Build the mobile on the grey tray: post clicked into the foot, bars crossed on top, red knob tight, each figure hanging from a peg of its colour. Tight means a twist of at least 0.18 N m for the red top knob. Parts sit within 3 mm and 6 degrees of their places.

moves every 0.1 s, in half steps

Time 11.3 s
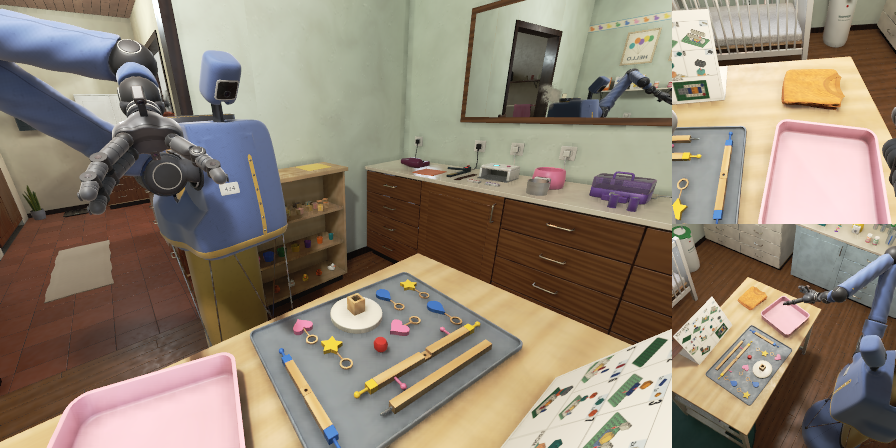C521 R428525371542553426412504453152t500408677i515590678m485590678e291446418

R500498504
R501494503
R501488503e493502493
R501478503e493492493
R501468506e493482493
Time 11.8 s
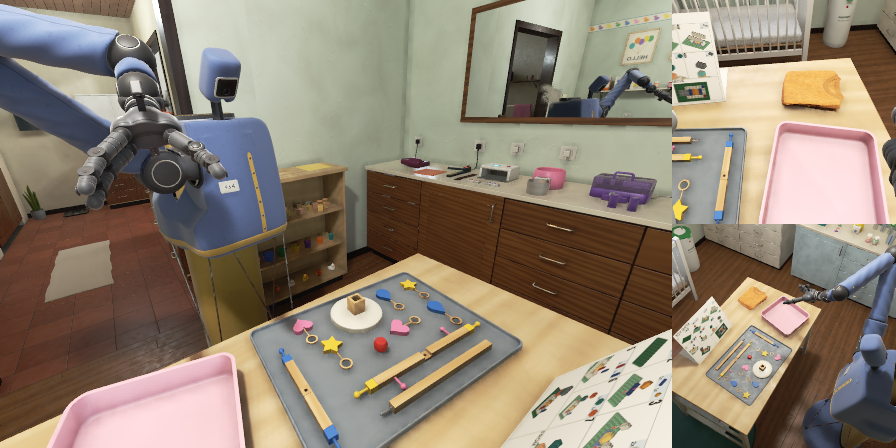C521 R428522371542553426412505453152t500408677i515590678m485590678e291444418

R501462506e493476493
R500454504e492470495
R501446503e488468497
R501446503e488470497
R500452504e490470494
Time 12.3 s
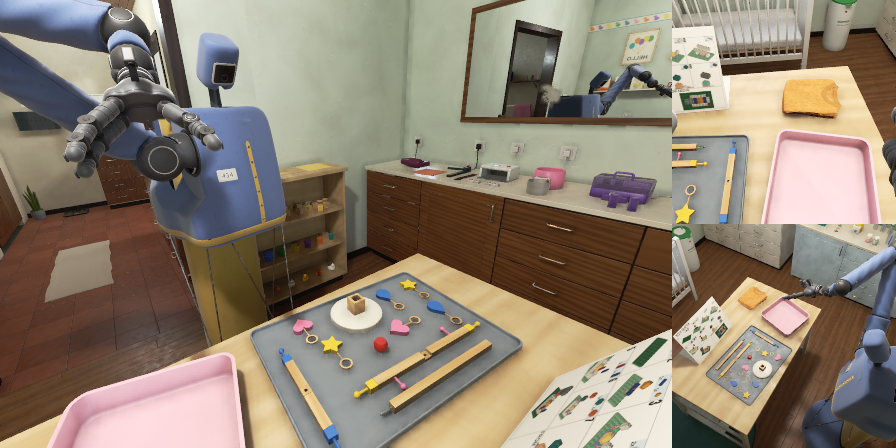C521 R428510371542553426412505453152t500408677i515590678m485590678e291434418

R500454504e492468495
R500456504e493468493
R500456504e493468493
R500454504e491468492
R501452503e493468493
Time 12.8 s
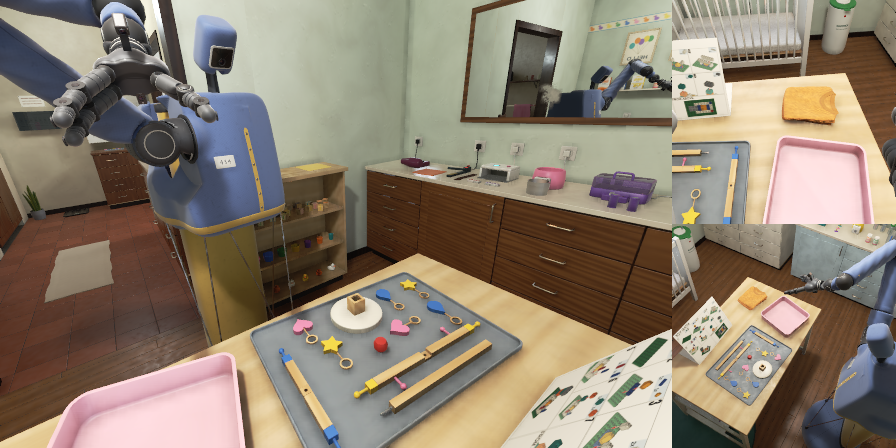C521 R428498371542553426412505453152t500408677i515590678m485590678e291422418

R501452503e492468495
R500454504e493468493
R501454506e491468492
R501456506e491470492
R501454503e490470494
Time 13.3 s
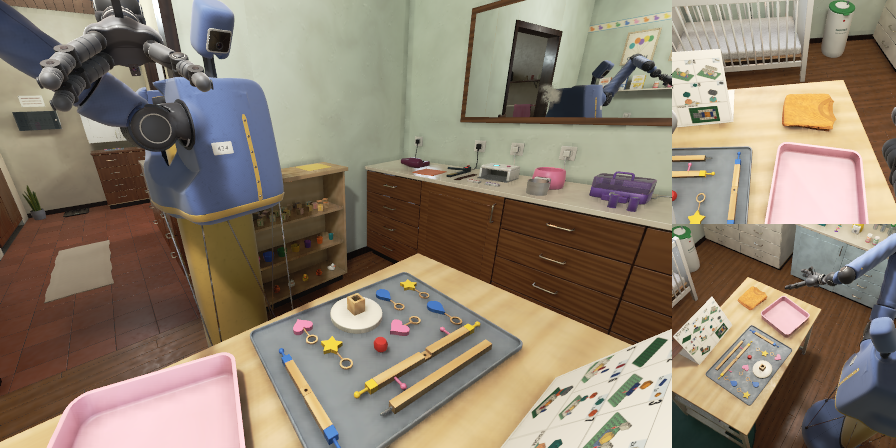C521 R428487371542553426412505453152t500408677i515590678m485590678e291410418

R501454503e491470492
R500454504e491468492
R500456504e491468492
R500452504e490468494
R501452506e491468492
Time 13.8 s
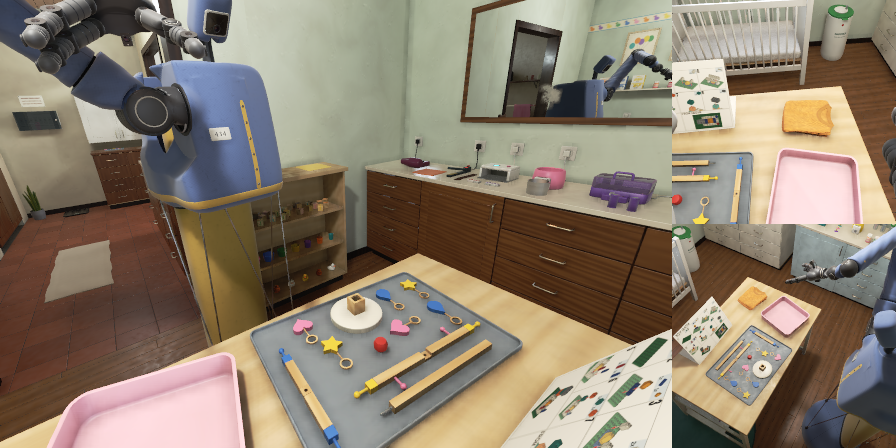C521 R428475371542553426412505453152t500408677i515590678m485590678e291399418

R501452506e491468492
R500452504e490468494
R501452503e490468494
R500454504e491470492
R500456504e492470490
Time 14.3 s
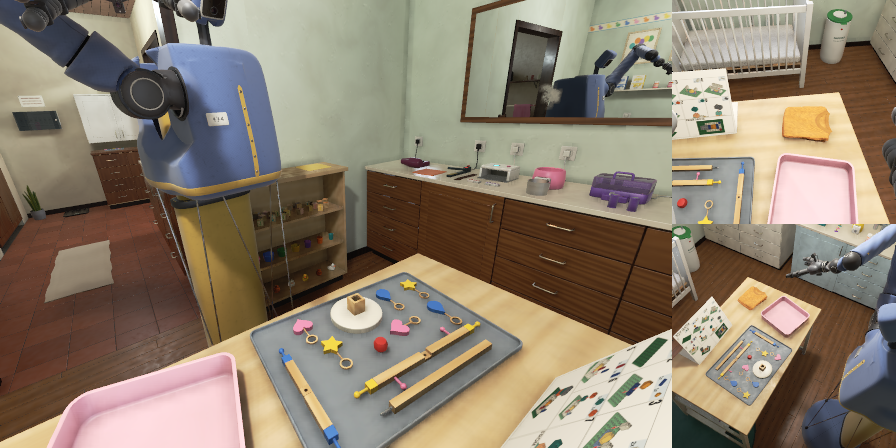C521 R428464371542553426412505453152t500408677i515590678m485590678e291387418

R500462504e493470489
R502470504e496474488
R501480506e494488491
R500488504e491504492
hold
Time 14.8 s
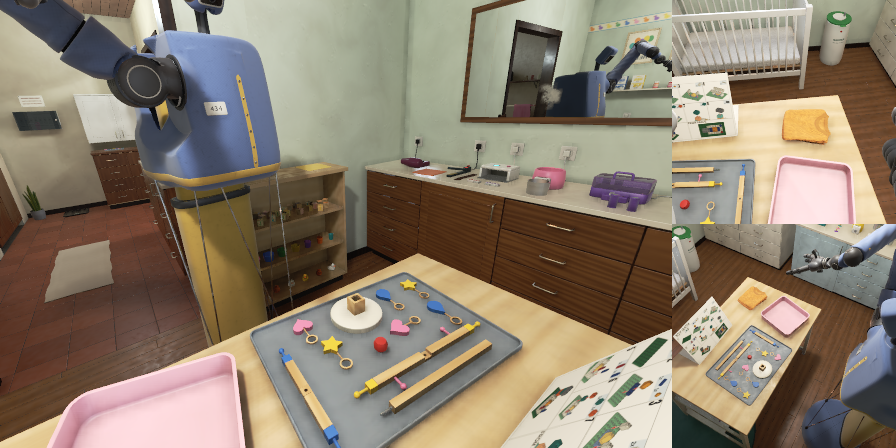C521 R428459371541553426412505453152t500408677i515590678m485590678e292379418

hold
hold
hold
hold
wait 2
R497496501
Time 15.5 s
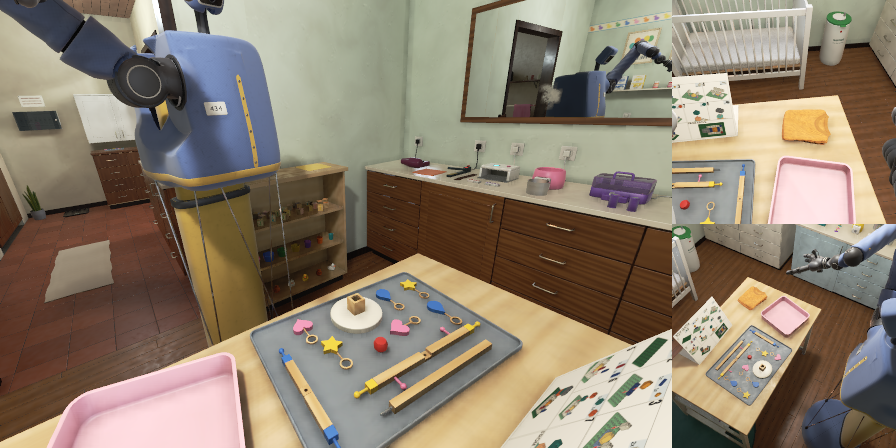C521 R428459371541553426412505453152t500408677i515590678m485590678e292379418

R496496500501502498500
R492496497
R489496498501502498500
R488496497502504497500e476520497
R487496494502504497500e477520499
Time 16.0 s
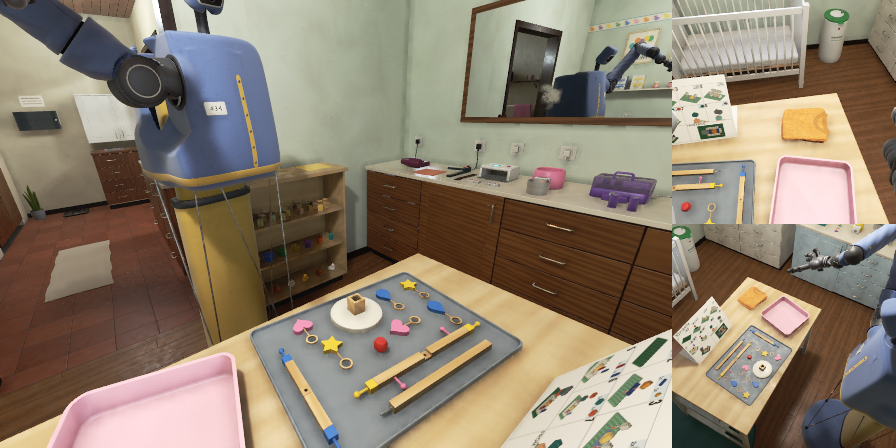C521 R425459369541554426411507456152t500408677i515590678m485590678e289382417

R487496494502504497500e474524496
R485498493503504495500e471528493
R482500491503506495500e469530492
R480498490503506495500e468532494
R479500489503506495500e465534495
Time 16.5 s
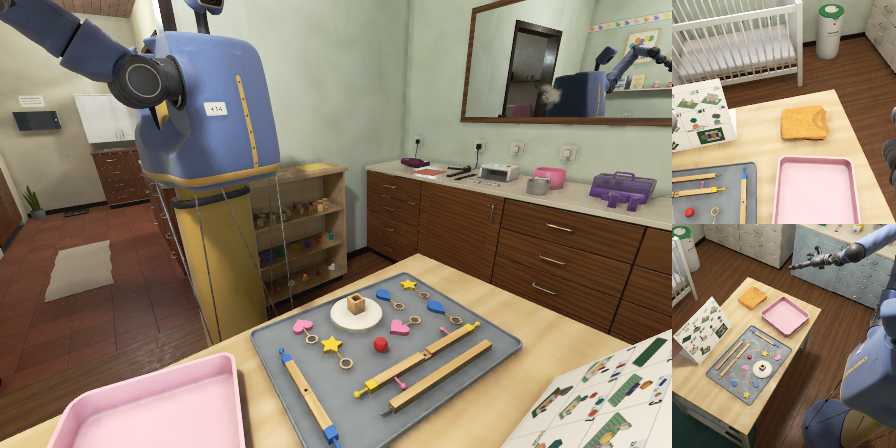C521 R420459365540554426409513460152t500408677i515590678m485590678e283386418

R479500489504506493500e464536494
R477502488504506493500e462538493
R476502485506506494500e462540493
R476504485506506494500e462544493
R475506487507508493500e462546493
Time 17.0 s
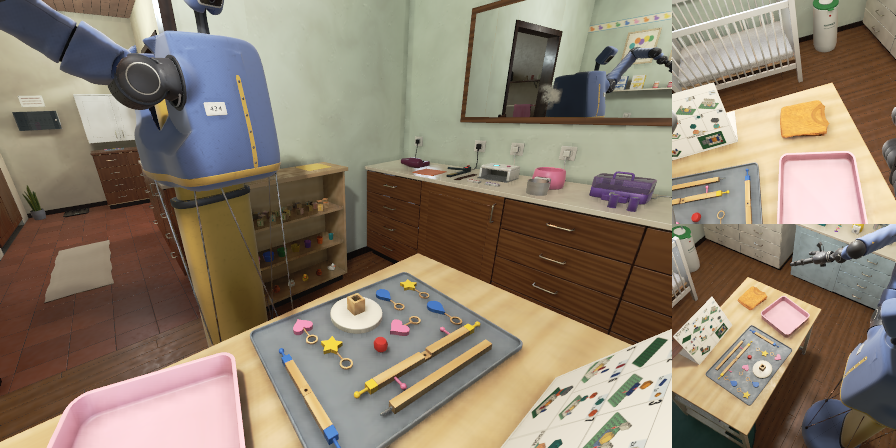C521 R414461360540556427408520466152t500408677i515590678m485590678e276393417

R474506486508508491500e462548493
R475508484508508491500e460550491
R475510484507506493500e461554490
R475514487508506491500e461558490
R475514487508508491500e463560488
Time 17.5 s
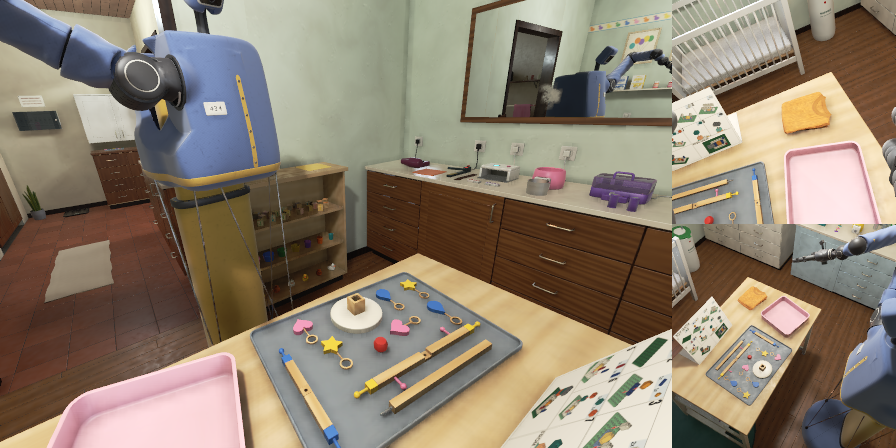C521 R407464355540558429409531473152t500408677i515590678m485590678e267403416

R478518486509508489500e465562487
R481518485509506489500e464566489
R482520487511506490500e465566487
R481524488511506490500e469572485
R486524489511506490500e469574482
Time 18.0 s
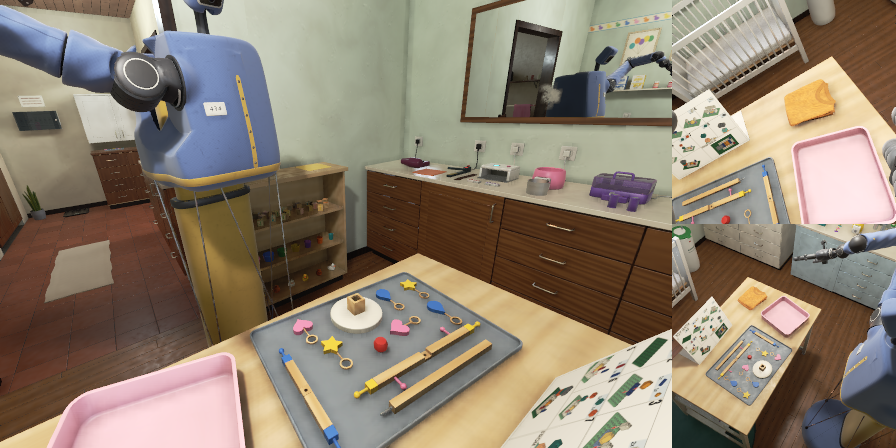C521 R402471351542561433411541482152t500408677i515590678m485590678e260416414

R490526489512506489500e474574481
R492530490512504489500e476578482
R495532492512504489500
R500532493514504490500
R506532494514502490500
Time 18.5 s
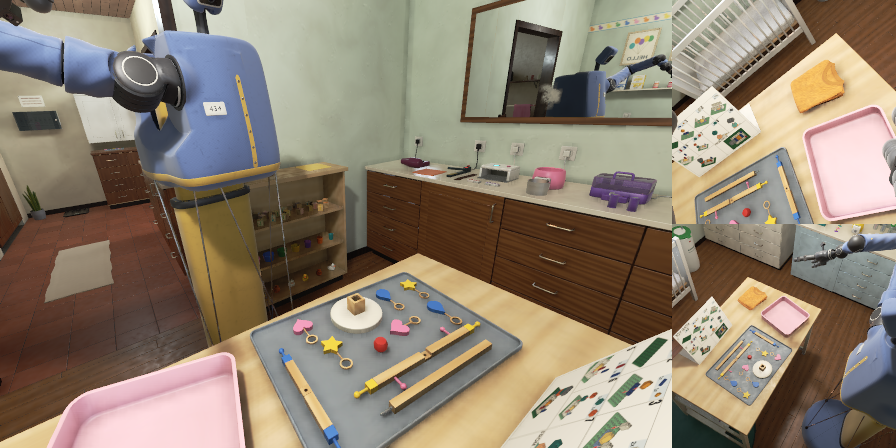C521 R401480348546564439415552491152t500408677i515590678m485590678e255432410

R512534496514502490500
R515536498514500490500e492584476
R519536500514500490500e497584475
R525536502515500488500e503582473
R531534503514500490500e507570474
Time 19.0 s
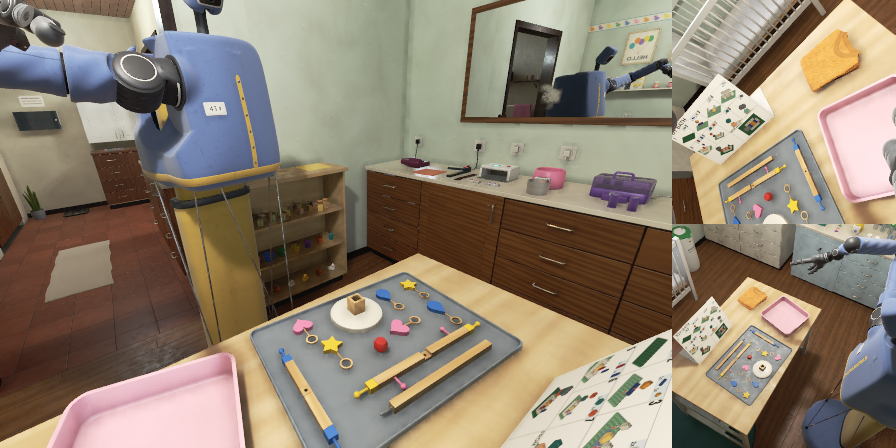C521 R405490347553566447421562498152t500408677i515590678m485590678e255452402

R539534506514498490500e511560476
R543536511514496492500e512552477
R547532511514494492500e514546478
R552534514514494492500e518542479
R556530517513494491500e521536478
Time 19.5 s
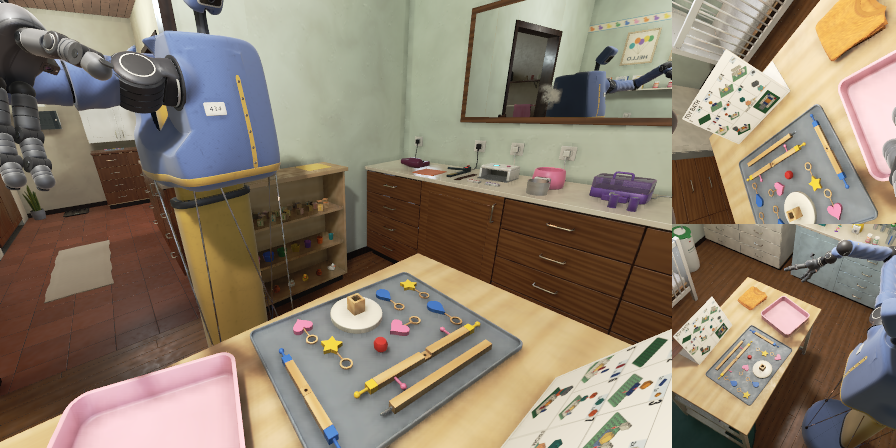C521 R417501349561568459426568503152t500408677i515590678m485590678e263471393

R560530521513494491500e524532477
R563528524514492492500
R567526526513492494500
R570524528512490496500
R572522532510490495500e531494477
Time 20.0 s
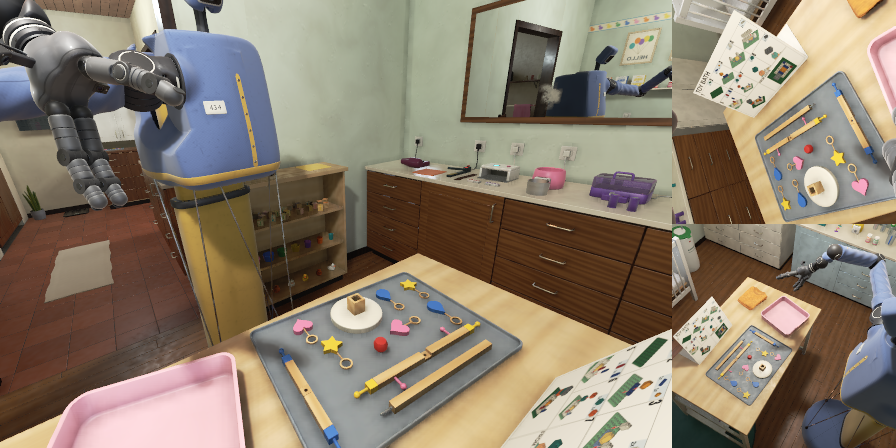C521 R434508355567568472430571506152t500408677i515590678m485590678e277489382

R575520536510490495500e525474480
R583516545510488495500e535472475
R599516553513484494500e559496464
R607518556514482497500e576506458
R599518556510484499500e572510461
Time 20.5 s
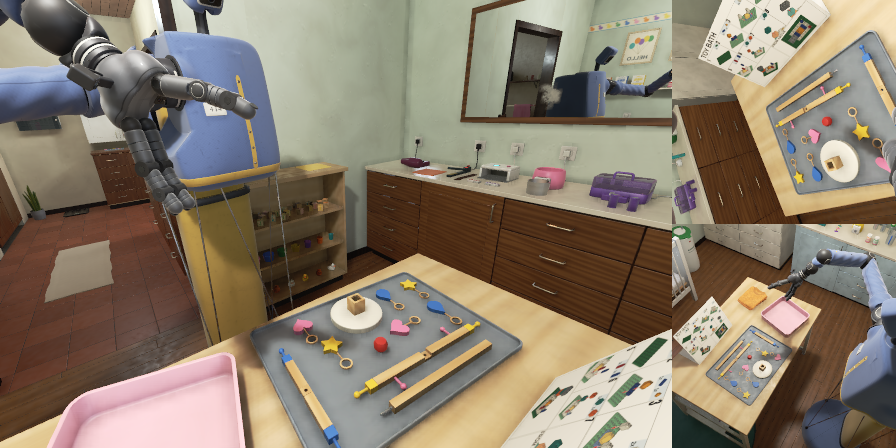C521 R455513365571569486431572505152t500408677i515590678m485590678e291490373

R584508551507486500500e563502469
R573506553506486502500e563502471
R572500555504486500500e569496473
R573504556503486502500e567494474
R572504558503486502500e570490476
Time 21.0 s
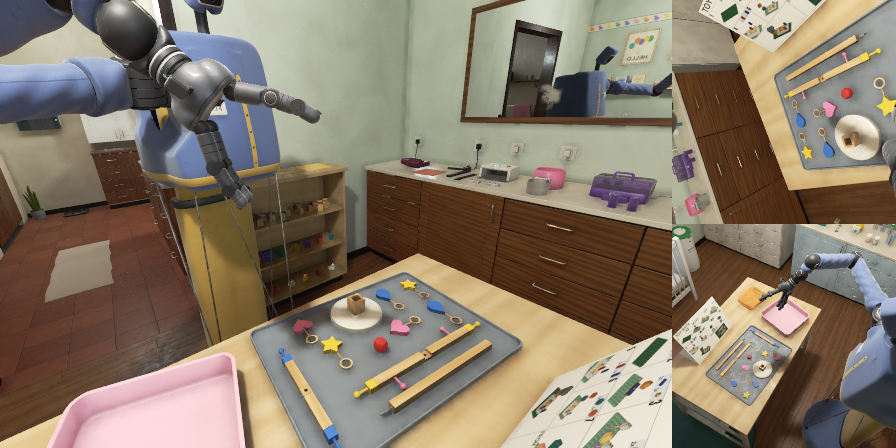C521 R475516378571570498430571499152t500408677i515590678m485590678e312489364

R571500557502486504500e572484477
R565500558500486504500e572480480
R562500559500486504500e573476482
R560500559498486506500e572470484
R556500557498486506500e572464487
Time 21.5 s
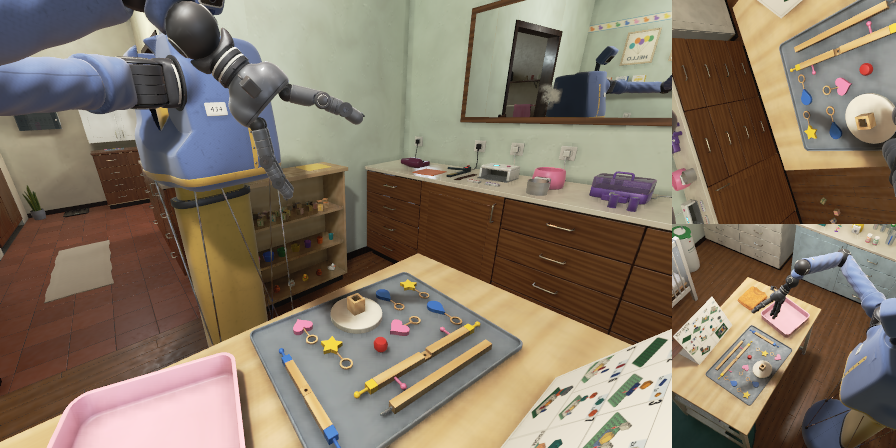C521 R492517393567574506427568490152t500408677i515590678m485590678e333482358

R555500556496488507500e569460489
R549500553496488507500
R546498551495488508500e565456494
R544502549494490510500e566442497
R540500549492490509500e566440501
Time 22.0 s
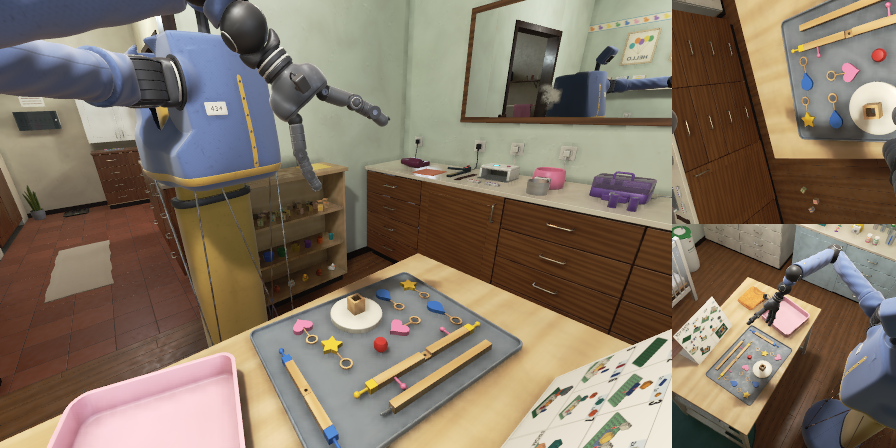C521 R504518406561579509424561480152t500408677i515590678m485590678e353470356

R537504547492490509500e562448504
R534500540492490509500e558448506
R530502535490492508500e556448509
R526502533489494510500e555446511
R524502529489494510500e554440515
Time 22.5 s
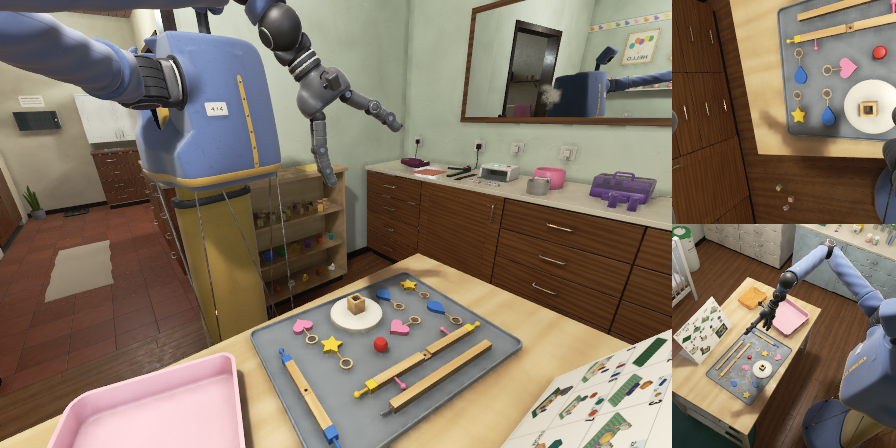C521 R512520415553584507421553469152t500408677i515590678m485590678e370455358

R523502527489494510500e551444516
R521502523487494509500e548444518
R518500521487496509500e544440521
R514500516487496509500e544444523
R512500510486496510500e542444524
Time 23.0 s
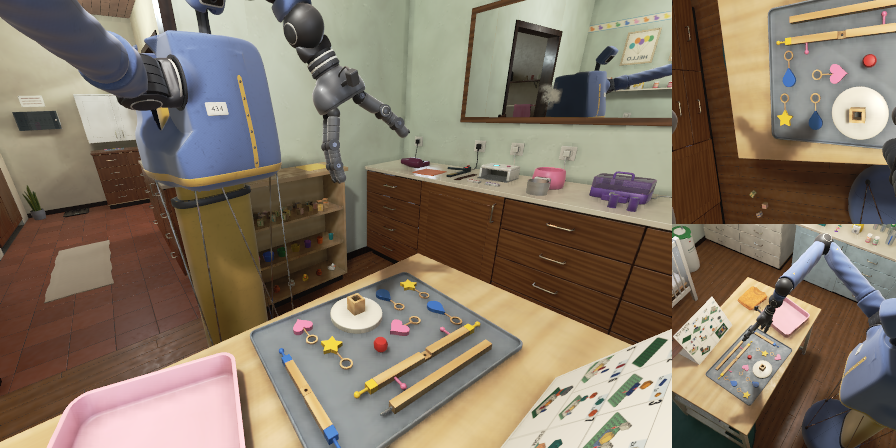C521 R517521419546589500419542460152t500408677i515590678m485590678e384438364

R512500508486498510500e542444527
R511498505486498508500e537444528
R510496504486498508500e532446528
R507496500486498508500e531448529
R507494497486500508500e528450530
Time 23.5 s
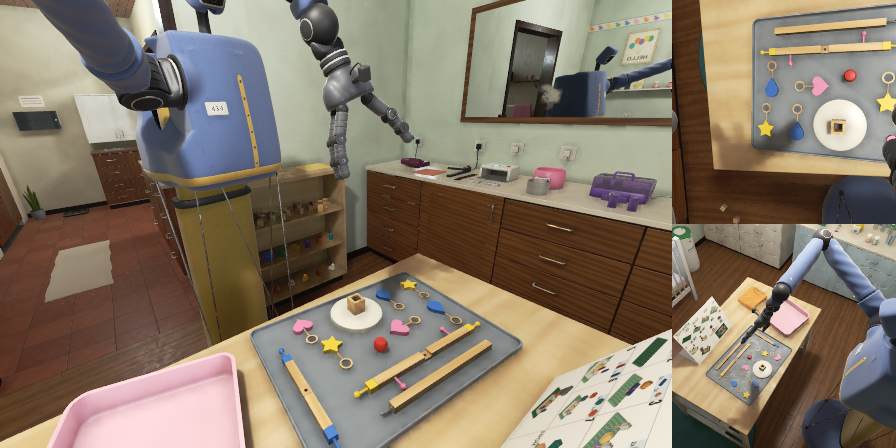C521 R519522418539591490417531454152t500408677i515590678m485590678e394423372

R506494494487500506500e526452530
R504492493487500506500e526454530
R504492490487502506500e523454531
R502492489489502507500e523458531
R502490489489502507500e521462530
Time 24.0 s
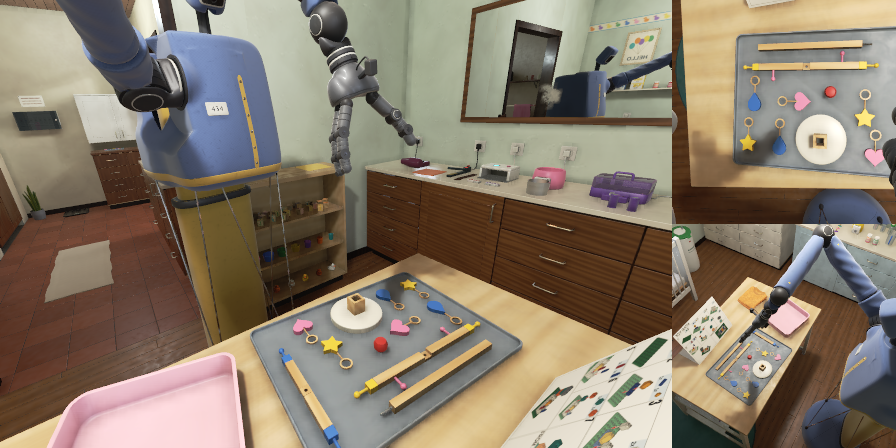C521 R520520414534592480415521452152t500408677i515590678m485590678e401409381

R500488488487502506500e520464529
R500488488488502504500e517466530
R500486488488502504500e515466529
R499488487490502505500e514470526
R500486488491502504500e513472525
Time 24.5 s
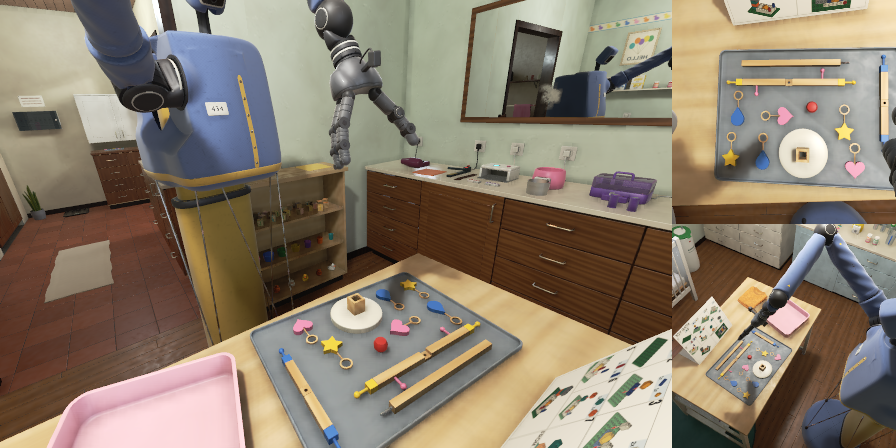C521 R520518410530591470413512451152t500408677i515590678m485590678e405399389

R500488488491502504500e511476524
R500488488491500504500e511478524
R499488490491500504500e509480520
R498486489492502502500e508482517
R498488492492502502500e509484515
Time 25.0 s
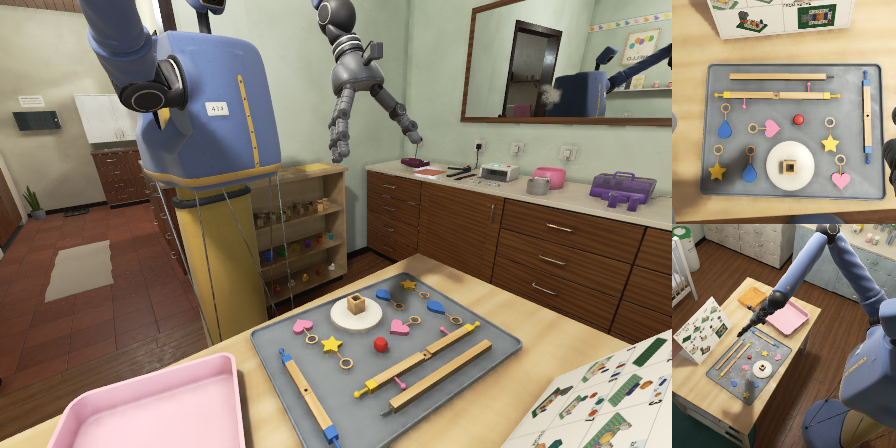C521 R520515405527589463413507452152t500408677i515590678m485590678e408392395

R499488494494502501500e508488514
R499490494494502501500e507490511
R499490494494502501500e505492510
R500492496e505494508
R499494497497500501500
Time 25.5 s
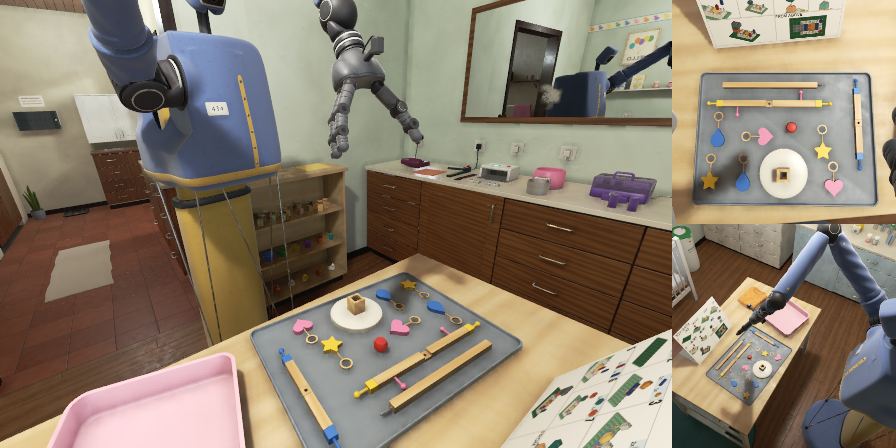C521 R520513403526588459412504452152t500408677i515590678m485590678e409388399

R500494500497500501500
R499496502
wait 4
R500496504
R500494507
hold
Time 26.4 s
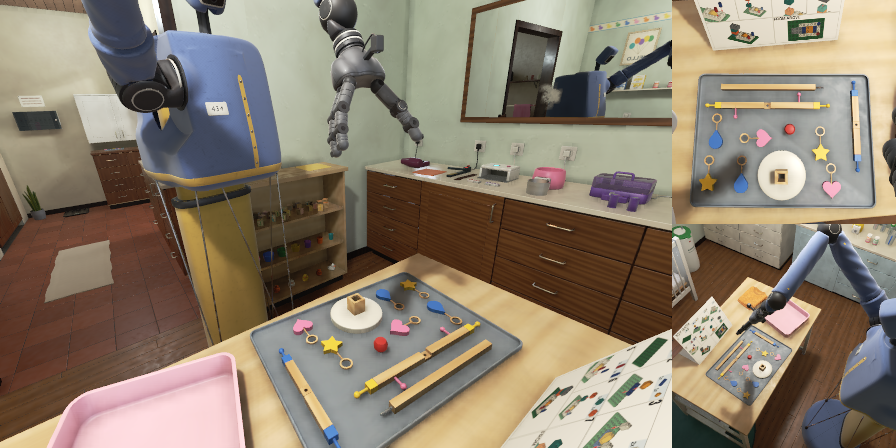C521 R519513403526587458412503452152t500408677i515590678m485590678e409388400

hold
hold
B502500504
B509499515
B520498532
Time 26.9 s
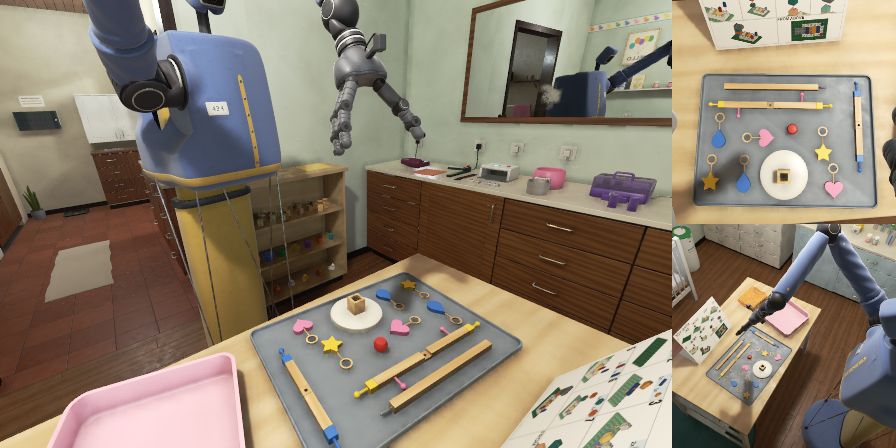C521 R522512405527587459413504451152t500408677i515590678m485590678e413388399

R506502502 B530497549
B537497560
B540497565
B539497564
B535497558
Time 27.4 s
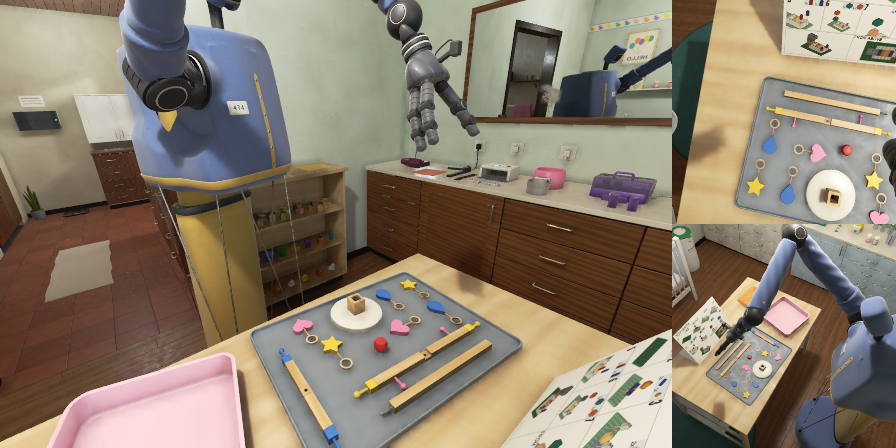C521 R564514422534587466425503434152t500408677i515590678m485590678e457388395

B527497545
B517498527
hold
hold
hold
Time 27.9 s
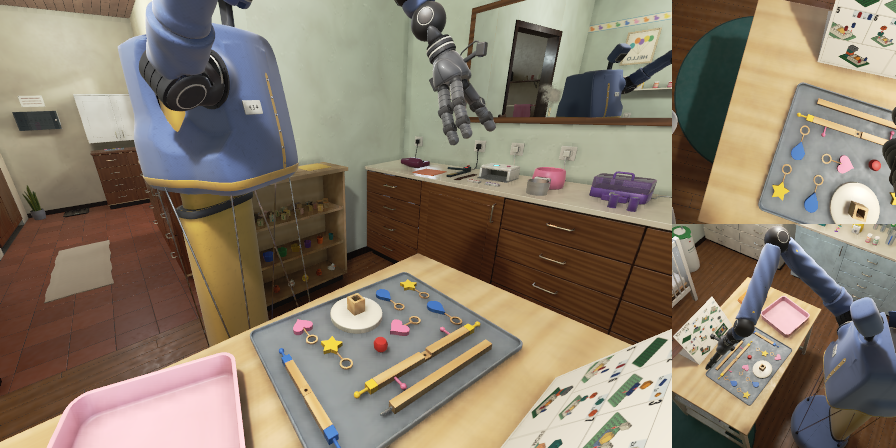C521 R578512433537587468431503427152t500408677i515590678m485590678e474387395

hold
hold
hold
hold
hold
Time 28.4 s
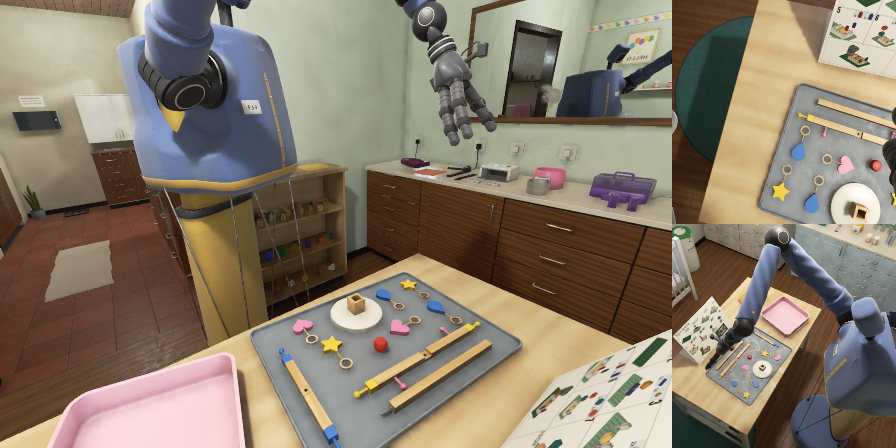C521 R579513432537587469431503427152t500408677i515590678m485590678e475388395

hold
hold
R499504502504504498500t500502500i500498500m500498500
R499512497508508495500t500511500i500489500m500489500
R496524491510514495500t500512500i500488500m500488500
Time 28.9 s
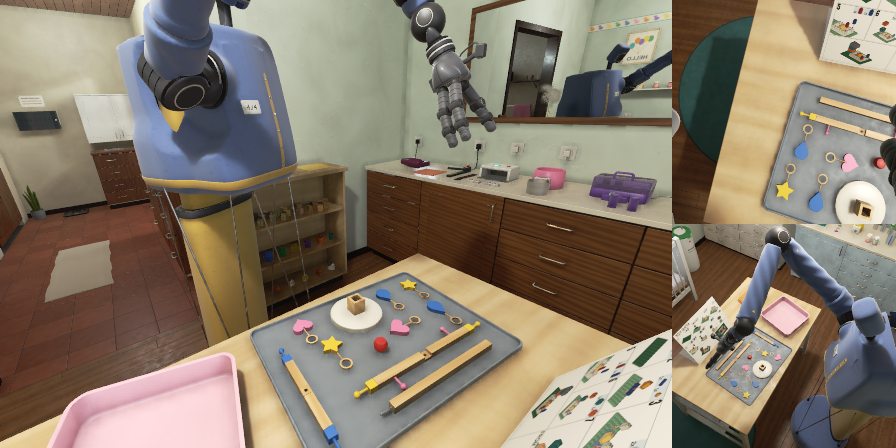C521 R578514432538587470429506430151t500412677i515586679m485586679e474389393

R492534486513516494500t500510499i500489499m500489499
R488542481513518494500t500508499i500490499m500490499
R488548478515520495500t500506500i500489500m500489500
R489552476515520495500t500506500i500488500m500488500e496546455
R487552475515520495500t500507500i500488500m500488500e495544456
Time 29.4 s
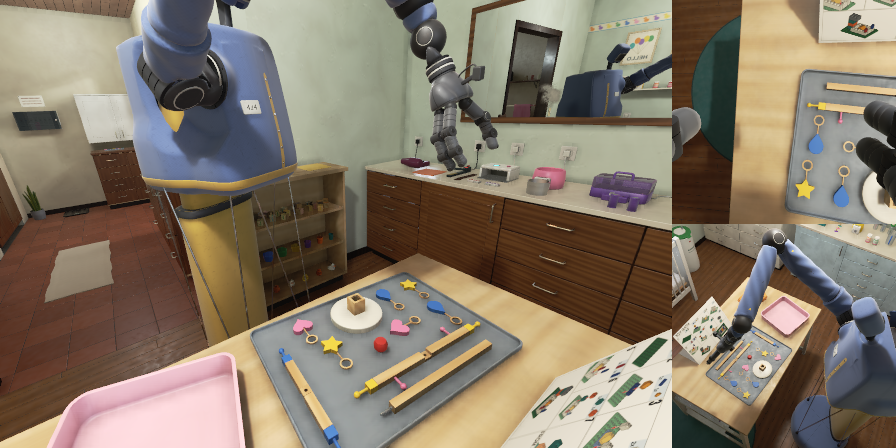C521 R576526426537589475419518444117t500427677i515567678m485567678e473399383

R487550475513520494500t500508500i500488500m500488500e494546458
R487550475514520497500t500508500i500488500m500488500e494548458
R487552475514520497500t500508500i500488500m500488500
R488548474514522497500t500509500i500488500m500488500
R487550473513522499500t500509500i500488500m500488500
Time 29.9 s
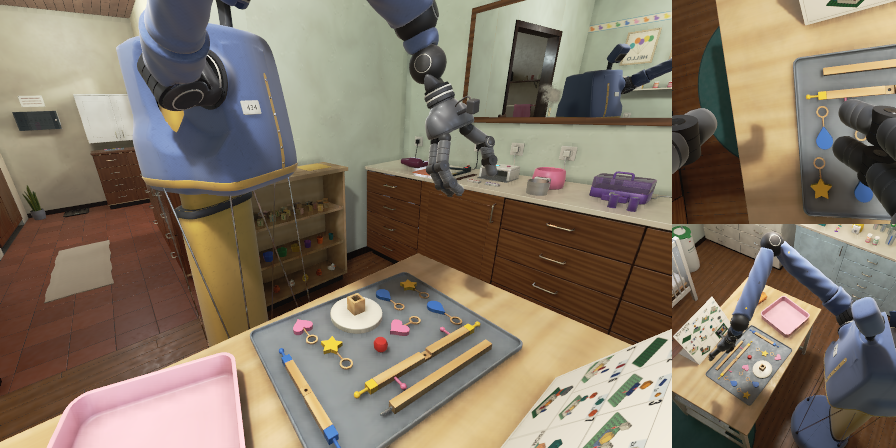C521 R573540419536591479411527464086t500439677i515548678m485548678e471410373

R487550473513522499500t500510500i500488500m500488500
R487550473513522499500t500509500i500488500m500488500
R485548471513522499500t500511500i500488500m500488500e486544465
R485548471513522499500t500512500i500489500m500489500e487542468
R487548473513524501500t500512500i500495500m500495500e488548466
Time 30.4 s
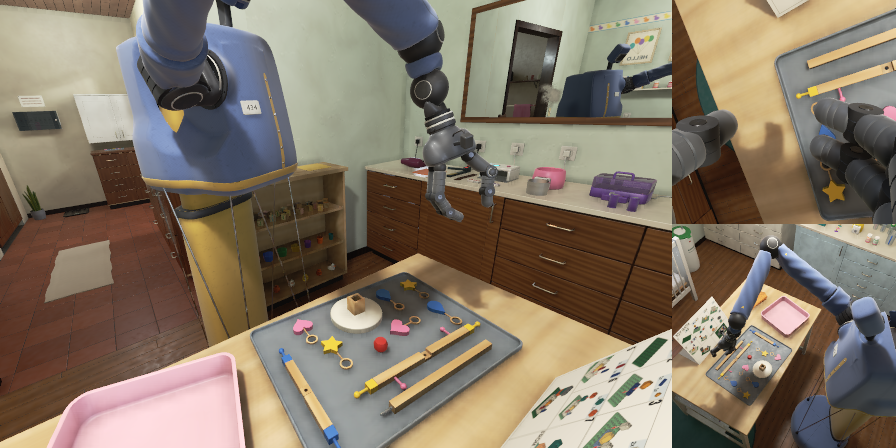C521 R569554411533593483406531486052t500456677i515530678m485530678e469421365

R487548473513524501500t500512500i500497500m500497500e482576453
R486548470513524501500t500512500e479584451
R484550469512526500500t500504499i500495499m500495499
R486546470512526500500t500512496i500488497m500488497
R488546471512526503500t500503500i500498500m500498500
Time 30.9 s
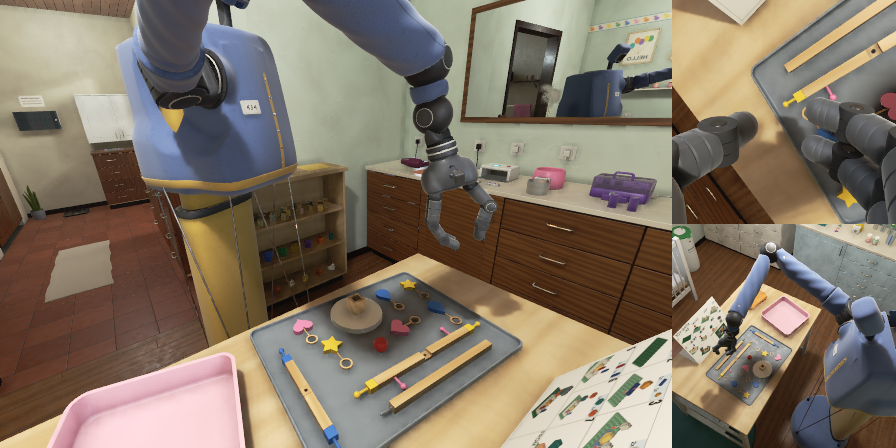C521 R566567402528595487405530512029t500471675i515523677m485523677e464437355

R488546471512526503500t500511498i500495499m500495499
R488548471512526503500t500498502i500506502m500506502
R486548470511526502500
R485548467511528505500e491540485
R487548468511528505500e495534490
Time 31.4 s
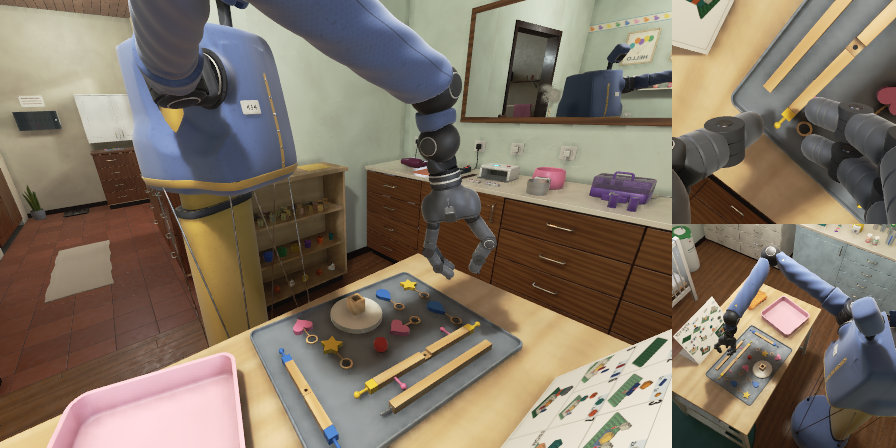C521 R562581393522597492410523538030t500473676i515525678m485525678e461447350

R489548472511528505500t500499500i500501500m500501500e495538490
R489548472508528505500e496548488
R489546472510530506500e496544491
R489550472510530506500
R489552472510530506500
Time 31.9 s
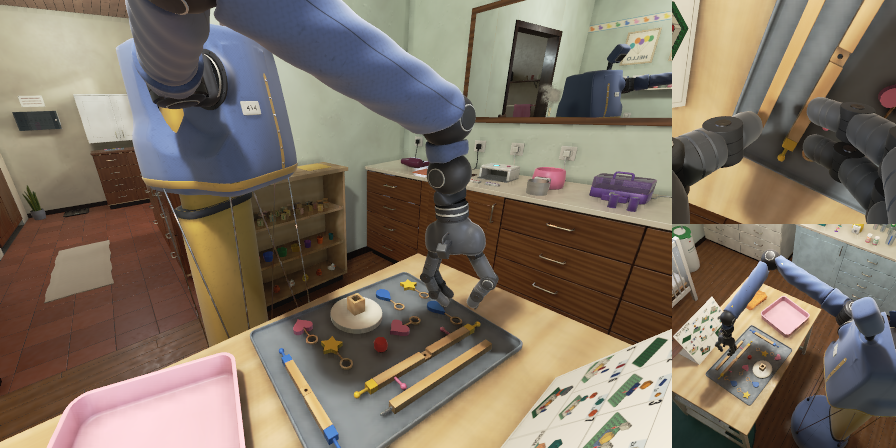C521 R560595385515599497423514562031t500472677i515526678m485526678e460457348

R490548475509530508500
R491552477508530510500
R496552481506530509500
R497552486506530509500
R498550492506526506500e519542507
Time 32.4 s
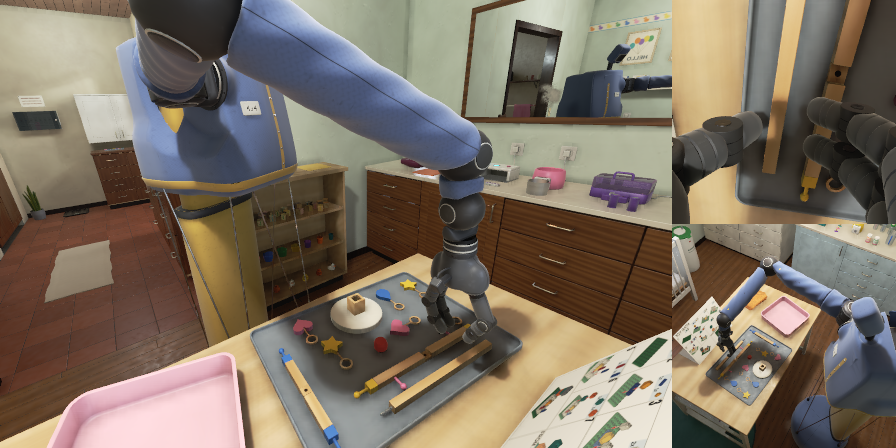C521 R558609379506600502442502582032t500472677i515526678m485526678e463469348

R498544496502516504500
R498536499
R498530503500502500500
R501514503
R500506504
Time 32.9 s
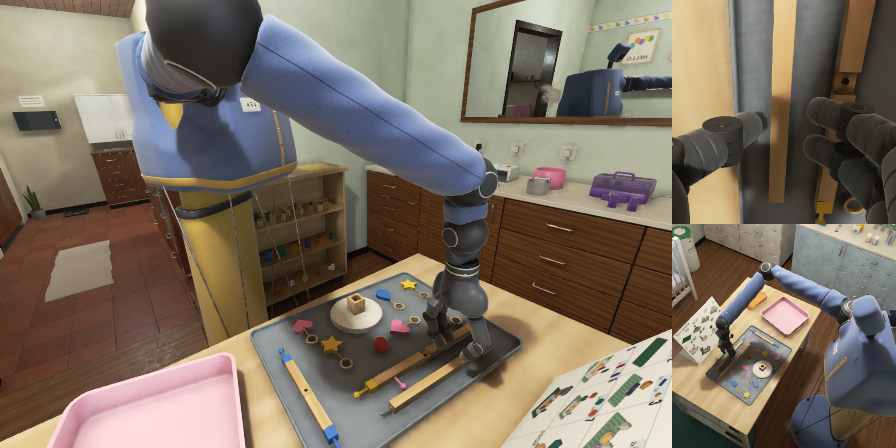C521 R558619378504600503449500586032t500472677i515526678m485526678e465475349

hold
hold
R499496502
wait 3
R499496502
hold
hold
R507518507
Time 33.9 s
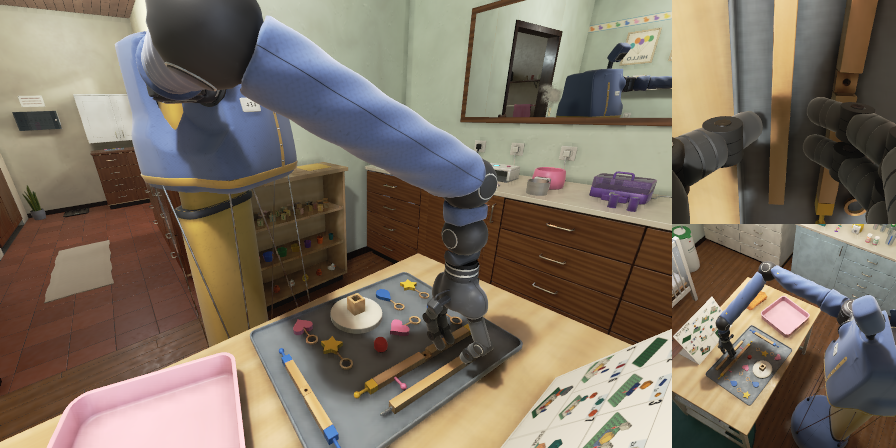C521 R558619378505600503449500586032t500472677i515526678m485526678e465475349

R516536512500498500500
R512530510
hold
hold
R498494503
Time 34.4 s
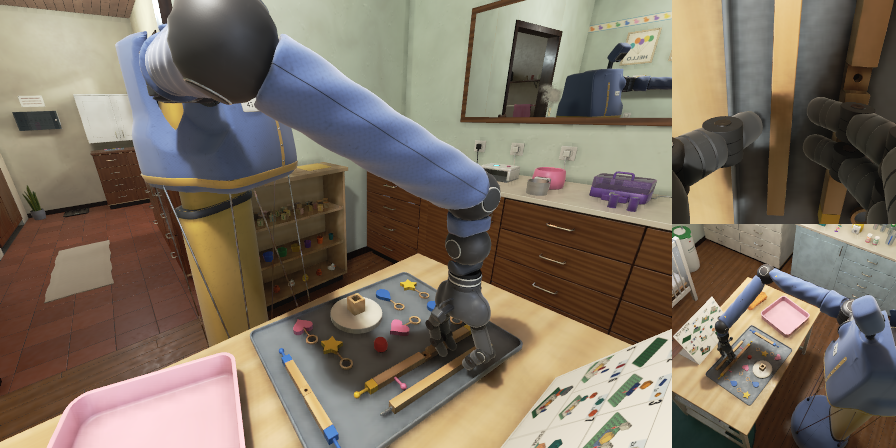C521 R560624379504600503448500585032t500472677i515526678m485526678e468479351

hold
hold
hold
R501498503
hold
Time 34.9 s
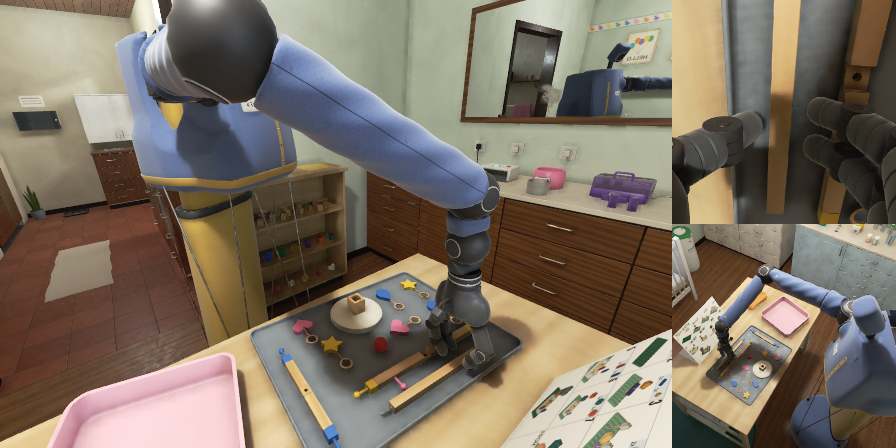C521 R560624380504600503448500585032t500472677i515526678m485526678e468479351

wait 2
R498498503
R498504503
R498508503
R501508503
R501508503
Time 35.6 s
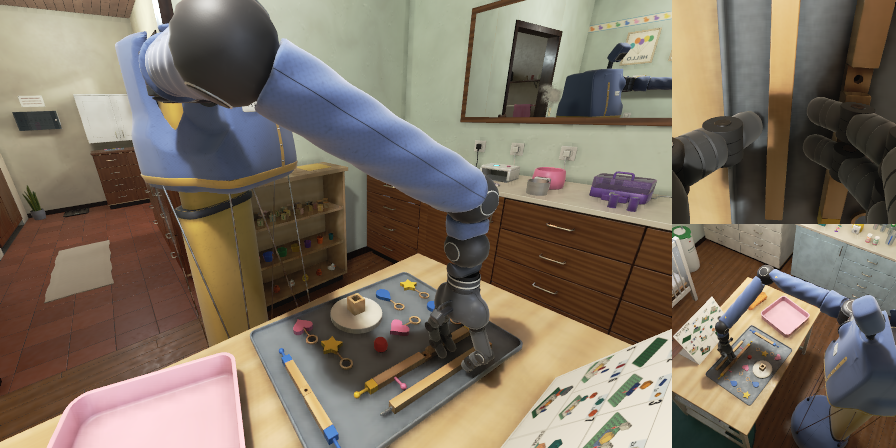C521 R560626380504600503448500585032t500472677i515526678m485526678e469480351

R499508502
R498508503
R498508503
R500510504
R499510502
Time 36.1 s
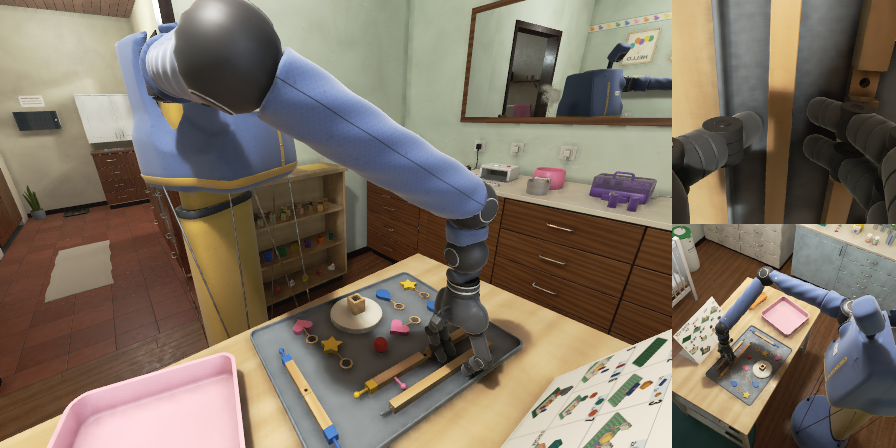C521 R560629380504600503448500586032t500472677i515526678m485526678e469482352

R499508502
R499496502
Ri500501501
hold
hold
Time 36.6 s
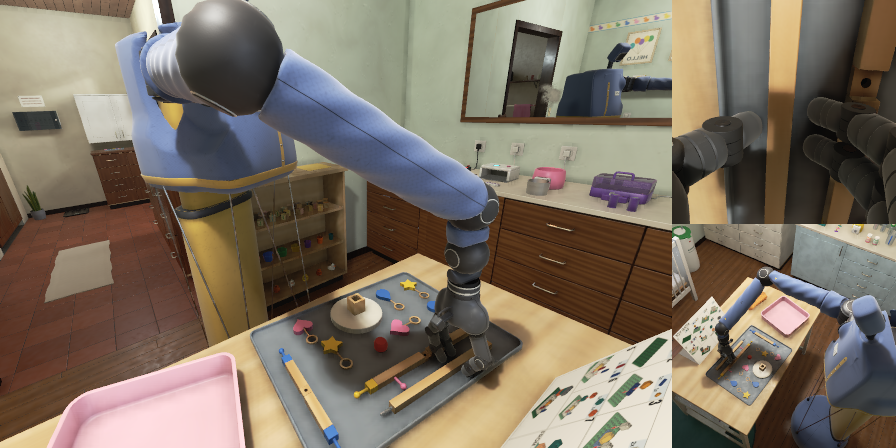C521 R560629380504600503448500585032t500472677i515526678m485526678e469482352

hold
hold
R500498500t500508500i500491500m500491500
R501498498t500512500i500488500m500487500
Rt500512500i500487500
Rt500507497i500495497m500495497
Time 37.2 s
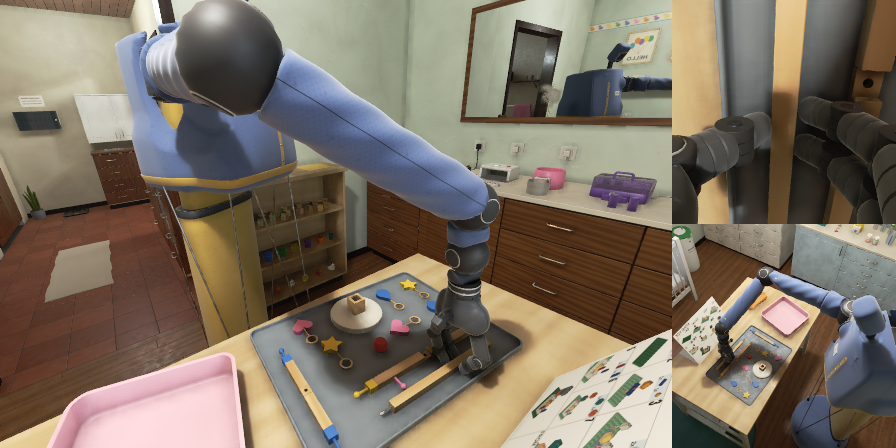C521 R561629379504600503448500585015t500481677i515518679m485518679e469482352

Rt500518490i500488493m500486492
R501498503t500527484i500480489m500478488
Rt500528484i500479490m500476489
R501492503t500528484i500477489m500475488
R499482502t500528484m500474488
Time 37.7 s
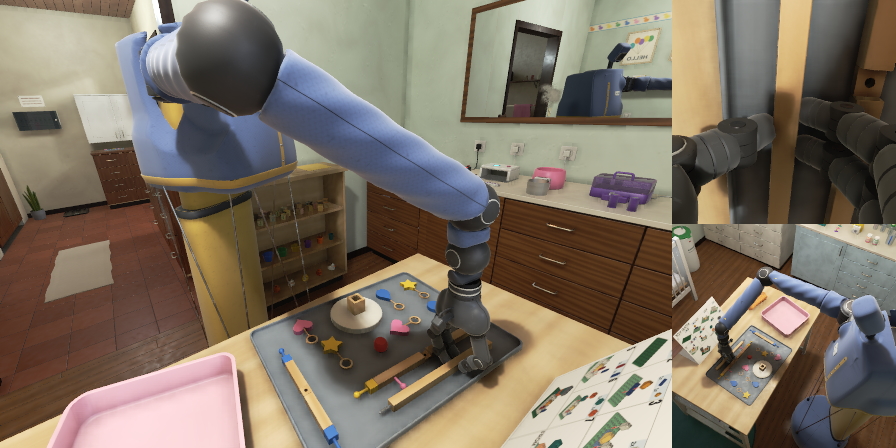C521 R561629379504600503448500585011t500484674i515518677m485517677e469482352

R498468503500502500500i500476489
R498448503503504499500
R496432502508510498500
R490426501521528497500
R478430505533546497500e420498459
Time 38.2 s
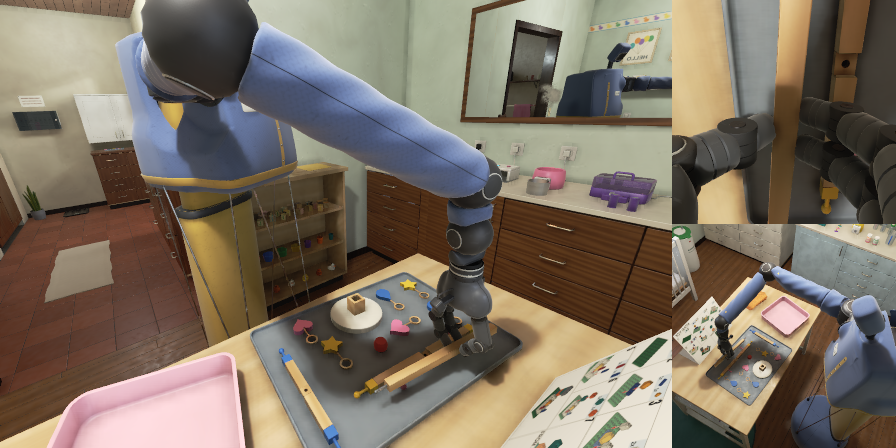C521 R560616380507599509457494590011t500484674i515518677m485517677e461477347

R471440508538556496500e404516453
R471450512540560497500e399526457
R468462517540560500500
R469464523539560501500
R467472526541560502500
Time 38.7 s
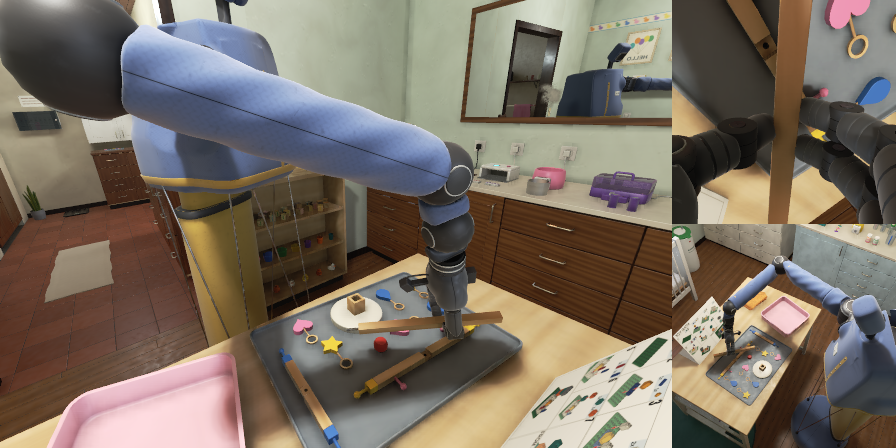C521 R553604384520591535507463593011t500484674i515518677m485517677e435483336

R467474526542560505500
R463476529543558506500e402538483
R462476530543558506500
R460476529545556507500
R459478531548554509500
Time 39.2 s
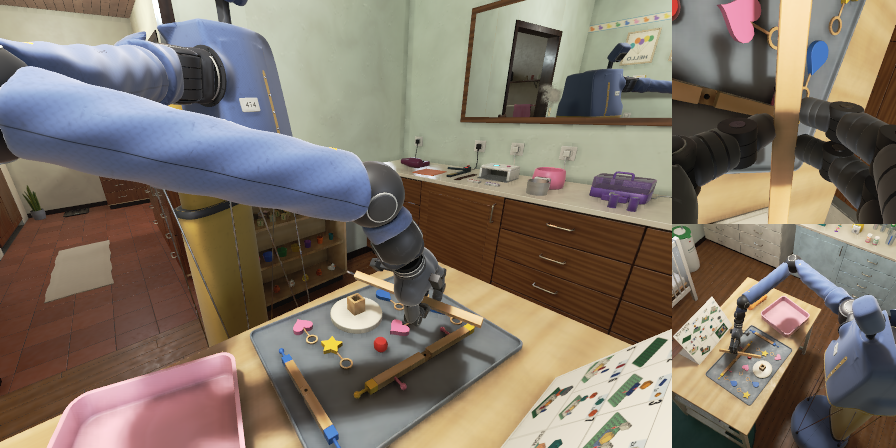C521 R544597391539577551552436557011t500484674i515518677m485517677e408492332

R458478533550554511500
R458480533550552511500
R455478533552550512500e407518505
R452478534554548513500
R450480534555546511500
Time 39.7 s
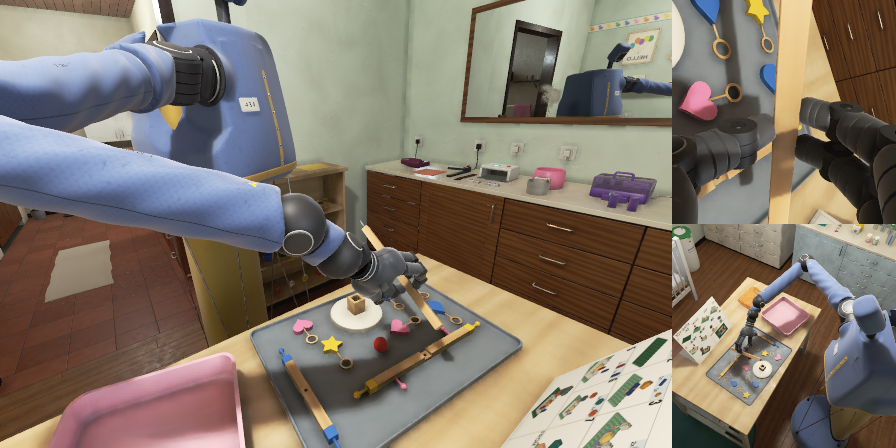C521 R533591399557558559573432496011t500484674i515518677m485517677e383498333

R447480535557544510500
R445480534560540510500
R444480533560538510500
R442482532563536509500
R441484534564534507500
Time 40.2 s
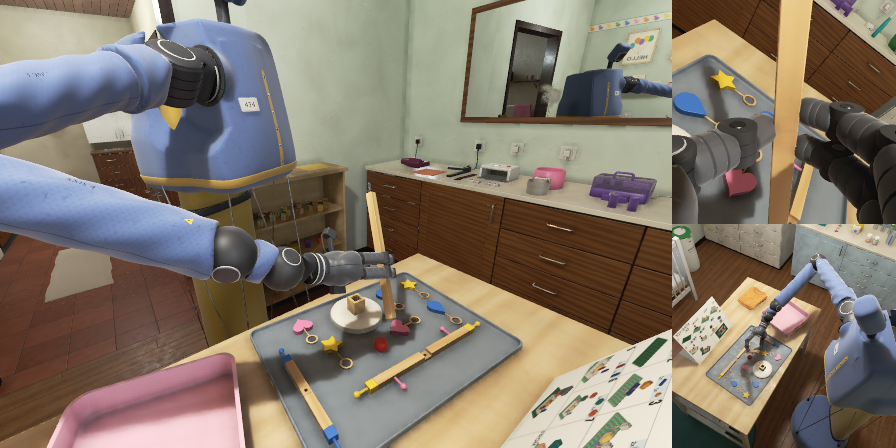C521 R520585407574533558567458439011t500484674i515518677m485517677e362499337

R441490534563530505500
R441496534561524501500
R447506531553520498500e485524509
R458514528542516498500e495530508
R468518527523508498500e497528508
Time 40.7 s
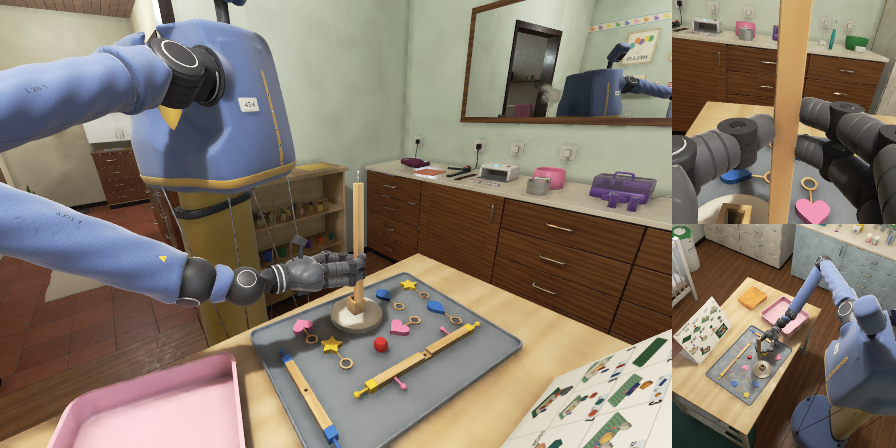C521 R507584414585508552552497415011t500484674i515518677m485517677e355504340

R473520523508502498500e498520506
R486510515
hold
hold
hold
R502498511500502500500
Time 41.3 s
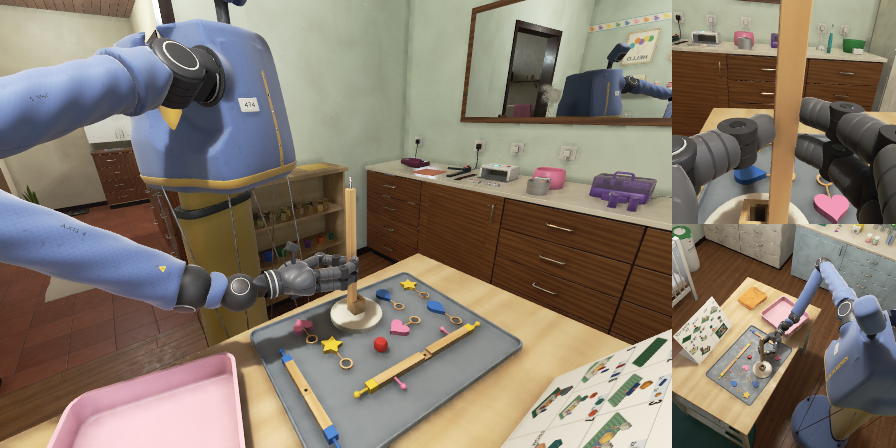C521 R503587417586506551551500414011t500484674i515518677m485517677e354506340

R504498519
R506500525498502499500
R507500523498502499500
R507500523500502500500
R505498522500502500500t500527485m500473487
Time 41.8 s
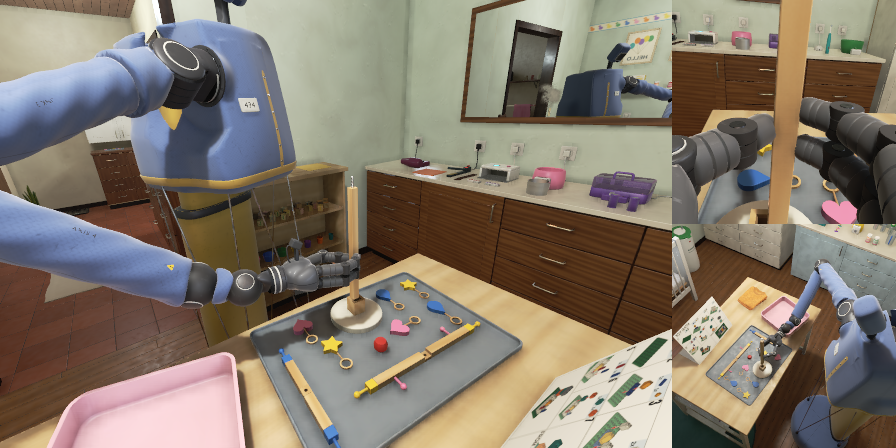C521 R505588422587505549549499413011t500484674i515518677m485517677e356510341

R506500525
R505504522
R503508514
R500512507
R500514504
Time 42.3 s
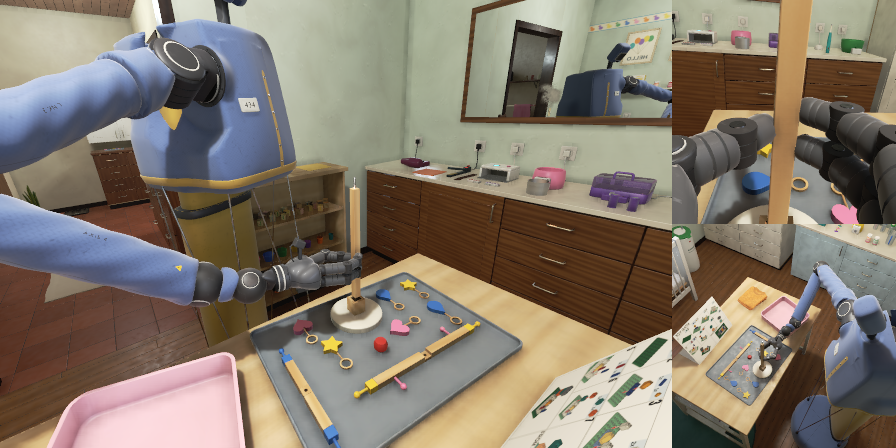C521 R506590425587505549549499413011t500484674i515518677m485517677e358513341

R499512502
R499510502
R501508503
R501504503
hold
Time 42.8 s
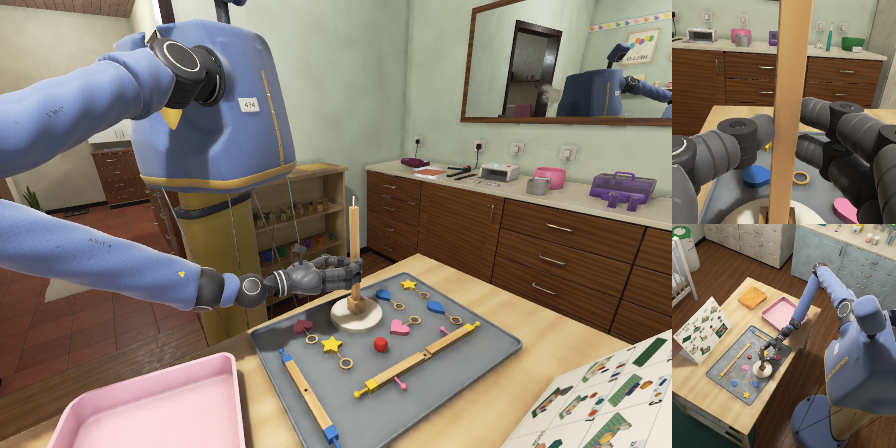C521 R506593425587505549549499413011t500484674i515518677m485517677e359515341

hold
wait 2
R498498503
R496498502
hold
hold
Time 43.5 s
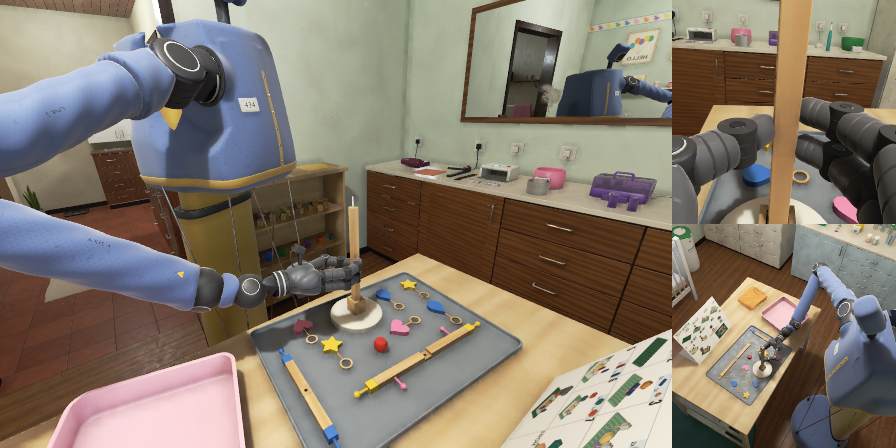C521 R506593425587505549549499413011t500484674i515517677m485517677e359515341

hold
hold
R501506503
R501516503
R498526503
R498532503t500529484m500475489
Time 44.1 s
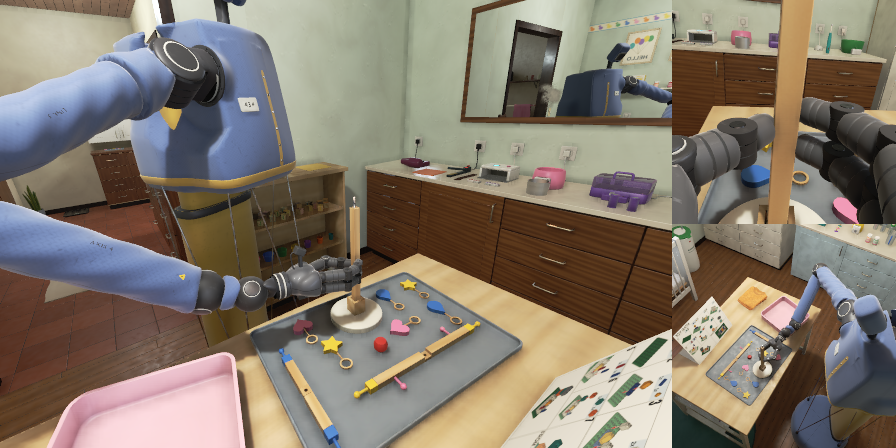C521 R506595425587504549549499413011t500484674i515518677m485517677e360516342

R498540503
R496540502
R496538502
R496534502
R496530502
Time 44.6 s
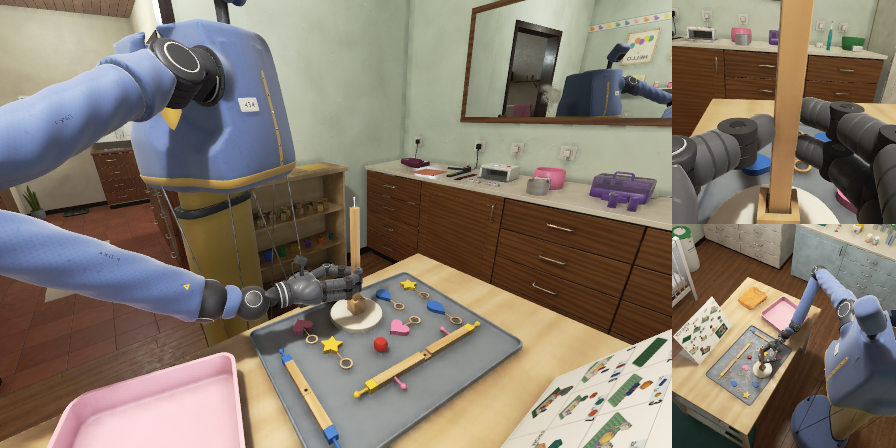C521 R506600425587504549549499413011t500484674i515518677m485517677e362520342

R496526502
R496524502
R496522502
hold
hold
R496512502
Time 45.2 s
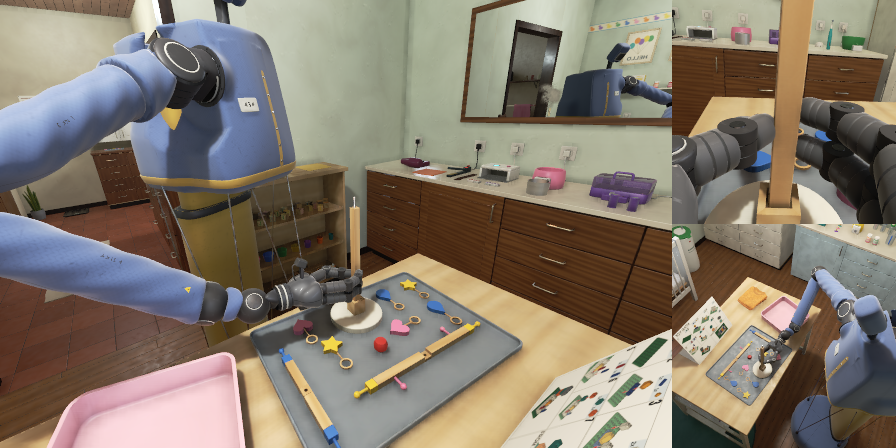C521 R506602425587504549549499413011t500484674i515518677m485517677e362521343

R496506502
hold
hold
R496498502
R496492502
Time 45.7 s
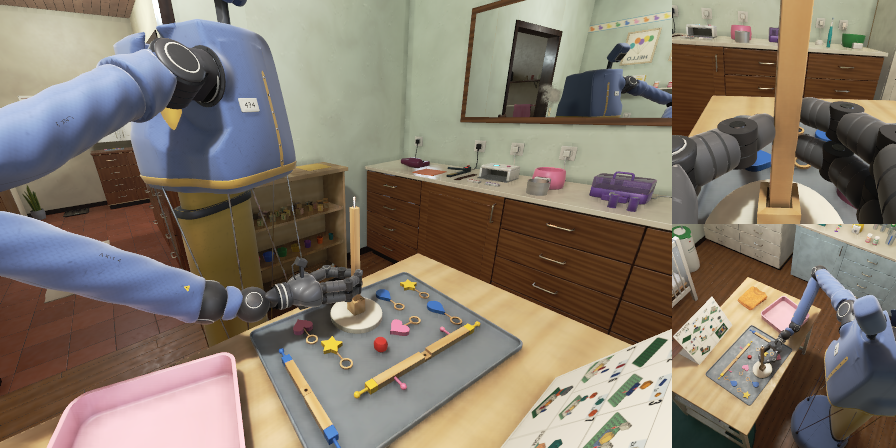C521 R506601425587505549549499413011t500484674i515518677m485517677e362521343

hold
hold
R498496503
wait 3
Rt500525487i500479491m500478490
Rt500511496i500491497m500490497
R496494502t500499500i500501500m500501500
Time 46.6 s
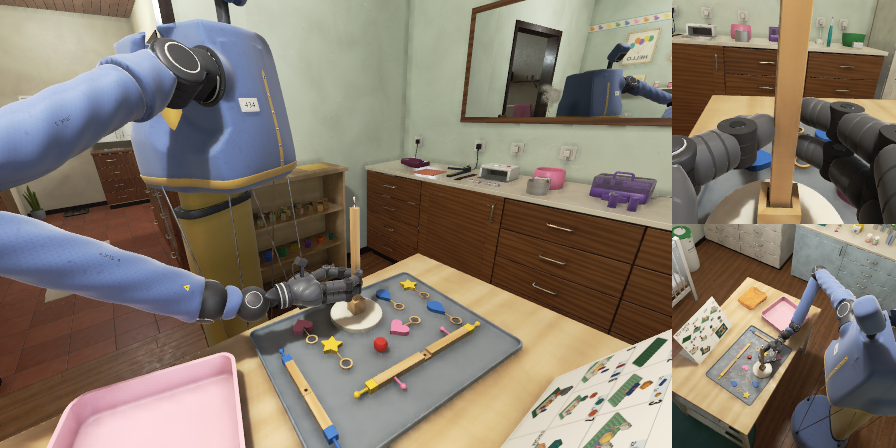C521 R506601425587505549549499413013t500483675i515518677m485518678e361520343

R496492502t500498500i500502500m500502500
Rt500497500i500502500m500502500
R499498502t500497500i500503500m500503500
Rt500489501i500511500m500511500
Rt500488501i500511500m500512500
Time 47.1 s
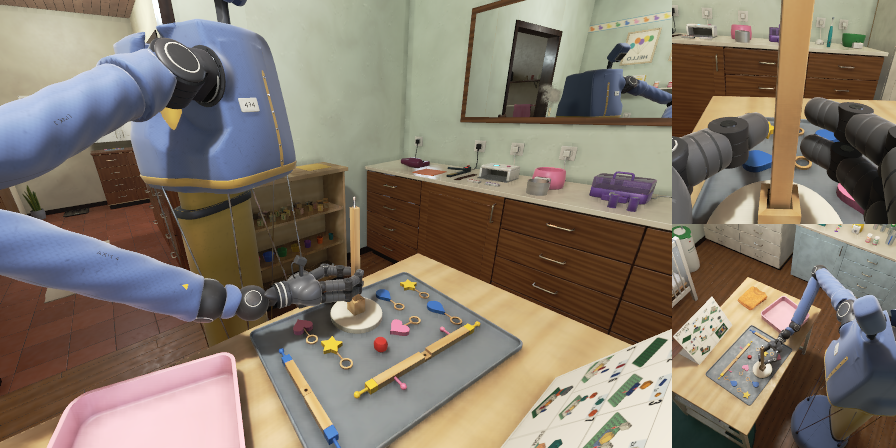C521 R506601425587505549549499413030t500474675i515527677m485527678e361520342

Rt500490501m500509500
Rt500494501i500503501
Rm500501500
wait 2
R489494498
R479490492
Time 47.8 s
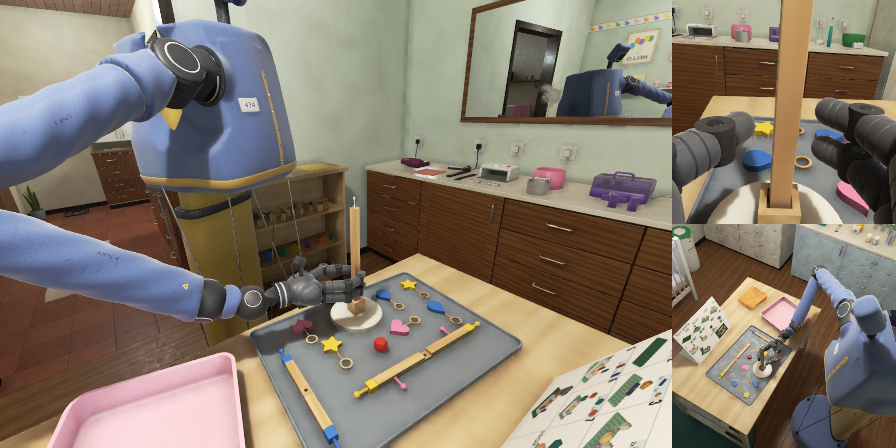C521 R505600425587505549549499413043t500466676i515532678m485533678e360519342

R463486484
R453482477494500501500
R457484470476502508500
R473490471455502519500
R492500471441500526500
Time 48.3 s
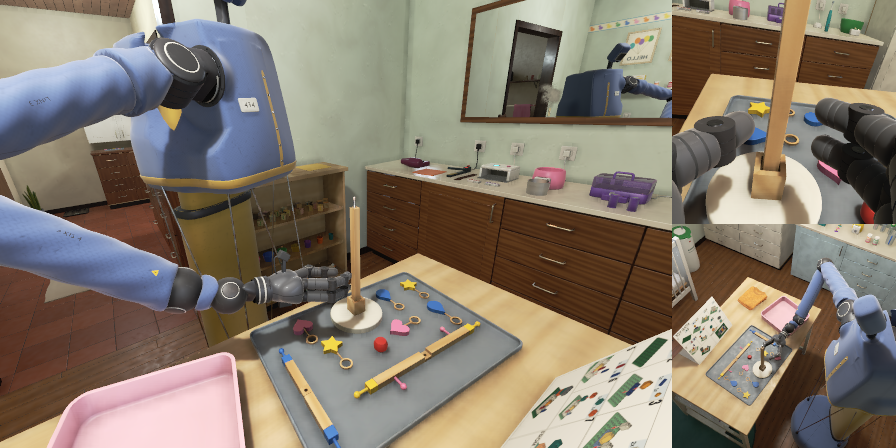C521 R496598418587519546548488413043t500466676i515532678m485533678e351505341

R505506473435496528500
R513510475435488528500
R517514477437482529500
R523514479439478530500
R526514481439474530500e558506483
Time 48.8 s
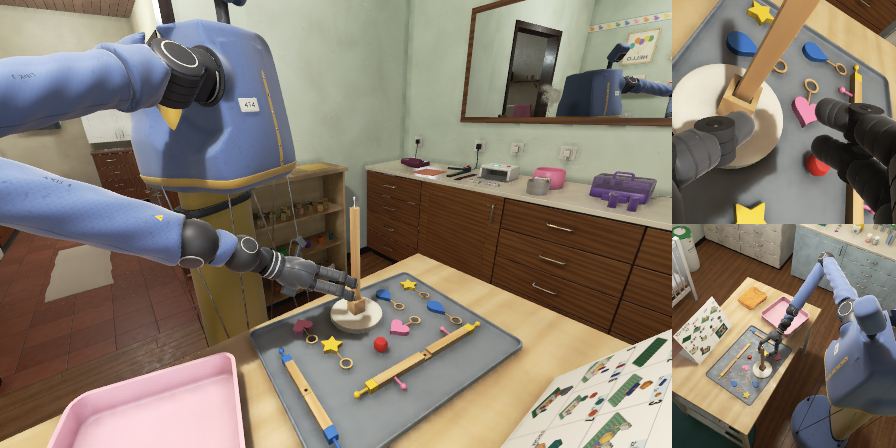C521 R499603411573561531564456436044t500466676i515532678m485533678e352497339

R527512484442468527500e577510480
R530508483445462527500
R529508485450458527500
R530506486452454527500
R530502486457450527500
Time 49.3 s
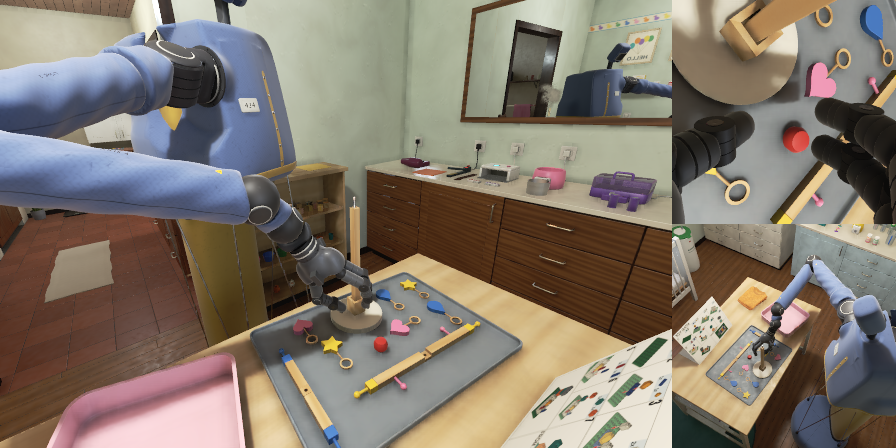C521 R505607405548586516587453487044t500466676i515532678m485533678e375501334

R530500486460446526500
R529498488465442525500
R529498488468440525500e623494500
R527498487472440525500
R527496487476438523500
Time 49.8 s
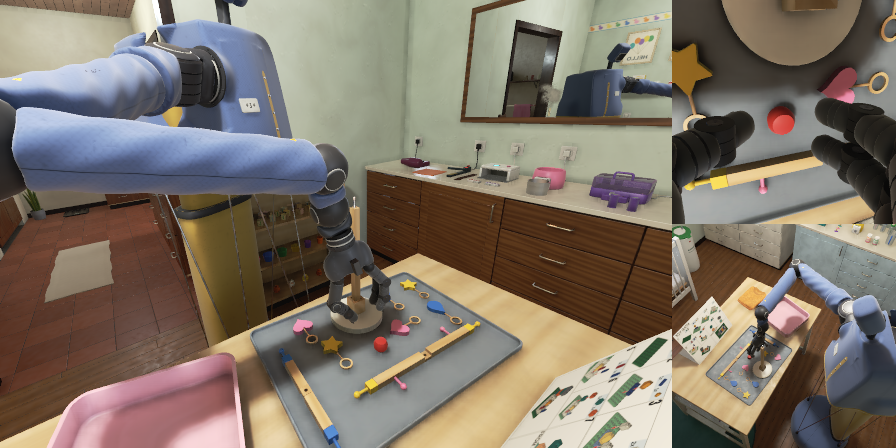C521 R512608399524597506585476546044t500466676i515532678m485533678e406502333

R525498487480436520500
R525500487483434520500
R521504490487436520500e585474511
R518508490491438518500e583448510
R513518494493450515500e568446508
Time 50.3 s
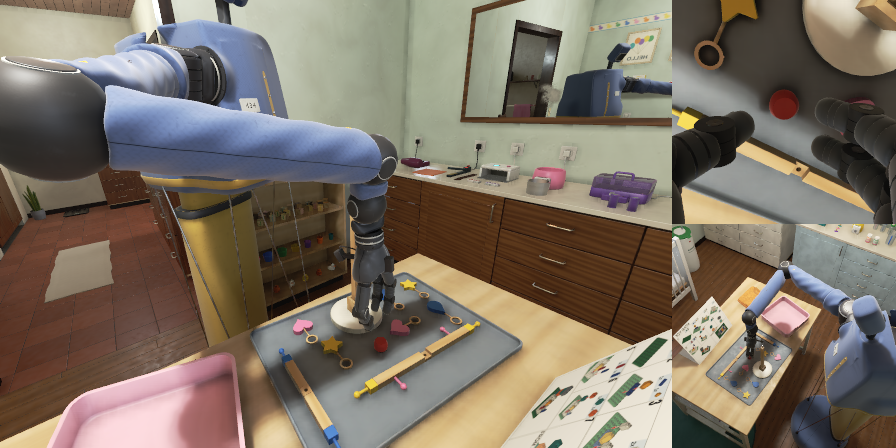C521 R518609395505600501546496589044t500466676i515532678m485533678e428495336

R507528497496464510500e550472511
R500534500498480506500e523506508
R499534502e508520505
R496524502
hold
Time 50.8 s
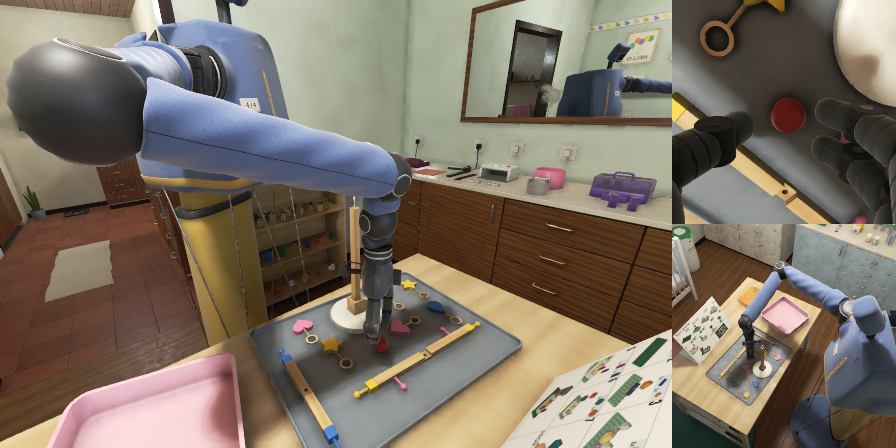C521 R518617394500600500530500595044t500466676i515532678m485533678e435494338

hold
hold
R508510503t500502500i500497500m500498500
R513526501t500505500i500496500m500495500
R511532502t500501500i500499500m500499500
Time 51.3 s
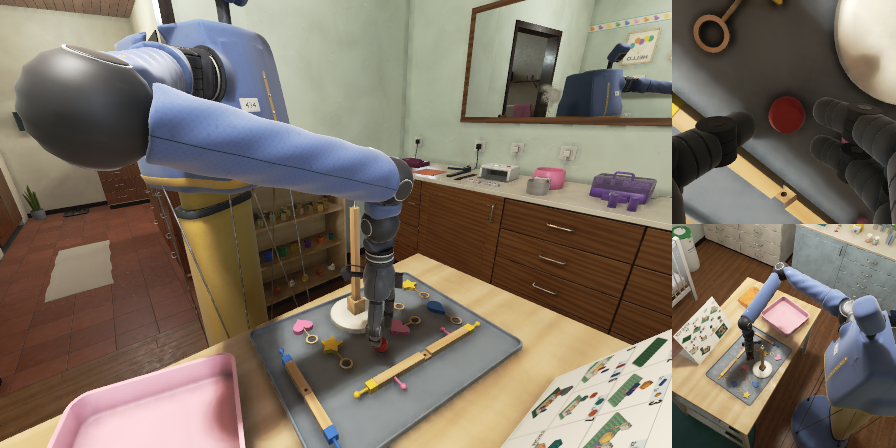C521 R520620394500600500530500595039t500468676i515530678m485531678e436495338

R505530503498500499500t500507498i500494498m500494499
R500526504t500501500i500498500m500498500
R498524503t500506499i500495499m500495499
R499516502t500498501i500501501m500501501
R499510502t500498501m500501501
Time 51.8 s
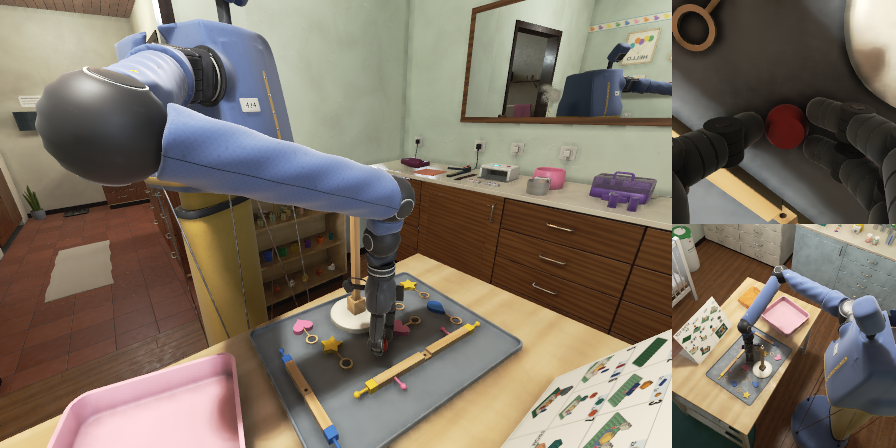C521 R521628394500600500530500595030t500473676i515526677m485526678e438500339

hold
hold
hold
Rt500505500i500495500m500494500
hold
Rt500505500i500495500m500494500
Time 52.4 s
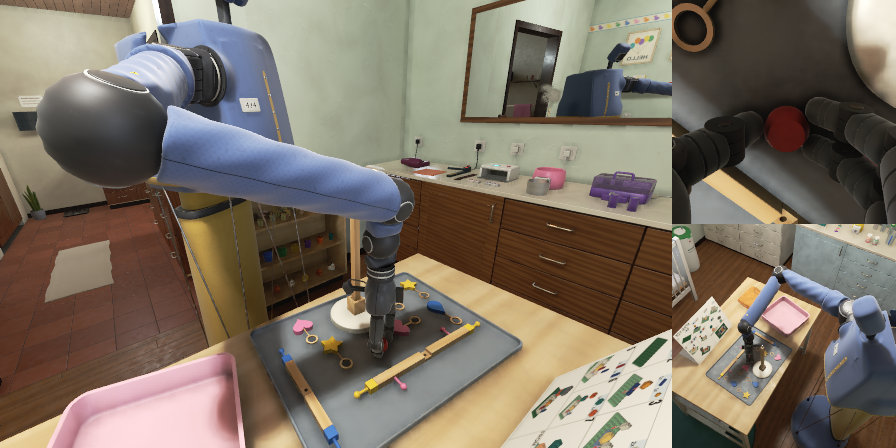C521 R520628394501600500530500595027t500474677i515524678m485524679e437500339

Rt500502500i500495500m500498500
Ri500499499m500498499
Rt500515494i500490496m500488495
Rt500527488i500480492m500478491
Rt500535482i500474489m500473488
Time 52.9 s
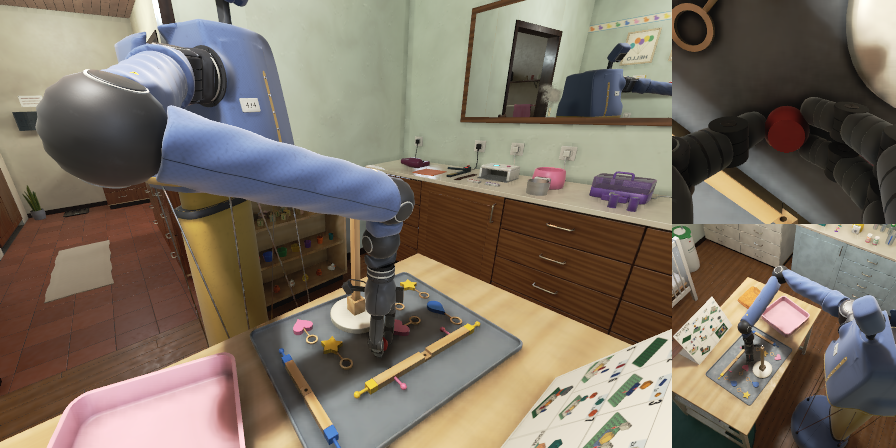C521 R520628394501600500530500595022t500477676i515521677m485522678e437500339

R499492502i500473488m500472488
R499482502t500534483m500471488
R497466501502500501500
R493452496
R477454476503500502500
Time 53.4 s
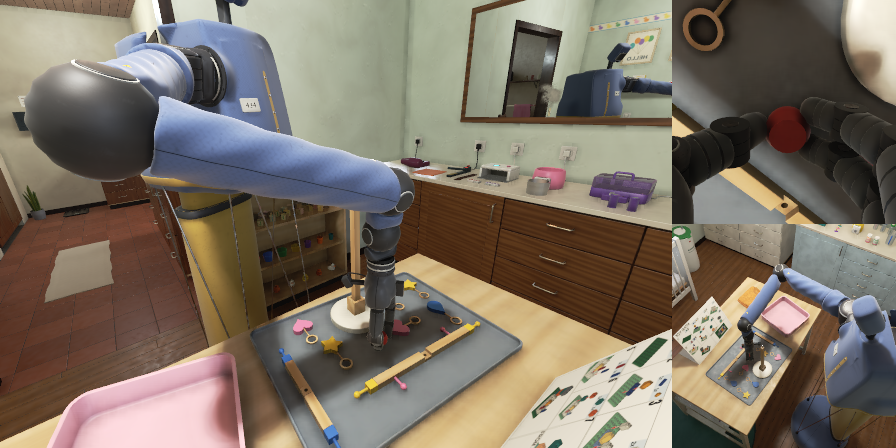C521 R520622393500600500530499595021t500478676i515521677m485522678e435497338

R453468454507500504500
R436484436507500504500e418480476
R429498429e410484478
R429502429e414488483
R430502434497500501500e414490486
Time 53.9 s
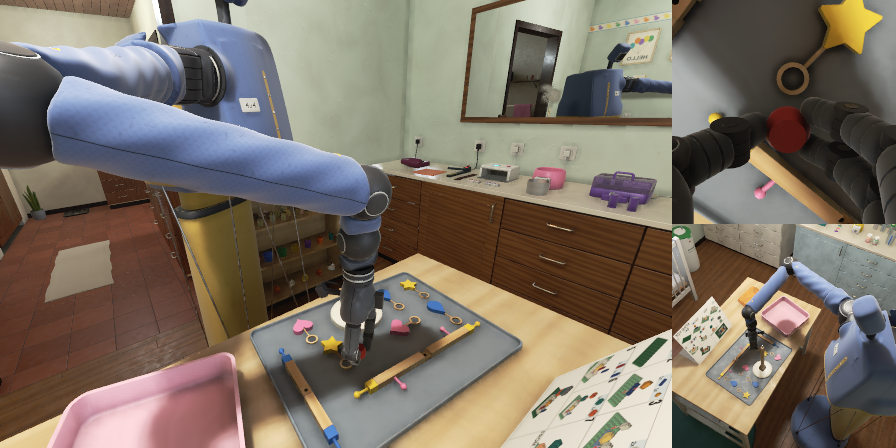C521 R504619377498600504530496595021t500478676i515521677m485522678e415492333

R443508445494500498500e424494490
R455520459492500497500e444504495
R472530477492500497500e468512499
R488530492e490514501
R498522499e497512501
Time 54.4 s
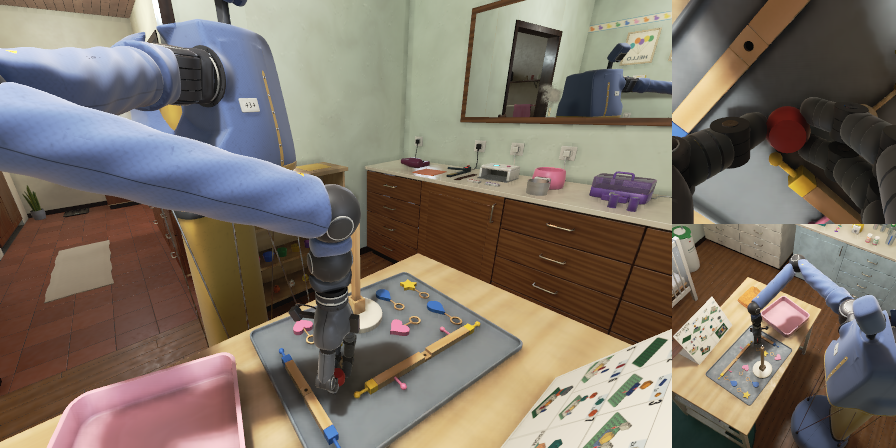C521 R494625367500600500530500595021t500478676i515521677m485522678e404493332

Re500504500
R498500503
hold
hold
R501498503
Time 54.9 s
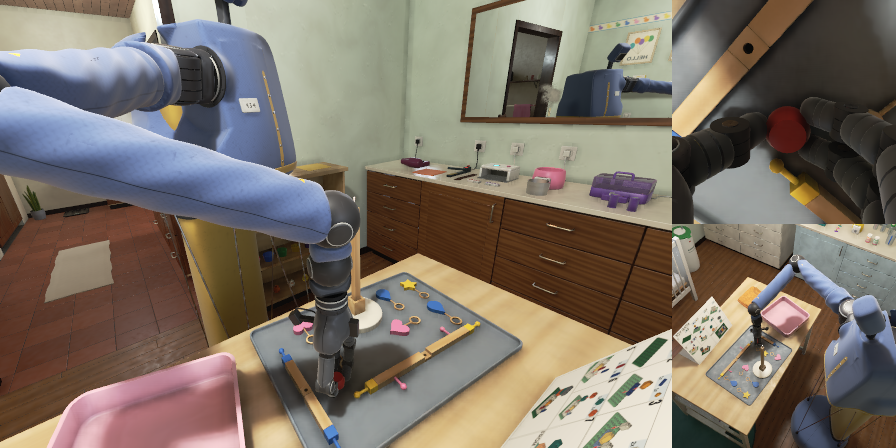C521 R494627367500600499530500595021t500478676i515521677m485522678e404494332

R501502503
R501506503
R499506502
R499504502
R499502502
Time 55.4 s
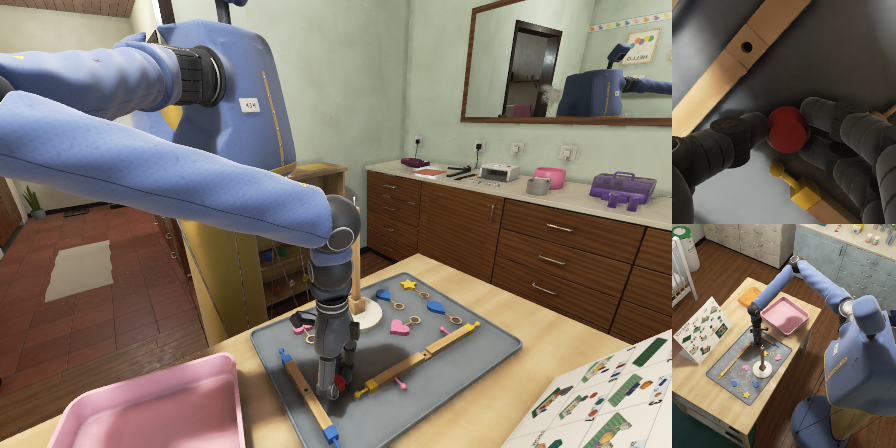C521 R494629367500600500530500595021t500478676i515521677m485522678e404494332

R500502504
R499496502
R499496502
hold
R500498504
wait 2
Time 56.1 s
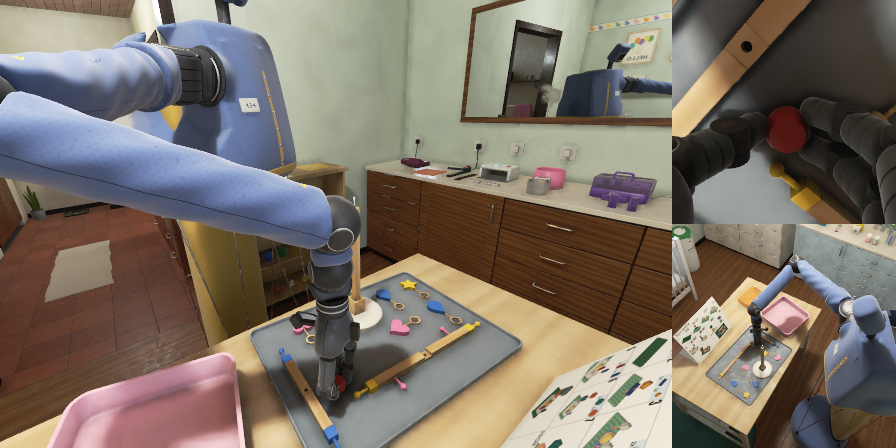C521 R495629367500600499530500595021t500478676i515521677m485522678e404495332

Rt500527487i500478491m500477490
Rt500511496i500491497m500491497
Rt500499500i500501500m500501500
Rt500498500i500502500m500502500
Rt500498500i500503500m500503500
Rt500497500i500504500m500504500
Rt500494500i500507500m500507500
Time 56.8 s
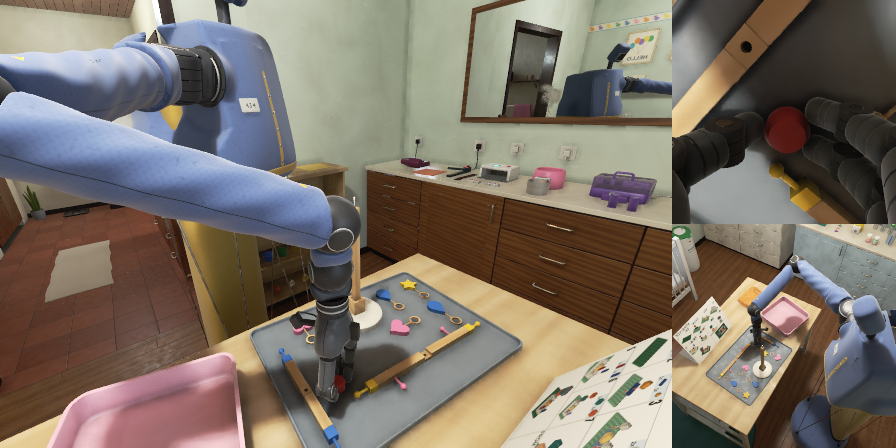C521 R495629367500600500530500595030t500473676i515525678m485526678e404495332

Rm500505500
hold
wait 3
R498494503t500499501
R498486503
R499474502
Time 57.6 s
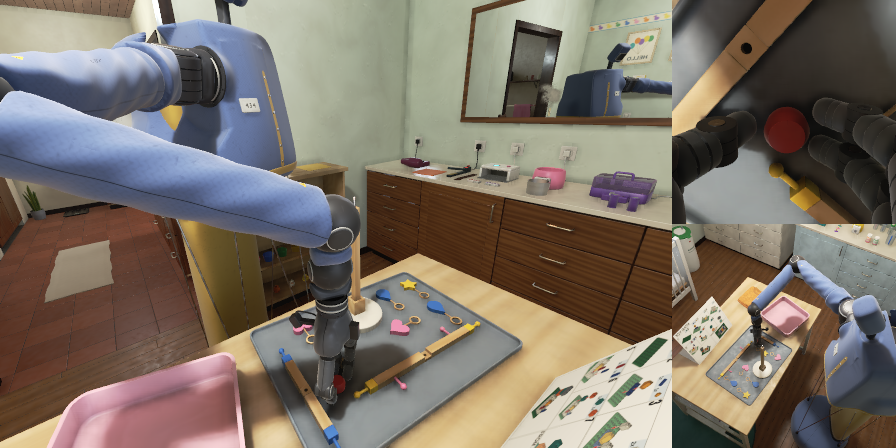C521 R494628367500600499530500595040t500468677i515530678m485530678e404494332

R501456503
R502440504498498499500
R521432516490488494500
R543434532481476488500
R569452548477468488500e562490504
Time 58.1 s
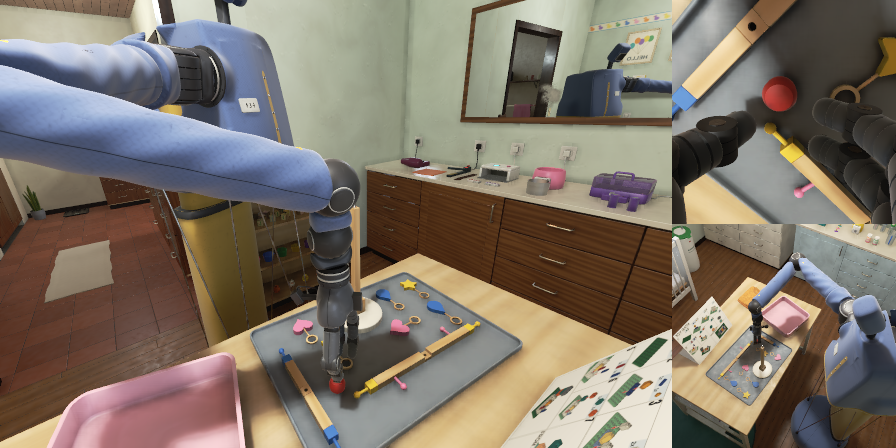C521 R499614370505600493522506597040t500468677i515530678m485530678e404490331

R584472558478464491500e592500511
R593486562480458494500e610502518
R595490560483456501500
R596488554489454507500
R599486549494456510500e616484533
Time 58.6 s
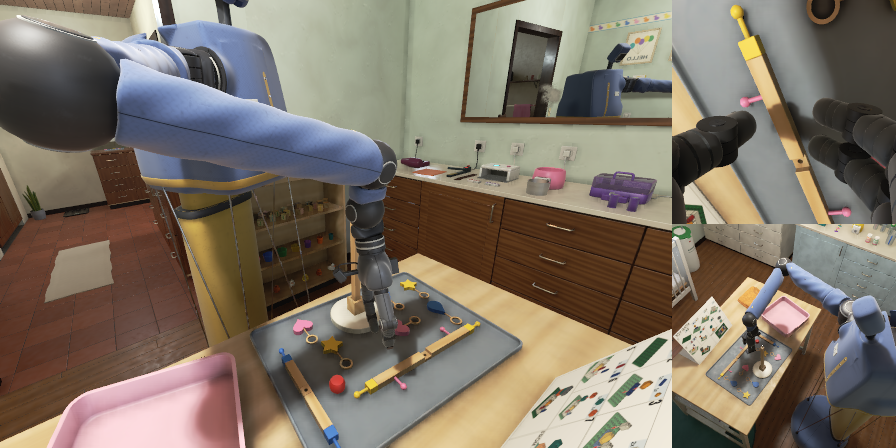C521 R523610384513597481485521597040t500468677i515530678m485530678e433489336

R603488539501460513500e614464537
R606490534508464517500e611470542
R602500527514468519500e600490544
R594512524517474518500
R564532515516482515500
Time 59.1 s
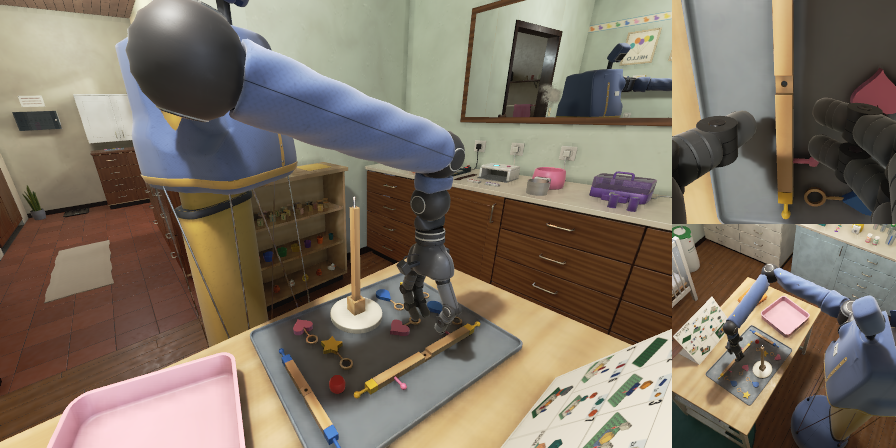C521 R550610392502600492453508588040t500468677i515530678m485530678e462484348

R535546508512488510500
R512546503507494504500
R501534503
R496518502
hold
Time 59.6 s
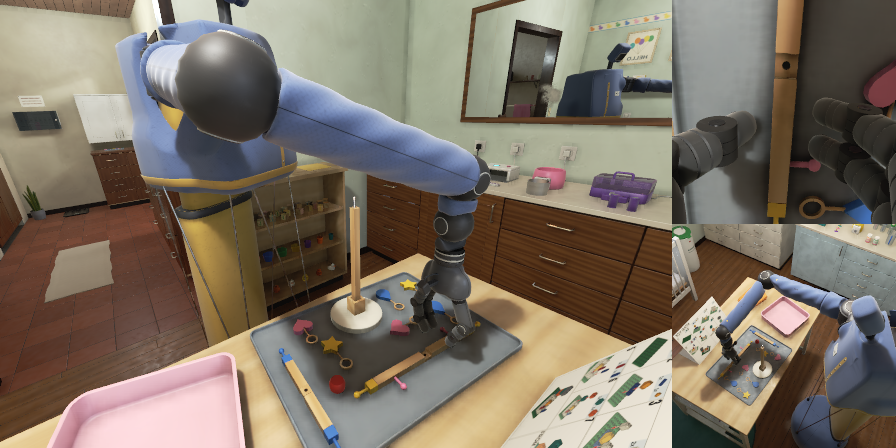C521 R554620393497600499448500585040t500468677i515530678m485530678e468490352

hold
hold
R499500502t500502499m500499500
R499504502t500509497i500495499m500494498
R499508502t500502500i500500501m500499500
R498508503t500508498i500494499m500494499
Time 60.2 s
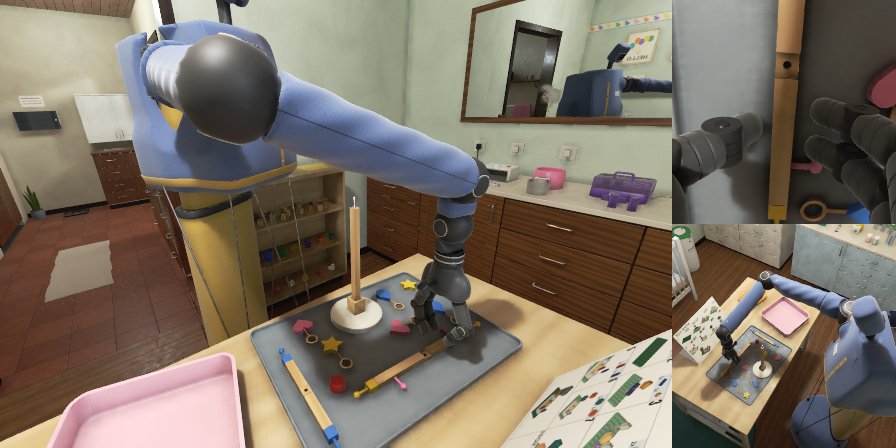C521 R555622393498600498448500585032t500473675i515528677m485527677e468491352

R498508503500502500500t500498501i500499501m500500501
R498508503t500504499i500496499m500497499
R499510502t500496502i500501501m500502501
R497510501t500497501
R497508501
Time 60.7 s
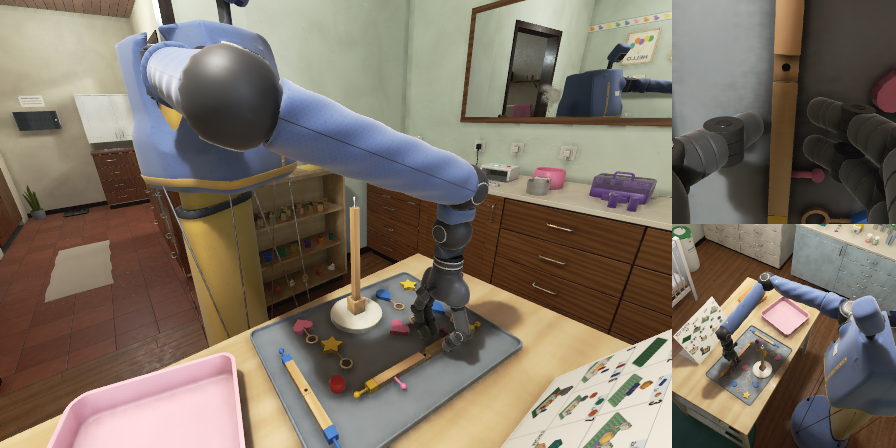C521 R554625393497600499449500586032t500472676i515527678m485527678e468493352

R499508502i500501500
R501508503
R499508502
R498508503
R498510503
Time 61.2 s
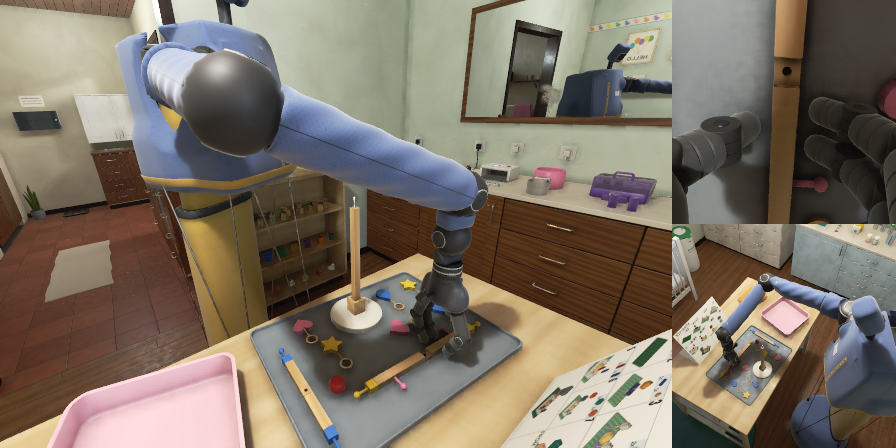C521 R554628392497600499449500586034t500471676i515528678m485527678e468495352

R500510504
R499508502
R499506502
R499496502
hold
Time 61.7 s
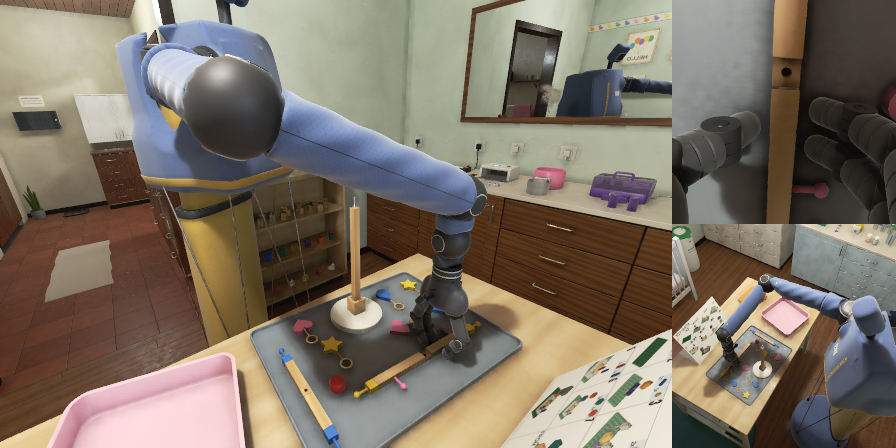C521 R554629393498600499448500586034t500471676i515528678m485527678e468496353

hold
hold
hold
hold
Rt500506500i500494500m500494500
Rt500512500i500488500m500488500
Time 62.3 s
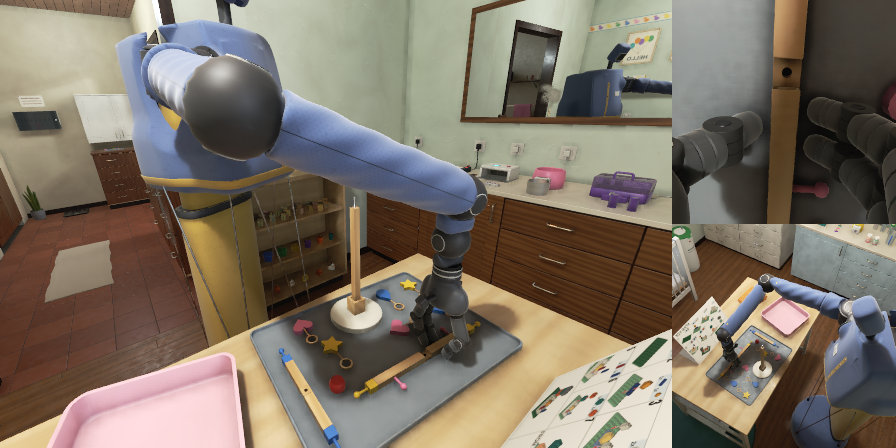C521 R554629392497600499449500586028t500474676i515525678m485525678e468496353

Rt500512500i500488500m500488500
Rt500502499i500498499m500498499
Rt500511495i500491496m500491496
Rt500524487i500481491m500481491
Rt500533482i500474488m500474488
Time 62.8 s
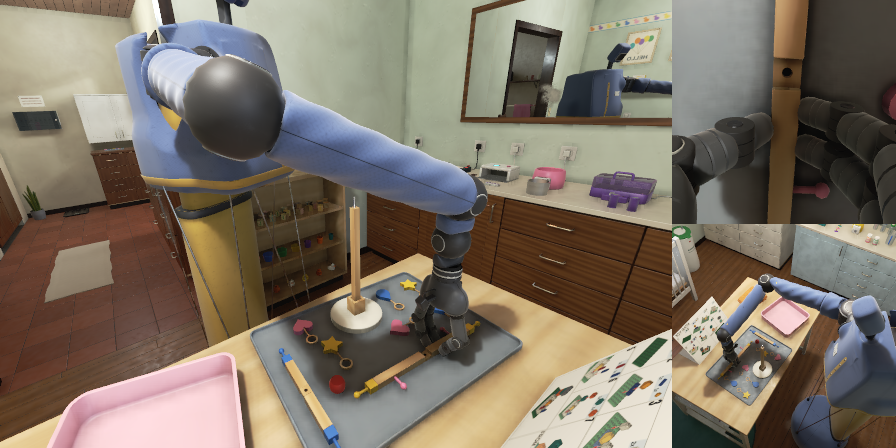C521 R554629392497600499449500586014t500482675i515518677m485518677e468496353

Rm500474488
R498492503i500474488m500473488
R498482503i500473488
R500466504
R500446504497500498500
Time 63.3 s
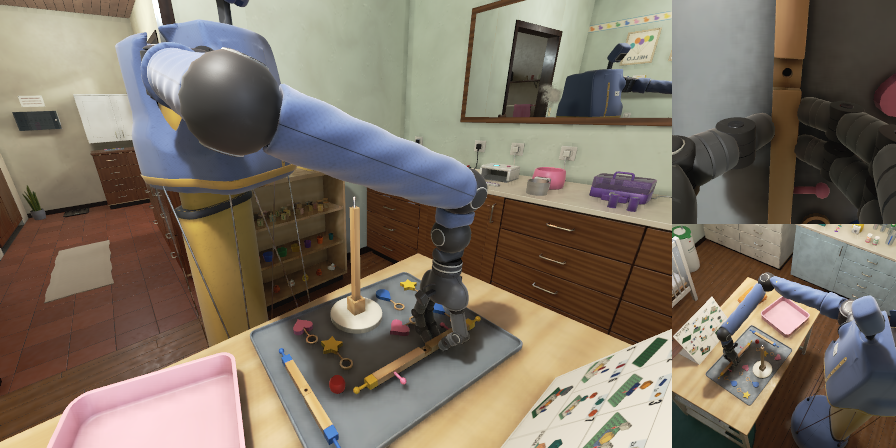C521 R554625393498600498449500586013t500482675i515518677m485518677e467494352

R497428512494500494500
R492410531490498489500
R486400548486498484500e489450488
R481396559486498484500e494444491
R476396563487500487500
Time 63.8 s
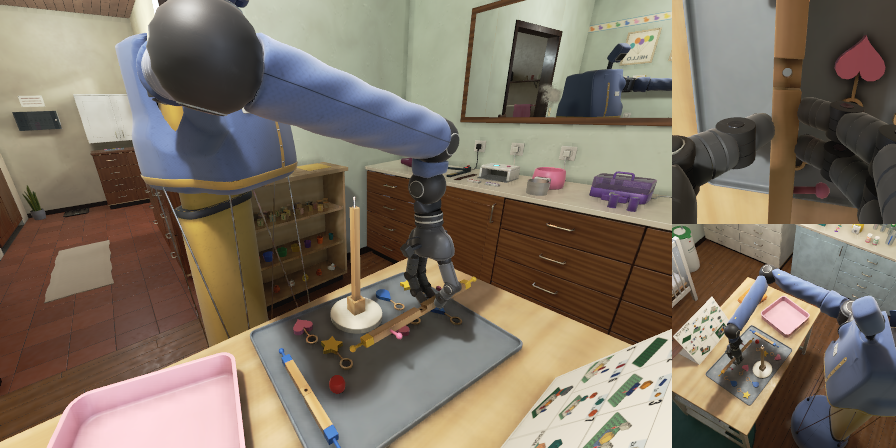C521 R551601402510599488448515584013t500482675i515518677m485518677e464482349

R473396561489500491500
R472396556491498492500
R466394550494498494500e502440504
R462392545495500497500e501434503
R460390541497500498500e496436502
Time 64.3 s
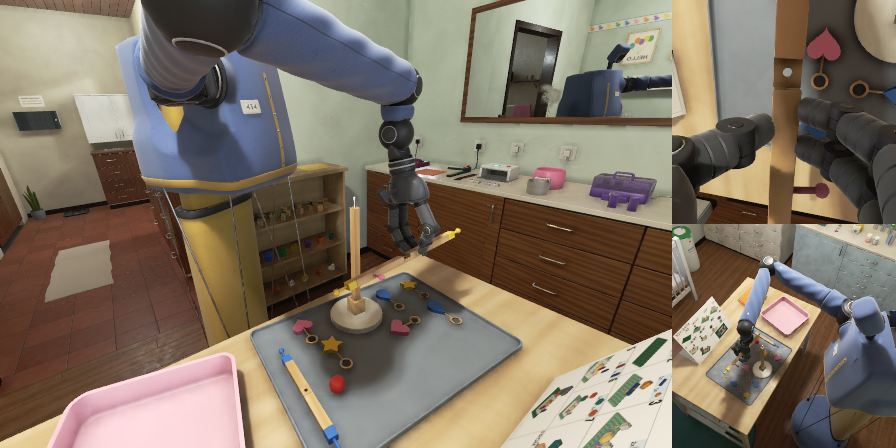C521 R543573415518597482449525583013t500482675i515518677m485518677e464466349

R459388538e494424506
R456394536e489408507
R454392532501500506500e482394510
R447392531504498509500e471400508
R444400533509498513500e463404510
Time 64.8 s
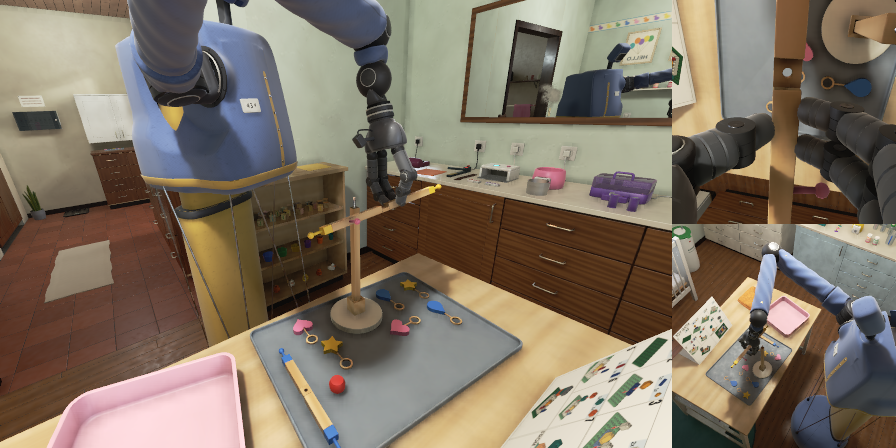C521 R530546423516597483448523582013t500482675i515518677m485518677e460442351

R441416541513500517500e462392516
R442438546517500525500e466390524
R451474552519500526500e481414526
R461504551518500523500e496442526
R472520541511500516500e504462519
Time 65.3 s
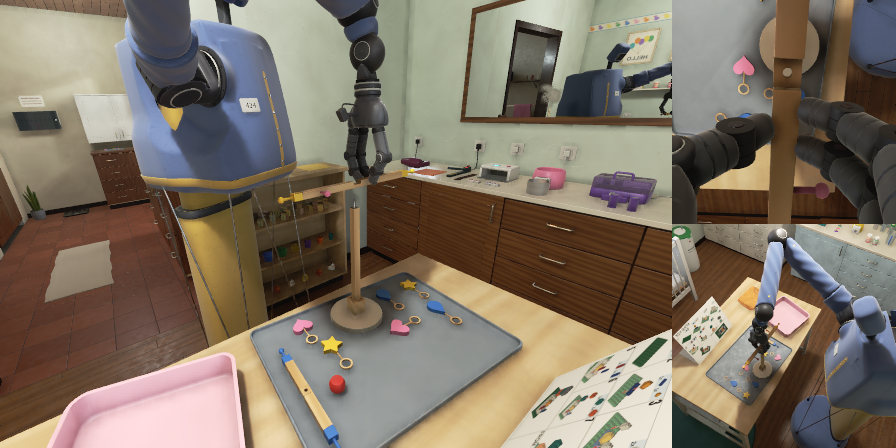C521 R517538435499600496446503584013t500482675i515518677m485518677e455417357

R480518528e505484510
R490510515
R496500507502500501500
hold
hold
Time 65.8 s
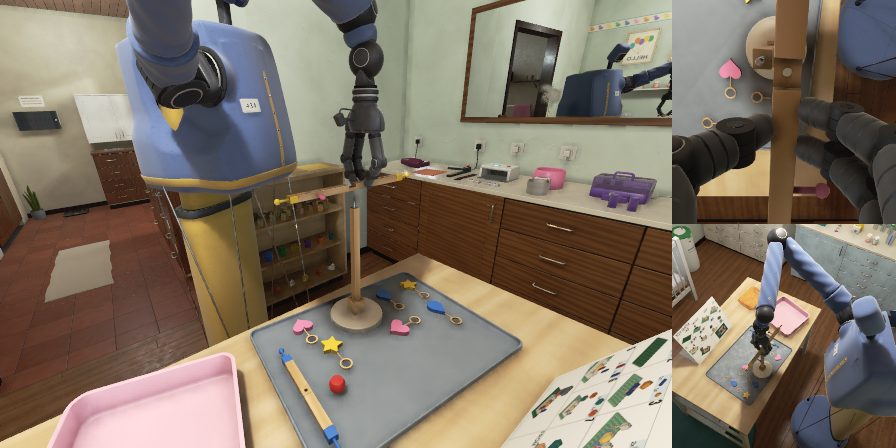C521 R515540437497600498446500584013t500482675i515518677m485518677e456415359

hold
hold
R500498507
hold
hold
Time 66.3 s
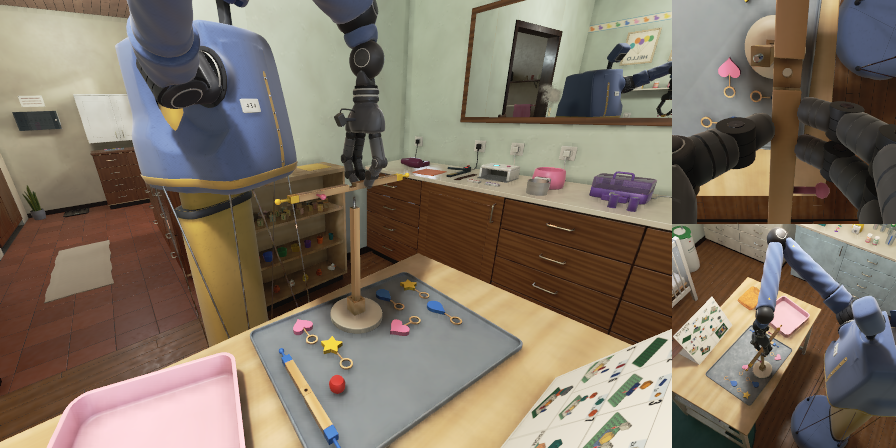C521 R515541437497600498446500584013t500482675i515518677m485518677e457415360

R499498502
R503498492502500501500
R506500483502500504500
R508502477504502505500
R509502478502502504500
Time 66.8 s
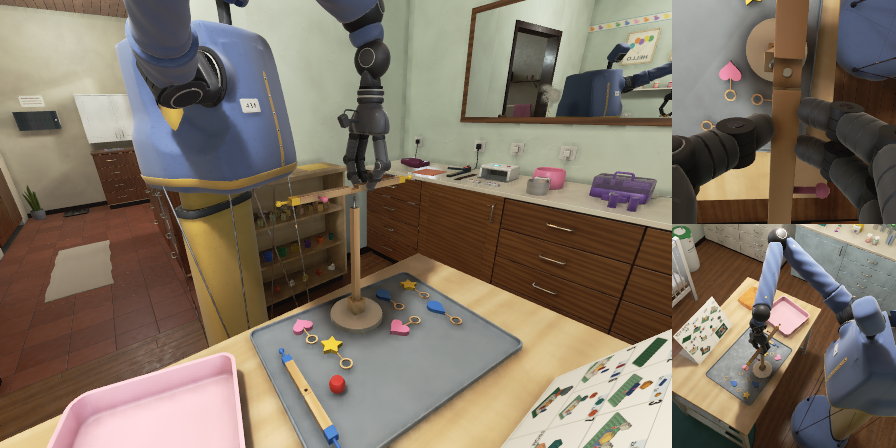C521 R516541433494600500446497584013t500482675i515518677m485518677e455417358

R507502485501500503500
R503502495
R499504502
R498502503
R498500503
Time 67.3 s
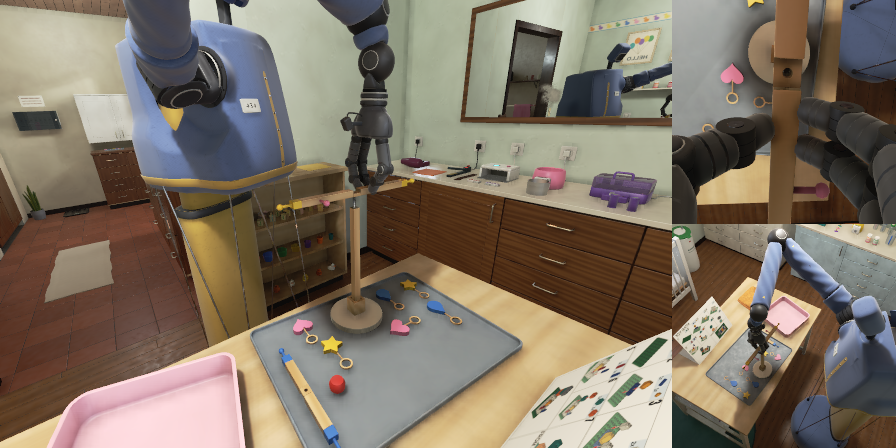C521 R517543431493600500446496584013t500482675i515518677m485518677e454418357

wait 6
R499496502t500530484i500473487
hold
hold
hold
hold
R497498505
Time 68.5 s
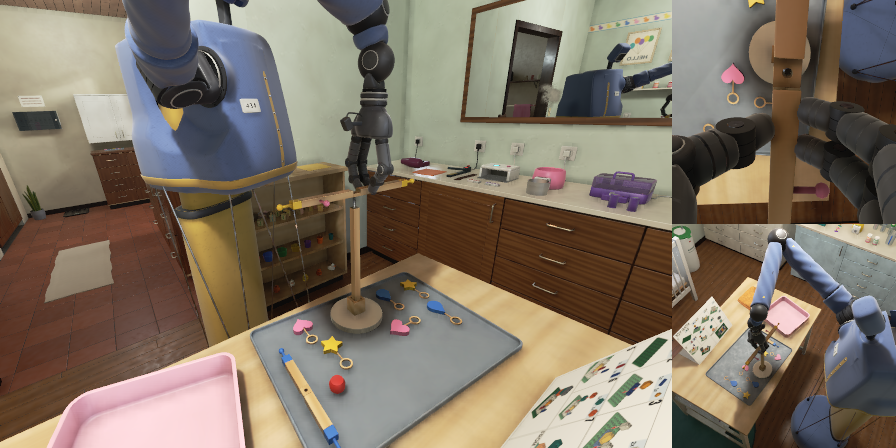C521 R517543431493600500446496584013t500482675i515518677m485518677e454418357

R497498505501500498500
R500502504
R500506504e499504497
R500508504
R500506504
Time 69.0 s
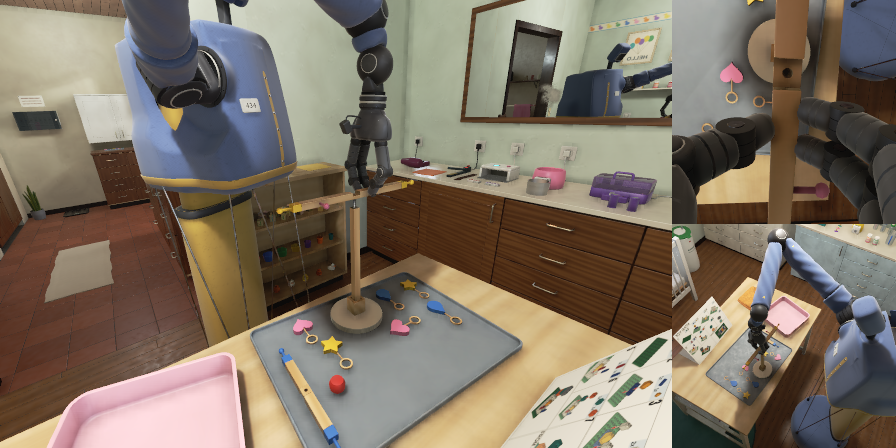C521 R517544431494600501446496584013t500482675i515518677m485518677e454418356

R498506503
R498508503
R499508502
R499508502
R498508503
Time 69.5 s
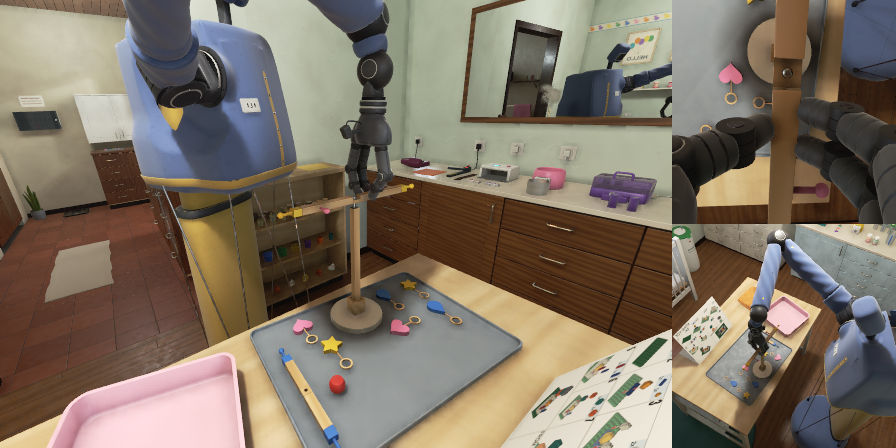C521 R517547431494600501446496584013t500482675i515518677m485518677e455420356

R500508504
R500508504
R499508502
R499508502
R498508503
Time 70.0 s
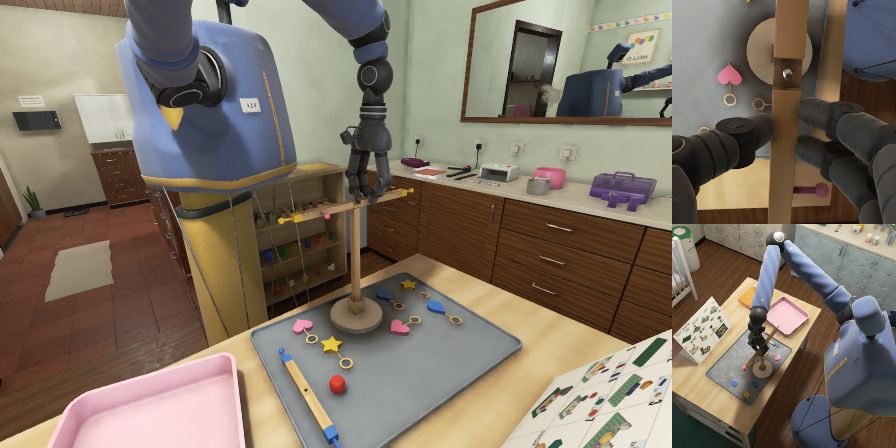C521 R517550431494600501446496584013t500482675i515518677m485518677e456422356

R498508503
R498498503
hold
hold
hold
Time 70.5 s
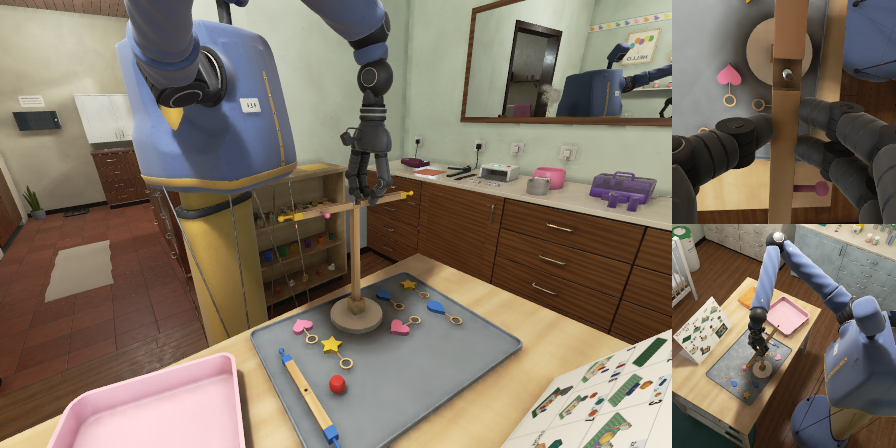C521 R517550431494600501446496584013t500482675i515518677m485518677e456423356

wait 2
Rt500529486i500474488m500474488
Rt500514494i500487495m500487495
Rt500499500i500500501m500500501
Rt500499500i500501500m500502500
Rt500498500i500503500m500503500
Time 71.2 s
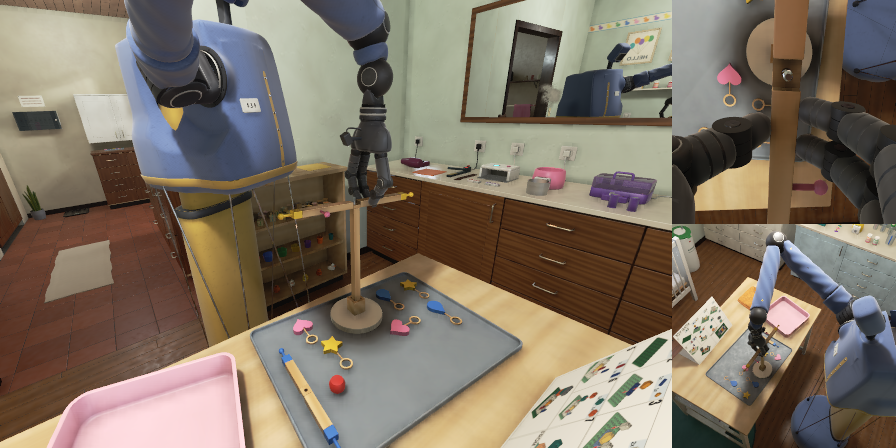C521 R517550431494600501446496584018t500480675i515519678m485520678e456423356

Rt500497499i500503499m500503499
Rt500493500i500507500m500507500
Rt500493501i500507500m500507500
R500496504t500494502i500506501
Rt500497501
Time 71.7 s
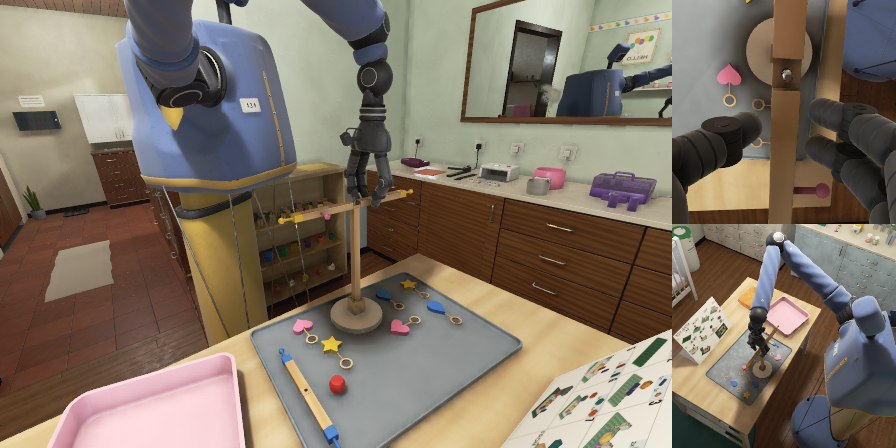C521 R517550431494600501446496584034t500471676i515527678m485528678e456423355

hold
Rt500499500
hold
R499490502
R501478503
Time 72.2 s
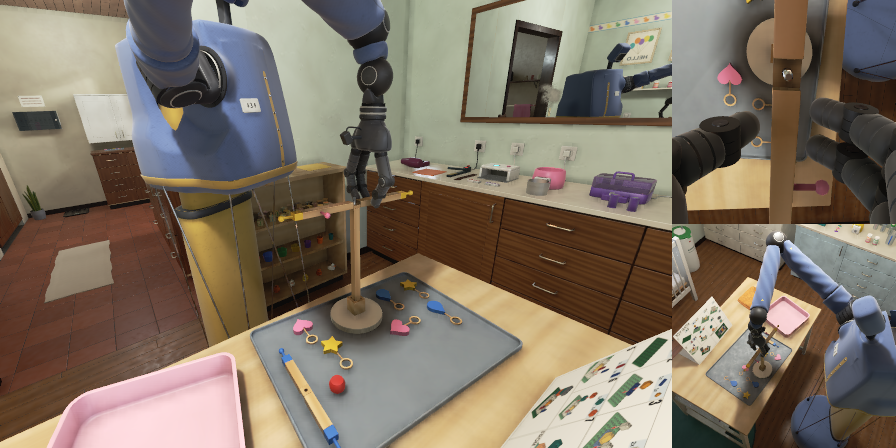C521 R517549431494600501446496584035t500470676i515528678m485528678e456422355

R500460504
R501442503
R507436481498486496500
R515444446496466491500e438474482
R516472415498454489500e427494470
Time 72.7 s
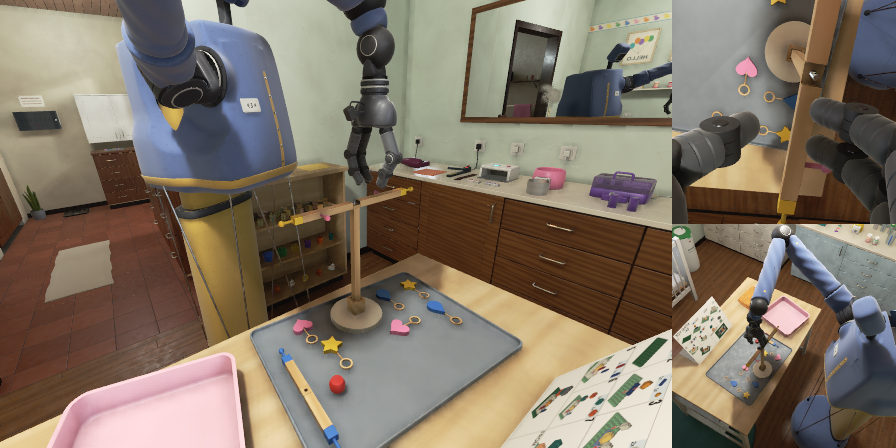C521 R519536423499600499433500575035t500470676i515528678m485528678e448416355

R513504397496452491500e426518460
R505532394495452492500e434538458
R495550400494454494500e437546458
R481562410494456494500e438550460
R469572419493456496500e438554460
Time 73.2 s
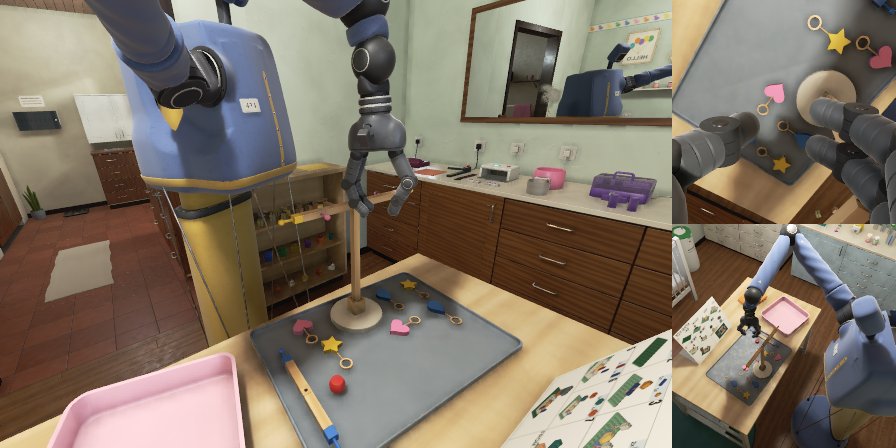C521 R519548397505600498409505540035t500470676i515528678m485528678e430424345

R460578429495456497500e438558463
R453582437494458498500e439558466
R444586446494460498500e437558469
R440586453496460500500e439560473
R435586461496462500500e441560477
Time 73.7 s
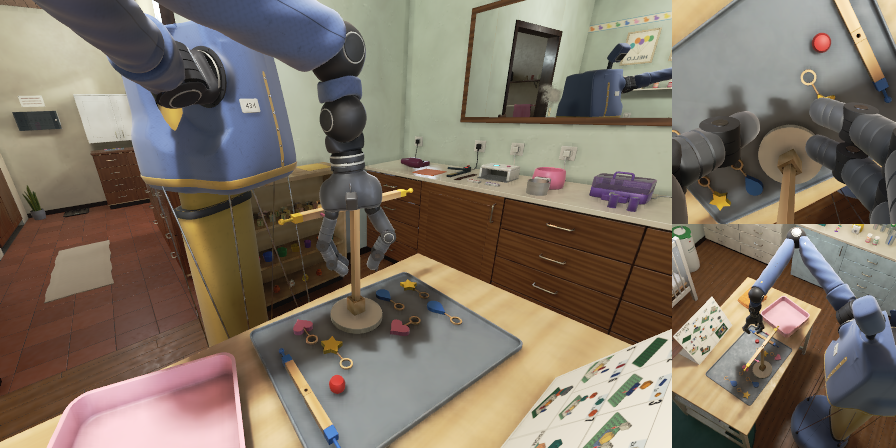C521 R505570381507600497400507503035t500470676i515528678m485528678e415438337

R430588468496464502500e445560479
R430586477496466502500e445556482
R427586480496466502500e446554485
R427586484496466502500e446552487
R427588489498466503500e454552490
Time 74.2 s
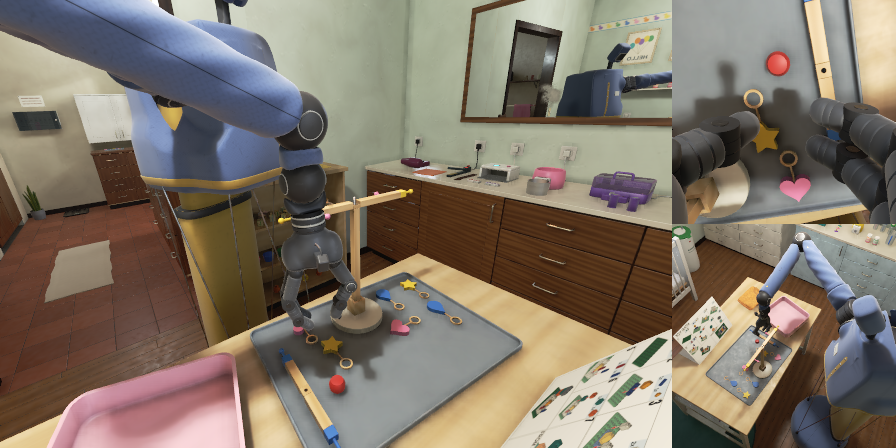C521 R486594375506600497404504471035t500470676i515528678m485528678e402451332

R431588494497468505500
R437584495497470505500
R451578499500474504500e477556495
R468570501500480504500e480562494
R485556502501486503500e486564496
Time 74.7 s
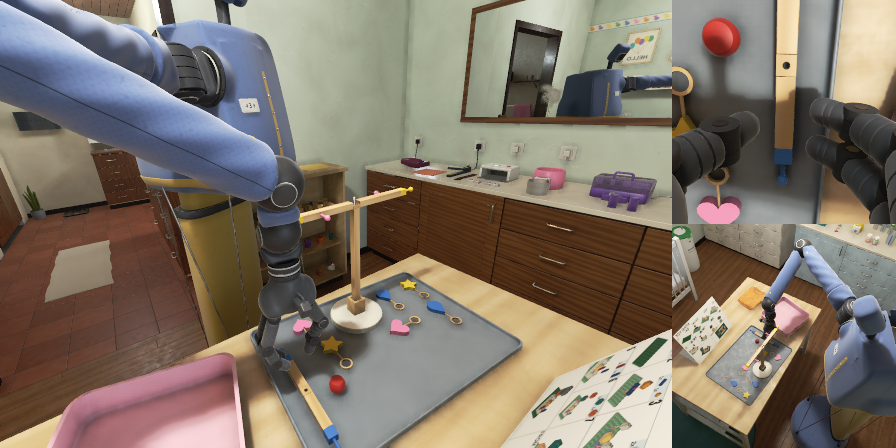C521 R473616373502600497414500450035t500470676i515528678m485528678e396465331

R494542501e488554497
R498526503e487538499
Re489520498
hold
hold
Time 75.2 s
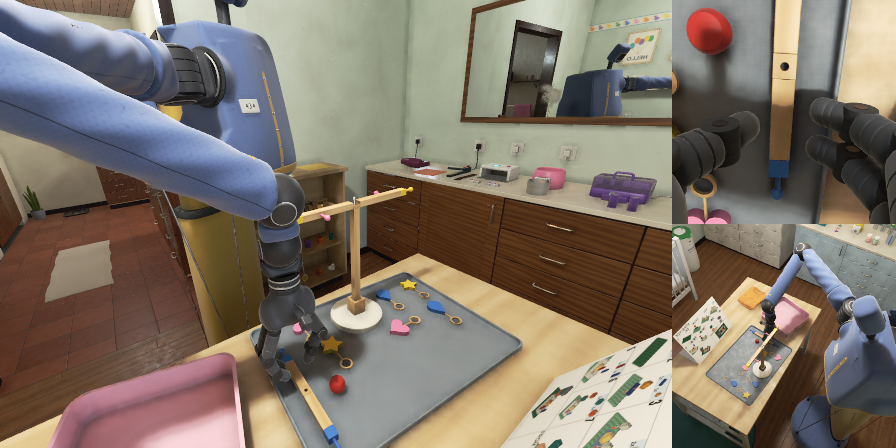C521 R473620373502600497414500448035t500470676i515528678m485528678e395473330

hold
R502500501t500502500i500499500m500499500
R502504501t500505498i500496499m500497499
R501508503t500502500i500498500m500499500
R502508504t500499501i500501501
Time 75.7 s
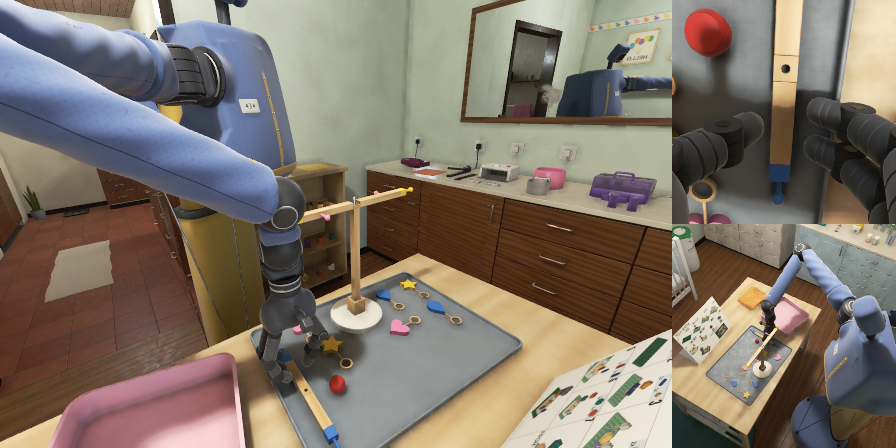C521 R473622373502600497414500448031t500473676i515526678m485527677e395474330

R502508504i500502501m500501501
R502508504i500501500
R502508504
R502508504
R502508504e483534501
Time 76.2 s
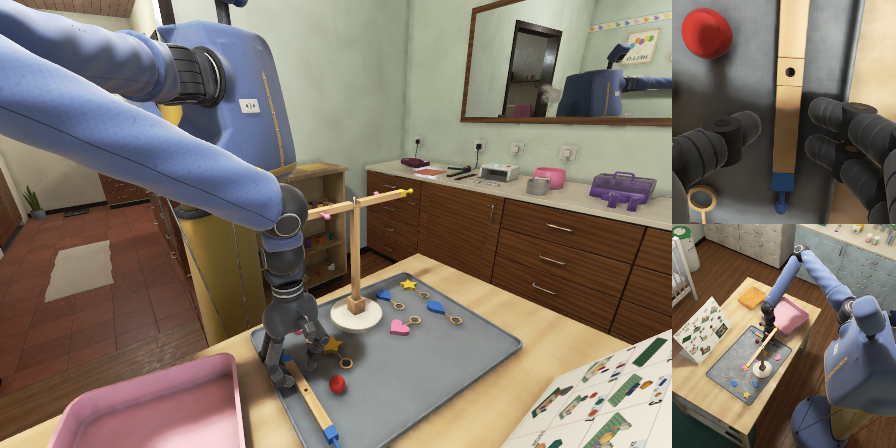C521 R474625374502600497414500448034t500471677i515527678m485528678e397475330

R501508503e476542501
R497510501e482534503
R499510502e490520501
R501508503e494514501
R500508504
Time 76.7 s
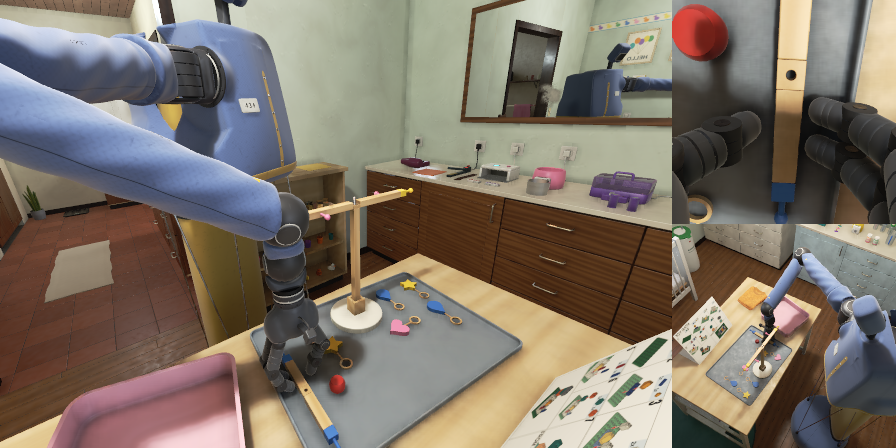C521 R474628374502600497414500448034t500471677i515527678m485528678e395482331

R501506503
R499508502
R499508502
R499496502
hold
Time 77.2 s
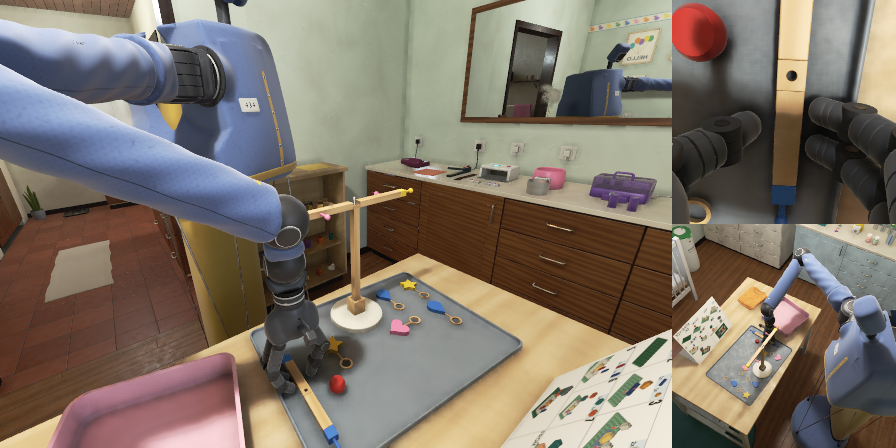C521 R474629374502600497414500448034t500471677i515527678m485528678e395483331

hold
hold
hold
hold
R496498502t500509500i500492500m500492500
R494498501t500513500i500488500m500488500
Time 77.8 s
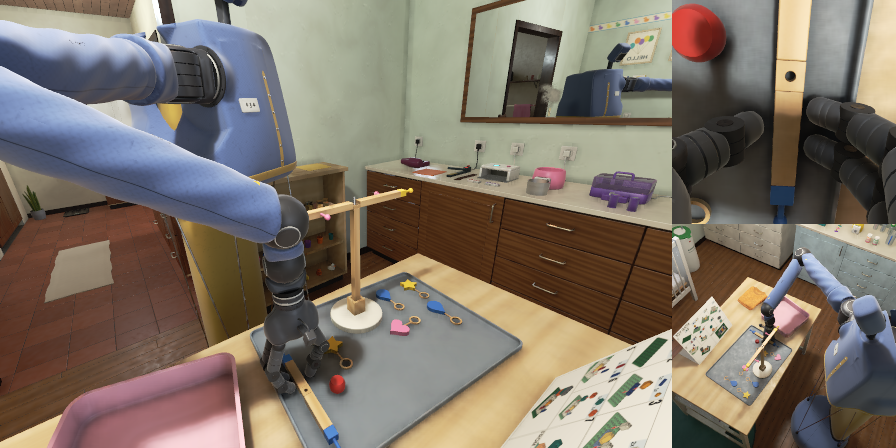C521 R474629373502600497414500448026t500476677i515524678m485525678e394483331

Rt500512500i500488500m500488500
Rt500506500i500495500m500494500
Rt500508497i500495498m500495498
Rt500520490i500485493m500485493
Rt500530484i500476489m500477489
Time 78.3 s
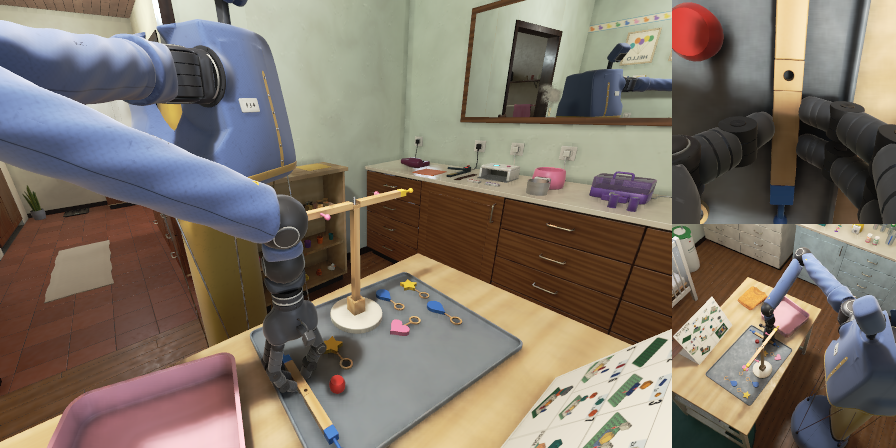C521 R474629373502600497414500448014t500483677i515519678m485520678e394483331

R499496502t500528485i500477490m500478490
R499484502t500529484i500475489m500475490
R501470503t500530483i500474488m500474489
R500452504498504499500t500531483i500473488
R500436504497512501500
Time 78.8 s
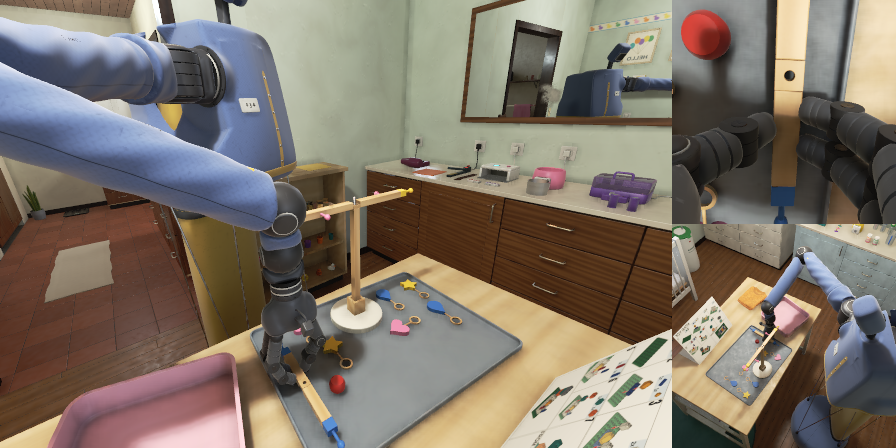C521 R474622373502600497413500450013t500484676i515519678m485519678e392481331

R503422507497534501500i500472487m500473488
R508408510498554499500e490470501
R514396511497564498500e498462499
R520388513497566498500e507460500
R525386516497566498500
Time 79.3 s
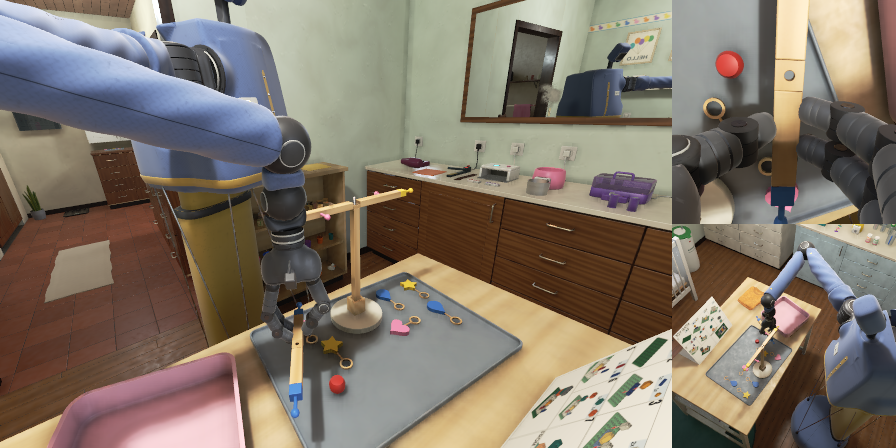C521 R477597375502600493400502498013t500483676i515519678m485519678e390472330

R528390515499564497500
R532390513499564497500e524458503
R535390515499566497500e531450503
R540390519499570497500e536450504
R542394520500570496500e536454506
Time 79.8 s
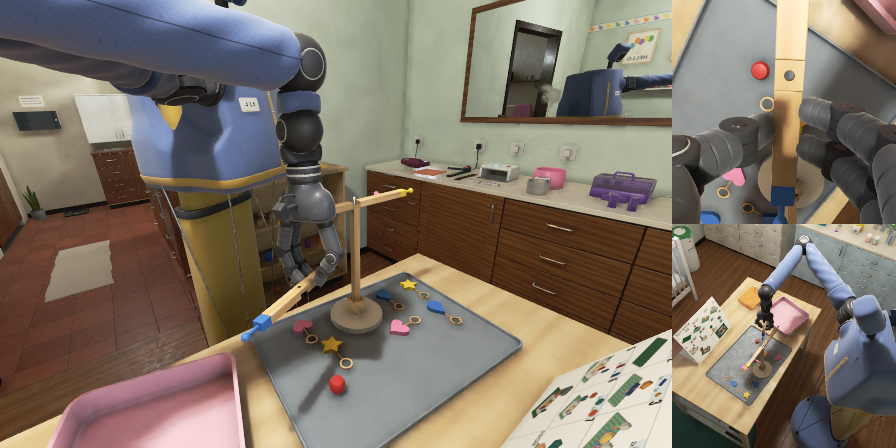C521 R486569378501600492417505555013t500484676i515519678m485519678e396460331

R543402522500568496500e540452509
R543406522502568497500e542436512
R543414525502568497500e543430515
R543422530500568496500e541432517
R542430534500568496500e543420522
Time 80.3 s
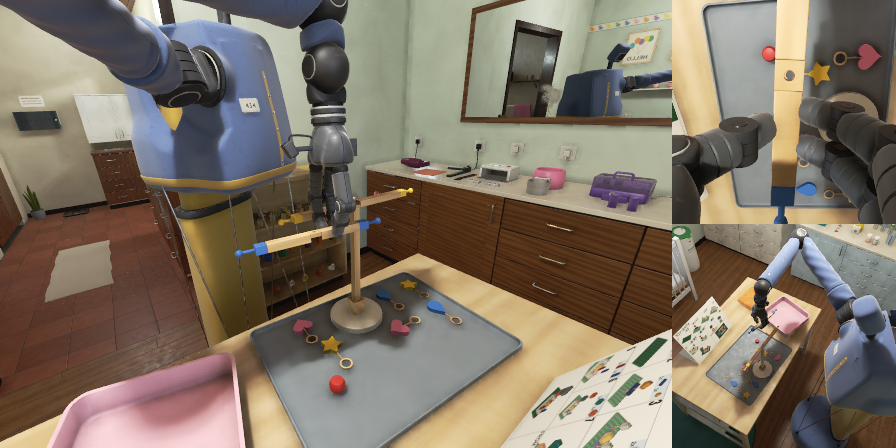C521 R497547384501600492465507593013t500484676i515519678m485519678e407443334

R540436537502570497500e540402530
R537444542503568495500e536392540
R534452548505568496500e534398543
R532460554505568496500e537432535
R530470557504568498500e539468520
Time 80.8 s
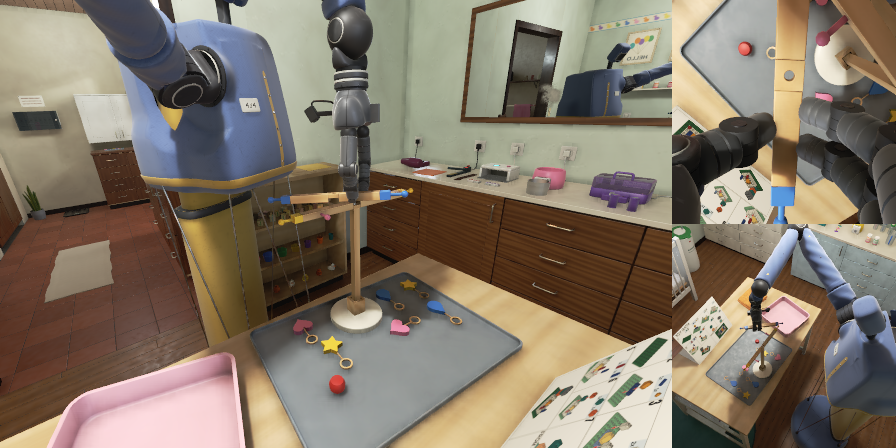C521 R507535396500600495527505596013t500484676i515519678m485519678e419417345

R526482564506568499500e544490513
R524490570507568497500e544496513
R521502579506566499500e550504511
R519510583507562500500e552508512
R521518575507552500500
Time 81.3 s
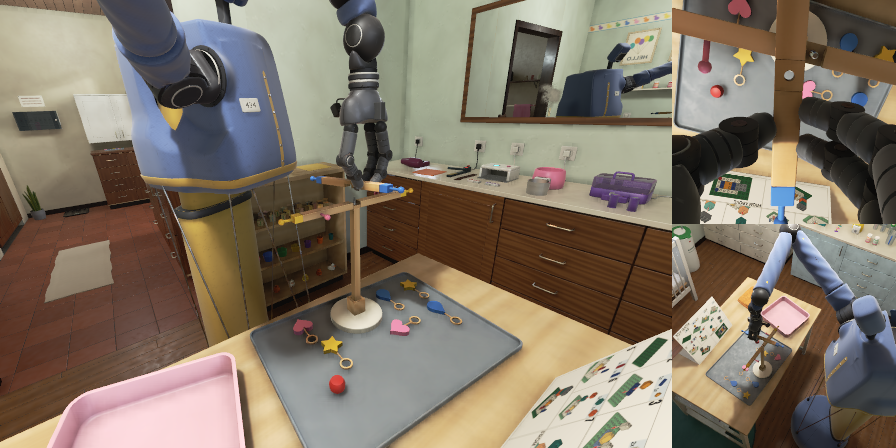C521 R513535415498600500576501565013t500484676i515519678m485519678e434415349

R522524562506540502500
R520524543504522500500
R518520528
R509510515
hold
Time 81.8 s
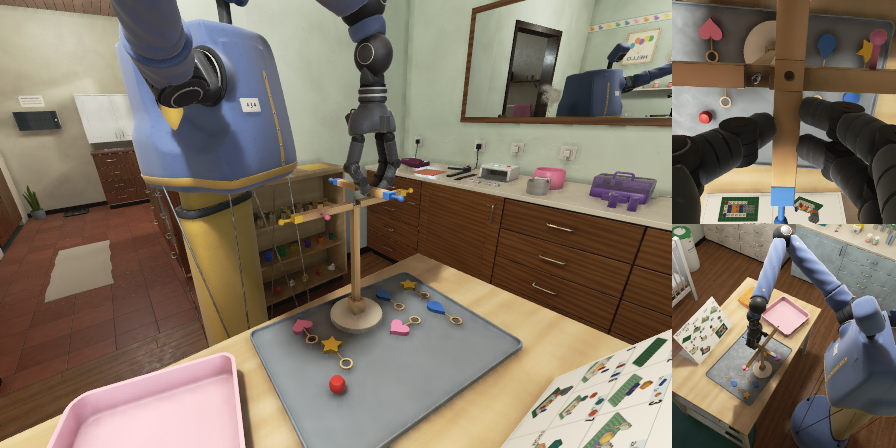C521 R518541423498600502584500554013t500484676i515519678m485519678e444418352

hold
hold
R492500495503500499500
R486504484507498497500
R481508478509498496500
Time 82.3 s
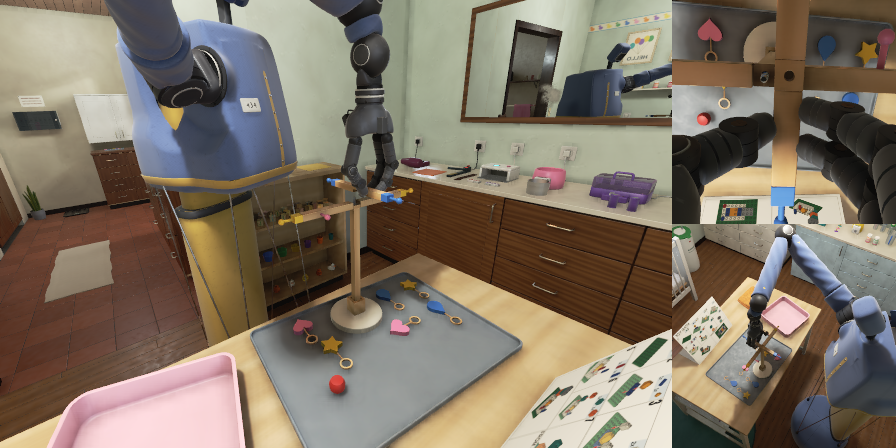C521 R516541421500600505584498555013t500484676i515519678m485519678e440420349

R478506479507500497500
R484504488
R495504497
R501504503
R501504503
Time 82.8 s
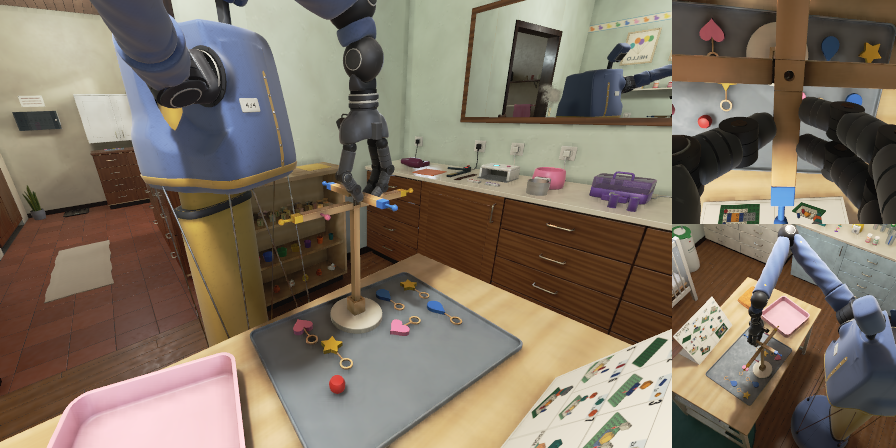C521 R513543418500600507584496554013t500484676i515519678m485519678e434424346

hold
hold
hold
hold
hold
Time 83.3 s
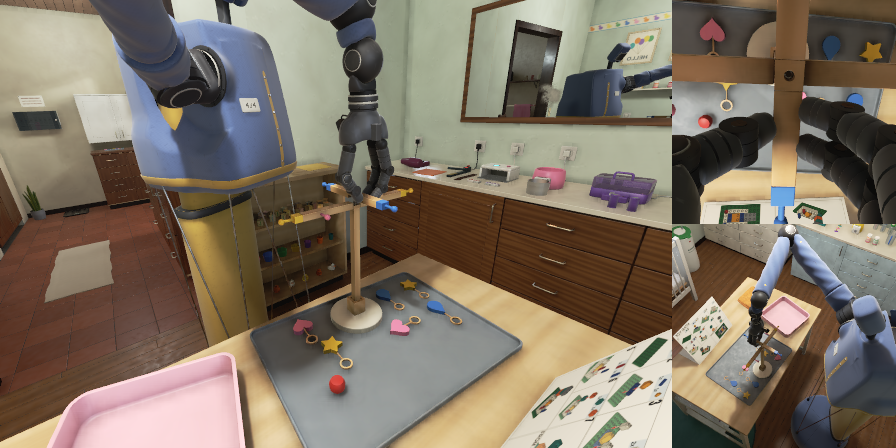C521 R513544417500600507584496554013t500484676i515519678m485519678e434424345

R500498504502500501500
R500500504
R498502503
R498504503
R498506503
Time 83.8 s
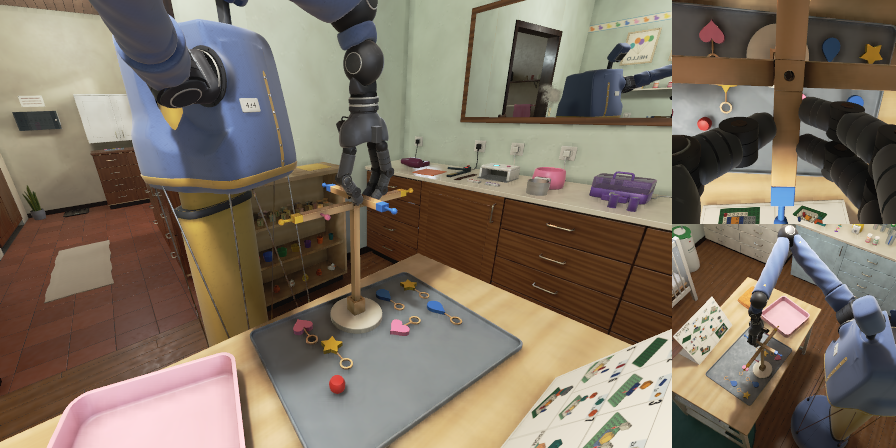C521 R513545418500600508584496554013t500484676i515519678m485519678e434425345

R500508504
R500508504
R498496503
Ri500471486
hold
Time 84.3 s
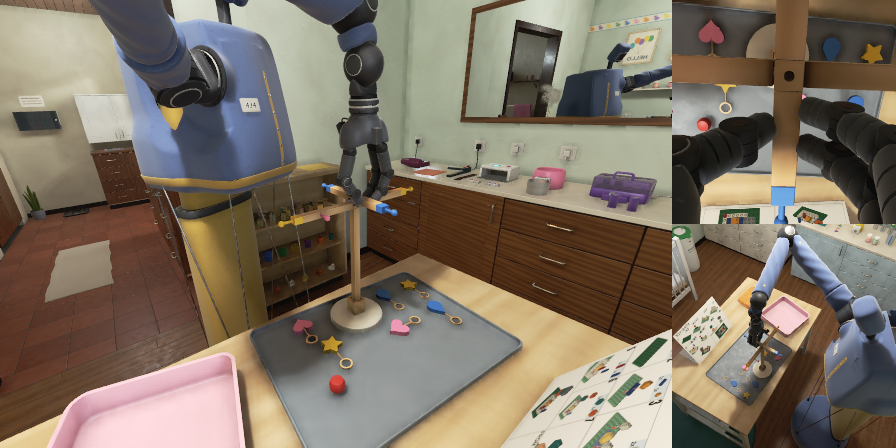C521 R513546417500600508584496554013t500483676i515519678m485519678e434426345

hold
hold
hold
hold
hold
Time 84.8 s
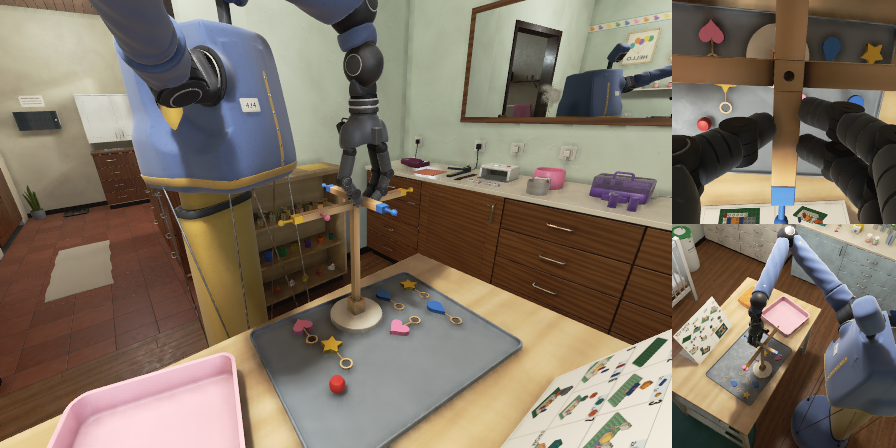C521 R513545417500600508584496554013t500483676i515519678m485519678e434426345

hold
hold
hold
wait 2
R501496503498500499500
R501500503
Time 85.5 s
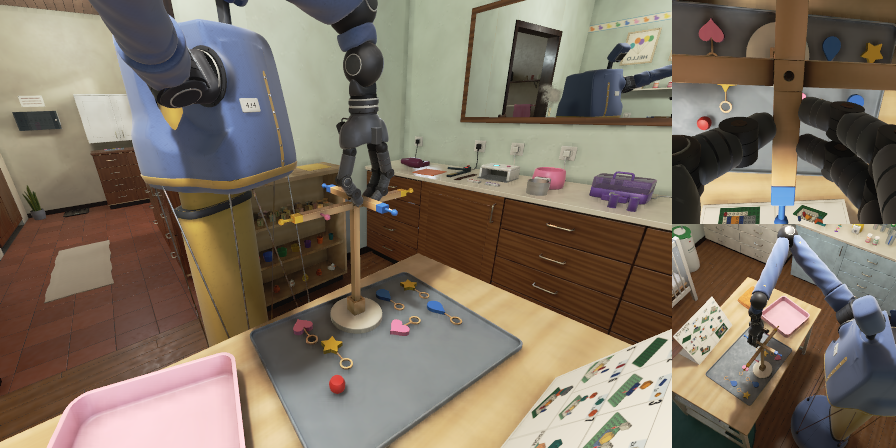C521 R513545417500600507584496554013t500483676i515519678m485519678e434426345

R500504504
R498508503
R499508502
R499508502
R500508504
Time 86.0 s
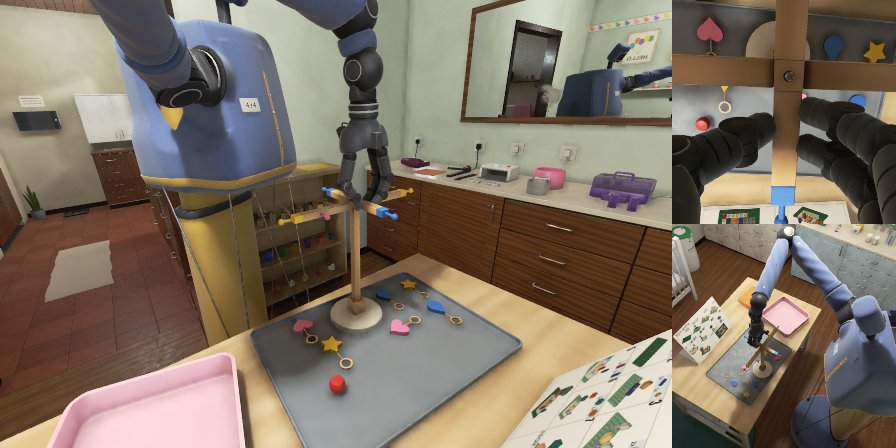C521 R513548417500600507584496554013t500483676i515519678m485519678e435427345

R500508504
R500508504
R498508503
R498508503
hold
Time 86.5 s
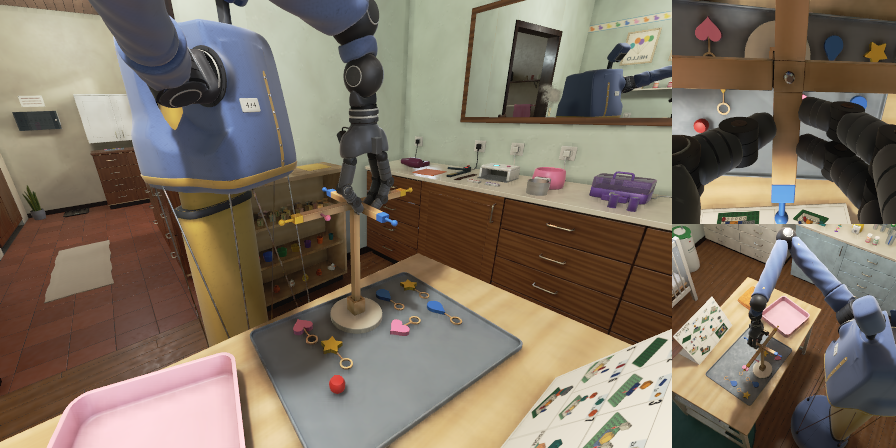C521 R513550417500600508584496554013t500484676i515519677m485519678e436429344

R498498503
Rt500531483m500472487
hold
hold
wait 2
R498498503
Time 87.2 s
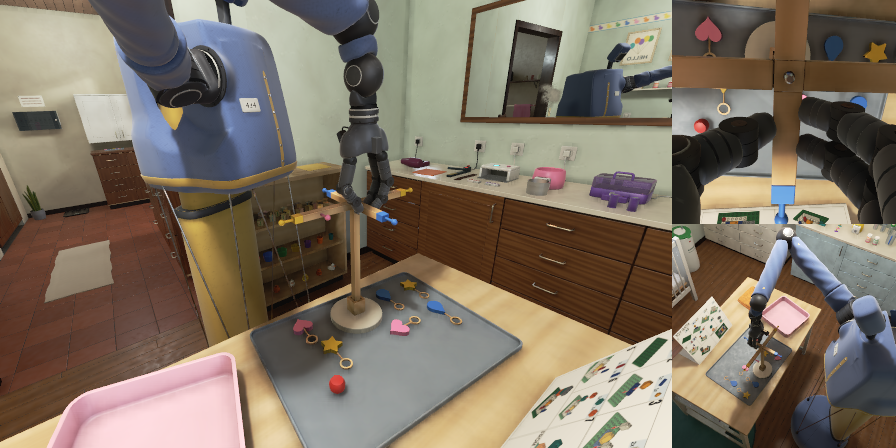C521 R513550417500600508584496554013t500483676i515519678m485519678e436429344

hold
hold
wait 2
Rt500518492i500483493m500484494
Rt500502500i500498500m500498500
Rt500499500i500501500m500501500
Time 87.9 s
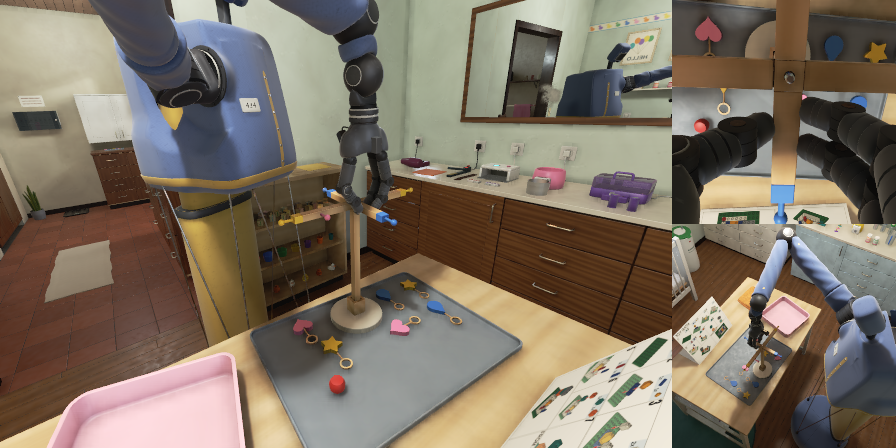C521 R513550417500600508584496554016t500482677i515520678m485521679e436428344

Rt500498500i500502500m500502500
Rt500497499i500503499m500503499
Rt500492500i500506500m500506500
Rt500489500i500509500m500508500
Rt500492500i500505500m500505500
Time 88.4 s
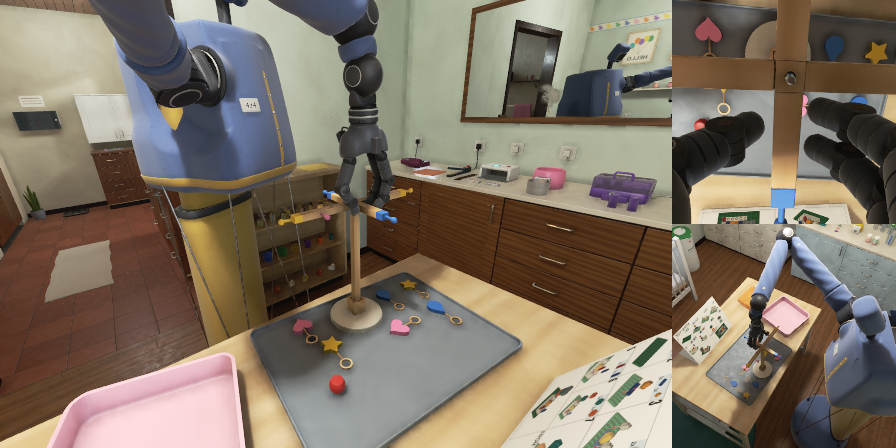C521 R513550417500600508584496554034t500472677i515528678m485528678e436429344

Ri500502500
hold
hold
hold
R501492503
R499482502
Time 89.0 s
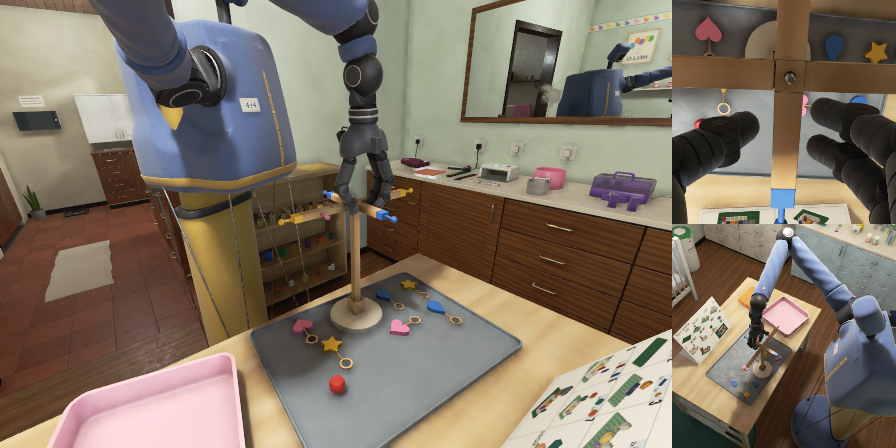C521 R513550417500600507584496554036t500470676i515529678m485529678e436428344

R499464502
R499446502500498500500
R495436492499486494500
R487440468496464488500e429480488
R479458444494446484500e407496479
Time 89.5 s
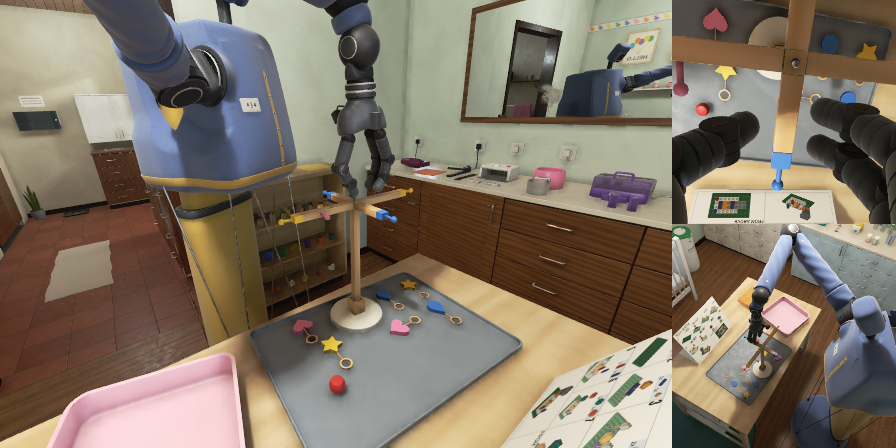C521 R512537414504600507577493564036t500470676i515529678m485529678e426423344

R473480426492438483500e398518473
R472502418491436485500e399536472
R472518418489434488500
R473534423485434490500
R475546432485434490500
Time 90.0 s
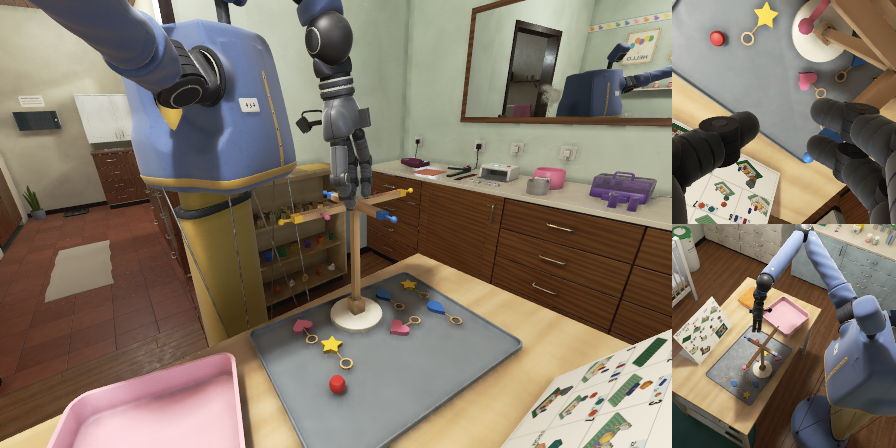C521 R506539393514599504527492596036t500470676i515529678m485529678e403431337

R475556439485434493500e441550484
R476562444486434496500e455546488
R479570451485434498500e463542488
R480580457485434498500e473544490
R485584464484434499500
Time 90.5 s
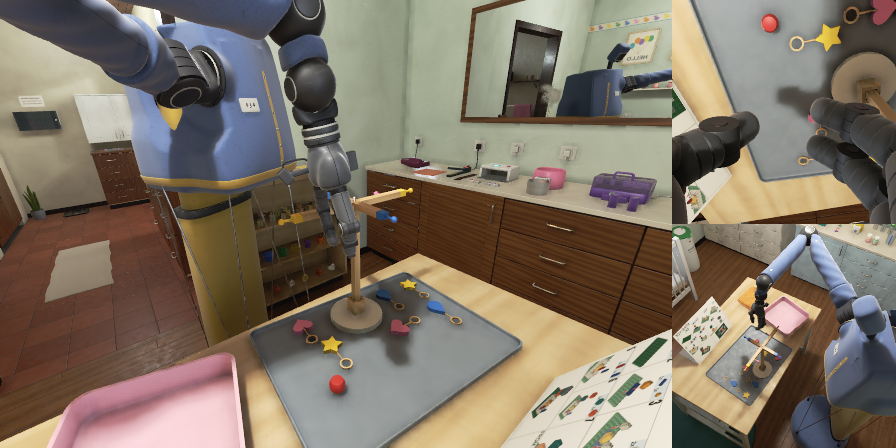C521 R500557378516599502467503594036t500470676i515529678m485529678e392442334

R486590470486434500500
R487594475486434503500e511536493
R488598478488434504500e522530495
R490602482489432507500
R491606485490434508500
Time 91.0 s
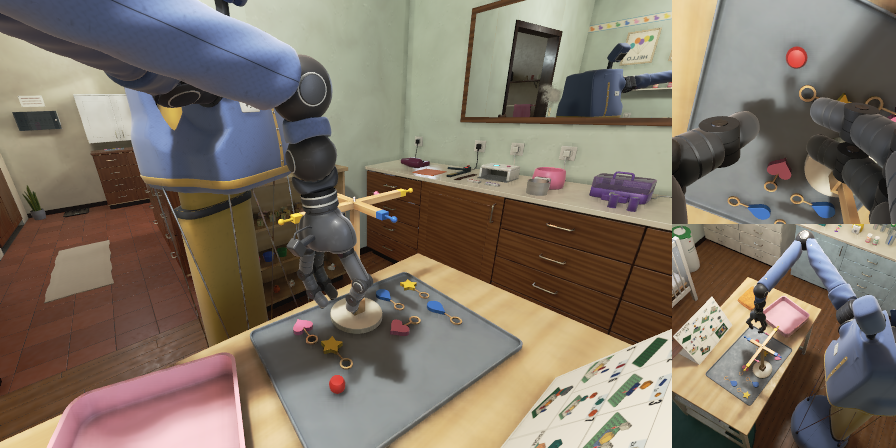C521 R497583370511599500419509558036t500470676i515529678m485529678e398451332

R493606489492436509500e556532498
R496602491494438510500e564528500
R499592494495446511500e566538501
R499580497498460511500e540558497
R500564500498476506500e515572495
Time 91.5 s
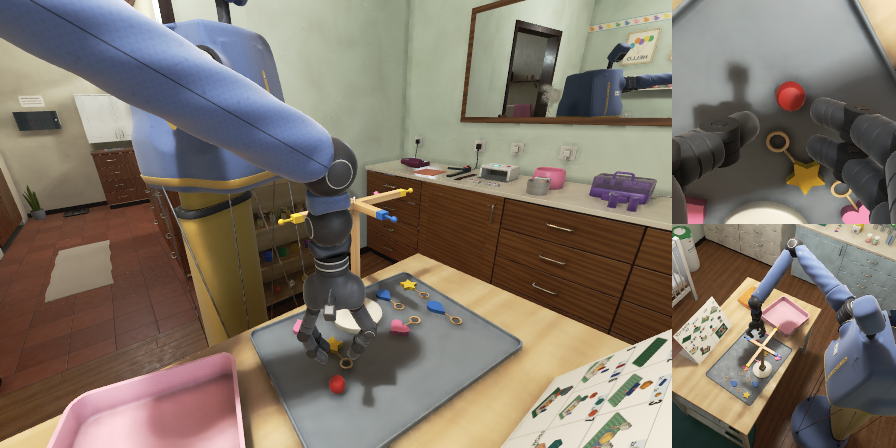C521 R496610367501600500401501510036t500470676i515529678m485529678e414460332

R496546502499490502500e496564495
R496528502e490546496
Re494526498
hold
R500496504
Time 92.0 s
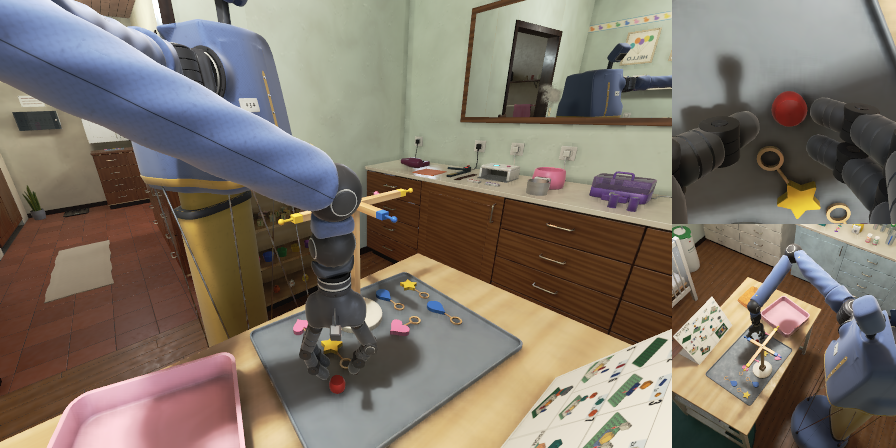C521 R496617367500600500400500506036t500470676i515529678m485529678e413470332

hold
R498504503t500501500i500499500m500498500
R496516502t500505499i500496499m500496499e492530497
R496528502t500501500i500499500m500498500e489542498
R496532502m500501500e496536500
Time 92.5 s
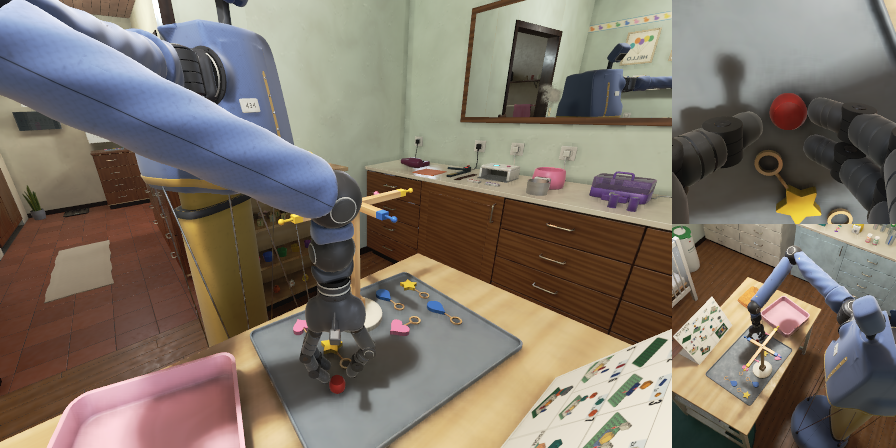C521 R495621368500600500400500506031t500473676i515526677m485526678e412475331

R499528502500500500500
R499524502m500501500
R498522503
R501514503e496520500
R501508503e497520501
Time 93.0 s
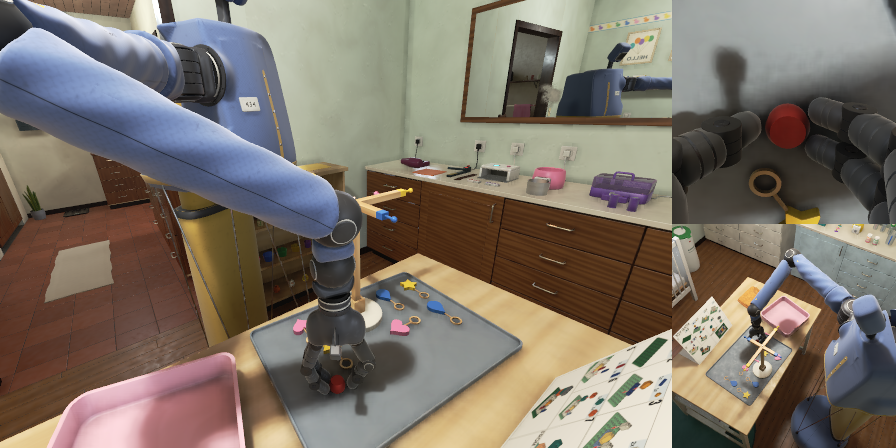C521 R496628367500600500400500506034t500471676i515527678m485528678e414479332

R499502502e496510500
Re496506500
hold
hold
Rt500507500i500493500m500493500
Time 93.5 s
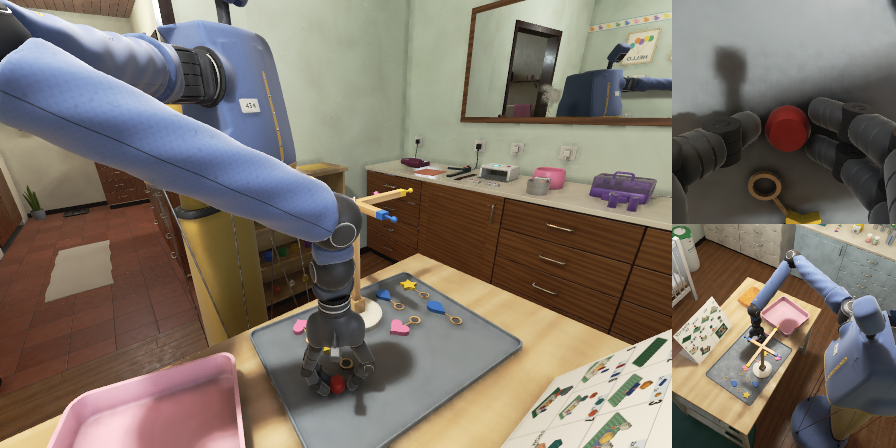C521 R496628367500600500400500506034t500471676i515527678m485528678e413481332

Rt500502500i500499500m500498500
Rt500513496i500490497m500490497
Rt500525489i500481493m500481493
Rt500534483i500473489m500473489
Rt500531484
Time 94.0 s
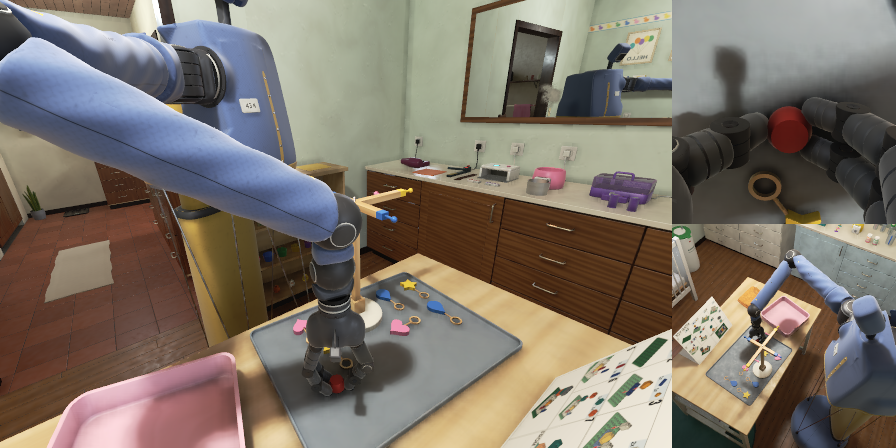C521 R495628367500600500400500506021t500479675i515522677m485523677e413481332

R499490502t500531484i500474489m500472489
R499480502
R500464504500498500500
R500446504498496499500
R502428508495484497500
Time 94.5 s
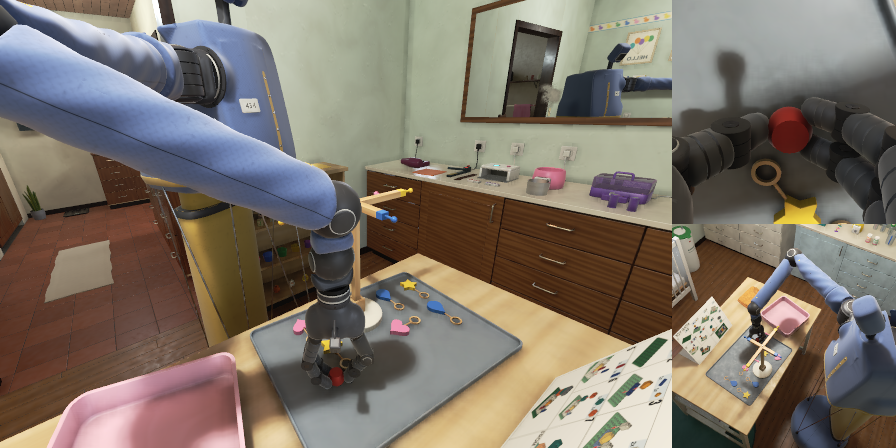C521 R495622367501600500400501504021t500479675i515521677m485523677e410478331

R508414514491462492500e476460497
R514404523488444490500e482454498
R517396530486436491500e486454500
R519394533484434495500e490458501
R521394537485436498500e501456503
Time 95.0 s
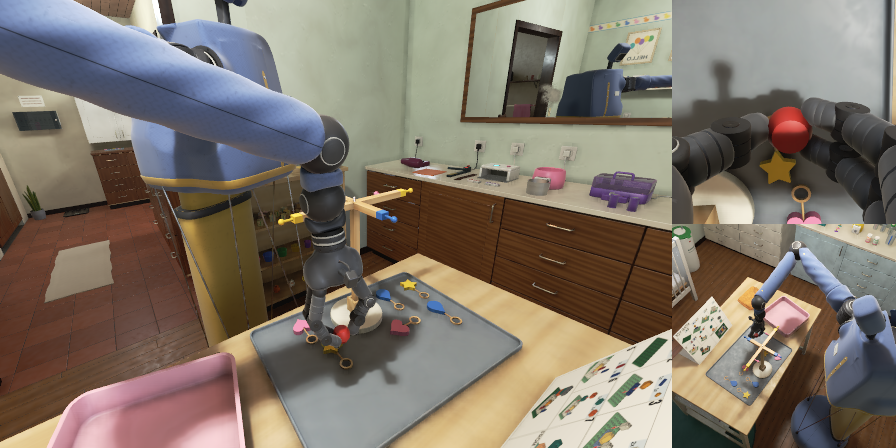C521 R499597373511599492410506457021t500479675i515521677m485523677e405466331

R521394542487436499500e502452504
R520396543486434500500e510452506
R514398545486434503500e512450508
R512400548485436505500e518448509
R510404551487436506500e517450511
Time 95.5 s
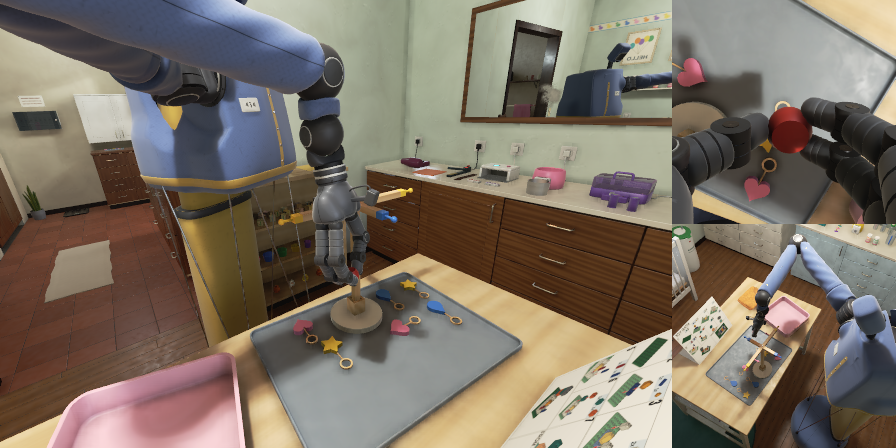C521 R504570383517598487450497414021t500479675i515521677m485523677e409452333

R508408555487434509500e517446511
R504410557489434510500
R502414560490436512500
R497420564493436515500
R494424572496436517500e532448520
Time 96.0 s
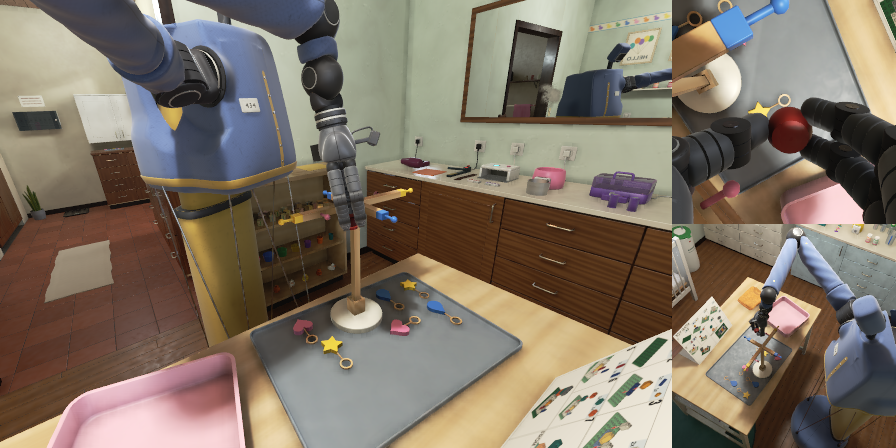C521 R505548397517598488508486401021t500479675i515521677m485523677e416437337

R491434577500438519500e536428530
R493446586503440521500e543404541
R496466585508450521500e547408546
R500490578512462519500e549448536
R503510563512476515500e543490518
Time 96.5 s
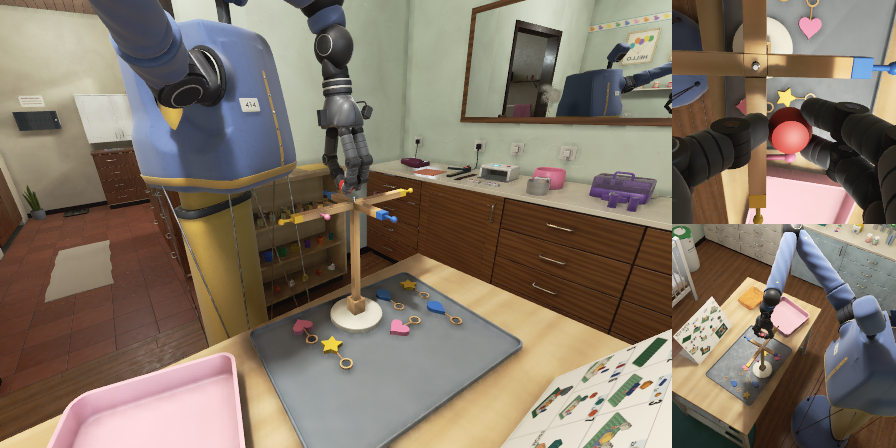C521 R503537418504600496556494417021t500479675i515521677m485523678e429416348

R505520544508490510500
R504516527t500530485m500471487
hold
hold
R498496506
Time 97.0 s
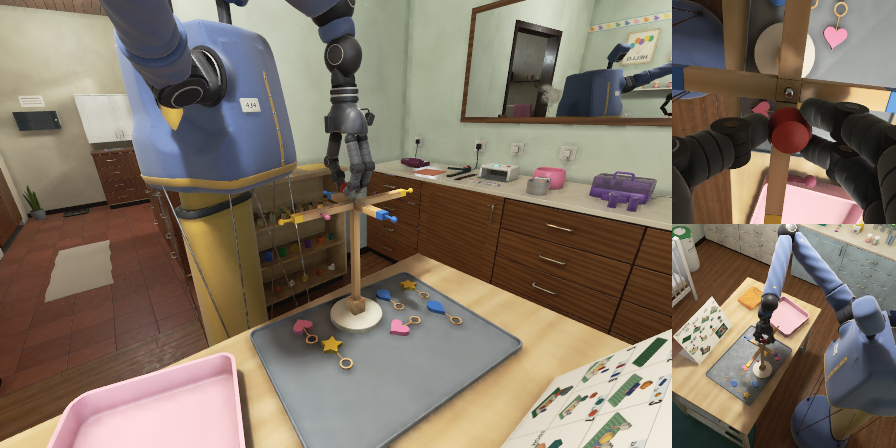C521 R504540424500600499559500420020t500479675i515521677m485523677e436417349

hold
R503500507
R511500512
R516500515
R517500518501500498500
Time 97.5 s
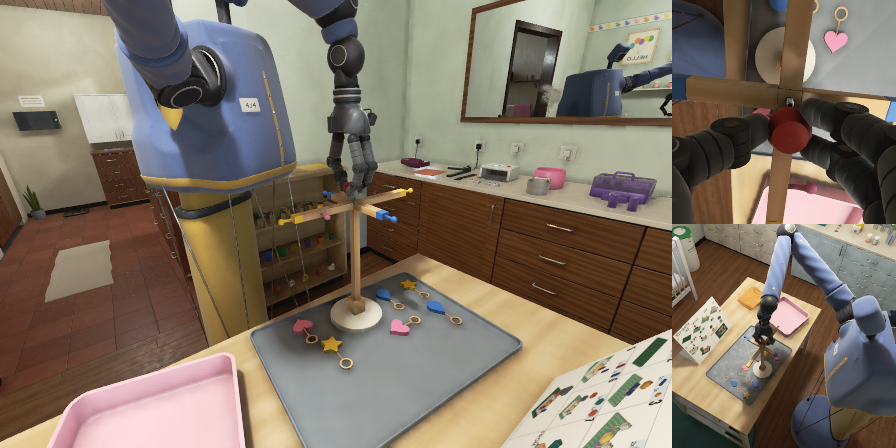C521 R506541425500600500559500419020t500479675i515521677m485523677e439417350

R514500516
R506502509
R501504503
hold
hold
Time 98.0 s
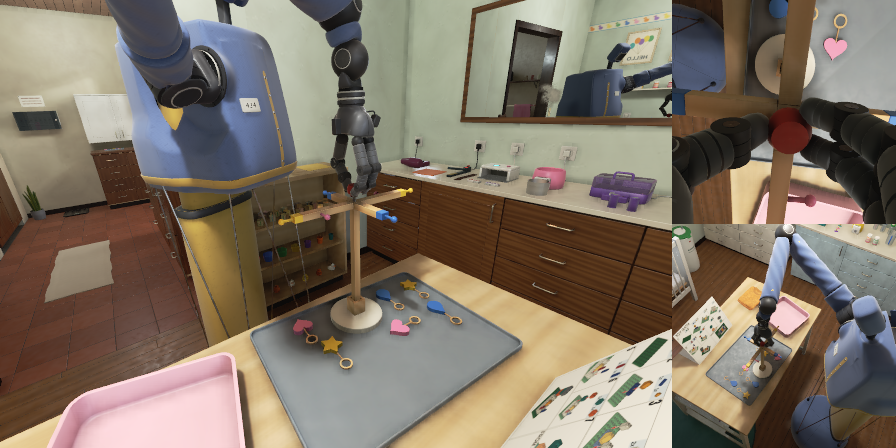C521 R508542427500600500559500419020t500479675i515520677m485523677e441418351

R500496504
hold
R500498504
R498502503500502500500
R498504503500512500500
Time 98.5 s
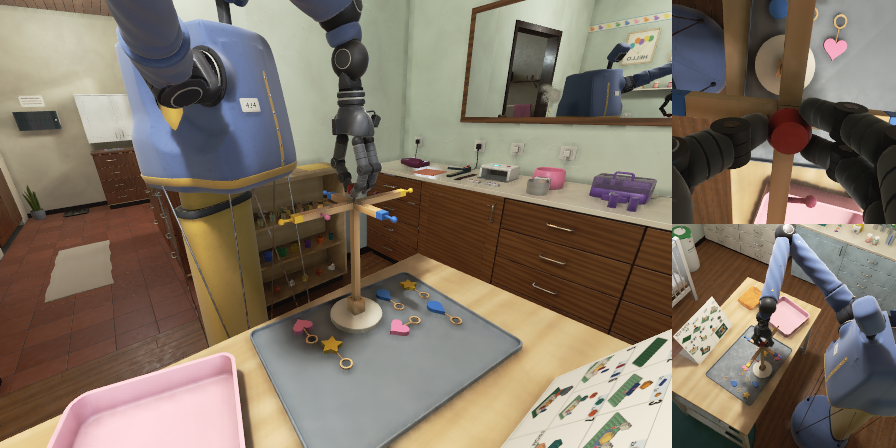C521 R508542427500600500559500419020t500479675i515520676m485523677e441418351

R501500503500530500500
R501498503500546500500
R501498503500558500500
R501498503500566500500
R501498503500568500500
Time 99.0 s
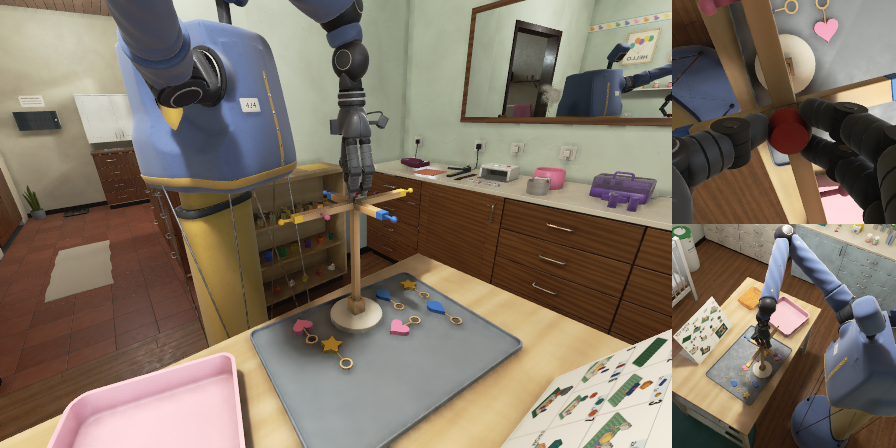C521 R508542427500600500520500402020t500479675i515520676m485523677e442420350

R501496503500568500500
R501496503500568500500
R501498503502566501500
R499500502500566500500
R499498502500568500500
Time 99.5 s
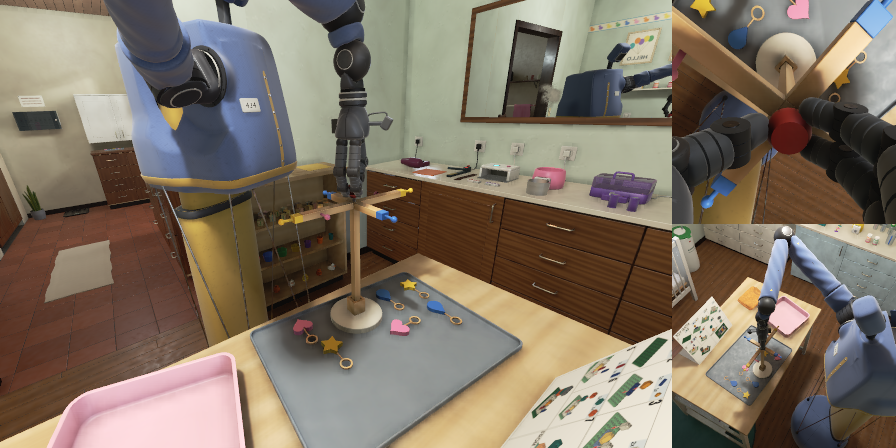C521 R508542426500600500460500409020t500479675i515520676m485523677e442423349

R501496503500568500500
R499498502500568500500
R499500502500566500500
R499498502500566500500
R499498502500568500500t500530486i500477491
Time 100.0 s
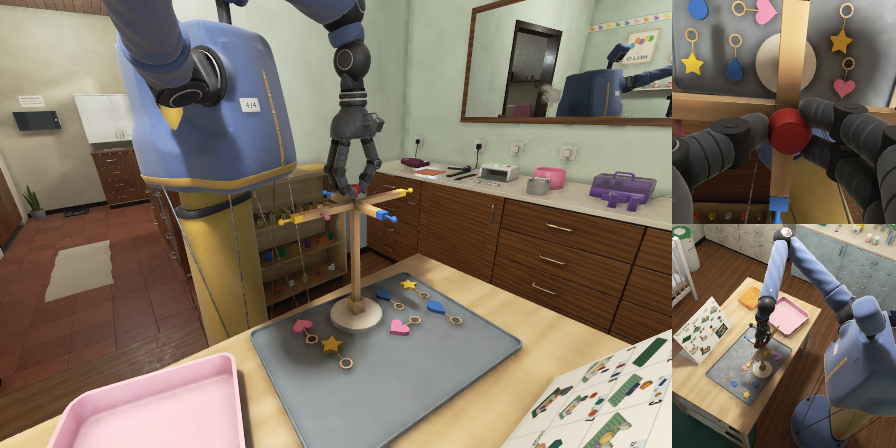C521 R509542426500600500414500449020t500479675i515520676m485523677e442426348

R497498501500568500500
R497498501500568500500
R496498502500568500500
R496498502500566500500
R496498502500566500500
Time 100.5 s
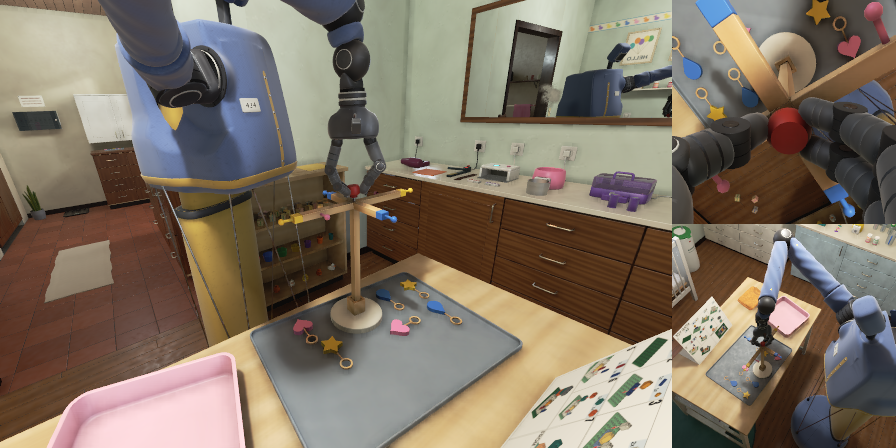C521 R508542425500600500400500508020t500479675i515520676m485523677e441428346

R496498502500568500500
R496498502500568500500m500470486
R496500502500568500500
R496498502502568501500
R498498503502566501500
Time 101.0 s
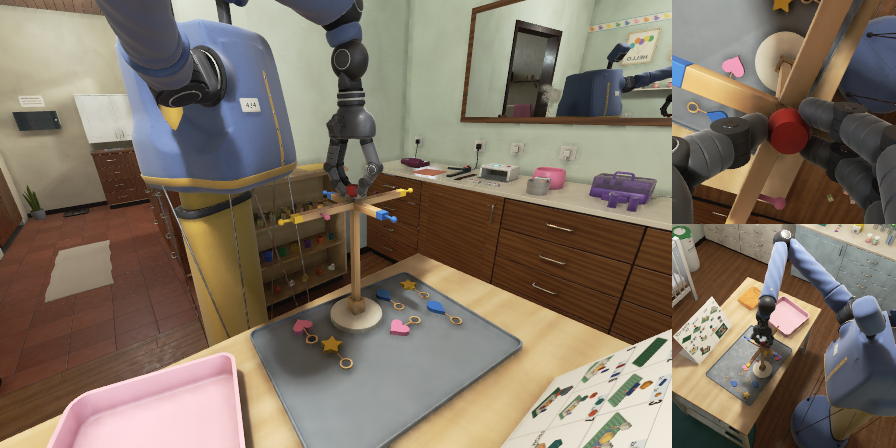C521 R508542425501600501424500565020t500479675i515520677m485523677e440431345

R499498502500566500500
R498498503499568502500
R498498503500568500500
R498498503500568500500
R495498504500568500500
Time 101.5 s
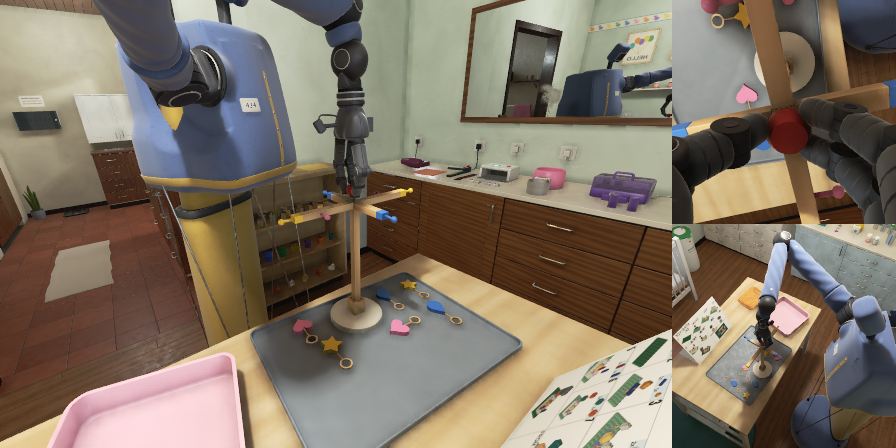C521 R507542425501600500476500597020t500479675i515520677m485523677e441434344

R497498505500568500500
R498498506500566500500
R498500506500566500500
R498498506500568500500
R498498503500568500500
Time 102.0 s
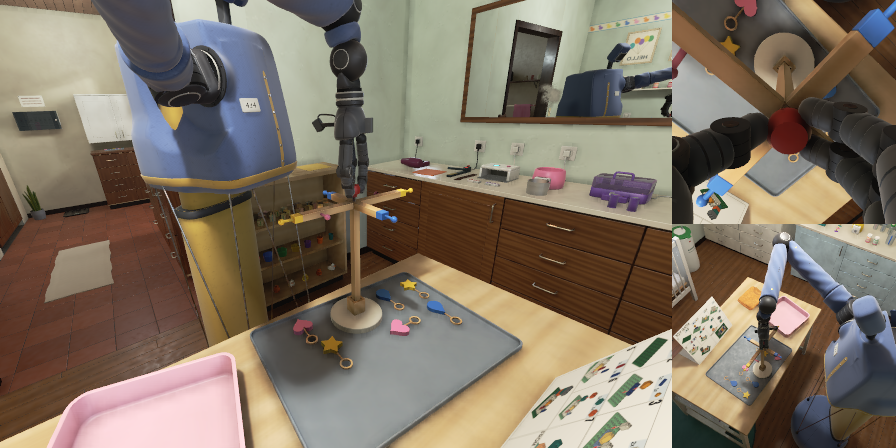C521 R507542426501600500536500593020t500479675i515520677m485522677e441436344

R498498503502568501500
R497498505502568501500
R498498506500568500500
R498498506500566500500
R500498507500566500500
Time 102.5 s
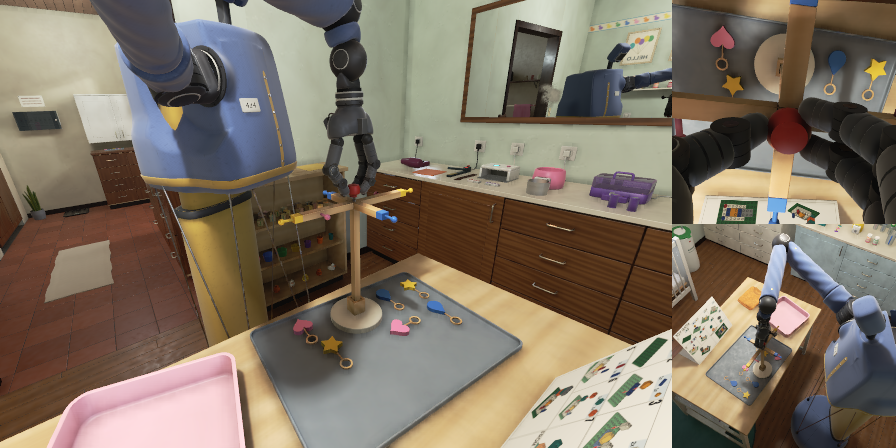C521 R507542426500600500584500555020t500479675i515520677m485523677e442438343

R500498504500566500500
R500498504500564500500
R500498504500560500500
R500498504500540500500
hold
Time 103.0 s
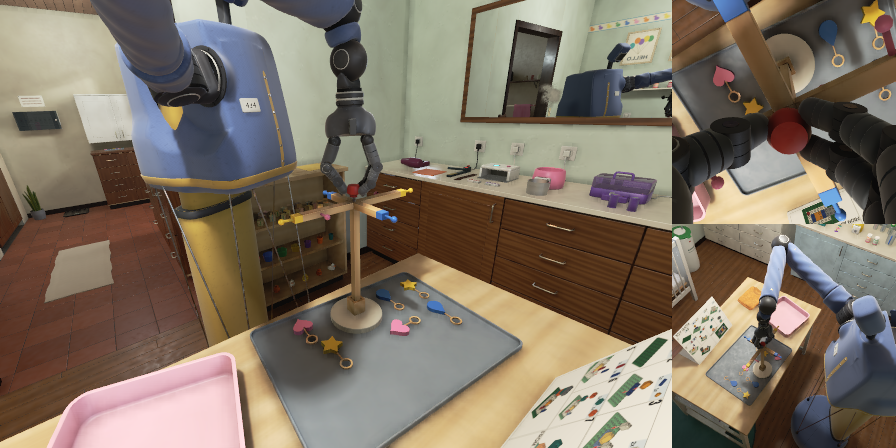C521 R507542427500600500600500505020t500479675i515520677m485522677e442440343

hold
R498494503e491494499
Re490486501
R501494503500498500500e492480505
R502496504499494502500e495476504
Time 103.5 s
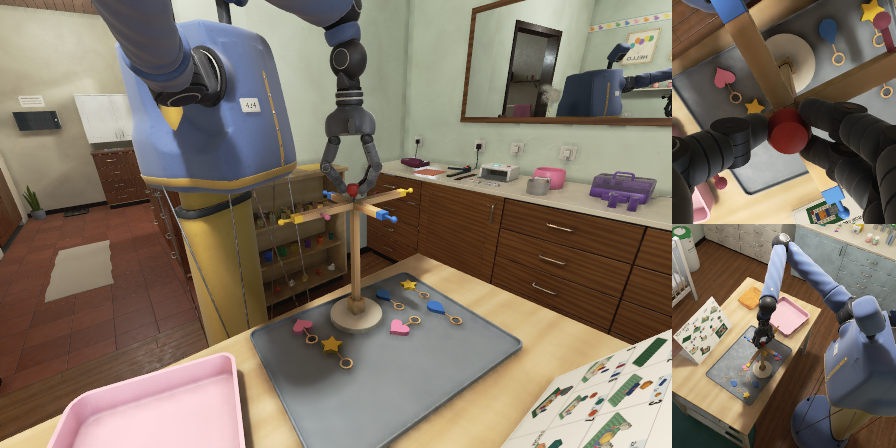C521 R507542426500600500600500505020t500479675i515520677m485522677e442437344

R501496503499478502500e492460509
R499496502500460500500e485438516
R499496502500438500500e484442514
R497496501498424499500
R498498499500416500500e489494498
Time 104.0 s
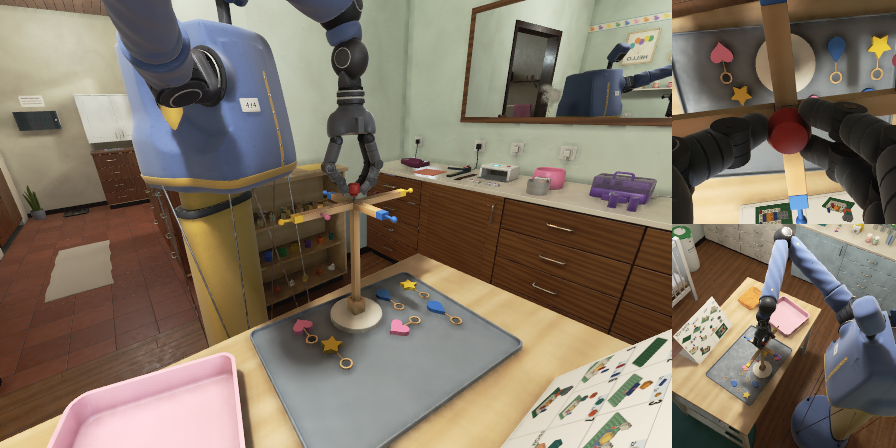C521 R507541426500600500589500546020t500479675i515520677m485522677e441424348

R500498500500410500500
R500498500500406500500e492500497
R500498500500404500500
R502496501500404500500e492500497
R502498501498404499500
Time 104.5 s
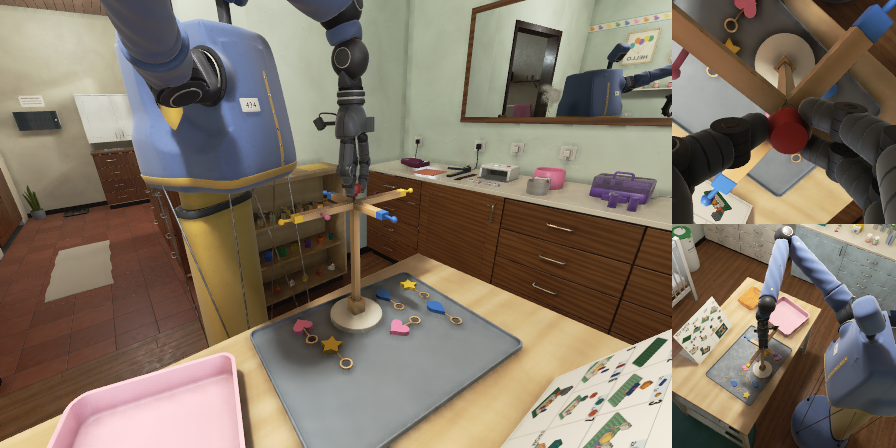C521 R507542425500600500524500597020t500479675i515520677m485522677e440423348

R502498501498404499500e494500498
R502498501500402500500
R501496503499402502500e497496501
R502498504498402499500
R504498505498404499500e499494502
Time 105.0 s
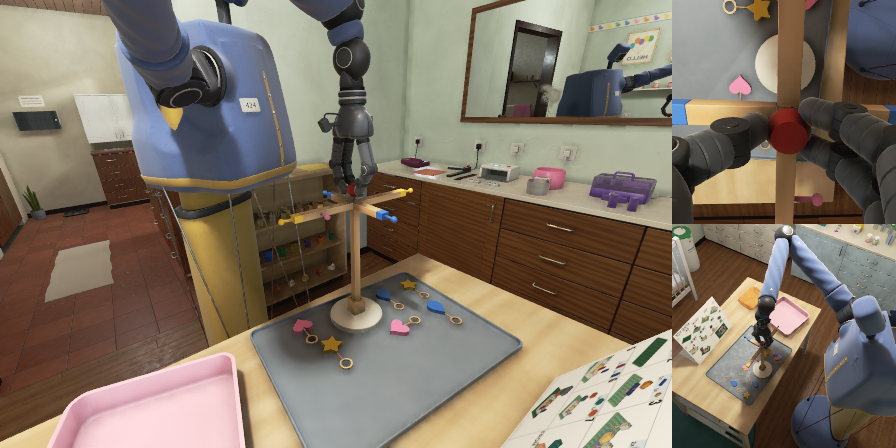C521 R508542425500600500440500580020t500479675i515520677m485522677e440422348

R502498504500404500500
R501496506500402500500e496498500
R501498506500402500500
R501498506498402499500e499496502
R501498506498404499500
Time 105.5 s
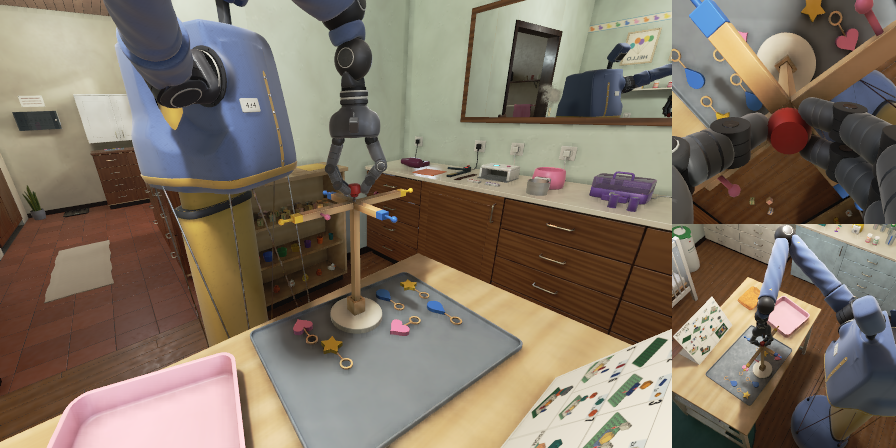C521 R509542425500600500400500504020t500479675i515520677m485522677e441420349

R500496507498404499500e499496502
R500496507500402500500
R500496507500402500500e498496503
R498498506500400500500
R497496508498398499500
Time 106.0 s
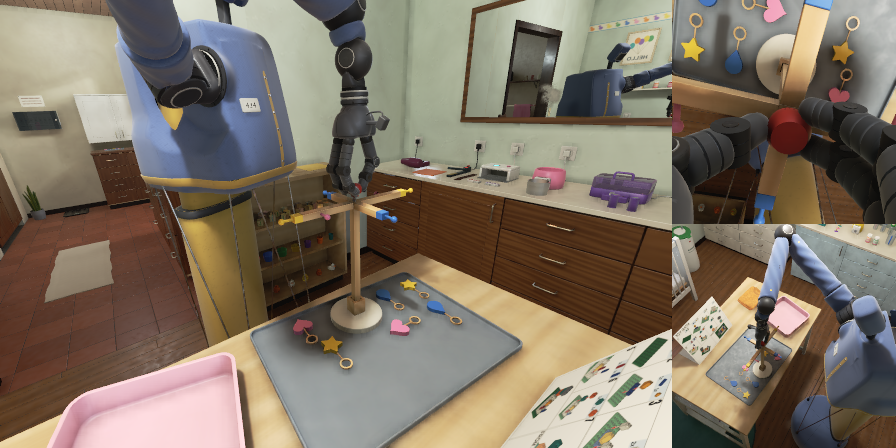C521 R509542426500600500434500424020t500479675i515520677m485522677e442418351

R496498507498400499500e496494502
R496498507499400502500
R497498505499400502500
R497498505500402500500e492500497
R495498504500408500500t500529486m500469485
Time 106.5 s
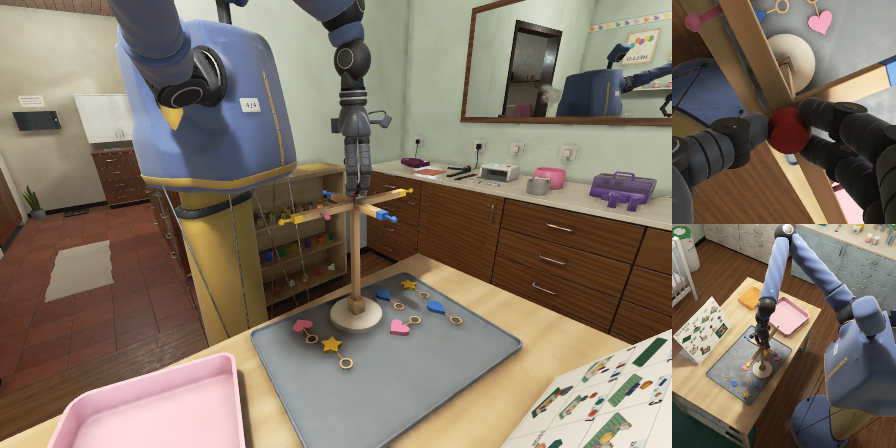C521 R508542427500600500520500402020t500479675i515520677m485522677e442416352

R497496505500424500500
R498496503500446500500
R499496502500472500500
hold
R500498504
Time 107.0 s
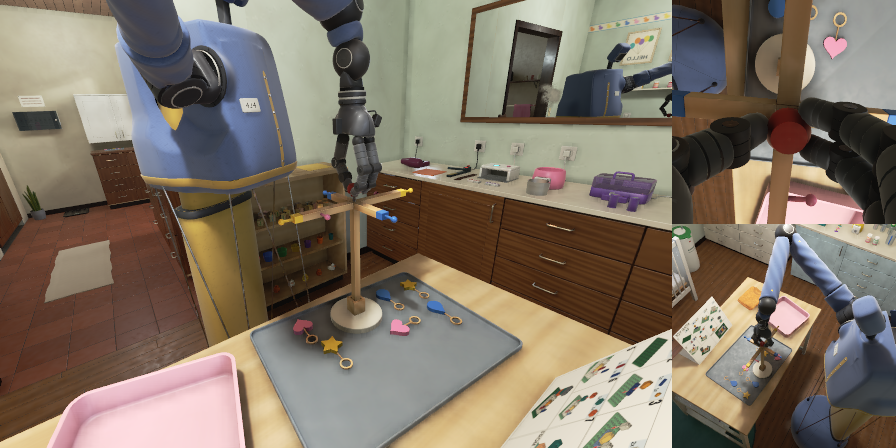C521 R508542427500600500558500419020t500478675i515520676m485522677e441416352

hold
hold
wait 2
R498498503
R498500503
hold
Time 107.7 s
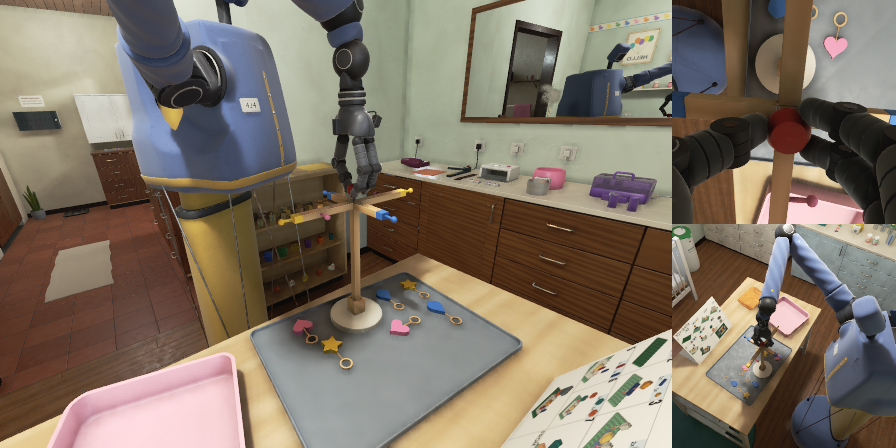C521 R508542427500600500558500418020t500478675i515520676m485522677e442416352

R498500503
R498500503
R498502503
hold
R500500504
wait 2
R498500503
R499500502500512500500
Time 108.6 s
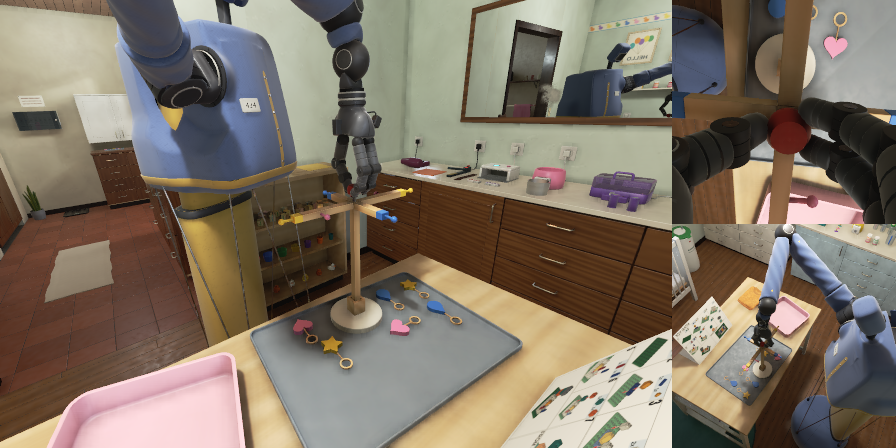C521 R508542427500600500557500418020t500478675i515520676m485522677e442417352

R499500502500528500500
R499500502500536500500
R498498503500538500500
R498498503500538500500
R500498504500538500500
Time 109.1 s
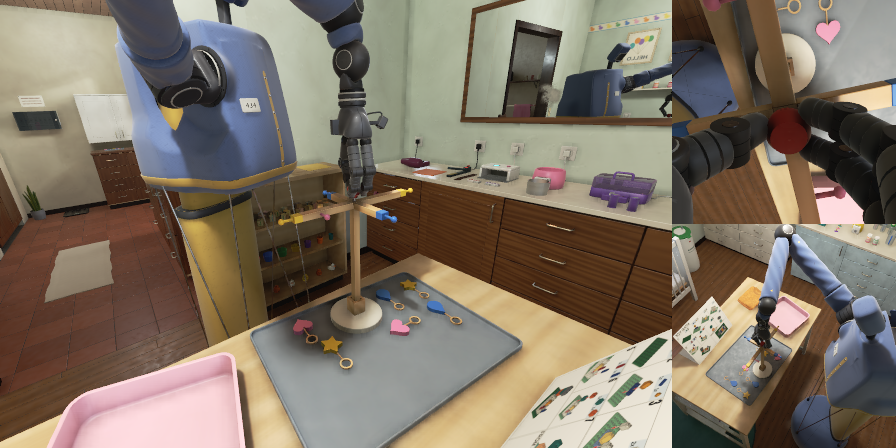C521 R508542427500600500527500404020t500478675i515520676m485522677e442418351

R500500504500538500500
R500500504500538500500
R501500503500538500500
R501500503500536500500
R498498503500526500500
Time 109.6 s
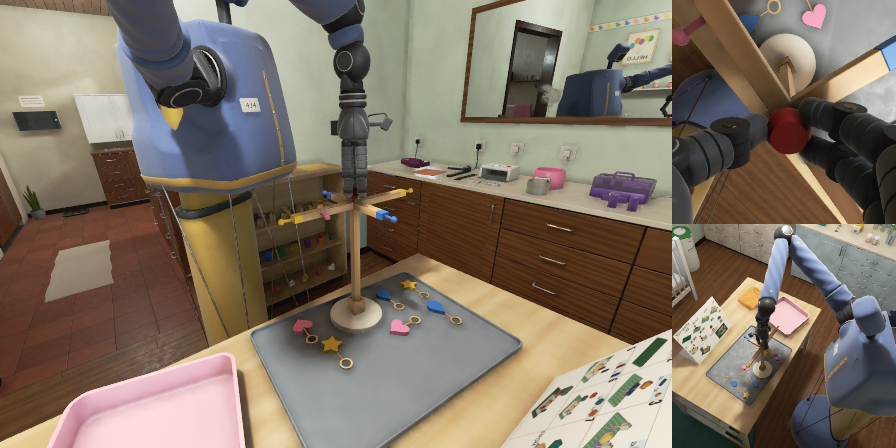C521 R508543427500600500494500400020t500478675i515520676m485522677e442420350

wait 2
R500498504
hold
R500500504500504500500
R500500504500520500500
R499500502500536500500
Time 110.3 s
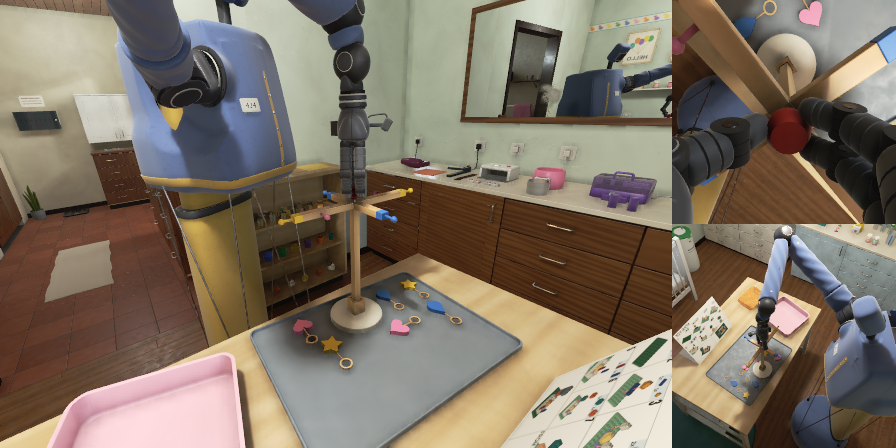C521 R508543427500600500486500401020t500478675i515520676m485522677e442421350

R499500502500552500500
R499500502500562500500
R499498502500566500500
R498498503500566500500
R498500503500568500500
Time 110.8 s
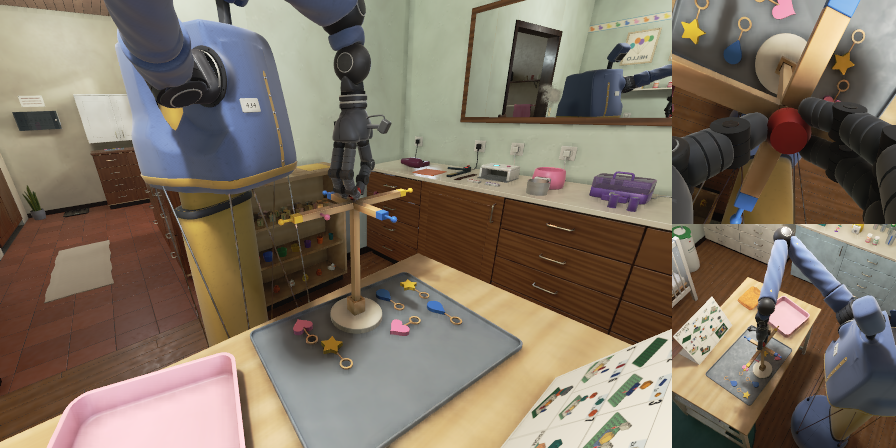C521 R509544426500600500437500423020t500478675i515519676m485522677e442424349

R498500503500568500500
R498500503500568500500
R498500503500566500500
R498500503500566500500i500479492
R495500504500566500500
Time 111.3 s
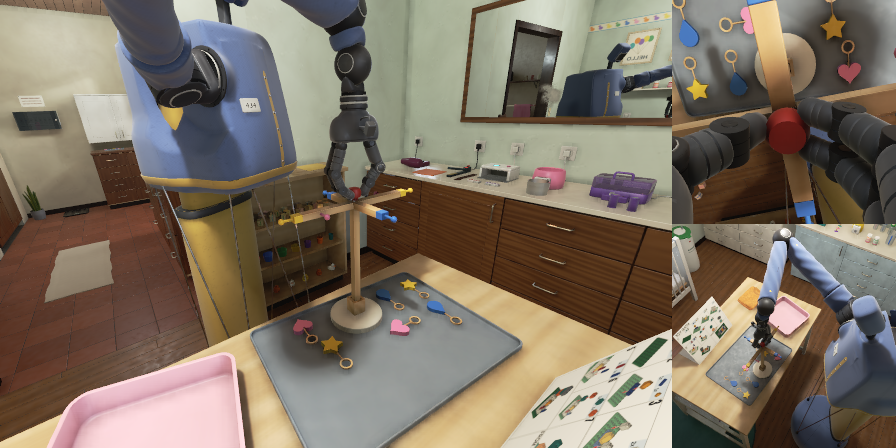C521 R509544426500600500404500474020t500478675i515519676m485522677e443426348

R495500504500568500500
R495500504500568500500
R496500502500568500500
R497500505501566498500
R497500505501568498500
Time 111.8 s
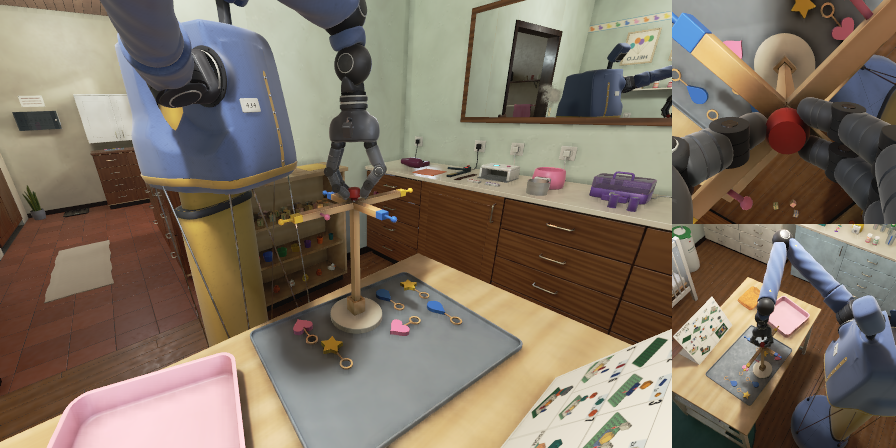C521 R509544425500600500406500534020t500478675i515519676m485521677e442429346

R495500504500568500500
R497500505500566500500
R496500507500566500500
R496500507500568500500
R497500505500568500500
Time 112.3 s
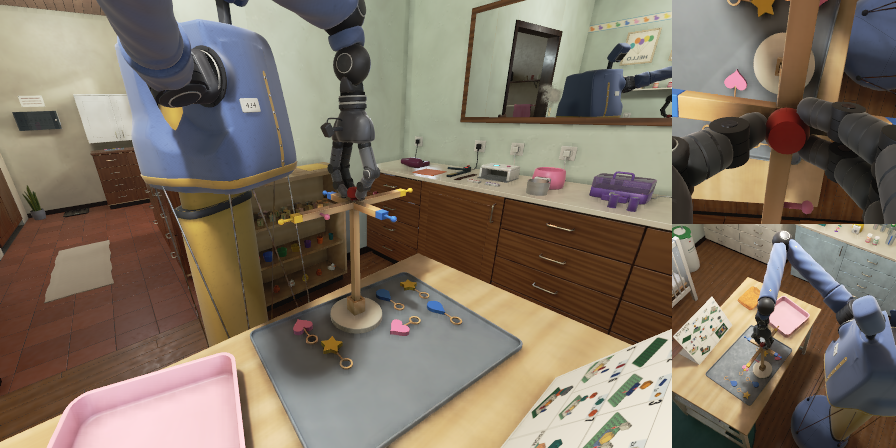C521 R508544425499600500443500582020t500477675i515519676m485521677e442432345

R497500505498566499500
R496500507498566499500
R496500507500568500500
R497502505500568500500
R497502505500566500500
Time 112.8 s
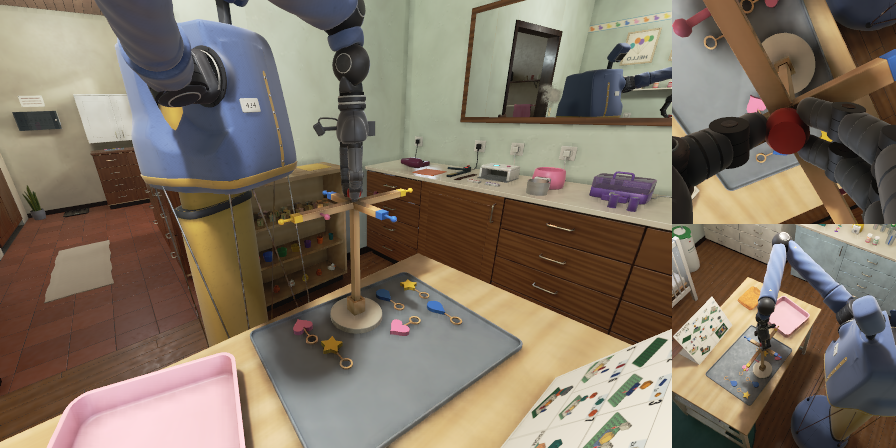C521 R508544425500600500502500600020t500477675i515518676m485521677e442435345

R497500508500566500500
R497500508500568500500
R497500508500568500500
R498500506500568500500
R498500506498566499500
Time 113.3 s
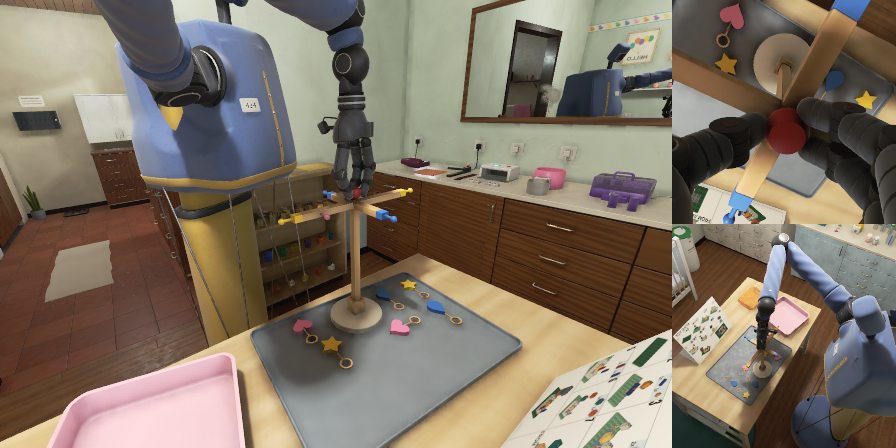C521 R508544426500600500559500581020t500477675i515519676m485521677e443437344

R498500506498566499500
R497500508500568500500
R498500506500568500500
R498500506500566500500
R498500506500564500500
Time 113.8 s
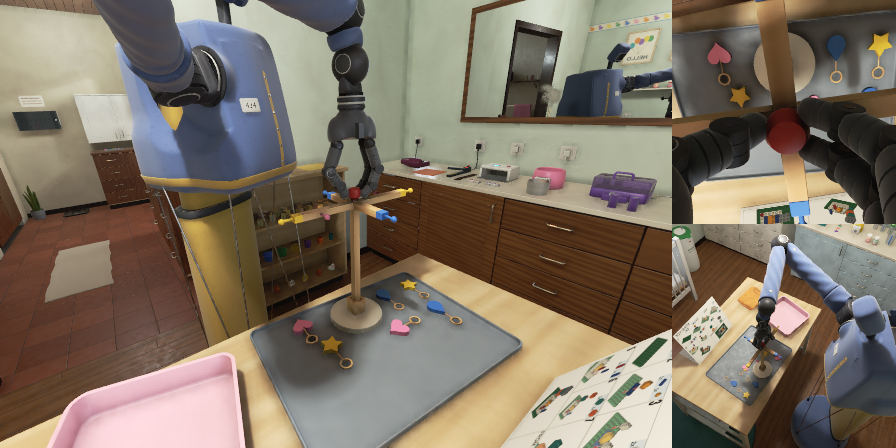C521 R508544426500600500595500532020t500478675i515519676m485522677e443439344

R498500506500560500500
R498500506500542500500
hold
hold
R498498503500500500500
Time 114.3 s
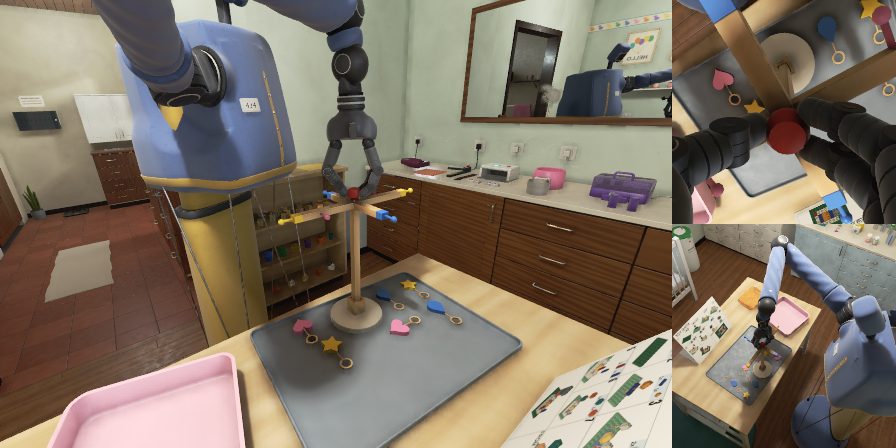C521 R508544426500600500600500502020t500478675i515519676m485522677e443441343

hold
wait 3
R498498503500500500500
hold
hold
hold
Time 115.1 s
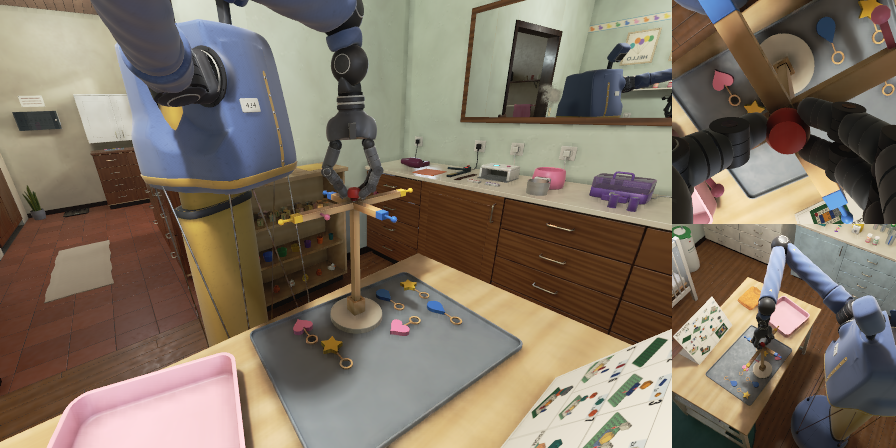C521 R508544426500600501600500501020t500478675i515519677m485522677e443441343

R500498504499496502500t500519493i500487496m500481493e497492501
R500500504499492502500t500503499i500498499m500497499e498484503
R500500504499476502500t500499500i500501500m500501500e495462508
R499498502500458500500t500498500i500502500m500502500e489446514
R498498499498432499500t500497500i500503500m500502500
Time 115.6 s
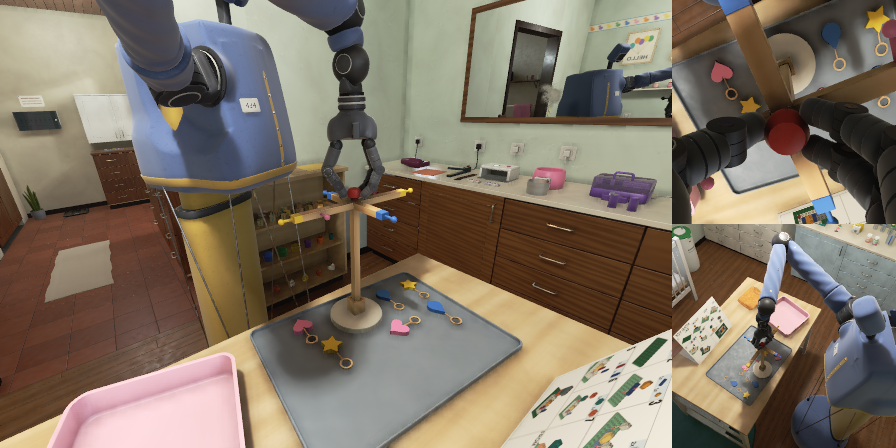C521 R508544426499600500598500518026t500475676i515521677m485525677e443432345

R499496497500414500500i500503500m500502500e487488499
R500496496500404500500t500498500
R502494497500402500500t500499500i500501500e491494499
R500496500500402500500m500500499
R501496503498402499500i500499499
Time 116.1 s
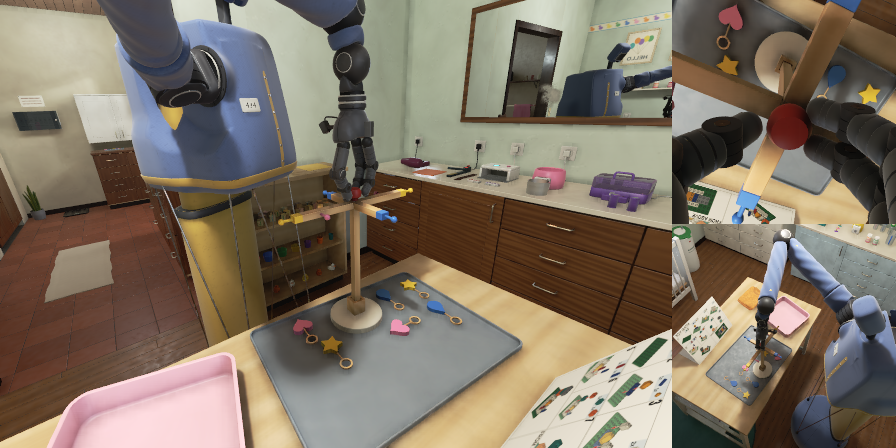C521 R508544425500600500552500586031t500472676i515526677m485526677e441429346

R501498503498402499500t500501500e496500500
R502498504499404502500i500498499
R502496504499404502500e498498499
R502496504500402500500i500498500e496496500
R501498503500402500500
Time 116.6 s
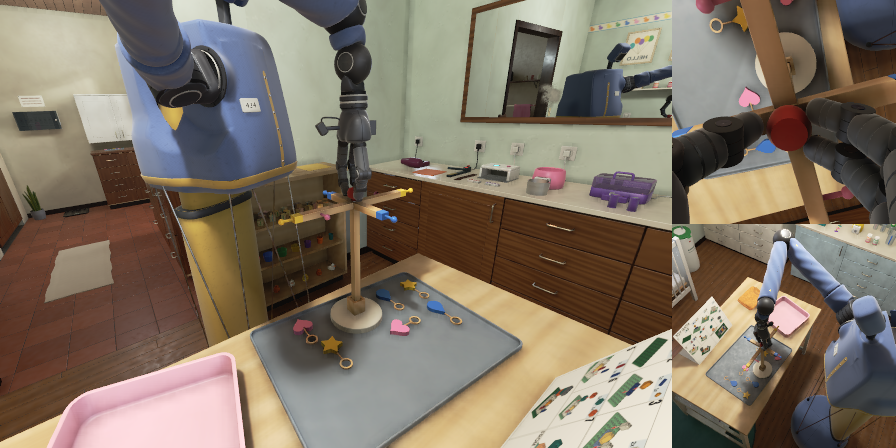C521 R509544425499600500466500594030t500473676i515525677m485526676e442428347

R500498504500402500500i500497500e496498500
R501498506500402500500
R501498506498402499500e497496501
R501498506498404499500i500498499
R501496506500404500500
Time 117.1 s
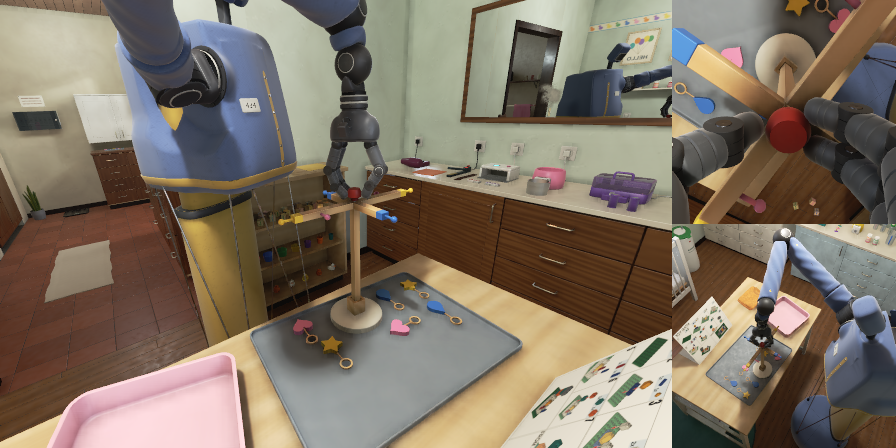C521 R509544425500600500405500533029t500473676i515524677m485526676e443426348

R498496506500402500500e494498498
R498498506500402500500
R498498506500402500500e496496500
R498498506500402500500i500499500
R498496506500402500500e494498498
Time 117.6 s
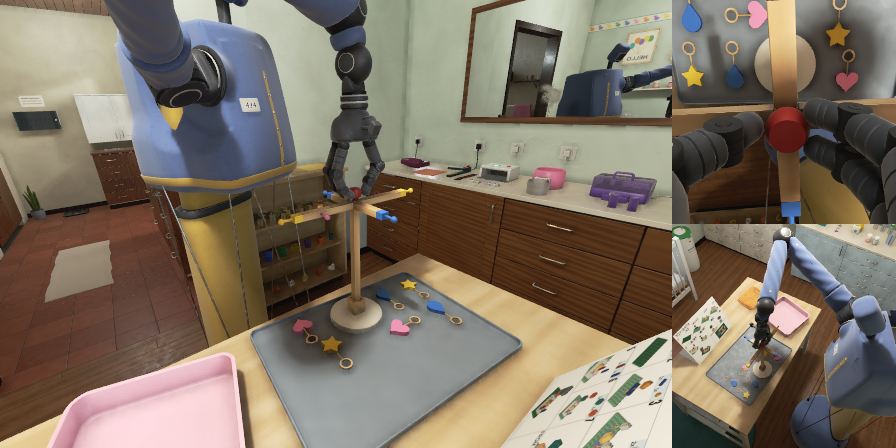C521 R509544426500600500415500447029t500473676i515523676m485526676e443425348

R497498505500404500500
R497498505500404500500i500499500e493494500
R497498505500402500500
R497496505500402500500
R495496504500402500500i500500499
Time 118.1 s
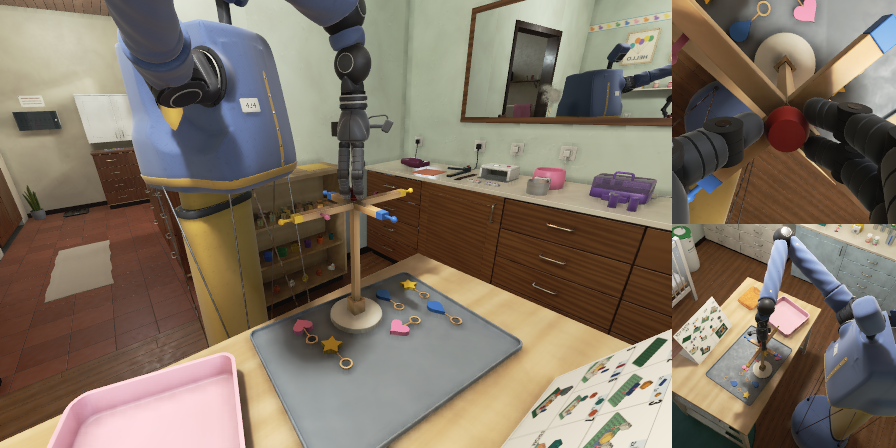C521 R508544426499600500488500401029t500473676i515523677m485526676e443423349

R496498502500402500500i500501500e492498497
R498498503498410499500
R498498503498426499500
R498498503500448500500t500499500i500502501m500500501
R499496502500474500500
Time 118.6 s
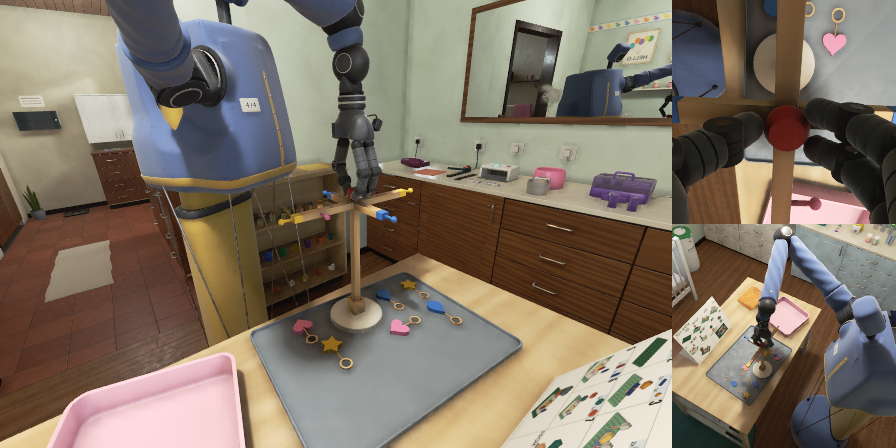C521 R508544426500600500557500418030t500473676i515525677m485526677e442422349

hold
Rt500499500i500502500m500501500
R500498504t500498500i500503500m500502500
R500498504500502500500t500506501i500497501m500494501
R500498504500504500500t500502500i500499500m500500501
R498498503500512500500t500512497i500490498m500491498e494500498
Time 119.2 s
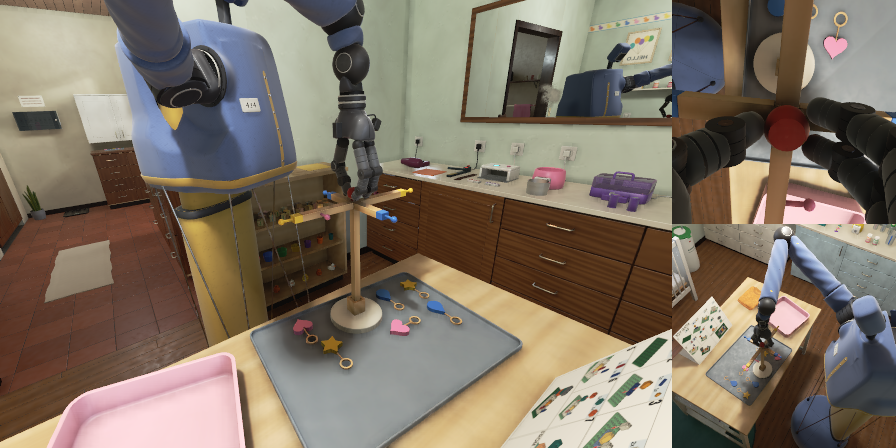C521 R508544426500600500559500419028t500474677i515525678m485525678e442423349

R498498503500530500500t500524489i500481493m500482493
R501496503500552500500t500533483i500473489m500474489
R501496503500576500500e496510495
R501496503500590500500t500533483i500473489m500475490
R502496504500596500500e496506495
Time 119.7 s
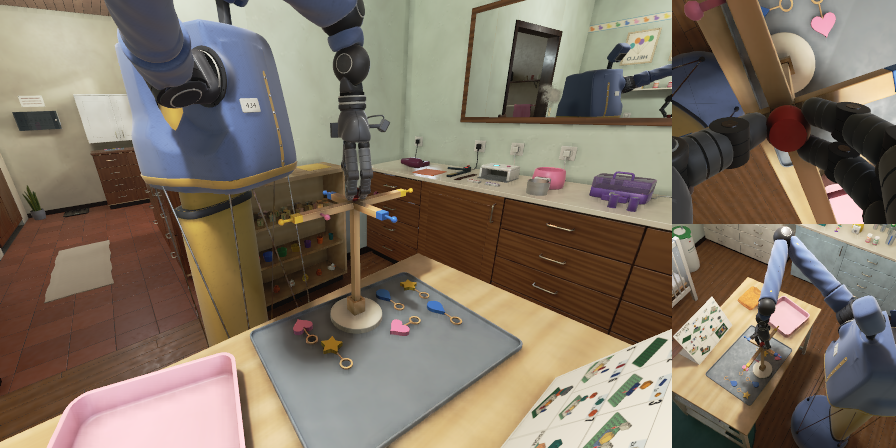C521 R508544426500600500510500400021t500478675i515522677m485521676e442423349

R502496501500598500500
R501496503500598500500
R501496503500598500500e494508494
R502496501500598500500
R502494501500598500500
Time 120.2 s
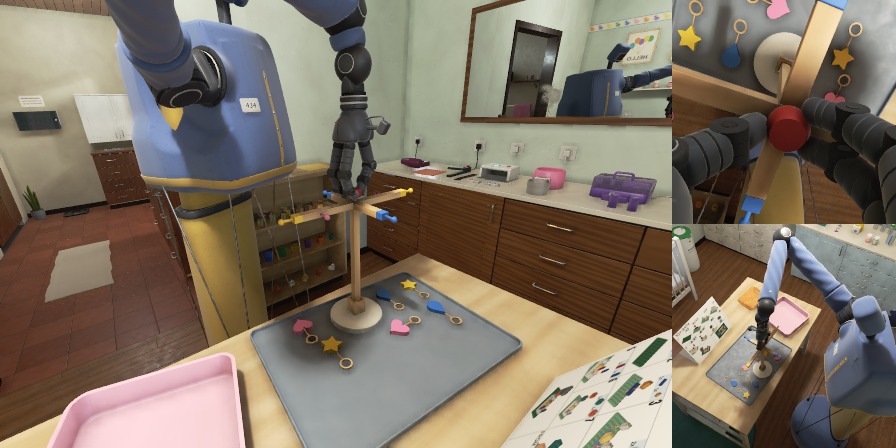C521 R509544426499600500429499430021t500478675i515522677m485521677e443424349

R500494500500598500500e491510492
R500496500499598497500
R499496502499598497500e490506494
R497494501500598500500
R499494502500598500500
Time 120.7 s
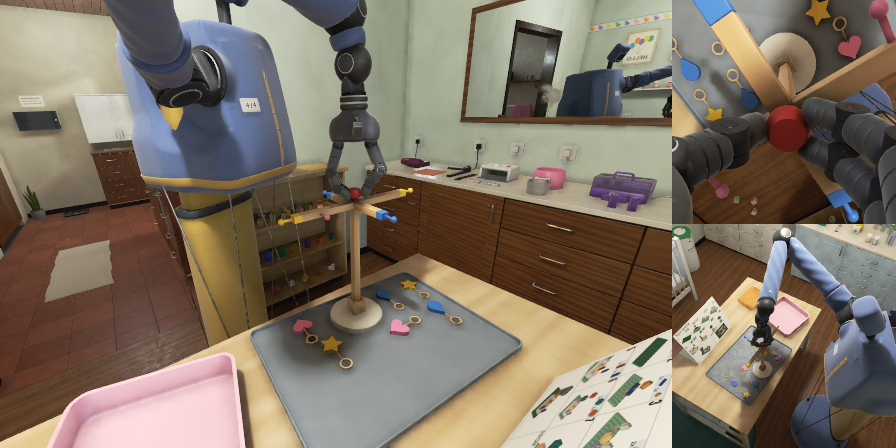C521 R509544426499600500401499512021t500478675i515522677m485521677e443426348

R499494502500598500500e489510491
R497494501499598497500
R497494501498598499500e492504495
R496494502500596500500
R498494503500596500500e490486501
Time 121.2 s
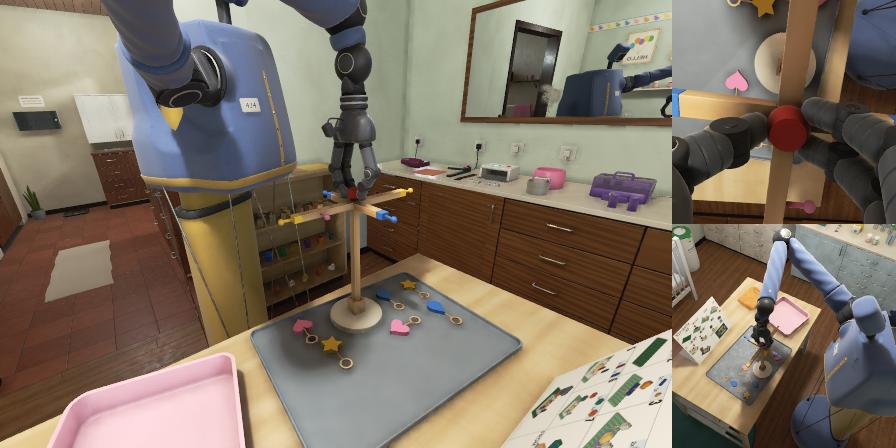C521 R509544425499600500446499584021t500478675i515522677m485521677e442428347

R496494502498598499500e489470507
R496494502498598499500e491482504
R496494502498598499500
R498494503500598500500e494508494
R498494503500598500500
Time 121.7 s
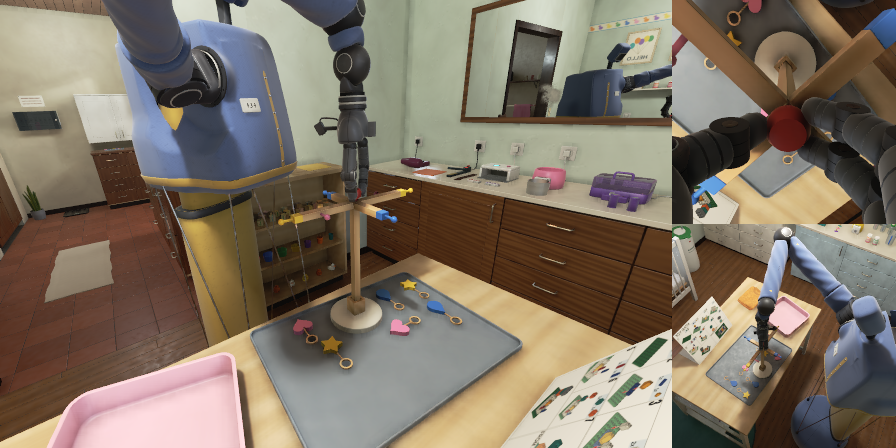C521 R508544425500600500532500595021t500478675i515522677m485521677e441425348

R497494505500598500500e495504497
R497494505498598499500
R497494505498598499500e497506498
R498494506500596500500
R500494504500584500500e496482507
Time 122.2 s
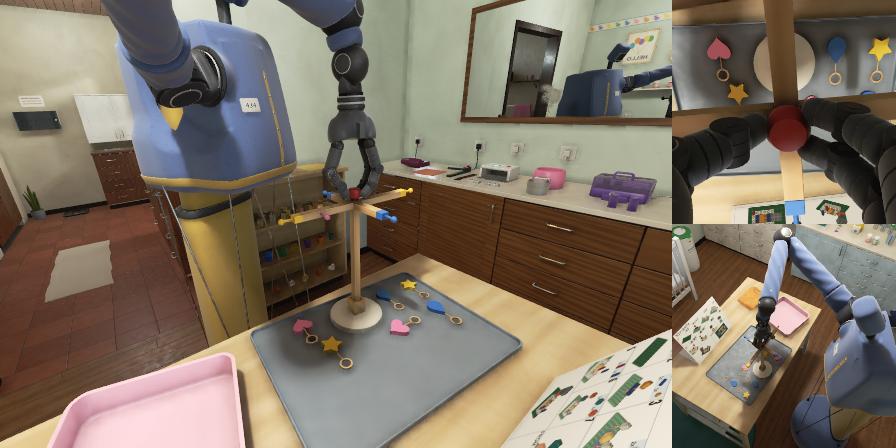C521 R508544426500600500594500535021t500478675i515522677m485521677e441426347

R500494504500568500500e498466515
R500494504500542500500
hold
Rt500531485i500474489m500477491
Rt500526488i500478491m500481493
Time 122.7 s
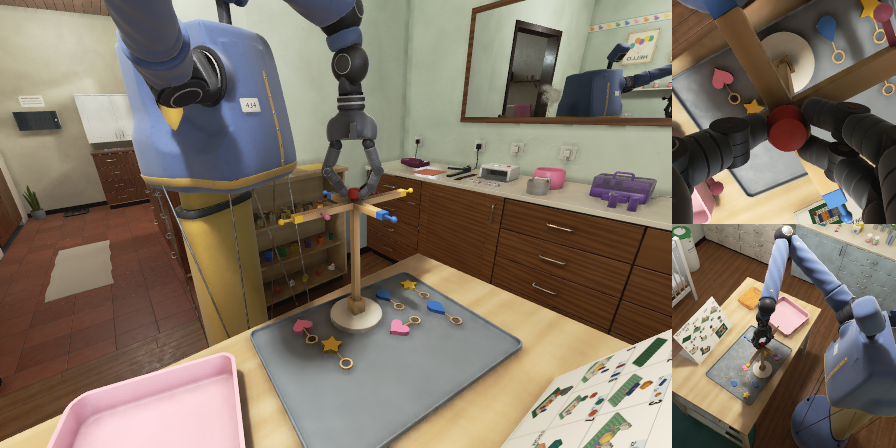C521 R508544426500600500600500502021t500478675i515522677m485521677e441421349

Rt500519492i500483494m500486495
R500494504499498502500t500508497i500493498m500494498
R500494504499496502500t500499500i500501500m500501500
R498494503499482502500t500499500i500502500m500502500
R498494503500462500500t500498500i500503500m500503500e492500497
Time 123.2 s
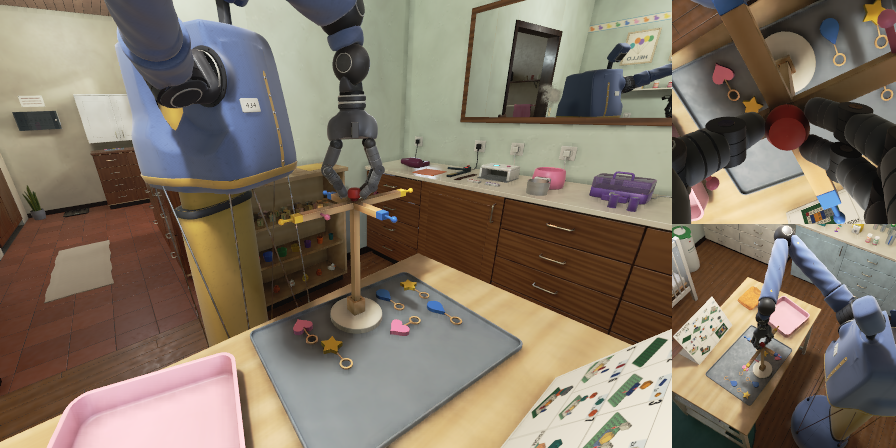C521 R508544426499600500599501512027t500475676i515525678m485523677e442421349

R499496502500438500500i500502500m500503500
R499496502500416500500t500499500e494496501
R499498502500406500500
R499498502500404500500t500498500i500502500m500502500
R500498500498402499500t500497500e494500498
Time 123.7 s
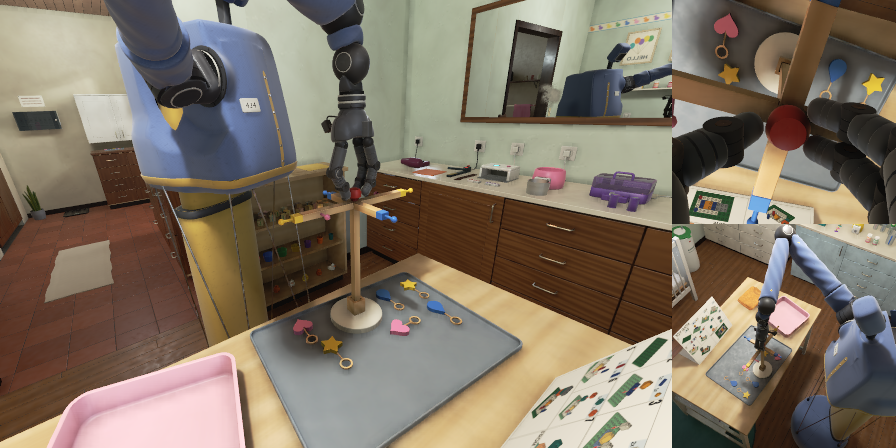C521 R508544425500600500562500578032t500473676i515527678m485527677e441420350

R502496501498402499500t500497501i500502501m500502501
R502496504499402502500m500502501e499492502
R502496504499402502500i500501500
R502496504500402500500t500499500i500501500e496494502
R501498503500404500500
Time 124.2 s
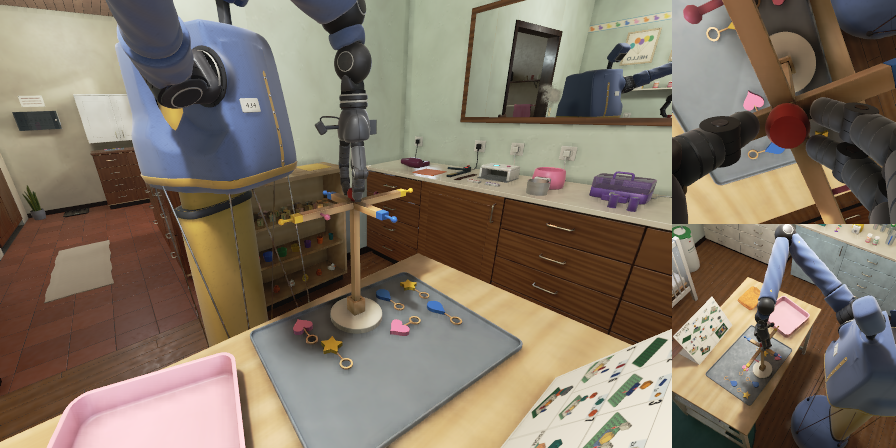C521 R508543425499600500478500597036t500470677i515529678m485529678e441417351

R500498504500404500500
R500498504500402500500e497498501
R500498504500402500500
R501496506498402499500
R501496506498402499500e499496502
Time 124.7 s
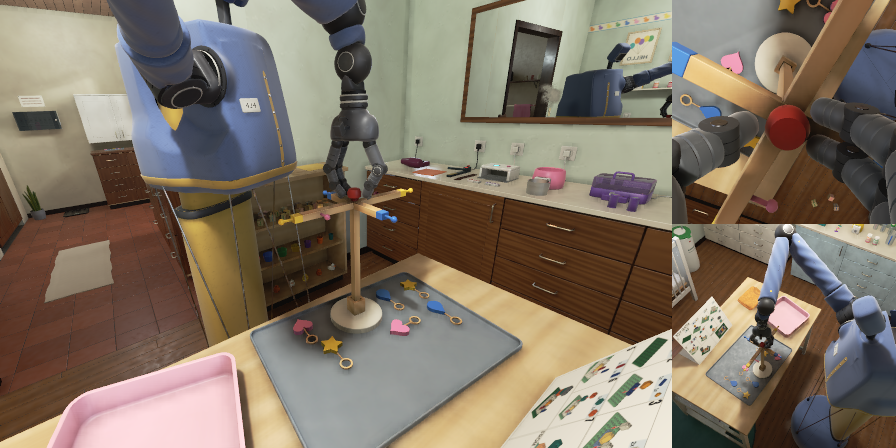C521 R509543425500600500410500544037t500469677i515529678m485529678e442416352

R501498506500402500500
R498498506500404500500e496494502
R498498506500404500500
R498496506500402500500
R498498506500402500500e497498501
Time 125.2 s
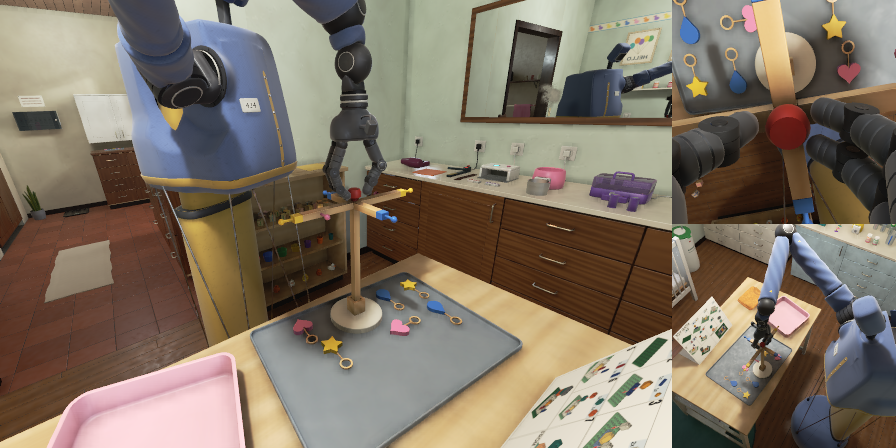C521 R509543426500600500409500458037t500469677i515529678m485529678e442414353

R497498505500402500500
R497496505500402500500e496494502
R497496505500404500500
R497496505498404499500
R498498503498402499500e496498500
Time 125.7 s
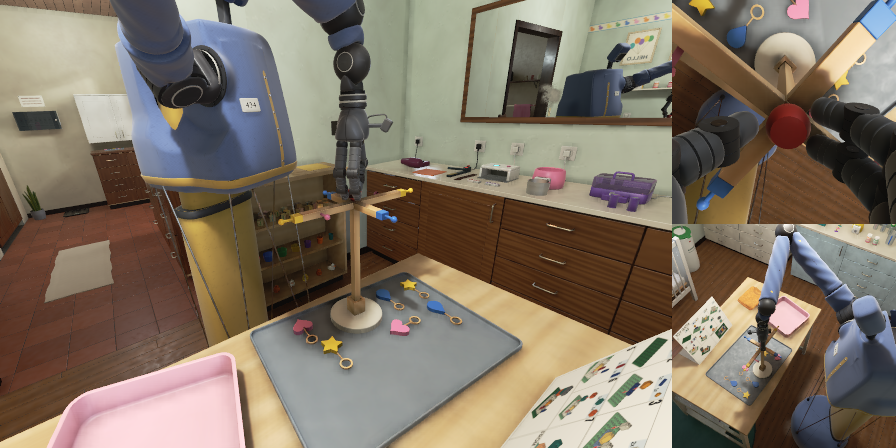C521 R508543427500600500476500403037t500469677i515529678m485529678e442412354

R498498503499402502500
R498498503499402502500e496496500
R496498502500408500500
R496496502500422500500e489498498
R498496503500442500500
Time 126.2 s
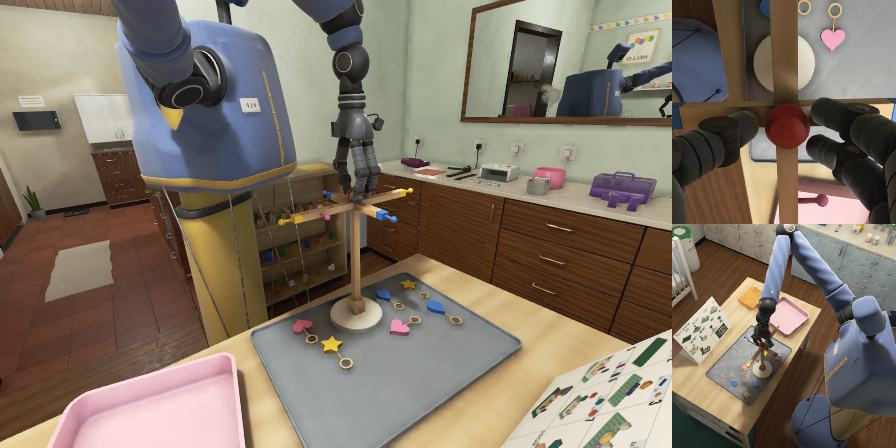C521 R508543426500600500553500415037t500469677i515529678m485529678e442410355

R500498504500470500500
hold
R499498502
hold
hold
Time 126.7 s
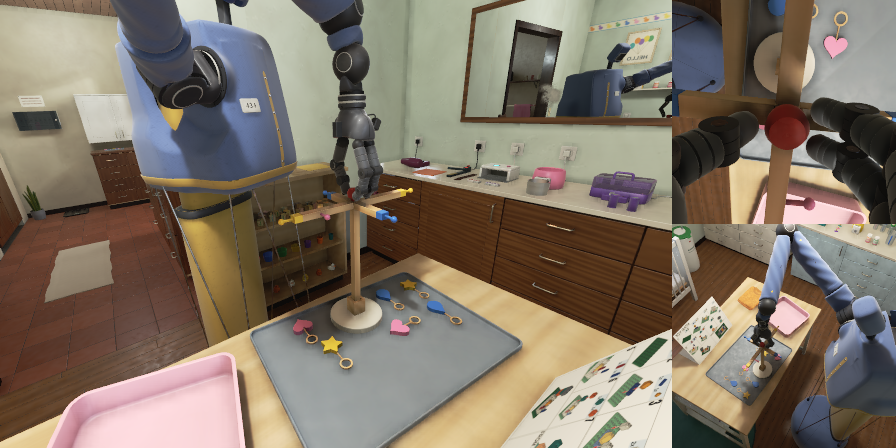C521 R508543426500600500559500419037t500469677i515529678m485529678e442410355

R498496503500502500500t500501500i500498500m500498500
R500496504500506500500t500510500i500490500m500490500
R500498504500522500500t500504499i500497499m500497499
R500498504500542500500t500515495i500488496m500488496e499504497
R500498504500566500500t500526488i500480492m500480492
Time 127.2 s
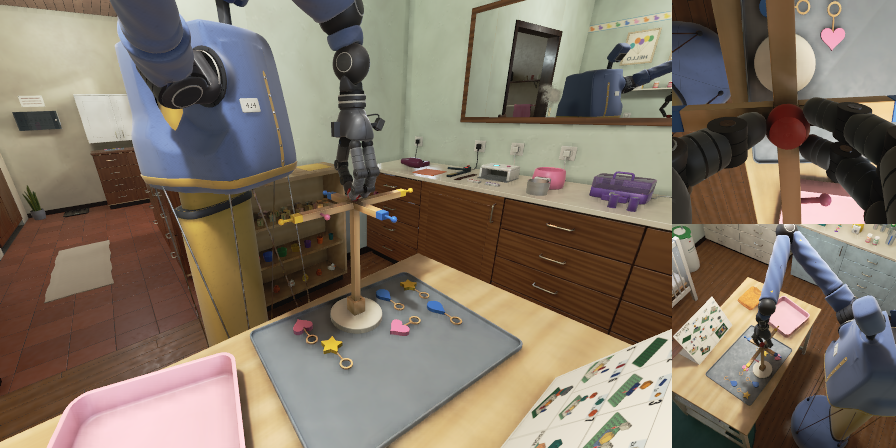C521 R508543426499600500540500408023t500477675i515523677m485522677e442410355

R501498506500586500500t500533483i500473489m500473489
R501496503500596500500t500531484e496510495
R501496503498598499500t500532484i500473489m500473489
R501496503498598499500m500474489
R501496503500598500500e495512492
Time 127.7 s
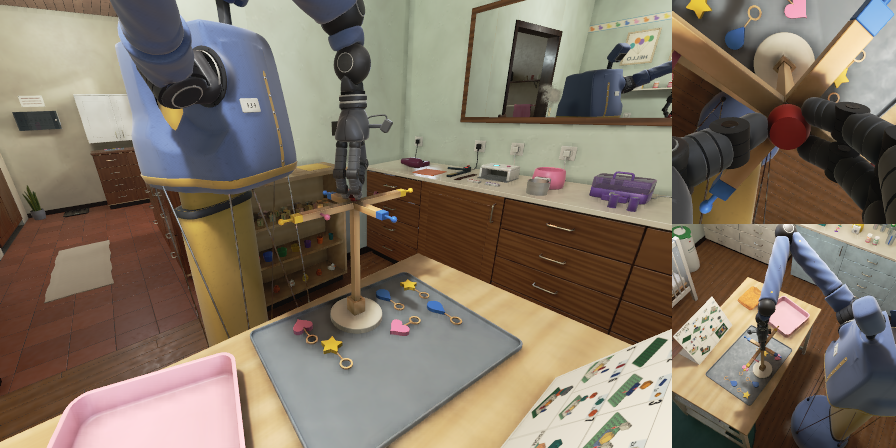C521 R508544426499600500456499410021t500478675i515522677m485521677e443412354

R501496503500598500500
R501496503500598500500e495508492
R499496502498596499500
R499496502498596499500e494510491
R499496502500598500500
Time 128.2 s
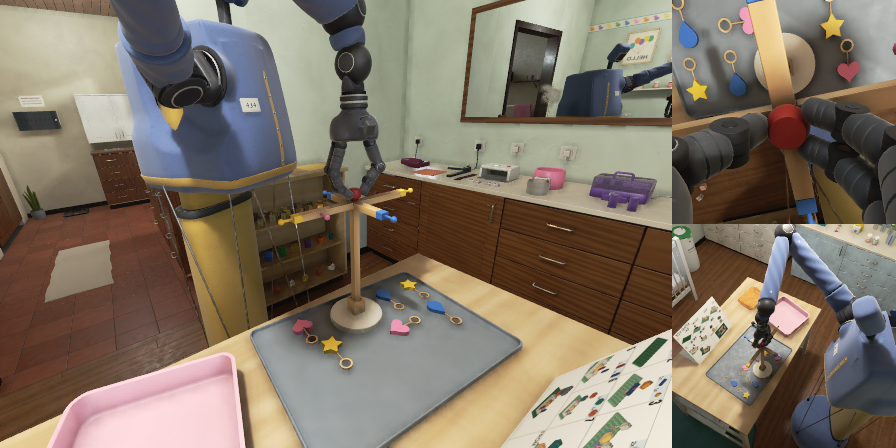C521 R509544426499600500403499478021t500478675i515522677m485521677e443414353

R499496502500598500500e492510490
R499496502500598500500
R499496502498598499500e492508490
R496496502498598499500
R496496502500598500500e493508493
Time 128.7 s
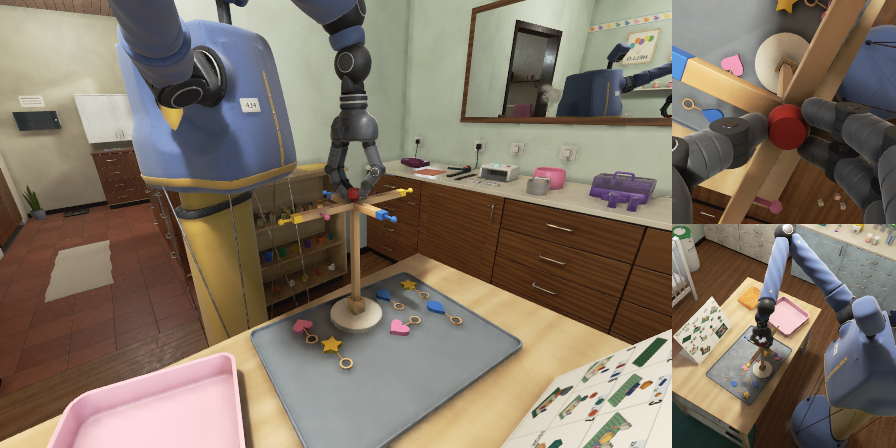C521 R509544426500600500422500562021t500478675i515521677m485521677e442416352

R496496502500596500500
R496496502500598500500e493510493
R496496502500598500500
R496496502500598500500e493510493
R497496505498598499500
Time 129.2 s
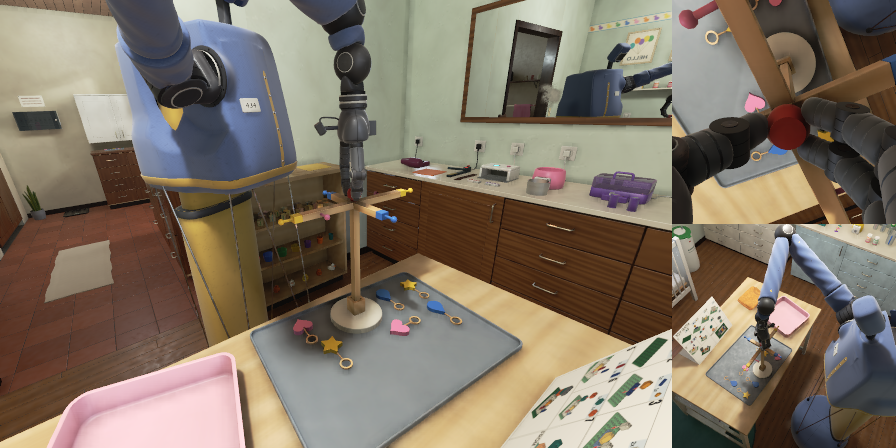C521 R508544425499600500499500600021t500478675i515522677m485521677e441418351

R497496505498598499500e494508494
R497496505500598500500
R497496505500598500500e492510490
R497496505500598500500
R497496505500596500500e496506495
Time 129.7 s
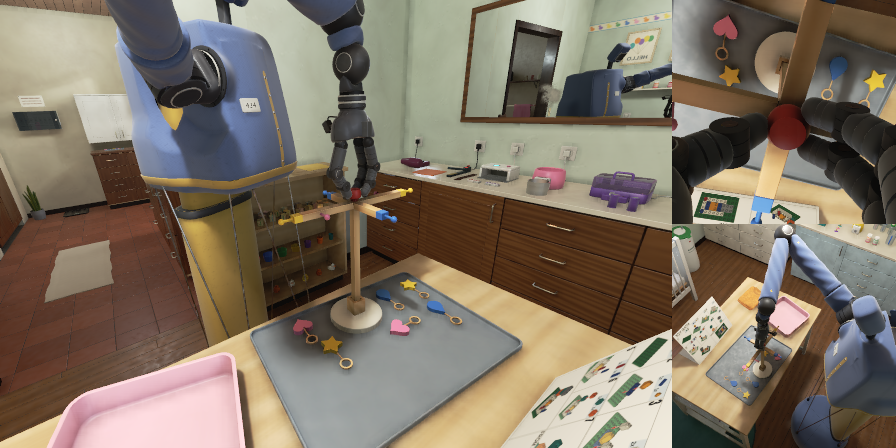C521 R508544425499600500577501563021t500478675i515522677m485521677e441420350

R498494506500598500500
R498494506500590500500
R498496506500574500500e494510494
R498496506498552499500
R500494504498526499500
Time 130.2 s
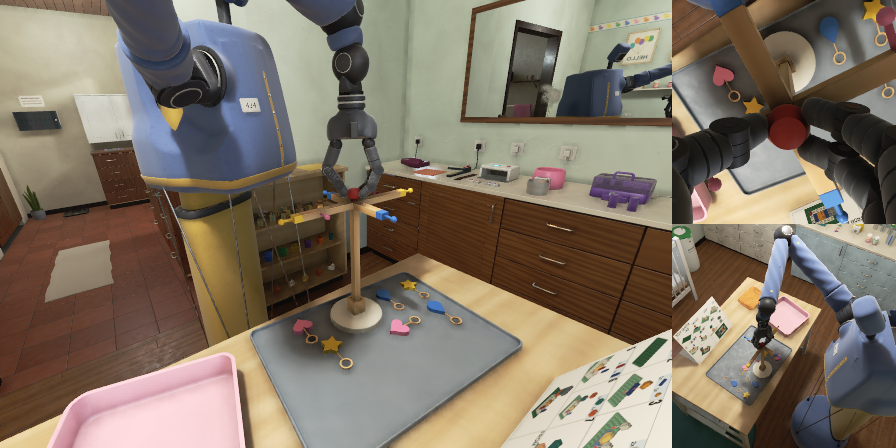C521 R507544426500600499600500503021t500478675i515522677m485521677e442421350

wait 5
R500492504
hold
hold
R498492503500498500500t500518493i500485495m500485495
R498492503500494500500t500502500i500498500m500498500
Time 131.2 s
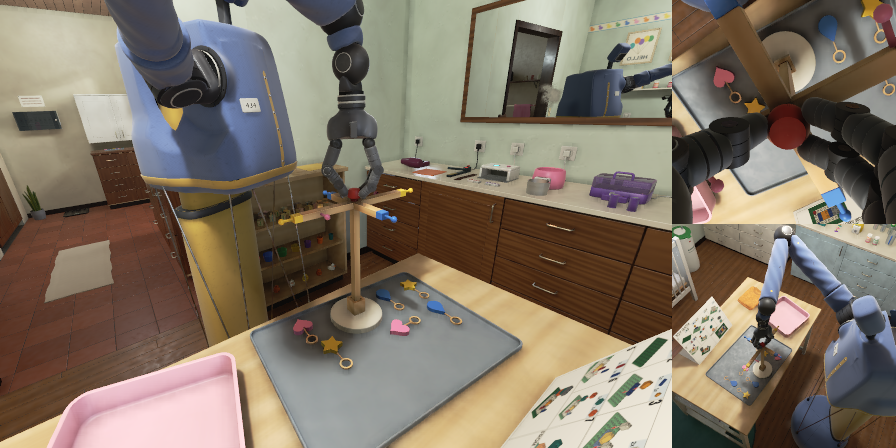C521 R507544426500600500600500503022t500477675i515522677m485522677e442421350

R498494503500478500500t500499500i500501500m500501500
R498496503500458500500t500498500i500502500m500502500e490500496
R499498502500434500500t500497499i500503499m500503499
R499500502500414500500e492500497
R500500500500404500500
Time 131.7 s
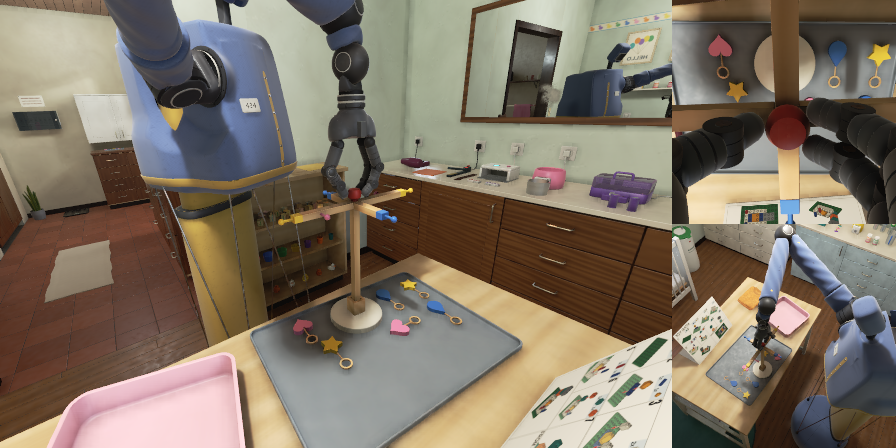C521 R507544426500600500584500555030t500473675i515526677m485526677e441420350

R500500500500402500500m500501500e494500498
R502498501498402499500i500501500m500502500
R501498503498402499500t500499501i500502501m500502501e496496500
R501498503500402500500t500498501
R501496503500404500500t500498501m500501501e496498500
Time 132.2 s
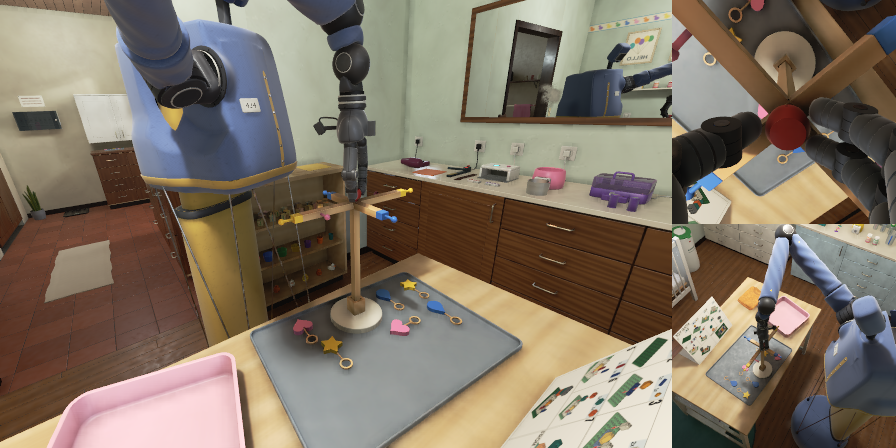C521 R508544425500600501510499600034t500472676i515528678m485528678e441419350

R501498503500402500500t500498501i500501500m500501500
R502498504498402499500i500501500m500501500e499496502
R501498506498402499500
R501496506498402499500t500499500e497498501
R500496504500402500500
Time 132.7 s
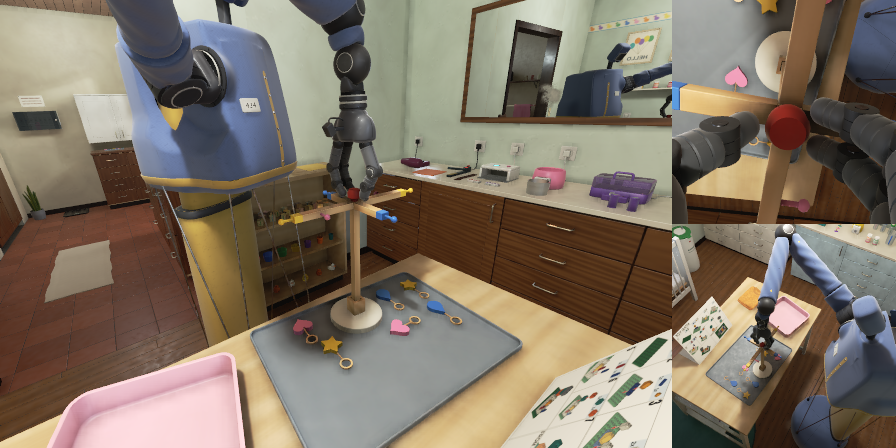C521 R509544425500600500428500570036t500470676i515529678m485529678e441417351

R500498504499402502500e499496502
R500498504498404499500
R500496507498404499500e499494502
R500496507500402500500
R500498507500402500500e499494502
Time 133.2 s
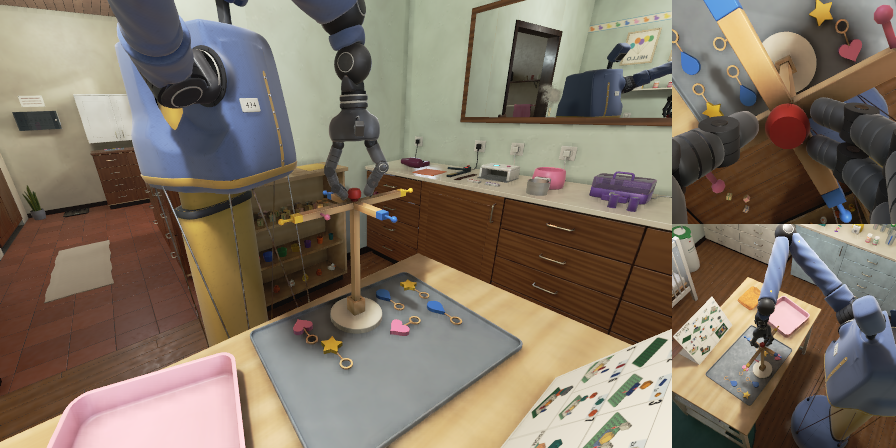C521 R509544426500600500401500488037t500470676i515529678m485529678e442415352

R498498506500402500500
R497496505498402499500
R497498505498404499500e496498500
R497498505500404500500
R497496505500402500500e493494503
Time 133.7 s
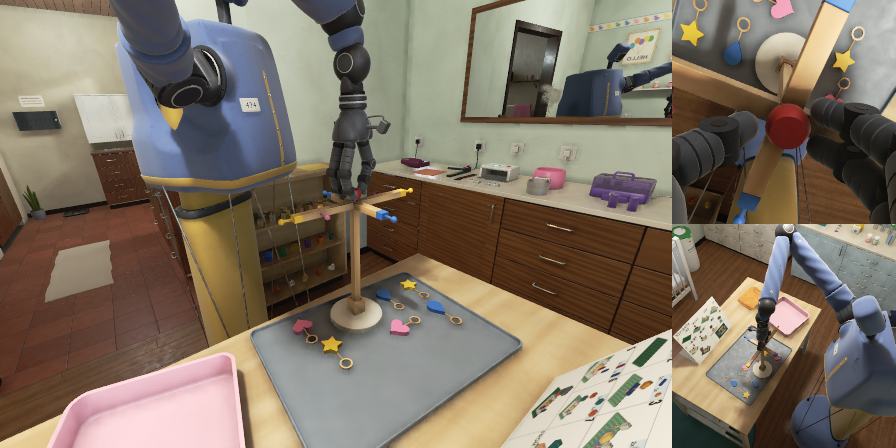C521 R508544427500600500446500416037t500470676i515529678m485529678e442413353

R498498503500402500500
R498498503498402499500
R498498503498404499500e496498500
R496496502500404500500
R498496503499410502500e496496500
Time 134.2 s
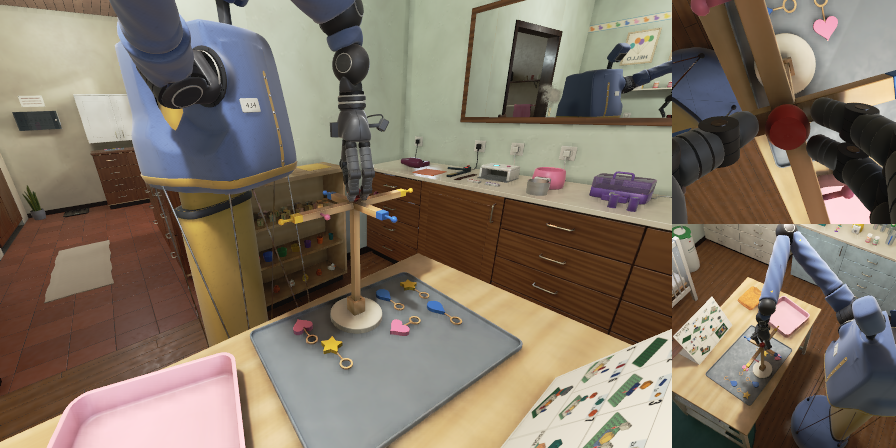C521 R508544426500600500531500405037t500470676i515529678m485529678e442411354

R498498503500424500500
R498498503500448500500
R496498502500476500500
hold
hold
hold
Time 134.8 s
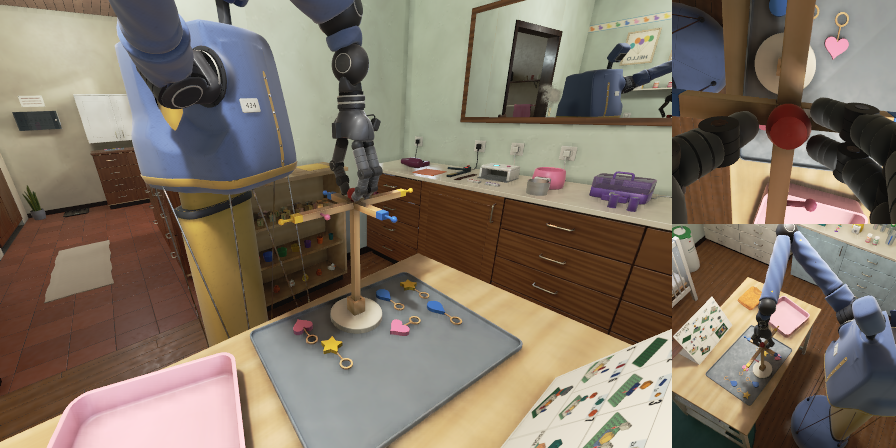C521 R508544426500600500559500419037t500470676i515529678m485529678e441411354

hold
hold
R501500503
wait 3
Rt500507500i500493500m500493500
R498498503500506500500t500503500i500498500m500498500
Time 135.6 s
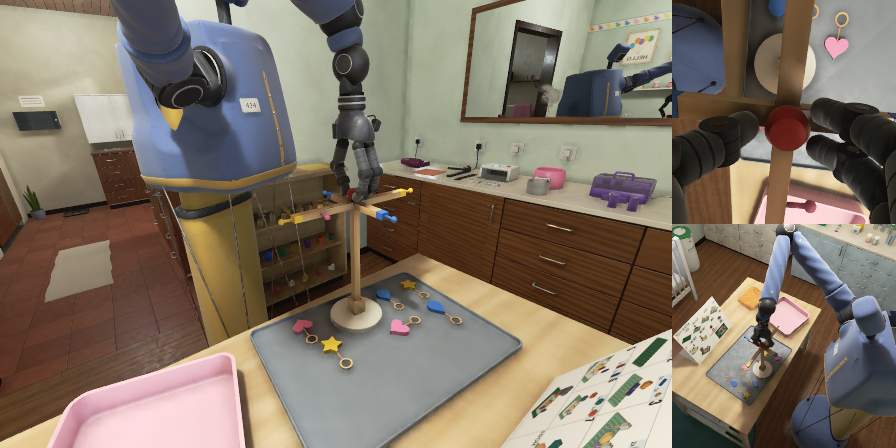C521 R508544426500600500559500419034t500471676i515527678m485527678e442411354

R498498503500522500500t500514496i500489497m500489497e499500502
R500498504500542500500t500505500i500495500m500495500
R501496506500566500500t500499500i500500501m500501500
R500496504500586500500t500512496i500490497m500491497e497510493
R501498503500596500500t500526488i500480492m500479492
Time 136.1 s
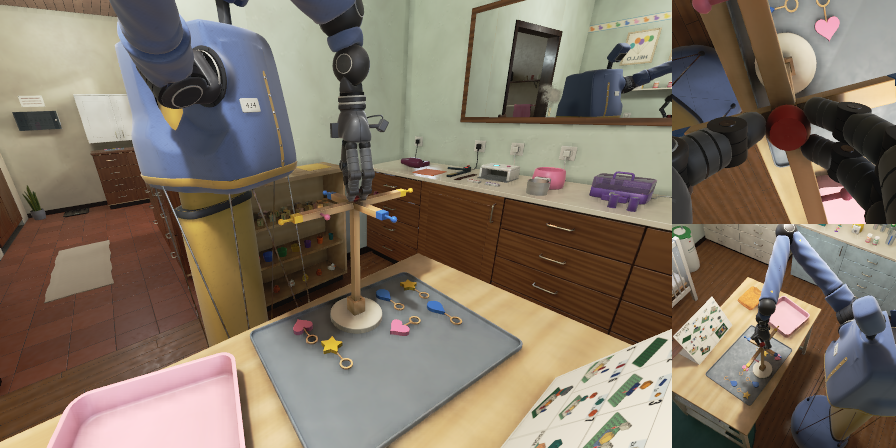C521 R508544427500600500517500401025t500476676i515523678m485524677e442411354

R502498504500598500500t500534483i500473488m500473489
R501496503500598500500e496510495
R501496503500598500500t500533483i500473488m500474489
R501496503500598500500e494508494
R500496500500598500500
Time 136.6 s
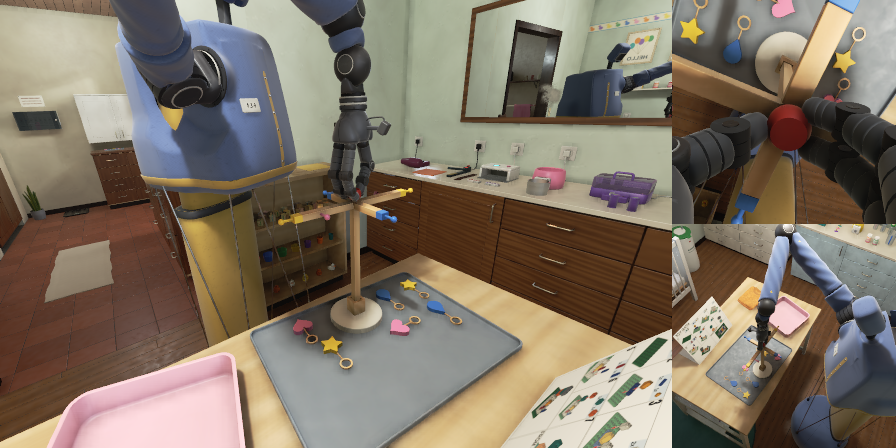C521 R508544426500600500434500425021t500478675i515522677m485522677e442413353

R499496502500598500500
R499496502500598500500e495510492
R499496502500598500500
R499496502500596500500e494508494
R497496501500596500500
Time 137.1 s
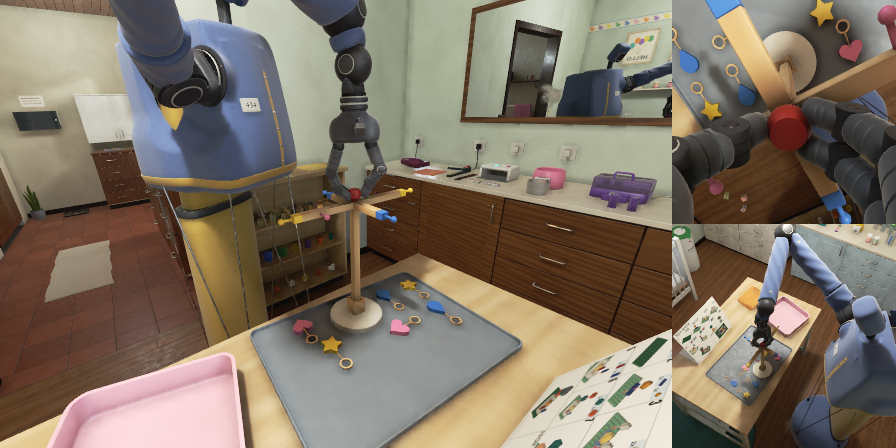C521 R509544426500600500400500504021t500478675i515522677m485521677e442415352

R497496501500598500500e493510493
R497496501500598500500
R496496502500598500500e494510494
R496496502500598500500
R496496502500598500500e494510494
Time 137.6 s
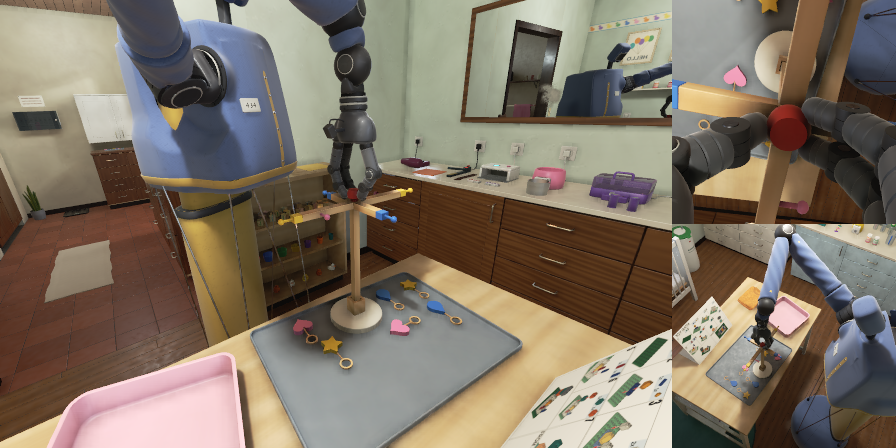C521 R509544425500600500441500581021t500478675i515522677m485522677e442417351

R495496504500598500500
R495496504500598500500e494510494
R495496504500598500500
R495496504500596500500e494508494
R497494505500596500500
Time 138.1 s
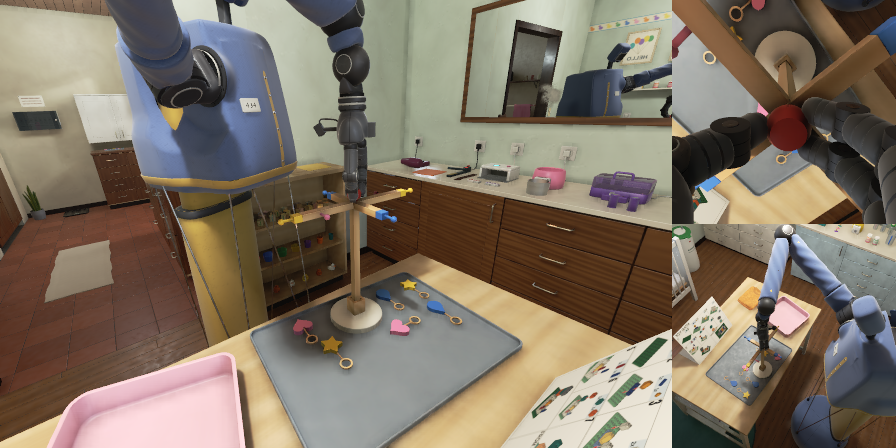C521 R508544425500600500525500597021t500478675i515522677m485522677e441419350

R497494505500598500500e494510494
R497494505500598500500
R496494507500598500500e494508494
R497494508500598500500e496506495
R498494506500590500500e494506494
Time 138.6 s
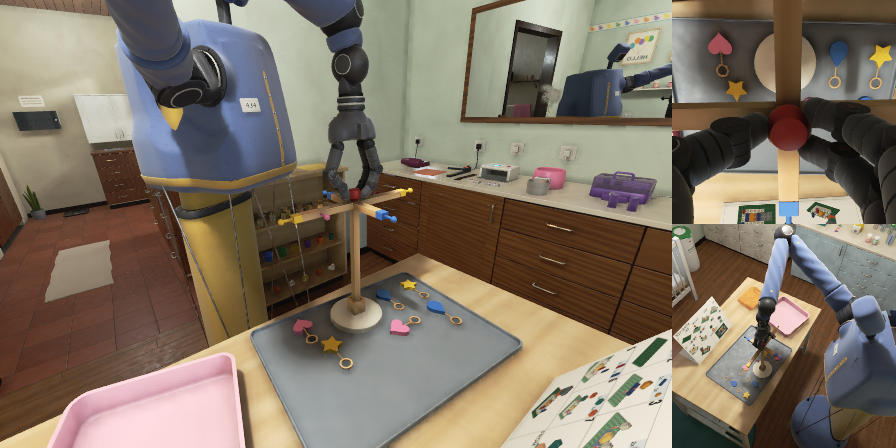C521 R507544425500600500591500541021t500478675i515522677m485522677e441420350

R498494506500574500500
R498494506500552500500
R500494504500526500500
hold
Rt500531484i500474489m500475490
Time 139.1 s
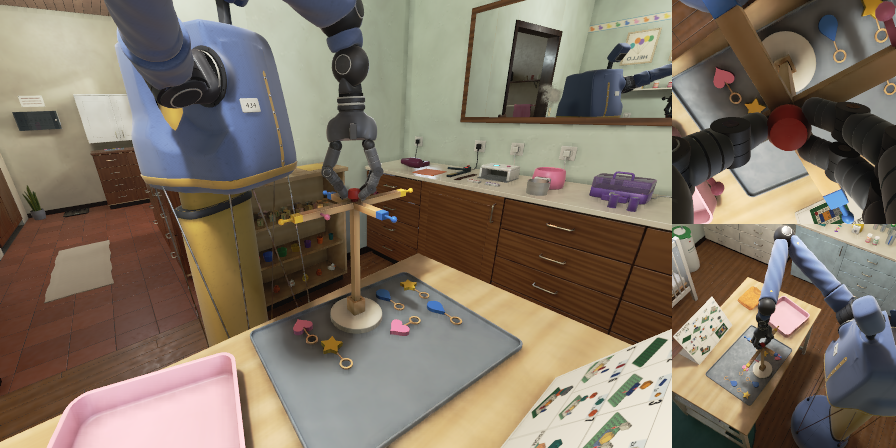C521 R507544426500600500600500502021t500478675i515522677m485522677e442422349

Rt500528487i500477491m500478492
hold
Rt500524489i500480492m500481493
R500492504t500523490m500482493
hold
Rt500525489i500479492m500481493
Rt500528487i500476491m500478492
Rt500532484i500474489m500475490
Rt500527487i500478491m500479492
R500492504501498498500t500511496i500491497m500492497
R500492504501494498500t500499500i500501500m500501500
R498492503500480500500t500498500i500502500m500502500e490500496
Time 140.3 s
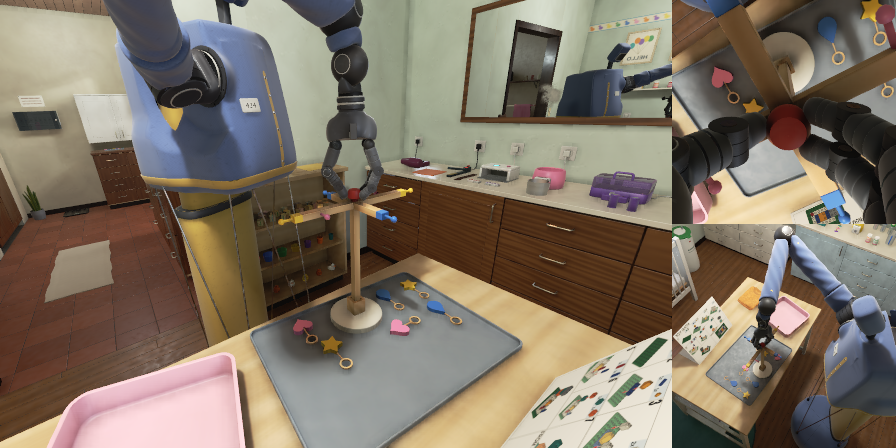C521 R507544426500600500600500506025t500476676i515524678m485523678e441422349

R498494503500462500500t500497500i500503500m500503500e493494500
R500496504500436500500t500497500i500504500m500503500
R499498502500414500500m500503500
R500500500498404499500e492502497
R500500500498404499500t500498500
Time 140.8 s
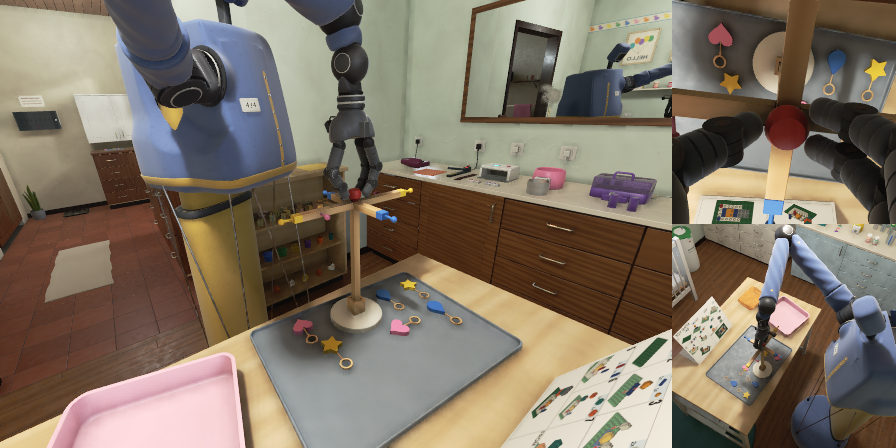C521 R508544426501600500574499568033t500473676i515528678m485527678e441420349

R499498502497404501500t500498500i500501500m500501500e497496501
R501496503497402501500t500498500m500501500
R502496504500402500500m500501500e496496500
R502498504500402500500
R501498503498402499500e496496500
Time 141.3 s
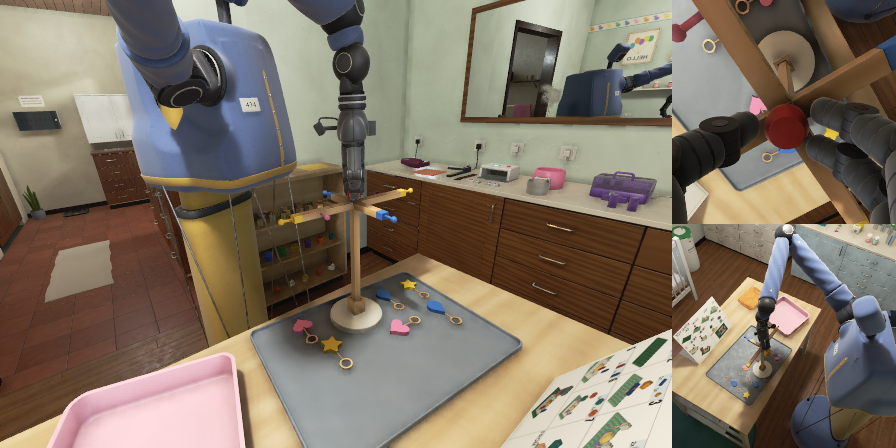C521 R508544425500600500494500600036t500470676i515529678m485528678e441418350

R501498503498402499500
R502496504498402499500t500499500e498496503
R501498506500402500500
R501498506499404502500e498498499
R500496504498404499500
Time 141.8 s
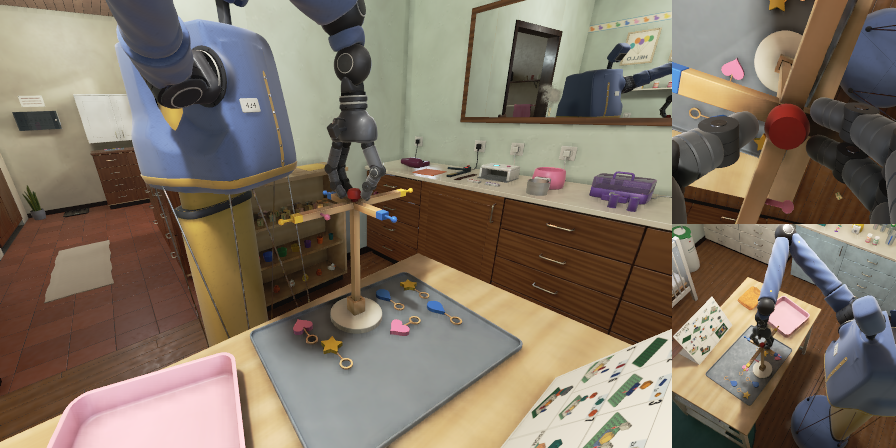C521 R509544426500600500419500558037t500470676i515529678m485528678e441417351

R500496504498402499500e498494503
R498496506498402499500
R500496507500402500500e499496502
R498498506500402500500
R500498504498402499500e497496501
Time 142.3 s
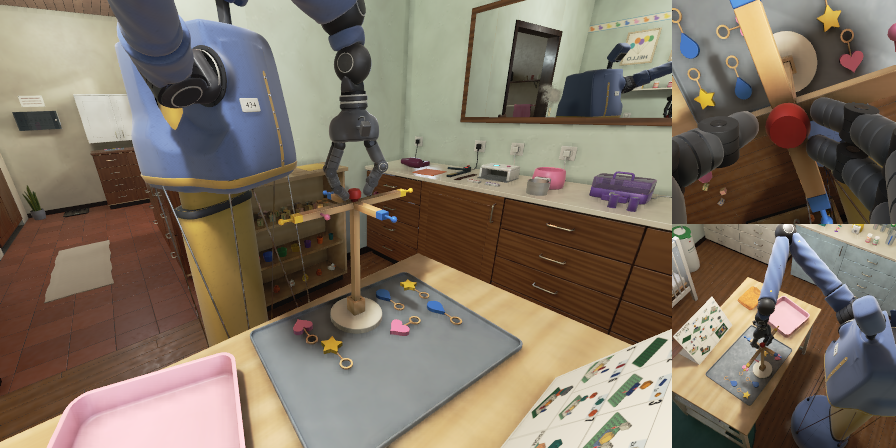C521 R509544426500600501404500472037t500470676i515529678m485528678e442415352

R497498505498404499500
R498496506498404499500e496496502
R497498505500402500500
R497498505500402500500e496498502
R497498505498404499500
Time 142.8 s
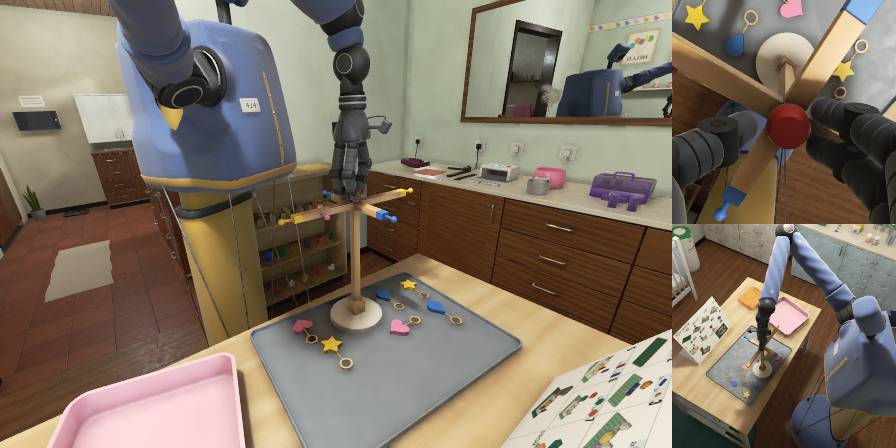C521 R508544427500600500461501408037t500470676i515529678m485528678e442413353

R497496505498402499500
R498496503499402502500e496498500
R496498502499402502500
R498498503498410499500e494496498
R498498503498424499500
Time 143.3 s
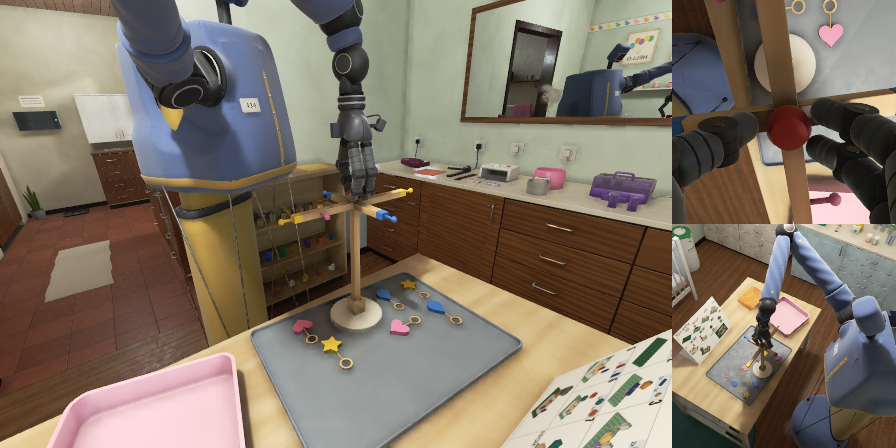C521 R508544427500600500544500410037t500470676i515529678m485528678e442411354

R498496503500446500500
R498498503500472500500
hold
hold
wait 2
R498498503
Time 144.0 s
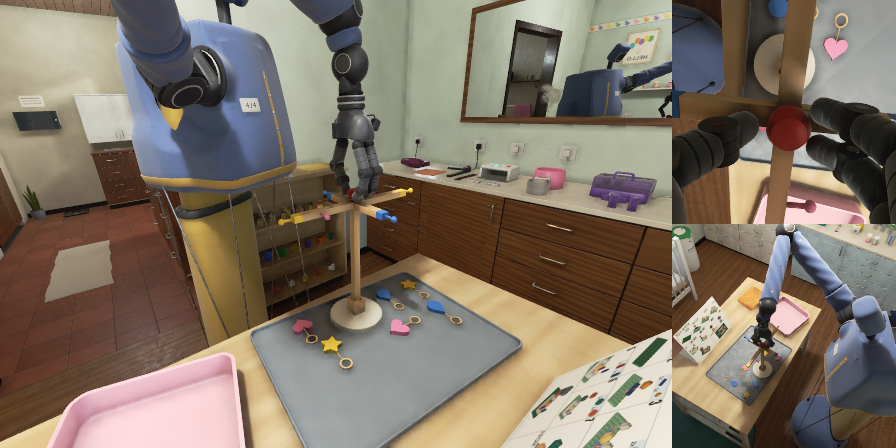C521 R508544427500600500559500420037t500470676i515529678m485528678e442411354

R498500503
hold
hold
hold
R499498502500502500500t500505500i500493500m500494500
R499498502500506500500t500511500i500489500m500489500
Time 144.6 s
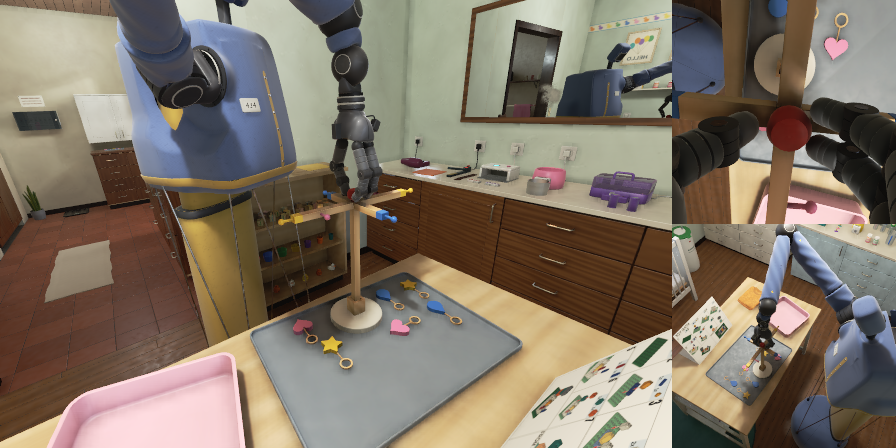C521 R508544427500600500559500419034t500471676i515527678m485527678e442411354

R500498504500522500500t500507501i500498500m500494501e497500498
R501496506500542500500t500505498i500495498m500496498
R501498506500566500500t500517492i500485494m500486494
R501498506500586500500t500529484i500475489m500475488e495512490
R502496504500596500500t500530484i500474489m500474489
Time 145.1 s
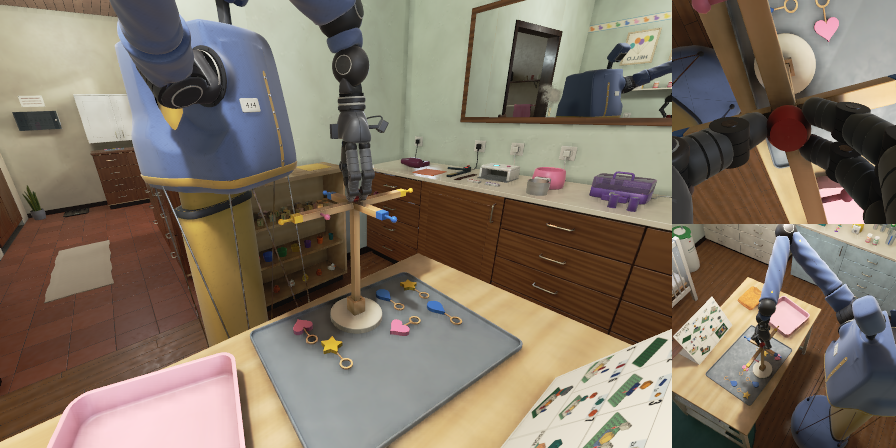C521 R508544427500600500517500401022t500478675i515522677m485523677e442412354

R502496504500598500500t500532484i500472489m500472489e495508492
R502494504503598499500
R502494501501598498500e491510492
R502494501500598500500
R502494501502598501500e494508494
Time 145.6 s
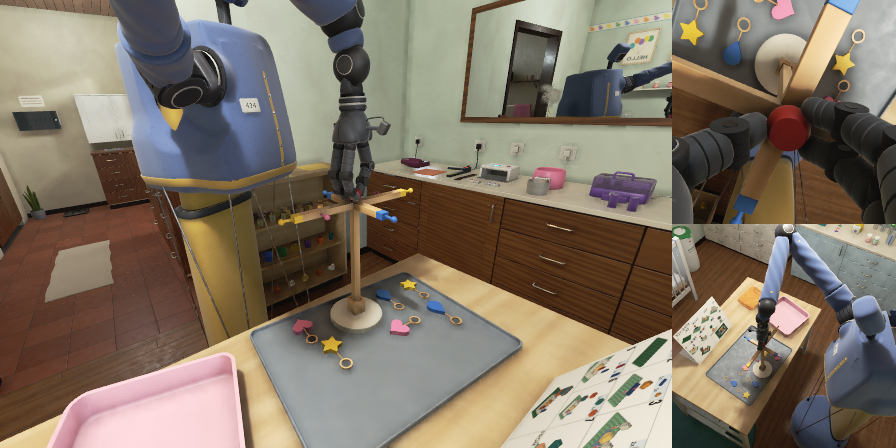C521 R509545426500600500434500425021t500478675i515521677m485522677e443414353

R502494501503598499500
R500494500501598498500
R500494500500598500500e490512489
R500496500500598500500
R500494500501596498500e488508492
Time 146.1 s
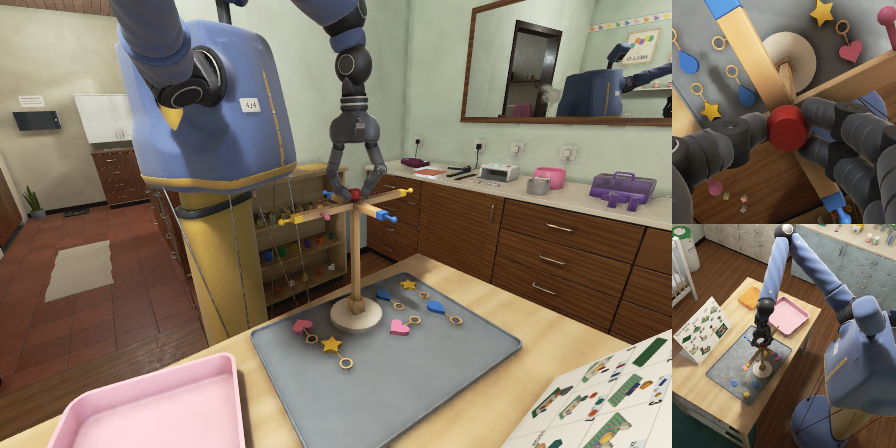C521 R509545426499600500400499505021t500478675i515521677m485522677e443416352

R498494499501598498500
R496494500500598500500e489510491
R496494500500598500500
R497494501498596499500e489508491
R494494501498598499500
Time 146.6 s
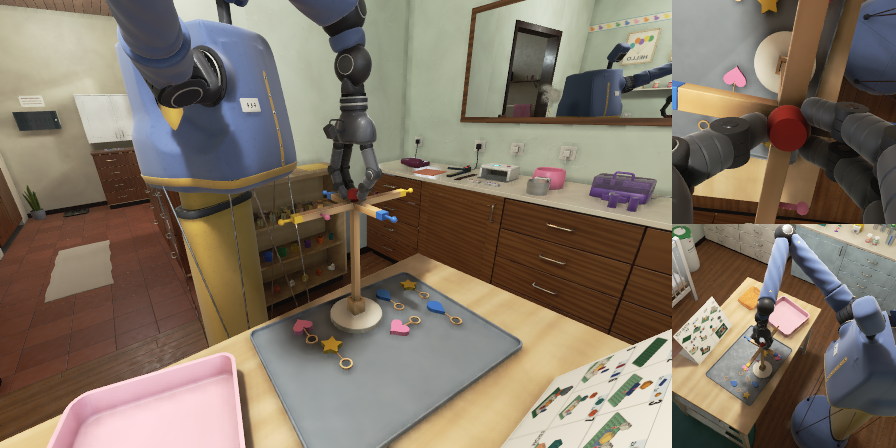C521 R509545425500600500441500580021t500478675i515521677m485522678e441418351

R494494501500598500500e490508494
R494494501501598498500
R493494503500598500500e491508492
R495494504500598500500
R495494504500598500500e495506497
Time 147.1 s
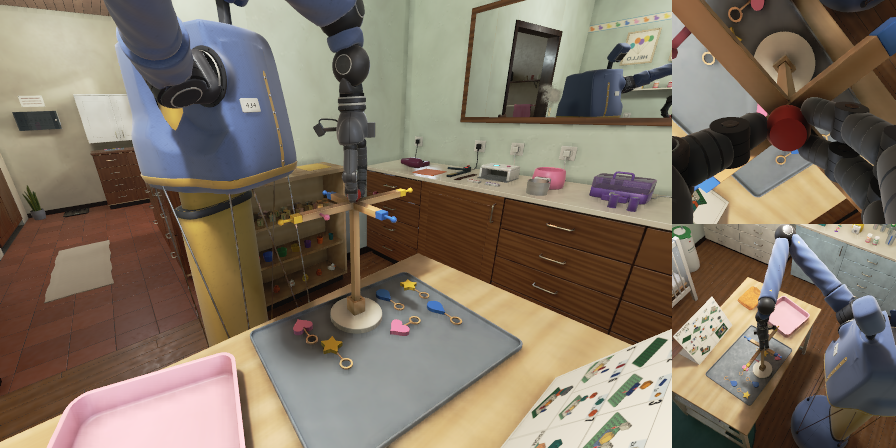C521 R508545425500600501526499597021t500478675i515521677m485522678e441420349

R495494504500596500500
R494494506500598500500e497508498
R496494507500598500500e496508495
R496494507500598500500e500506500
R497494505499590502500e499504497
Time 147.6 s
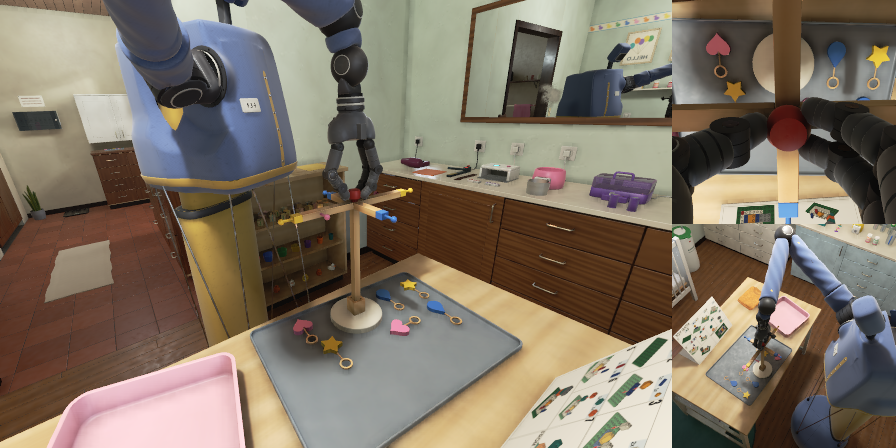C521 R507545426501600501591499541021t500478675i515521677m485522678e440421349

R497494505500574500500
R498494506500552500500
R497494505
R497494505500506500500
hold
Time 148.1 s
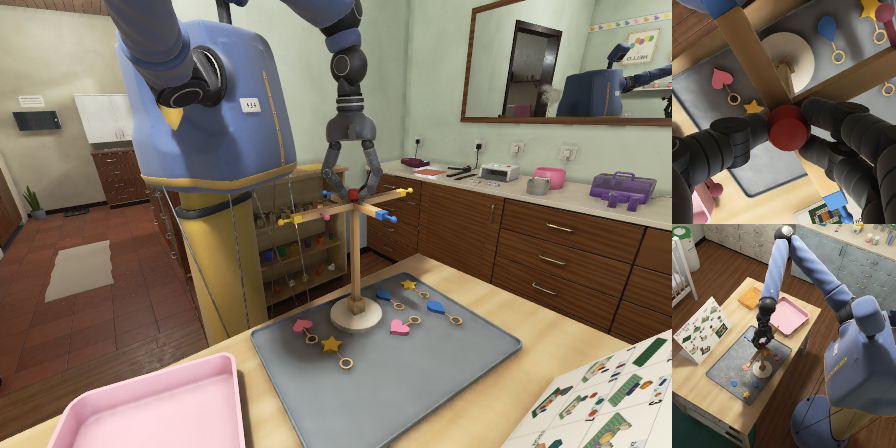C521 R507545426501600500600499502021t500478675i515522677m485522678e441422349

hold
R500494504499498502500t500518492i500484494m500484494
R500494504498492503500t500502500i500498500m500498500
R498494503499476502500t500499500i500501500m500501500
R498494503499458502500t500498500i500502500m500502500e496496500
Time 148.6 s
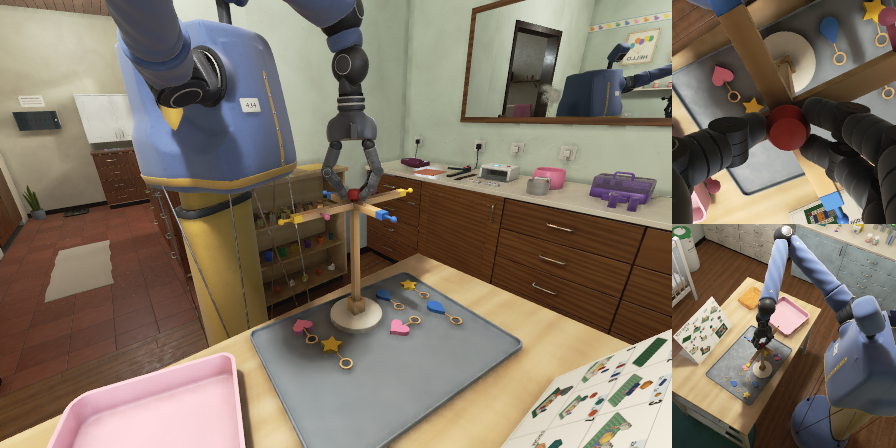C521 R507544426500600500600500509025t500476676i515523678m485524678e441422349

R499496502499432502500t500497499i500503499m500503499
R502498501500412500500i500503499m500503499e494494501
R502498501500404500500t500498500
R502496501500404500500i500502500m500502500
R502496501500402500500t500498501e494500498
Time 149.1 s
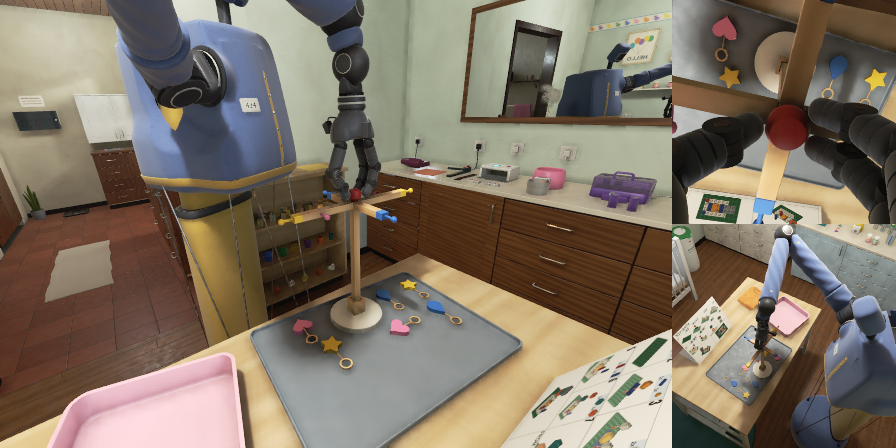C521 R508544425500600500566500575032t500473675i515527677m485527677e441420350

R502498501500402500500t500497501i500501501m500501501
R501498503499402502500i500501501
R500498504499404502500m500501500e500498500
R502496504500402500500
R502496504500402500500e494494498
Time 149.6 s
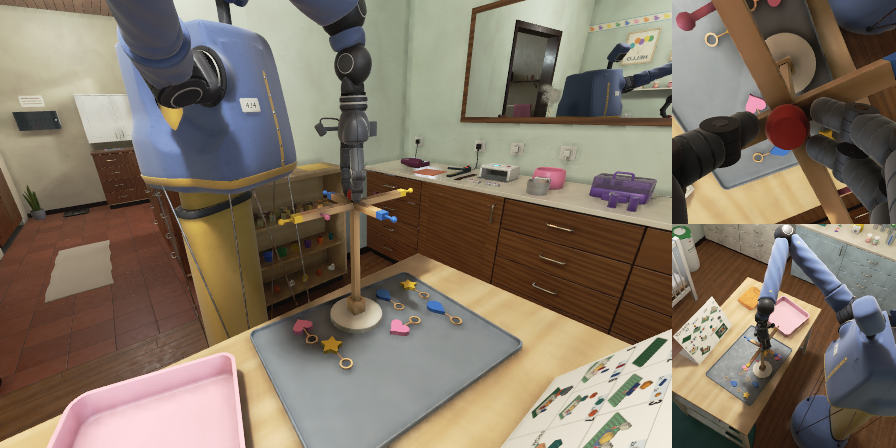C521 R508544425499600500483500599036t500470676i515529678m485529678e442418351

R500498504500402500500
R500498504500402500500e497494501
R501498506500404500500
R501496506500404500500e497496501
R501498506500402500500
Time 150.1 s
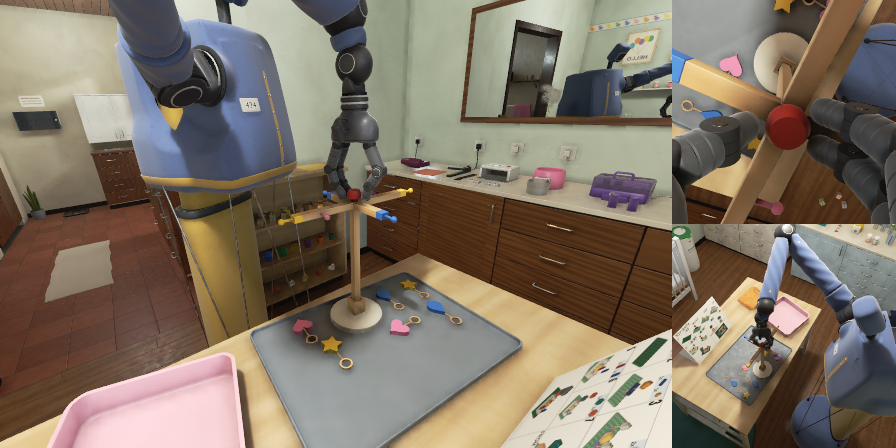C521 R509544426499600500413499549036t500470676i515529678m485529678e443416352

R500496504500402500500e496498500
R498496506500402500500
R498496506500402500500e498492503
R498498506500404500500
R498498506501404498500e493496500
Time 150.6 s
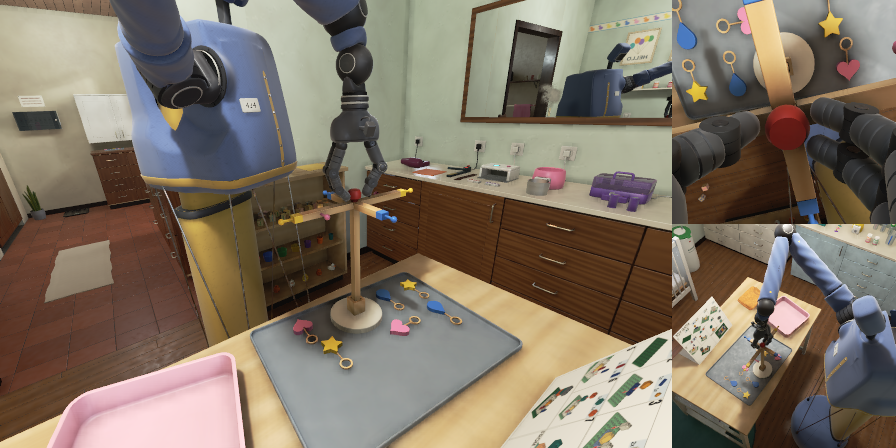C521 R509544426499600500407499463036t500470676i515529678m485529678e443414353

R498498506501402498500
R497496505500402500500
R497498505500402500500e497496501
R498498503500402500500
R498498503500404500500
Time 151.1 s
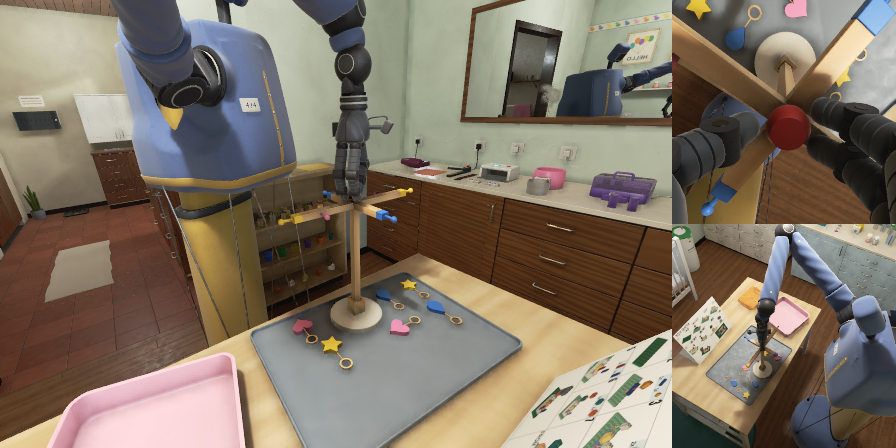C521 R508544427499600500471500404036t500470676i515529678m485529678e443412354

R495498504500404500500e493498500
R496496502500402500500
R498496503500410500500
R498496503500426500500e494498498
R498498503500448500500
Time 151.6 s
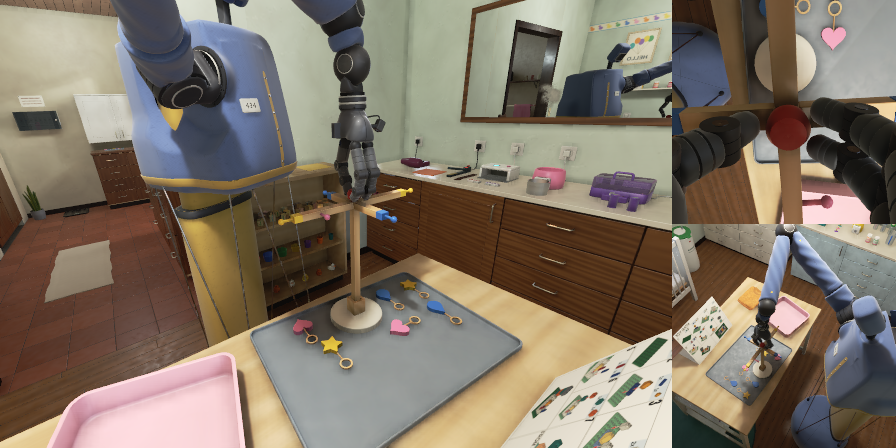C521 R508544427499600500550500413036t500470676i515529678m485529678e442411355

R498498503500474500500
hold
hold
R499496502500504500500t500502501i500496500m500497501
R501496503500508500500t500511501i500489500m500489501
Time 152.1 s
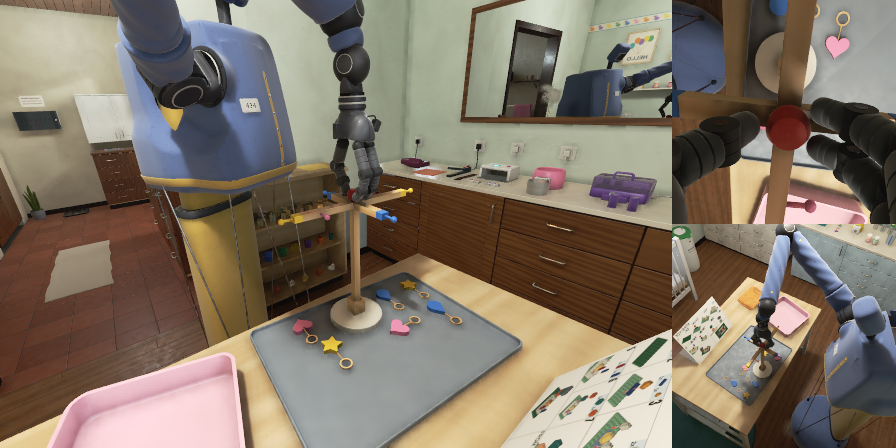C521 R508544426499600500559501419035t500471676i515528678m485529678e442410355

R501498503498522499500t500504499i500496499m500497499
R500498504498542499500t500516494i500486496m500487496
R500498504500566500500t500527487i500478491m500478491e498506496
R502498504500586500500t500535482i500472488m500472488
R502496504500596500500
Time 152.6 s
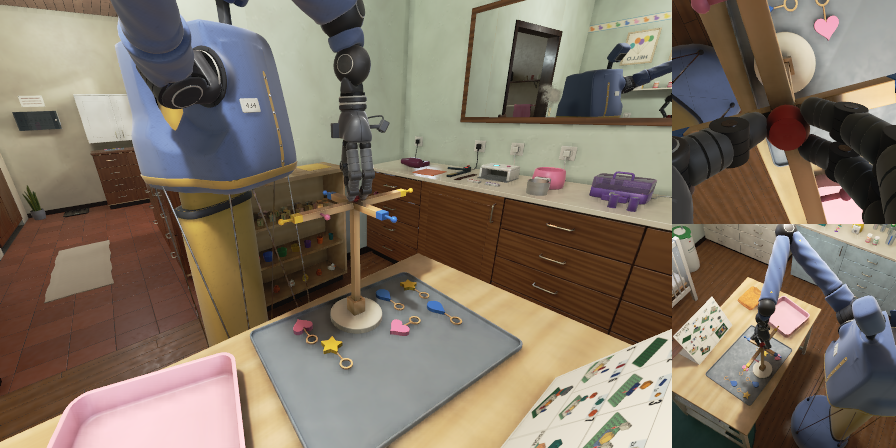C521 R508544426499600500517500401022t500477676i515521677m485522677e443411355

R502496504500598500500e496514491
R502496501500598500500
R502496501500598500500i500473488m500473489e494508494
R502496501498598499500
R502496501498598499500e495510492
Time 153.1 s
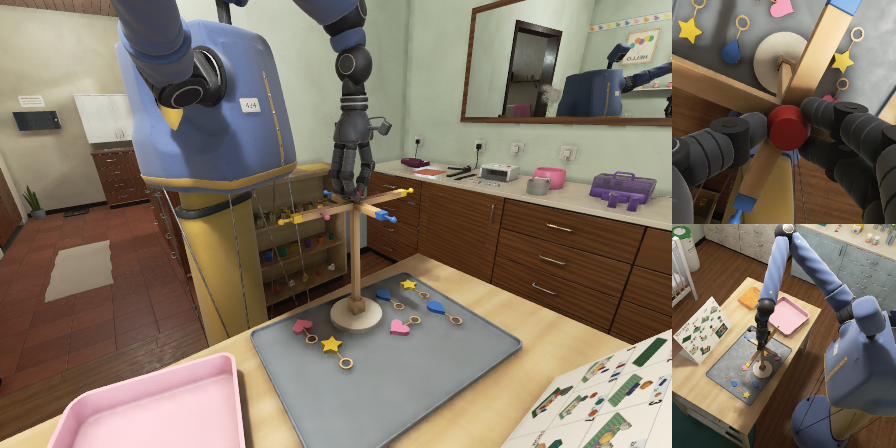C521 R509544426499600500434499425021t500478675i515521677m485522677e443413354

R500496500501598498500
R500496500501598498500e488512490
R500496500500598500500
R500496500500598500500e494508494
R498496499498598499500
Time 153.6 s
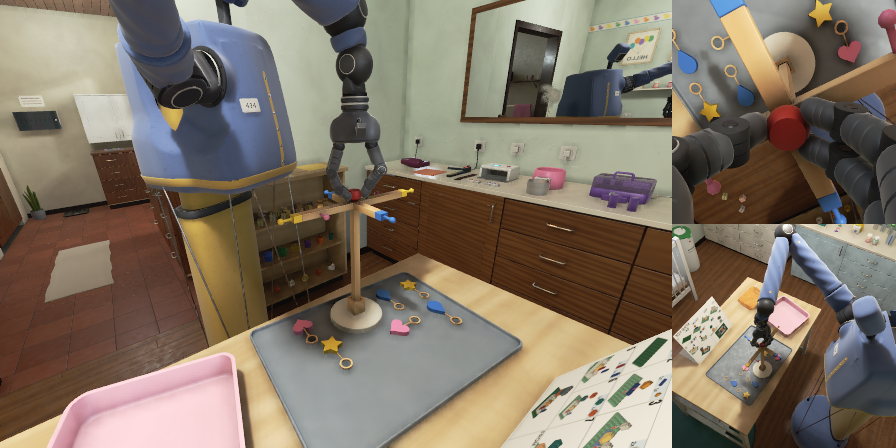C521 R509544426499600500400499504021t500478675i515521677m485522677e443415352

R498494499498590499500
R498498503500484500500e495502497
hold
hold
hold
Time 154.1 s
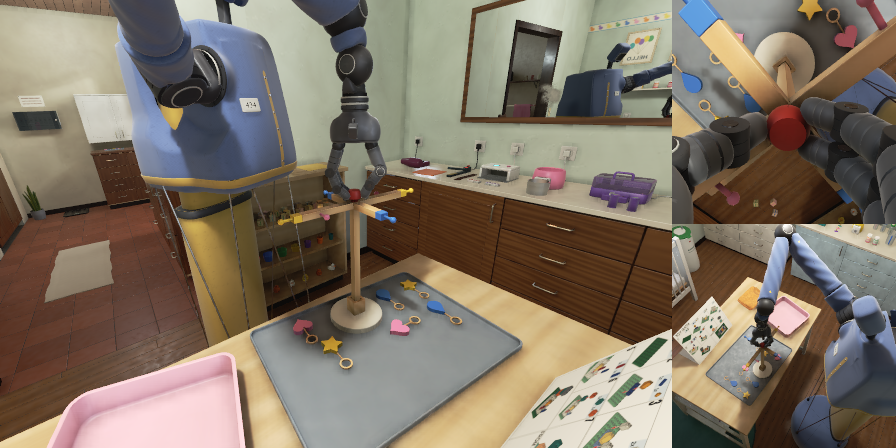C521 R509544426499600500401499516021t500478675i515521677m485522677e443415352

hold
R499496502500500500500
R499496502500508500500
R500496504498518499500
R500496504498524499500
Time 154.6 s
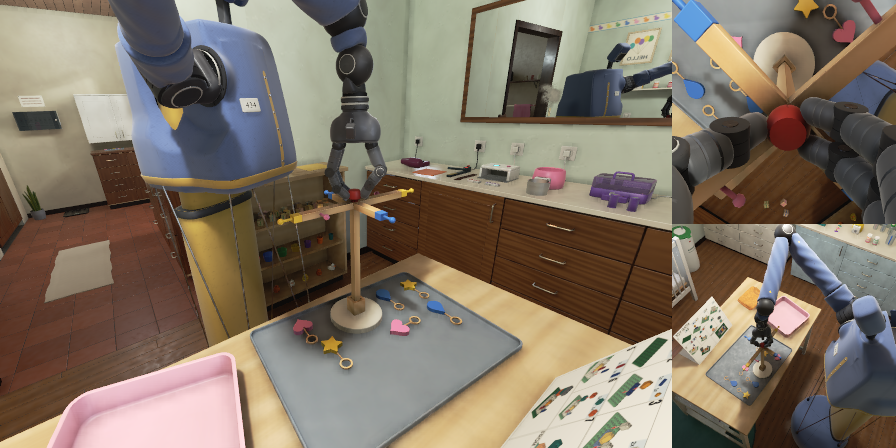C521 R509544426499600500403499525021t500478675i515521677m485522677e443416352

R498496503500526500500
R498496503500516500500
hold
R500496504498502499500
hold
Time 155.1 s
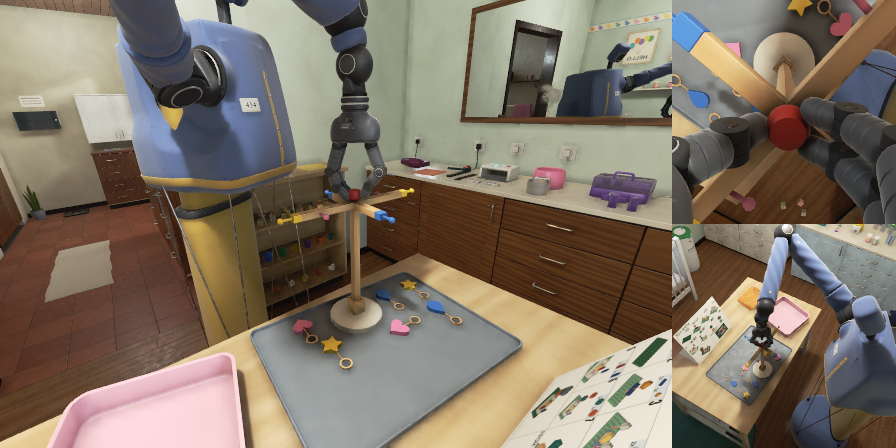C521 R509544426499600500406499534021t500478675i515521677m485522677e443416352

hold
Rt500526489i500479492m500480493
Rt500509497i500493498m500493498
Rt500499500i500501500m500501500
Rt500498500i500502500m500502500
Rt500497500i500503500m500503500
Rt500497500i500503500m500503500
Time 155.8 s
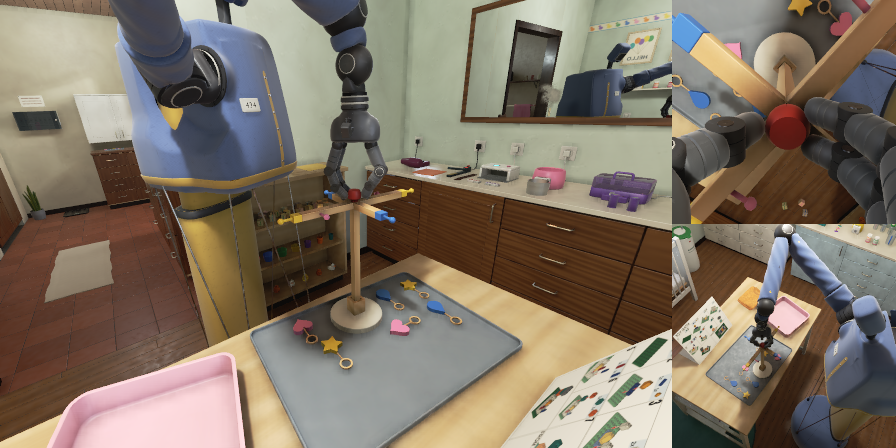C521 R509544426499600500406499534029t500474676i515525678m485525678e443416352

Rt500491500i500509500m500509500
Rt500493500i500510500m500507500
R498498503i500506500
Rt500498500
hold
R498494503
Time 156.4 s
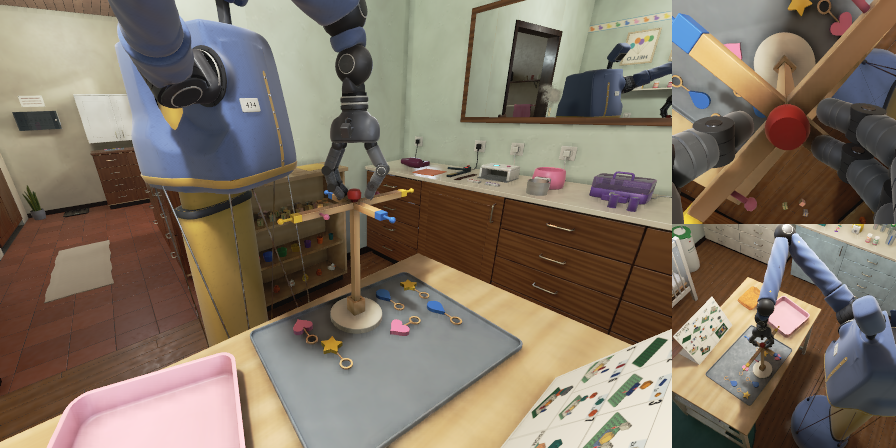C521 R509544426499600500406499535045t500466676i515533678m485533678e443416352

R498490503
R501482503
R501472503
R500464504
R497462505e478482500
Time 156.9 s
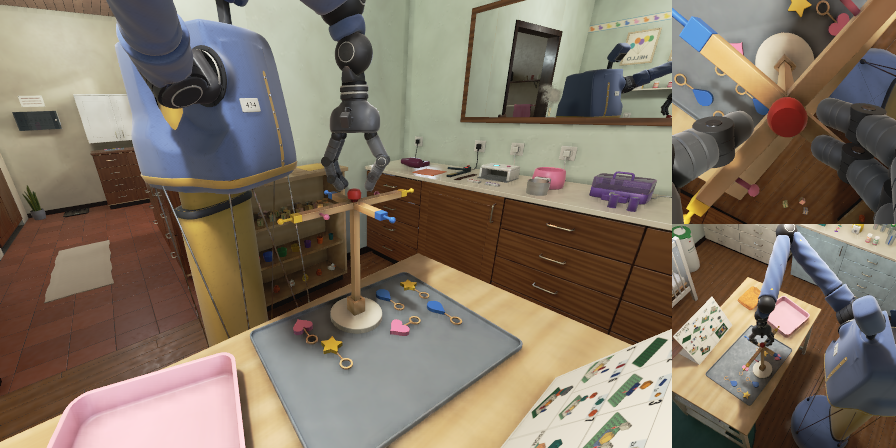C521 R509538426499600500406499535045t500466676i515533678m485533678e441413352

R498468503e482482503
R500474504
R500486504
R501494503
hold
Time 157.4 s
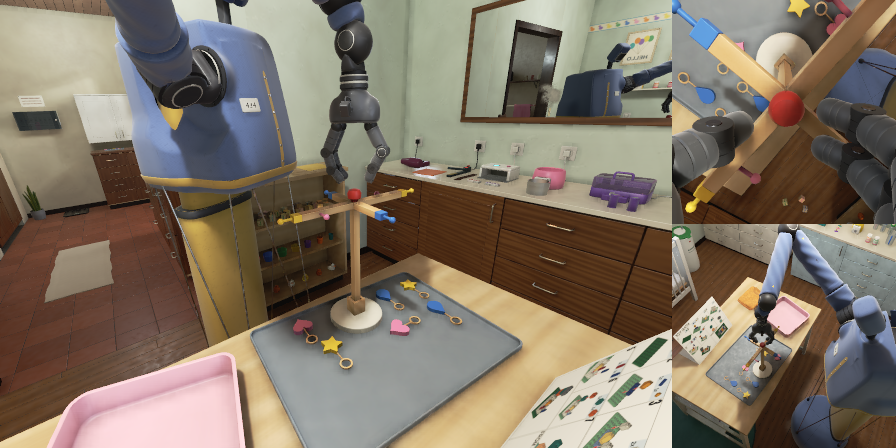C521 R509534426499600500406499535045t500466676i515533678m485533678e438410354

hold
Rm500501500
Rt500491504i500508503m500509503
Rt500473506i500525505m500526505
Rt500455503i500545502m500545502
Rt500457498i500545498m500544498
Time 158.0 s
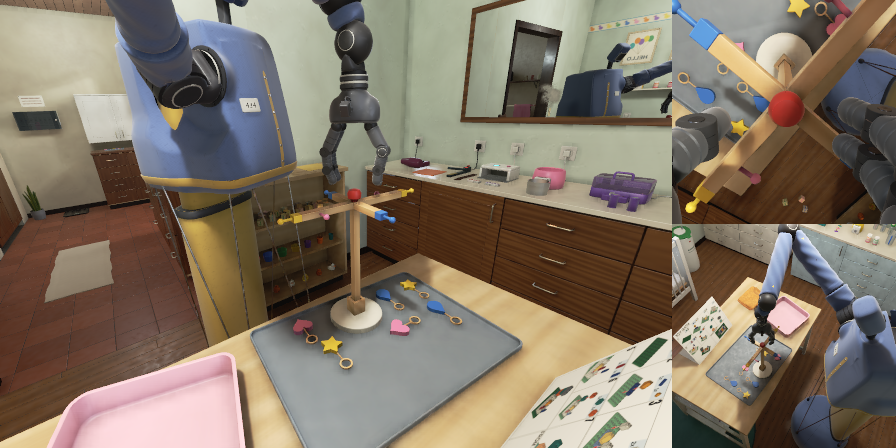C521 R509534426499600500406499535098t500439682i515559683m485559683e438410354

Rt500469494i500531495m500531495
Ri500515496m500515496
hold
hold
R508492498501500498500t500504500i500497500m500497500
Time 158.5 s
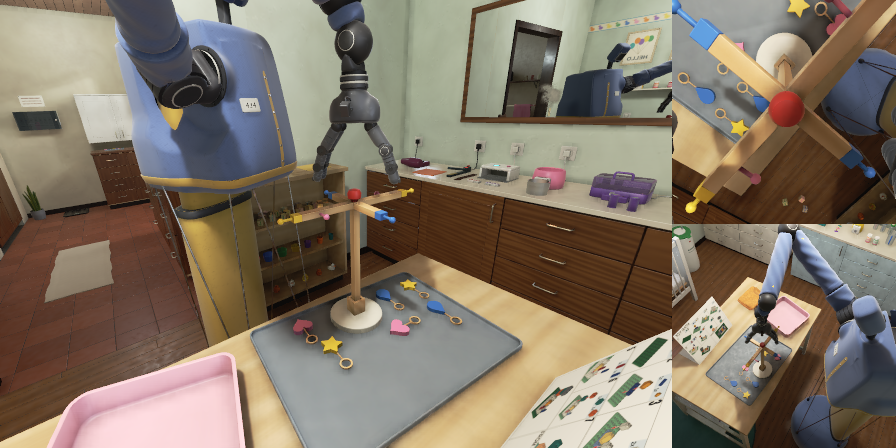C521 R509534426499600500406499535152t500408677i515590678m485590678e438410354

R519486493500500496500t500512500i500488500m500489500
R533482485499502494500t500512500m500489500
R545482481499506494500t500510499i500490499m500490499
R557486477500510496500t500507499i500490499m500490499
R565494475501512498500t500506500i500490500m500489500e512512503
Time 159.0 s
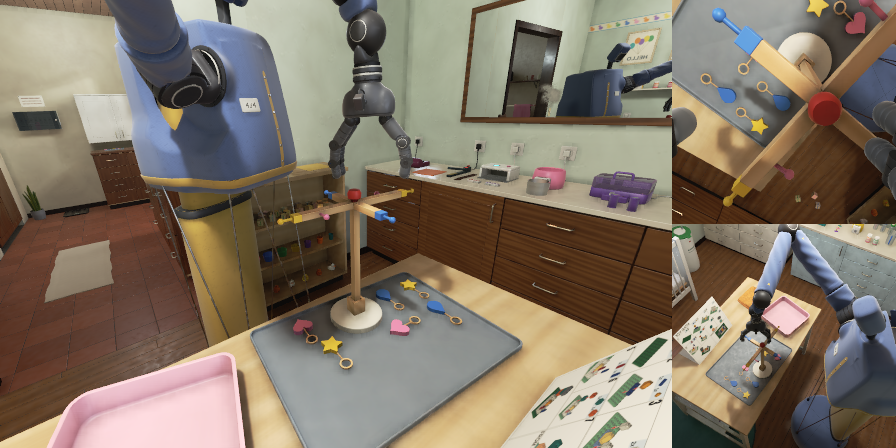C521 R519531421503600500408502538127t500424676i515574678m485574678e439411353

R568504475501516498500t500506500i500489500m500488500e525514509
R565514475498518499500t500507500i500488500m500488500e533518507
R563524476498520499500t500507500i500489500m500488500e540522504
R559536478500522500500t500508500i500488500m500488500e541530502
R554544482502522501500t500508500i500488500m500488500e546532506
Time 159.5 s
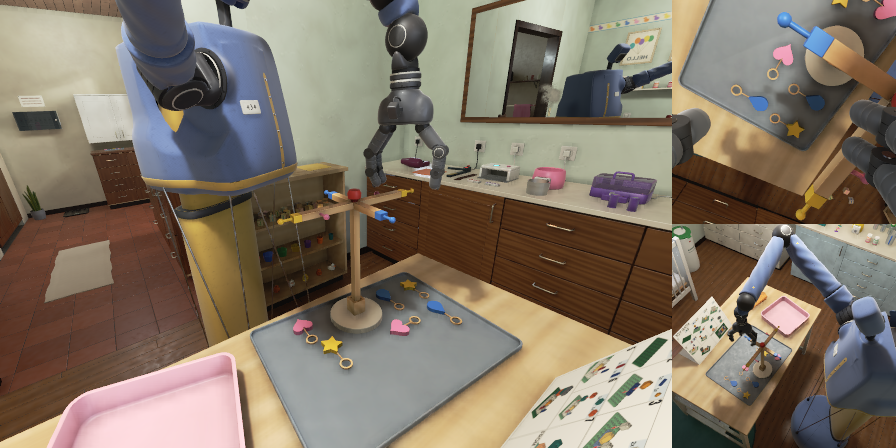C521 R536536413502600501415501553099t500434677i515556678m485555678e449415356

R550550484501522503500t500509500i500488497m500488495e548536507
R544556487498524503500t500509500i500488491m500488490
R538560489498526503500t500509500i500487484m500488484
R531564492500526504500t500509500i500496493m500496493
R523570493500526504500t500512493i500497493m500497494
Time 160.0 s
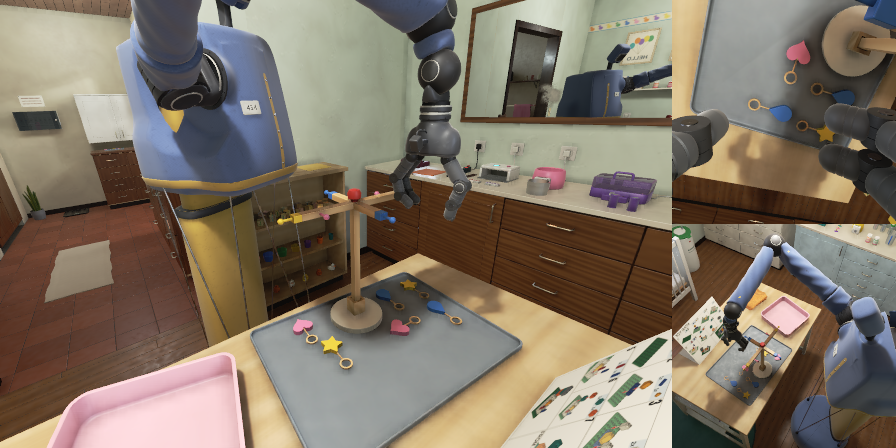C521 R548552409497600501429497571066t500448677i515537665m485536664e462425358

R517572496498526506500t500512488e542546505
R511572498498526506500t500511485
R507572500500526507500t500510496i500495498m500496498
R502574501499526509500t500498502i500500499m500500499
R496574502499526509500t500499499m500501500
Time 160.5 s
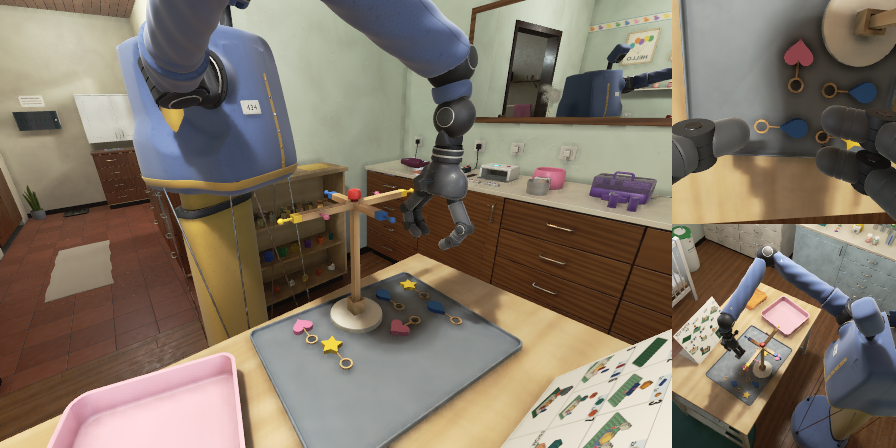C521 R551572408490599502449493586047t500464665i515533661m485533661e472438360

R492572502498526511500t500502497i500499499m500499499e532554506
R486572503498526511500t500509496i500493498m500493498e529552507
R484570506498526511500t500500497i500501500m500501500e526558504
R479572508499528513500i500503501e522560502
R474570507499528513500e521560504
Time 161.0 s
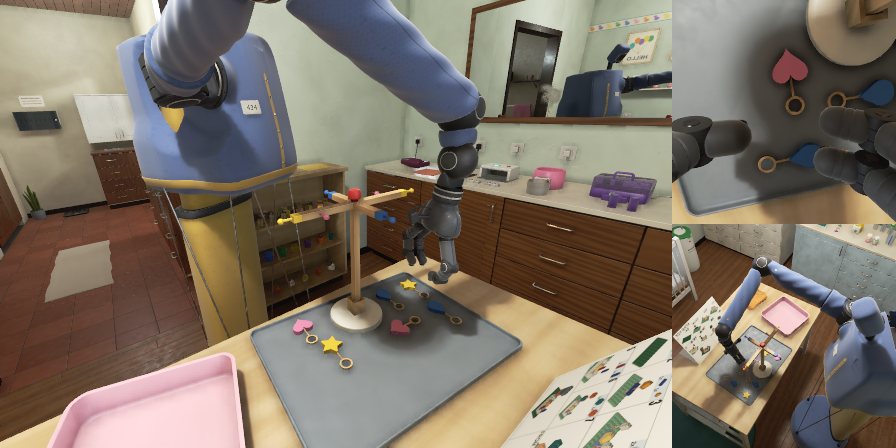C521 R547592409480598505472490596046t500465660i515533661m485533661e480452361

R471568508498528515500m500502501e522558507
R469566508499530516500
R467566510499532516500
R465564511500532519500
R467560510499532521500
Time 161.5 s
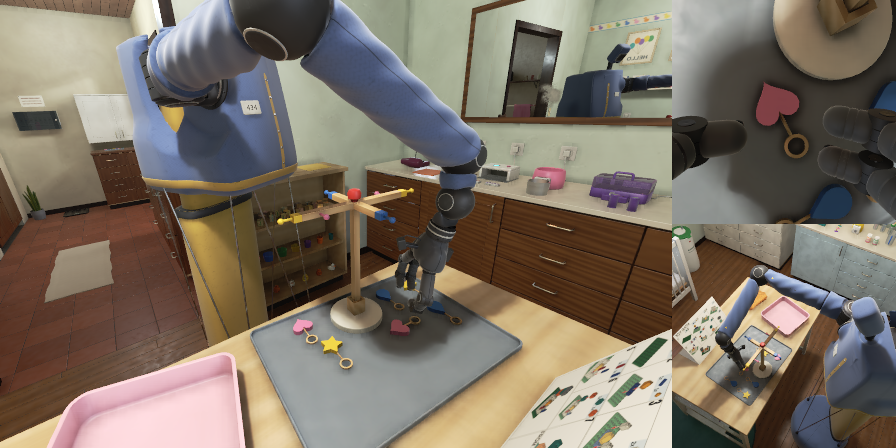C521 R538610410467594511502488599049t500464660i515535661m485535661e484468362

R471554508500530519500
R479548508501522513500
R486540508500512507500e509538508
R491530506e511524509
R494522506e507518507
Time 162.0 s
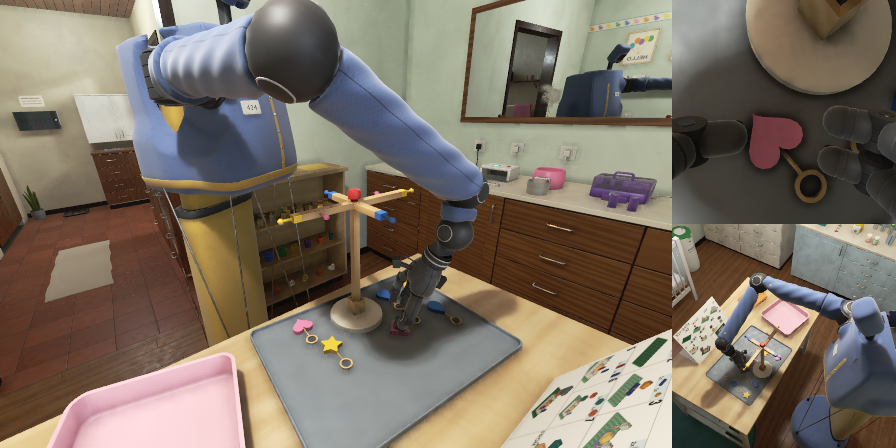C521 R533623412460590518519489598049t500464660i515535661m485535661e486480364

Re505512503
hold
R499500502
hold
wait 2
R498498503
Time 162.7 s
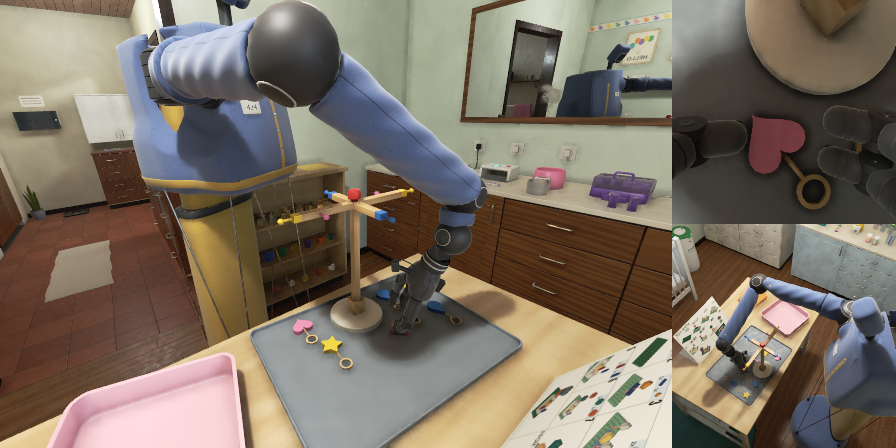C521 R533625412460590518519489598049t500464660i515535661m485535661e486481364

R496504502
R496508502
R496510500
R497508501
R496508502
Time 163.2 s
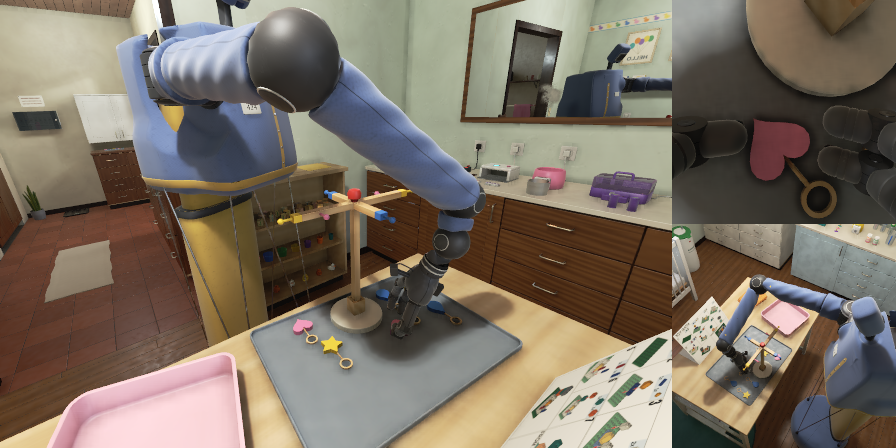C521 R532627412460590518519489598049t500464660i515535661m485535661e486482364

R496508502
R496508502
R498508503
R497508505
R497508505
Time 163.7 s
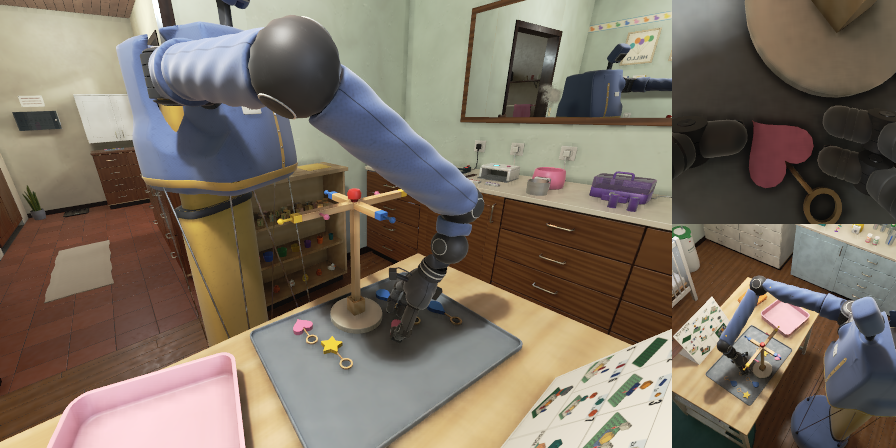C521 R532630412460590518519490598049t500464660i515535661m485535661e486484364

R495508504
R498508503
R498508503
R498508503
R499506502
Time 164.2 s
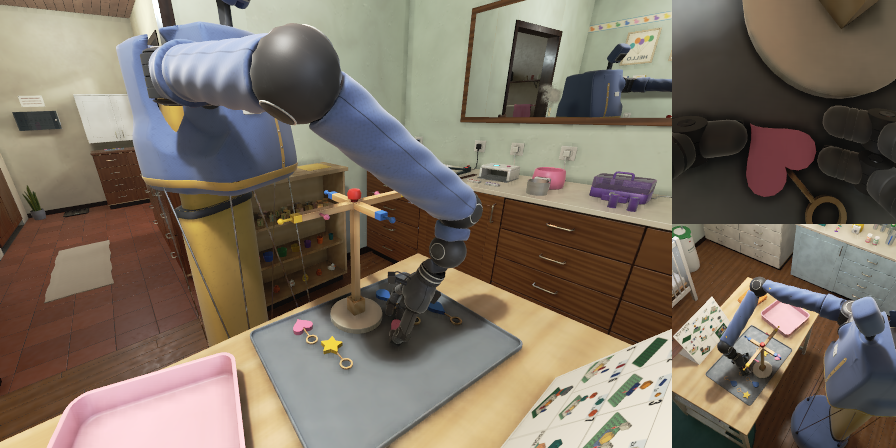C521 R531633412460590518519489598049t500464660i515535661m485535661e486486364

R499496502
hold
hold
hold
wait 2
R501498503498500499500t500504499i500496499m500496499
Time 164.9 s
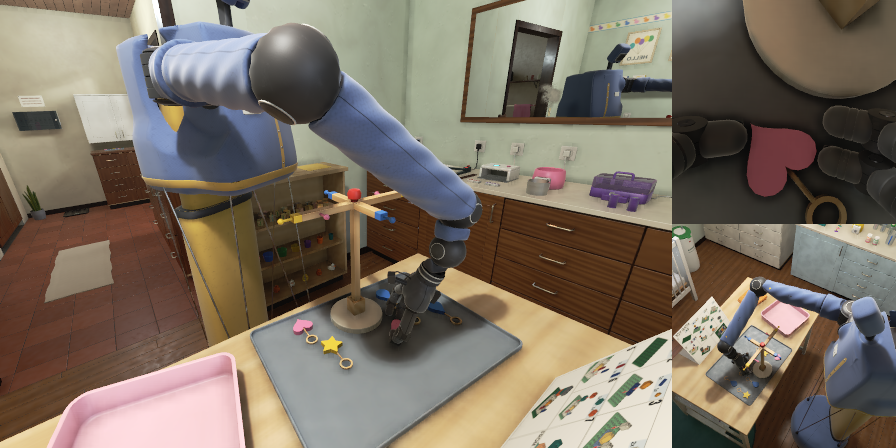C521 R531632412460590518519489598049t500464660i515535661m485535661e486486364

Rt500512499i500488499m500488499
R501500503i500489499
R499500502t500501499i500497499m500499499
Rt500508495i500498497m500492496
Rt500517491i500491495m500484493
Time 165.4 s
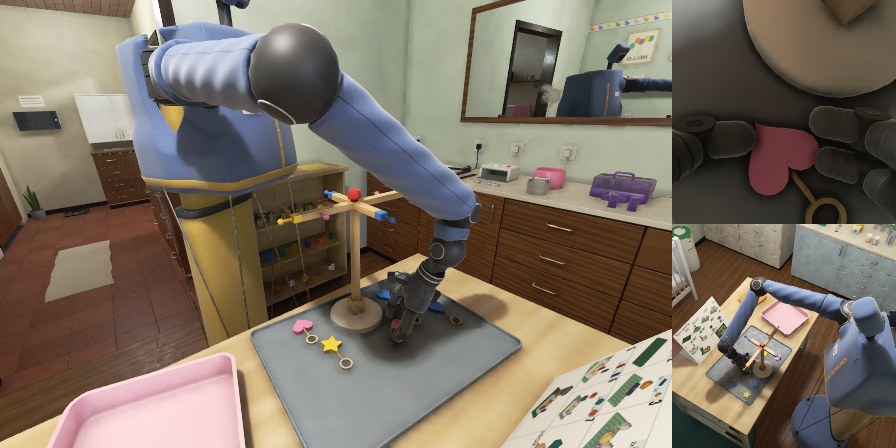C521 R531633412461590517519490598036t500470659i515525658m485533660e486486364

Rt500523488i500486493m500478491
Rm500478491
Rt500523488i500492497m500475490
Ri500496500m500474490
Rm500473490
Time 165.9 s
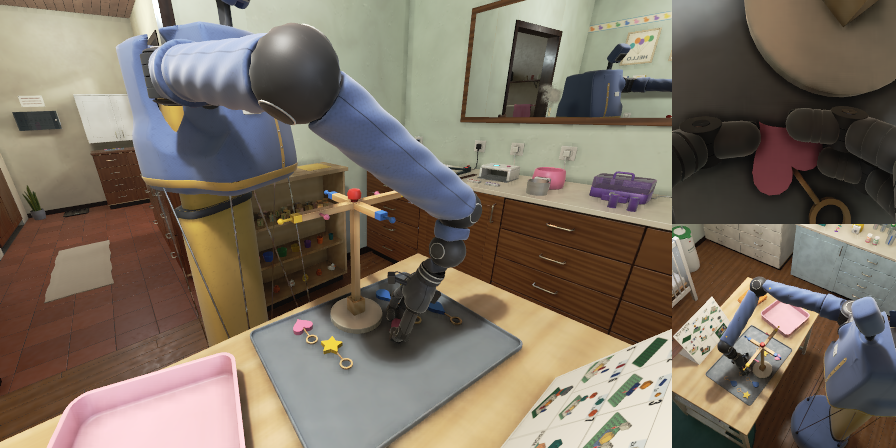C521 R531633412460590517519490598027t500473659i515510653m485534660e486486364

R498488503t500522487
R500472504
R504450500496504495500t500520488i500501501m500473490
R514438497492512490500t500517490i500503502m500476492
R545442486485530483500t500513492i500506503m500479493
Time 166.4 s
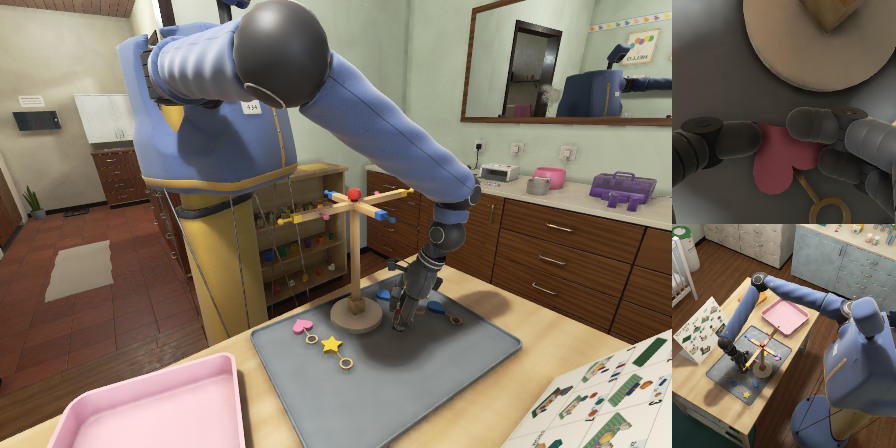C521 R534623411466593515525493597027t500473660i515512655m485535661e482481361

R576454477482548479500t500510494i500507503m500482494e475482479
R593474474490562482500i500506502e476506482
R596488476501566487500t500512493i500501500m500481494e475530484
R591502480510564495500t500515491i500498498m500480493e487548494
R582512486519558503500t500517490i500496498m500478492e507558507
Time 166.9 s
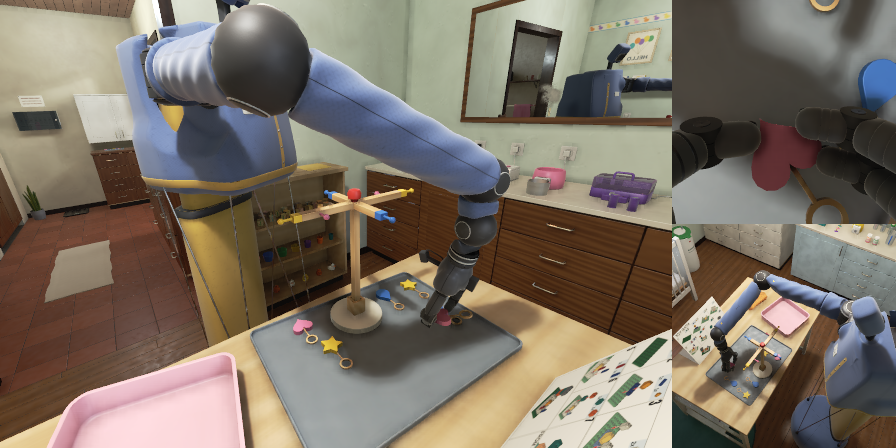C521 R558619405486595526571491570029t500473659i515516656m485533661e477483357

R567522495522546509500t500519489i500495498m500476491e519560522
R546532498520534513500t500520488i500495498m500475490e526558530
R522536500512518508500
R506532502506508502500i500499499
R499518502t500516490i500503501m500478492
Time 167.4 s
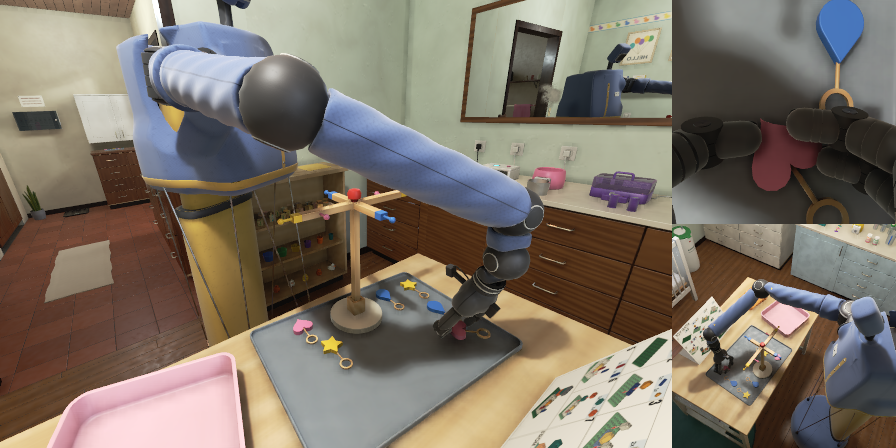C521 R567627404486590541585490552027t500473660i515511653m485534661e481495362

R496506502t500513493i500506503m500481494
Rt500509495i500508504m500484496
hold
Rt500510494i500502501m500484495
R498502503
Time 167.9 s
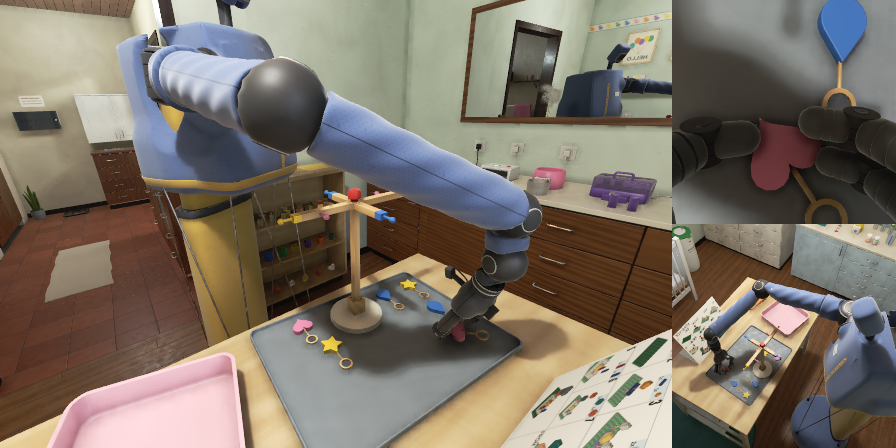C521 R567628404487590541585489552031t500473660i515519657m485533661e481496362

R498504503
R499506502
R501506503
R501508503
R499506502497500501500
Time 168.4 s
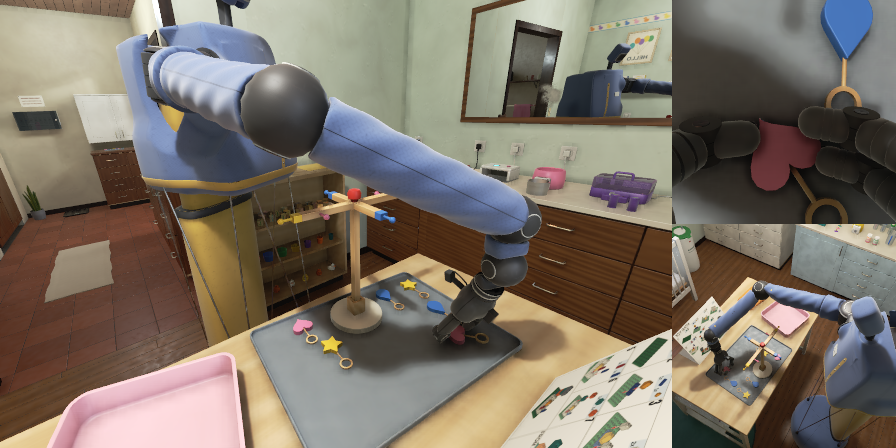C521 R567631404486590541585489552031t500472660i515518657m485533661e482497362

R499506502
R500506504
R498508503
R499496502t500511494m500484495
Rt500513493i500498499m500482494
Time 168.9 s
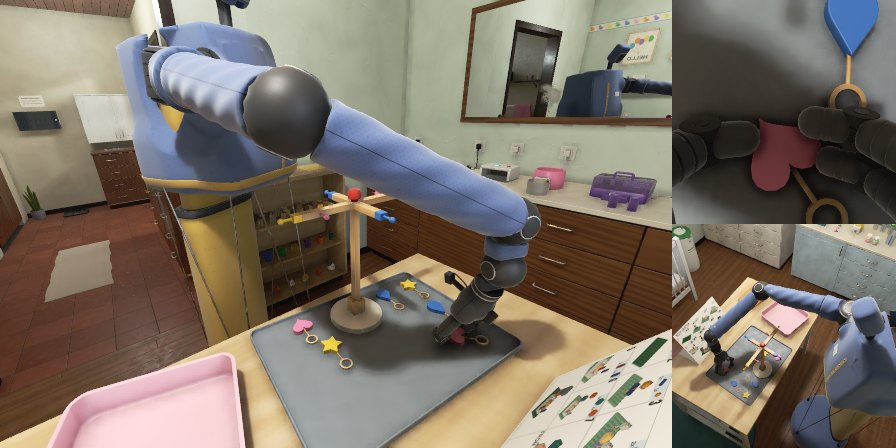C521 R567631404486591540585490552031t500472659i515518657m485533661e482498363

hold
R498498503
hold
hold
Rt500512494m500484495
Rt500506497m500492498
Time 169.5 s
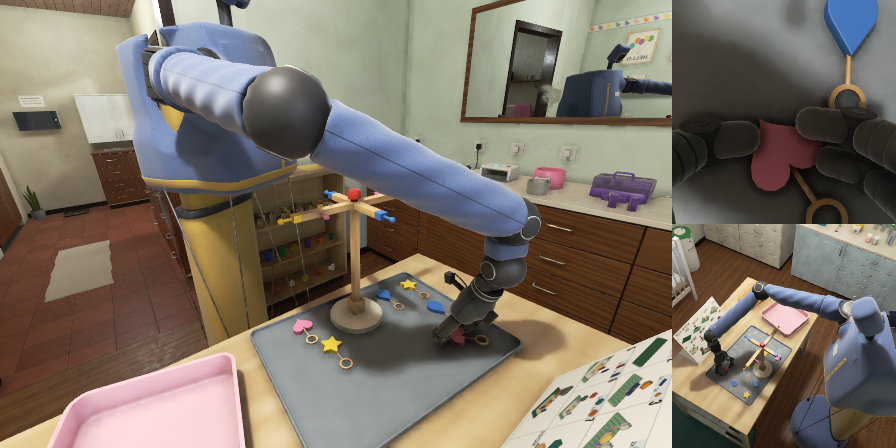C521 R567632404486591540585490552030t500472659i515517656m485533661e482498363

Rt500499500m500500501
Rt500498500i500502500m500501503
Rt500497500i500504500m500502505
R498498503t500496500i500505500m500503506
Rt500491502i500514504m500507511
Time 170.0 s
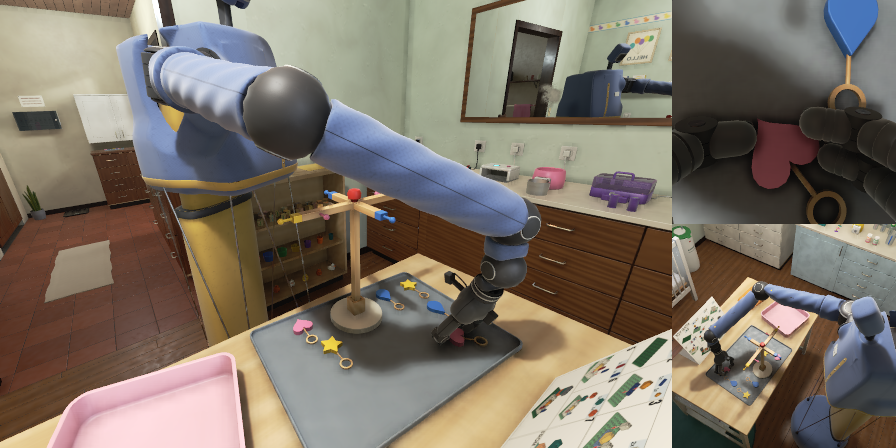C521 R567632404486591540585490552036t500469659i515520656m485536666e482498363

Ri500514505m500505507
Rt500496501i500512504m500510507
Ri500506502m500512505
Ri500503501m500514505
R498506506501498503500m500515506
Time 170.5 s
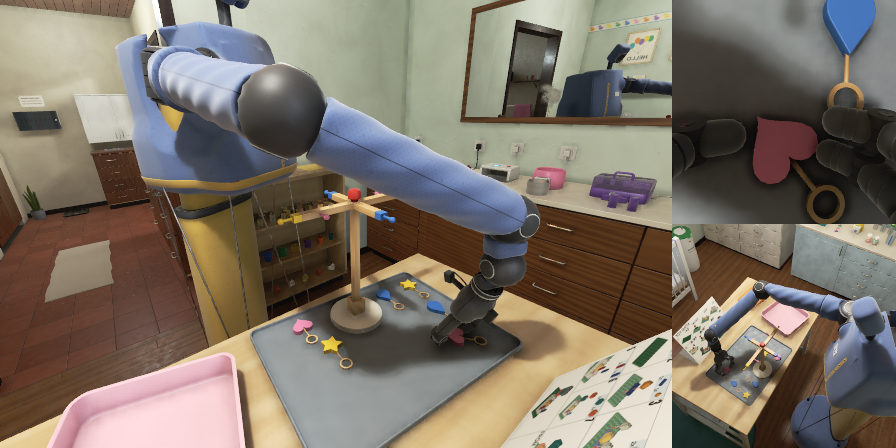C521 R567630404487591540585489551050t500463661i515535662m485535671e481497362

Rm500517505
R498498506m500519505
R500488504m500520504
R500472500497504501500m500518502
R498452492494510498500m500501498
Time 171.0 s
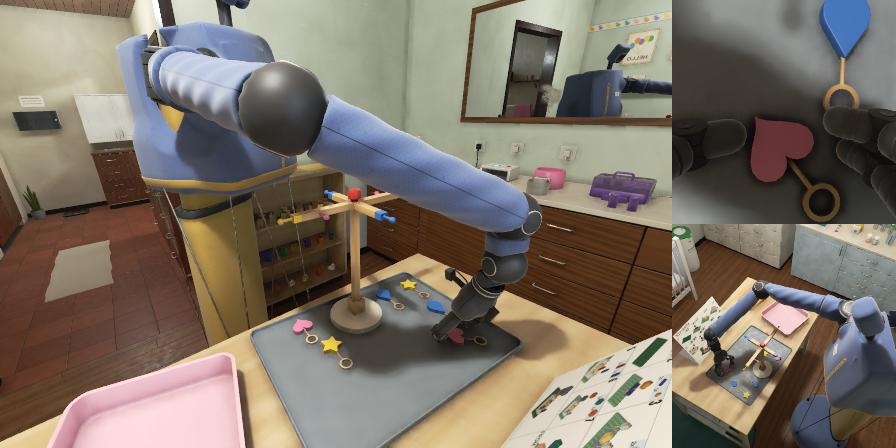C521 R567628404487591540586490551059t500463661i515535662m485554676e480496361

R479440482488524492500m500489494e438462449
R457442478484536488500t500499500m500484490e403462429
R433456474484544485500m500487489
R421474476486544484500m500493492
R411490476490542486500m500497496
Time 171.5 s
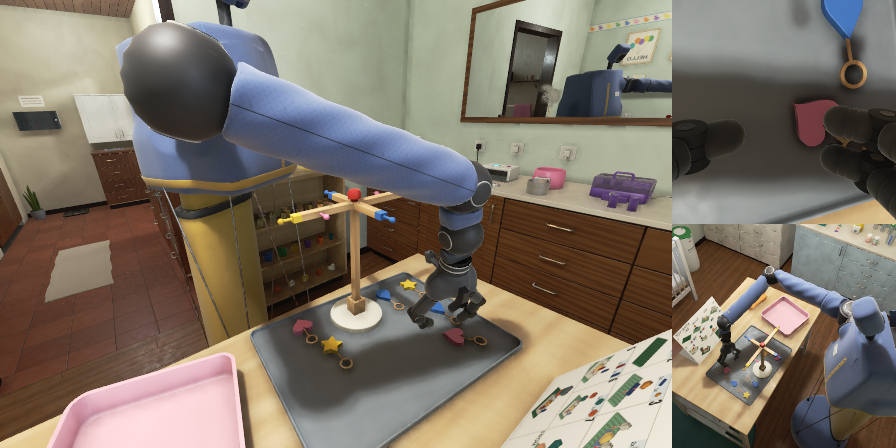C521 R556617397508596528596485524052t500462661i515535662m485537663e453489344

R401502477493538489500t500500501e362510448
R392508479498534489500e360510456
R386512485501528491500t500501499e363514465
R384512488503522495500t500501499e368512473
R387508492505516496500e373508481
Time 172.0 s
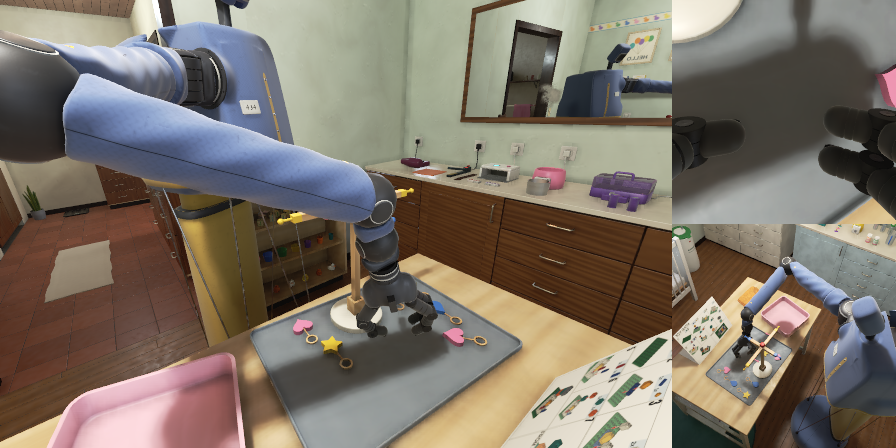C521 R528619392523595521597477496051t500462661i515535662m485536662e418492333

R386502496508512498500e378498487
R387494499513508501500
R389490503516502505500
R393486508519496507500
R412494513520492510500
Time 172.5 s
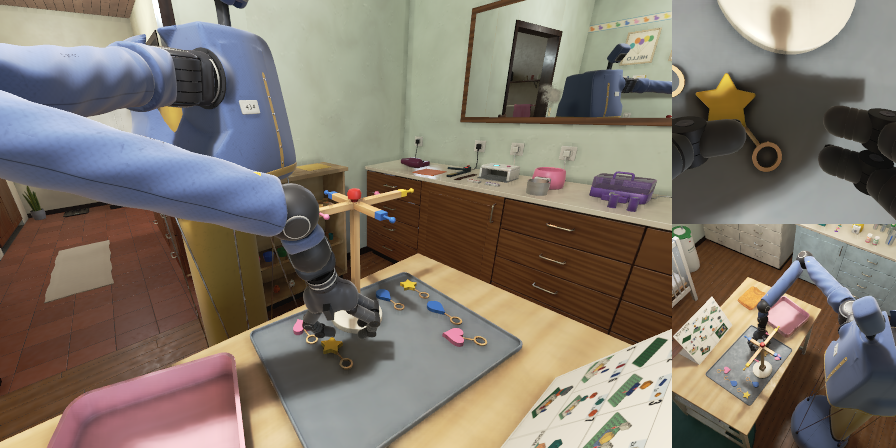C521 R498618392523592530597479488051t500463661i515535662m485536662e387490331

R442518513520490513500
R473536513517490511500e514510500
R494540513
R501528510
R498514506
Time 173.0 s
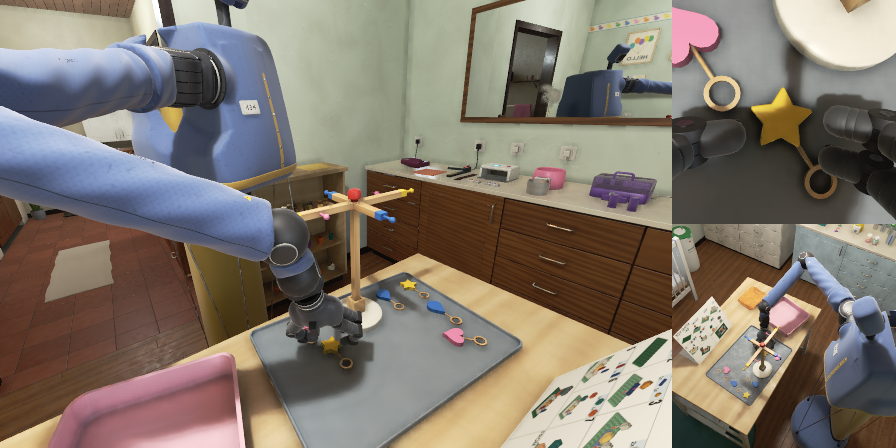C521 R491625395516590541599487491051t500463661i515535662m485536662e387492332

hold
R498496503500500500500
hold
R502498501t500505498i500495498m500495498
R502504504
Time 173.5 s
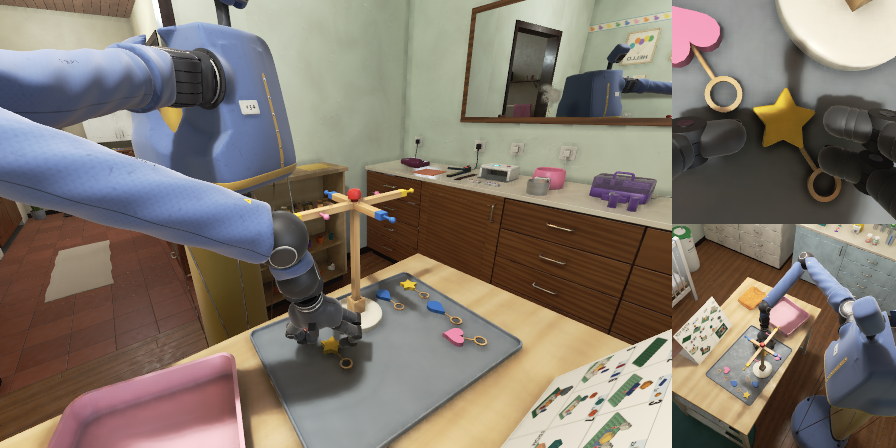C521 R490625395516590541599487491048t500464660i515534661m485535662e387493332

R502508504
R500508504i500498499m500497499
R498508503t500502500i500499500
R500510504i500499500
R500510504
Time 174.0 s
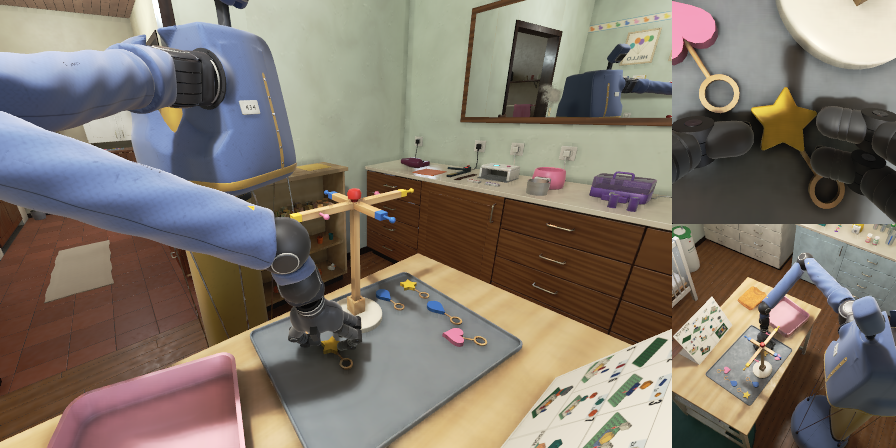C521 R491628395515590542599487491039t500469659i515530660m485530660e389494332

R500508504
R501508503
R501508503
R500508504
R498508506
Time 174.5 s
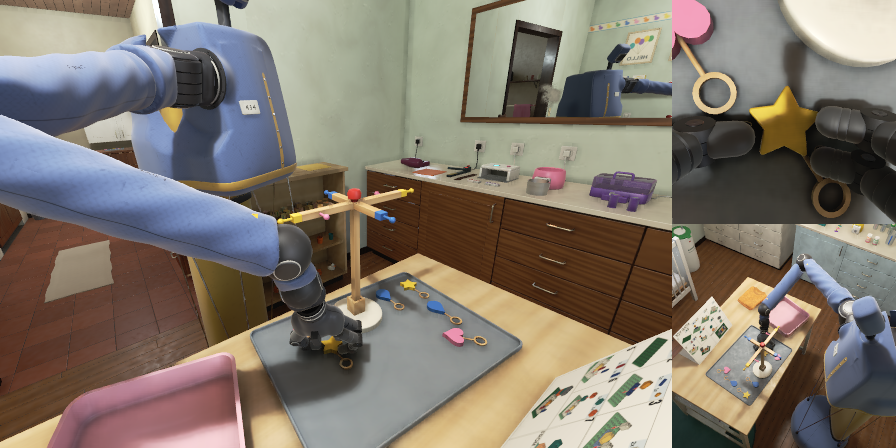C521 R491631396515590542599487491038t500469659i515530660m485530660e390496332

R500508504
R500508504
R499498502
R501496503
hold
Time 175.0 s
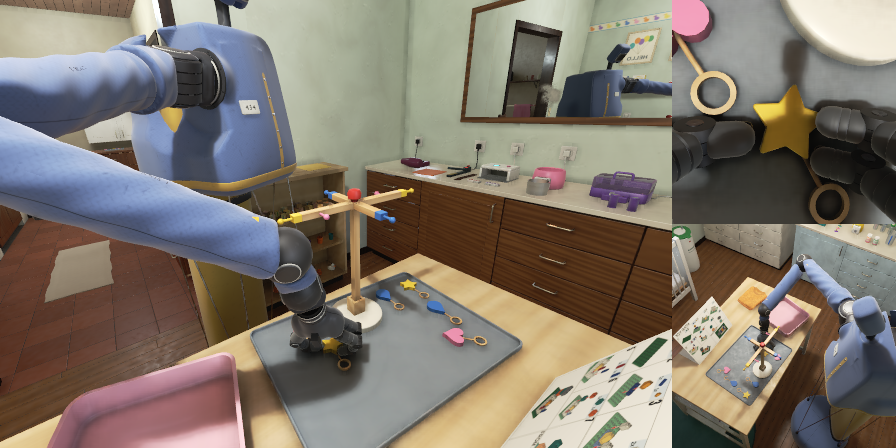C521 R491633396515590541599487491038t500469659i515530660m485530660e390496332

hold
hold
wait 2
R500498504t500508500i500491500m500491500
Rt500511500i500488500m500488500
Rt500510500i500488500m500488500
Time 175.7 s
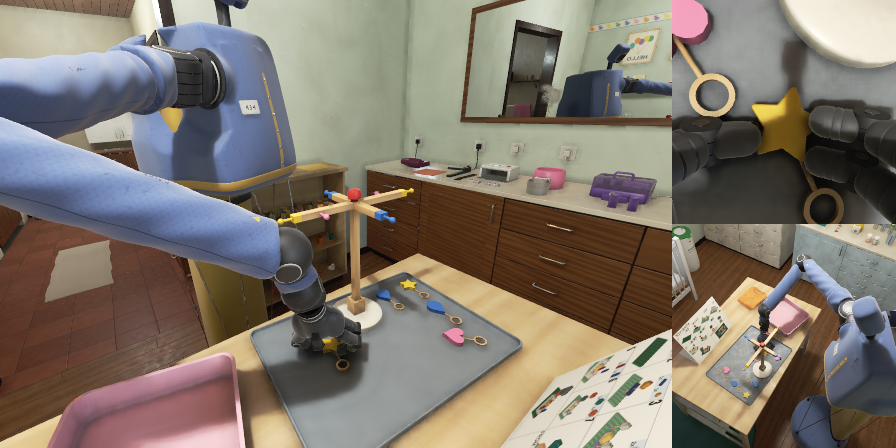C521 R491633396516590541599487491027t500474659i515523660m485525660e390496332

Rt500500498i500499499m500498499
Rt500508493i500496496m500490495
R500500504t500517488i500491493m500484491
Rt500519488i500488493m500482490
Rt500521489i500489496m500479491
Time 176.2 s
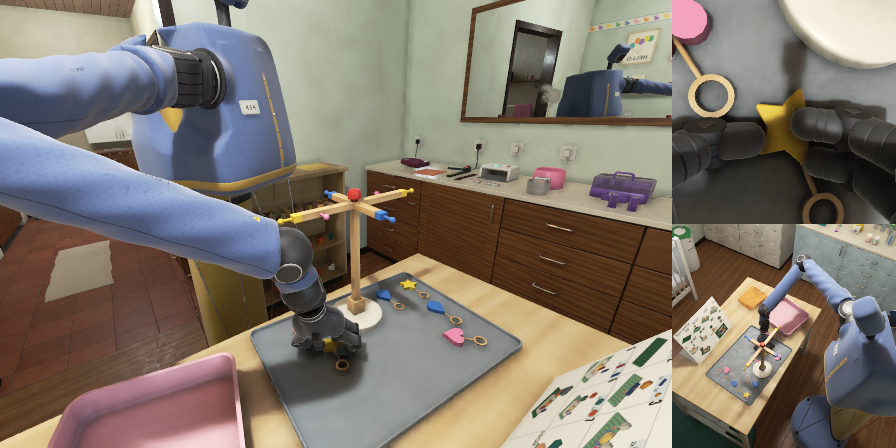C521 R491633396515590541599487491019t500476658i515511654m485524659e390496332

Rt500517491i500496500m500481493
Rt500513493i500502503m500483495
Rt500509495i500506504m500485496
Rm500486496
Rt500509495
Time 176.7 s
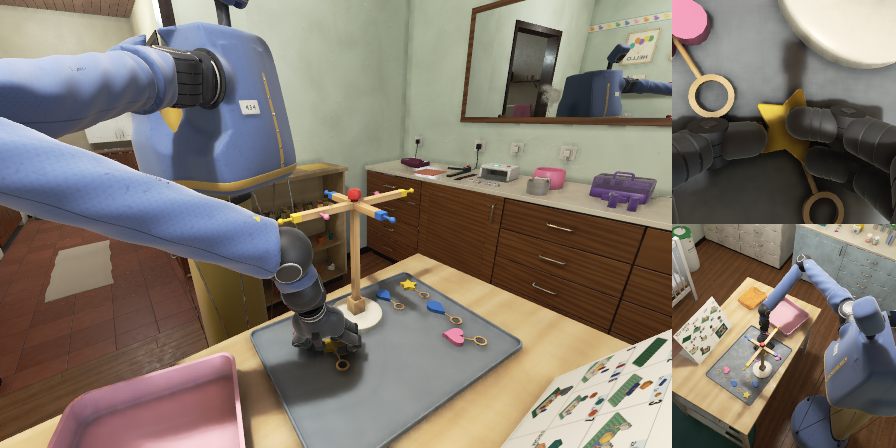C521 R491632396515590541599487491019t500477659i515511656m485525660e390496332

R499498502
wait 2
R499486502
R499472502
R498454496497496498500
R495444490492492495500
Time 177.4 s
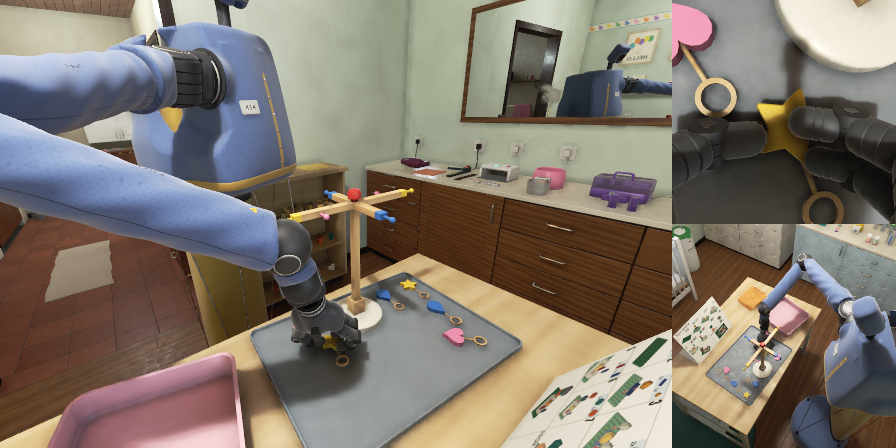C521 R491628396516590541599486492019t500477659i515512656m485525660e388494332

R491438480481480485500
R485442471469466478500
R478442464465456473500t500510494i500499500m500485495
R468444461466450471500t500513493i500498499m500483494
R458446462468448472500t500515491i500496498m500481492
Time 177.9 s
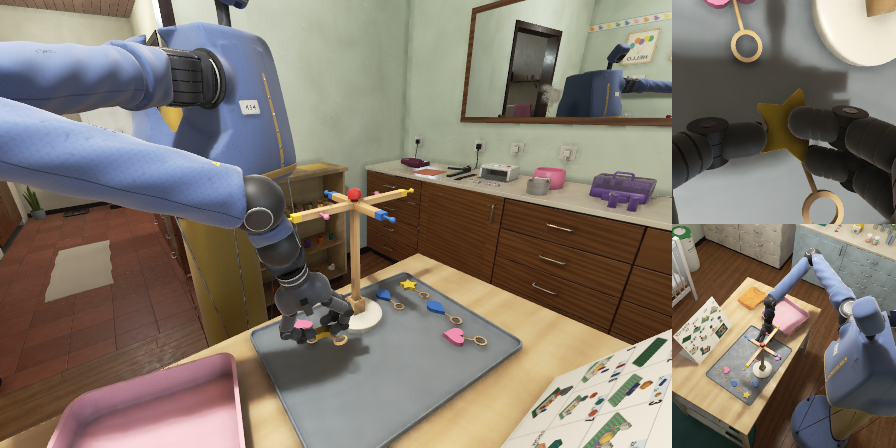C521 R486613387525594524591469528019t500477659i515511656m485525660e372487333

R449450465469448473500t500517489i500495497m500480491
R441450474471446475500t500519488i500494497m500478490
R435450483473444476500t500521487i500495497m500476489
R431448494476442475500t500520487
R427448503478442474500t500522487i500496500m500473489
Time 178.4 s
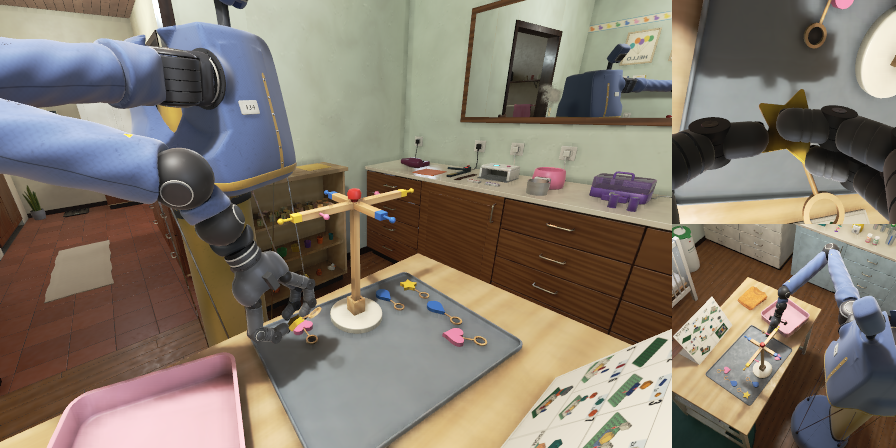C521 R471600380537591516556464575014t500478659i515504652m485525660e342481341

R427446515482442472500t500521487i500498501m500474490e362478569
R428446523487442473500t500520487i500500501m500475490e367484575
R435444532492442469500t500517489m500477491e376488575
R445440538496442465500t500515490i500503502m500478492
R463436543503446462500t500514491i500504502m500480492
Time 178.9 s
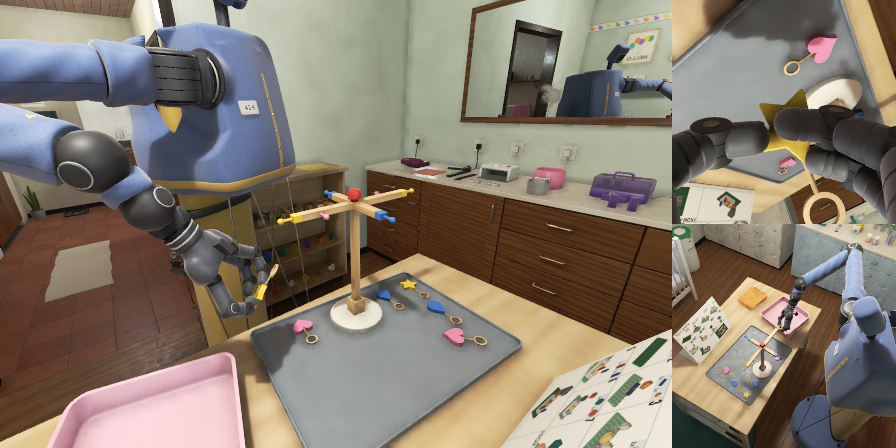C521 R454585386550581529500467594013t500479660i515504654m485525661e309476359

R478438545511450460500t500513492i500504502m500481493
R503440540521458456500t500512492m500482493
R524444534526466455500i500502501e493512507
R534456521529478462500
R535470513529488469500m500482493
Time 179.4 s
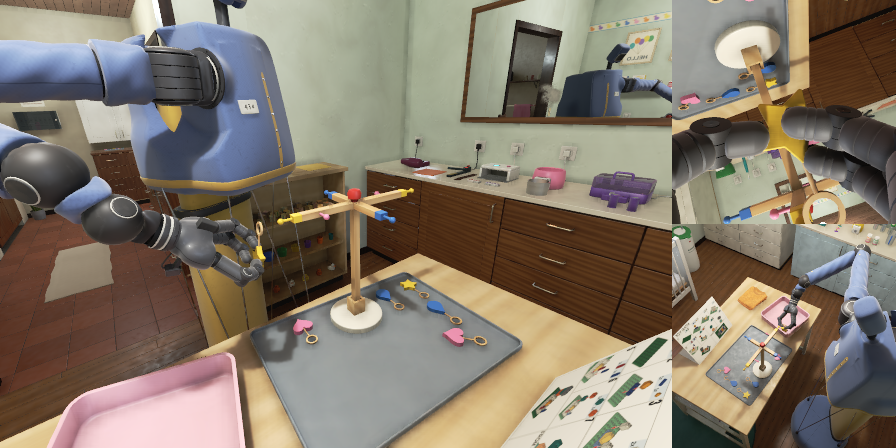C521 R456570396562553558456461581015t500478660i515508656m485525661e302476365

R523484508528496478500
R514492504521500485500
R505496503511500493500
Rt500511493i500501501m500483494
Rt500507495i500504502m500486495
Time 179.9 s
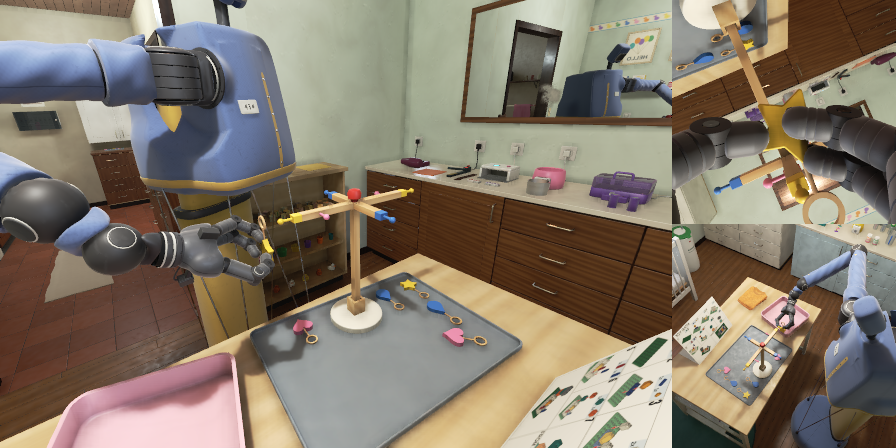C521 R459567397565536566450455574016t500478660i515508656m485524661e306477362

Rt500506496i500505503m500487496
Rm500488496
R504500500497504501500t500508495i500502500
R511500498493506500500t500509494i500500499
R515500498490508501500
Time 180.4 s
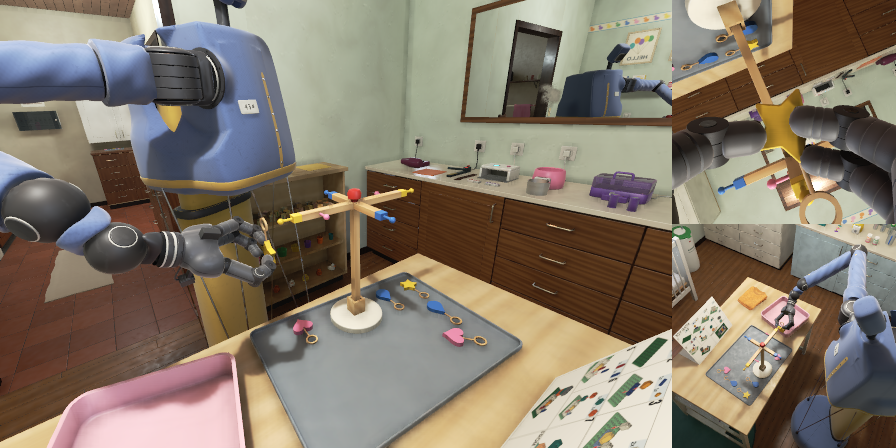C521 R460568396567538564452456576019t500476661i515513658m485523661e306477362

R516500501490508501500t500510494i500499500m500488496
R516500505t500511494i500499500
R516500508
R517498511
R517498511
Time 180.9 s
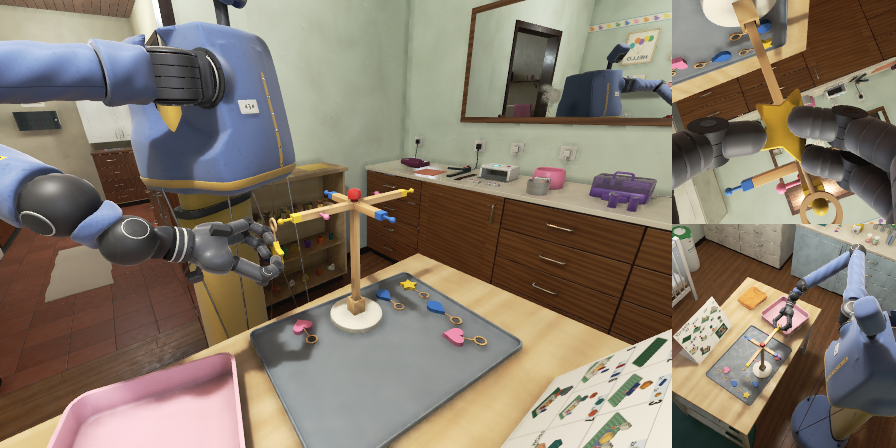C521 R465568397569541560454460579018t500477661i515512658m485523661e308478361

R514498511
R513496513
R511496512
R511498512
R510500511
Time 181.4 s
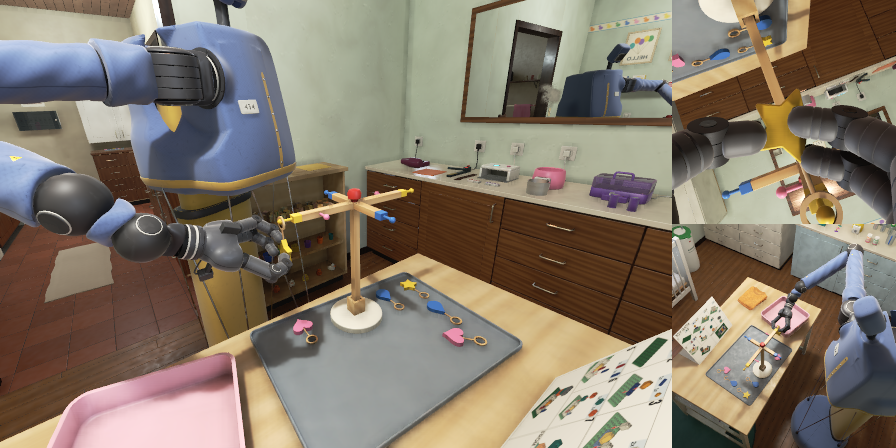C521 R469569399569541560454460579018t500477661i515512658m485523661e311478358

R509500508e506510494
R507504507
R503504507
R500504507
R500500504
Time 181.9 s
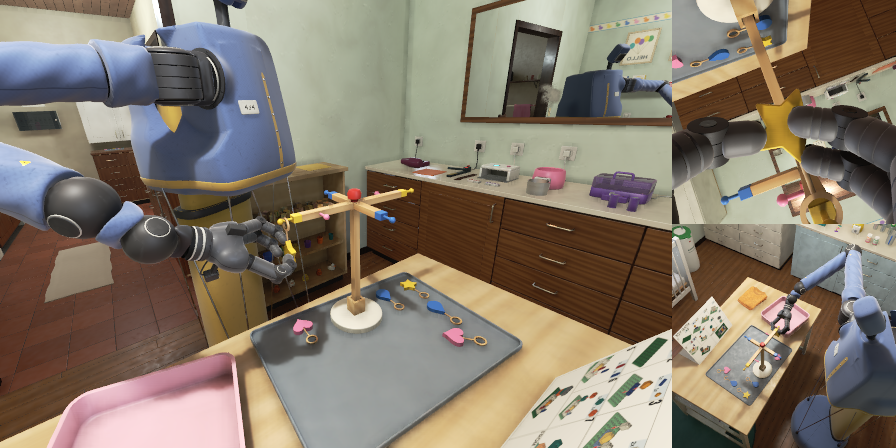C521 R470570400569541560454460579018t500477661i515512658m485523661e313479357

hold
Rt500510494
Rt500508496m500491497
Rt500503499m500497499
Rt500499500i500501500m500501500
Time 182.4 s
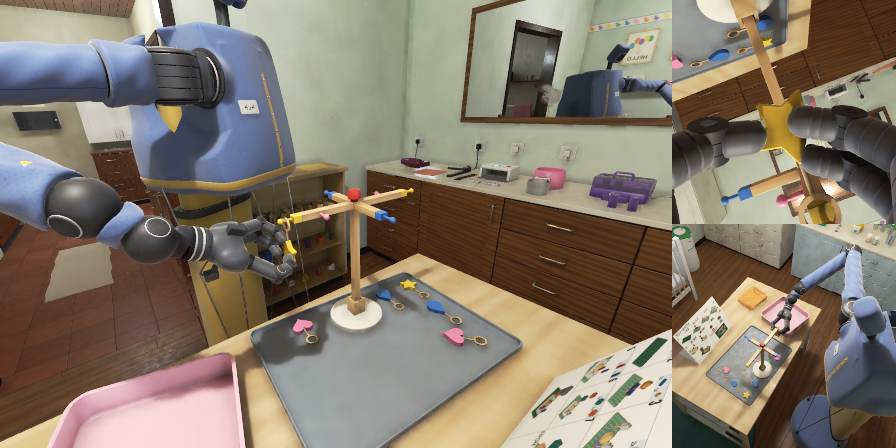C521 R470570400569541560454460579018t500477661i515512658m485523661e313479357

Rt500498500i500502500m500502500
Rt500496500i500504500m500503500
Rt500495500i500505500m500504500
Rt500490498i500516501m500511499
Rt500489500i500519504m500512503
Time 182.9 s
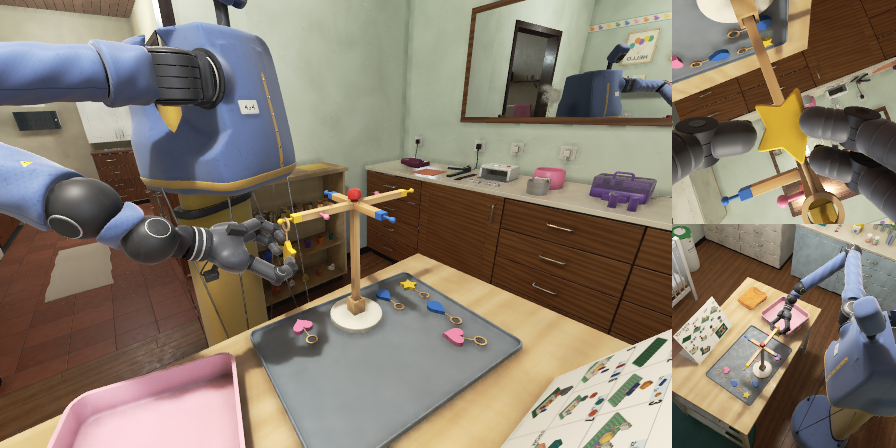C521 R470570400569541560454460579037t500468660i515523658m485531661e313479357

Rt500492500i500516503m500507500
Ri500509502m500502500
Rt500499500i500504501
Rt500501500
Rt500501500
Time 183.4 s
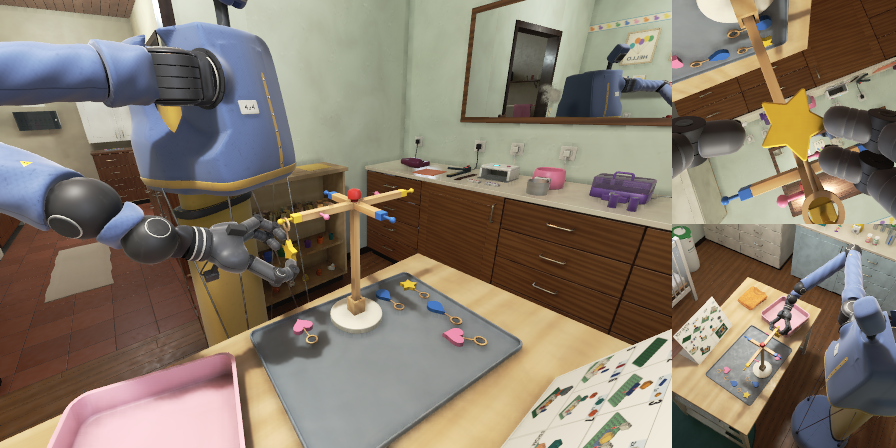C521 R470570400569541560454460579050t500463660i515535661m485536662e313479357

R499500502
hold
hold
R498498503
R490492496
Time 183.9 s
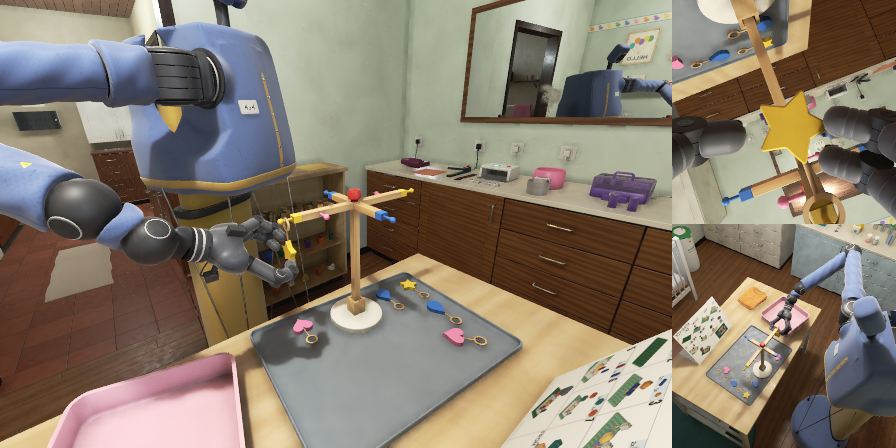C521 R470570400569541560454460579050t500463660i515535662m485536662e313479357

R480486487
R469478473494500501500
R465476461488496504500
R484482440469488508500
R513494423452478512500
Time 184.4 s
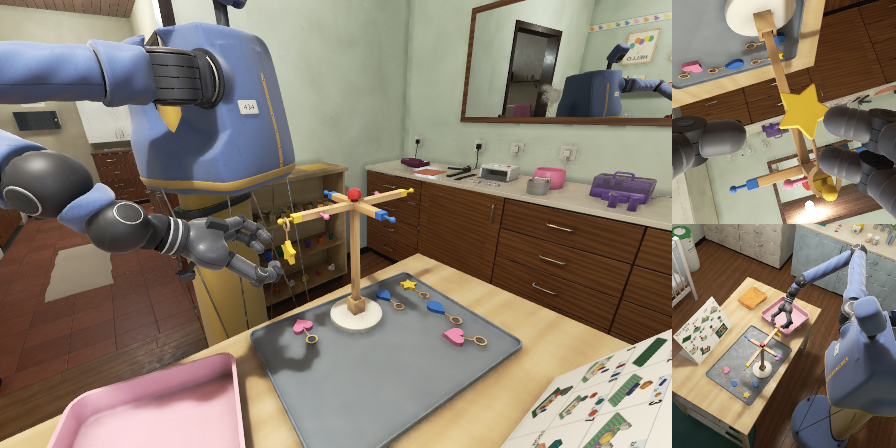C521 R464567389564552556451471582050t500463660i515535662m485536662e307477361

R549510412442470513500
R574522417440466512500
R591532432444464510500
R595536451450462508500
R599540468452462508500
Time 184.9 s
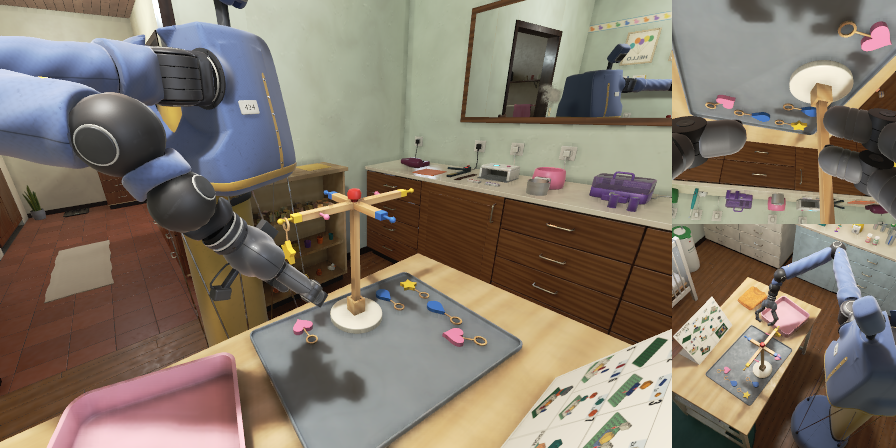C521 R483575370544580542428503569050t500463660i515535662m485536662e336478343

R601540479455462507500e658506442
R604542490457462508500e670500449
R605542498460462508500e669500461
R605544510461462509500e675502471
R604542516462462507500e673502482
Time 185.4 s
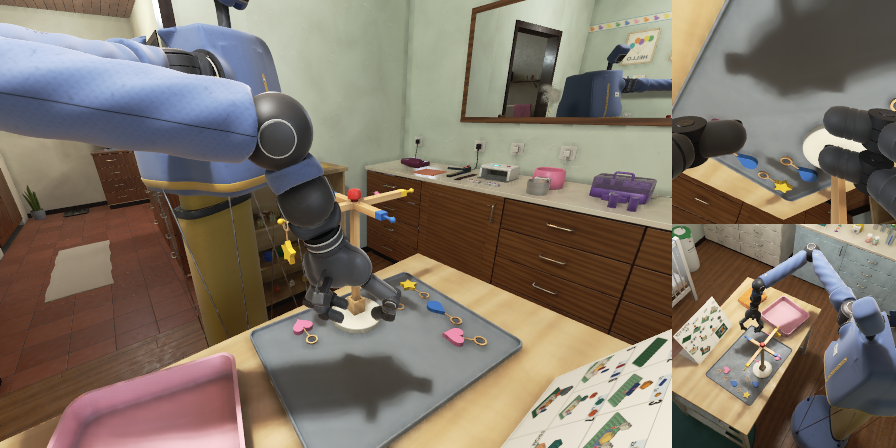C521 R510588367527593524408517536050t500463660i515535662m485536662e379479331

R604540523464462508500e671510495
R602542534467462507500e668516505
R601542543467462507500e670514516
R598542548467462507500e666512525
R597534552469462508500e671504537
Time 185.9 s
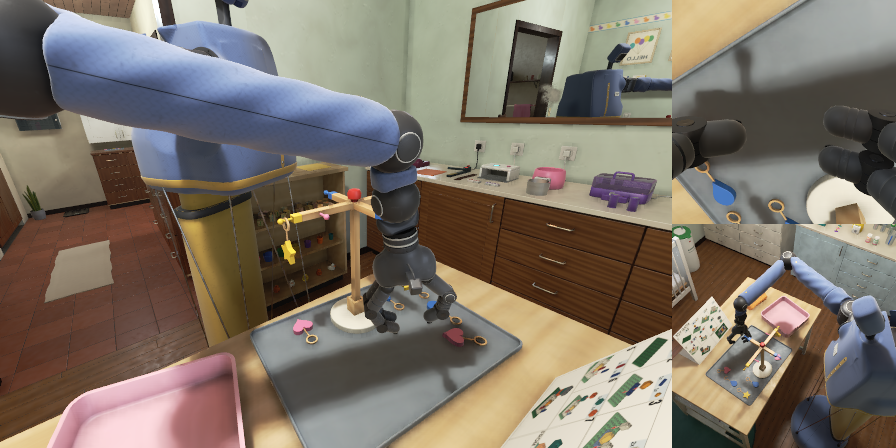C521 R535600375515599504401515498050t500463660i515535662m485536662e422481333

R593536559469464508500e669502548
R591534565469464508500
R586532569470464507500
R582530573470466507500
R573530575467466507500
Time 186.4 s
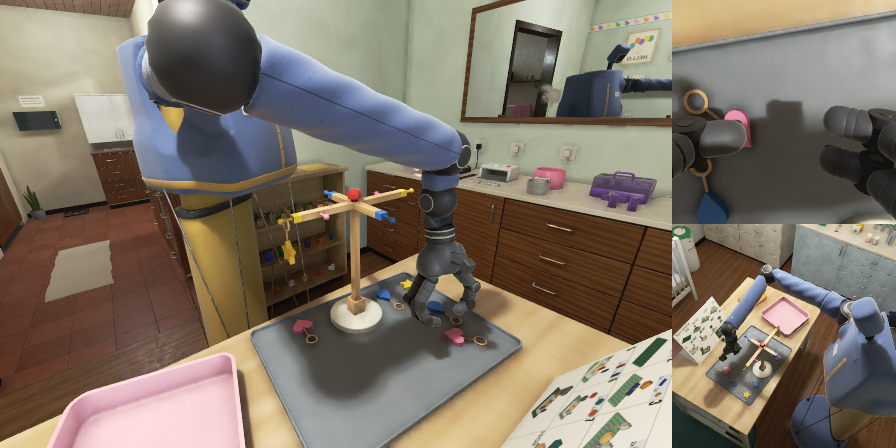C521 R558609391510598482407503464050t500463660i515535662m485536662e464482348

R568532579463466505500
R557538574463466502500e628514598
R539548551468472499500
R520552525477482495500
R507548504489492495500
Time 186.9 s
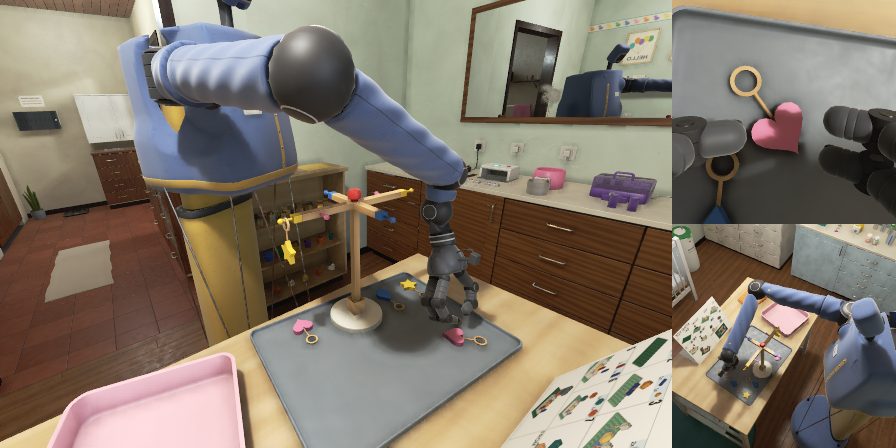C521 R569621402515591461417490445050t500463660i515535662m485536662e490486368

R502534497
R499516497
R500504504
hold
hold
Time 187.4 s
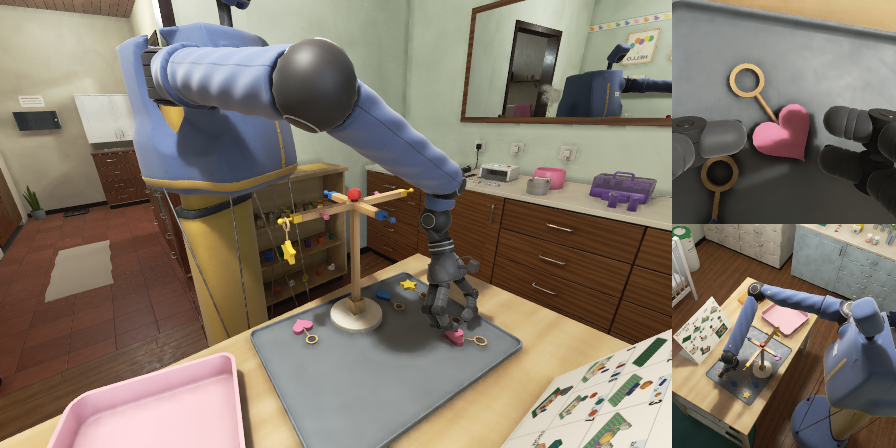C521 R569625402516590460418490444050t500463660i515535662m485536662e492490370

R499498502
R499502502
R501508503
R501510503
R501508503497502501500
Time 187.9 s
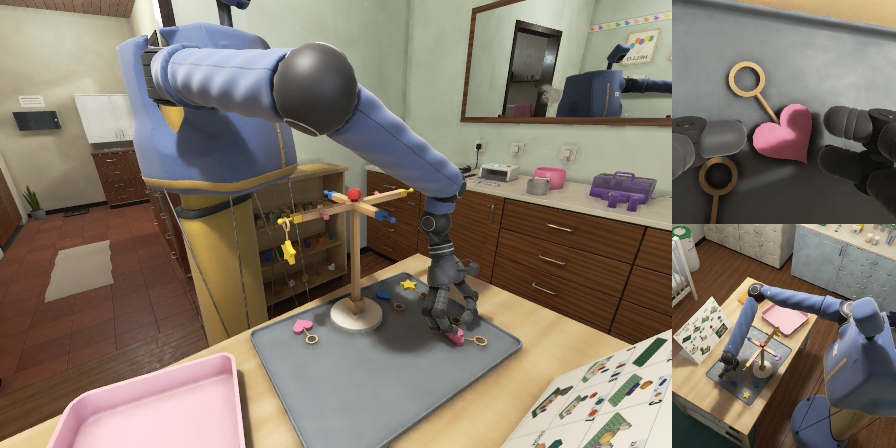C521 R569627402516590460417490445050t500463660i515535662m485536662e492491370

R500508504
R500508504
R499508502
R500508500
R500510500
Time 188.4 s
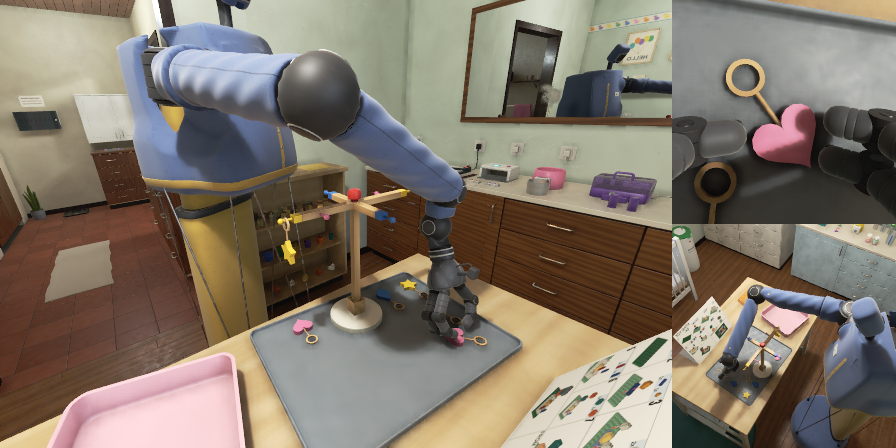C521 R570630402516590459417490445050t500463660i515535662m485536662e493493371

R500508500
R500508500
R500508500
R499506502
R501506503
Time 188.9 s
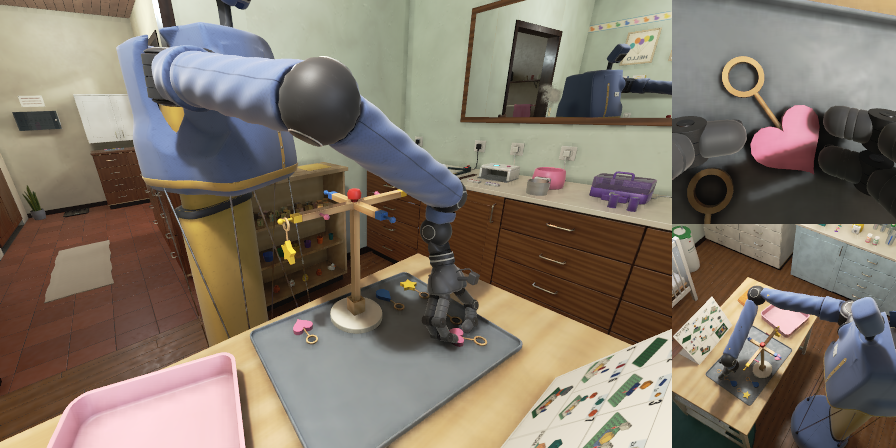C521 R570632401516590459417489445050t500463660i515535662m485536662e493495372

R501506503
R499496502
hold
hold
hold
hold
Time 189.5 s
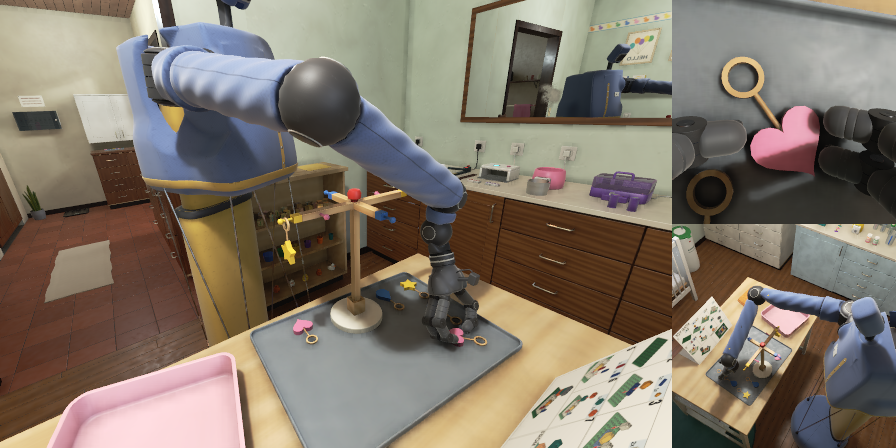C521 R570633401516590459417489445050t500463660i515535662m485536662e493495372

hold
Rt500501499i500499499m500498499
Rt500510499i500490499m500490499
Rt500512499i500488499m500488499
R501498503i500490499
Rt500495499i500494499m500499498
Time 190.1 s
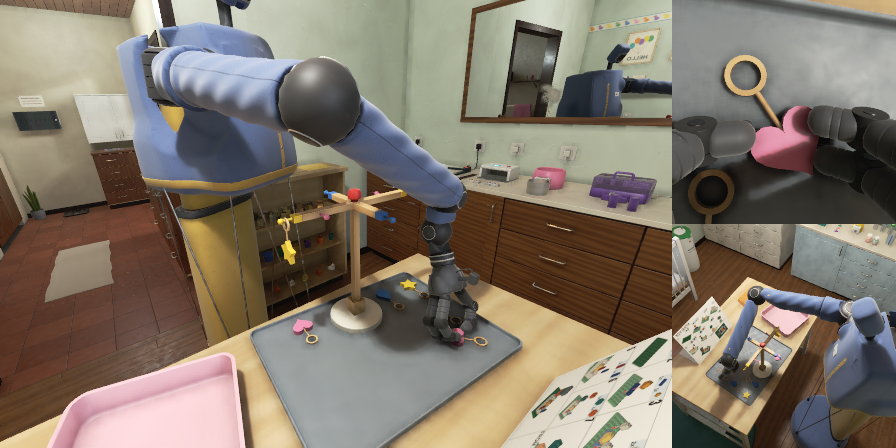C521 R570632401516590459417489445036t500469660i515524660m485532662e493495372

R499500502t500502497i500499499m500502500
Rt500513494i500493497m500495498
Rt500522490i500487493m500488496
Rt500524488i500485492m500481493
Rt500520489i500490495
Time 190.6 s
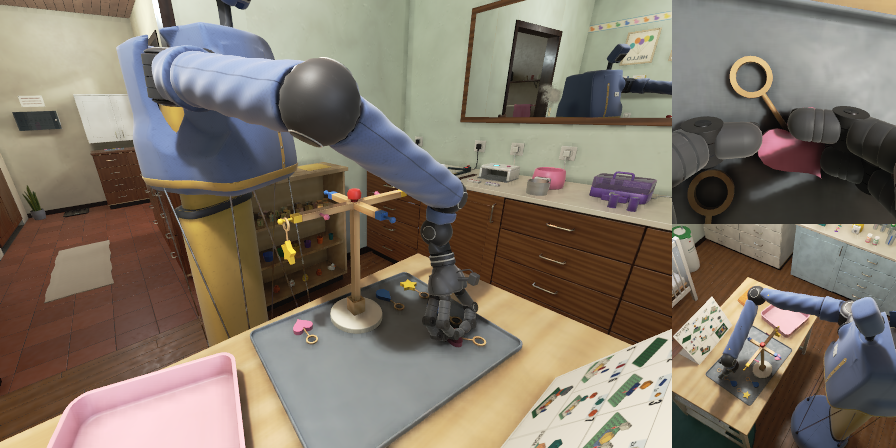C521 R570633401515590459417489445026t500474658i515510653m485537661e493495372

R499500502t500521489i500494498m500475489
Rt500521488i500496500m500474488
Rt500522488m500473489
Rt500521488i500498501m500475491
Rt500519489i500500501m500477492
Rt500517491i500502502m500478493
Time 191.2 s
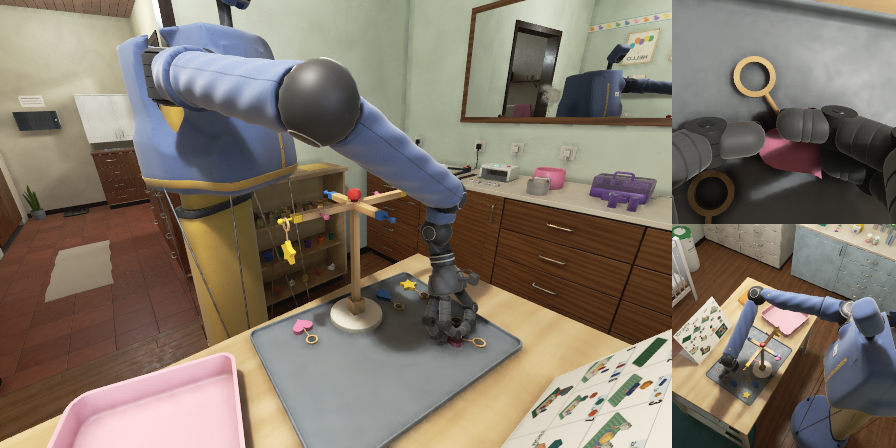C521 R570633401516590459417490445023t500476659i515505653m485537661e493495372

Rt500514492i500504502m500480494
Rt500512493i500505502m500481494
R499490502t500511494i500504502m500483495
R499478502
R497462505501504498500m500480494
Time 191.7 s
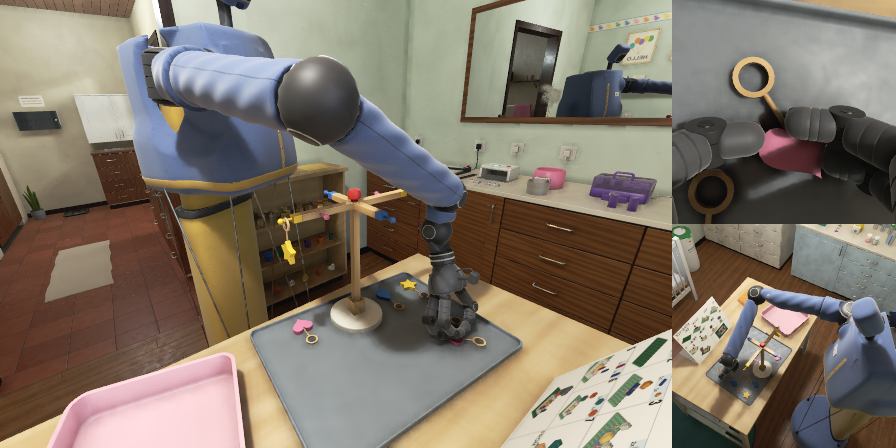C521 R570631401516590459417490445025t500476659i515510656m485537661e492494371

R494450510504510498500t500513493i500499500m500480494
R492452509509528494500e497474493
R491464506514548490500e500470496
R489476502517562487500e494482491
R486480500520568487500e492478490
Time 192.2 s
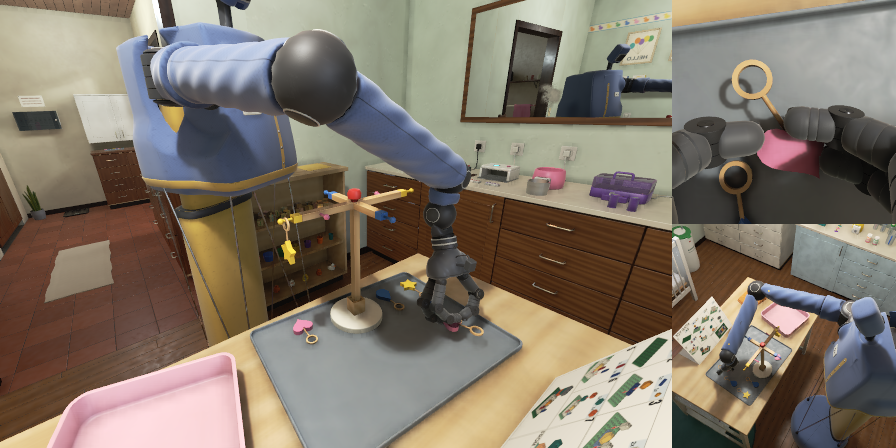C521 R568622402510593464404501473025t500475660i515509656m485536661e491487369

R481482500520570487500e485480483
R479482499519570488500e481484481
R478484498517570492500e485486486
R479482496517570492500e482490484
R478484498516570494500
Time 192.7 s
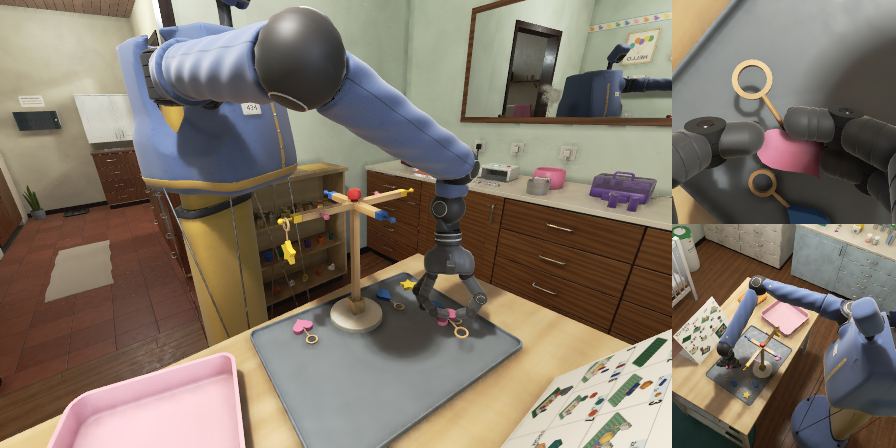C521 R562618402501597476408510537025t500475660i515509656m485536661e487482365

R474486496517570496500e468510475
R475484491515570498500e476492478
R477484492516570501500e473494478
R475486494516570505500t500513493i500501501m500482495e471504479
R479478492516570505500e479490482
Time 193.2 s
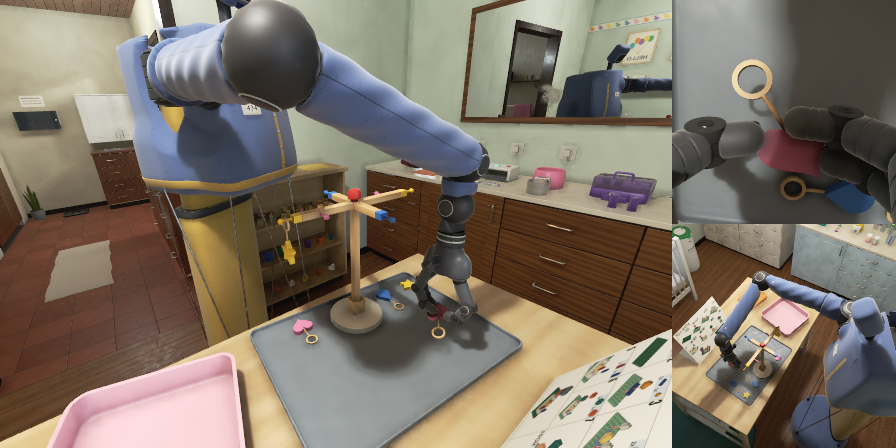C521 R556615400491599493449502586025t500475660i515509656m485536661e479481358

R478482491514570509500e477494483
R476482489514570511500e477490483
R479480489515570514500e479494484
R479480489514570516500m500483495e473508483
R479480489514568519500e470514483
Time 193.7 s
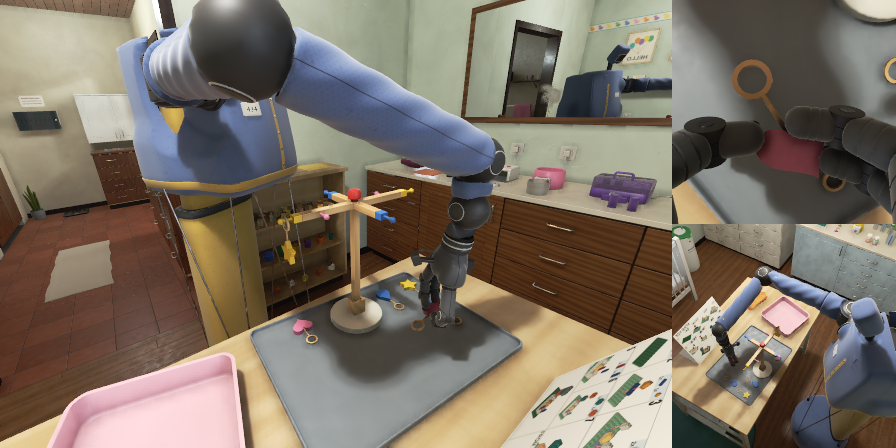C521 R550611397483598514512488599025t500475660i515510656m485535661e472479353

R478476486515568521500e478496486
R478478486517566525500e481502488
R480472487518564528500e485500490
R480472487518562531500e488502492
R480470487519562533500e490498494
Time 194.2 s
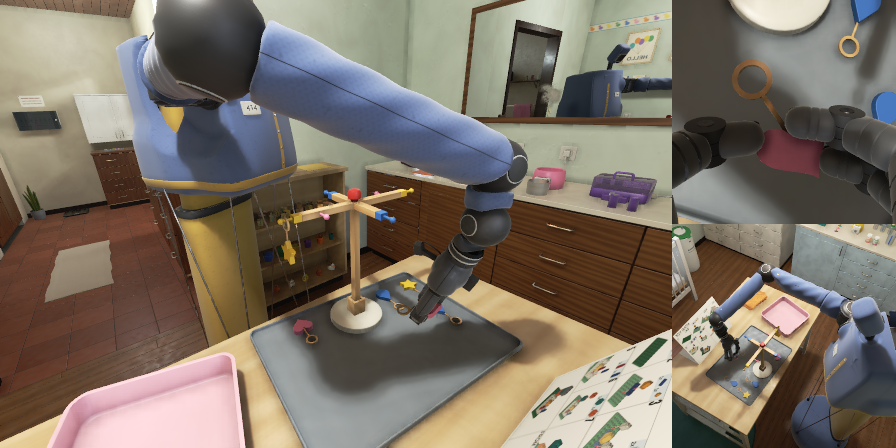C521 R545604394477589540568486571025t500475660i515510656m485535661e465478349

R477468488520560536500e491504492
R474464488522556540500e495506497
R471460489525552542500e500500500
R469458490527550543500e498498499
R465456492530546545500e502500501
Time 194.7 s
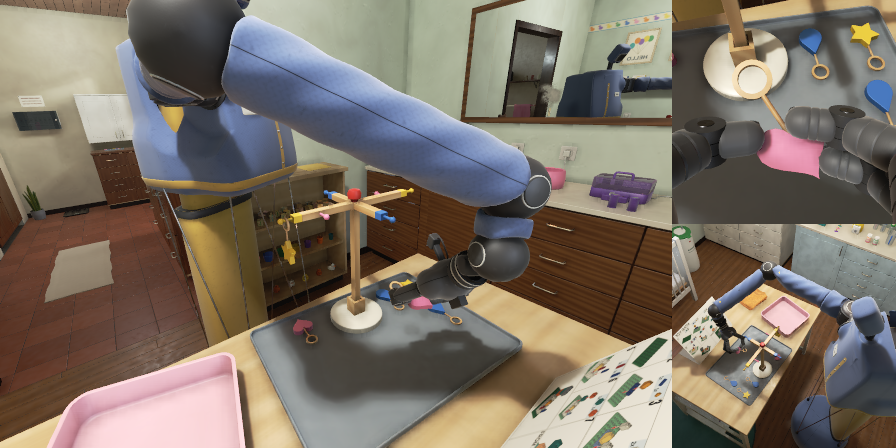C521 R538594391476569569596507527025t500475660i515510656m485535661e461477347

R457454497534544548500e499502497
R446450499537538550500e500496500
R434444503542532550500e500488500
R421444512547526549500e495490497
R408440518553520548500e490484496
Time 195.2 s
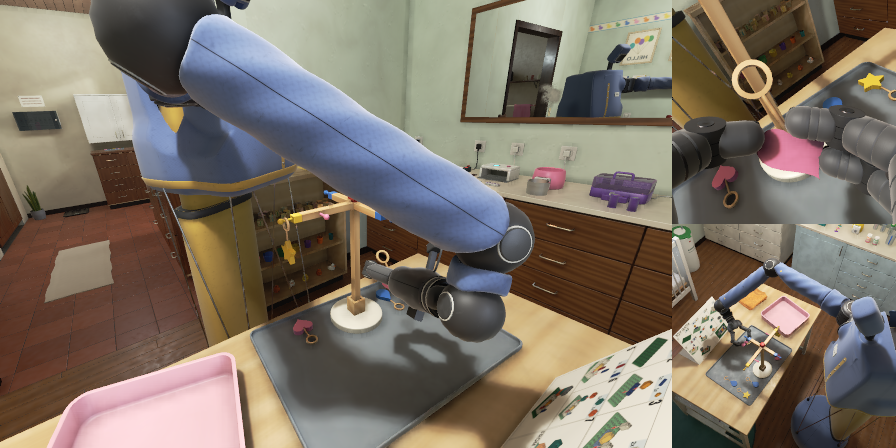C521 R524580390480530593589545504025t500475660i515510656m485535661e454476343

R398446523553512540500e478488491
R396452529552504533500e465498485
R406462528548498526500e464508486
R423472524540496519500e468518487
R450484518530494512500e482524495
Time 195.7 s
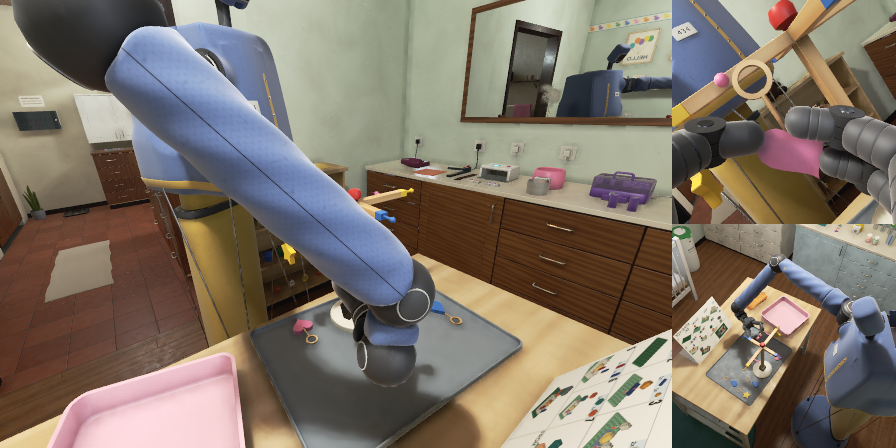C521 R500567396482484597574563524025t500475660i515510656m485535661e442476338

R473492513522494507500e500522500
R487496509514496504500
R497498505506500502500
hold
hold
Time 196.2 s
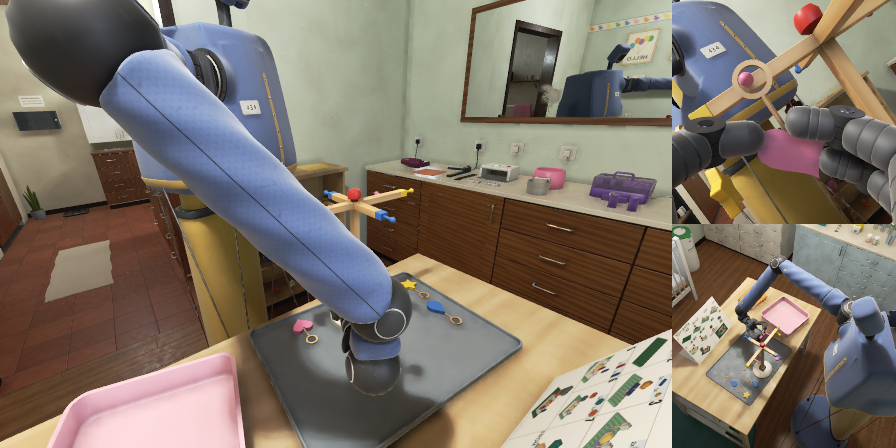C521 R496567397481472594571563533025t500475660i515510656m485535661e441479338

hold
hold
hold
R498498506
Rt500513492m500483496
hold
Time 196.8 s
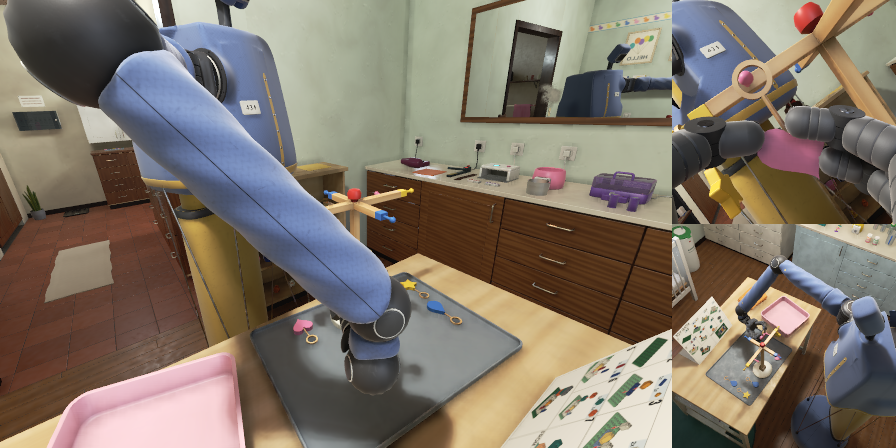C521 R496567397481472594571562533025t500475660i515510656m485536661e441479338

hold
R497492508504496500500e512504503
R497490512511494502500e516512505
R496488514512494503500e511516505
R494490513512494503500e504520500
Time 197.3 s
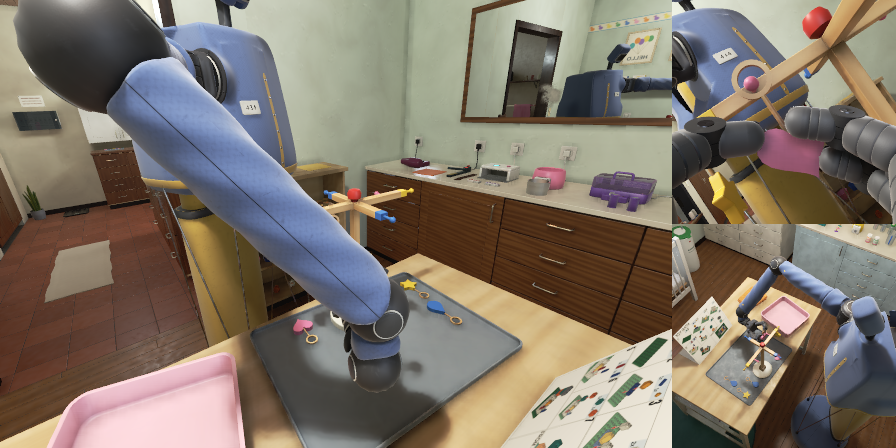C521 R496565398477466591568561540025t500475660i515510656m485536661e442481338

R490492515509496501500e494520498
R488494519e485516493
R487494520e478514493
R490496520e481514493
R491498518e482516495
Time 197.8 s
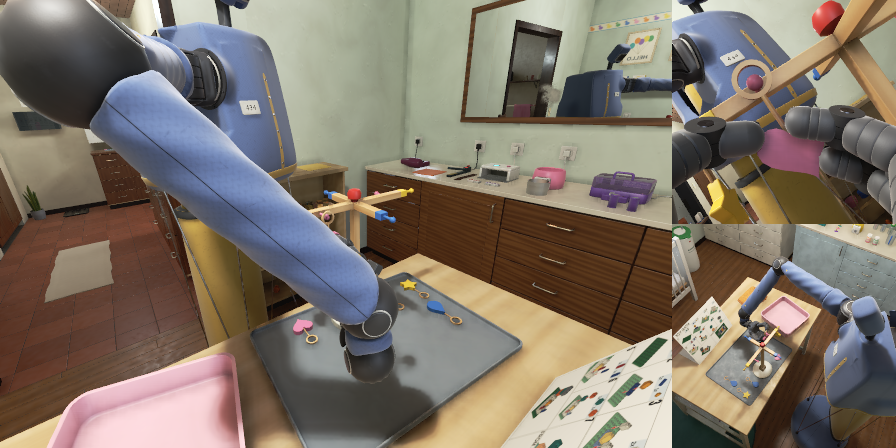C521 R493564402476463590568560543025t500475660i515510656m485536661e437484337

R492498516e480516494
R490498515e480514494
R490498515e485512498
R491500514e482516495
R494500513e485516498
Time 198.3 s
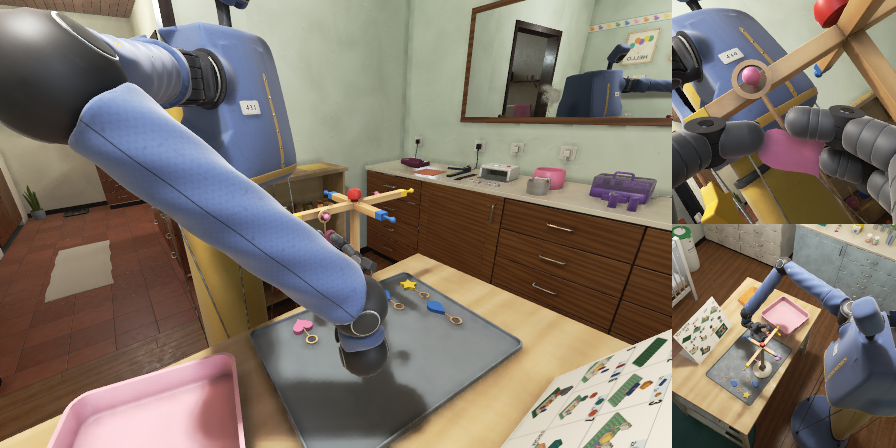C521 R491565405476463590568560543025t500475660i515510656m485536661e431487335

R495504511e489516498
R498506511e497514501
R500504507e502510501
Re502506501
hold
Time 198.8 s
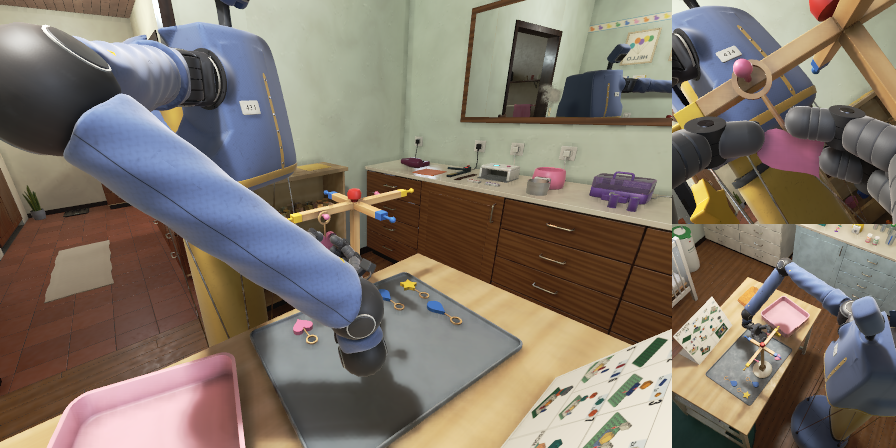C521 R491566407476463590568560543025t500475660i515510656m485536661e428490335

hold
Rt500511494m500487498
Rt500504498m500495499
Rt500499500i500501500m500500501
Rt500498500i500502500m500501503
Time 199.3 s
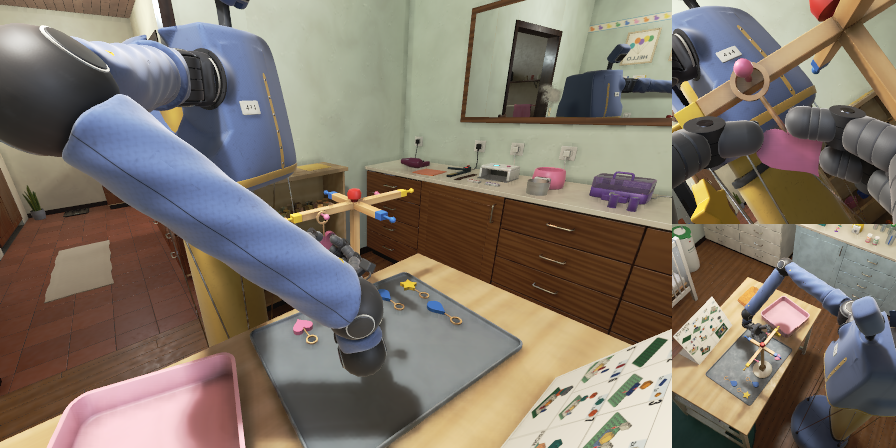C521 R491566407476463590568560543027t500474660i515510656m485537662e428490335

Rt500496500i500504500m500503506
Rt500495499i500505500m500503506
Rt500489501i500521504m500506511
Ri500521505m500503508
Ri500517504m500502503
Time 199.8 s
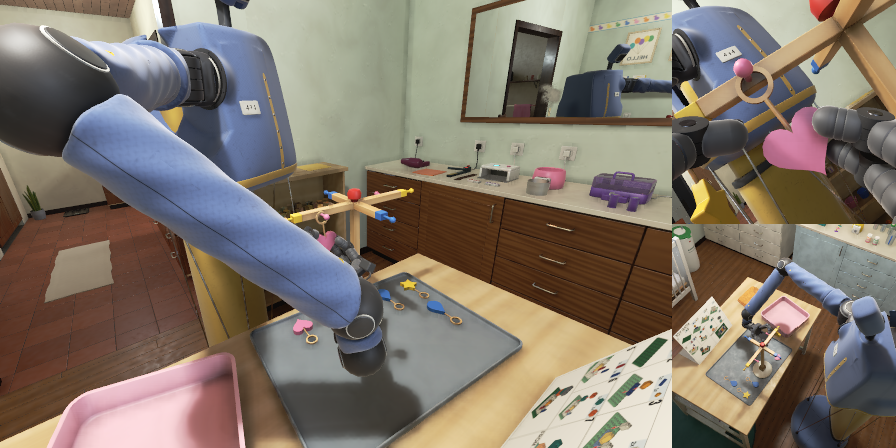C521 R491566407476463590568560543051t500463661i515530661m485544675e428490335

Rt500498500i500508502m500498497
Rm500496493
Rm500495491
R498500503m500495491
R498502503
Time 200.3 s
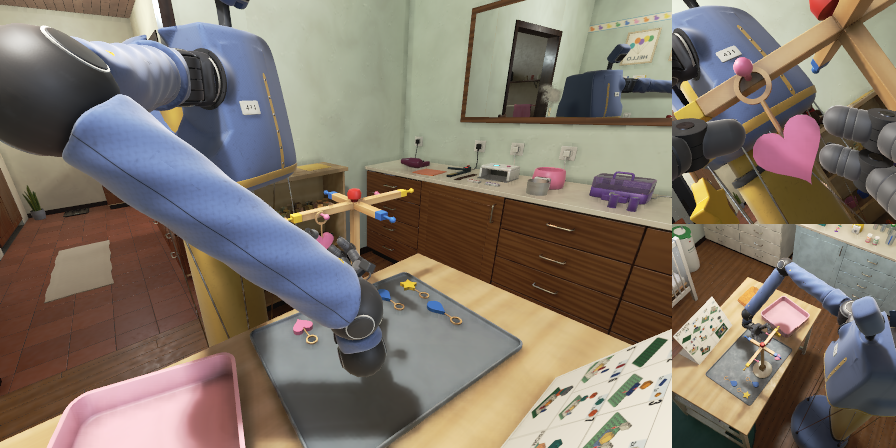C521 R491566407476463590568560543051t500462661i515535662m485536664e428490335

Rt500500501
R501498503t500501500
R501498503
R502500494e506502502
R504504483e506504502
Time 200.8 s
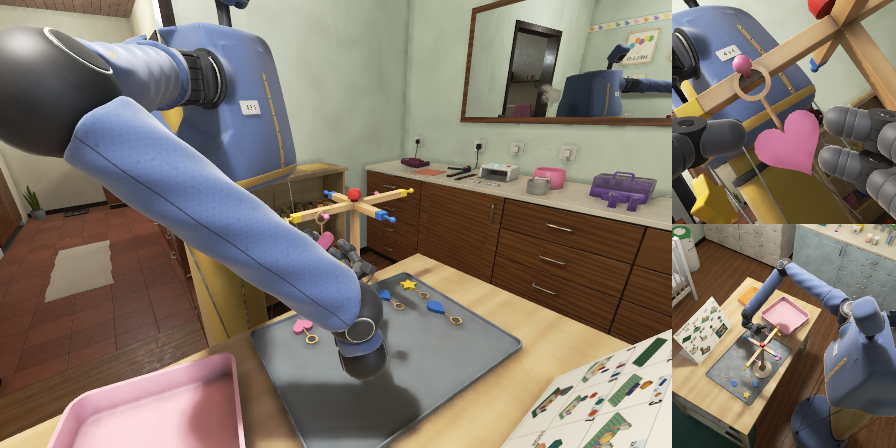C521 R491567405476463590568560543050t500463661i515535662m485536662e428491335

R509512468497500498500e508504503
R515520457490504496500e512498503
R523522460471510489500e497474498
R533524474453516480500e484448492
R546530487442518475500e490436496
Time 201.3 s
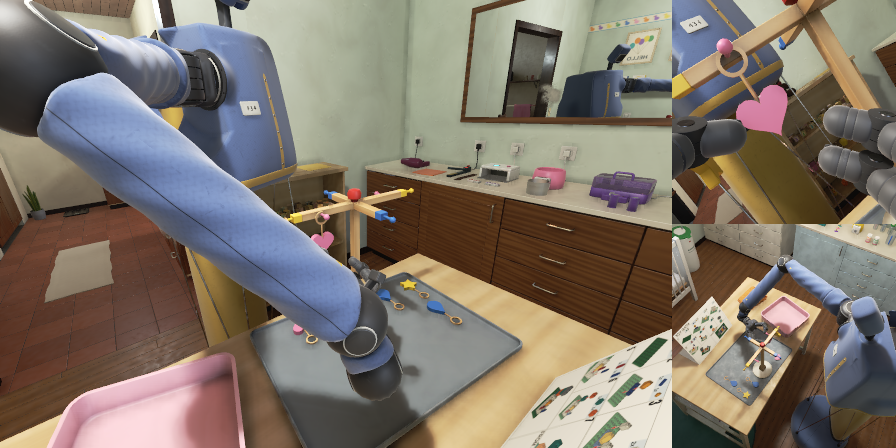C521 R498574396481487597577560523050t500463661i515535662m485536662e427485334

R559540497436516474500e504434500
R574550507434510477500e524452503
R584556513434506477500t500499500e529474507
R589560521436502478500e535492508
R588562525438498482500e546504513
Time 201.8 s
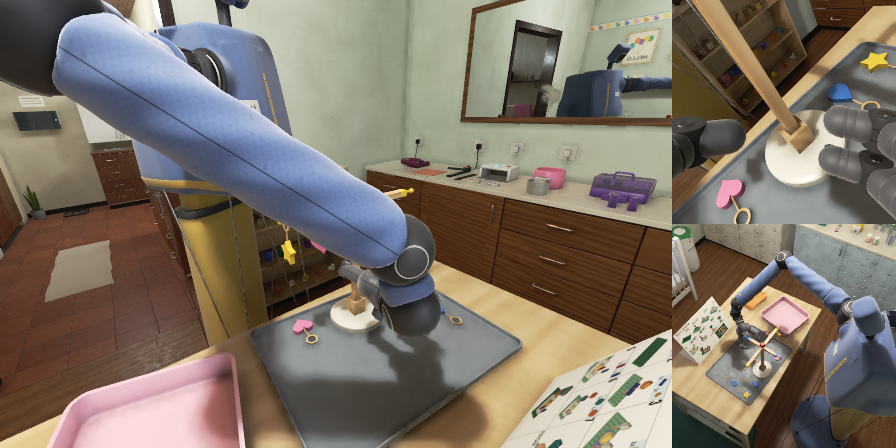C521 R519591398491544589588545487051t500462661i515535662m485536662e431476335

R588562532442492482500e572500522
R591560539447486483500e597490533
R595554544451478483500
R594556550456470484500e637492564
R592550556461460483500e639512572
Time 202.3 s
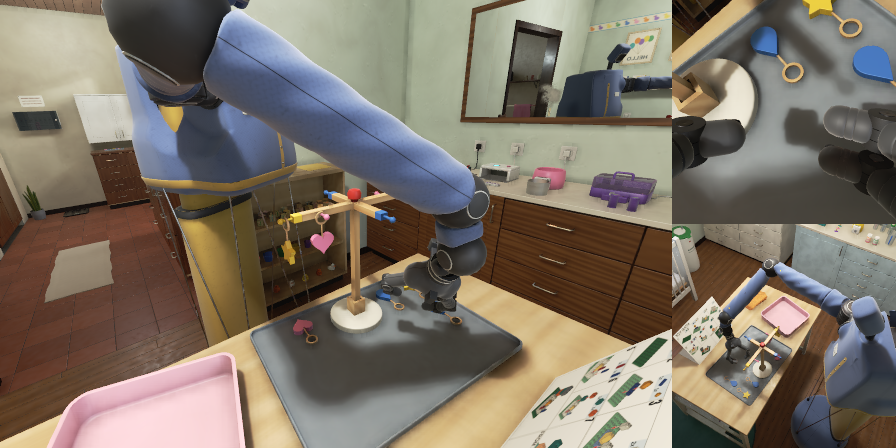C521 R543608408486578560596525491051t500462661i515535662m485536662e458474345

R585544561466450483500e636532581
R575530562476440482500e636520589
R561520560485434483500e630494597
R548510554491432485500
R540500549497432486500e598486588
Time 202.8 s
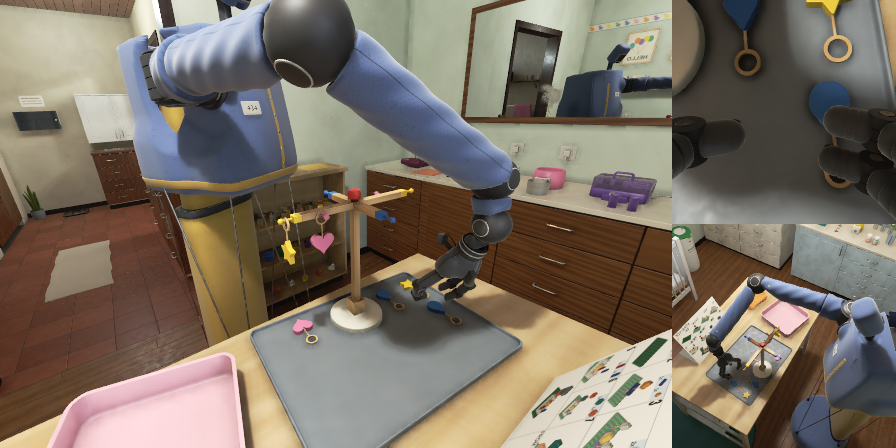C521 R560615421472589536590512542051t500462661i515535662m485536662e490474368

R530496543503432488500e578498578
R520498539508432488500e564504567
R516498534509434489500e555506563
R511500531511434490500e547512556
R506506528514436490500e538512548
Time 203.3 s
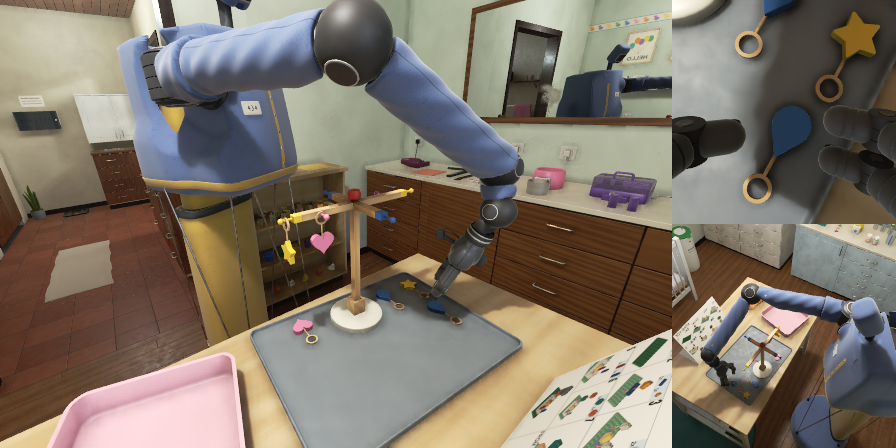C521 R565616430463590523550498587051t500462661i515535662m485536662e506474384

R499514523513440491500e536510544
R498522515509452494500
R494534510508468495500e517530525
R493534507504484498500e505544510
R491530504e501544503
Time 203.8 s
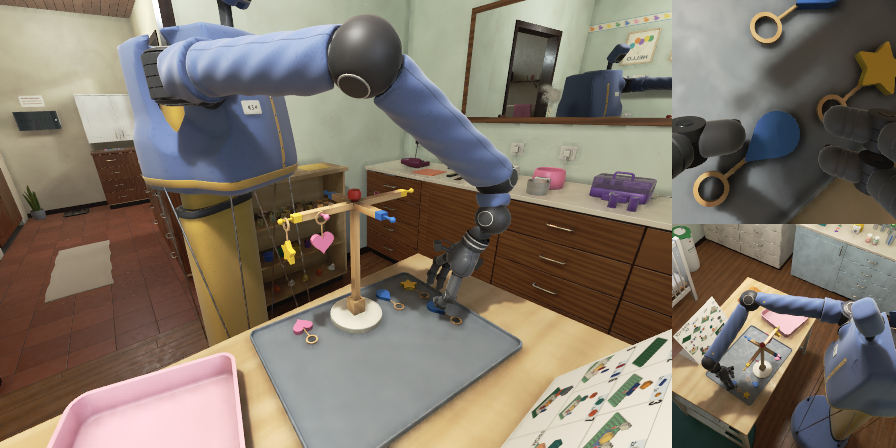C521 R564623432460590518520489597051t500462661i515535662m485536662e511478391

R492518505
hold
hold
hold
hold
hold
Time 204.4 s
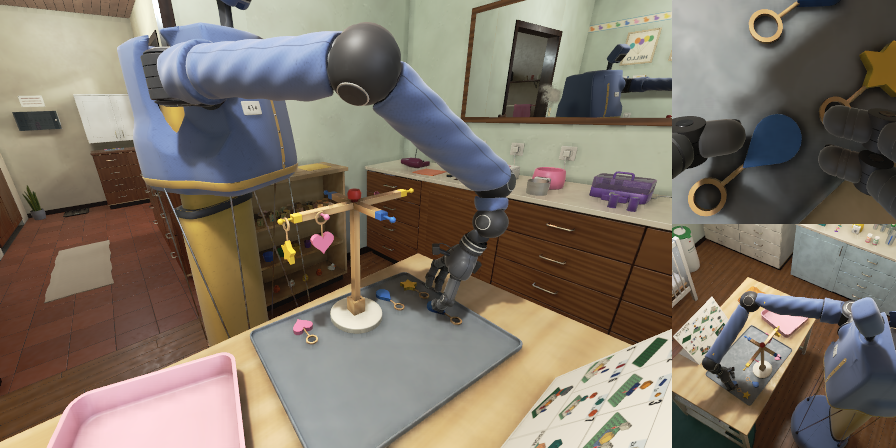C521 R563625432461590518520489597051t500462661i515535662m485536662e510481391

R499498502
R498498499
hold
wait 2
R498500503t500502499i500499500m500499500
R498504503500498500500t500506498i500497499m500496499
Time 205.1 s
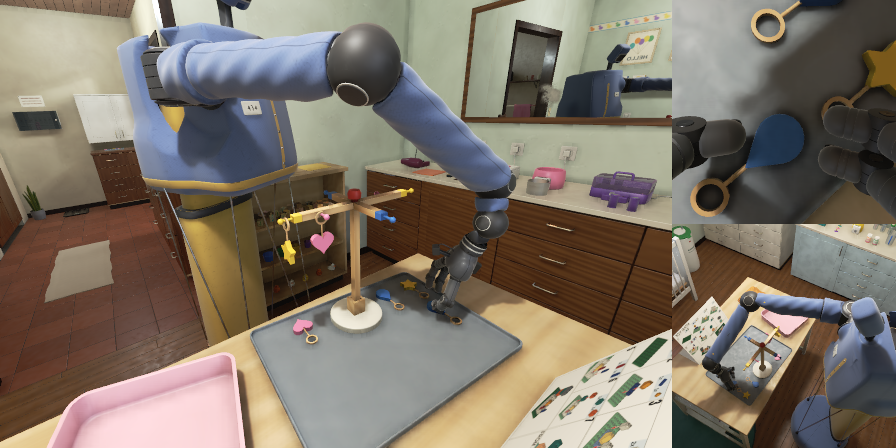C521 R563625432461590518520489597049t500463660i515535662m485535662e510481391

R495508504t500503499i500499500m500498500
R495508504t500505498i500496499m500496499
R494508501500498500500t500507497i500493498m500494498
R494508501t500509496i500491495m500491495
R496510502t500496501i500503499m500503499
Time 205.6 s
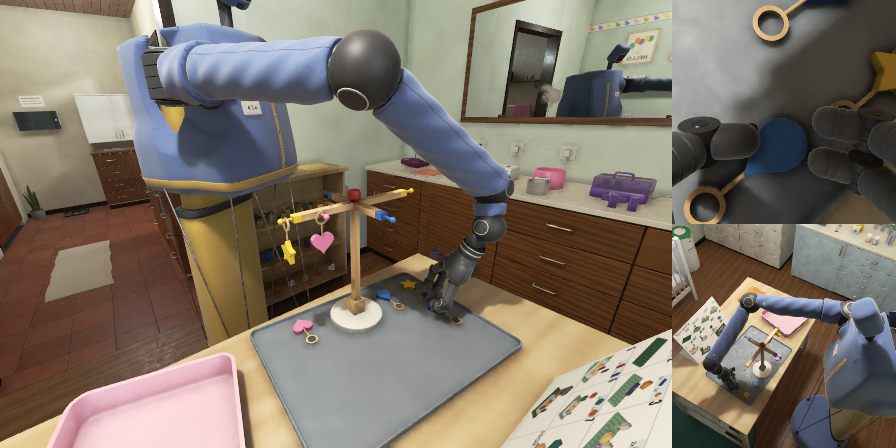C521 R562628432460590518518489598031t500473656i515527658m485527659e510483391

R496510502i500506501
R498508503
R495508504
R495508504t500499500
R496508502
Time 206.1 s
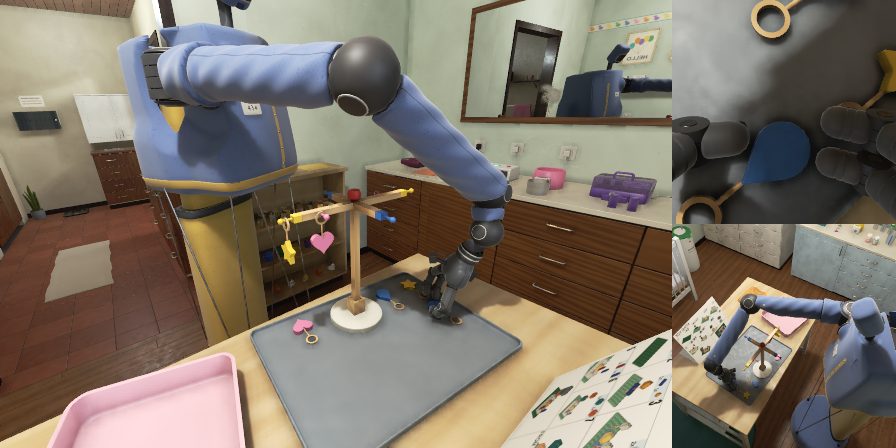C521 R561631432460590518518489598046t500465659i515533660m485534660e510485391

R498508503
R498508503
R498508503
R499506502
R499496502
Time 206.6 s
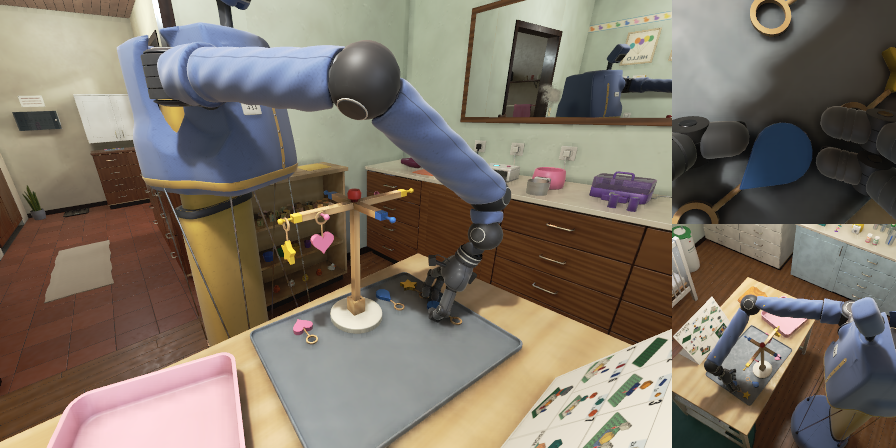C521 R561633433460590518518489598046t500465658i515533660m485534660e511487392

hold
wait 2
Rm500499500
hold
Rt500503500i500495500m500495500
R499498502t500510500i500488500m500488500
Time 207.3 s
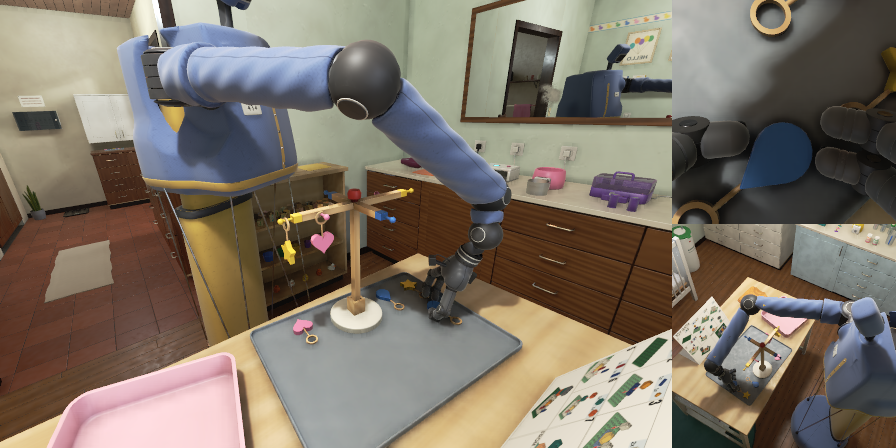C521 R561633432460590518518489598044t500466659i515532660m485532660e511487392

Rt500512500i500488500m500488500
Rt500505500i500494500m500496500
Rt500507495i500497497m500493496
Rt500515490i500492494m500485492
Rt500520487i500488492m500480490
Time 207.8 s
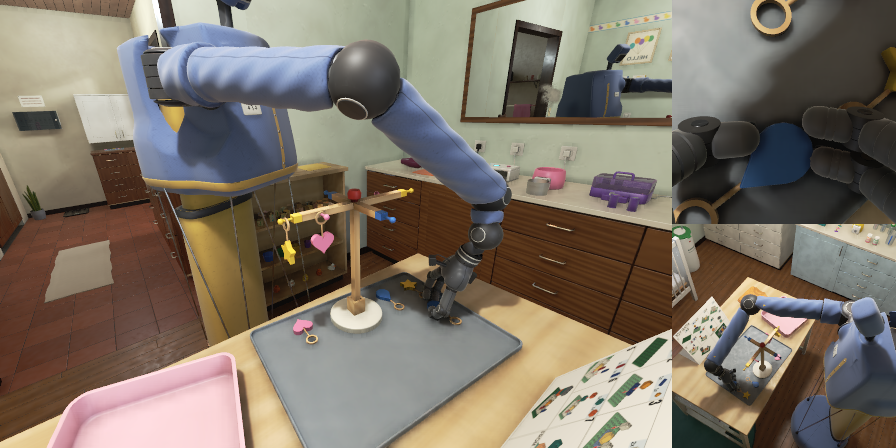C521 R561633432460590518518489598029t500473658i515520657m485529660e510487392

Rt500517490i500492496m500481492
R498498503t500517492i500496500m500480493
Rt500513494i500502503m500482495
Rt500509496i500505504m500485497
Rt500510495i500503502m500484496
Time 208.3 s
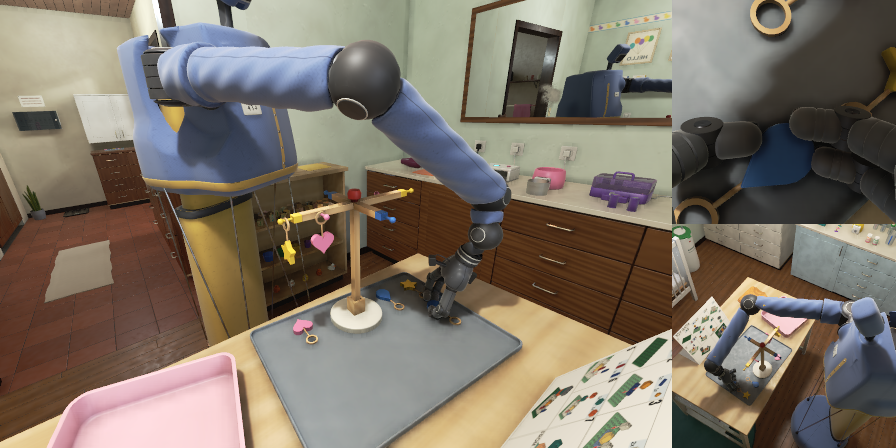C521 R561633432460590518518489598026t500474659i515514656m485530660e510487392

hold
Rt500513493i500498499m500483494
Rt500515492i500497498m500481493
R499496502t500518489i500494497m500478491
R499486502t500520488i500494497m500476490
R499470502t500519489m500477491
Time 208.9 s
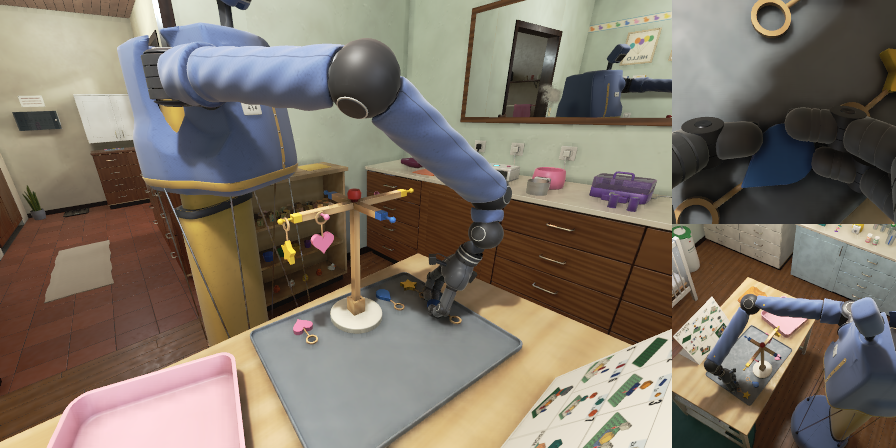C521 R561631432460590518519489598023t500474659i515509653m485530660e510486391

R502454501500496496500t500516491i500501501m500479492
R506444499504486490500t500512493i500505503m500482494
R506440494511470479500t500509495i500508504m500485495
R502442489517456470500t500508495
R498442480519446467500t500510494i500502500m500484494
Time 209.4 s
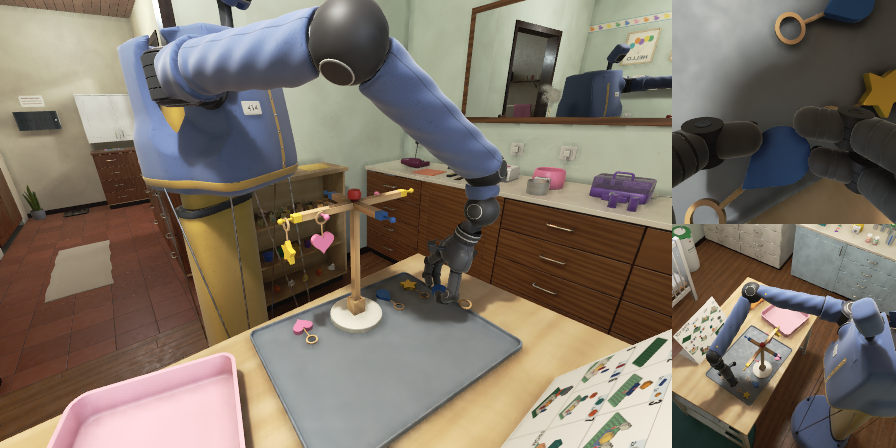C521 R563618430472594517491480598024t500475659i515516657m485526659e504474382

R497442475519442467500t500513493i500498499m500485495e443456437
R498442470518440469500t500513495i500493498m500488497e440464438
R496444465517438470500t500509497i500492498m500492499e443458447
R499454471512452477500t500493506i500506504m500505505
R500476486506478490500t500490507
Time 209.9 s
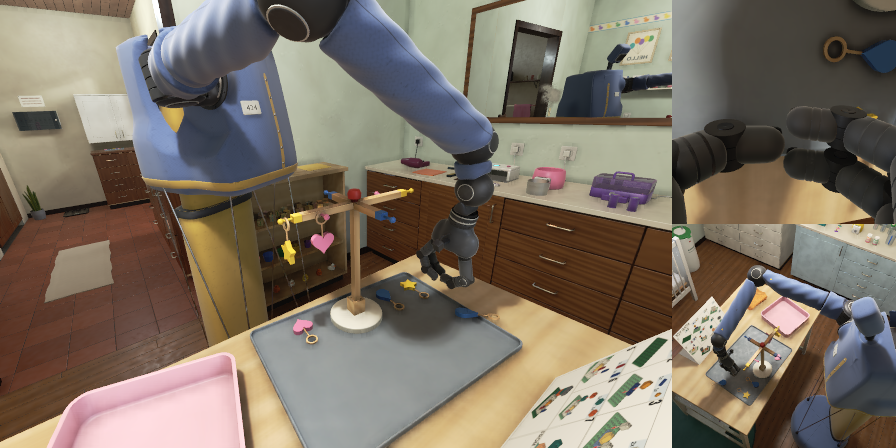C521 R563605422487597521442476578005t500486655i515513657m485513657e489461368

R500494500502494497500i500508504
R500500504500500500500
hold
R499496502500500500500
R498496503t500498500i500502500m500502500
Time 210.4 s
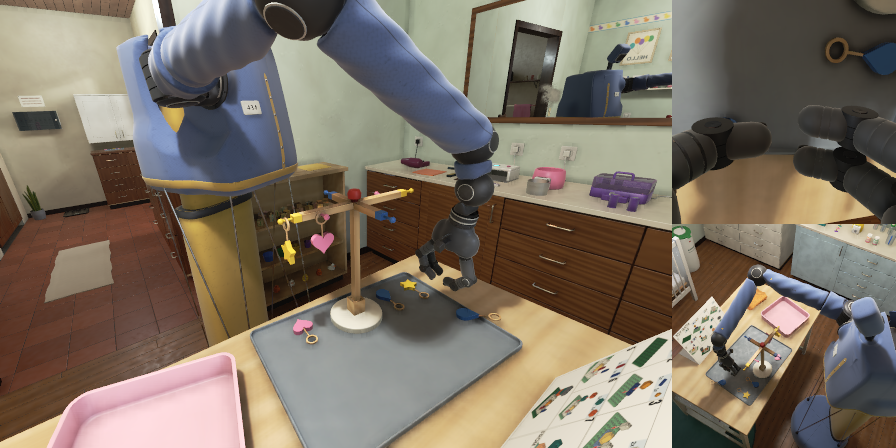C521 R563605422487597521441476577016t500480659i515518660m485518660e488460367

R496502517496492500500t500490500i500510500m500511500
R494508532492484502500t500485500i500515500m500515500
R493516555487476501500e548516544
R491522575483470501500t500494500e557526555
R483530591476460501500e576520582
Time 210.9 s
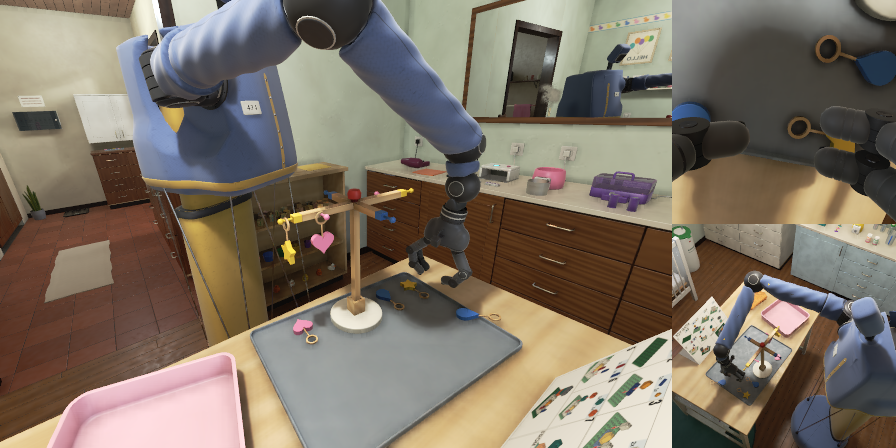C521 R561609434484598508427482566045t500465659i515533660m485533660e497462375

R476530598470450502500e591516607
R465528592468444506500
R453520577468442506500
R437510555467442507500
R422502538466444509500
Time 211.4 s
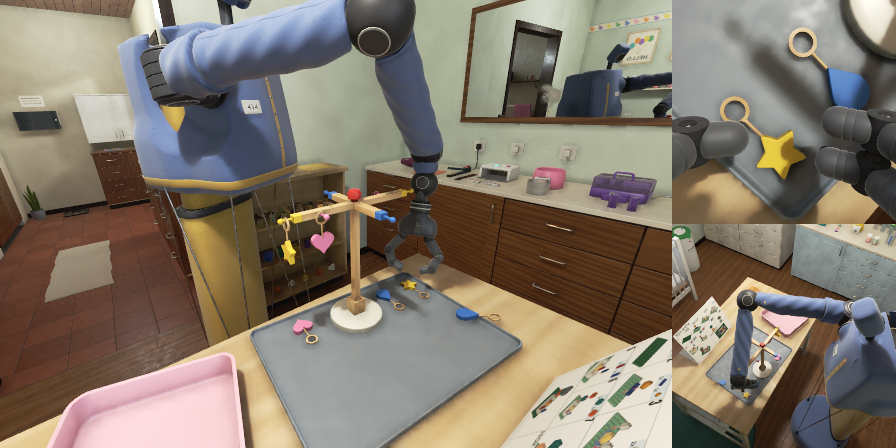C521 R549615452484595472404491525046t500465659i515534660m485533660e518461404

R412502520465448511500
R406506507465452511500e547502613
R425522495470462510500
R455538488479476508500
R478544486488488504500
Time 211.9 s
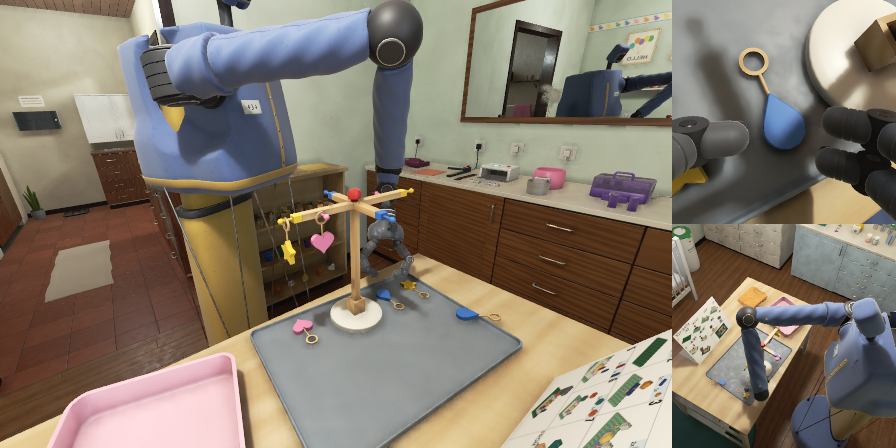C521 R531621451492584446401486493046t500465659i515534660m485533660e529464429

R491538487
R497522493
hold
hold
hold
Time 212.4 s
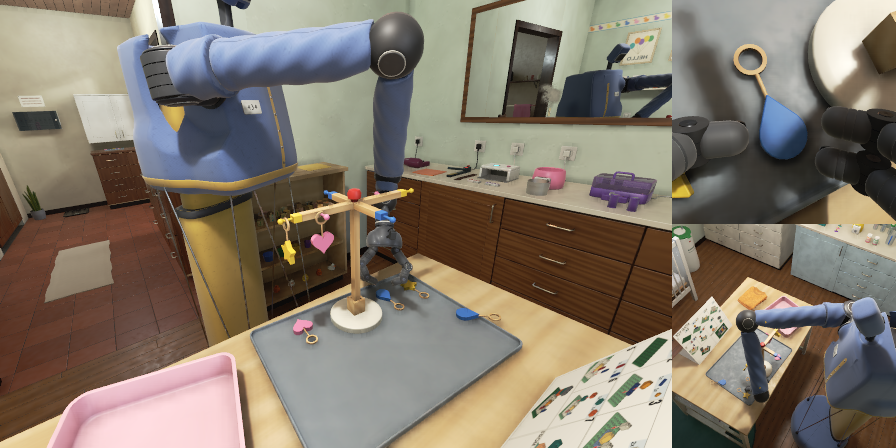C521 R531625449492583445401486493046t500465659i515534660m485533660e529469430

hold
R497502501
R497506498
R498508496
R498508496
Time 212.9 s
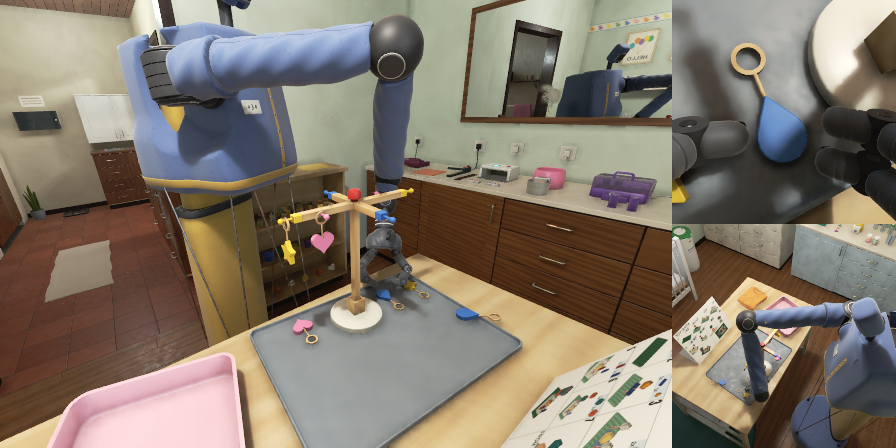C521 R530627448492583445401486493046t500465659i515534660m485533660e529470430

R498508496
R497506498
R498506499
R498508499
R498510499
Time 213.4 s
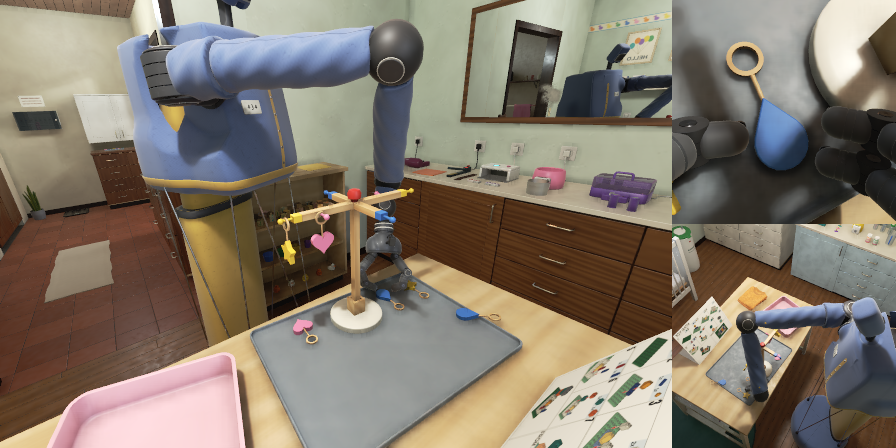C521 R530629447492583445401486493046t500465659i515534660m485533660e529472429

R498510499
R500508500
R500508500
R497508501
R497508501
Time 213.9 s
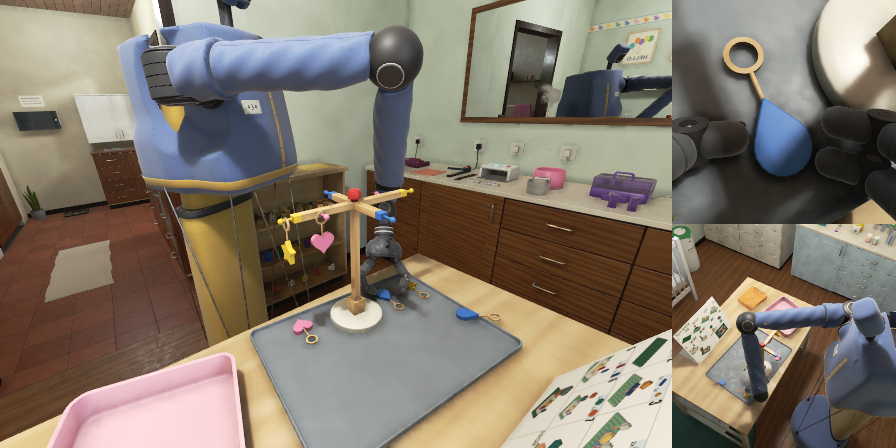C521 R530632447492583445401486493046t500465659i515534660m485533660e529475429

R499508502
R499498502
Rm500500501
hold
hold
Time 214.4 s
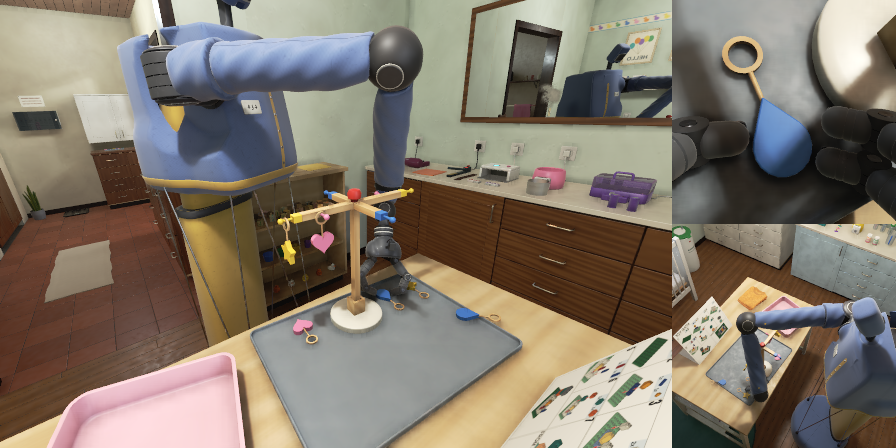C521 R530632446492583445401486493046t500465659i515534660m485533660e529475429

hold
hold
hold
Rm500500501
hold
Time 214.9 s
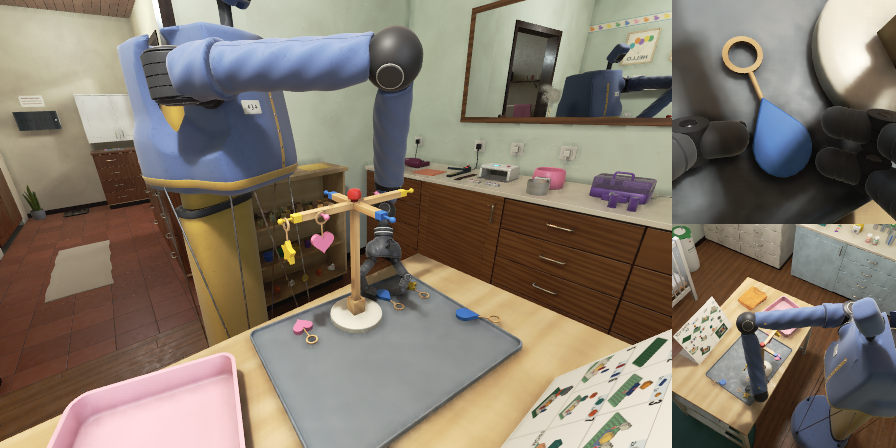C521 R530632446492583445401486493046t500465659i515534660m485533660e529475429

hold
R501498503
hold
hold
hold
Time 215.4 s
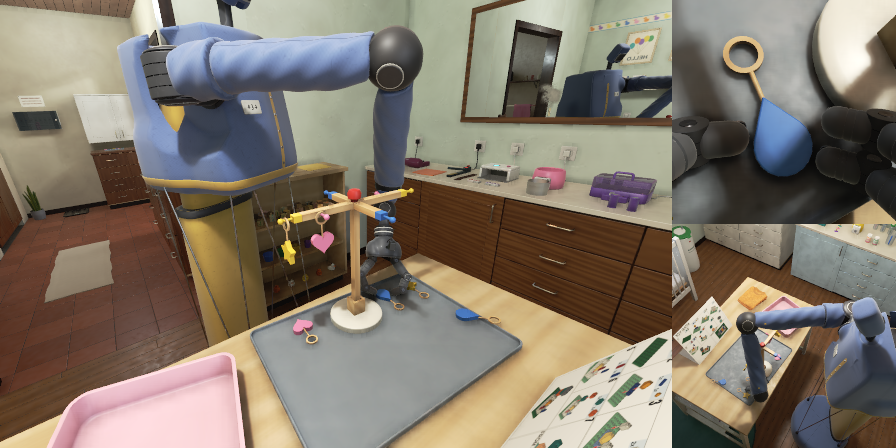C521 R530632447492583445401486493046t500465659i515534660m485534660e529475429

hold
hold
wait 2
Rt500499500i500499500m500499500
Rt500508500i500491500m500490500
Rt500511500i500488500m500488500
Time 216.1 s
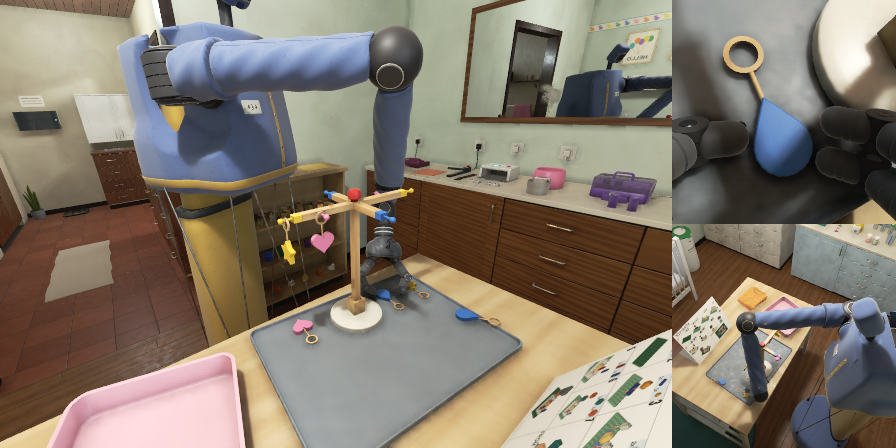C521 R530632447492583445401486493043t500467659i515531660m485533660e529475429

Rt500512500i500488500m500487500
Rt500502498i500498499m500496498
Rt500510493i500495496m500489494
Rt500518488i500490493m500482490
Rt500519489i500488494m500480491
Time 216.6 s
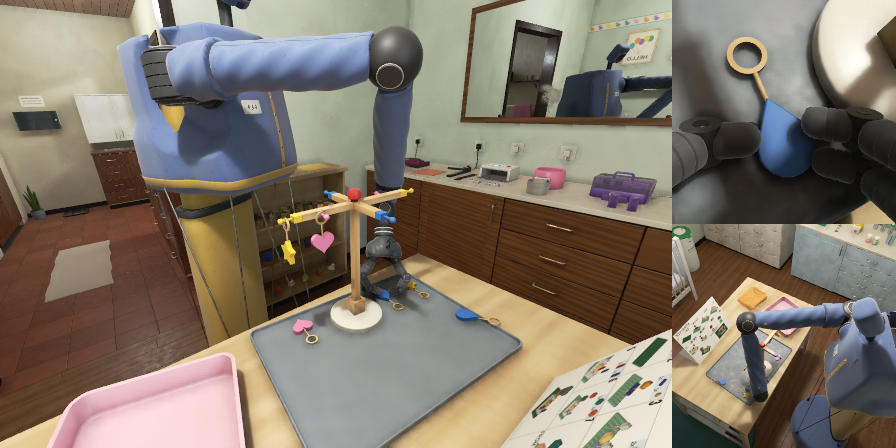C521 R530632446492583445401486493028t500474658i515518656m485530660e529475429

Rt500521489i500489496m500476491
Rt500519490i500495499m500477492
Rt500518490i500499501
Rt500518489i500500501m500476491
Rt500520488i500499500m500474490
Rt500519488m500475490
Rt500521488i500497500m500473490
Rt500519489i500498500m500474491
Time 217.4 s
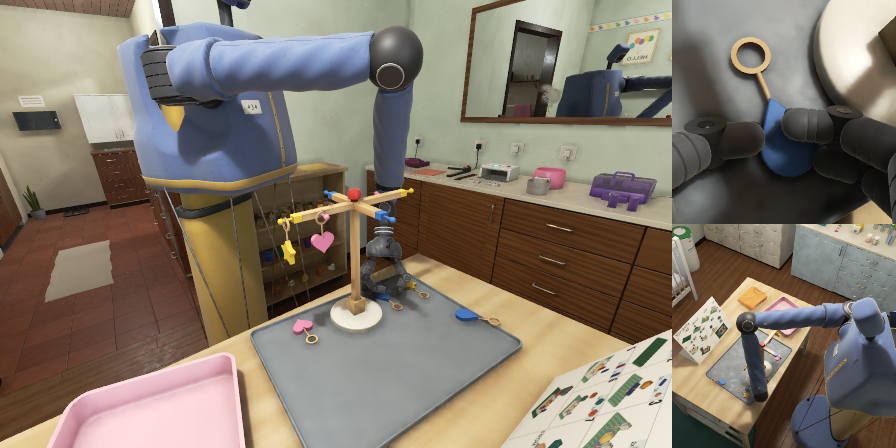C521 R530632447492583445401486493021t500476659i515507653m485531660e529475429

R497492501t500518490i500500501
R497480501t500517490m500476492
R501462506499504502500t500515491i500503502m500478493
R508446514501508506500t500512494i500505503m500481495
R530434509513516513500t500508496i500507504m500484496
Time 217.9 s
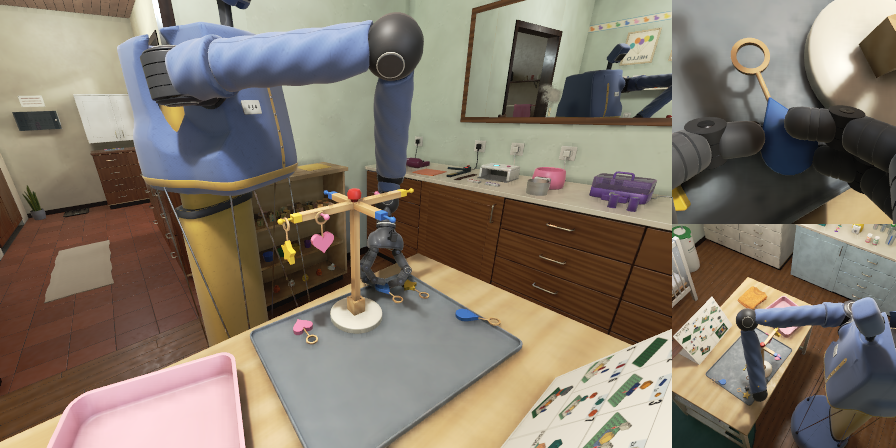C521 R531624448488584447401484496023t500475660i515511656m485531662e529470428

R563428495528524523500t500507496i500507503
R587428475543522522500t500508495i500504501m500485495e449442390
R598434465552512514500t500510494i500501500
R595438458559500504500t500513492i500497498m500483493e429452377
R583442455563490495500t500515491i500495497m500481492e420460376
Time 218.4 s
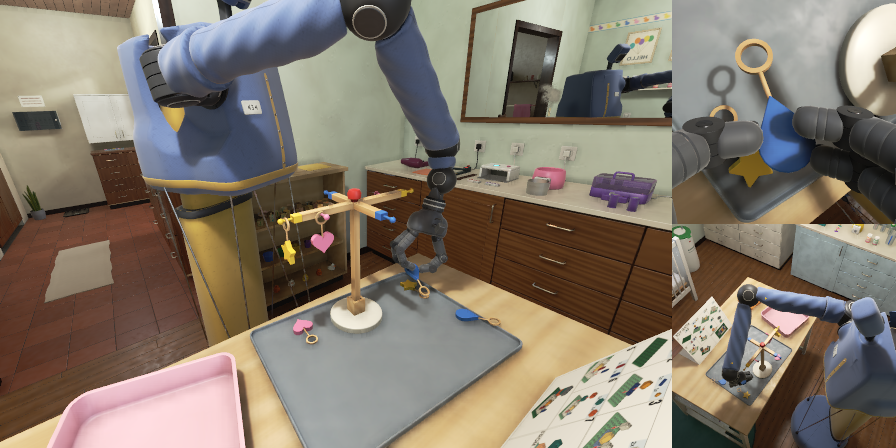C521 R553608442472595487404471495025t500474660i515514657m485529662e516455402

R571444452562482485500t500517490i500495497m500480491
R554452452557476477500
R540456452553470469500i500499500m500480492
R526462455550466463500t500516491
R517462454548464457500
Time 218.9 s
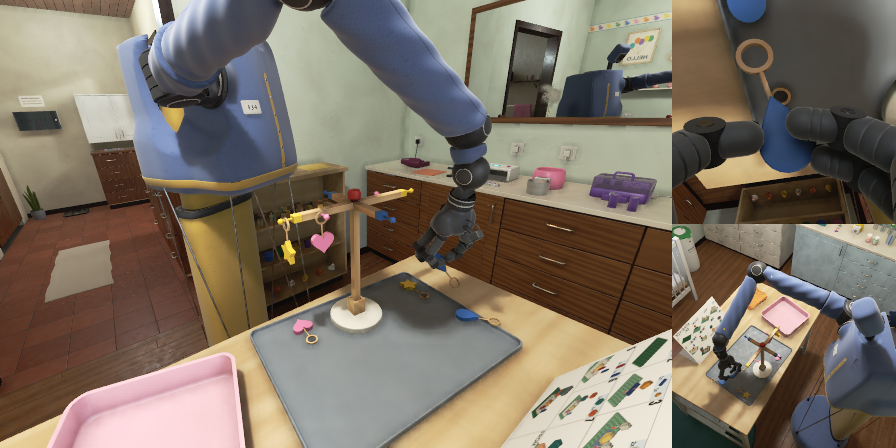C521 R565596431493596529407504463023t500475660i515510655m485530662e490451371

R506464454545462455500e379524395
R498466454542460453500
R489468458538460451500t500514492i500501501m500481493
R484472459536460447500e379564418
R476472459534462446500e378588427
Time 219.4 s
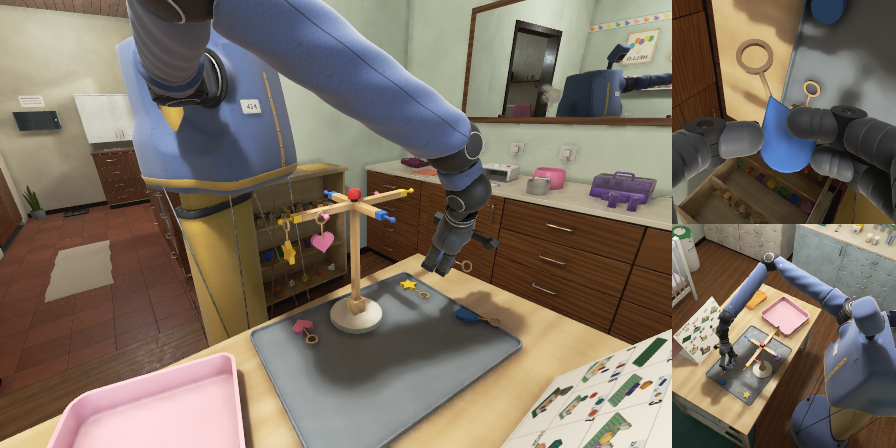C521 R565588420514578561438555444023t500475660i515511656m485530662e460458348

R471474456533464445500t500513492i500501500
R467474458531464444500
R466472460530464441500i500501500
R463474462530466441500
R459474460530468441500
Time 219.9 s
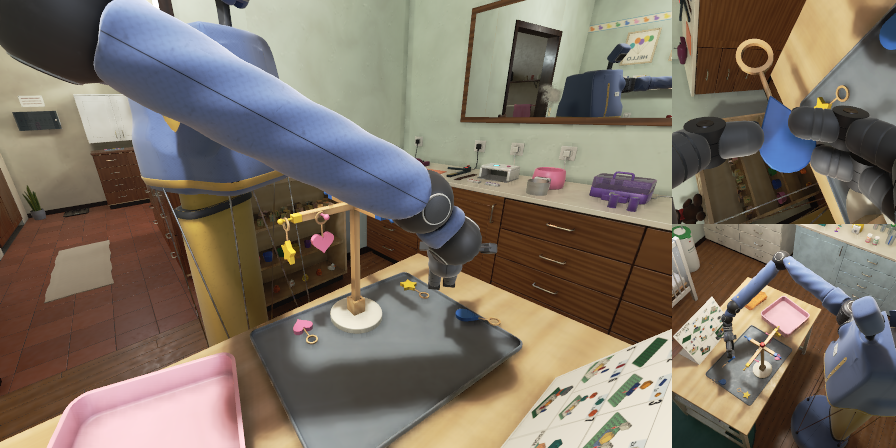C521 R557580410524548585493588452023t500475660i515512656m485530662e437473337

R456474460531468439500
R455476462533470440500
R454476464536472440500
R454476464535476444500
R460480470533480452500e487594506
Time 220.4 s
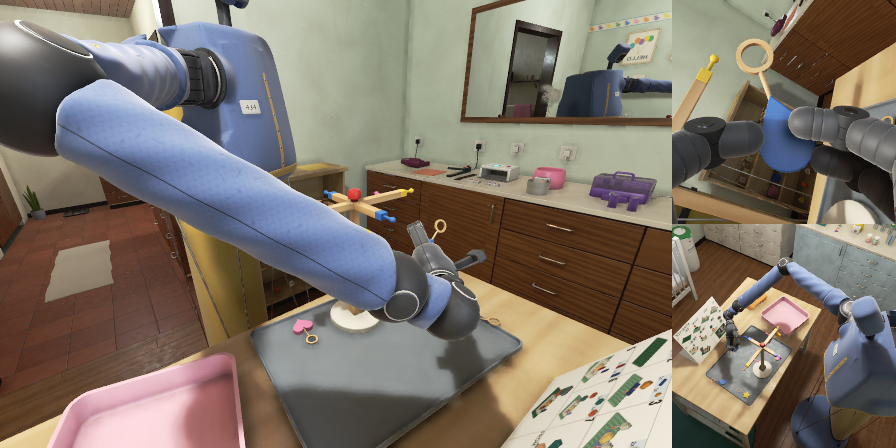C521 R546572400516510598548586483024t500475660i515512656m485530662e426490335

R468484480529484462500
R472488485526486467500
R475488487525488471500
R477488488524490473500
R479490489525490476500
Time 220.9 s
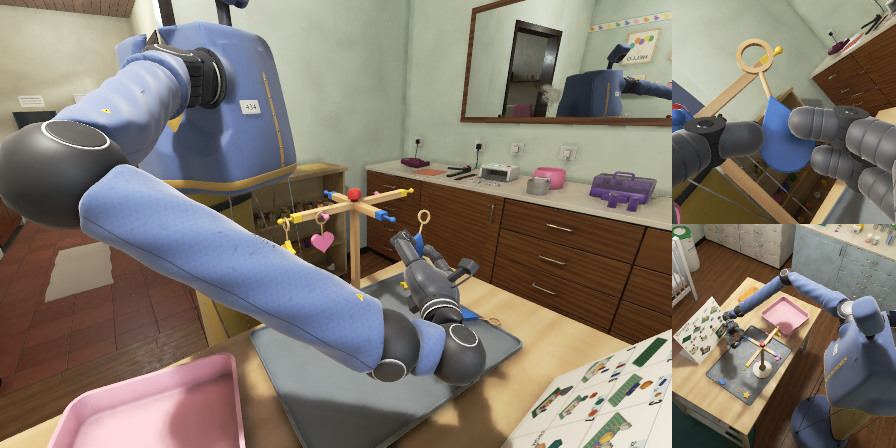C521 R539568395505486599571570506024t500475660i515512656m485530662e423511338

R480492490527490477500
R481494493527490477500
R484494495527490479500
R488494497528488482500
R491498499524490484500
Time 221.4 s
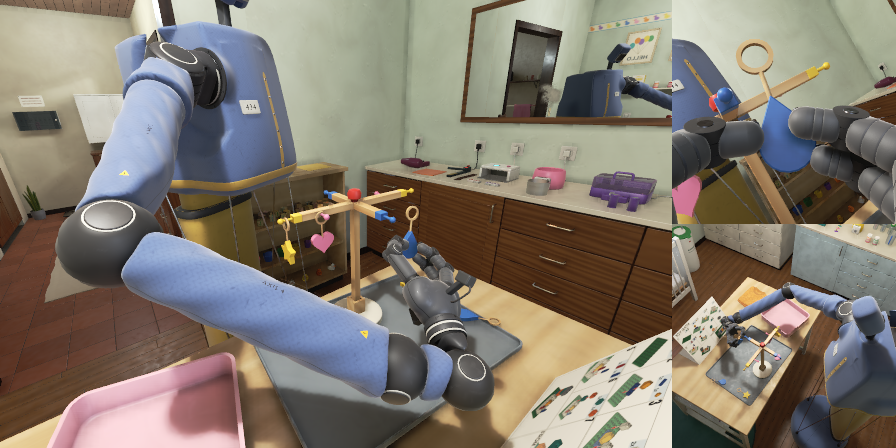C521 R535566392491465593581552528024t500475660i515512656m485530662e422537347

R494498501520492487500
R496498502515494491500
hold
R498498503503498499500
hold
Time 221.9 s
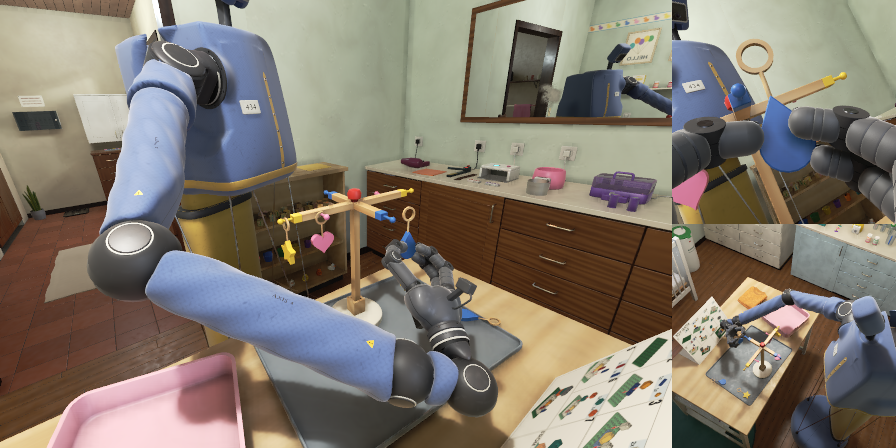C521 R534566391486458589582545534024t500475660i515512656m485530662e424546353

Rt500509495i500503502m500485495
R500496504t500507496i500505502m500487495
hold
R493502503504496500500
R486510503510492499500t500508495i500500501m500487495
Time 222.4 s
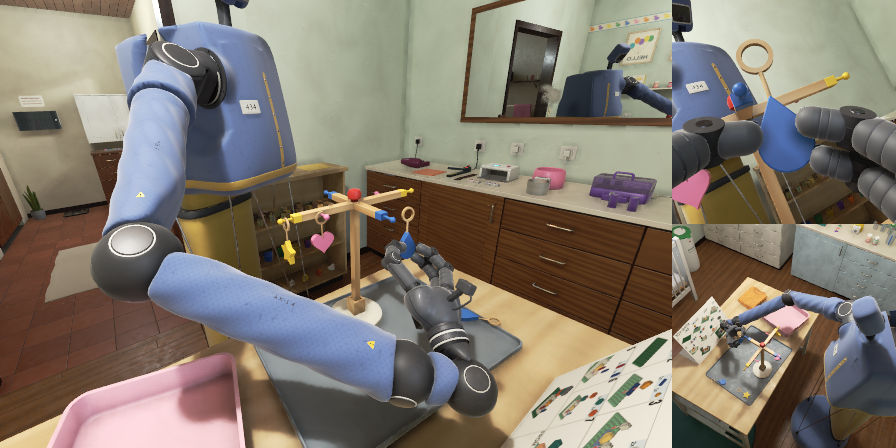C521 R534566391484456588581545537026t500474660i515517658m485529662e424547354

R487512506511490498500t500510495i500498500m500486495e521504508
R490506505e529464485
R494498501503498499500t500511494i500498499m500485495e523460482
Rt500512493i500498498m500484494
hold
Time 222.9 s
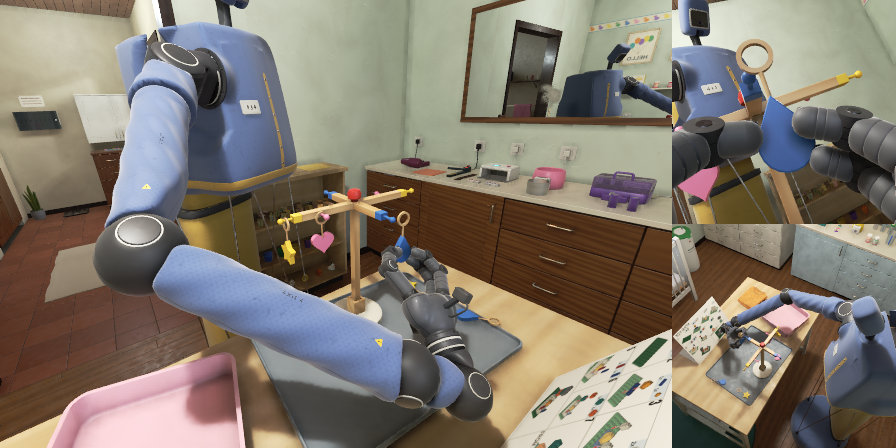C521 R532568391481451585581542542025t500474660i515514657m485529662e427544352

Rt500509495i500501500m500486495
R498496503498500499500
hold
R496498502498500503500t500510495
R488500500495502511500e482506498
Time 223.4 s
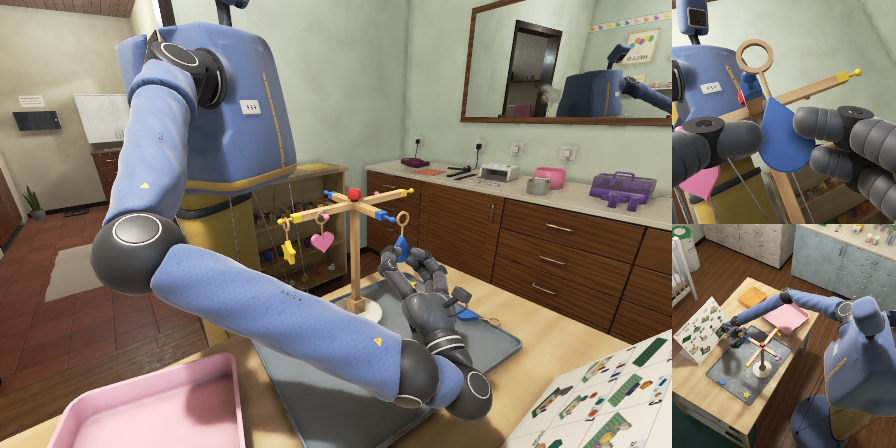C521 R531568392482452586580544542025t500474660i515515657m485529662e427543352

R480502494492502516500e467508496
R475504494491502518500t500511494i500499500m500485495e463508495
R479502499493502515500t500510494i500500501m500486495e469508497
R485500505e480510502
R491500511e490514505
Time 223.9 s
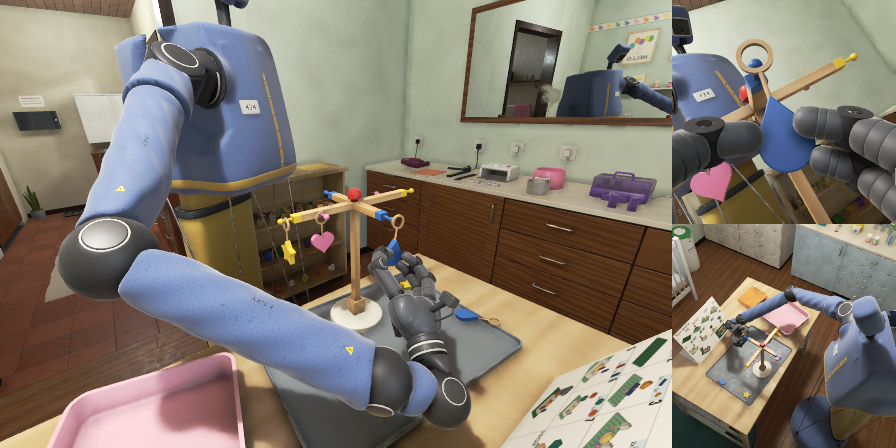C521 R527569391488455589575554538025t500474660i515515658m485529662e418544350

R490498515e493516507
R490498515i500500499e491514506
R489498517
R491498518
R492496516
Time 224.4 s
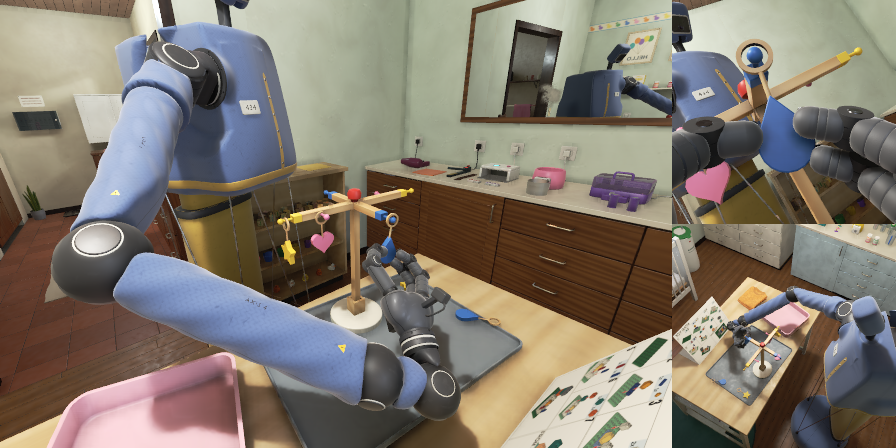C521 R525569394488455588575554538025t500474660i515515657m485529662e414545350

R493498515
R491500514
R492502512
R496504510
R498506506
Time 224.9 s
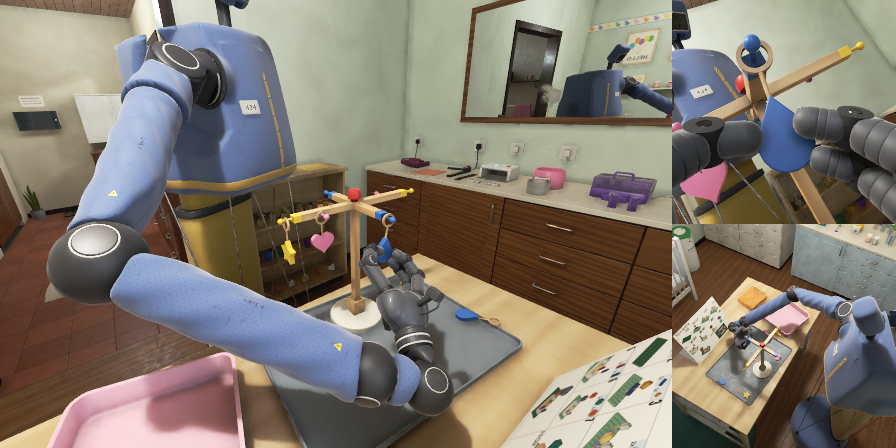C521 R523571397488455588575554538025t500474660i515515657m485529662e413545350

R500502504
hold
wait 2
Rt500506497m500492498
Rt500501500m500499500
Rt500499500i500501500m500501500
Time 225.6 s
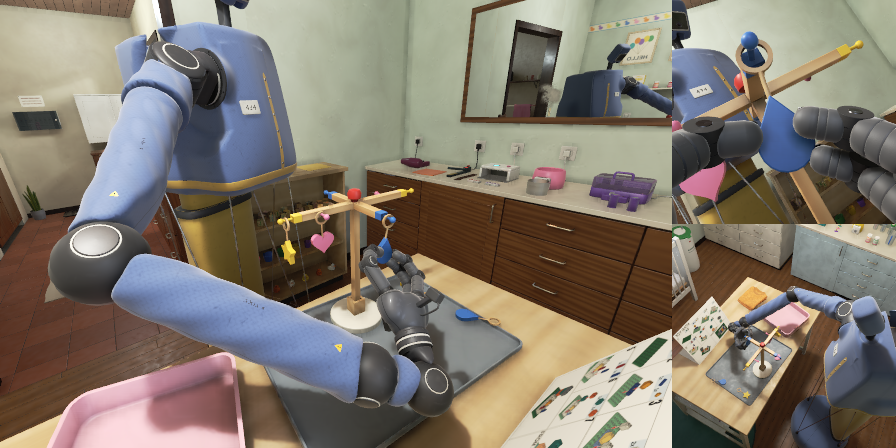C521 R523571397488455588575554538026t500474660i515515657m485529662e413546350

Rt500497500i500503500m500503500
Rt500496499i500505500m500504499
Rt500493499i500511501m500507500
Rt500492499i500515502m500506502
Rt500495499m500502499
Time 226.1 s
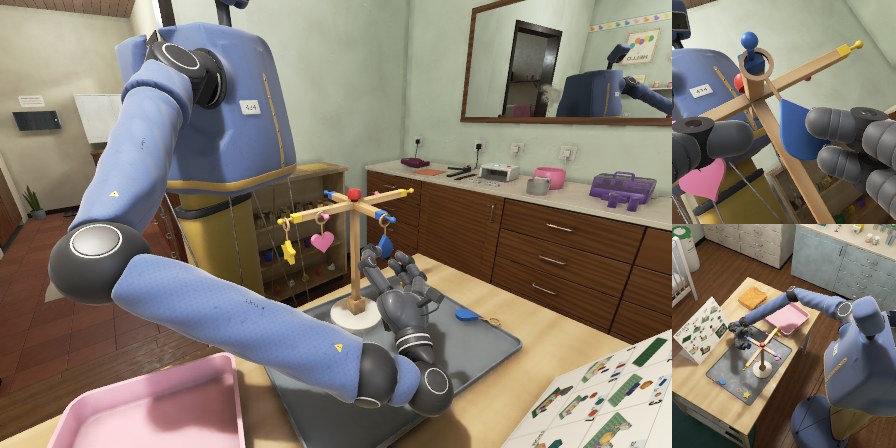C521 R523571397488455588575554538042t500467659i515526658m485536662e413546350

Ri500508501m500498498
Ri500504501
R500498504
R500500504
R498500503
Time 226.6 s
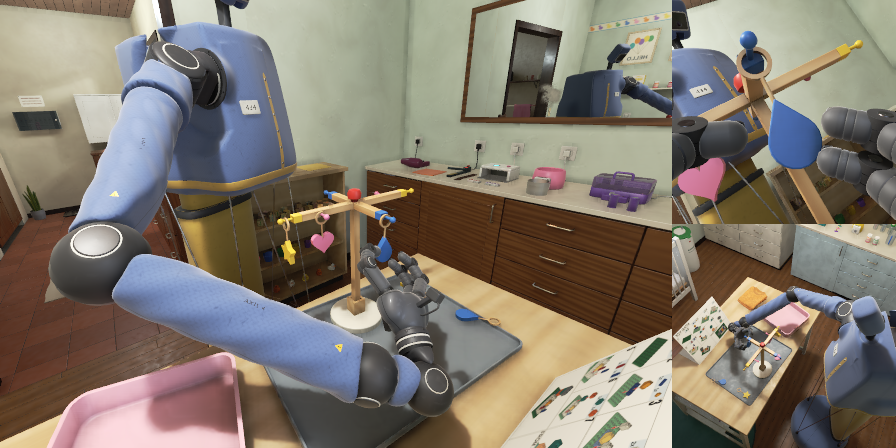C521 R523571397488455588575554538047t500464659i515534660m485534660e414546350

R498500503
hold
hold
R499500497
R500504488
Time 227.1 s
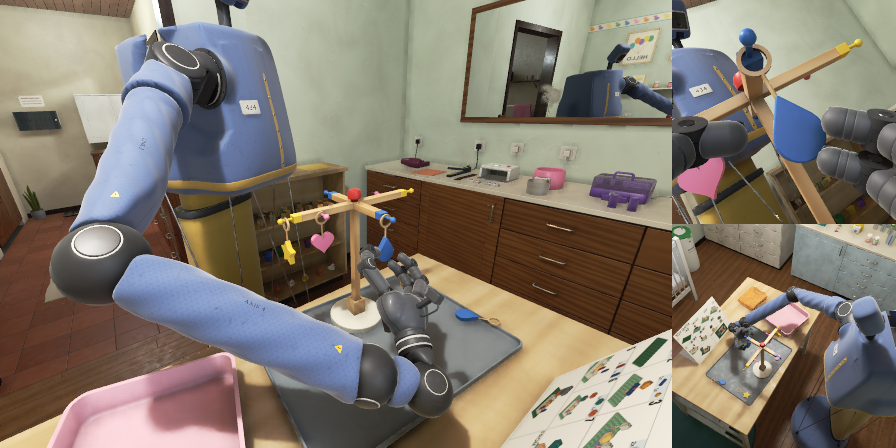C521 R523572396488455588575554538047t500464659i515534660m485534660e414546351

R503510476
R505518463498504503500
R505522456492514509500
R505518458481530519500
R506510464471542527500
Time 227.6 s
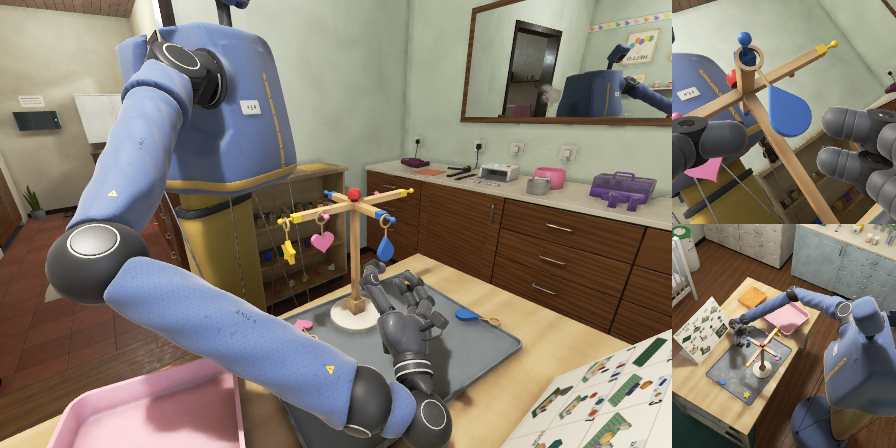C521 R525577387501460592574562526047t500464659i515534660m485534660e410544349

R509502470465546532500
R514498478463546536500
R518492483464546539500e425368450
R519488488465544540500
R519482496465540540500
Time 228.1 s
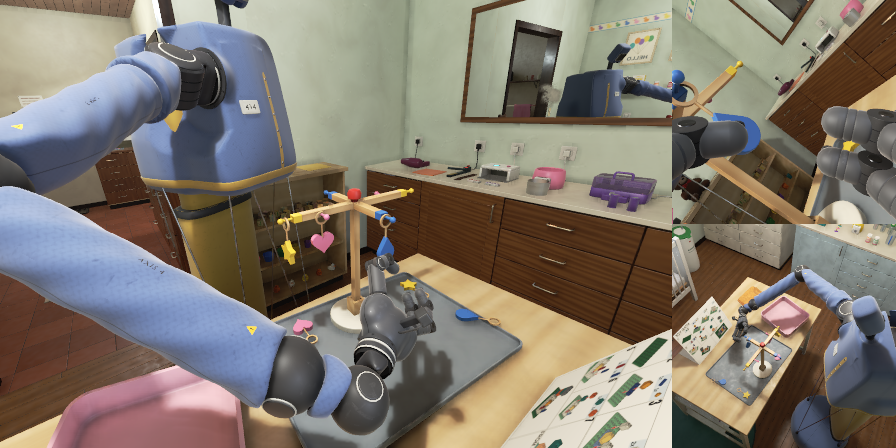C521 R531578381544495590552583479047t500464659i515534660m485534660e391513335

R523472498466538542500
R528460501465538544500
R532448506465536544500
R536434511464534546500e477444495
R544420513464530546500e511456493
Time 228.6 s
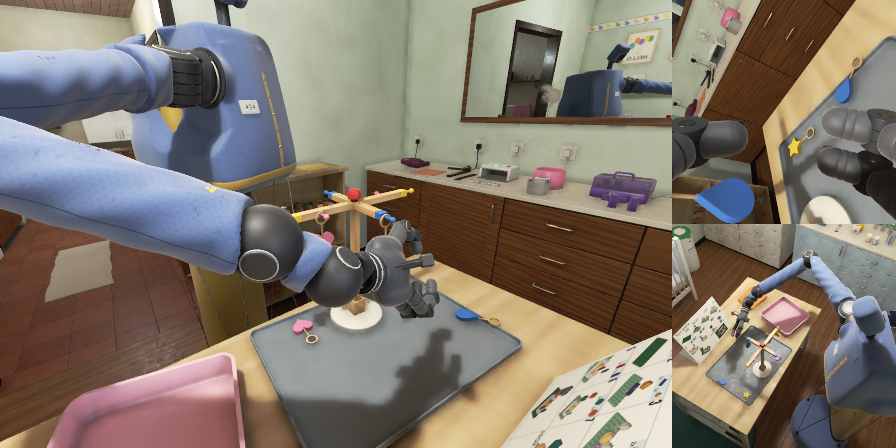C521 R539569380564540566505583444047t500464659i515534660m485534660e378491332

R550406515463524543500e550468492
R557394515464518539500e585476493
R558388513464510531500
R558390513466500524500
R558394509470488514500
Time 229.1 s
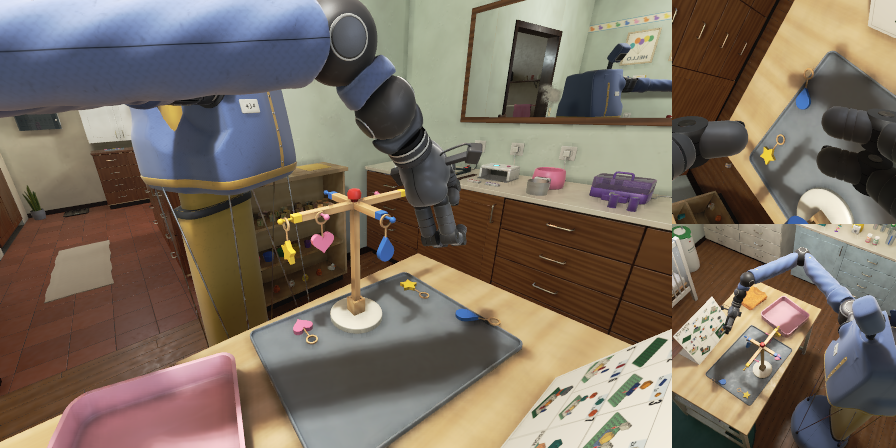C521 R553544381554575539475558423047t500464659i515534660m485534660e399481331

R556404505474480507500
R547422501478474500500
R536442499482470495500
R522466500486472491500
R511484502493480493500
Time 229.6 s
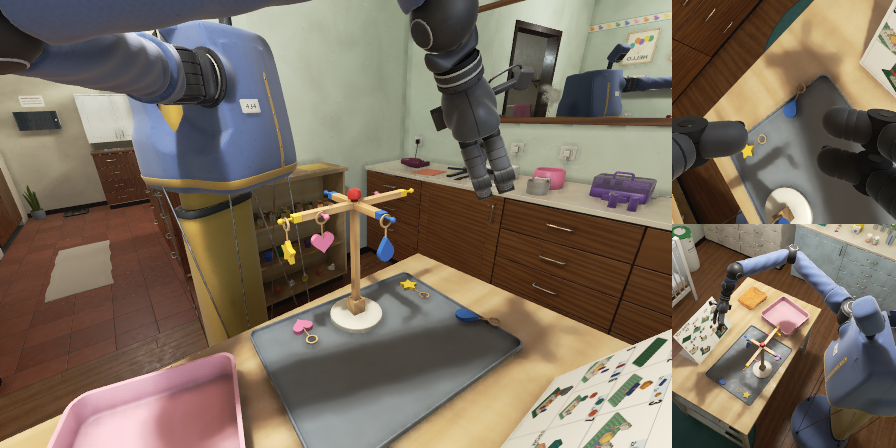C521 R563527380546581535494542410047t500464659i515534660m485534660e417471332

R502496504498490496500
hold
hold
R500496504
hold
R500496504
R500496504
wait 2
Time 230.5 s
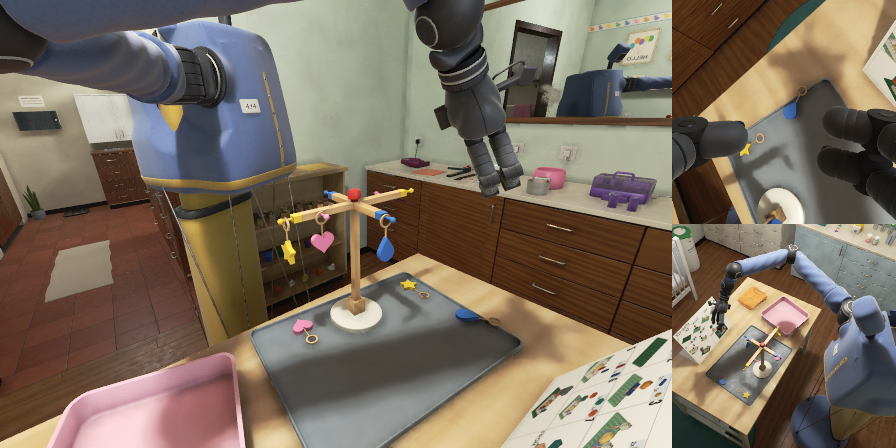C521 R564527381546581536498542409047t500464659i515534660m485534660e418470332

hold
B500502499
B501509497
B501519493
B502528489
B503536486
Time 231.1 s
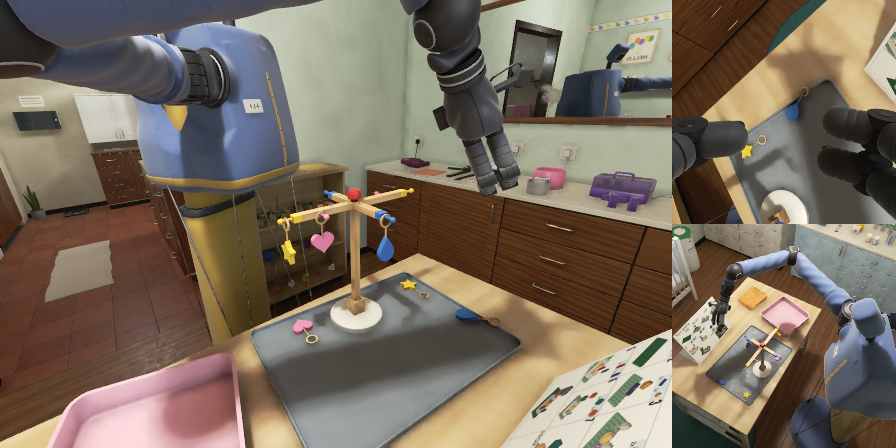C521 R565527383547581536497542409047t500464659i515534660m485534660e418470338

B504545483
B504552481
B505558478
B506563476
B506567474
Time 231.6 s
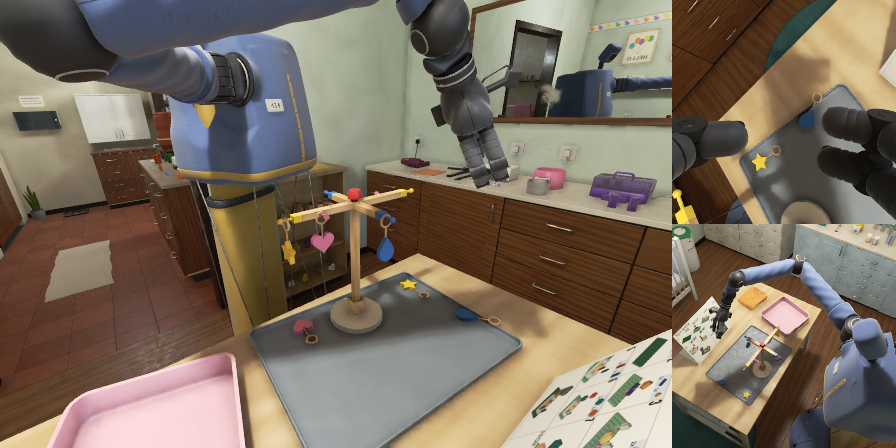C521 R569526396549581532490542410047t500464659i515534660m485534660e419470361

B506570474
B507572473
B507572473
B506571473
B506568475
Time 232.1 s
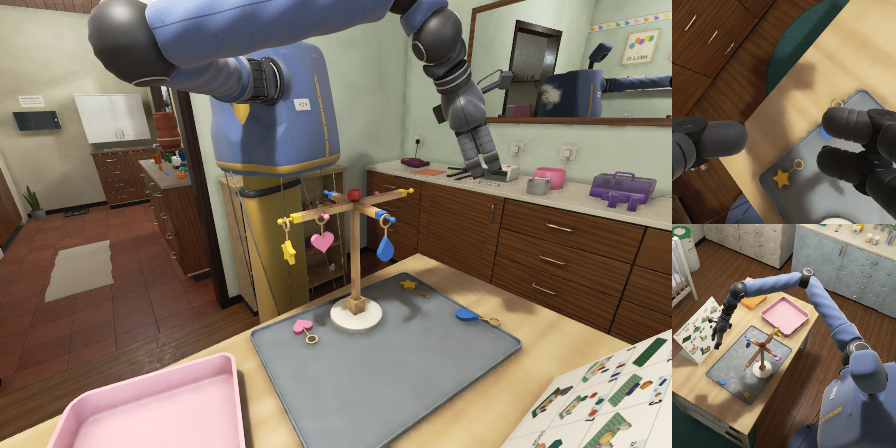C521 R576527412552581527481541411047t500464659i515534660m485534660e423470392

B506564476
B505559478
B505554480
B504547482
R500496504 B503538485
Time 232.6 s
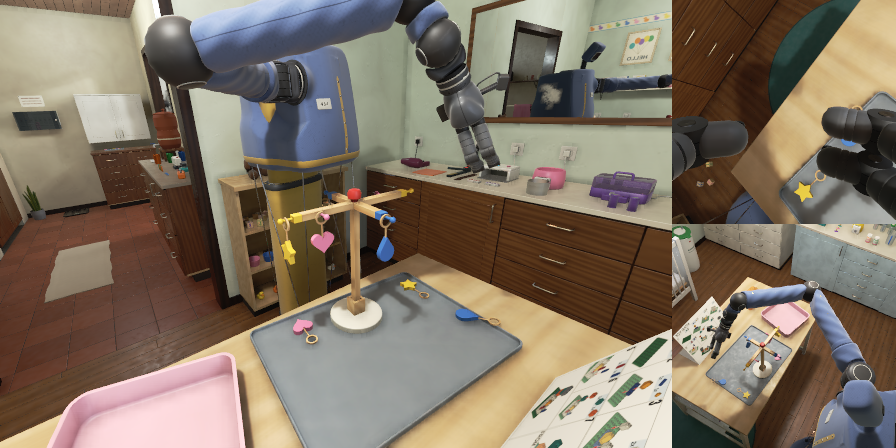C521 R583527424554581522474541413047t500464659i515534660m485534660e429471416

B502530489
B502521492
B501511496
hold
hold
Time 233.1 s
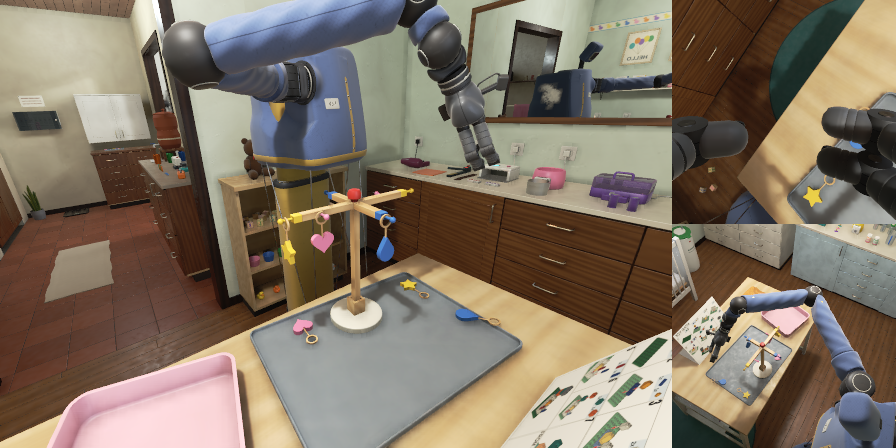C521 R585527427555581521472541413047t500464659i515534660m485534660e431471424

hold
hold
hold
R504506509497510505500t500504500i500496501m500495500
R503520514495522511500
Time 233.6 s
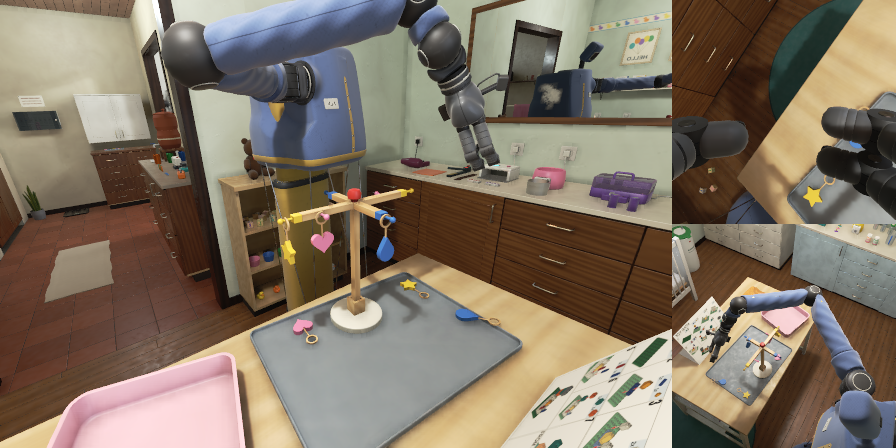C521 R585527428554582519469541414046t500465659i515533660m485533660e432470423

R504544524494534517500i500496500
R505566534494542520500t500502499i500499499m500499499
R503590544495552523500t500501500i500499500m500499500
R496604547496558526500
R488608549496562526500
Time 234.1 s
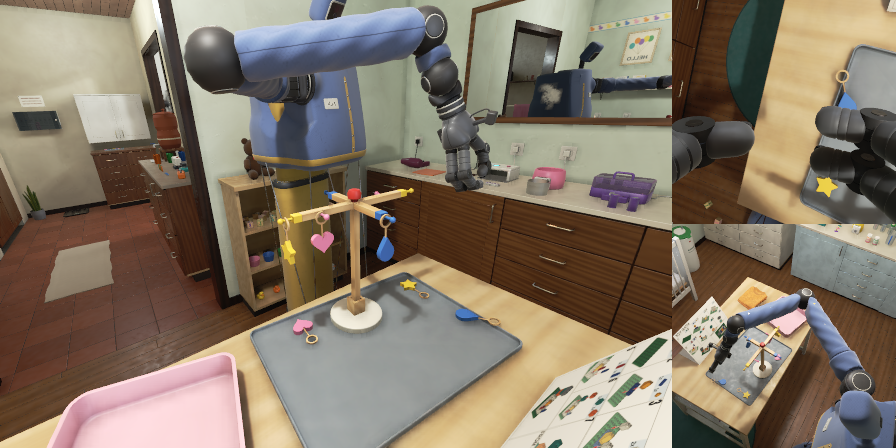C521 R585547435541591496431528433038t500469659i515530660m485529660e444474422

R481606549496564526500
R472604548495566523500
R466604547492566523500m500501500
R458602547491568522500
R457600549488568523500
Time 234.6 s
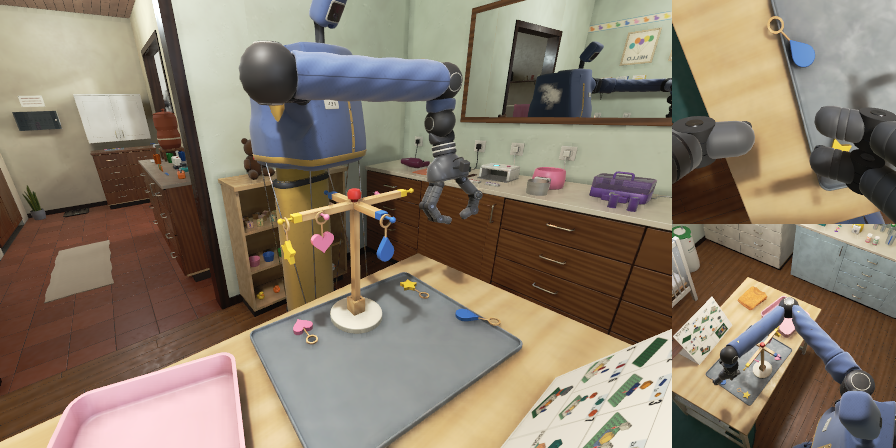C521 R577576446513596476402509484038t500469659i515529660m485530660e470478424

R456594548486566522500e663366542
R453596551486564522500e663428549
R450596549485564524500e653486554
R453600551485558524500e645522559
R461594546485552524500e641536568
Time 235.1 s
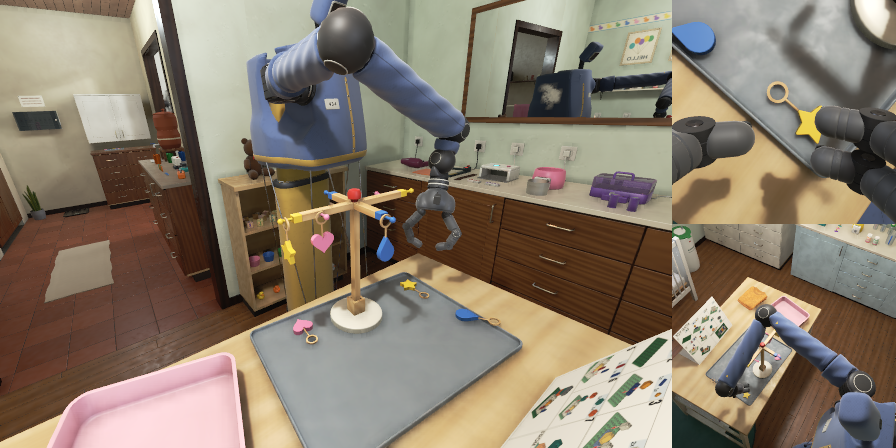C521 R564602458478591466408492539038t500469659i515529660m485530660e509466436

R468588543485548524500e632542572
R472586532489536521500e611542568
R481570514492524516500e588520556
R487552501497512508500e557504541
R489540498e529508518
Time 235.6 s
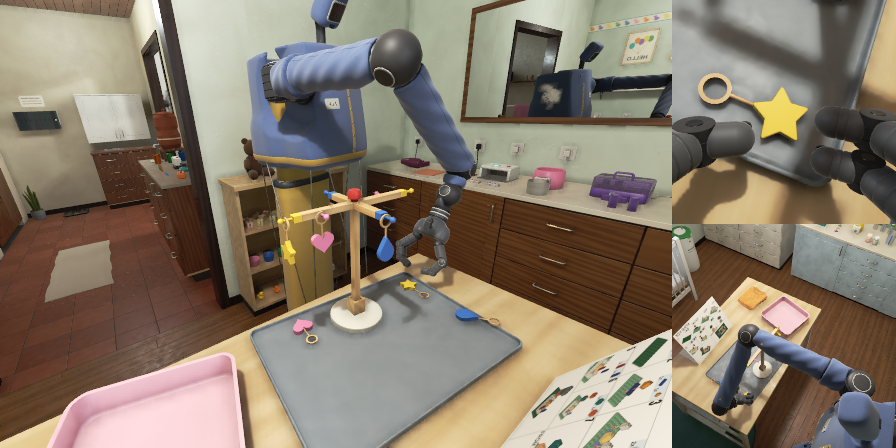C521 R557622464454582467425484564038t500469659i515529660m485530660e535472451

R492520497
hold
R501496503500500500500
hold
hold
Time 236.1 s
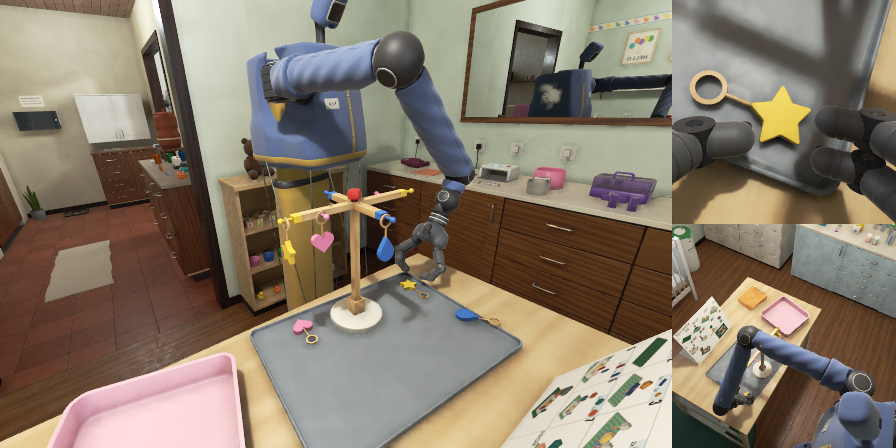C521 R556625463454582467425484564038t500469659i515529660m485530660e537473452

R499502502
R497506498
R497508498
R497508498
R497508501
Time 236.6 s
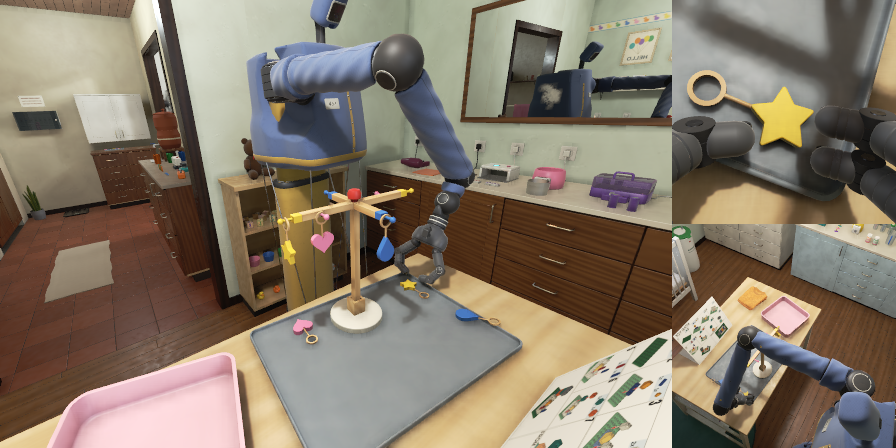C521 R555627462454582468425483564038t500469659i515529660m485530660e536474452

R497508501
R497508501
R497508501
R497508501
R497508501
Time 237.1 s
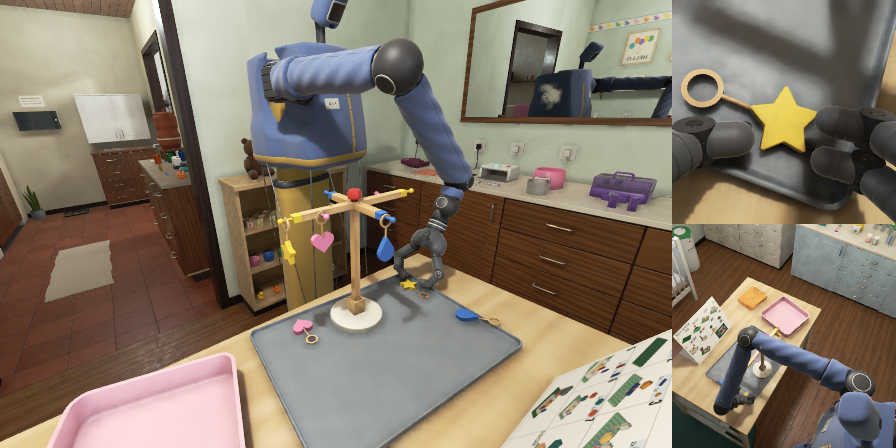C521 R555630462454583468425484564038t500469659i515529660m485530660e536477452

R496508500
R496508500
R497508501
R499508502
R501496503
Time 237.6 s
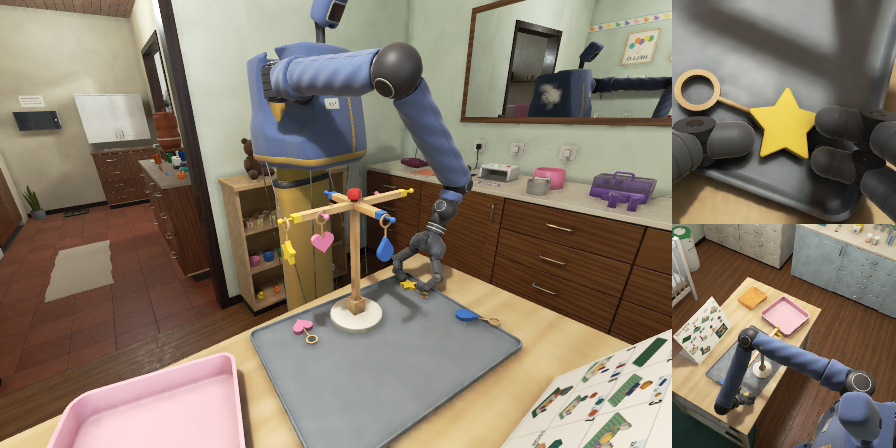C521 R554633461454583467425484565038t500469658i515529660m485530660e536478451

Rm500499500
hold
hold
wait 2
R500496504t500506500i500494500m500494500
Rt500512500i500488500m500488500
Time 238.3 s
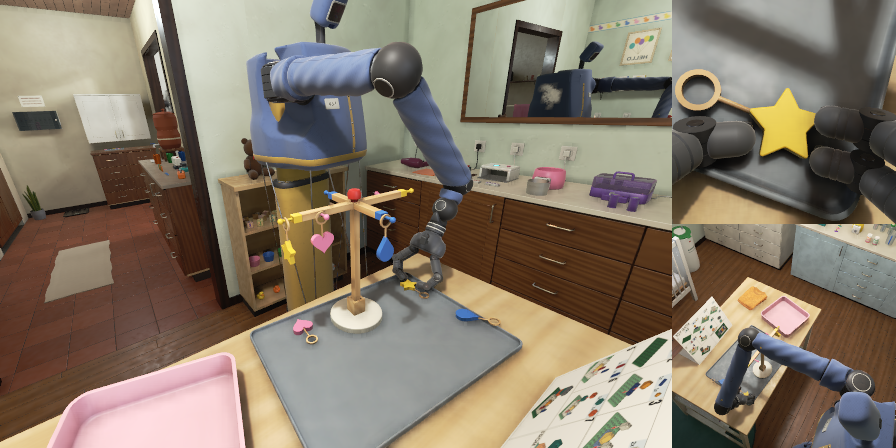C521 R554632461454583468425484565035t500470659i515528660m485528660e535478451

Rt500511500i500488500m500488500
Rt500498499i500500499m500499499
Rt500506494i500497496m500492495
R499500502t500515489i500491493m500485491
Rt500520488i500486492m500483491
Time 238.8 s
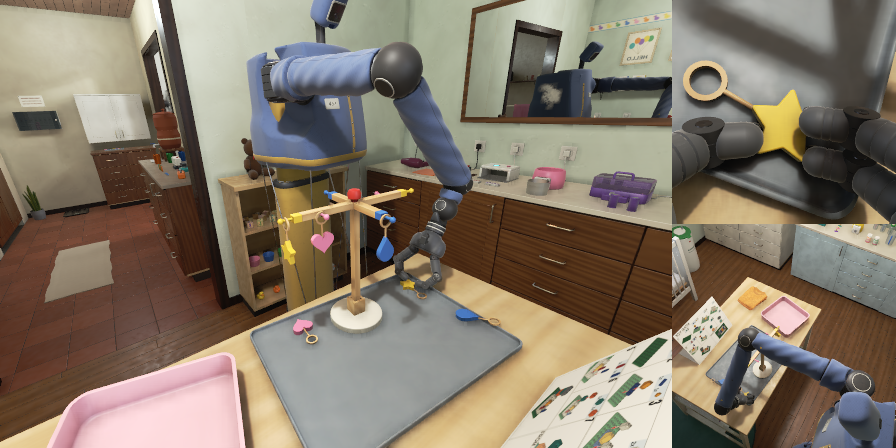C521 R554632461454583468425484564023t500475658i515517657m485524659e536478451

Ri500490495
Rt500522488i500492498m500478492
Ri500495500
Rt500522487i500496500m500476491
Rt500522486i500496500m500474490
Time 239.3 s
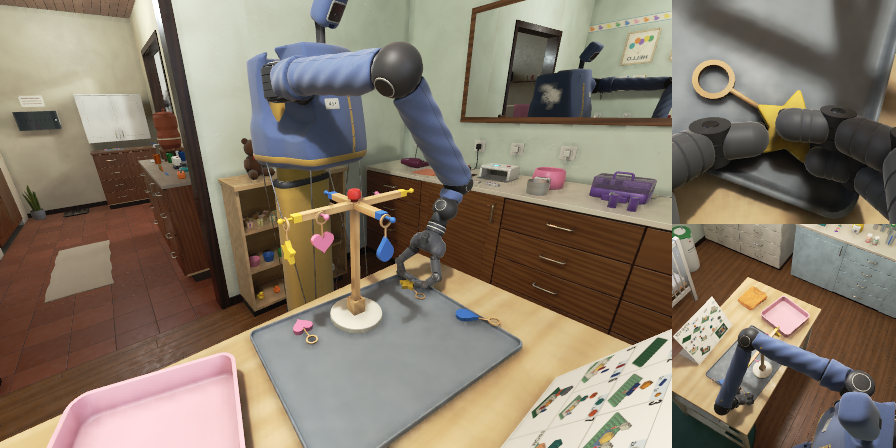C521 R554632461454583467425484564014t500478659i515504652m485526660e536478452

hold
Rt500520487i500500501m500476491
Rt500518488i500502502m500477492
R498496503t500516490i500504502m500479493
R498484503t500514491i500504502m500480494
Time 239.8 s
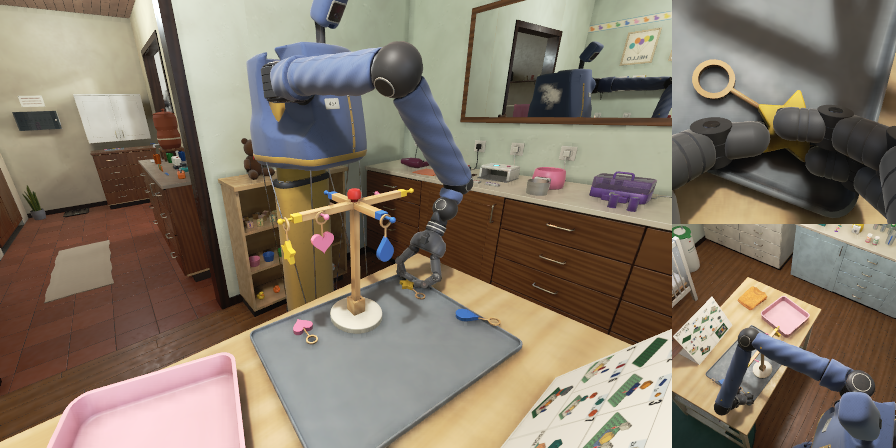C521 R554632461454583467425484564013t500479660i515503654m485526661e536478452

R501468506501500498500i500504502m500481494
R506450509502498497500t500513492m500482494
R505434515503492488500i500502501m500483494
R493426526505482473500t500513492m500482494
R479428537506472457500m500483494
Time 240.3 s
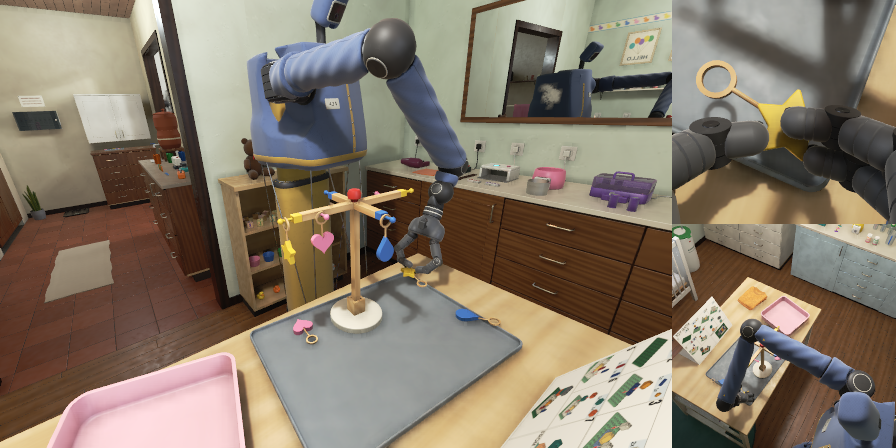C521 R555619464465588467420490559015t500478660i515507656m485524661e527465446

R473436539506466449500e373428436
R474448538504464446500
R482464529502468449500
R488476519498472454500e371496449
R495484511497474460500e372512455
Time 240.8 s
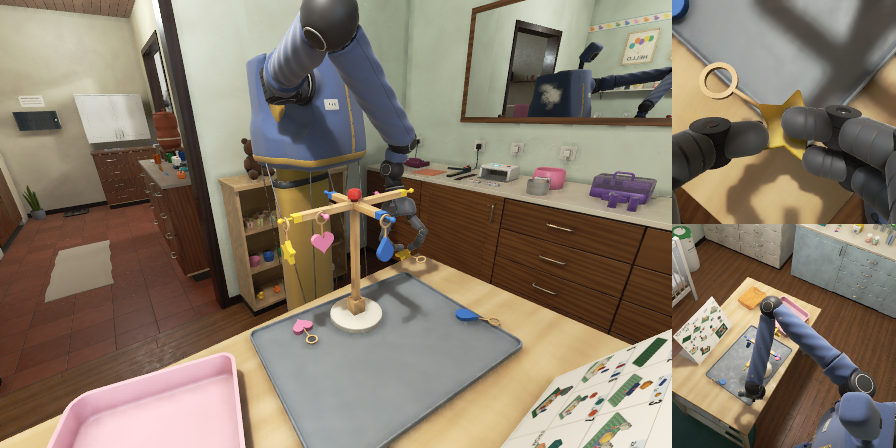C521 R551607472516592466410528533015t500478661i515508656m485524661e496454432

R498486506495478463500e358532455
R496490502495482466500e341552456
R496490500495484471500
R499490497496484473500t500513491i500501501m500484495
R502492497494486475500
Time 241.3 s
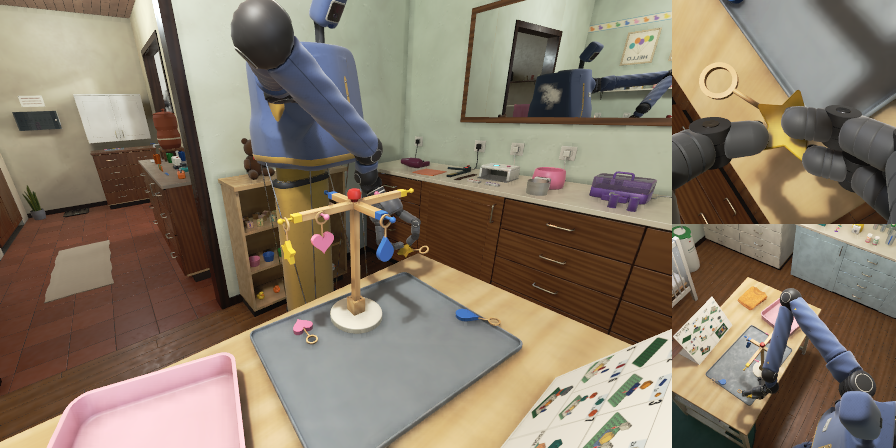C521 R551604473546582467417553517016t500478661i515508656m485524661e462464423

R503490495494486475500e320584492
R503490495494486475500e316598506
R503490492494486475500e329604519
R503486488493486474500e348592527
R505484484490484470500e380574528
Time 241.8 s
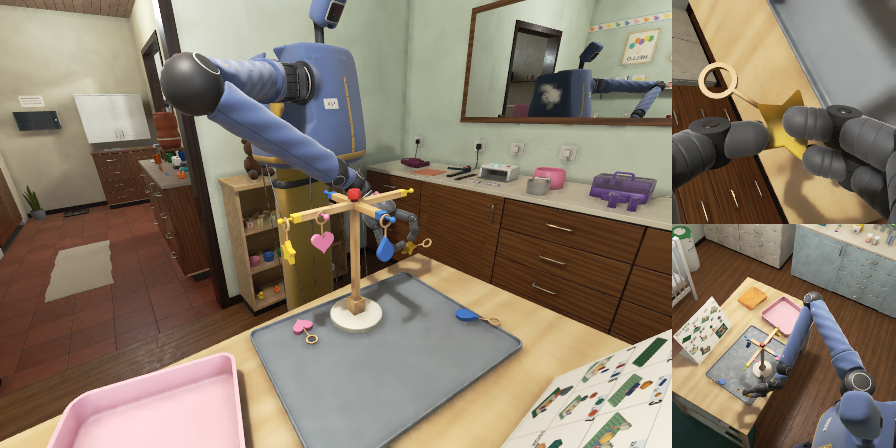C521 R553601471565570470428569506016t500478661i515508656m485524661e424485425

R506476480488482464500e401562529
R507466474484478454500e411558531
R506452468479476447500e422546529
R504436460474474441500e439536525
R502422459472474440500
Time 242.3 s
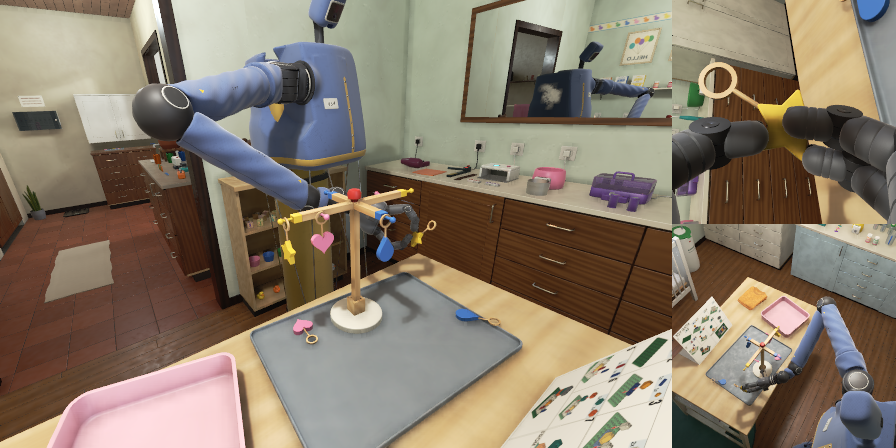C521 R556589464591535477461590483016t500478661i515508656m485524661e405496431

R500414462471476441500e451528521
R497414467472478447500e457532523
R493424474474482455500e467530519
R494442484478484464500e488526511
R495464492484488473500
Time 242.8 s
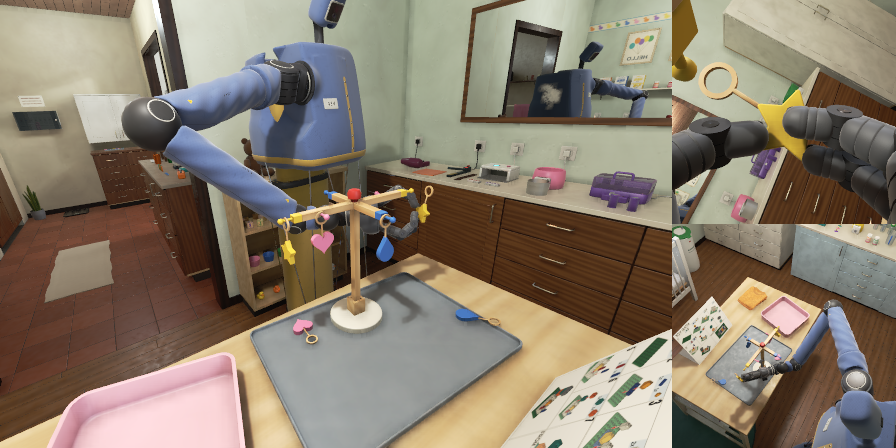C521 R556568456599491492505591459016t500478661i515508656m485524661e395502436

R498482496488492481500
R498492499
hold
hold
hold
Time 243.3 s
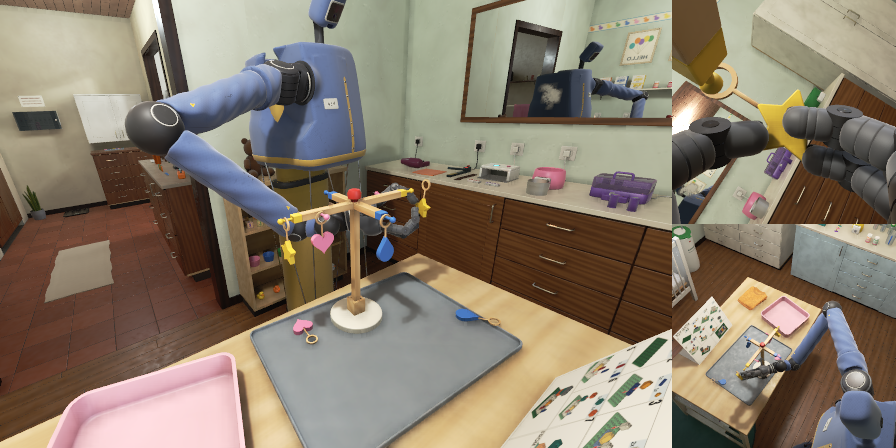C521 R555566455598482496514588455016t500478661i515508657m485524661e397504436

hold
hold
R502500501
hold
hold
Rm500485496
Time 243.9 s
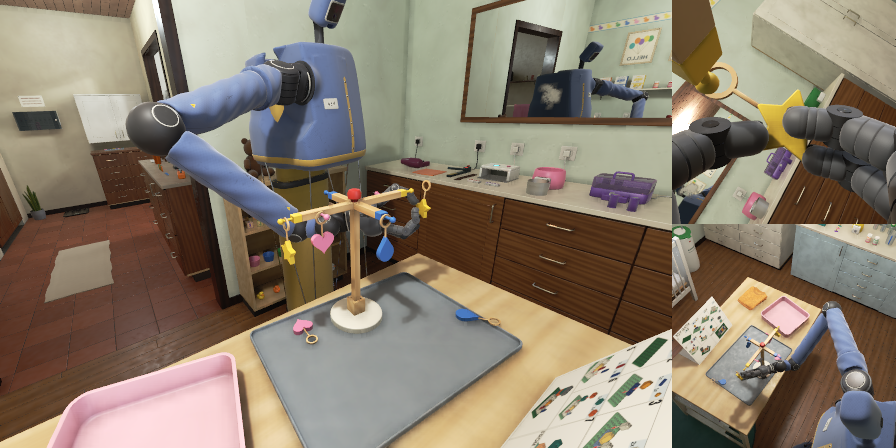C521 R555566455598482496514588455016t500478661i515508657m485524661e397504436

hold
R500498504
R494504506503498495500
R487508509510494488500
R483512508512492484500
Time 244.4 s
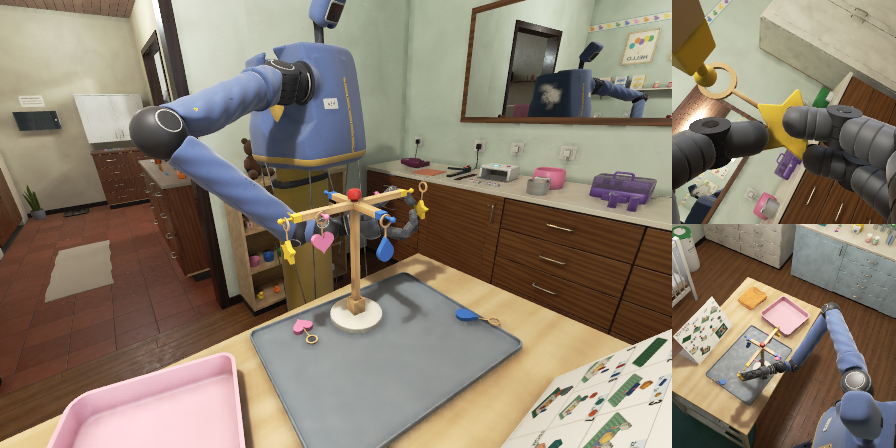C521 R554567456597477498520589460016t500478661i515508657m485524662e398507436

R483512508512492484500
R481508504508496488500
R479504499
R479498496
R482498495
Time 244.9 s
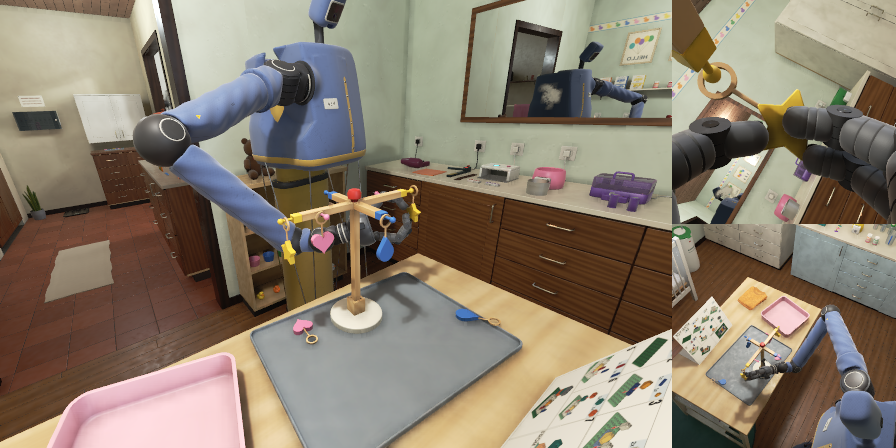C521 R548569455596471499527590464016t500478661i515508657m485524662e398511437

R484496495
R487496494
R487498494
R488498497
R486500496e483502508
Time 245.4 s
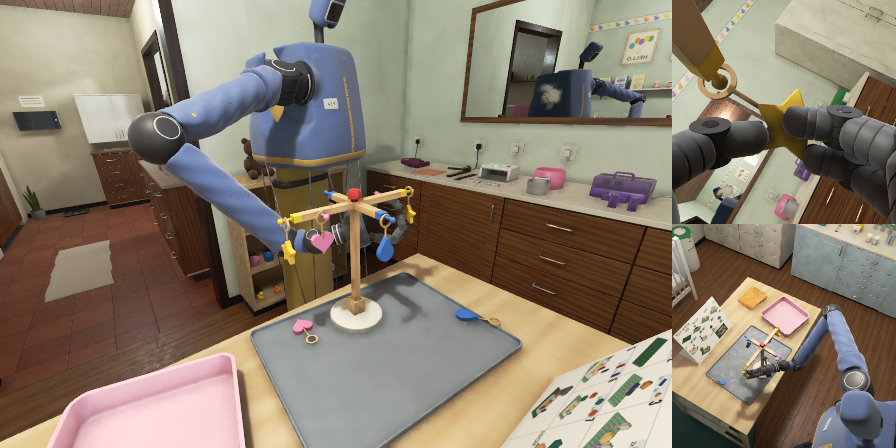C521 R545570453596471499527590464016t500478661i515508657m485524662e395510438

R487500494e480502509
R490502496e489506507
R494504498
R497504501
hold
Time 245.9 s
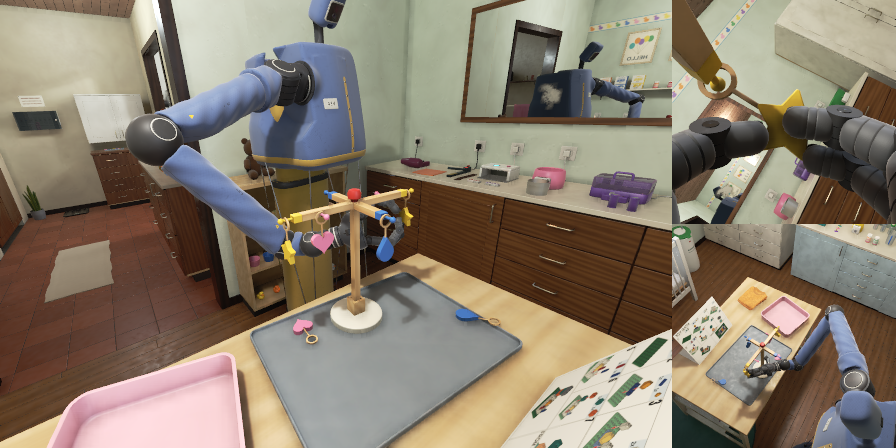C521 R543571452596471499527589464016t500478661i515508657m485524662e393511439

hold
hold
hold
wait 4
Rt500507496m500492498
Rt500501500m500499500
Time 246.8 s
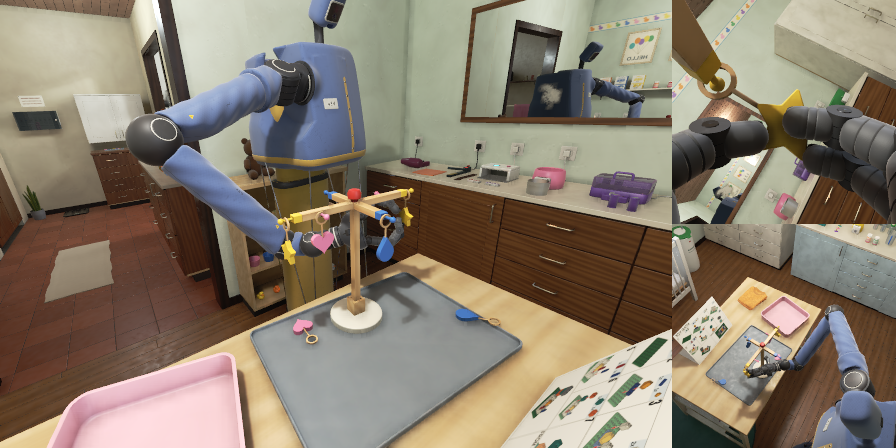C521 R543571452596471499527589464016t500477661i515508657m485524662e393511439

Rt500499500i500501500m500501500
Rt500498499i500503500m500503500
Rt500496499i500505500m500504500
Rt500494499i500512501m500506499
Rt500487500i500521502m500513504
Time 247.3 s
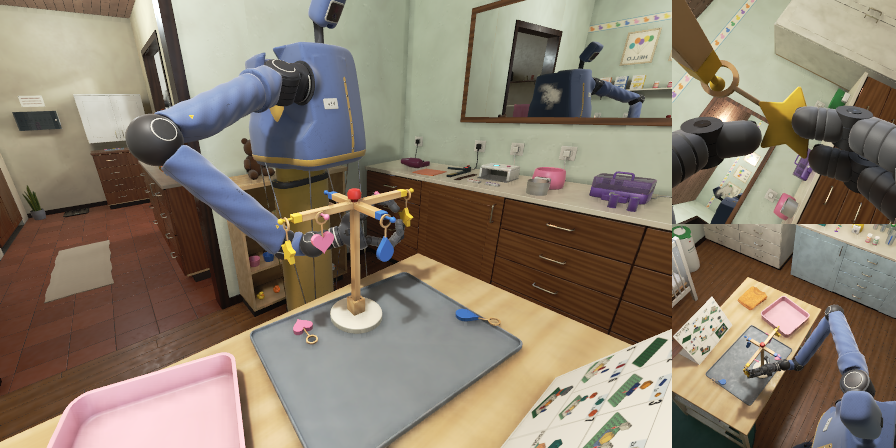C521 R543571452596471499527589464029t500472660i515517657m485530662e393511439

Ri500520504m500510504
Rt500493500m500504500
Ri500507502m500499496
Ri500503501
Rt500501500
R500500504t500501500
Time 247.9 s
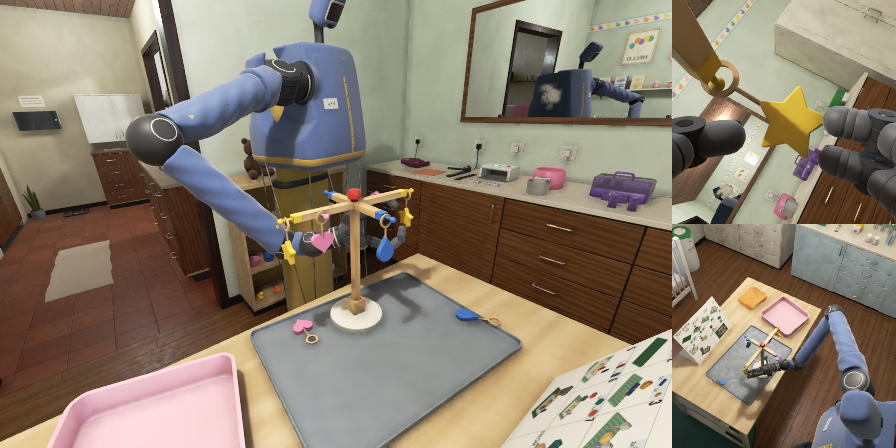C521 R543571452596471499527589464050t500463660i515535661m485536661e393511439

hold
R501500503
hold
R495500504
R483502504
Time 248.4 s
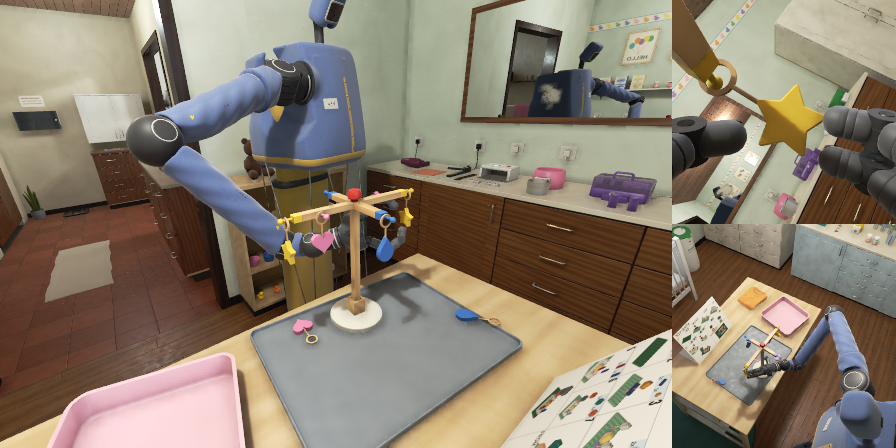C521 R542572452596471499527589464050t500463660i515535661m485536661e393511439

R469506504501500503500
R455512504501500506500
R451516502509506515500
R461520501522514533500
R476524504533520545500
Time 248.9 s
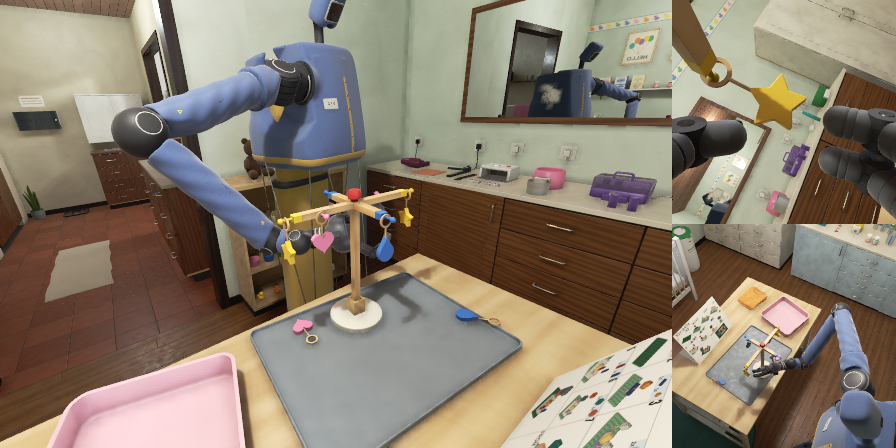C521 R532576452598483492514595471050t500463660i515535661m485536661e382505443

R487530506541524547500
R491536506546528543500
R494536506550532537500e479470508
R493536503552538530500
R493534503552542523500
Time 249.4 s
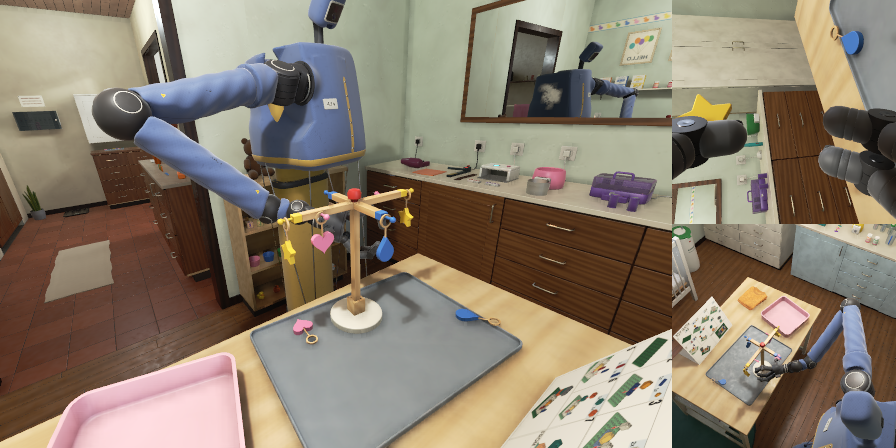C521 R530587452591526469478596515050t500463660i515535661m485536661e373496446

R489532502551544516500
R486530503551546509500
R485528502551550506500
R480526502549552501500
R477522499547552497500e515498491
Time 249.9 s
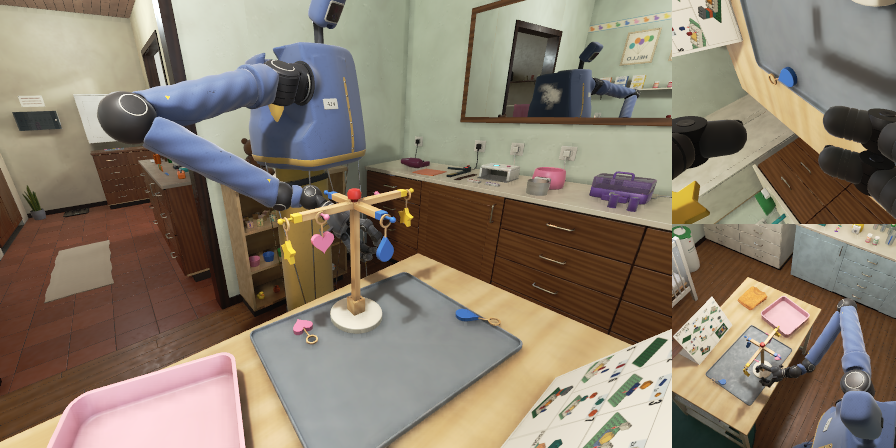C521 R525597451572551453489575565050t500463660i515535661m485536661e378498444

R473522497545554493500
R473518495542554489500
R470518495542552486500
R468514494538552484500
R468512494534550484500e483490508
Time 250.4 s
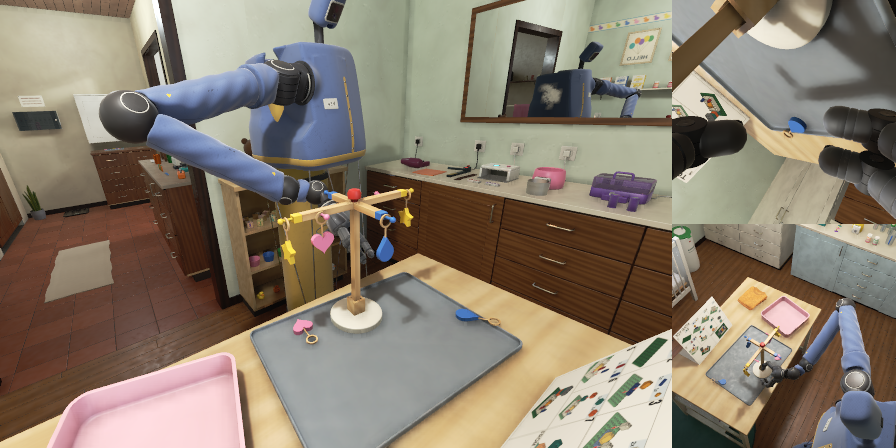C521 R517603449553565446532544584050t500463660i515535661m485536661e379497443

R468512494532548483500
R468512491532546483500
R469508490531546482500
R467508489529546480500
R464508489530548479500
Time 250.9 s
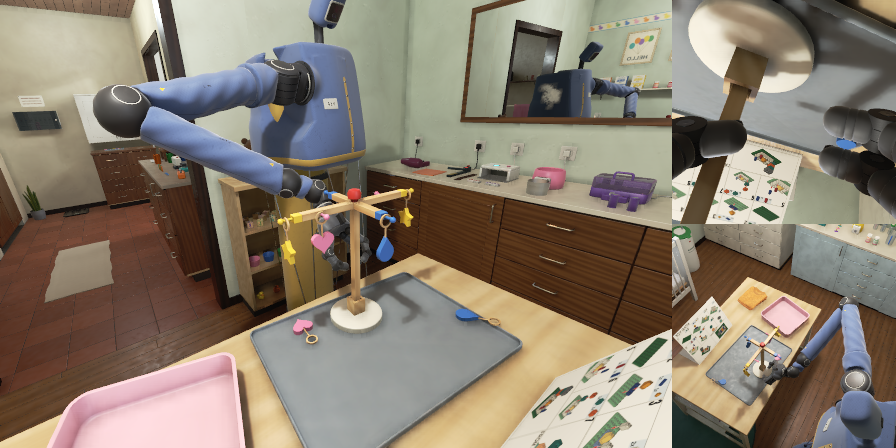C521 R508606446542572445571512570050t500463660i515535661m485536661e375494445

R462506485531550477500
R459506483530552474500
R457506482530554474500
R457506482532556473500
R456504477533556471500
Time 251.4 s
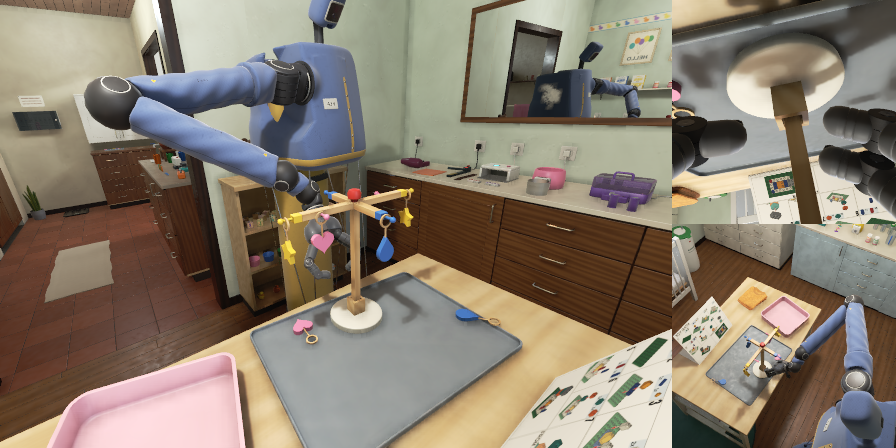C521 R497608441534578448594478528050t500463660i515535661m485536661e369489448

R455504474533556471500
R455504474532556473500
R458502473530556472500
R457502470531558470500
R457502470533558471500
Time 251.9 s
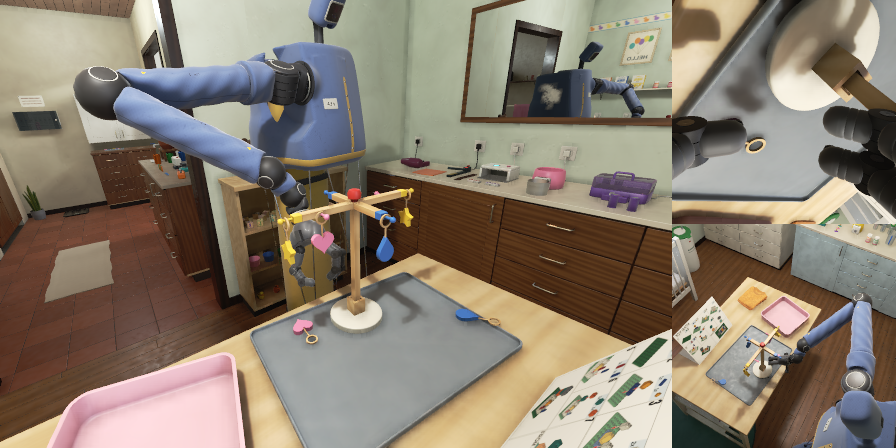C521 R486610433530584455584454471050t500463660i515535661m485536661e361483454

R457504470533556471500
R461504468533556471500
R462504466532554473500
R465506466533554474500
R467508467536554473500
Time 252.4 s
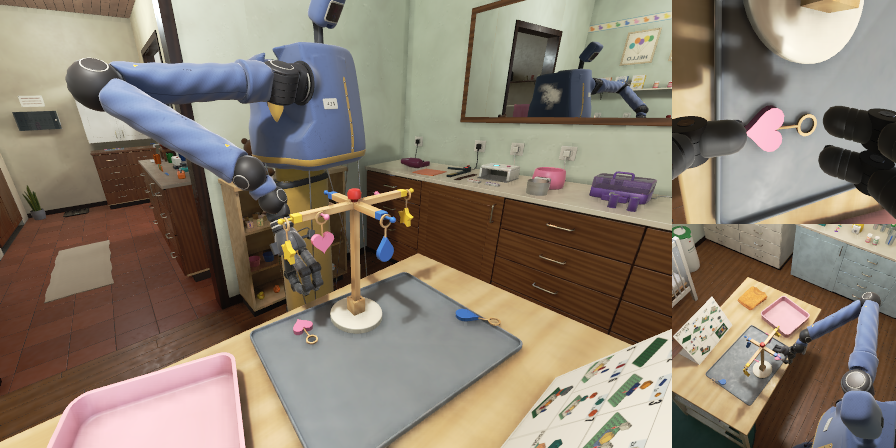C521 R475613424532588465544454423050t500463660i515535661m485536661e353478460

R470508469538554474500
R473512471538552477500
R481516474538548477500
R490522479534542479500
R496526488529532485500
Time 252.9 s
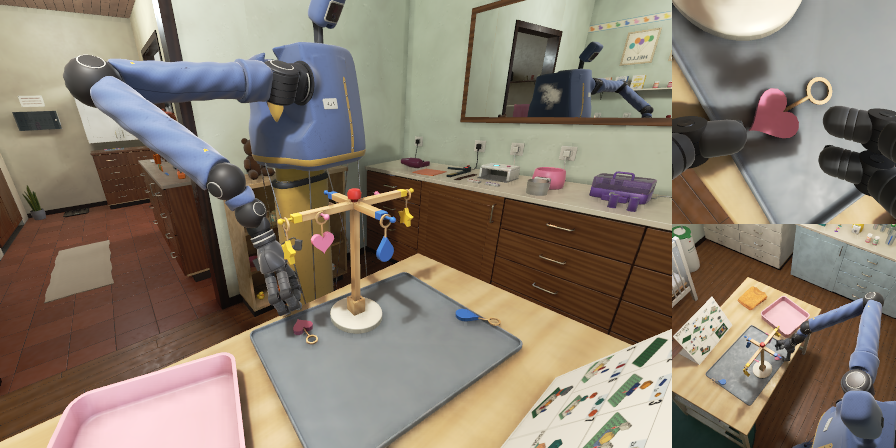C521 R469617417538590481495481402050t500463660i515535661m485536661e351476462

R502532494517518492500
R507532497508508495500
R507524500
R503510502
hold
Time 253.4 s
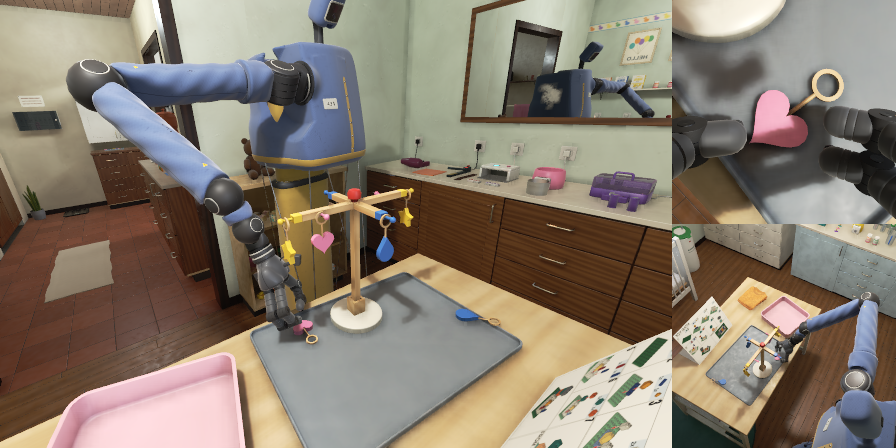C521 R470625415541590485486490402050t500463660i515535661m485536661e354479459

hold
hold
R501500503
R503504502
R506506502499498502500
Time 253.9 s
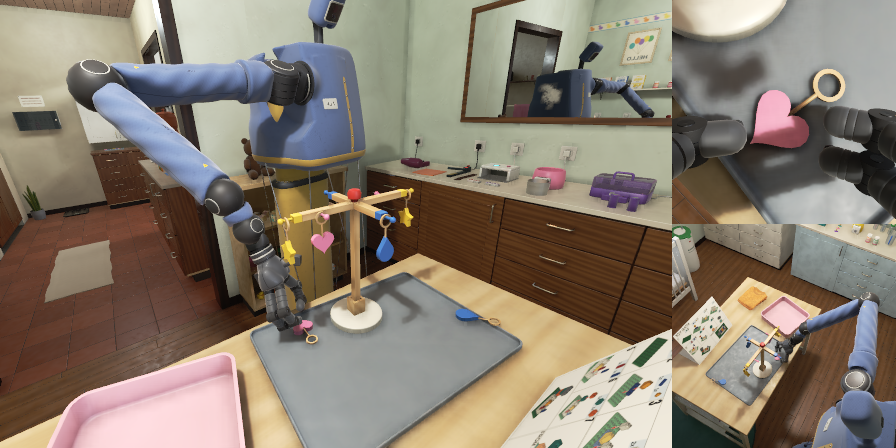C521 R471625415541590485486490402050t500463660i515535661m485536661e355480459

R506506502
R506506502
R505506503
R503508502
R503508502
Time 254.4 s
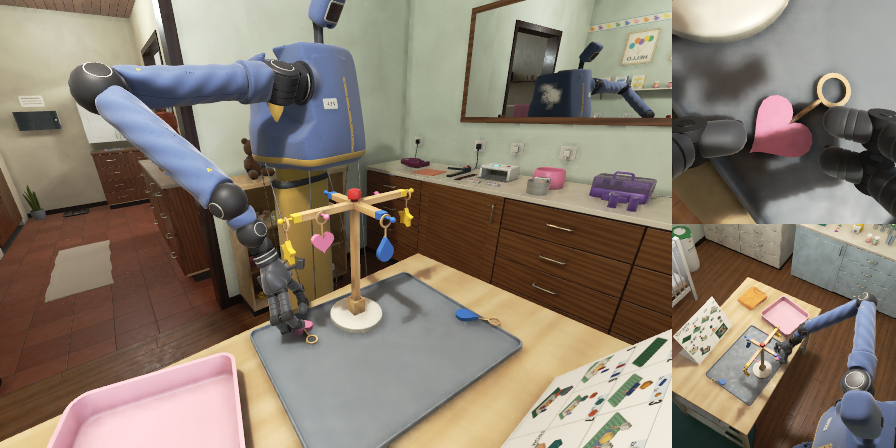C521 R472628415540590485487489401050t500463660i515535661m485536661e357481457

R503508502
R503508502
R502508501
R502508501
R502508501
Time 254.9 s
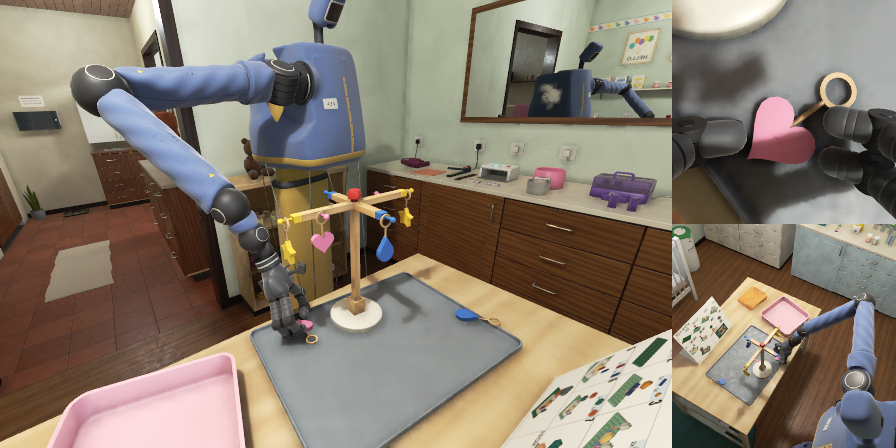C521 R473631415540590485487490401049t500463660i515535661m485536661e358482456

R501496503
hold
hold
hold
hold
hold
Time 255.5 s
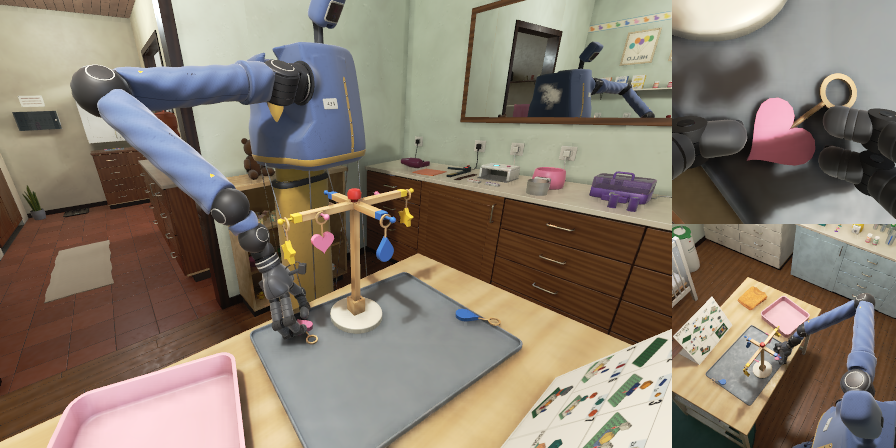C521 R473631415540590485487490401049t500463660i515535661m485536661e358483456

Rt500501499i500499499m500498499
R501498503t500510499i500490499m500489499
Rt500512499i500488499m500488499
Ri500488499m500488499
Rt500506497i500498499m500495498
Rt500514492i500494496m500487494
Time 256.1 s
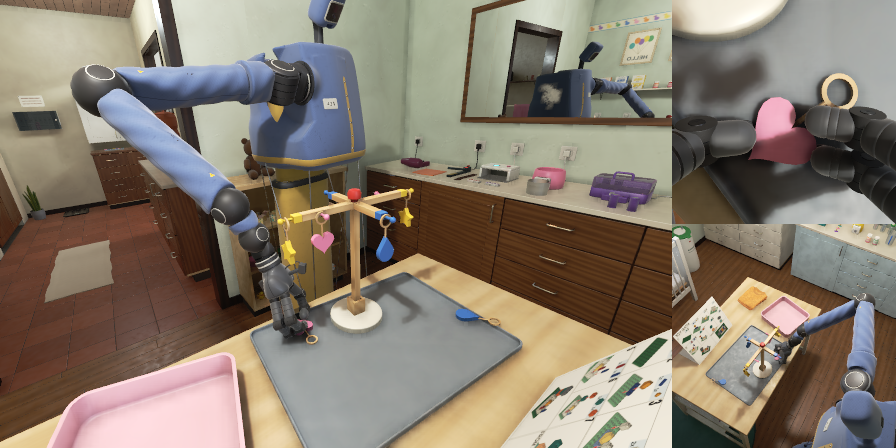C521 R473631415540590485487489401034t500470660i515523660m485530662e358482456

Rt500522487i500489493m500480490
Rt500522487i500488493m500478489
R502500501t500523488i500491496m500474488
Rt500521489i500496499m500472487
Ri500498501
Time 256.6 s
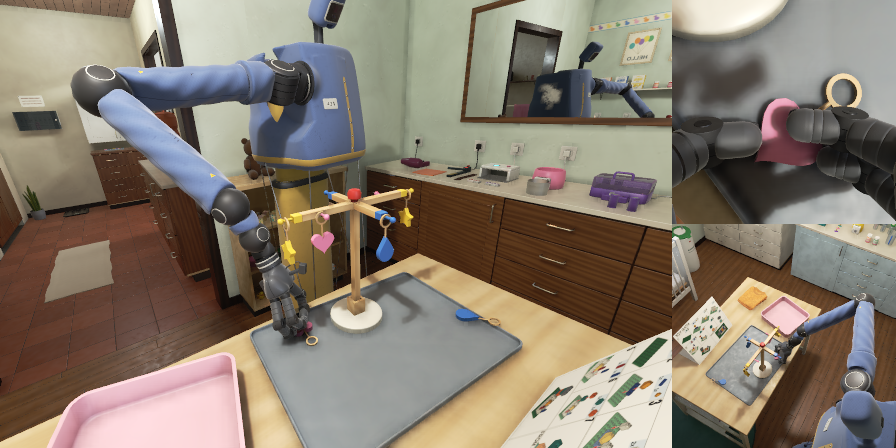C521 R473631415540590485487489401026t500474659i515510652m485534662e359483456

Rm500471487
Rt500522487i500498500m500470487
hold
Rt500521488i500499500
Rt500519489i500501501m500471488
R501492503i500502501m500472488
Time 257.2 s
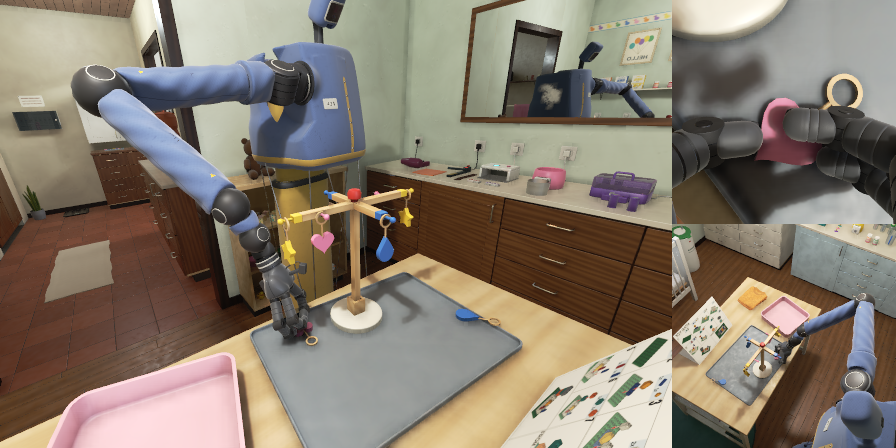C521 R473631415540590485487489402025t500474660i515509653m485534662e359483456

R501478503t500518490m500473489
R497460505497498501500t500517490i500502501
R494444510492498502500
R497444524476496504500
R505450544459490509500
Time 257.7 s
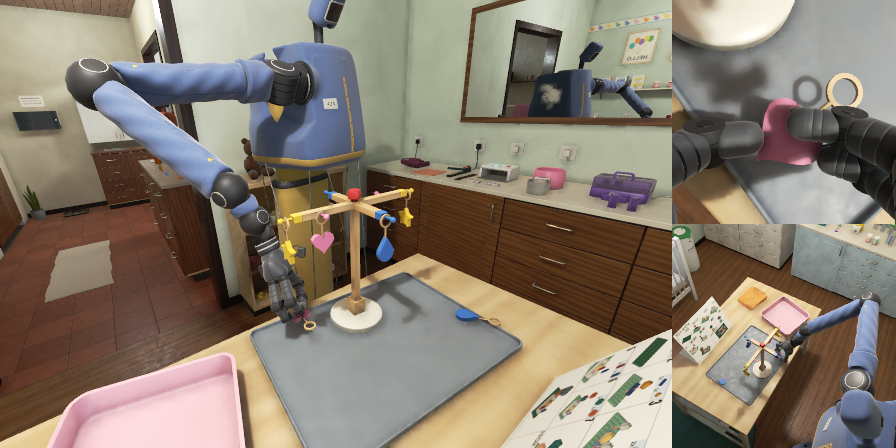C521 R472620418539589475489477403026t500475660i515511654m485535662e353478460

R515462562450486508500
R523470572450484504500
R527478569456486498500
R526484564463486498500
R524490556469486497500
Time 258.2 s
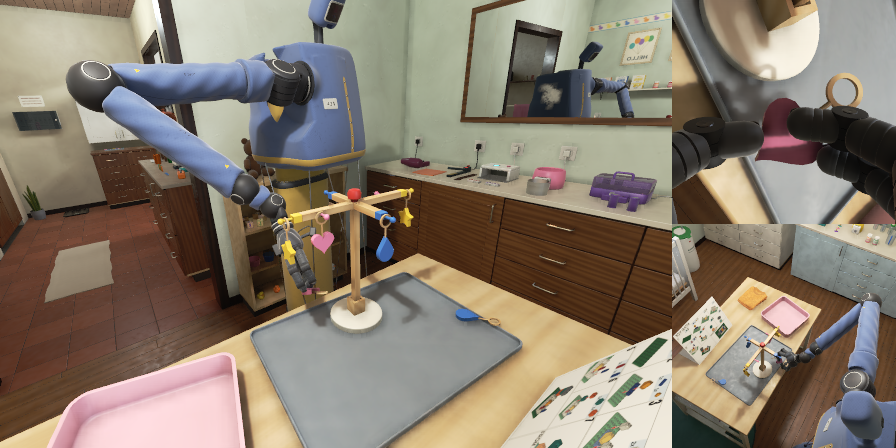C521 R479613434542575448503442418026t500475660i515511654m485535662e353479461

R524492551474486496500
R528492549474486496500
R533492549474484496500
R539492551474482493500
R544488554470480491500e555580469
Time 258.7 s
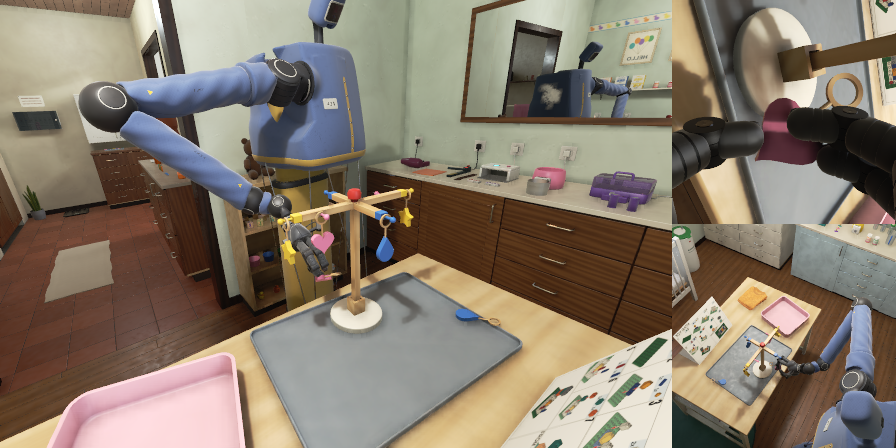C521 R487611446552561441510426433026t500475660i515511654m485535662e360491455

R559482561465476487500
R574474566461472483500
R580462560461472475500
R582448547463474469500
R577428528467478462500t500516491m500472487
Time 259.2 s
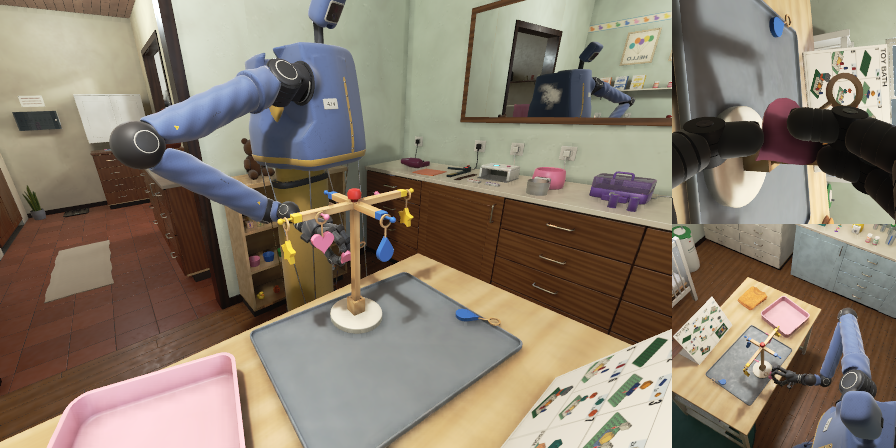C521 R506601459575530441506408462026t500475660i515511654m485535662e375514450

R567412510471482456500e529530492
R553400495479488451500e512522500
R538394489486494448500e493526515
R521400485490500449500e487538525
R509410482494504449500e490546527
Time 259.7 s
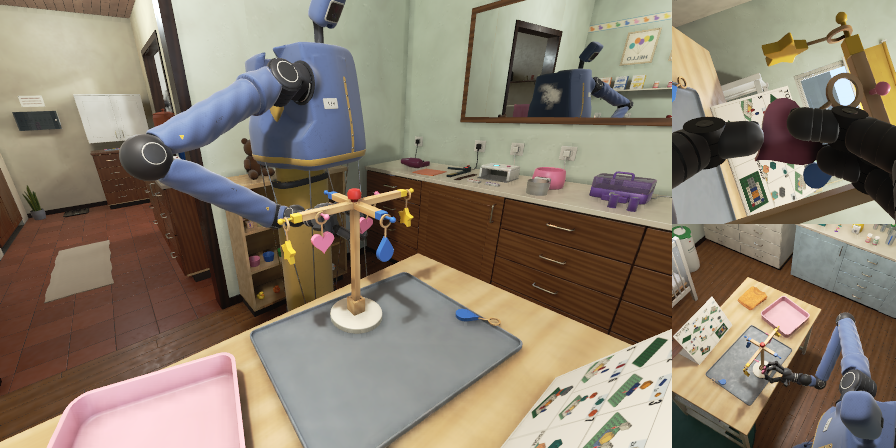C521 R517575456581488443469409474026t500475660i515511654m485534662e377523452

R506434487496504457500e490554531
R503458495499504468500e487556539
R501474498500506474500e486556541
R498482499502506478500e487552539
R499488502503504481500e493550538
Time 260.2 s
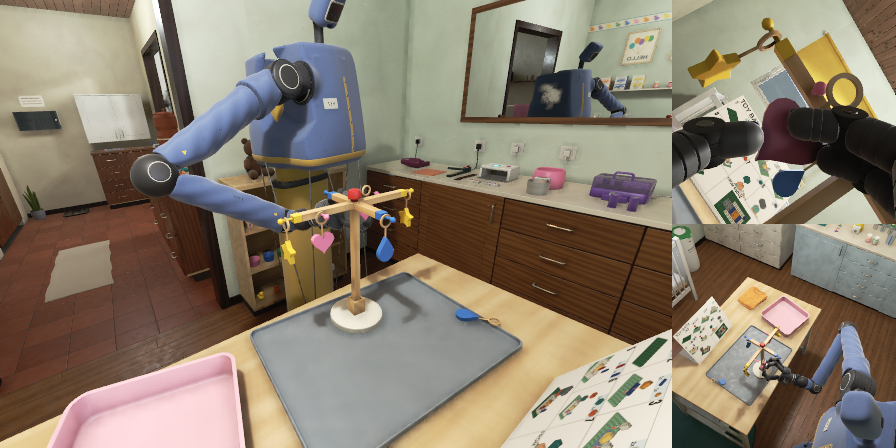C521 R517566453573469439445420475026t500475660i515511654m485534662e374536461

R499492502501504487500e492534528
R501496503500502493500
hold
hold
hold
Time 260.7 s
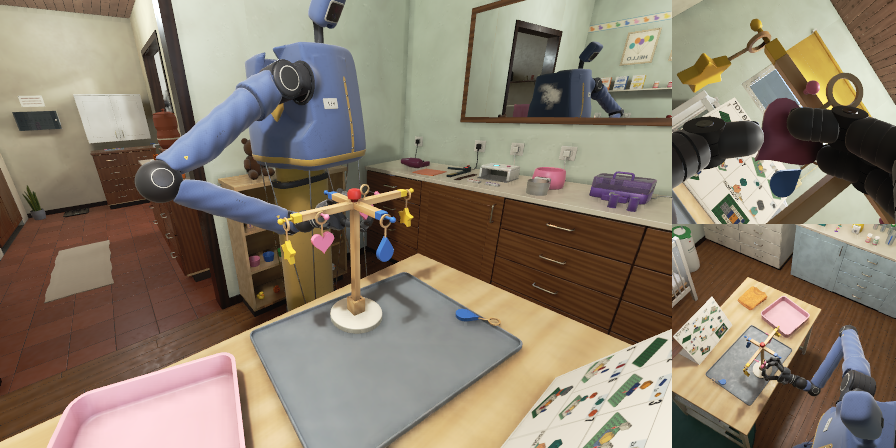C521 R517565453571466438441423476026t500475660i515511654m485534662e373541465

R510502504500504500500
R518504505498506499500e508534517
R523506508498508499500e509544523
R520506506498508499500e508542524
R517504499e505528518
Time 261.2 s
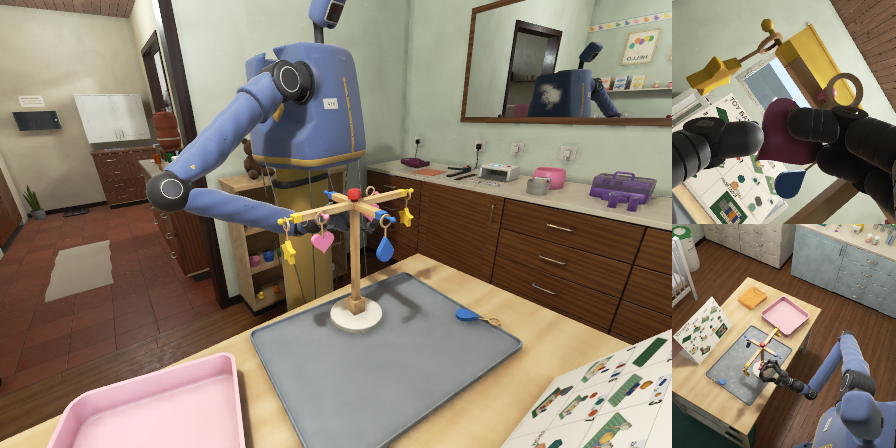C521 R521567454567465435439423480026t500475660i515511654m485534662e376550469

R515500491e500514512
R512498489e495504508
R509498489e493502507
R509498489e493500507
R509498489e492502509
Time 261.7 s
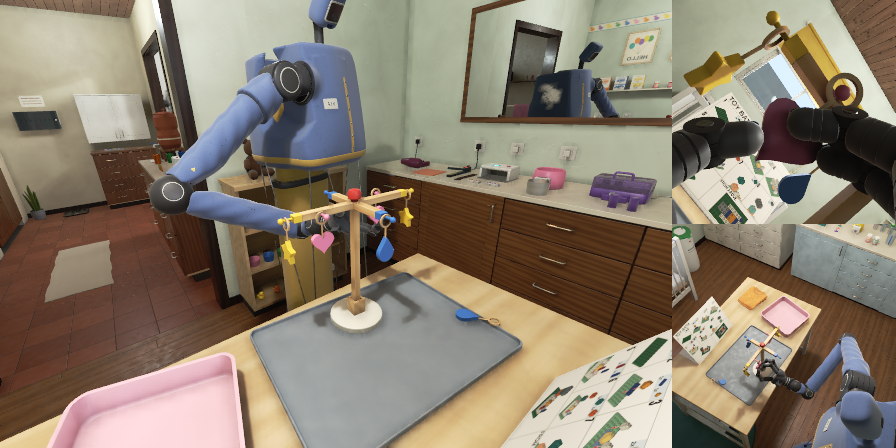C521 R524567450567464435439423480026t500475660i515511654m485534662e376554472

R508496491e492502509
R507498493e492504509
R507500493t500516492m500472486e492504509
R505500492e492504512
R503500495e491504511
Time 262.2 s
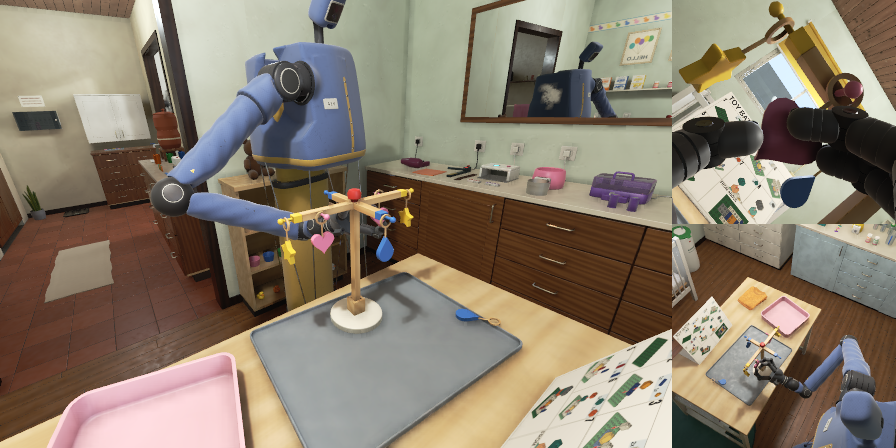C521 R526568447567464435439423480026t500474660i515511654m485534662e375556475

R501502498e490504512
R500502500
hold
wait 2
Rt500508496m500485495
Rt500500499m500499500e492502509
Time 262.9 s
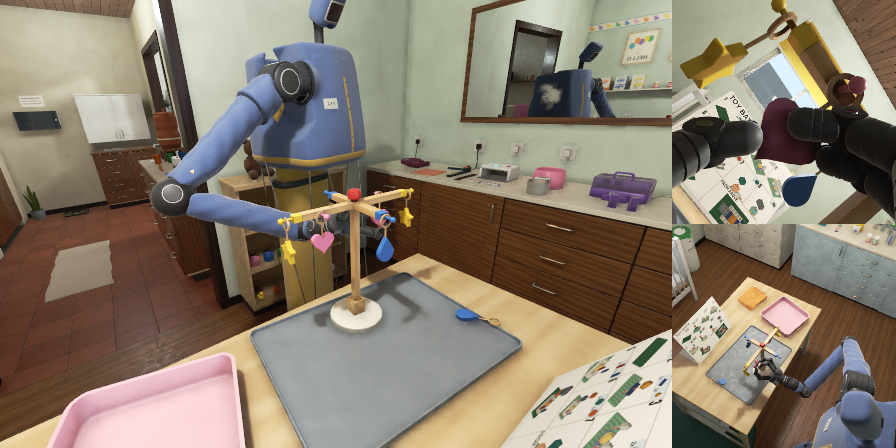C521 R526568446567465435439423480026t500474660i515511654m485534662e374557477

Rt500498500i500502500m500501503
Rt500497500i500503500m500503505
Rt500496500i500504500m500505507
Rt500489501i500519505m500510513
Rt500491501i500520506m500507509
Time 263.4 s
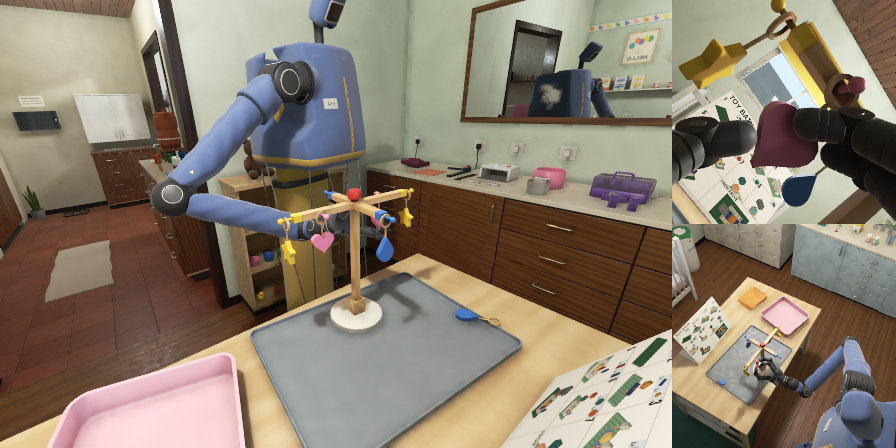C521 R526568446567465435439423480039t500468660i515518656m485541671e373557478

Ri500516505m500502501
R500498504i500508503m500497494e494500506
Ri500504502m500495492e491504514
R500500504t500500499m500495491e489506517
Rm500496492e489506517
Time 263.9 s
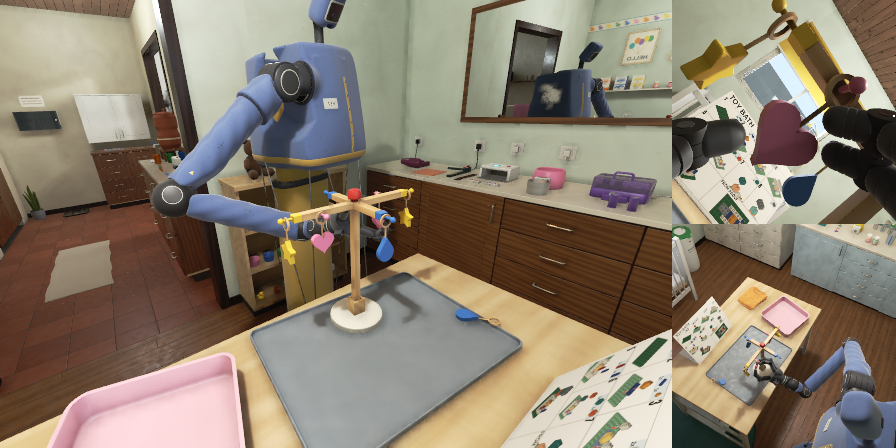C521 R526569447567465435439423480052t500462661i515535662m485538667e372559481

Re490506515
R501498503t500500501e490506515
R496500507t500501500e489504514
R490502512
R479508525502500501500
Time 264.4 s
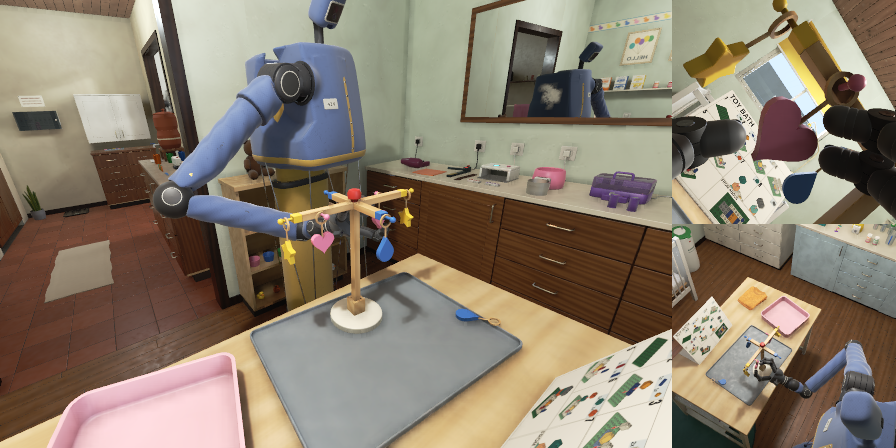C521 R525569447567464435439423480050t500463660i515535662m485536662e370561485

R468516536503500502500
R462532549515496507500e457476523
R467550560531488515500e445448508
R470562562544480521500
R472568558547476520500
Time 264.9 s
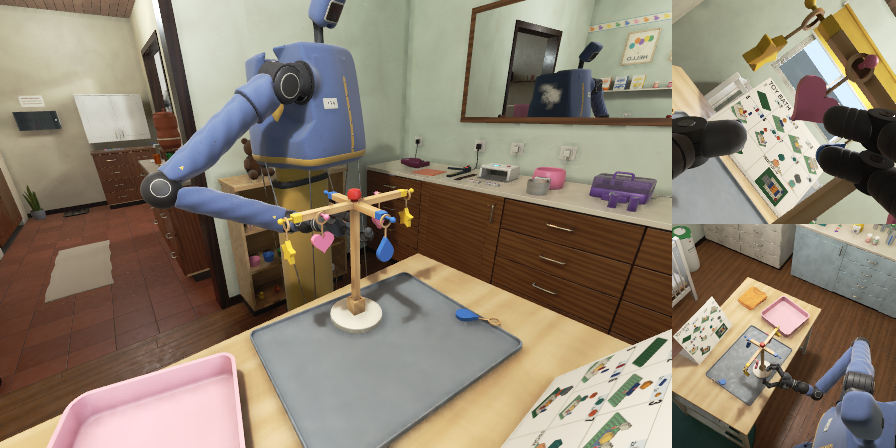C521 R517580460574485435449424460050t500463660i515535662m485536662e359551487

R471562550543472515500
R468548539535472508500e461390456
R472530525524474503500e471404463
R483514515513476499500e485426467
R493504507505484496500e497452472
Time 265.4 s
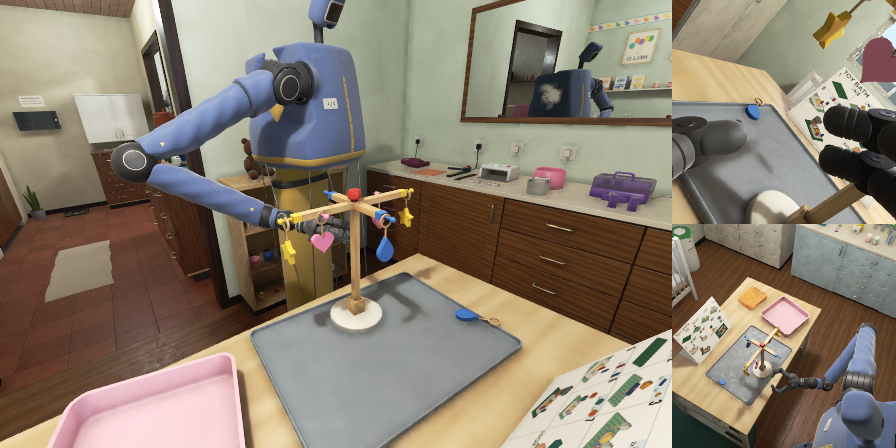C521 R511593469588505453466436431050t500463660i515535662m485536662e351528478

R498498503501492498500e500474486
hold
hold
hold
B501501497
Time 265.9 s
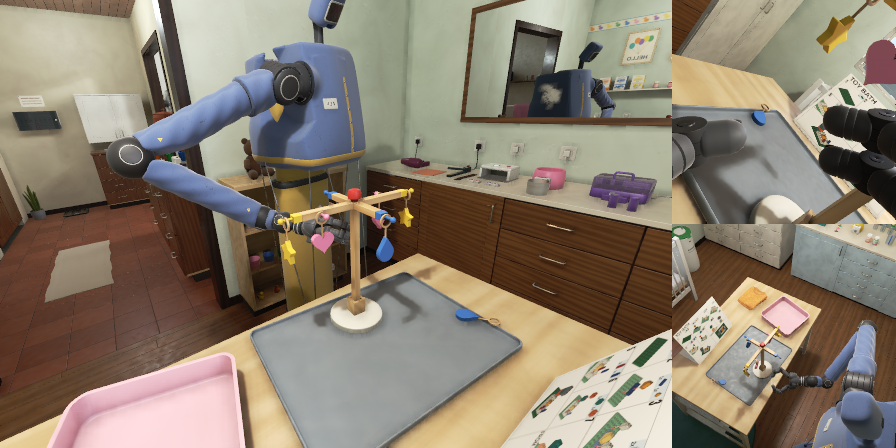C521 R510593469590505456468437429050t500463660i515535662m485536662e351526476

B503503487
B507507472
B511511457
B515514445
R502498504 B517515436
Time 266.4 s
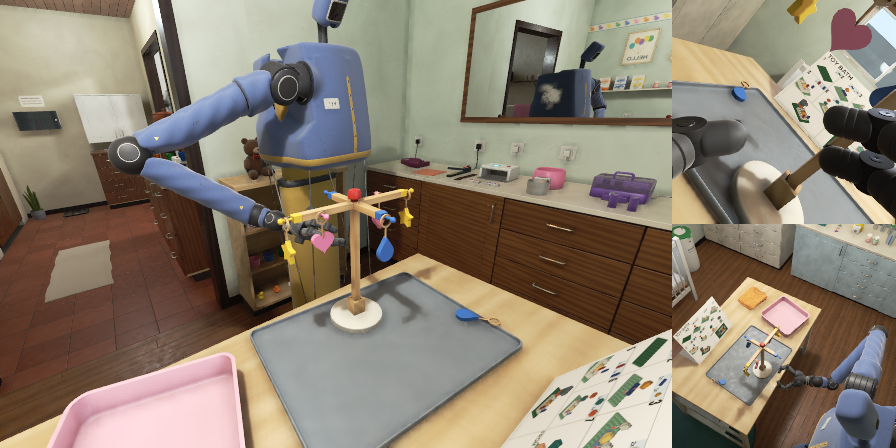C521 R497592466582505444459437434050t500463660i515535662m485536662e341526492

B519517429
B520518425
B520518425
B519517429
R501498503 B517516435
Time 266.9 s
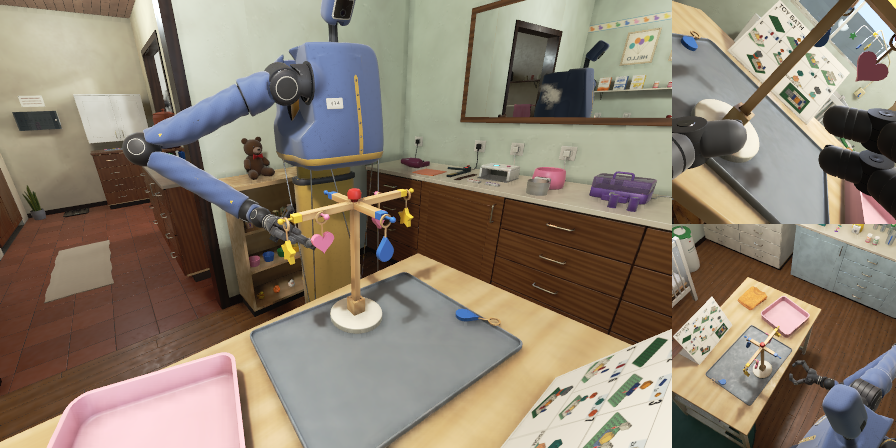C521 R470593464565505424443437447050t500463660i515535662m485536662e327526530

B514514444
B511510456
B508507471
B504504486
hold
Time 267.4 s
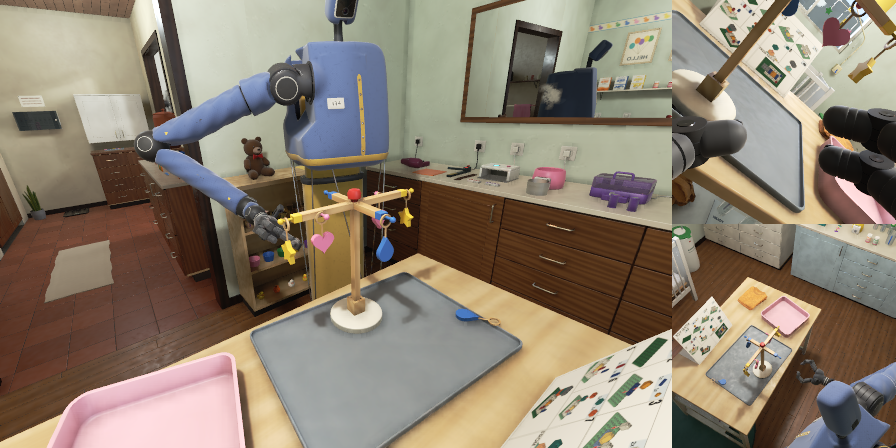C521 R458593466556505417437437454050t500463660i515535662m485536662e324526552

hold
R502490501506494502500t500502498i500498498m500498498 B500500500
R505484496517488504500t500502499i500499499m500498499
R510470488526480504500t500501499i500499499m500498499
R515458484533476504500t500503499i500498499m500497499
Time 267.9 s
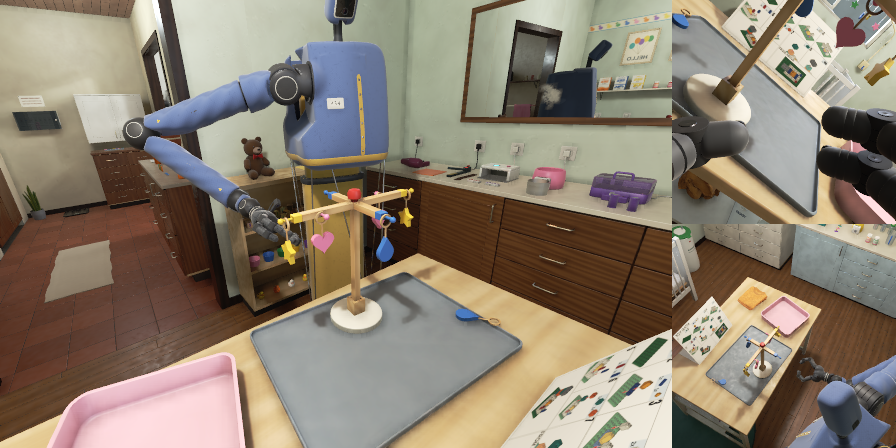C521 R459589465563516424444443440047t500465659i515534661m485534660e321513546

R522440476535472505500t500506498i500495498m500495498
R528428471536470506500t500499500i500500499m500500499
R533418467535470508500m500502500
R539412465532468509500t500497501i500502501
R542412463531468508500m500501501
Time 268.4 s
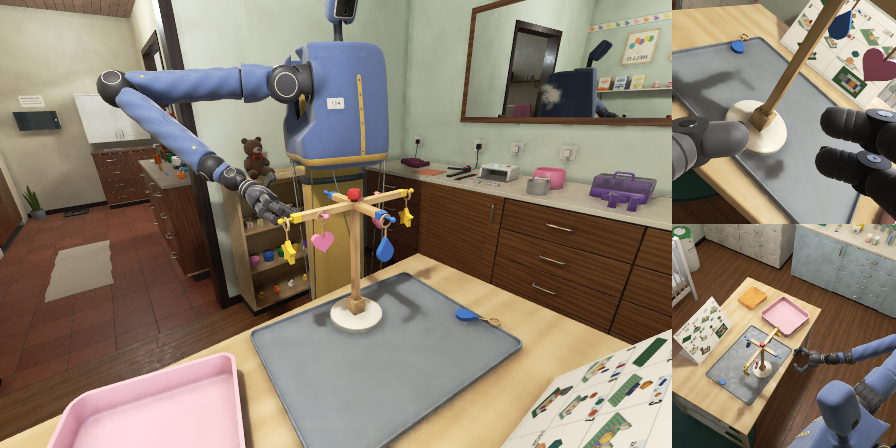C521 R468571457578539452466462414046t500465659i515533660m485533659e319476533

R544416461529470507500
R544424464525474506500
R543428466522476507500
R540438471518478505500
R535450475514482504500e515610481
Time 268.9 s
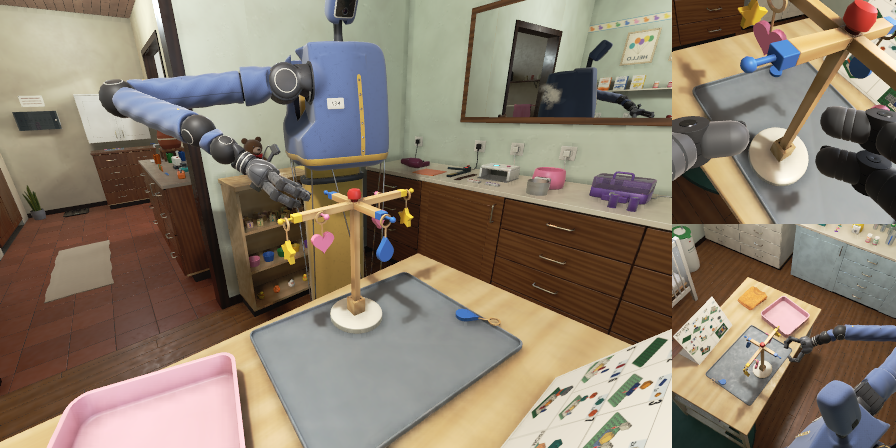C521 R479554449584550478487480403046t500465659i515533660m485533660e320483531

R536456480512484503500e523612472
R535460482512486503500
R536460480511486502500
R535462482510484504500
R536462480510484504500
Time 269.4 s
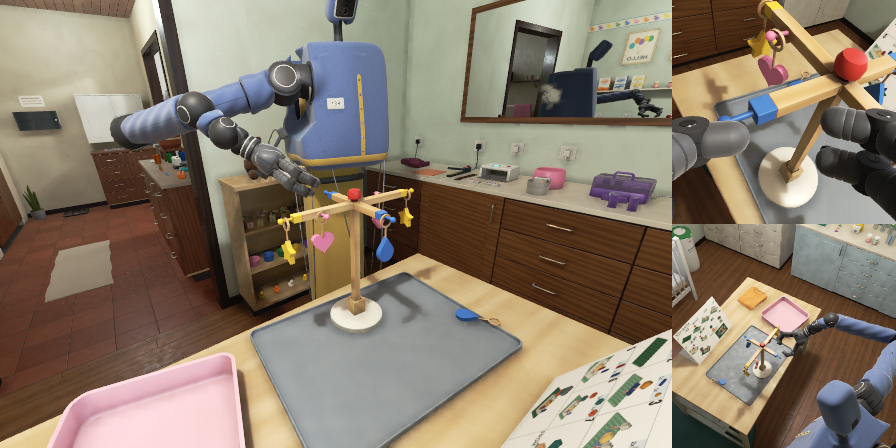C521 R487545443584554495501489401046t500465659i515533660m485533660e329510519

R539462480510484504500
R541466481510484504500
R546464480510482504500
R549462479510482504500
R554462475510480504500
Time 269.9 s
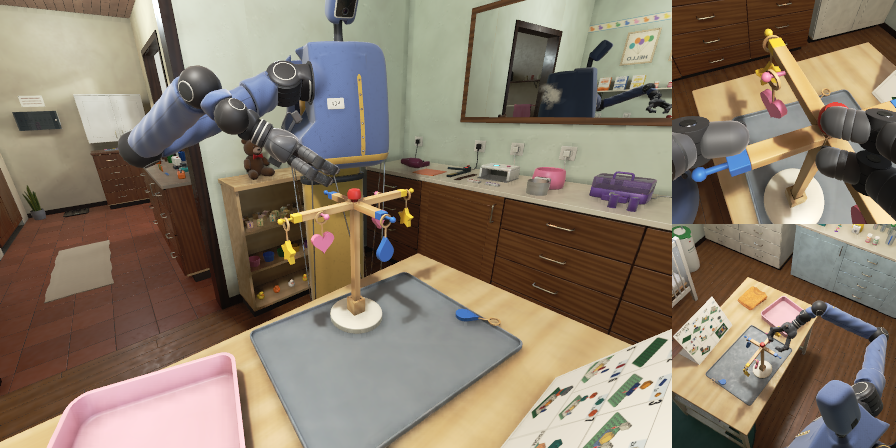C521 R498536437582555512516498401046t500465659i515533660m485533660e347521497

R559462474511478502500
R569462470511474502500
R577464468508472503500
R584470468506472502500
R584482473504472500500
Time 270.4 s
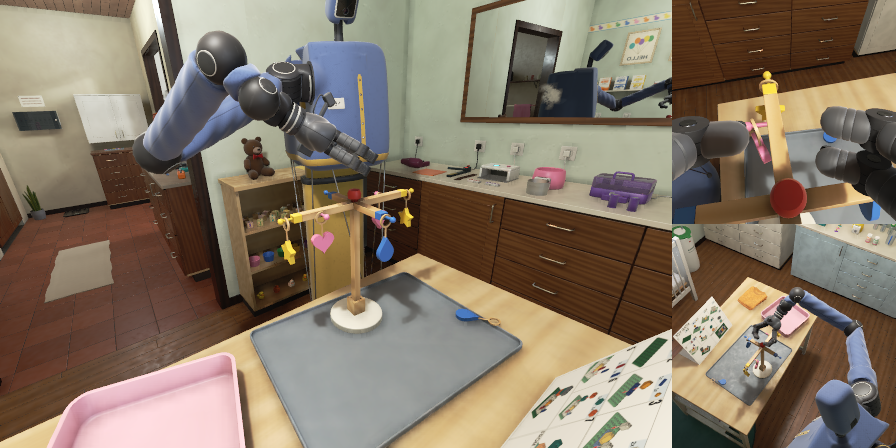C521 R517528429576554537540506408046t500465659i515533660m485533660e375521470

R583490474503472499500e601454420
R585498474500472500500e590426425
R594510472497470498500e600414424
R604526474493468496500e617418427
R608542476490466494500e628424437
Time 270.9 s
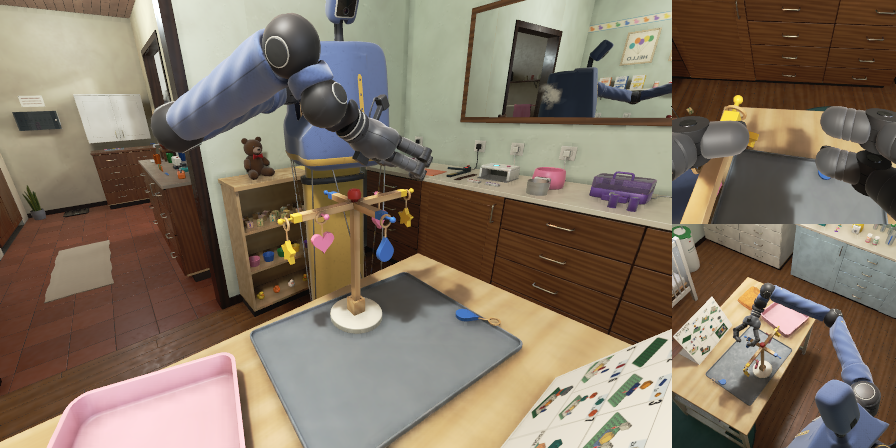C521 R541532421564552557565504424046t500465659i515533660m485533660e404505449

R604556478484466492500e630428448
R593568483479470489500e614428459
R585574490475470487500e602418470
R575584493472472485500e589418476
R569594496467472484500e586448484
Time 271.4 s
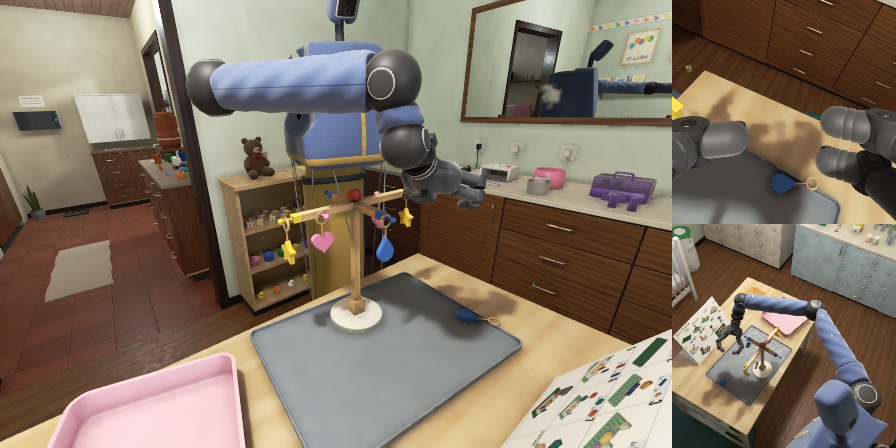C521 R564552417553556564583482447046t500465659i515533660m485533660e433484439

R559596497464472482500e577482490
R551596502463472479500
R540586504465474480500
R531572508469476482500
R522552507475482487500
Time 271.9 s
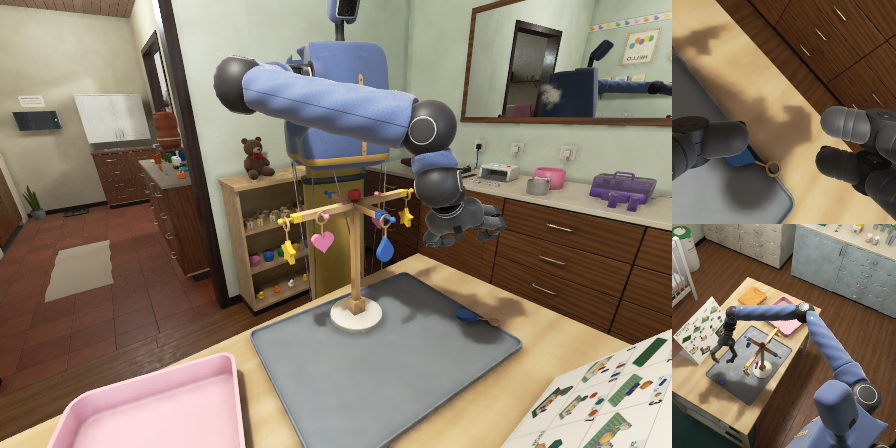C521 R574575417548565559587456478046t500465659i515533660m485533660e449483437

R516536505482488491500
R510518504489494495500
hold
hold
hold
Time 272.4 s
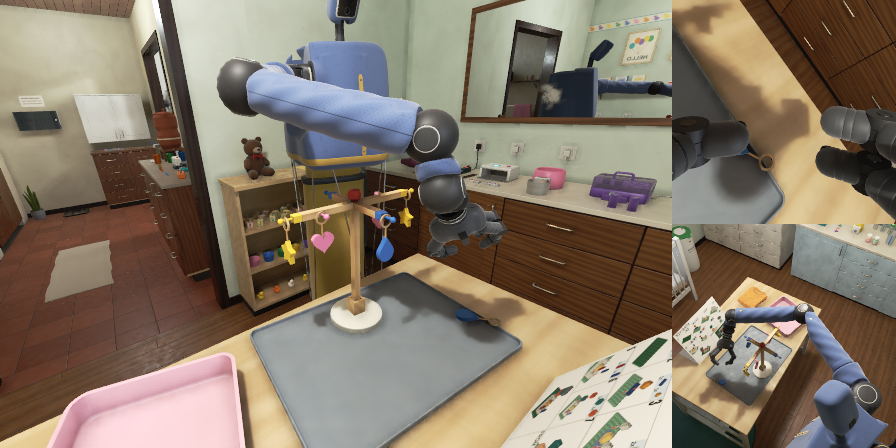C521 R576578417547568556587453484046t500465659i515533660m485533660e450484437

R506500506490496501500
R513506506478490500500
R525516506466484502500
R533530507457478501500
R541548507451472499500
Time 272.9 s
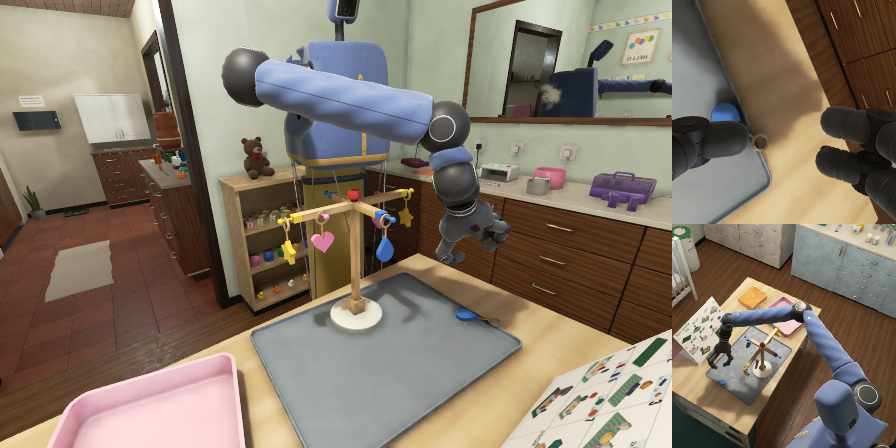C521 R581584417540581543587452509046t500465659i515533660m485533660e454480437

R540564504447464497500e552480504
R532568499447458495500e547482504
R518568495448454493500e536488499
R503564495453450492500e525492502
R493556496456448491500
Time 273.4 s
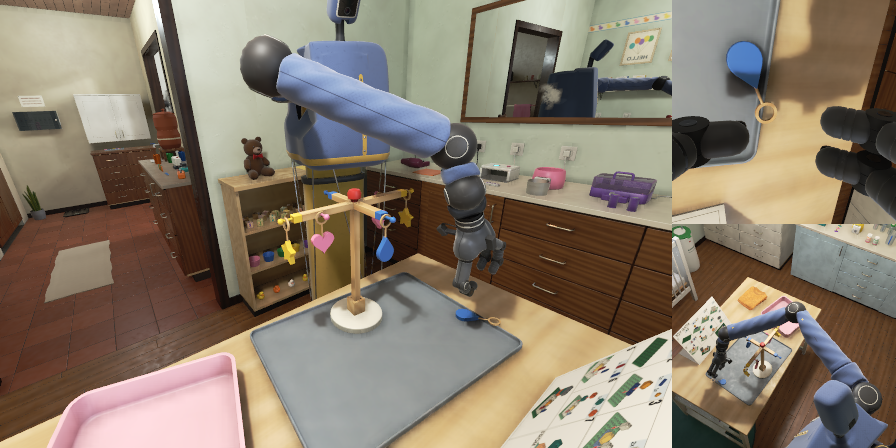C521 R586603415533592519569462562046t500465659i515533660m485533660e464475438

R487548499460444491500
R485540502464442489500
R486534508469440490500
R484528511471440489500e496492500
R490524515475442487500e496494500
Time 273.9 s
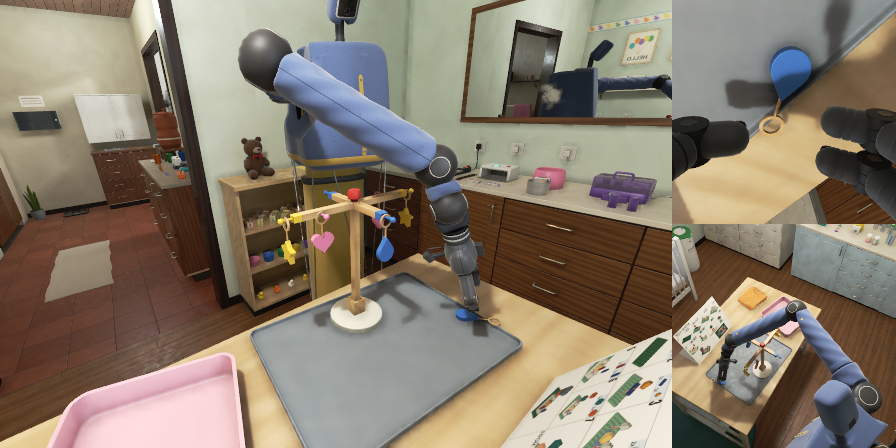C521 R582613416535593510521481596046t500465659i515533660m485533660e464472438

R495524516481446485500e488516497
R500532514488454485500e485546498
R504542512493466489500e496554500
R509542508497482493500e511544502
R510532506
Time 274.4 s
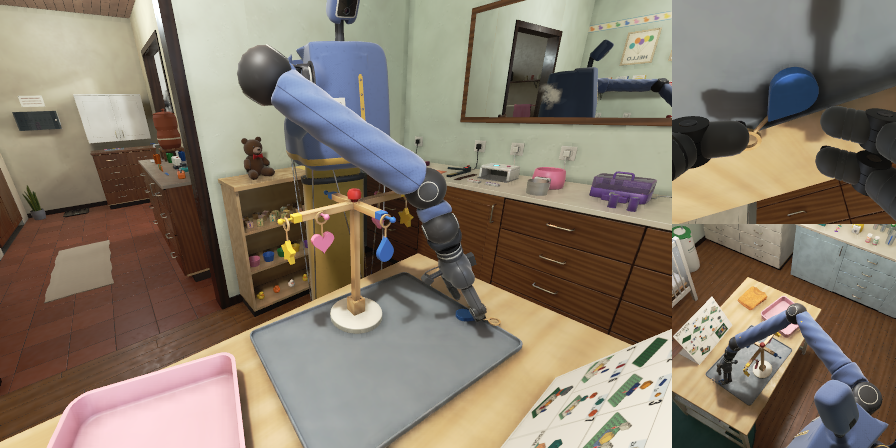C521 R583623419541590515489489599046t500465659i515533660m485533660e462479438

R507516504
hold
hold
hold
hold
R502500501
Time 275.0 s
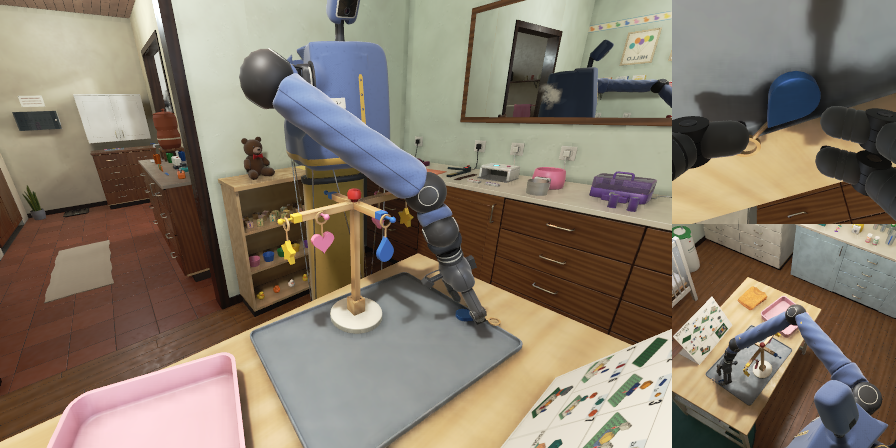C521 R583624419541590514489489599046t500465659i515533660m485533660e463481438

Re506506502
Re508500503
Re510496504
Re512498503
Re511498505
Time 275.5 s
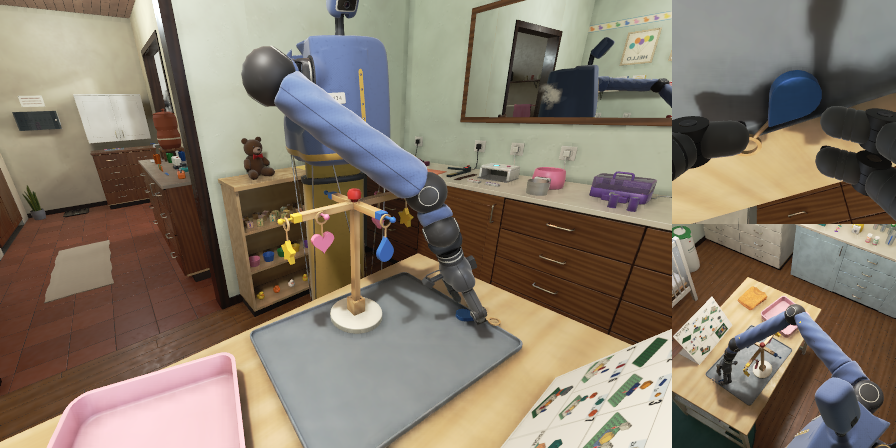C521 R583624419541590515489489599046t500465659i515533660m485533660e465479438

Re513496506
Re513492506
Re513496506
Re510498506
Re510496506
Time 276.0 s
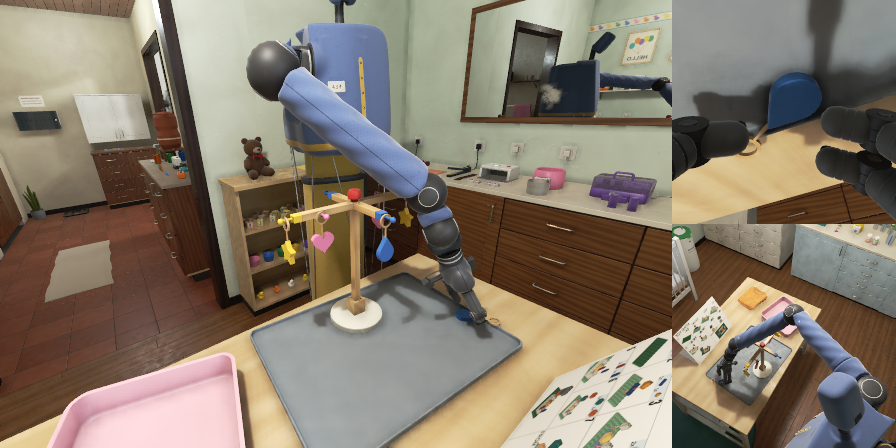C521 R583624419541590515489489599046t500465659i515533660m485533660e467477439

R501496503e511496505
Re507498504
hold
hold
hold
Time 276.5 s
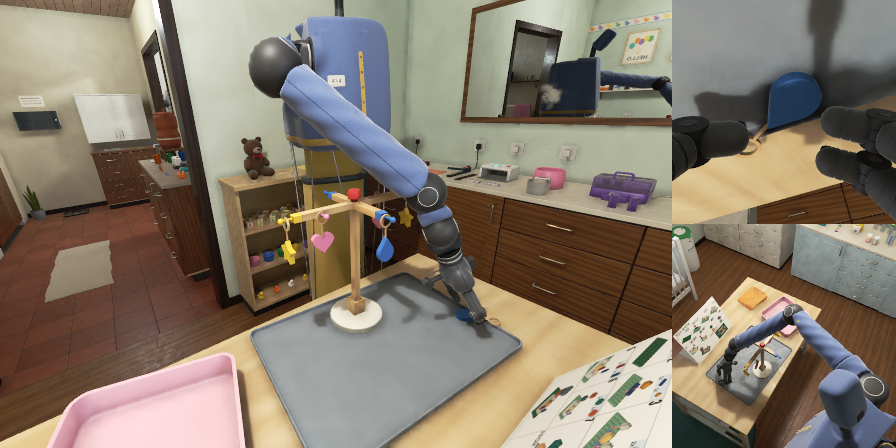C521 R583625419541590515489489599046t500465659i515533660m485533660e468476440

hold
R502496504
R503500507500504500500
R502504508500506500500
R501508510498508499500
R502506511498508499500
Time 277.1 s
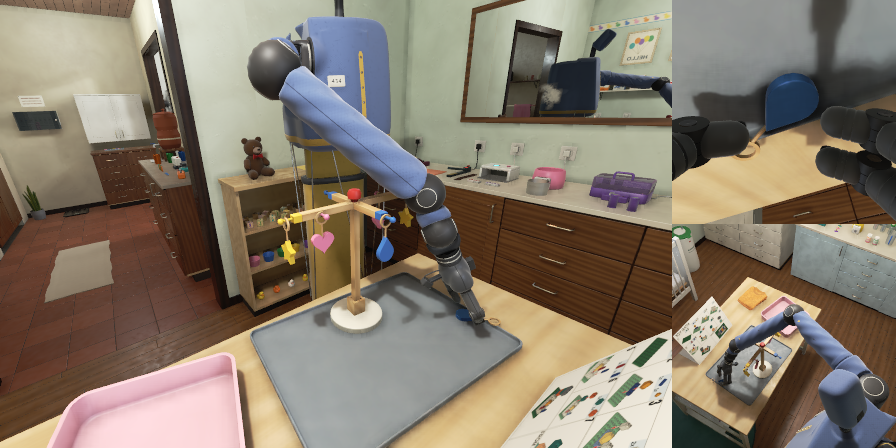C521 R583626420541590513493489599046t500465659i515533660m485533660e467477440

R502508511500508500500
R504506509500506500500
R504508509500506500500
R503508507
R502508504500502500500
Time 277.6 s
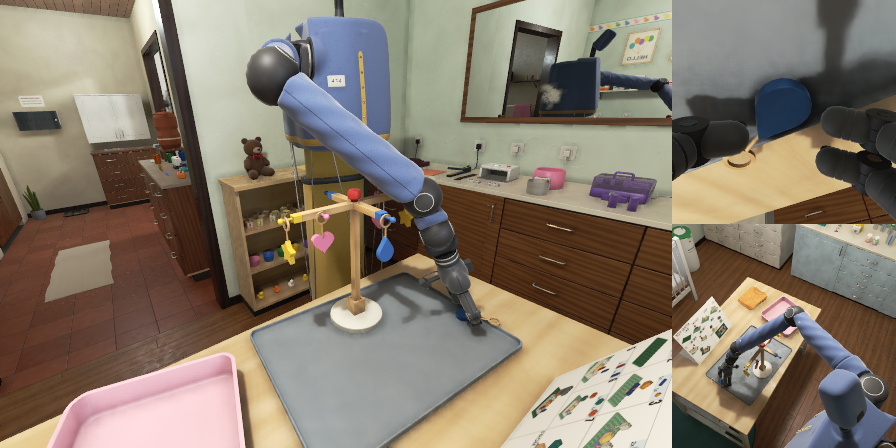C521 R584628422542590511499489599046t500465659i515533660m485533660e466480440

R503508502
R505508503
R504510505
R502508504
R502508504
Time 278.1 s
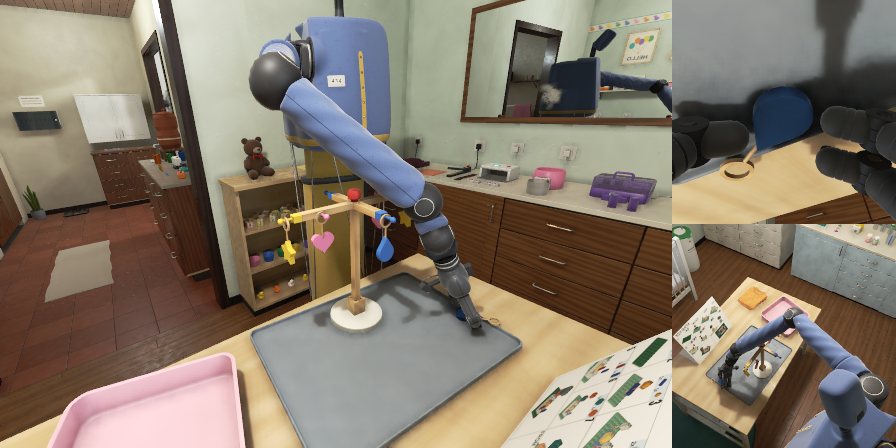C521 R584631422542590510499489599046t500465659i515533660m485533660e467482441

R503508502
R503508502
R501506503
R499506502
R501496503
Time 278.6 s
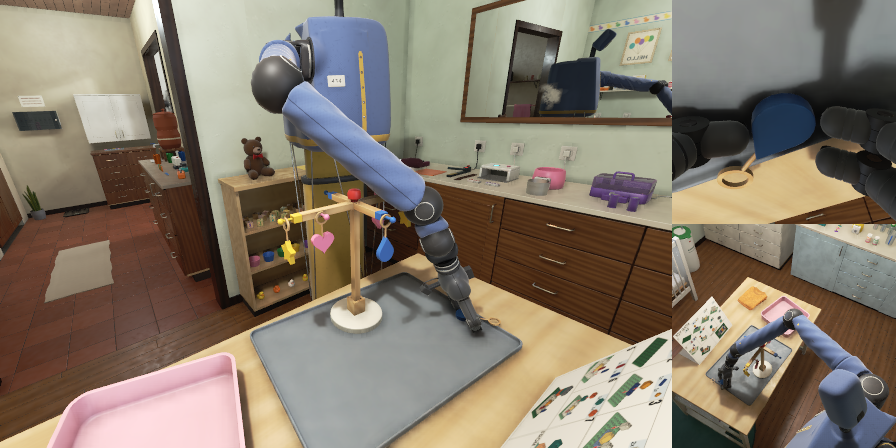C521 R585633422542590511499489599046t500465659i515533660m485533660e468484441

hold
R502498501i500501500
hold
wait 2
Rt500506500i500493500m500492500
Rt500510500i500488500m500488500
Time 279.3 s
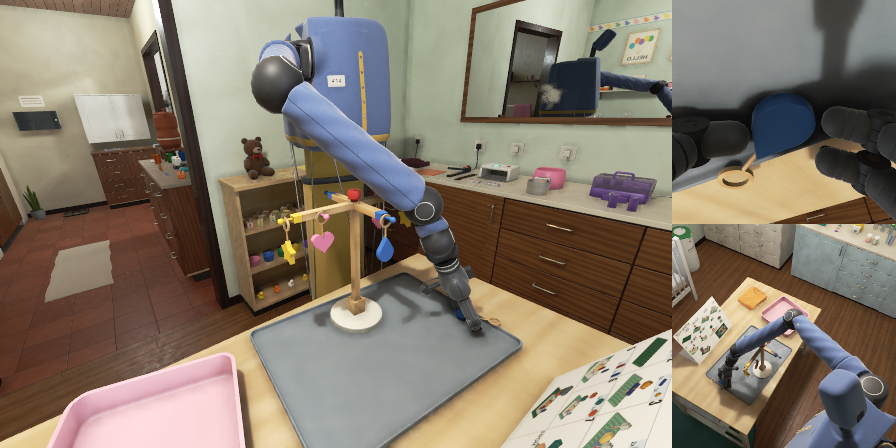C521 R585633422542590510499489599043t500467659i515533660m485532660e468484441

Rt500513500i500488500m500488500
R500498500t500501499i500498499m500499499
Rt500509494i500491495m500496496
Rt500517489i500483491m500490493
Rt500519489i500481491m500487493
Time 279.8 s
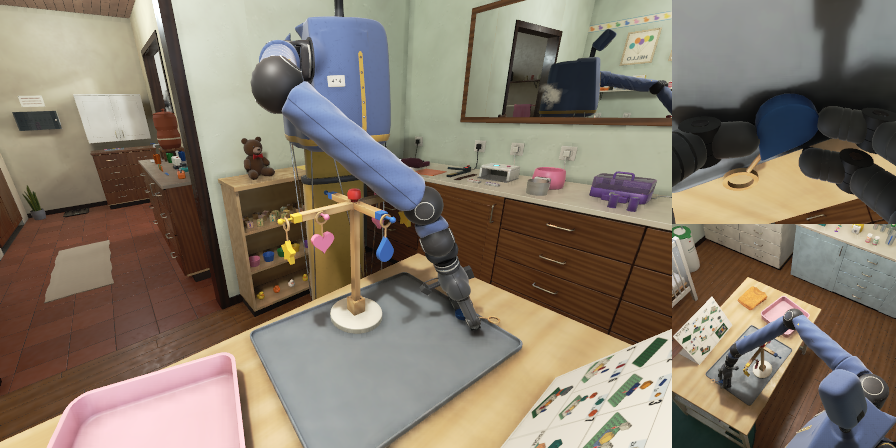C521 R585633422542590511499489599030t500473658i515531660m485519656e468484441

Rt500517491i500480493m500492497
Rt500513494i500482495m500499502
Rt500510495i500485496m500504504
Rt500509495i500486496m500505503
Rt500509495
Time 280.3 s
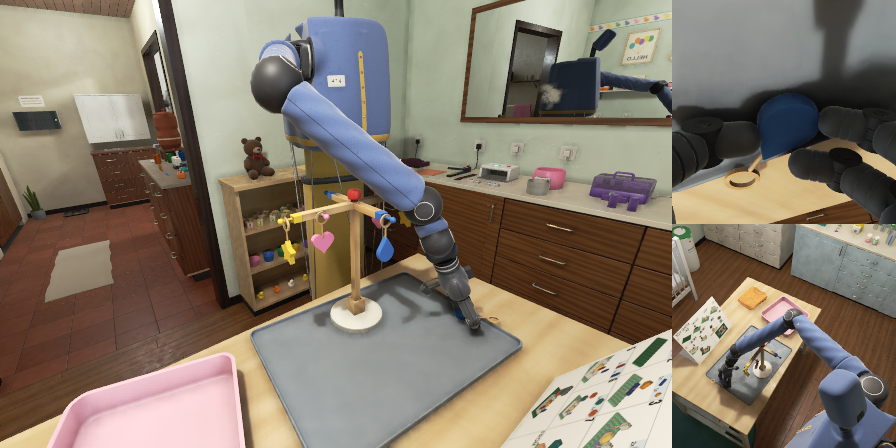C521 R585633422542590510499489599027t500474659i515531660m485515656e468484441

hold
hold
R502486504
R501472503
R498450503495500504500
R497436512489498507500
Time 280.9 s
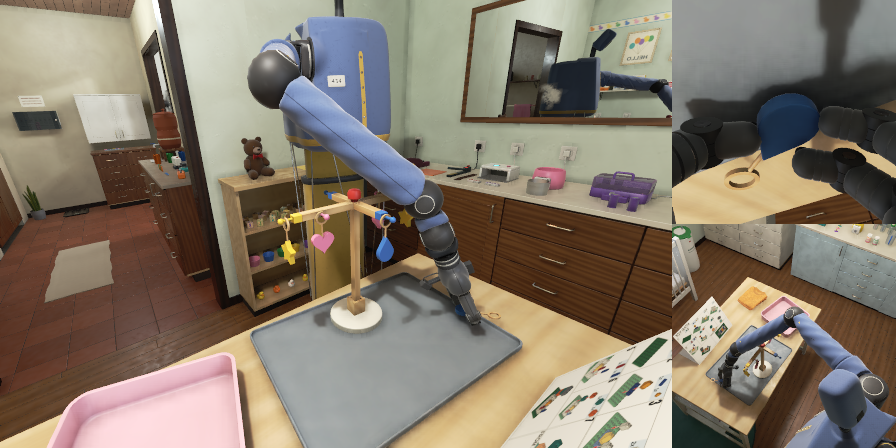C521 R584628422542590509499490600028t500474659i515531660m485517657e466480440

R511430542477494514500t500510495i500485495m500499500
R521434575467490519500e537446498
R523444605462488519500t500512494i500483494m500497499e548462502
R511458616465488514500t500515492i500481493m500496498e547468504
R488470620470488507500t500517491i500479492m500495497e534470503
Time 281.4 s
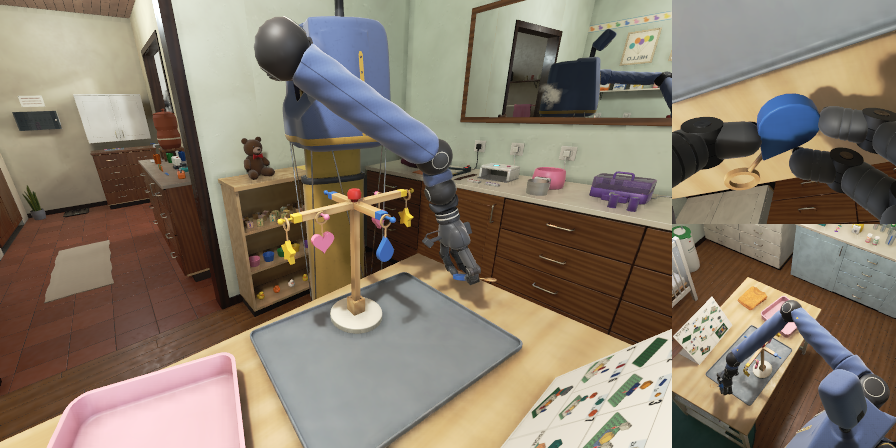C521 R587613441531594486491517598026t500474659i515531660m485514656e474466439

R465476615472490499500t500519490i500477491m500495497e507482500
R442480606475490494500t500520488i500475490m500495498e456524495
R426478595479490489500e419540493
R411476581482490484500t500523487i500472489m500495499
R406470566483490482500t500522487
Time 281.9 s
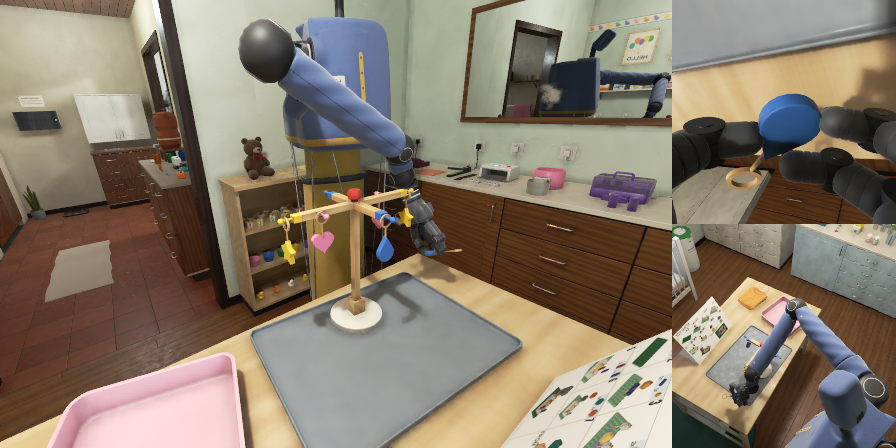C521 R571606466539587469485539591022t500475659i515532660m485507653e461468438

R407474550486492481500
R414474538487494480500t500518489i500475491m500502502e354518507
R421474528490494479500t500517490i500476491m500504502e350520516
R426474519491494480500t500515491i500477492m500504502e351528526
R428474513492496479500t500514492i500478493m500503502e346542537
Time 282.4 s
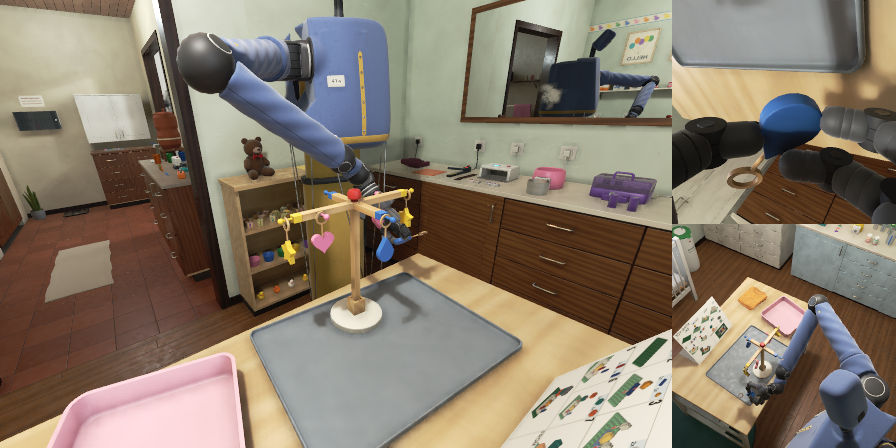C521 R549599476555575463487551585022t500476660i515532661m485508654e427473441

R428472509491496477500m500502501e344550548
R425470507490496475500i500477492e341554560
R420464503488498471500i500476491e337556574
R415460500487498468500t500519488i500472488m500496498e336548587
R409458497484498466500t500518489i500474489m500497498e339536597
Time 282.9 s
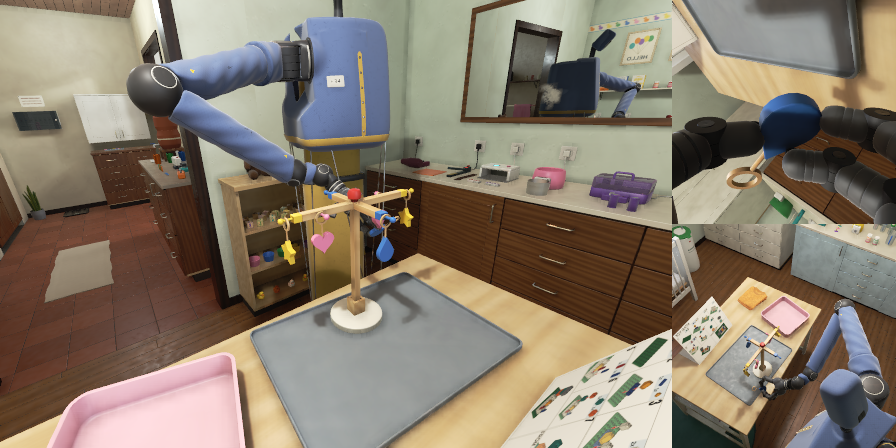C521 R529590477570559459497559581023t500476660i515532661m485509655e388484456

R407454493483500463500t500517490i500476490m500499499e352520598
R405450489484502459500t500516491i500477491m500502501e365510601
R400446486483504452500t500515492i500478492e375506603
R400442482480506445500t500514492m500502502e398516597
R402440478478508441500i500477491e431530579
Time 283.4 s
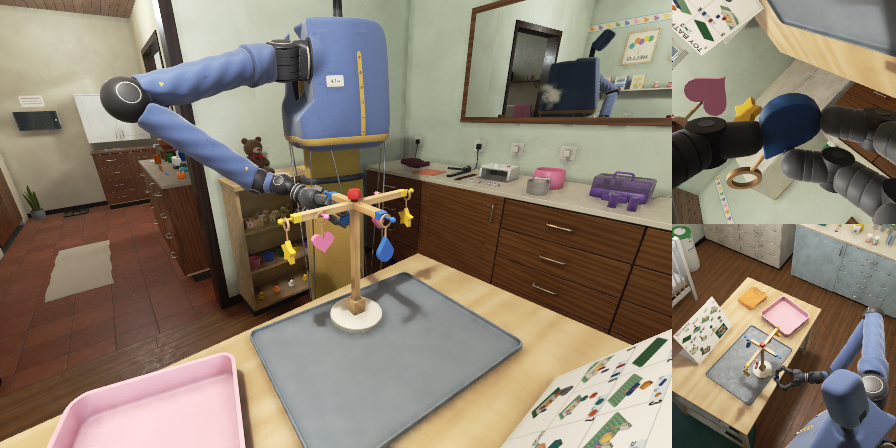C521 R504575474584524451523565572023t500476660i515532662m485509655e356487480

R414444479478512438500e464554557
R429450481479514439500e499574532
R449464487481514448500e516588524
R471478493486514458500t500513493m500501500e516590527
R487488499490512470500e511578531
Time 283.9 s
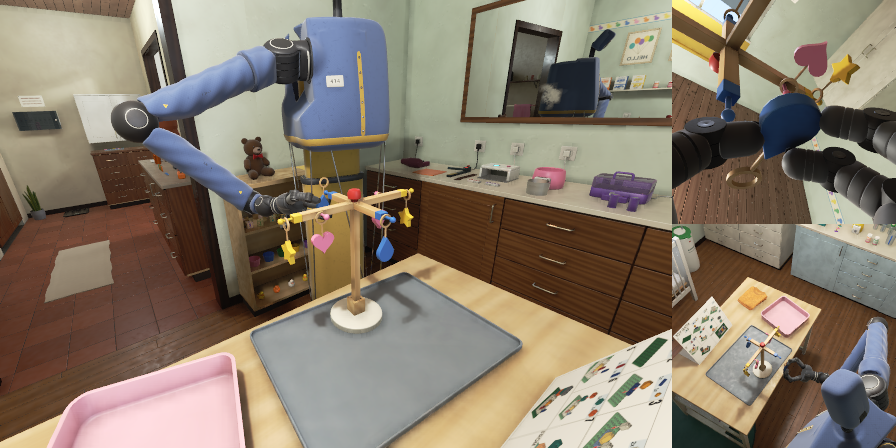C521 R488564469578478442559555559023t500475660i515532661m485510656e353503490

R492494502492508479500e506562532
R494496501494506487500t500514492e500540526
R498498503497502493500
hold
hold
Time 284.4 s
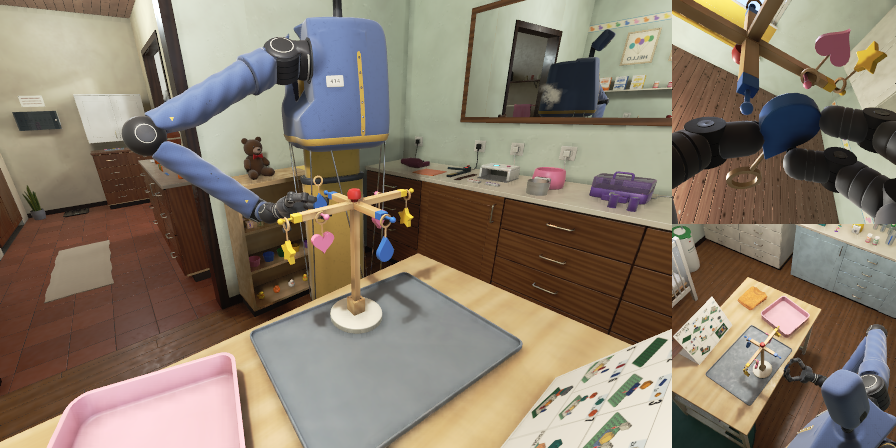C521 R486563468573468440567550555024t500475660i515532661m485511656e354512495

Ri500477490m500499499
R502498501t500515491
R502502497502500501500e490496508
R503504495503498502500e485492512
R500504496505498503500e485490512
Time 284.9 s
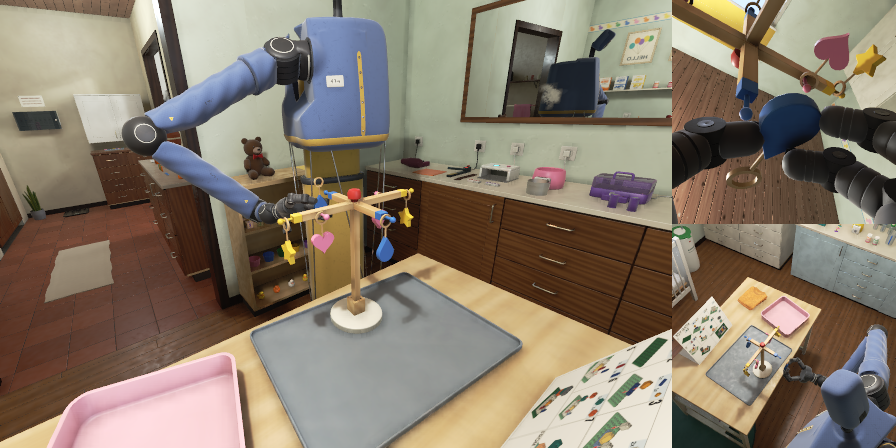C521 R487564467574469440566550556023t500475660i515532661m485510655e353512496

R500506496505496503500e484486511
R500506493505496503500t500514492i500477491m500501500e485488512
R502506494t500510495i500480493m500503502e486490510
R502504494502498504500t500506496i500483494m500506503e486490510
R502504494505498503500t500507496e486490510
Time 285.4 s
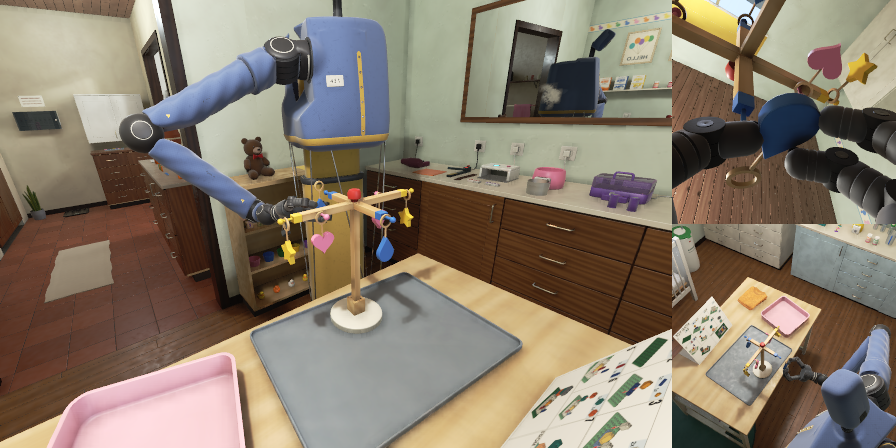C521 R487566465576473441564549559025t500474660i515531661m485513657e350510498

R502506494505496503500m500503501e486488510
R500506496505496503500t500510496m500500499e487488509
R502504494504498505500t500511495i500483493m500499499e486490510
R502504494502498504500e488492511
R504502493502498501500m500499500e492496509
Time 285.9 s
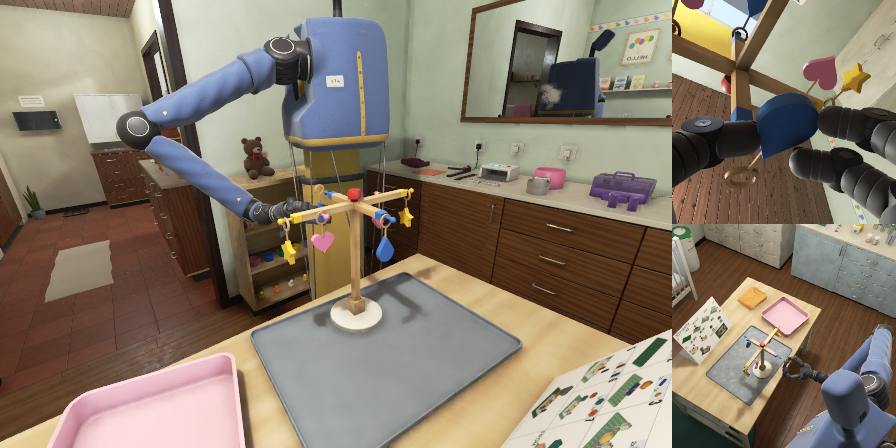C521 R487568463578478442561548563027t500474660i515531661m485515657e347508501

R506500494e497500505
R507500493m500499500e498502503
R507500493e498502503
R507498493e497502505
R507498493e497502505
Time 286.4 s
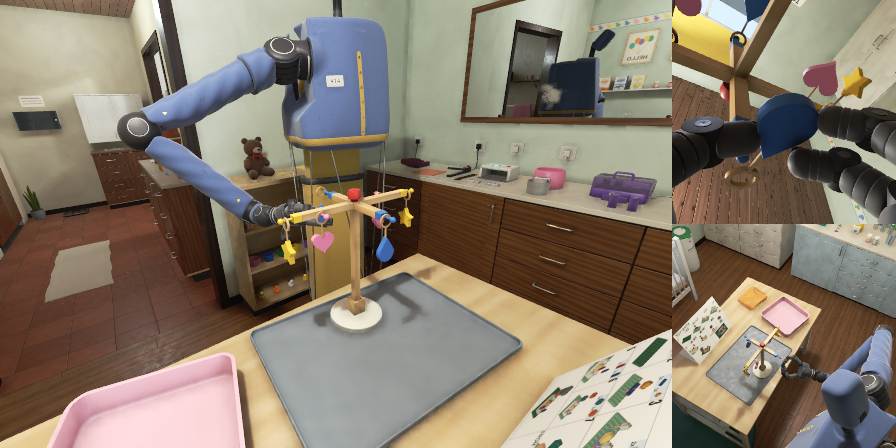C521 R488569460578478442561548563026t500474660i515531661m485514657e347509501

R507500493e497502505
R507500493
R507498493
R507496493
R507496493
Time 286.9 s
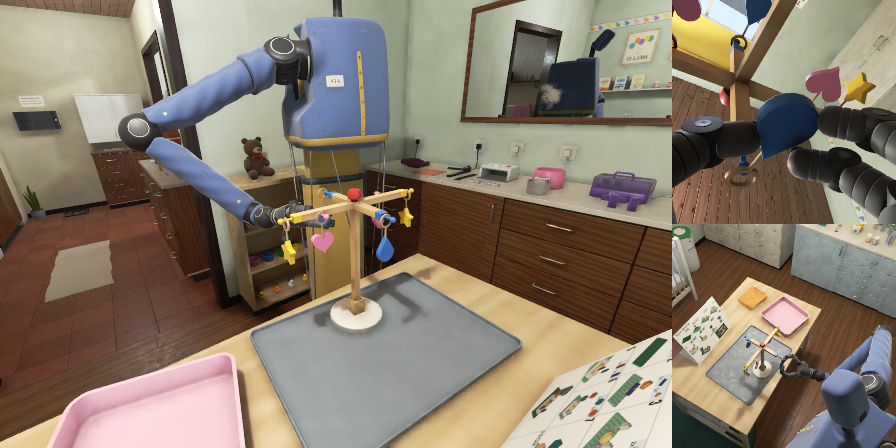C521 R489569458578478442561548563026t500474660i515531661m485514657e348510501

R509498494
R510498492
R508498491
R507498493
R507498493
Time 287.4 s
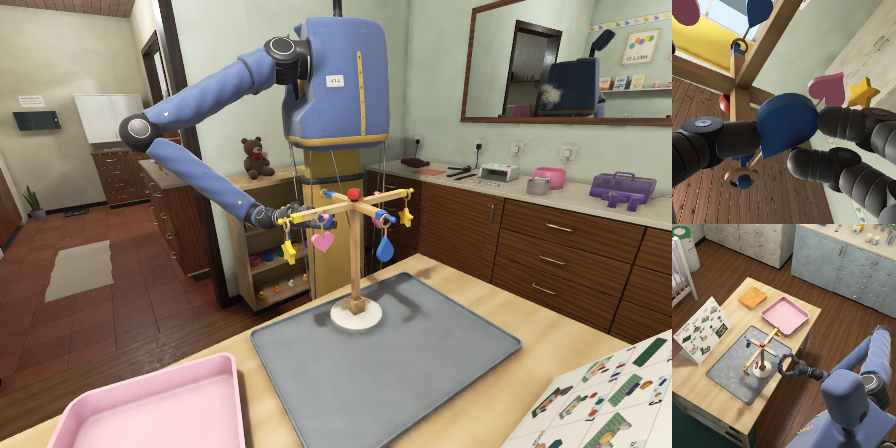C521 R491569455578478442561548563026t500474660i515531661m485514657e349510500

R507500493
R508502495
R507504500
R506504502
R503502502
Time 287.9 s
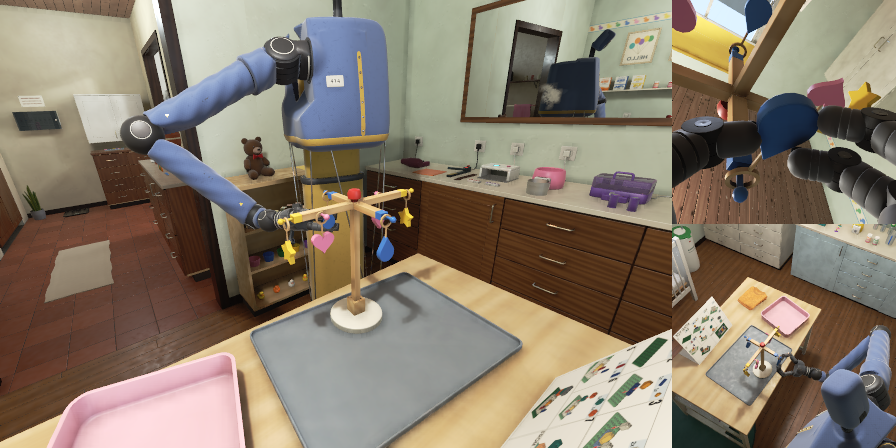C521 R493570453578478442561548563026t500474660i515531661m485514657e350512499

hold
hold
R501496503
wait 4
Rt500506498i500491497
Rt500500501i500499500
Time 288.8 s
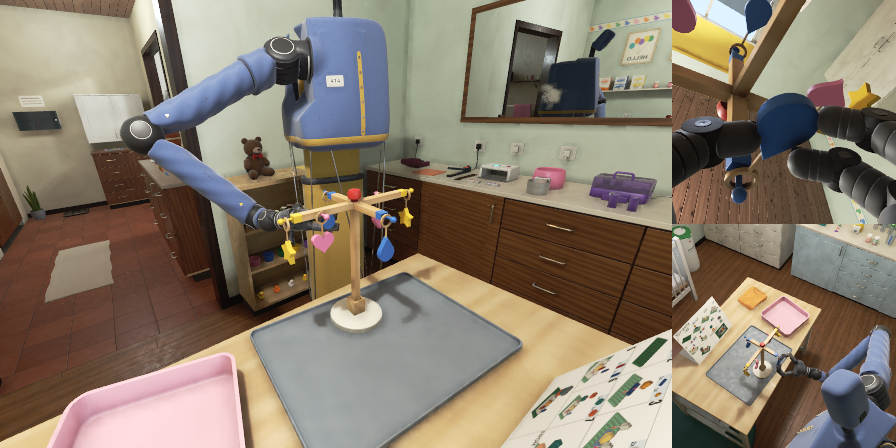C521 R493570453578478442561548563027t500473660i515531661m485514657e350512499

Rt500498500i500501500m500502500
Rt500497499i500502500m500503500
Rt500497499i500503499m500505500
Rt500493500i500507504m500513501
Rt500493499i500507506m500516502
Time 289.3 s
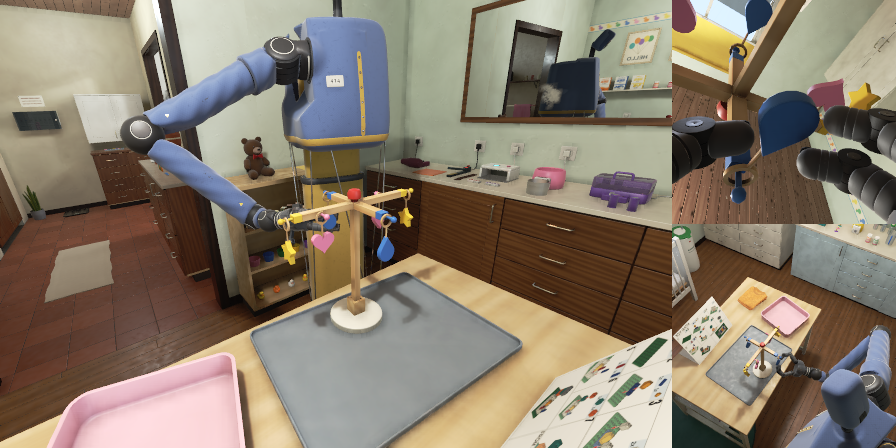C521 R493570453578478442561548563041t500467660i515537664m485523657e350512499

Rt500496499i500502502m500513503
Ri500496495
Ri500495494m500504501
hold
Ri500499499
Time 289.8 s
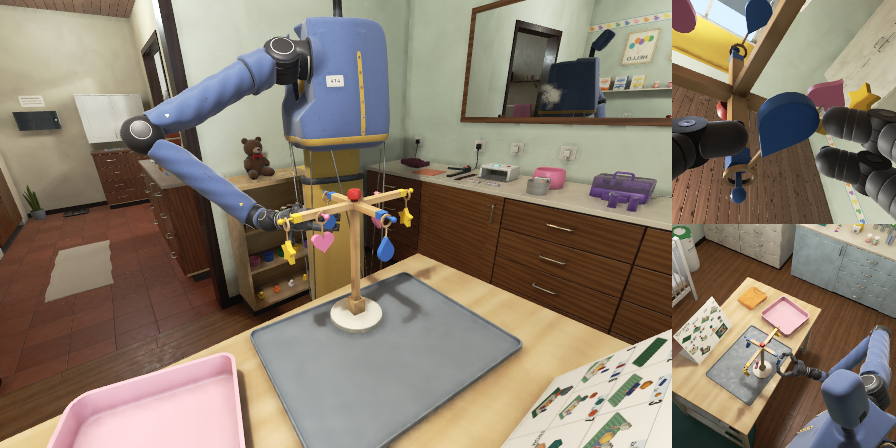C521 R493570453578478442561548563047t500464659i515534660m485534660e350512499

R502500504
hold
R501500503
hold
R497500505
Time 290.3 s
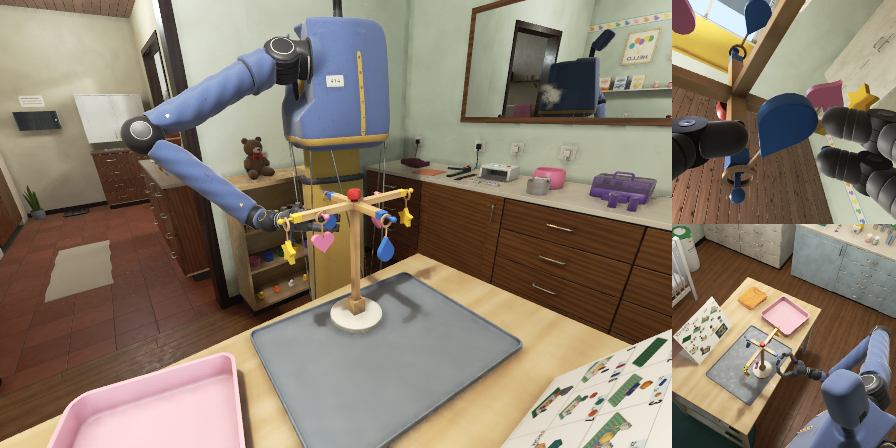C521 R492571453578478442561548563047t500464659i515534660m485534660e350512499

R490502512
R472504525502500501500
R456508536502500504500
R441504545507504511500e452454534
R432492551518508523500e429414548
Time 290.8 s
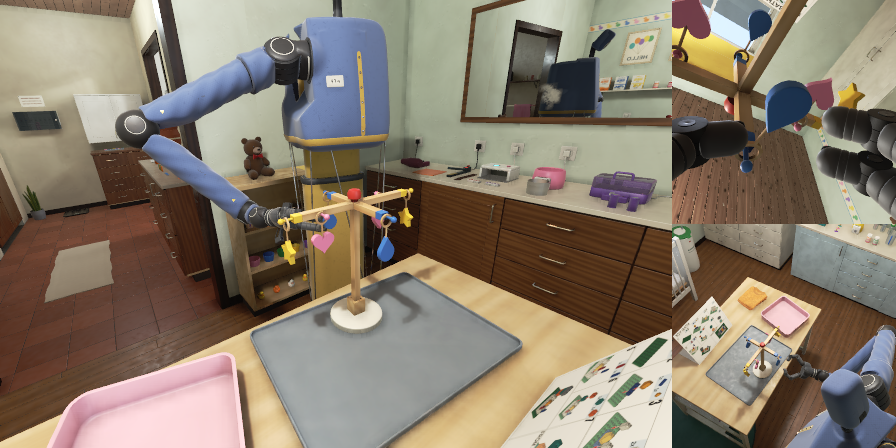C521 R482573461578485439559549564047t500464659i515534660m485534660e344507505

R431480549527510532500
R442474543527510532500
R454476535524508529500
R471480524520506525500
R483488515514504519500
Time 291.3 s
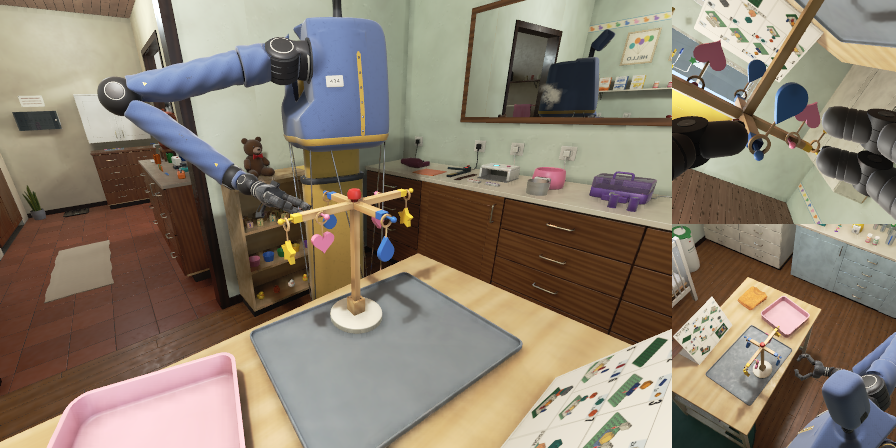C521 R469569470572518434552548570047t500464659i515534660m485534660e327482520

R493494507
hold
hold
hold
hold
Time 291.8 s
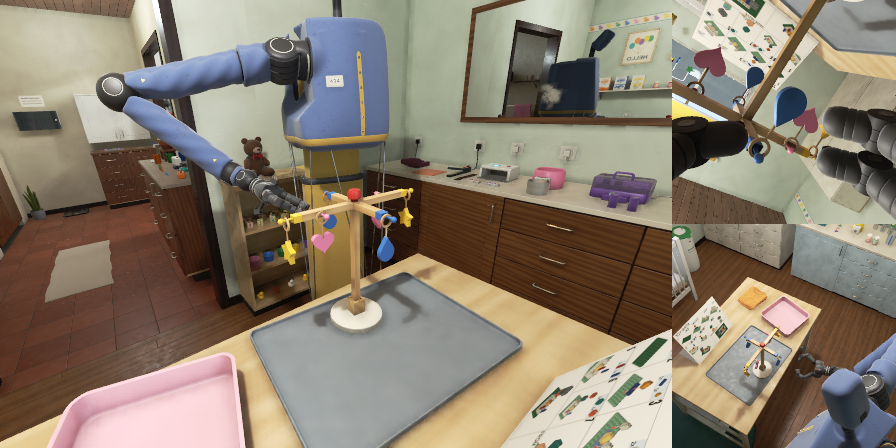C521 R468569470572521434551548571047t500464659i515534660m485534660e325479523

hold
hold
hold
hold
hold
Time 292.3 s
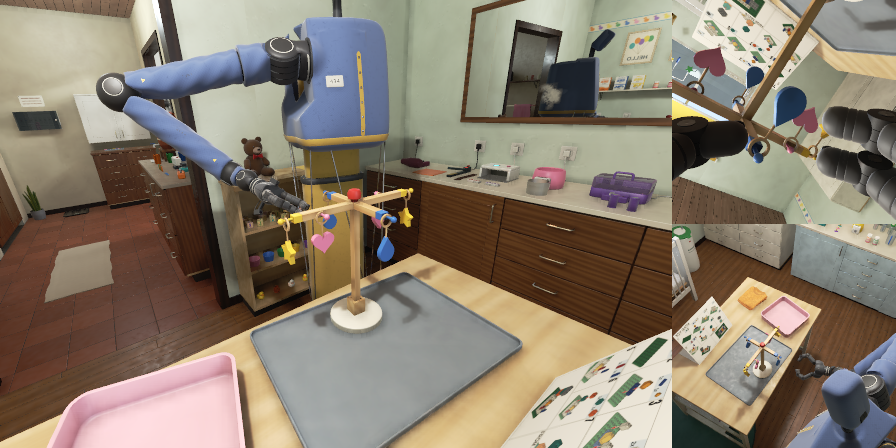C521 R468569470572521434551548571047t500464659i515534660m485534660e325479523

done
